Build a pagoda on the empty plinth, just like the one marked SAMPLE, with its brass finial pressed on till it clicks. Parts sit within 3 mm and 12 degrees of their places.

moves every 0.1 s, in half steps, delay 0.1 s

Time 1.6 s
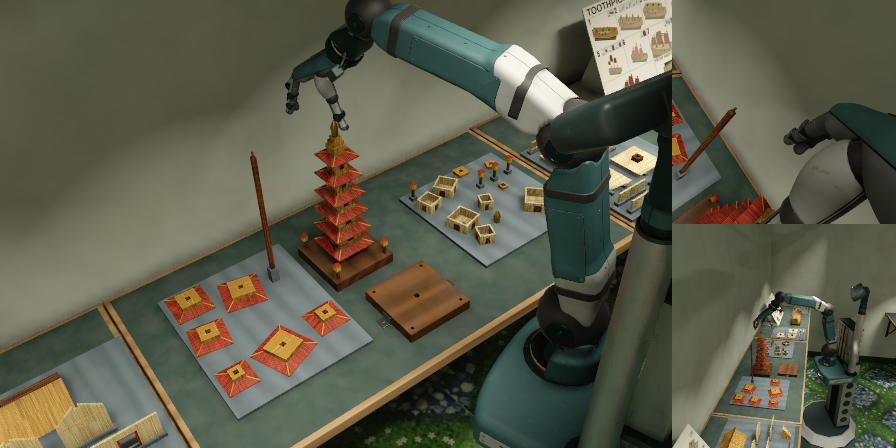C540 R479669524500600500420500560096t515488623i521606624m504606625e572644459

hold
R500496500
R500488500e500490500
R500478500e500476500
R500470500e501464498
R500460500e500460500
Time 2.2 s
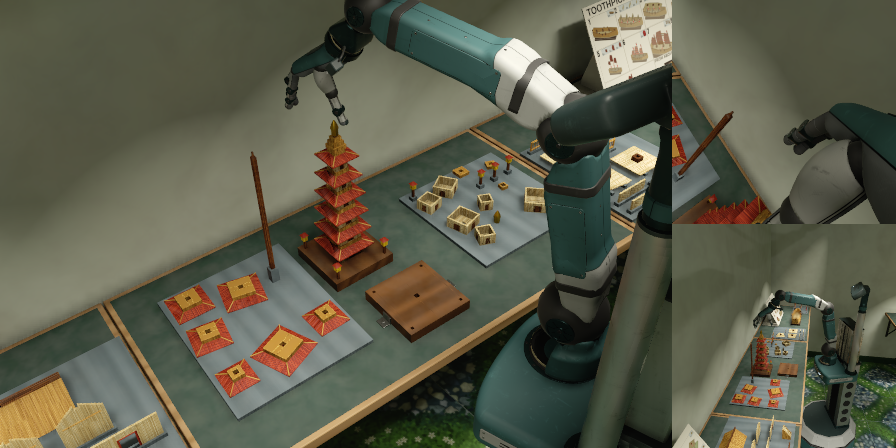C540 R479666524500600500420500560096t515488623i521606624m504606625e572642459

R500450500e499458502
R500446500e497458503
R500452500e499458502
R500458500e500458500
R500458500e500458500
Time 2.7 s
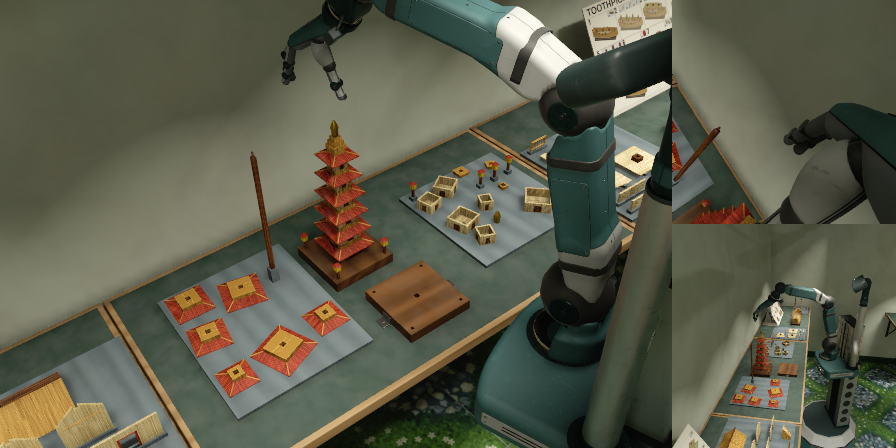C540 R479653524500600500420500560096t515488623i521606624m504606625e572630460

R500460500e500458500
R500460500e500458500
R500456500e500458500
R500458500e500458500
R502460501e500458500
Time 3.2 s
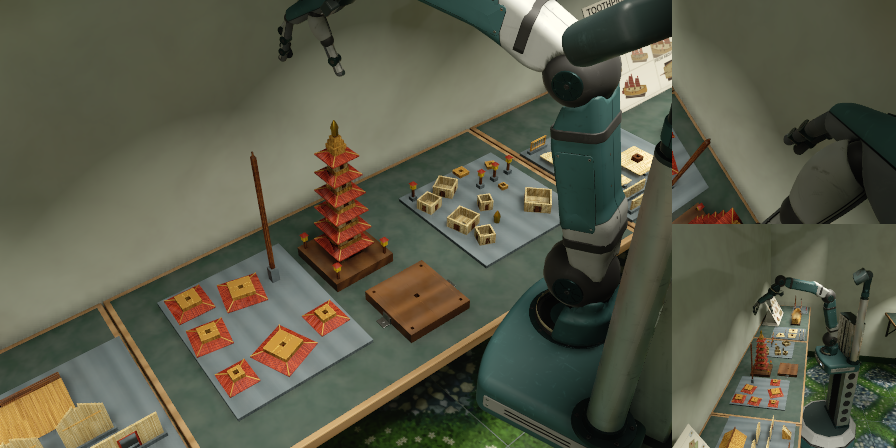C540 R479640524500600500420500560096t515488623i521606624m504606625e572617460

R500458500e500458500
R500456500e500458500
R500458500e500458500
R500460500e500458500
R500460500e500458500
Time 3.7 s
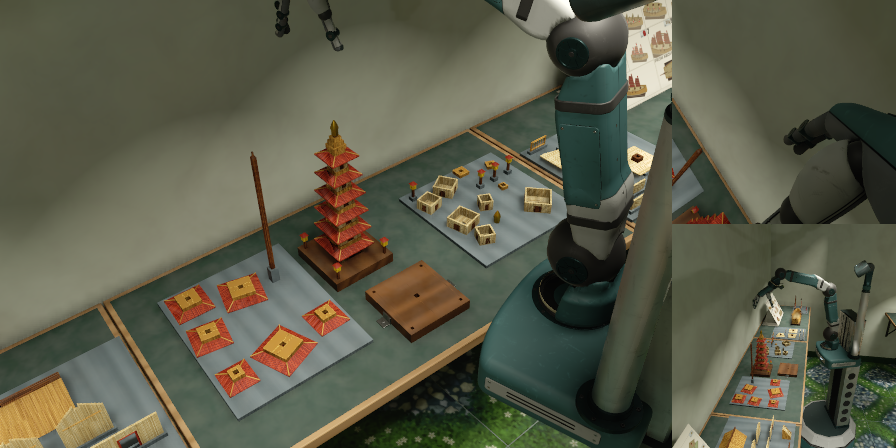C540 R479629524500600500420500560096t515488623i521606624m504606625e572606460

R500458500e500458500
R500458500e500458500
R500460500e500458500
R500466500e501458498
R500474500e504460498
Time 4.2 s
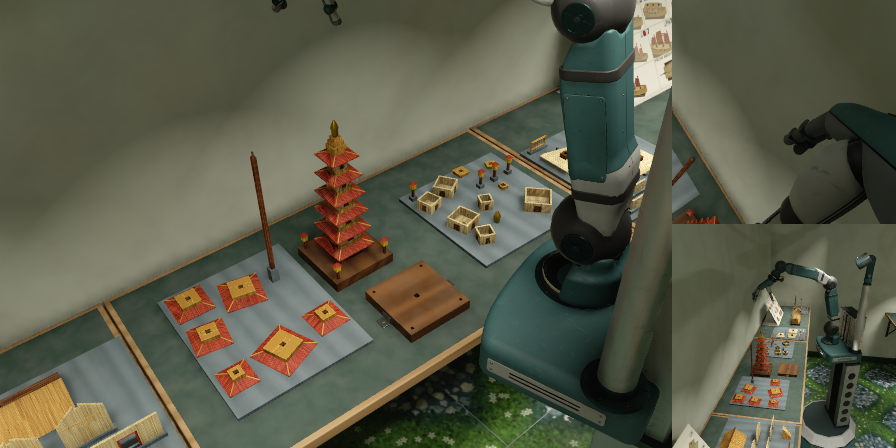C540 R479618524500600500420500560096t515488623i521606624m504606625e572594459

R502484501e501476498
hold
hold
hold
hold
R506506489497498495500
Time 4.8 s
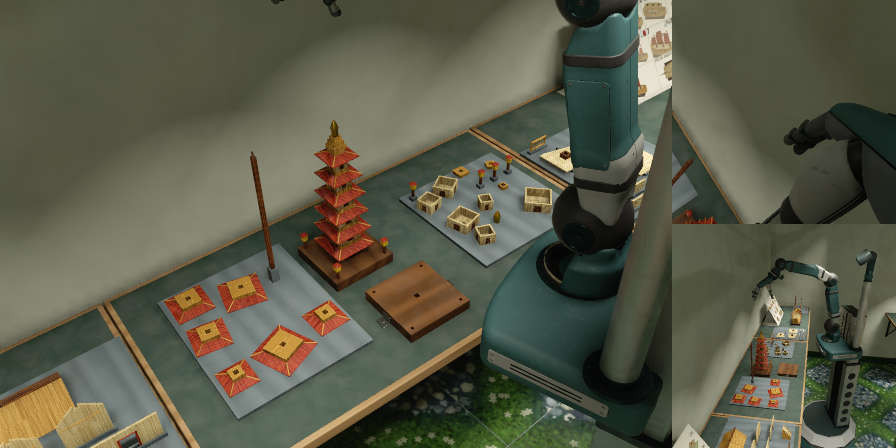C540 R479617524500600500420500560096t515488623i521606624m504606625e572591459

R512514476492498491500
R522522461489496485500
R531528450485494480500
R538532441483494476500
R539532437482492475500
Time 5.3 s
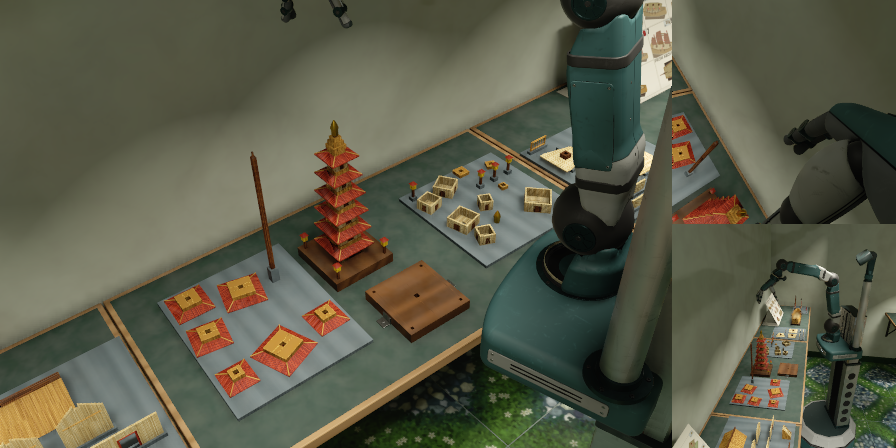C540 R485622514513599491419515556096t515488623i521606624m504606625e574591457

R543528435483492473500
R547526437482492472500
R544522443483494473500
R539516449485494477500
R530510460488496483500
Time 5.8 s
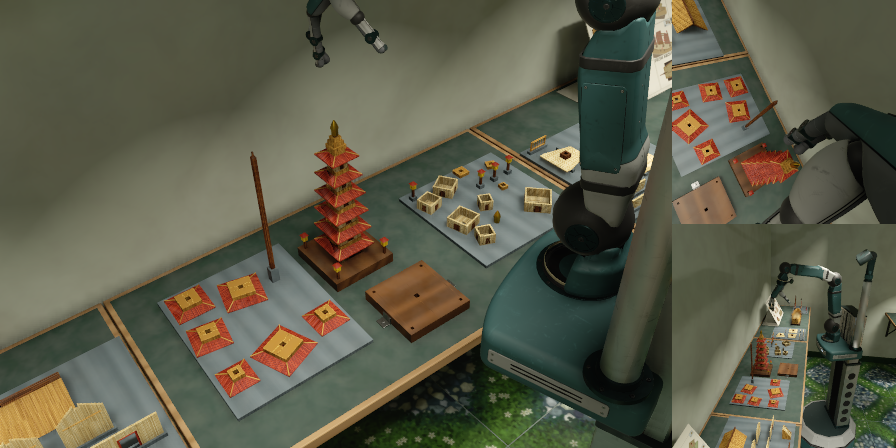C540 R498629498536591479422542546096t515488623i521606624m504606625e578591454

R522506474493498486500
R510504488
hold
hold
hold
R510502516500496500500
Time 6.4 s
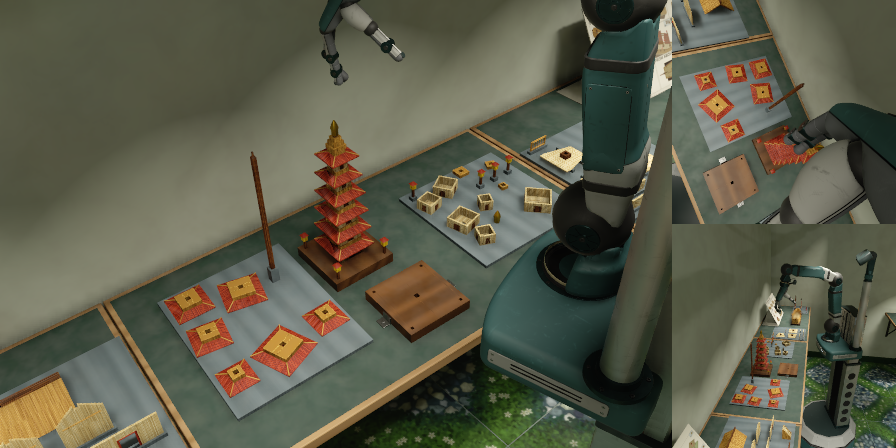C540 R502630493543587475425550543096t515488623i521606624m504606625e578590454

R523508535503494500500
R539512556506496502500
R551516570509498505500
R563518578509502505500
R570520581510506503500
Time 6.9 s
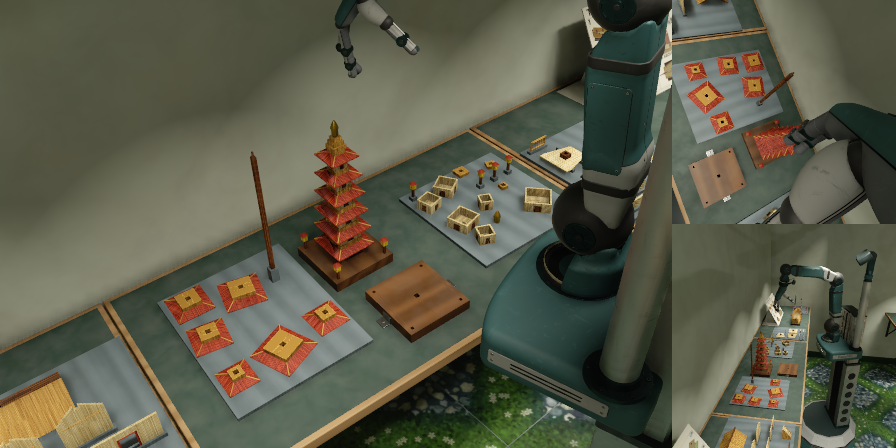C540 R511633506542589480423546543096t515488623i521606624m504606625e582590452

R577520582510508503500
R584520577510512503500
R589520571510516503500
R593520566512518502500
R597520562512518502500
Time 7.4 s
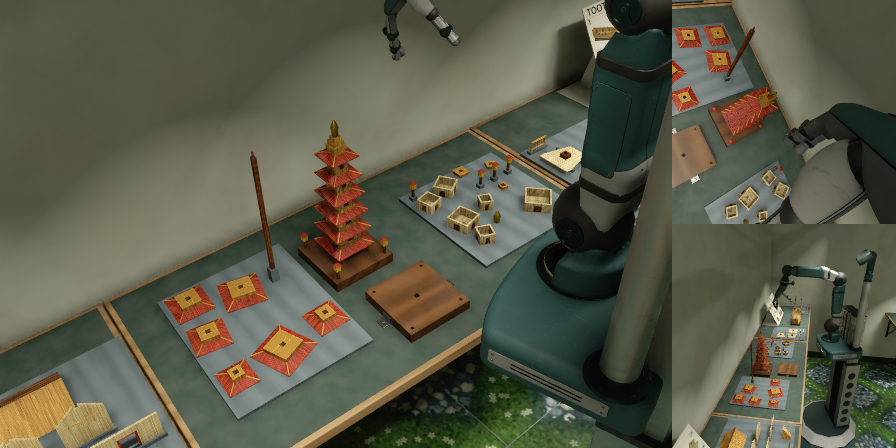C540 R531639525537591483427540556096t515488623i521606624m504606625e585591448

R601520557512520502500
R600520549512520502500
R595518539513520500500
R578514528508516499500
R554508519506510499500
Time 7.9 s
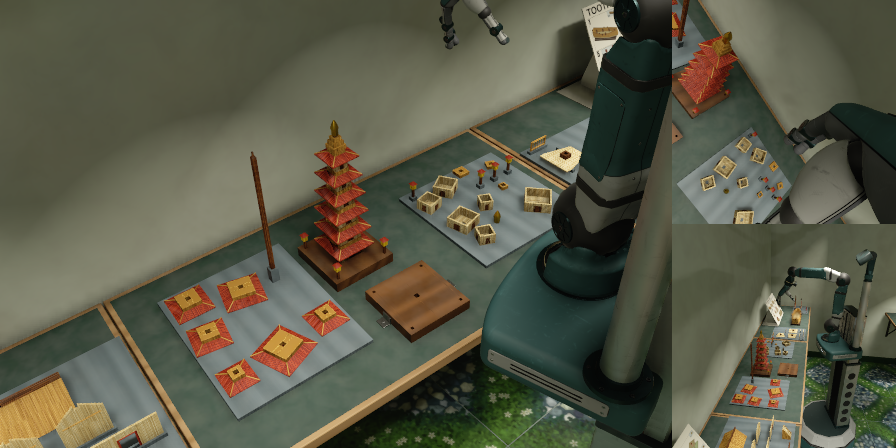C540 R552644536533593486437533570096t515488623i521606624m504606625e585591443

R531504513504506498500
hold
R507500501
hold
R502500501500500500500
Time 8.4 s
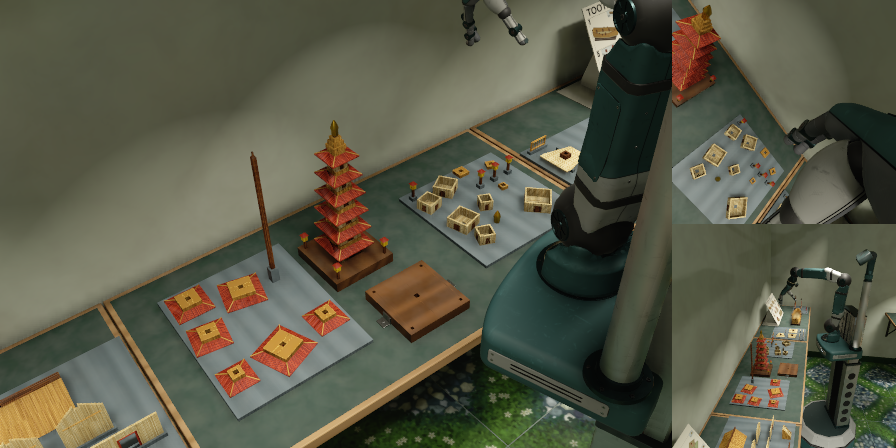C540 R559645539533594487441531574096t515488623i521606624m504606625e585591441

hold
hold
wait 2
R500516513502502501500
R500534526503504503500
R500556541503508503500
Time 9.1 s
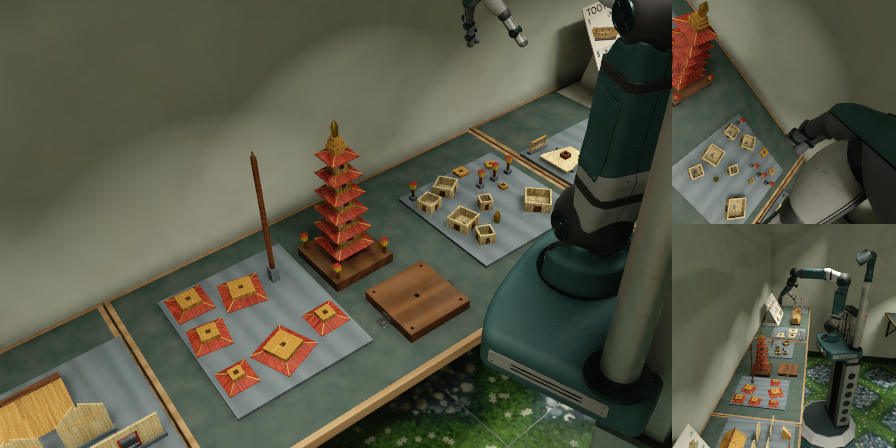C540 R559647541532594487442531575096t515488623i521606624m504606625e585591442

R501572552505510504500
R500582562507510504500
R499586564509510505500
R499588564509510505500
R500588562509510505500
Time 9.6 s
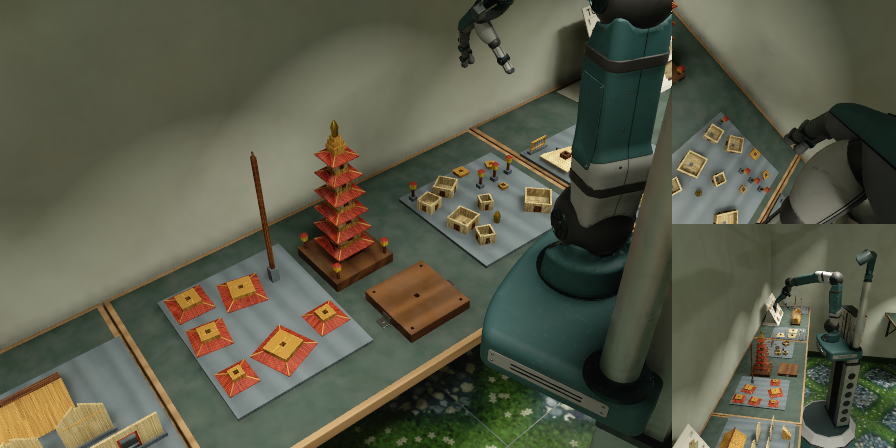C540 R558670558527596489449524582096t515488623i521606624m504606625e581591458

R500588562509510505500
R499588564509508505500
R499588564509506505500
R499588564509506505500
R499588564509506505500
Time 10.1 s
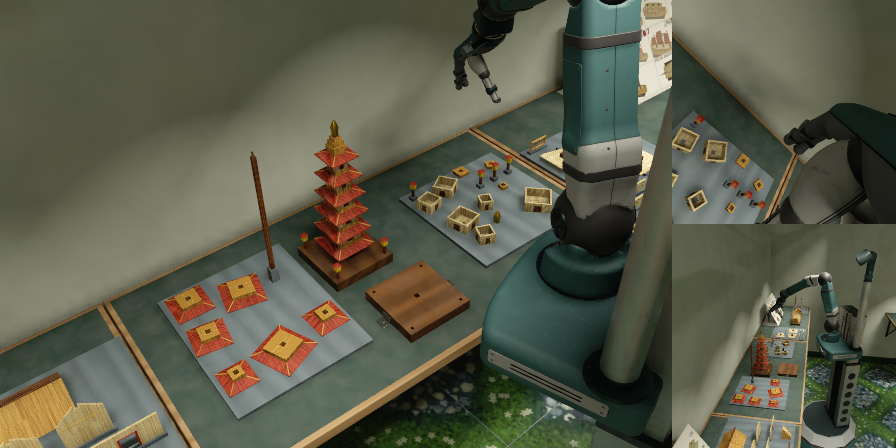C540 R558694575523597493454517587096t515488623i521606624m504606625e577595479

R499588564509506505500
R499590564509506505500
R499588564510506503500
R497588563510504503500
R497588563510504503500
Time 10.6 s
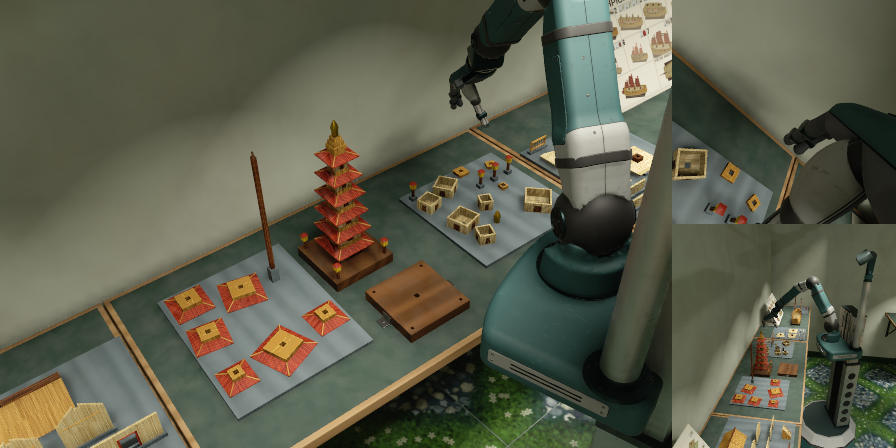C540 R558717592520598499459509591096t515488623i521606624m504606625e574606501

R499588564510506503500
R499588564509506505500
R499584561509504502500
R498576556509502502500
R498560543506502502500
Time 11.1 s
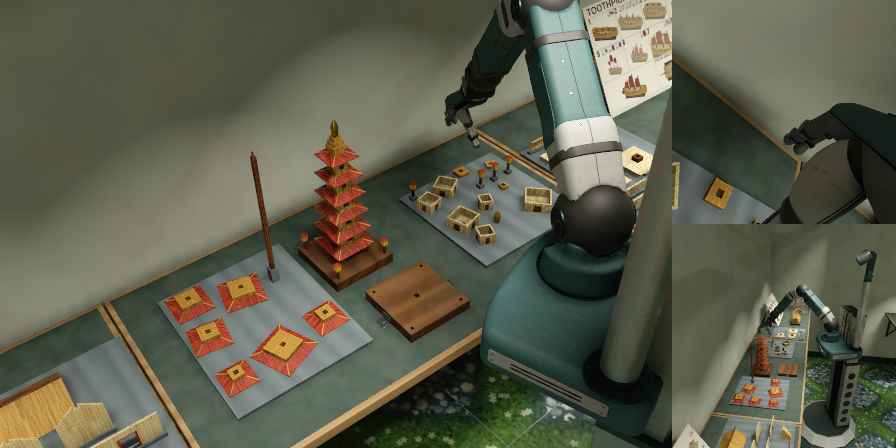C540 R557738607517598504462503593096t515488623i521606624m504606625e572621516

R500540528506502502500
R499518514
R499504504
hold
hold
hold
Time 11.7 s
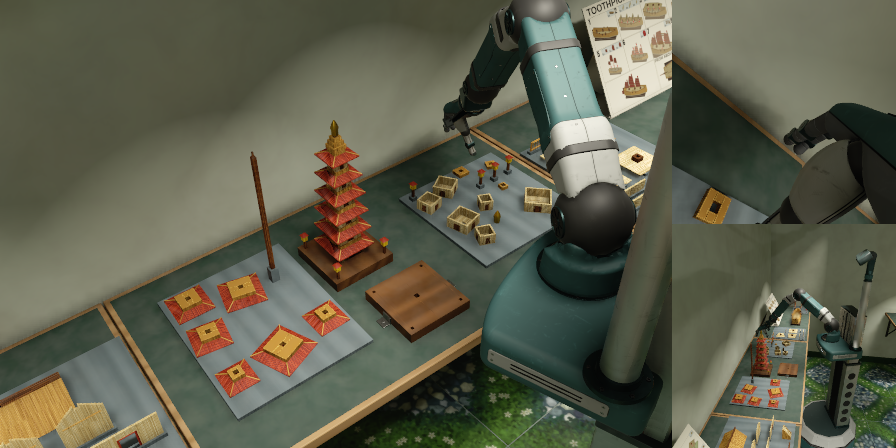C540 R557745612516598507463500593096t515488623i521606624m504606625e572630523

hold
hold
R498500499
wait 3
Rm500499500
Ri498500500m500485500
Ri496500500m500453485
Ri495500500m501445465
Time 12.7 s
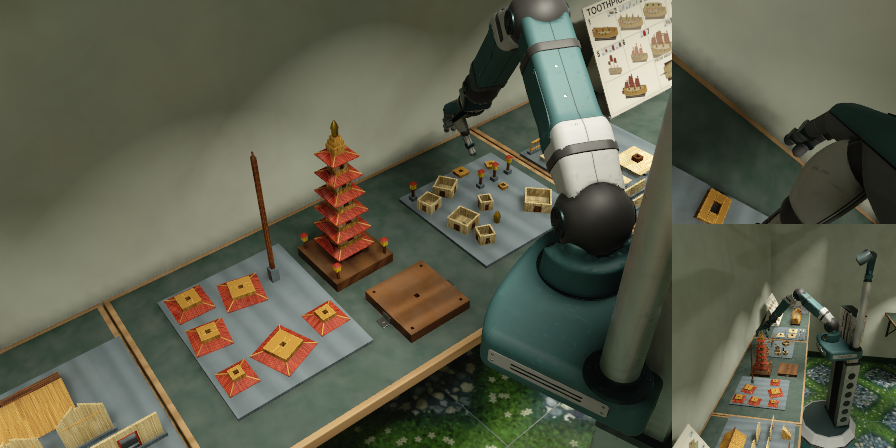C540 R557745612516598507463500593096t515488623i520606624m504596625e571630523

Rm502459454
Ri498500500m502483465
hold
hold
Rm500500498
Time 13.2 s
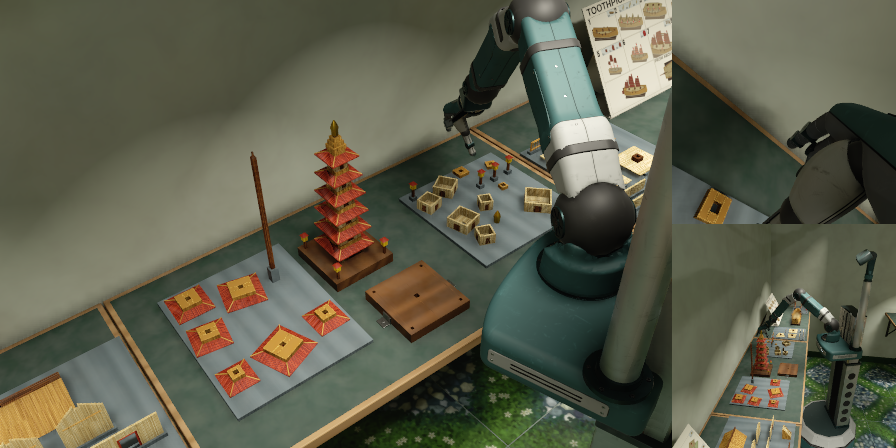C540 R557745612516598507463500593071t515488623i516605624m506544575e571630523

B498500504
B492500517
R501498498 B484500535
R500498497 B477499551
R500498497 B473498562
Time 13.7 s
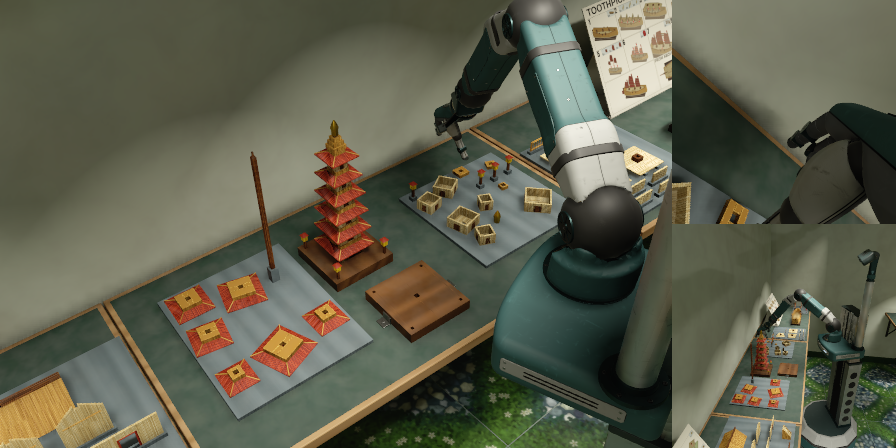C540 R549745607516598508457500590072t515488623i516606624m506544574e570629520

B471498565
R500500500 B472498561
B476499552
B481499539
B489500522
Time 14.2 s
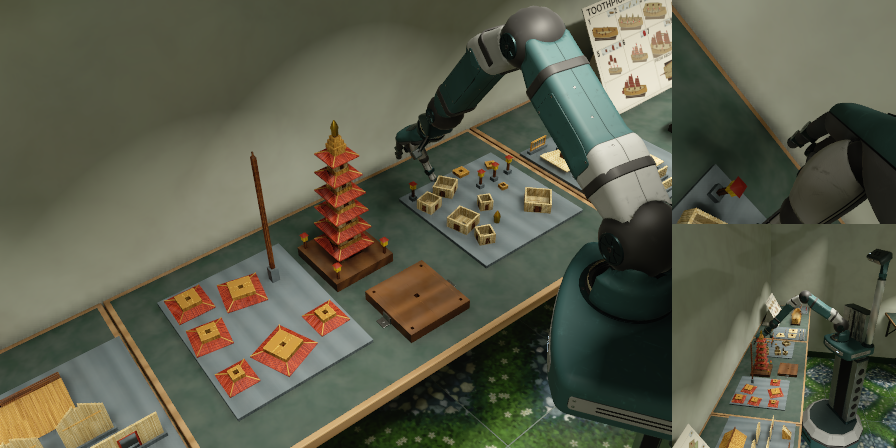C540 R525745584513598511437500578072t515488623i516606624m506544574e566629503

R502500501
hold
hold
R500500500
hold
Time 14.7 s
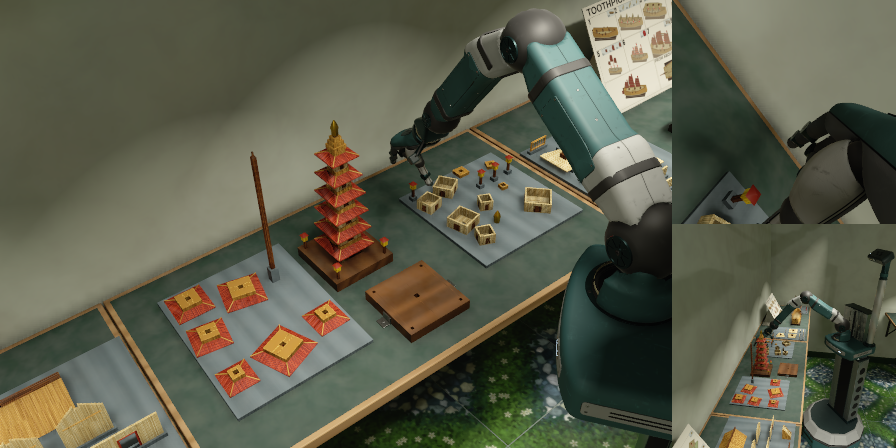C540 R525745583513598511436500577072t515488623i516606624m506544574e566629502

hold
Rt500505501i500495501
Rt500512501i500489501
Rt500515501i500486501
Rt500513500i500487500
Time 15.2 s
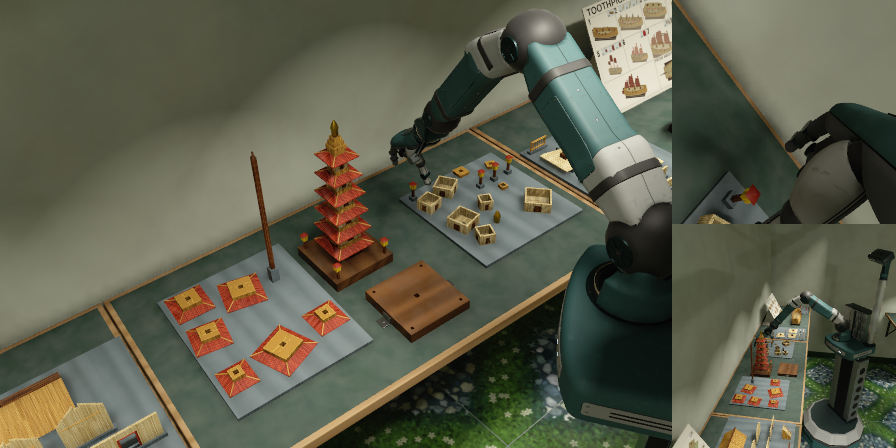C540 R525745583513598511437500577059t515496624i516597625m506544574e566630502

Rt500512500i500487500
Rt500513500i500487500
Rt500513500i500487500
Rt500511500i500488500
Rt500509500i500496500
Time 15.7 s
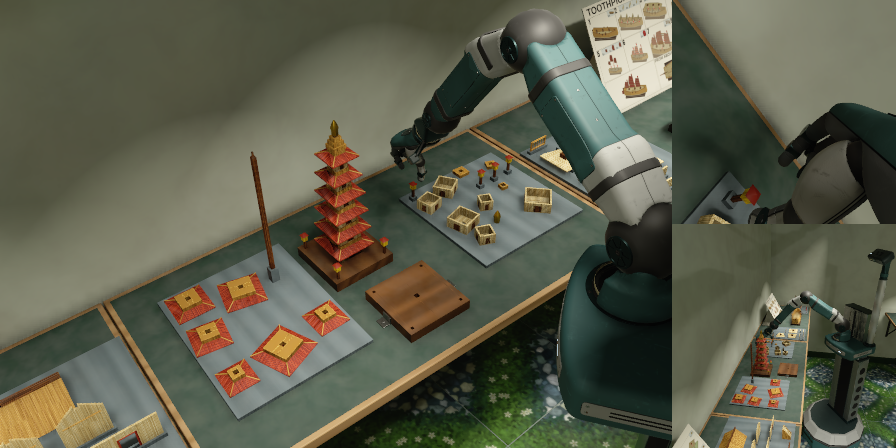C540 R525745583513598511436500577028t515516624i516576625m506544574e566630502

Rt500503500i500496500
Rt500502500
hold
Rt501511498i501490498m500500498
Rt500504499i500497499m500499500
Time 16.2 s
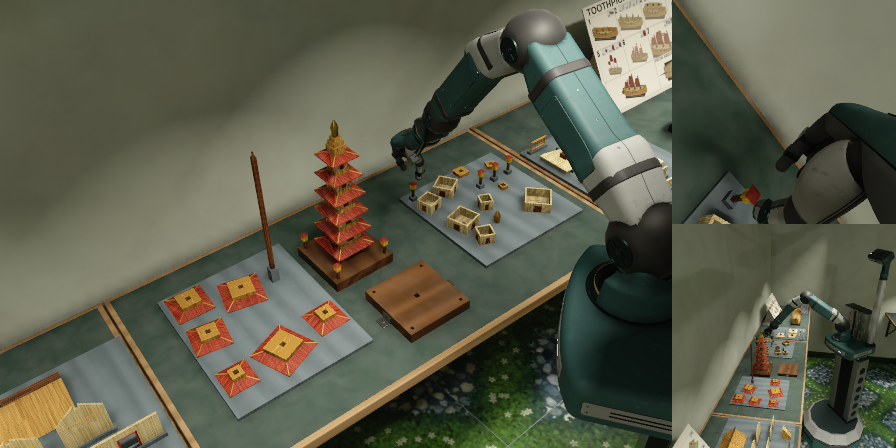C540 R525745583513598511436500577016t516524624i516568625m506544574e566630502

R500502500t501511498i501490498m500500498
R502514501t499496501i499505501m500500501
R502528504
R502538504
R503540505500502500500
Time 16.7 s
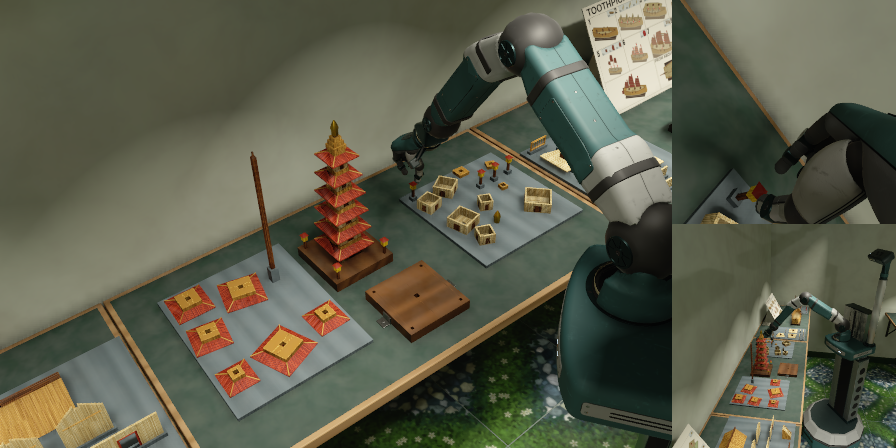C540 R525749584513598511437500577015t515526624i516568625m506543574e566632504

R505538504
R503528503
R502514501
hold
hold
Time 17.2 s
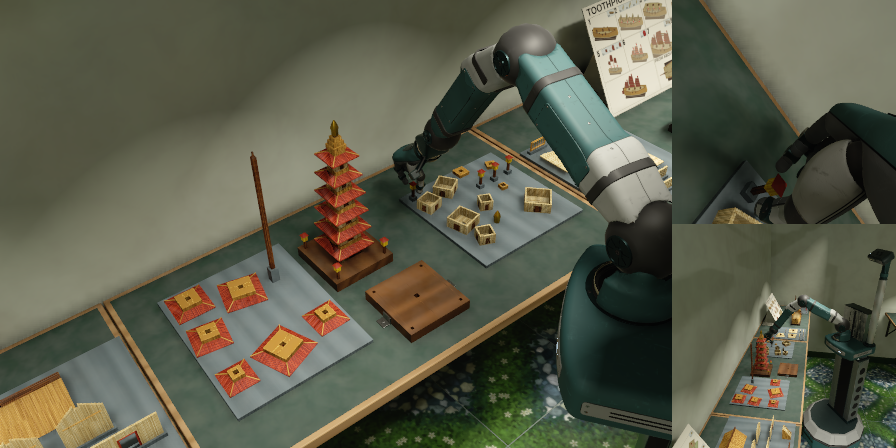C540 R526757584513598511437500578017t515524624i516570625m506543574e565637507

hold
R500500500t500506500i499496500
hold
Ri500496500
Rt500505500i500495500
hold
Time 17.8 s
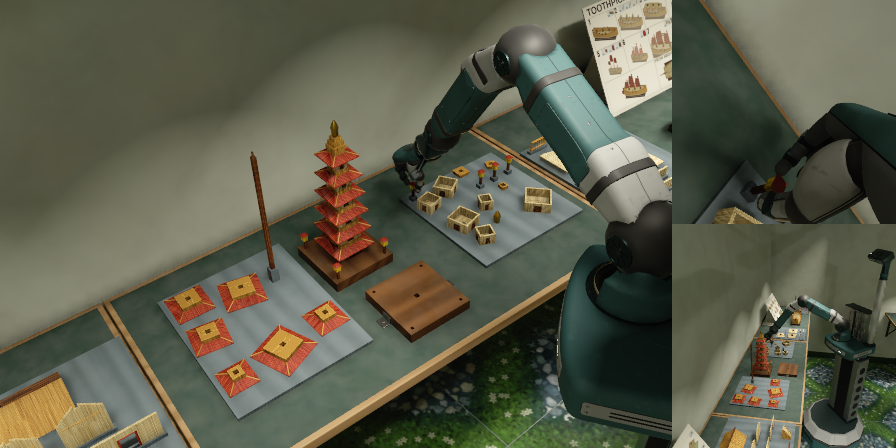C540 R526757584514598511437500578009t515530624i515565625m506543574e565637507

Rt500504500i500495500
Rt500504500i501495500
Rt500504500i501495500
Rt500505500i501495500
Rt500501499i500499499
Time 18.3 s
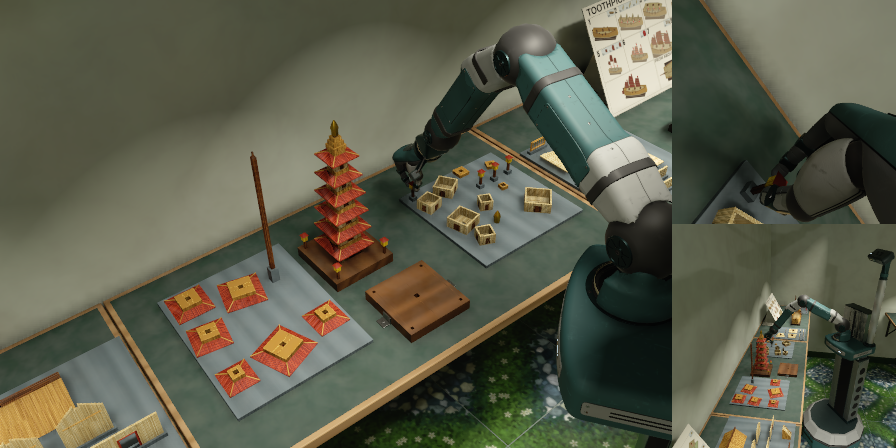C540 R526757584514598511437500578001t515535625i516559626m506543574e565637507

Rt500505498i500495498m500500499
Rt501508497i501492497m500500497
Ri501493498
Rm500500497
R500490500m500500497
R500472500m500500497
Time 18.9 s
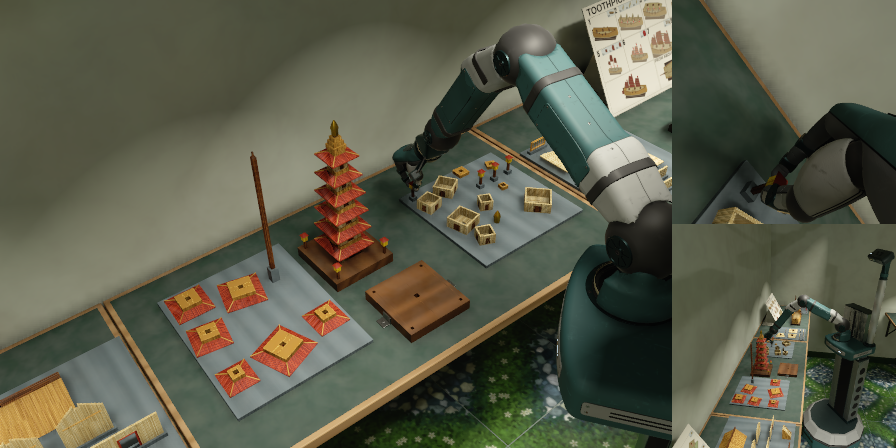C540 R526757584514598511437500578000t515536624i516558625m506544571e565637507

R504456498m500500497
R511444496500502500500
R531448487500504500500m500500497
R563462474500508500500
R586478465500512500500m500500497
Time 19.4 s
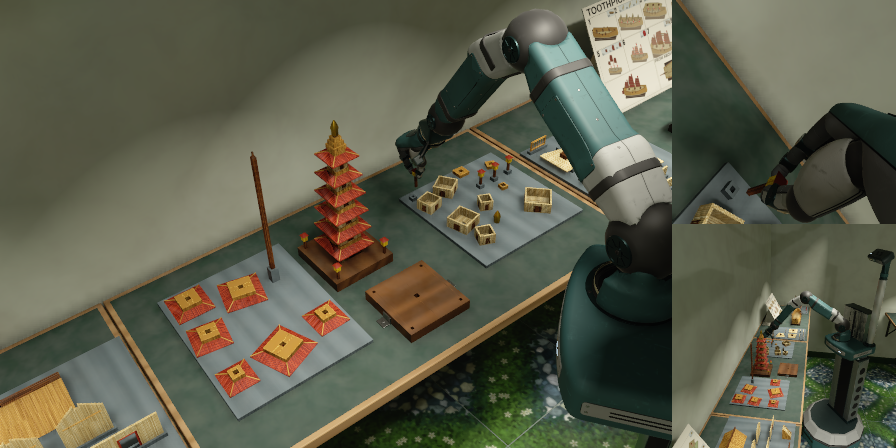C540 R530745582514598511439499579000t515536624i516558625m506544566e570626501

R596492460498514499500
R601502459498516499500
R603506460498516499500m500501498
R604508459500518500500
R604508459500518500500
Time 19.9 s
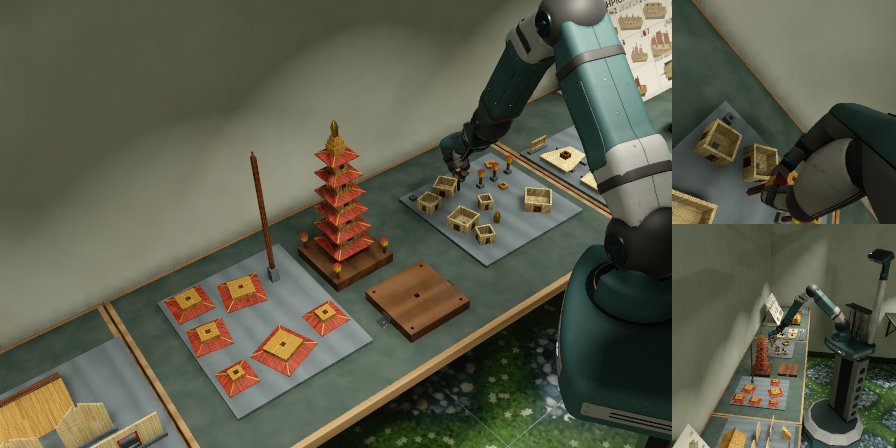C540 R556744571515599509450500587000t515536624i516558625m507545563e581617497

R606508460498518499500
R606506460498520499500
R606506460498522499500
R606506460498522499500
R607508459498522499500
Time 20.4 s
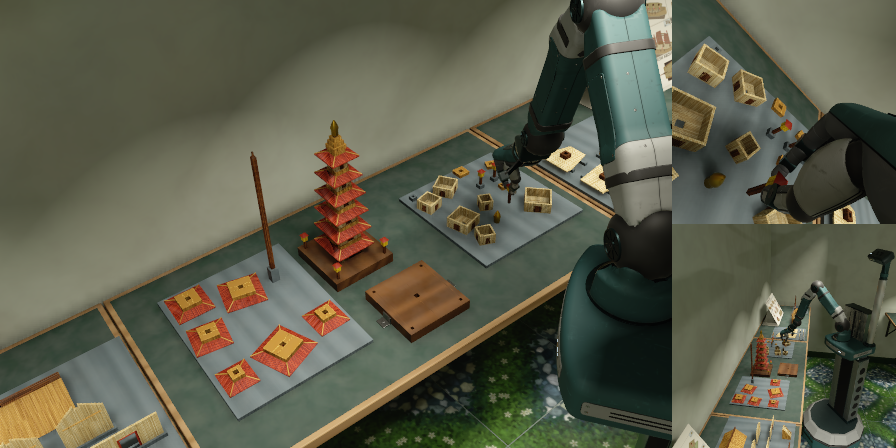C540 R583745560516599506467500595000t515536624i516558625m507545563e593612495

R607508459501524498500
R607508459500526500500
R607506459498526499500
R607506459498526499500
R607506459500528497500
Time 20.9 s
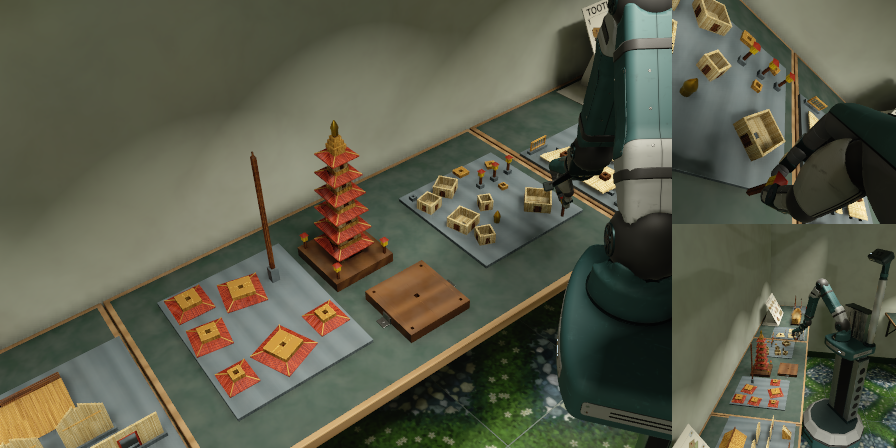C540 R610747549517599502490500599000t515536624i516558625m507545563e606611493

R604506459501528498500
R600506461498526499500
R586506468498522499500
R564504475498516499500
R540502483500510500500
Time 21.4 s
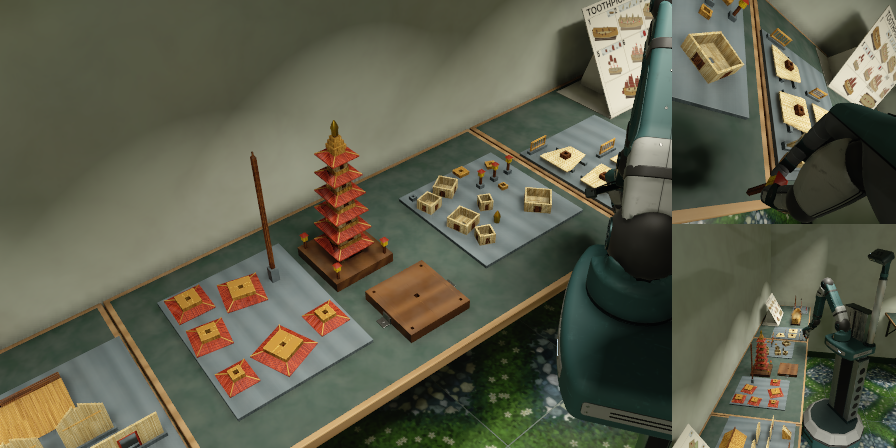C540 R633749539517599498513500599000t515536624i516558625m507545563e618611490

R519500492
hold
hold
R503500500500500500500
hold
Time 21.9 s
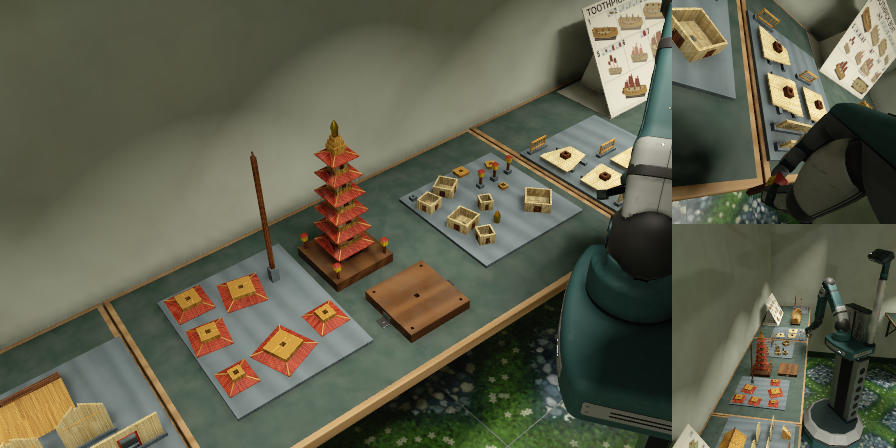C540 R637749537517599497516500599000t515536624i516558625m507545563e619611490

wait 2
R501502498
hold
R500500500
hold
B500500501
B500500509
B500500523
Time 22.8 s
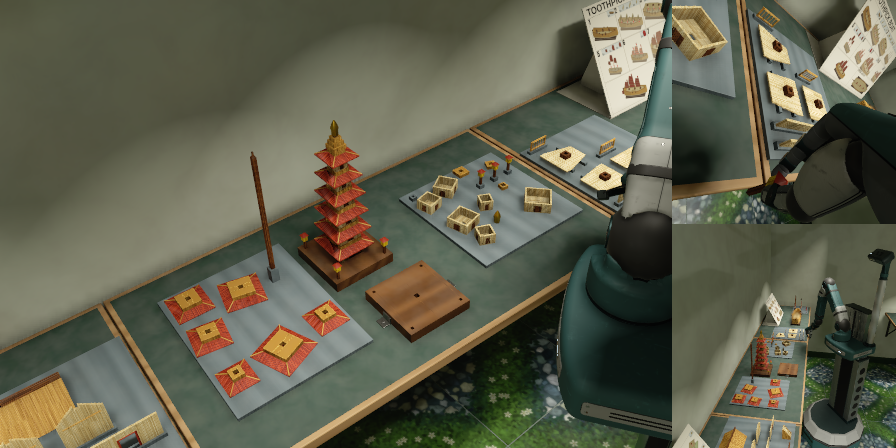C540 R637749537517598497516500599000t515536624i516558625m507545563e619611490

B500500540
B500500554
R500500500 B500500563
R499500502 B500500569
B500500570
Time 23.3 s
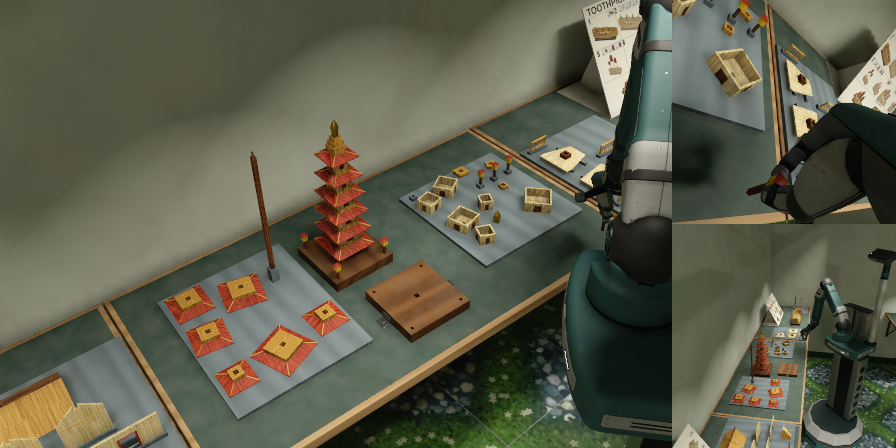C540 R618749540517599500498500600000t515536624i516558625m507545563e607611490

R498500499 B500500567
B500500559
B499500548
R502500501 B499500533
B500500517
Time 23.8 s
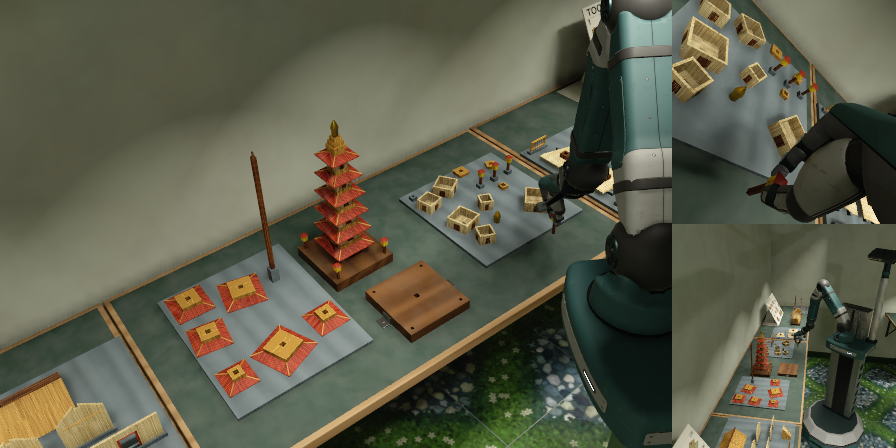C540 R596749539517599504478500597000t515536624i516558625m507545563e597611488

B505500509
R500500500 B515500515
B528501528
R496500499 B541502542
B552502552
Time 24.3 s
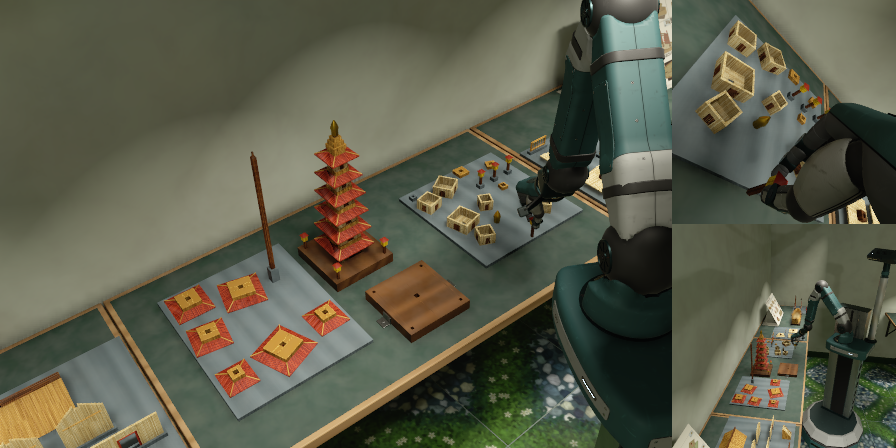C540 R578749536516599505468500595000t515536624i516558625m507545563e580611485

B559503558
R498498499 B562503564
B562504565
B559503562
B553503555
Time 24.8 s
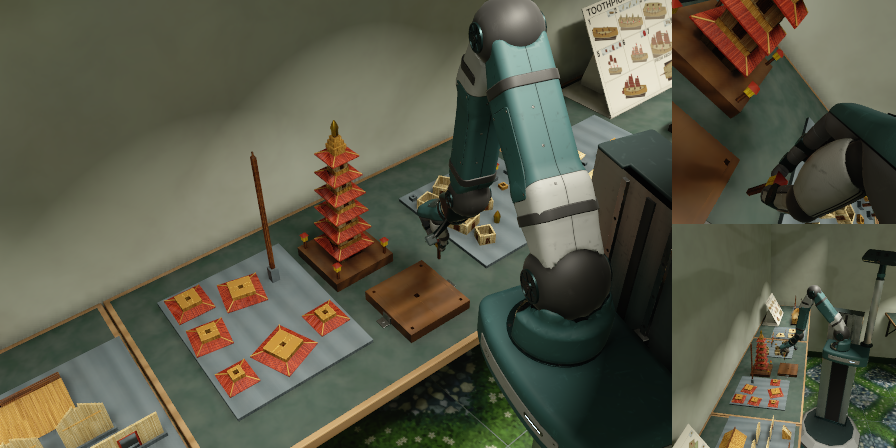C540 R523749519515598509447500585000t515536624i516558625m507545563e537611469

B543502545
R503500500 B531501533
B518501518
hold
R502500501
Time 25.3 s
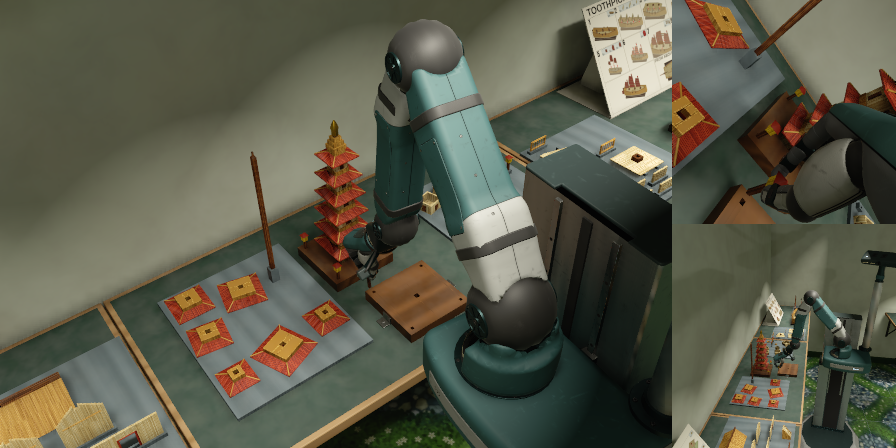C540 R497749504514598511437500578000t515536624i516558625m507545563e520611459

hold
hold
hold
hold
hold
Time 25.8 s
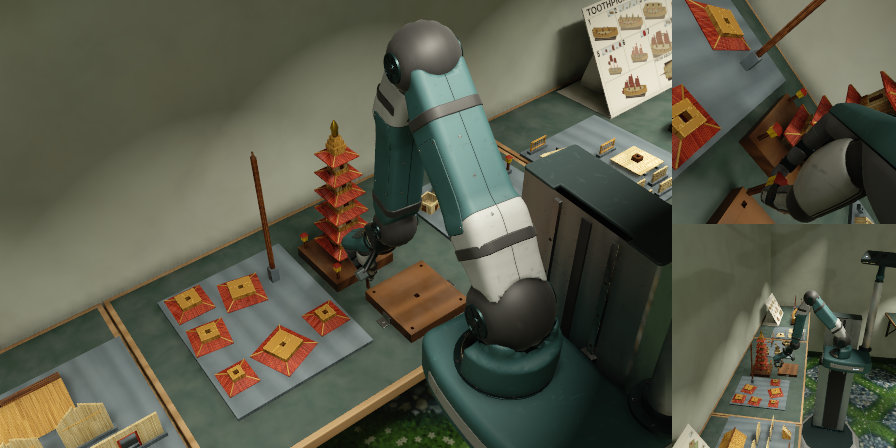C540 R497749504514598511437500578000t515536624i516558625m507545563e520611459

hold
R506500499503502503500 B500500500
R514500499507504504500
R517500498509504505500
R514500501509504505500
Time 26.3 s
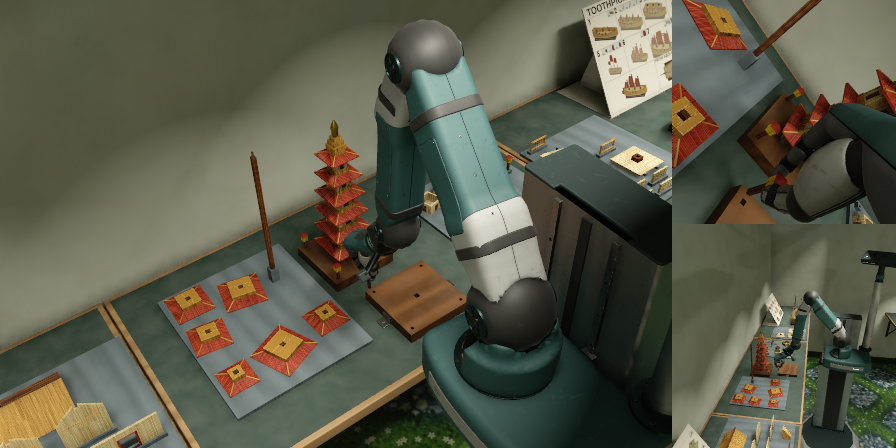C540 R498749504512598513438497579000t515536624i516558625m507545563e520611460

R510500500
hold
hold
hold
R500502500
R500508500
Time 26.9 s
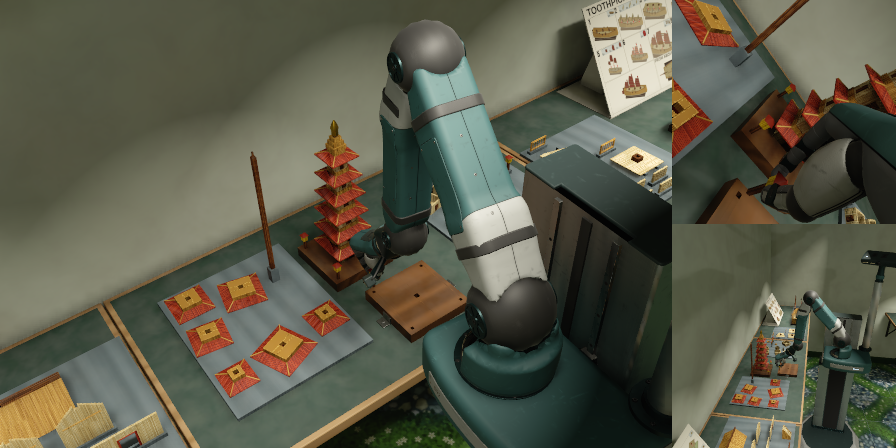C540 R500749505511598517440493580000t515536624i516558625m507545563e521612461

R500512503
R500512503
R500510500
R500510500
R500512500
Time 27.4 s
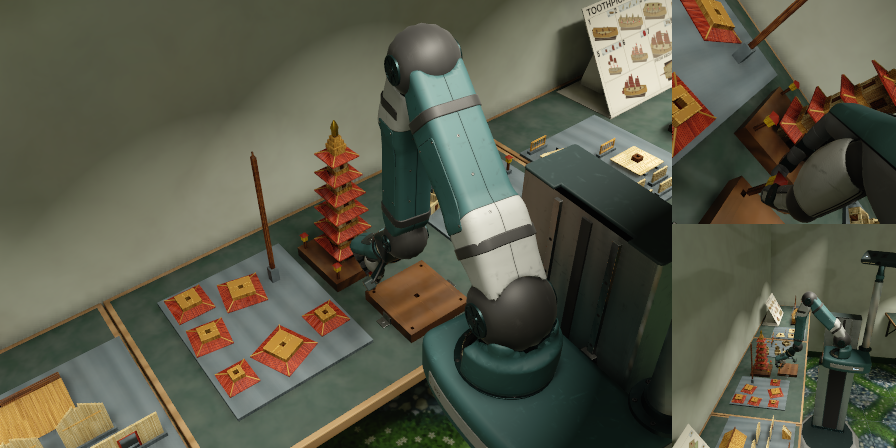C540 R500752505511598517440493580000t515536624i516558625m507545563e520614463

R500512500
R501512498
R501512498
R500508500
hold
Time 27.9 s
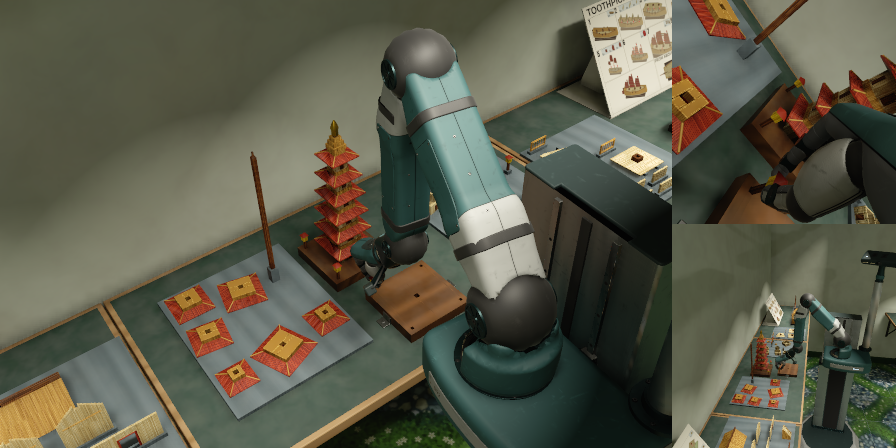C540 R500755505511598517440493580000t515536624i516558625m507545563e519617466

hold
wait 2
Rt501505499i501495499
Rt500502500i500498500
Rt500499500i500501500
Rt500497500i500503500
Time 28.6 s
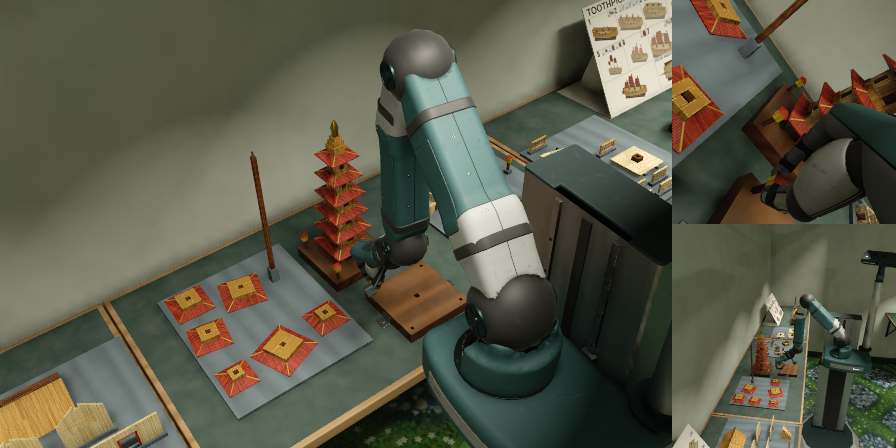C540 R500755505511598517440493580001t515536624i516559626m507545562e519617466

Rt500495499i500505499
Rt500489500i499510500m500499505
Rt500491500i499508500m500499504
Rm500499508
Rm500500505
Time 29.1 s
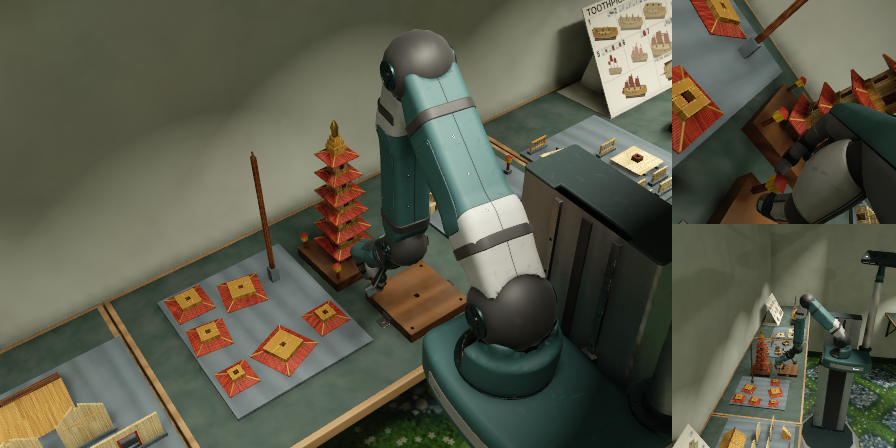C540 R500755505511598517440493580015t515526624i515568625m507544566e519617466

Rm500501504
R500498500m500500502
R498482496m500500502
R497466495
R495460493500498500500m499500502
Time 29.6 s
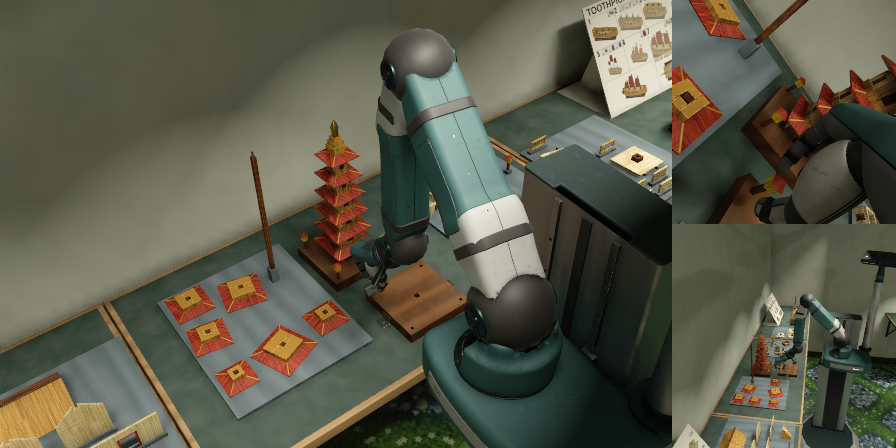C540 R500753504510598517440493580017t515524624i515570625m507544572e520614463

R497464495
R498478496
R500492497m500500501
R500498500
hold
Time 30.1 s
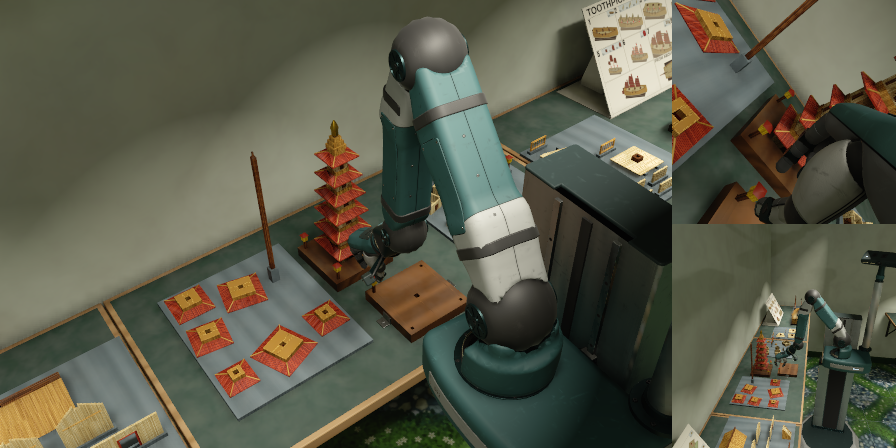C540 R499747503510598517439493579017t515524624i515570625m506543574e521610458

hold
B496500501
B488500502
B479500504
B471500506
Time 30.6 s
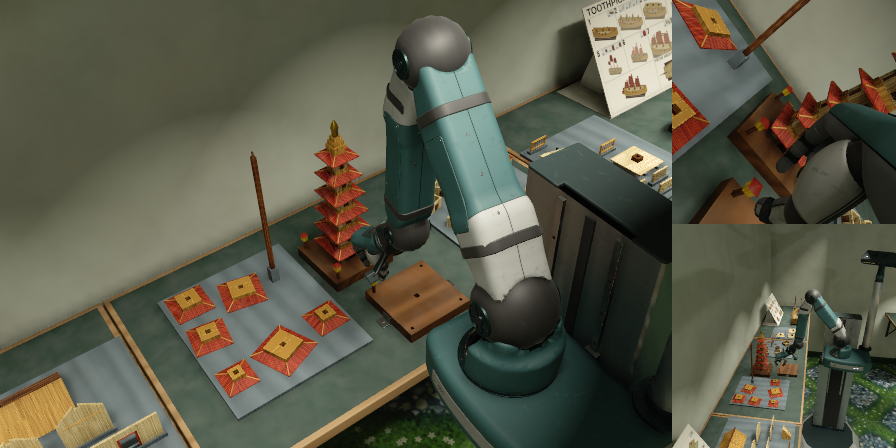C540 R502747505511598517439493579017t515524624i515570625m506543574e523610459

B463500508
B456499509
B449499510
B443499509
B438499509
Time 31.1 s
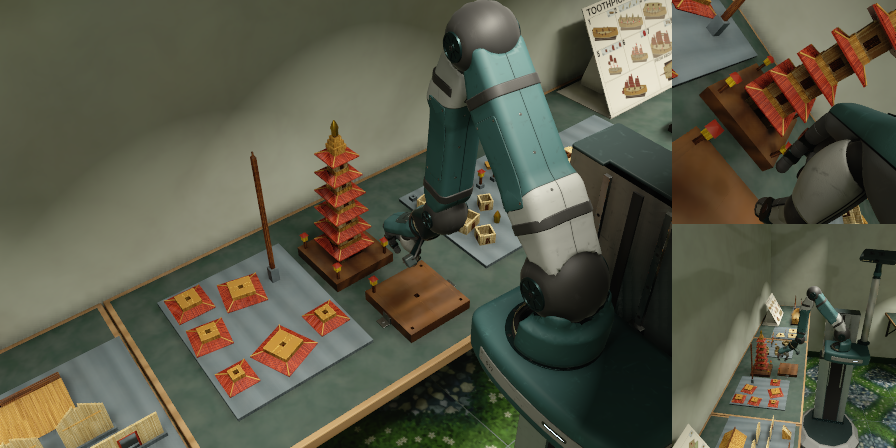C540 R519747515510598517437493577017t515524624i515570625m506543574e540610469

B434499510
B431499510
B430499511
B428499511
B429499510
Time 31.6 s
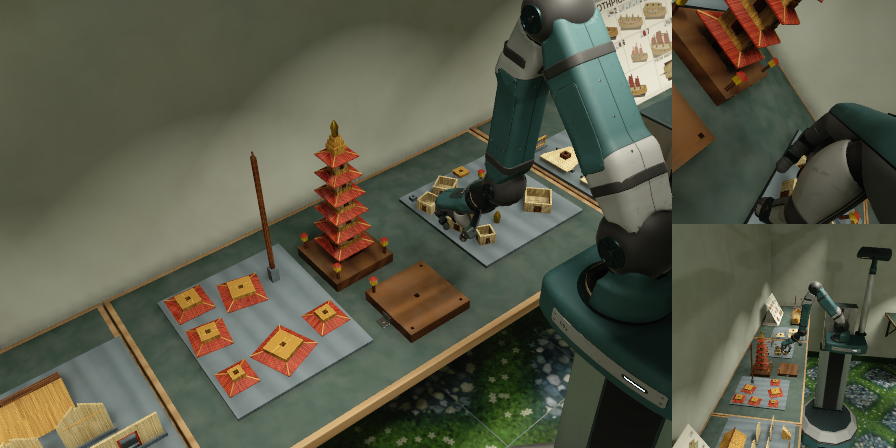C540 R549747533509598517433493574017t515524624i515570625m506543574e575610490

B430499510
B432499510
B435499510
B441500509
B447500508
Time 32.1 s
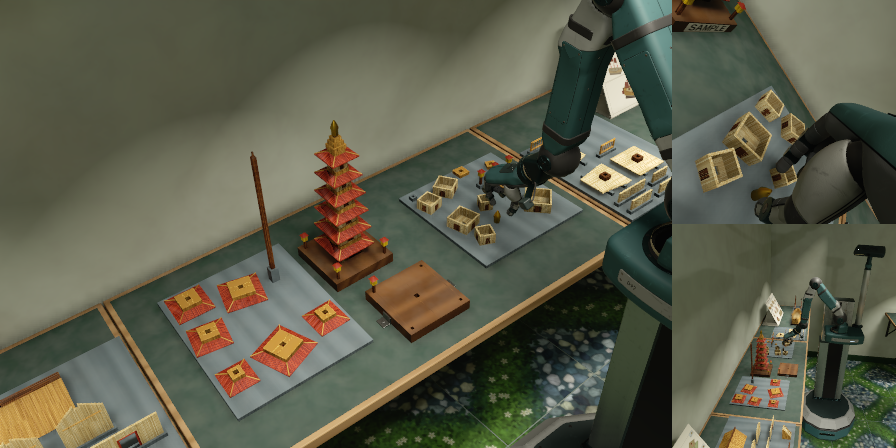C540 R573747550508598518431493572017t515524624i515570625m506543574e598610505

B452500508
B458500508
B466500506
B475500504
B484500503
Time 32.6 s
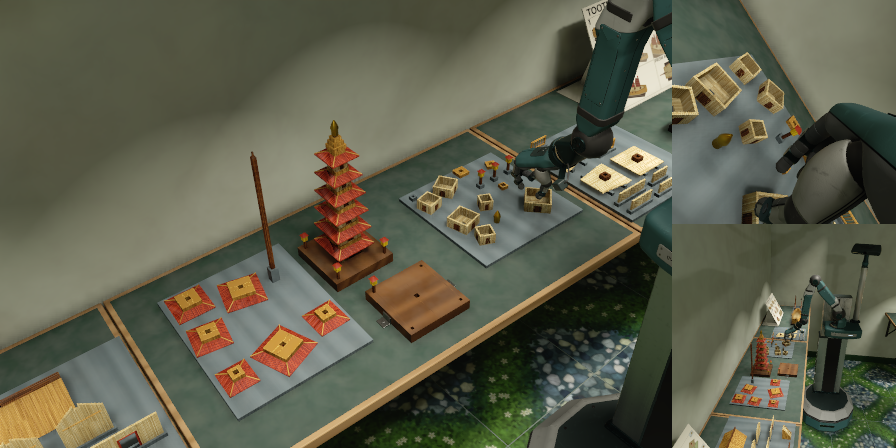C540 R590747562508598518429493570017t515524624i515570625m506543574e618610520

B492500501
hold
hold
R489500514497502500500
R476498532495506503500
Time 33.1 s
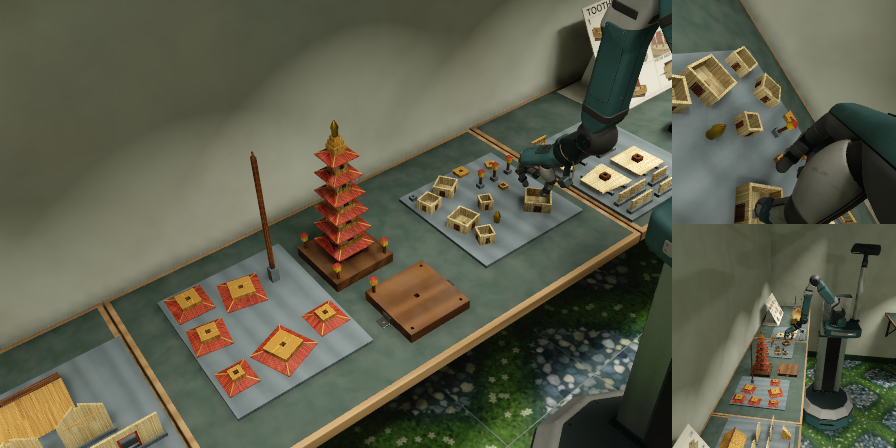C540 R590747564508598517429493570017t515524624i515570625m506543574e620610522

R461498551492508504500
R448498566491510505500
R441496578489514507500
R438496581486516507500
R442496577488516508500
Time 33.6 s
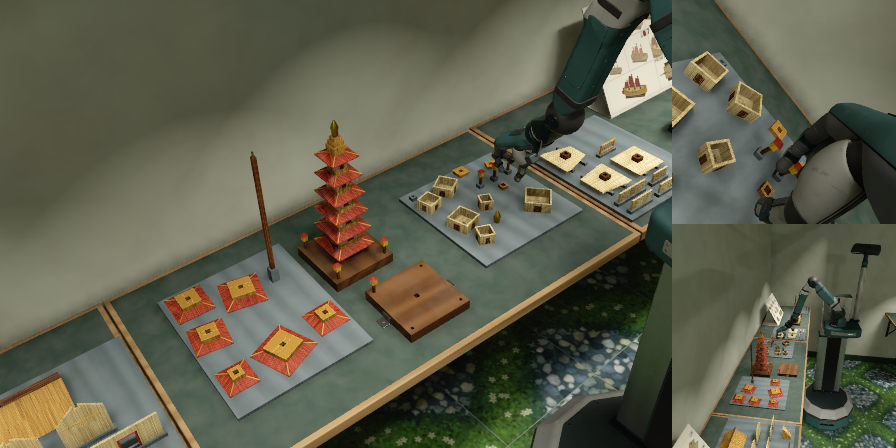C540 R577746581504600506438498578017t515524624i515570625m506543574e616615526

R446496569491514508500
R458498554493510505500
R474498535496508505500
R486498517
hold
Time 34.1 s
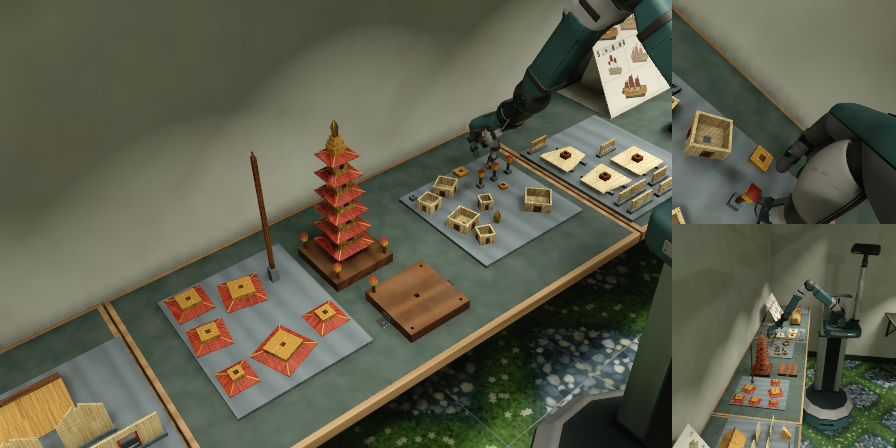C540 R567746594500600500445500584017t515524624i515570625m506543574e613620530

hold
hold
hold
R500514500
R501528498498500499500
R501538498
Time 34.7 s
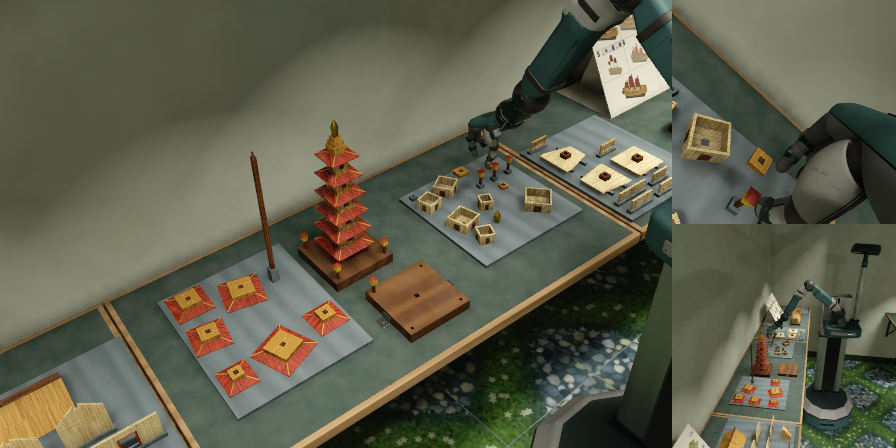C540 R567748593500600500445500583017t515524624i515570625m506543574e613622531

R503542500
R502538501
R500528500
R500516500
hold
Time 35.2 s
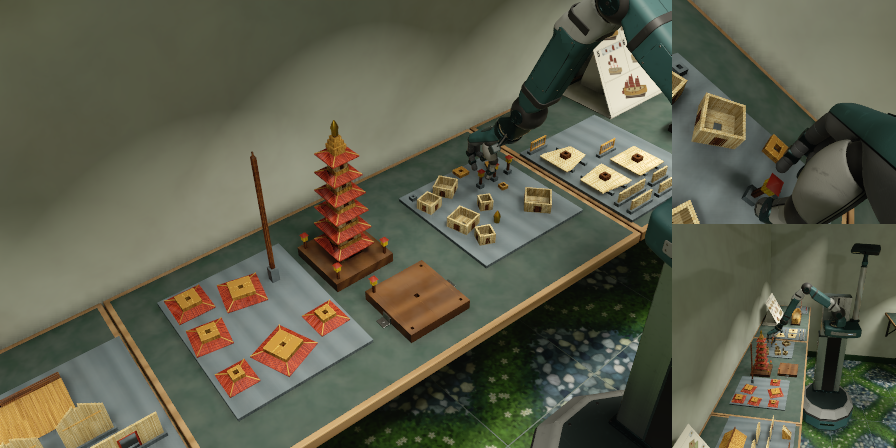C540 R567757593500600500445501583017t515524624i515570625m506543574e610628535

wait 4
R500498497
hold
hold
hold
Rt500504500i500495500
hold
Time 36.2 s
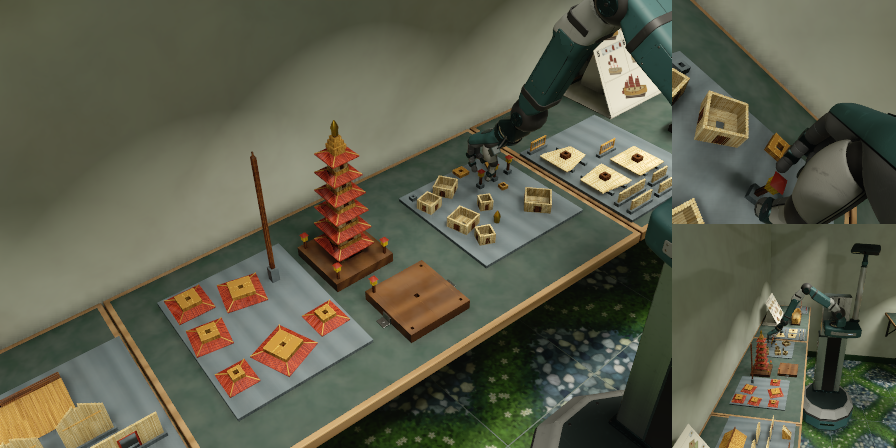C540 R567757593500600500445500583017t515524624i515570625m506543574e610628535

Rt500504500i500495500
Rt500504500i500495500
Ri500495500
Rt500503500i501495500
Rt500503500i501494500
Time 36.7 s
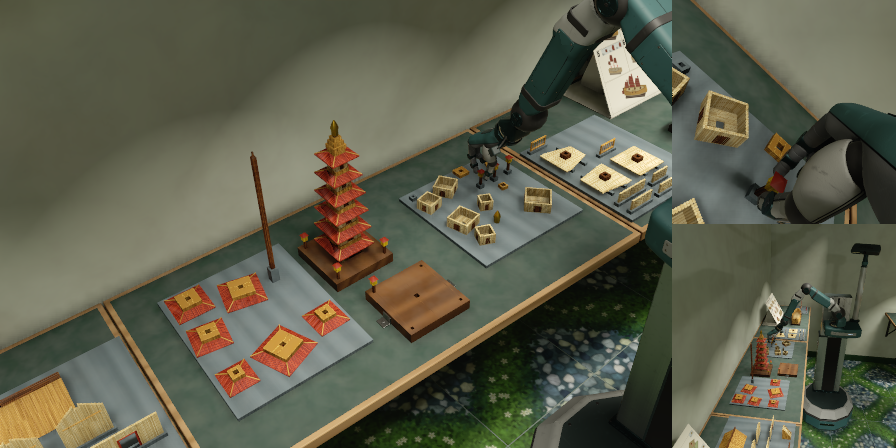C540 R567757593500600500445500583008t515530624i515562626m506543574e610628535

Rt500504500i501495500
Rt500504500i500494500
Rt500499500i500496500
Rt500503499i500495498m500500499
Rt501508497i502492496m500500497
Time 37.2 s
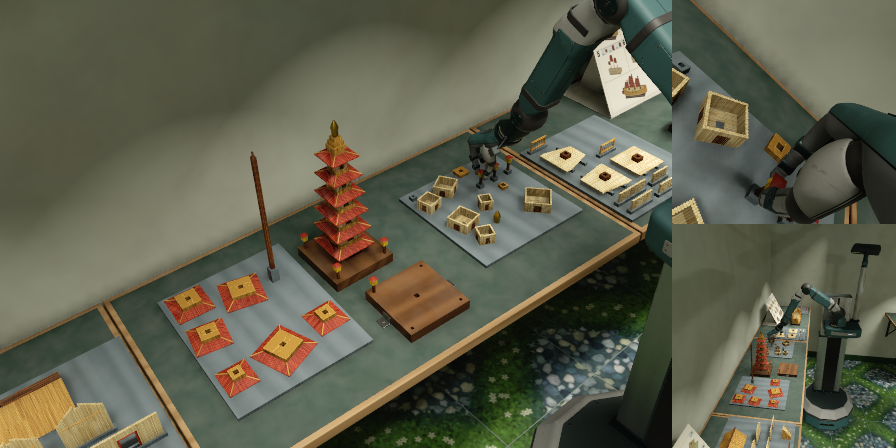C540 R567757593500600500445500583003t515532625i516556626m506544574e610628535

hold
R500500500t500509498i501492498m500500497
R500492500i501492498m500500497
R500480500m500500497
R505468494t501507498m500500497
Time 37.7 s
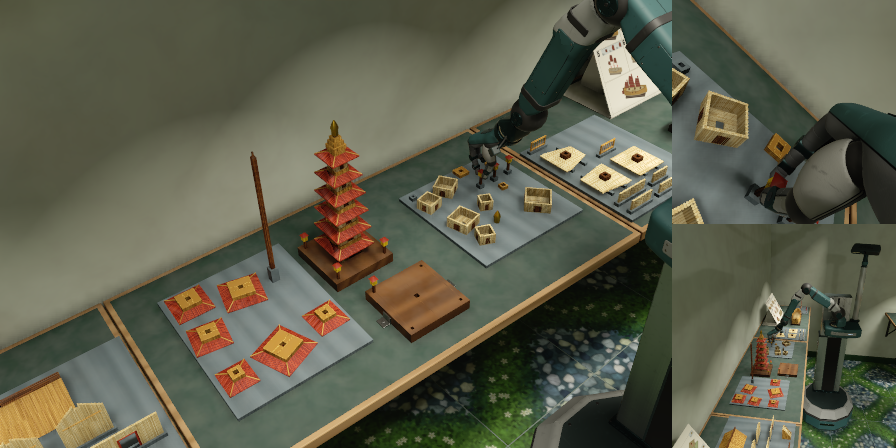C540 R567756593500600500445500583001t515534624i516556626m506544570e610627534

R511462486
R523462472m500500497
R537466455500502500500
R545470446m500500497
R545472446500502500500
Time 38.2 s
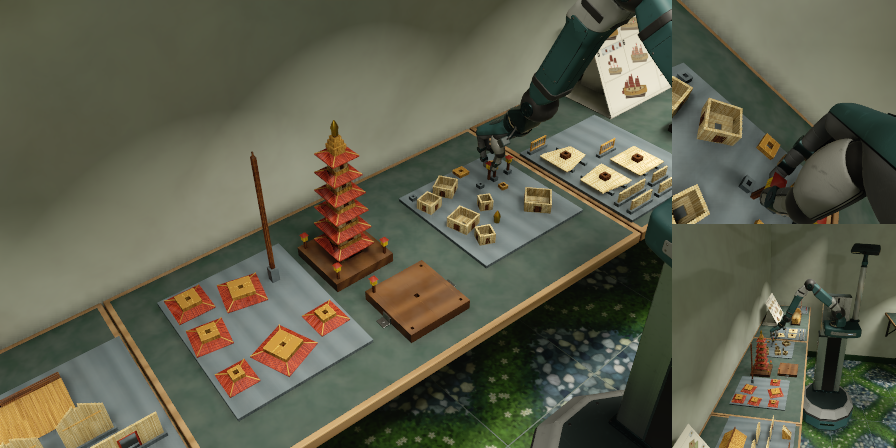C540 R572747587500600500445500584001t515534624i516556626m506544566e615618529

R538478457m500501498
R527484470
R515490481
hold
hold
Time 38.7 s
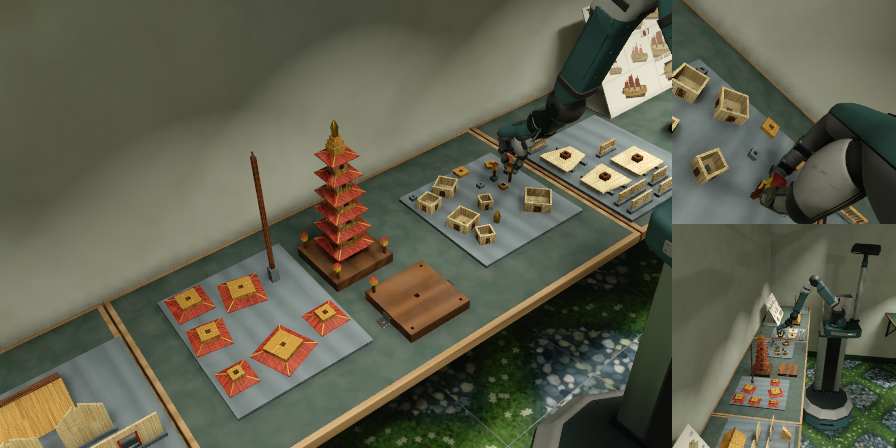C540 R581742577500600501446500584001t515534624i516556626m506545564e620610522

hold
hold
B502500501
B510500501
B522500501
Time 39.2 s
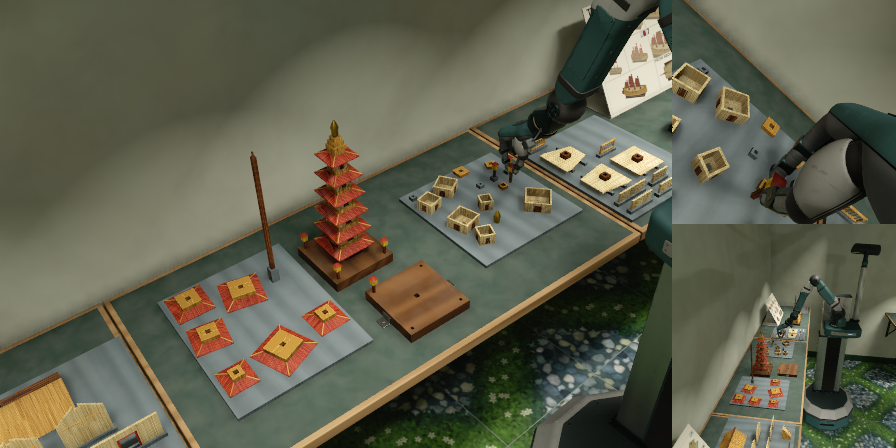C540 R580742577500600500446500584001t515534624i516556626m506545564e619610521

B533500502
B543500503
B552500503
B559500503
B564500504
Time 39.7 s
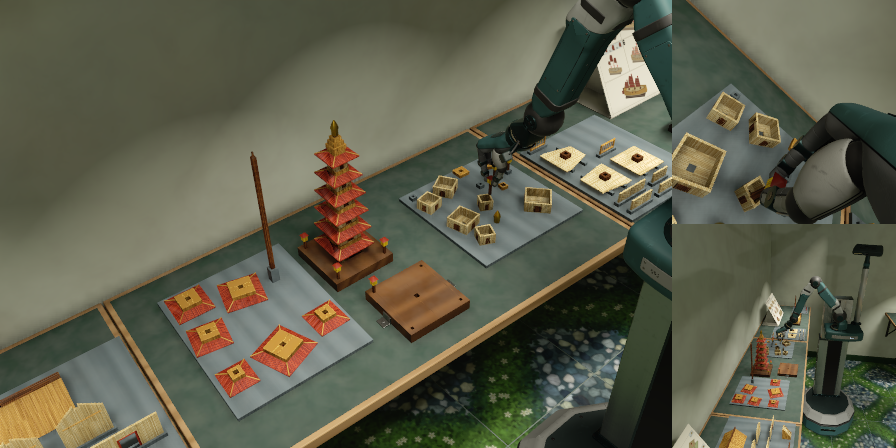C540 R565742565500600500445500584001t515534624i516556626m506545564e605610510

B567500504
B567500504
B565500504
B561500504
B555500504
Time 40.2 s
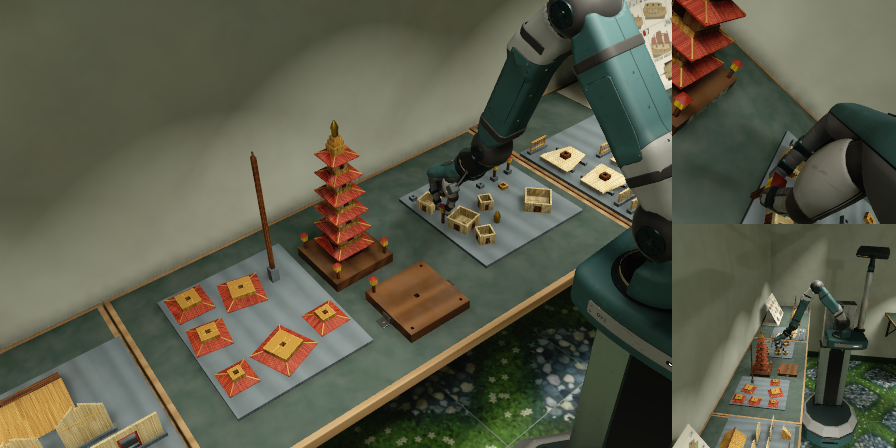C540 R536742542500600500444500583001t515534624i516556626m506545564e577610488

Rt502507498m500500499 B547500503
B538500502
B528500502
B516500501
hold
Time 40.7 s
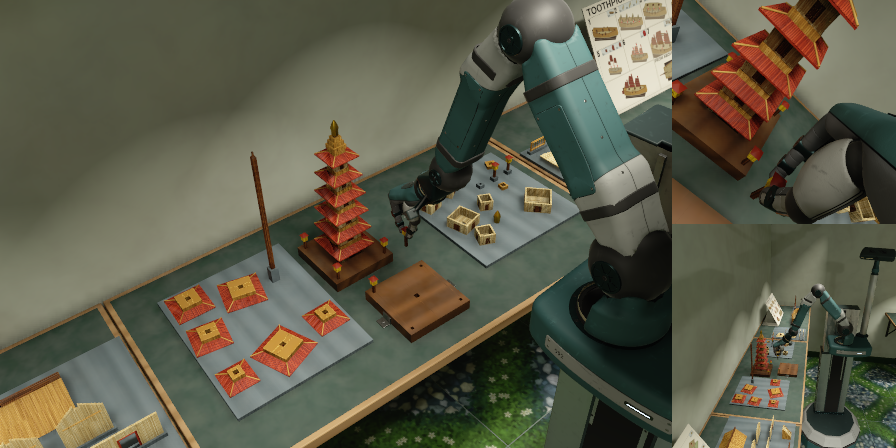C540 R517742526500600500444500583001t516534624i516556626m506545563e558610472

hold
hold
hold
R510508498500502500500
R524516496500504500500
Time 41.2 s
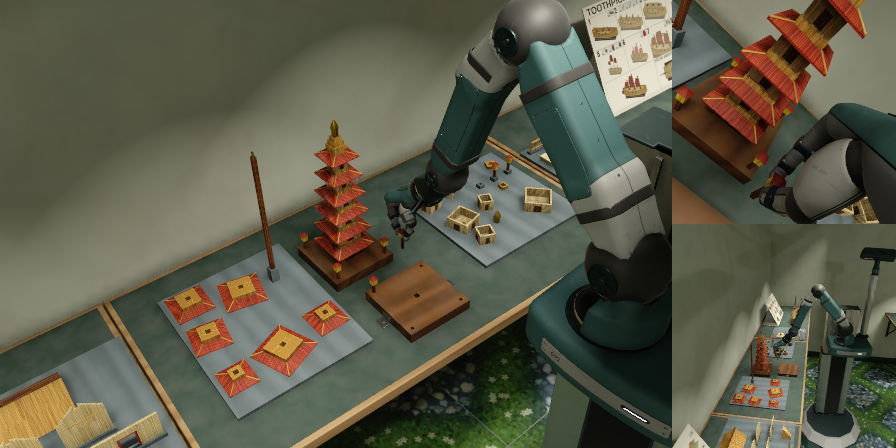C540 R516742525500600500444500583001t516534624i516556626m506545563e557610472

R534524494500506500500
R536528491500506500500
R532526493500506500500
R524520496
R514510499
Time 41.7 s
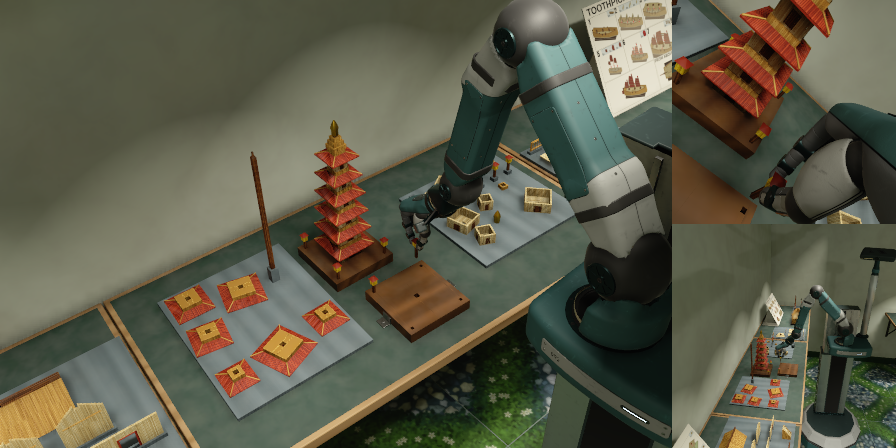C540 R524748524500600500448500585001t516534624i516556626m506545563e558613476

hold
R503500500500500500500
hold
hold
R499504502
R500508503
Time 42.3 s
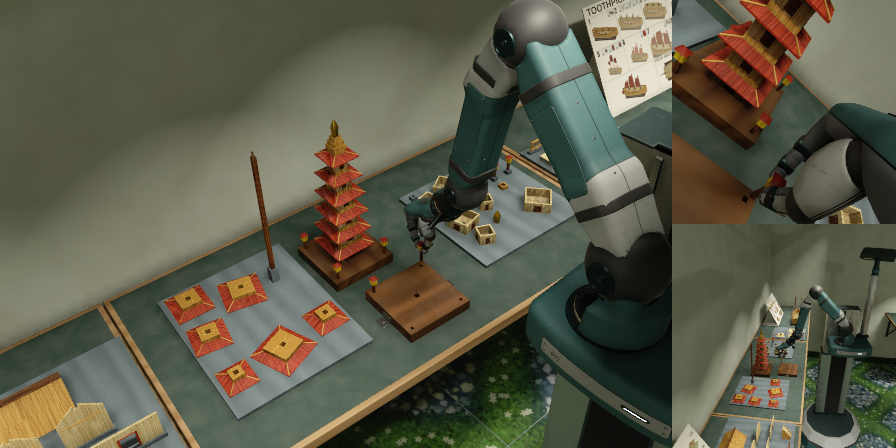C540 R525749523500600500448500586001t516534624i516556626m506545563e558613476

R502510501
R500510500
R500508500
R500510500
R501510498
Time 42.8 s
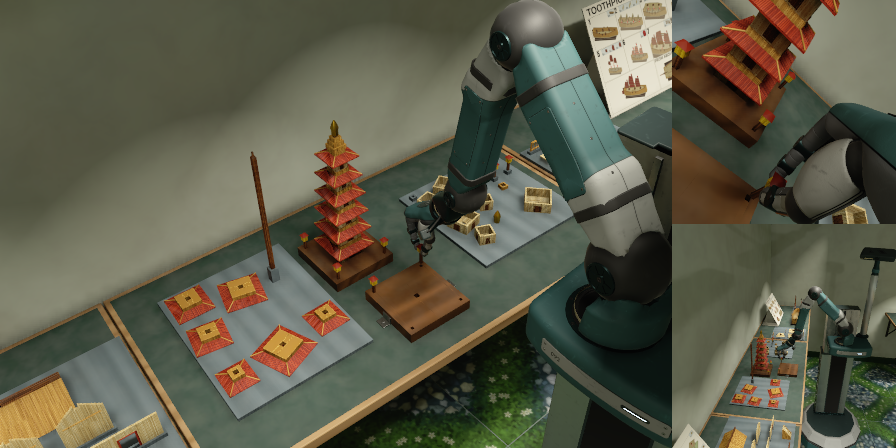C540 R525752524500600500448500586001t516534624i516556626m506545563e557615478

R501510498
R500510500
R500510500
R500508500
R500508500
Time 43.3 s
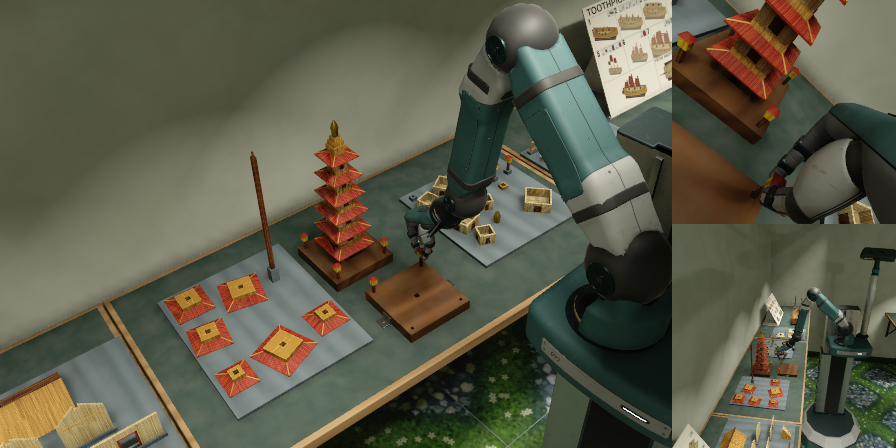C540 R526755524500600500448500586001t516534624i516556626m506545563e556617480

R500506500
hold
hold
Rt501505499i501493498
Rt500502499i500498499
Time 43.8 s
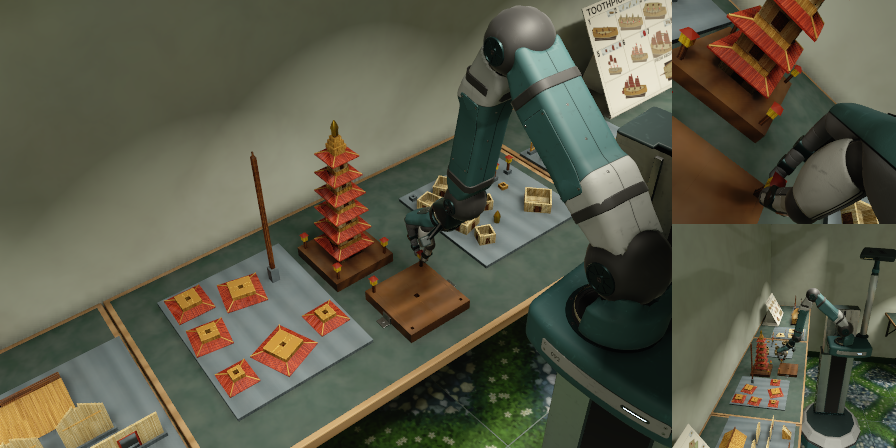C540 R525756524500600500448500586001t516534624i516556626m506545563e555618481

Rt500499500i500501500
Rt500497500i500503500
Rt500495500i500505500
Rt500488500i499514499m500499505
Rt500493500i499511499m500499504
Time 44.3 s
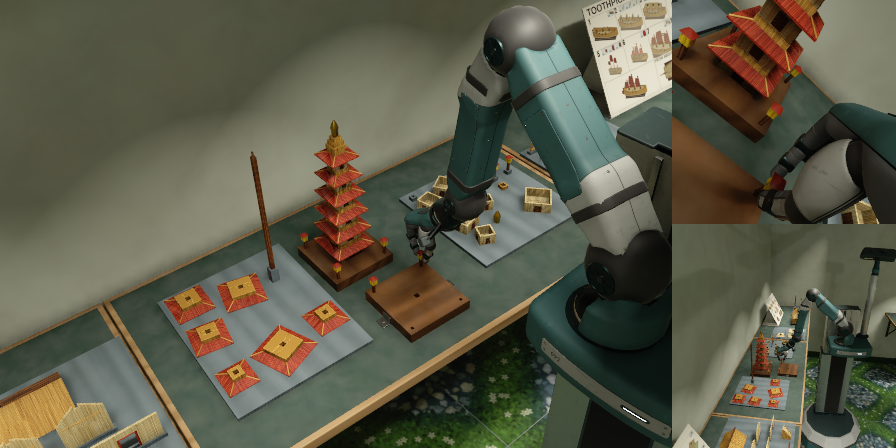C540 R525756524500600500448500586011t516527624i516563626m506545564e555618480

Rt500497500i499507500m500499507
Rm500499506
Rm500500503
R500496500m500500502
R500480500m500500502
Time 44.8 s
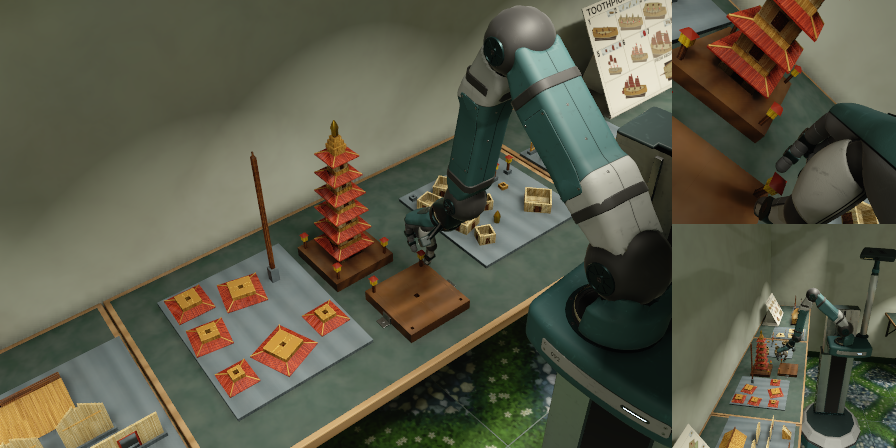C540 R525755524500600500448500586017t516524624i515570626m506543571e556618480

R497464503
R483462517m500500502
R468468533500498500500m500501502
R452480551
R444490558500498500500
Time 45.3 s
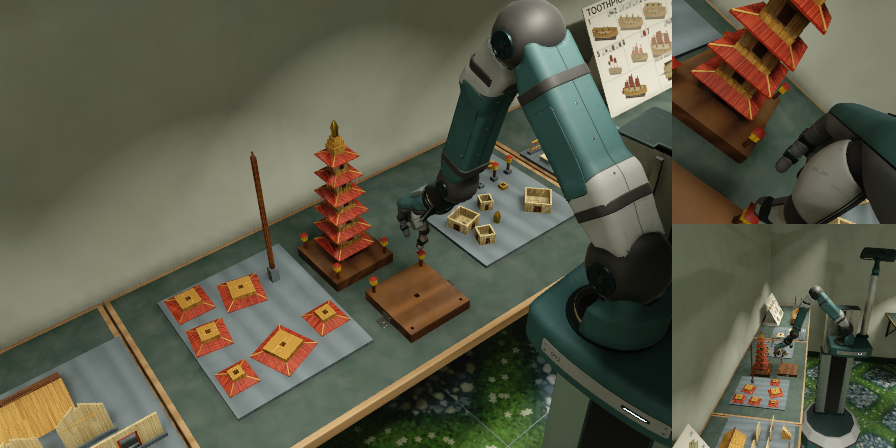C540 R519747530500600500447500585017t516524624i515570626m506544574e557614477

R452496549500498500500
R466498534
R483498517
R495498503502500501500
hold
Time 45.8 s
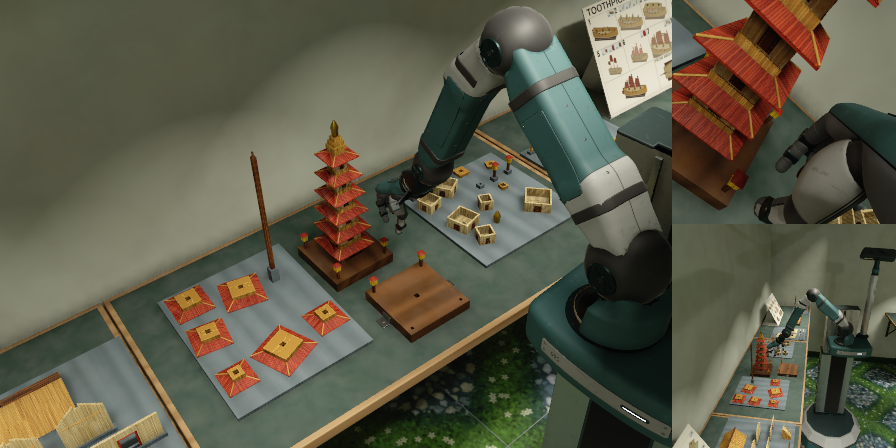C540 R512747538500600500446500584017t516524624i515570626m506544574e554618479

R500500500
hold
B495500501
B485500500
B474500500
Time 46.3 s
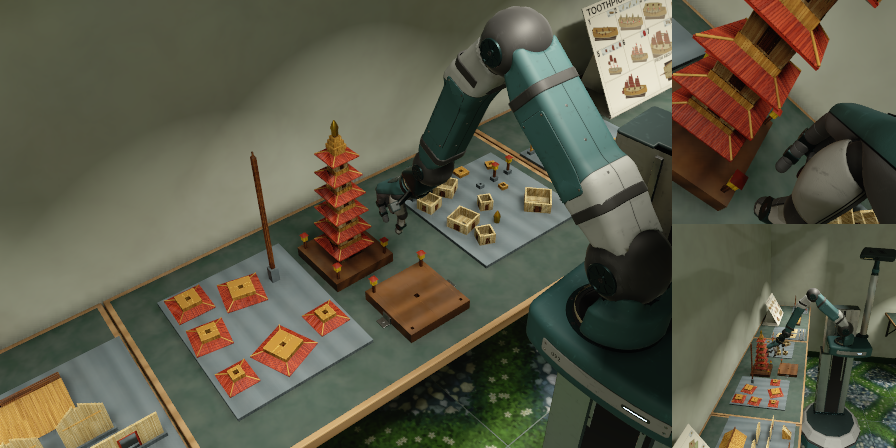C540 R513747539500600500446500584017t516524624i515570626m506544574e556618481

B464500499
B456500500
B448500500
B441500500
B436500499
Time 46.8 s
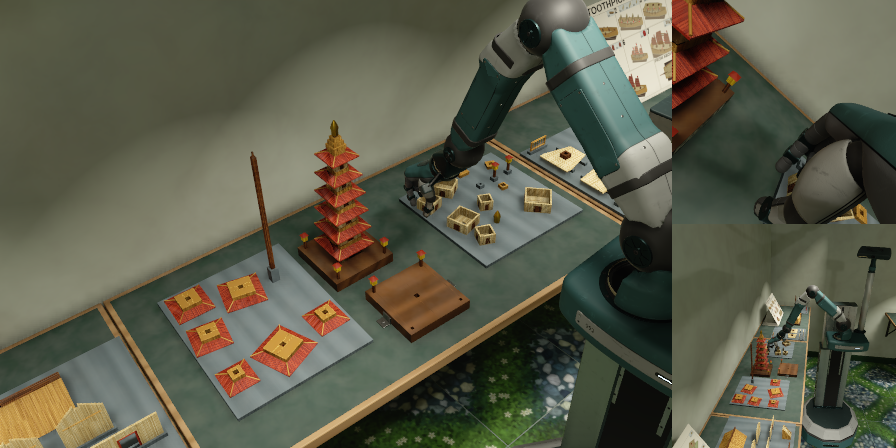C540 R530747553500600500446500584017t516524624i515570626m506544574e570618492

B433500499
B431500500
B431500500
B434500500
B437500500
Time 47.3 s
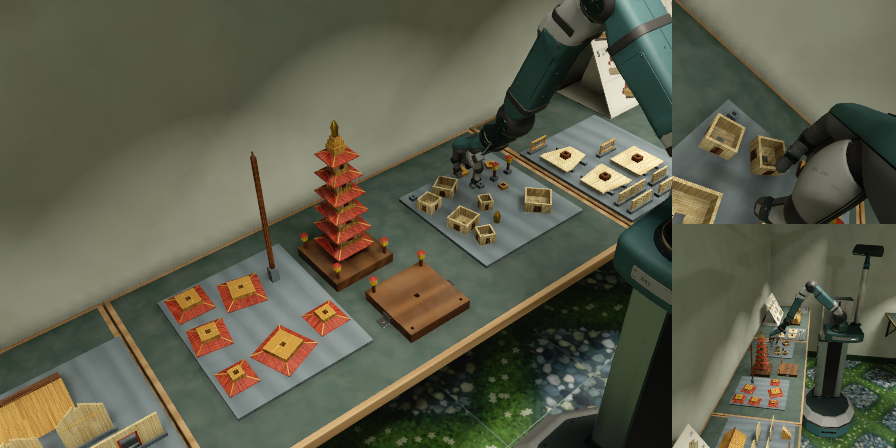C540 R561747579500600500446500584017t516524624i515570626m506544574e603618519

B443500500
B450500500
B457500500
B467500500
B477500499
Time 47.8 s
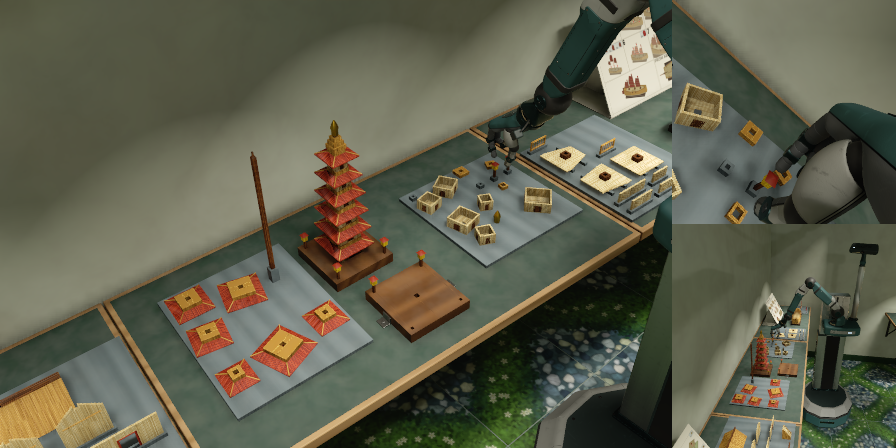C540 R581747595499600500446500584017t516524624i515570626m506544574e623618535

B488500500
hold
hold
hold
hold
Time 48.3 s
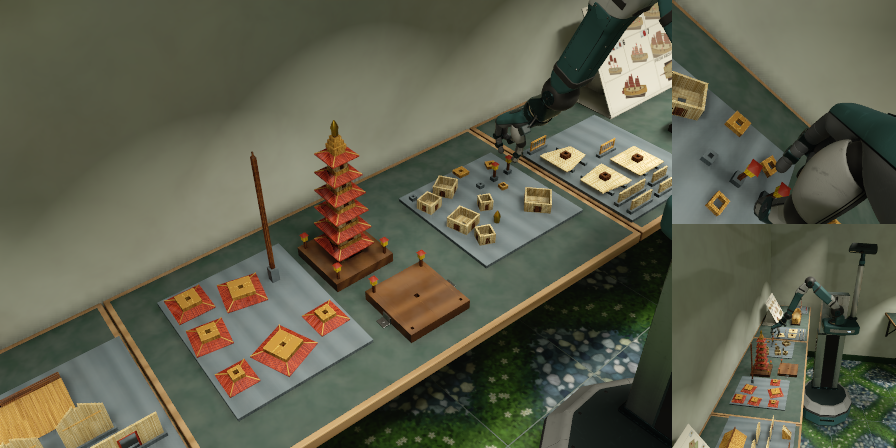C540 R583747597500600500446500584017t516524624i515570626m506544574e625618537

hold
hold
R483498504500498500500
R468496510500496500500
R464496512500494500500
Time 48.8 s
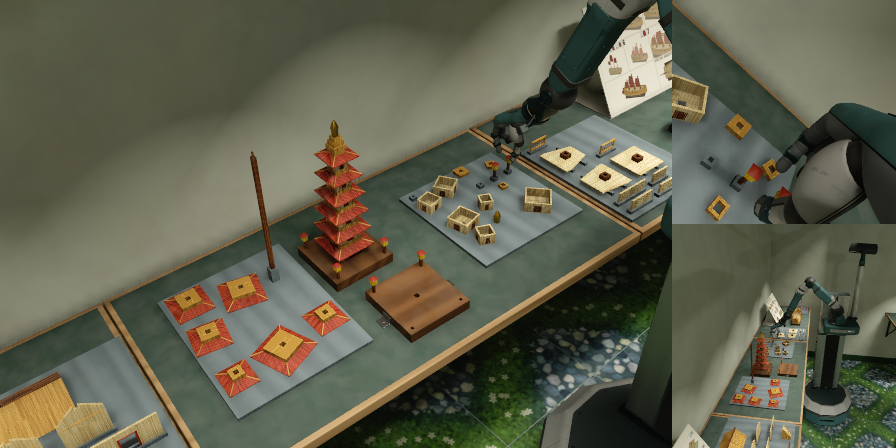C540 R580746598500600500445500584017t516524624i515570626m506544574e624618537

R467496509500494500500
R481496505
hold
R498500499500500500500
hold
R500502500
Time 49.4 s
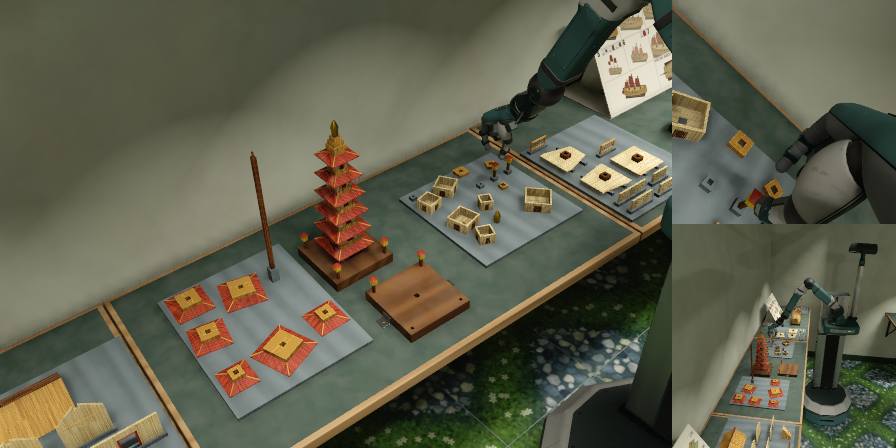C540 R575746599500600500443500582017t516524624i515570626m506544574e622619537

R503512503
R506526505500502500500
R506538505
R504542501
R502536501
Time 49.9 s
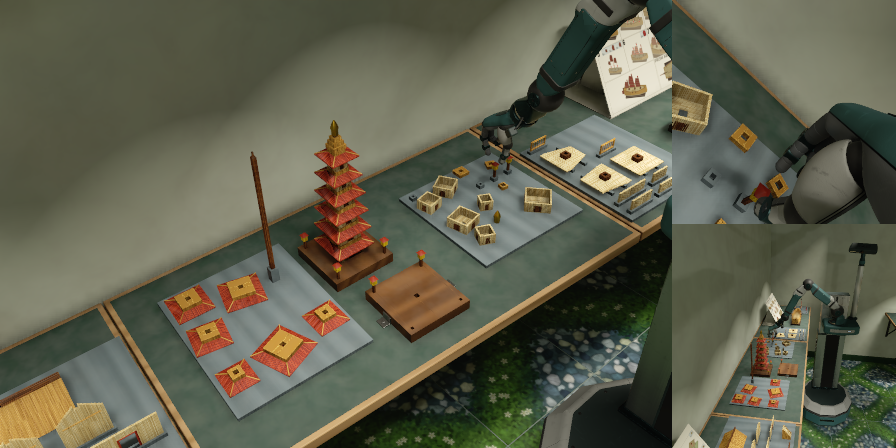C540 R576752600500600500444500583017t516524624i515570626m506544574e621624541

R500528500
R500516500
R501506498
hold
hold
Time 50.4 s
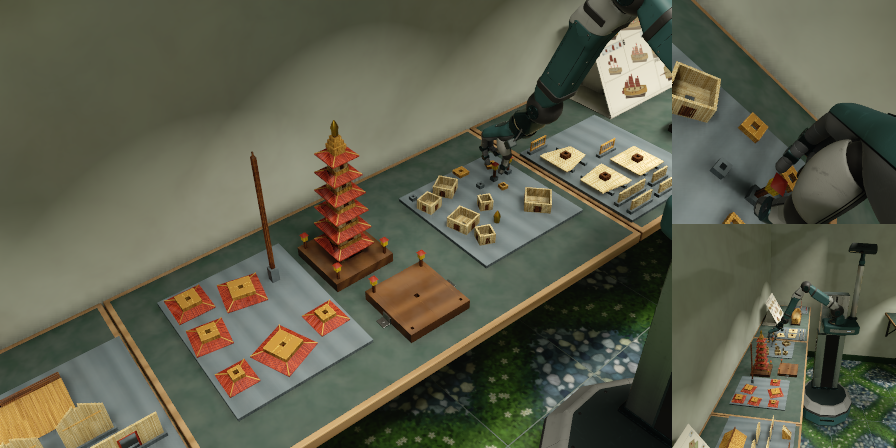C540 R576757600500600500444500583017t516524624i515570626m506544574e619627543

Rt500504500i500494500
hold
Rt499504500i500494500
Rt499504500i500493500
Ri500494500
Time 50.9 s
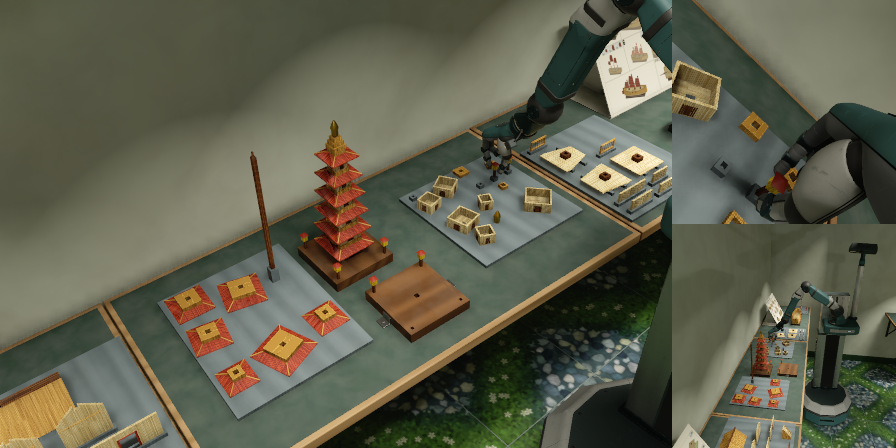C540 R576757600500600500444500583011t516528624i515564626m506544574e620627543

Rt500504500i501493499
Rt500504500i501493500
Rt500504500i501494500
Rt500501500i500498499
Rt501504498i501495497m500500499
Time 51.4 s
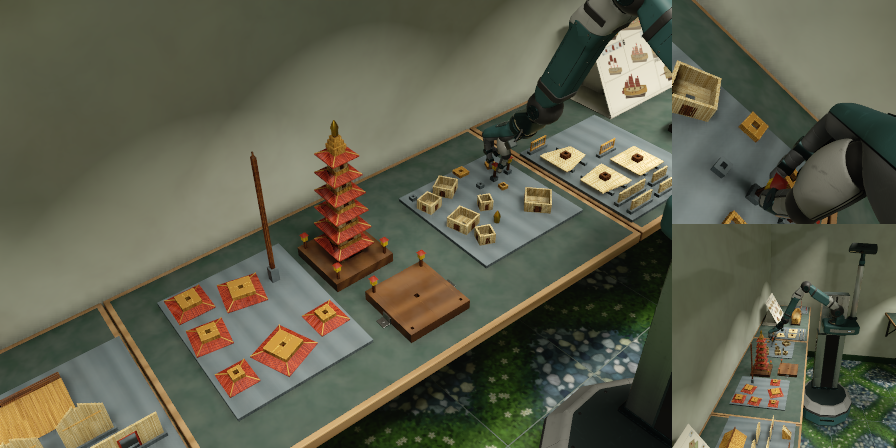C540 R576757600500600500444500583002t515532625i516556627m506544574e620627543

R500500500t501508497i501492496m500500497
hold
R500498500i501493498m500500497
R500484500m500500497
R503470500m500500497
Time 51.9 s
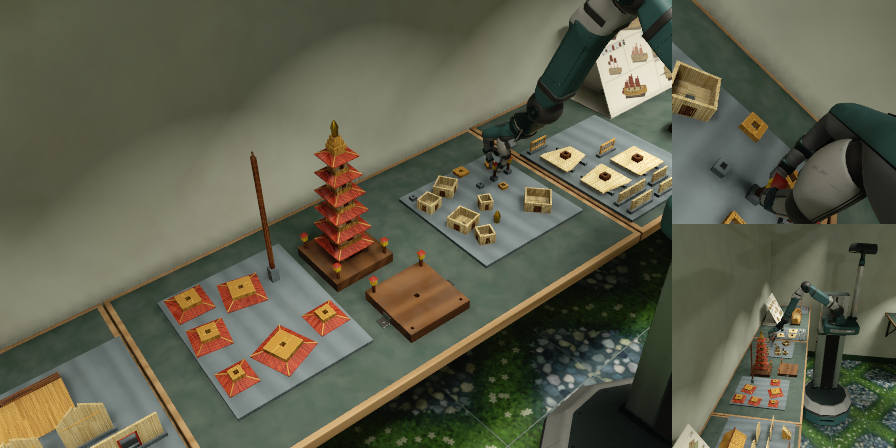C540 R576757600500600500444500583001t515533624i516555625m506544571e620627543

R514464493500502500500m500500497
R530466486500504500500
R552472475500506500500m500500497
R568476468500508500500
R580478462498510499500m500500497
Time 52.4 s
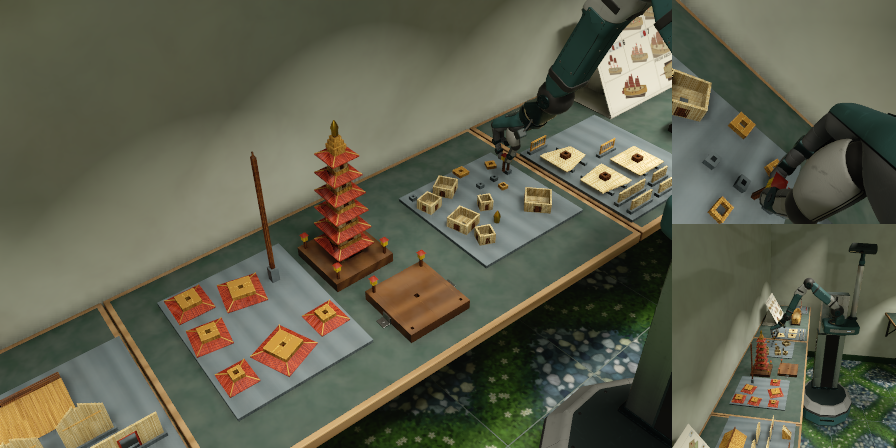C540 R583749597500600500446500584001t515533624i516555625m506544567e624619538

R584478461498512499500
R579480464500512500500m500500497
R571482468500512500500
R554488475498508499500
R538492485498506499500
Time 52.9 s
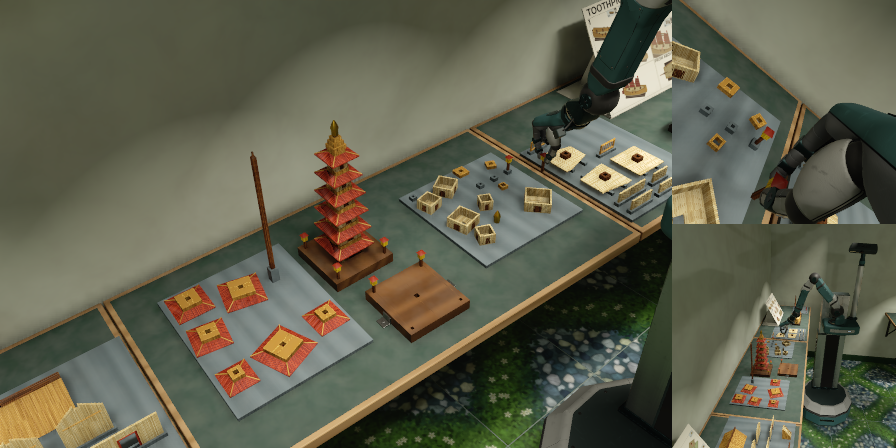C540 R603743587499600501455499589001t515533624i516555625m507544563e635609532

R519496495
hold
R502500501
hold
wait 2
B504500504
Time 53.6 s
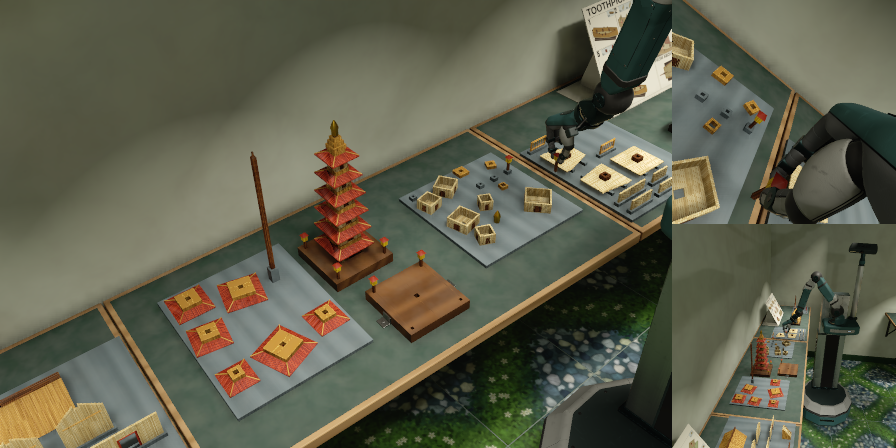C540 R608742585500600500457500591001t515533624i516555625m507544563e637607531

B516500515
B531501531
R494500495 B544502545
B551502551
B551502549
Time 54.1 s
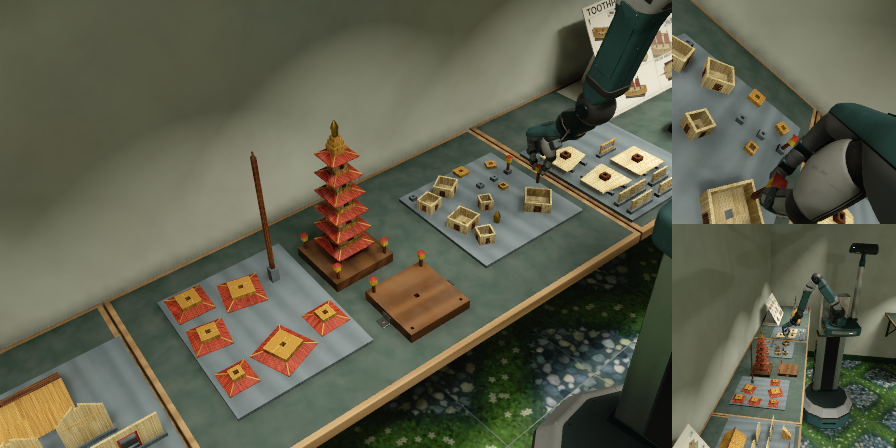C540 R592742571500600500450500587001t515533624i516555625m507544563e625607520

B543502542
B529501530
B514500512
R505500504 B509500501
B517500498
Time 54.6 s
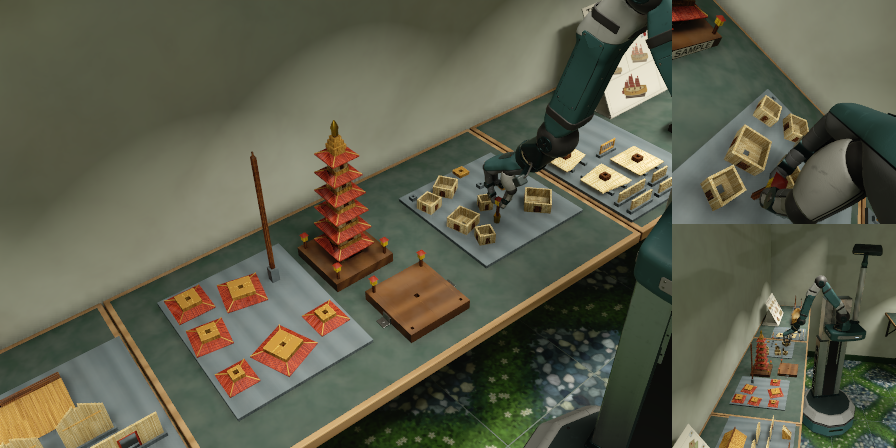C540 R568742547500600500439500579001t515533624i516555625m507544563e608607501

B531500499
B543500500
B552500500
B559500500
B563500500
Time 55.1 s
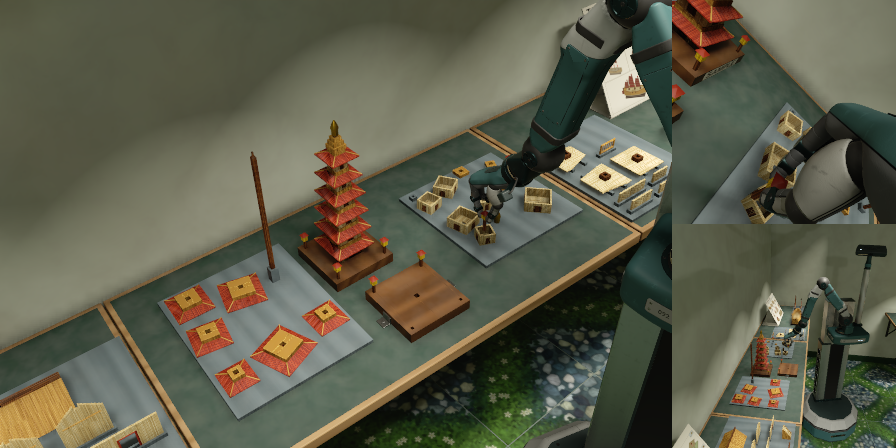C540 R558742534500600500440500580001t515533624i516555625m507544563e597607488

B564500500
B562500500
B557500499
B548500499
B538500500
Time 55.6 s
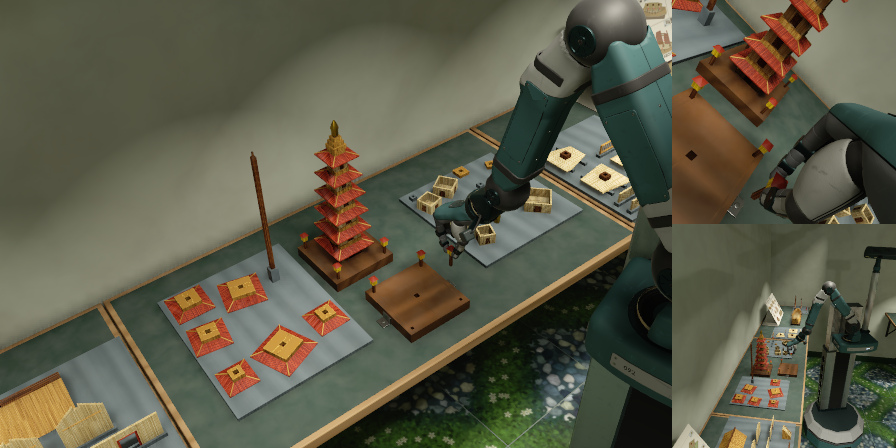C540 R537742508500600500440500580001t515533624i516555625m507544563e577607462

B527500500
B514500500
hold
hold
hold
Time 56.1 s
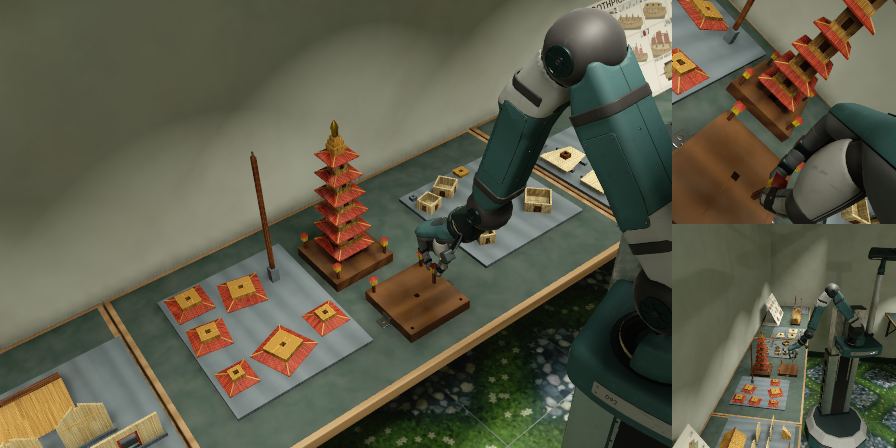C540 R529742499500600500440500580001t515533624i516555625m507544563e569607453

hold
hold
hold
R514508499500502500500
R529516496500506500500
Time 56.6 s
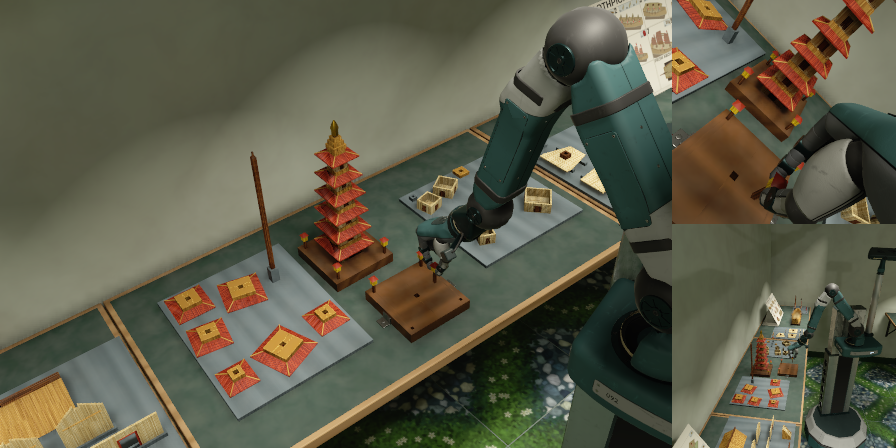C540 R530742499500600500440500580001t515533624i516555625m507544563e569608453

R545526496500510500500
R555530496500512500500
R547526497500510500500
R535518498500506500500
R518510500500504500500
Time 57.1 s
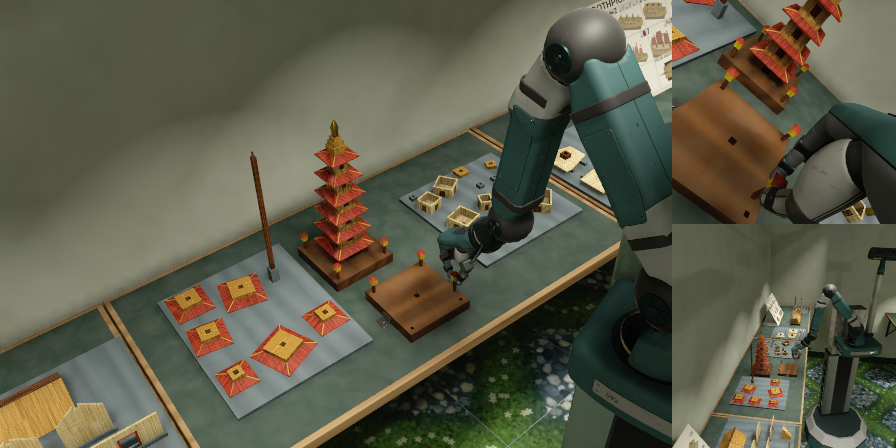C540 R540748498500600500446500584001t515533624i516555625m507544563e571610458

R507504501
hold
hold
R502500501
R502504501t500506499i501492497m500501500
R503508500
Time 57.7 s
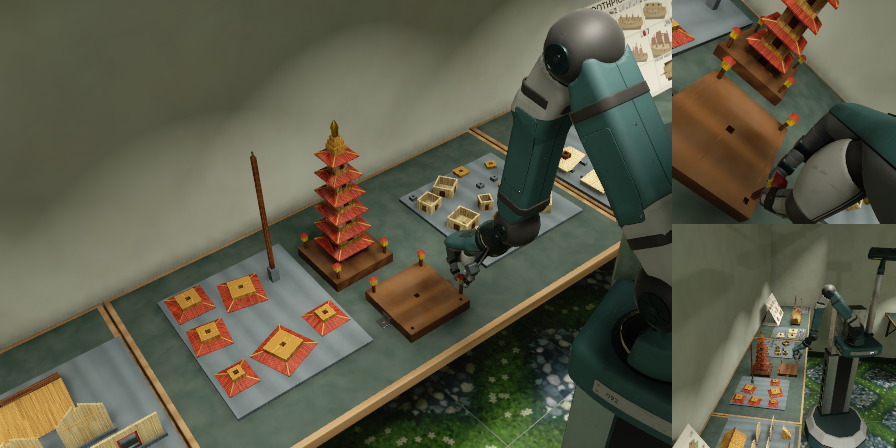C540 R543750498500600500448500585001t515533624i516555625m507545563e571611459

R503512500
R502512501
R500512500500500500500
R500510500
R500510500
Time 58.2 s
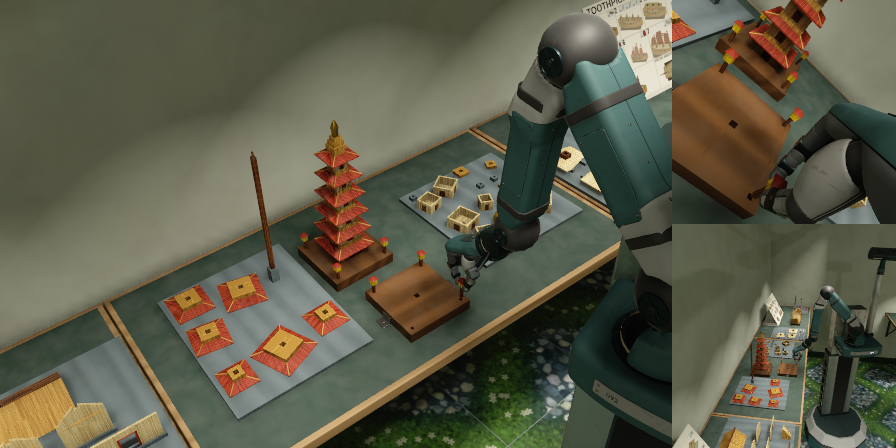C540 R543753498500600500448500585002t515533624i516555625m507545563e570614462

R500512500
R500512500
R500510500
R500506500
Rt502507498
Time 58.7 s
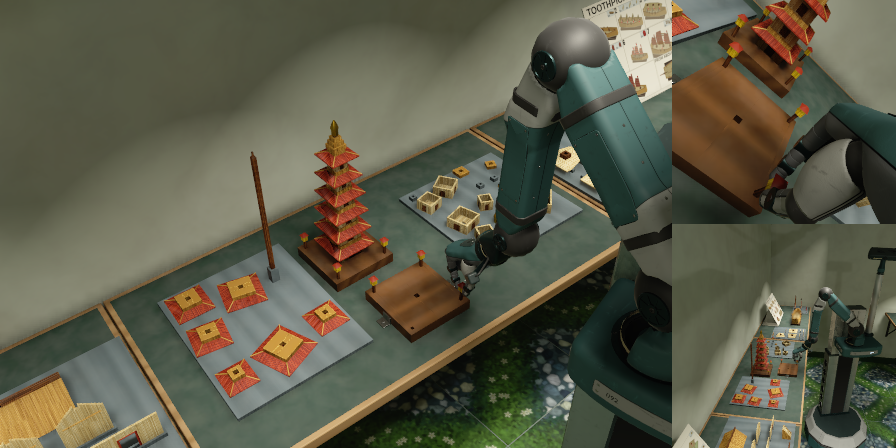C540 R543756498500600500448500585002t515533624i516555625m507545563e568616464

hold
hold
Rt500504499i500496499
Rt499500500i500499500
Rt500498500i500502500
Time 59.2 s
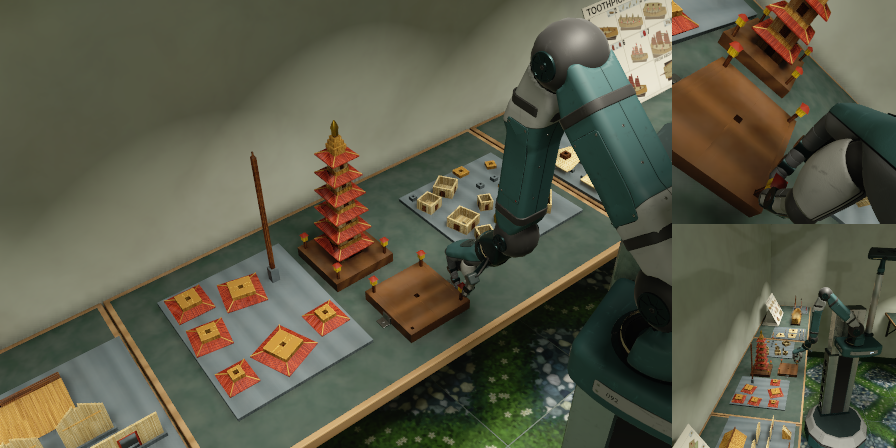C540 R543756498500600500448500585002t515533624i516555625m507545563e568616464

Rt500495500i500504499
Rt500490500i499513500m500500502
Ri499513500m500498506
Rt500497500m500499504
Rm500499506
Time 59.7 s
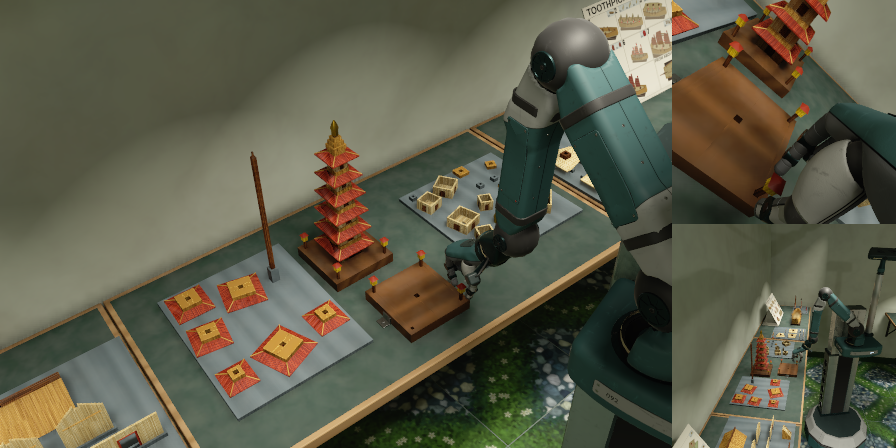C540 R543756498500600500448500585018t515523624i515568625m507544567e568616464

Rm500500505
Rm500500505
R500490500
R500474500m500500502
R489462507500498500500
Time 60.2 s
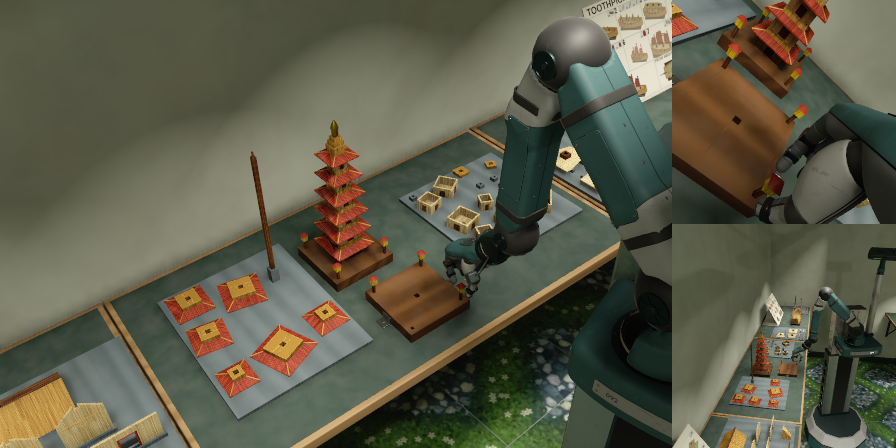C540 R543753498500600500448500585017t515524624i515570625m507544573e570614462

R475462518500496500500
R455472533500494500500
R435486547500492500500
R421494554500492500500
R423496553500492500500
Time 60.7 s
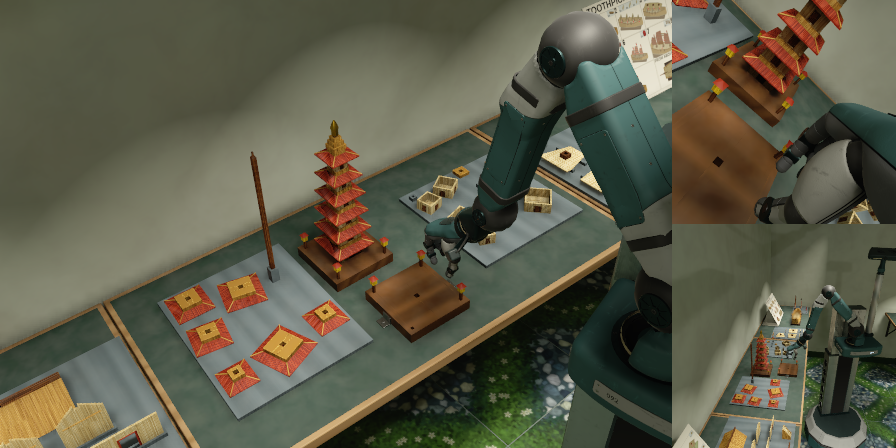C540 R530747508500600500443500582017t515524624i515570625m507543574e568613459

R435496545500494500500
R453498531502496501500
R472498518502498501500
hold
R497500500
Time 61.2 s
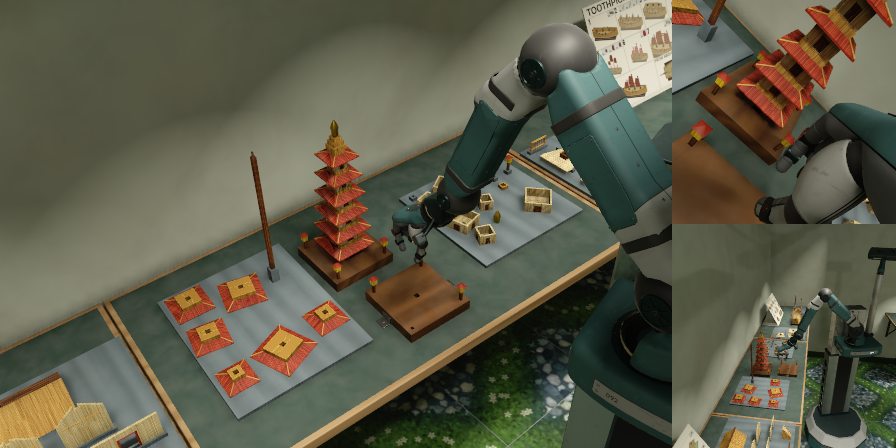C540 R519747515500600500440500580017t515524624i515570625m507543574e564616461

hold
hold
B498500500
B492500499
B482500498
B472500497
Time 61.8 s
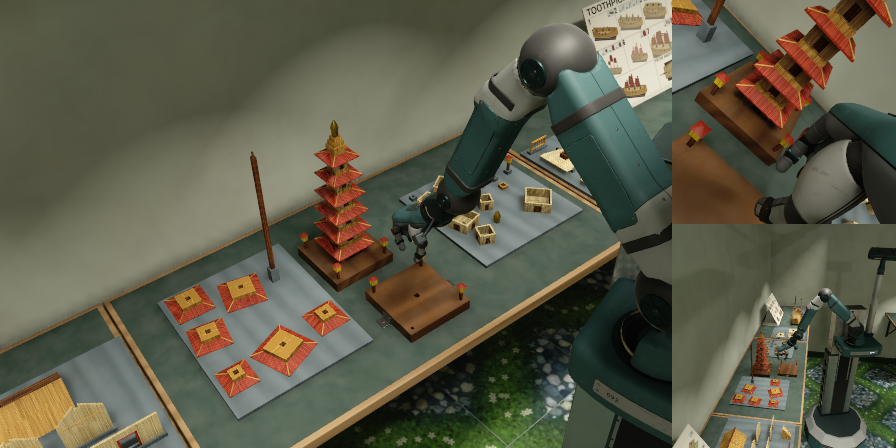C540 R520747517500600500440500580017t515524624i515570625m507543574e566616464

B463500496
B455500495
B447500494
B441500494
B437500493
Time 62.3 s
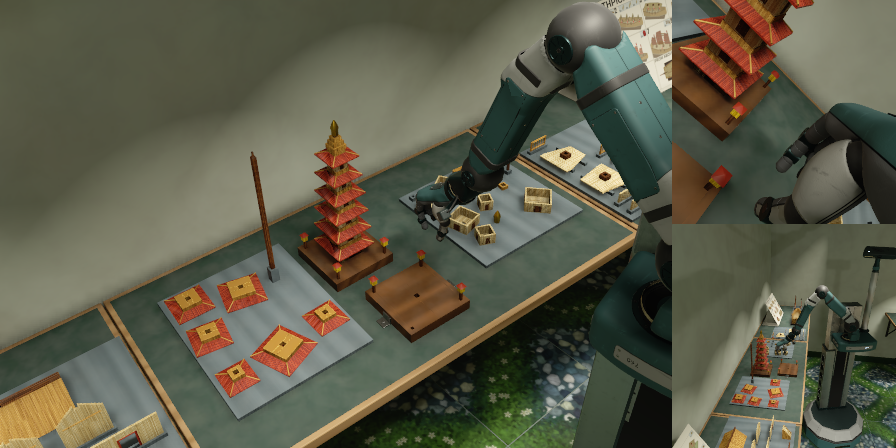C540 R534747534500600500442500581017t515524624i515570625m507543574e578616479

B434501492
B432501492
B430501494
B430500494
B432500494
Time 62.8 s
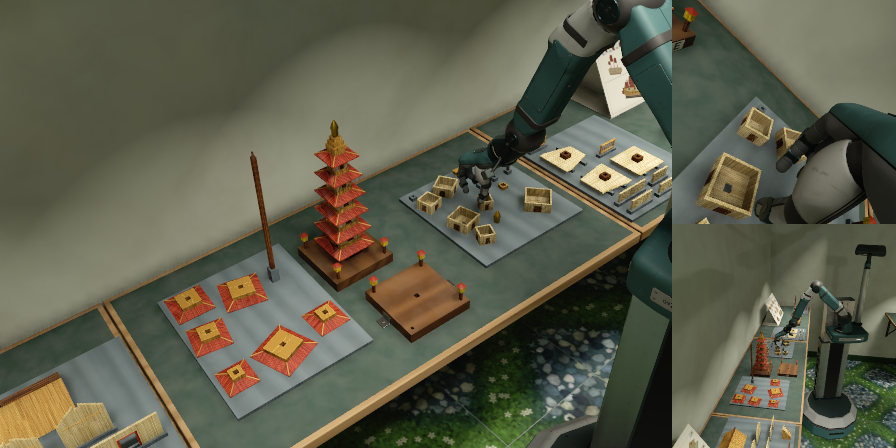C540 R563747566500600500444500583017t515524624i515570625m507543574e608616513

B435501493
B440501492
B447500495
B454500497
B461500496
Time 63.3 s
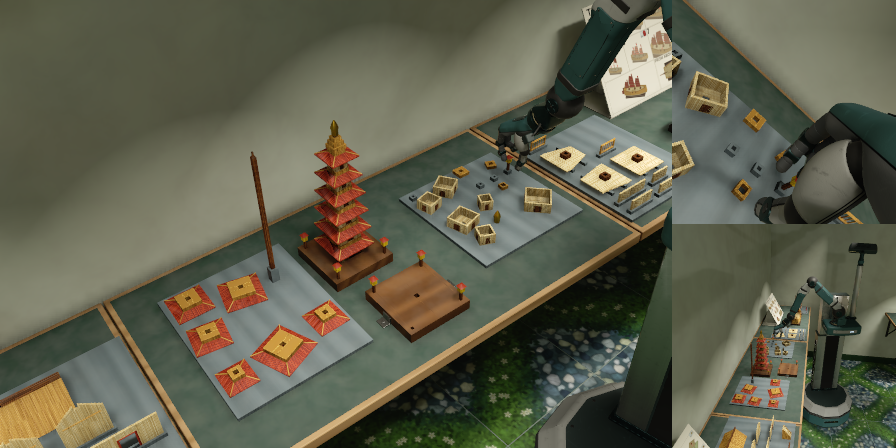C540 R587747592500600500446500584017t515524624i515570625m507543574e629616537

B469500496
B479500498
B489500499
hold
hold
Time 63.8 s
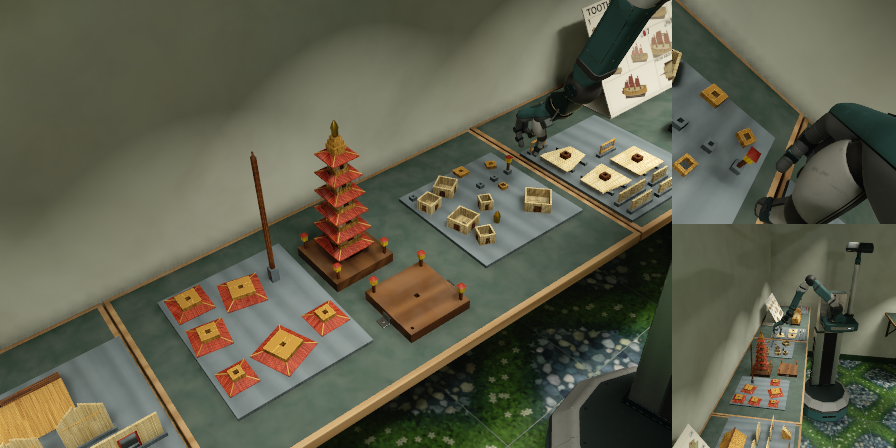C540 R596747602500600500447500585017t515524624i515570625m507543574e636616544

hold
hold
R487498503500498500500
R472498508500496500500
R459496512500494500500
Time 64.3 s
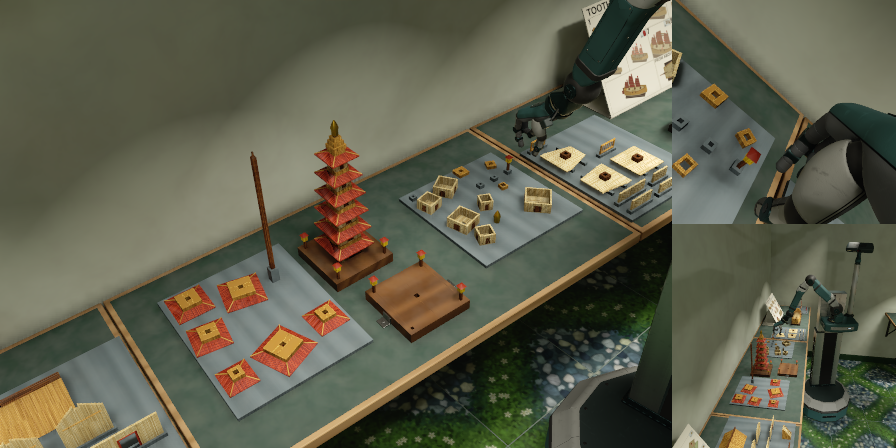C540 R595746602500600500446500584017t515524624i515570625m507543574e636616544

R453496513500494500500
R460496511500494500500
R471496507
R485498503
hold
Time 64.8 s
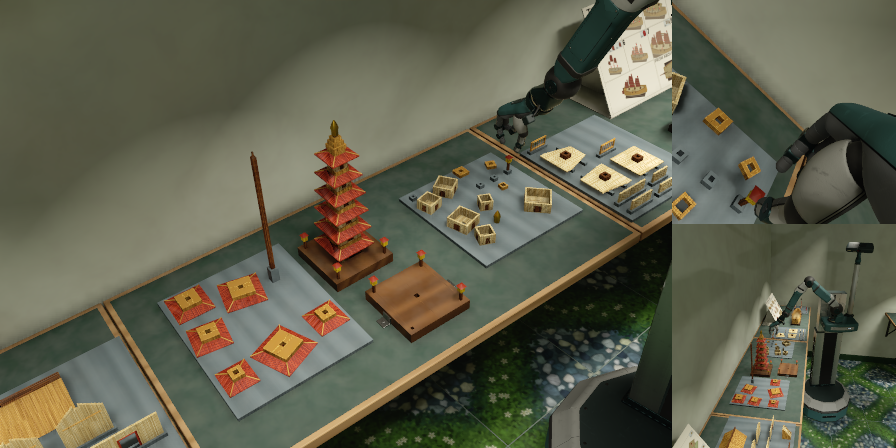C540 R585746605500600500442500582017t515524624i515570625m507543574e632619544

R497500500500500500500
hold
hold
R506514502
R510528503500502500500
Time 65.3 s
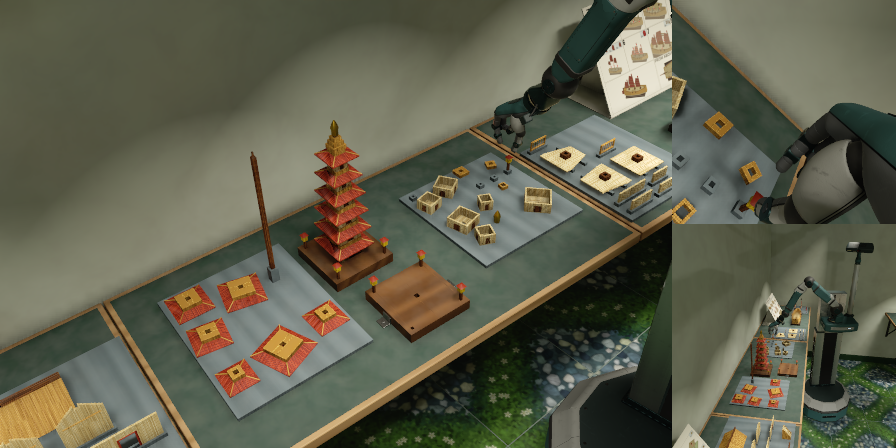C540 R584746605500600500442500582017t515524624i515570625m507543574e632619544

R509538505
R506542505
R503538503
R503528500
R501514498
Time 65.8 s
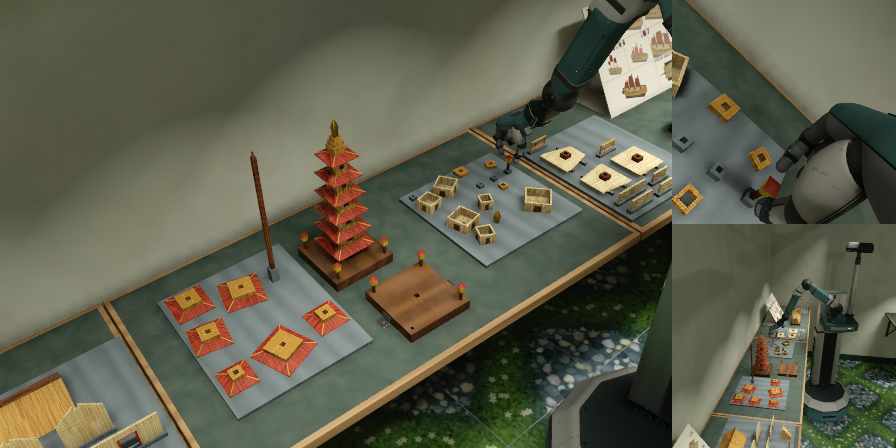C540 R586755606500600500443500582017t515524624i515570625m507543574e630626549

R500504500
hold
hold
Rt500505500i500496500
hold
Ri500496500
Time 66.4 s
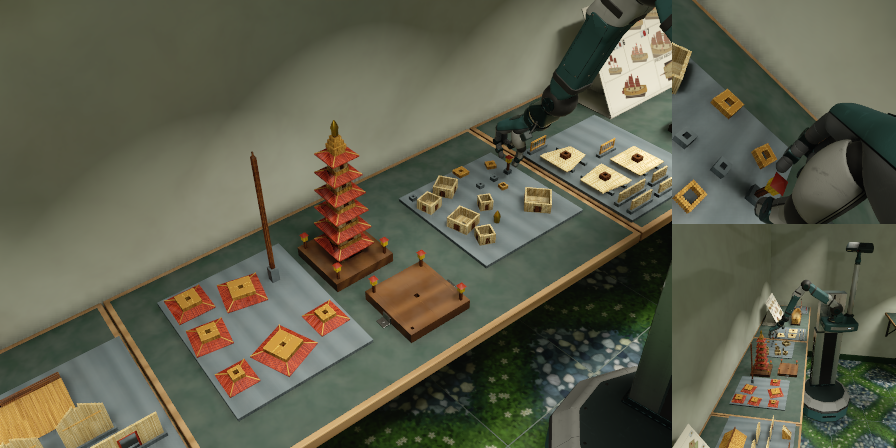C540 R586757606500600500443500582014t515527624i515568625m507543574e629627550

Rt500504500i500496500
Rt500504500i500496500
Rt500504500i500496500
Rt500504500i500496500
Rt500504500i500496500
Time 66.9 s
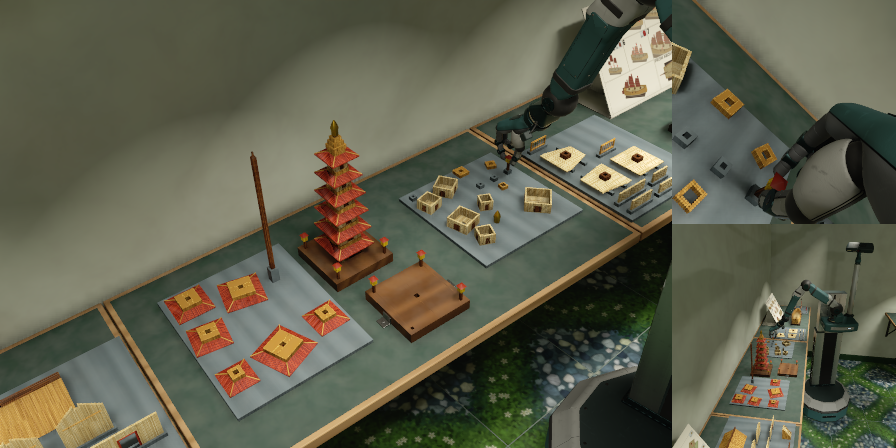C540 R586757606500600500443500582006t515532624i515563625m507543574e629627550

Rt500504500i501496500
Rt500504500i501495500
Rt500501499i500498499
Rt500505498i500495498m500500499
Rt501508497i501493497m500500497
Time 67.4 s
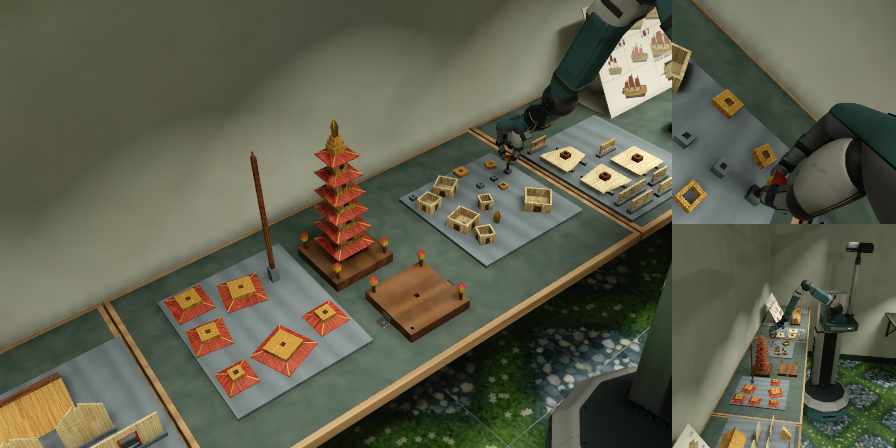C540 R586757606500600500443500582001t515535625i516559626m507543574e629627550

hold
R500498500m500500497
R500484500m500500497
R503468497m500500497
R511462483m500500497
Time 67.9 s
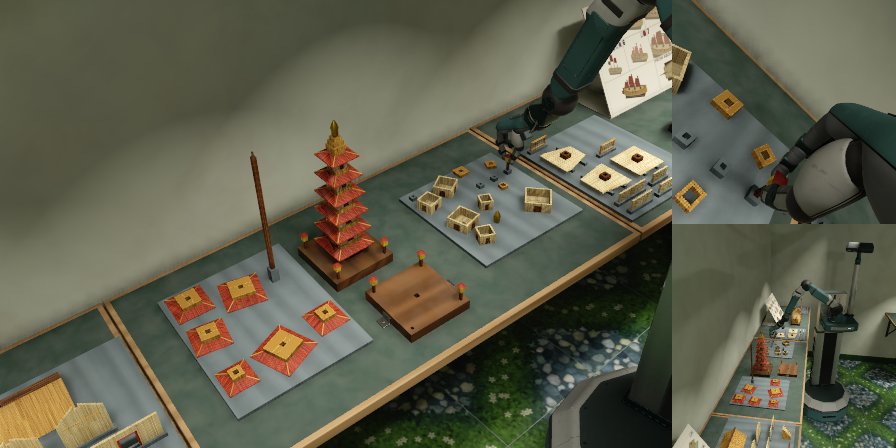C540 R586755606500600500443500582000t515536624i516558625m507544569e630624548

R524464468500500500500
R537468445m500500497
R547470430
R550472427m500500497
R548476433
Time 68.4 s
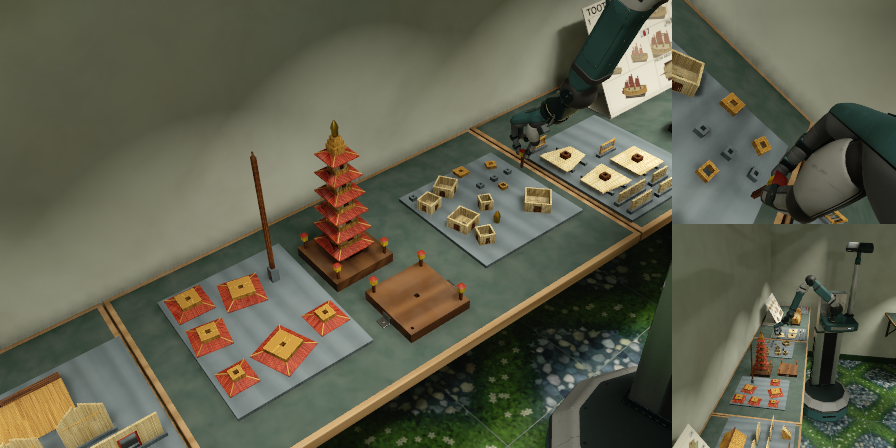C540 R593746595500600501443499582000t515536624i516558625m507544566e635615541

R536482447
R524488465m500501498
R511494483
hold
hold
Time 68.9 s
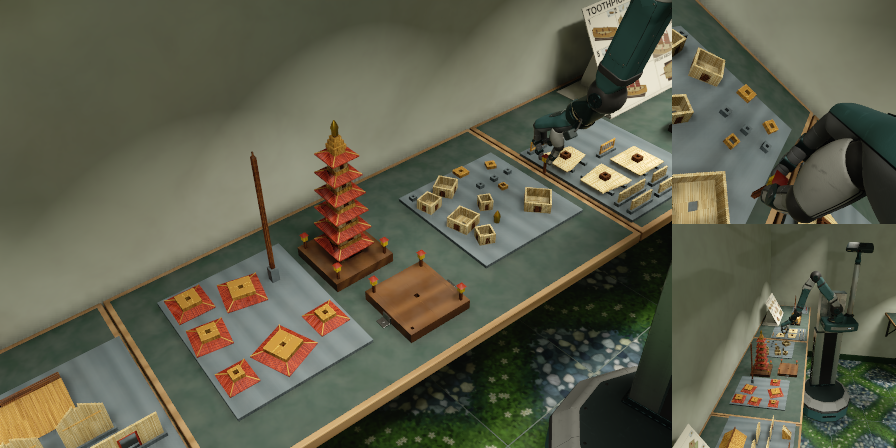C540 R602742583500600501443499582000t515536624i516558625m507545563e640608535

R500500500
hold
B504500500
B511500500
B520500500
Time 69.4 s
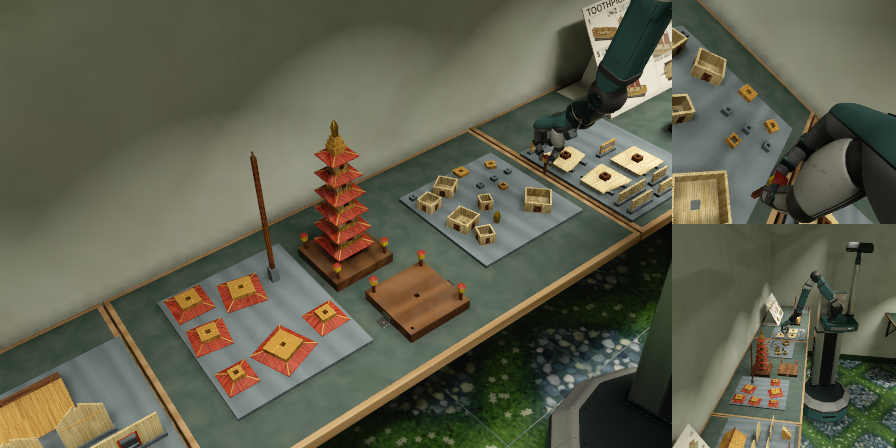C540 R601742583500600500443500582000t515536624i516558625m507545562e639608534

B528500500
B535500500
B542500500
B549500500
B555500500
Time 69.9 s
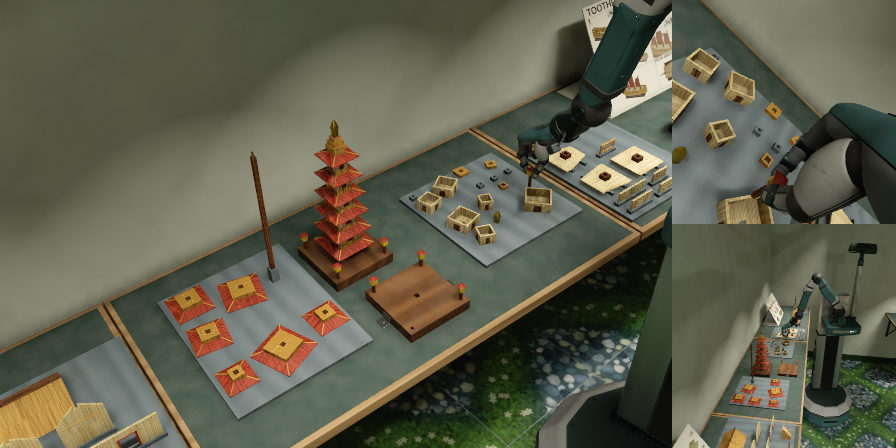C540 R589742569500600500443500582000t515536624i516558625m507545562e628608523

B560500500
B564500500
B567500500
B570500500
B572500500
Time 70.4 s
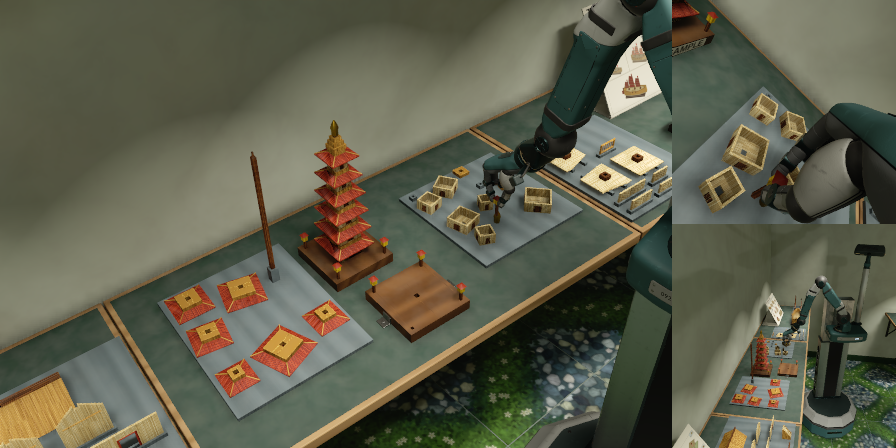C540 R563742542500600500443500582000t515536624i516558625m507545562e601608493

B572500500
B571500500
B570500500
B568500500
B565500500
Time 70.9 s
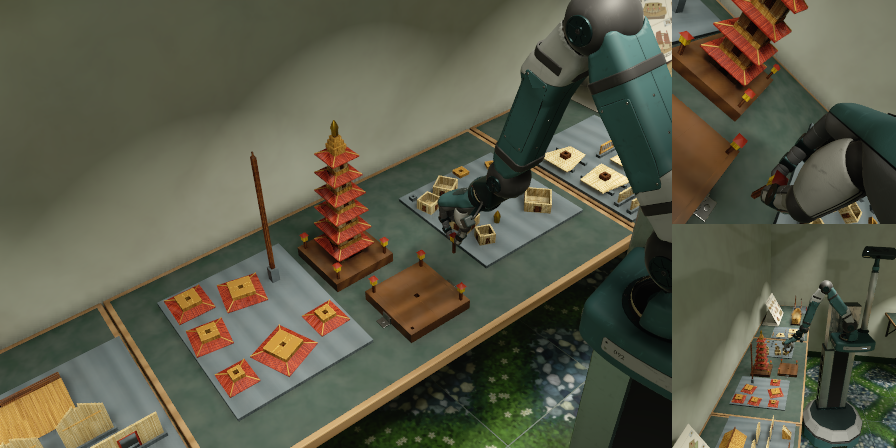C540 R539742517500600500443500582000t515536624i516558625m507545562e580608471

B561500500
B555500500
B549500500
B543500500
B537500500
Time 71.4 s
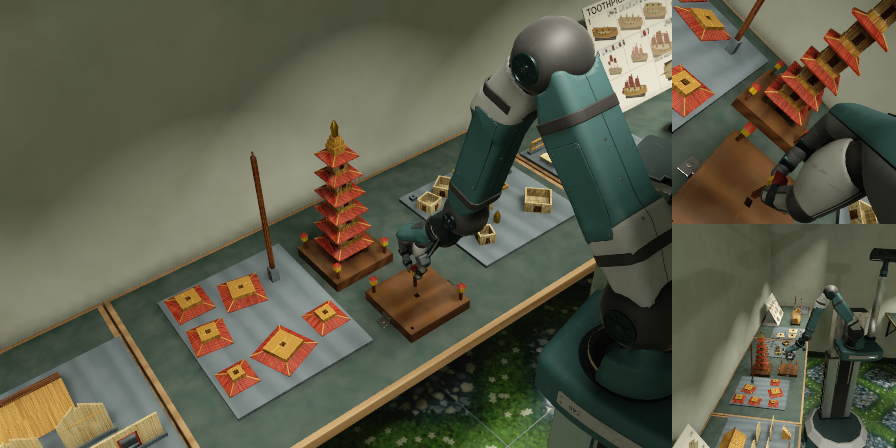C540 R517742494500600500443500582000t515536624i516558625m507545562e555608445

B529500500
B521500500
B512500500
hold
hold
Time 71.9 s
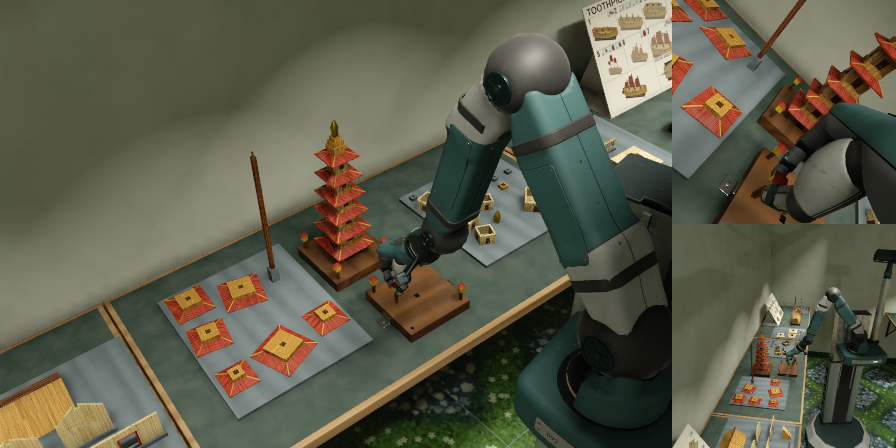C540 R510742486500600500443500582000t515536624i516558625m507545562e548608438

R503502500
R509508492502500501500
R516516484
R525524476503502503500
R529530472505502504500
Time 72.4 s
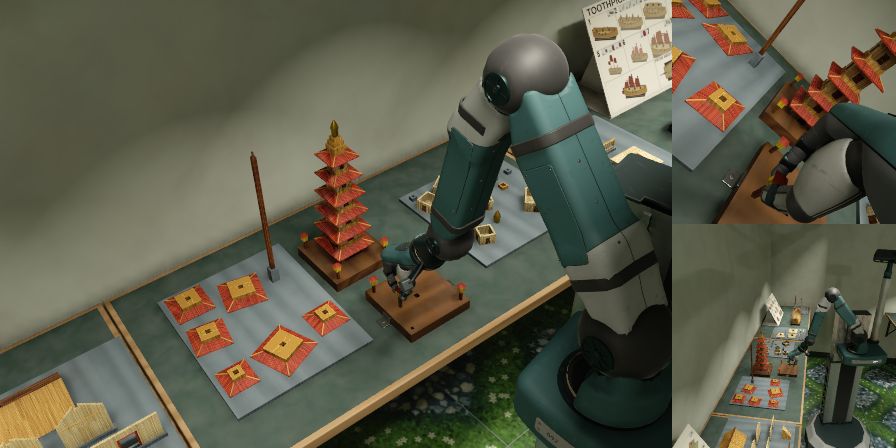C540 R513744484500600501443499582000t515536624i516558625m507545562e548608439

R525526476
R518520481504500501500
R510510490
hold
hold
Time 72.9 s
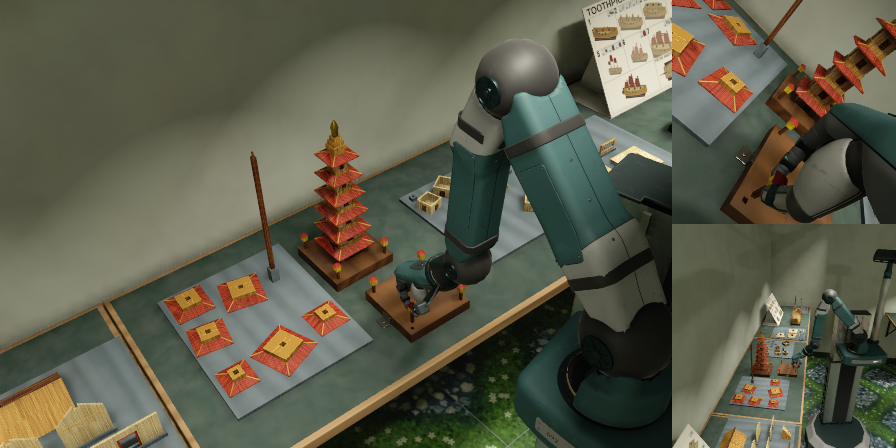C540 R518749480498600505444495583000t515536624i516558625m507545562e547611442

hold
R500500500
hold
R498502499
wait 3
R500502500
R500508500
R500510500
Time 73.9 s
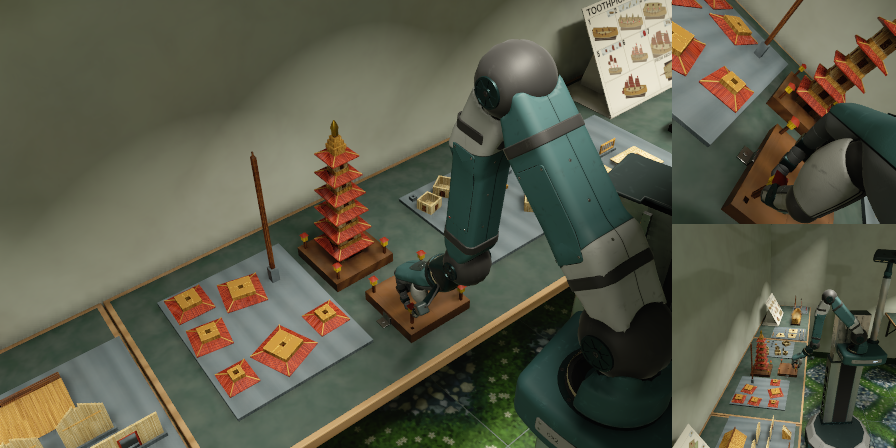C540 R518750480498600505444495583000t515536624i516558625m507545562e546612443

R502510501
R502510501
R500512500
R500512500
R500512500
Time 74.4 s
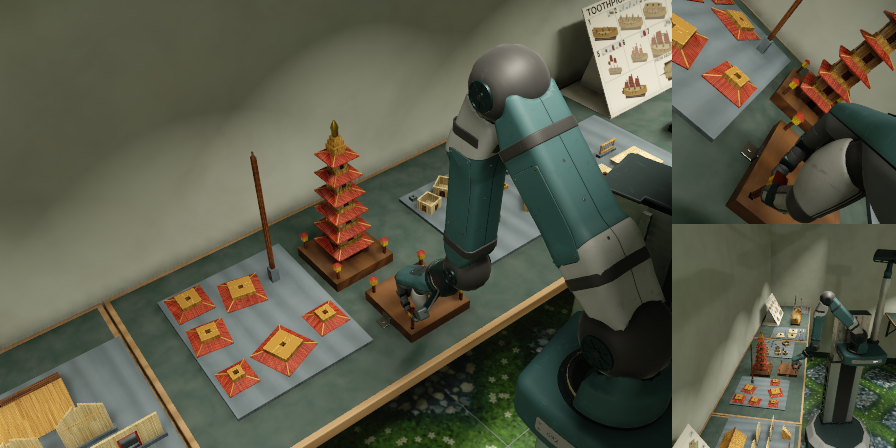C540 R518753480498600504444495583000t515536624i516558625m507545562e545614445

R500510500
R500510500
R500508500
hold
hold
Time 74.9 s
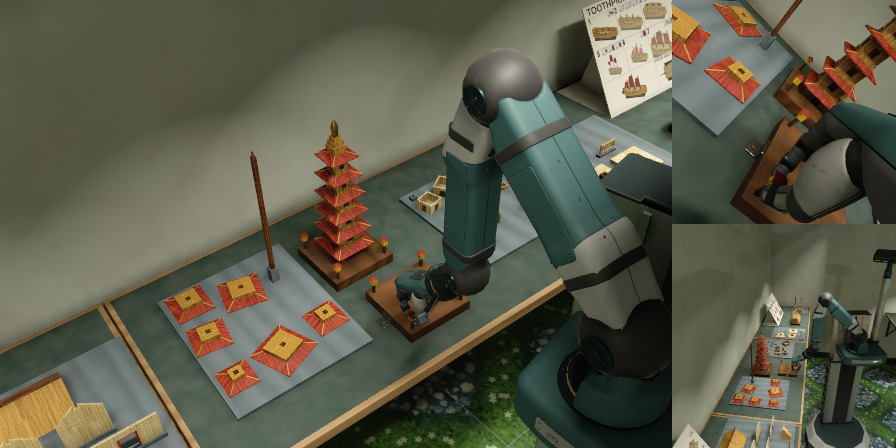C540 R518756480498600505444495583000t515536624i516558625m507545562e544617447

hold
Rt501503499i500497499
Rt499500500i500499500
Rt500498500i500502500
Rt500496500i500504500
Rt500489500i499511500m500500502
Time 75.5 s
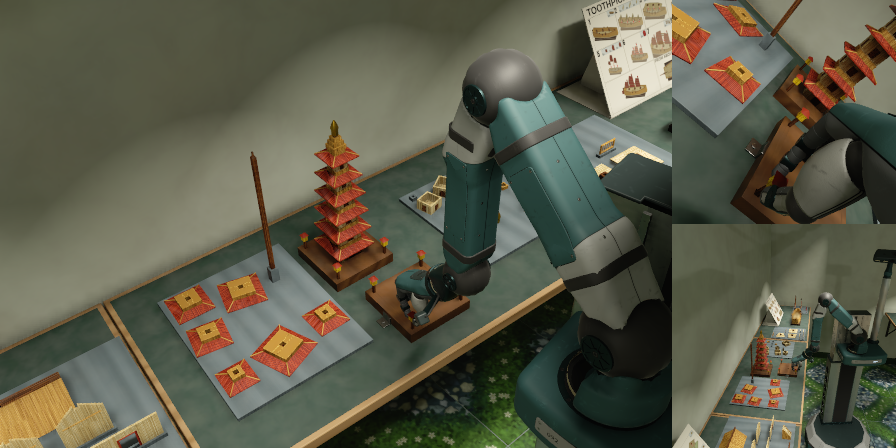C540 R518756480498600505444495583004t515534624i516560625m507545562e544617447

Rm500499507
Rm500499505
Ri500502500m499500506
Rm499500506
hold
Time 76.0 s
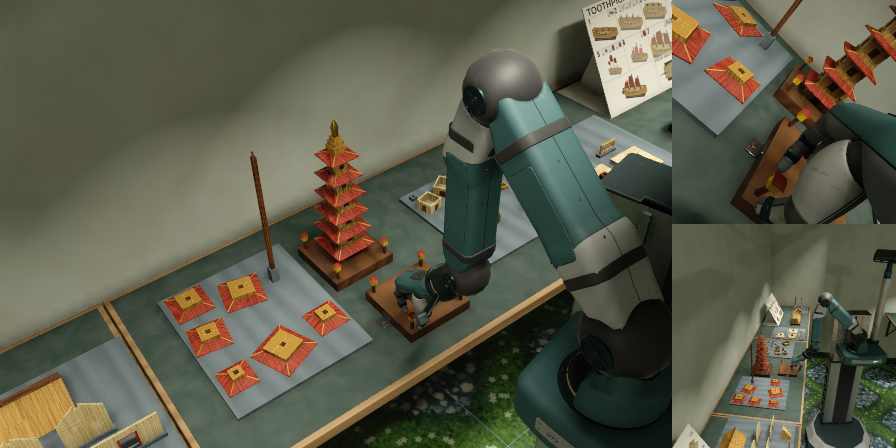C540 R518756480498600505444495583018t515524624i515570625m506544571e544617447

R498490499
R500472497m500500502
R489454491497500503500
R470444480495500506500
R449442468494498508500
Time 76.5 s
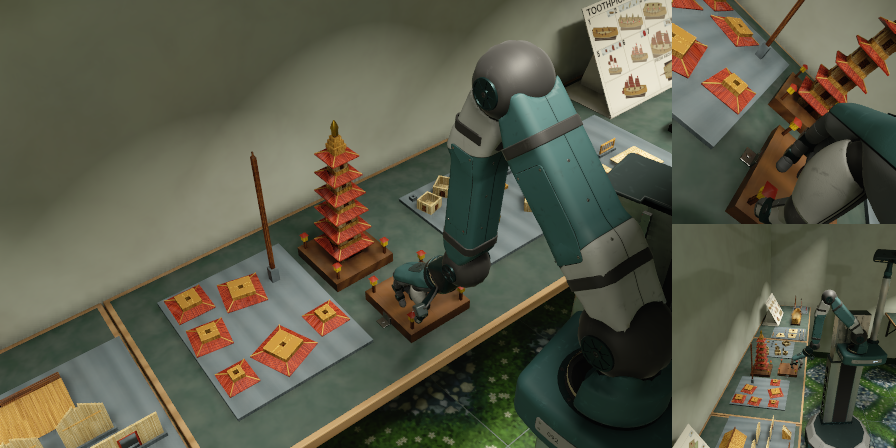C540 R516749478496600504444495583018t515524624i515570625m506543574e546612443

R431446461490496510500
R420448455488496511500
R417448453489498514500
R416448451489498514500
R416448451487498513500
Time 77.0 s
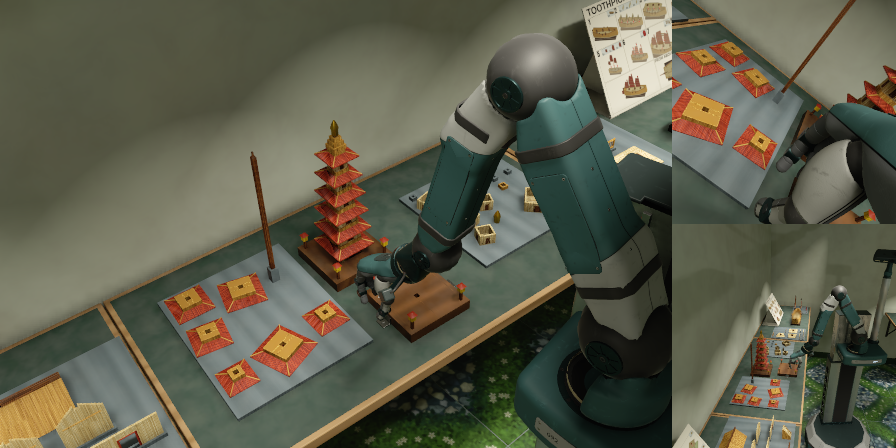C540 R497734467486599495443497582018t515524624i515570625m506543574e547602427

R416448451487498513500
R417450450489498514500
R414448450489498514500
R414448450489498514500
R419450451487500513500
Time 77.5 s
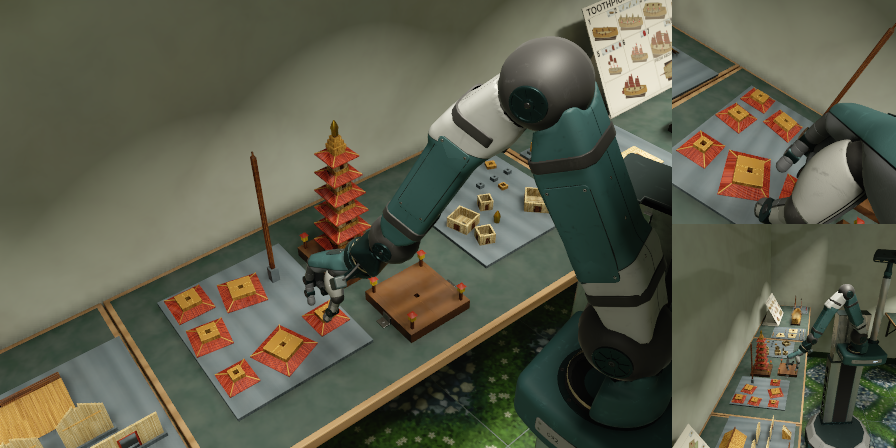C540 R475720455476596484442499581018t515524624i515570625m506543574e548598416

R424454453488500511500
R437462461491500511500
R455472470494500508500
R471482481496500505500
R488492490
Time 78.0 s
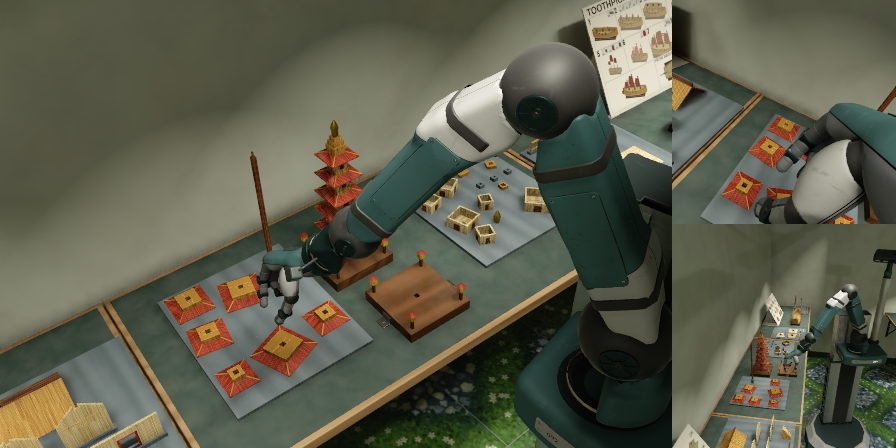C540 R458709445467591476442501581018t515524624i515570625m506543574e548597410

hold
R498500499
hold
B498500500
B489500498
B476500496
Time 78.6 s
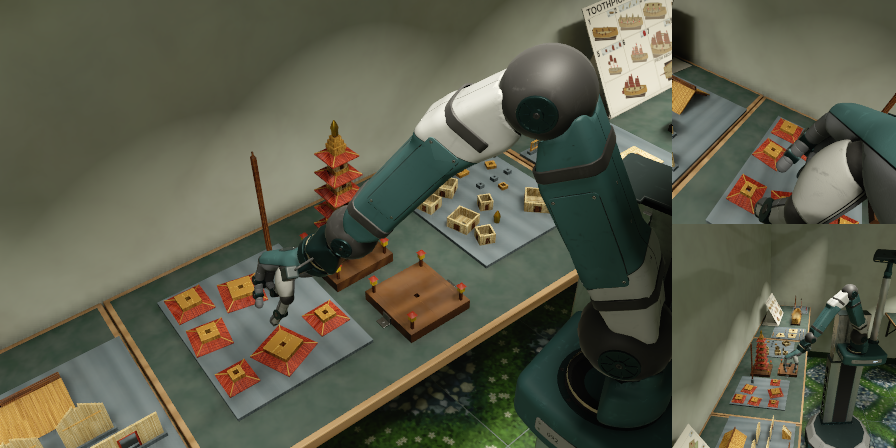C540 R458709445467591476442500581018t515524624i515570625m506543574e549597411

B463500494
B453500492
B445501490
B439501489
B436501490
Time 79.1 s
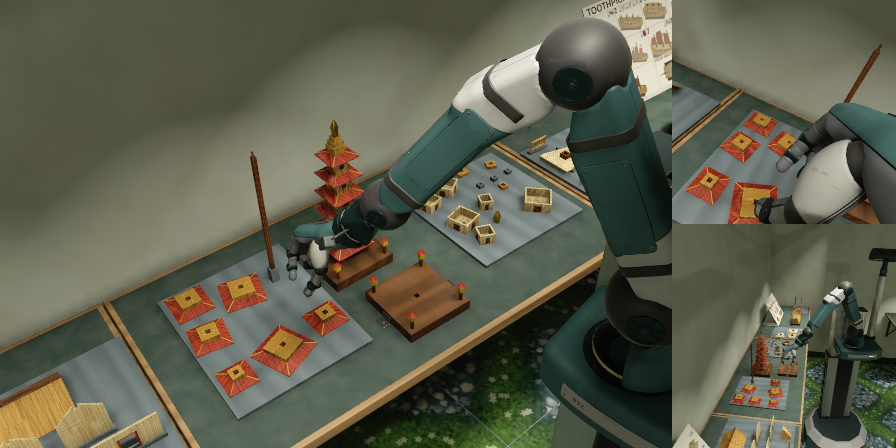C540 R475709466466591477444500583018t515524624i515570625m506543574e567597431

B436501490
B438501490
B444500492
B452500493
B463500493
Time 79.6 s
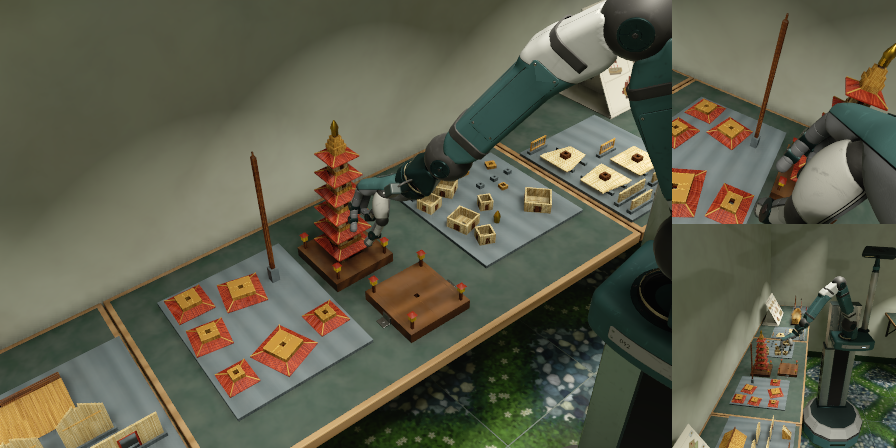C540 R500709493465591478447501585018t515524624i515570625m506543574e589597454

B474500494
B488500498
hold
hold
hold
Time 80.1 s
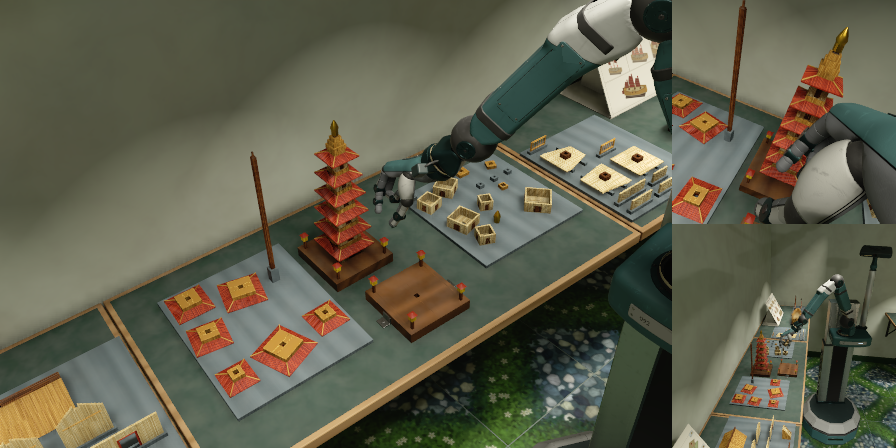C540 R507709500465591478448500585018t515524624i515570625m506543574e594597459

hold
R483500489500496500500
R461500478500492500500
R436500481500490500500
R415498492500490500500
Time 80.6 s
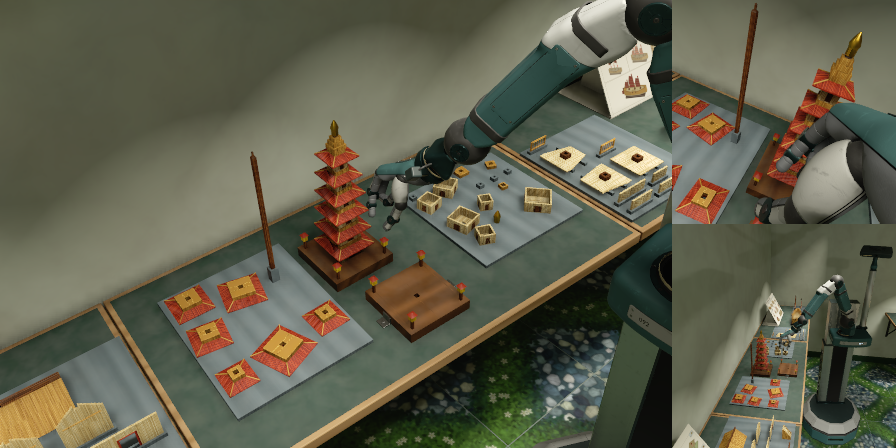C540 R503709498466591477445501584018t515524624i515570625m506543574e592598459

R403500514
R400500537
R406500554
R414500566502504501500
R416498571
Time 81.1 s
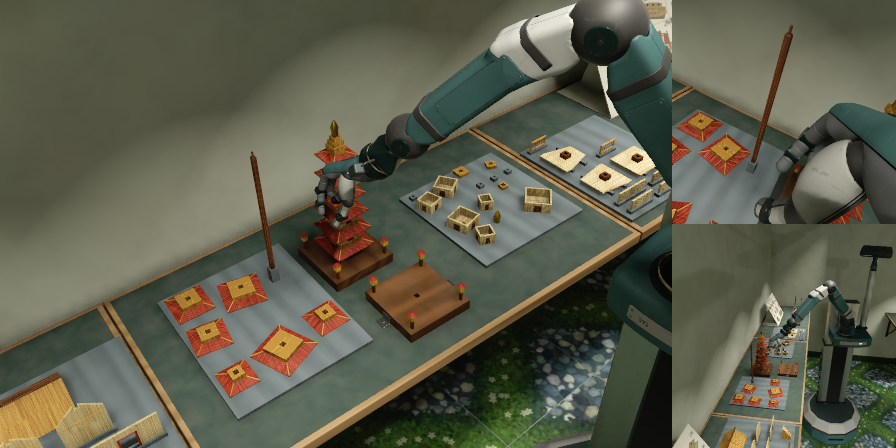C540 R479709504468592476442501581018t515524624i515570625m506543574e578607465

R417498572500504503500
R421500570500504503500
R430500566500504503500
R447500552
R464498535502502501500
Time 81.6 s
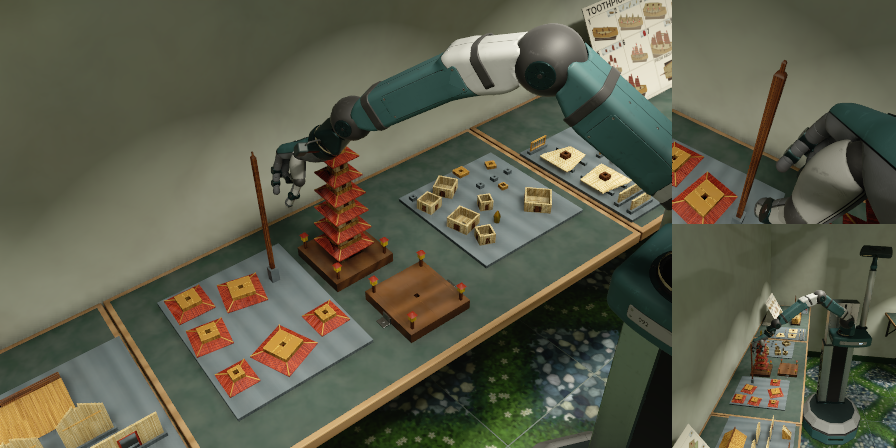C540 R456709523467591477445501583018t515524624i515570625m506543574e562626475

R483498517
hold
hold
hold
hold
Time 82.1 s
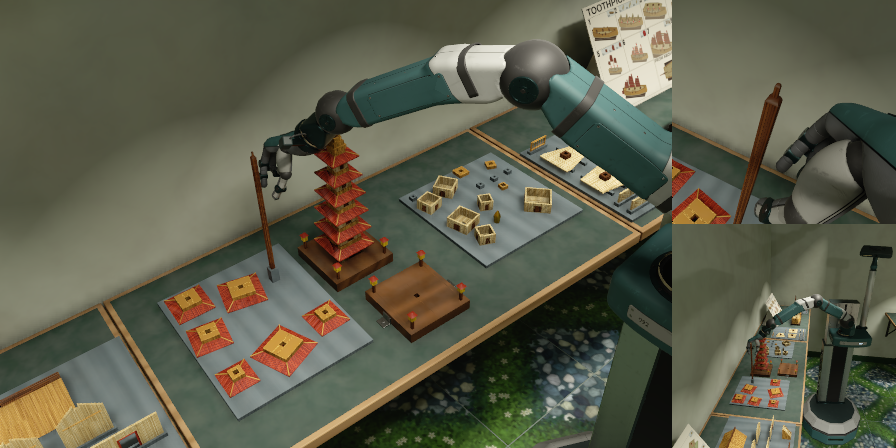C540 R452709526466591478445500584018t515524624i515570625m506543574e561629476

hold
R502500501
R500498503
hold
R500500500
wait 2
R494516495
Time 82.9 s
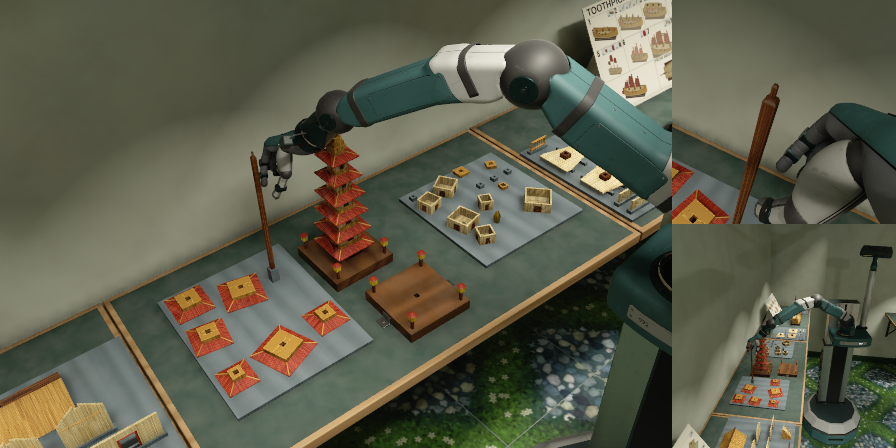C540 R453709526466591478445500584018t515524624i515570625m506543574e561629476

R488532490502498501500
R483544486502496501500
R483546486
R486542489500498500500
R489532491
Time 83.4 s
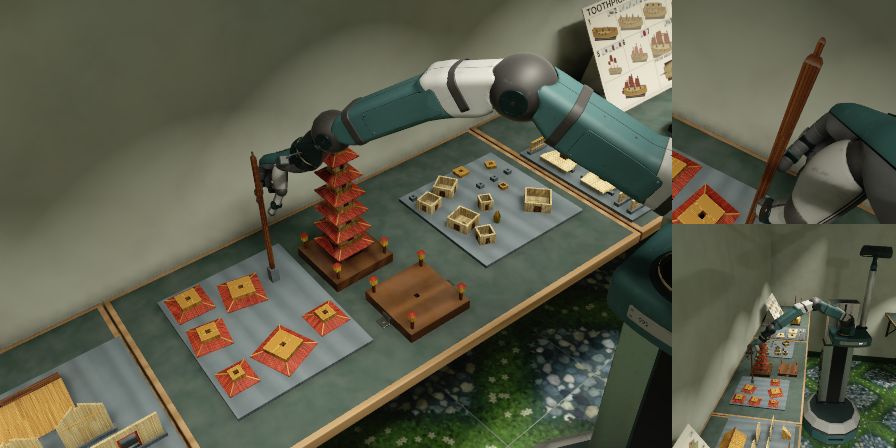C540 R449718523466591477443500582018t515524624i515570625m506543574e557634477

R494518495
hold
R500500500500500500500
hold
Rt500504500i500496500
hold
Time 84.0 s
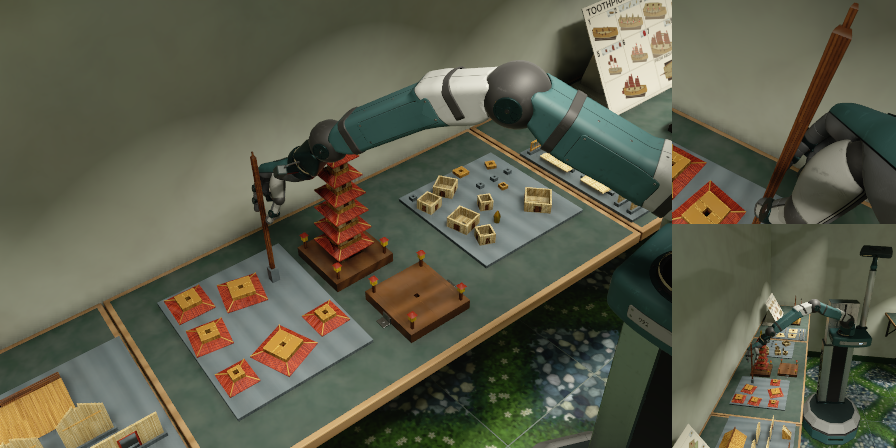C540 R448722522466591477443500582017t515525624i515570625m506543574e556637477

Rt500504500i500495500
Rt500503500i500495500
Rt500503500i500495500
Rt500503500i500495500
Rt500503500i500495500
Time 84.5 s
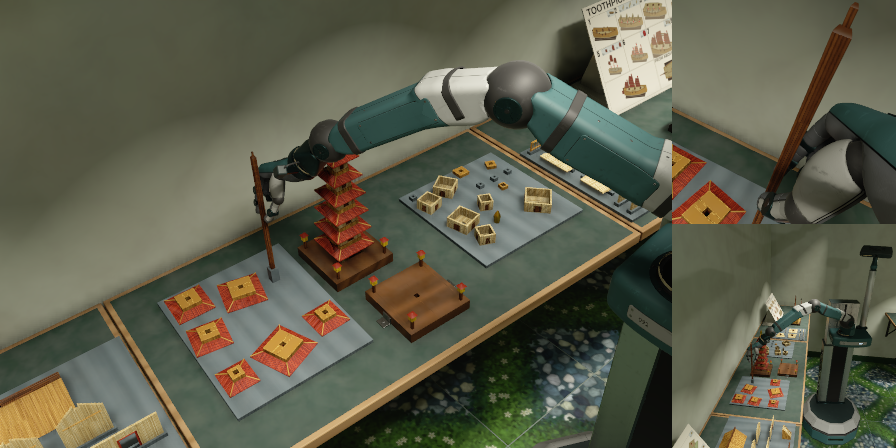C540 R448722522466591477443500582008t515530624i515563625m506544574e556637477

Rt500503500i501495500
Rt500504500i501495500
Ri501495500
Rt499504500i500495500
Rt499500500i500498499
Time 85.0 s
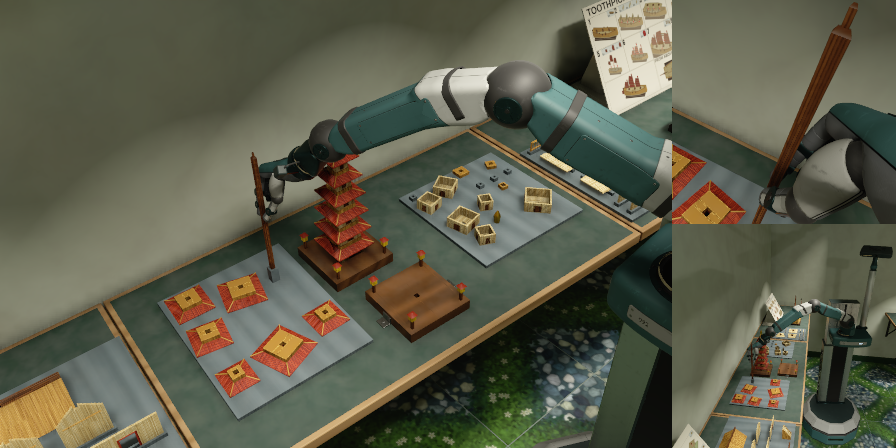C540 R448722523466591477443500582001t515534624i516556626m506544574e556637477

Rt500504499i500495498m500500499
Rt501508497i501492496m500500497
R500498500t502511497i502491497
R500486500t501510497m500500497
R500470500i501490497m500500497
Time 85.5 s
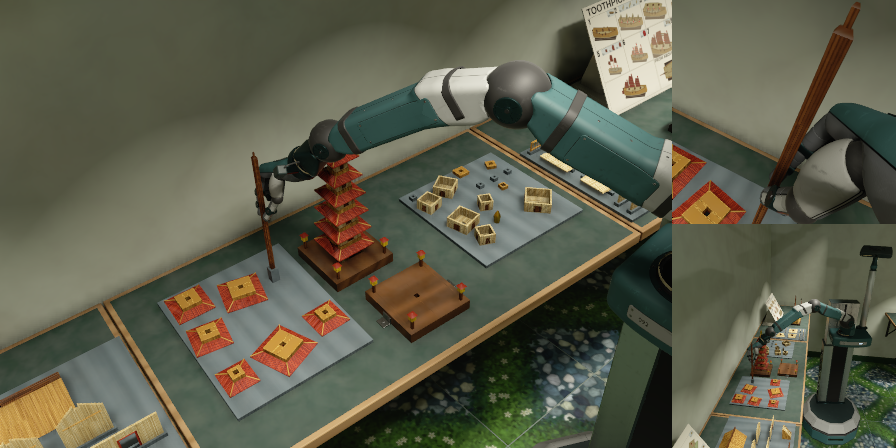C540 R448721523466591477443500582000t515535624i517555625m506544571e556637477

R500456500i501490496m500500497
R501450498m500500497
R509454492
R520464485m500500497
R536480472500498500500
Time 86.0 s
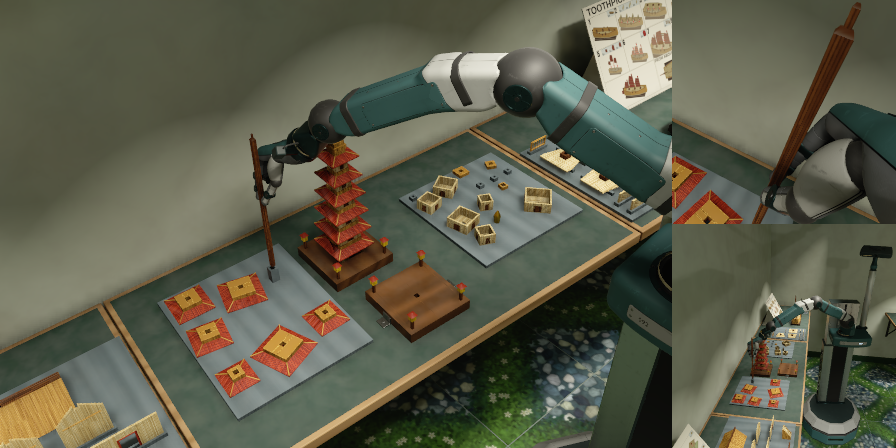C540 R449710522466591477443500582000t515535624i516555625m506544568e558631475

R552494462m500500497
R566502451
R577504442498498499500m500501497
R582502438498496499500
R585502438
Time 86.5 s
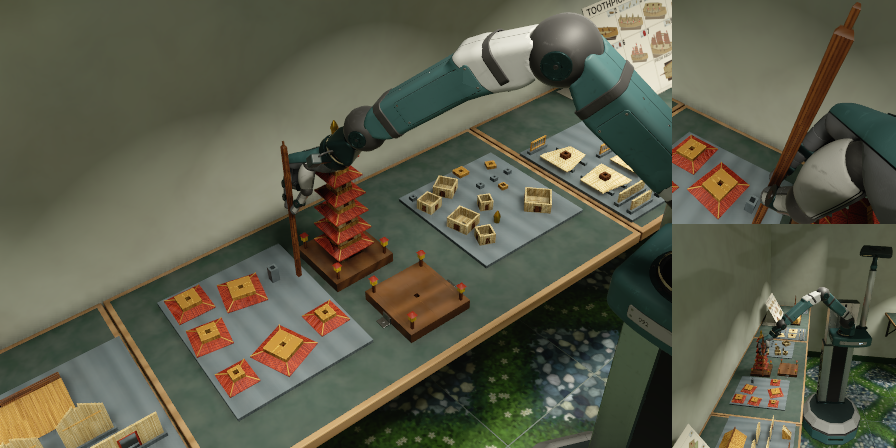C540 R468709508466591476441499581000t515535624i516554625m506545563e571613468

R587504439501496498500
R590504442
R593504450
R596506460498502499500
R597508474498504499500
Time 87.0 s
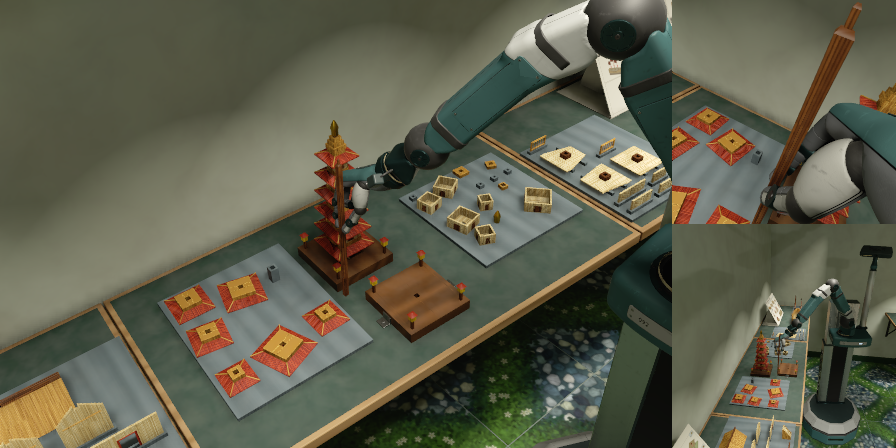C540 R493710495466591476440499580000t515535624i516554625m506545563e586601460

R591508487500506497500
R579506498500508497500
R566506505498508499500
R548504508498506499500
R531502507500504497500
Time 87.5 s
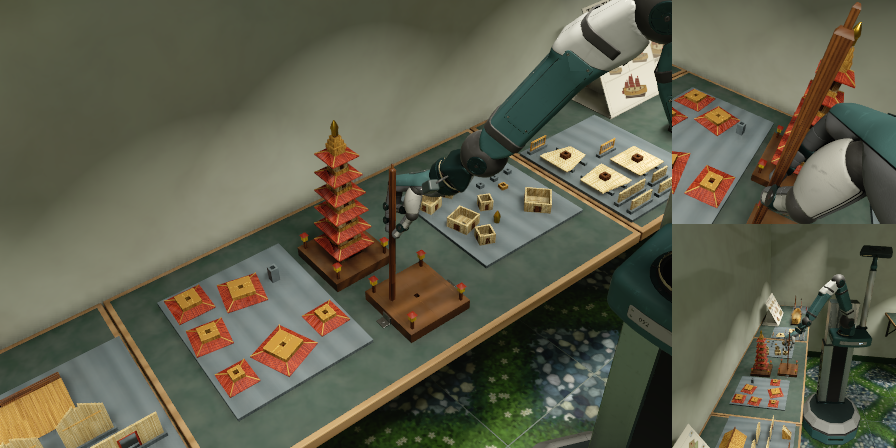C540 R512712494465591478446499584000t515535624i516554625m506545563e596596457

R516502506
hold
hold
hold
Rt502510497i501491497 B495500500
B483500500
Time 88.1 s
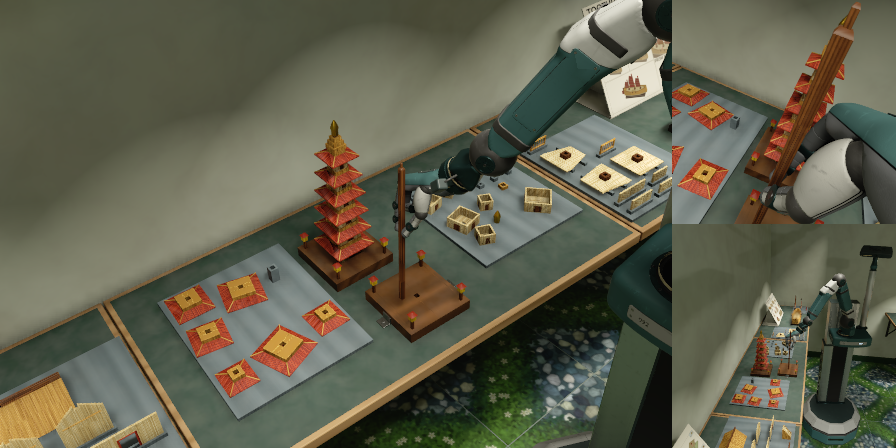C540 R514712494466591478446500584000t515535624i516554625m506545563e597596457

B468500500
B460500500
B462500500
B474500500
hold
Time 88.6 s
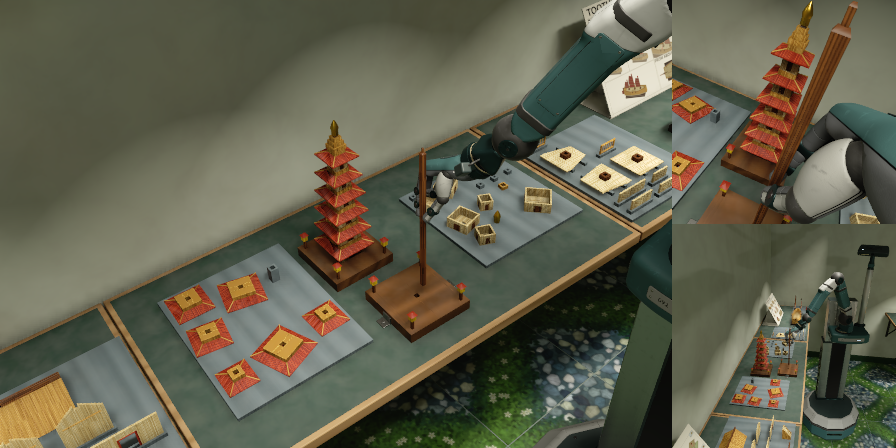C540 R526712505466591478446500584000t515535624i516555625m506545563e609596467

hold
hold
hold
hold
hold
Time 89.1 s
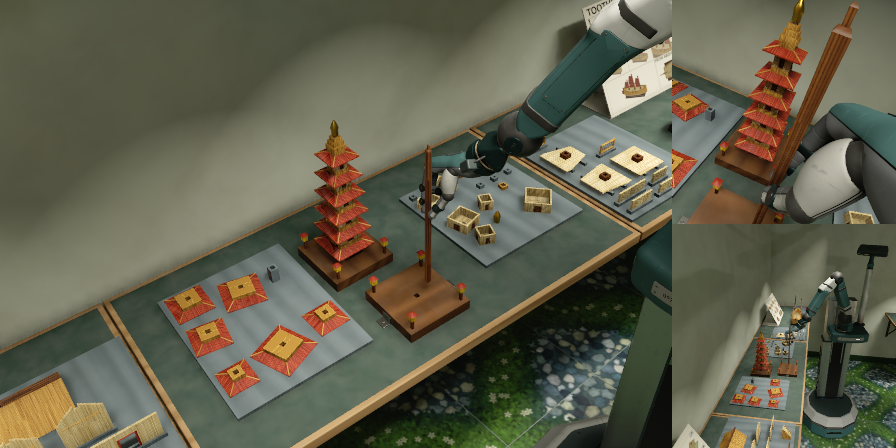C540 R528712507466591478446500584000t515535624i516555625m506545563e611596469

hold
hold
R494500498
R488500495500498500500
R485500496
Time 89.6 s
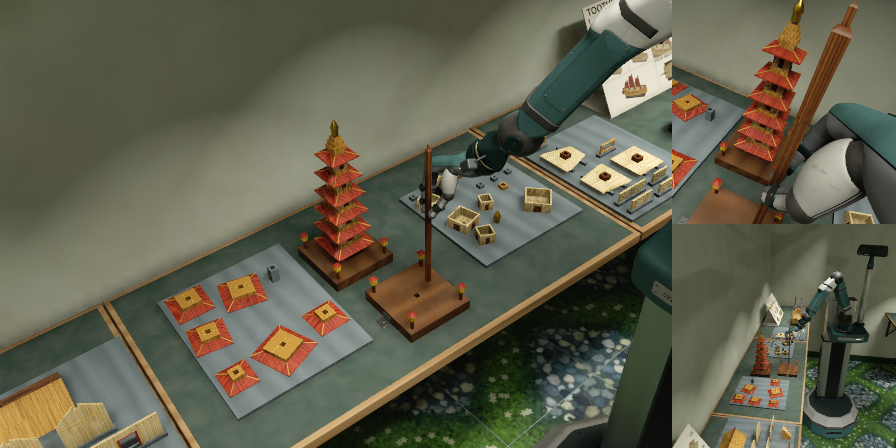C540 R527712506466591478446500584000t515535624i516555625m506545563e610596469

R488500495500498500500
hold
R497500497
hold
R500500500
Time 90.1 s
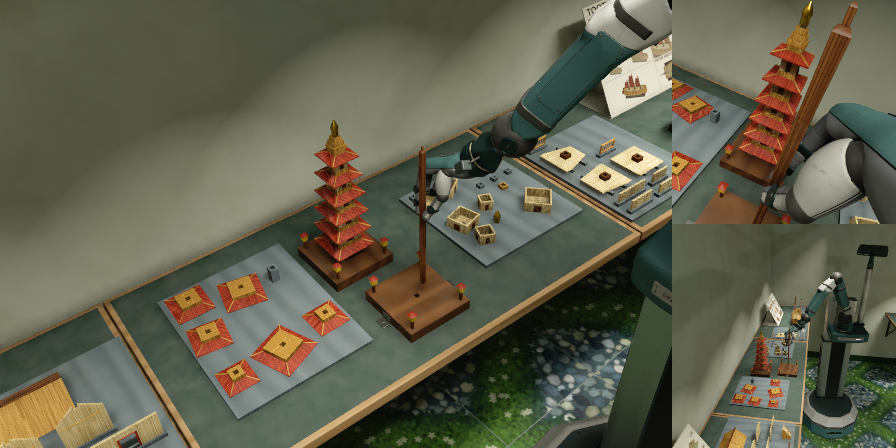C540 R525712505466591478445500583000t515535624i516555625m506545563e609596469

R500498500
R500494500
R500488500
R500490500
hold
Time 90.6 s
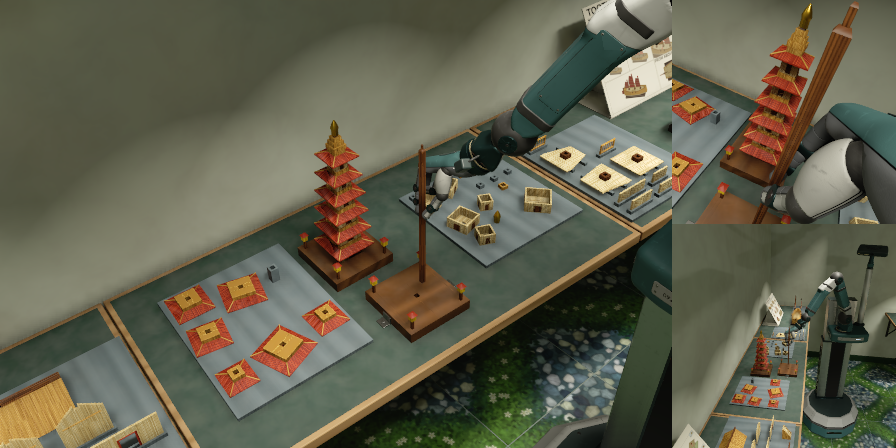C540 R525711505466591478445500583000t515535624i516555625m506545563e610596469

hold
hold
R494506495500498500500
R488514490500496500500
R485518487500496500500
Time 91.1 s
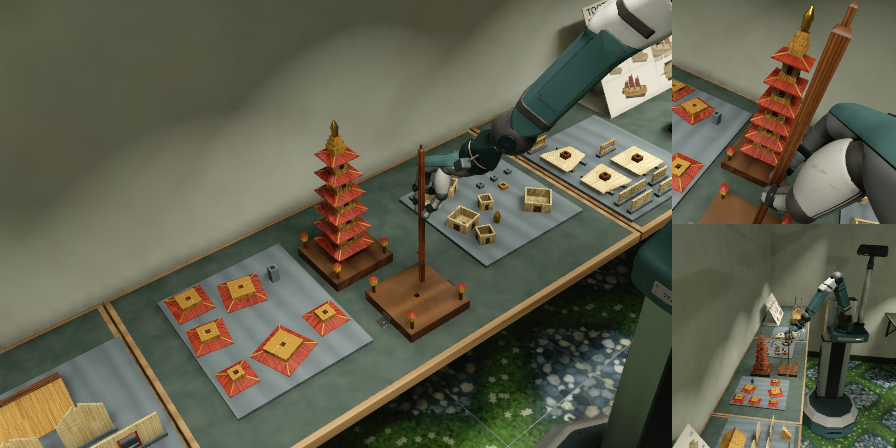C540 R524711505466591477444500583000t515535624i516555625m506545563e610596469

R487518487500496500500
R492516491
R495514496
R498512499
R500512500
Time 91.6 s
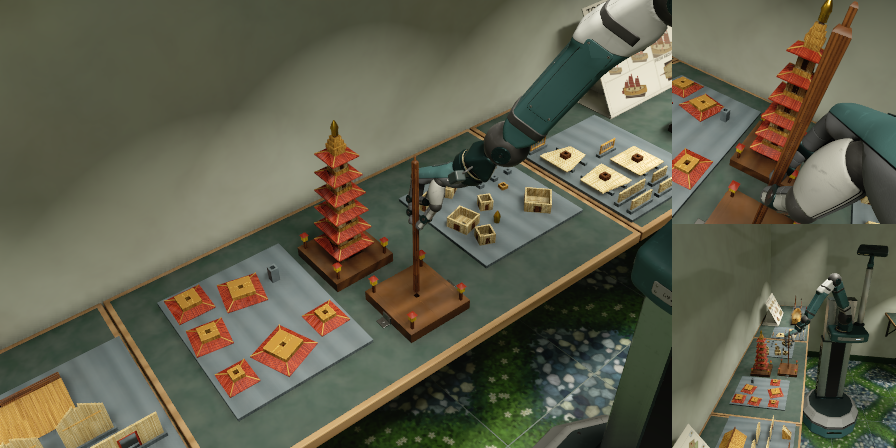C540 R521716503467591477442500582000t515535624i516555625m506545563e605598470

R501512498
R500512500
R500512500
R500510500
hold
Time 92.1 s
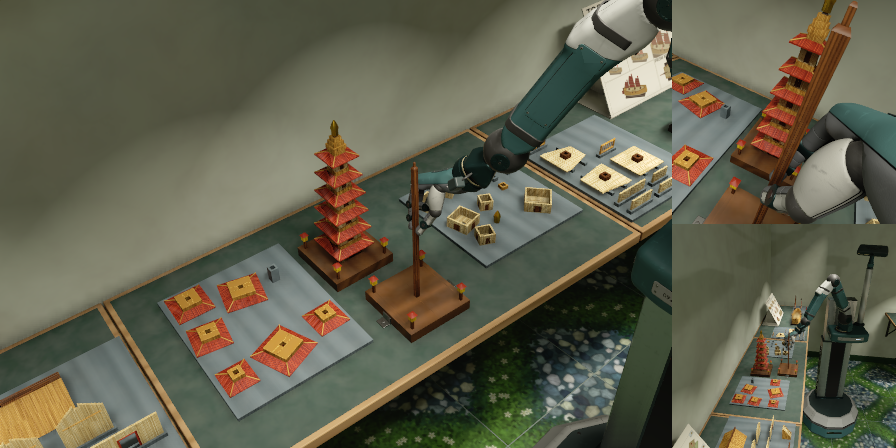C540 R521719503467591477442500582000t515535624i516555625m506545563e602600471

hold
hold
R500508500
R501516498
R501518498
R500516500
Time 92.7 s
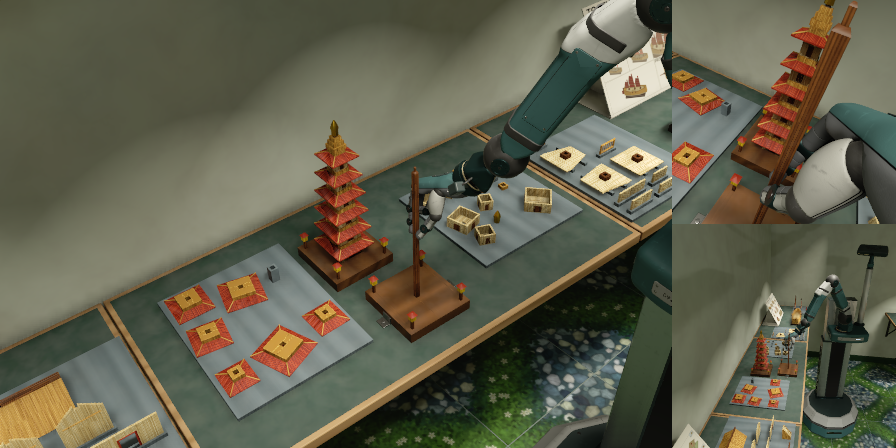C540 R522722502467591477442500582000t515535624i516555625m506545563e600601472

R500510500
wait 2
Rt501508498i501493498
Rt500503499i500498499
Rt500499500i500501500
Rt500497500i500503500
Rt500495500i499505500
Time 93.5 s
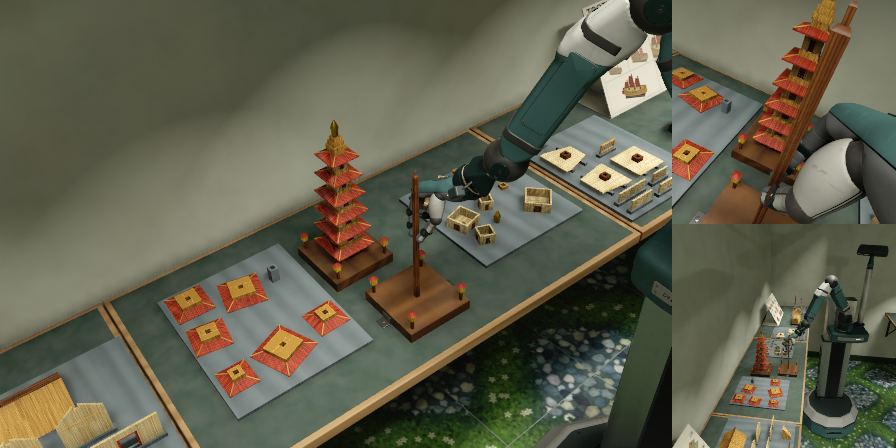C540 R522723502467591477442500582001t515534624i516556626m506545563e599601473

Rt500482500i499520499m500499505
Rt500473500i499528500m500499504
Rt500472500i499530500m500499507
Rt500482500i500519500m500500506
Rm500500506
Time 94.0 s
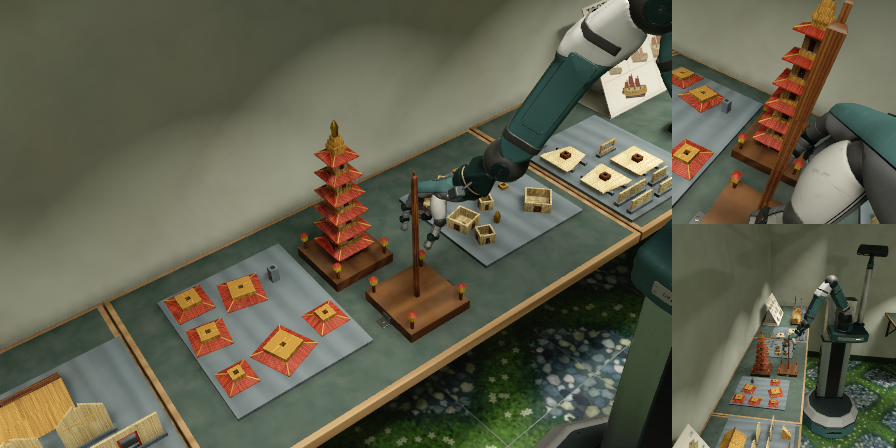C540 R522723502467591477442500582046t515505625i515588626m506544569e599601473

Rm500500504
hold
R502498501
R507484504
R514466509500502500500
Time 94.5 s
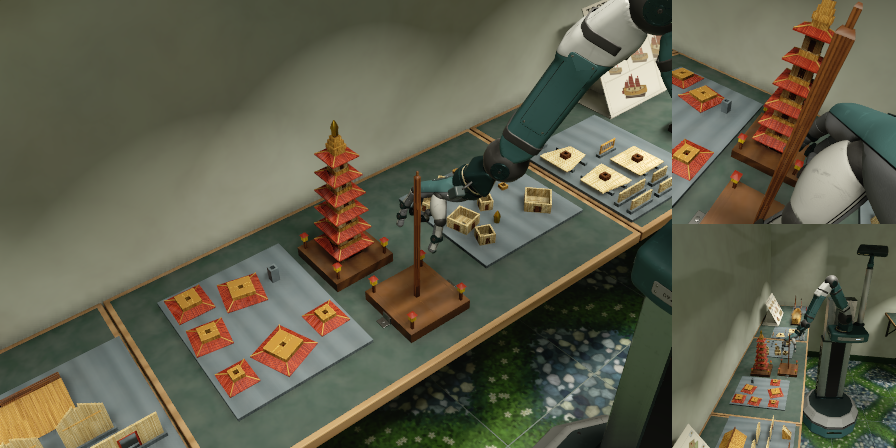C540 R522723503467591477442500582053t515500625i515593625m506544574e601601472

R521456515500506500500
R527458520500508500500
R537482531499512502500
R548514542499516502500
R558538553499520502500
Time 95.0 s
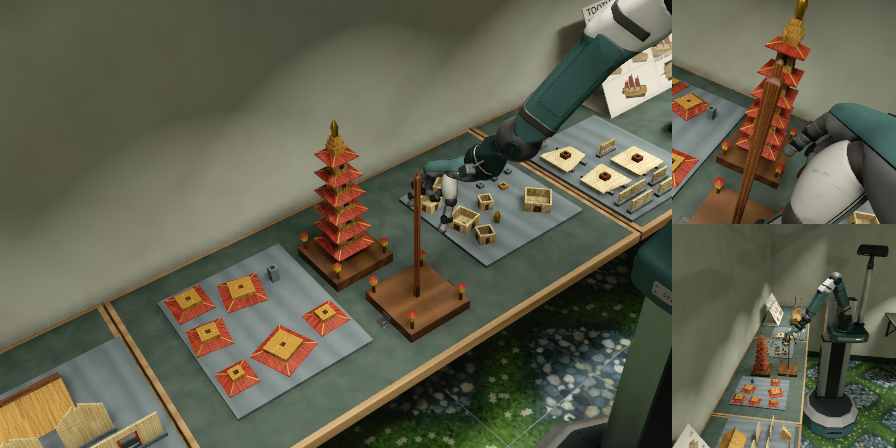C540 R528715507465591479447500585053t515500625i515593625m506544574e609597470

R568550559497524503500
R573554563499526504500
R573554565500526503500
R575556567500528503500
R576556565499528504500
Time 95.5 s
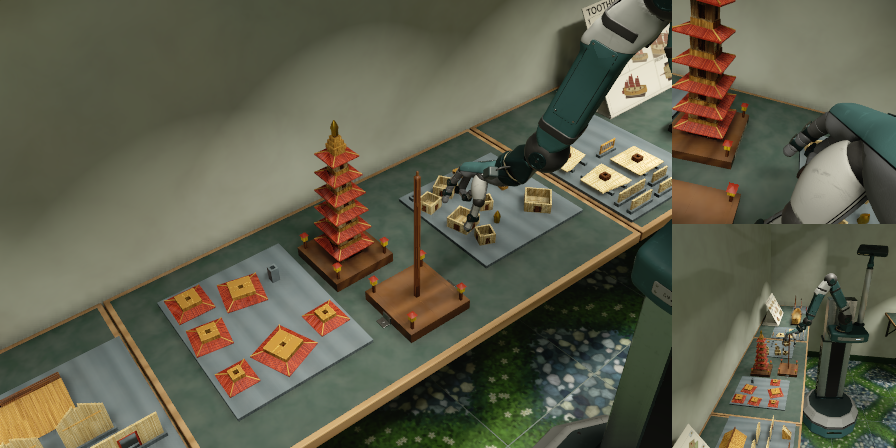C540 R545727522458590486467500594053t515500625i515593625m506544574e606601481

R576556565499528504500
R576554565500528503500
R576554565500528503500
R576554565500528503500
R573554563500526503500
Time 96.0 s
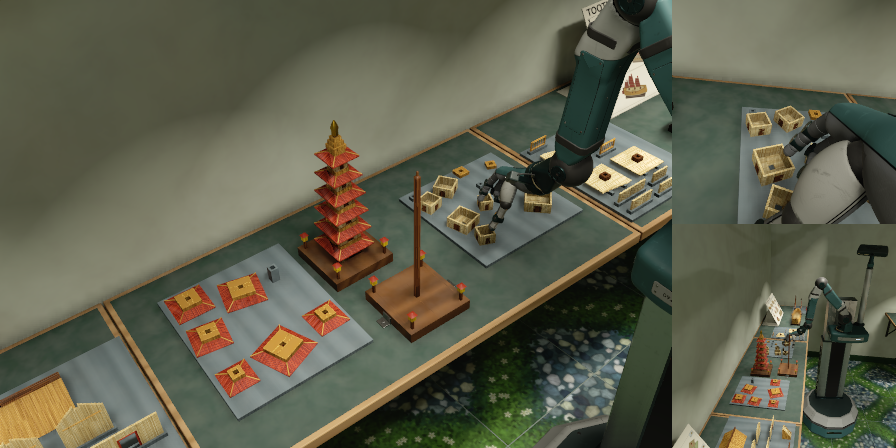C540 R565743540452588497495500600053t515500625i515593625m506544574e604613502

R565548556502524504500
R552536543502518501500
R537524531502512501500
R520514517
R511504506500502500500
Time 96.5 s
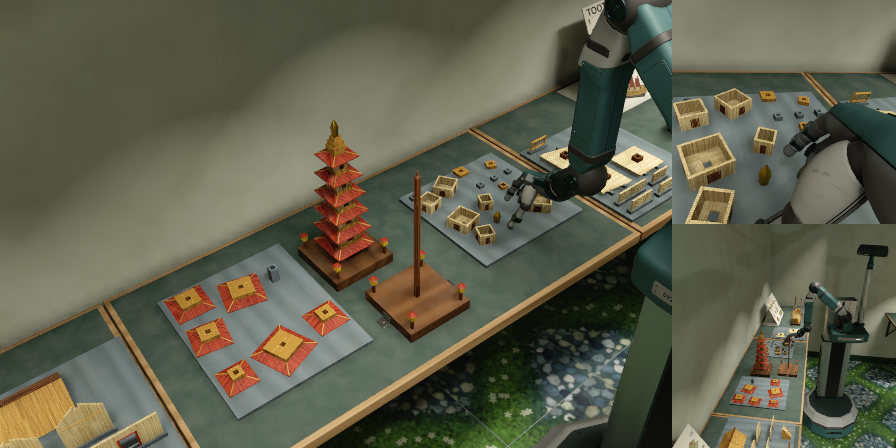C540 R577752551451587505511500599053t515500625i515593625m506544574e607621512

R504500501
hold
B499500499
B490500496
R502500501 B475500490
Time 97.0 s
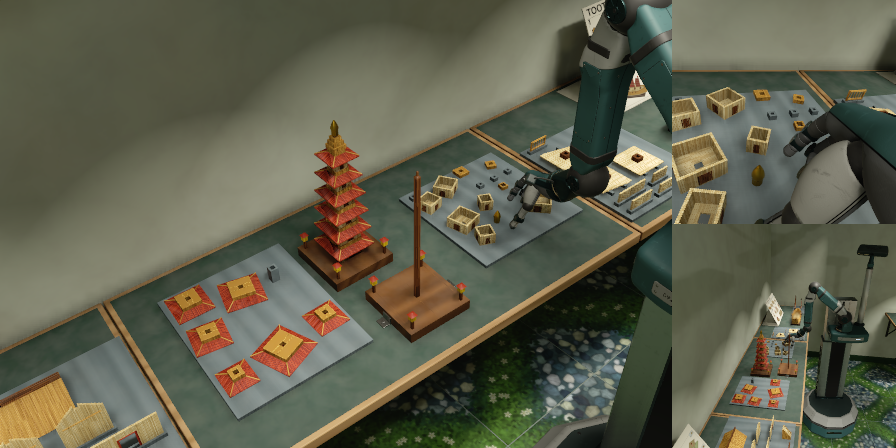C540 R578753552451587506512500599053t515500625i515593625m506544574e607621513

B461501484
B453501480
B454501482
B463500486
B480500492
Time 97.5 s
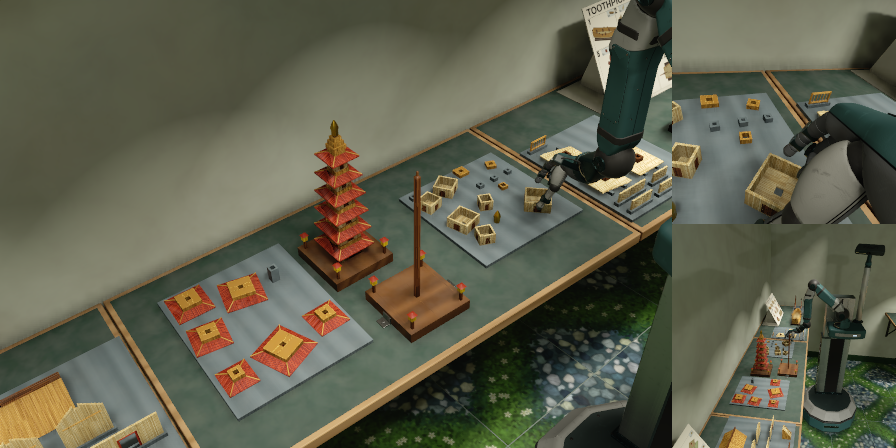C540 R601753571451587509518500598053t515500625i515593625m506544574e628621531

hold
hold
hold
hold
hold
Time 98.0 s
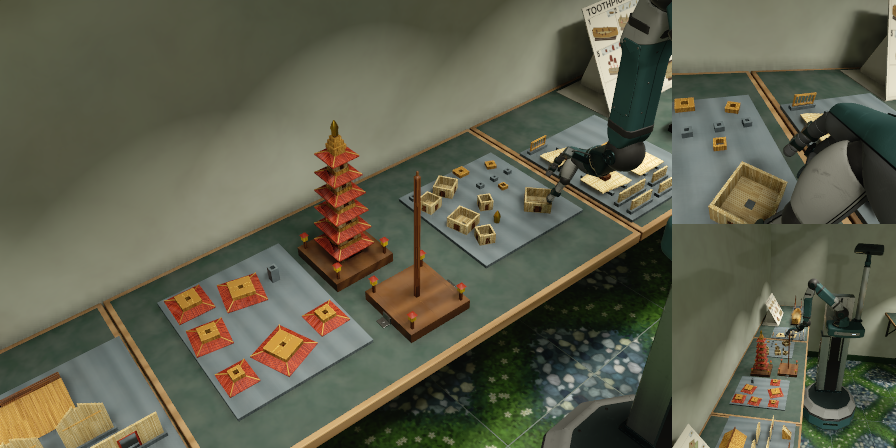C540 R603753573451587509519500598053t515500625i515593625m506544574e630621532

hold
R494512501
R487524503500498500500
R481532505500496500500
R479536503500496500500
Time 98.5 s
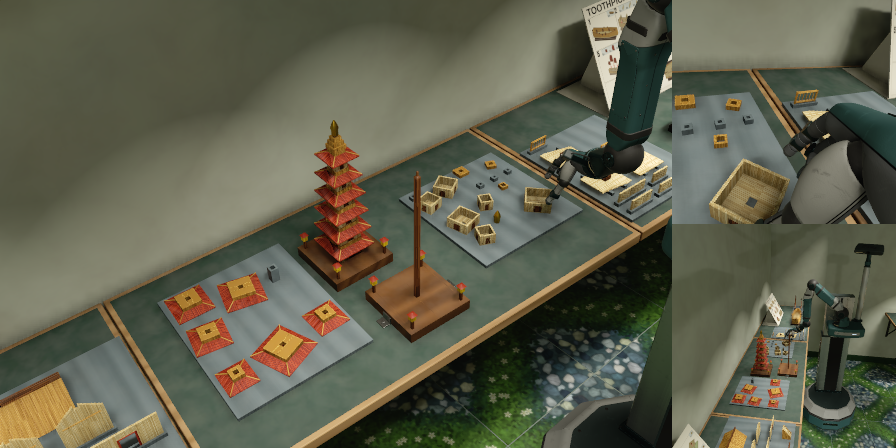C540 R602756573451587509518500598053t515500625i515593625m506544574e627625534

R480532502502496501500
R486524501
R492512501
R498504499
hold
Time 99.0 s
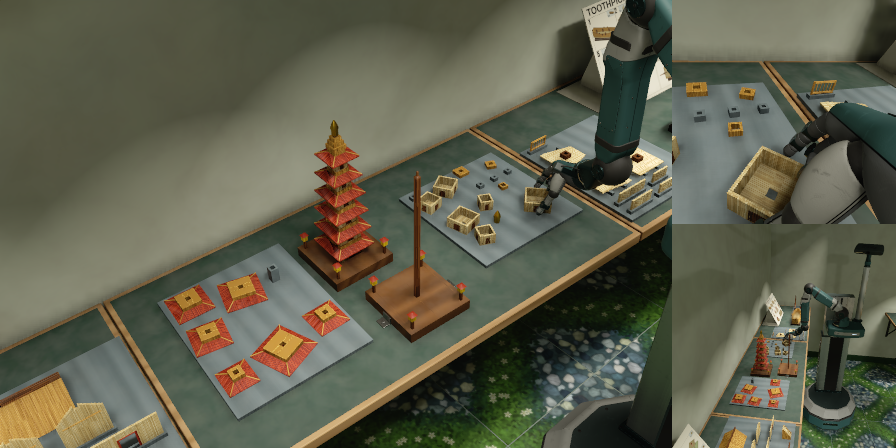C540 R598763574450586508515500599053t515500625i515593625m506544574e624631537

hold
Rt500505500i500494500
Rt500511500i500488500
Rt500511500i500489500
Rt500510500i500496500
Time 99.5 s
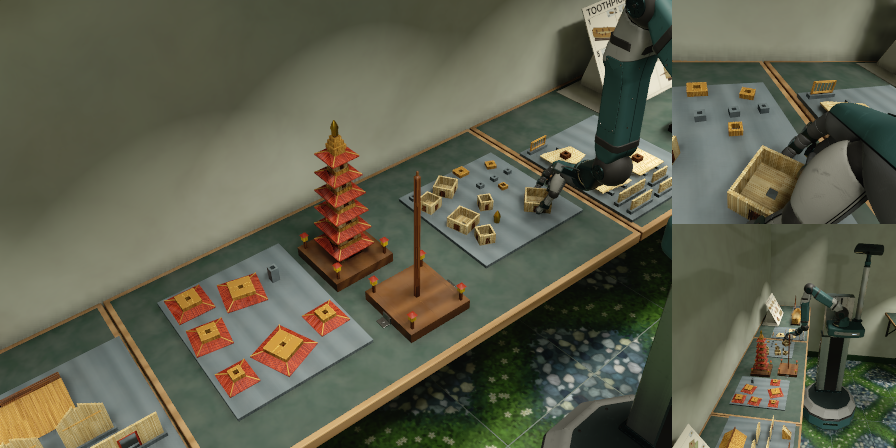C540 R598763574450586508515500599039t515509625i515583625m506544574e624631537

Rt500503500i500496500
Rt500501500
Rt500503500i501491500m500500498
Rt500509499i501489499m500500497
R500496500m500500497
R498480499t501512499i501490499m500500497
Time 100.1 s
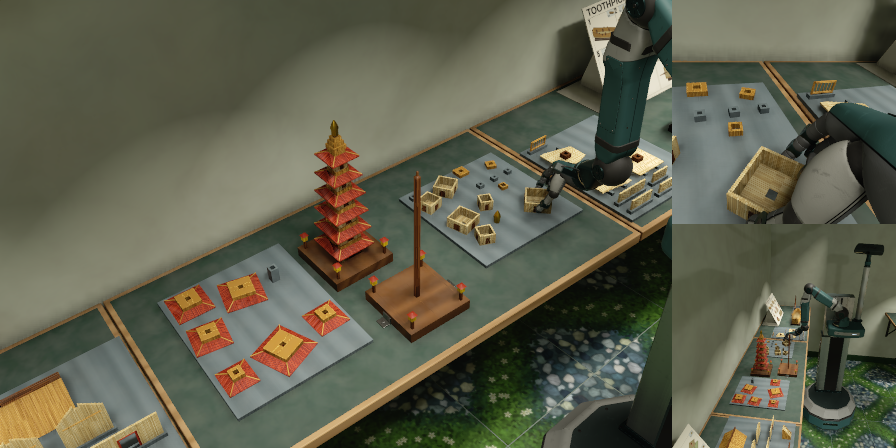C540 R598763574450586508515500599037t515509625i515580626m506544572e624631537

R495460496500498500500i501490499m500500497
R482440480500494500500m500500497
R468428463500488500500m500500497
R455426447498484499500
R447428441500482500500m500500497
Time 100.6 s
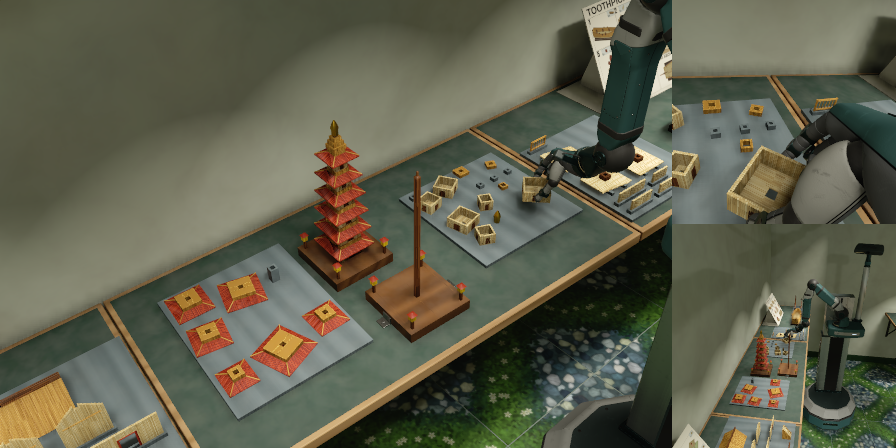C540 R594749568450587505510499600037t515510624i515580625m506544567e625616524

R443428437500480500500
R441428436500478500500m500500497
R441426436500478500500
R441426436499478502500
R443426434497478500500m500501499
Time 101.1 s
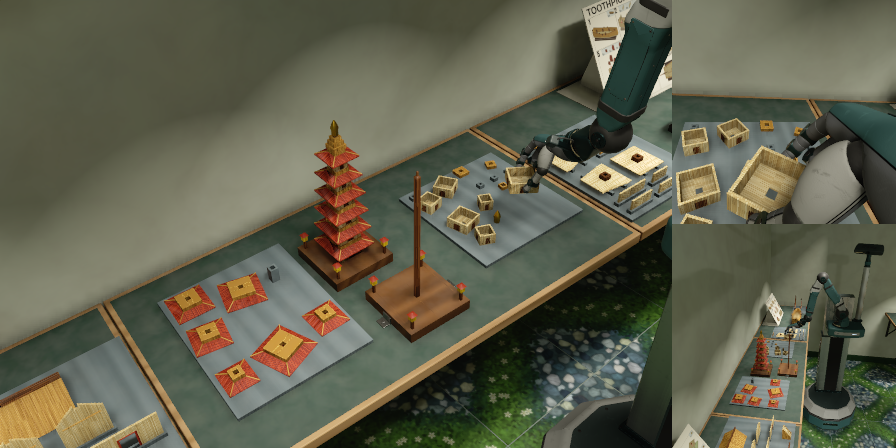C540 R580729552450587496491499600037t515510624i515580625m506544563e629600502

R442428432498478499500
R442428432500478500500
R442428432499478502500
R444428430499478502500
R445426429500476500500
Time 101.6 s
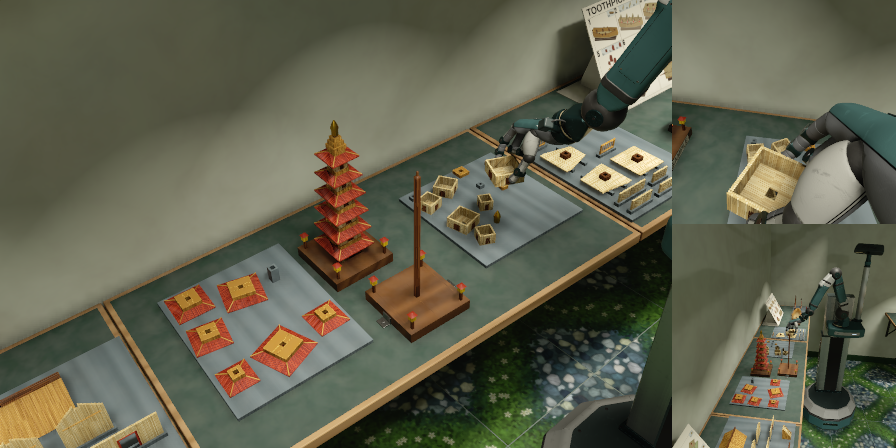C540 R567712537452587487473500596037t515510624i515580625m506545563e638593486

R446426427500476500500
R447428425499478502500
R446428424497478500500
R445428426498478499500
R449430430500478500500
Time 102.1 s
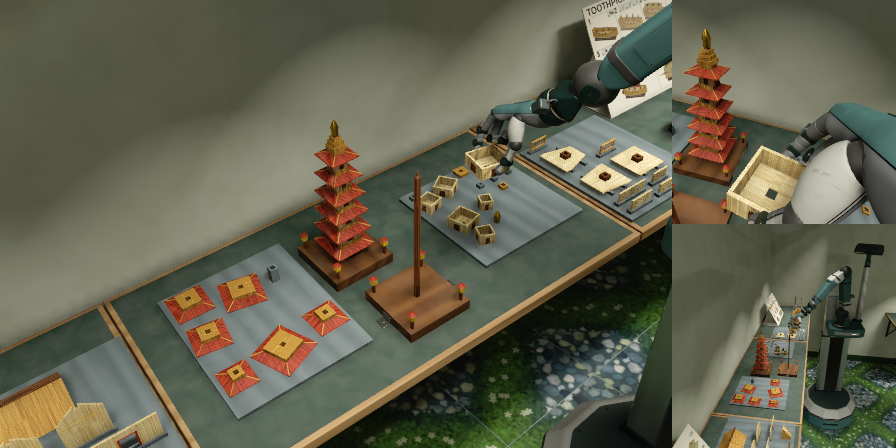C540 R553691516456587477452500588037t515510624i515580625m506545563e653590472

R453436435499480502500
R464450447499486502500
R474468463499490502500
R484484479
hold
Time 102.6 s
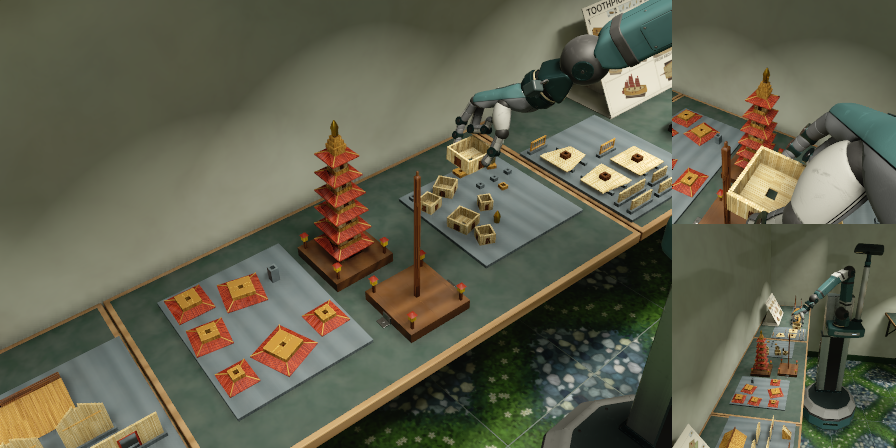C540 R545678504459587471442499581037t515510624i515580625m506545563e657590470

hold
hold
R484500497500498500500
R467502499500496500500
R449506499500496500500
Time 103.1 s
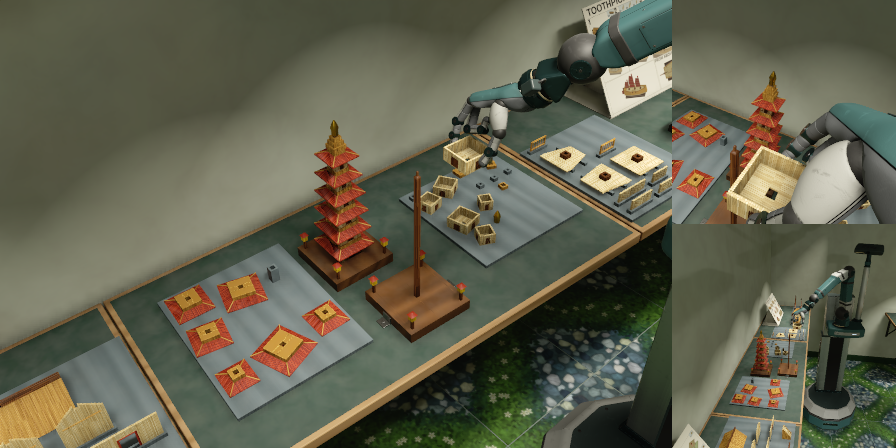C540 R542678503460587470440500580037t515510624i515580625m506545563e654590472

R436506499500494500500
R432506498500494500500
R434508498
R447510498499496502500
R463514498
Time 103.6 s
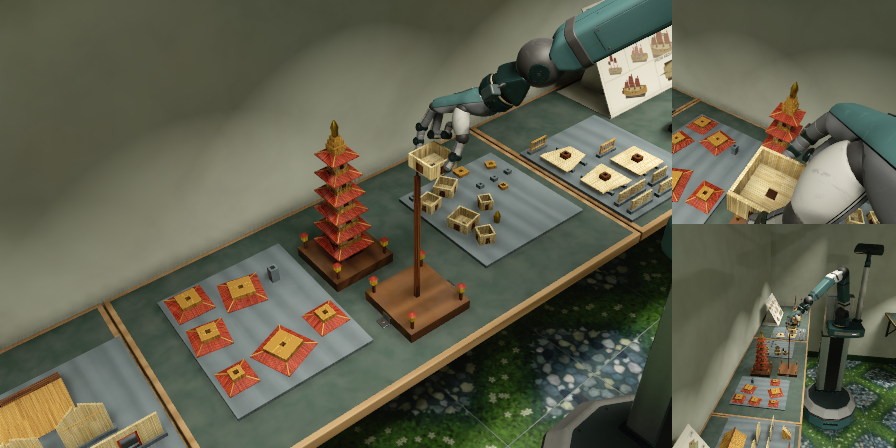C540 R525680502462587468437500577037t515510624i515580625m506545563e638592476

R483518499
R494520501
R500518500
R500516500t502511500i500489499
hold
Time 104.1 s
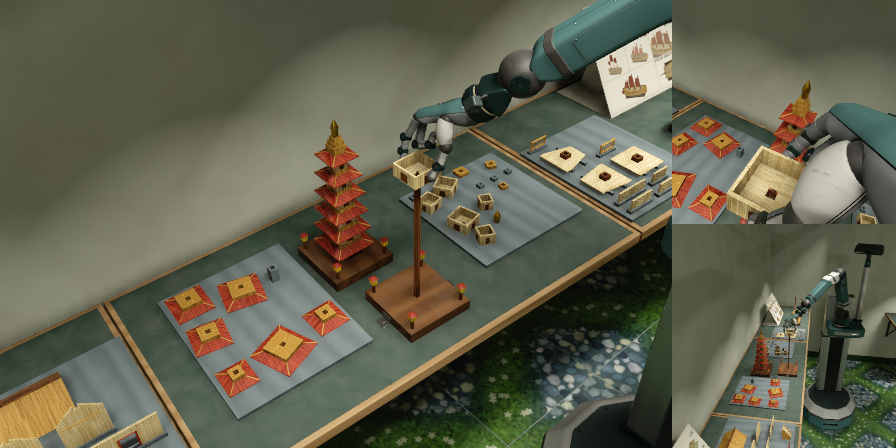C540 R522684502461587468436500577037t516510624i515580625m506545563e634593477

hold
hold
R502518501
R500540500
R500562500
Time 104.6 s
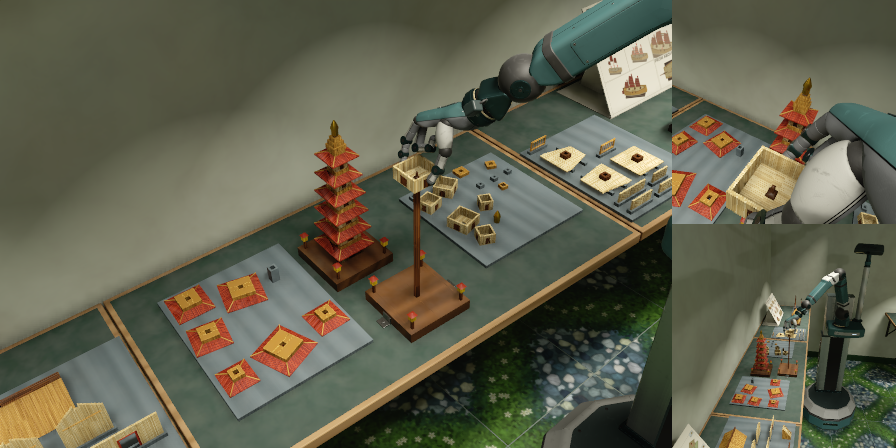C540 R522688502461587468436500577037t517510625i514580625m506545563e631594478

R500578500t499512499
R502588501
R500592500
R500594500
R502594501
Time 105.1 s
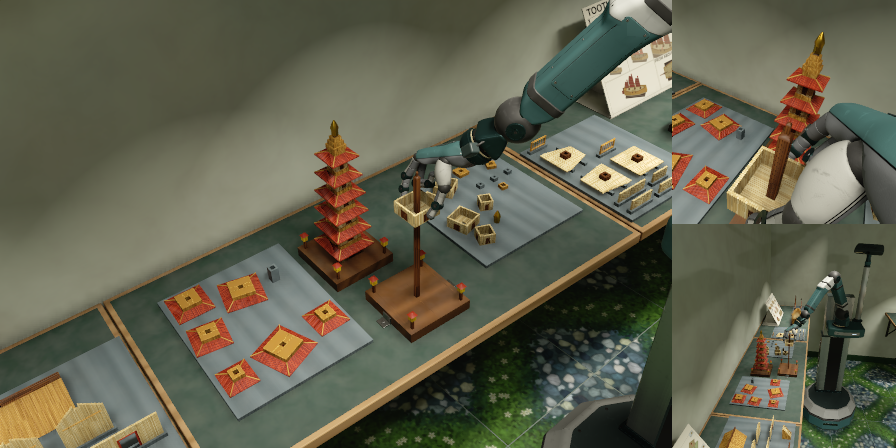C540 R522707502461587468436500577037t516510625i514580625m506545563e620599482

R502594501
R502594501502500501500
R502592501
R502592501
R502592501
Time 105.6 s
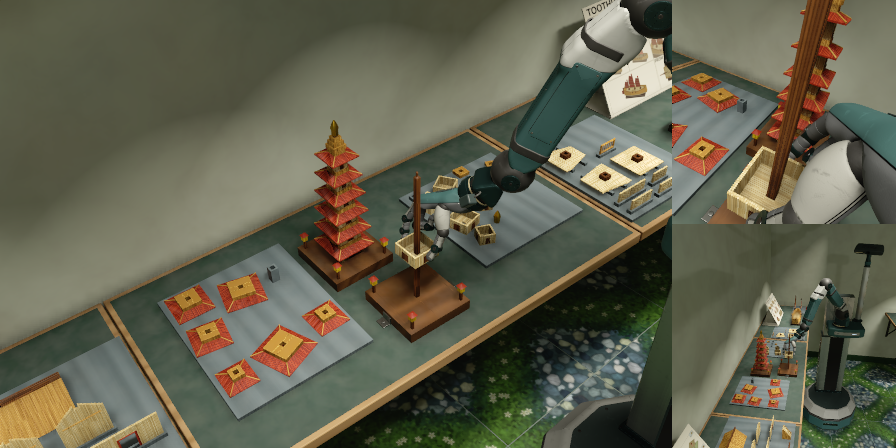C540 R522735502461587468436499577037t516510625i514580625m506545563e598614488

R500590500
R500578500
R502564501
R502546501
R502532501
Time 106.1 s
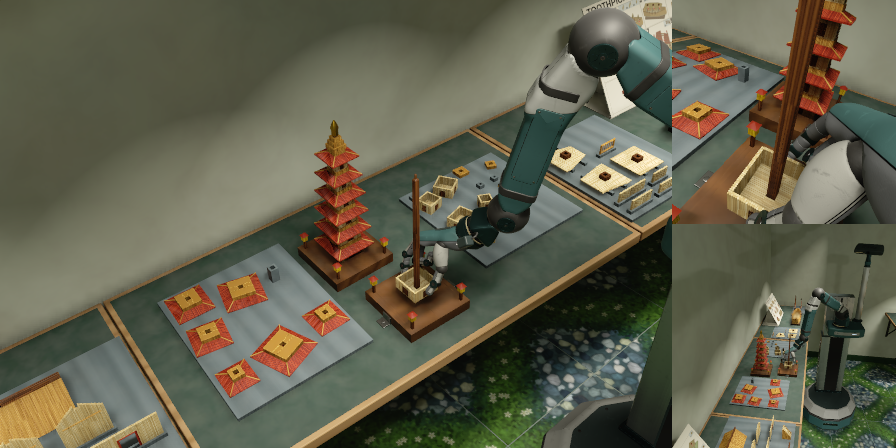C540 R522755502461587468436499577037t516510625i514580625m506545563e588627491

R502516501
hold
hold
Rt500505500i501494500
Rt500499500i500499500
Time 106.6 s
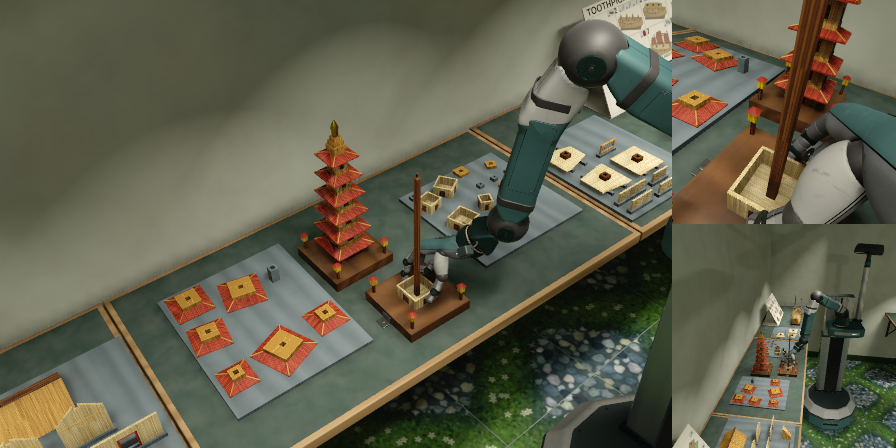C540 R522759502461587468436499577037t516510625i514580625m506545563e586630492

Rt500498500i500502500
Rt500496500i500504500
Rt500492500i500511500m500499503
Ri500509500m500499506
Rt500497500m500500507
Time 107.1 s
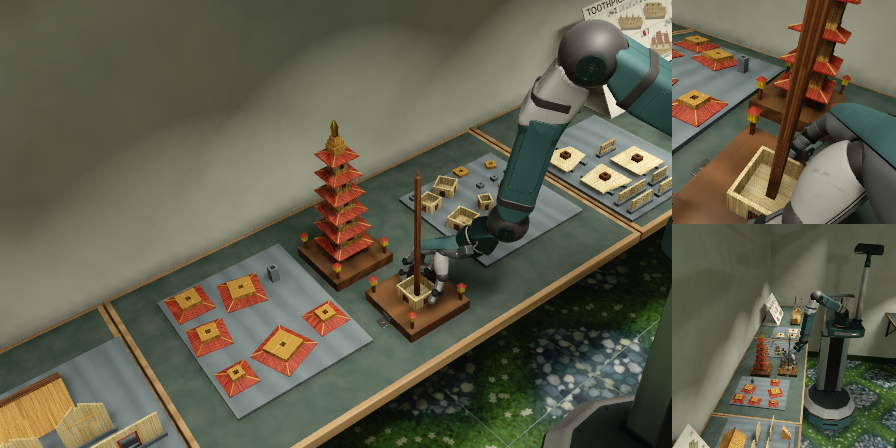C540 R522759502461587468436499577048t516504625i514589626m506544564e586630492

Rm500500506
R503492503i501500500m500500505
R511476509500502500500m500500504
R517458514500504500500
R520444517500504500500
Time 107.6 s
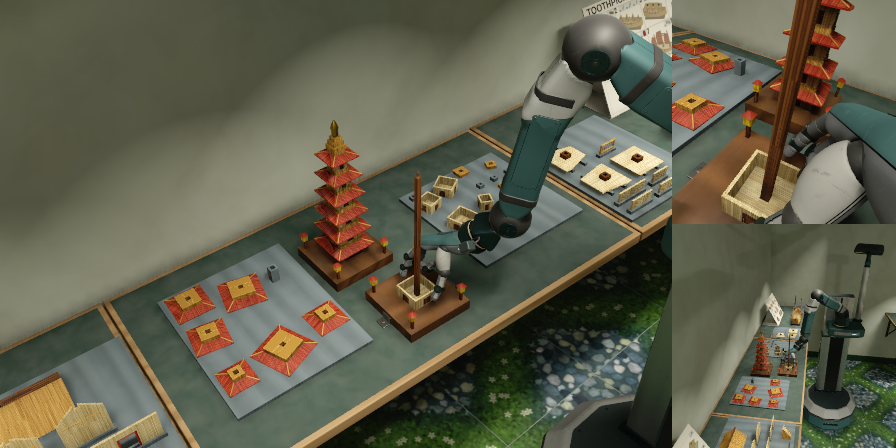C540 R524756503461587469437499578050t515502625i515591626m506544573e587628492

R520432514500504500500
R512414510
R506400505
R502394501
R498392499498500499500
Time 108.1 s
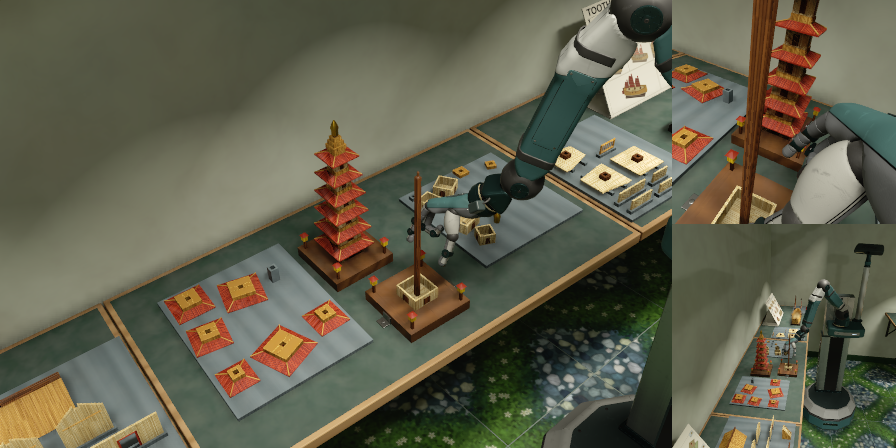C540 R527733506460587470439499579050t515502625i515591626m506544574e601612490

R498392499
R498392499
R500392500
R498394499
R497392497
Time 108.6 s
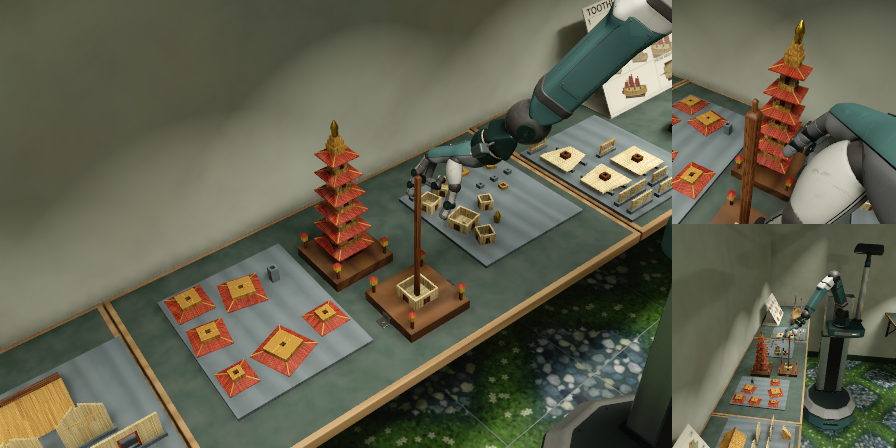C540 R527702506460587470439499579050t515502625i515591626m506544574e627596481

R488394495500498500500
R475398490500496500500
R454412480500492500500
R432430472500490500500
R414452466500488500500
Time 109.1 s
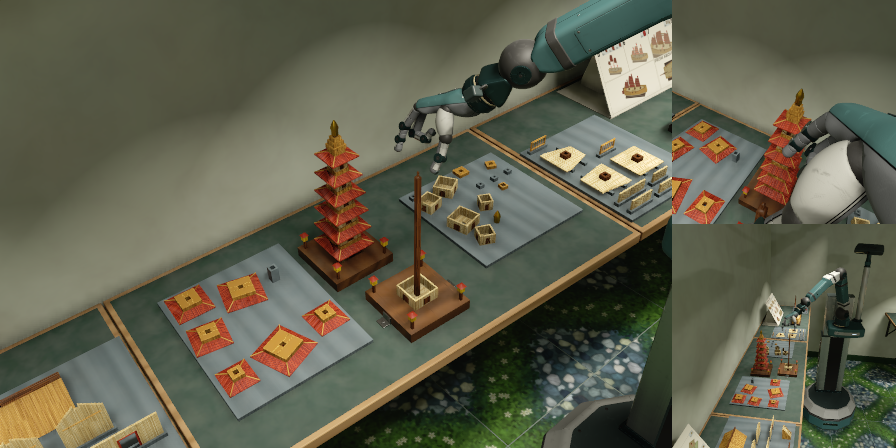C540 R518677503462587468435499576050t515502625i515591626m506544574e634593477

R404476459500488500500
R401490457500488500500
R399498456500488500500
R398500457499490502500
R398502457499490502500
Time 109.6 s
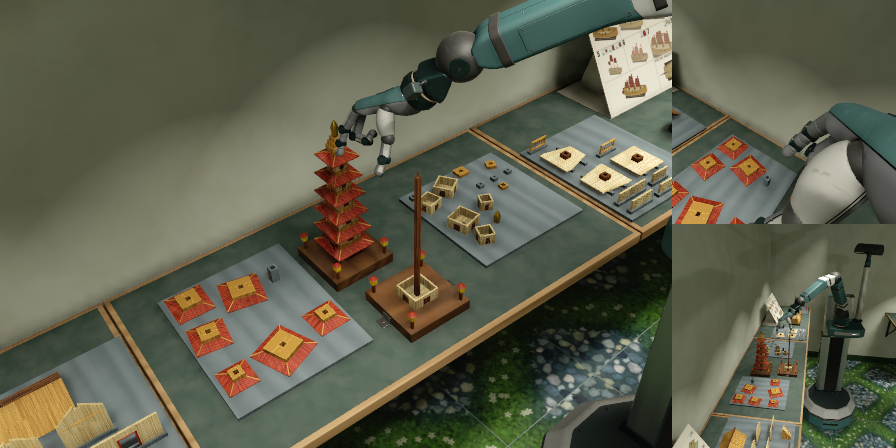C540 R494673493466587465428500569050t515502625i515591626m506544574e619598478

R398504457500490503500
R399510458500492503500
R404524459499492502500
R411544463499494502500
R429568470500496503500
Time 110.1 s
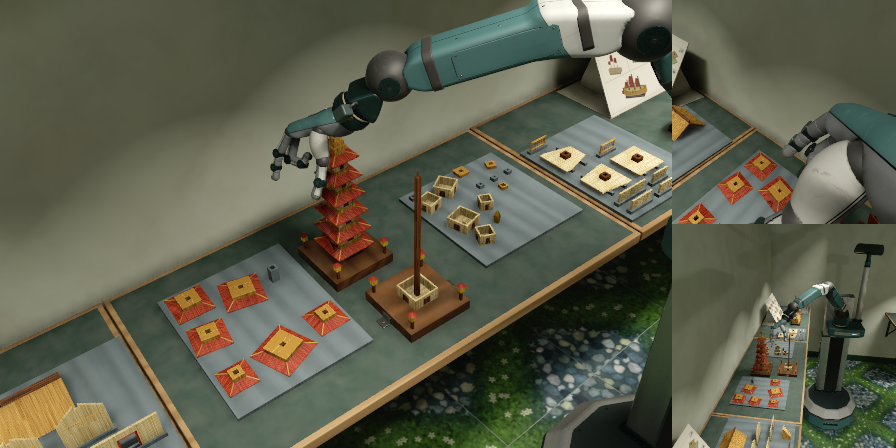C540 R466678481470587461422501563050t516502625i515591626m506544574e593617477

R450590479500496503500
R472602487
R488608495
R497610500
R500610500
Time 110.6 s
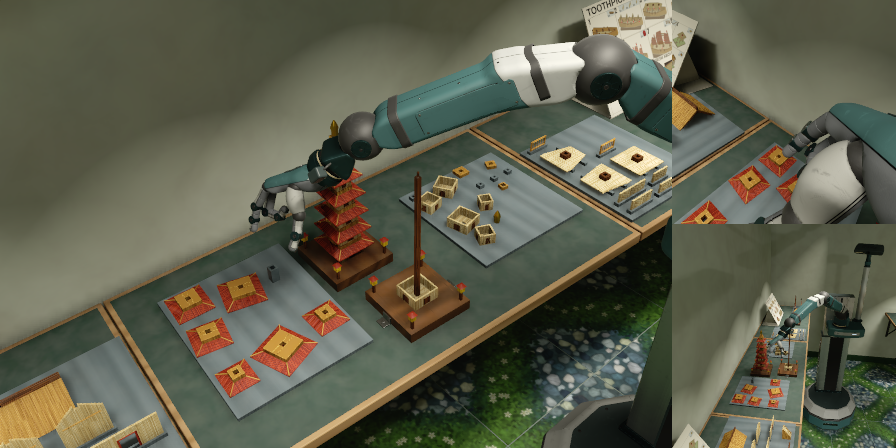C540 R459701478470587461421500561050t516502625i515591626m506544574e584629477

R500610500
R502610501
R502608501
R502606501
R500604500
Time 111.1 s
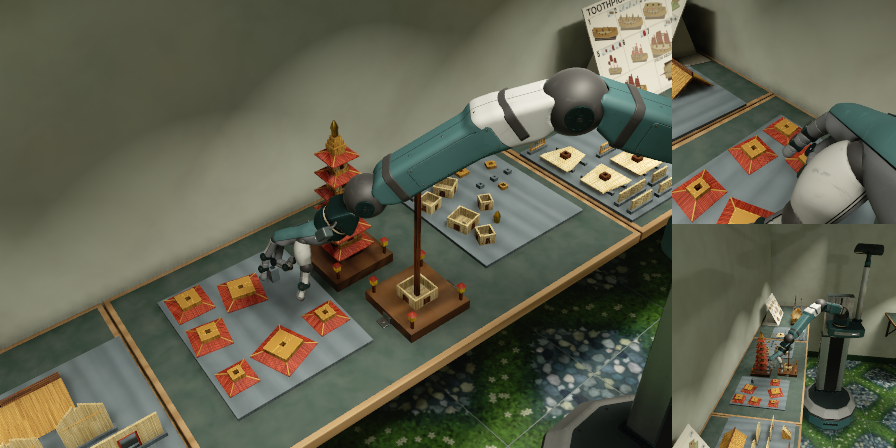C540 R459730478470587461421500561050t516502625i515591626m506544574e577642477

R499598502
R502582501
R502560501
R502536501
hold
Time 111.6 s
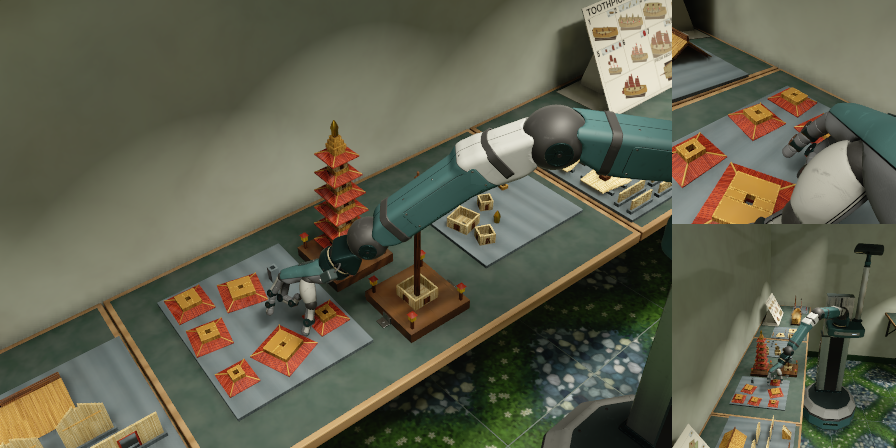C540 R459753478470587461421500561050t516502625i515591626m506544574e572658478

hold
hold
hold
R494512495
R490524490
R487534484499498502500
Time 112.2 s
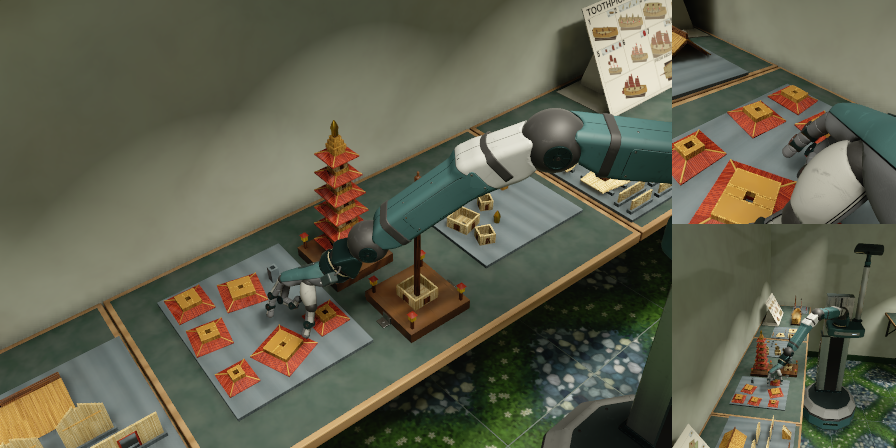C540 R458755477470587461421500561050t516502625i515591626m506544574e571661477

R487534484
R490532487500498500500
R492524488
R496514492
hold
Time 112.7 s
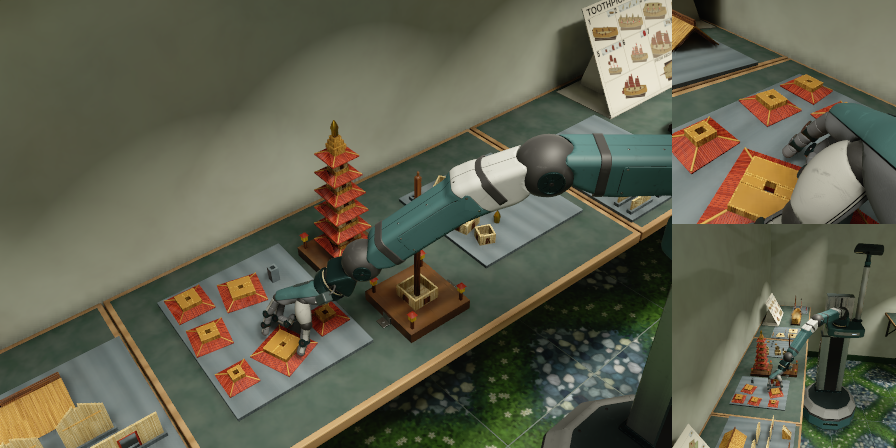C540 R456762474470587460420500560050t516502625i515591626m506544574e570670476

R500500500
hold
Rt500504500i500495500
Rt500510500i500489500
Rt500510500i500489500
Rt500510500i500490500
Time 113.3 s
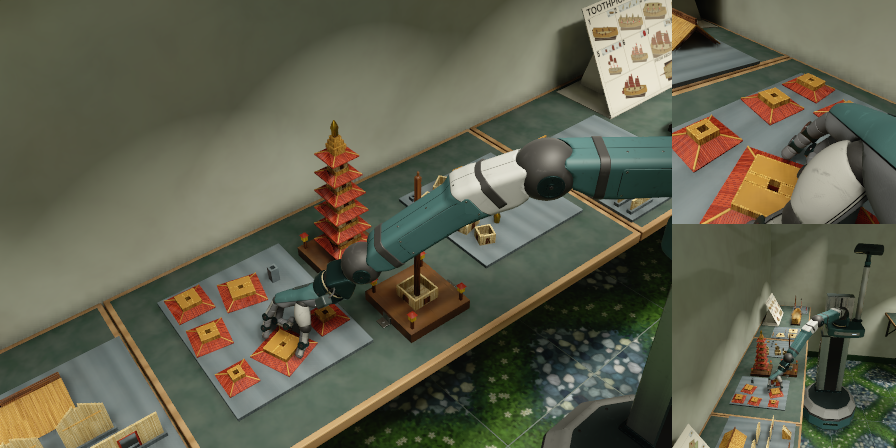C540 R455762473470587460420500560040t516508625i515584626m506544574e570670476

Rt500507500i500495500
Rt500499500i500498500
Rt500503499i500495499m500500499
Rt500507499i500490499m500500497
R500496500t501509499i501491499
R501480498t500512499i501489499m500500497
R507460501m500500497
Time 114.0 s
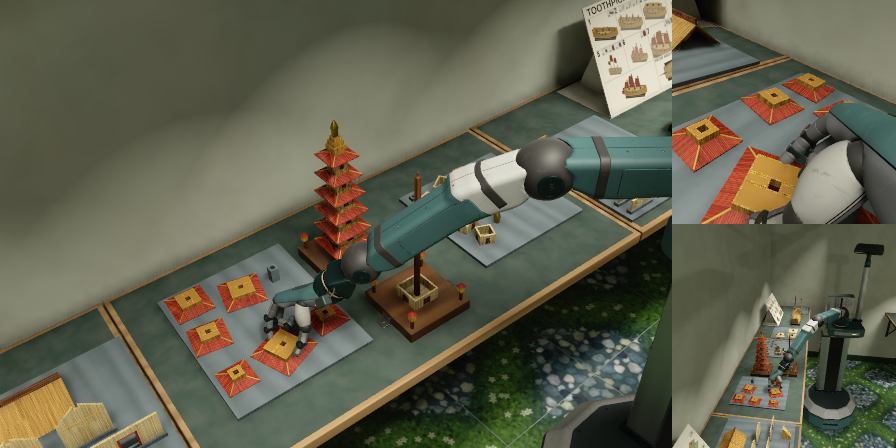C540 R455762473470587460420500560034t515512624i515578625m506544571e570669476

R530446501m500500497
R557444503t501512499m500500497
R580446501
R594448502i501489498m500500497
R600450502498502499500
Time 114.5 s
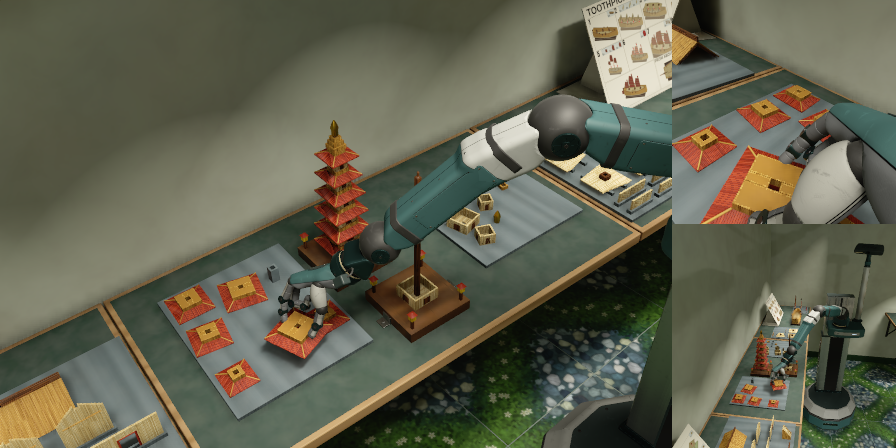C540 R469748474469586460420499560034t515512624i515578626m506544567e576643476

R600450502m500500497
R600452502500502497500
R600452502
R600452502t501511499i501489499m500501499
R600450502501502498500
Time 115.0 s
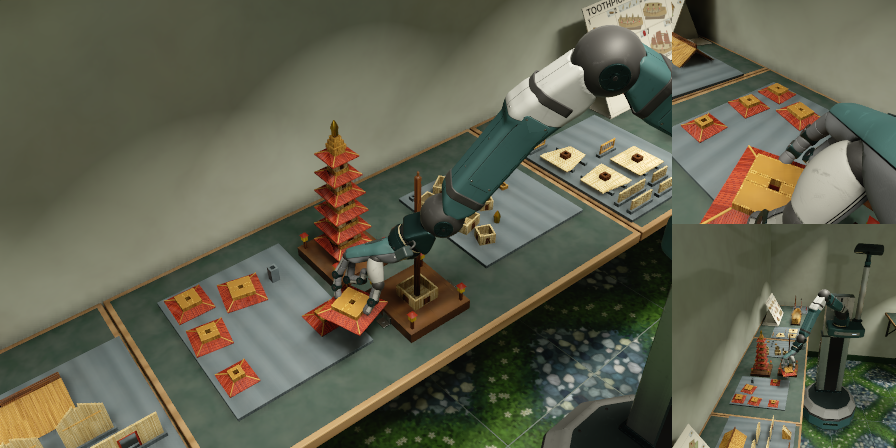C540 R493736475468586461421499562034t515512624i515578625m506544564e588623476

R600450502
R600452502500502497500
R597450508498504499500
R594448518498506499500
R591446531500510497500
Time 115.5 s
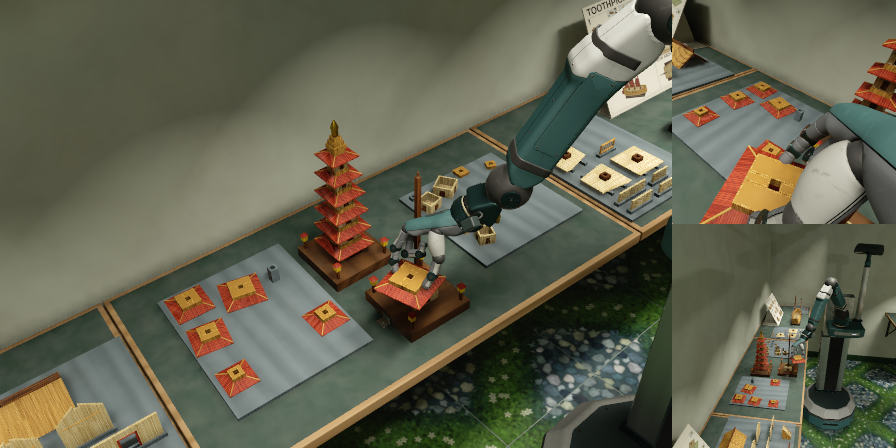C540 R519723477467586461423499564034t515512624i515578625m506545563e607605476

R585444542500512497500
R578444554501516498500
R570446566500518500500
R563446575500522500500
R556446580500524497500
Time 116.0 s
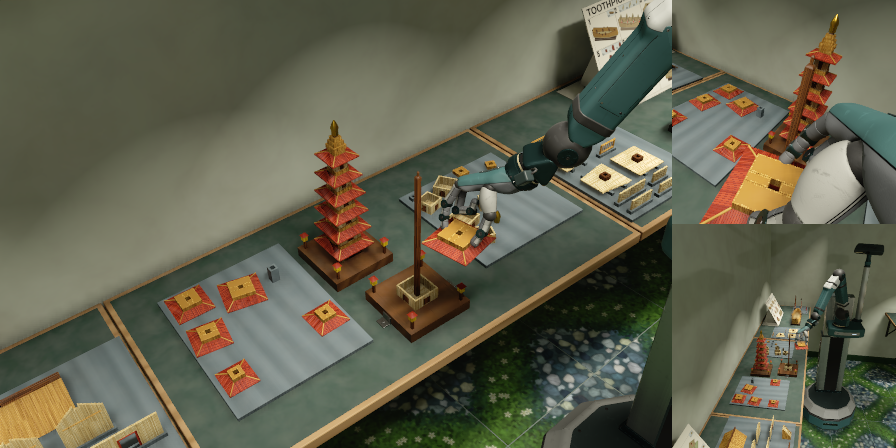C540 R541708489463586466432499573034t515512624i515578625m506545563e633593476

R555448584500524497500
R555448587501526498500
R555446587501526498500
R555446587501526498500
R555446587501528498500
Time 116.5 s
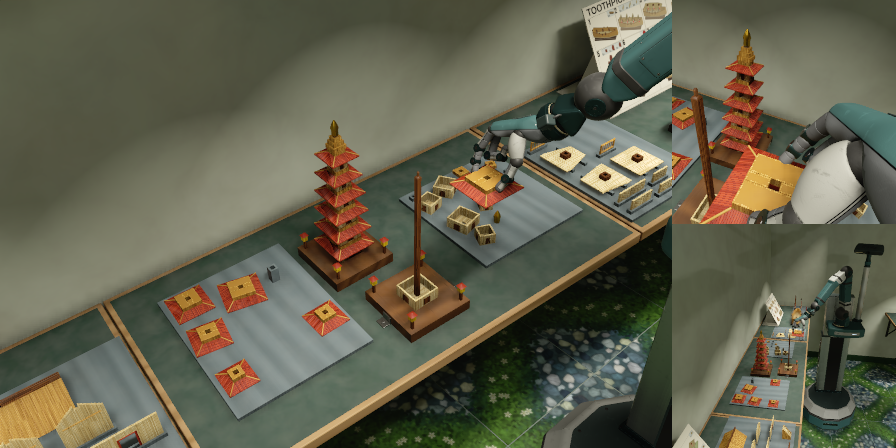C540 R556693512456586475452500587034t515512624i515578625m506545563e656590470

R555448587500528500500
R554448586501526498500
R549452579501524498500
R539464563501520498500
R528474544501514498500
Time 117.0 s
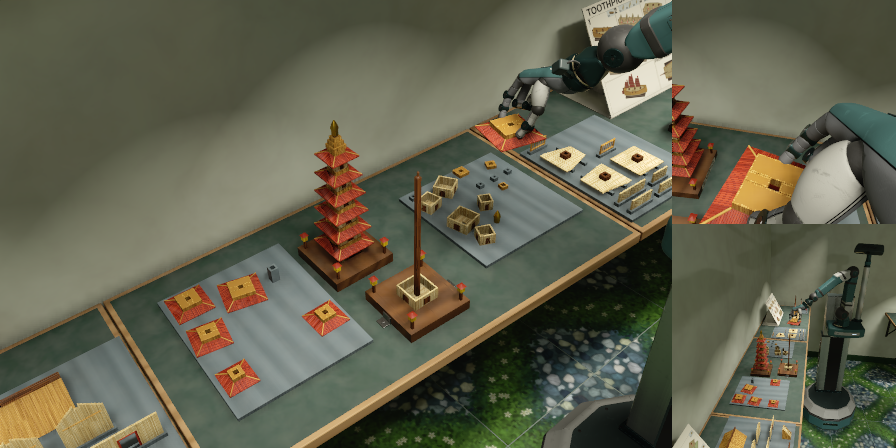C540 R569680532451586486473500596034t515512624i515578625m506545563e664591464

R517486527
hold
hold
R502500501
B501500501
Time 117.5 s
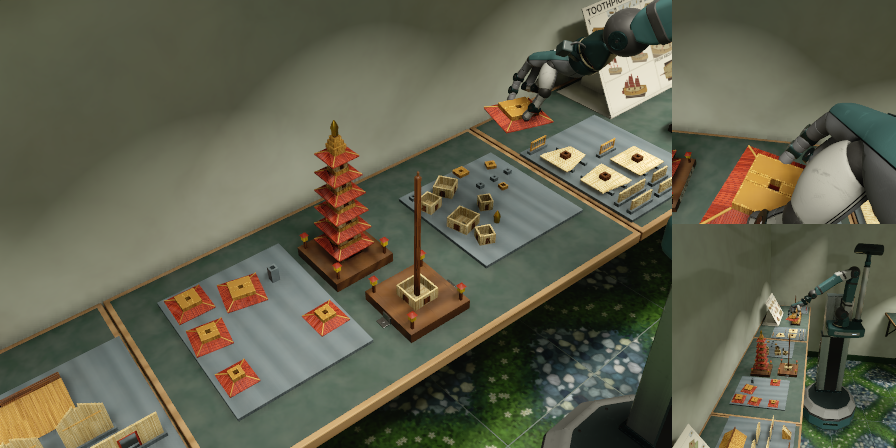C540 R572678537451587488477500597034t515512624i515578625m506545563e664591463

B507500511
B519500528
R495500496 B531501546
B538502558
B538502558
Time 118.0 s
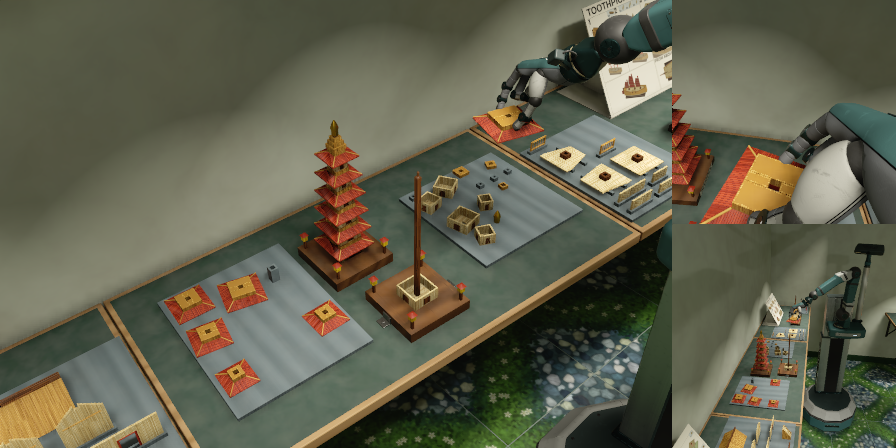C540 R560678522453587484468500595034t515512624i515578625m506545563e657591455

B532502548
B521501532
hold
R503498505
hold
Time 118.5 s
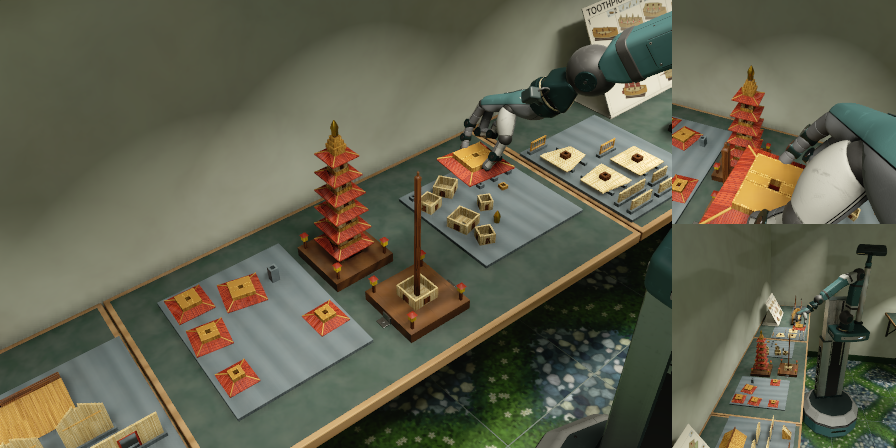C540 R547678500455587478456500590034t515512624i515578625m506545563e652591448

R498500499
hold
hold
hold
hold
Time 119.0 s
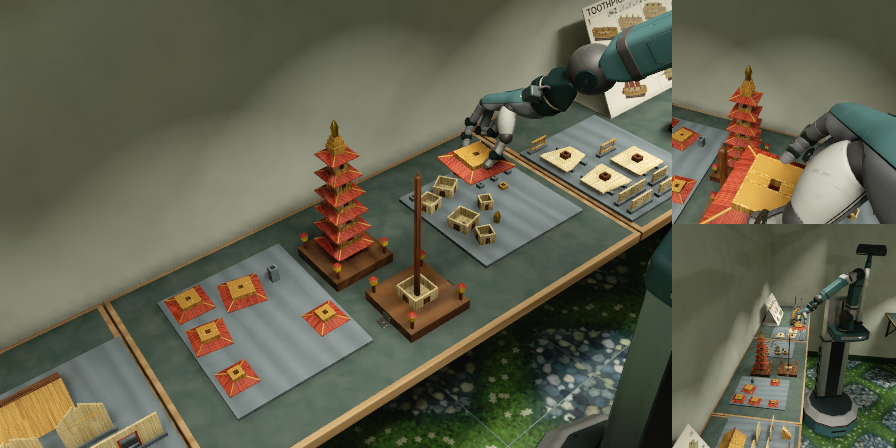C540 R547678501455587478457500590034t515512624i515578625m506545563e652591448

hold
R483502502500498500500
R465502502500496500500
R443506503500494500500
R431506502500492500500
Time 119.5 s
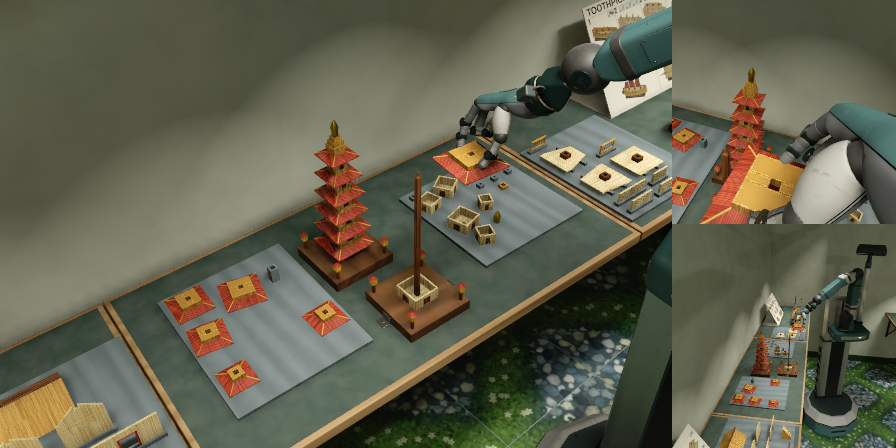C540 R544678501455587478455500589034t515512624i515578625m506545563e649591450

R426506501500492500500
R428506503500492500500
R439508502502494501500
R454512499500496503500
R476516498
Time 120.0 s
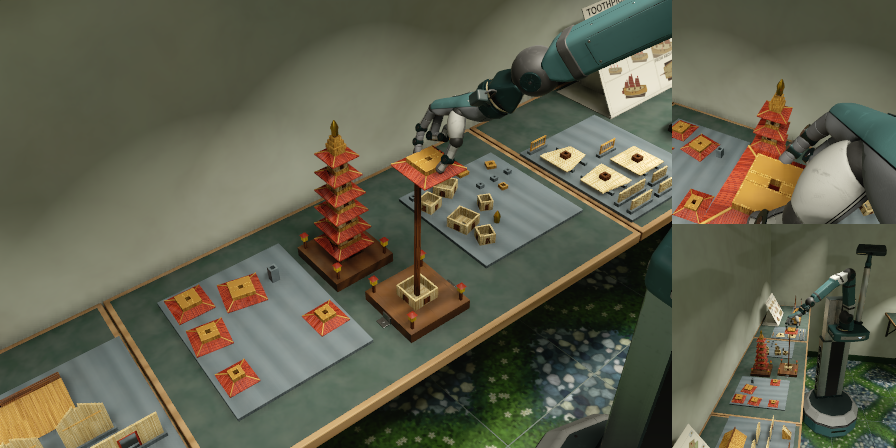C540 R525680502458587475449500586034t515512624i515578625m506545563e633591459

R493520499
R500520500
R500518500
R500510500
hold
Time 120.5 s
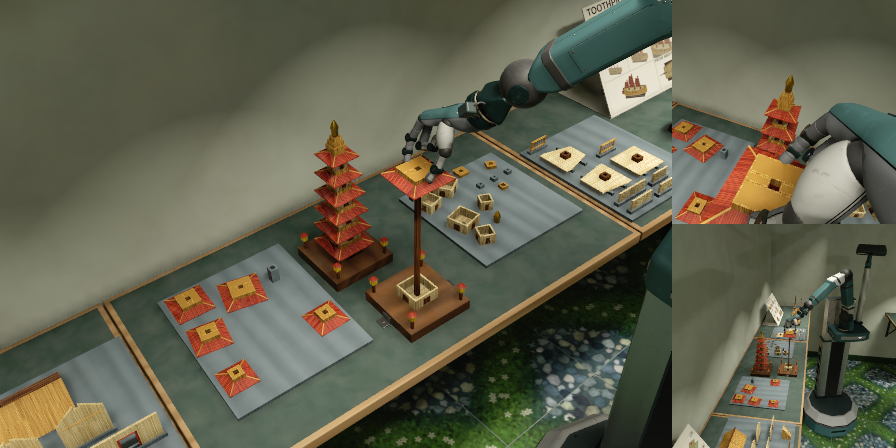C540 R522685502457587474449500586034t515512624i515578625m506545563e628592461

hold
hold
R500520500
R500542500
R500566500
R500582500
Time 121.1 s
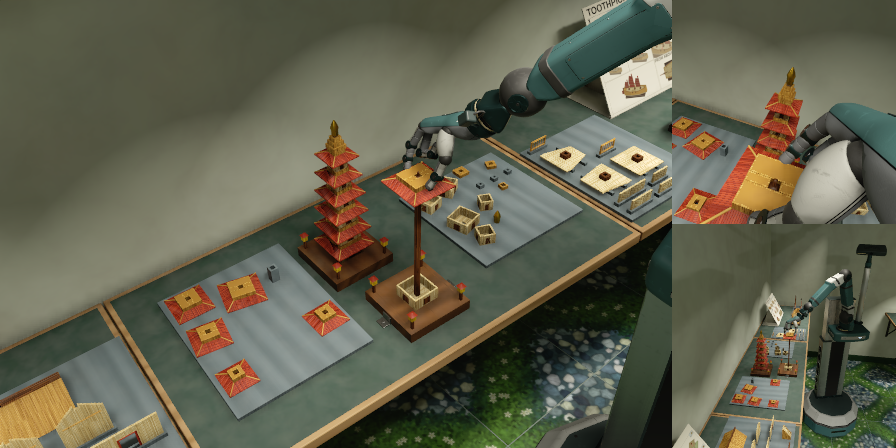C540 R522691502457587474449500586034t515512624i515578625m506545563e623593463

R500592500
R499596502
R500598500
R500596500
R502596501500500500500
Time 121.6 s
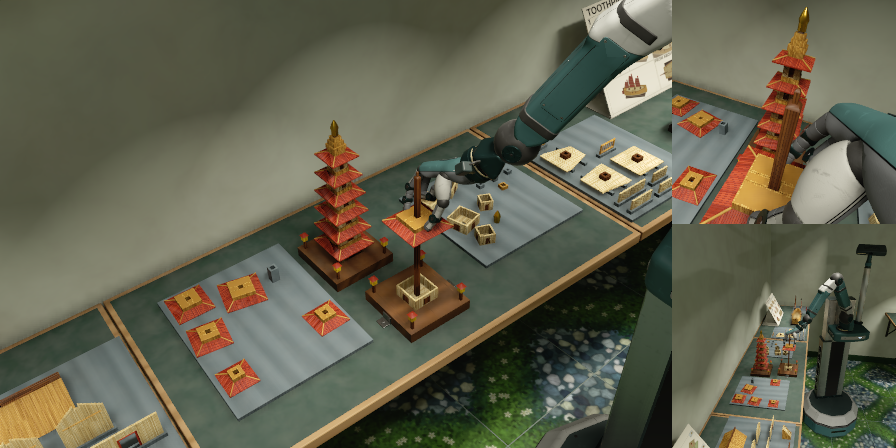C540 R522717502457587474448500586034t515512624i515578625m506545563e605601472

R502598501
R500596500
R500594500
R502584501
R502570501
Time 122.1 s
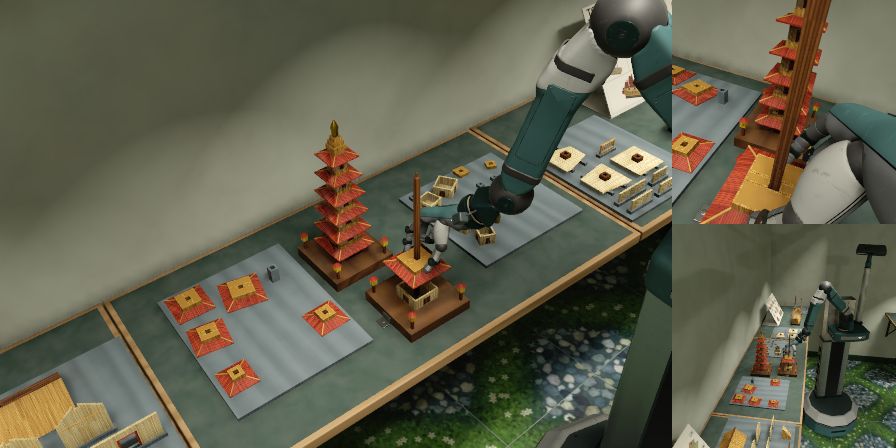C540 R522742502457587474448500586034t515512624i515578625m506545563e586617481

R502550501
R502532501
R502516501
hold
hold
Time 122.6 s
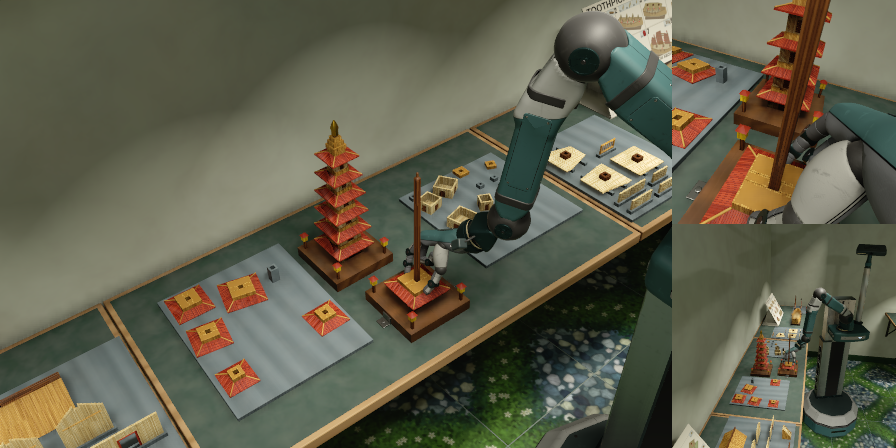C540 R522752502457587474448500586034t515512624i515578625m506545563e581623483

hold
Rt500509499i501491499
Rt500503500i500497500
Rt500499500i500501500
Rt500497500i500503500
Rt500495500i500505500
Rt500490500i500512500m500499505
Rt500494500i500509500m500499506
Rm500500506
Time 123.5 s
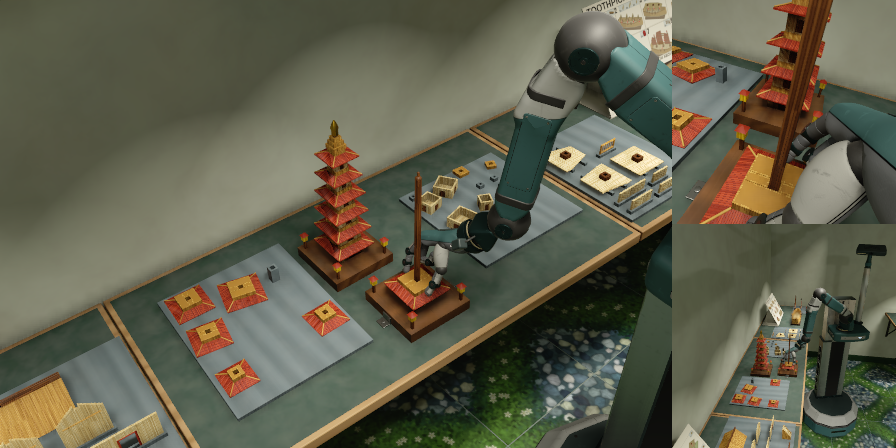C540 R522752502457587474449500586047t515504624i515588626m506544566e581623483

R502498501t500501500m500500506
R509484505500502500500m500499505
R518468510500504500500
R524456518500506500500m500500502
R531458528500508500500
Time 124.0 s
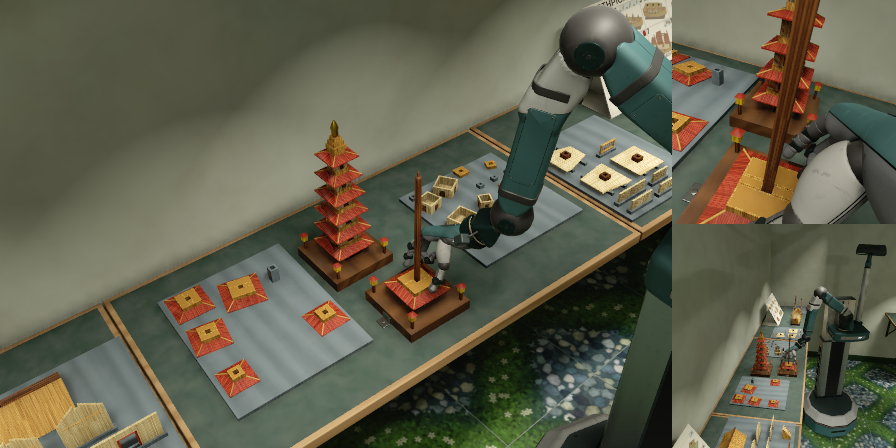C540 R524749503457587475450500586048t515504624i515590625m506543573e584620483

R537480546500514500500
R542506566500518500500
R548524581501520498500
R551530589501522498500
R551530589500524500500
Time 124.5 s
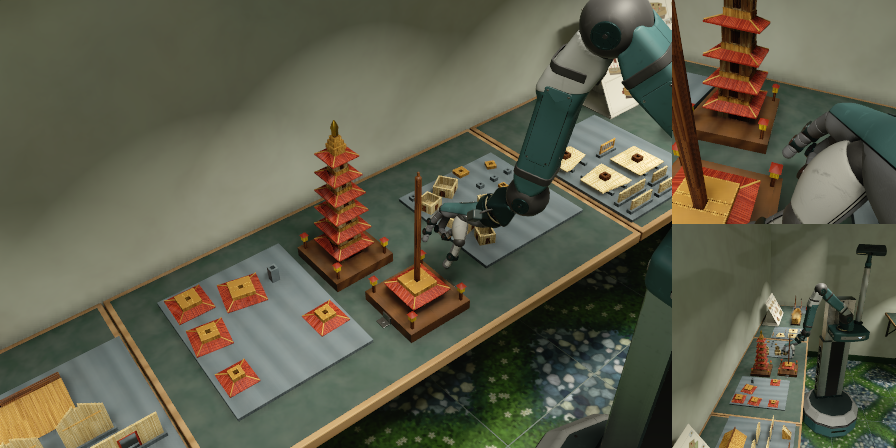C540 R534746517454587481462500592048t515504624i515590625m506544574e591617489

R548528584500522500500
R539522566500516500500
R527514546500512500500
R517508524
hold
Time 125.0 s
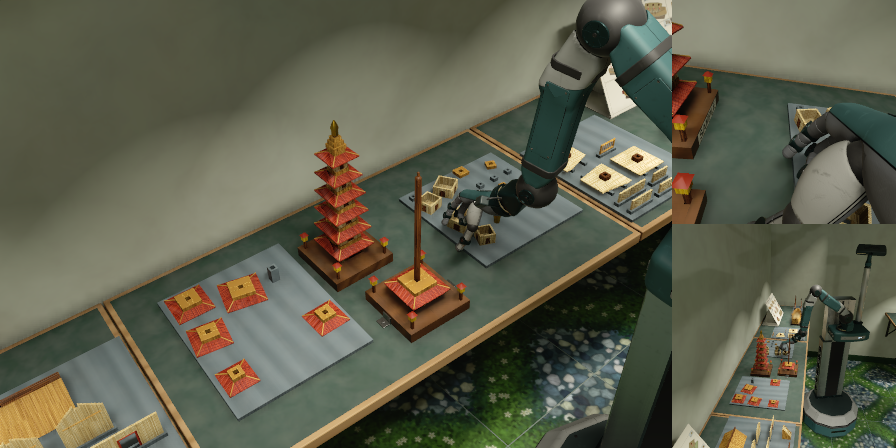C540 R544753536451587488478501598048t515504624i515590625m506544574e593623500

hold
hold
hold
B504500495
B511500486
B520499473
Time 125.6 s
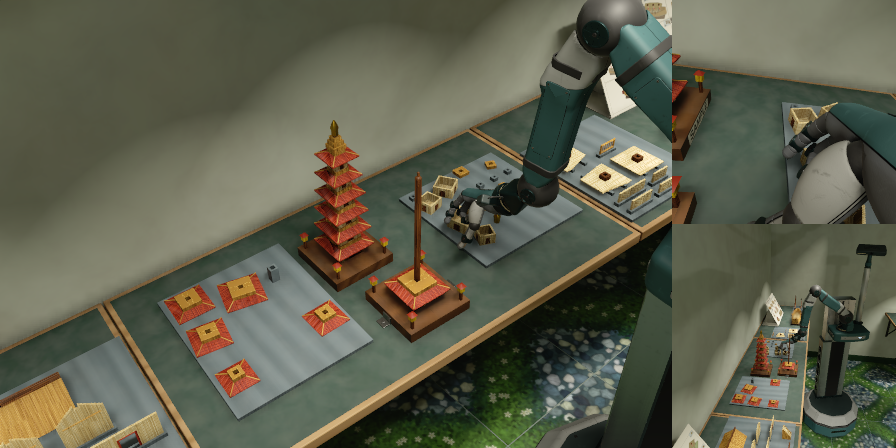C540 R545753537451587489479500598048t515504624i515590625m506544574e593623500

R500500500 B528499459
B535498448
R500500500500500500500 B542497439
R500500500 B548496432
B553496428
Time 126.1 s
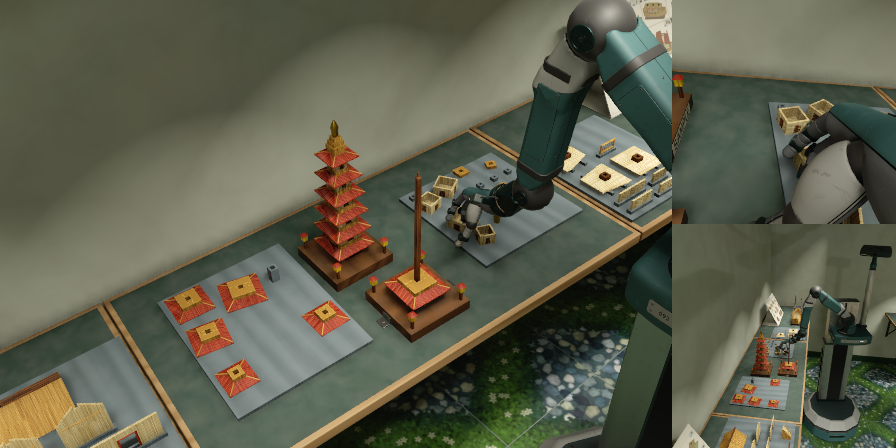C540 R545753539450587496492500600048t515504624i515590625m506544574e588623497

B557495423
R499500502 B560494419
B562494418
B564494418
R500500500 B564494419
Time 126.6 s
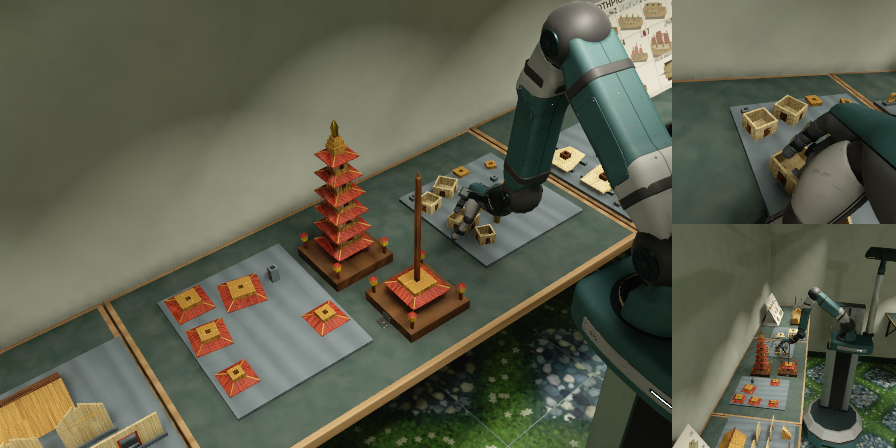C540 R547753545451587510521500598048t515504624i515590625m506544574e577623492

B562494422
B560494426
B557495430
B552495438
B547496444
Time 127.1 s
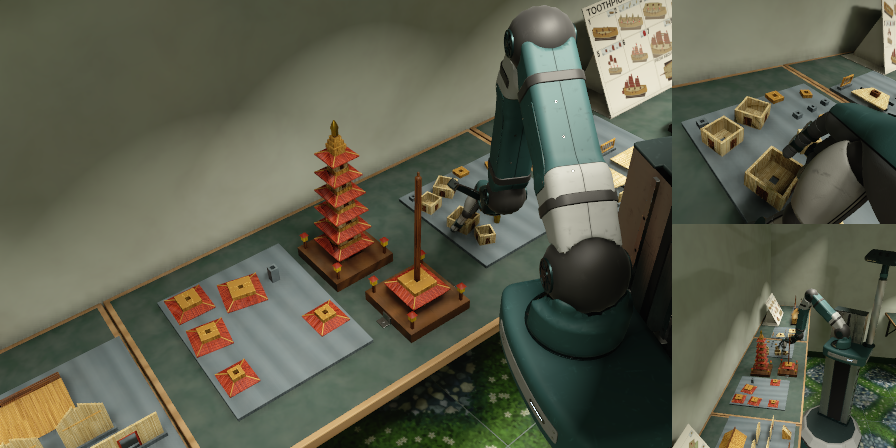C540 R551753550457587525550500586048t515504624i515590625m506544574e562623491

B541497452
R500500500 B533497461
R500500500 B526498469
B518498480
B510498490
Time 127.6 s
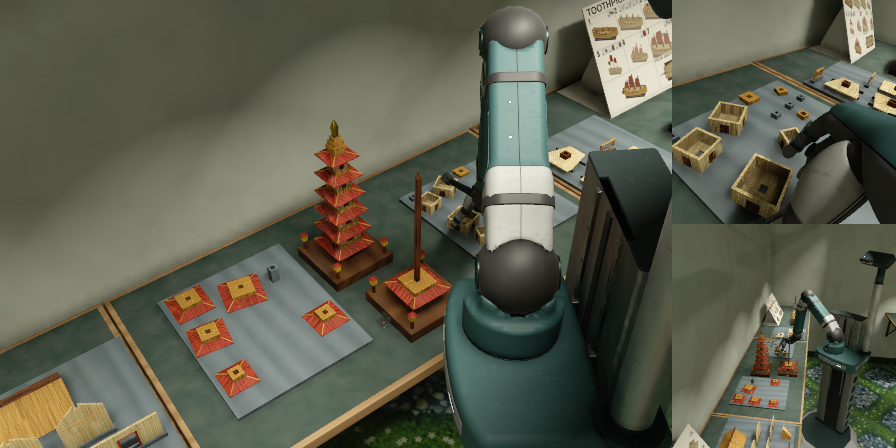C540 R553753552462587532564500577048t515504624i515590625m506544574e554623492

R500500500
hold
hold
hold
hold
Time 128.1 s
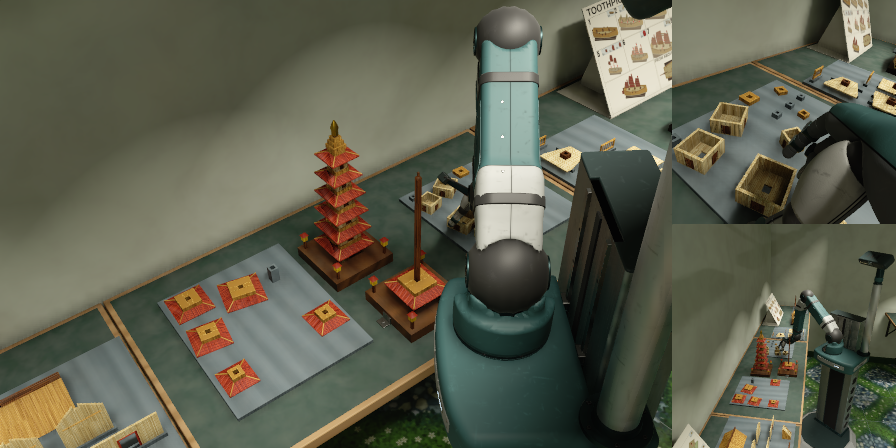C540 R552753553462587532564500577048t515504624i515590625m506544574e553623492

hold
hold
hold
hold
R510508510500502500500 B500500500
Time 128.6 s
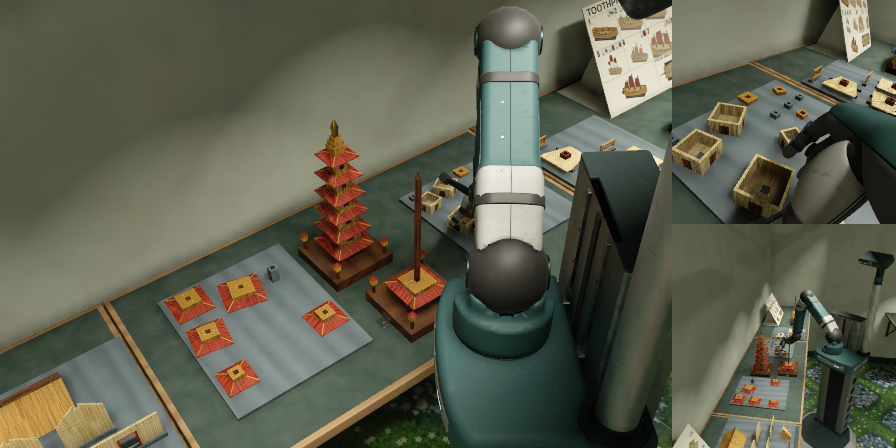C540 R552753553462587532565500576048t515504624i515590625m506544574e554623492

R518518520500504500500
R512530523
R505536522
R496534517501498498500
R493528512
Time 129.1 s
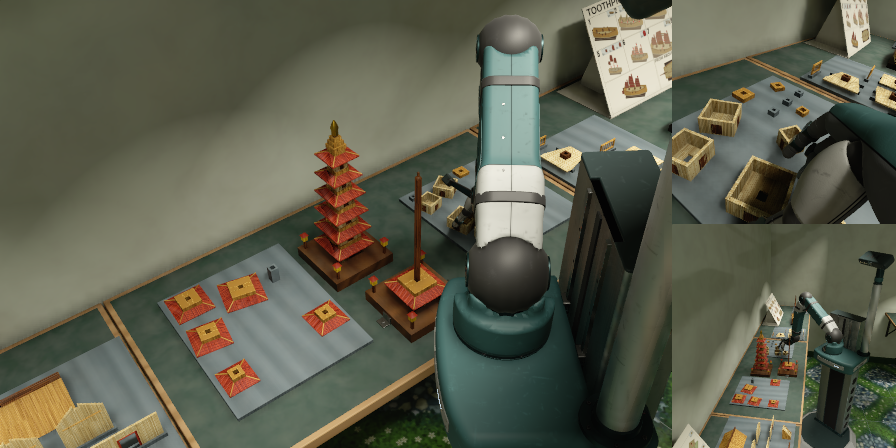C540 R555760558462587532566500575048t515504624i515590625m506544574e555631497

R495516506
hold
R500500500500500500500
hold
Rt500506500i500494500
Rt500512500i500488500
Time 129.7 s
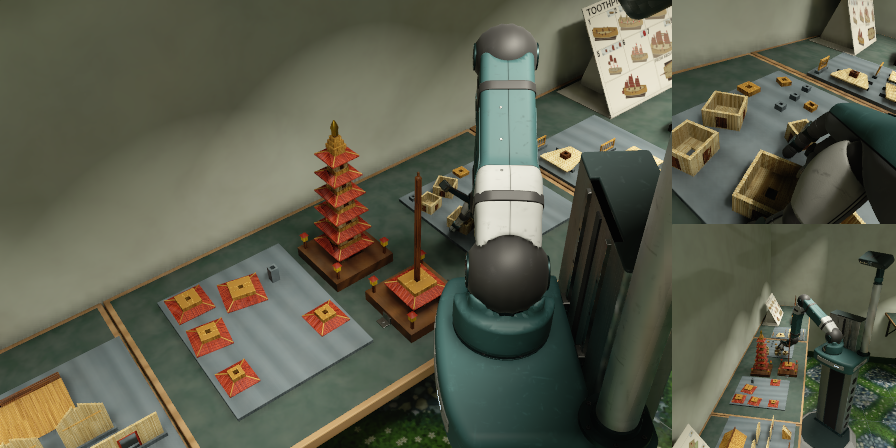C540 R553763559462587532565500576048t515504624i515590625m506544574e555633499

Rt500511500i500488500
Rt499500500i500499500
Rt500503500i500497500m500500499
Rt501508499i501492499m500500497
R500496500t501511499i501489499
R500482500m500500497
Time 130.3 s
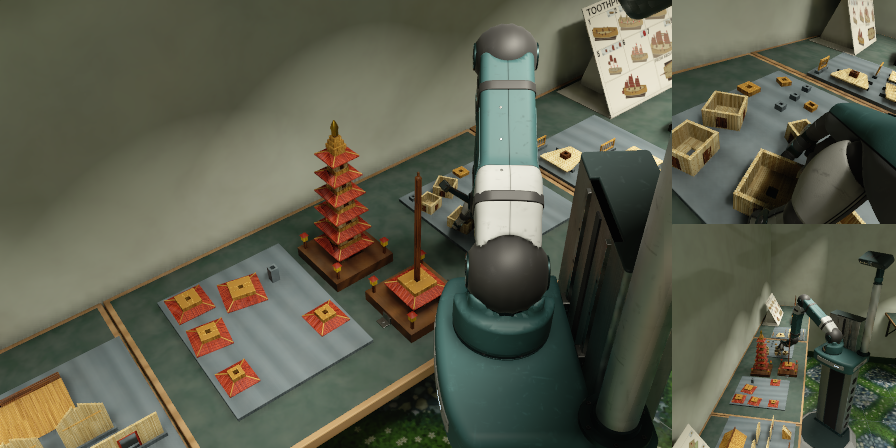C540 R553763559462587532565500576033t515514624i515579625m506544573e555633499

R498466499t500511499i501489499m500500497
R494444498m500500497
R485428496500498500500m500500497
R468420492500494500500m500500497
R452420486500490500500
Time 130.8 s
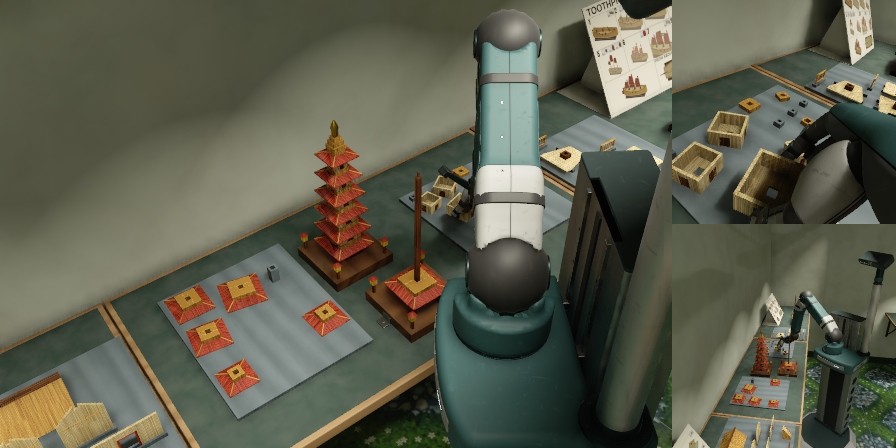C540 R552751559462586532564500577032t515514624i515578625m506544568e553623492

R443420484500488500500m500500497
R440422484500486500500
R439422486500486500500
R439424486499486502500m500501498
R442428486499488502500
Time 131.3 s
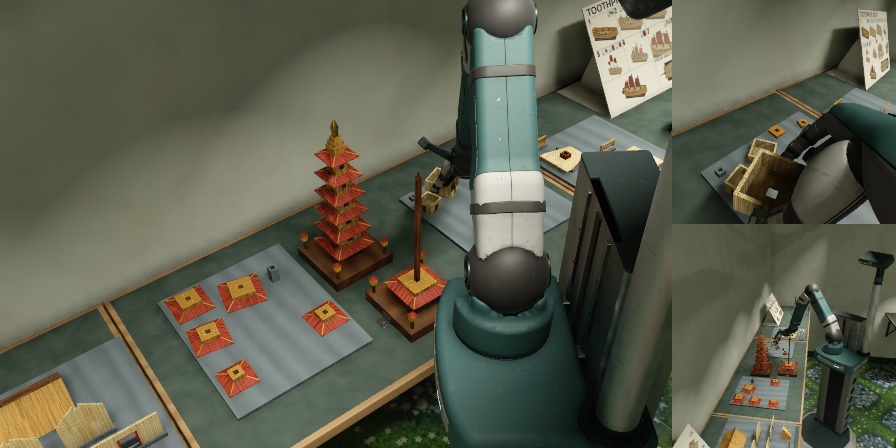C540 R539730555459586529556499583032t515514624i515578625m506544564e546607476

R448436488500488500500
R459450490500490500500
R471466494
R484484497499498502500
hold
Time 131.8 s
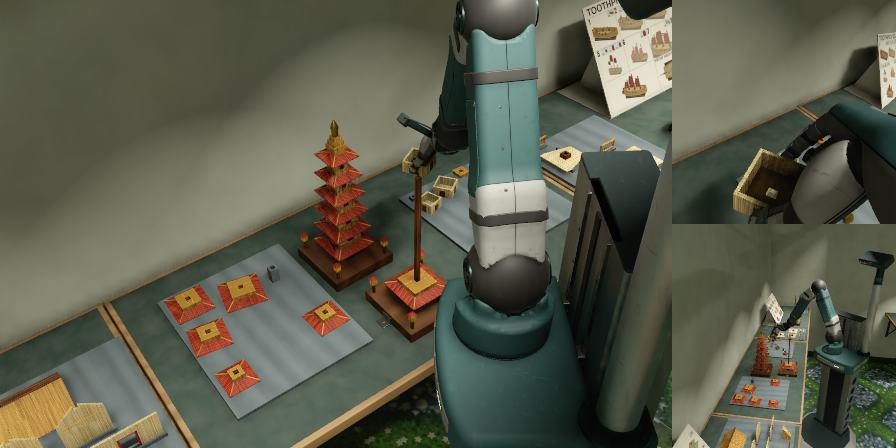C540 R527714551456586524548500588032t515514624i515578625m506545563e543598461

hold
hold
hold
hold
B498500502
B492500508
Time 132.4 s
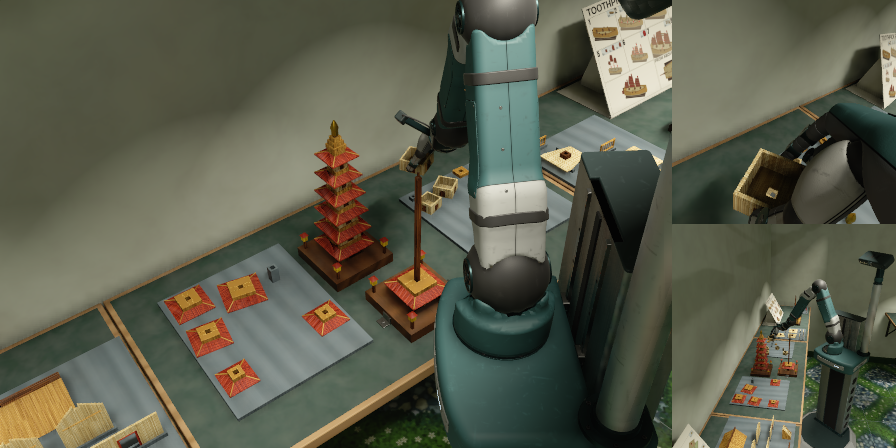C540 R526714551456586524548500588032t515514624i515578625m506545563e543598462

B483500517
B474499524
R503498500 B466499531
B458499538
R500500500500498500500 B451499546
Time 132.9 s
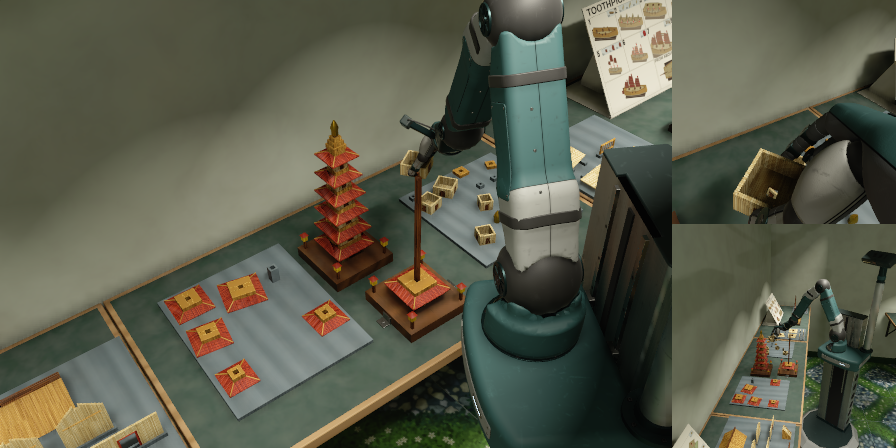C540 R527714547454587519538500593032t515514624i515578625m506545563e554598459

R500500500 B444498555
R500500500 B440497562
B436497566
B432496569
B430496572
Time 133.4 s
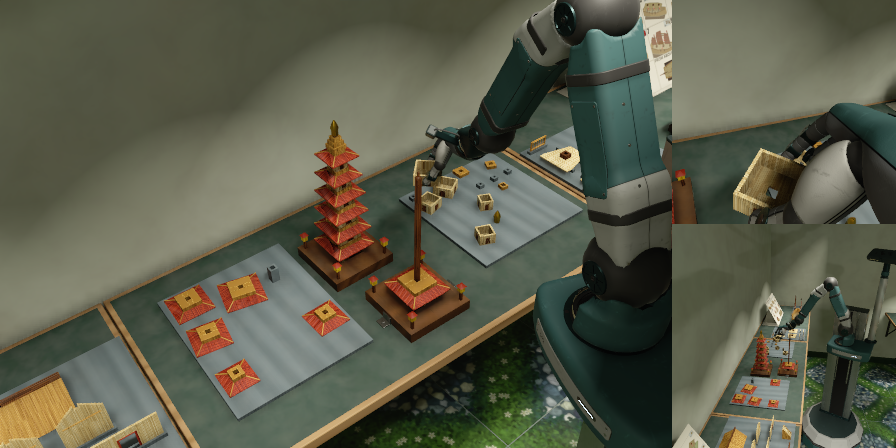C540 R533714538451587508515500599032t515514624i515578625m506545563e579598460

R500500500 B429495573
B430495572
B432496570
Rt502511499 B434496567
B437496565
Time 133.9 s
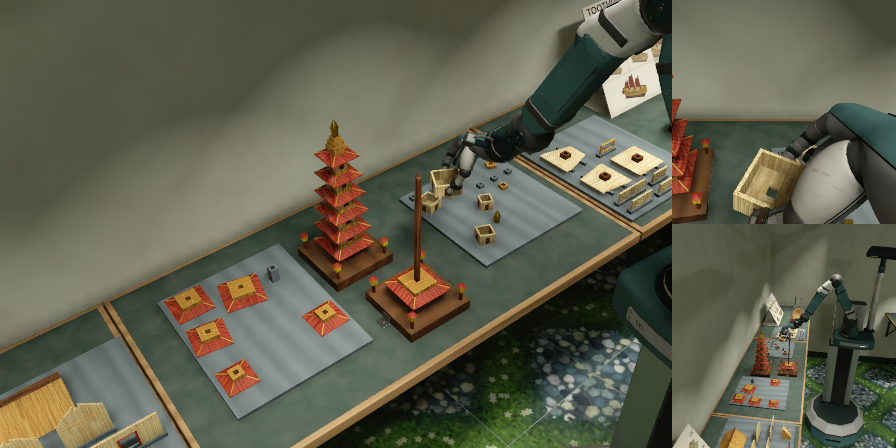C540 R541714530450587494488500599032t515514624i515578625m506545563e606598467

B442496560
B448497553
B455498544
B462498537
R500500500 B471499530
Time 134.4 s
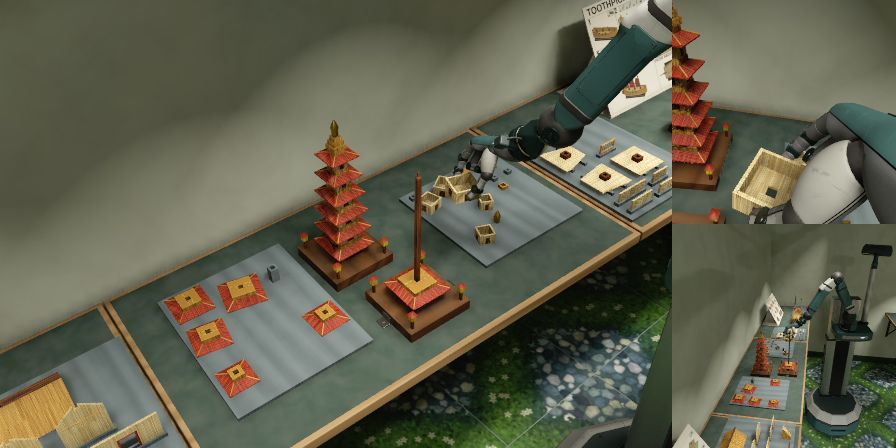C540 R547714526452587485471500596032t516514624i515578625m506545563e622598475

B480499520
R497500500 B488499511
R499500502500500500500
hold
hold
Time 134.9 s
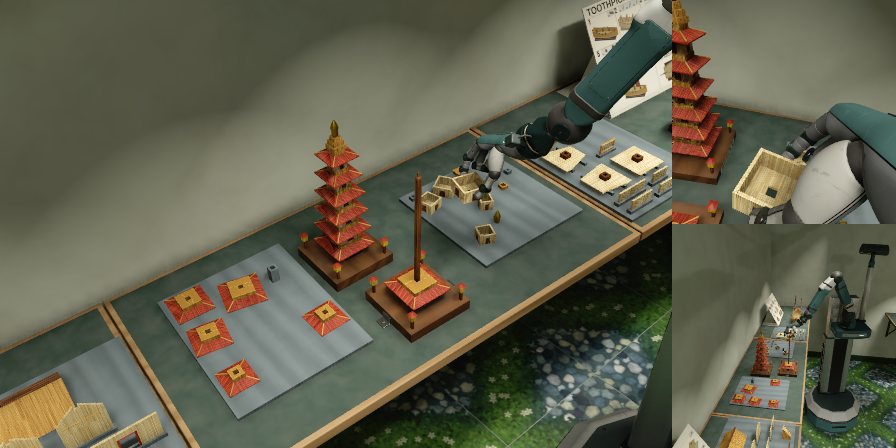C540 R550714527453587483466500594032t516514624i515578625m506545563e628598479

hold
hold
hold
Rt500511499
hold
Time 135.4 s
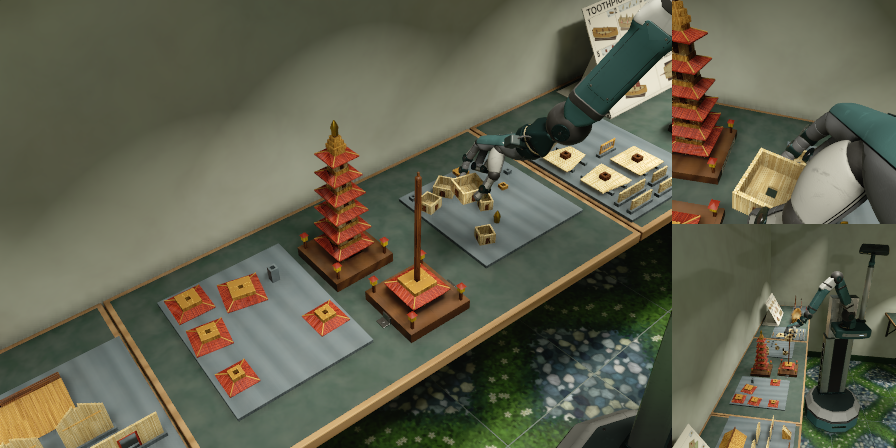C540 R550714526453587483466500594032t516514624i515578625m506545563e628598479

hold
R498486490500498500500 B500500500
R495472481500496500500
R493454468500494500500
R490440458500490500500
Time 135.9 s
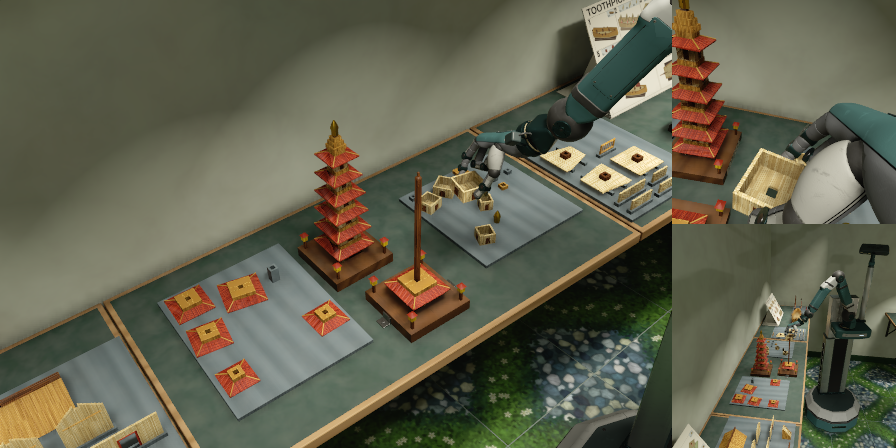C540 R549710523453587482464500593032t515514625i515578625m506545563e630597477

R488430449500488500500
R488424446500488500500
R486422444498488499500
R485424443498488499500
R485428446500488500500
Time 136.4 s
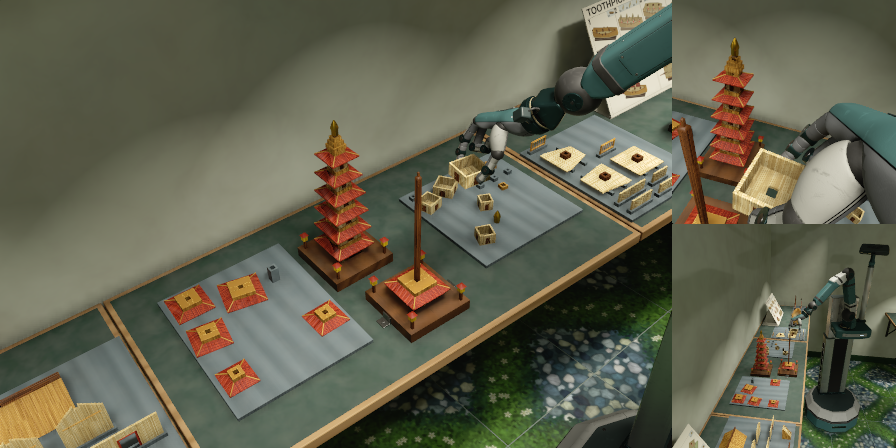C540 R546689508456587477453500588032t515514625i515578625m506545563e647591463

R487436453500490500500
R489452463500492500500
R492468475500494500500
R494486485
R498496493
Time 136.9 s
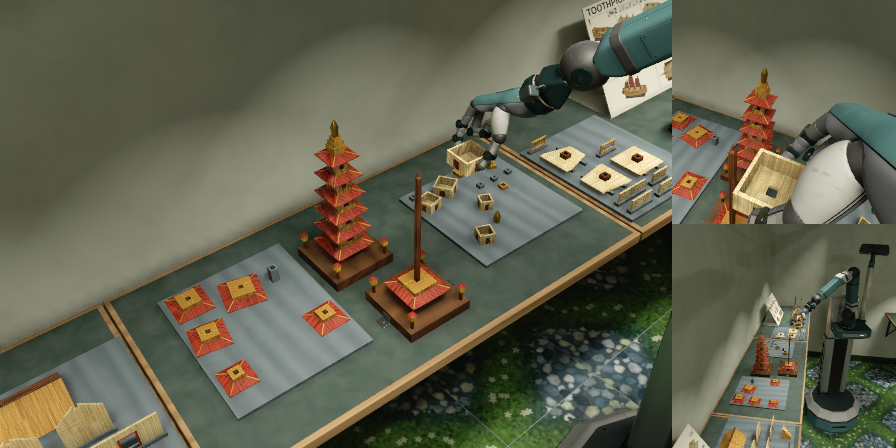C540 R544678500458587474447500585032t515514625i515578625m506545563e654590459

hold
hold
R479502501500498500500
R456504503
R434506505500496500500
R424508504500494500500
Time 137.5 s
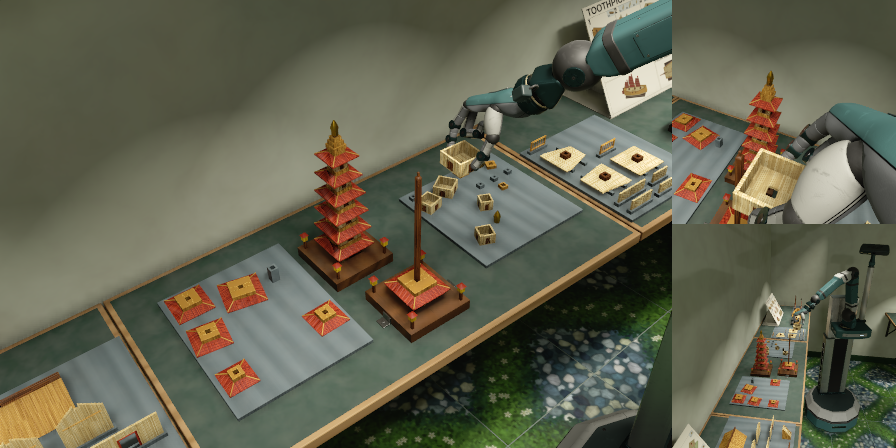C540 R540678500458587473446500584032t515514625i515578625m506545563e650591461

R428510503500494500500
R438510503
R460516501499498502500
R484522500
R497524500
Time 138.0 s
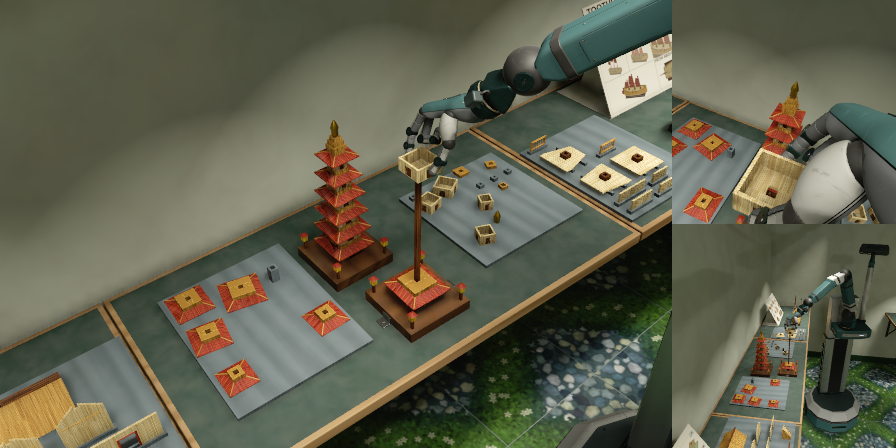C540 R523682501460587471443501582032t515514625i515578625m506545563e634594466

R500520500
R500512500
hold
hold
hold
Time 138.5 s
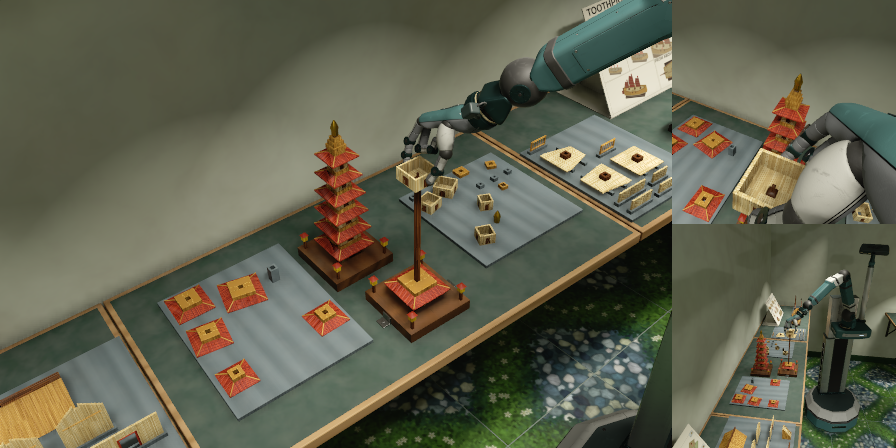C540 R522685501459587471443501582032t515514625i515578625m506545563e632595467

R500518500
R500538500
R500560500
R502576501502500501500
R502588501
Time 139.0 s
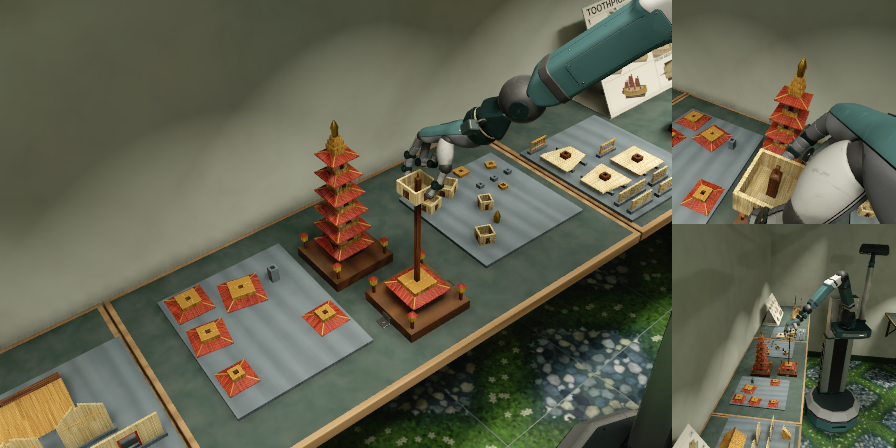C540 R522695501459587471443500582032t515514625i515578625m506545563e629596469

R502592501
R499590502
R500592503
R502592501
R502592501
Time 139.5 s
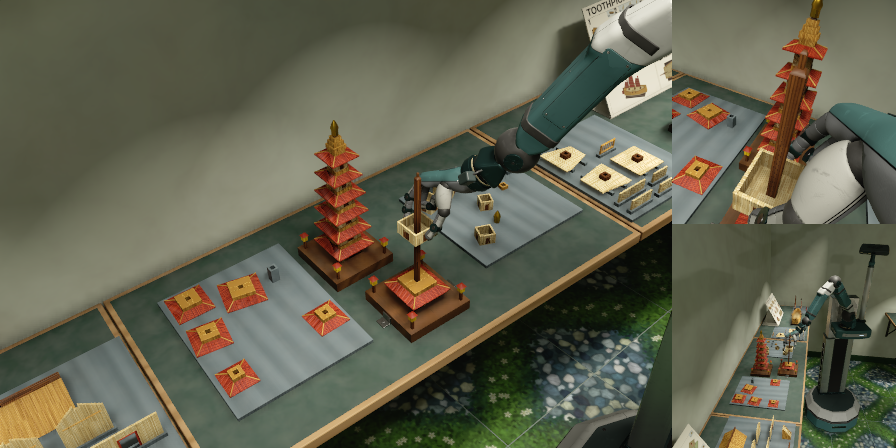C540 R522722502459587472443500582032t515514625i515578625m506545563e611607476

R502590501t499511499
R502588501
R502578501
R499564502
R500544503
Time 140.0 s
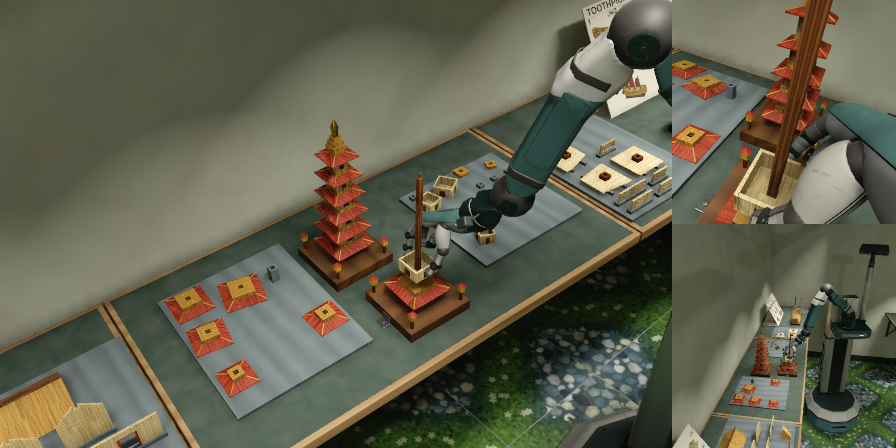C540 R522744502459587472443500582032t514514624i515578625m506545563e597620481

R502528501
R502514501
Rt502511499
hold
hold
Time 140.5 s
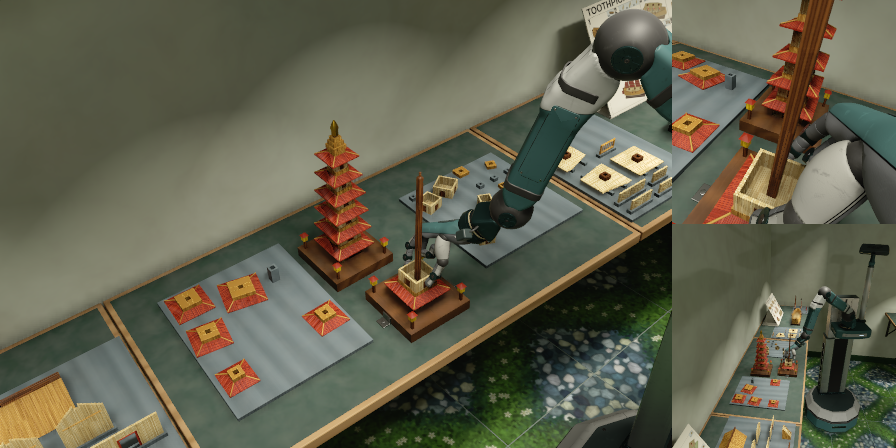C540 R523748502459587472443500582032t515514625i516578625m506545563e595623482

Rt500506499i500495499
Rt499500500i500500501
Rt499498500i500502500
R500500500t499496500i500504500
Rt500491500i500509500m500499503
Ri500508500m500499507
Rt501496500i500504500m500498507
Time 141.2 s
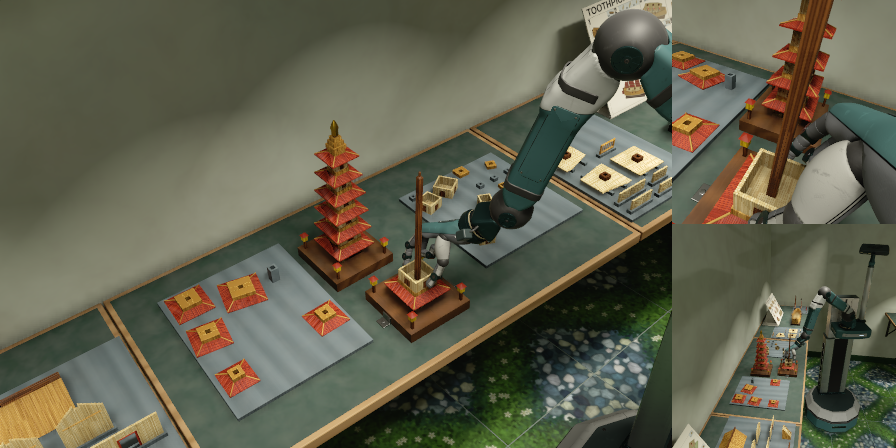C540 R523748502459587472443500582042t514508625i515586626m506544565e595623482

Rm500500506
R503492503m500500505
R511480506
R518466510500502500500
R524458512500504500500
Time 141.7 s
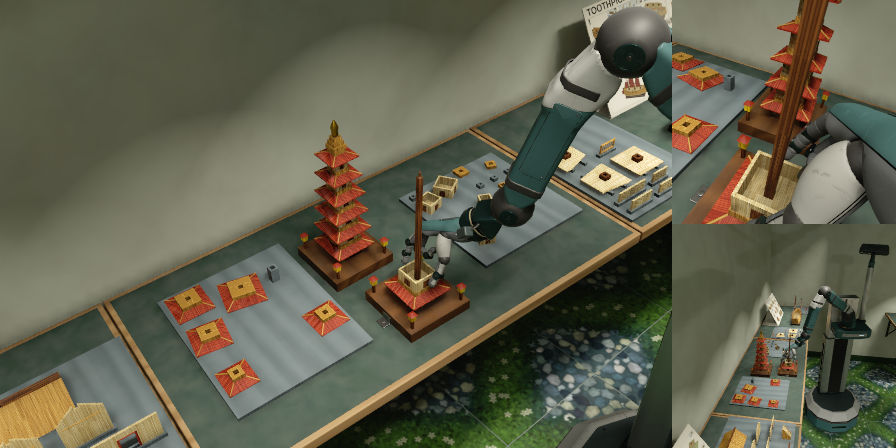C540 R524745503458587472444499583045t515505625i515588626m506543574e598619482

R535458505500504500500
R548470493
R560482477
R572494463
R575498456498498499500
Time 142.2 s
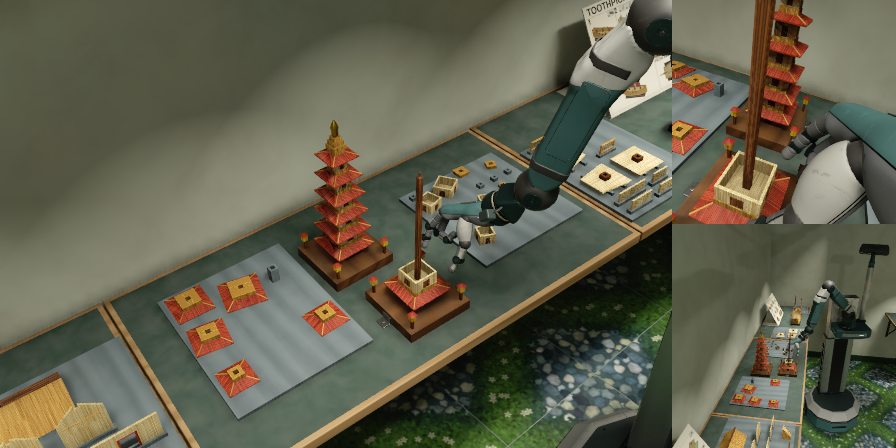C540 R534737502458587473446499584045t515505625i515588626m506543574e605612480

R573500456
R559502463501498498500
R542502475501498498500
R523500485
R509500492
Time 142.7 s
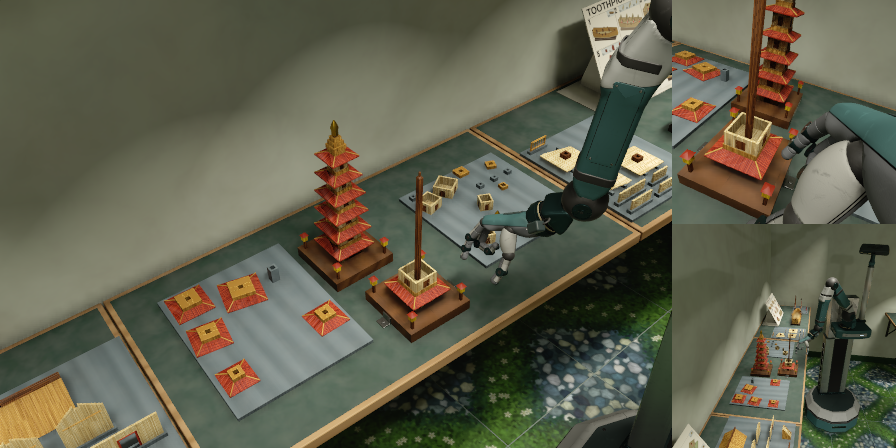C540 R552737492459587473444499583045t515505625i515588626m506543574e610607477

R501500496500500500500
hold
hold
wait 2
B506500497
B517500492
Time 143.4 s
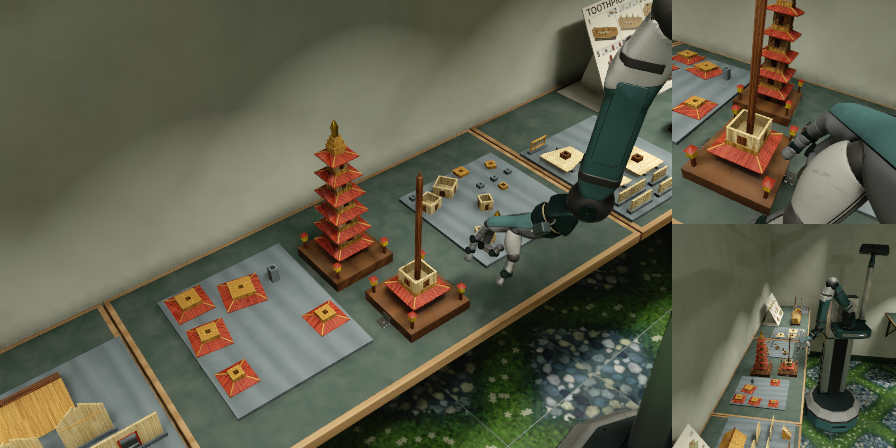C540 R553737491459587472444500583045t515505625i515588626m506543574e610607476

B530500486
B540499482
B550499477
B557499475
R499502502 B562499472
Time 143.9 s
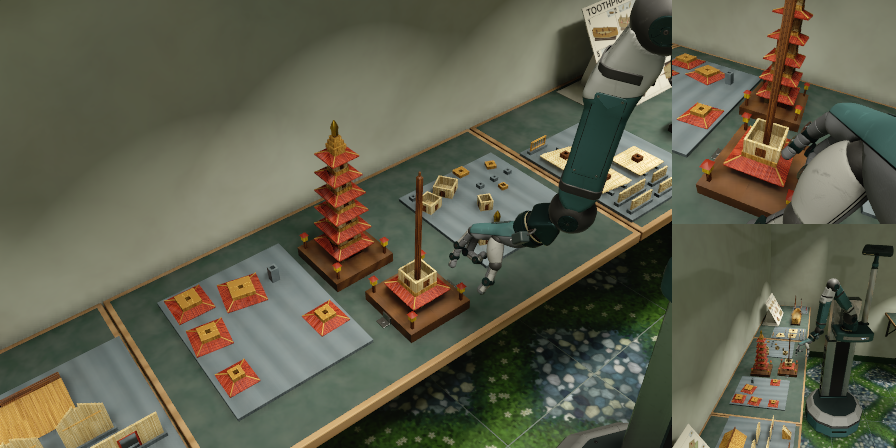C540 R542737486457587475449500586045t515505625i515588626m506543574e599607468

B565498469
B566498468
B563498470
B558499473
B551499476
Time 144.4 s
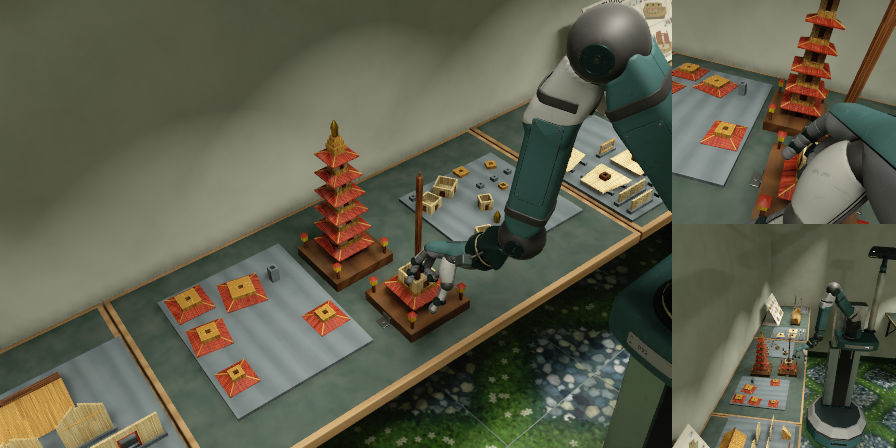C540 R518737476454587481460499592045t515505625i515588626m506543574e570607450

B543499479
B533499484
R501498498 B521500491
hold
hold
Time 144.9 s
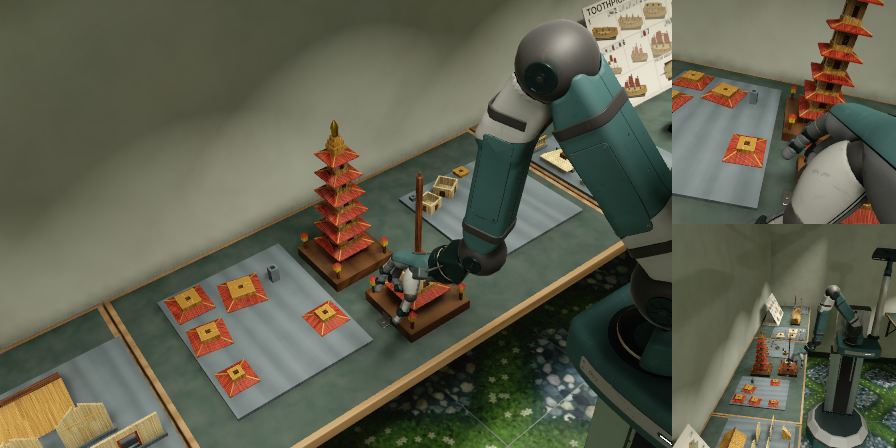C540 R505737472453587483465499594045t515505625i515588626m506543574e558607444

hold
hold
hold
R487504510 B500500500
R469508521500500500500
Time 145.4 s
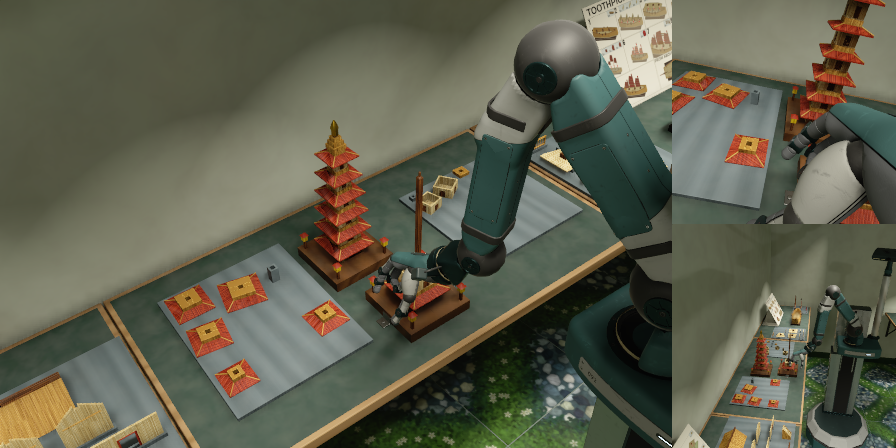C540 R506737472453587483465500594045t515505625i515588626m506543574e559607444

R446512534
R430514544500498500500
R420516550
R416518555
R416520555
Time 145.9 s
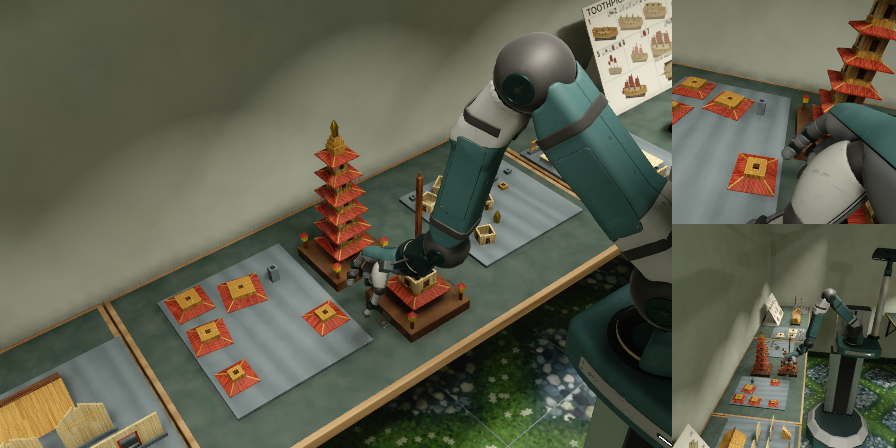C540 R489741483454587482464500593045t515505625i515588626m506543574e550615449

R416520555
R417520556
R416518558502500501500
R416518558
R417520556
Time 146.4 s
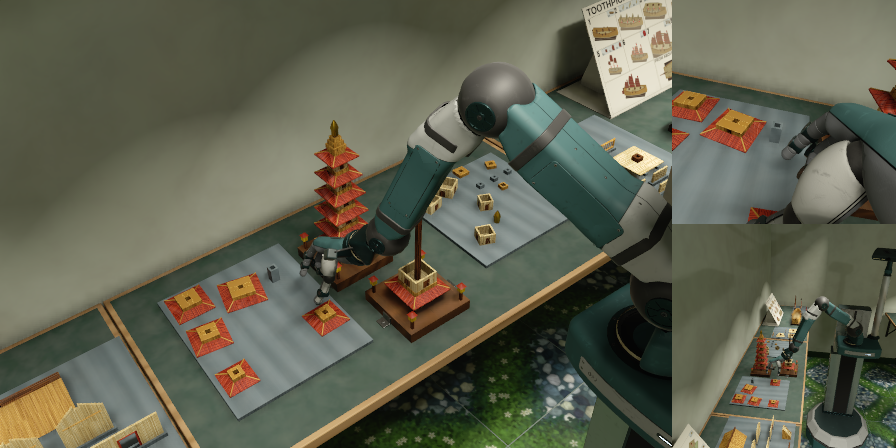C540 R465746497454587482463500593045t515505625i515588626m506543574e541629455

R417520556500500500500
R417518556
R421516554502500501500
R429516548
R447512536502500501500
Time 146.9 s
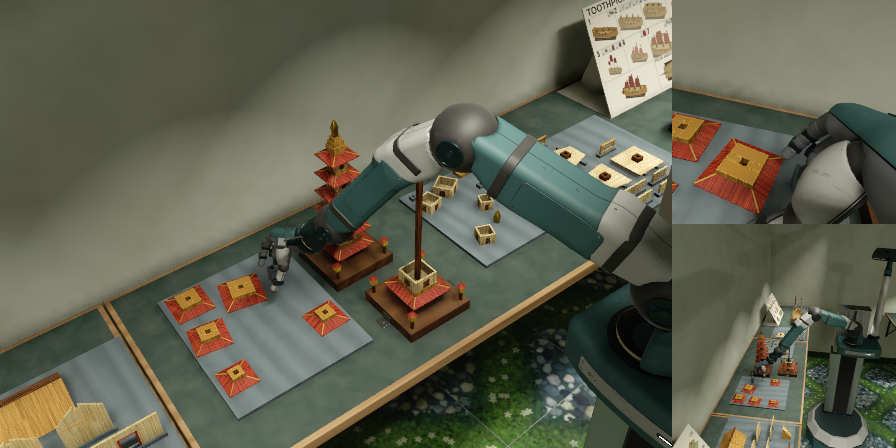C540 R443751511454587481463501593045t515505625i515588626m506543574e533648460

R466508526
R483502514
hold
hold
R502500501
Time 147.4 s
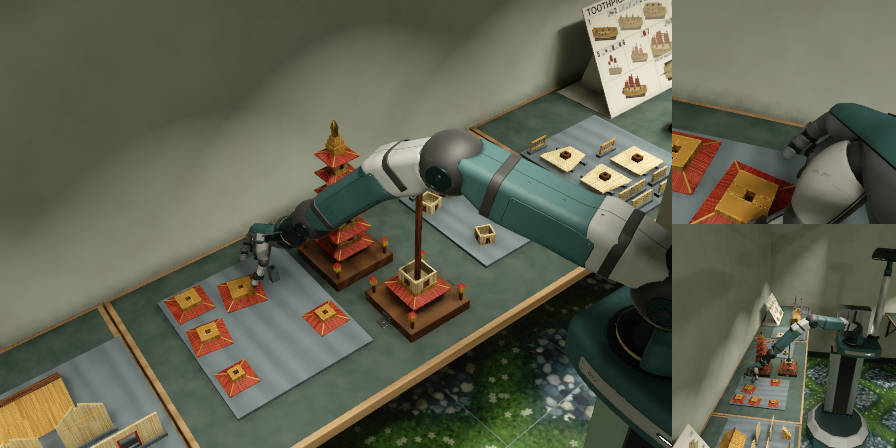C540 R437753516454587481462500593045t515505625i515588626m506543574e531654461

R499502502
R494512498
R487524494502498501500
R482532493
R481534492500498500500
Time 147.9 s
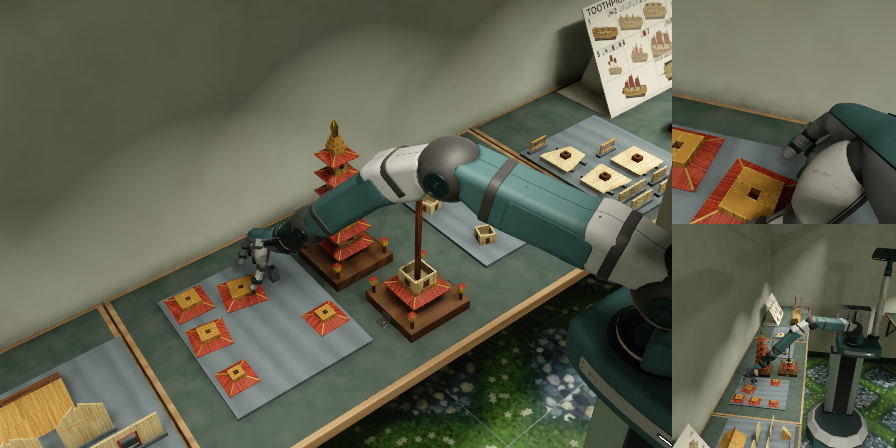C540 R434757515454587481461499592045t515505625i515588626m506543574e530659461

R484532492500498500500
R487524494
R494514498
hold
hold
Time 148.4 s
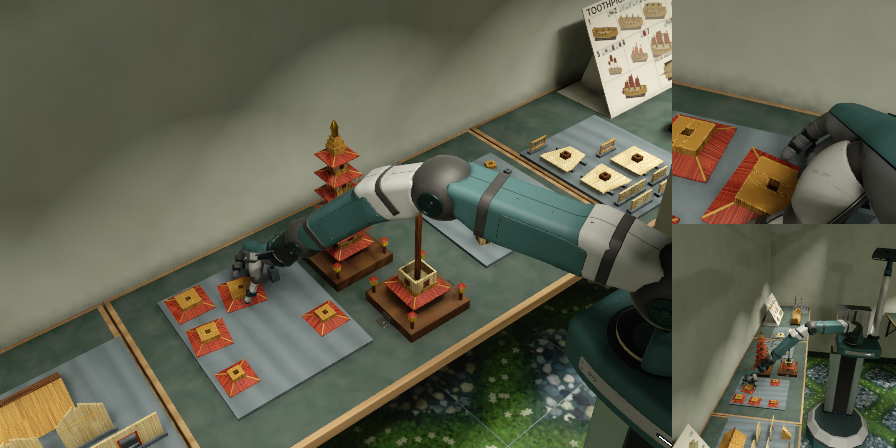C540 R431763514454587480460500592045t515505625i515588626m506543574e528665460

hold
Rt500511500i500490500
hold
Rt500510500i500490500
Rt500499500i500499500
Rt500503499i500495499m500500499
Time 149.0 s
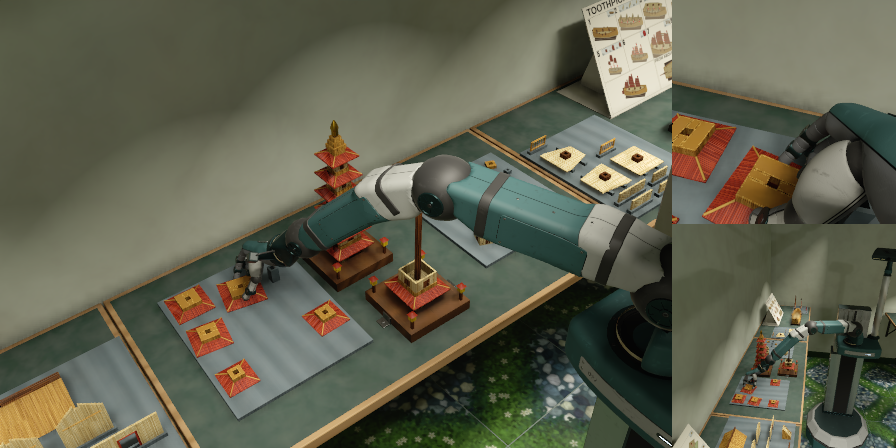C540 R431763514454586480460500592031t515514625i515578626m506543574e528665460

Rt501508499i501491499m500500497
R500488500t501511498i501489498
R500468500t501511499i501489499m500500497
R503444497m500500497
R508422494m500500497
R524414483i501489498m500500497
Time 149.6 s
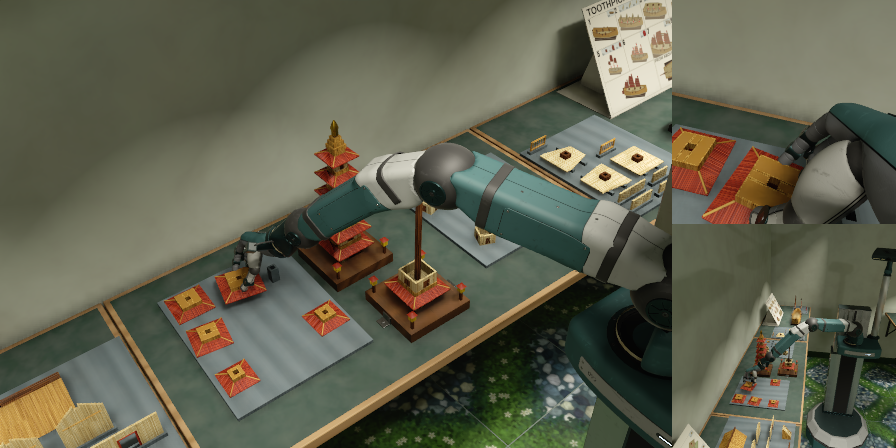C540 R432752513453586481461499592028t515516624i515576626m506543569e530655460

R545414470
R562418460t500511499m500500497
R565420455
R567422454
R567422454m500501498
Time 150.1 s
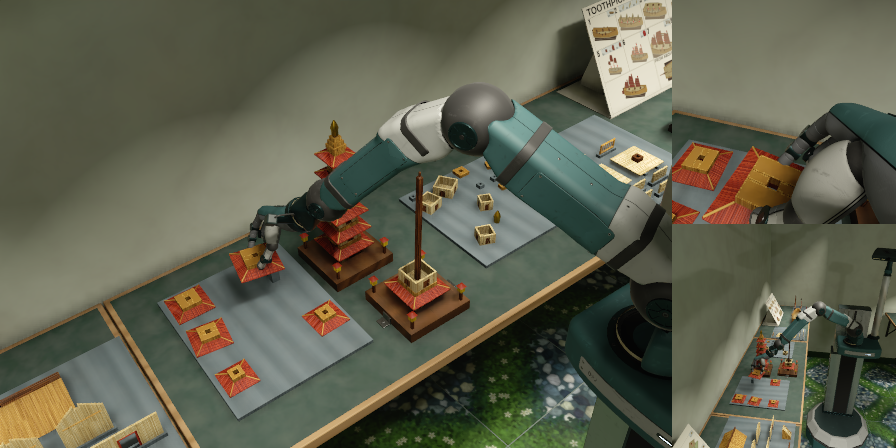C540 R446732505453586481461499592029t515516625i515576625m506543565e538632455

R565422455
R564422454
R564422454
R565420453
R567420454
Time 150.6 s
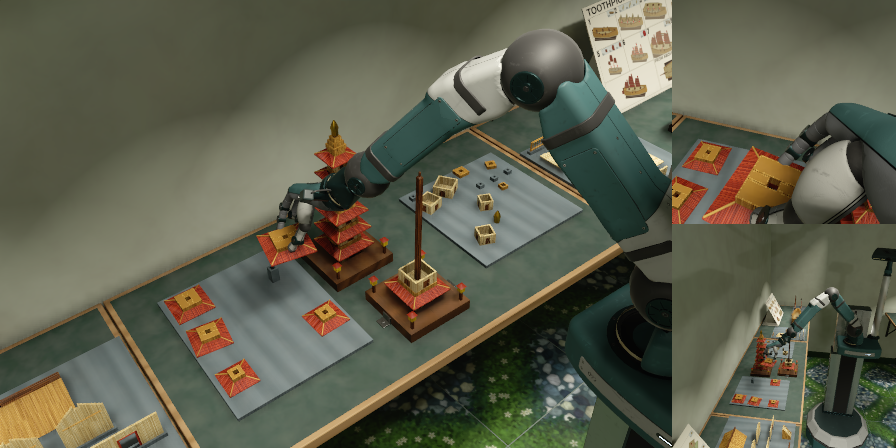C540 R465709492453586481461499592029t515516625i515576625m506544563e558606441

R565422455
R565422455
R565420455
R563422456
R561426457
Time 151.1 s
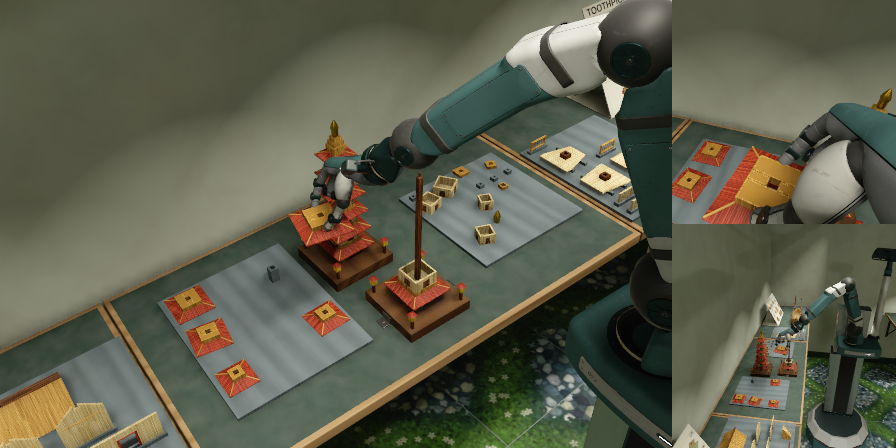C540 R483688481453586481461499592029t515516625i515576625m506544563e582593426

R551438464
R536454472
R518474484t502512498m500501499
R505490494
hold
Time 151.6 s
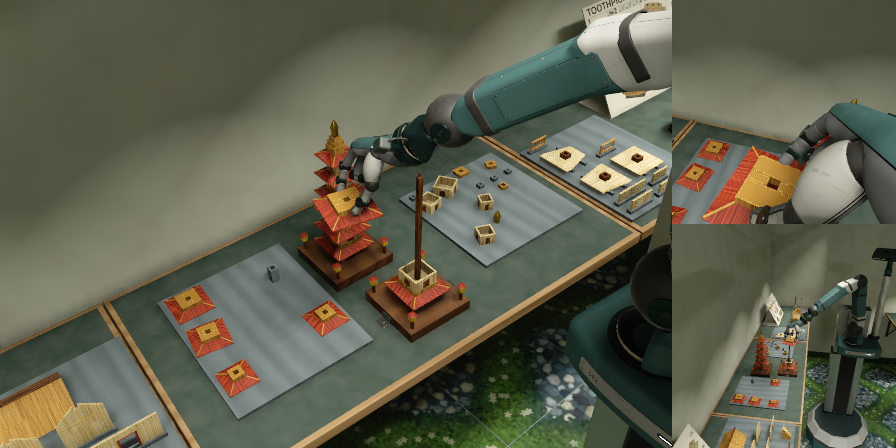C540 R492678475453586481461499592029t515516624i515576625m506545563e594591418

hold
hold
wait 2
B494500502
B484500504
R506498502 B472500507
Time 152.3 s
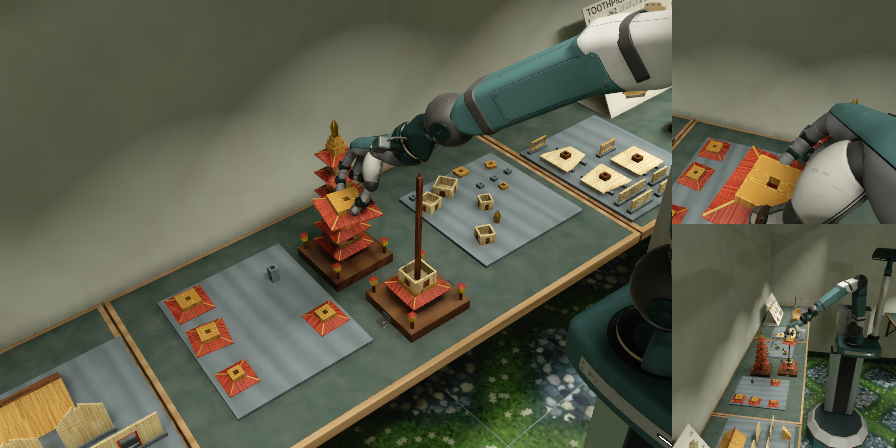C540 R492678474454587481460500592029t516516624i515576625m506545562e595591418

B461500510
B452499513
B445499515
B439499515
B435499515
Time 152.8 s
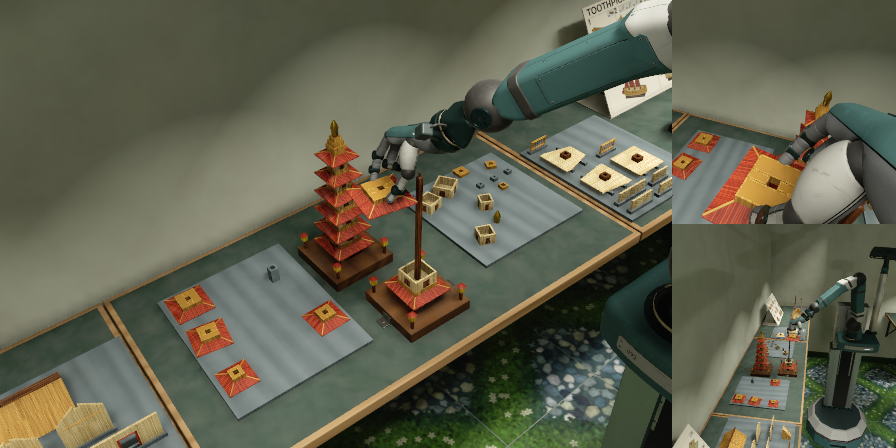C540 R508678482455587479457499590029t516516624i515576625m506545562e614591429

B433499516
B434499516
B436499516
B442499515
B448499513
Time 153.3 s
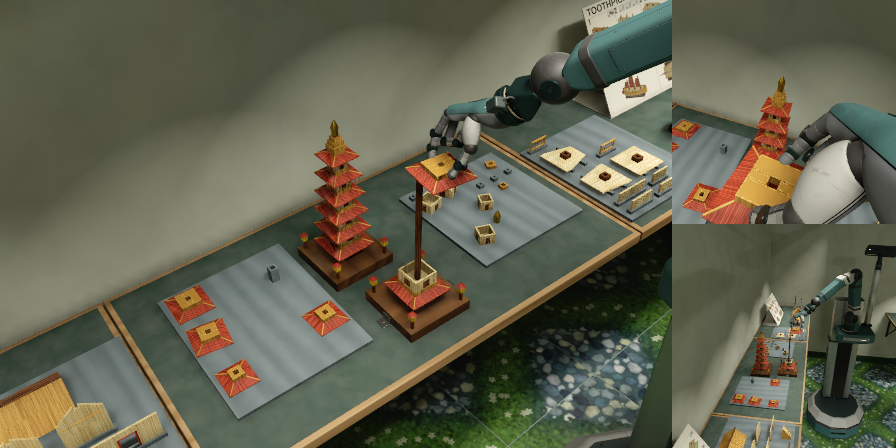C540 R534678496456586476451500587029t516516624i515576625m506545562e642591449

B457500511
B467500508
Rt500511499 B479500506
B490500503
hold
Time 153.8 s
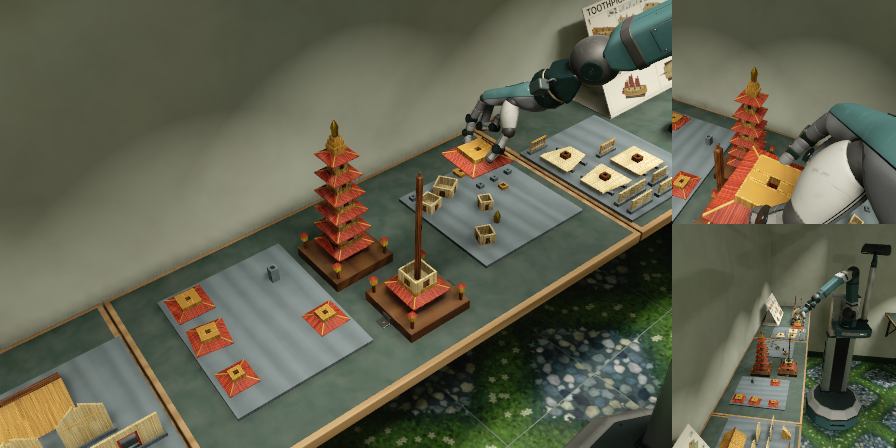C540 R549678505457586474448500586029t515516624i515576625m506545562e659591462

hold
hold
hold
R483502499500498500500
R463502495500496500500
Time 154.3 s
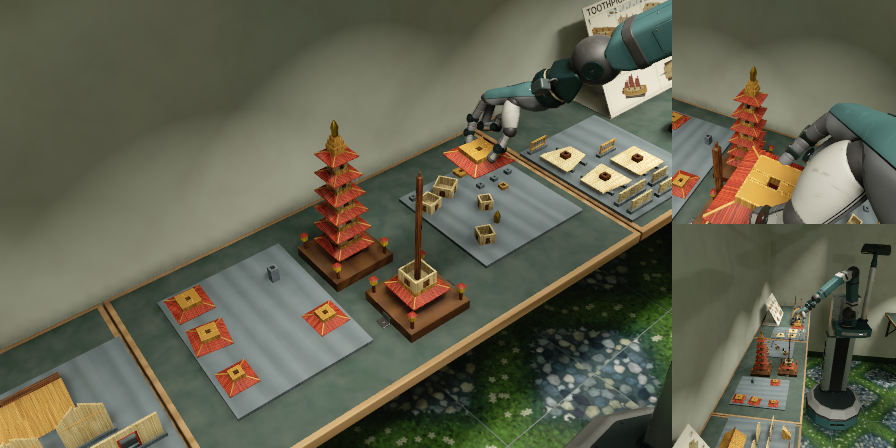C540 R549678505457587474448500586029t515516625i515576625m506545562e659591462

R443504494500494500500
R431506492500492500500
R424506492500492500500
R424506492500492500500
R437508492
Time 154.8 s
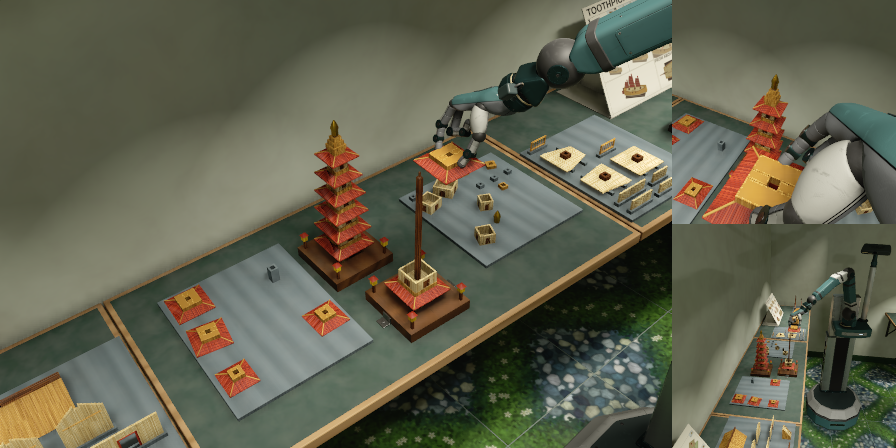C540 R532679503459587472443500582029t515516625i515576625m506545562e643593468

R451512493500496503500
R473516496
R491520498
R501520498
R501518498
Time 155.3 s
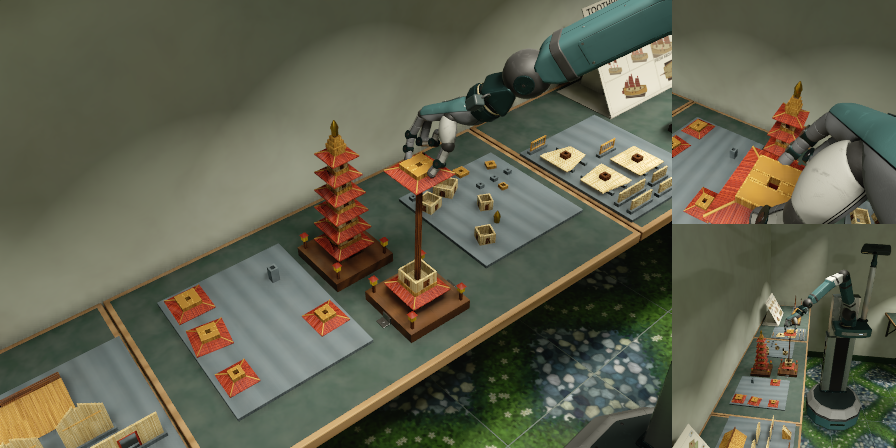C540 R523683502460587470440500580029t515516625i515576625m506545562e636596470

R500512500
hold
hold
hold
R500518500
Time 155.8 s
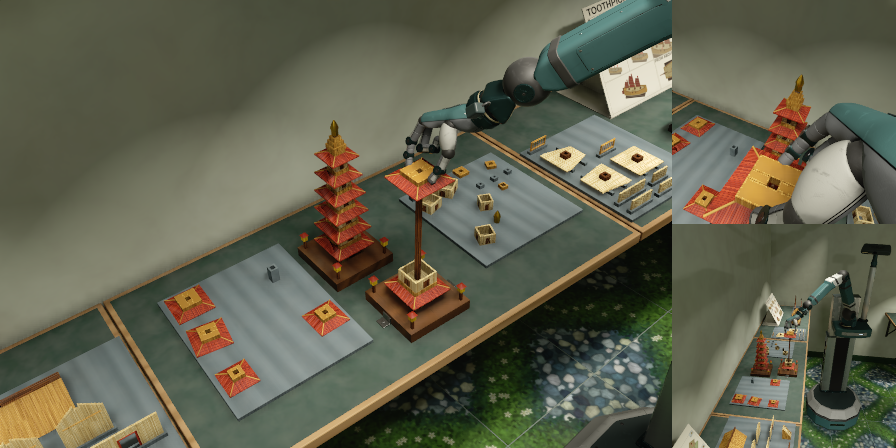C540 R523685502459586471440499580029t515516625i515576625m506545562e635596470

R500540500
R497564500
R497580500
R499592502
R500596500
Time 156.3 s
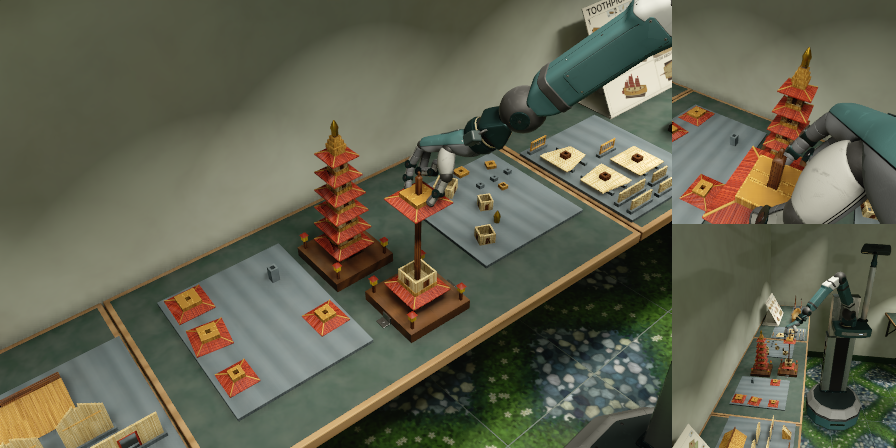C540 R523700502459586470440499580029t515516625i515576625m506545562e628599473

R500596500
R499596502500500500500
R499596502
R499594502
R499582502
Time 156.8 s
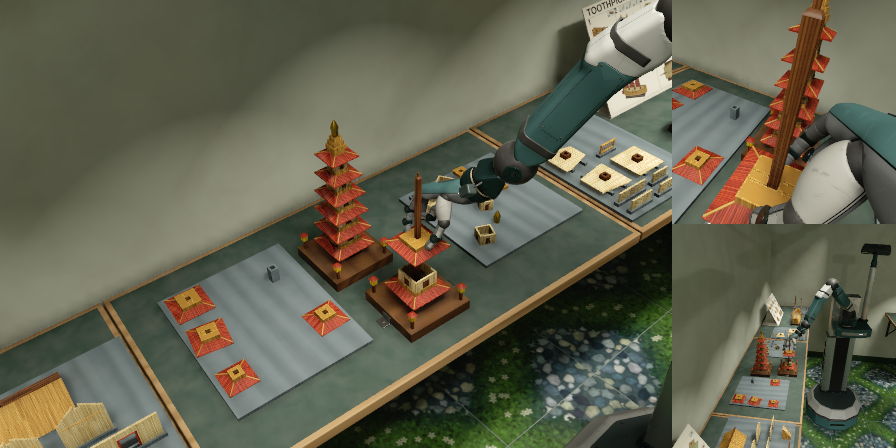C540 R522729502460587470440500580029t515516625i515576625m506545562e610613479

R500568503
R502550501
R502532501
R500514500
hold
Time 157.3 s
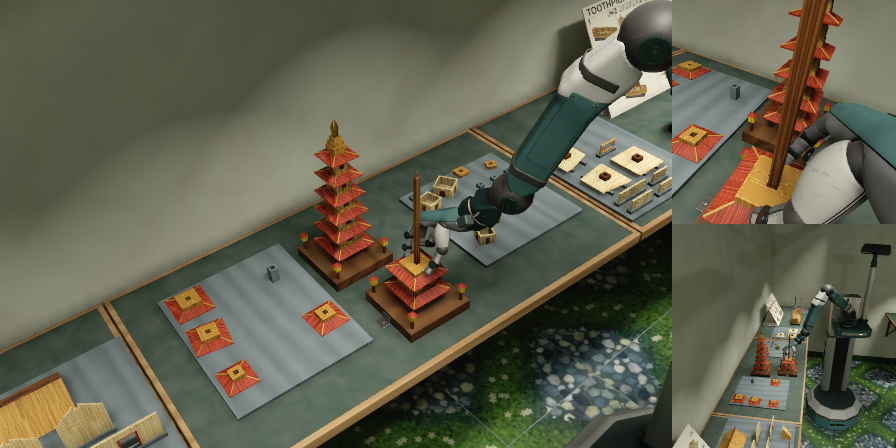C540 R522741502459587470440500580029t515516625i515576625m506545562e603620482

hold
R502500501t501509499i501492499
Rt500503500i500497500
R500500500t500499500i500501500
Rt500497500i500503500
Rt500495500i500505500
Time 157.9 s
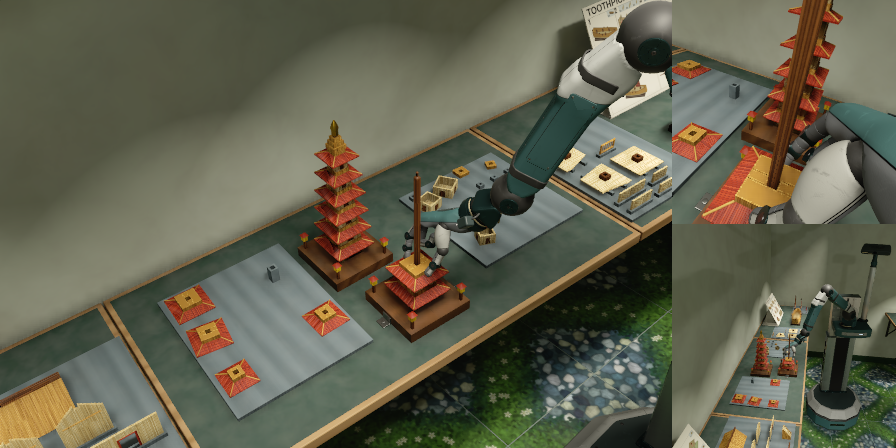C540 R522741502459586470440500580031t515515625i515577626m506545562e603620482

Rt500490500i500510500m500499505
Rt500493500i500508500m500498507
Rm500498507
R502496501m500500506
R508484506m500500505
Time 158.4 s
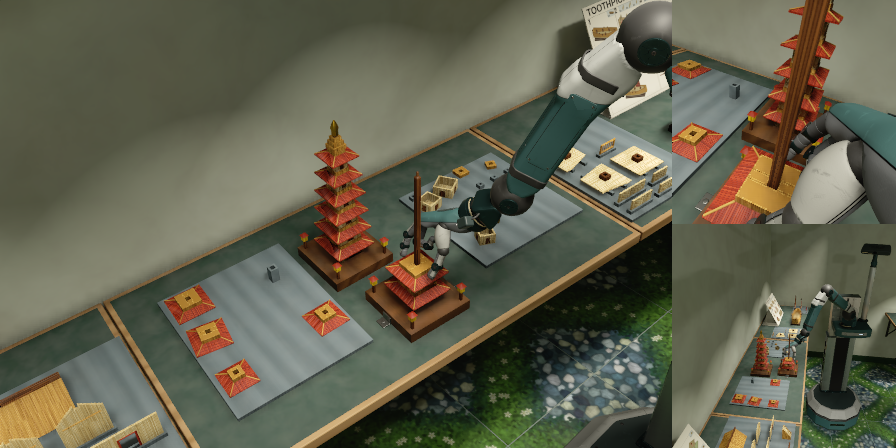C540 R522741502459586470440500580044t515506625i515587626m506543570e603620482

R515468513500502500500
R523458519500506500500t500501500
R527460527500508500500
R527484543500510500500
R527514559498512499500
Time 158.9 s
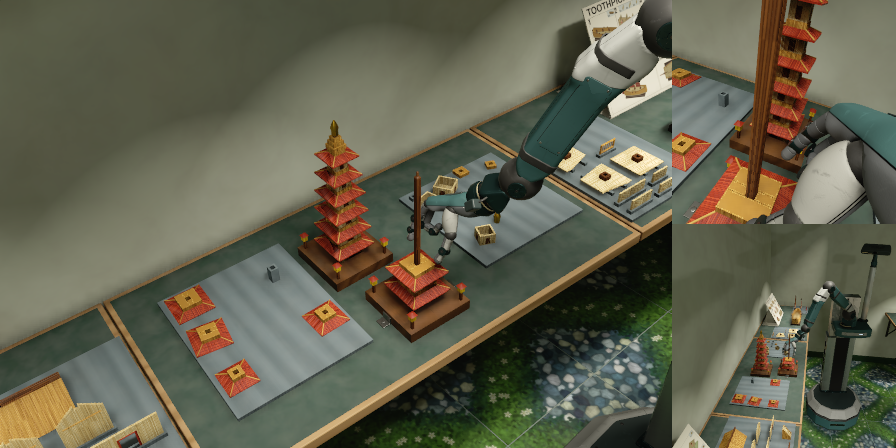C540 R527733506458586472444499583044t515506625i515587626m506543574e609614482

R530538574500516497500
R531546585500518500500
R534552590500518500500
R534552590500518500500
R532548586500518500500
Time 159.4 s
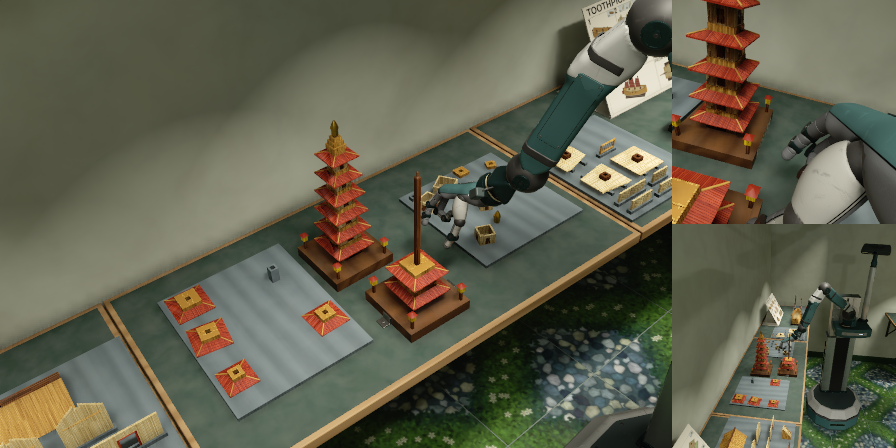C540 R535744528455587479458500591044t515506625i515587626m506543574e608622495

R532544581500516500500
R526534563501512498500
R518522544503508500500
R509512523
R505504509500502500500
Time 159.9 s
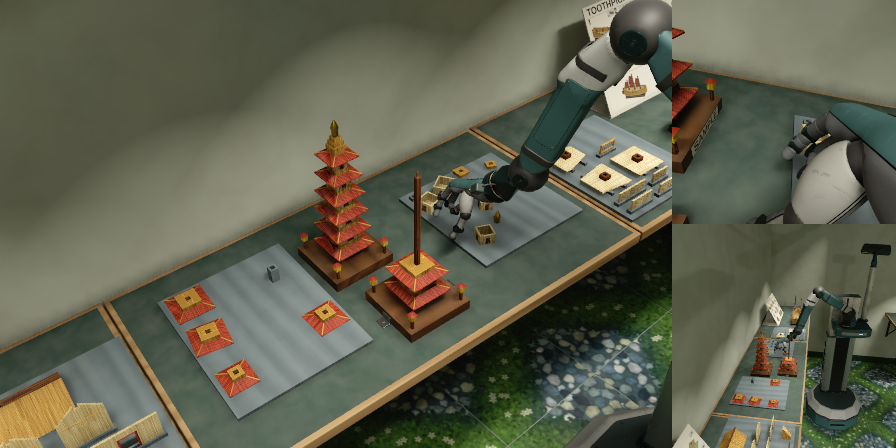C540 R541752544453587484467500595044t515506625i515587626m506543574e607629503

hold
hold
hold
hold
B502500497
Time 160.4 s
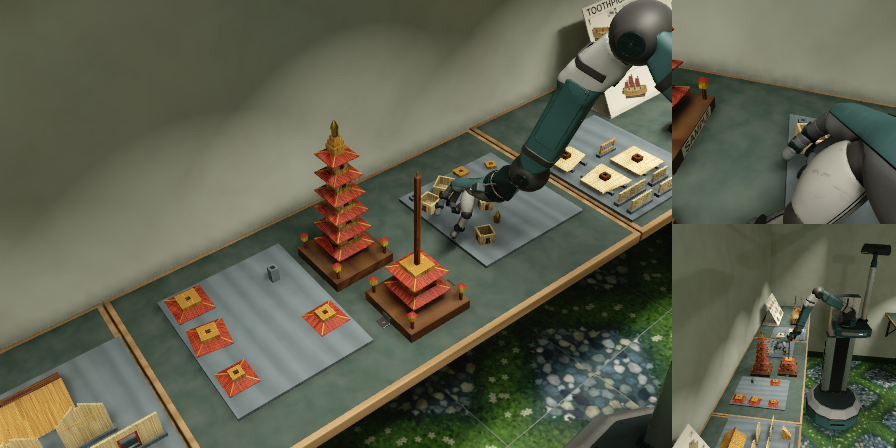C540 R541753545453587484468500595044t515506625i515587626m506543574e608629504

B508500489
B518500477
R498500499 B528499464
R498500499 B537498452
B544498443
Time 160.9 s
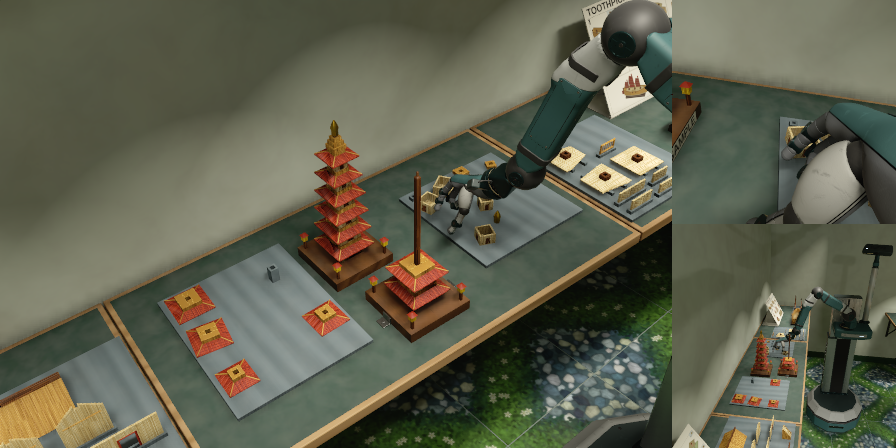C540 R541753551452587489478500598044t515506625i515587626m506543574e603629504

R499500502 B550497437
B556496429
R502502501 B560496424
B561496423
R500500500500500500500 B561496423
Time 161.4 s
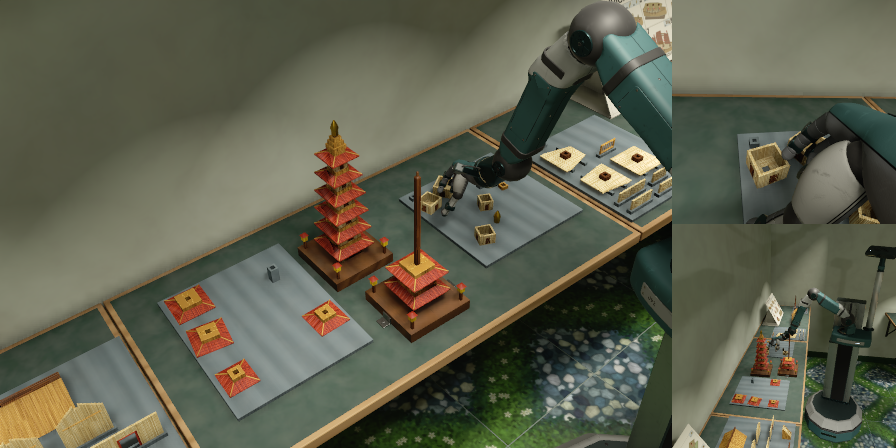C540 R542753566450587501502500600044t515506625i515587626m506543574e592629505

B560496423
B558496427
B553496433
B547497441
B540498451
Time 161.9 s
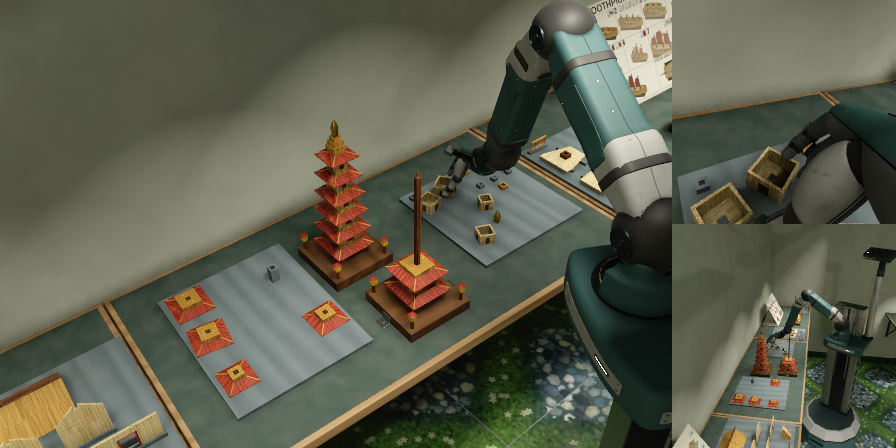C540 R548753582453587515531500595044t515506625i515587626m506543574e577629510

R500500500 B532498461
B523499471
B513499484
R500498500
hold
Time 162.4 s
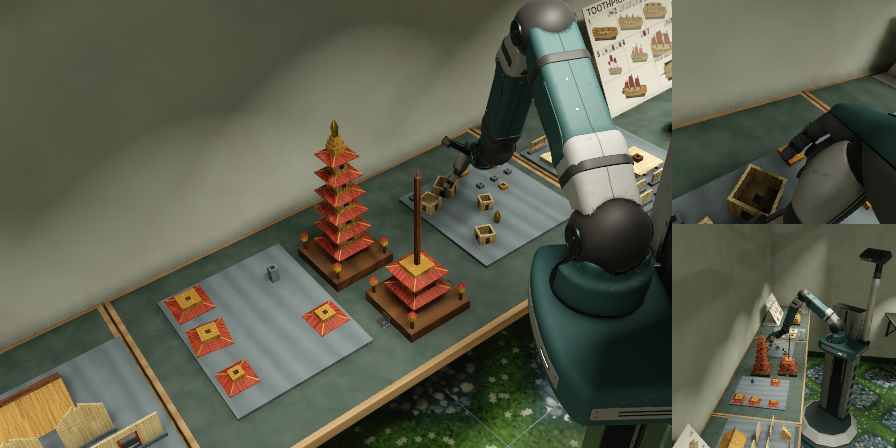C540 R550753587454587519539500592044t515506625i515587626m506543574e572629513

hold
hold
R501512506 B500500500
R501524511
R494534513
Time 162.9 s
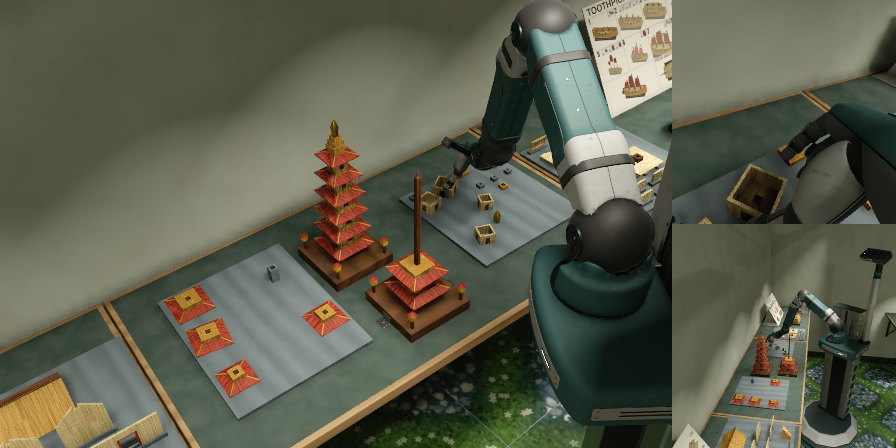C540 R550755588454587519539500592044t515506625i515587626m506543574e572631514

R489536514502498501500
R487532510
R491526505500498500500
R493514502
R497504500
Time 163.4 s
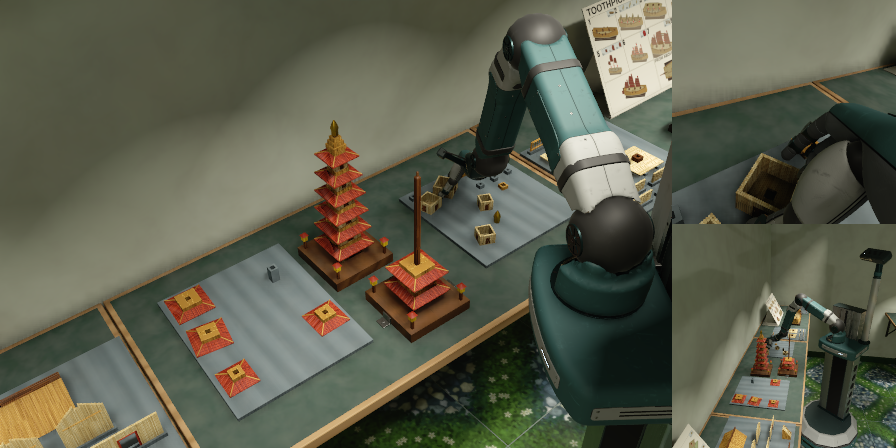C540 R547763591454587519538500593044t515506625i515587626m506543574e571638517

hold
hold
Rt500510500i500489500
Rt500511500
Rt500510500i500489500
Rt500508500
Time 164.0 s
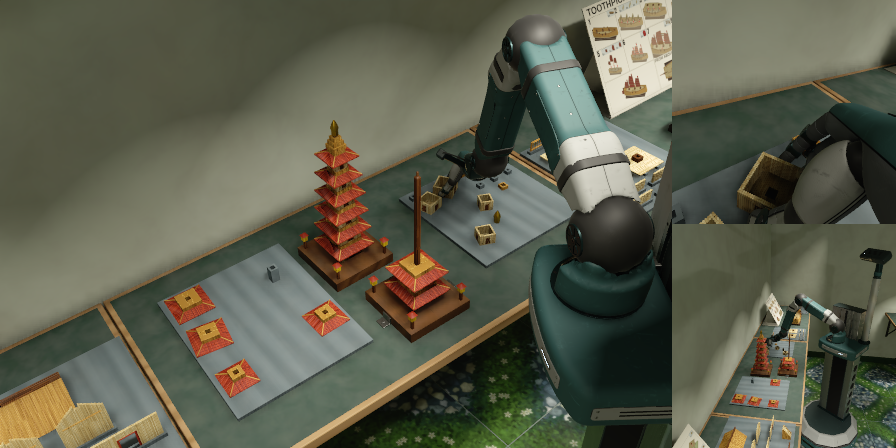C540 R547763591454587519538500593030t515515625i515578626m506543574e570639518

Rt500498500i500499500
Rt500501499i500495499m500500499
Rt501506499i501491499m500500497
Rt501509498i501490498
R500488500t501509499m500500497
R500468500t501512498i501489498m500500497
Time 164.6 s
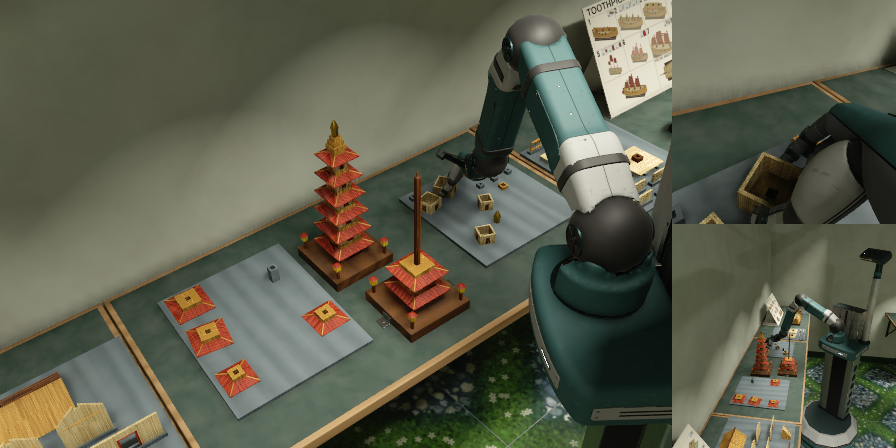C540 R547763591454587519538500593028t515516624i515574625m506543571e570638518

R497444495m500500497
R490424487500498500500t500512499m500500497
R479412475500494500500
R468410460500492500500t500511499m500500497
R460410451500490500500
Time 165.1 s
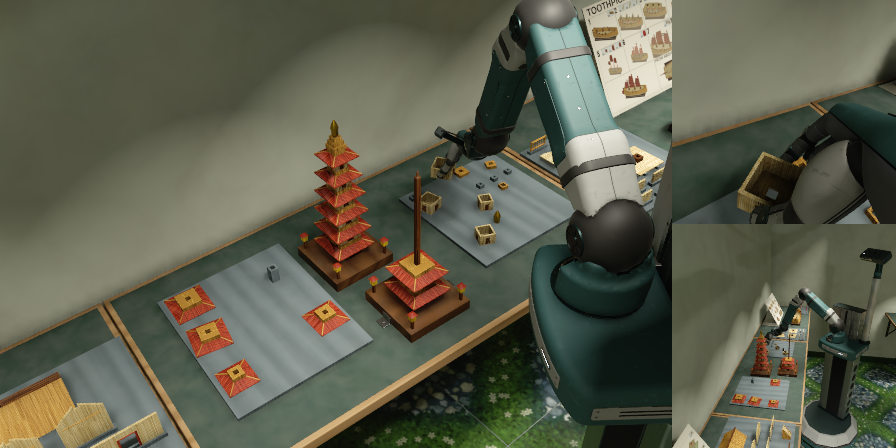C540 R543742586453586518535499594027t515516624i515574625m506543566e570621506

R457412449498490499500m500500497
R454410449500488500500
R454410449500488500500
R454410449497488500500m500501499
R452410448497488500500
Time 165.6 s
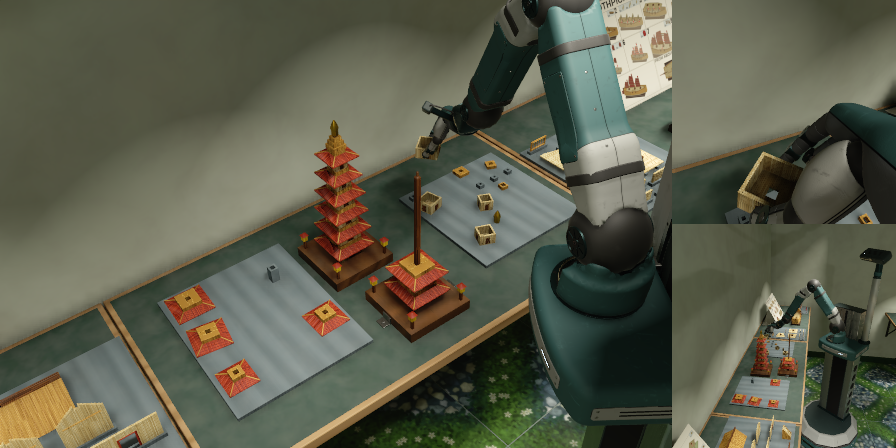C540 R533720573452587514526499597027t515516624i515574625m506543563e570607491

R452410448500488500500
R452410448500488500500
R452410448498486499500
R454410449498486499500
R454412449499488502500
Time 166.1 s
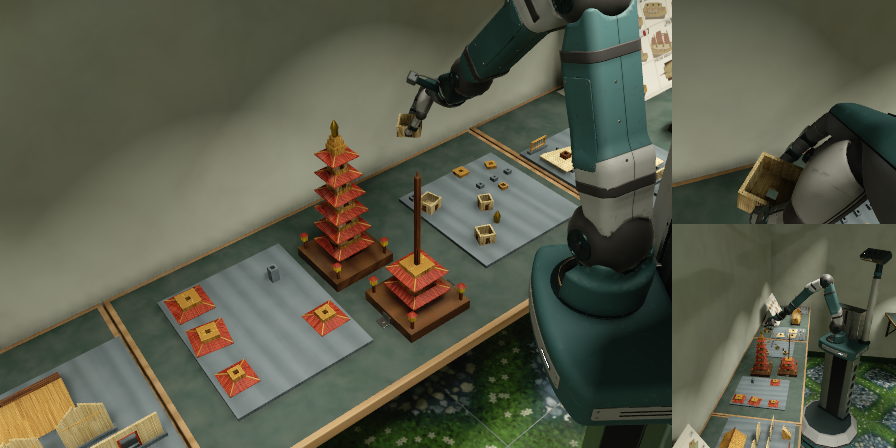C540 R522696560451587508515499599028t515516624i515574625m506544563e574595468

R455416450499488502500
R462430458500488500500
R472448471500492500500
R481470482
R489488491500498500500
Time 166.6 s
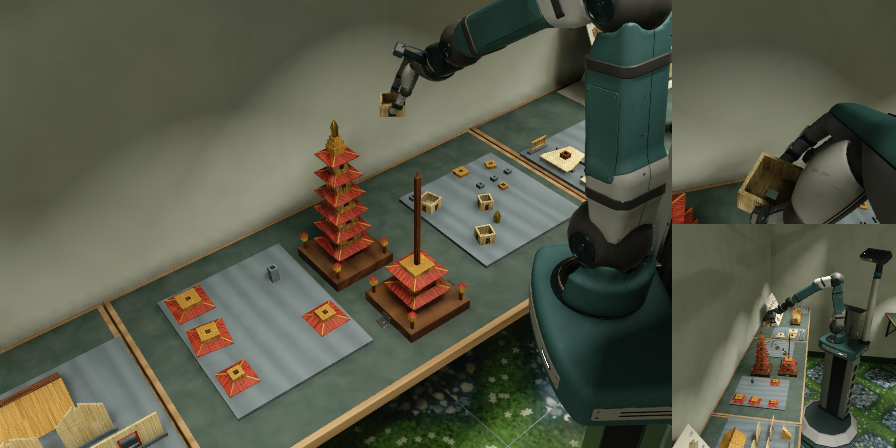C540 R514678549450587504506499600028t515516624i515574625m506544563e580591453

R494498498500498500500
hold
hold
hold
B499500501
B494500507
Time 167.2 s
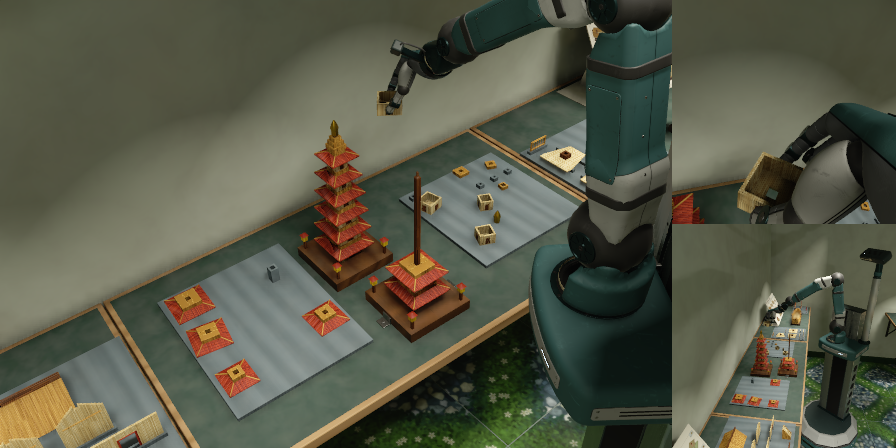C540 R513678549450587503505500600028t515516624i515574625m506544563e580591452

B484500518
B472499532
R504498498 B461499544
B452498554
R501498498 B445497564
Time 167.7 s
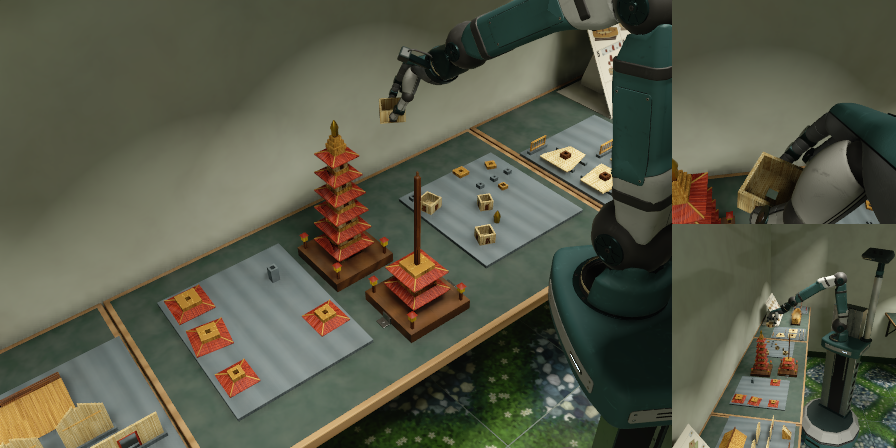C540 R515678539450587498494500600028t515516624i515574625m506544563e595591450

B439496571
B435496574
B434495575
Rt502511499m500501500 B435495575
B439496569
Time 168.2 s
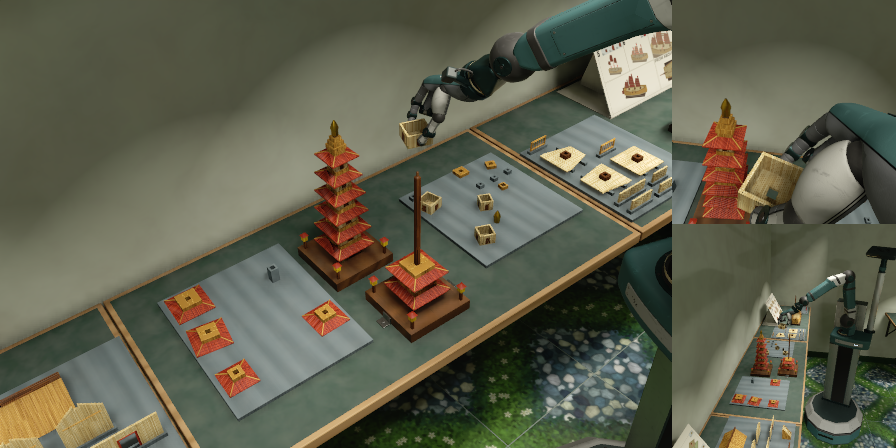C540 R524677518452586485470500595028t515516624i515574625m506544563e621591451

B443497563
B451497556
B460498547
R496502499 B470498534
B482499520
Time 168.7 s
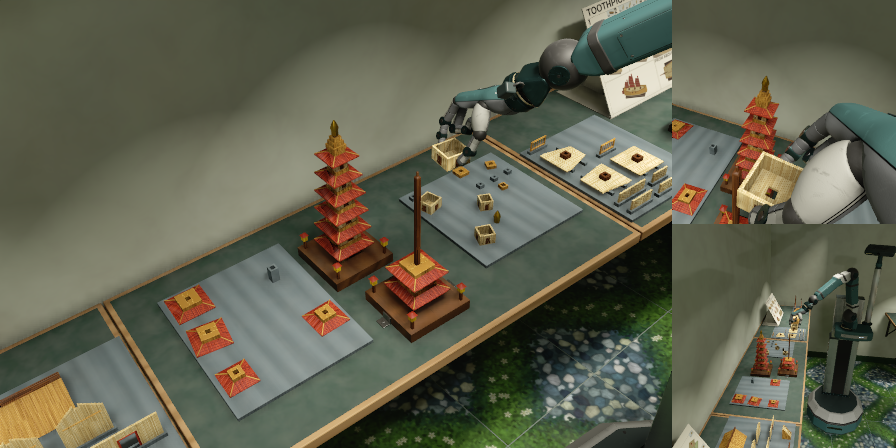C540 R538677502456586475449500586028t516516625i515574625m506545563e647591458

R497502500 B493499507
hold
hold
hold
Rt500511498
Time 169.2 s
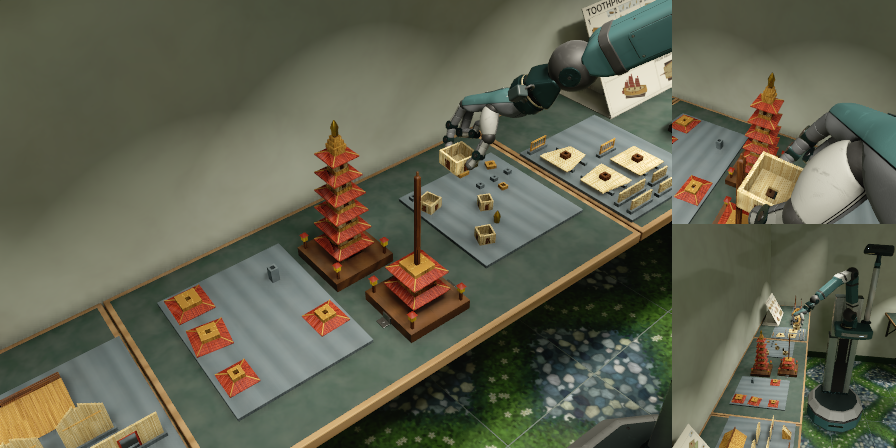C540 R540678501458587473446500584028t516516625i515574625m506545563e651591460

hold
hold
hold
hold
R483502502 B500500500
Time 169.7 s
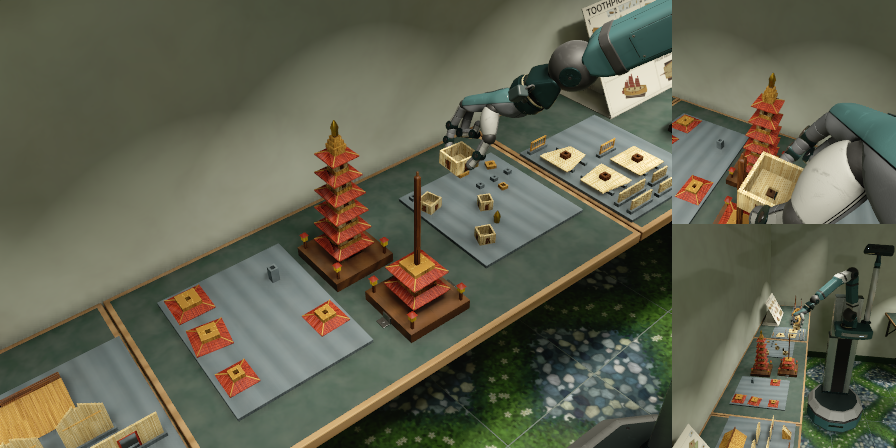C540 R540678500458587473446500584028t516516624i515574625m506545563e651591460

R463504504500498500500
R442508507500496500500
R432510506500496500500
R438512506500496500500
R451514503
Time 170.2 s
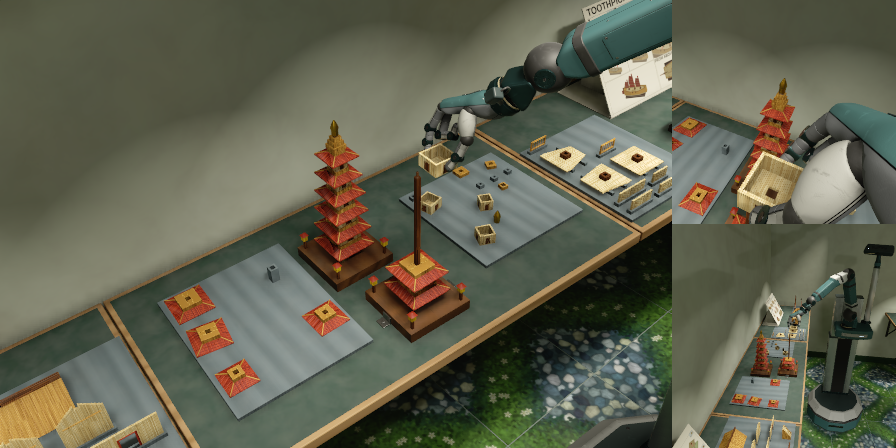C540 R529679501459587472444500583028t516516624i515574625m506545563e641593464

R473518501
R492520501
R500520500502500501500
R500518500
R500512500
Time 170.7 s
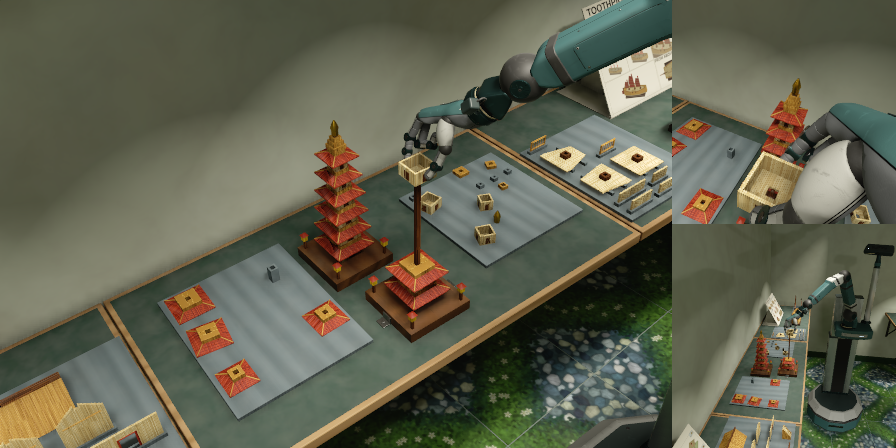C540 R522684502459587472443500582028t516516624i515574625m506545563e633596467

hold
hold
hold
R500516500
R500536500
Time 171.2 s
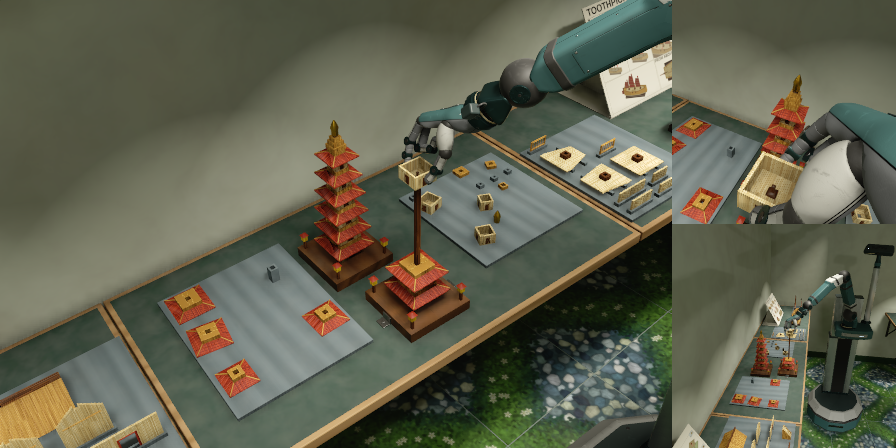C540 R522687502459587472443499582028t516516624i515574625m506545563e632596467

R500558500
R500576500
R500586500
R500588500
R502590501
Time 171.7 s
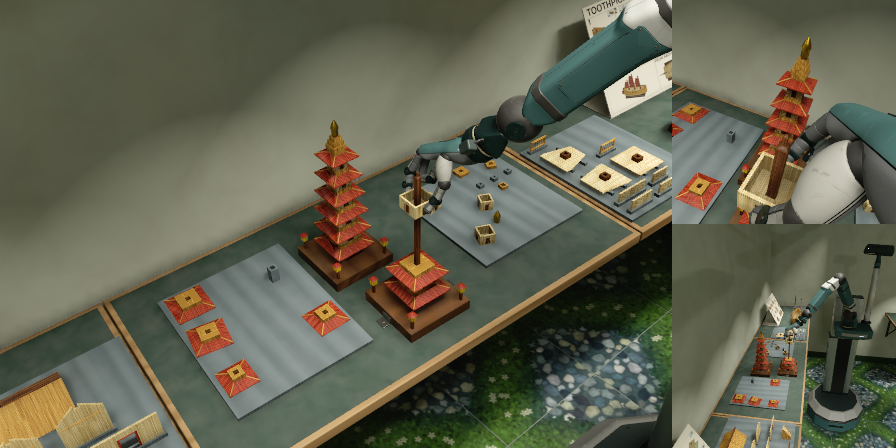C540 R522707502459587472443500582028t516516624i515574625m506545563e621601471

R502590501
R502590501
R502586501
R502574501
R502560501
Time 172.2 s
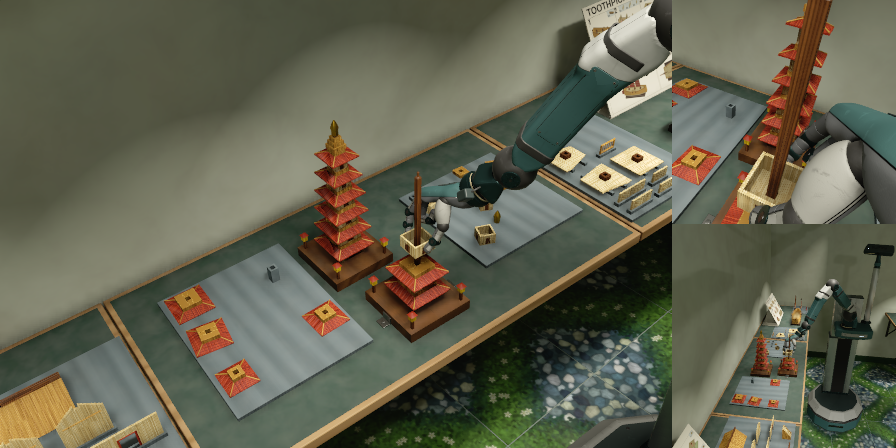C540 R522728502459587472443500582028t516516624i515574625m506545563e610610476

R502544501
R502530501t499511499
R500514500
hold
R500500500
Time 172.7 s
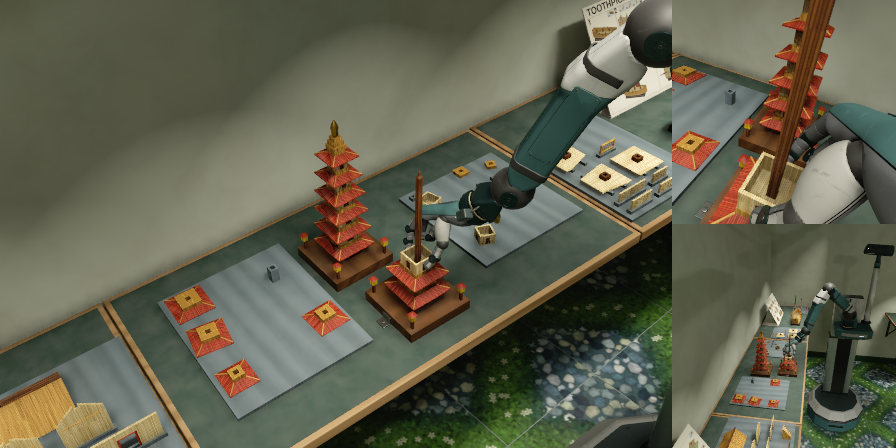C540 R522737502459587472443500582028t515516624i515574625m506545563e604616479

hold
Rt500509499i501492499
Rt500503500i500497500
Rt500499500i500501500
Rt500497500i500503500
Rt500495500i500505500
Rt500491500i500510500m500499505
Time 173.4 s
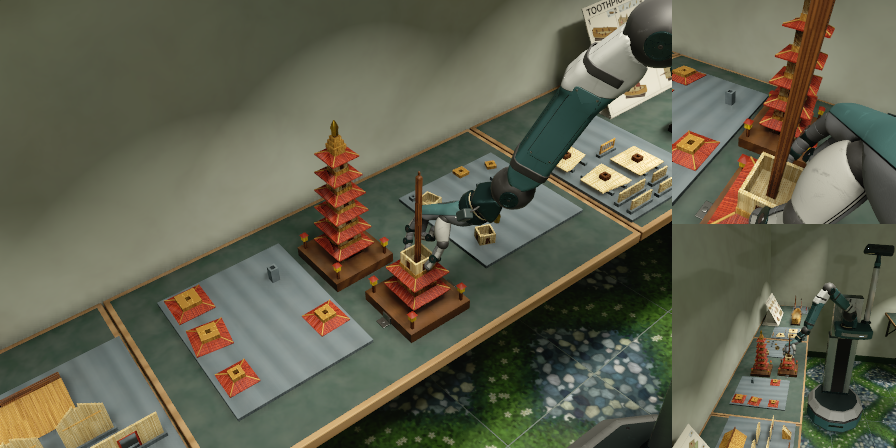C540 R522737502459587472443500582032t515514624i515577625m506545563e604616479

Rt500495500i500508500m500498507
Ri500504500m500498507
R502496501m500500506
R506484505500502500500m500500504
R515470510m500500503
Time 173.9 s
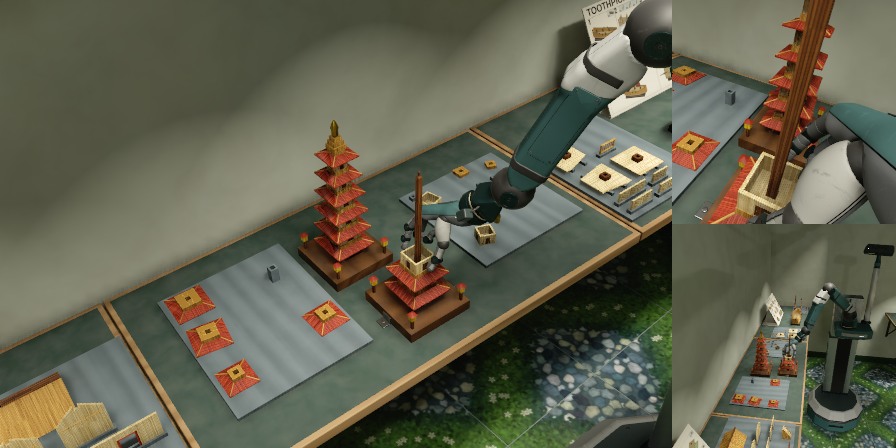C540 R523736502459587472443500582041t515508624i515585625m506543572e605615479

R525458510500504500500
R532454508500504500500
R546466494
R562480476
R576492461
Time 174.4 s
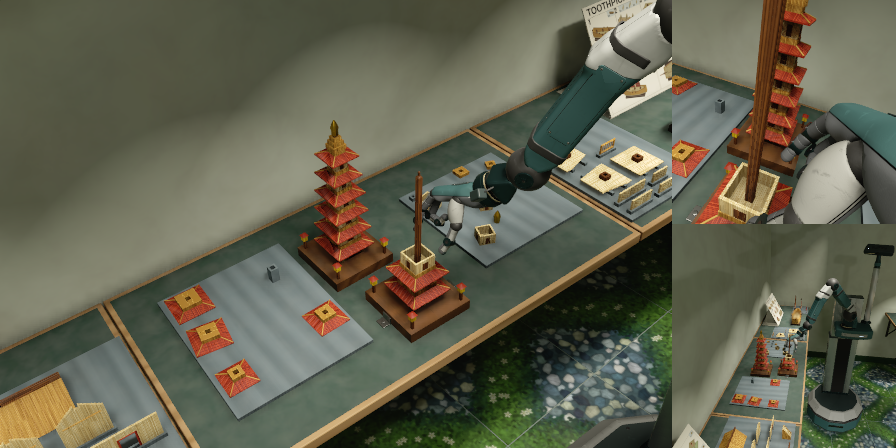C540 R530727504458587473446499584041t515508624i515585625m506543574e613608477

R584498452498498499500
R580500450
R572500453498496499500
R555502465
R536502475
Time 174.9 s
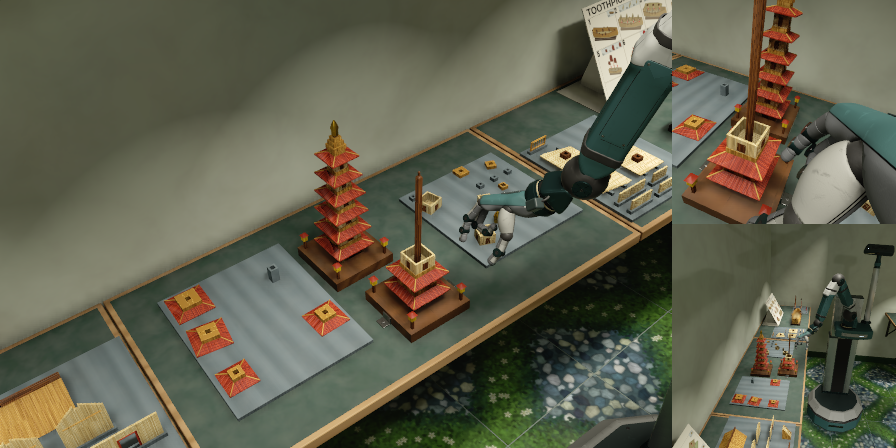C540 R553726491458587472444500583041t515508624i515585625m506543574e624600471

R519500487
hold
R498500499
hold
hold
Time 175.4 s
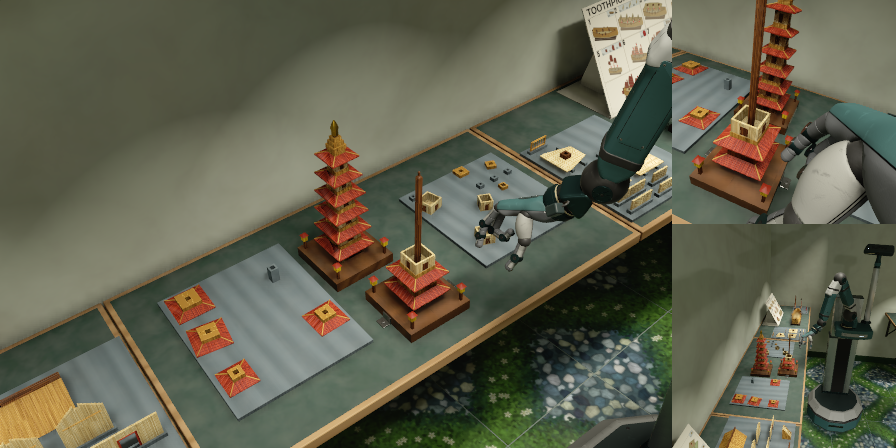C540 R556726489459587472444500583041t515508624i515585625m506543574e625599470

hold
B502500499
B510500496
B520500492
B531500489
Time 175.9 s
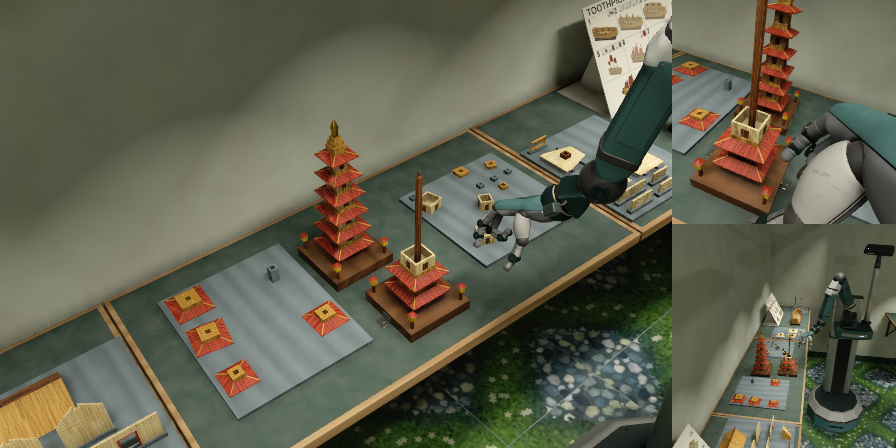C540 R553725489458586472445500583041t515508624i515585625m506543574e622599469

B541500486
B550499482
B556499479
B561499478
B566499476
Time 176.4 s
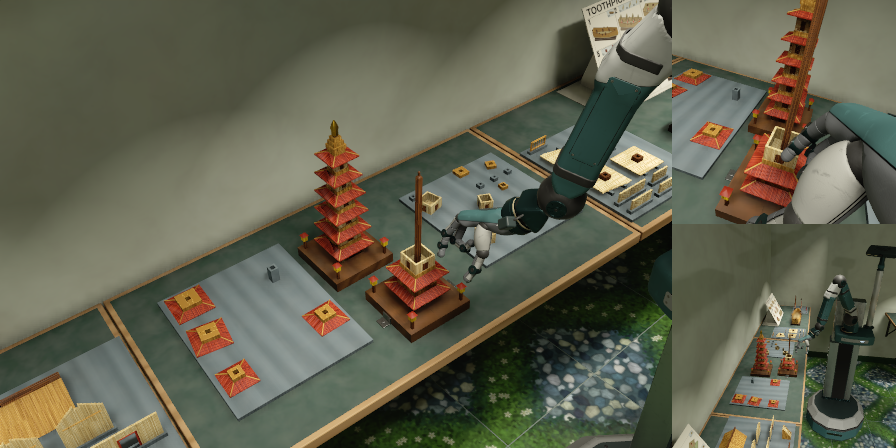C540 R535726483457586475450500587041t515508624i515585625m506543574e605599460

B568498474
B568498474
R502500501 B566499475
B564499477
B558499477
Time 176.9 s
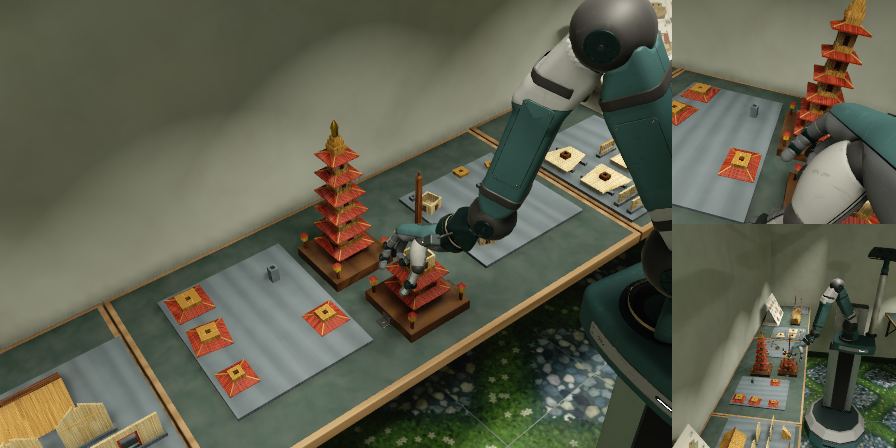C540 R504726476454587479459500591041t515508624i515585625m506543574e569599445

B551499480
B543499483
R502500501 B535499487
R500500500 B525500492
B514500496
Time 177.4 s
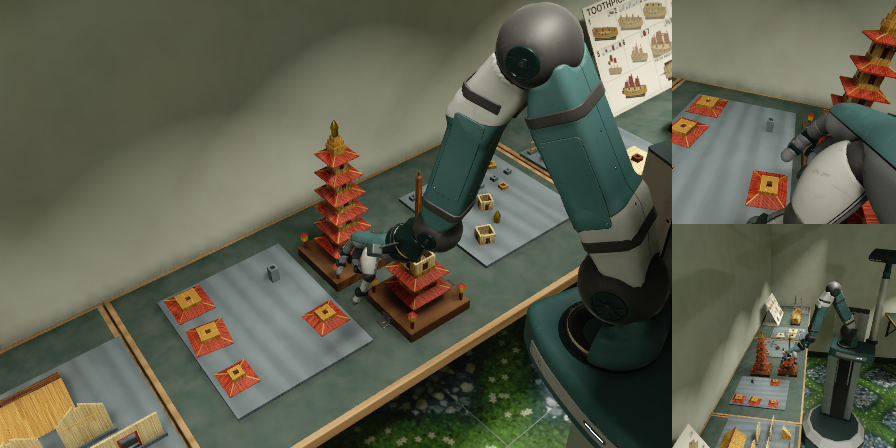C540 R486726474453587482465500594041t515508624i515585625m506543574e550599439

hold
hold
hold
hold
R482506509
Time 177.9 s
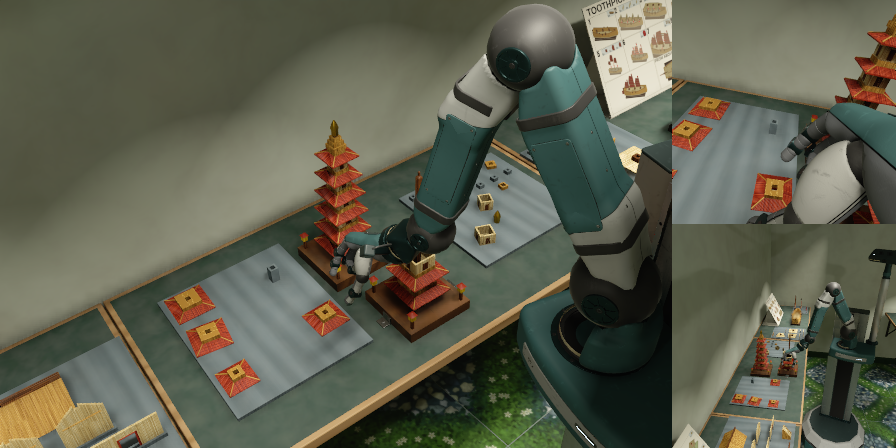C540 R486726474453587482465500594041t515508624i515585625m506543574e549599439

R465512518500498500500
R440522528500496500500
R422528534500496500500
R412532541500496500500
R409532544500496500500
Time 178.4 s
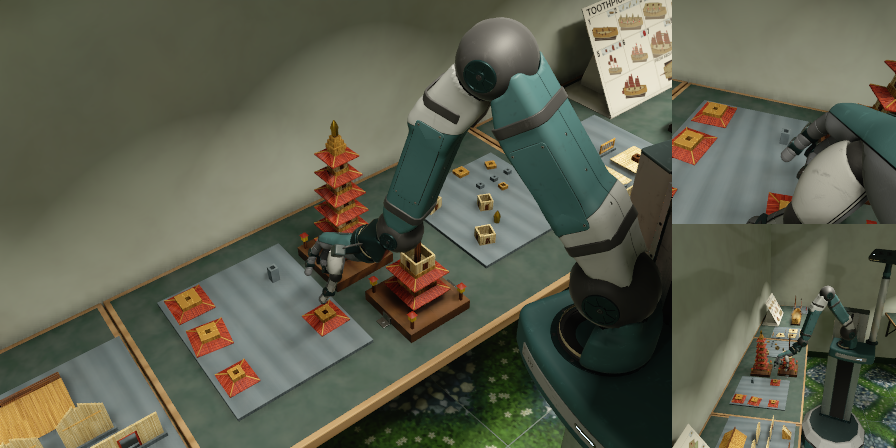C540 R472731480454587481463500593041t515508624i515585625m506543574e541605444

R406532544
R405532543502496501500
R406532544
R408532546502498501500
R406532544502498501500
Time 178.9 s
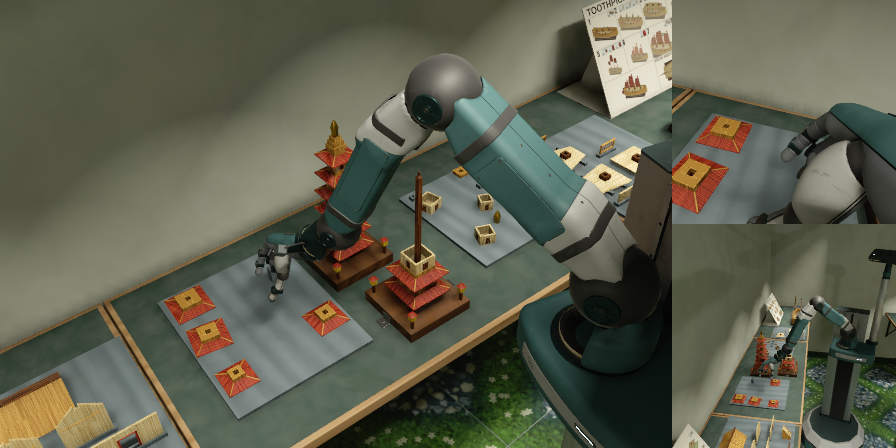C540 R447740492455587480460500591041t515508624i515585625m506543574e526620452

R406532544502498501500
R407532547
R408532546502498501500
R412530544
R420528540
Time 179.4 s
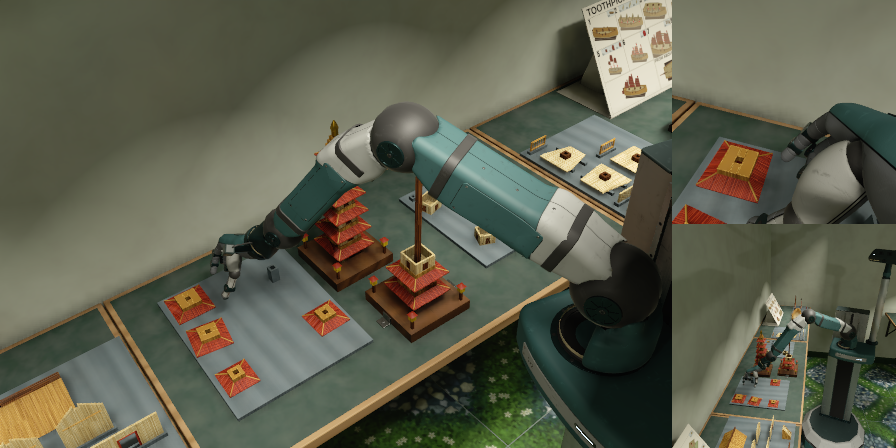C540 R419750504455587478457500590041t515508624i515585625m506543574e512644458

R438520532
R459514521502500501500
R480506512
hold
hold
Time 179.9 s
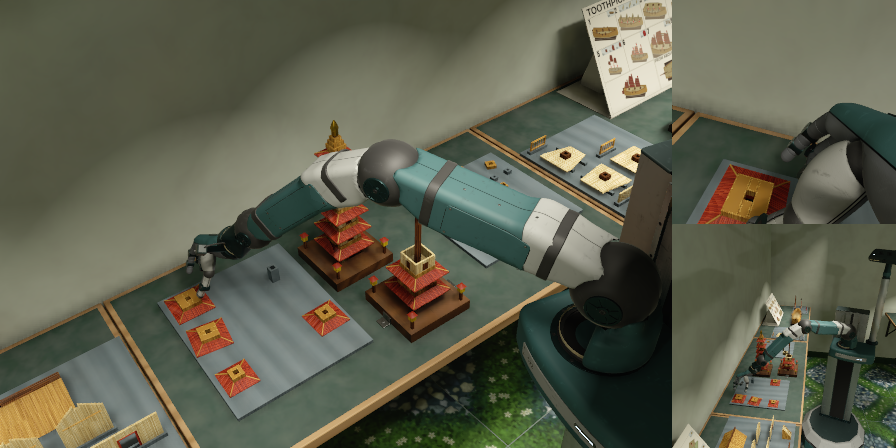C540 R409753509455587478457500590041t515508624i515585625m506543574e509656459

hold
R494510498500500500500
R488524493500498500500
R484534492
R482534490502498501500
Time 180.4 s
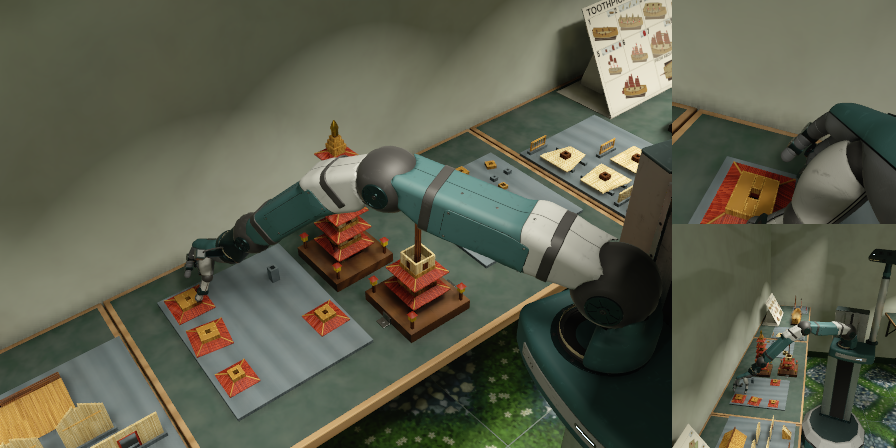C540 R408756508455587478456500590041t515508624i515585625m506543574e508659459

R485532493
R489524494500498500500
R494514495
hold
R500500500
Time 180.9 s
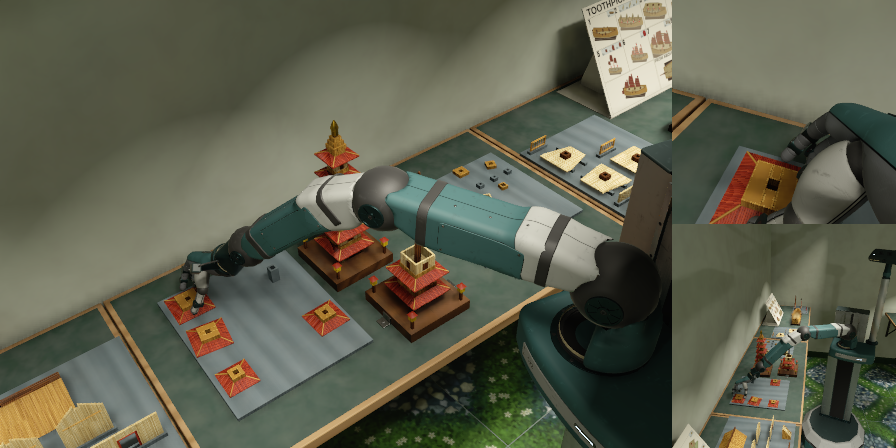C540 R404763507456587477455500589041t515508624i515585625m506543574e506667459

hold
Rt500505500i500494500
Rt500511500i500488500
Rt500511500i500488500
Rt500510500i500495500
Rt500499500i500499500
Rt501501499i501495499
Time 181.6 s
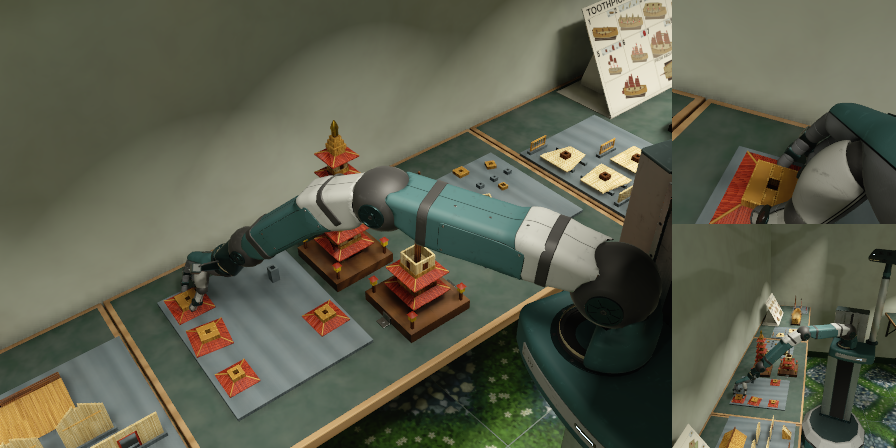C540 R404762507455587478455500589026t515518625i515575626m506543574e506667459

Rt501504499i501490498m500500497
Rt501508499i501489498
R500496500t501509499i501492499m500500497
R500482500t501512499i501491499m500500497
R506462499i501490498m500500497
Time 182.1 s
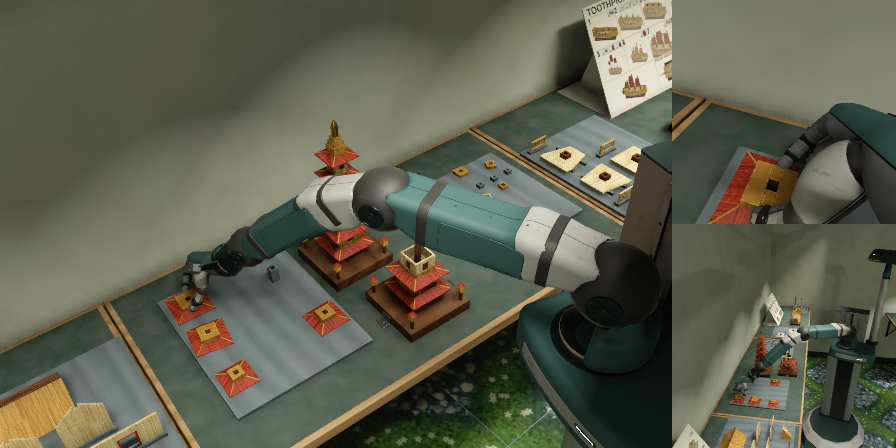C540 R404762507455587478455500589025t515517624i516572625m506543571e506666459

R524444496500502500500t500511498m500500497
R543432492i501489498m500500497
R563430487500504500500
R575432484500504500500m500500497
R581434484500504500500
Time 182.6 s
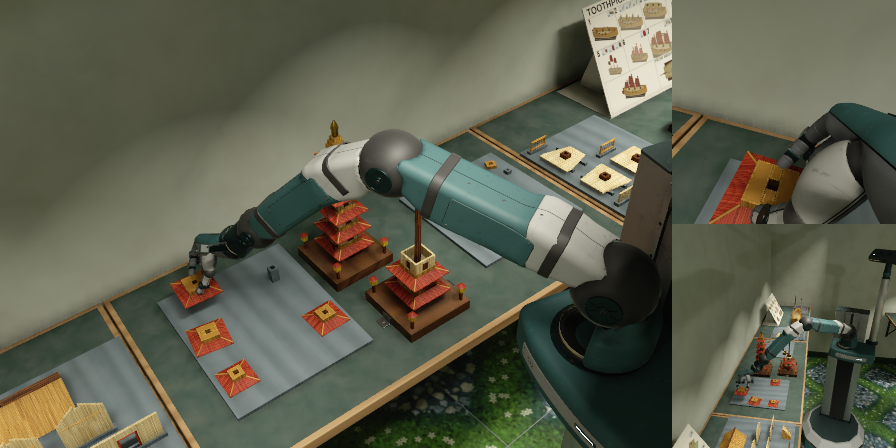C540 R415746505454586479457499590025t515518624i515572625m507543566e513642457

R579434482498504499500
R579432482498504499500m500501498
R578432484500504497500
R580434485500504497500
R581434484498506499500
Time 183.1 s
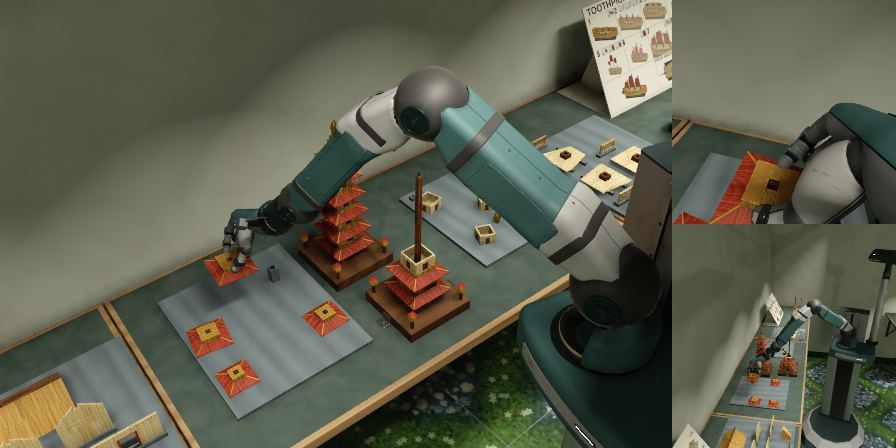C540 R434730501453586481460499592025t515518624i515572625m507544563e524623453

R579434482498506499500
R578434484498506499500
R580434485498506499500
R580434485498506499500
R581432484498506499500
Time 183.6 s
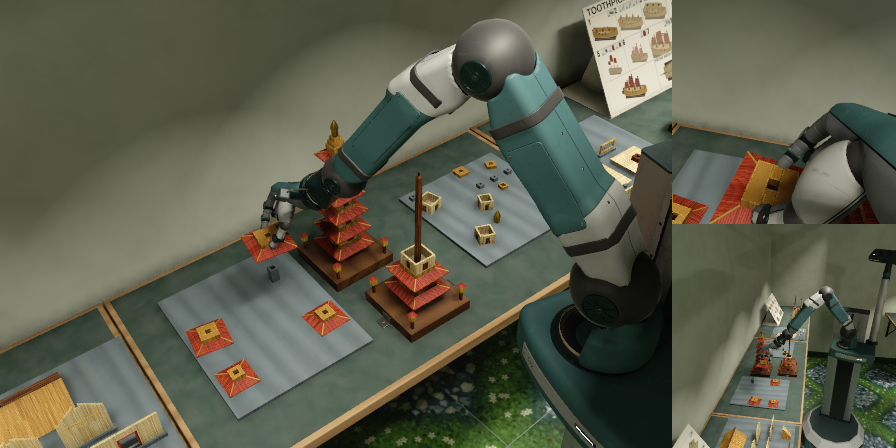C540 R458711497452586483466499594025t515518624i515572625m507544563e546602442

R579434482498506499500
R580434485500508500500
R580434485498508499500
R580434485498508499500
R580434485498508499500
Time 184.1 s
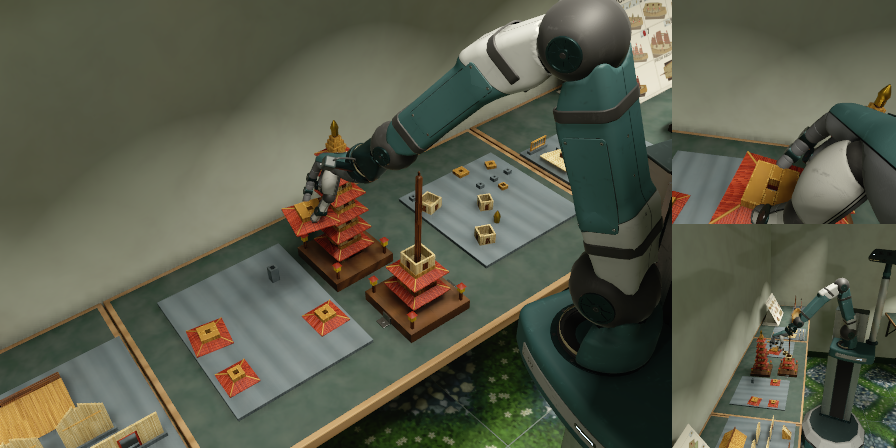C540 R479693493451586487473499596025t515518624i515572625m507544563e568592427

R575436487500510500500
R567442488500508500500
R552456491500506497500
R535470495500504497500
R518486500498504499500
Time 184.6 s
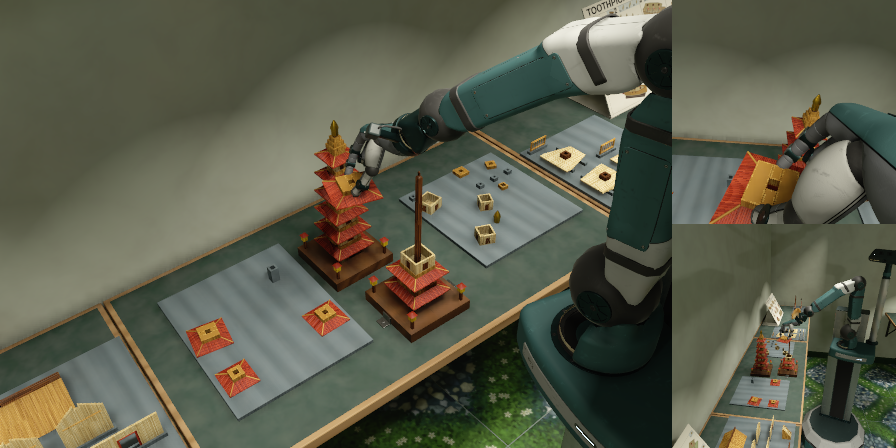C540 R496679489450586491480499598025t515518624i515572625m507544563e585591412

hold
hold
hold
R502500501 B497500502
B489500505
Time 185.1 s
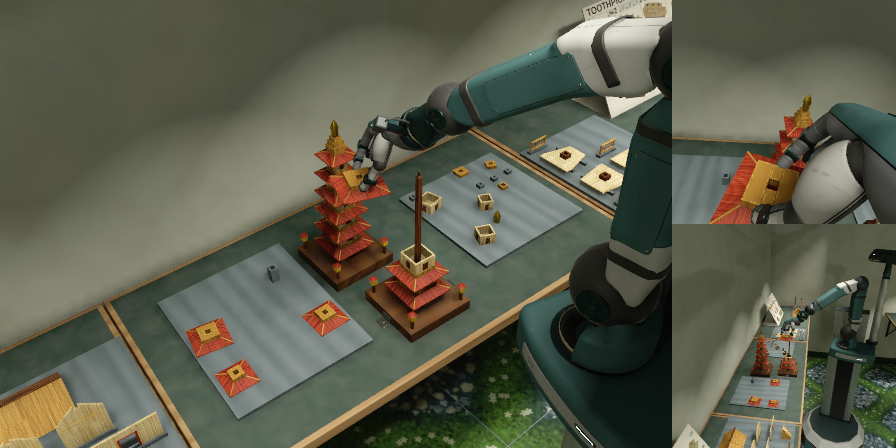C540 R497678489451586491482500598025t515518624i515572625m507544563e585591411

B477500510
B465499515
B455499520
B446499523
R500498500 B440499525
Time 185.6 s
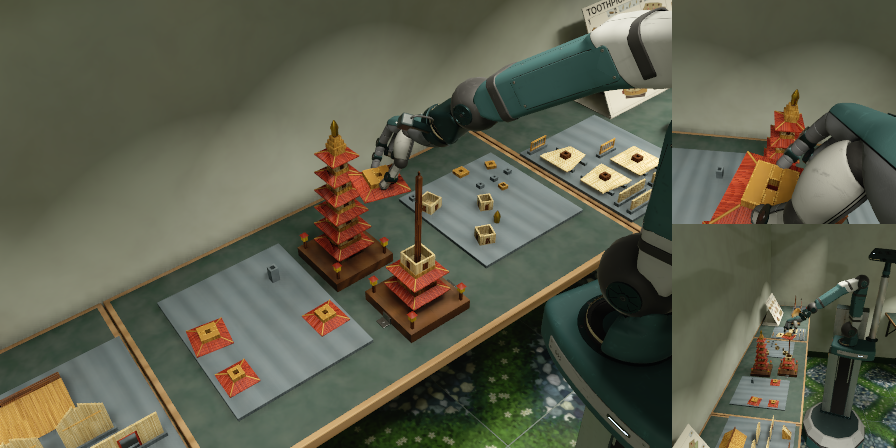C540 R508678490451587489477500597025t515518624i515572625m507544563e599591416

B436498527
B434498528
B435498527
B438499525
B445499522
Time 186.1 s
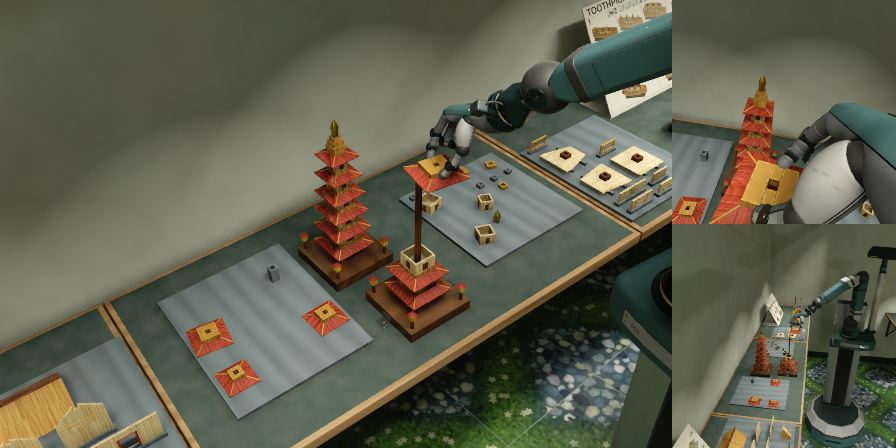C540 R535677496453586483467500594025t515518624i515572625m507544563e636591434

B454499520
B463499517
B474499510
B487500504
hold
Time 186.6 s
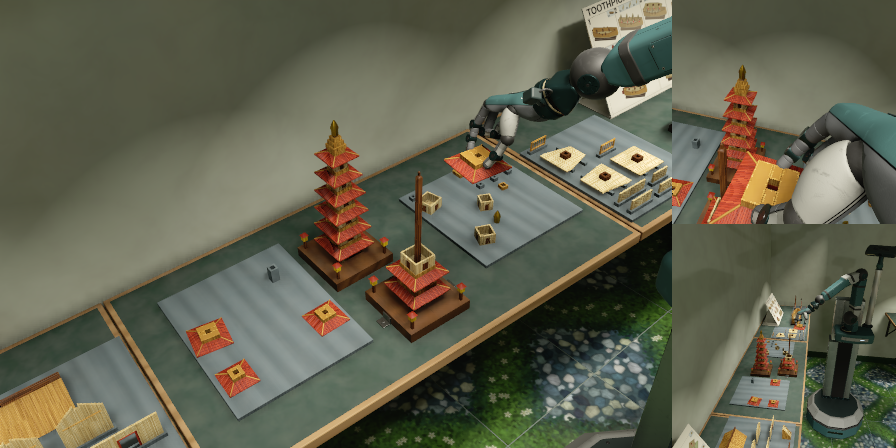C540 R549677501453586481461500592025t515518624i515572625m507544563e652591443

hold
R500500500t502510499m500501500
hold
R502500501
hold
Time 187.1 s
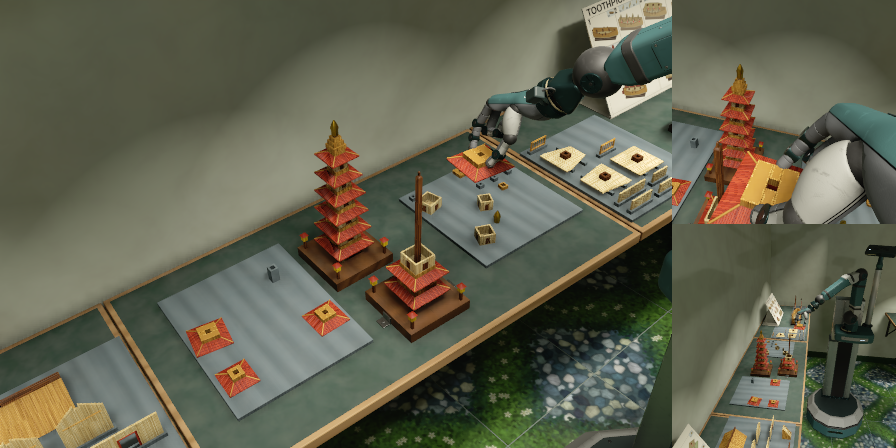C540 R549677501454586481461500592026t516517624i515572625m507545563e652591443

hold
hold
R483502502500498500500
R462502502500496500500
R441504506500494500500t500511498
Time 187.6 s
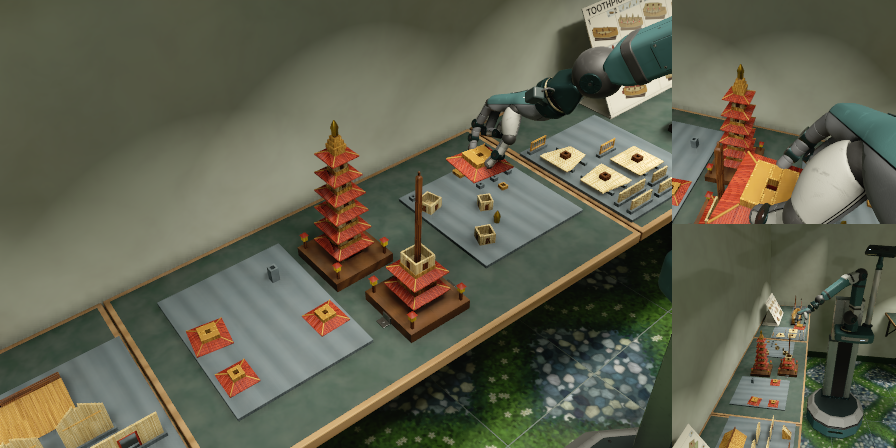C540 R547678501454586480460500592026t516517624i515572625m507545563e648590445

R430506507500492500500
R425506506500492500500
R427506504500492500500
R438508503502494501500
R452512502500496503500
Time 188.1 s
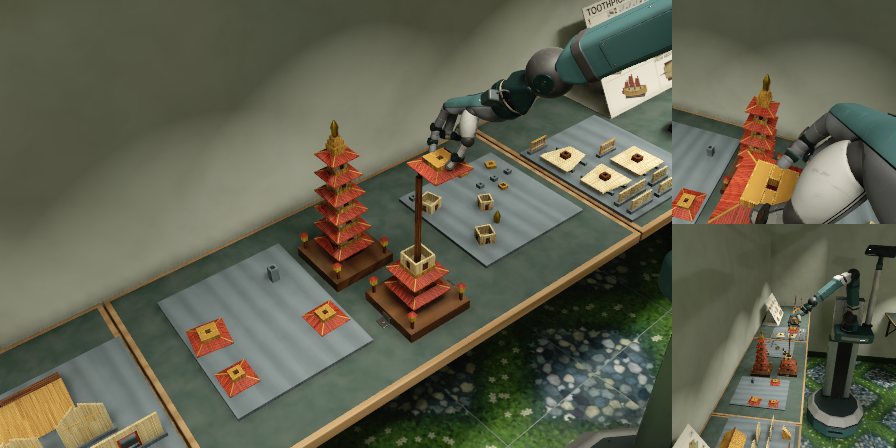C540 R528680502456587477454500589026t516518624i515572625m507545563e633591453

R473516501
R490520500
R498520499
R500518500
R500510500
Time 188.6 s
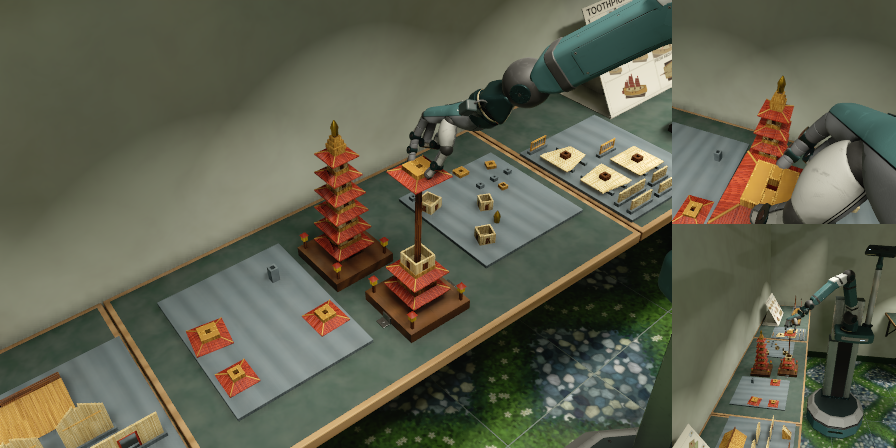C540 R523684502455586476453500588026t516518624i515572625m507545563e628592456

hold
R501500498
hold
R500504500
R500518500
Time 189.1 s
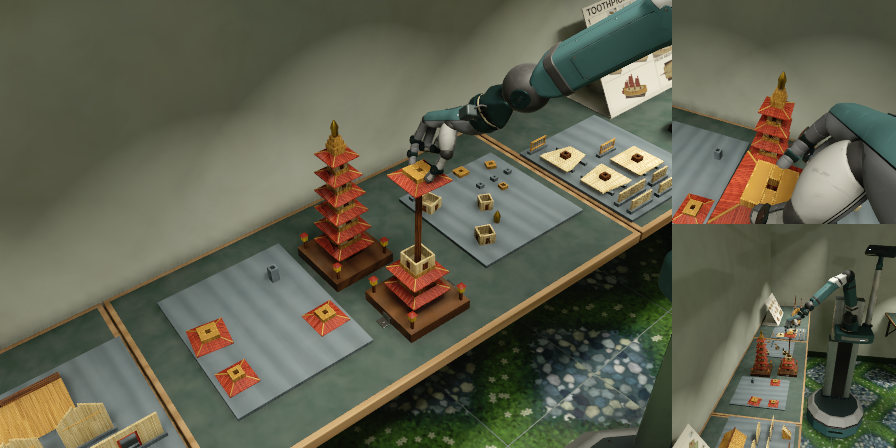C540 R523685502455586476453500588026t516518624i515572625m507545563e628593456

R500536500
R497562500
R497582500t499511499
R499592502
R499594502501498498500
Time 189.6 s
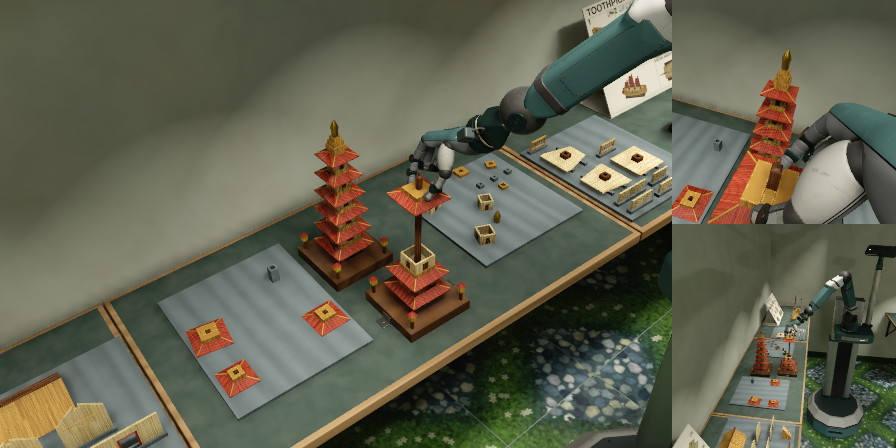C540 R523700502455586476453500588026t515517624i515572625m507545563e617596462

R500594500
R500594500500500500500
R500582500
R499568502
R499548502
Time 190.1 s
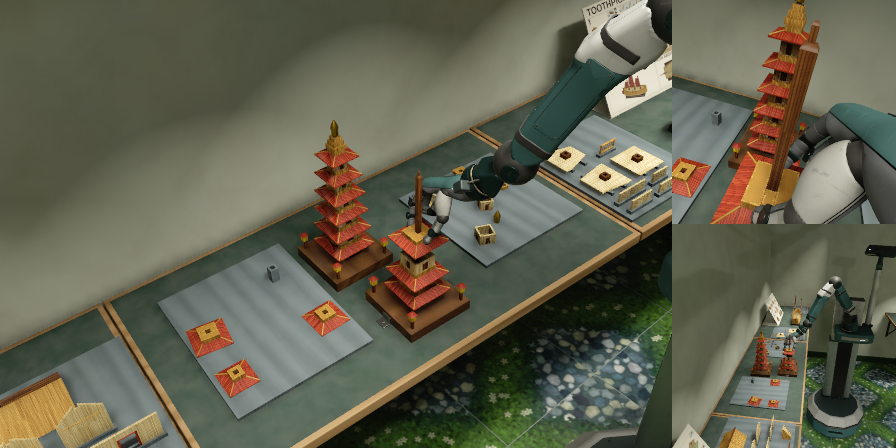C540 R523724502456587476452500588026t514517625i515572625m507545563e602606470

R502532501
R502514501
hold
hold
R500502500t501508499i501492499
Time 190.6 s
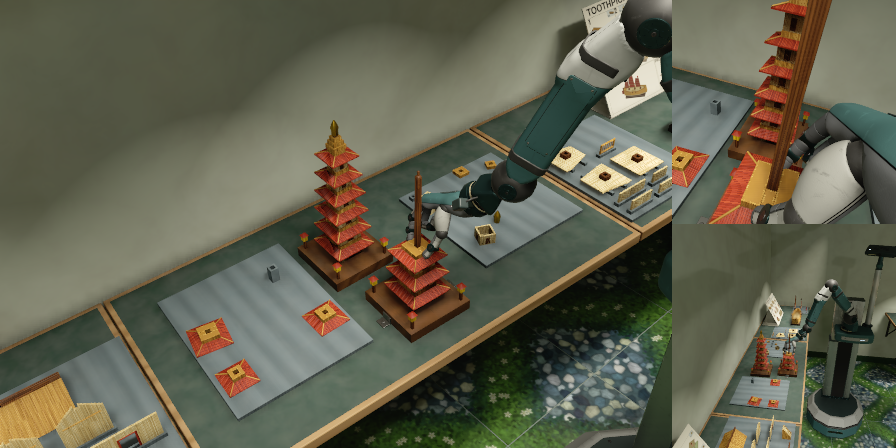C540 R522730503456587476452500588026t514517625i515572625m507545563e599608472

Rt500503500i500497500
Rt500499500i500501500
Rt500497500i500503500
Rt500495500i500505500
Rt500490500i500512500m500499505
Rt500494500i500509500m500498507
Rt500498500m500498508
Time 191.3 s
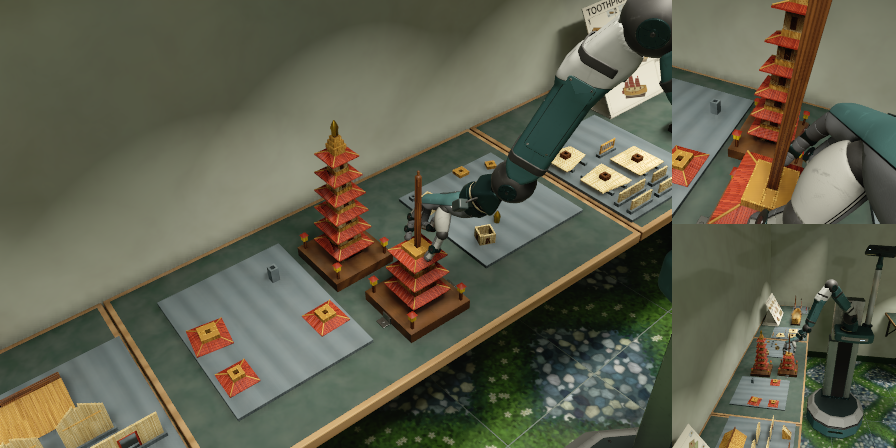C540 R522730503456587476452500588038t515510625i515582626m507544566e599609472

R502496501m500500506
R507482504m500500504
R516468508500504500500
R527458514500506500500
R531458523500508500500m500500501
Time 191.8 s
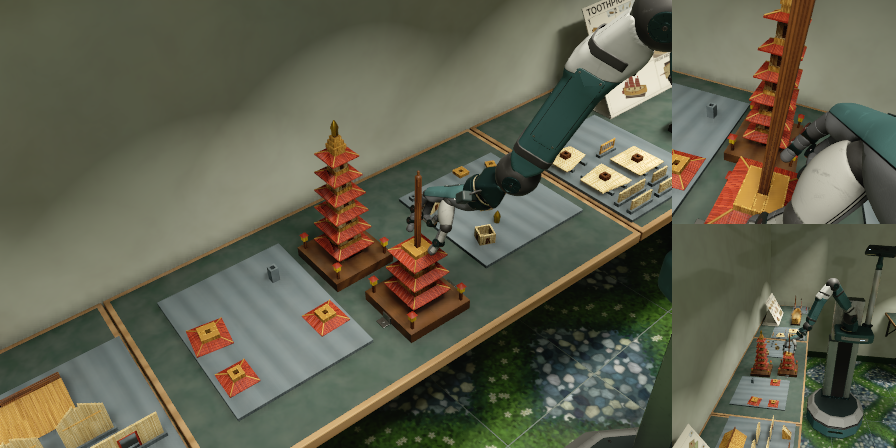C540 R525725504456587477454500589039t515509625i515584626m507543573e602606471

R535480539500512500500
R539506556499516502500
R544528573499522502500
R551538583499524504500
R552540587500524503500
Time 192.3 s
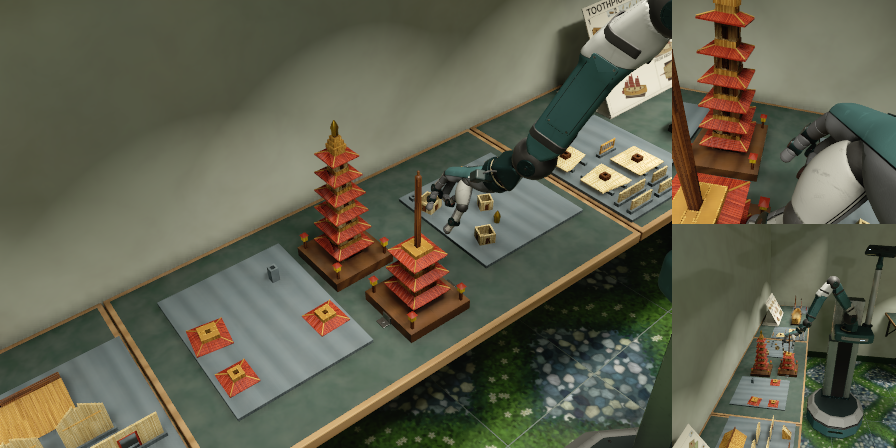C540 R536726520450585484470500595039t515509625i515584626m506543574e607605476

R552540587500524503500
R552540587500524503500
R554542589500524503500
R555540587500524503500
R557540588500524503500
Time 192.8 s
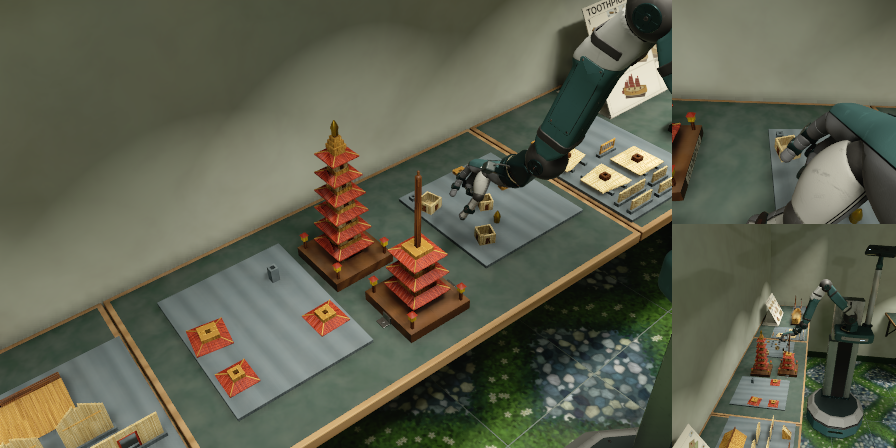C540 R548736540446584493488500599039t515509625i515584626m506543574e606612488

R557540588502522504500
R555540587502522504500
R554540586500522503500
R554540586500520503500
R552538582502518501500
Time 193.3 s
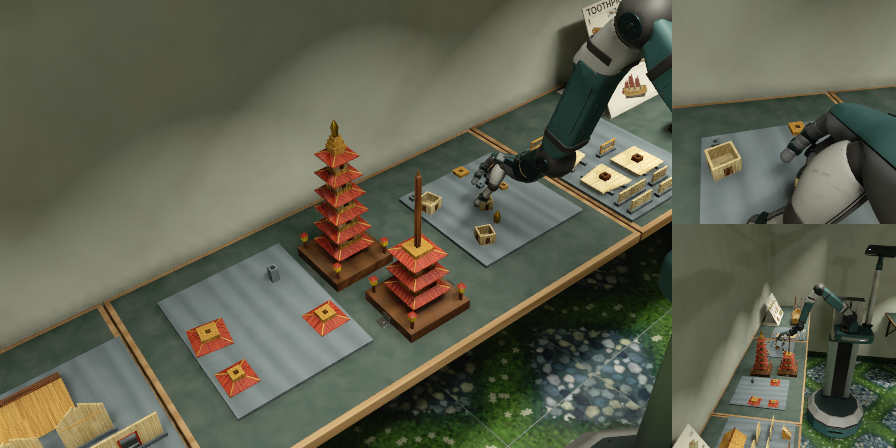C540 R562748566443582506510500599039t515509625i515584626m506543574e609625505

R547534575502516501500
R538526557500514503500
R528516539502510501500
R516508521
hold
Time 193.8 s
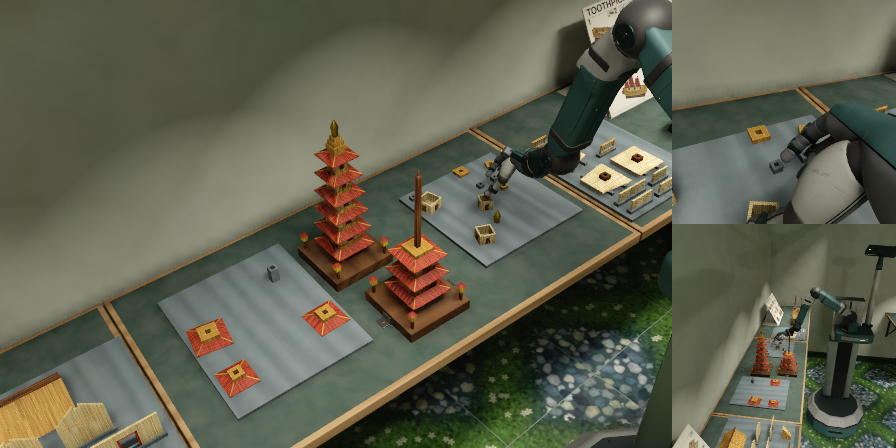C540 R570754579443581512520500598039t515509625i515584626m506543574e613632513

hold
hold
hold
B505500497
B513500491
B522500484
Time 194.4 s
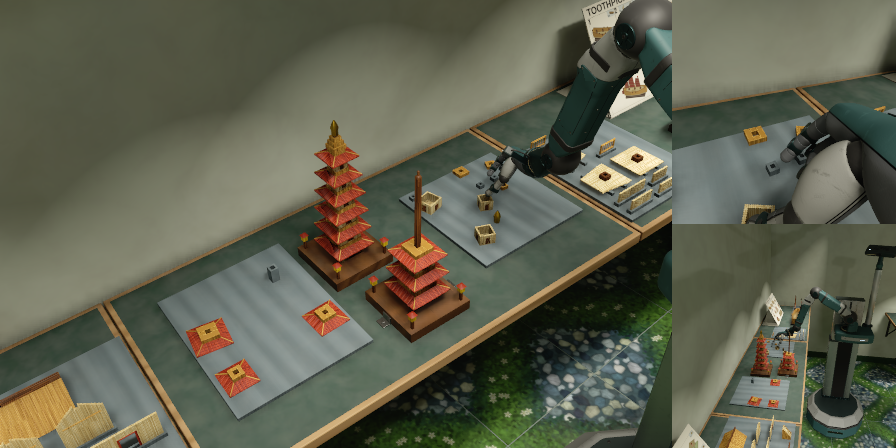C540 R570754579443581512521500598039t515509625i515584626m506543574e612632513

B531499478
R500500500 B540499472
B548499468
R498500499 B554498465
B559498460
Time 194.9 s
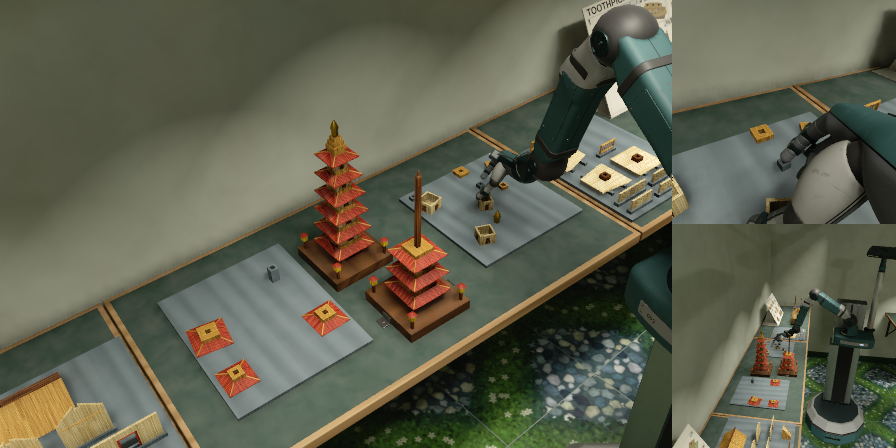C540 R565754576444581518530500595039t515509625i515584626m506543574e602632507

B564497457
B568497455
B570497455
B570497455
B569497454
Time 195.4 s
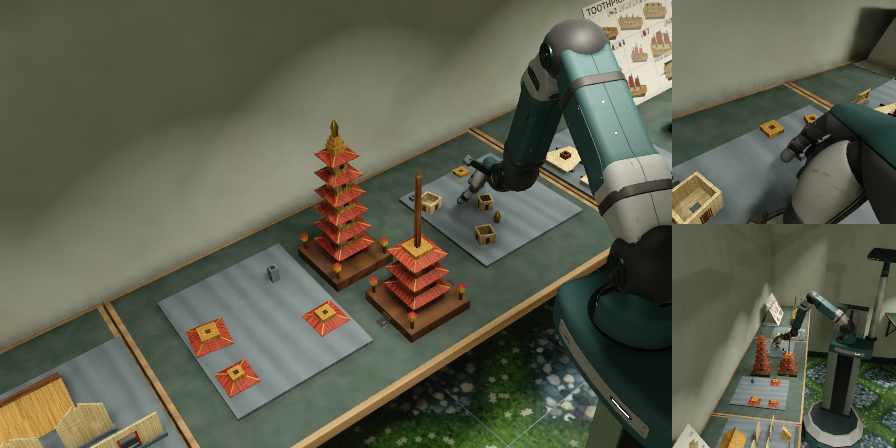C540 R554754573449581528547500588039t515509625i515584626m506543574e576632497

B568497455
B565497457
B561497460
B555498465
B549498469
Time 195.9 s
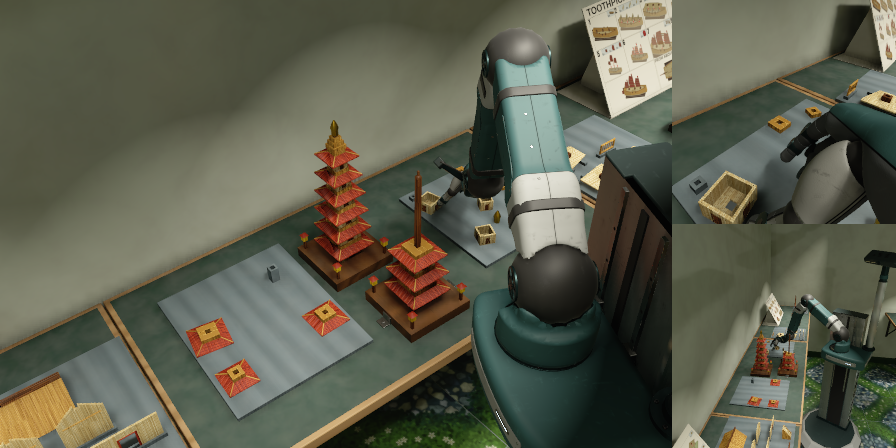C540 R544754571454581535560500580039t515509625i515584626m506543574e554632493

B542499473
B534499478
B524499484
R500500500 B515499490
hold
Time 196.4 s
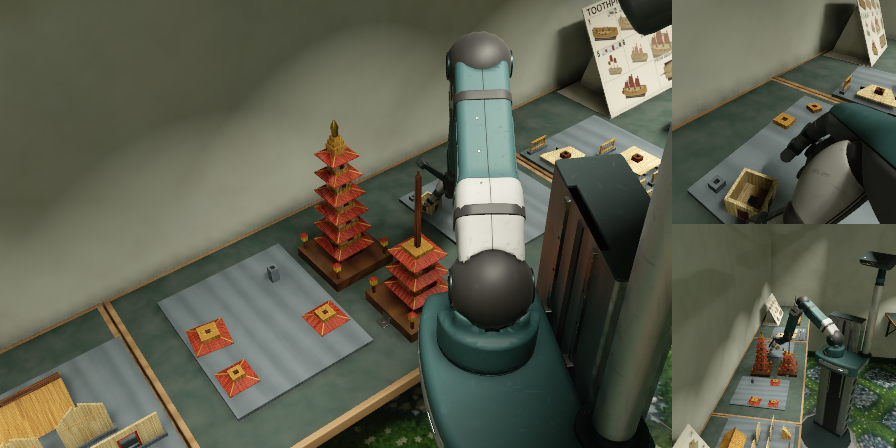C540 R540754571456581539566500575039t515509625i515584626m506543574e544632492

hold
hold
hold
hold
R499510507 B500500500
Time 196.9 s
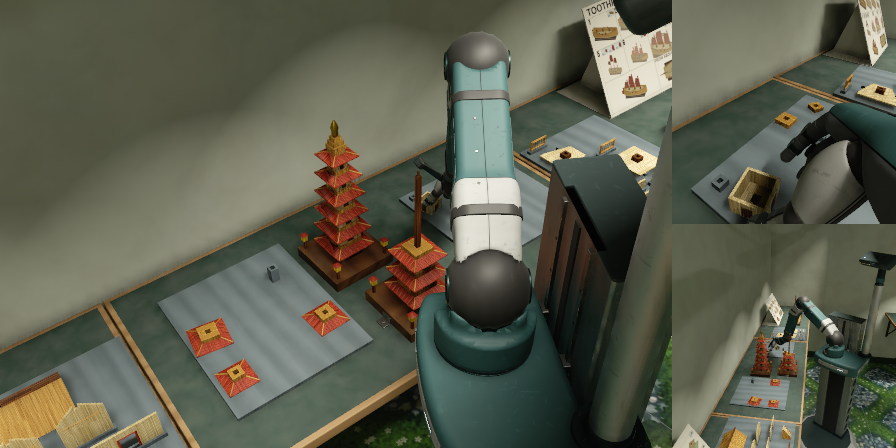C540 R539754571456581539566500575039t515509625i515584626m506543574e543632492

R500522516
R495530519502500501500
R488532518502498501500
R486530514
R490522510500498500500
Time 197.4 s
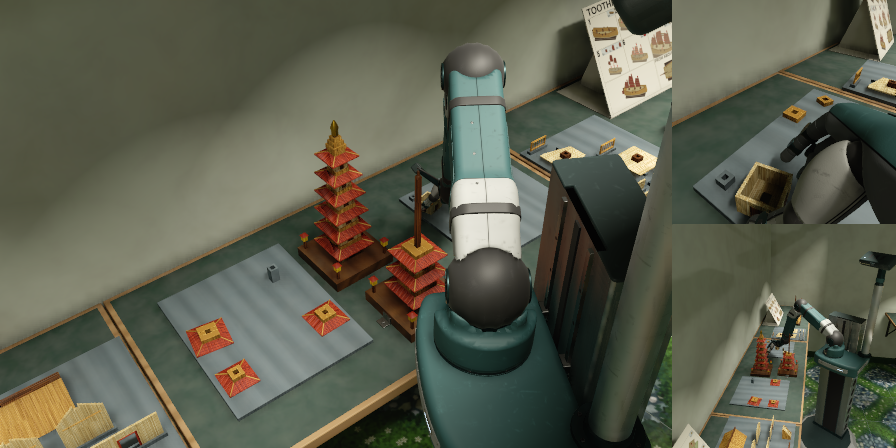C540 R537760575455581539565500576039t515509625i515584626m506543574e542638495

R495512506
hold
hold
hold
Rt501510500i500489500
hold
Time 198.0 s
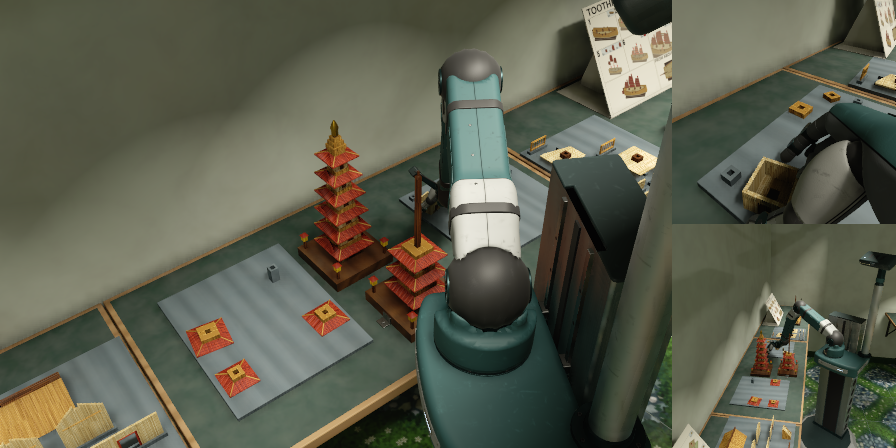C540 R536763576455581538565500576038t515510625i515584626m506543574e542641497

Rt500510500i500489500
Rt500508500i500494500
Rt500498500i500498500
Rt500502499i500495499m500500499
Rt500506498i501491498m500500497
Rt501510498i501489498
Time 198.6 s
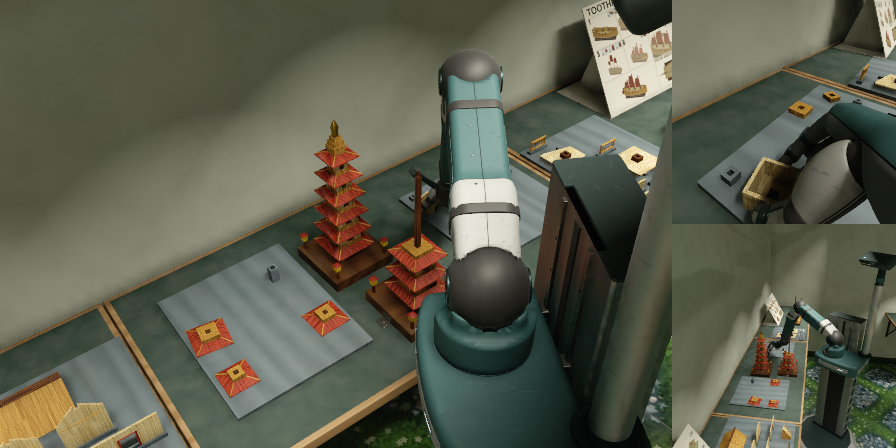C540 R536763576455581538565500576024t515518625i515572626m507543574e542641497

R500490500m500500497
R498472499t501511498i501489498m500500497
R494450495500498500500m500500497
R482428490500496500500m500500497
R472414484500494500500m500500497
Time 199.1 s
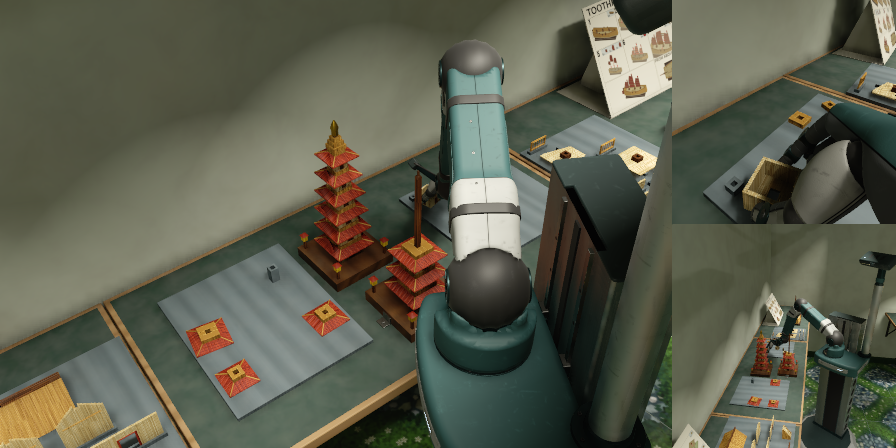C540 R534753575455581538564500577023t515519624i515571625m507543568e541633493

R463408479500494500500
R459408477500492500500m500500497
R457408477500492500500
R457410477500492500500
R460416480497492500500m500501498
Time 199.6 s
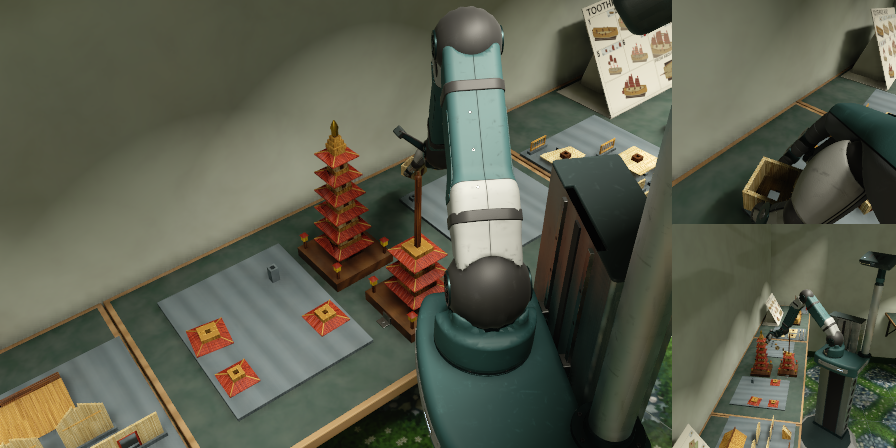C540 R525728569453581535559499581023t515519624i515571625m507543564e536614478

R464430484497494500500
R473450488500494500500
R482470493
R490488497
R496498499
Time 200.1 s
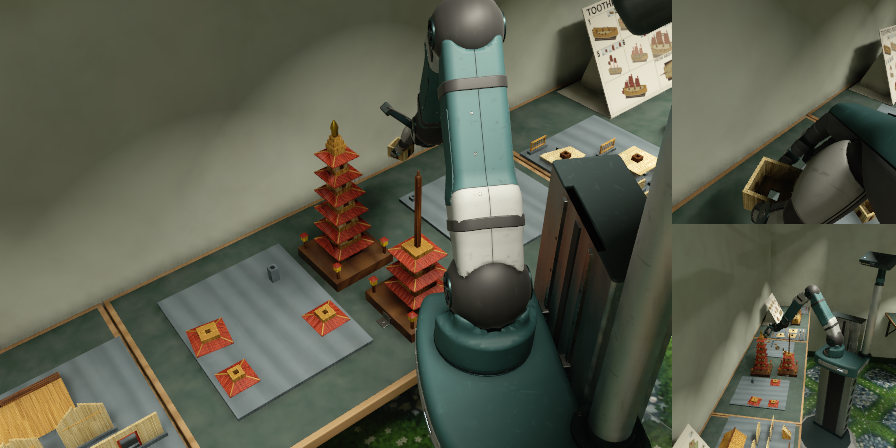C540 R519716566451581533555499583023t515519624i515571625m507544563e535607469

hold
hold
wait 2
B496500504
B489500510
B481500518
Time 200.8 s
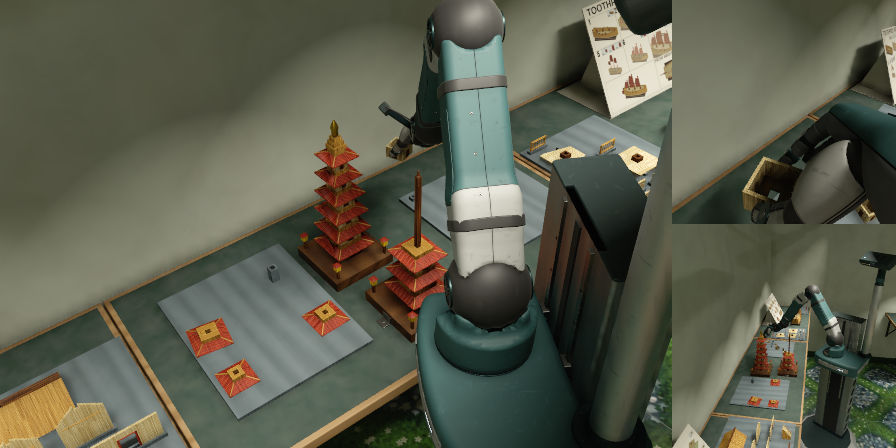C540 R518717565451581532554499584023t516519624i515571625m507544563e536607469

B473499524
B465499531
R500500500 B458499536
B452498543
R500498500 B446498550
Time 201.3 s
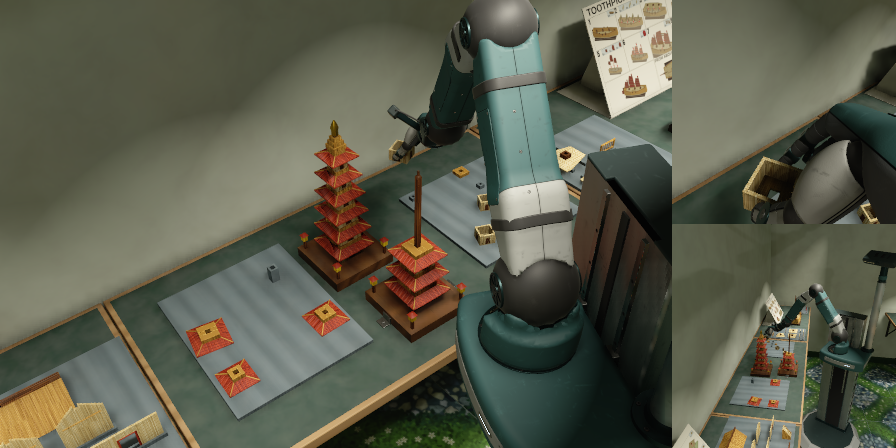C540 R520717562447581526543500590023t515519624i515571625m507544563e549607469

R498498499 B441497554
B436497559
B433496562
B430496564
B429496565
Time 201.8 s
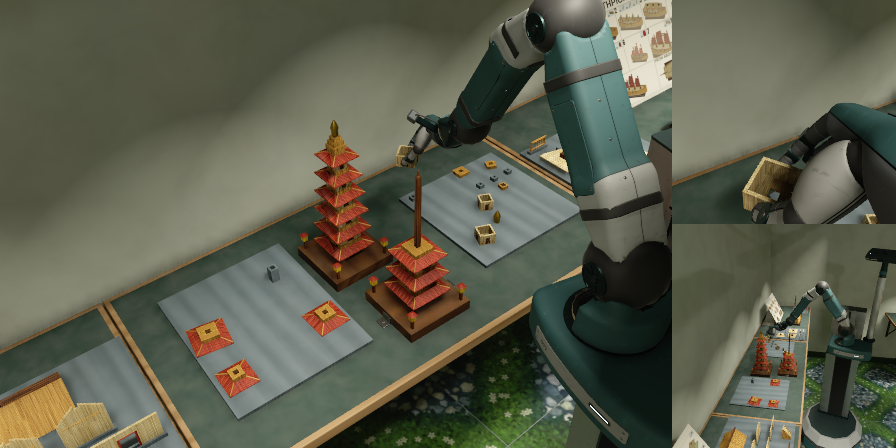C540 R522716558443581515524500597023t515519624i515571625m507544563e567607471

B428496566
B428495566
B429496565
B432496562
B435496560
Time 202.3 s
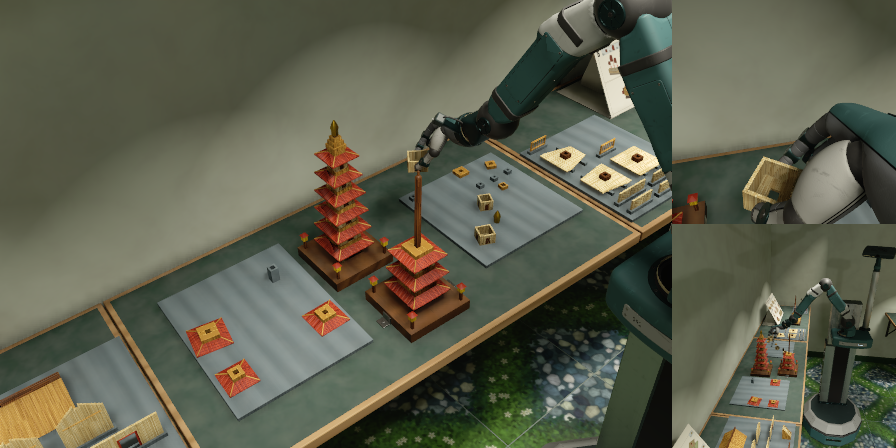C540 R528716554441581501500500600023t515519624i515571625m507544563e592607480

B438496557
B443497551
B448497546
B454498542
B461498535
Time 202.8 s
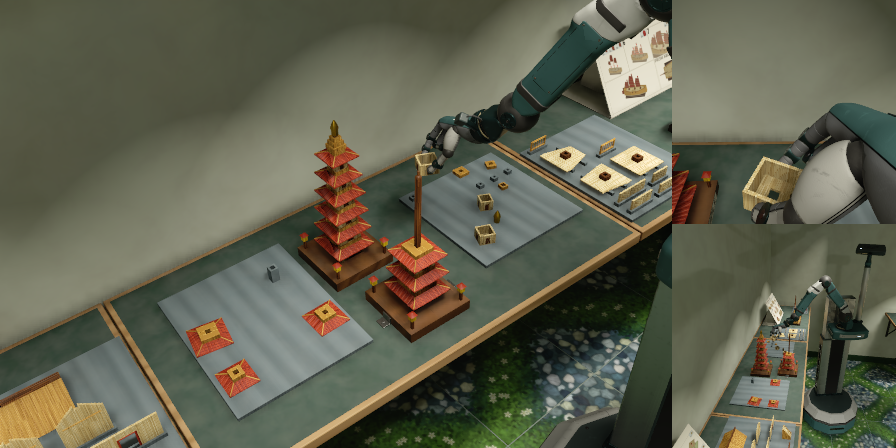C540 R532716551442581488479500598023t515519624i515571625m507544563e613607495

B468498529
R498502499 B475499522
R500500500 B484499513
R499500502 B492499507
hold
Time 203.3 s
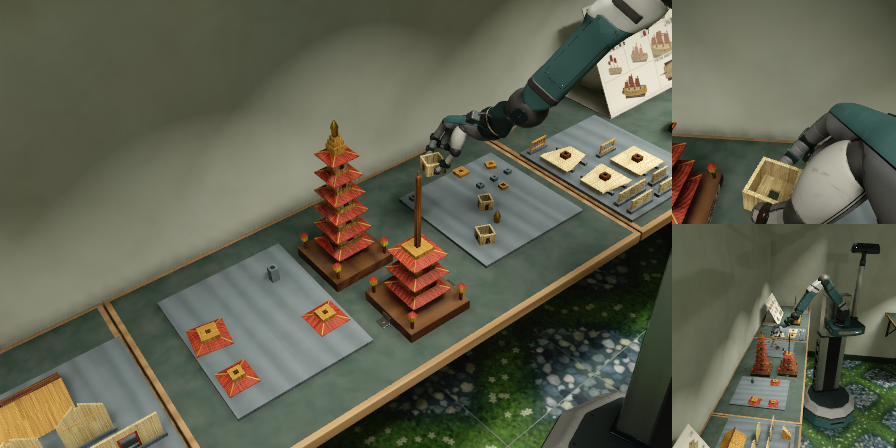C540 R535716551443581484472500596023t515519624i515571625m507544563e619607501

hold
Rt500511499m500501500
hold
hold
hold
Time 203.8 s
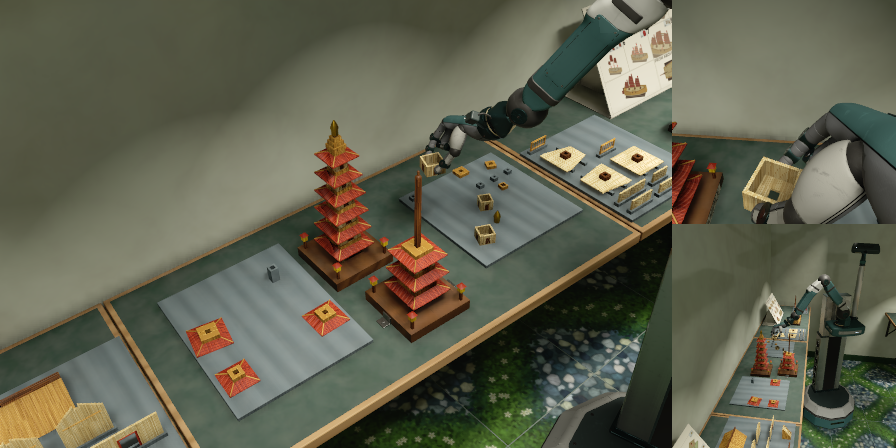C540 R534716551443581484472500596024t515519625i515571625m507545563e619607501

hold
hold
R503488484500498500500 B500500500
R504474467500494500500
R506458445500492500500
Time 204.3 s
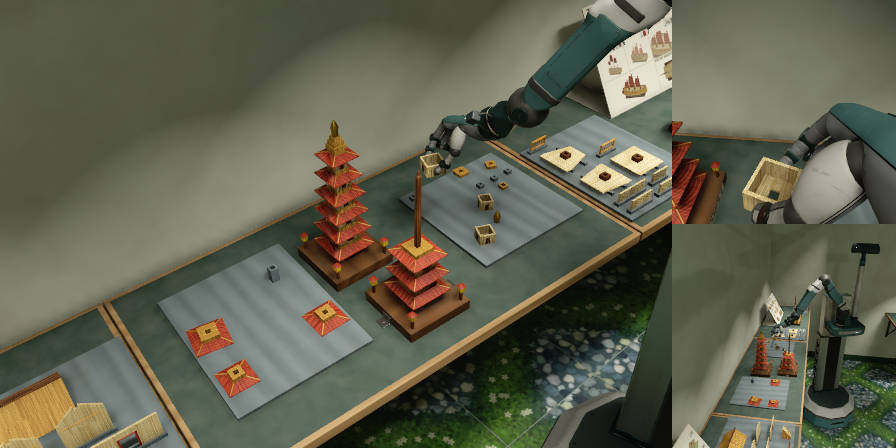C540 R534715548444581483471500596024t515519625i515571625m507545563e619606500

R507446428500488500500
R508440415500486500500
R507438413500486500500
R507436410498484499500
R505434409498484499500
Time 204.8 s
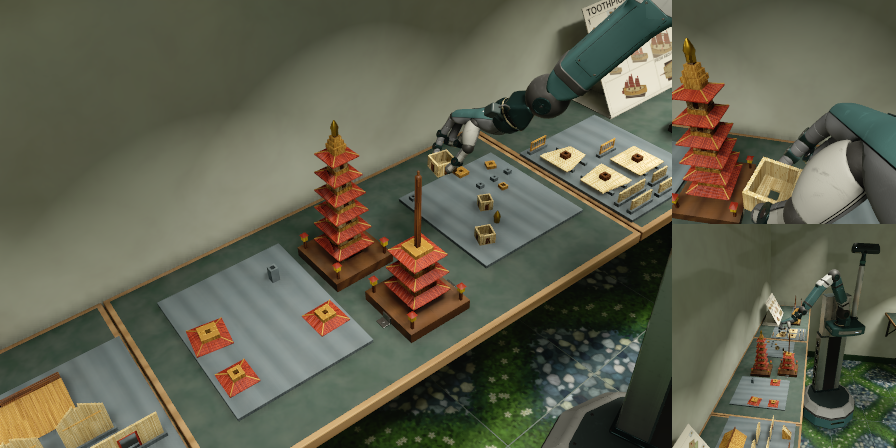C540 R537700529446581477460499592024t515519625i515571625m507545563e631597487

R505434409498484499500
R505436409500482500500
R504440413500482500500
R505442419498484499500
R504456436498488499500
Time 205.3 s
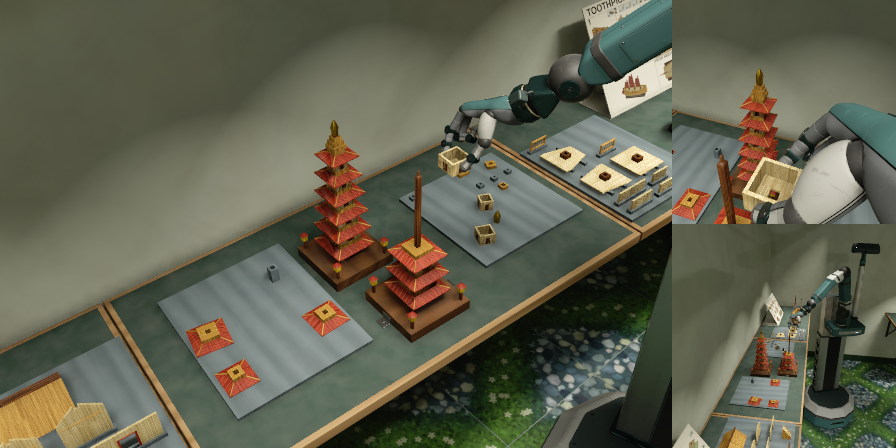C540 R539683506450581469447499585024t515519625i515571625m507545563e649591475

R501470454500490500500
R498486475
hold
hold
R500500497
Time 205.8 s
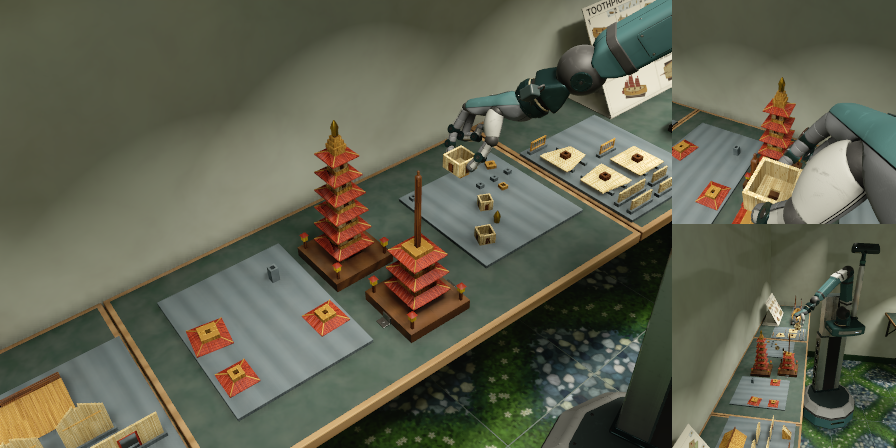C540 R540678498452581466442499581024t515519625i515571625m507545563e656590472

hold
hold
R482502503
R464504509
R444506514
R435508516500500500500
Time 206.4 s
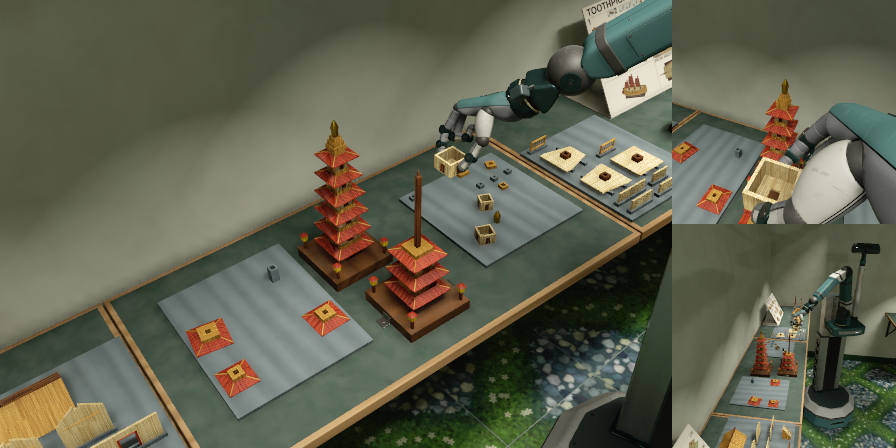C540 R533678500452581466442500581024t515519625i515571625m507545563e649591474

R439512514
R451514512
R474516507
R492520504
R499520502
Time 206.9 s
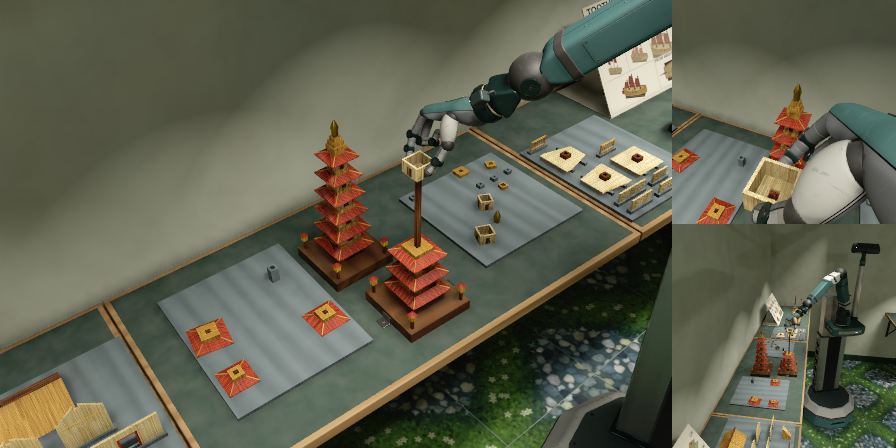C540 R522683502452581466442500581024t515519625i515571625m507545563e637594478

R502518501
R502512501500500500500
hold
hold
hold
R500516500
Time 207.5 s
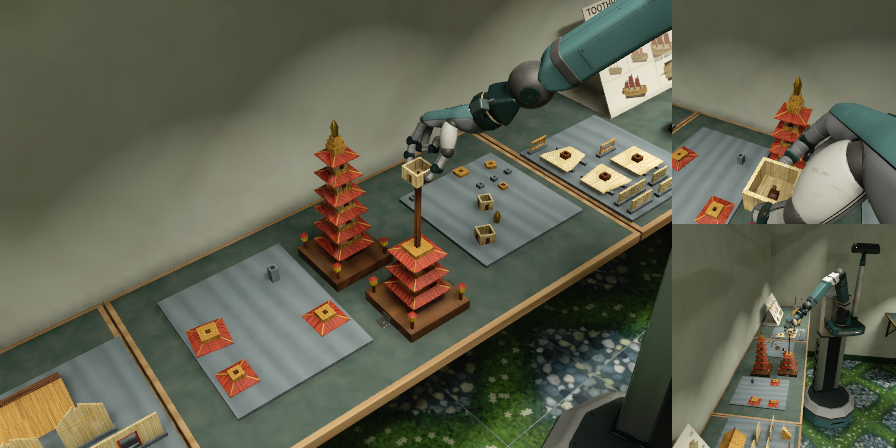C540 R523685502452581466442500581024t515519625i515571625m507545563e636594478

R498534499
R498556499
R498572499
R501582498
R501588498
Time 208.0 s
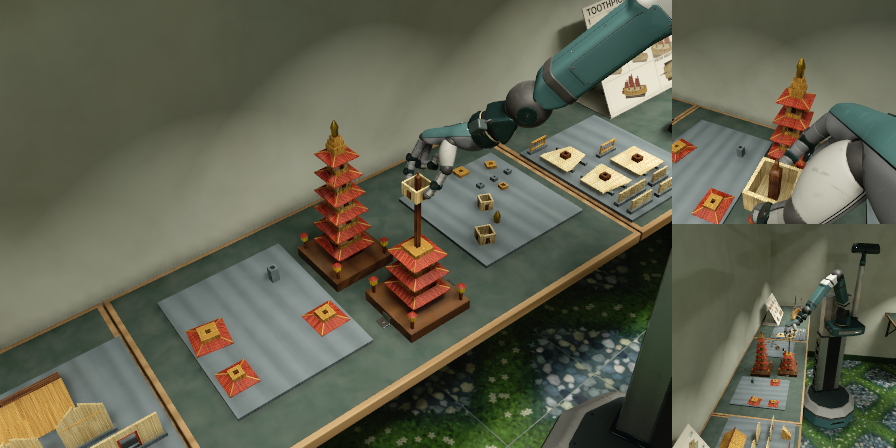C540 R522696502452581466441500581024t515519625i515571625m507545563e629597480

R500588500
R500584500
R500572500
R500558500
R500542500
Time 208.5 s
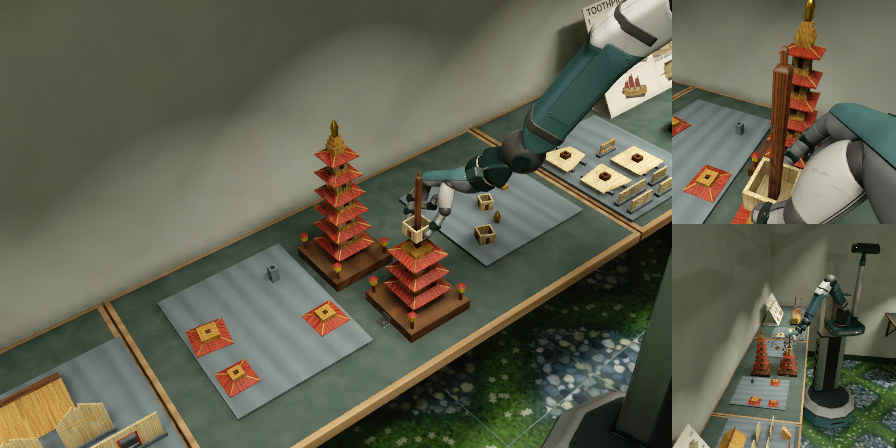C540 R522719502452581466441500581024t515519625i515571625m507545563e614605485

R500528500
R500514500
hold
hold
Rt501508499i501492499
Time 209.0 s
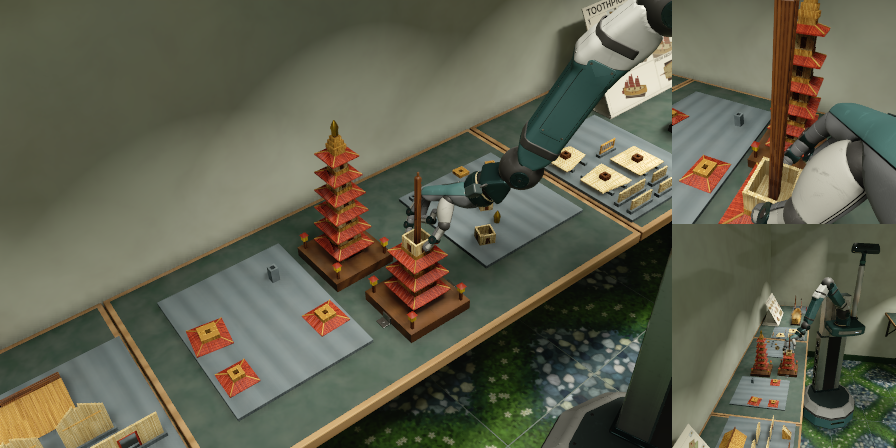C540 R522725502452581466441500581024t515519625i515571625m507545563e609609486

Rt500503500i500497500
Rt500499500i500501500
Rt500497500i500503500
Rt500495500i500505500
Rt500491500i500510500m500499505
Rt500495500i500508500m500498507
Rm500498507
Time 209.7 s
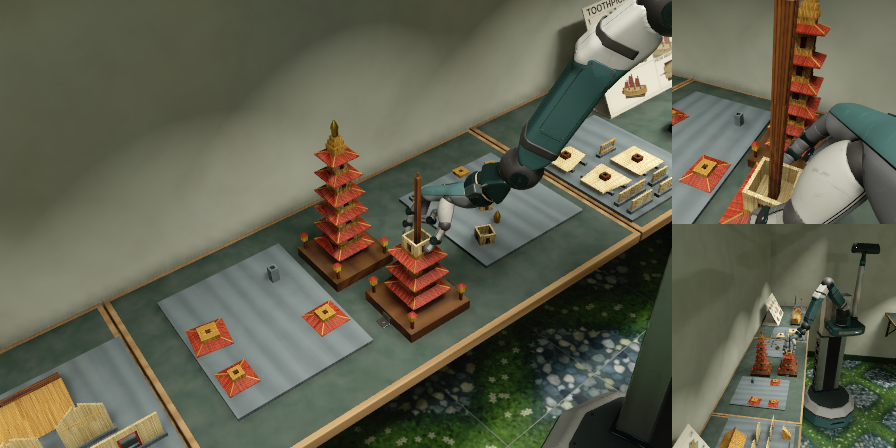C540 R522725502452581466441500581035t515512625i515580626m507544566e609609486

Rm500500506
Rt500501500m500500504
R502498501m500500503
R511486506
R520470511500502500500
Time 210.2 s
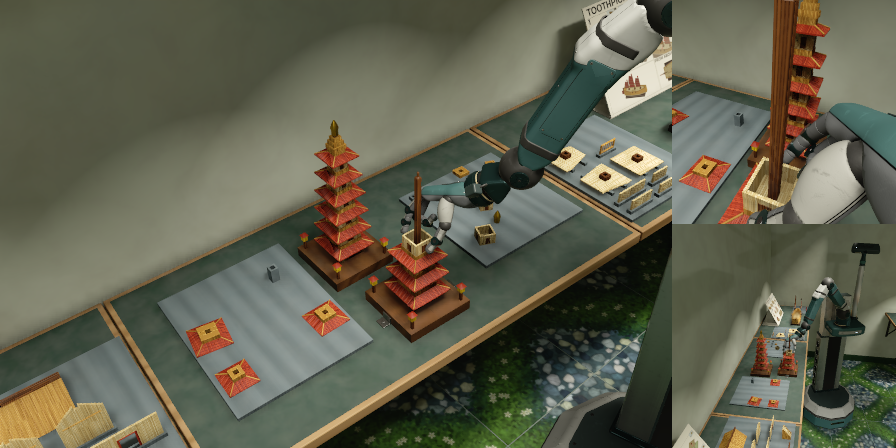C540 R522725502452581466441500581036t515512625i515582626m507543574e610608486

R527456514500504500500
R534452512500504500500
R541458495
R545468470500496500500
R553492448500492500500
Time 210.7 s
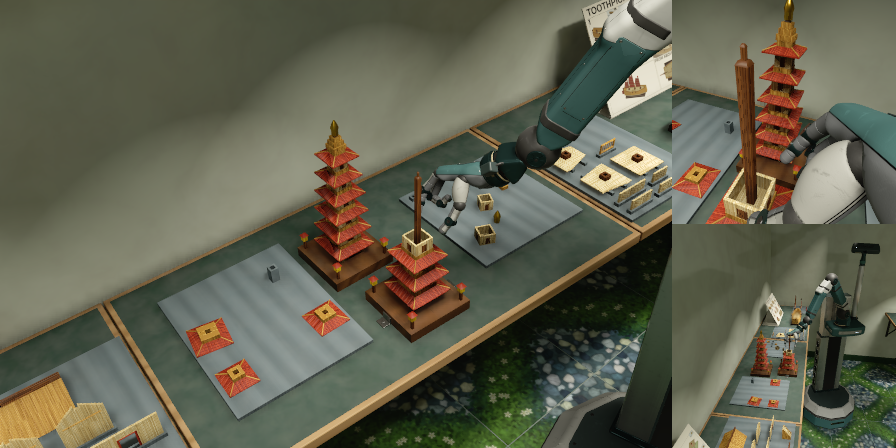C540 R530715504451581467444499583036t515512625i515582626m507543574e620601484

R561520436500490500500
R557550438500490500500
R549570447498490499500
R540580455500492497500
R532576461500492500500
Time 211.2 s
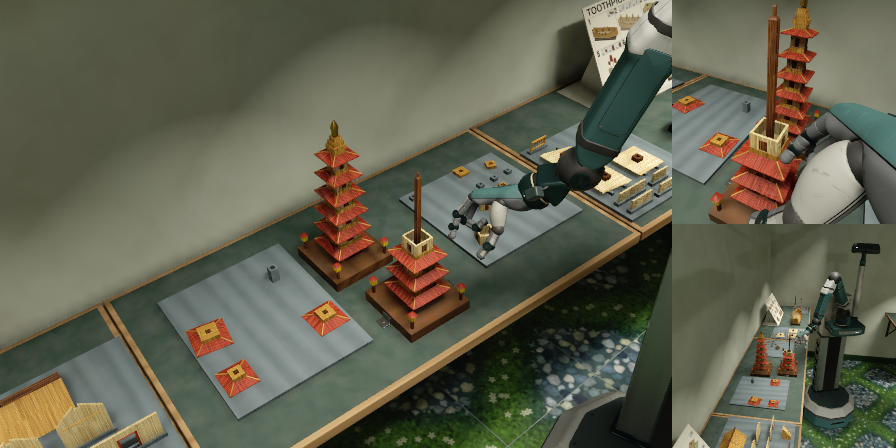C540 R546724489454581463437499577036t515512625i515582626m507543574e617602481

R524560471500494500500
R515540481
R508520491
hold
R501500498500500500500
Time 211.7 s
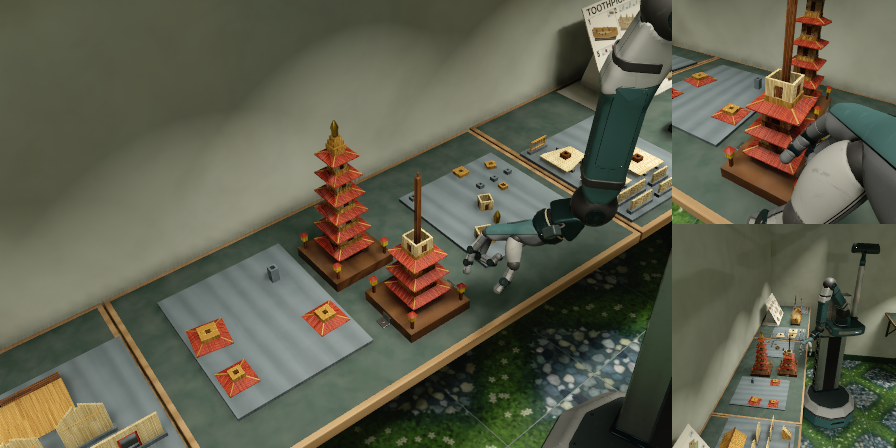C540 R551736484456581462434499575036t515512625i515582626m507543574e608608481

hold
hold
B505500497
B515500493
B526500488
R495502496 B536500483
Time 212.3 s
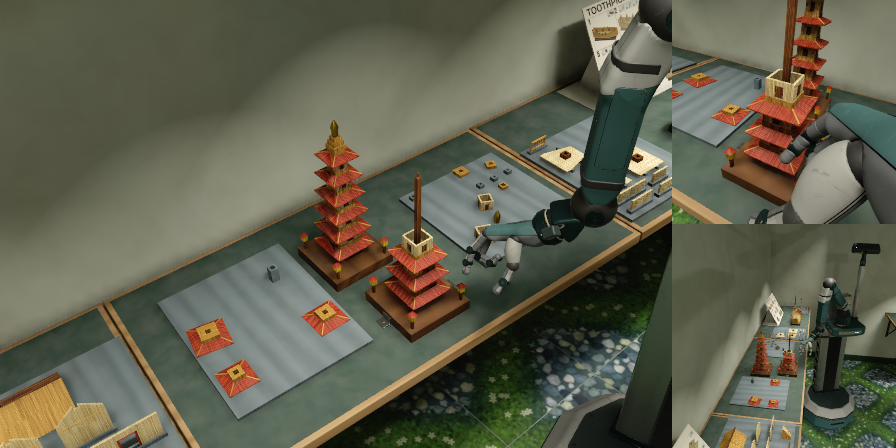C540 R550736483455581462435499576036t515512625i515582626m507543574e607608480

B545499478
B552499474
B558499472
R500500500 B563498469
B567498466
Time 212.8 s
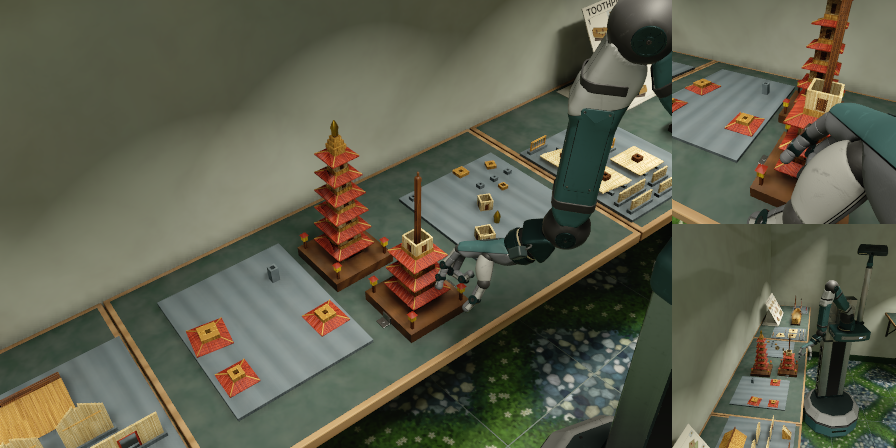C540 R532736472452581467442499582036t515512625i515582626m507543574e586608462

B569498467
B568498467
B566498467
B562498469
B557498472
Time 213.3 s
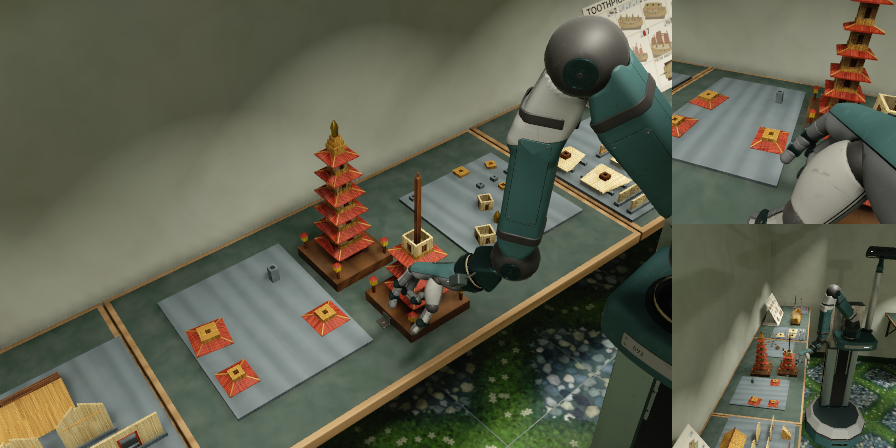C540 R511736462448581472452499588036t515512625i515582626m507543574e567608448

B550499476
B541499481
B532499484
B522500489
B511500496
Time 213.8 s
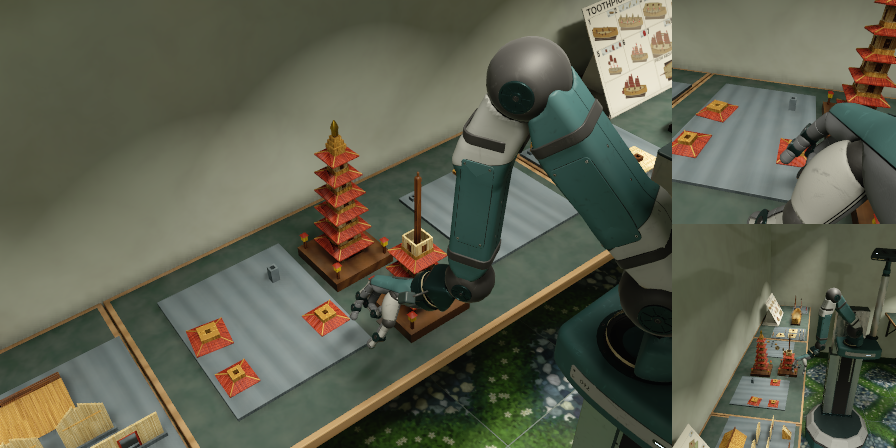C540 R493736456446581477460499592036t515512625i515582626m507543574e547608436

hold
hold
R500500500
hold
hold
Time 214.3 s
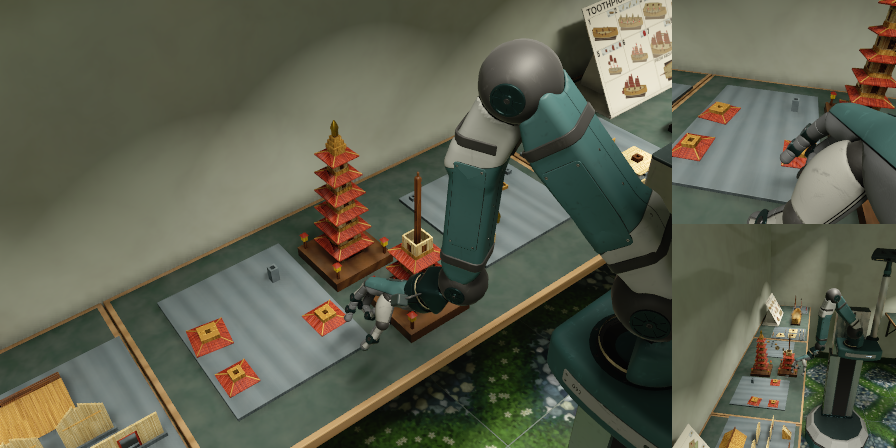C540 R492736456446581477460499592036t515512625i515582626m507543574e546609436

hold
R484504507
R462510518
R437516529500498500500
R421520536
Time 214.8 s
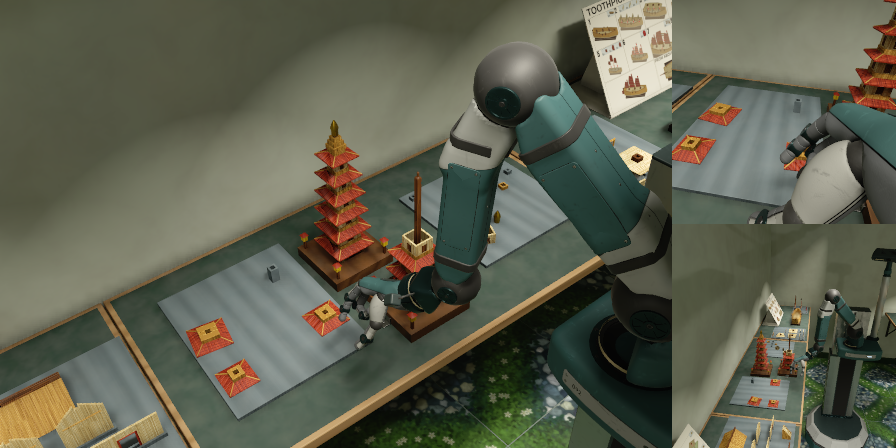C540 R488737457446581477460499592036t515512625i515582626m507543574e544610437

R412522541
R408522546
R407524547500500500500
R407524547
R405522546
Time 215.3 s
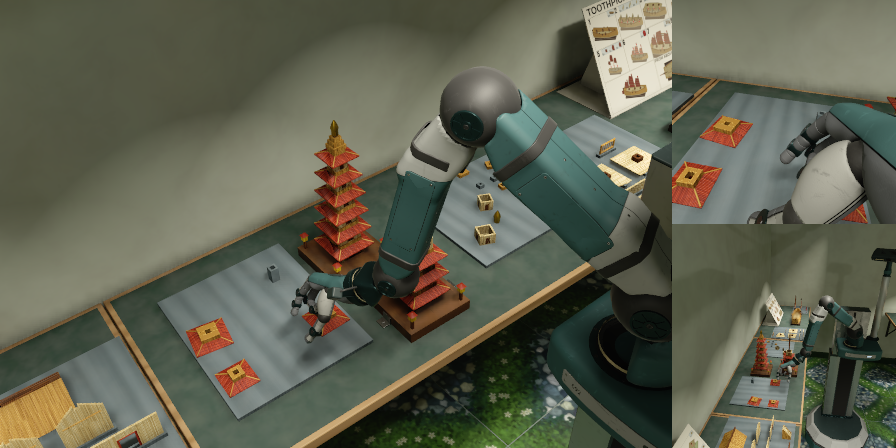C540 R462744469447581476459500591036t515512625i515582626m507543574e533623442

R408522546502500501500
R407524547
R407524547500500500500
R412522544
R420520540502500501500
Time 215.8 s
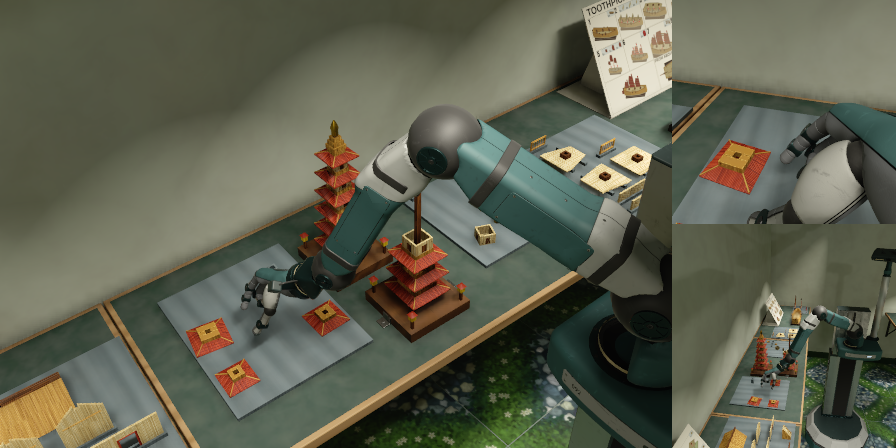C540 R439750480447581475459501591036t515512625i515582626m507543574e525636445

R439514533
R460510524502500501500
R480504512
hold
hold
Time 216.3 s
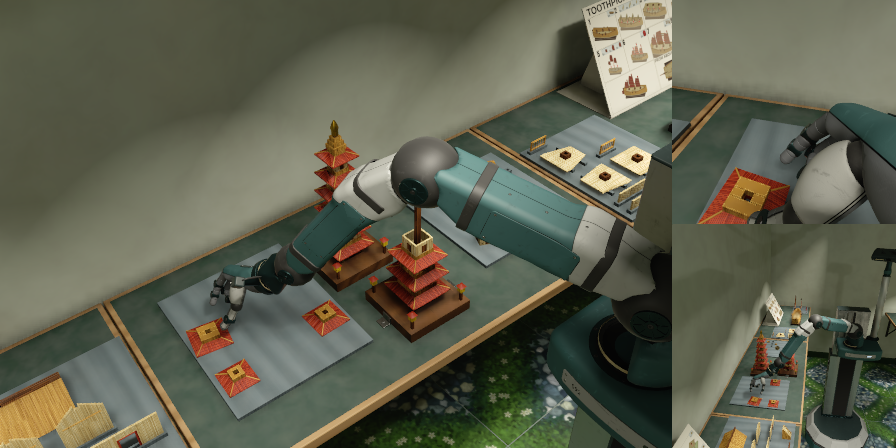C540 R424754487447581475458500591036t515512625i515582626m507543574e520648447

hold
R491510498
R484522494500498500500
R479532491500496500500
R478534489
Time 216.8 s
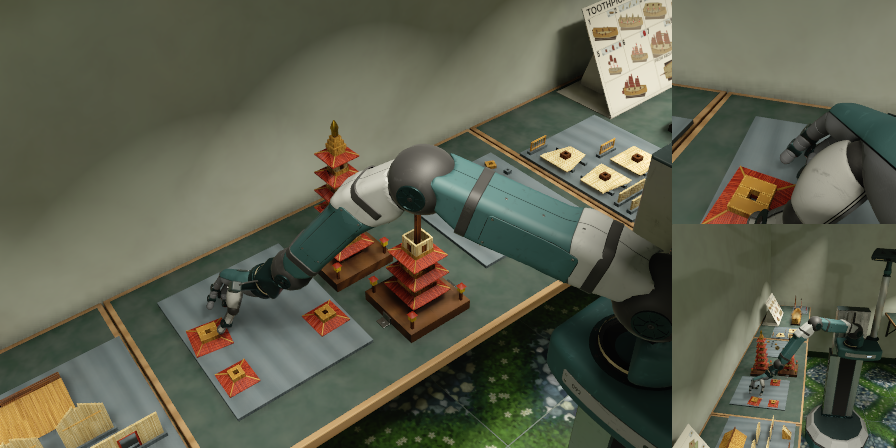C540 R422757486447581475457500590036t515512625i515582626m507543574e519651447

R480530489500498500500
R485524493502498501500
R493512496
R498504499500500500500
hold
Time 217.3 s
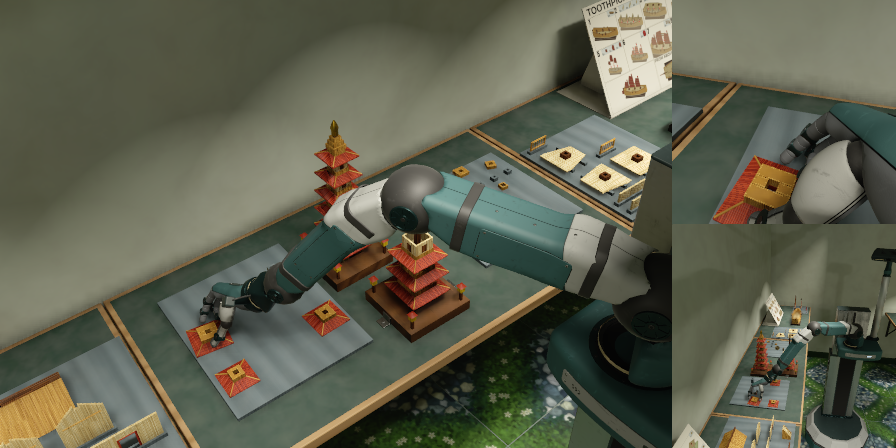C540 R418763484447581474455499590036t515512625i515582626m507543574e517659447

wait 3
R498500499
hold
R500500497
hold
R500498500
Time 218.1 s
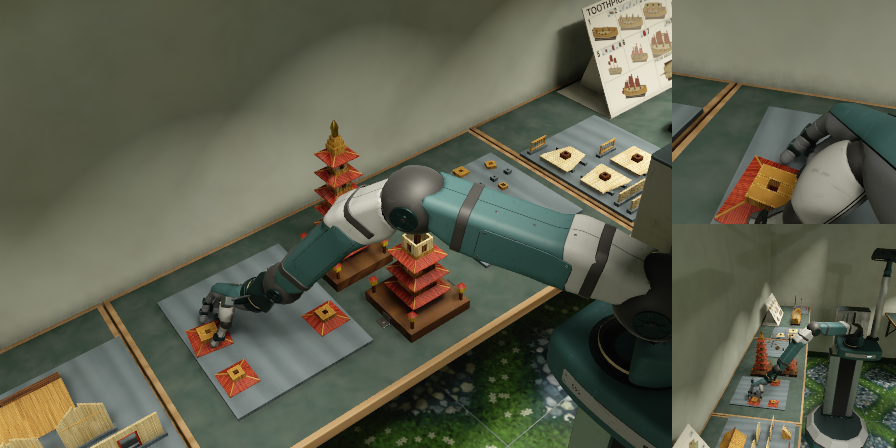C540 R418763484447581474455500590036t515512625i515582626m507543574e517659446

hold
Rt500511500i500489500
hold
Rt500511499i500488499
Rt500504499i500493499
Rt500500499i500497499
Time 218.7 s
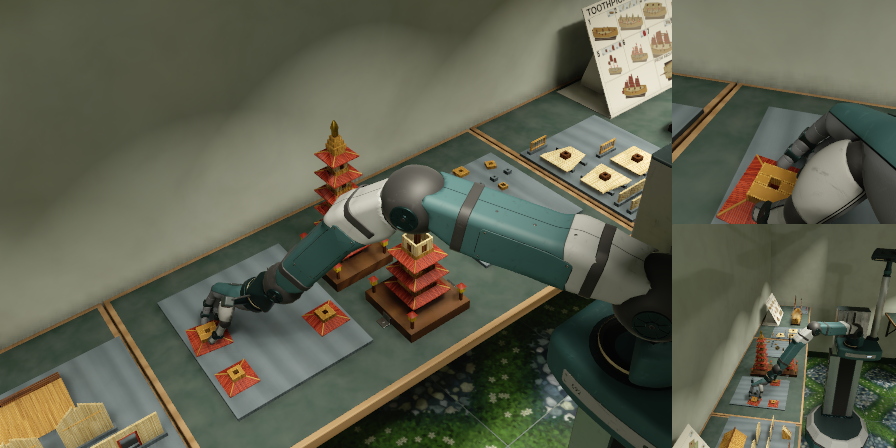C540 R418763484447581474455500590021t515521625i515572626m507543574e517659446

Rt500504499i501494499m500500499
Rt501509498i502491498m500500497
Rt501511498i501490498
R500490500i501490498m500500497
R501472498m500500497
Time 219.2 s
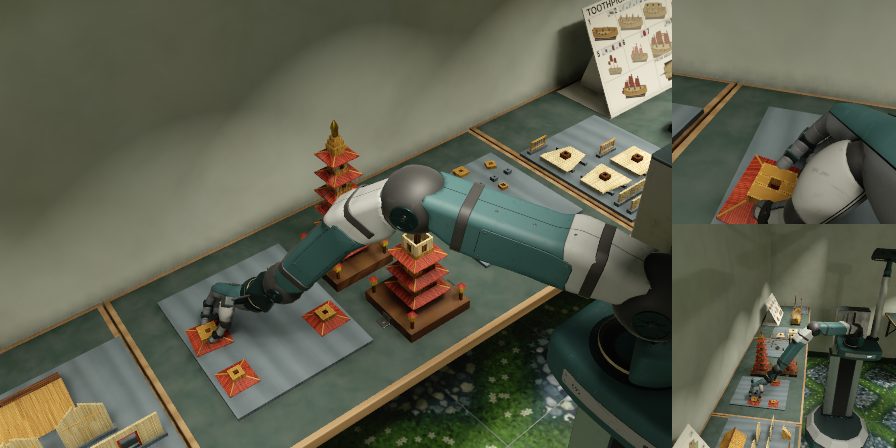C540 R418762484447581474455500590020t515522624i515570625m507543571e517658446

R509450492m500500497
R522434482500498500500m500500497
R534422474
R545418464m500500497
R550418458498498499500
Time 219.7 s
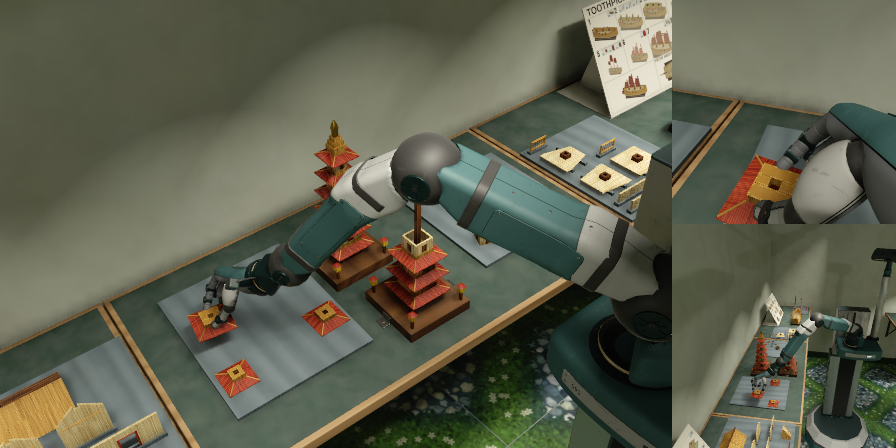C540 R424747480447581474455499589020t515522624i515570625m507543567e520644444

R551418457
R552420460501496498500m500501498
R553418458
R551418457498496499500
R551418457
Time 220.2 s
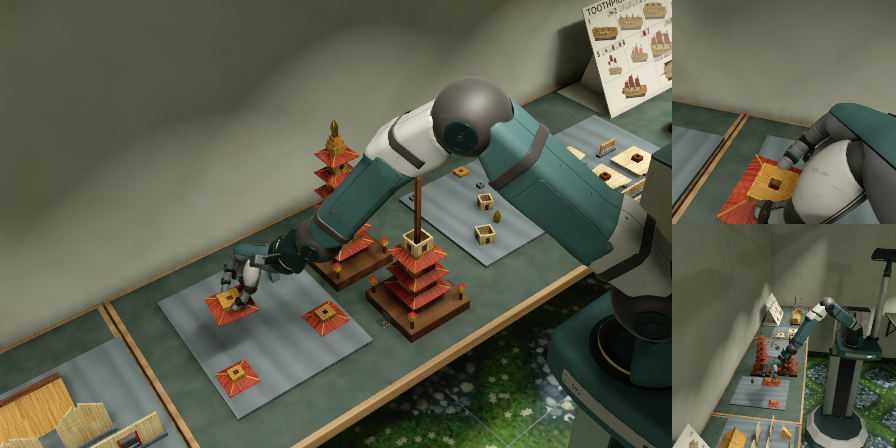C540 R439722468448581473453499588020t515522624i515570625m507544563e536616435

R551420457498496499500
R551420457
R551418457498496499500
R551418457
R550418458500496500500
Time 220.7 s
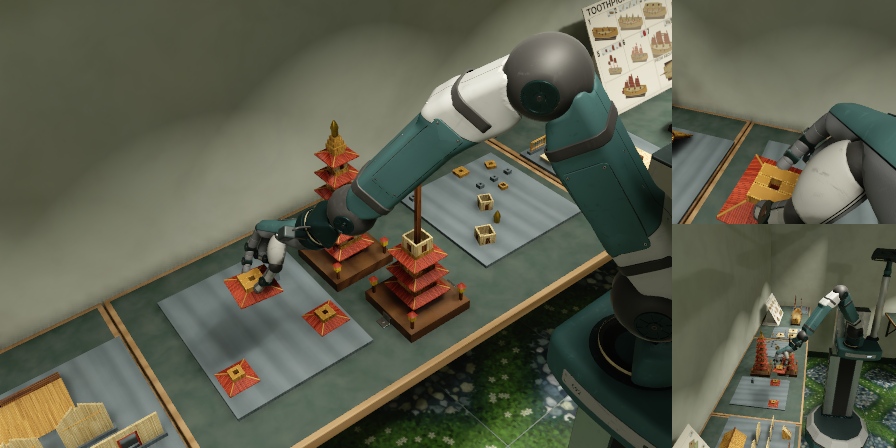C540 R453701458448580471451500587020t515522624i515570625m507544563e556600425

R550418458501494498500
R548422457
R546426460498496499500
R538438467
R528454476498498499500
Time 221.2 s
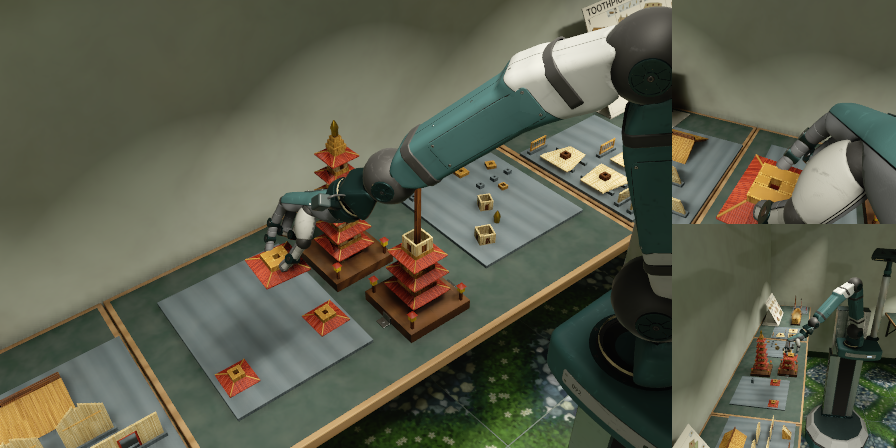C540 R466681448449580470448499585020t515522624i515570625m507544563e579592415

R514474486
R504490493
hold
hold
hold
B498500500
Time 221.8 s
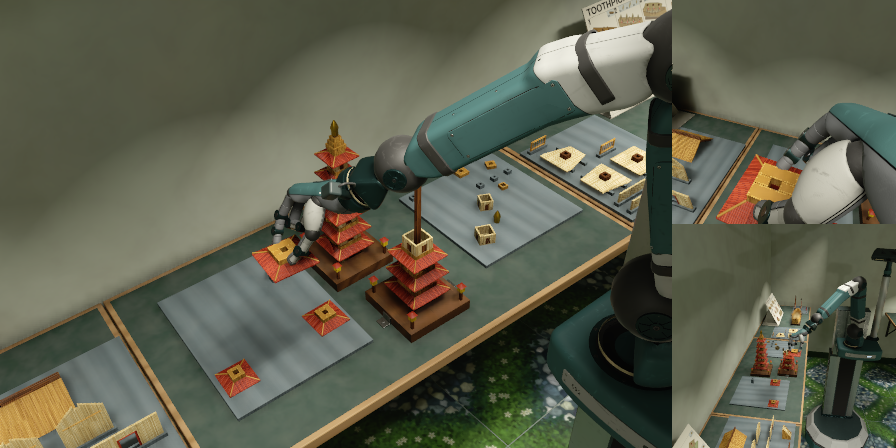C540 R468678446450581469447500585020t515522624i515570625m507544563e583591414

B491500500
B480500501
B470500501
B460500500
B452500500
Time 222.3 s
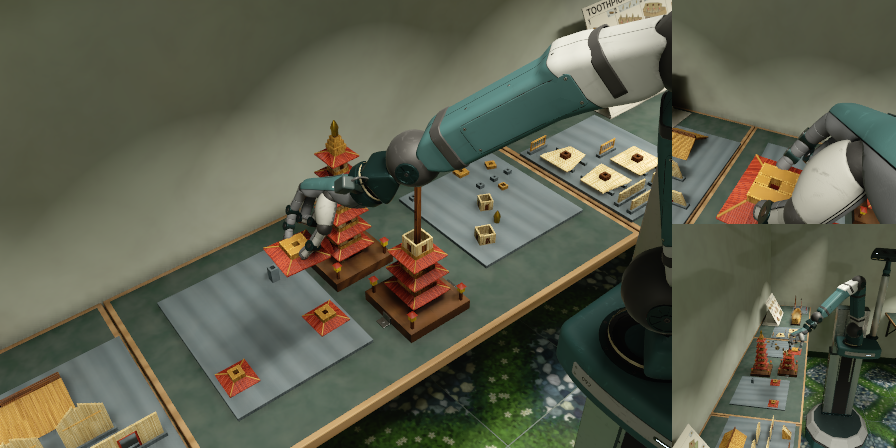C540 R474678450450581469447500585020t515522624i515570625m507544563e589591418

B445500500
B440500500
B435500500
B432500500
B431500500
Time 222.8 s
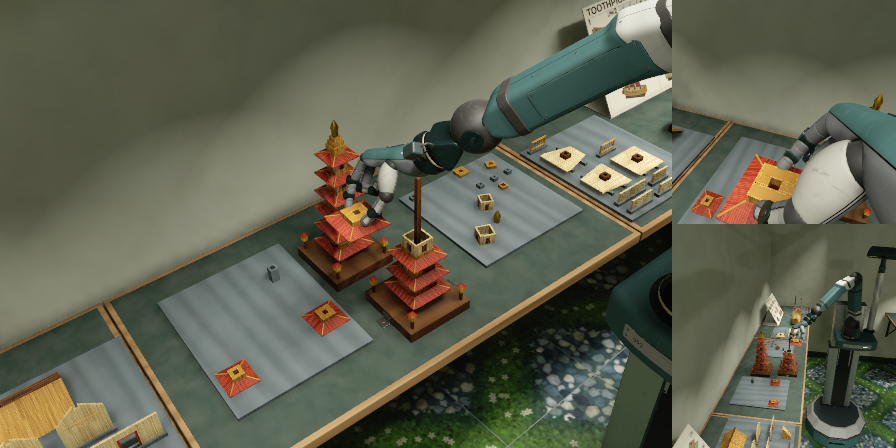C540 R501678470450581469447500585020t515522624i515570625m507544563e619591440

B431500500
B434500500
B439500500
B444500500
B451500500
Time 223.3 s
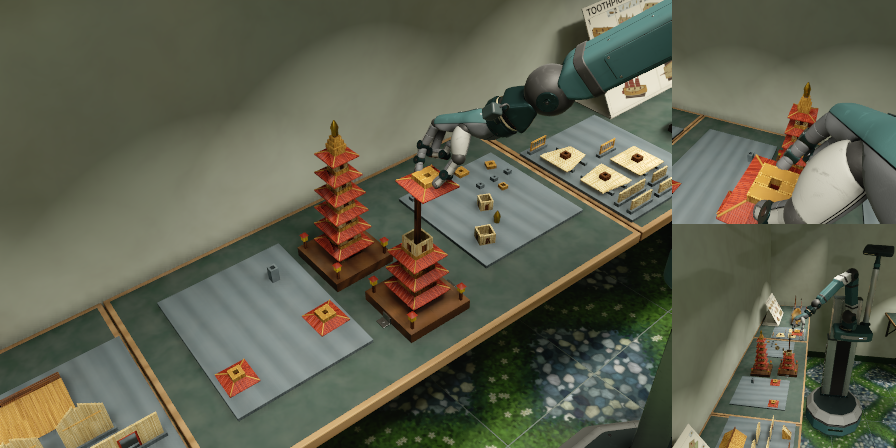C540 R530678491450581469447500585020t515522624i515570625m507544563e647591460

B459500500
B468500500
B478500500
B489500500
hold
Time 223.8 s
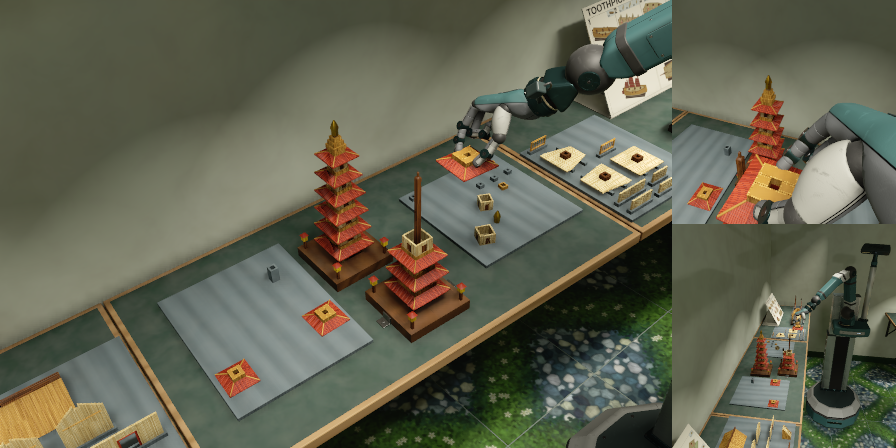C540 R545677501450580469447500585020t515522624i515570625m507544563e659591469

hold
hold
hold
R486502501
R466504500500498500500
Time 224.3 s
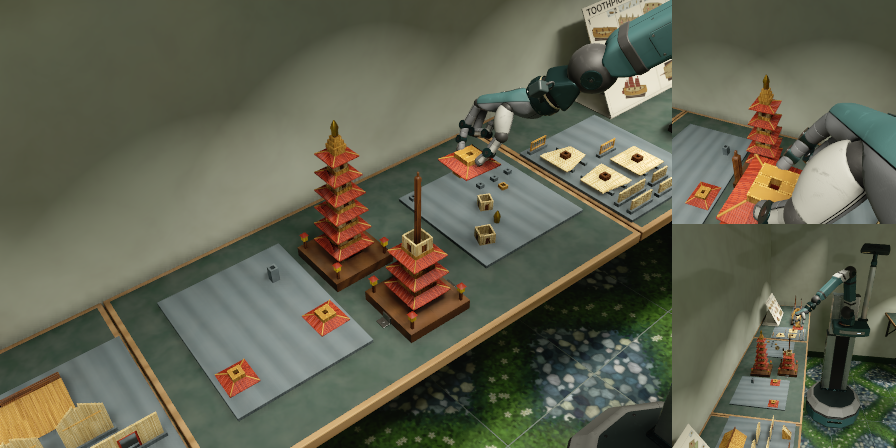C540 R544678501450581469447500585020t515522624i515570625m507544563e658591469

R448506501500496500500
R438506503500496500500
R432506504500496500500
R433506502
R448510501500498500500
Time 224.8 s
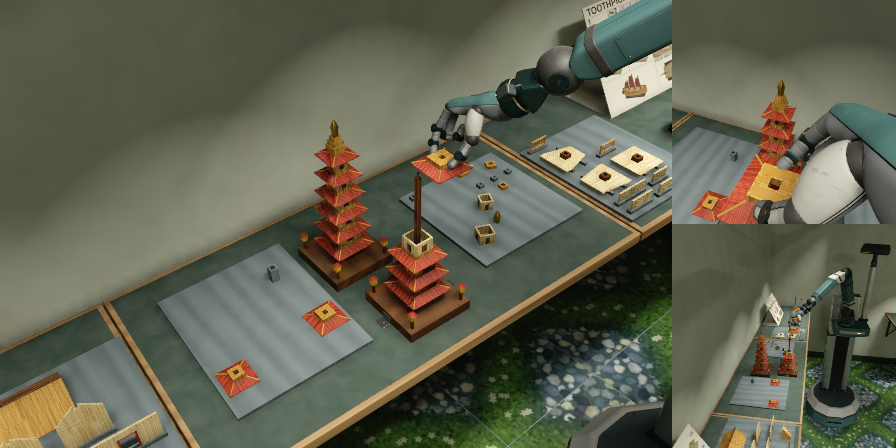C540 R531679502451581467445500583020t515522624i515570625m507544563e647593473

R466514500502498501500
R484518500
R494518501
R500518500
R500516500
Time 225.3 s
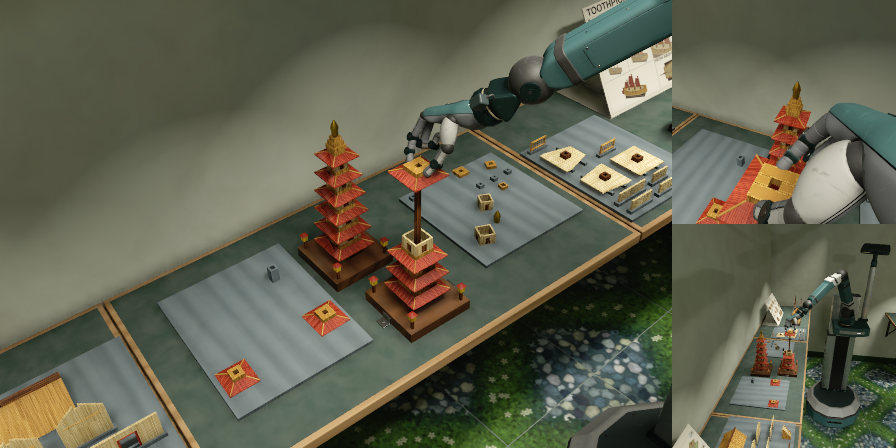C540 R522683502452581466443500582020t515522624i515570625m507544563e638596475

R500510500
hold
Rt502510498m500501499
hold
hold
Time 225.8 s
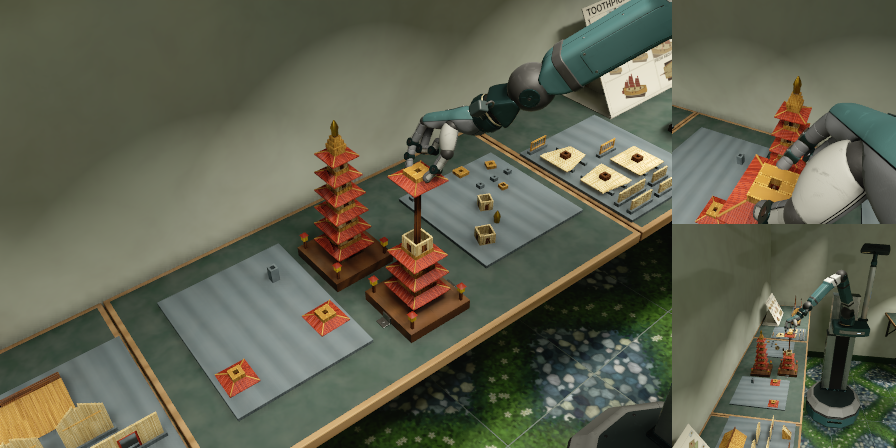C540 R522685502451581466443500582020t515522624i515570625m507544563e637597475

hold
R502518501
R502538501
R500562500
R500580500
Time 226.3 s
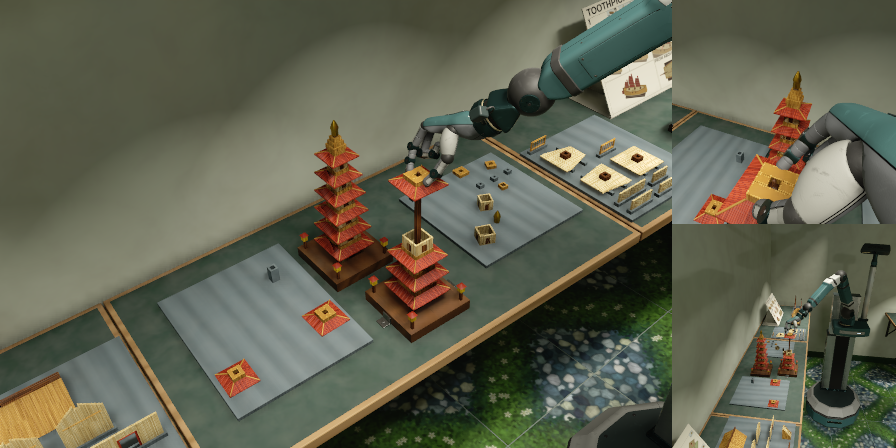C540 R523691502451581467443500582020t516522624i515570625m507545563e633599476

R499590502
R499590502
R500580500
R502566501499502502500
R502546501
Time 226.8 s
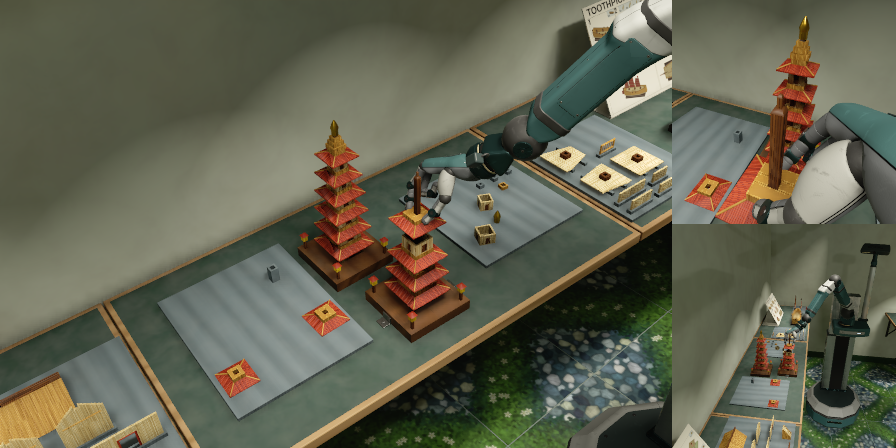C540 R522713502451581466443500582020t516522624i515570625m507545563e620607481

R502530501
R500514500
Rt500510499
R500500500
hold
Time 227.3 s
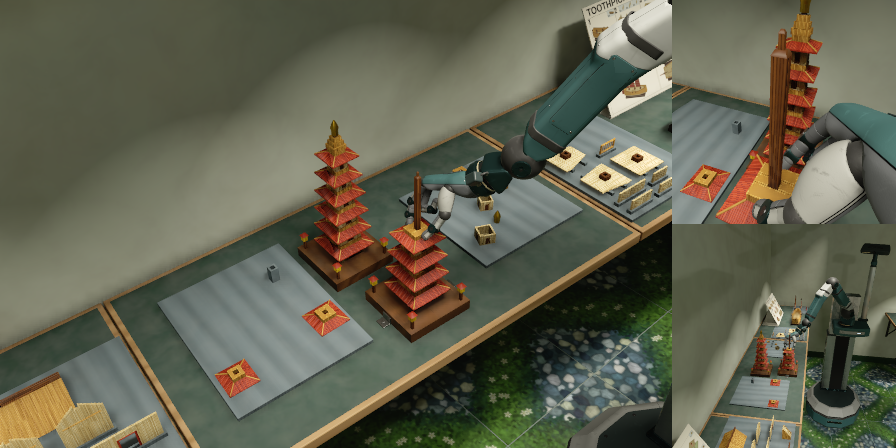C540 R522719502451580466444500583021t516522624i515570625m507545563e618609481

hold
hold
R502500501
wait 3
Rt500505499i501495499
Rt499500500i500499500
Rt500498500i500502500
Rt500496500i500504500
R500502500t500491500i500510500m500499503
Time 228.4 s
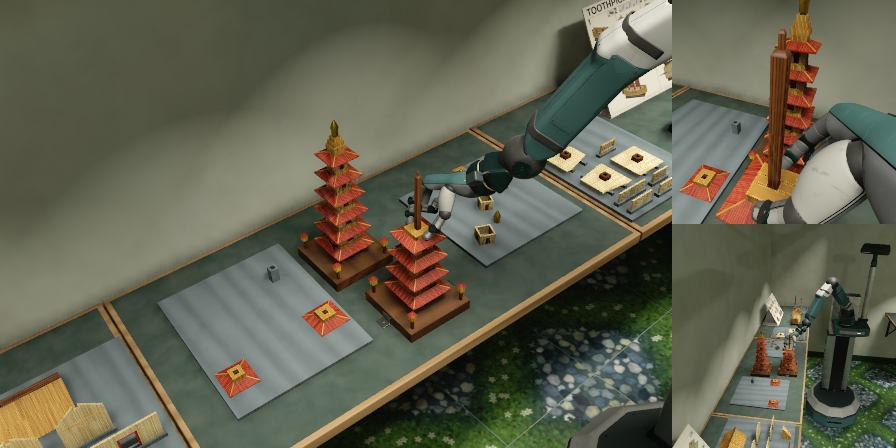C540 R523719502451580467444500583023t516520625i515572625m507545563e618609481

Ri500509500m500499506
Rt500495500
Rm500500506
Rm499500506
hold
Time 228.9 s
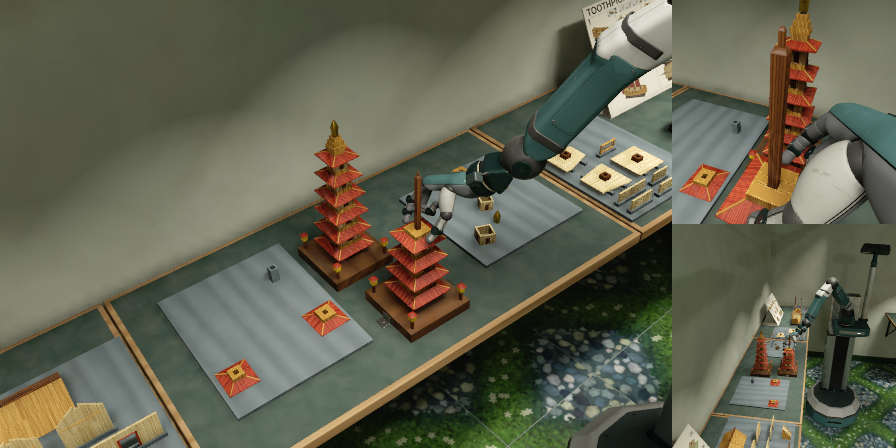C540 R523719502451580467444500583035t516512625i515581625m507544569e618609481

R505490504
R514476509500502500500t500501500m500500501
R524466518500504500500
R533462522500506500500
R540478530501508498500
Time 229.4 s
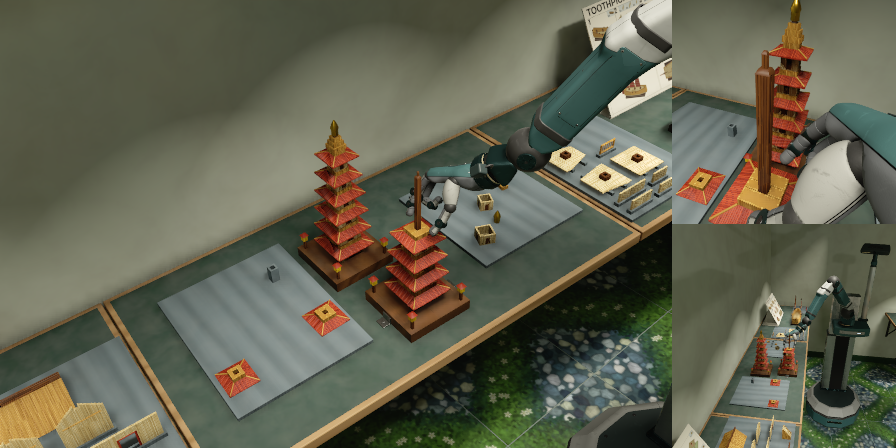C540 R525715504450580468445500584035t516512625i515581625m506544574e622606481

R547510541501508496500
R552540550501510496500
R555558559503512497500
R562566564504514495500
R563566565502514494500
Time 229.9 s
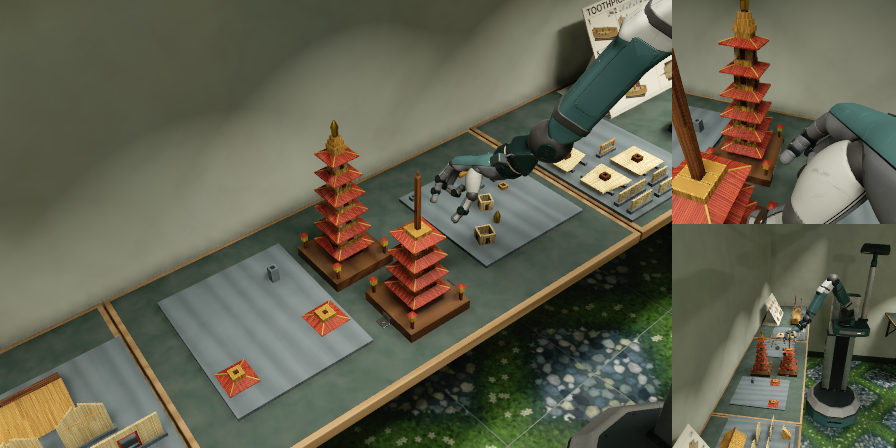C540 R539721517449582474454500589035t516513625i515581625m506544574e624606487

R563566565502514494500
R563568565501514496500
R563568565503516497500
R565566566504516495500
R563564565502514494500
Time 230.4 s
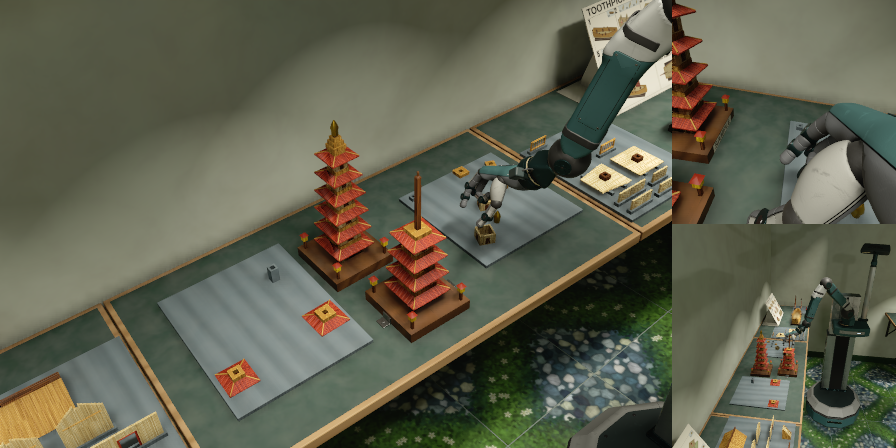C540 R554737532450584481465500594035t516513625i515581625m506544574e620613498

R560560560502514494500
R552552550501512496500
R538538539501510498500
R524522525501506498500
hold
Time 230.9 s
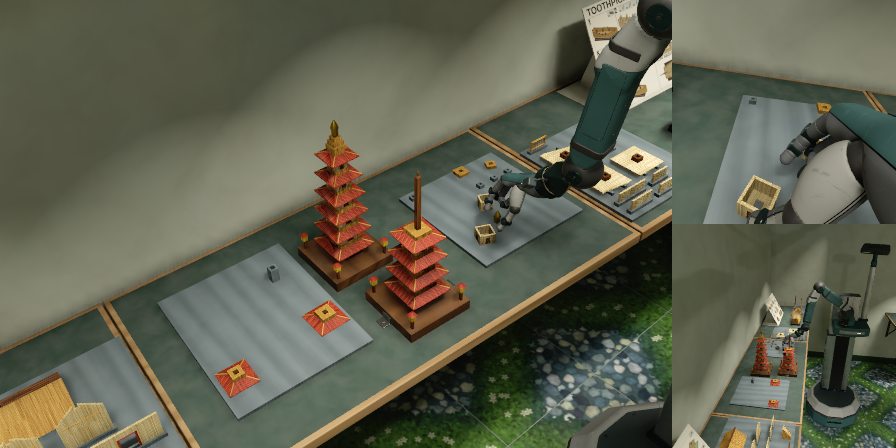C540 R568752547451586488477500597035t516513625i515581625m506544574e619623512

hold
R502500501
R502500501
hold
R500502500
R493512499
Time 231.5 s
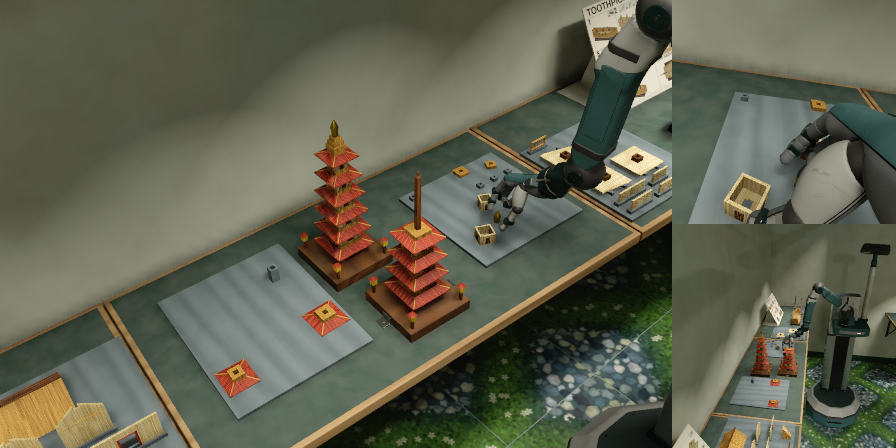C540 R569753548452587489477500597035t516513625i515581625m506544574e619624512

R484522497500498500500
R480530496500496500500
R481534495
R483530496502498501500
R485524496500498500500
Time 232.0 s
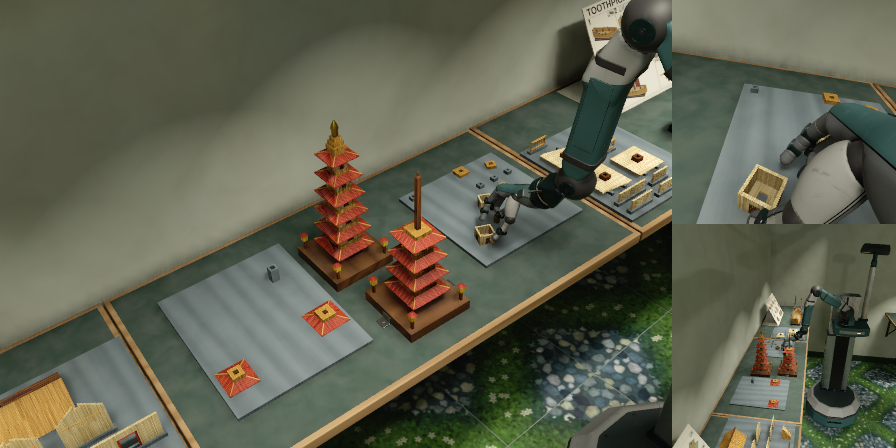C540 R565760547452587487475500597035t516513625i515581625m506544574e615629514

R493514496500498500500
hold
hold
hold
Rt500512500i500488500
hold
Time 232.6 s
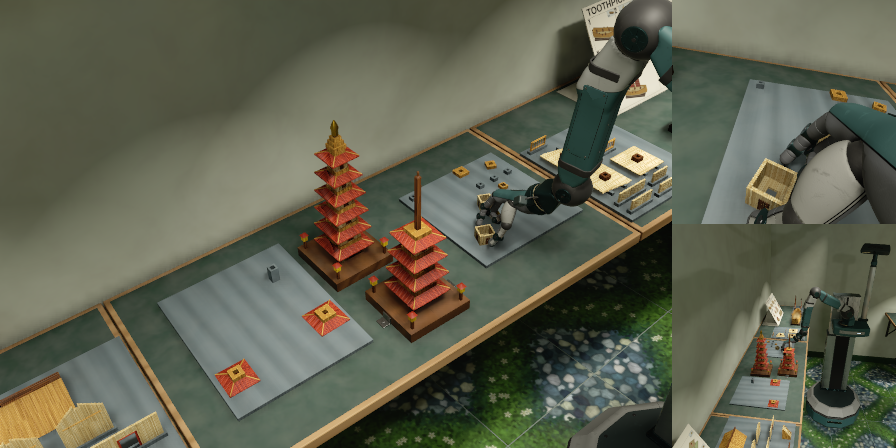C540 R564763546452587487474500596035t516513625i515581625m506544574e613633514

R500500500t499511500i500488500
Rt500501499i501497499
Rt500504499i501494499m500500499
Rt501509498i501491498m500500497
R500490500t501510498
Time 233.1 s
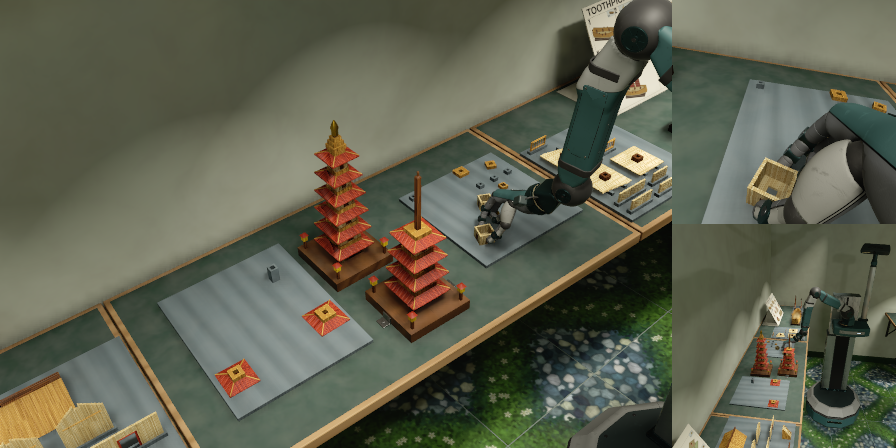C540 R563763546452587487474500596019t515522624i516570625m506544573e613633514

R500470500t501511498i501491498m500500497
R495448491500498500500i501490498m500500497
R488426477500494500500m500500497
R482414462500492500500m500500497
R477410452500490500500
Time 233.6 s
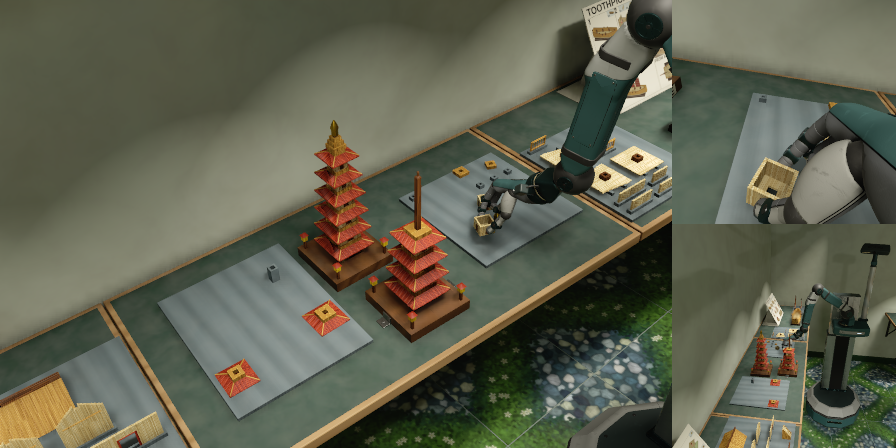C540 R562752544452587486472500596018t515523624i516569625m506544569e617624509

R474410447500488500500m500500497
R472408446500486500500
R473410444498486499500m500500497
R472410443498486499500
R472410443500486500500
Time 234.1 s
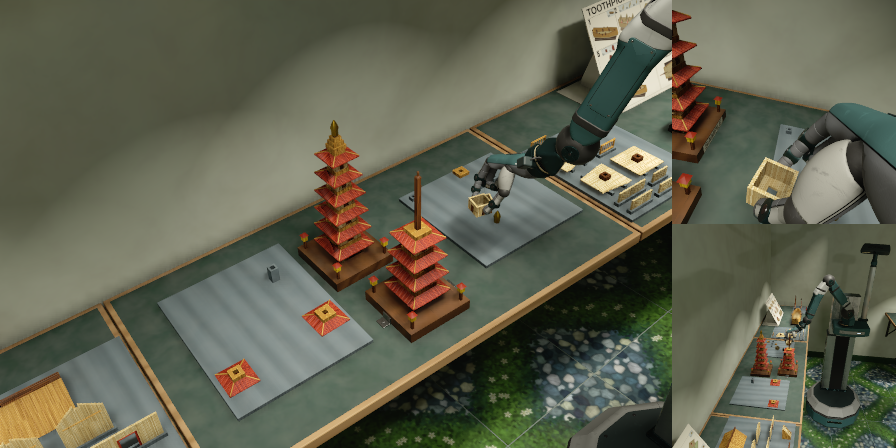C540 R556728531454587481462500592018t515523624i515569625m506544565e628606493

R471410445499486502500m500501499
R471410445499488502500
R471408445500486500500
R472408443500486500500
R472410443498486499500
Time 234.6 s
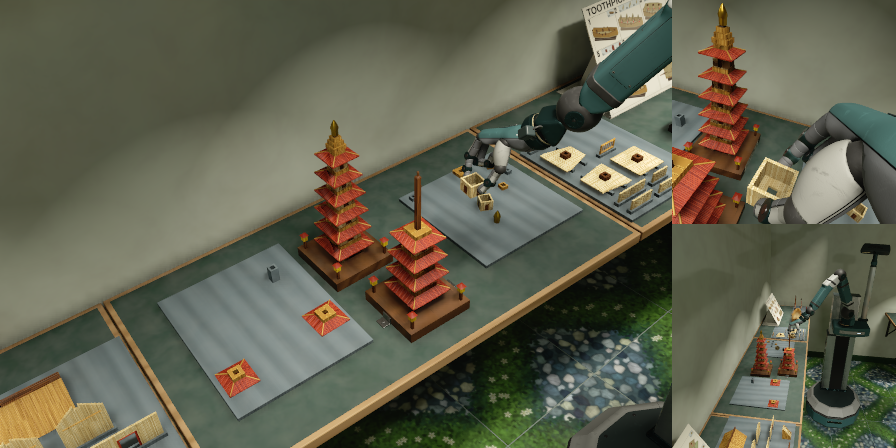C540 R549704517456587476451499587019t515523624i515569625m506545563e643595479

R473412444498488499500
R474418447500488500500
R477430455500490500500
R483450468500492500500
R489470478
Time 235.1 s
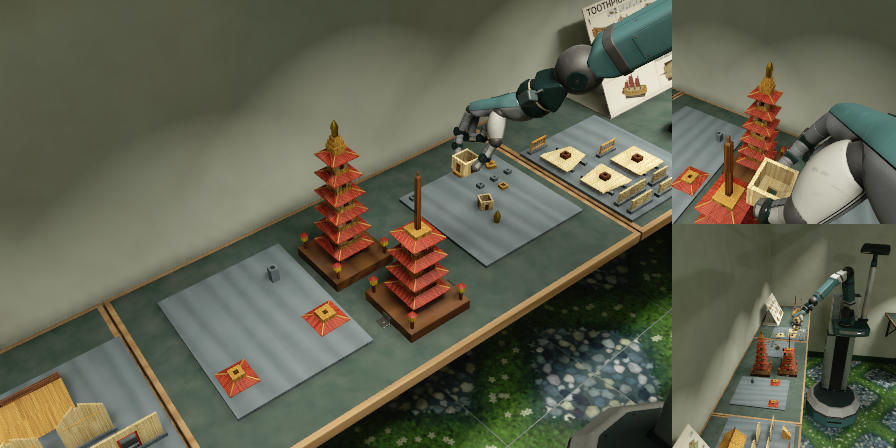C540 R543681504460587471441500581019t515523624i515569625m506545563e654592471

hold
hold
R498502499500500500500
R498500499
R490500500
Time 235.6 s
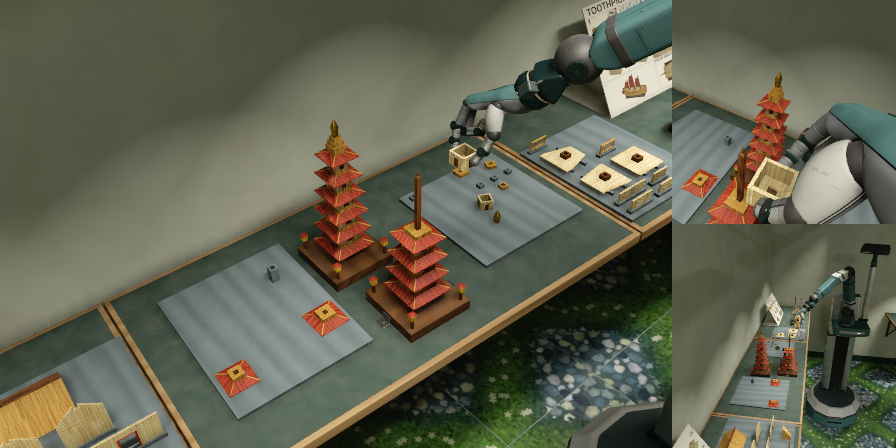C540 R542678501460587470440500580019t515523624i515569625m506545563e656591470

R473504501500498500500
R451506503
R431508505500496500500
R429510504
R436512502499496502500
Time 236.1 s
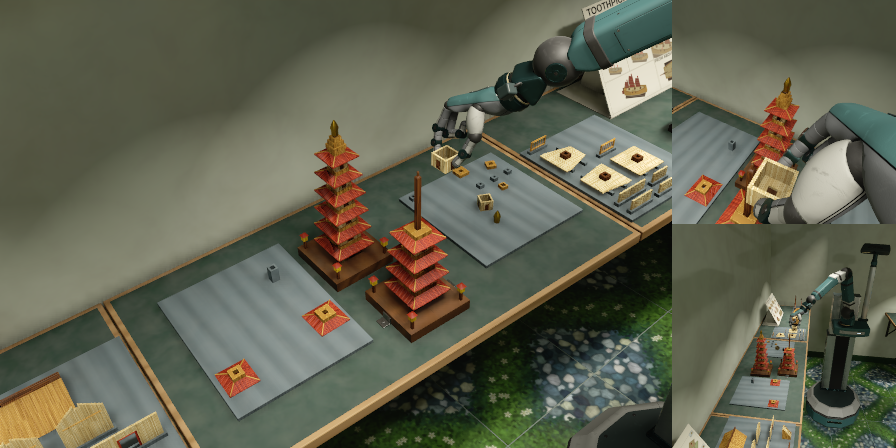C540 R532679501461587469438500579019t515523624i515569625m506545563e647593473

R455514501
R477520502
R494522501
R502522501
R502514501
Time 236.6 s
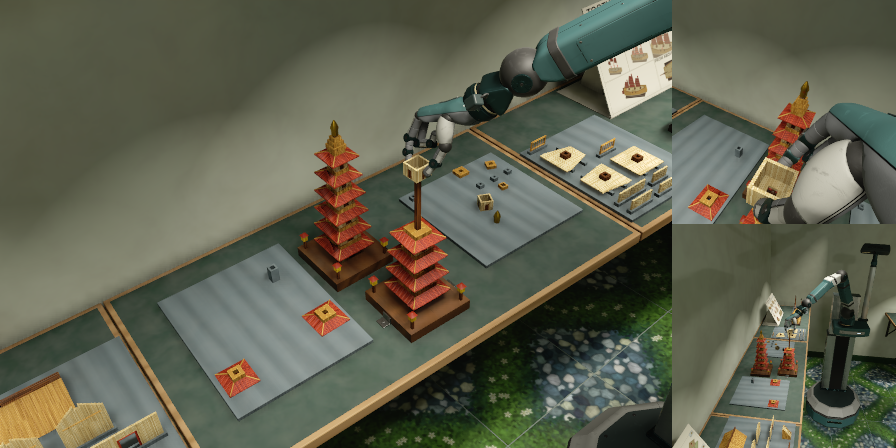C540 R522684502461587468437500578019t515523624i515569625m506545563e637597475

hold
R500502500500500500500
hold
hold
R500514500
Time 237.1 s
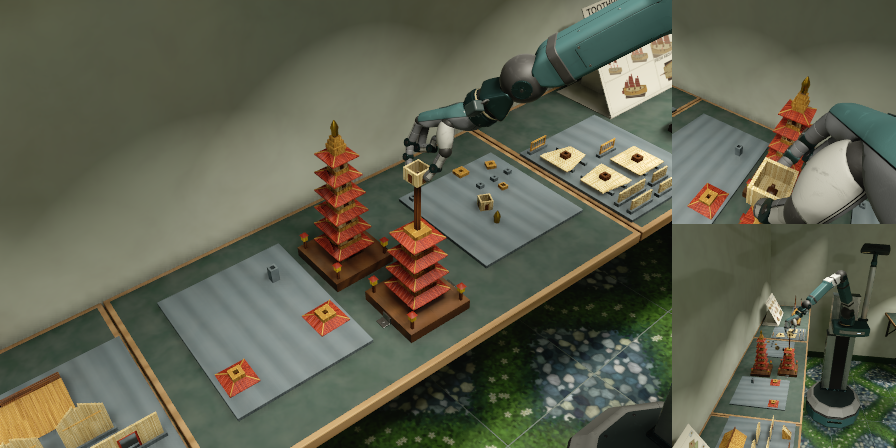C540 R522685502461586468437500578019t515523624i515569625m506545563e636597475

R500532500t502510498
R500554500
R500568500
R500578500
R502580501
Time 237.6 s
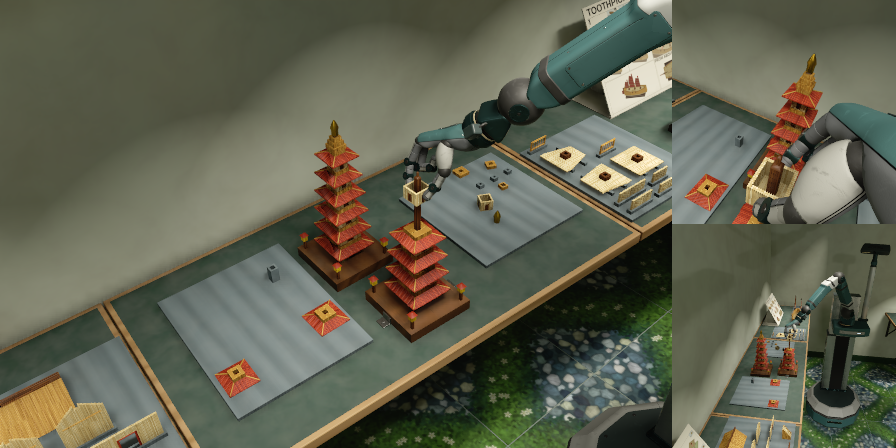C540 R522700502461587468437500578019t516523624i515569625m506545563e629601478

R500568503
R499554502
R500538500
R500526500
R502514501
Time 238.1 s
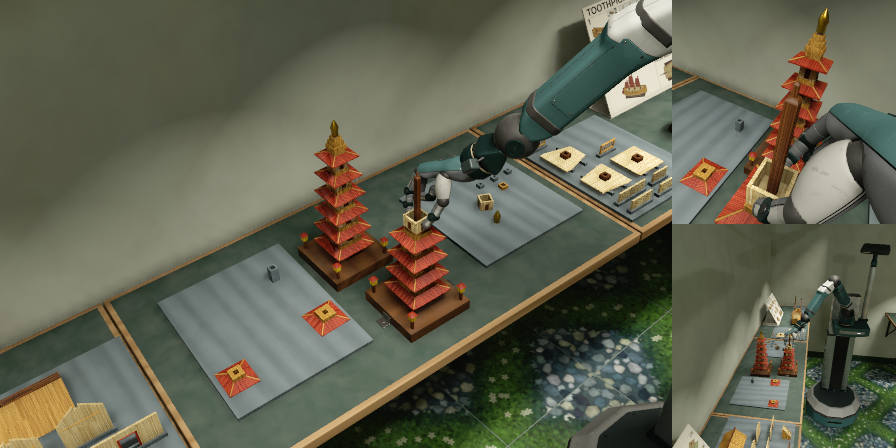C540 R522713502461587468437500578019t516523624i515569625m506545563e622605480

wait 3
Rt500508499i501493499
Rt500503500i500498500
Rt500499500i500501500
Rt500497500i500503500
Rt500495500i500505500
Rt500490500i500510500m500499505
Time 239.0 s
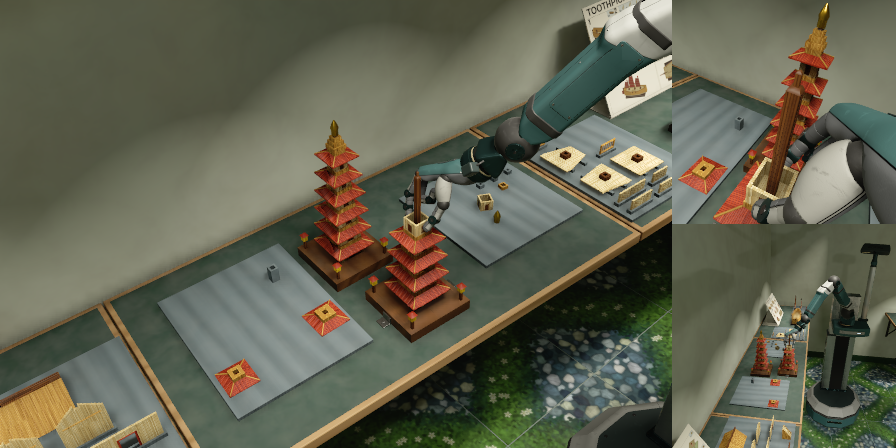C540 R522714502461587468437500578022t516521625i515571625m506545563e621606480

Rt499493500i500508500m500499506
Rm500500506
Ri500501500m500500506
Rm500500505
R500498500
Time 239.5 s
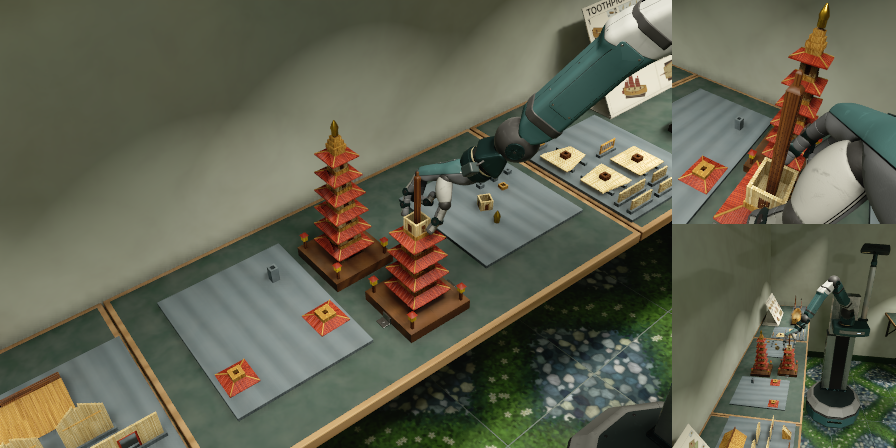C540 R522714502461587468437500578034t516513625i515580625m506544571e621606480

R506486505m500500502
R514470511500502500500
R521458515500504500500
R530454517500504500500
R548466517500506500500
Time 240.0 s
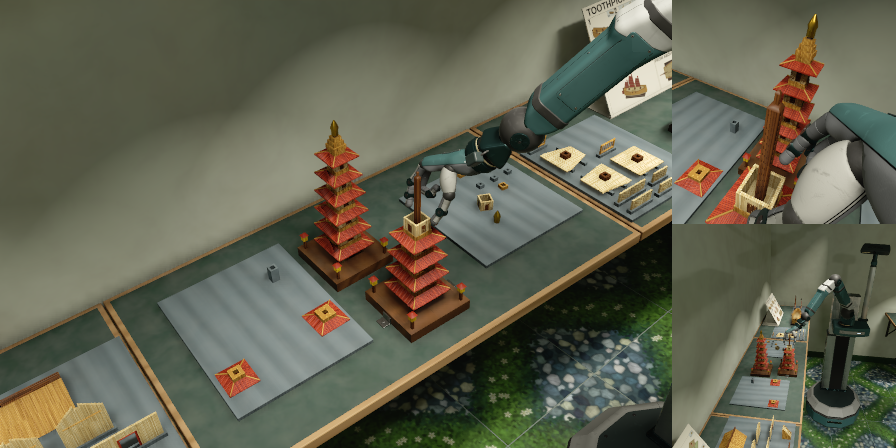C540 R526707505460587469439500579034t515513625i515580625m506544574e628602479

R570478516500508500500
R585490516500508500500
R594496515501510498500
R599500515500510497500
R599500515500512497500
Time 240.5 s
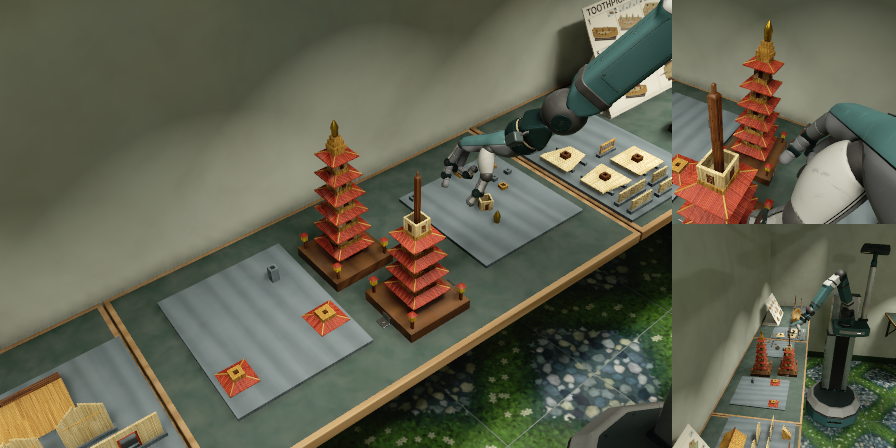C540 R546703509458587473445499584034t515513625i515580625m506544574e644595476

R592500514500512500500
R582502513500512500500
R562502510501508498500
R540502507500506497500
R522502505
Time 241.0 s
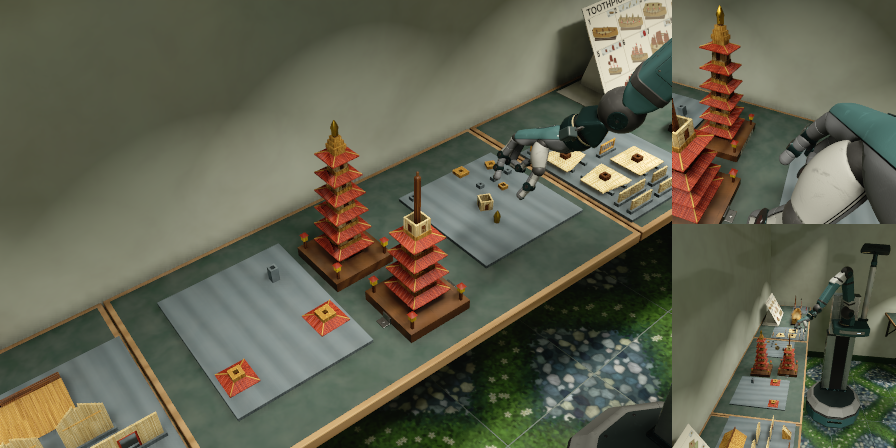C540 R567703512456587477453499588034t515513625i515580625m506544574e656592472

R507500504
hold
R499500502500500500500
hold
R500500500 B505500502
B514500505
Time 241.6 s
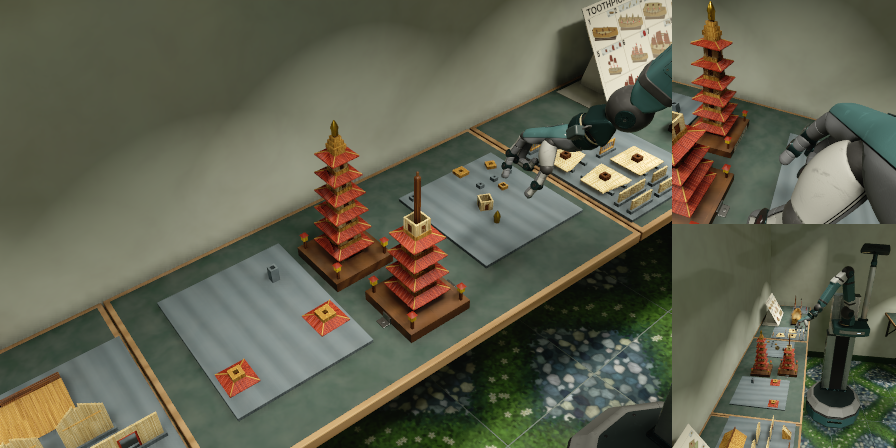C540 R569703512456587478454500589034t515513625i515580625m506544574e656591472

B525500509
B535500513
B543501516
B551501519
B557501520
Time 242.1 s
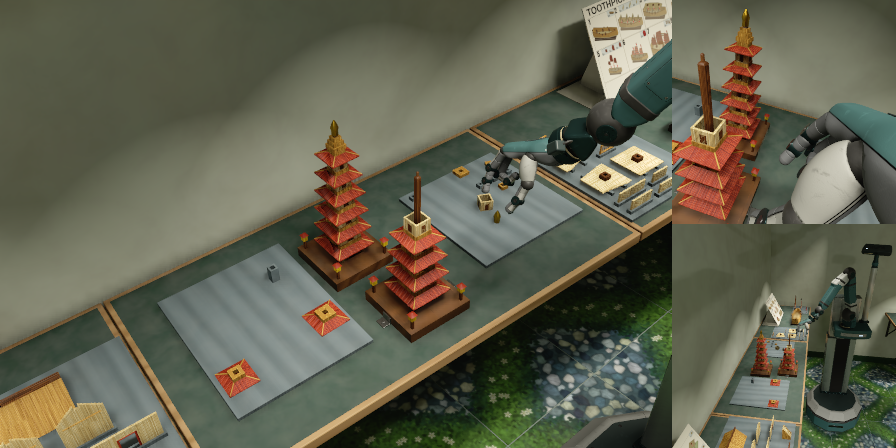C540 R554703497457587476450500587034t515513625i515580625m506544574e641591459

B563501522
B566502525
B569502526
B570502524
B568501523
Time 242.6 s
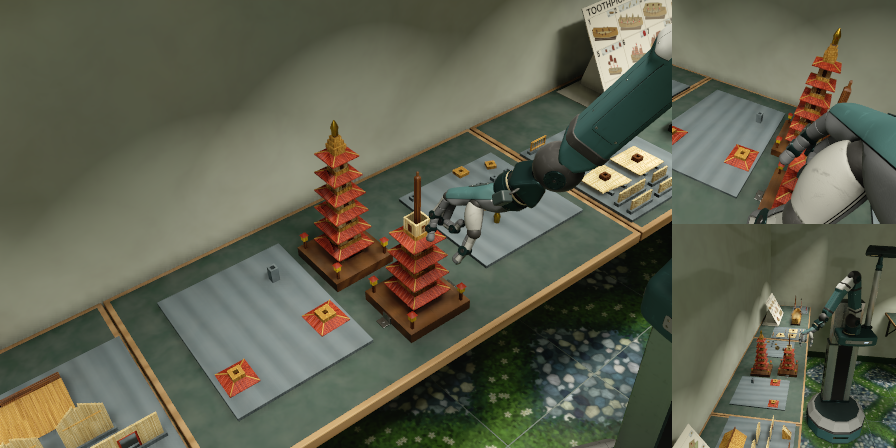C540 R525703464459587472443500582034t515513625i515580625m506544574e614591433

B565501523
B561501522
B555501521
B549501518
B541501515
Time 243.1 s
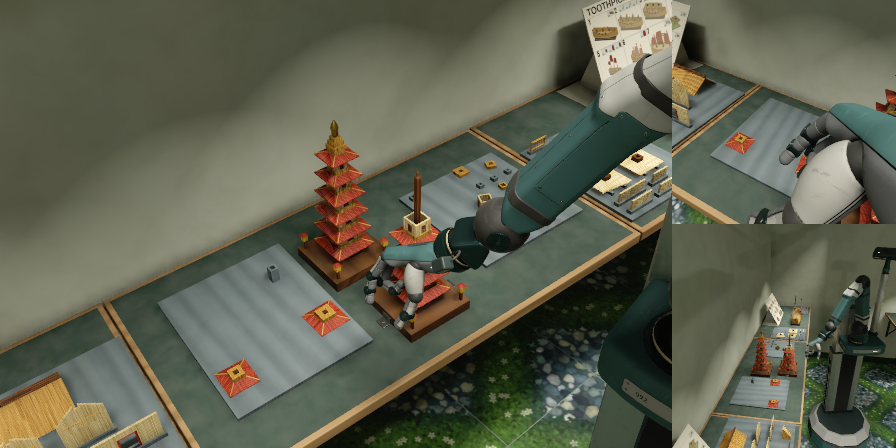C540 R502703433461587469437500578034t515513625i515580625m506544574e597591412

B531501511
B521500506
B511500502
hold
hold
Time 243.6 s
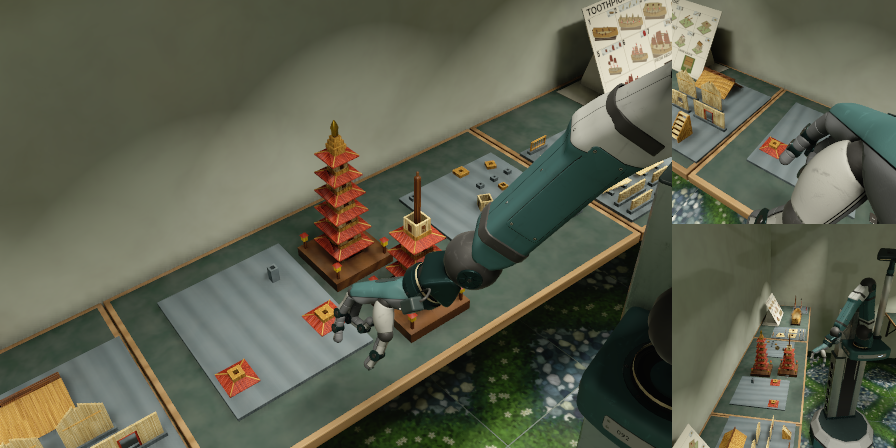C540 R492703418463587468434500575034t515513625i515580625m506544574e587591400

hold
hold
hold
hold
R500502503
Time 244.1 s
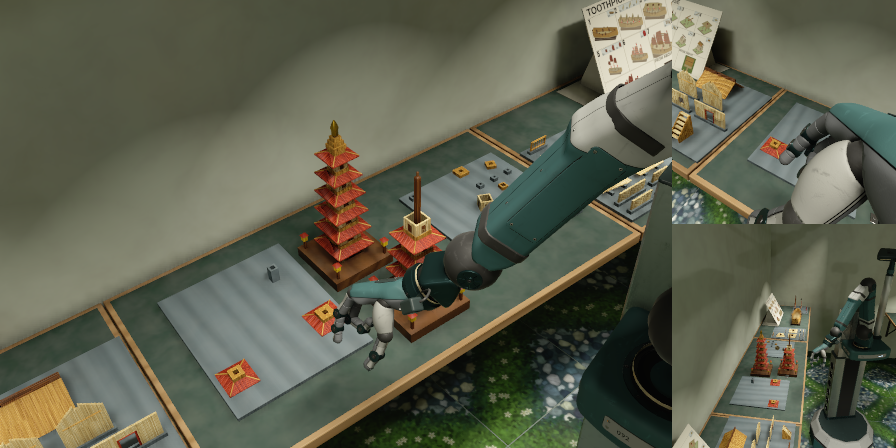C540 R492703418463587468434500575034t515513625i515580625m506544574e587591400

R499510514500504500500
R496518530500508500500
R492532550500512500500
R491544568500516500500
R492550579500518500500
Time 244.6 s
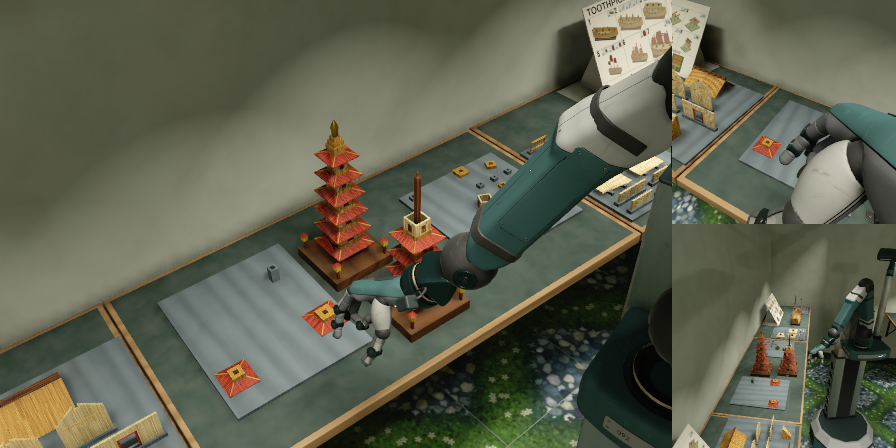C540 R491707424461587469438500578034t515513625i515580625m506544574e582593403

R492552585502518501500
R493554587502518501500
R493554590500518500500
R493554590500518500500
R493554590502516501500
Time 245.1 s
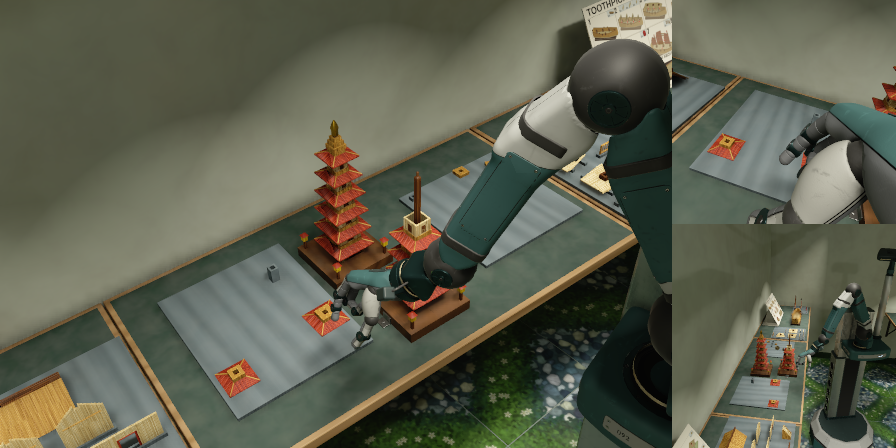C540 R488721445457587476451500587034t515513625i515580625m506544574e565600415

R493554590502516501500
R493554590500516500500
R493554590500514500500
R493554590502514501500
R491554589502514501500
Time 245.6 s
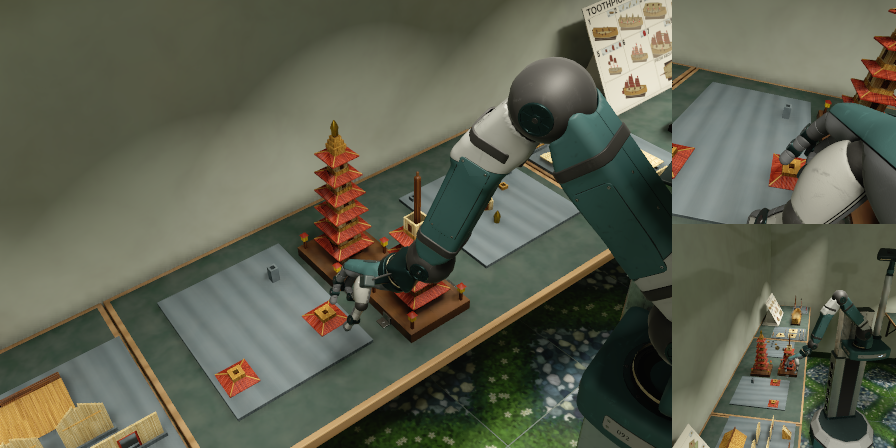C540 R485736468454587482464501593034t515513625i515580625m506544574e553612430

R493554587502512501500
R494550583502512501500
R494544576500510500500
R497534557500508500500
R500522541
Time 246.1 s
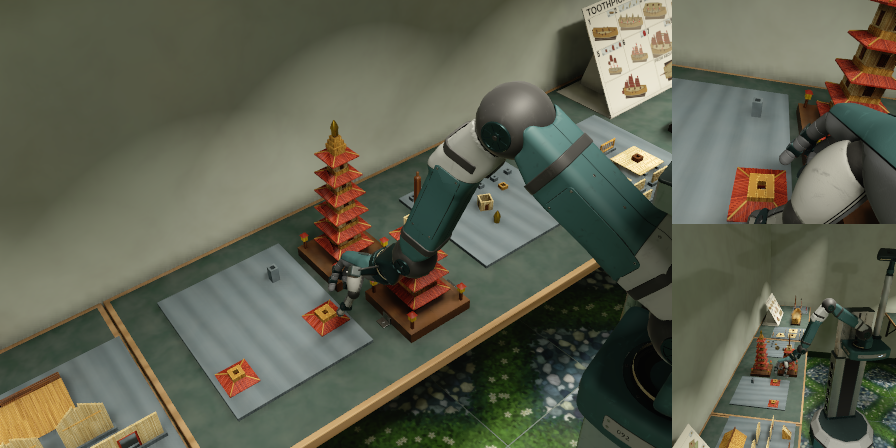C540 R482750489452587487474501597034t515513625i515580625m506544574e547627443

R501510521
hold
hold
hold
R502498501500500500500
hold
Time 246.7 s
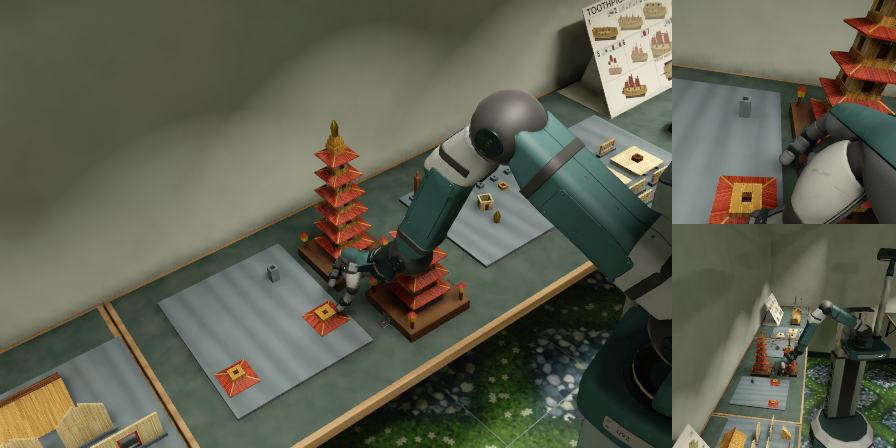C540 R482753495452587488477500597034t515513625i515580625m506544574e547631446

R496506499
R488518495502498501500
R482528493502496501500
R479534493500496500500
R479532493500496500500
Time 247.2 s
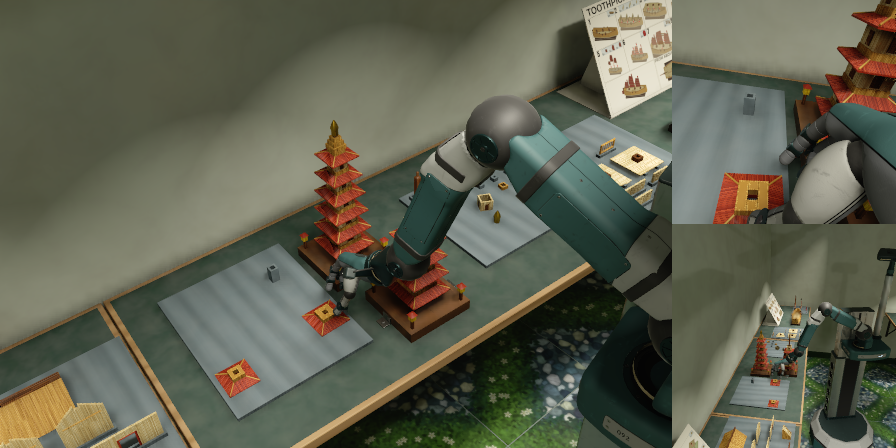C540 R479757494451587488475499597034t515513625i515580625m506544574e544636447

R484528494
R490520497
hold
hold
hold
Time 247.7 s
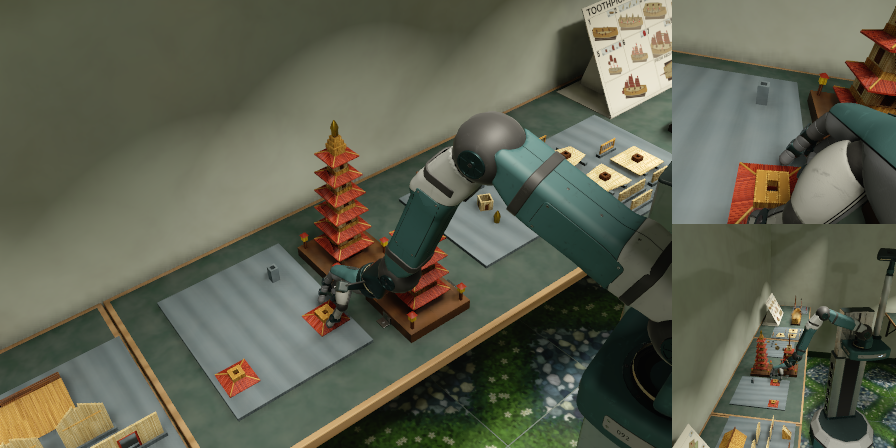C540 R476762493452587487473500596034t515513625i515580625m506544574e541640448

Rt500512500i500488500
hold
Rt500511500i500488500
hold
Rt500501499i500497499
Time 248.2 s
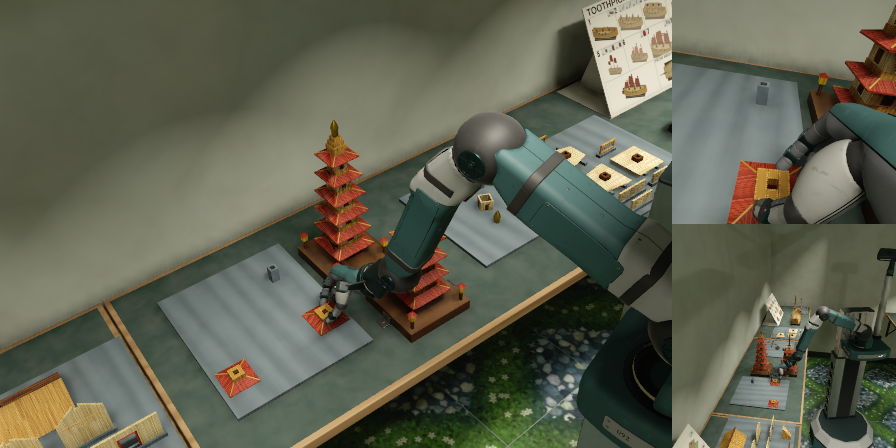C540 R476762493452586487473500596018t515523625i515569626m506544574e541640448

Rt500505498i501494498m500500498
Rt500509497i501490497m500500497
Rm500500497
R500490500t500510498i501491498m500500497
R501470498m500500497
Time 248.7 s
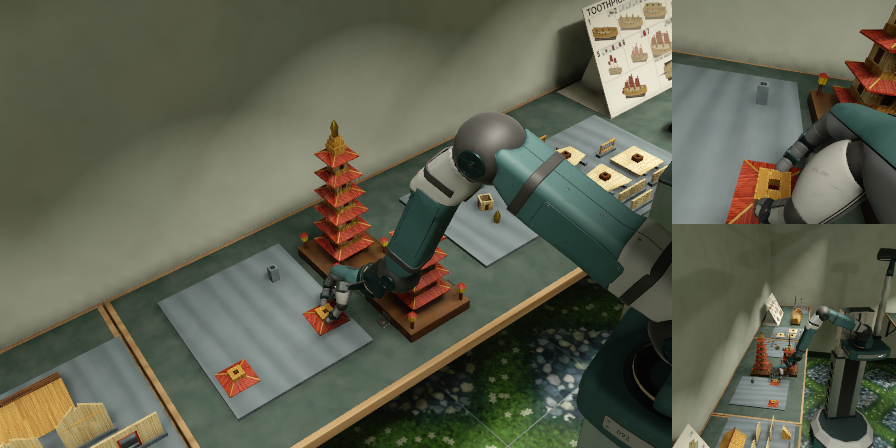C540 R476762493452586487473500596017t515523624i515568625m506544571e542639447

R506446489m500500497
R516426477500498500500m500500497
R526414465
R534410456500498500500m500500497
R538410451
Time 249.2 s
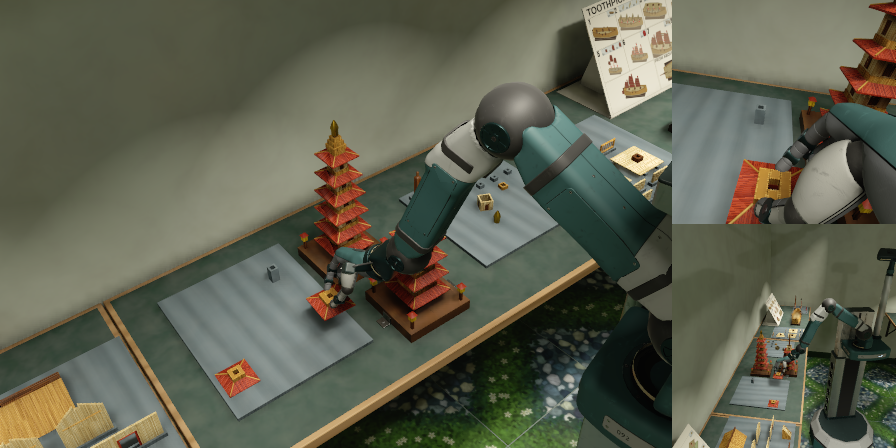C540 R481745488451586487473499596017t515524624i515568625m506544567e547626442

R538410448498496499500m500500497
R536408447
R536410447498496499500
R538410448500496500500
R538410448500496500500
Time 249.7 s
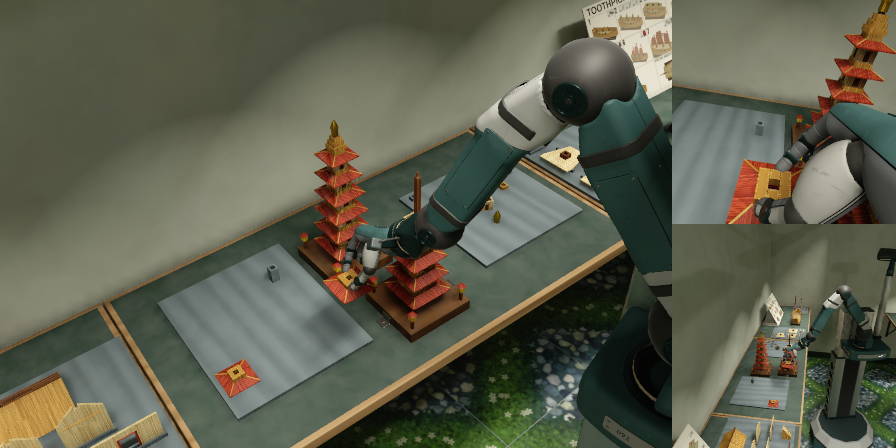C540 R491721475452586486470499596017t515524624i515568625m506544563e563605427

R536410447498496499500
R536408447498496499500
R536408450498496499500
R538408448498496499500
R535412448498494499500
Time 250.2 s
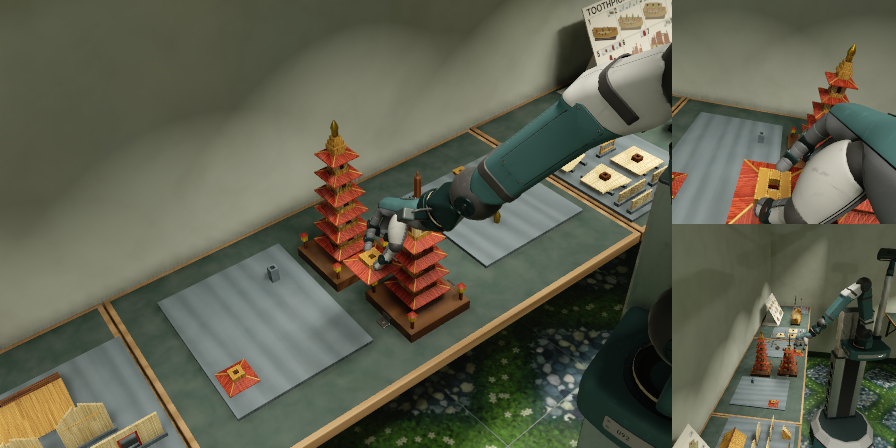C540 R503694460452586484467499595017t515524624i515568625m506544563e592591403

R532416451
R529430459500496500500
R520448470500496500500
R510468482
hold
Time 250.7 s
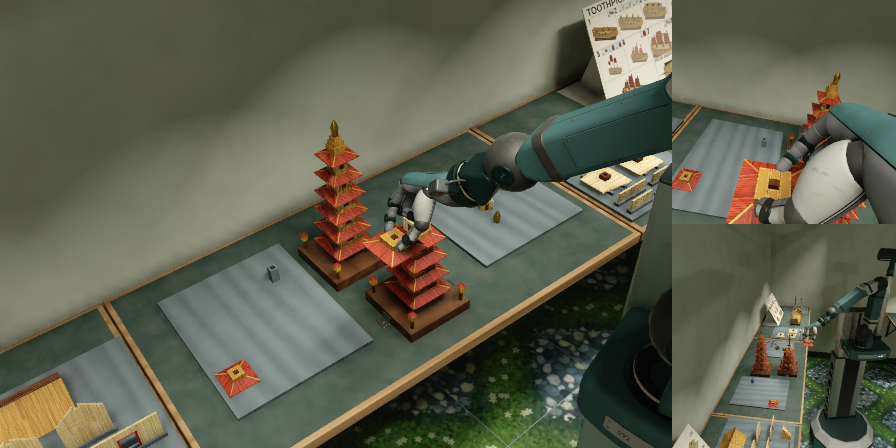C540 R510678451453586483464499593017t515524624i515568625m506544563e610591389

hold
R498500499
hold
hold
B499500499
R500500500 B492500494
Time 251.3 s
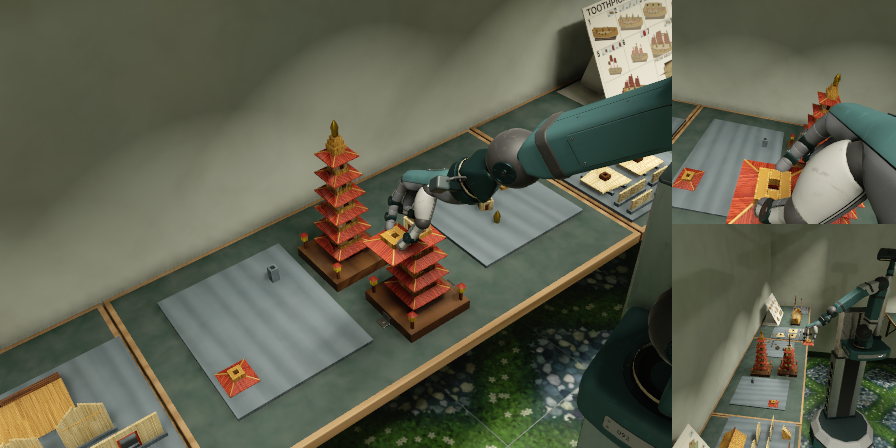C540 R510677451453586483464499593017t515524624i515568625m506544563e611591389

B479500485
B463501475
B451501467
B444502463
R502500501 B442502461
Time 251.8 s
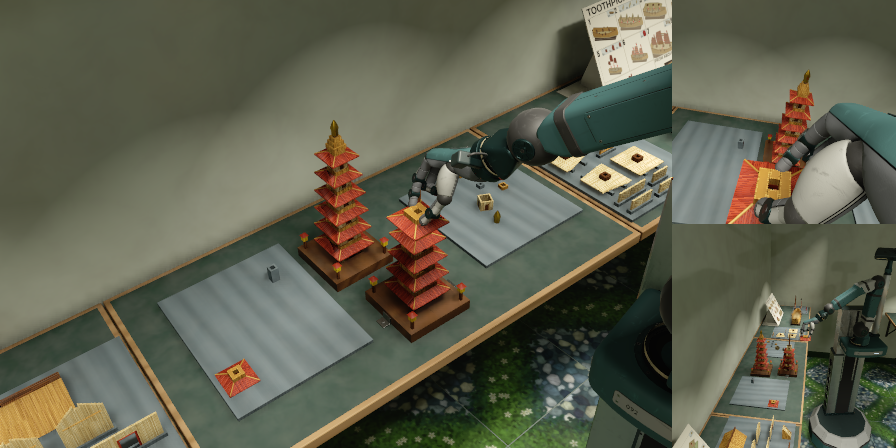C540 R525677471452587486472499596017t515524624i515568625m506544563e622591404

B444502462
B451502467
B462501475
B476501486
R495500496
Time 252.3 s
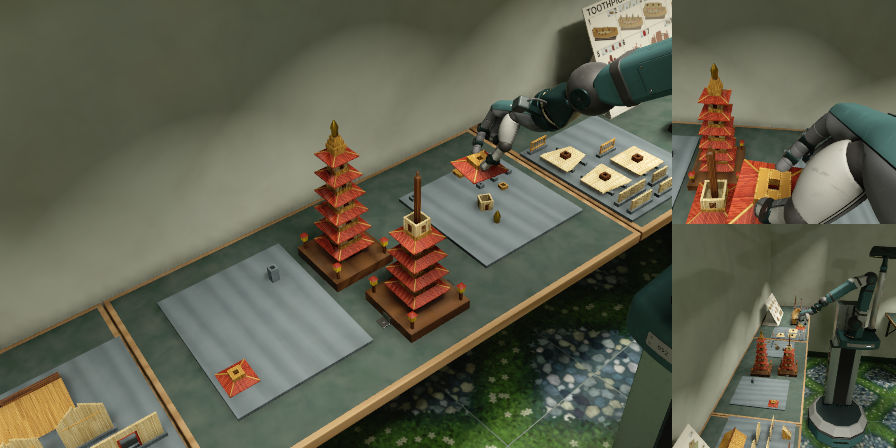C540 R551677500450586492484500599017t515524624i515568625m506544563e638591420

R495500496
hold
hold
hold
Rt501509499i501490498m500501499
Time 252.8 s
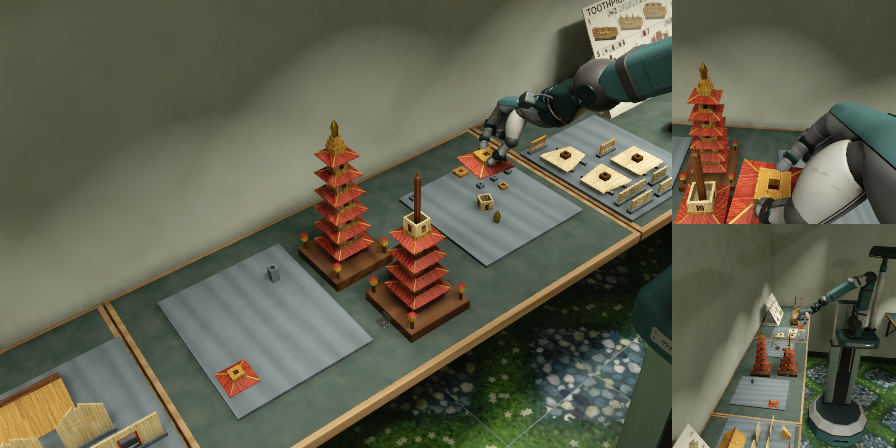C540 R552677500450586492484499599017t515524624i515568625m506544563e638591420

hold
hold
hold
hold
R480502502500496500500
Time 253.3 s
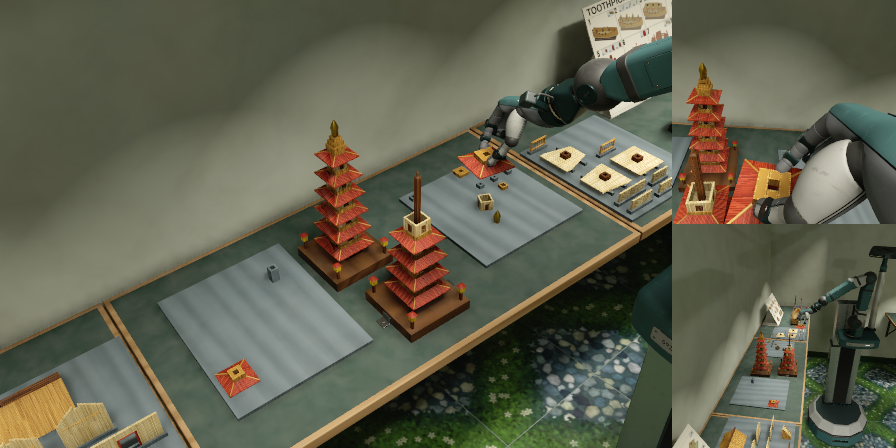C540 R552677500450586492484499599018t516523624i515567625m506545562e638591420

R459502502500492500500
R437504505500490500500
R424506504500488500500
R419506503500488500500
R419506503500488500500
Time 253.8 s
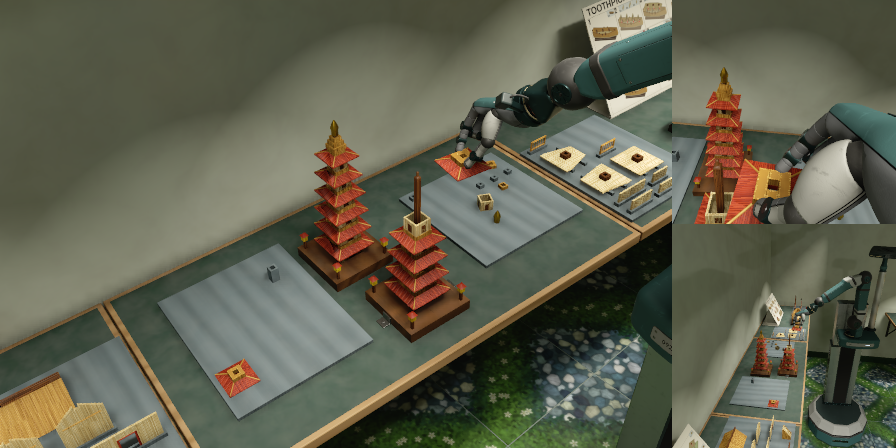C540 R540678501451587489477500597018t516523624i515567625m506545562e631590428

R426506501502490501500
R438508500500492503500
R464516499
R486522499500498500500
R496522499
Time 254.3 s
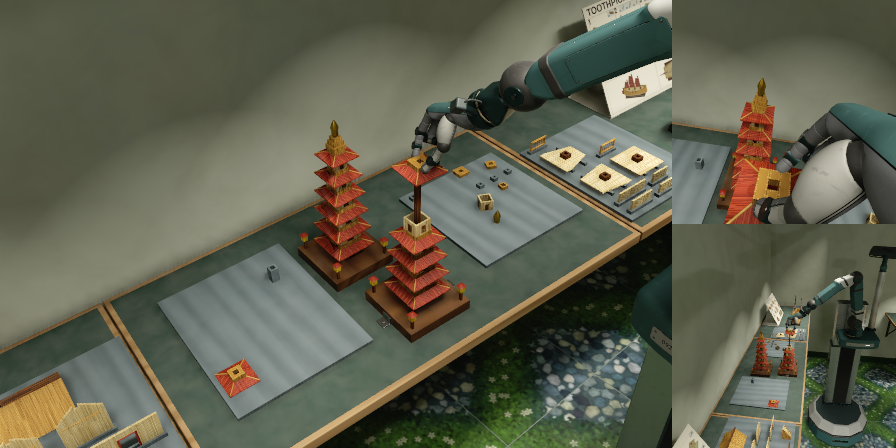C540 R523681502452587485469500595018t516523624i515567625m506545562e619591437

R498520499
R500512500
hold
hold
hold
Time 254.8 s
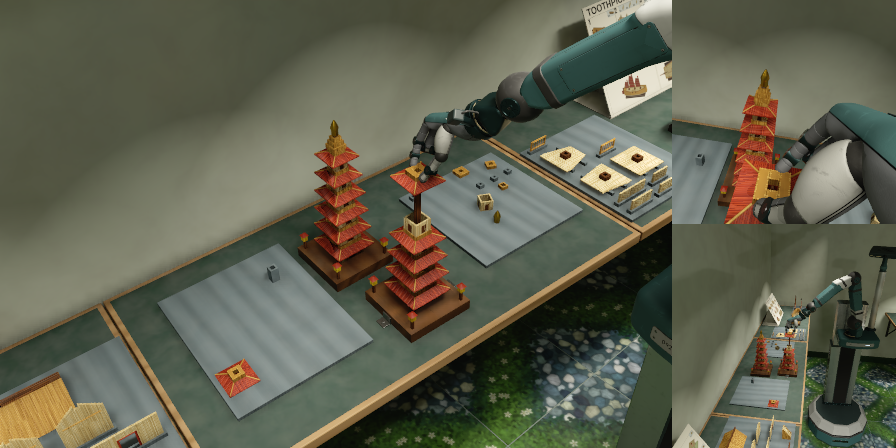C540 R523685502452587484468500595018t516523624i515567625m506545562e617592439

R500516500
R500536500
R500558500
R500572500502500501500
R500572500
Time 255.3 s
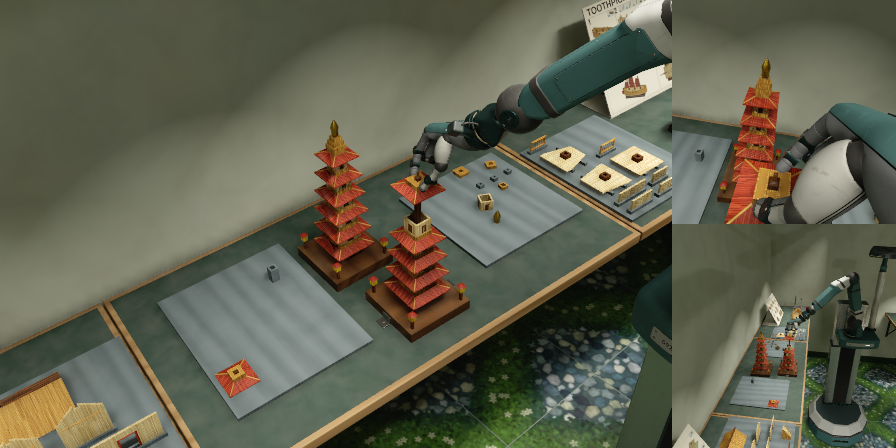C540 R523692502453587484468500595018t516523624i515567625m506545562e613593442

R500560500
R502544501
R502528501t500510498
R502514501
R500504500
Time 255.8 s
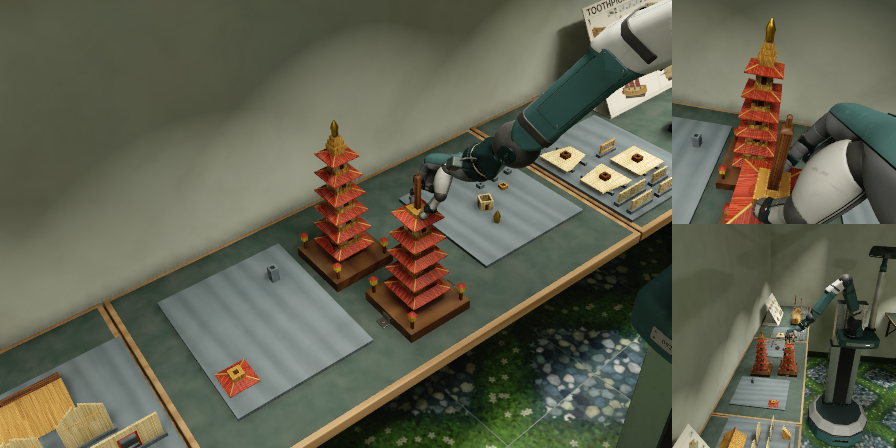C540 R523707502452586485468499595018t516523624i515567625m506545562e604596449

hold
hold
Rt500505499i501496499
Rt501500500i500499500
Rt500498500i500502500
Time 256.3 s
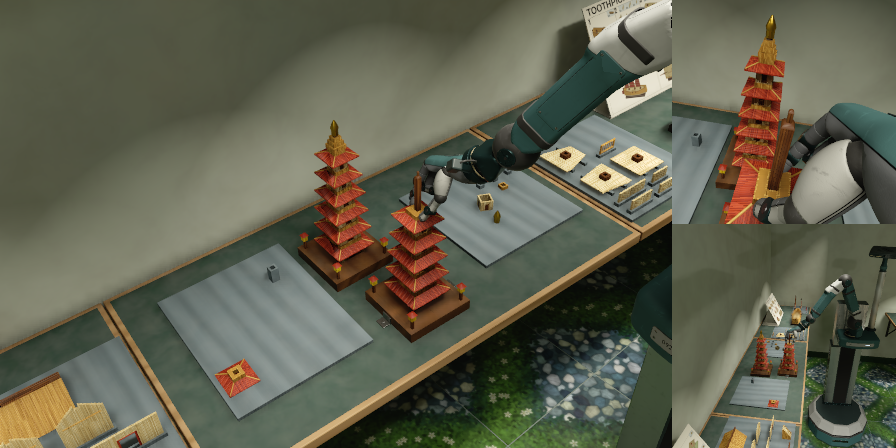C540 R523707502452586485468499595019t516523624i515568625m506545562e604596449

Rt500496500i500504500
Rt499492500i500510500m500499503
Rt499494500m500499506
Rm500500507
Rm500500506
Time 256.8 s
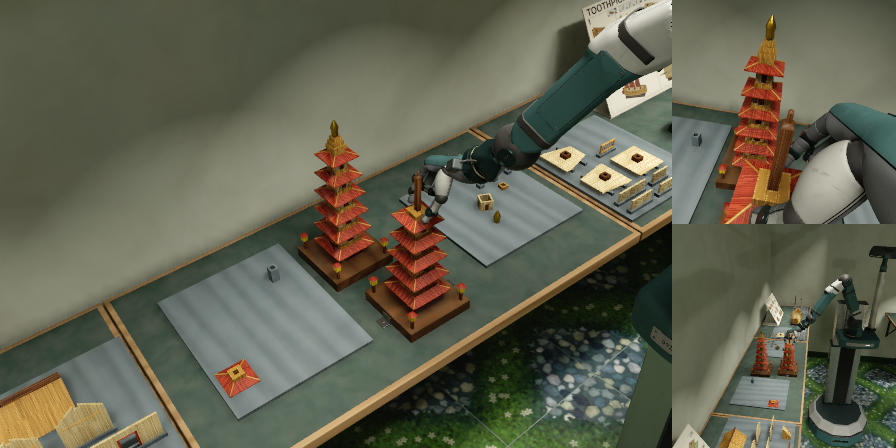C540 R523707502452586485468499595030t515515625i515577625m506544567e604596449

Rm500500505
Rm500499504
R504494501t500501500
R510482503500502500500
R519468505500504500500m500500501
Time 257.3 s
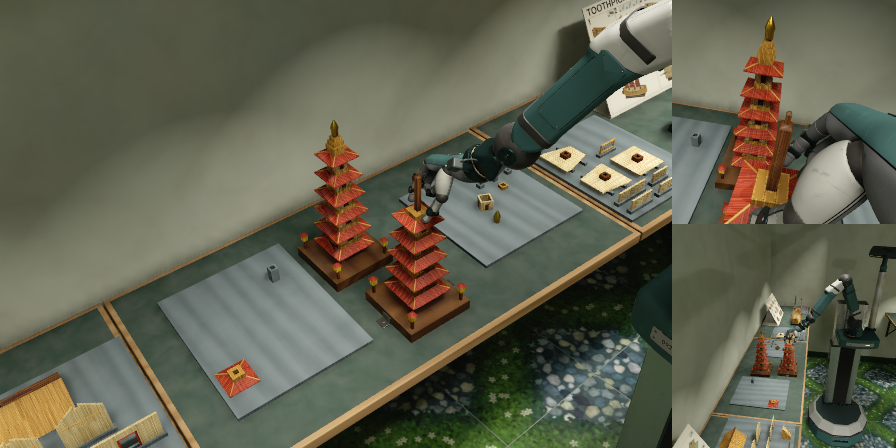C540 R523706502452587485469499595030t515515625i515578625m506543574e605596448

R523460506500504500500
R522460505500504500500
R518468507500504500500
R512478505
hold
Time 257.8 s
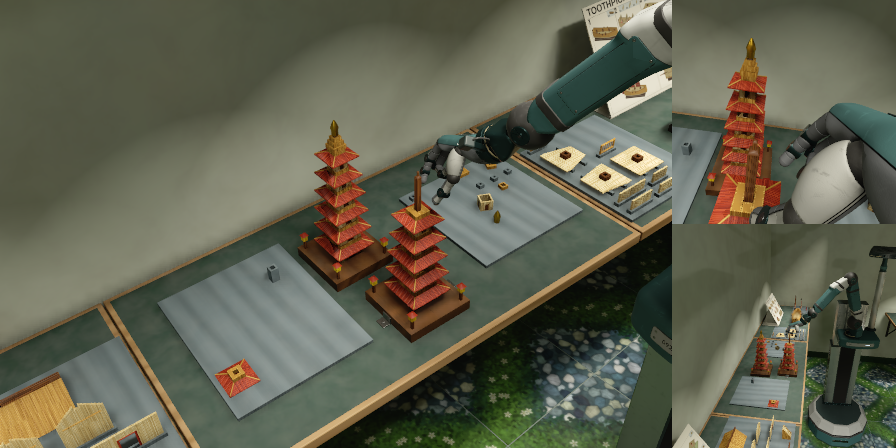C540 R528697504451586487472499596030t515516625i515578625m506543574e613593443

hold
hold
B497500499
B487500496
B472500493
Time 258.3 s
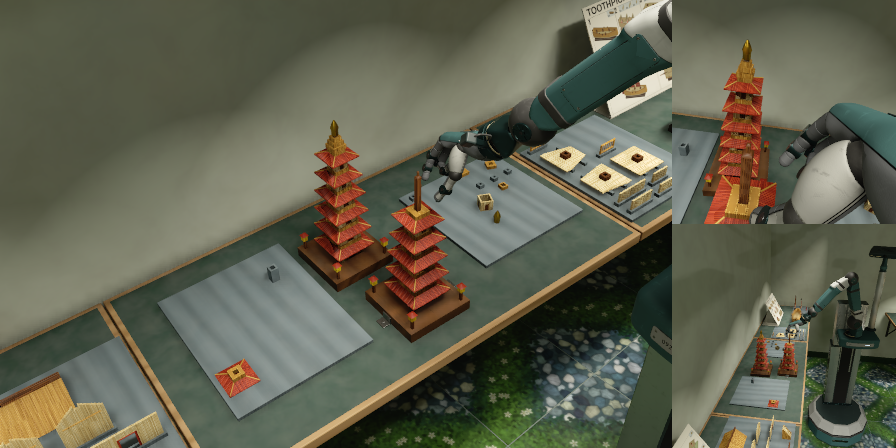C540 R530696505451587487473499596030t515516625i515578625m506543574e614593443

B458500494
B448500494
B442499491
B440499489
B441499486
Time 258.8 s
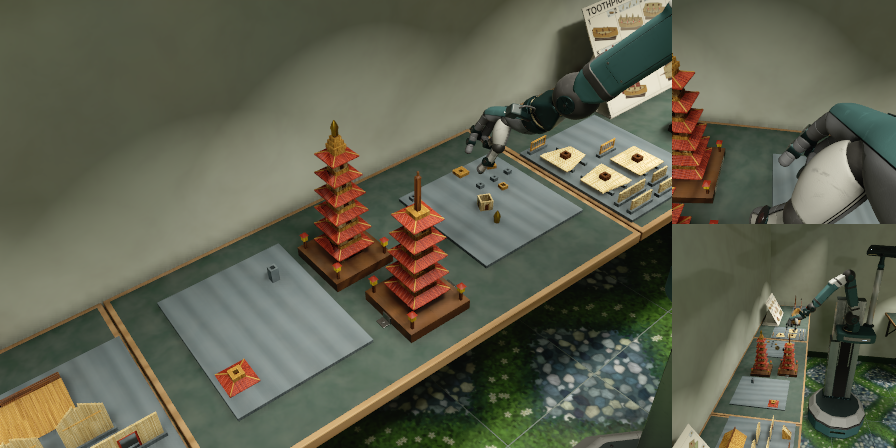C540 R554696526451586490478499598030t515516625i515578625m506543574e633593457

B447499486
R498500499 B456499488
B468499491
B482499495
hold
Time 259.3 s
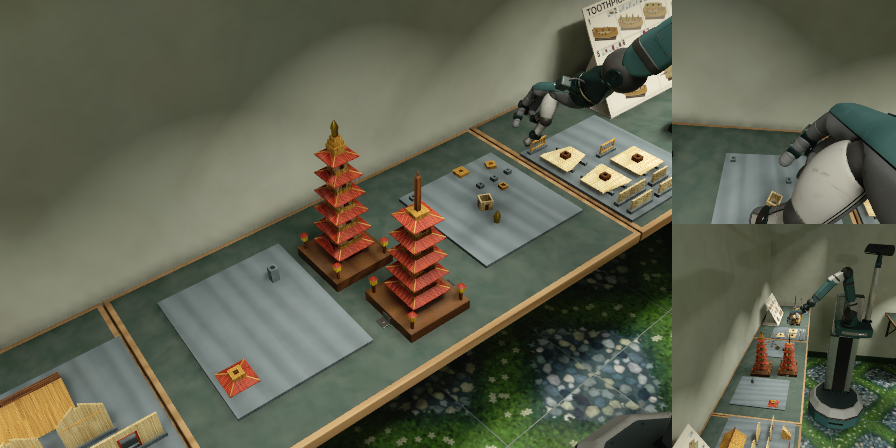C540 R578696544450586492482499598030t515516625i515578625m506543574e656593474

hold
hold
hold
hold
hold
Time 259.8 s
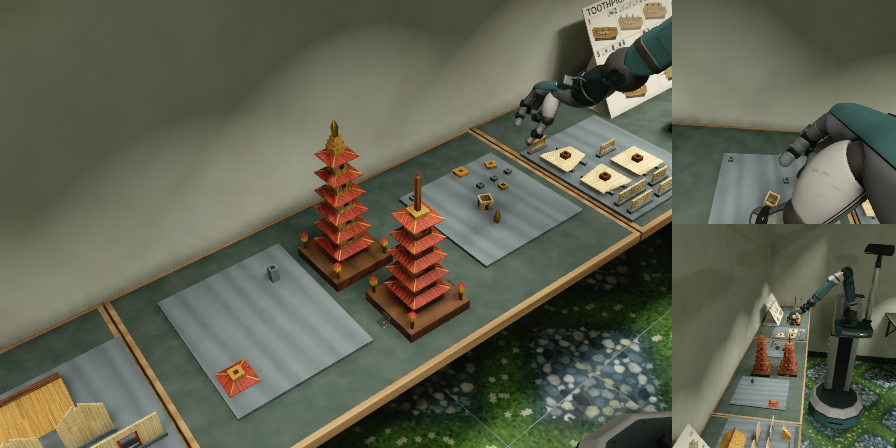C540 R578696544450586492483499598030t515516625i515578625m506543574e656593474

hold
hold
R500516510500502500500 B500500500
R496536520
R495560532500504500500
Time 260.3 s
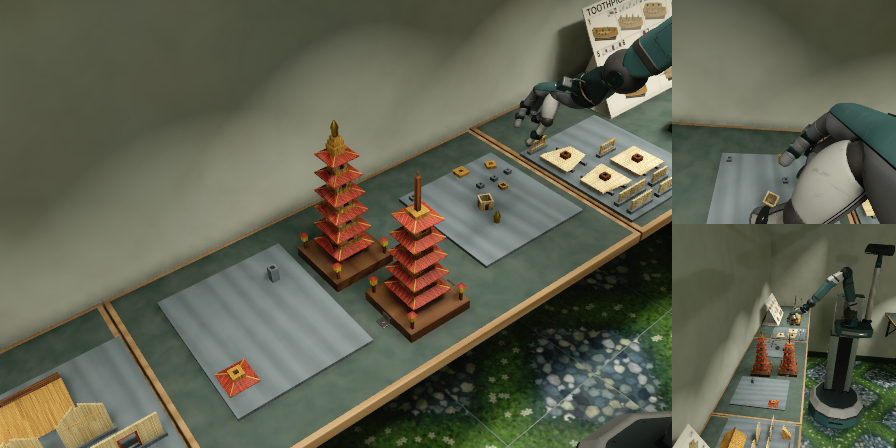C540 R577699545450586493483499599030t515516625i515578625m506543574e655593475

R494578542500506500500
R496588549500506500500
R496592551500506500500
R495594553500506500500
R497596554500506500500
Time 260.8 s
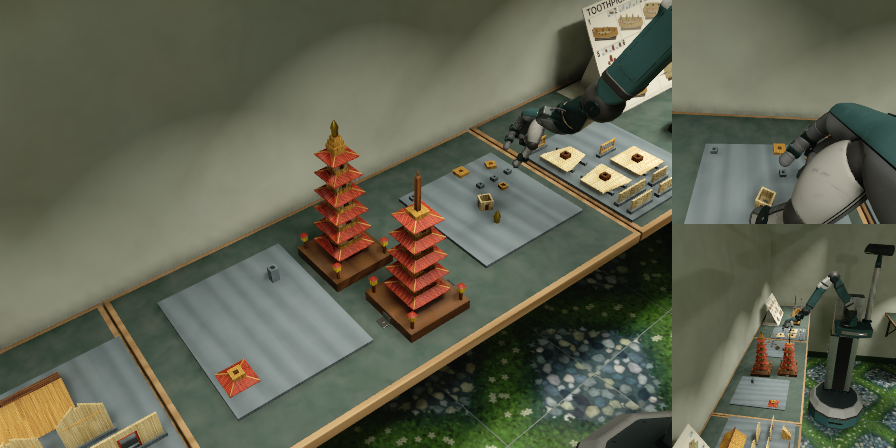C540 R575723558450587495489500599030t515516625i515578625m506543574e638605496

R497594554500506500500
R497592554502506501500
R496588551502506501500
R497580547500506500500
R499562536
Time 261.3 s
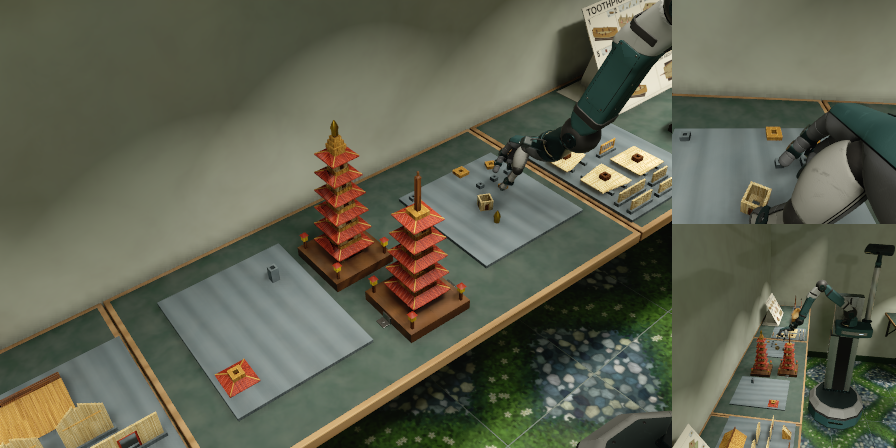C540 R573747572450587497494500600030t515516625i515578625m506543574e628624514

R501542524
R503520513502502501500
R503506505
hold
hold
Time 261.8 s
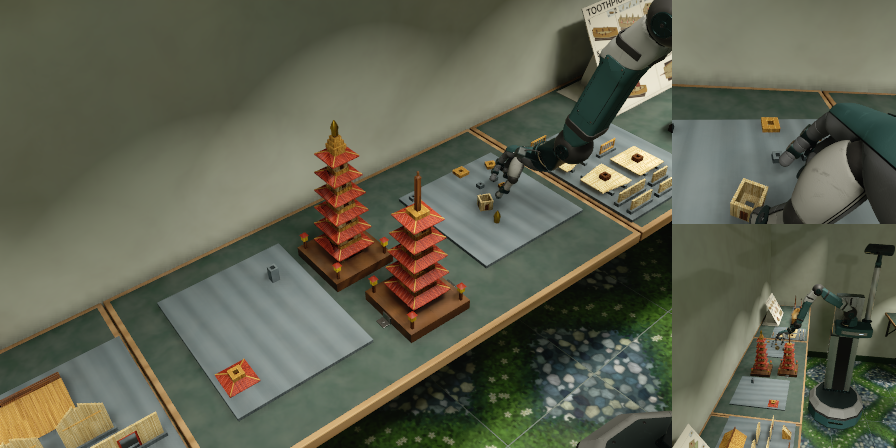C540 R573753575450587498495500600030t515516625i515578625m506543574e627630517

R494510501
R487522500500498500500
R483532499
R481536498500496500500
R481532498
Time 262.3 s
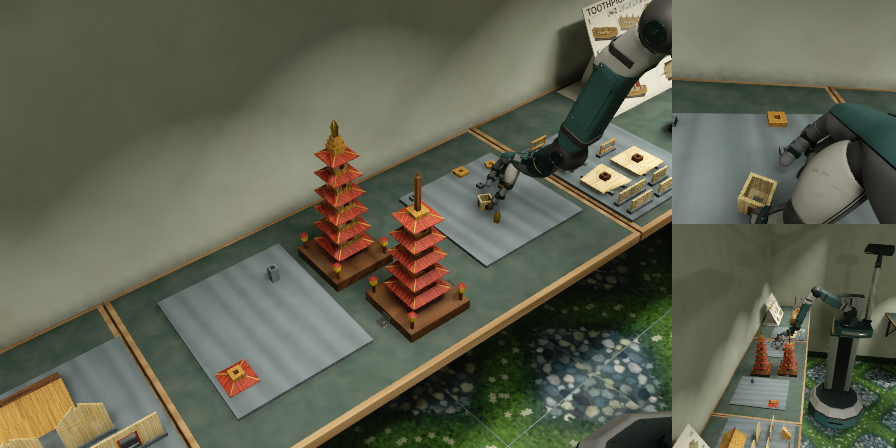C540 R571758575450587497494500600030t515516625i515578625m506543574e625633519

R486524499500498500500
R493512499
R498504499
R500500500500500500500
hold
Rt500506500i500494500
Rt500512500i500488500
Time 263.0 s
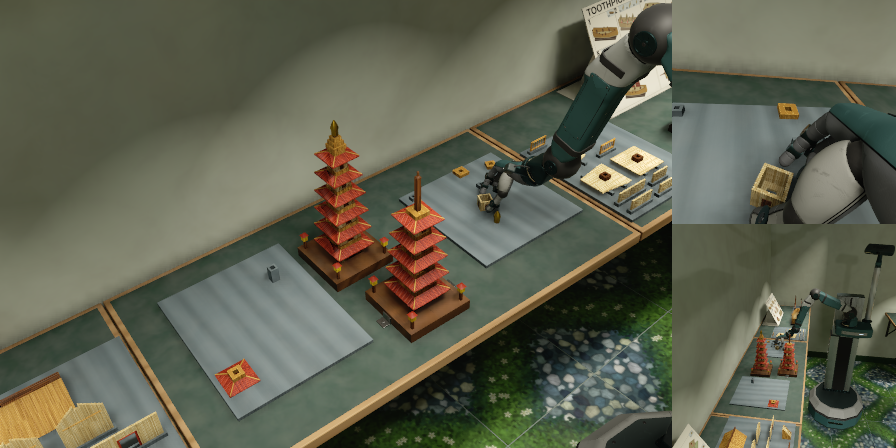C540 R568763575450587496492500600030t515516625i515578625m506543574e622638520

Rt500512500i500488500
Rt500501500i500498500
Rt501505499i501495499m500500499
Rt501509498i502491498m500500497
R500496500t501511497i502489497
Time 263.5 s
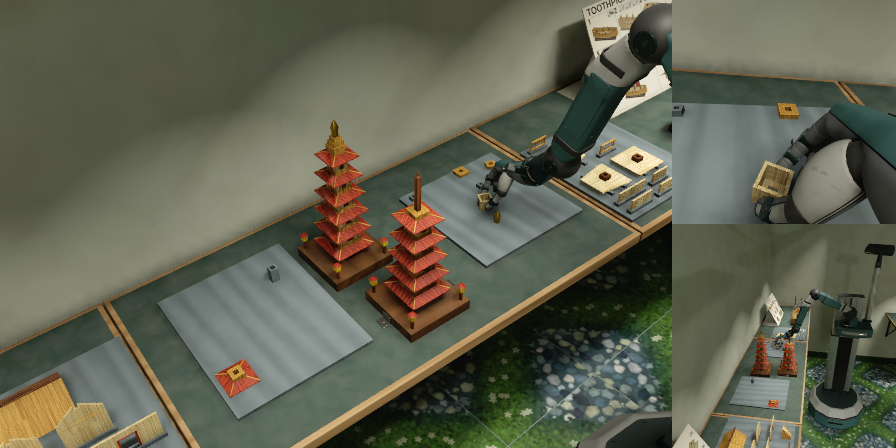C540 R568763575450587496492500600015t515526624i515568625m506543574e622638520

R500482500m500500497
R500462497i501490498m500500497
R497442482500498500500m500500497
R492426465500494500500m500500497
R490420450500492500500
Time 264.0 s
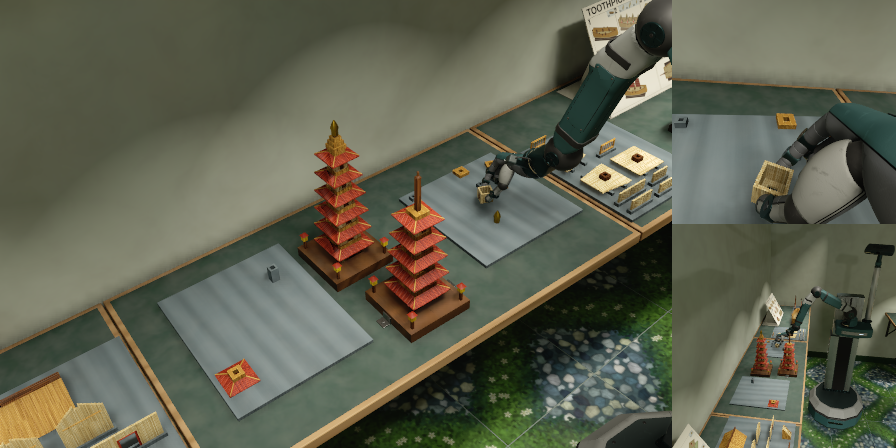C540 R568753572450586496491500600013t515527624i516567625m507543569e625628515

R487420440498490499500m500500497
R487420437498490499500
R485418436500490500500t501510498m500500497
R484418435500490500500
R484418435498488499500
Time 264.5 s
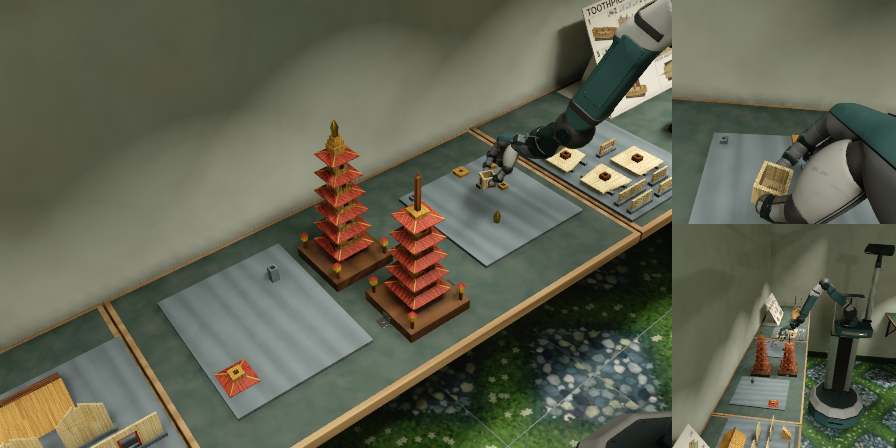C540 R565733559451587492484500599013t515527624i516567625m507544565e629614502

R483418436498488499500m500501499
R483420436500488500500
R484418435500488500500
R484418435500488500500
R484418435498488499500
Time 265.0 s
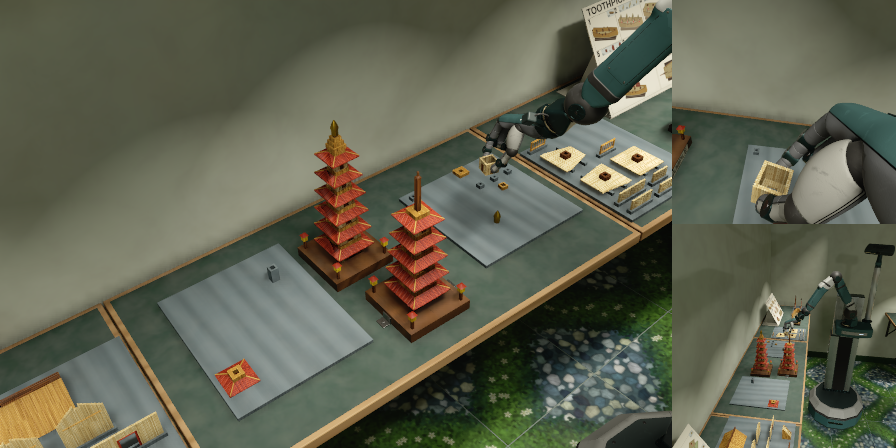C540 R562709540452587487472499596014t515527624i516567625m507544563e643598482

R484420435498488499500
R484418435500488500500
R484418435500486500500
R484424438498486499500
R485432443498488499500
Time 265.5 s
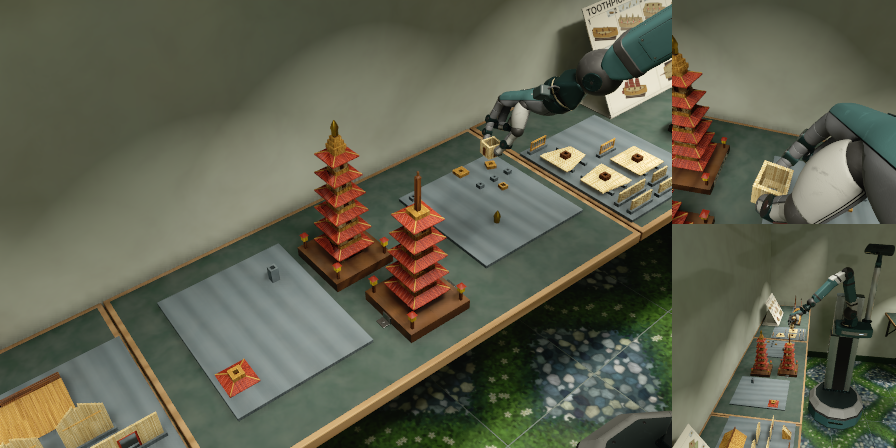C540 R559690525454587482462499593014t515527624i516567625m507544563e654592470

R488448459499492502500
R490464471499494502500
R494482482
hold
hold
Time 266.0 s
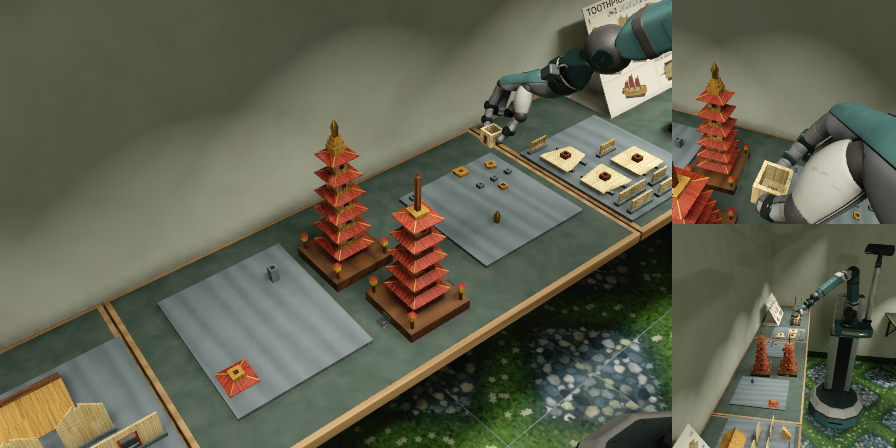C540 R557677516455587478456500590014t515527624i516567625m507544563e662591464

hold
B501500501
B510500506
B524500515
B537501522
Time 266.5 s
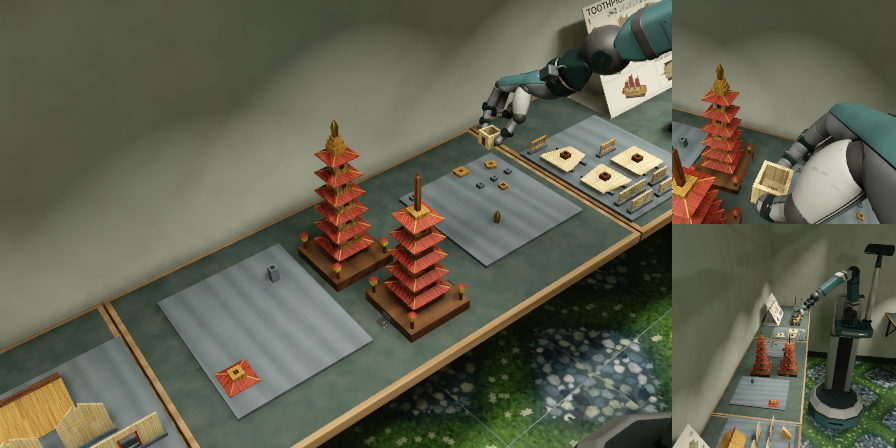C540 R555677513455586477455500589014t515527624i516567625m507544563e661591463

B539501524
B530501518
R506498505500500500500 B514500508
hold
R503498503
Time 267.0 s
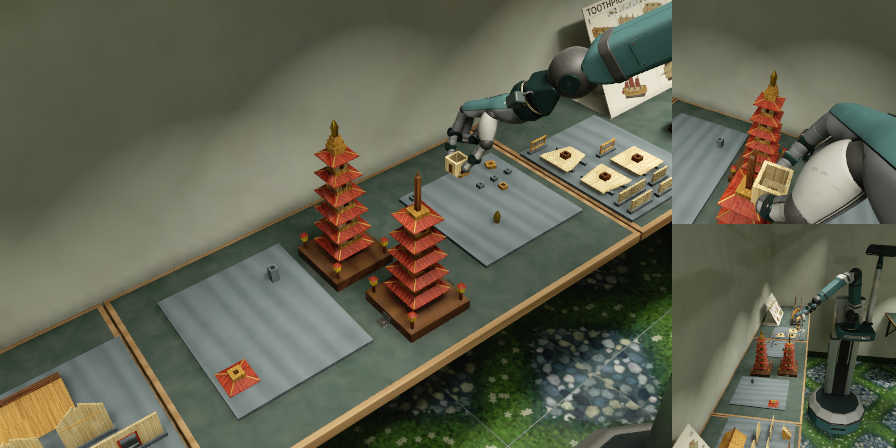C540 R539678497457587475450500586014t515527624i516567625m507544563e648591453

hold
hold
hold
hold
R483502504
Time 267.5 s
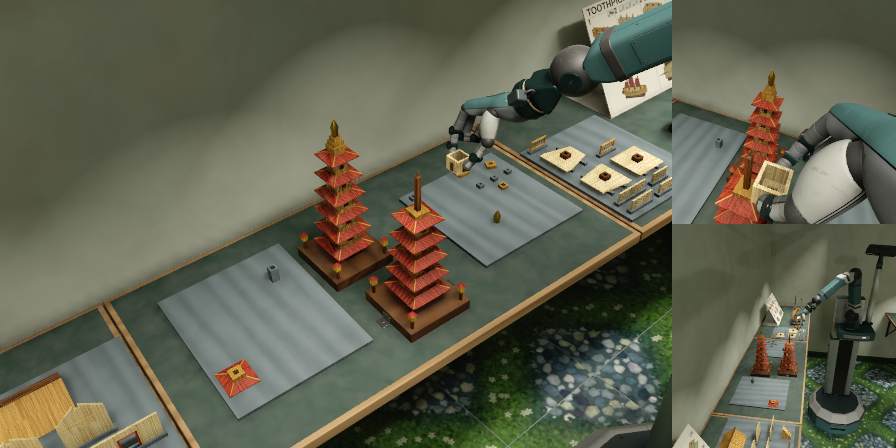C540 R540677497457587475450500587014t515527624i516567625m507544563e649591453

R464504509500498500500
R445508517
R437510520500498500500
R442512517
R454514511
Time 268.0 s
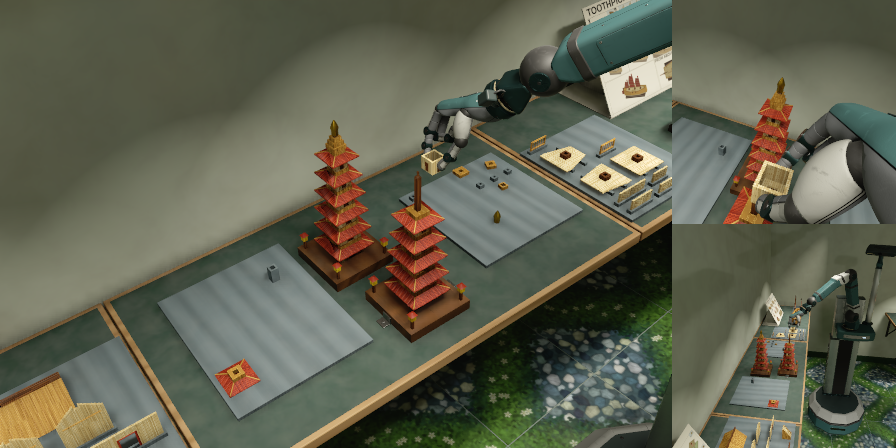C540 R528679501458587474448501586014t515527624i516567625m507544563e639592457

R475518505
R492520504502500501500
R499520502
R500518500
R501512498500500500500
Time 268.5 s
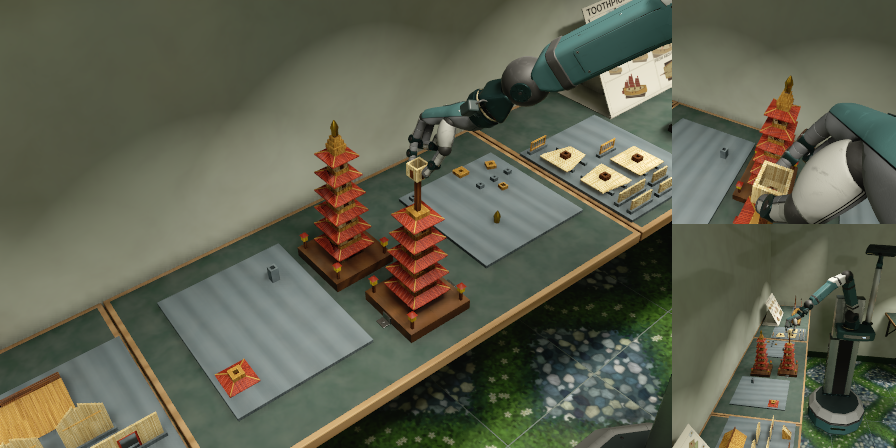C540 R523685502457587474448500585014t515527624i516567625m507544563e631595461

hold
hold
hold
R499512502
R499528502
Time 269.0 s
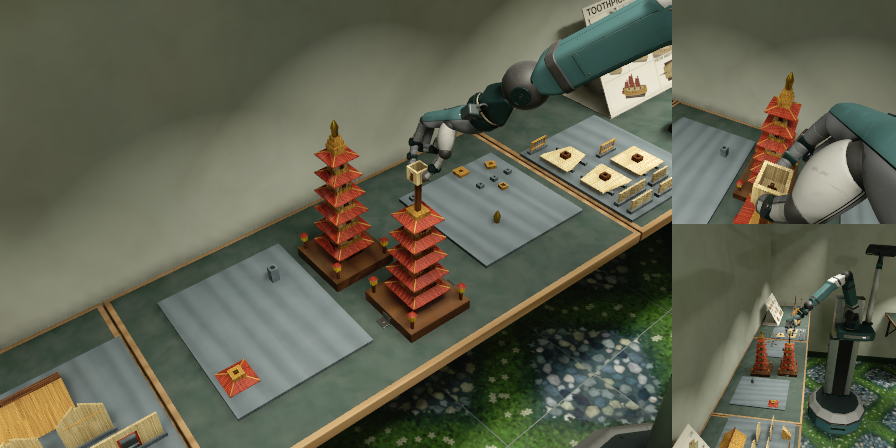C540 R523686502457587474448500585014t516527624i516567625m507544563e631595461

R498548499
R498558499t502509498i501489497m500501499
R497554500
R500544500
R500534500
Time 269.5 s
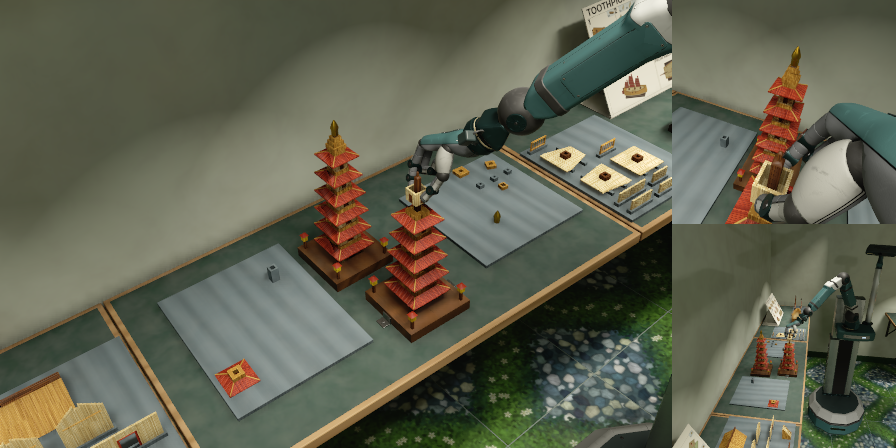C540 R523699502457587474448500585014t517527624i516567625m507545562e624598464

R500524500
R500514500
hold
hold
hold
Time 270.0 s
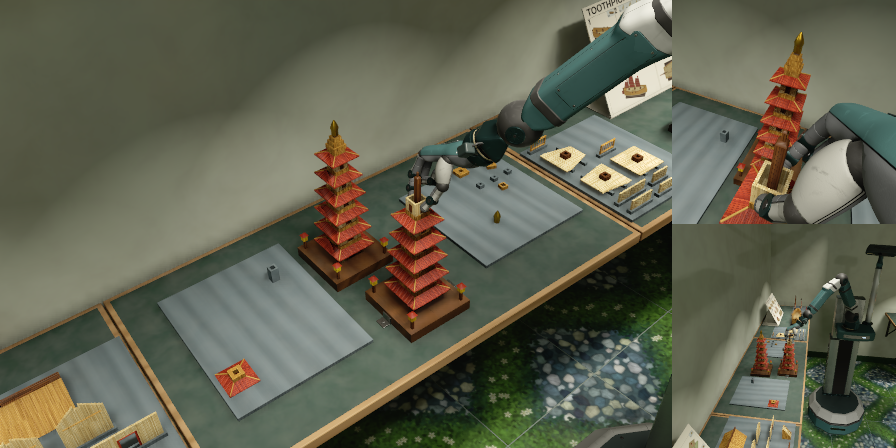C540 R523703502457587474448500585014t517526624i516566625m507545562e622599465

Rt500505499i501495499
Rt499500500i500499500
Rt500498500i500502500
Rt500496500i500504500
Rt500492500i500508500m500499503
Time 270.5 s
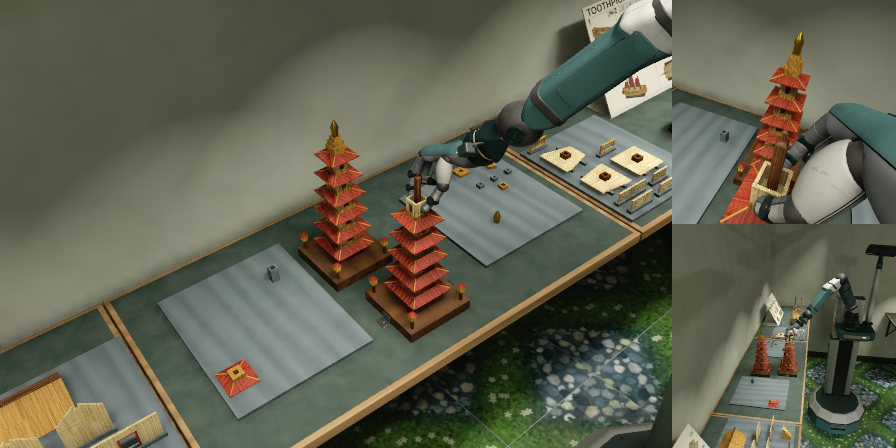C540 R523703502457587474448500585018t516524624i516569625m507545562e622599465

Rm500498507
Rt499496500m500498507
Rm500499507
Rm500500505
hold
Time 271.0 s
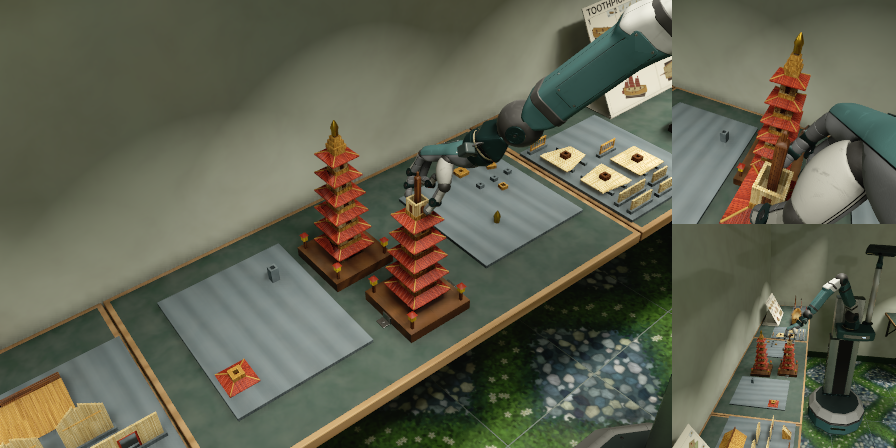C540 R523703502457587474448500585027t516518624i515576626m507543572e622599465

R503492503
R511480506m500500501
R516466508500502500500
R521458512500504500500
R521446512500504500500
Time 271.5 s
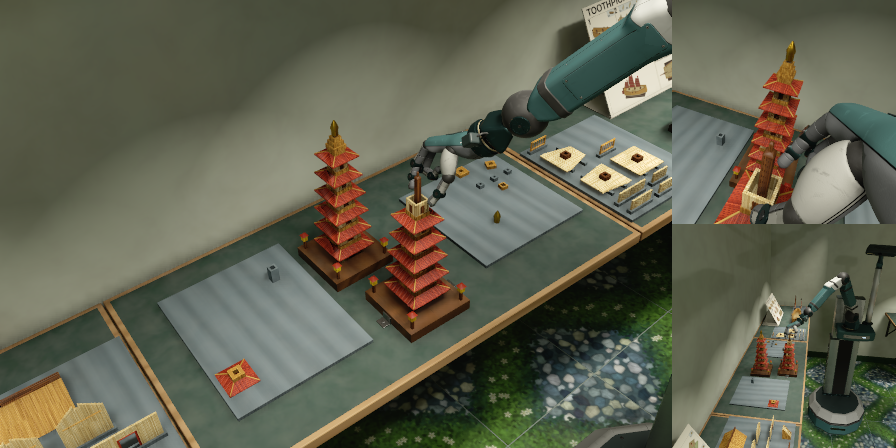C540 R525697503457587475449500586027t515518624i515576626m506543574e625598464

R515432510
R511424506500502500500
R505426504
R499436502
R498454499
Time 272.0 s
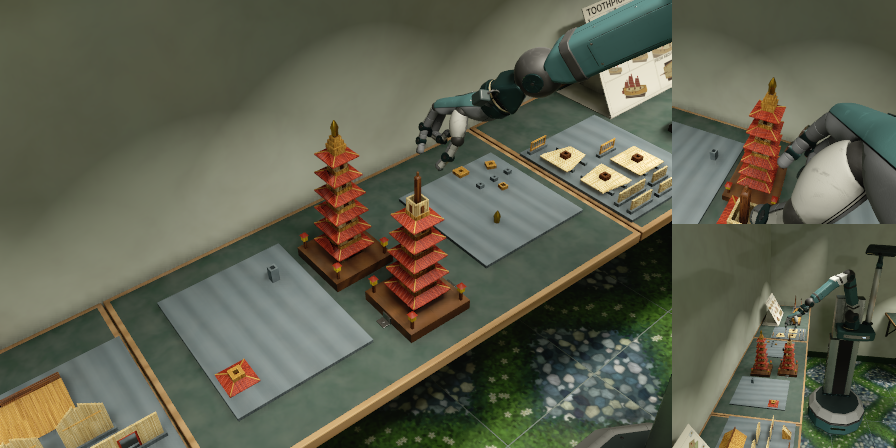C540 R528678505456587476451500587027t515518624i515576626m506543574e637593459

R498472499
hold
hold
R500500500
hold
B503500500
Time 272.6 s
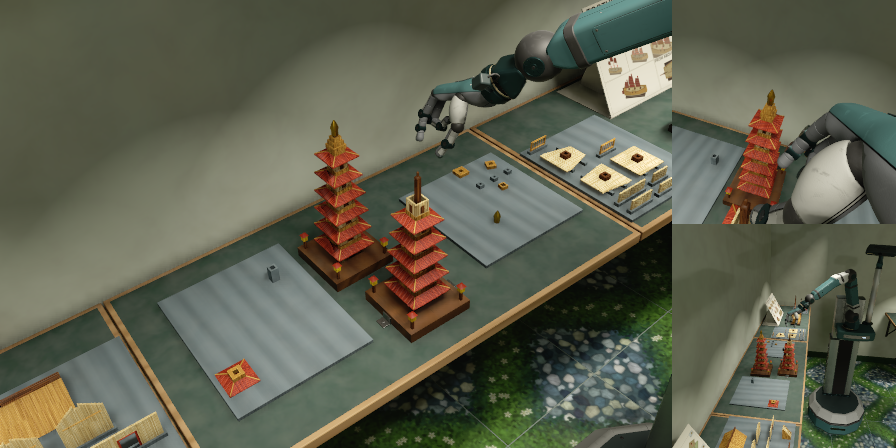C540 R528674505456587476451500587027t515518624i515576626m506543574e639593458

B513500501
B527500503
B540500505
B550500507
B557501507
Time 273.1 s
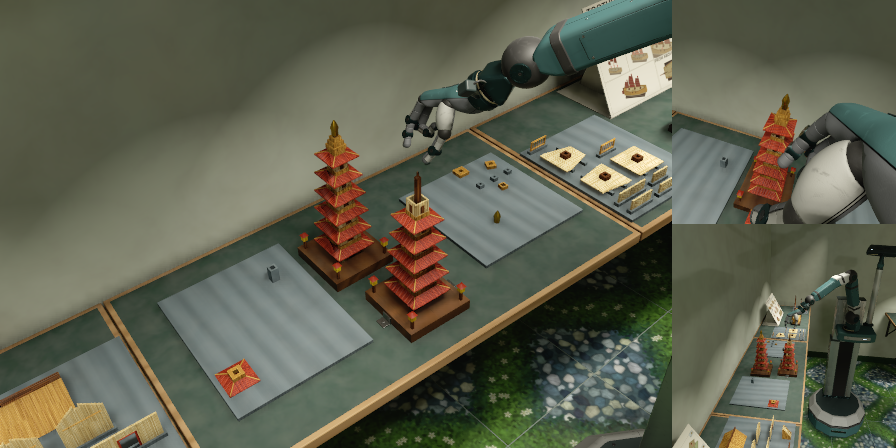C540 R517674497456587475450500587027t515518624i515576626m506543574e626593448

B561501507
B562501506
B560500505
B553500504
B544500504
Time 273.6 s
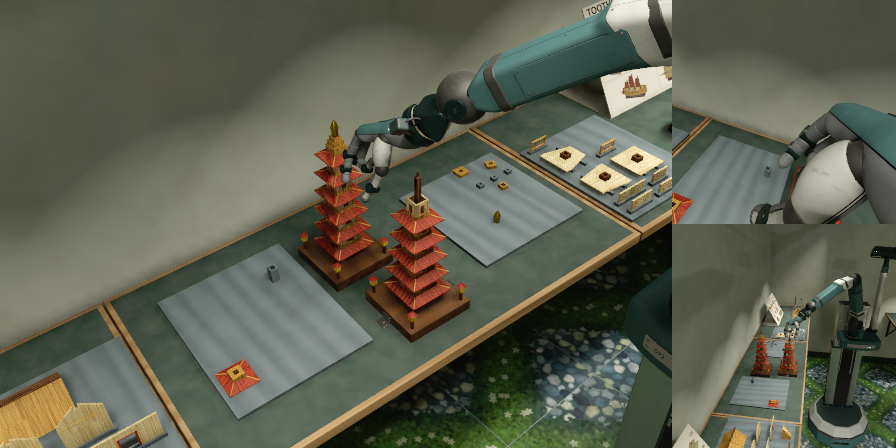C540 R493674476457587475448500586027t515518624i515576626m506543574e605593432

B532500504
B518500502
hold
hold
hold
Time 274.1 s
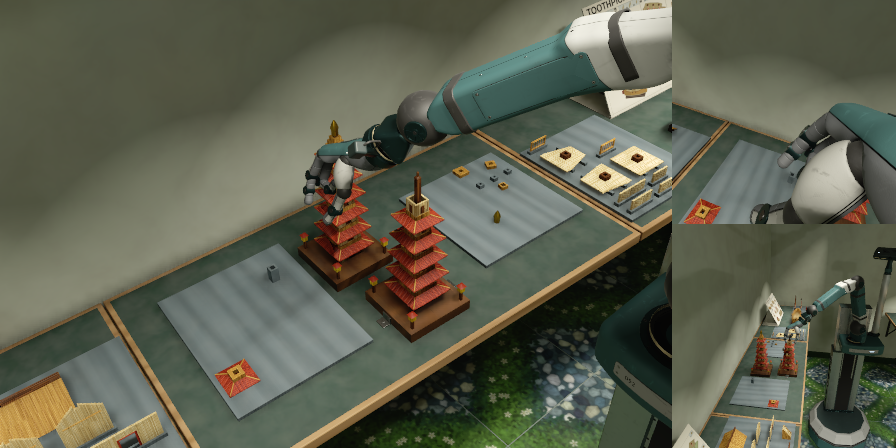C540 R481674465457587474448500585027t515518624i515576626m506543574e594593423

hold
hold
hold
R492518501
R480538499499500502500
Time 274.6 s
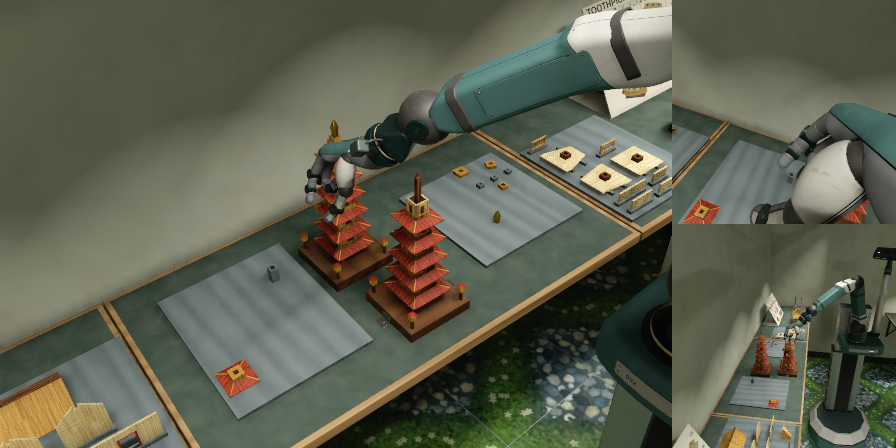C540 R481674466457587474448500585027t515518624i515576626m506543574e593593423

R466562498499498502500
R459580497497498503500
R454592496
R451596496499498504500
R450598498499498504500
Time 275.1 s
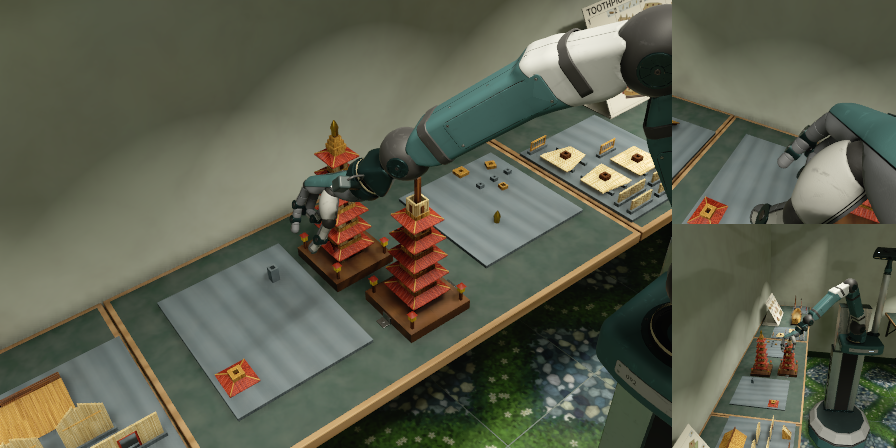C540 R472691465456586472447500585027t515518624i515576626m506543574e580598428

R450598498499500504500
R451598496497500503500
R451598496497500503500
R451598496499500504500
R450598498498500506500
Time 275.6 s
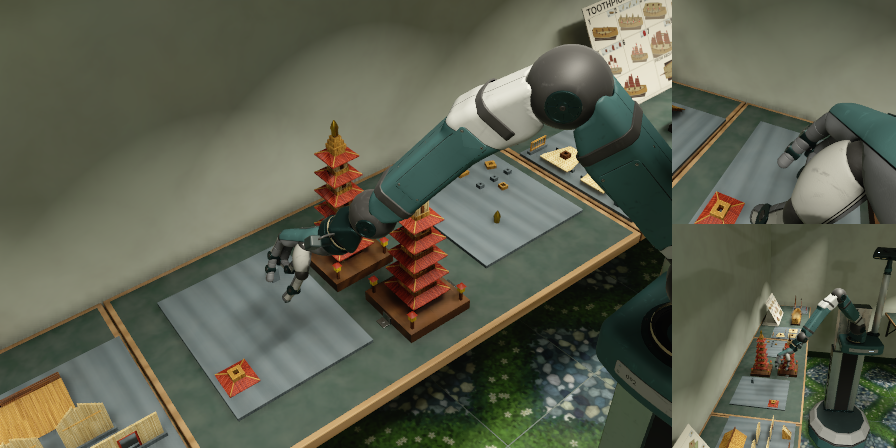C540 R459718464455584470446501584027t515518624i515576626m506543574e558612435

R450598498
R452596499499500504500
R454592499499500504500
R459582497499500504500
R467564499
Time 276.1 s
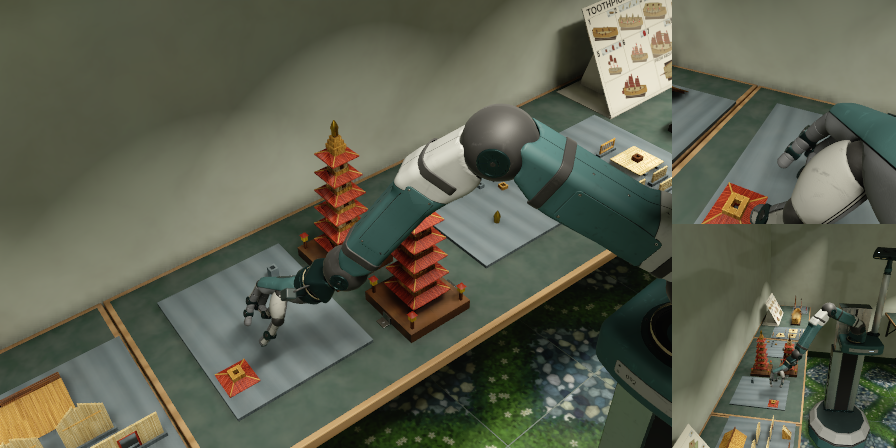C540 R445743463452582468445500583027t515518624i515576626m506543574e541634439

R479544501500500503500
R490520502
R497506500
hold
hold
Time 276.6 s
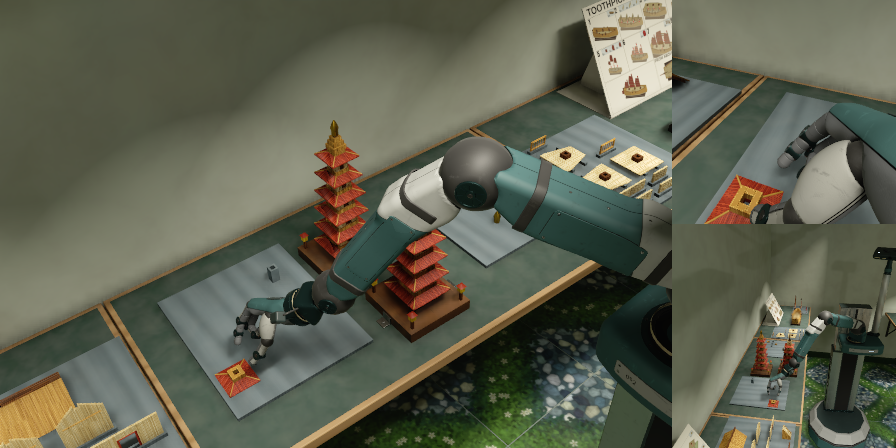C540 R440754462451581468445500583027t515518624i515576626m506543574e536644440

R494510495500500500500
R487520487500498500500
R483530483500496500500
R480532483
R483530486500498500500
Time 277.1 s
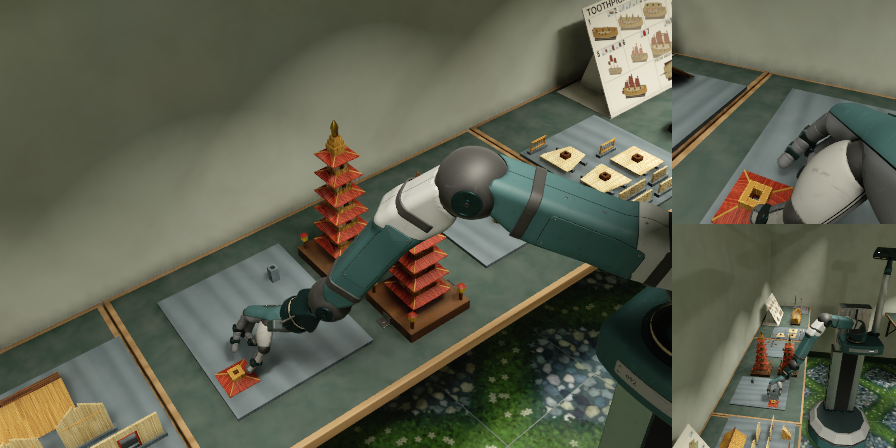C540 R438757460452581467443500582027t515518624i515576626m506543574e534648439

R488524490500498500500
R492512494
hold
R500500500
hold
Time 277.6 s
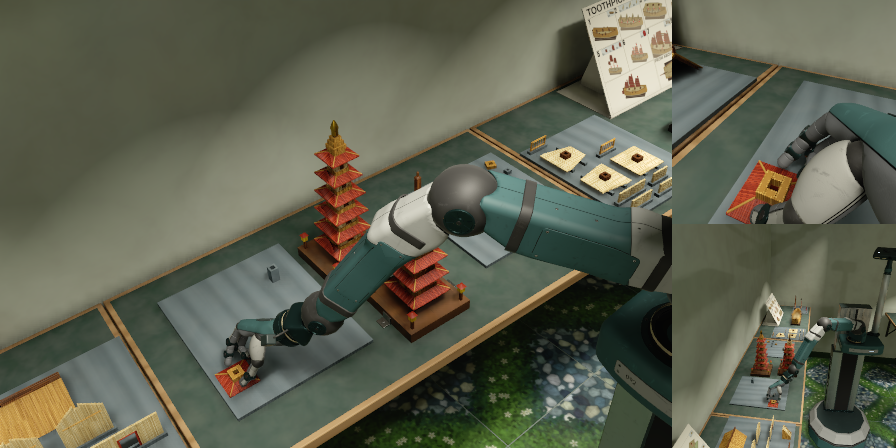C540 R435763458452581466442500581027t515518624i515576626m506543574e532654438

Rt500506500i500494500
Rt500512500i500488500
Rt500512500i500488500
Rt500509500i500494500
Rt500499500
Rt500502499i501494498
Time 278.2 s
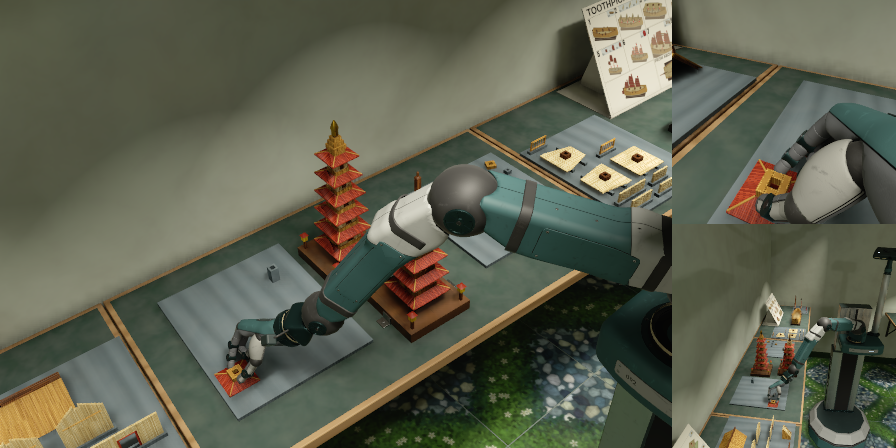C540 R435763458452581466442500581012t515528625i515566626m507543574e532654438

Rt500506498i501490497m500500497
Rt500510497i501489497
R500496500t501511497m500500497
R500480500m500500497
R503460500m500500497
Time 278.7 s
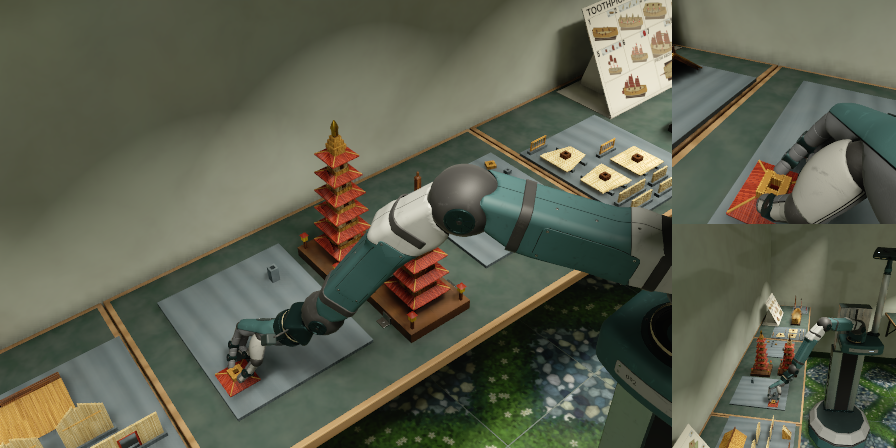C540 R435762458452581466442500581011t515528624i515564625m507543571e532654438

R517436498m500500497
R533420498
R545412496500502500500i502489497m500500497
R553410495
R555408493498502499500m500500497
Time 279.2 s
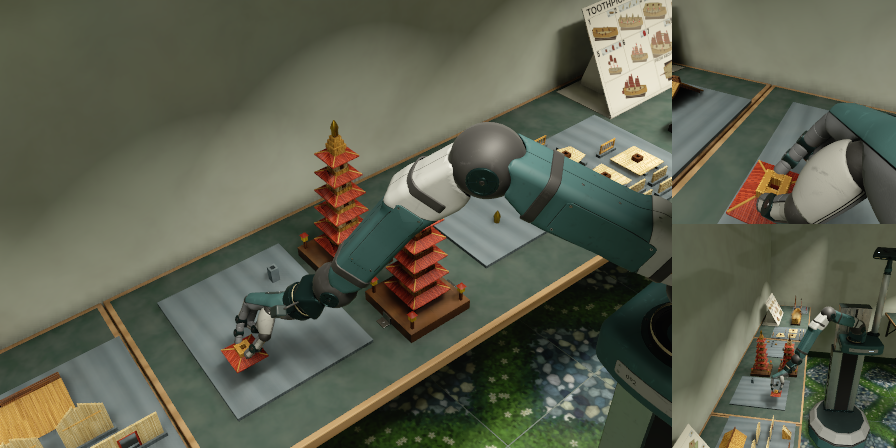C540 R444741457451581467443499582011t515528624i515564625m507544566e541632436

R555408493
R555408493500502500500
R555410493m500501499
R555410493500502497500
R556408495500502497500
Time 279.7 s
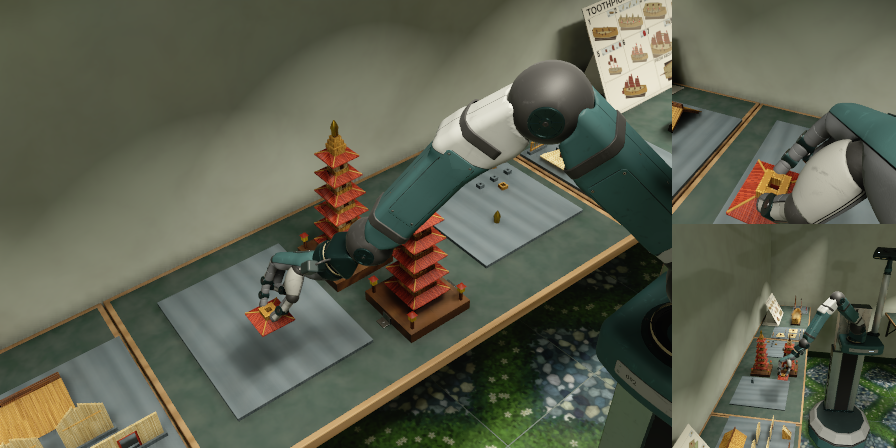C540 R459716456450581468445500583011t515528624i516564625m507544563e559611432

R556406495
R558408493500502500500
R555408493498502499500
R555410493498502499500
R553412495500502500500
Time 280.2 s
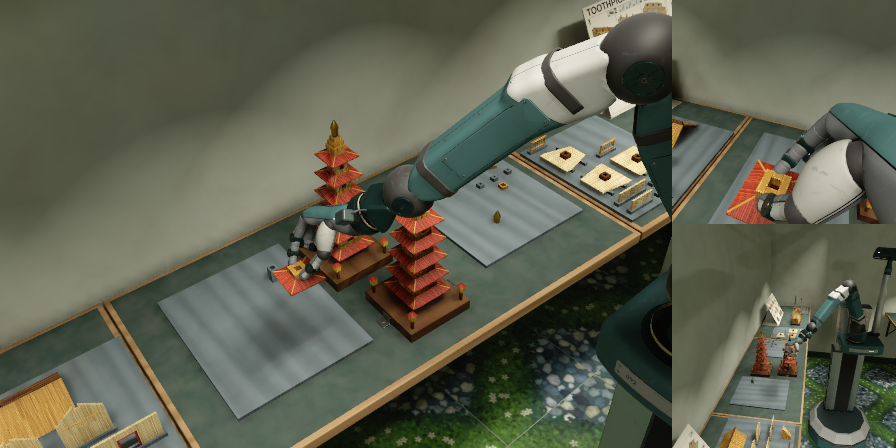C540 R472694455450581469447500585011t515528624i516564625m507544563e578598427

R548422495500502500500
R537440496
R524460496500502497500
R510480498
hold
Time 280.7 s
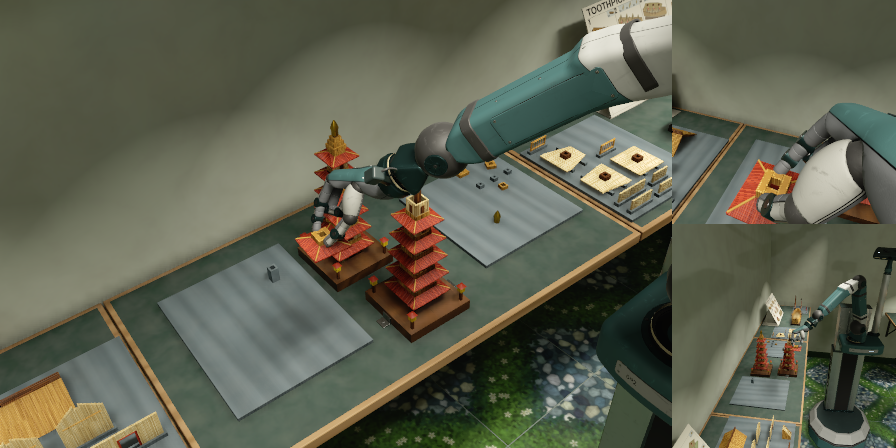C540 R483678454449581470449500586011t515528624i516564625m507544563e596592420

R500498500500500500500
R500500500
hold
B494500501
B484500502
B472500502
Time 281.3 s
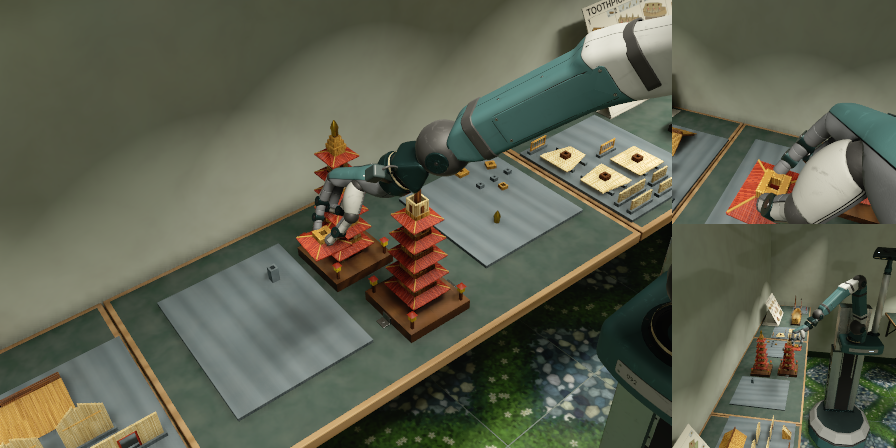C540 R483678455450581470448500586011t515528624i516564625m507544563e598592421

B461500502
B452500503
B445500503
B439500504
B435500505
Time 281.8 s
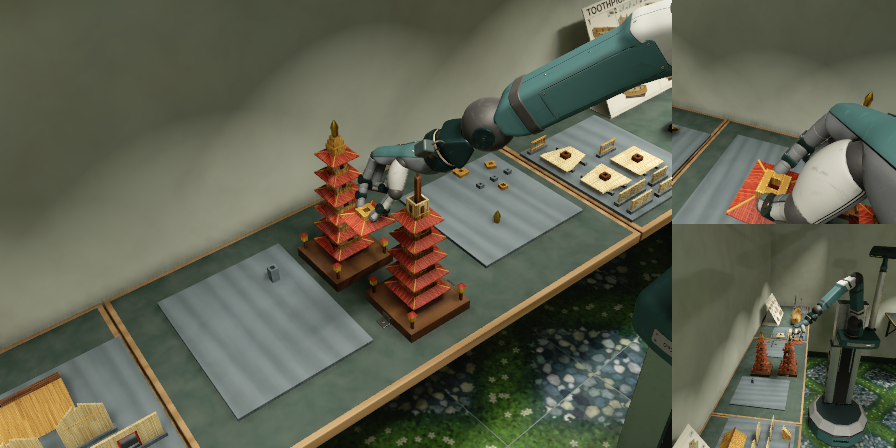C540 R502678469450581469447500585011t515528624i516564625m507544563e614592434

B433500505
B434500505
B437500505
B442500505
B449500504
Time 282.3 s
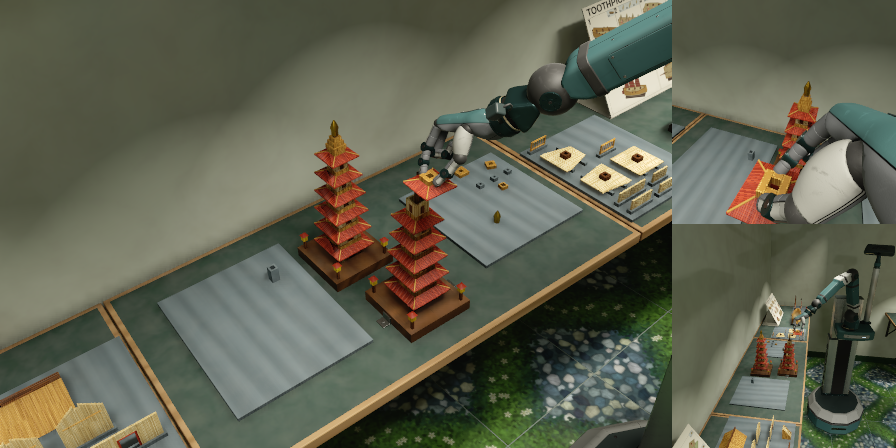C540 R529678489450581468446500584011t515528624i516564625m507544563e641592456

B458500503
B468500502
B480500502
B491500501
hold
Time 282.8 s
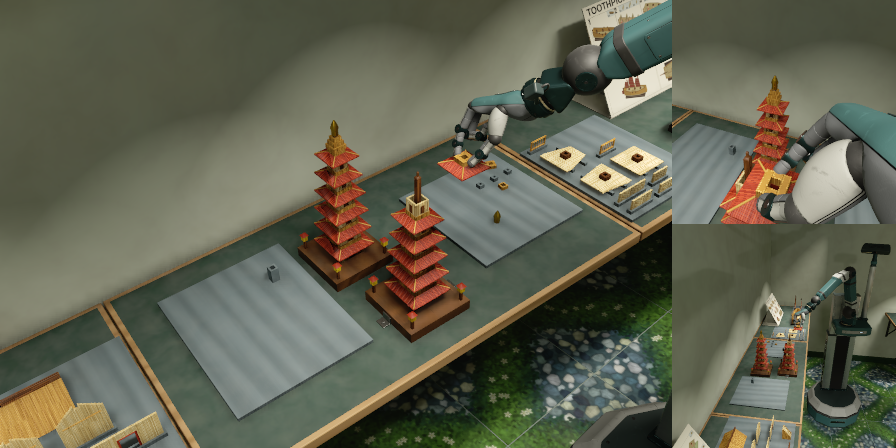C540 R542677499451581468445500584011t515528624i516564625m507544563e657592469

hold
hold
hold
R482502503
R459504505500498500500
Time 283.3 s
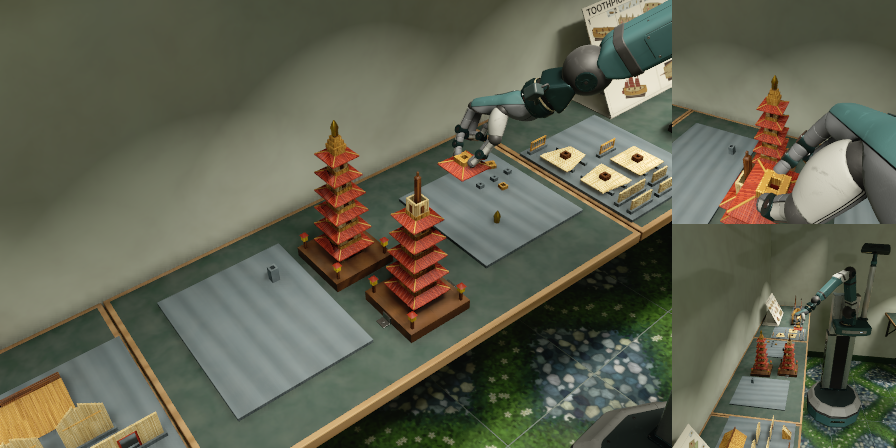C540 R541678499451581468445500584011t515528624i516564625m507544563e656592469

R440506510
R430508512500498500500
R433510512
R446512509
R469516506
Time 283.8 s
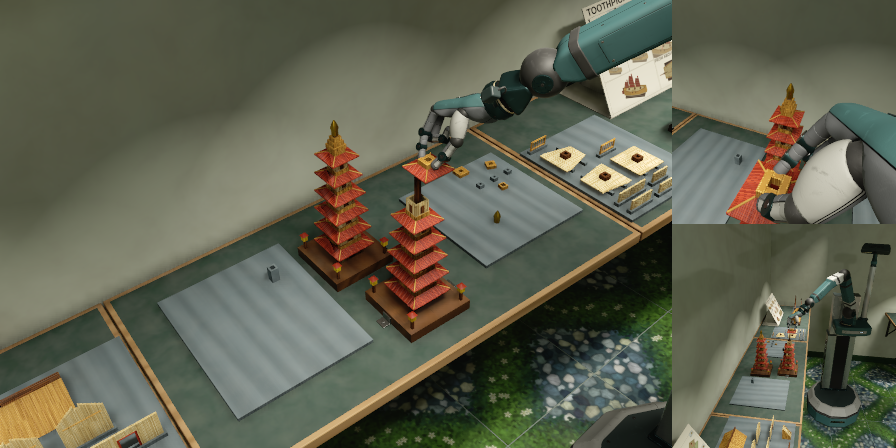C540 R524680502452581467444501583011t515528624i516564625m507544563e642597474

R489522501
R498522499502500501500
R500518500
R500510500
hold
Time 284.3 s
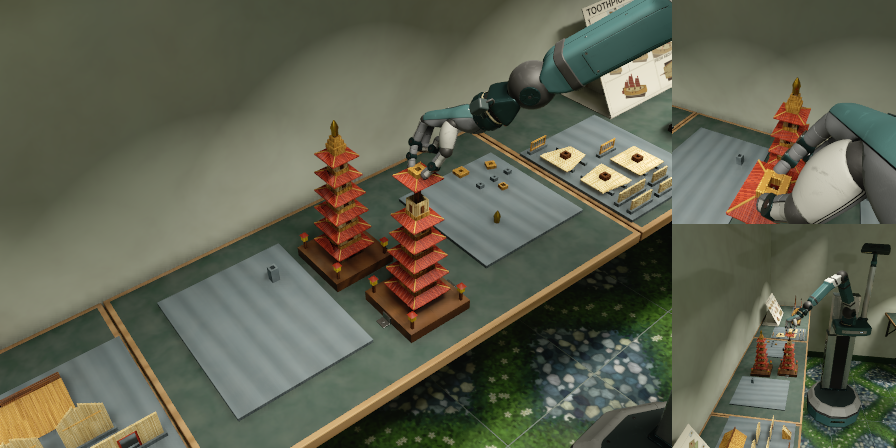C540 R523685502452581467443500582011t515528624i516564625m507544563e638598475

hold
hold
R502514501
R502530501
R500542500
R499542502
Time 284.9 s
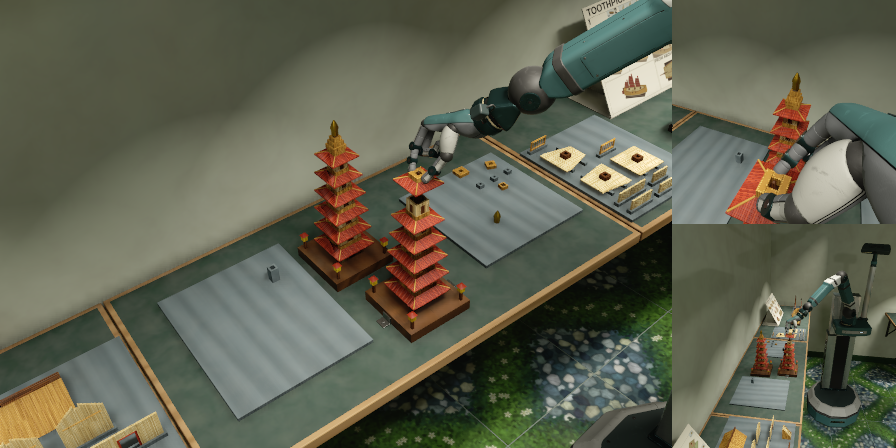C540 R523689502451581467443500582011t515528624i516564625m507544563e636599475

R500534500
R500526500
hold
R502504501
R502500501
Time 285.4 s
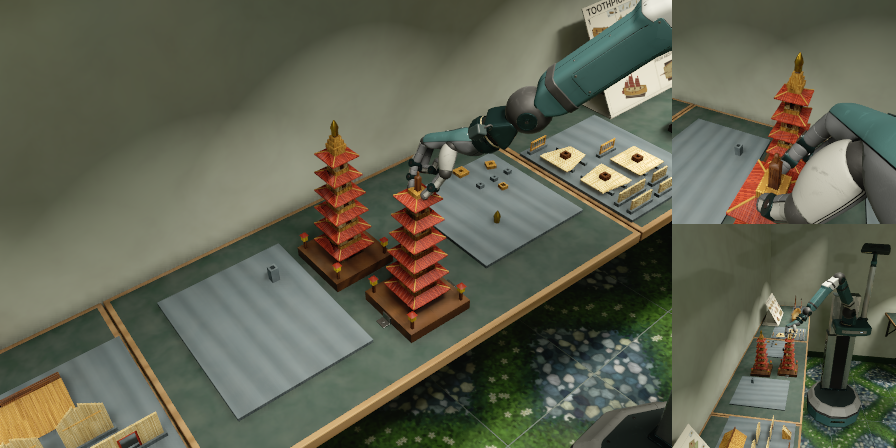C540 R522696502451581467443500582011t515528624i516564625m507544563e633601476

hold
Rt501507499i501492498
Rt500502499i500497499
Rt500499500i500501500
Rt500497500i500503500
Rt500496500i500505500
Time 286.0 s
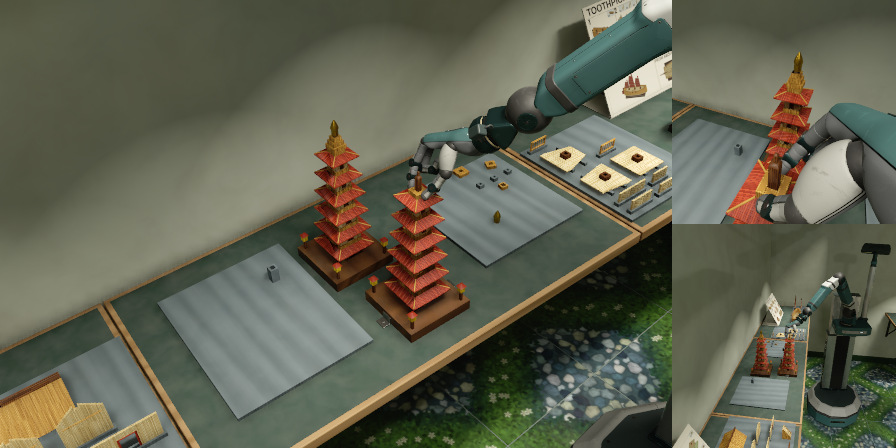C540 R523696502451581467443500582013t515526624i515565626m507544563e633601476

Rt500492500i500510500m500499505
Rt500495500i500508500m500499507
Ri500504500m500499507
Rm499500506
hold
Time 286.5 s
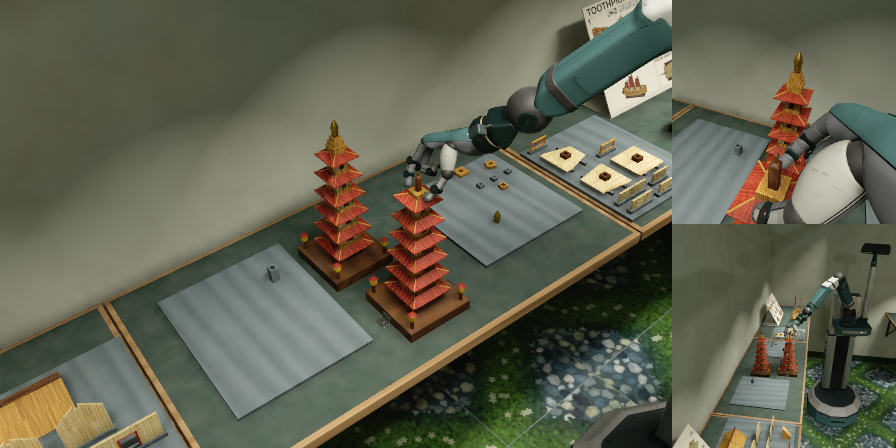C540 R523696502451581467443500582024t515520624i515575625m507543570e633601476

R502498501
R509484505500502500500
R518470512500504500500m500500501
R527462520500504500500
R530464527501506498500
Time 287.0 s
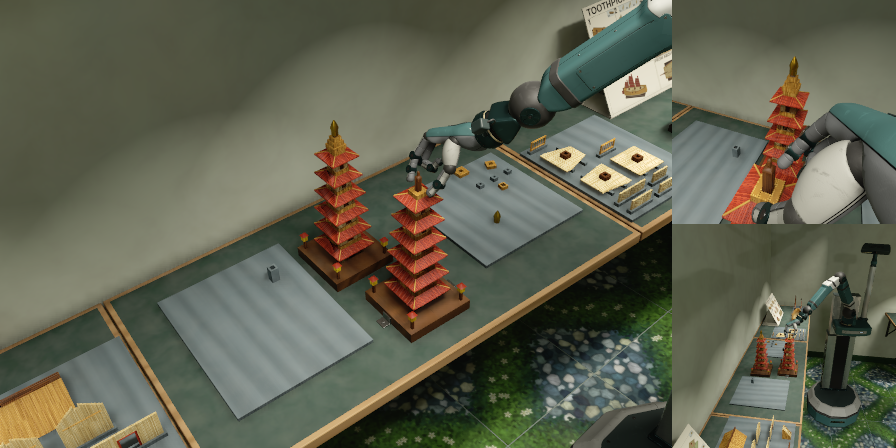C540 R525692504451581468445500583024t515520624i515574625m506543574e638599476

R527488543502506494500
R524518559504506493500
R524540572505506491500
R525552583506506489500
R527558587507506488500
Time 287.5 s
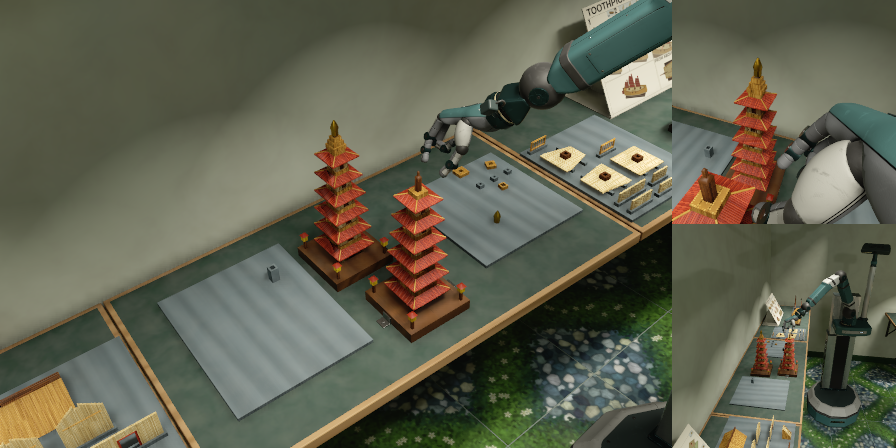C540 R532695518454585473450500587024t515520624i515574625m506543574e637600481

R526558588507506488500
R527558590507506488500
R527558590507504488500
R528556588507504488500
R528556588507504488500
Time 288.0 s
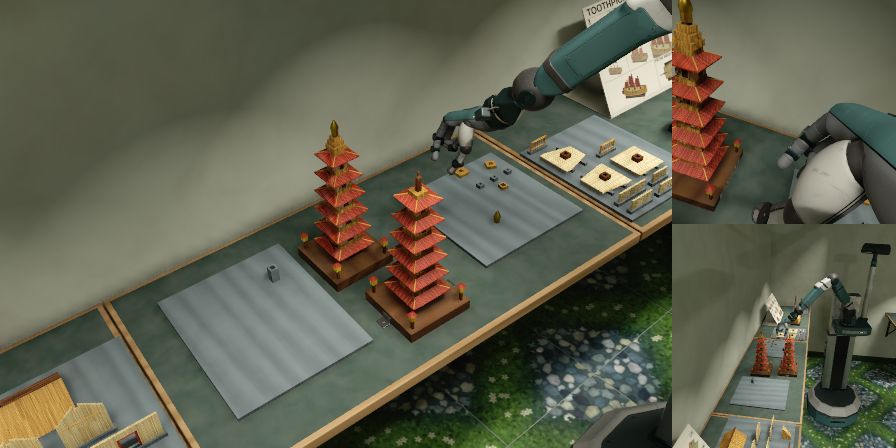C540 R538709539462590480453500588024t515520624i515574625m506543574e631606490

R528558588507502488500
R527558590507502488500
R527558590507500488500
R528558588507500488500
R528556588506500489500
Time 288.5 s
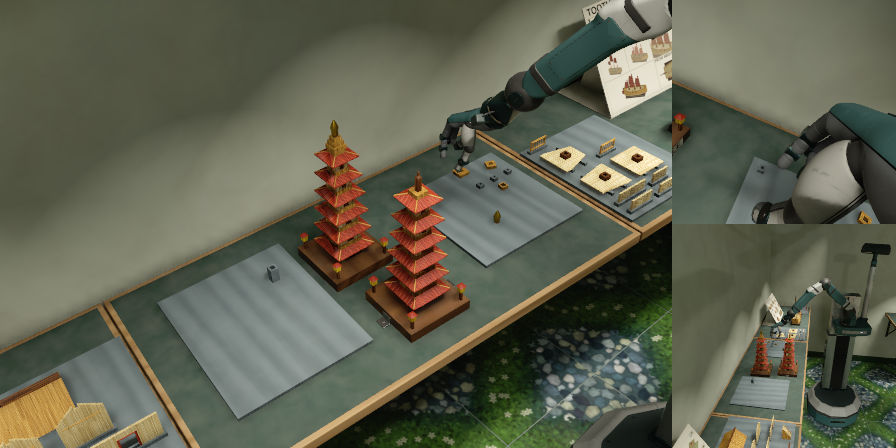C540 R545725562472595486455500589024t515520624i515574625m506543574e626616504

R528556588506498489500
R528558588507496488500
R527558587507496488500
R527558587507496488500
R527556587509496489500
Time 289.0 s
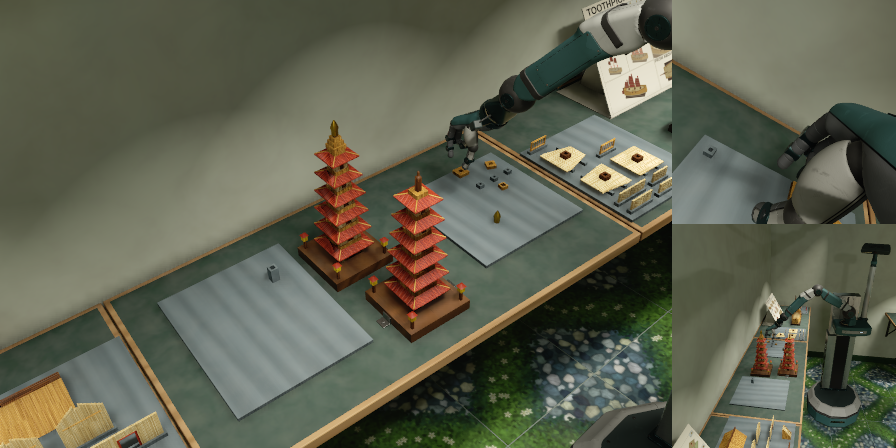C540 R553742588485598491452501588024t515520624i515574625m506543574e623635520

R525554583508496491500
R523550573508494491500
R518538557506496492500
R512524539504498495500
R509512520
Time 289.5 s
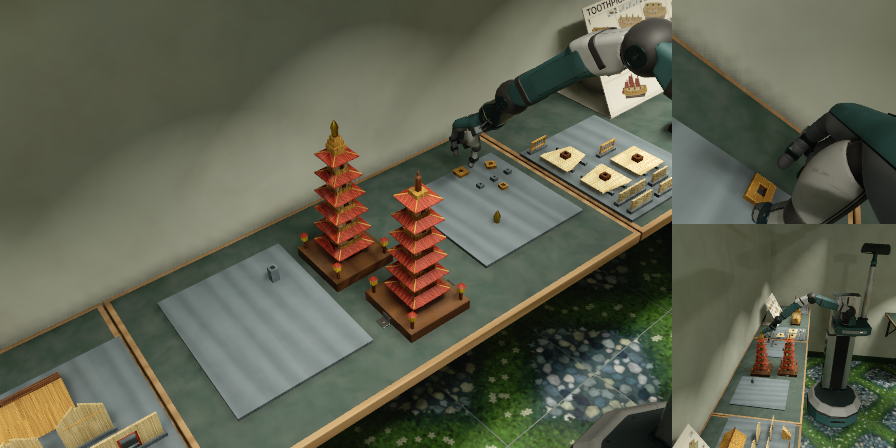C540 R558754606493600495449501586024t515520624i515574625m506543574e623650529

hold
hold
hold
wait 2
Rt500496501i500505501
Rt500487502i499515501
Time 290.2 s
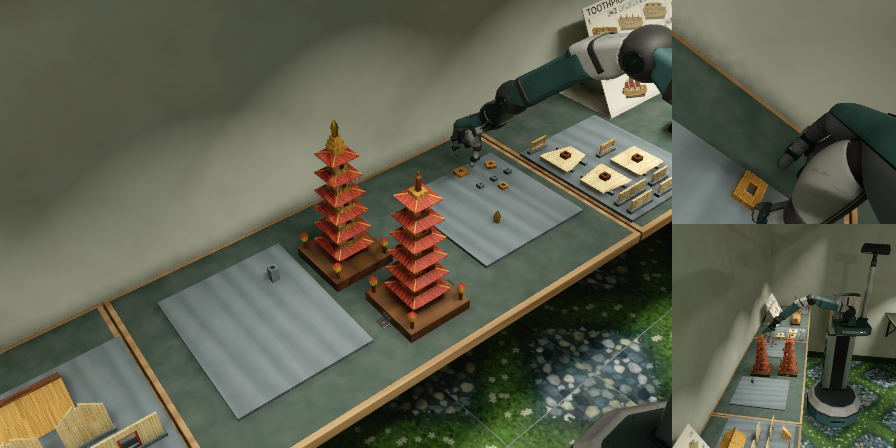C540 R560756608494600496448500586026t515519624i515576626m506543574e624652530

Rt500478501i500524500
Rt500477499i500523498
Rt500481497i501516497
hold
Ri500503499
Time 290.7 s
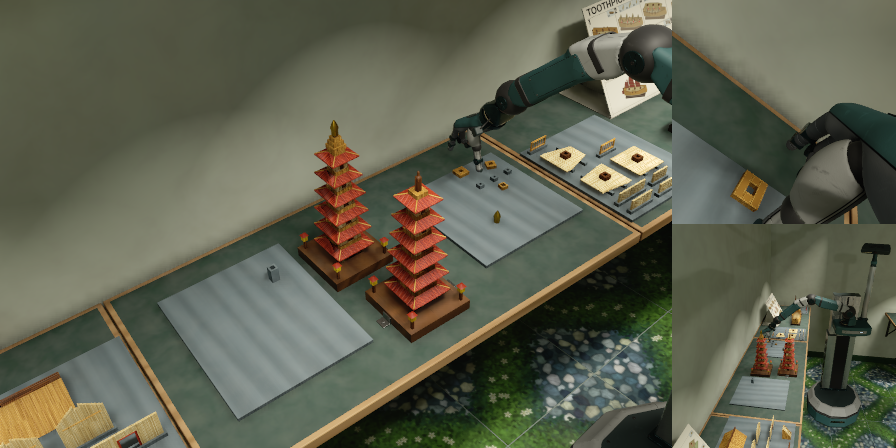C540 R560756608494600496448500586069t515490624i515605624m506543574e624652530

hold
Rt500505501i499495502
Rt500511501i500488502
Rt500514501
Rt500512497i500488496
Rt500511491i500490491
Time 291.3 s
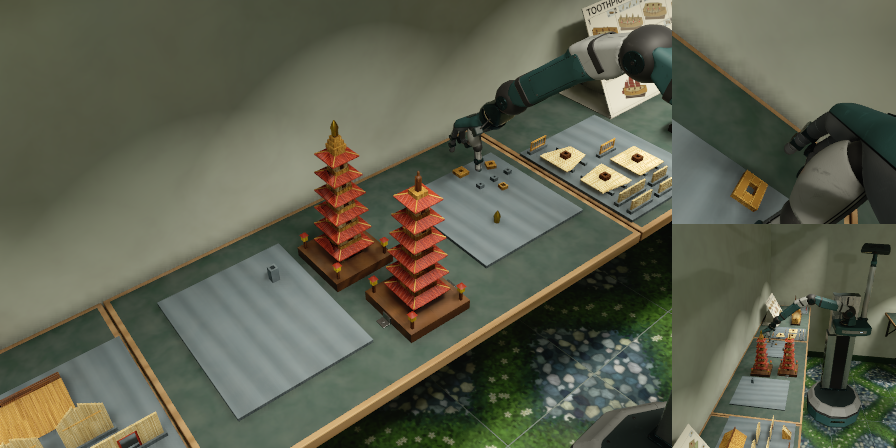C540 R560756608494600496448500586052t515501624i515594626m506543574e623652530

Rt501513483i501487482
Ri501489486
Rt500504496i500499500
Rt499503498i499498500m500500498
Rt499500499i499501499m500501500
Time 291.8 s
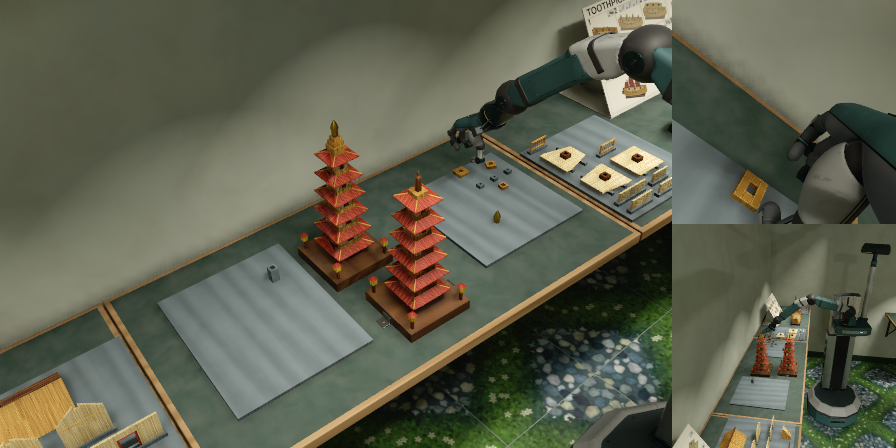C540 R560756608494600496448500586031t516515610i516579612m506543574e623652530

Rt500501498i501498496m500500499
Rt500503499i500497498m500500497
Rt501505499i501495498
Rt500501499i500499499m500500502
R500502500t500501499i500499499m500500503
R496516499500498500500t500499499i500501500m500500503
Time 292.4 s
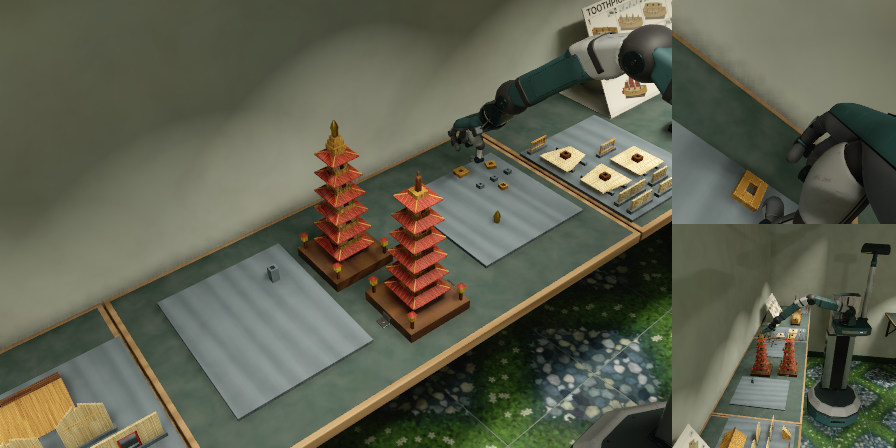C540 R560756608494600496448500586024t516519607i516574608m506543573e623652530

R492534501i500501500
R490546500502498501500
R494548498
R497544497
R498534499
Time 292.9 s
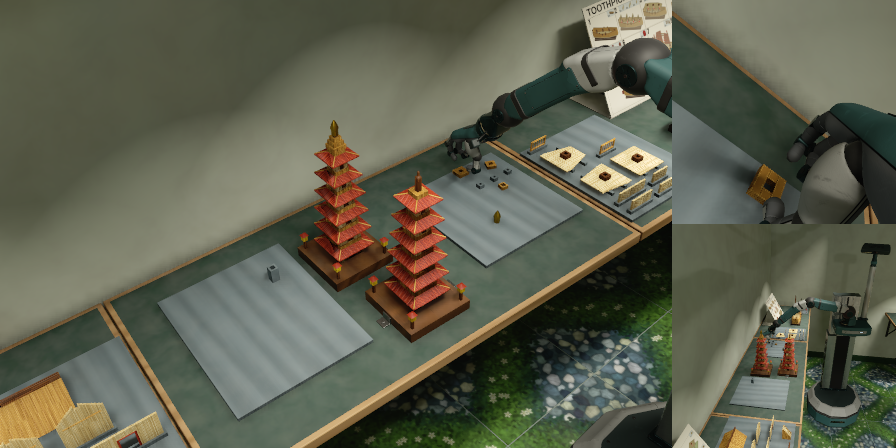C540 R558765608494600496447500585025t516519606i516575608m506543574e622660531

R498520499
hold
hold
Rt501506500i501494500
Rt501507501i500498500
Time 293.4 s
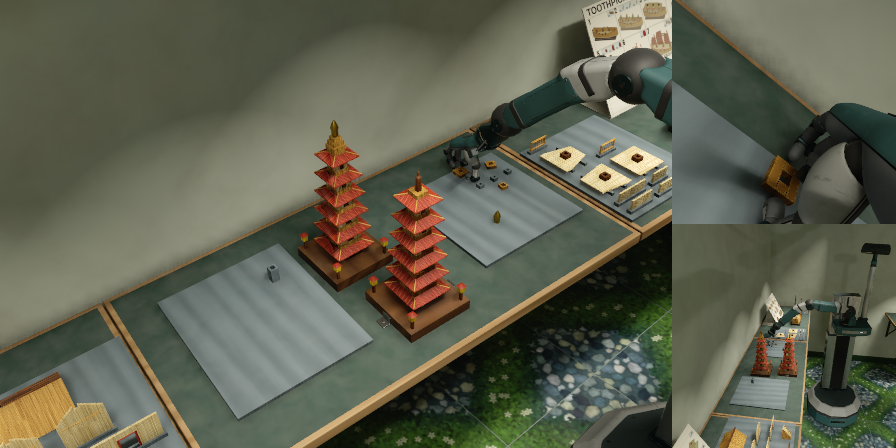C540 R558769608494600497447500585025t516519606i516575608m506543574e621664531

Rt500503500i500497499m500500498
Rt500502499i500498499m500500497
Rm500500497
Rt500502499i500497499m500500497
Rm500500497
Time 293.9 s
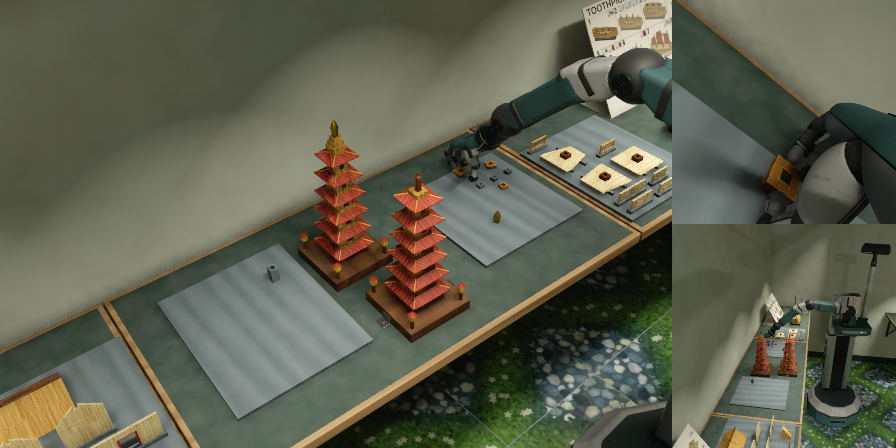C540 R558769608494600497447500585017t516525606i517570607m506543571e621664531

Rt500502500i500498500m500500497
Rt501502500i500498500m500500497
R500502500t501502500i500498500m500500497
R500504500t501502500i501497500m500500497
Rt500502500i500497500m500501498
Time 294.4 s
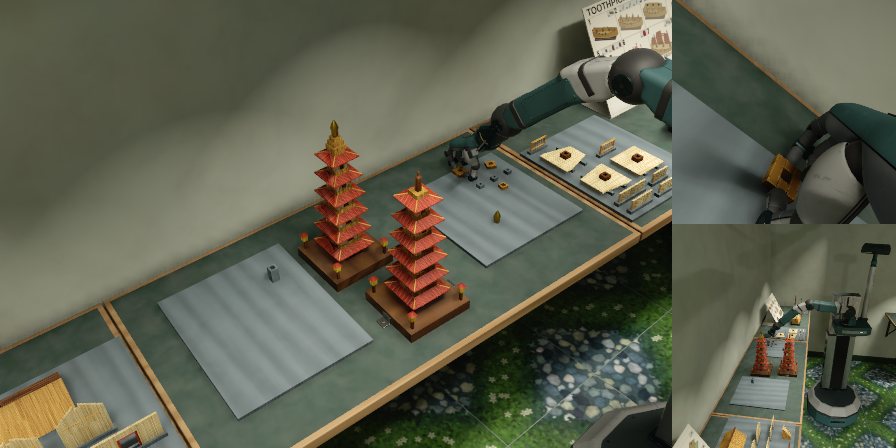C540 R558769608494600497447499585015t517526606i517568607m506544566e621664531

R500506500t500503500
hold
Ri500497499
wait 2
R500494500
R501486498
R503470497
R508456494
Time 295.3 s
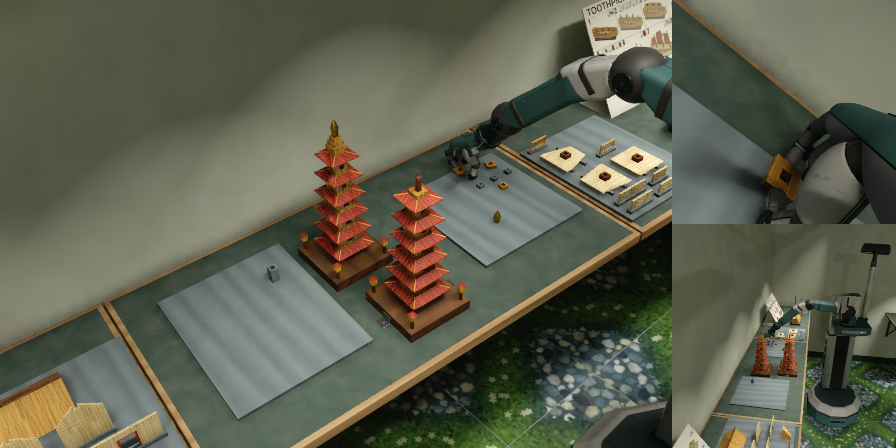C540 R558768608494600497447500585015t517526606i517568607m506544565e622661531

R522440479
R538430467
R548422457500502500500
R554422454498502499500
R557422453498502499500
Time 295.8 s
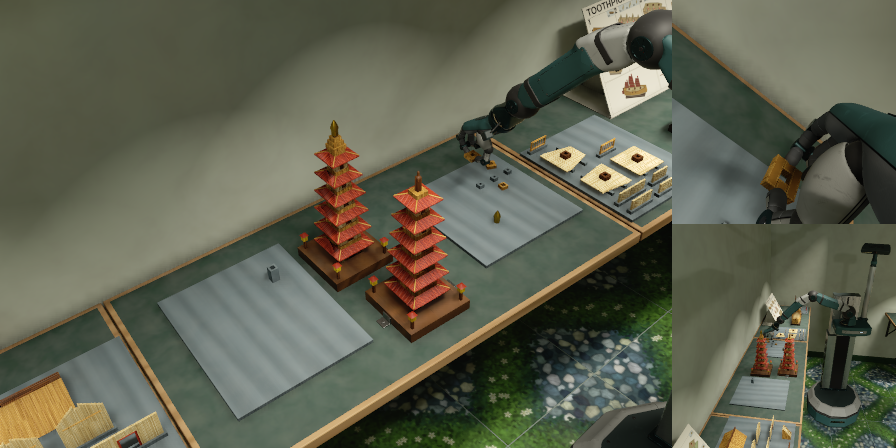C540 R566750600493600498448498586015t517526606i517567607m506544565e628636525

R558422452498502499500
R556420451498504499500
R556420451
R555422452498504499500
R557420453
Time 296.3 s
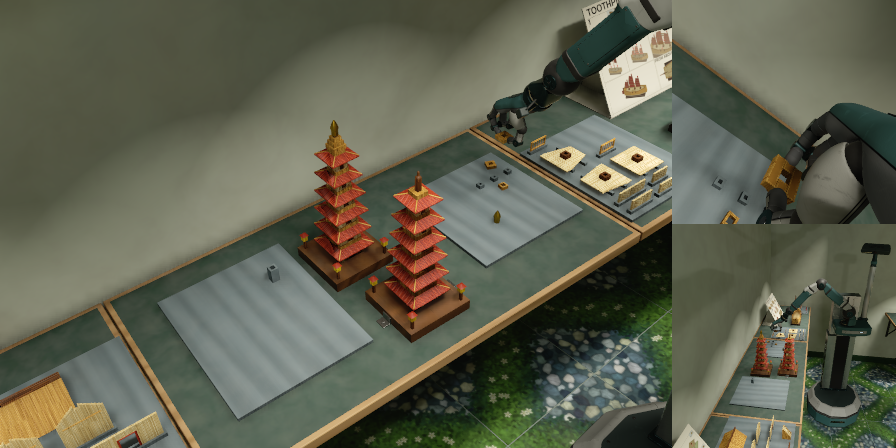C540 R581729587493600498451498587015t517526606i517567607m506544565e639613512

R558420452498504499500
R558420452497504497500
R557420453497504497500
R555422452498504499500
R555422452498504499500
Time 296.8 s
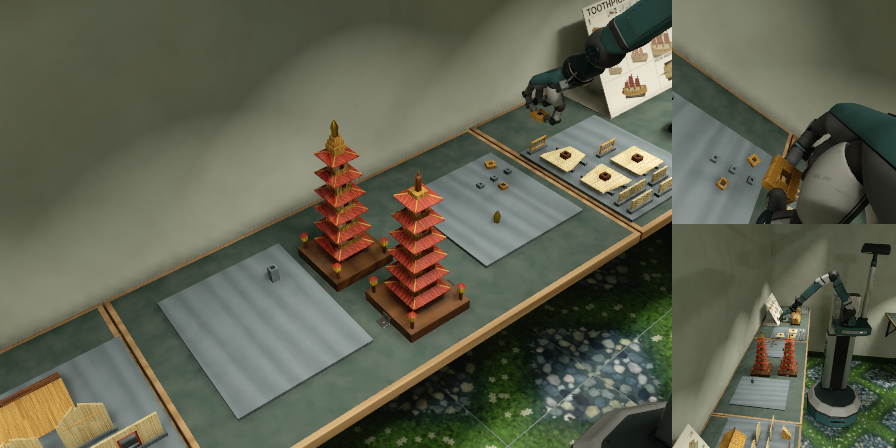C540 R596708575494600498454499589015t517526606i517567607m506544565e654598493

R557422453498506499500
R554424456498506499500
R549430460498504499500
R538446469498504499500
R527464480
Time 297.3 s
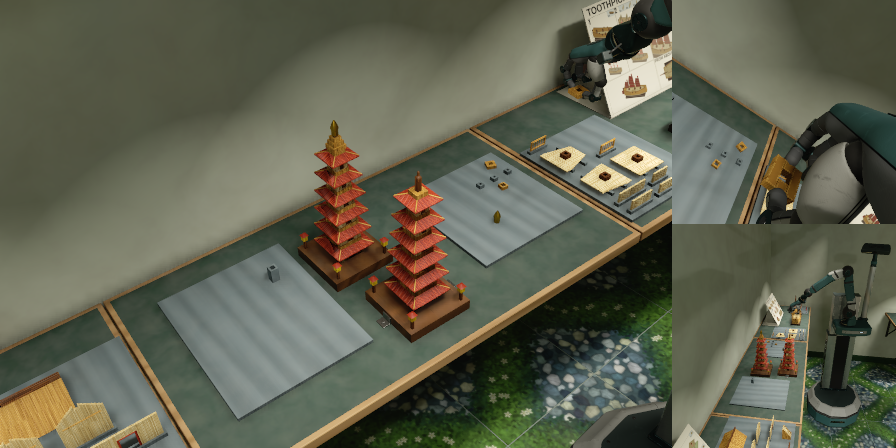C540 R610688563493600498458499591015t517526606i517567607m506544565e667591472

R513482490
R504494498
hold
hold
hold
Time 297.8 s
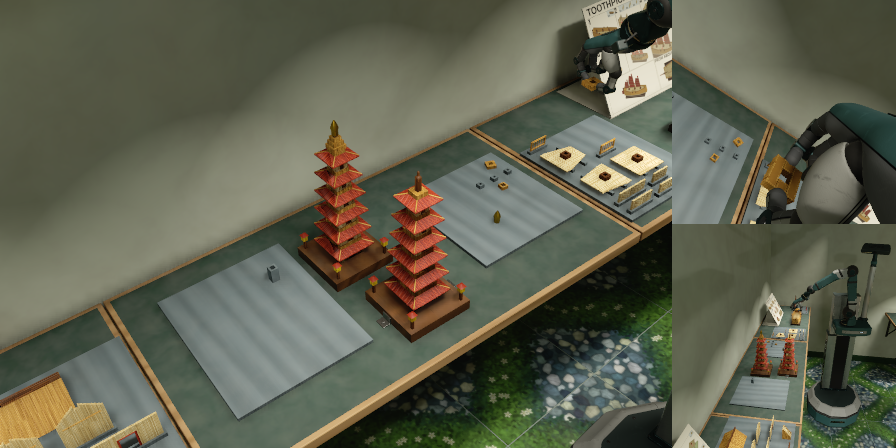C540 R612685561494600498459500591015t517526606i517567607m506544565e669591470

B505500500
B515500501
B526500501
B536500501
B544500502
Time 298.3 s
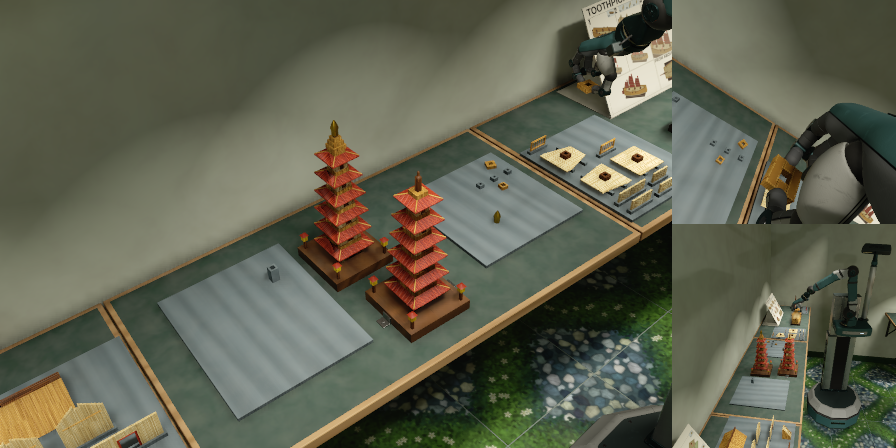C540 R606685556494600497458500591015t517526606i517567607m506544565e661591463

B552500503
B559500503
B564500503
B567500503
B568500504
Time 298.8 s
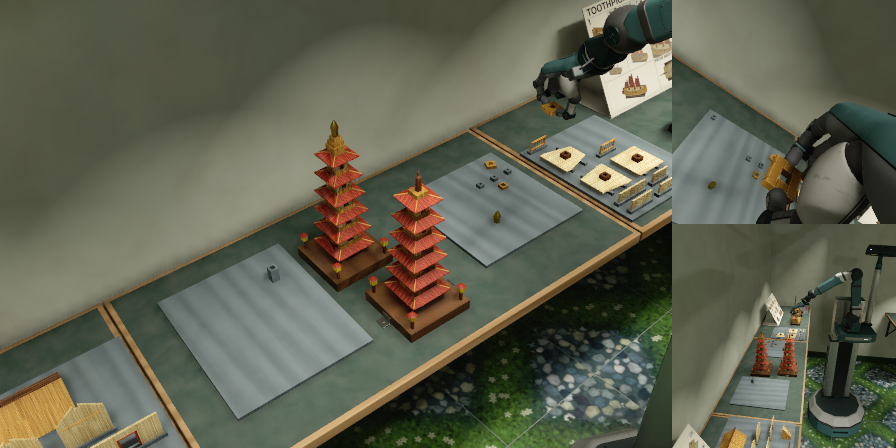C540 R583685535494600498458500591015t517526606i517567607m506544565e638591442

B568500504
B567500504
B563500503
B557500503
B550500502
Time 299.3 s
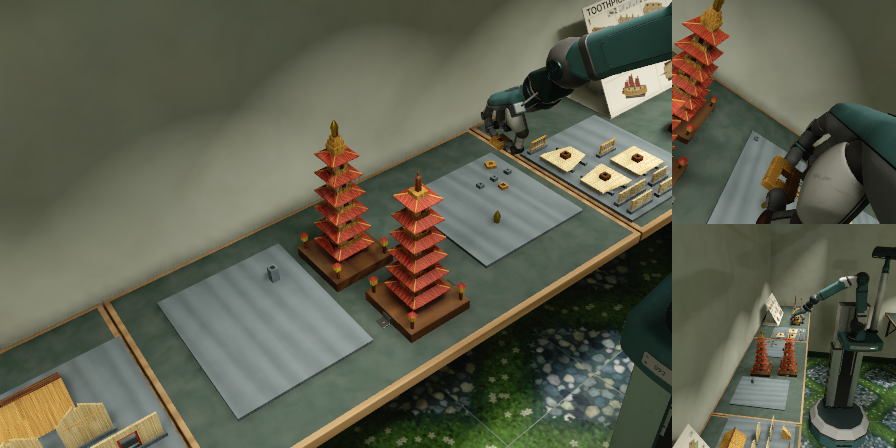C540 R555685511494600498457500590015t517526606i517567607m506544565e612591419

B542500502
B533500502
B523500501
Rt499504499 B512500500
hold
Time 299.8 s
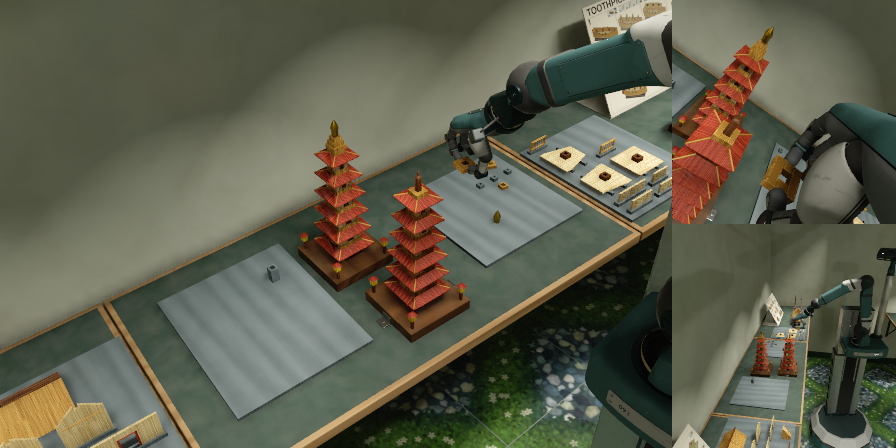C540 R541685498494600498456500590015t517526606i517567607m506544565e600591409

hold
hold
hold
R482502503500496500500
R462502508500492500500
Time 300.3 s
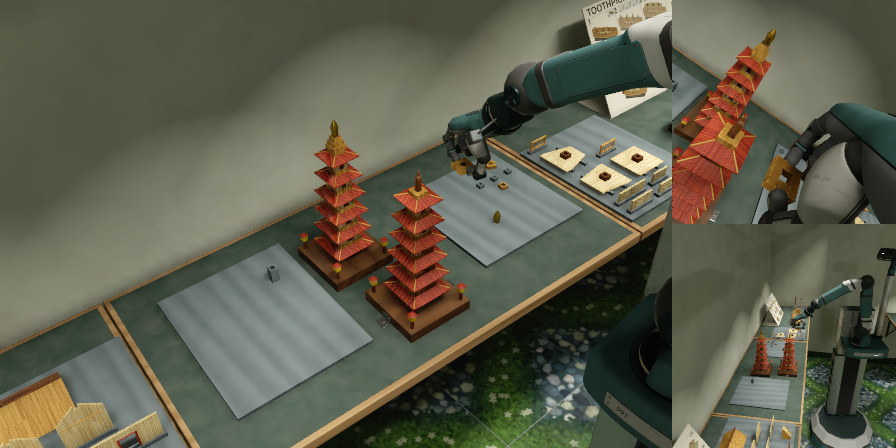C540 R541685498494600497456500590014t516526606i517568607m506544565e600591409

R441504511500490500500
R429506514500488500500
R433508512500490500500
R446510509502492501500
R466516503502496501500
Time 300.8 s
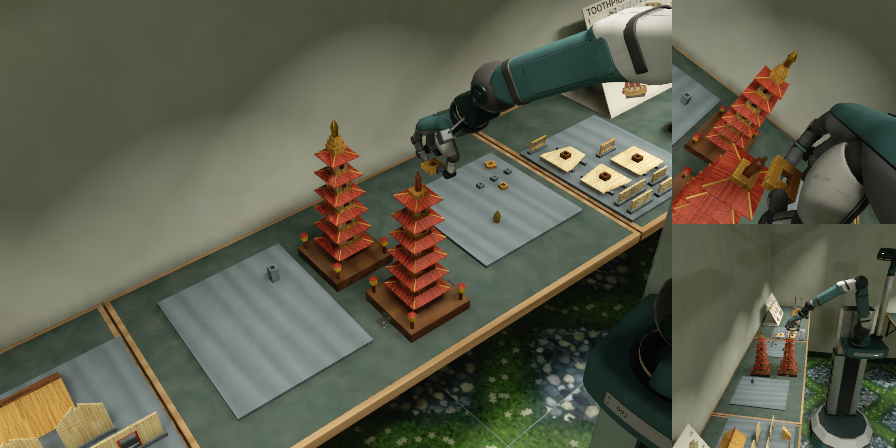C540 R527686501495600496448500586014t516526606i517568607m506544565e593592417

R486522499
R496522499
R498518499
R500510500500500500500
R500504500
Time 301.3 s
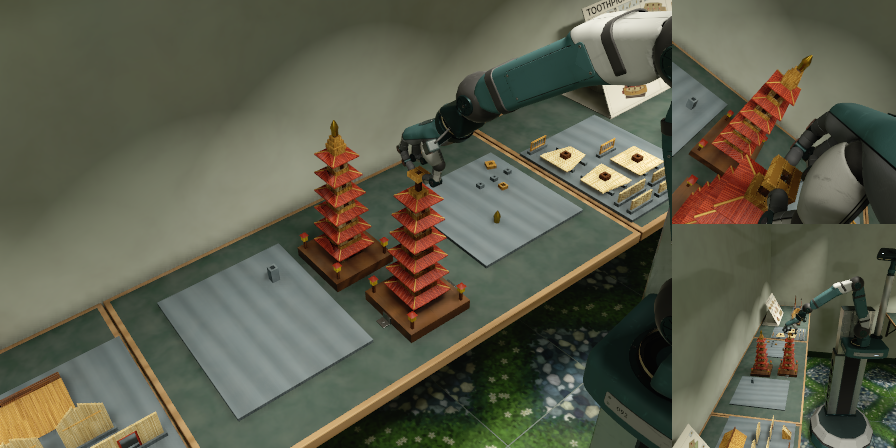C540 R522692502494600497446500584014t516526606i517568607m506544565e590594421

hold
hold
R500508500
R500516500
R497520500
R497520500
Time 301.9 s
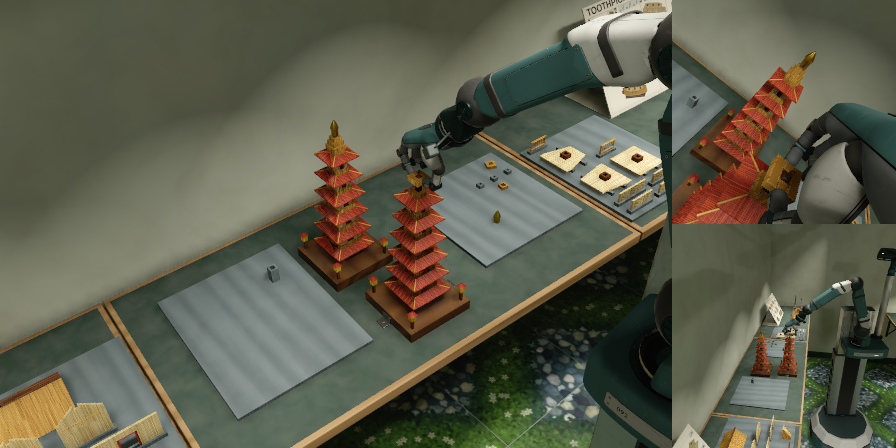C540 R522694502494600497446500584014t516526606i517568607m506544565e589594422

R498520499
R498518499
hold
R500504500
hold
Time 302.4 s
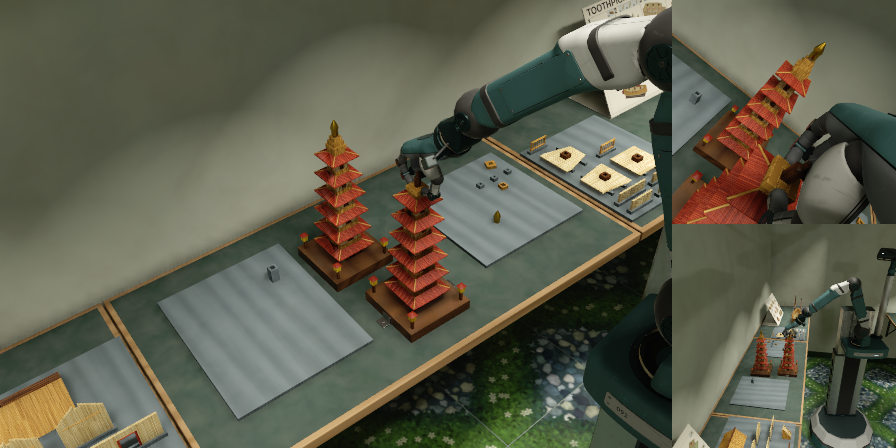C540 R522698502494600497446500584014t516526606i517568607m506544565e587595424

hold
Rt501503499
Rt500501500i500499500
Rt500499500i500501500
Rt499496501i499503500
Rt499494500i499505500
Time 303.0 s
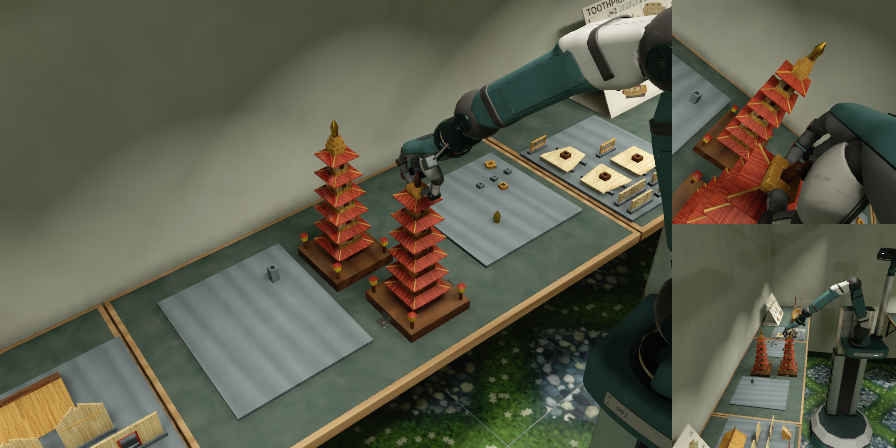C540 R522698502494600497446500584015t516526606i517568607m506544565e587595424

Rt499491501i499508500m500499504
Rt499494500i499506500m500500506
Rt501497500m500499507
R500496500m500500505
R500484500m500500503
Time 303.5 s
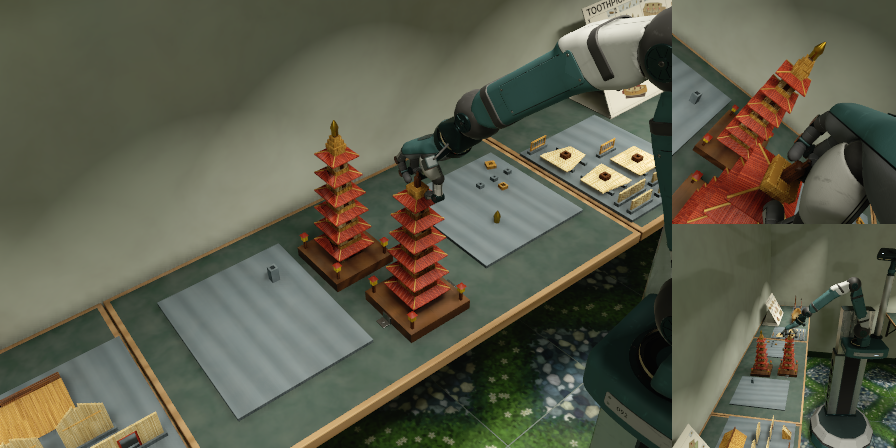C540 R522698502494600497446500584028t515517607i516577607m506543572e587595424

R502470501m500500502
R503458503
R503448503
R502440501
R502438501
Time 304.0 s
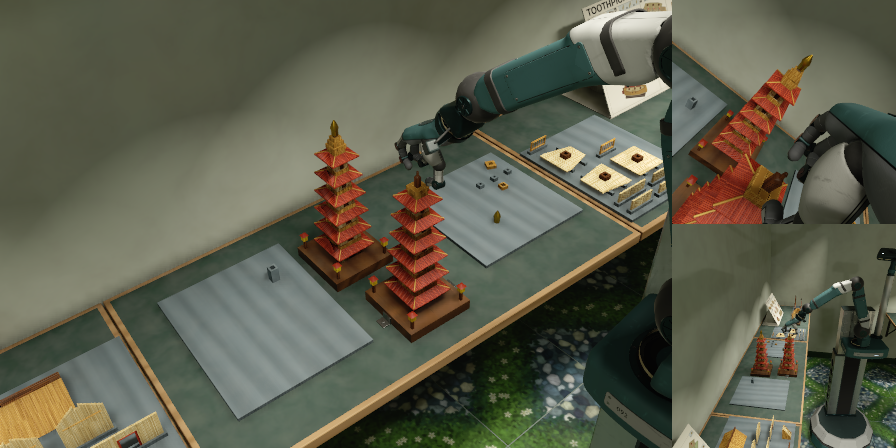C540 R522688502494600497447500585028t516517607i516577607m506543574e591593419

R502450501
R500466500
R500484500
R500494500
hold
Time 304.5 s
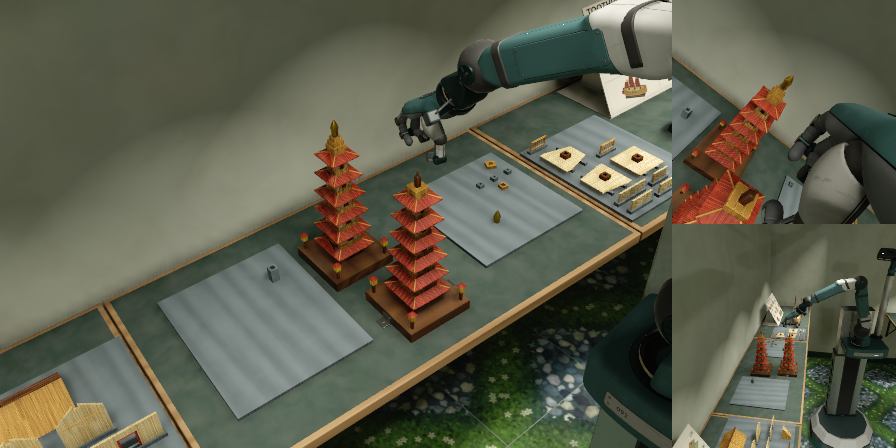C540 R523678502494600497447500585028t516517607i516577607m506543574e593592416

hold
hold
B494500499
B483500497
B470500494
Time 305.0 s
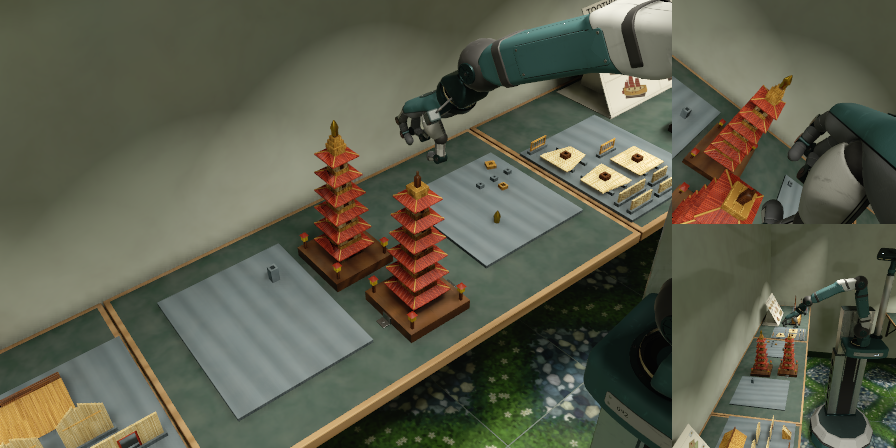C540 R524678503495600497447500585028t516517607i516577607m506543574e594592417

B458500491
B449501488
B442501486
B438501487
B435501487
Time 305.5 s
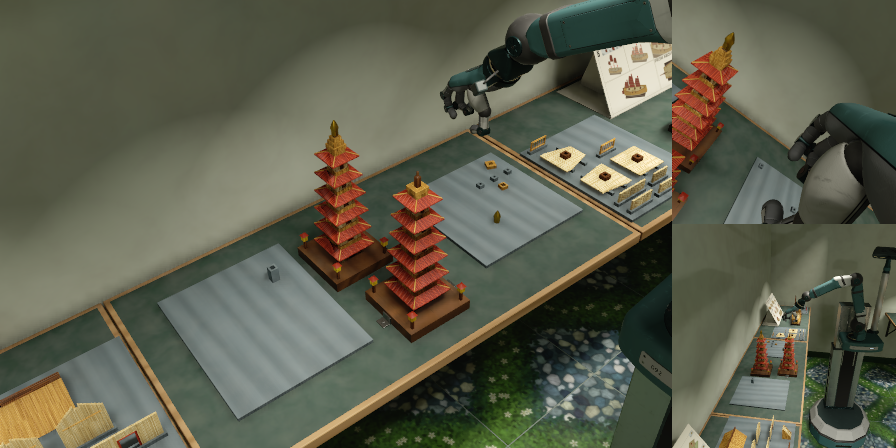C540 R550678526494600497450500587028t516517607i516577607m506543574e617592438

B435501486
B437501487
B444501489
B452500490
B461500493
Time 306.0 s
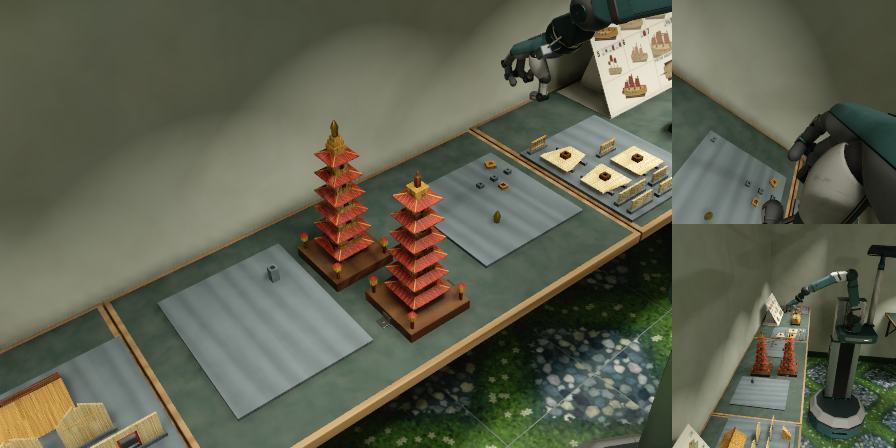C540 R577678549494600497454500589028t516517607i516577607m506543574e638592455

B472500494
B485500496
hold
hold
hold
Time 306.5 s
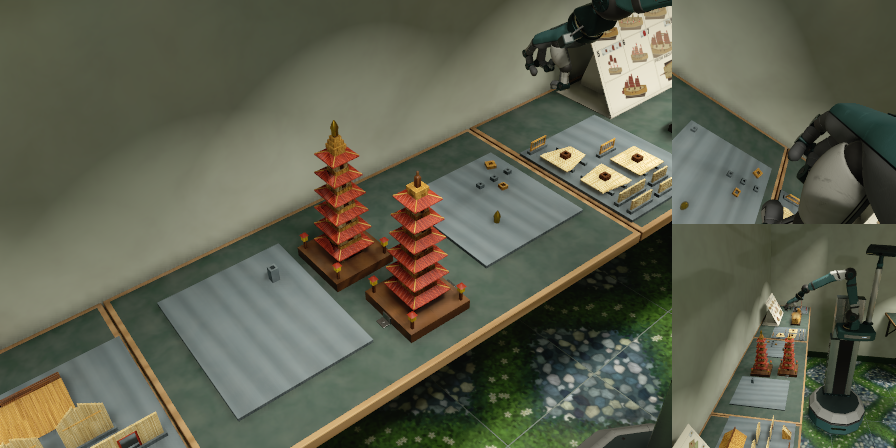C540 R586678555494600497456500590028t516517607i516577607m506543574e648592463

hold
R500514513500502500500t501504499i501496500
R495532525500504500500t500503499i500498499m500500499
R493554540499506502500t500504500i500497500m500501500
R494568552500508503500t500501500i500499500m500500499
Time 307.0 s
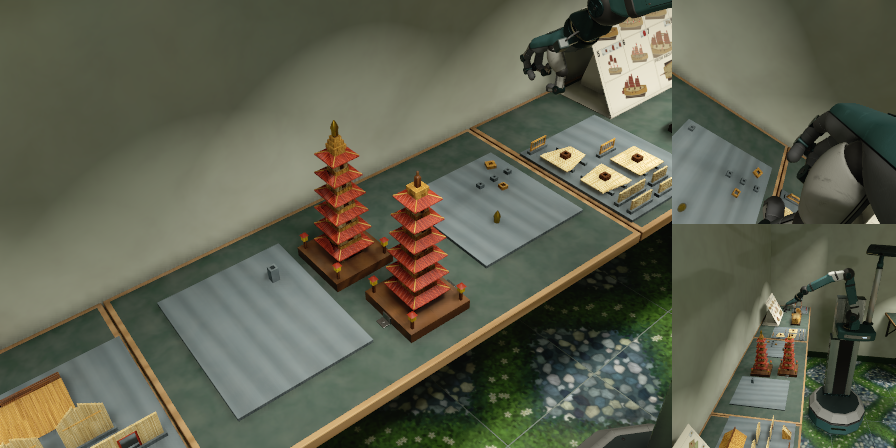C540 R586685560494600497458500591024t516520606i516574607m506544574e645594469

R494578560500508503500t500501500i500498500m500500501
R495584563500508503500m500499500
R492586566500508503500i500499500m500500501
R492584566500508503500t500501500i500498500m500500499
R495584566500508503500t501500500i500500501m500501500
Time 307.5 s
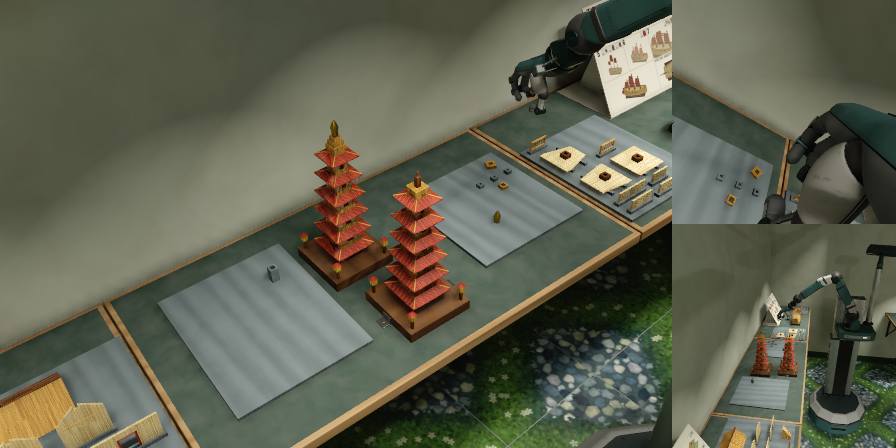C540 R583707577491600496465501594021t516521606i517572607m506543574e635604489

R495584566500508503500
R493584565500506503500i500501500m500500501
R493584565502506504500
R495584566502508504500
R495584566500508503500
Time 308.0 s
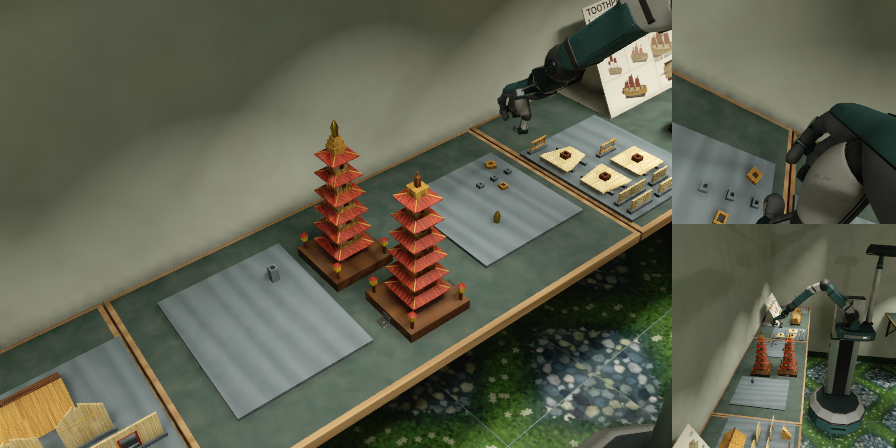C540 R581729594489599496471501596022t517521606i517572607m506544575e628622508

R493584565500506503500
R493584565503506503500
R495578563503506503500
R495572556500506503500
R496556543
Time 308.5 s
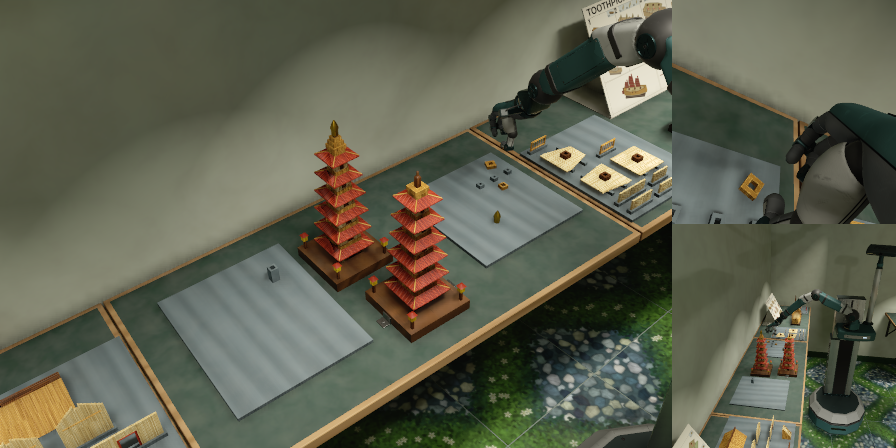C540 R579751610487599496476501597022t517521606i517572607m506544575e625645521

R497536529503502503500
R500516516503502503500
hold
hold
hold
R497518497
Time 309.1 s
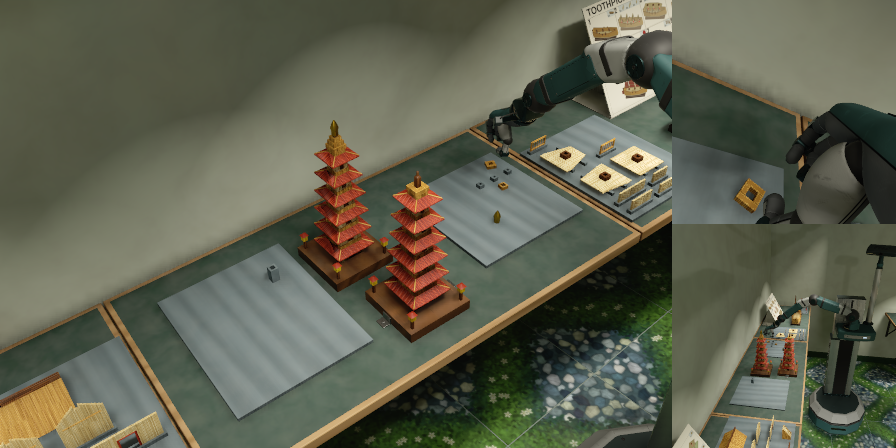C540 R579756615486599497478500598022t517521606i517572607m506544575e624652524

R494536498500498500500
R493548496
R494548498
R494542498
R496534499
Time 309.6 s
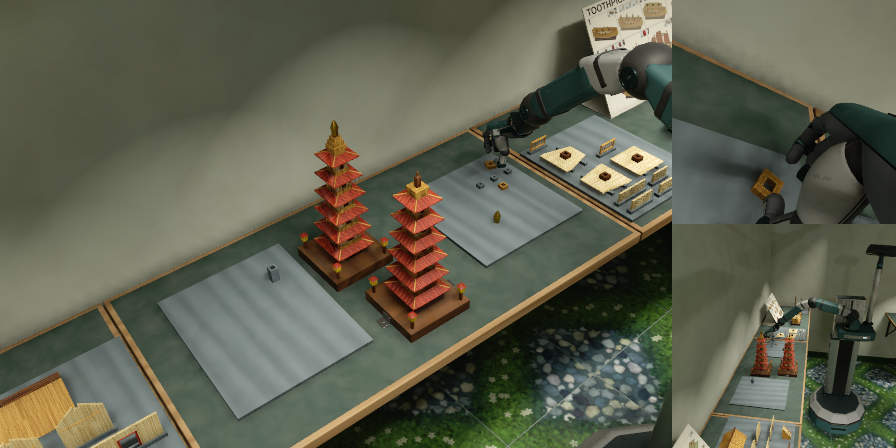C540 R577765614486599497477500597022t517521606i517572607m506544575e623659525

R498520499
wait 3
R500502500
Rt499500500
hold
hold
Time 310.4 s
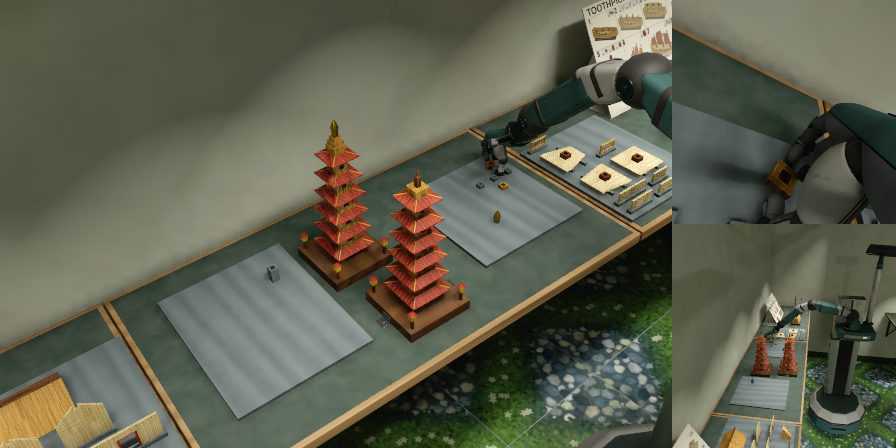C540 R577769614486599497477500597022t517521606i517572607m506544575e622663525

R500502500t500512500i501489500
Rt501512500
Rt501509500i501493500
Rt500498500i500501499m500500499
Rt500499499i500499498m500500497
hold
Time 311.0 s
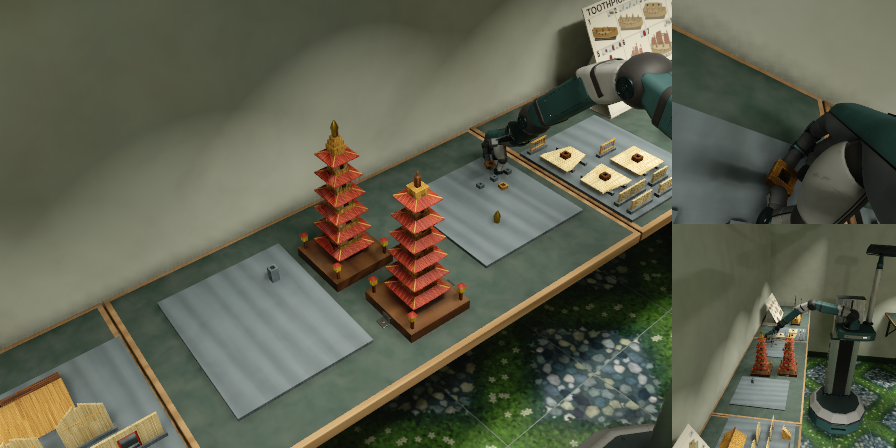C540 R577769614486599497477500597011t517528606i518566607m506544574e622663525

Rt500501499i500497499m500500497
Rt500502500m500500497
Rm500500497
Ri500497500m500500497
Rt501502500m500500497
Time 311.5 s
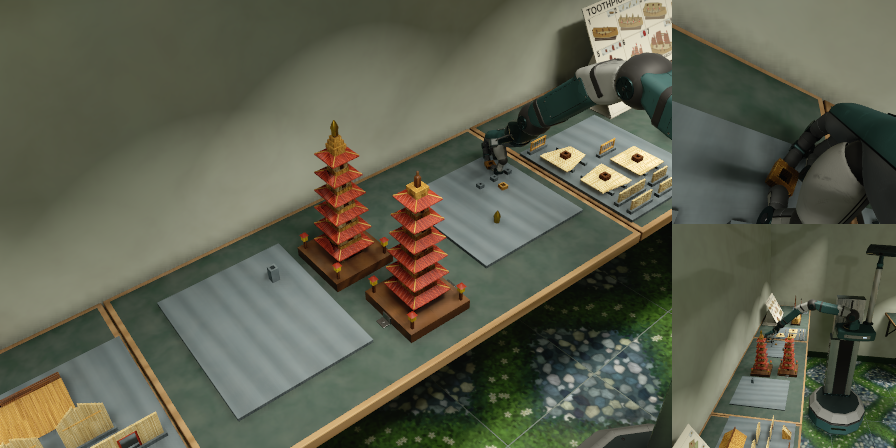C540 R577769614486599497477500597010t517529605i518565607m506544569e622663525

R500496500i501496499m500500497
R500488500m500500497
R498476499t500502499m500501498
R499462494500498500500t499501499i500498499m500501500
R501448480m500500502
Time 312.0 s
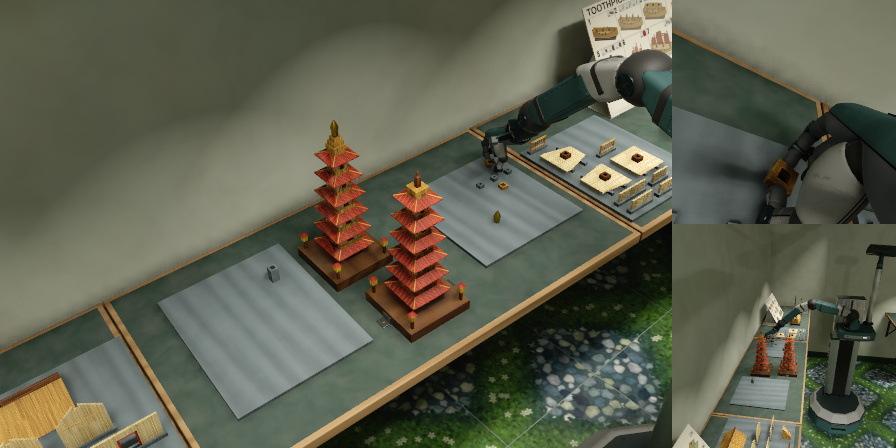C540 R577766613486599497477500597010t518529606i518564608m506544565e623658525

R503434459500498500500
R504424441500496500500t500501500m500500502
R505422431498496499500
R506420427498496499500m500500501
R504420426498494499500t500502499i500497499
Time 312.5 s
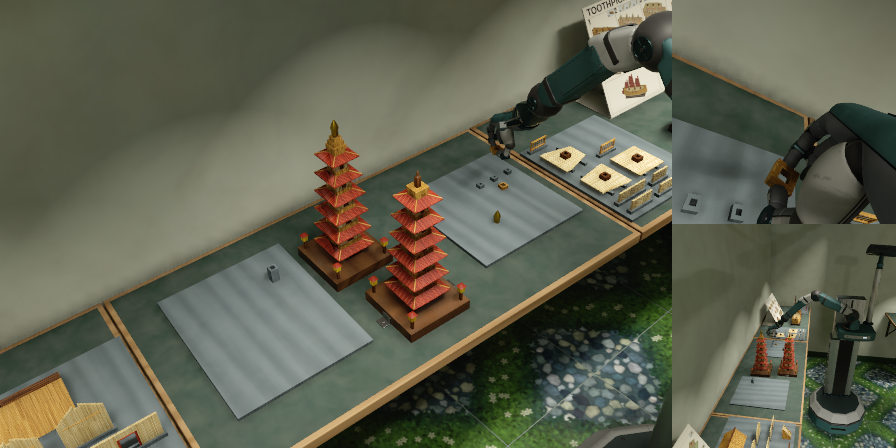C540 R578748600486599497474499597010t517529606i518564608m506544567e625634515

R503420424498494499500t500503499i500496499m500500499
R503422424498494499500i501496499m500500498
R504422426498494499500
R504422426498494499500m500500498
R503420424497494500500
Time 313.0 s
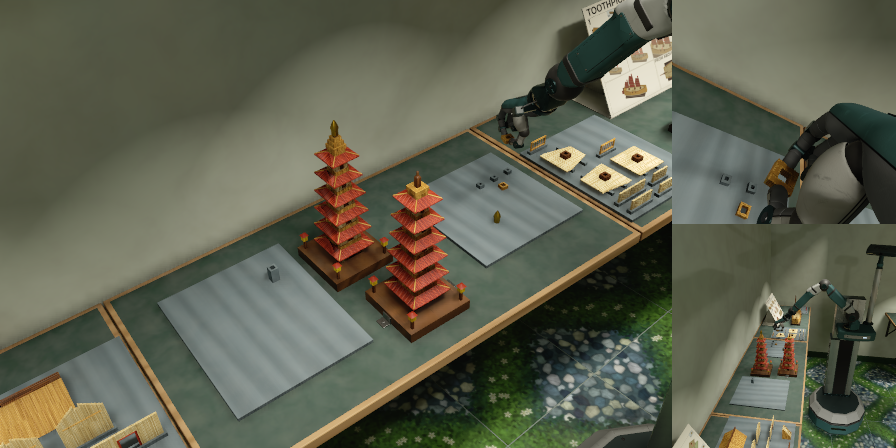C540 R580728582487599497470499595010t517529606i518564608m506544566e628616502

R503420424497494500500
R503420424498494499500
R504422426498492499500
R503422424498492499500
R503420424498492499500
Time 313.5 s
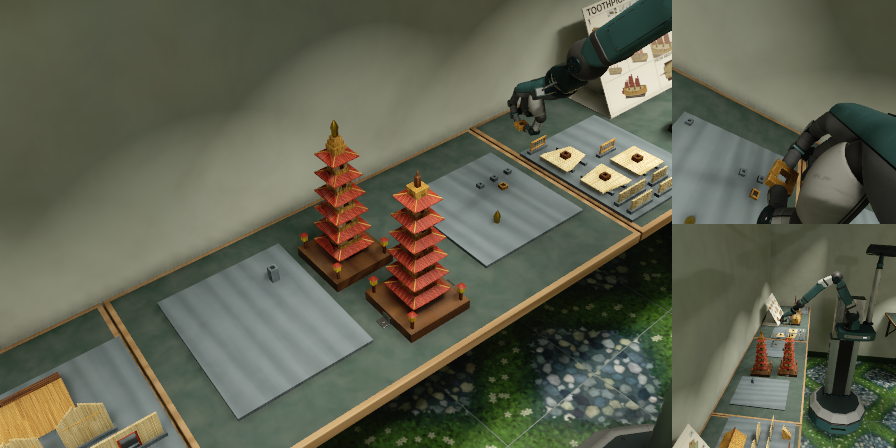C540 R581707563487599496464499593010t517529606i518564608m506544565e637600481

R501422426498492499500
R500426430498492499500
R502438442497494500500
R499456457497496500500
R498474475498496499500
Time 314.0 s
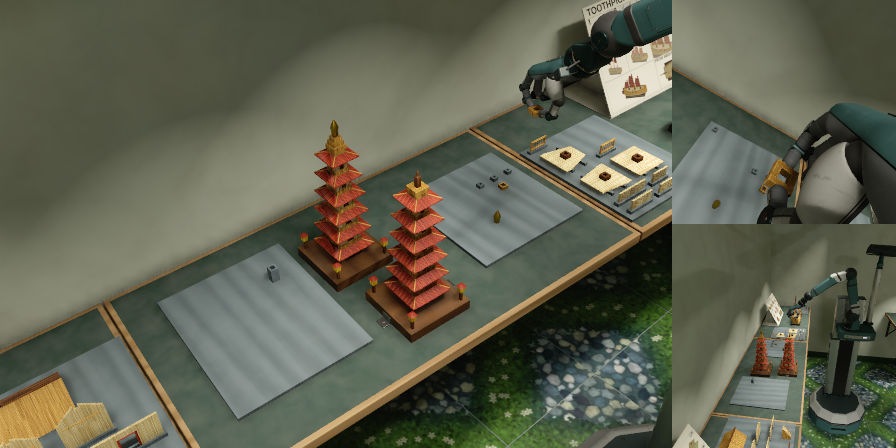C540 R583687543487599495458499591010t517529606i518564608m506544565e650591458

hold
Rt500502499i500497499m500500501
R498500499m500500502
hold
Rm500500502 B503500502
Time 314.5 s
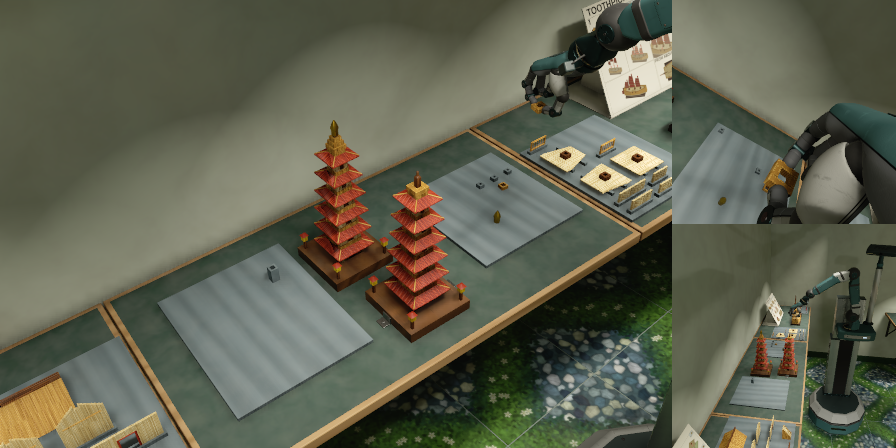C540 R583685541488599494457500590010t517529606i518564608m506544566e650591457

B514500507
B528500514
B542501522
R495500496 B552501528
B558502530
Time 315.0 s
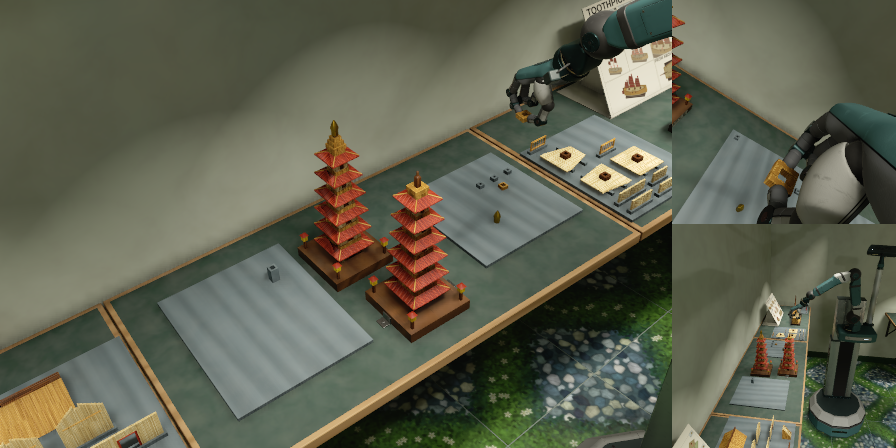C540 R571685532488599494453500588010t517529606i518564608m506544568e642591450

B560502530
B558502528
B552501525
B541501520
B528501514
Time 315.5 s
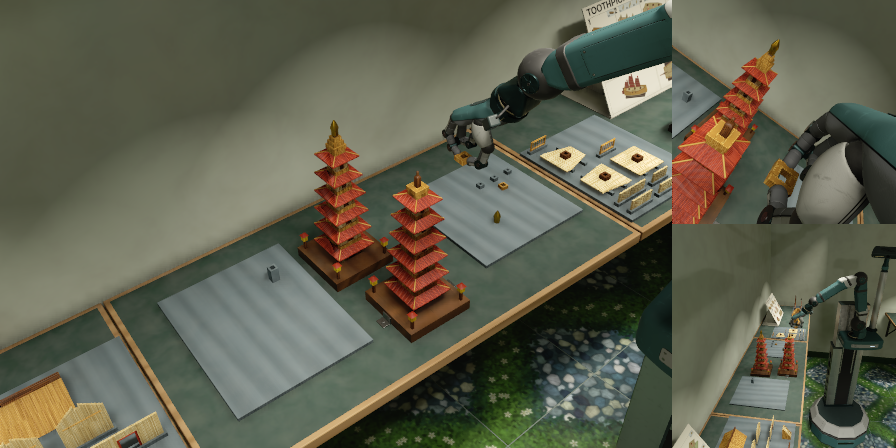C540 R538685499489599493444500583010t517529606i518564608m506544568e617591425

B514500507
hold
hold
hold
R498500499
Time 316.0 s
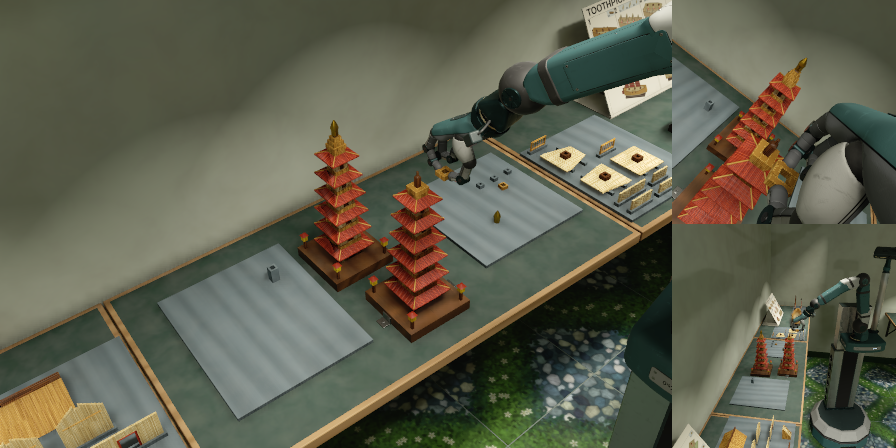C540 R533685493489599492442500581010t517529606i518564608m506544568e614591422

hold
hold
R490502510
R473504520
R459506531500498500500
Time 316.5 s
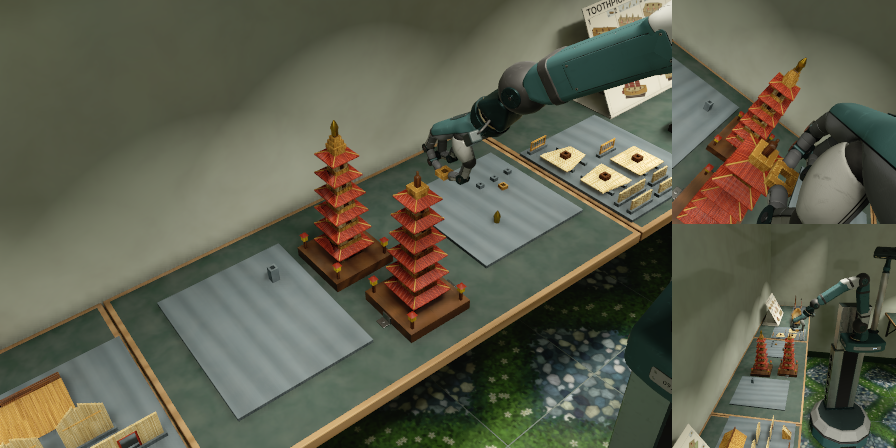C540 R531685494489599492442500581010t517529606i518564608m506544568e612592424

R455510536
R463514529
R475516521
R488518511
R496518505
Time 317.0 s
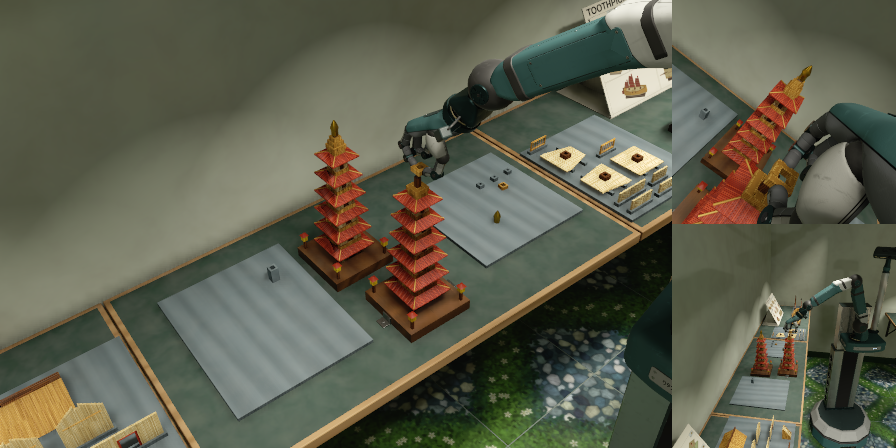C540 R522688502489599492441500581010t517529606i518564608m506544568e604594432

R500518500
R501516498
R500510500
R500504500
hold
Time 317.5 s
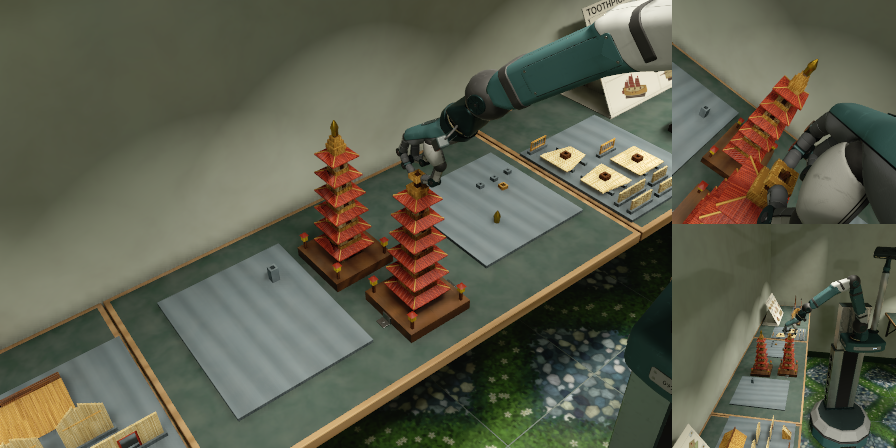C540 R522692502489599492441500581010t517529606i518564608m506544568e602595433

hold
R500508500
R498516499
R498518499
R497516500
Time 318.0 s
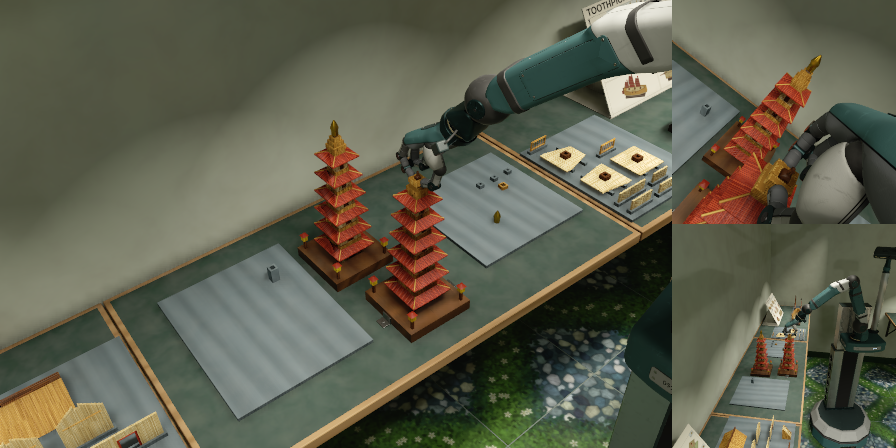C540 R522695502489599492441500581010t517529606i518564608m506544568e601595434

hold
R500504500
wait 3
Rt500501500i500498500
Rt500500499i500499500
Rt500498500i500502500
Rt499495501i499505500
Rt499491500i499510499m500500502
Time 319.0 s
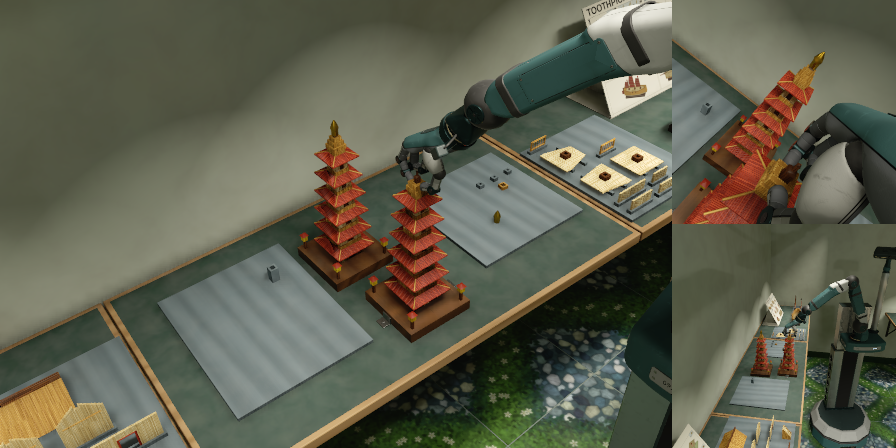C540 R522696502489599492441500581012t517528606i517565608m506544568e601595434

R500500500t499492500i499510499m500499504
Rt500492500i500505499m500499505
Rt500497500i500501500m500500504
R500492500t500501500i500499500
R502478501
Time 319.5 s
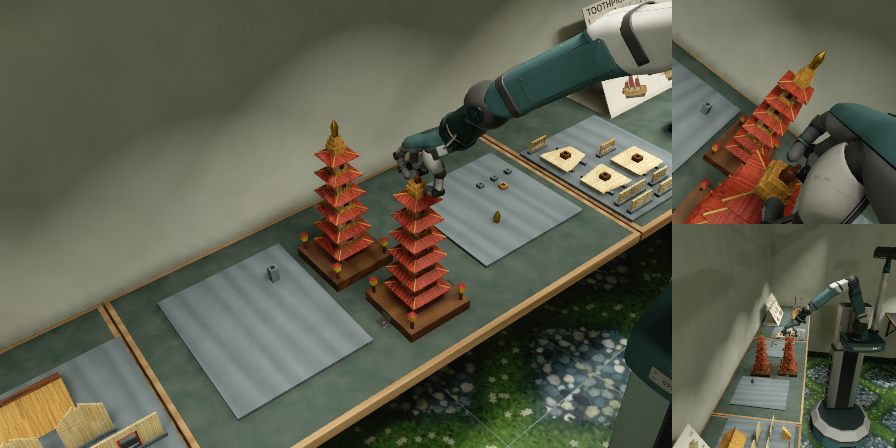C540 R522696502489599492441500581026t516518606i517575607m506543573e601595434

R505464504m500500501
R506454505
R506454502
R504462501
R503474503500502500500
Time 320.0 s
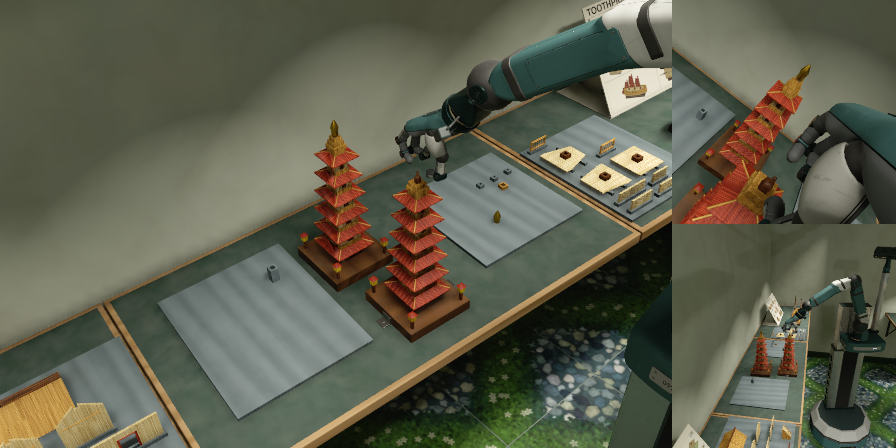C540 R523686503489599493441499581024t516520606i516574607m506544574e605594430

hold
R500498500500500500500
hold
R500500500
B500500497
B500500486
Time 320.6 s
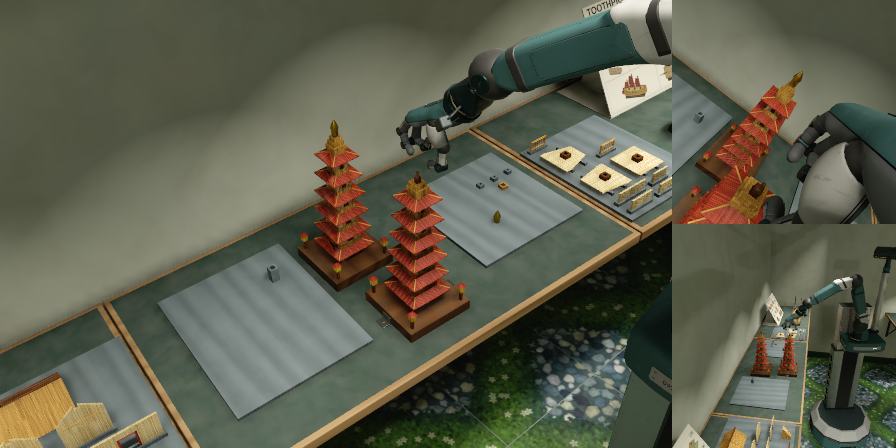C540 R523684503489599493442499581024t516520606i516574607m506544574e606593430

B500500471
B500500457
R502500501 B500500446
B500500436
B500500430
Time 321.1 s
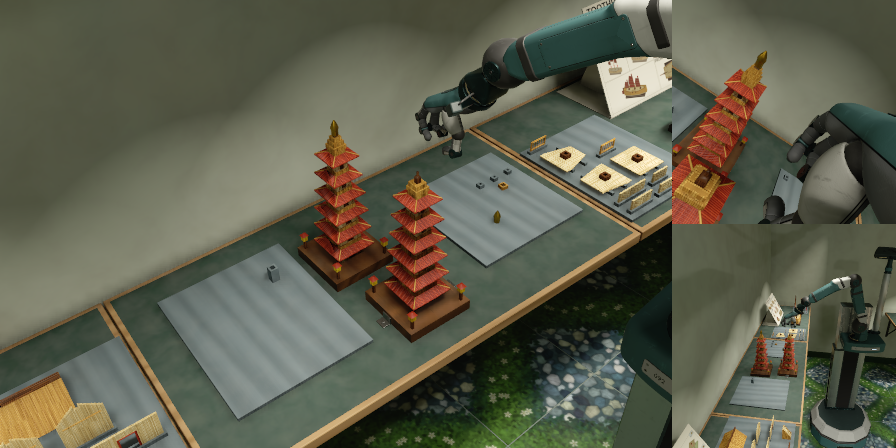C540 R533684515488599494452499588024t516520606i516574607m506544574e607593433

B500500426
R502500501 B500500427
B500500430
R500500500 B500500437
B500500446
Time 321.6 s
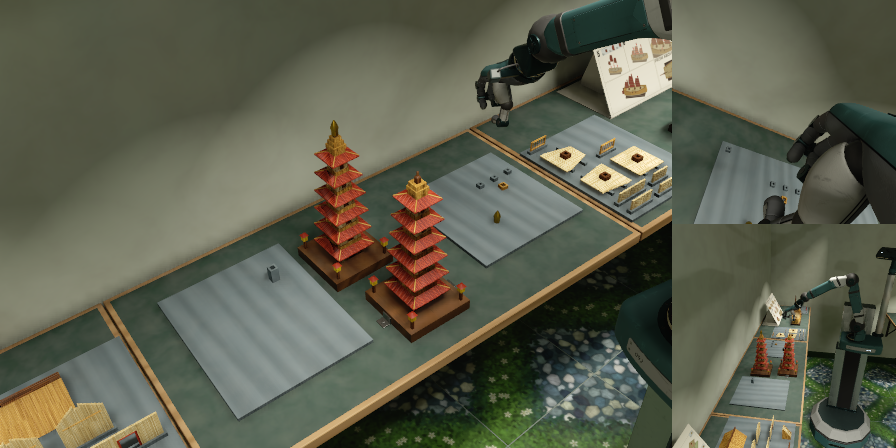C540 R561684538487599497477500597024t516520606i516574607m506544574e610593440

B500500458
R500500500 B500500472
B500500487
R498500499 B504500495
B512500495
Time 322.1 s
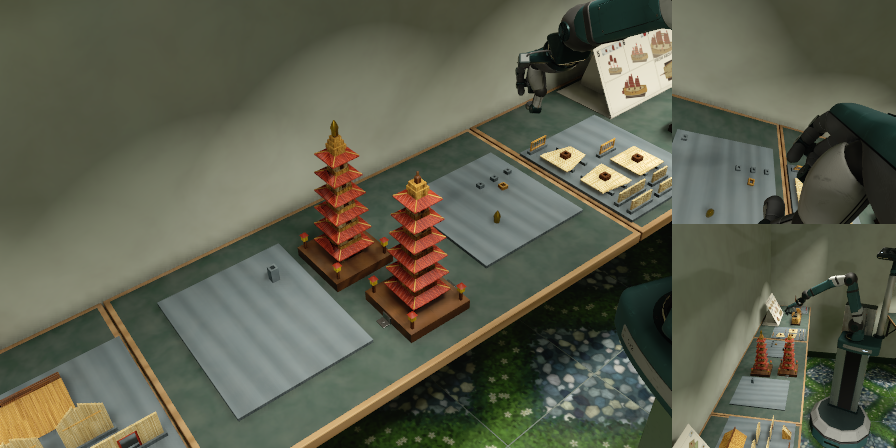C540 R577684547486599499490500600024t516520606i516574607m506544574e611593443

B523500490
B534500485
B543499480
B551499476
B558499474
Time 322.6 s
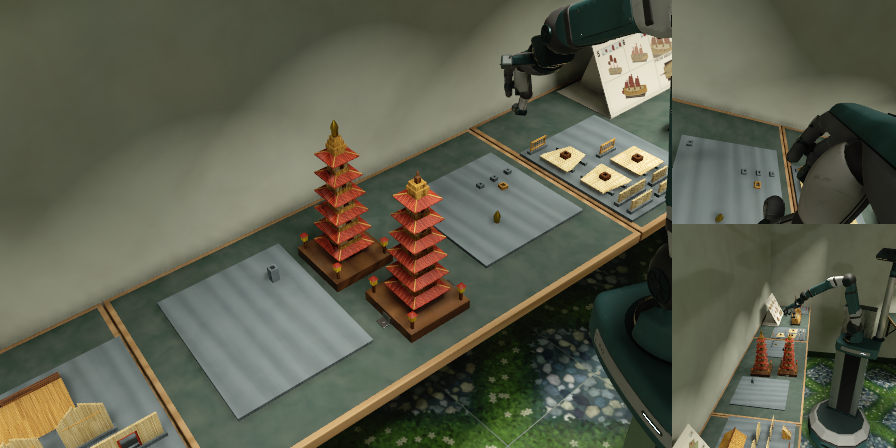C540 R568684546486599500496499600024t516520606i516574607m506544574e594593439

B563498471
B566498468
B569498468
R502500501 B569498468
B567498468
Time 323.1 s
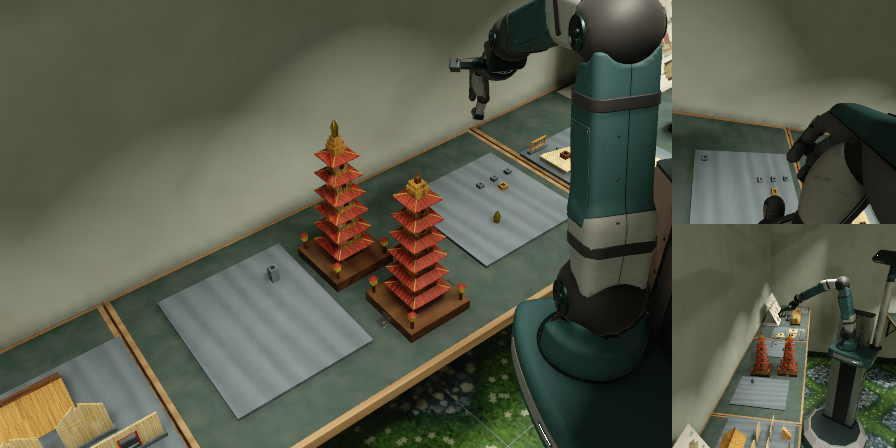C540 R548684544486599501507499600024t516520606i516574607m506544574e561593436

B563498470
B558498473
B551499477
B544499481
R500500500 B534499483
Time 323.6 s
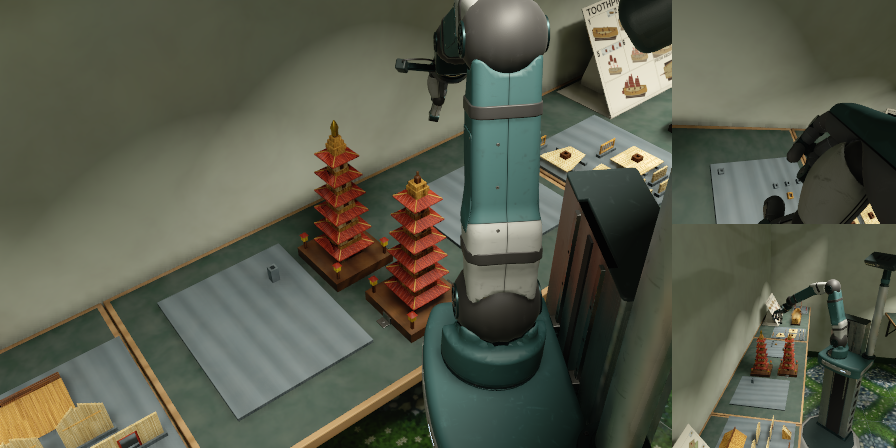C540 R530684545487599503517499598024t516520606i516574607m506544574e534593436

B524499488
B513500495
hold
hold
hold
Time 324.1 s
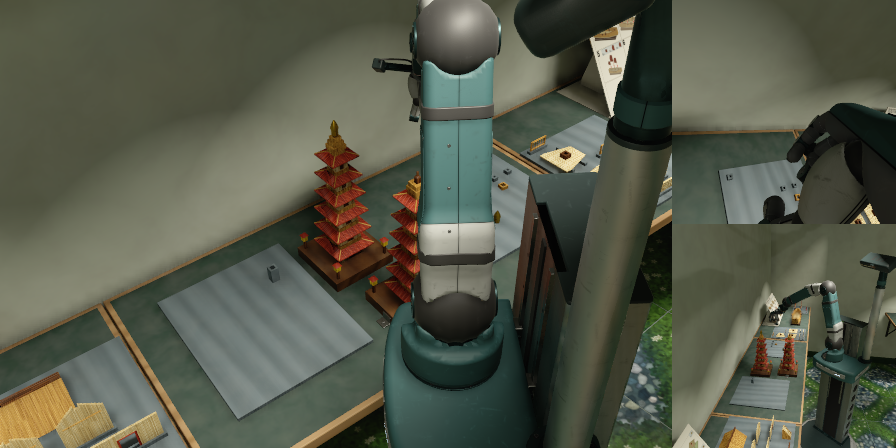C540 R524684546487599503520499598024t516520606i516574607m506544574e527593436

hold
hold
R512514507500504500500 B500500500
R526530519502508501500t500502500i500497500m500500499
R541550532500512503500t501503500i501496500m500500501
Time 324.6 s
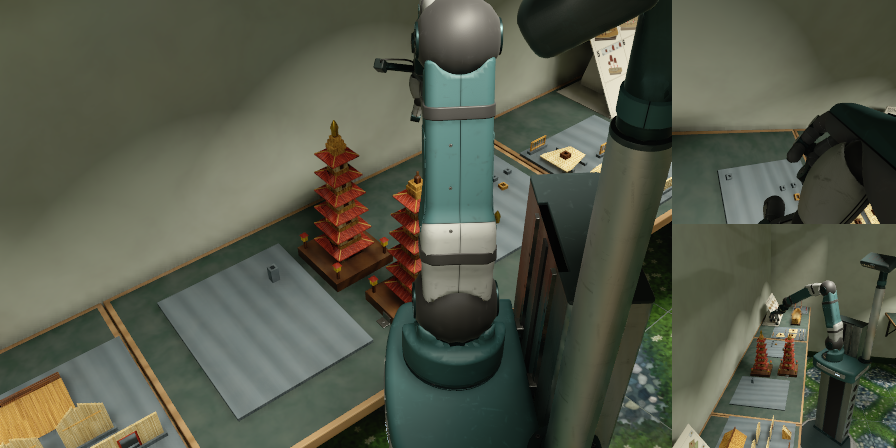C540 R526685546487599503521500598024t516520606i516574607m506544574e528594437

R555566540500514503500t500501500i500499500m501500500
R564574545500516503500t500502499i500498499m500500497
R568578546503516503500t500499500i500499500m500500499
R568578546503516503500t500502500i500497500m500500499
R568578546503516503500t501500501i500501501m500500502
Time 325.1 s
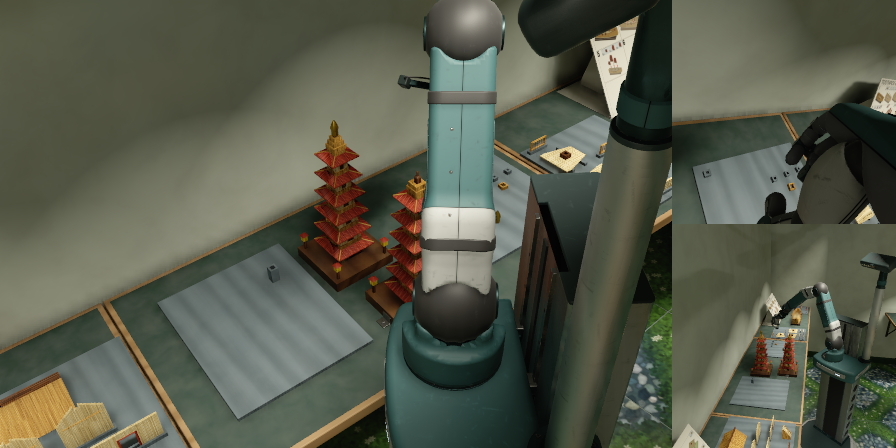C540 R541704558484599506535500594019t516522606i517570607m506544572e533603458

R568578546503516503500t500502500i500499500m500500501
R568578546503514503500t500501500i500501500m500500501
R568578546503514503500m500500501
R571578546503514503500
R571578546503514503500
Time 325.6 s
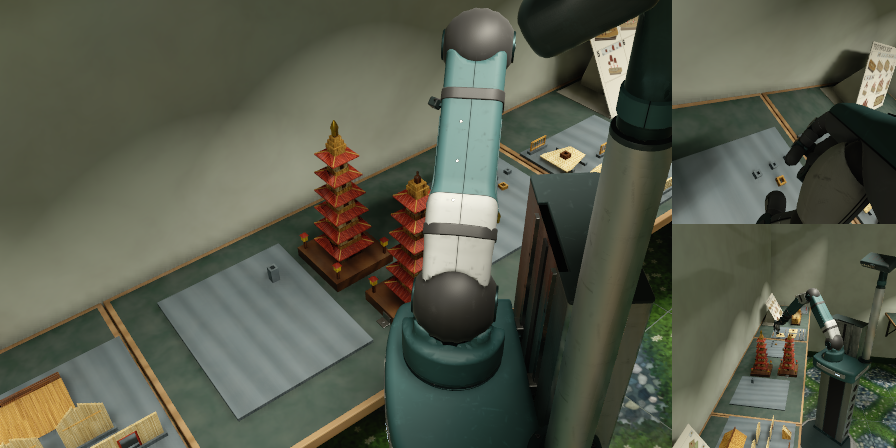C540 R556723570483598509546500589018t517524606i517570607m506544574e540615472

R568580546503512503500
R568578546503512503500
R568578546503512503500
R565574543504512501500
R559568538504510501500
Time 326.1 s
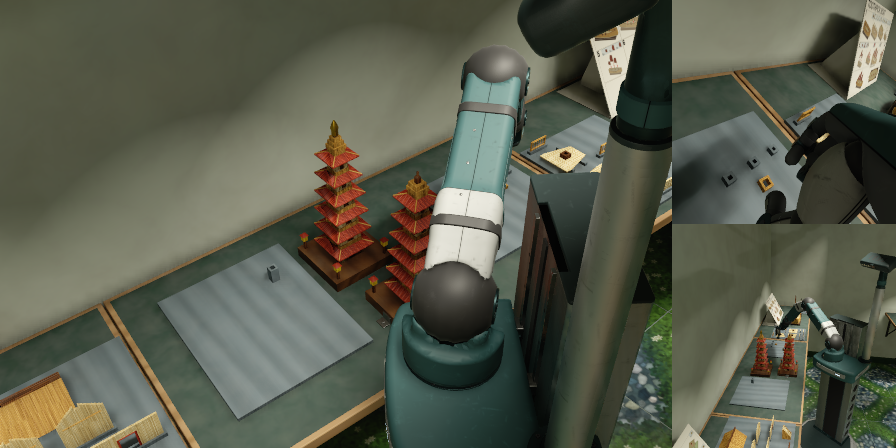C540 R574744583481598512556501583018t517524606i517571607m506544574e550637486

R548552529504508501500
R532534521503506500500
R517516511
hold
hold
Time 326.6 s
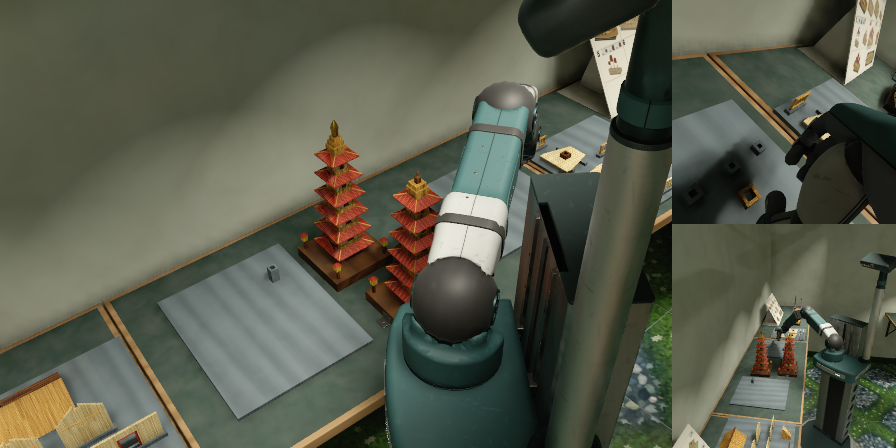C540 R584756590481597515561500579018t517524606i517571607m506544574e555653491

hold
hold
R494516501500500500500
R487534503
R485546506500498500500
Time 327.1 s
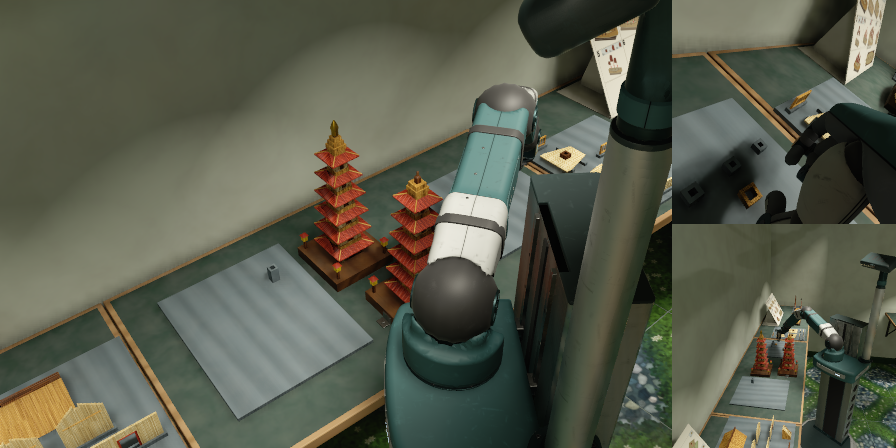C540 R584758590481597515561500579018t517524606i517571607m506544574e555654491

R486548507
R489542504
R492534504
R495518503
R497508500500500500500
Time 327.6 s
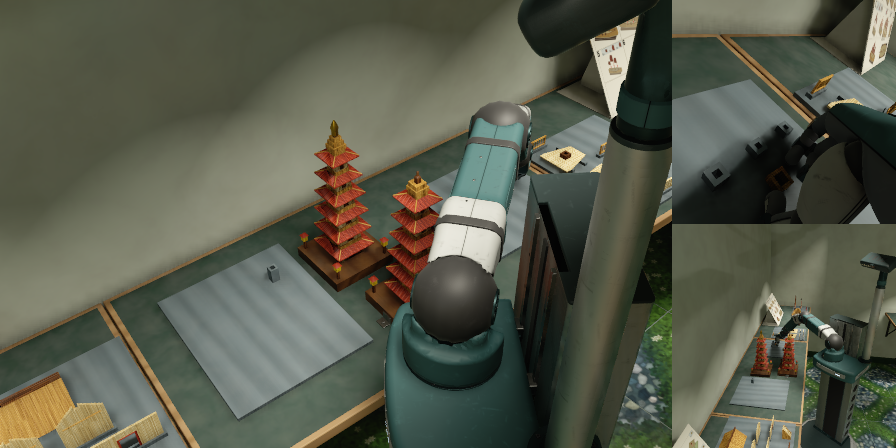C540 R581769591480597515560500580018t517524606i517571607m506544574e554663493

Rt500499500
hold
Rt501505501i500495501
Rt501511501i501489501
Ri501488500
R502502501t501508500i501494500
Rt500501500i500499499
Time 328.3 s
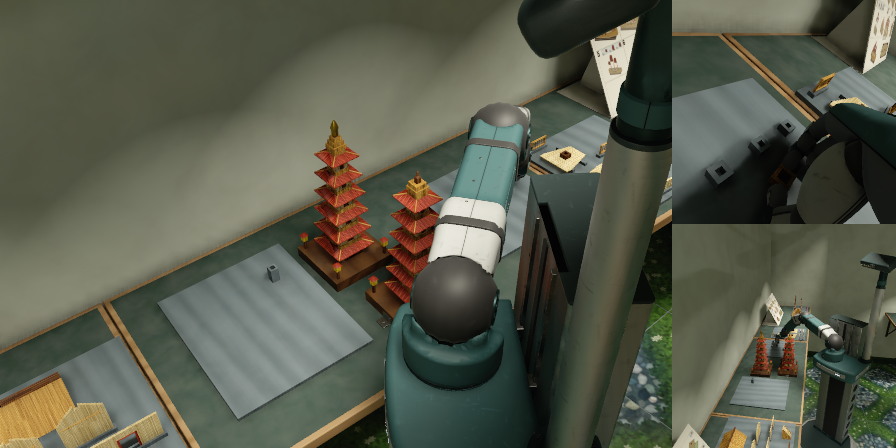C540 R581769591480597515560500580006t517531607i518561608m506544574e554664493

R502502501t500496498i501498498m500500498
Rt500497498i501496498m500500497
R500500500t500500499i501495499m500500497
Rt500501500i500497500m500500497
R500498500m500500497
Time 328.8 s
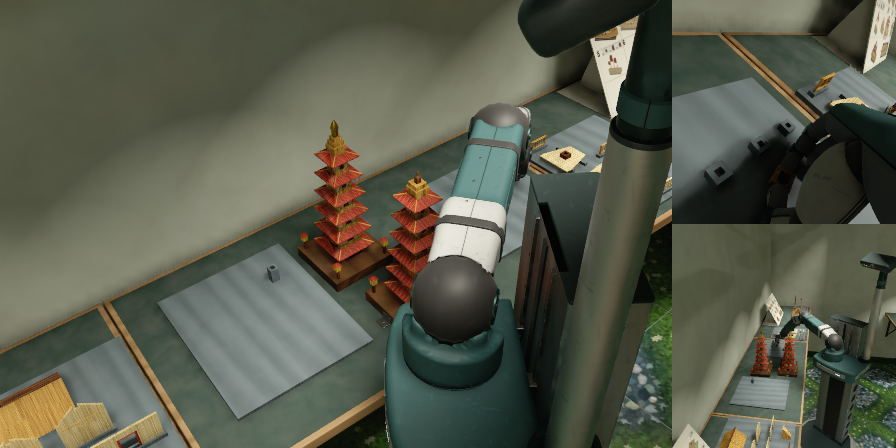C540 R581769592480597515560500580007t518529606i519559607m506544572e554664493

Rm500500497
hold
R500490500
R498480499
R497468497
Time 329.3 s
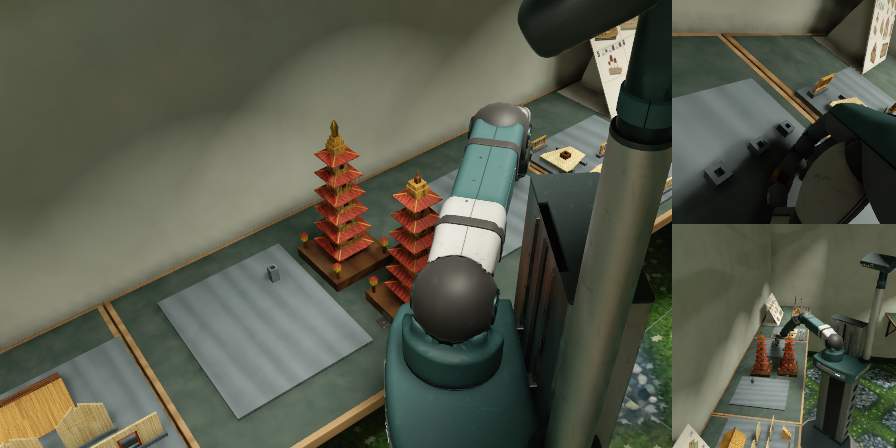C540 R581768592480597515560500580007t518529606i518559608m507544568e554662493

R491460492500498500500
R474450476500496500500
R456442459500496500500
R442438447500494500500
R436440442500492500500
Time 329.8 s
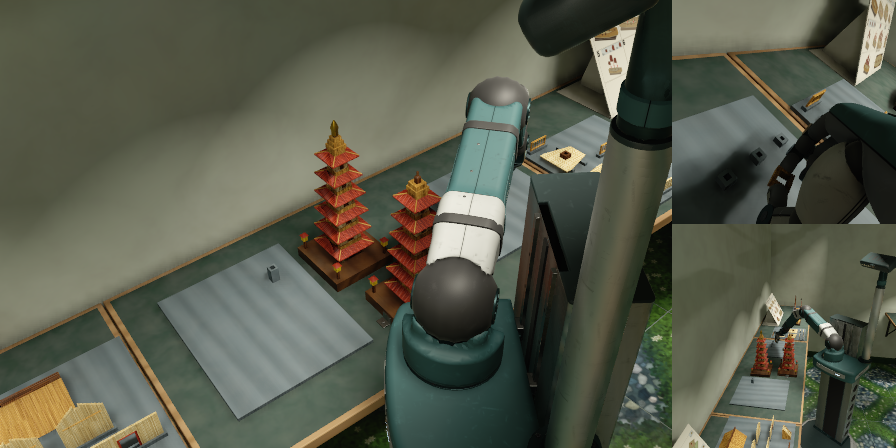C540 R574755585480597515558499581007t518529606i518559608m507544568e550643489

R433442442497492500500t500502500i500497499
R433442442497492500500t500503499m500500499
R432440441497492500500i501496498
R432440441499490502500i501495498m500501498
R430442440499490502500m500501498
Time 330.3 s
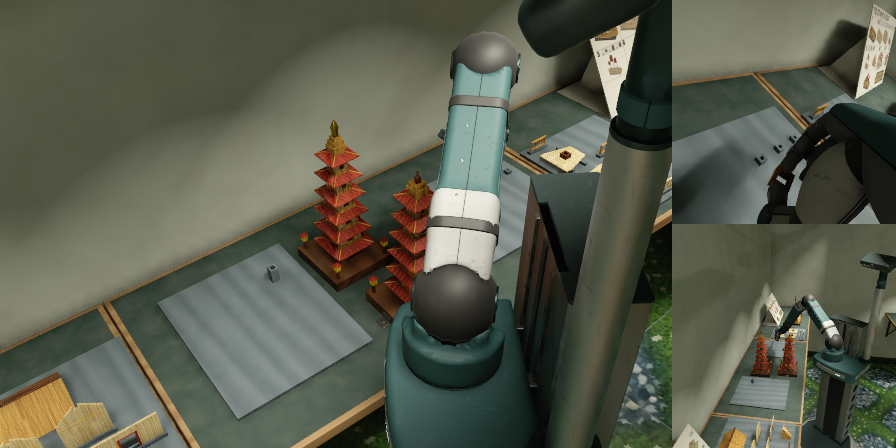C540 R559741571480597514553499585006t518531606i518560609m507544567e543625480

R430440440497490500500
R431440443497490500500m500500499
R431442443499488502500
R431442443499488502500
R432440441497488500500
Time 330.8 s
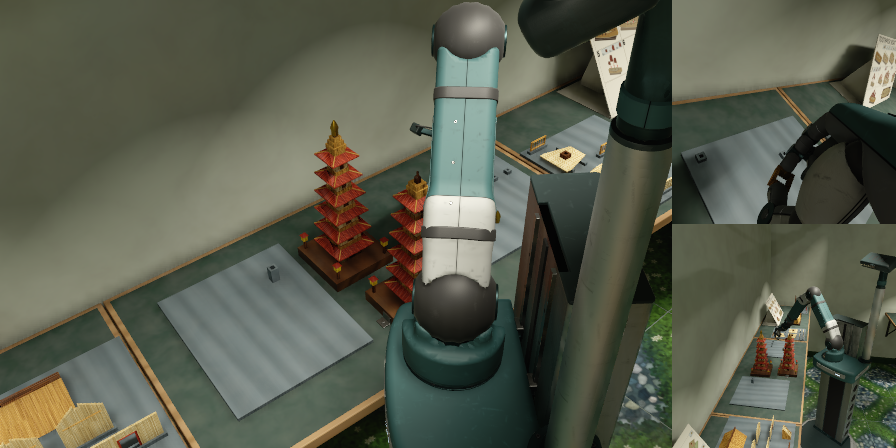C540 R540723553478597512544499590006t518531607i518560609m507544565e533605461

R430440440497486500500
R429440441499486502500
R429440441499486502500
R429440441499484502500
R431442443497484500500
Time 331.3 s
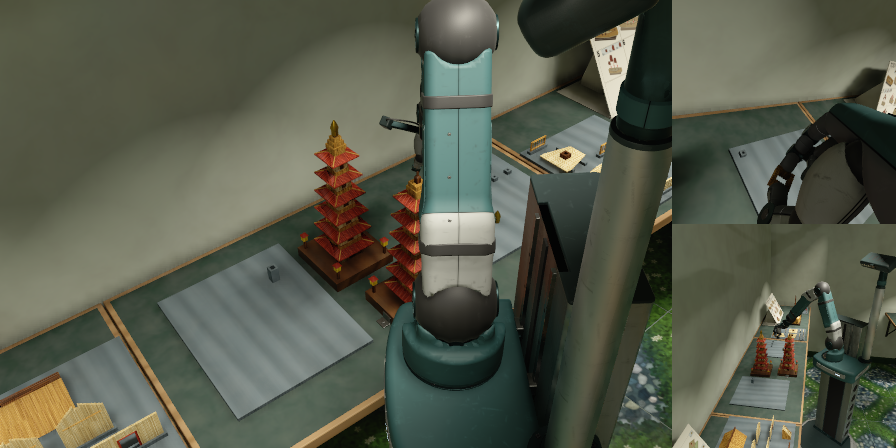C540 R523707537477597509533499595006t518531607i518560609m507544565e527594440

R429440441497484500500
R429440441499482502500
R429440441500482500500
R431444446499482502500
R437450451497482500500
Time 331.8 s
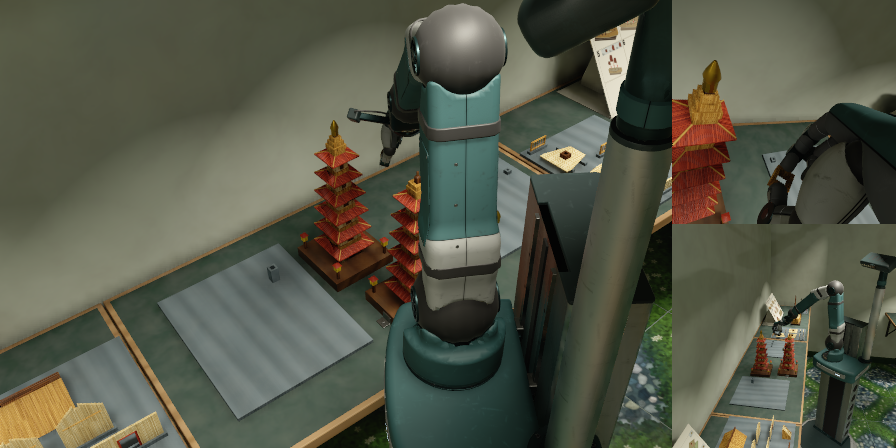C540 R506692522476597505518499598006t518531607i518560609m507544565e526590417

R451460462497486500500
R465472474499490502500
R477486487t500501499
Ri501496498m500500501
hold
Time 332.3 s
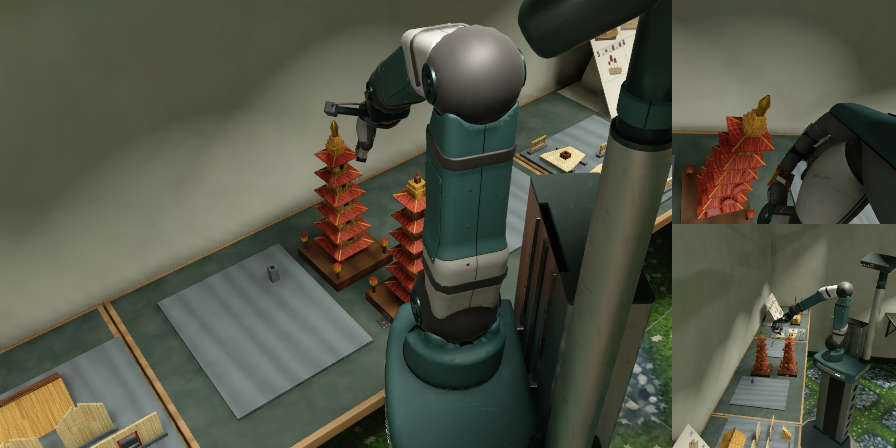C540 R497684514476597503509500600006t518531607i518559609m507544565e528590409

Rm500500502
hold
hold
B498500502
B491500508
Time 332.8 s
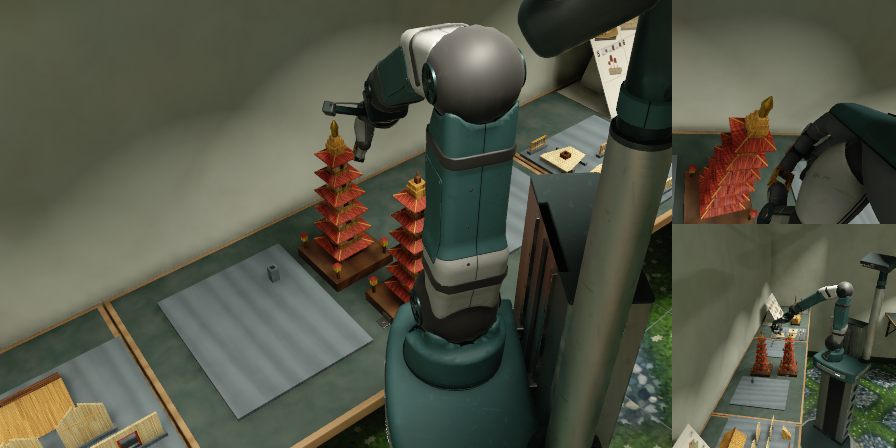C540 R496684514476597502509500600006t518531607i519559609m507544567e528590409

B481500517
B471499526
B462499534
R500500500 B454498540
B446498547
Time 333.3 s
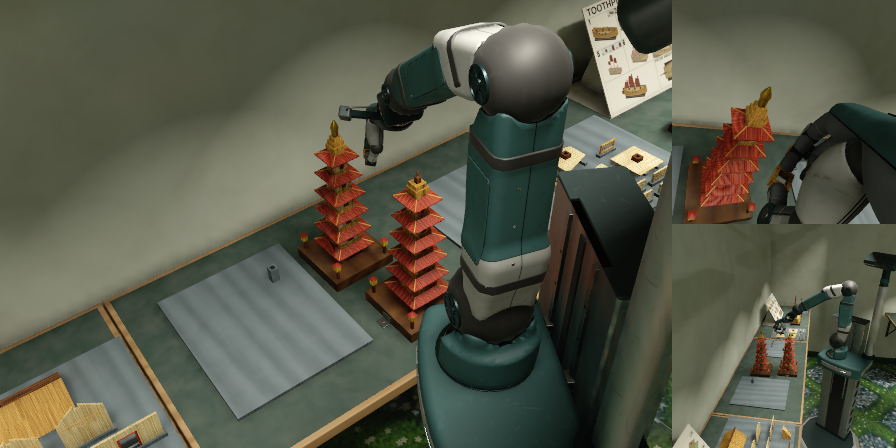C540 R503684509475597500498500600006t518531607i519559609m507544567e545590408

R501500498 B440497552
B436497556
B433496559
B431496561
B431496560
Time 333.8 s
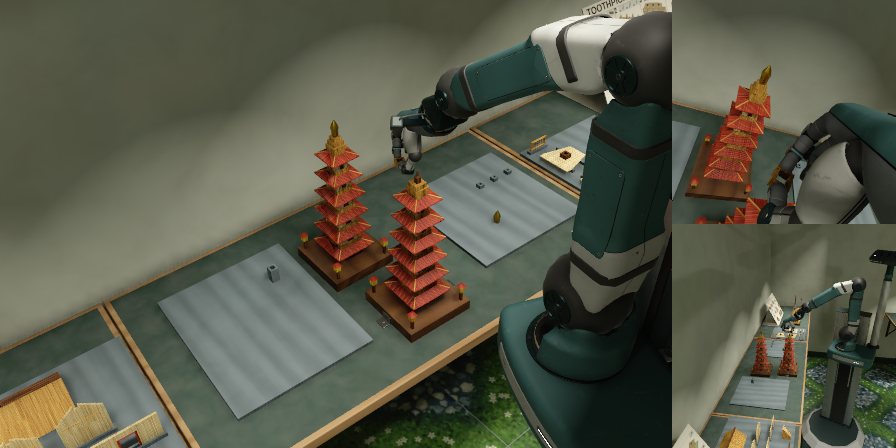C540 R518684501476597494477500597006t518531607i519559609m507544567e581590412

B432496558
R497500500 B435496557
B439497553
B445497547
B452498542
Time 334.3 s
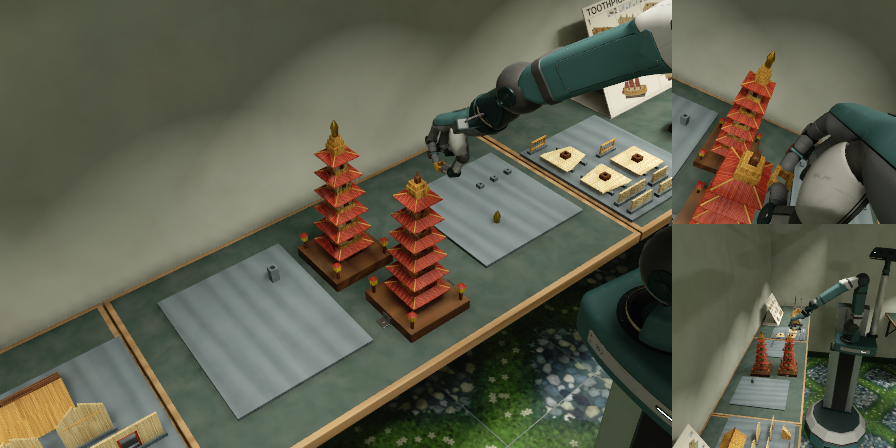C540 R533684498477597490459500591006t518531607i519559609m507544567e608590420

B460498534
B469499527
B479499518
R497500500 B488499510
hold
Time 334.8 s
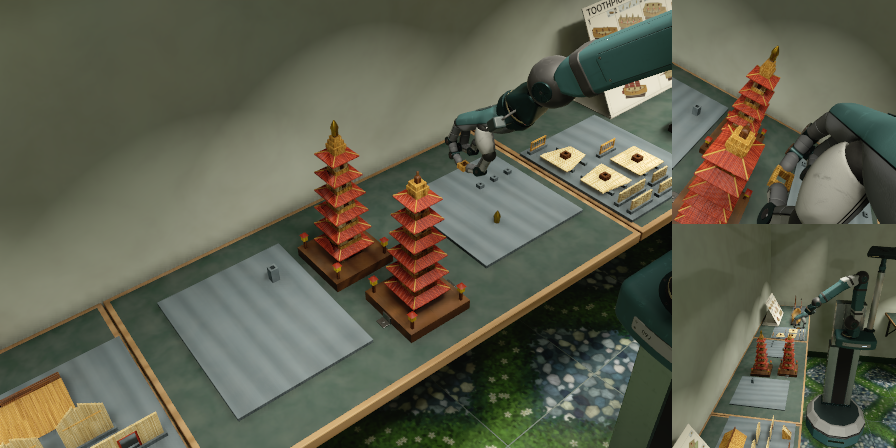C540 R541684497478597488449500586006t518531607i519559609m507544567e628590430

hold
hold
hold
hold
R481502505500498500500 B500500500
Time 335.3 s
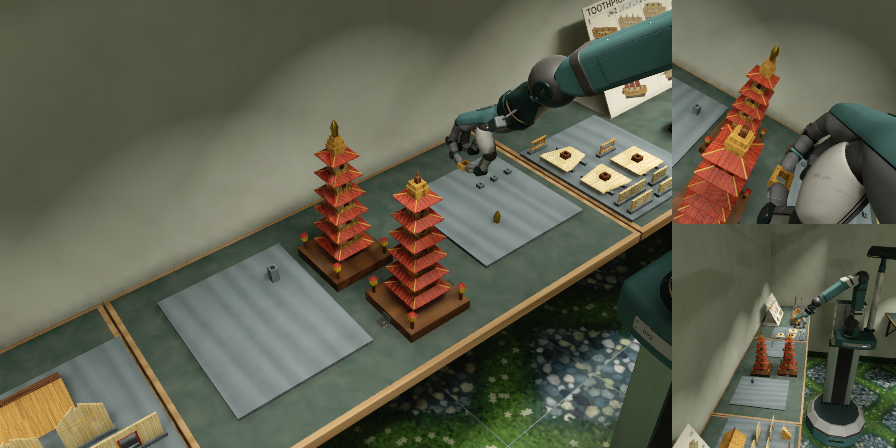C540 R541684497479597488449500586006t518531607i519559609m507544567e628590430

R460504508500494500500
R439508514500492500500
R429508517500492500500
R432510514500492500500
R441512511
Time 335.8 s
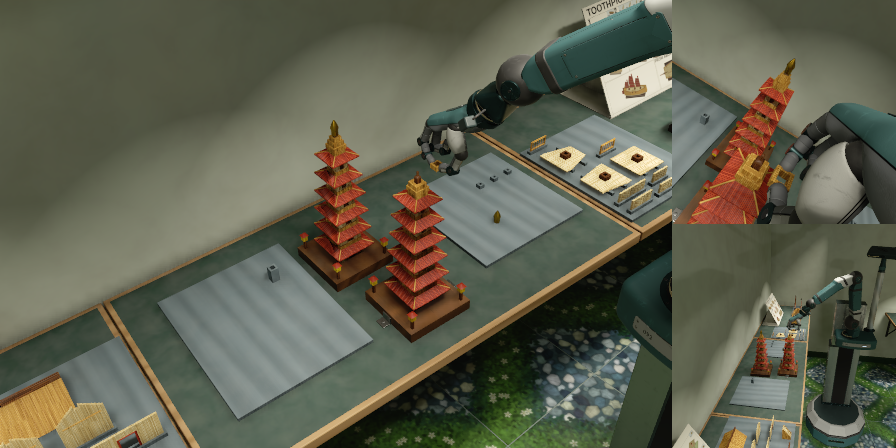C540 R528686501480597486444500583006t518531607i519559609m507544567e619591437

R465518505500498503500
R486522501
R497522500502500501500
R500520500
R500512500m500499501
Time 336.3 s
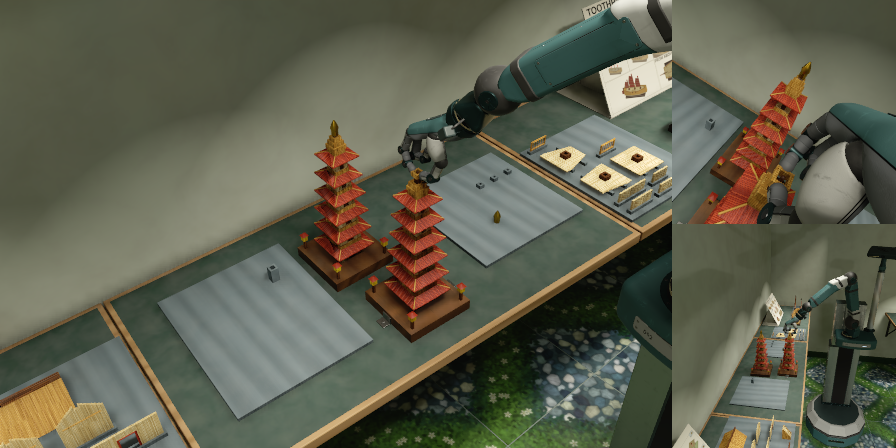C540 R522691502480597486443500582006t518531607i519559609m507544567e610592443

R501504498500500500500
hold
hold
hold
R499506502
R499510502
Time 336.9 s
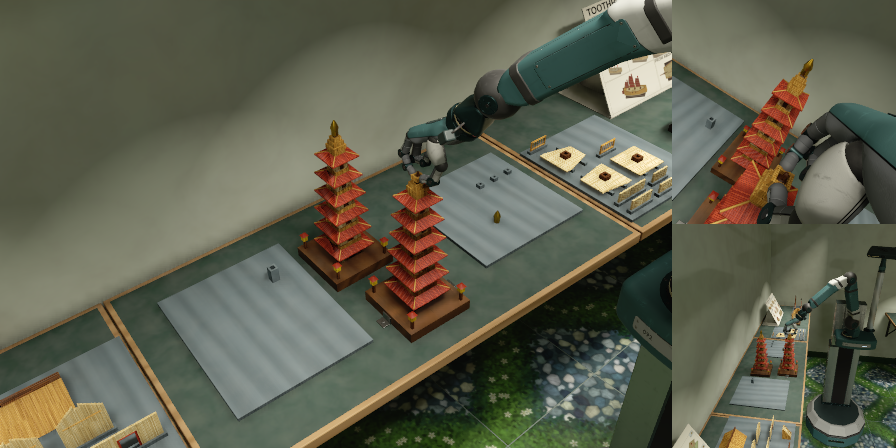C540 R522692502480597486443500582006t518531607i519559609m507543568e610592444

R499508502
R500504500
hold
hold
Rt500500499i500497499
Rt500500499i500499500
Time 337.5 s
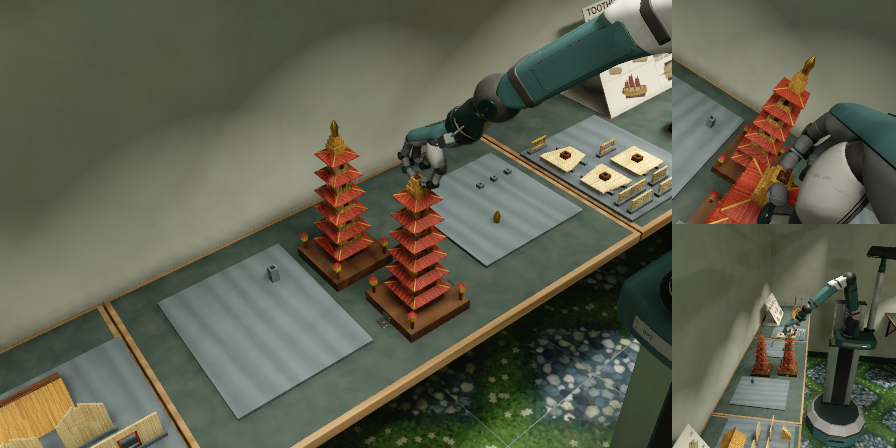C540 R522693502480597486443500582006t518530606i518559609m507543568e609592444

Rt500499500i500501500
Rt500497501i500503500
Rt500495500i500505499
Rt499491500i499512499m500500503
Rt499495500i499509499m500500504
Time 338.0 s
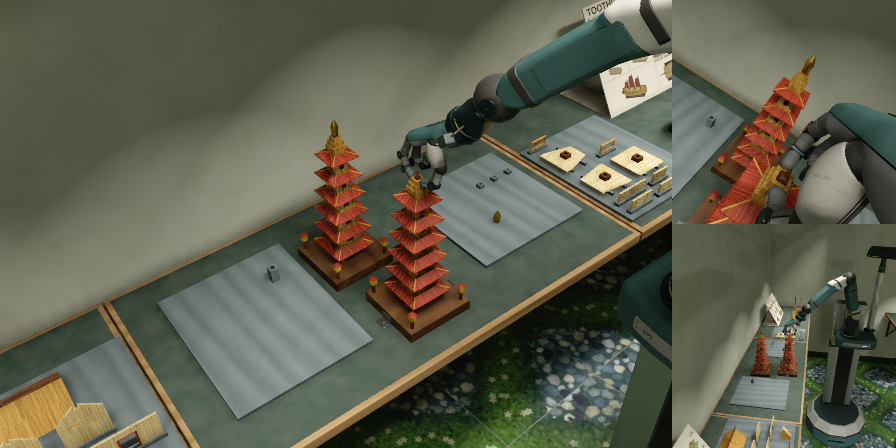C540 R522693502480597486443500582015t518524606i518566608m507543569e609592444

Rt499499500m500500505
R500496500i499500500
R503482503
R508466506500502500500
R512454510
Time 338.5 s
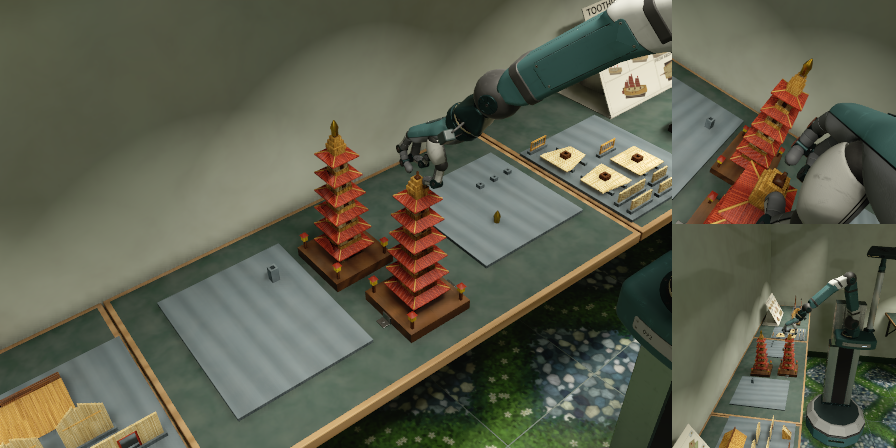C540 R522690502479597486443500582018t517523607i517571608m507543574e611592443

R517456514501504498500
R523482522500504497500
R529514531501506496500
R536544545504506495500
R544562554504508495500m500500501
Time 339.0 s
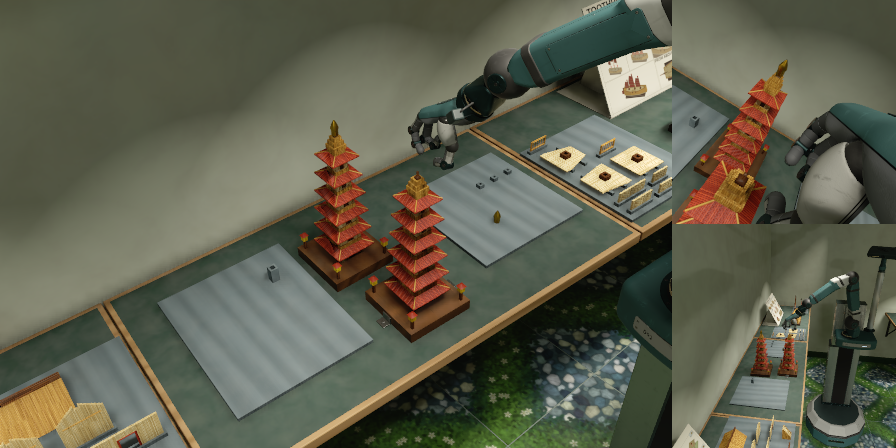C540 R529689510481598488447500585018t517523606i517570608m507543574e613592443

R550568559504508493500
R553572562504508493500
R553572562505508494500
R553572562505508494500
R554572563504508493500
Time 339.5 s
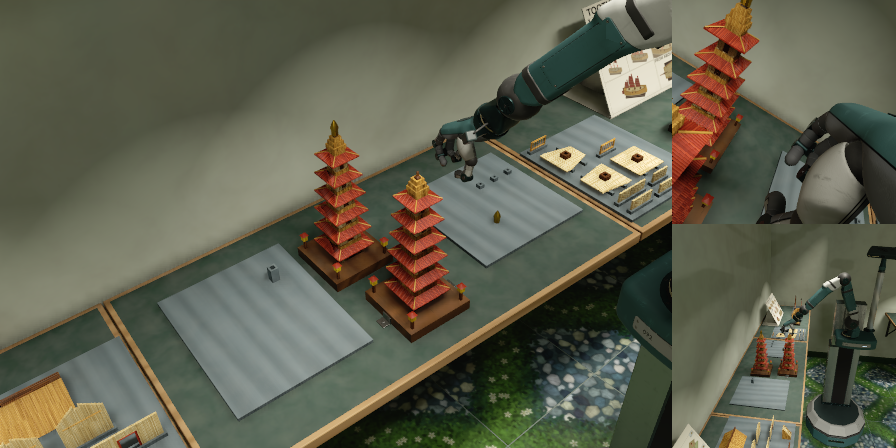C540 R542708525487599493454500589018t517523606i517570608m507543575e606596456

R554572563504508493500
R554572563505506494500
R553570562505506494500
R553572562504506493500
R554572563504506493500
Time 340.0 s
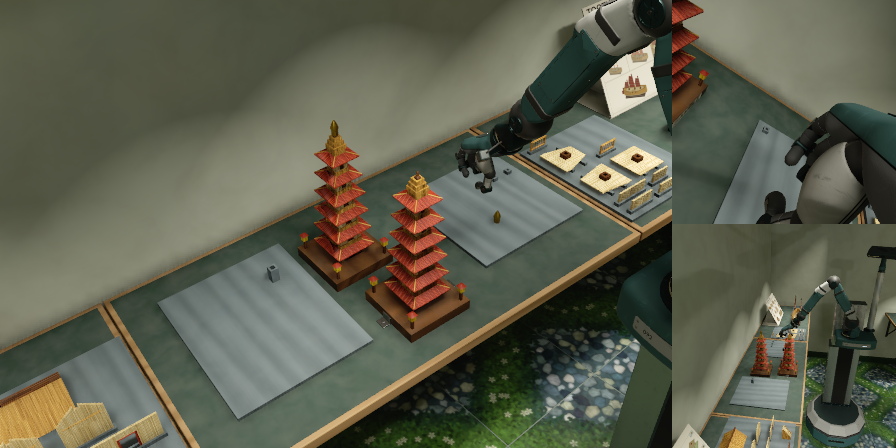C540 R554725540492600496459501591018t517523606i517570608m507543575e601602469

R556572561505506494500
R554570560505504494500
R551568558504504493500
R546562554502504494500
R537546541504502495500
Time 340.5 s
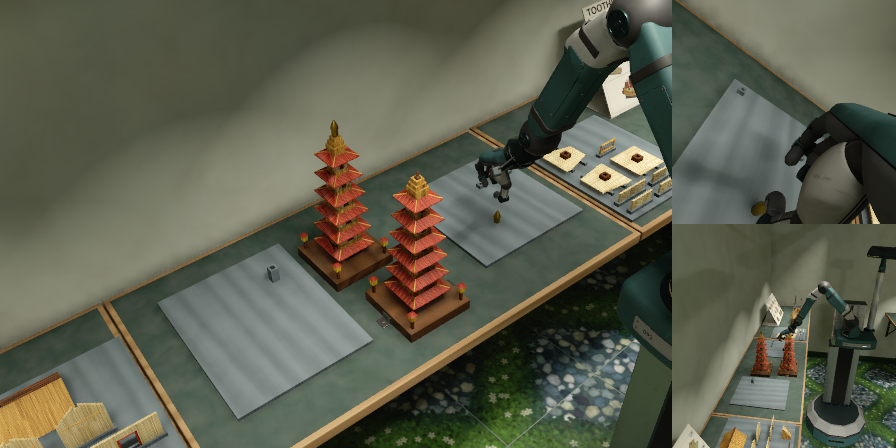C540 R568746557499600498464501593018t517523606i517570608m507543575e600617490

R525530526503502497500
R514514514
R506504505
hold
hold
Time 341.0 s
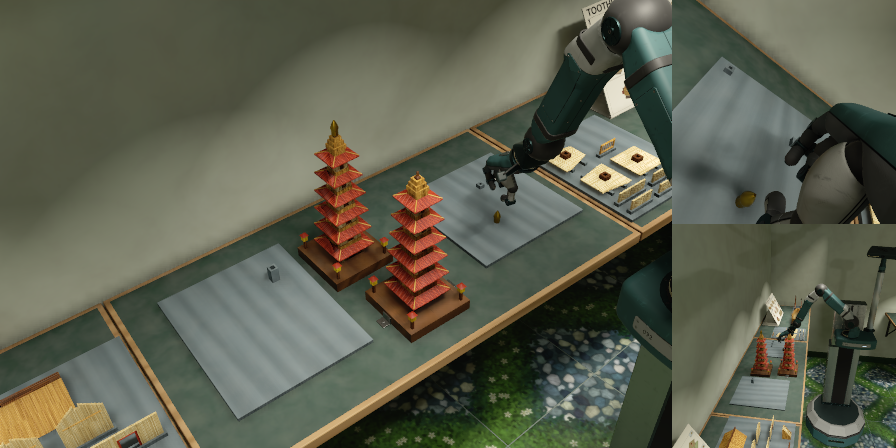C540 R572750560500600499464501593018t517523606i517570608m507543575e601621494

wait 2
R500500500t500499501i500501502
Rt501494508i500508510m499501511
Rt502482516i502521516m498510531
Rt499472515i503529513m499538546
Rt500473508i505524505m501559537
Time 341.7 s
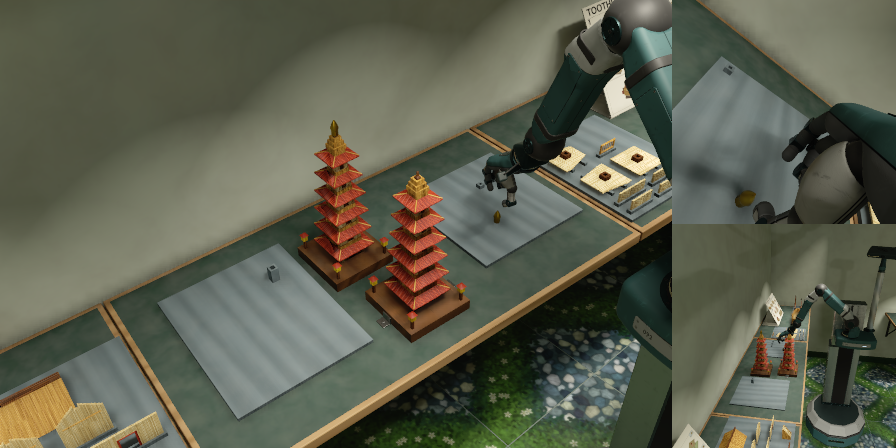C540 R572750560500600500464500593052t518506622i518593625m505554608e601621494

Rt499482501i506512500m502544518
Rt498492499i504504499m502525501
Rm500511499
hold
hold
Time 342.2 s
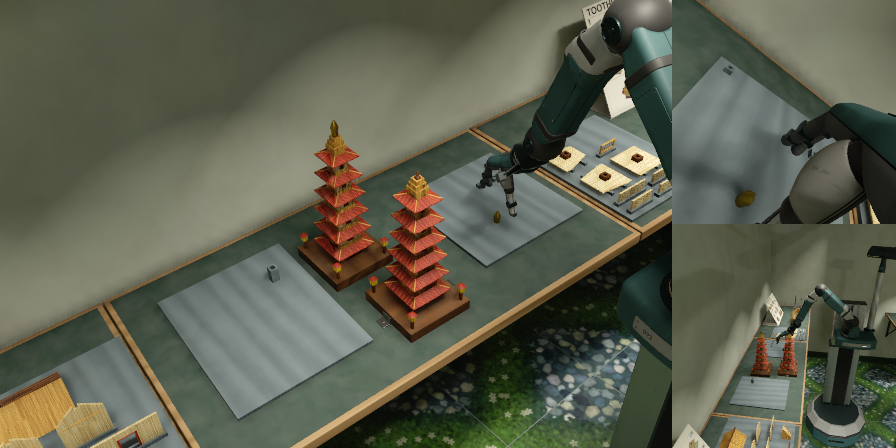C540 R572750560500600500464500593096t515488623i523602625m506605625e601621494

Rt500511501i501490500m500488500
hold
Rt500514500i500491499m500488500
Rt500512500i500491499m500488500
Rt500513500i500489500m500488500
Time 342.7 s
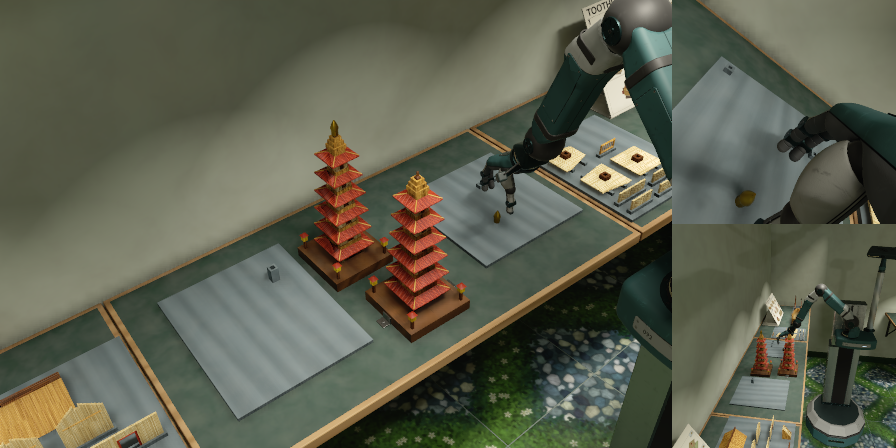C540 R572750560500600500464500593070t515504624i524590625m506590625e601621494

Rt500514500i500487500m500488500
Rt500512500i500488500m500488500
Rt500510500i500490500m500489500
Rt500502500i500495500m500495500
Rt500502500i500497500m500497500
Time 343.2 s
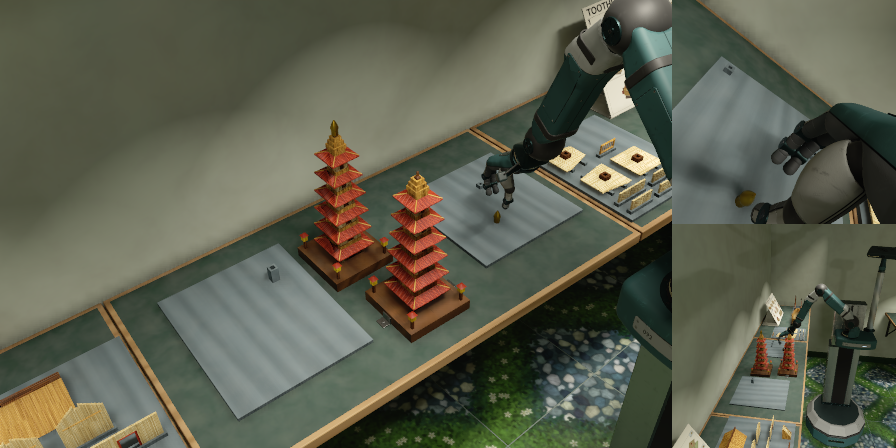C540 R572750560500600500464500593038t515520624i524573625m506573625e601621494

Rt500499500i500499500
Rt500504499i500497499m500497499
Rt500501500i500499500m500499500
Rt500505500i500498500m500498500
R500508500t500501500i500501500m501500500
R500520500i500501500m500501500
R501532498503500500500
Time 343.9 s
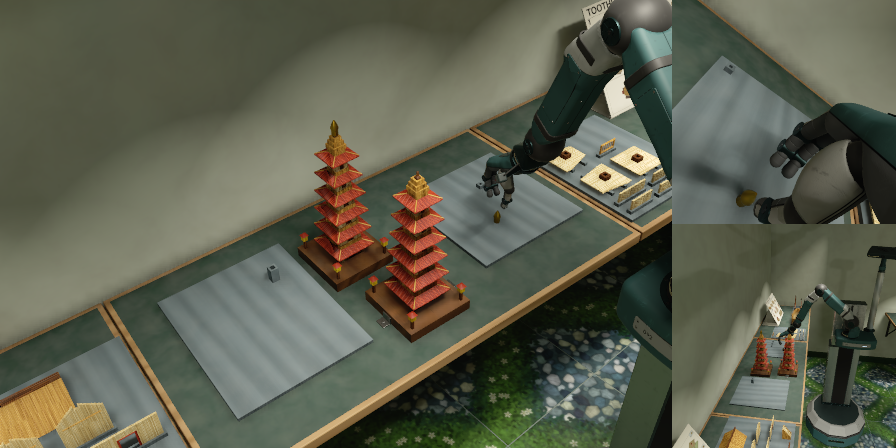C540 R572751560500600500464500593031t516523624i524570625m506570625e601621494

R501540498
R501540498
R500532500500500500500
R498522499
R498510499
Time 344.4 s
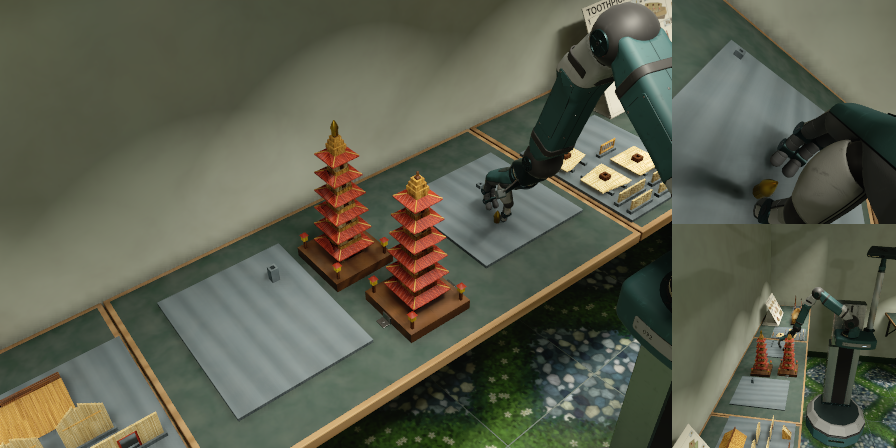C540 R572761560500600500464500593033t515523624i524571625m506571625e599629499

R500502500
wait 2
Rt500504500i500496500m500496500
hold
Ri500496500m500495500
Rt500503500i500496500m500495500
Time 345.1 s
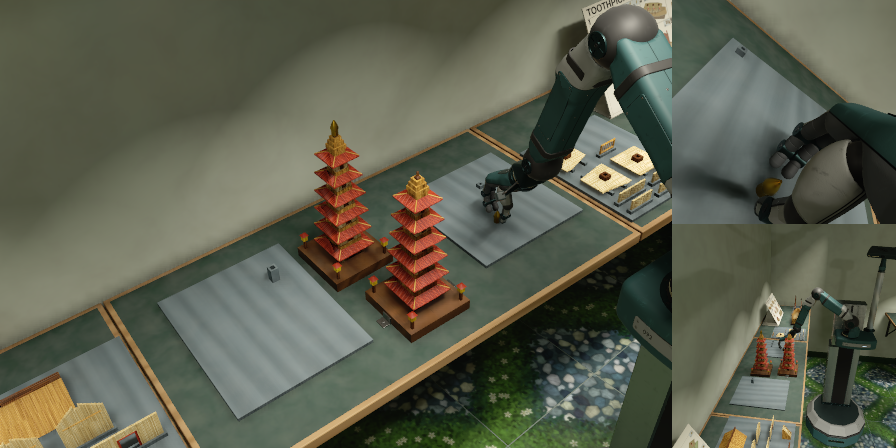C540 R572761560500600501464500593026t516526624i524568625m506568625e599629500

Rt500503500i500496500m500495500
Ri500496500m500495500
Rt499503500i500496500m500495500
Rt499503500i500496500m500495500
Rt500503500i500496500m500495500
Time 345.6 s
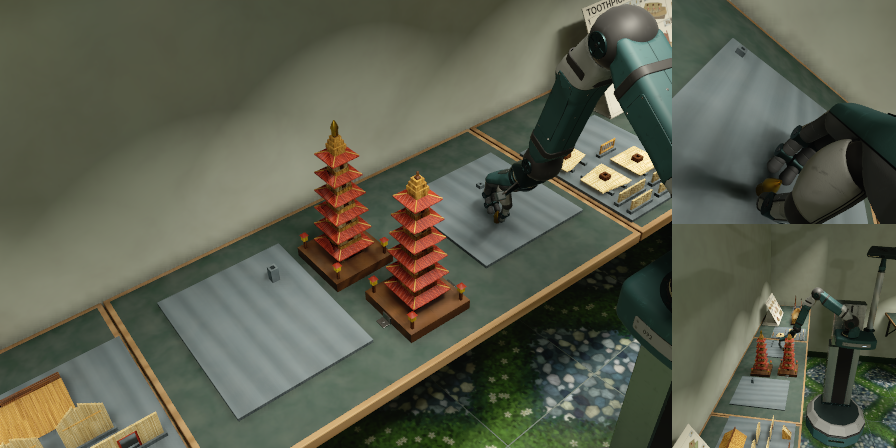C540 R572761560500600501464500593017t515529624i524562625m506561625e599629500

Rt500504500i500495500m500495500
Ri500495500m500495500
Rt500504500i500495500m500495500
Rt500499500i500495500m500501500
Rt500501500m500499499
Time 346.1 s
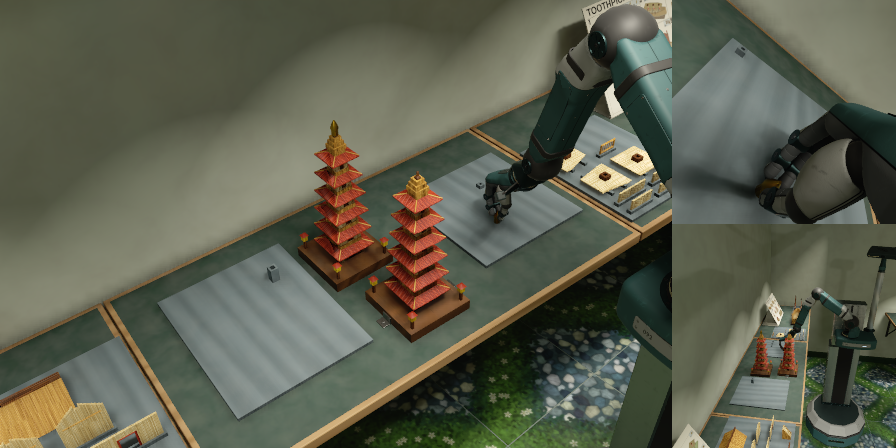C540 R572761560500600501464499593006t515533624i524555626m506554626e599629500

Rt500506499i499498499m500496498
Rt501511497i499498498m500494497
R500492500t501509497m500495498
R498474499t501509497i499497499m500494498
R493452489500498500500m499494497
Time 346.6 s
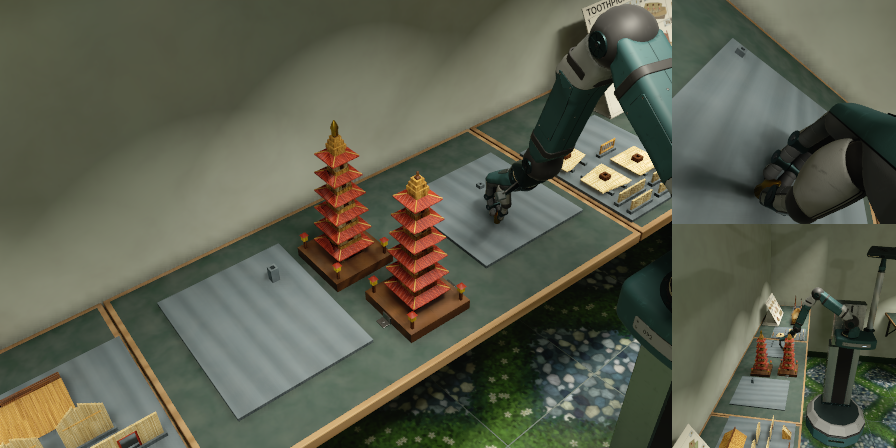C540 R572760560500600500464500593004t516535624i524554625m507555626e599627498

R485434474500494500500m499493497
R476426457500492500500t500507498
R466426444500490500500
R463428438498488499500t500509497i499495498m500493496
R461426437498486499500t500511497m500492496
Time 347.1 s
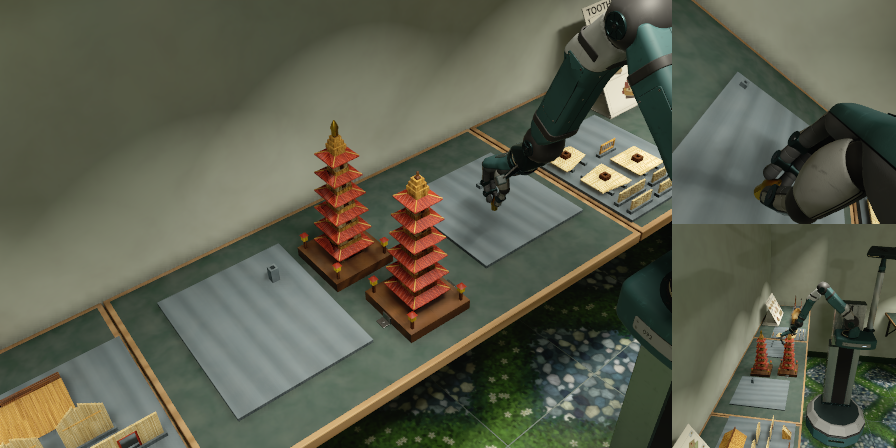C540 R566742550500600501458499591004t516535624i524554625m506554626e600612484

R460426436500486500500
R461426434500486500500
R461426434498486499500m499491495
R460426436498484499500
R458426434498484499500
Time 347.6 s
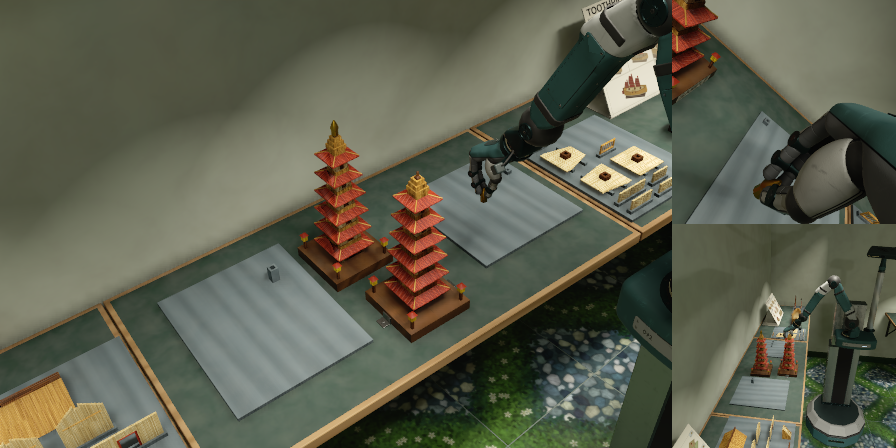C540 R558724535500600501447499585004t515535624i524554625m507554626e603601468

R458428434497484500500
R458426434499484502500
R458426434499482502500
R458426434498482499500
R457426433498482499500
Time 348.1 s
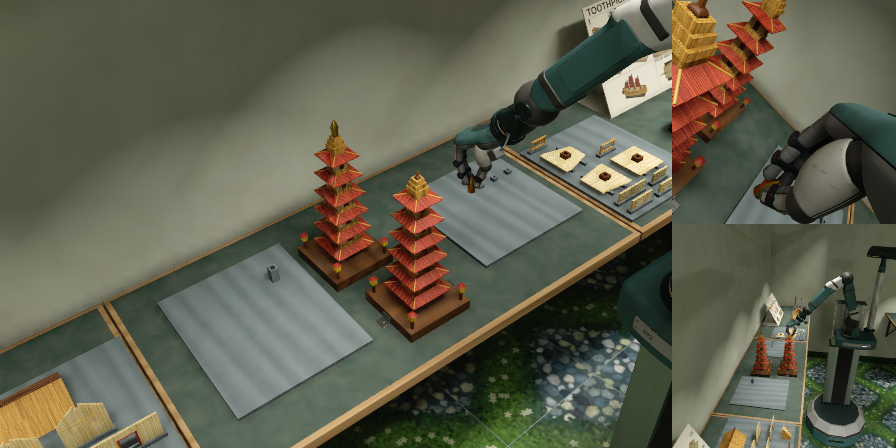C540 R547702517500600501434499575004t515535624i524554625m506554626e613592445

R457426433499482502500
R457426433499482502500
R458428434498482499500
R462432440498482499500
R467444449499486502500
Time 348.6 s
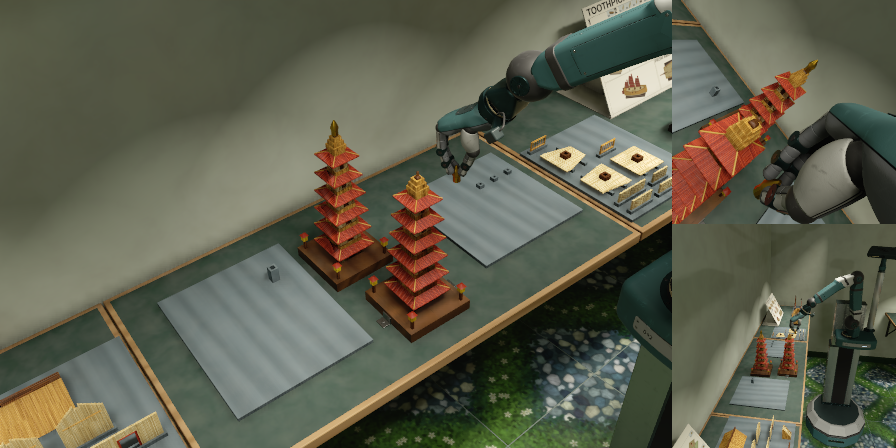C540 R538685501500600501423500564004t515535624i524554625m506554626e622590435

R475460461499490502500
R483476476t500509497i499497499
R492490488498496499500t500508497i499498499m499492495
Rt500507498
hold
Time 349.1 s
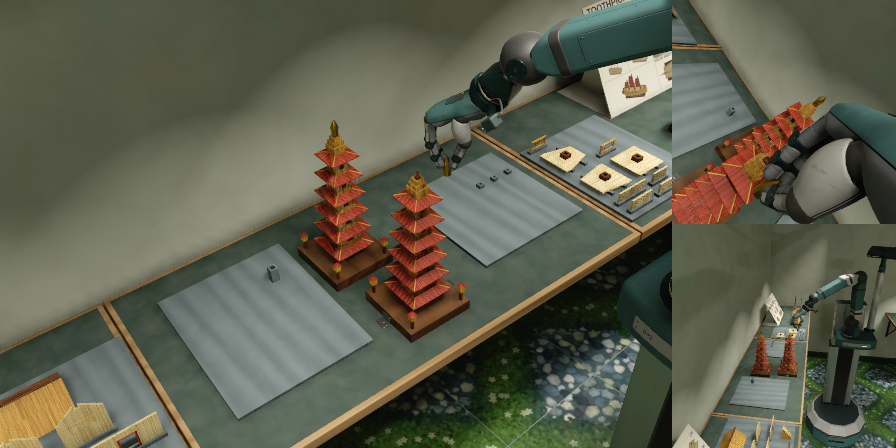C540 R533676493500600501418500557004t515535624i524554625m506554626e626590432

R498498499m500493496
R492498506500500503500
R482500516502502504500
R471500528503502505500
R463500539503502505500
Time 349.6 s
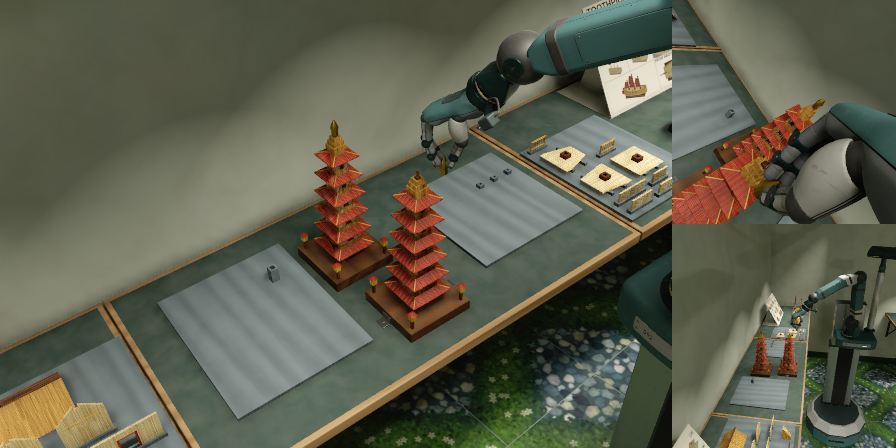C540 R530675495498600501418498558004t515534624i523554625m507554626e622590434

R463500539505500507500
R469500531
R482500519503500503500
hold
R499500502
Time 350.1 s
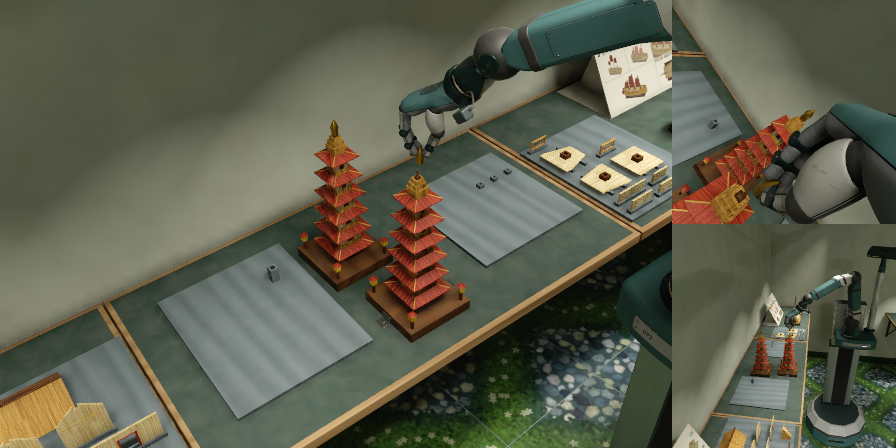C540 R522676503495600505419494558005t515534624i523554625m507554626e616591439

hold
Ri500499500m499492496
R498502499500498500500
R498504496503494497500
R497508495504492495500
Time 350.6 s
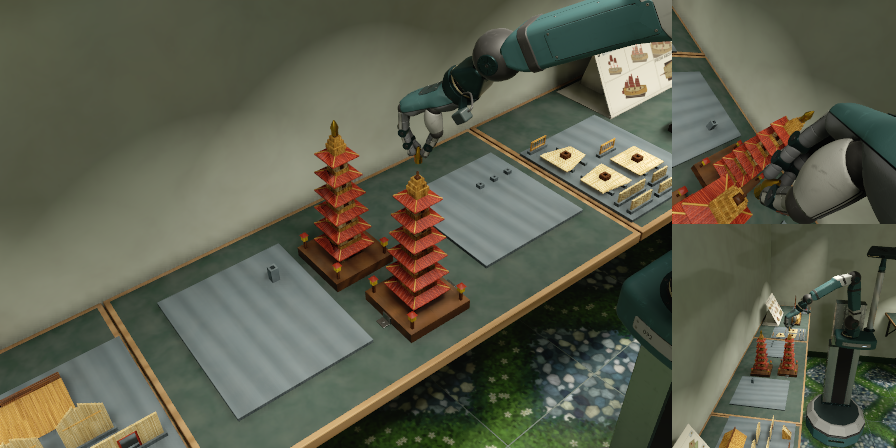C540 R522676503495600505418493557004t515535624i524554625m506554626e616591439

R495510493504490495500
R495512493504490495500
R498512493504490495500
R498514496503494497500
R500514497
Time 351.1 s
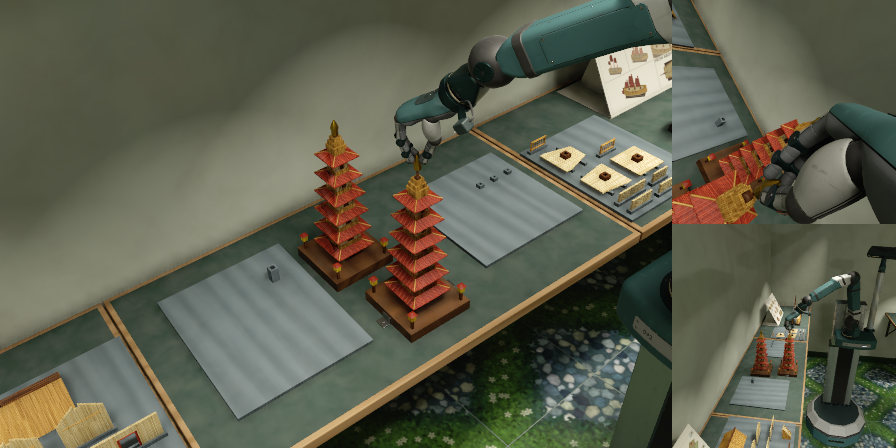C540 R521679502499600509413495550004t515535624i524554625m506554626e615591440

R498512499500498500500
hold
hold
R502500501500500500500
hold
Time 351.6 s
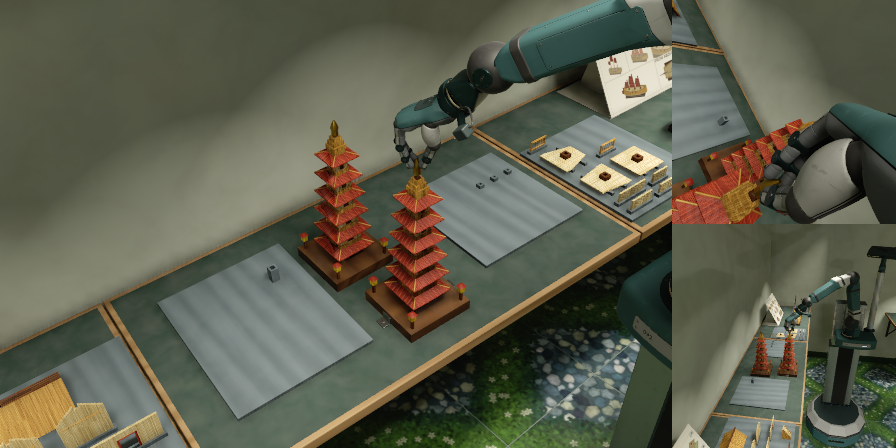C540 R521681501499600509413495549004t515535624i524554625m506554626e614591440

R500500500
hold
hold
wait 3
R502488501
R502476504
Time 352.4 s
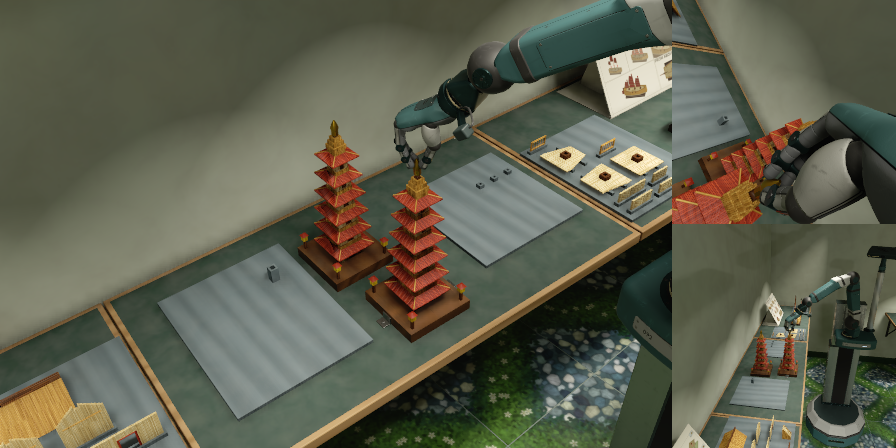C540 R521681502499600509413495549004t515535624i524554625m506554626e614591440

R504474508500502500500
R505478512
R504486508500502500500
hold
Rt499507498
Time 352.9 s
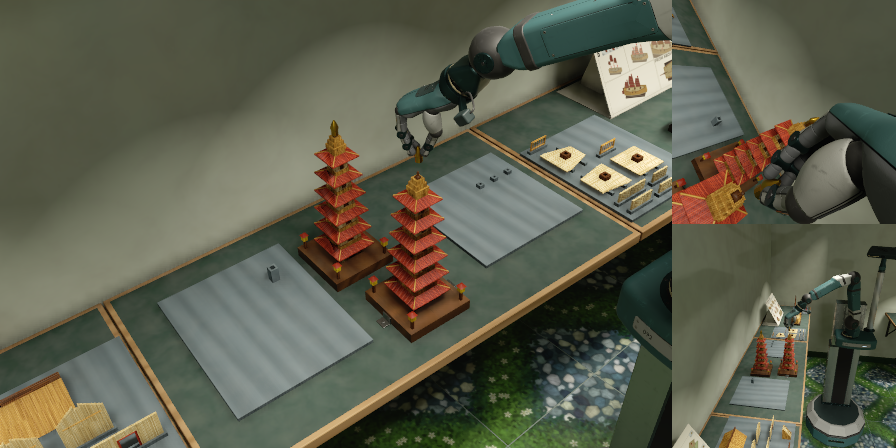C540 R522675503500600509414495550004t515535624i524554625m506554626e615591439

hold
hold
R500504500499504502500
R498506499496506505500
R500508497495508506500
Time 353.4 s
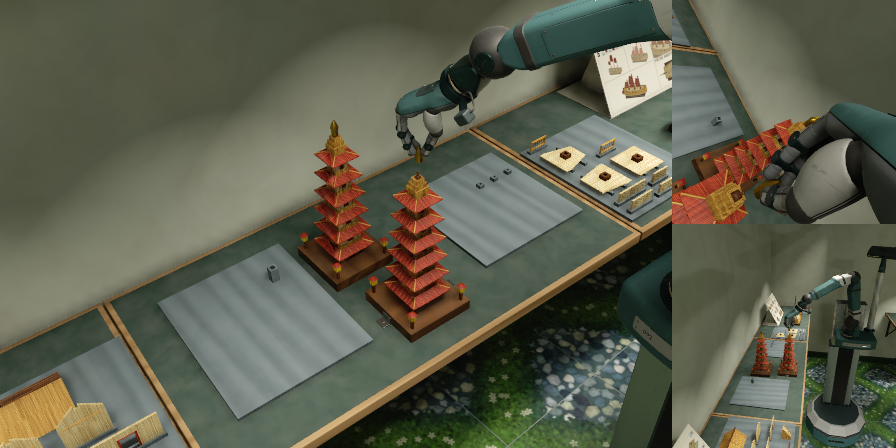C540 R522676503499600509414495551004t515535624i524554625m506554626e615591439

R500508497495508506500
R500506497495508506500
R500508497495508506500
R500510497496508505500
R500512497496506505500
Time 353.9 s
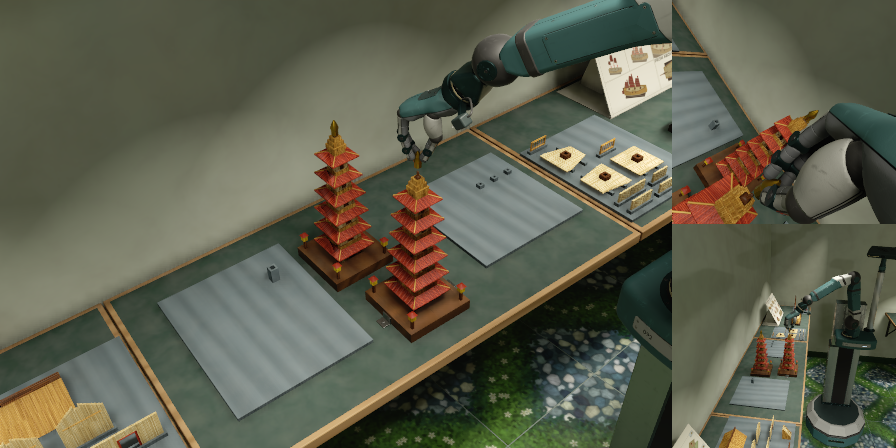C540 R522678502494600504419493559004t515535624i524554625m506554626e615591439

R498514499
R500514500
hold
hold
hold
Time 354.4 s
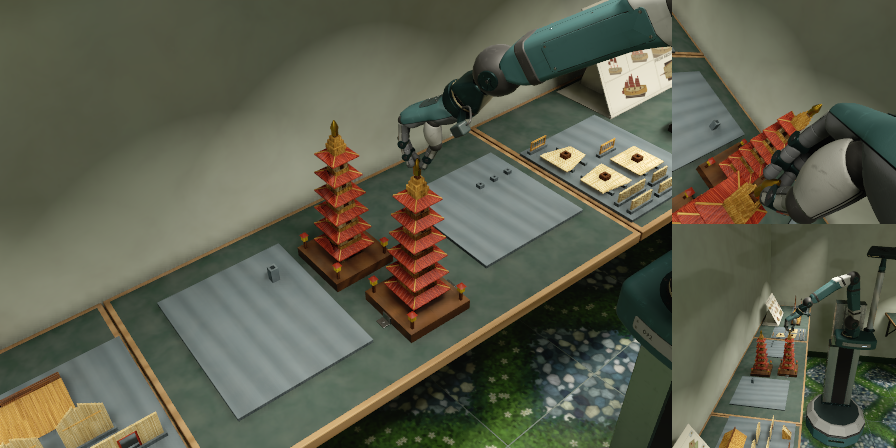C540 R522681502493600503421492560004t515535624i524554625m506554626e615591440

hold
R498506499
R498512499
R498514499
R498516499
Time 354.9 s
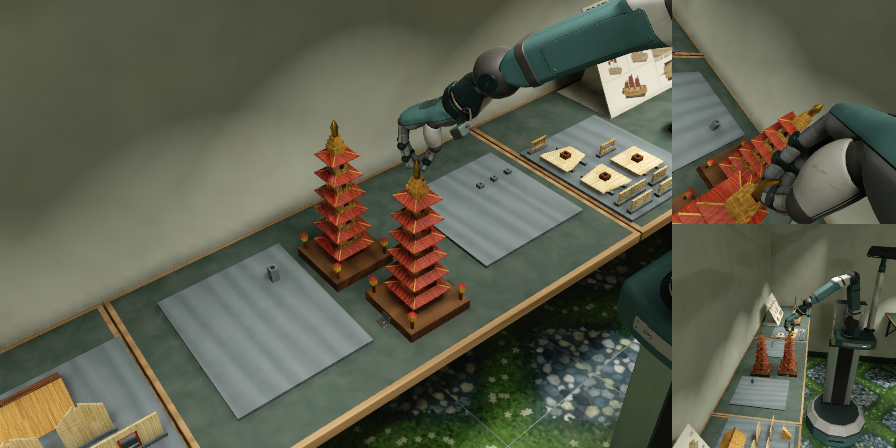C540 R521682502492600503421492560004t515535624i524554625m506554626e614591440

R500522500t499509497i500497499m500491495
R501524498t499510497i499497499
R501522498t501512496i498494497m499493496
Ri498494498
hold
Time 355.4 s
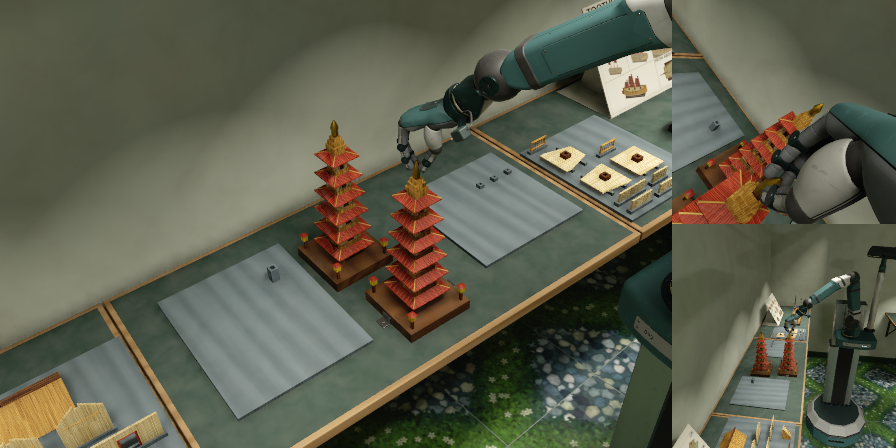C540 R522683502492600504421491560004t515535624i524555625m506554625e614591440

hold
hold
R500512500
R500502500
R500492500
R500486500
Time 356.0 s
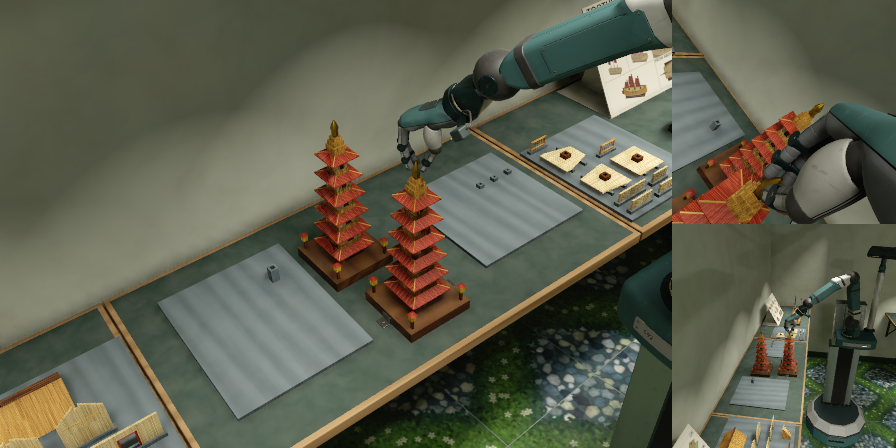C540 R521682502492600503421492560003t515536623i524555626m505555625e614591440

R500486500t501509498i499495498m500493497
Rt501507498i499496498m501494497
hold
hold
R501504498t500508498
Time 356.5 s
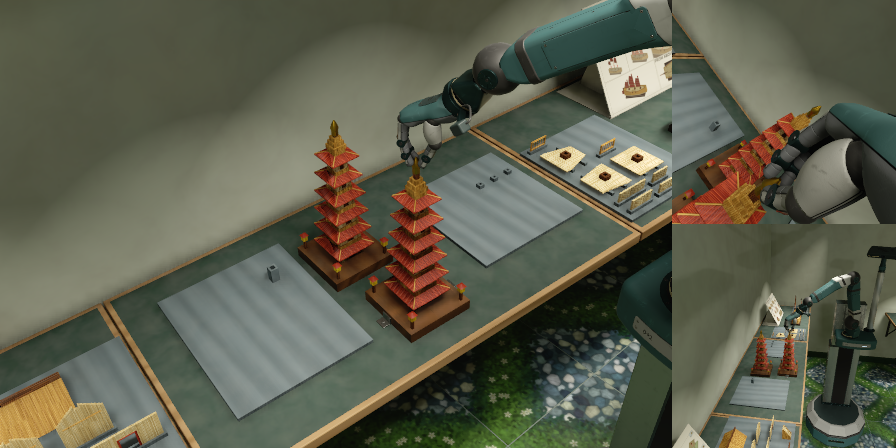C540 R521680502493600503421492560004t516535624i524555625m507555626e615591440

R501510498
R501512498
R501510498
hold
R500504497
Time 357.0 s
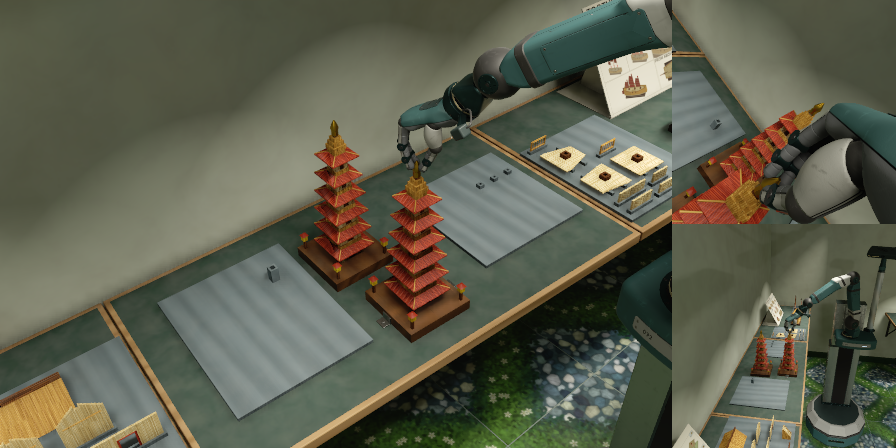C540 R522682502492600503421492560004t516535624i524555625m507555626e614591440

Rt500510497m499493497
Rt500511496i499495498m499492496
R500500500t500512496i499494498
hold
hold
Ri498495498
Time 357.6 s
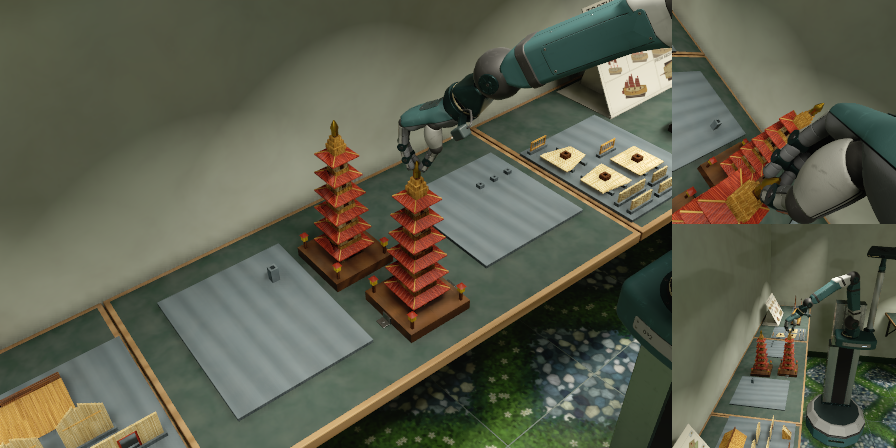C540 R522682502492600503421492560004t516535624i524556626m506555626e614591440

Rt500510497i498496499m499493497
Rt500504499i499498500m500497499
Rt500499500i501500500m500501500
Rt500497500i501502500m500503500
Rt500495500i501506500m500505500
Rt500485500i500517499m500517500
Rt500475500i500525499m500527499
Rt500480500i499519500m500521499
Ri499513500m500513499
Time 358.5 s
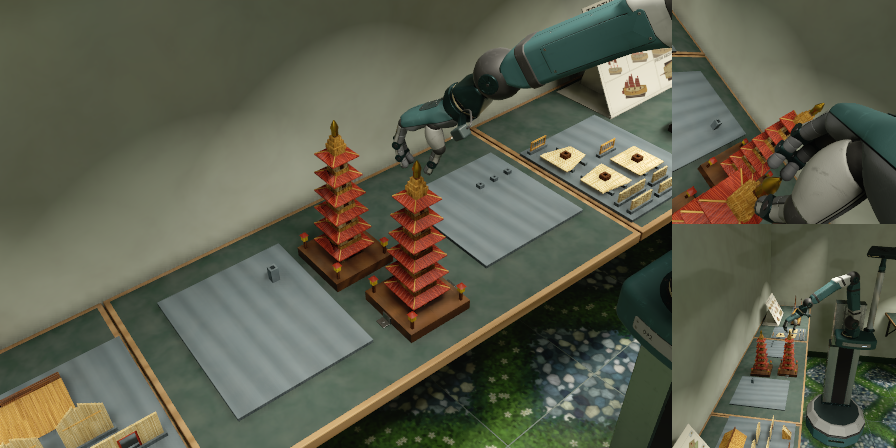C540 R522682502493600503421492560036t516521624i525572625m506572626e614591440

hold
hold
hold
hold
R501488498
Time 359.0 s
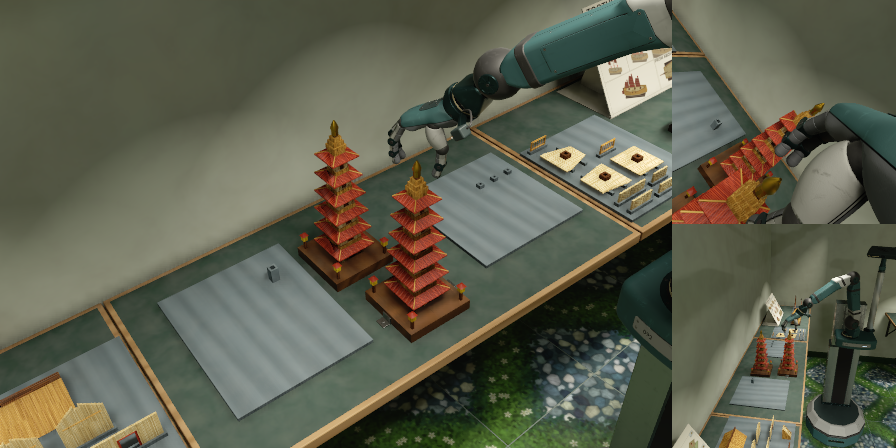C540 R522682502493600503421492560060t516509624i524584625m506585625e614591440

R504474498
R507458495
R513446490
R529438480
R544438469
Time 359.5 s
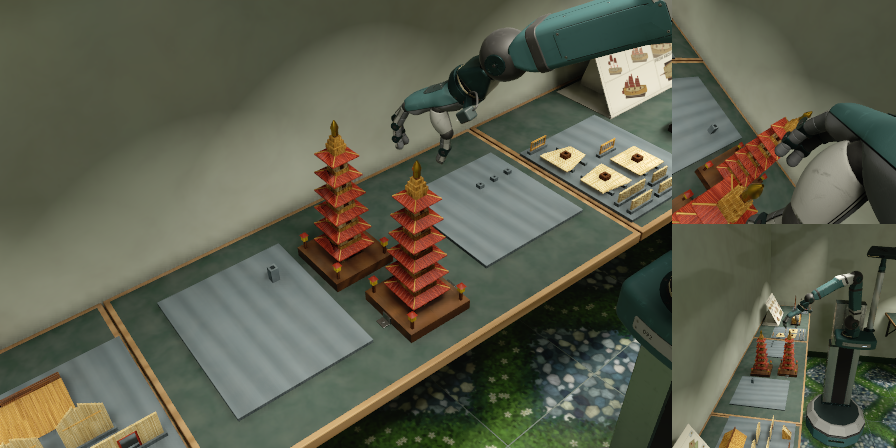C540 R525671499492600503421492560060t516509624i524584625m506585625e622590435

R551442464
R549448465
R537460474
R527472480
R513486490
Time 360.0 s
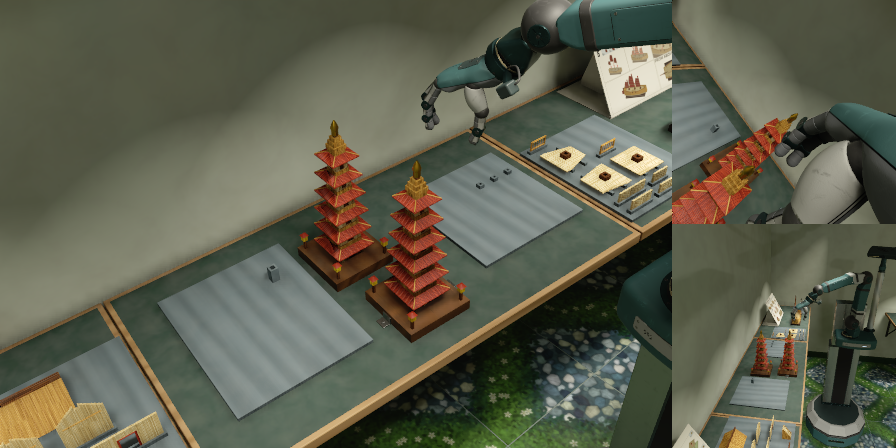C540 R536659492492600503421492560060t516509624i524584625m506585625e635591426

hold
hold
hold
hold
hold
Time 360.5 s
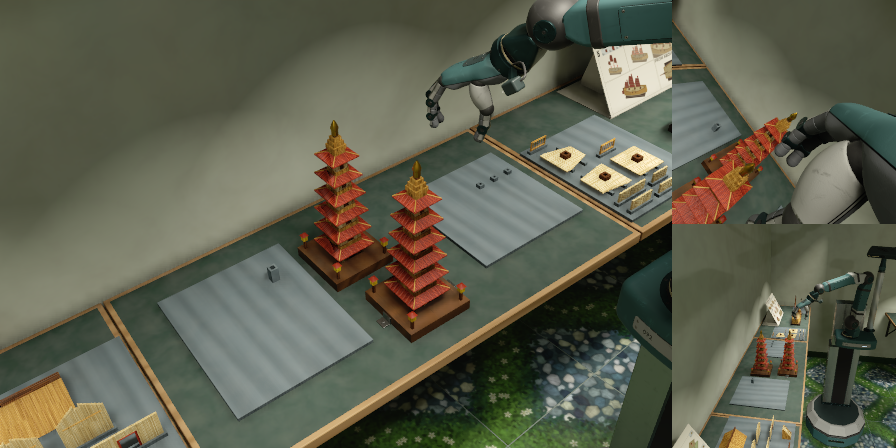C540 R537658491493600503421492560060t516509624i524584625m506585625e637592424

hold
hold
hold
hold
hold
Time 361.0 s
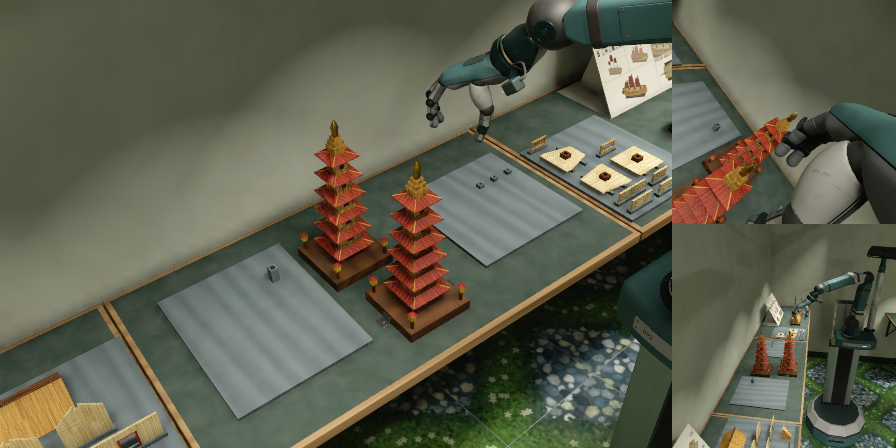C540 R537658491493600503421492560060t516509624i524584625m506585625e636592424

done
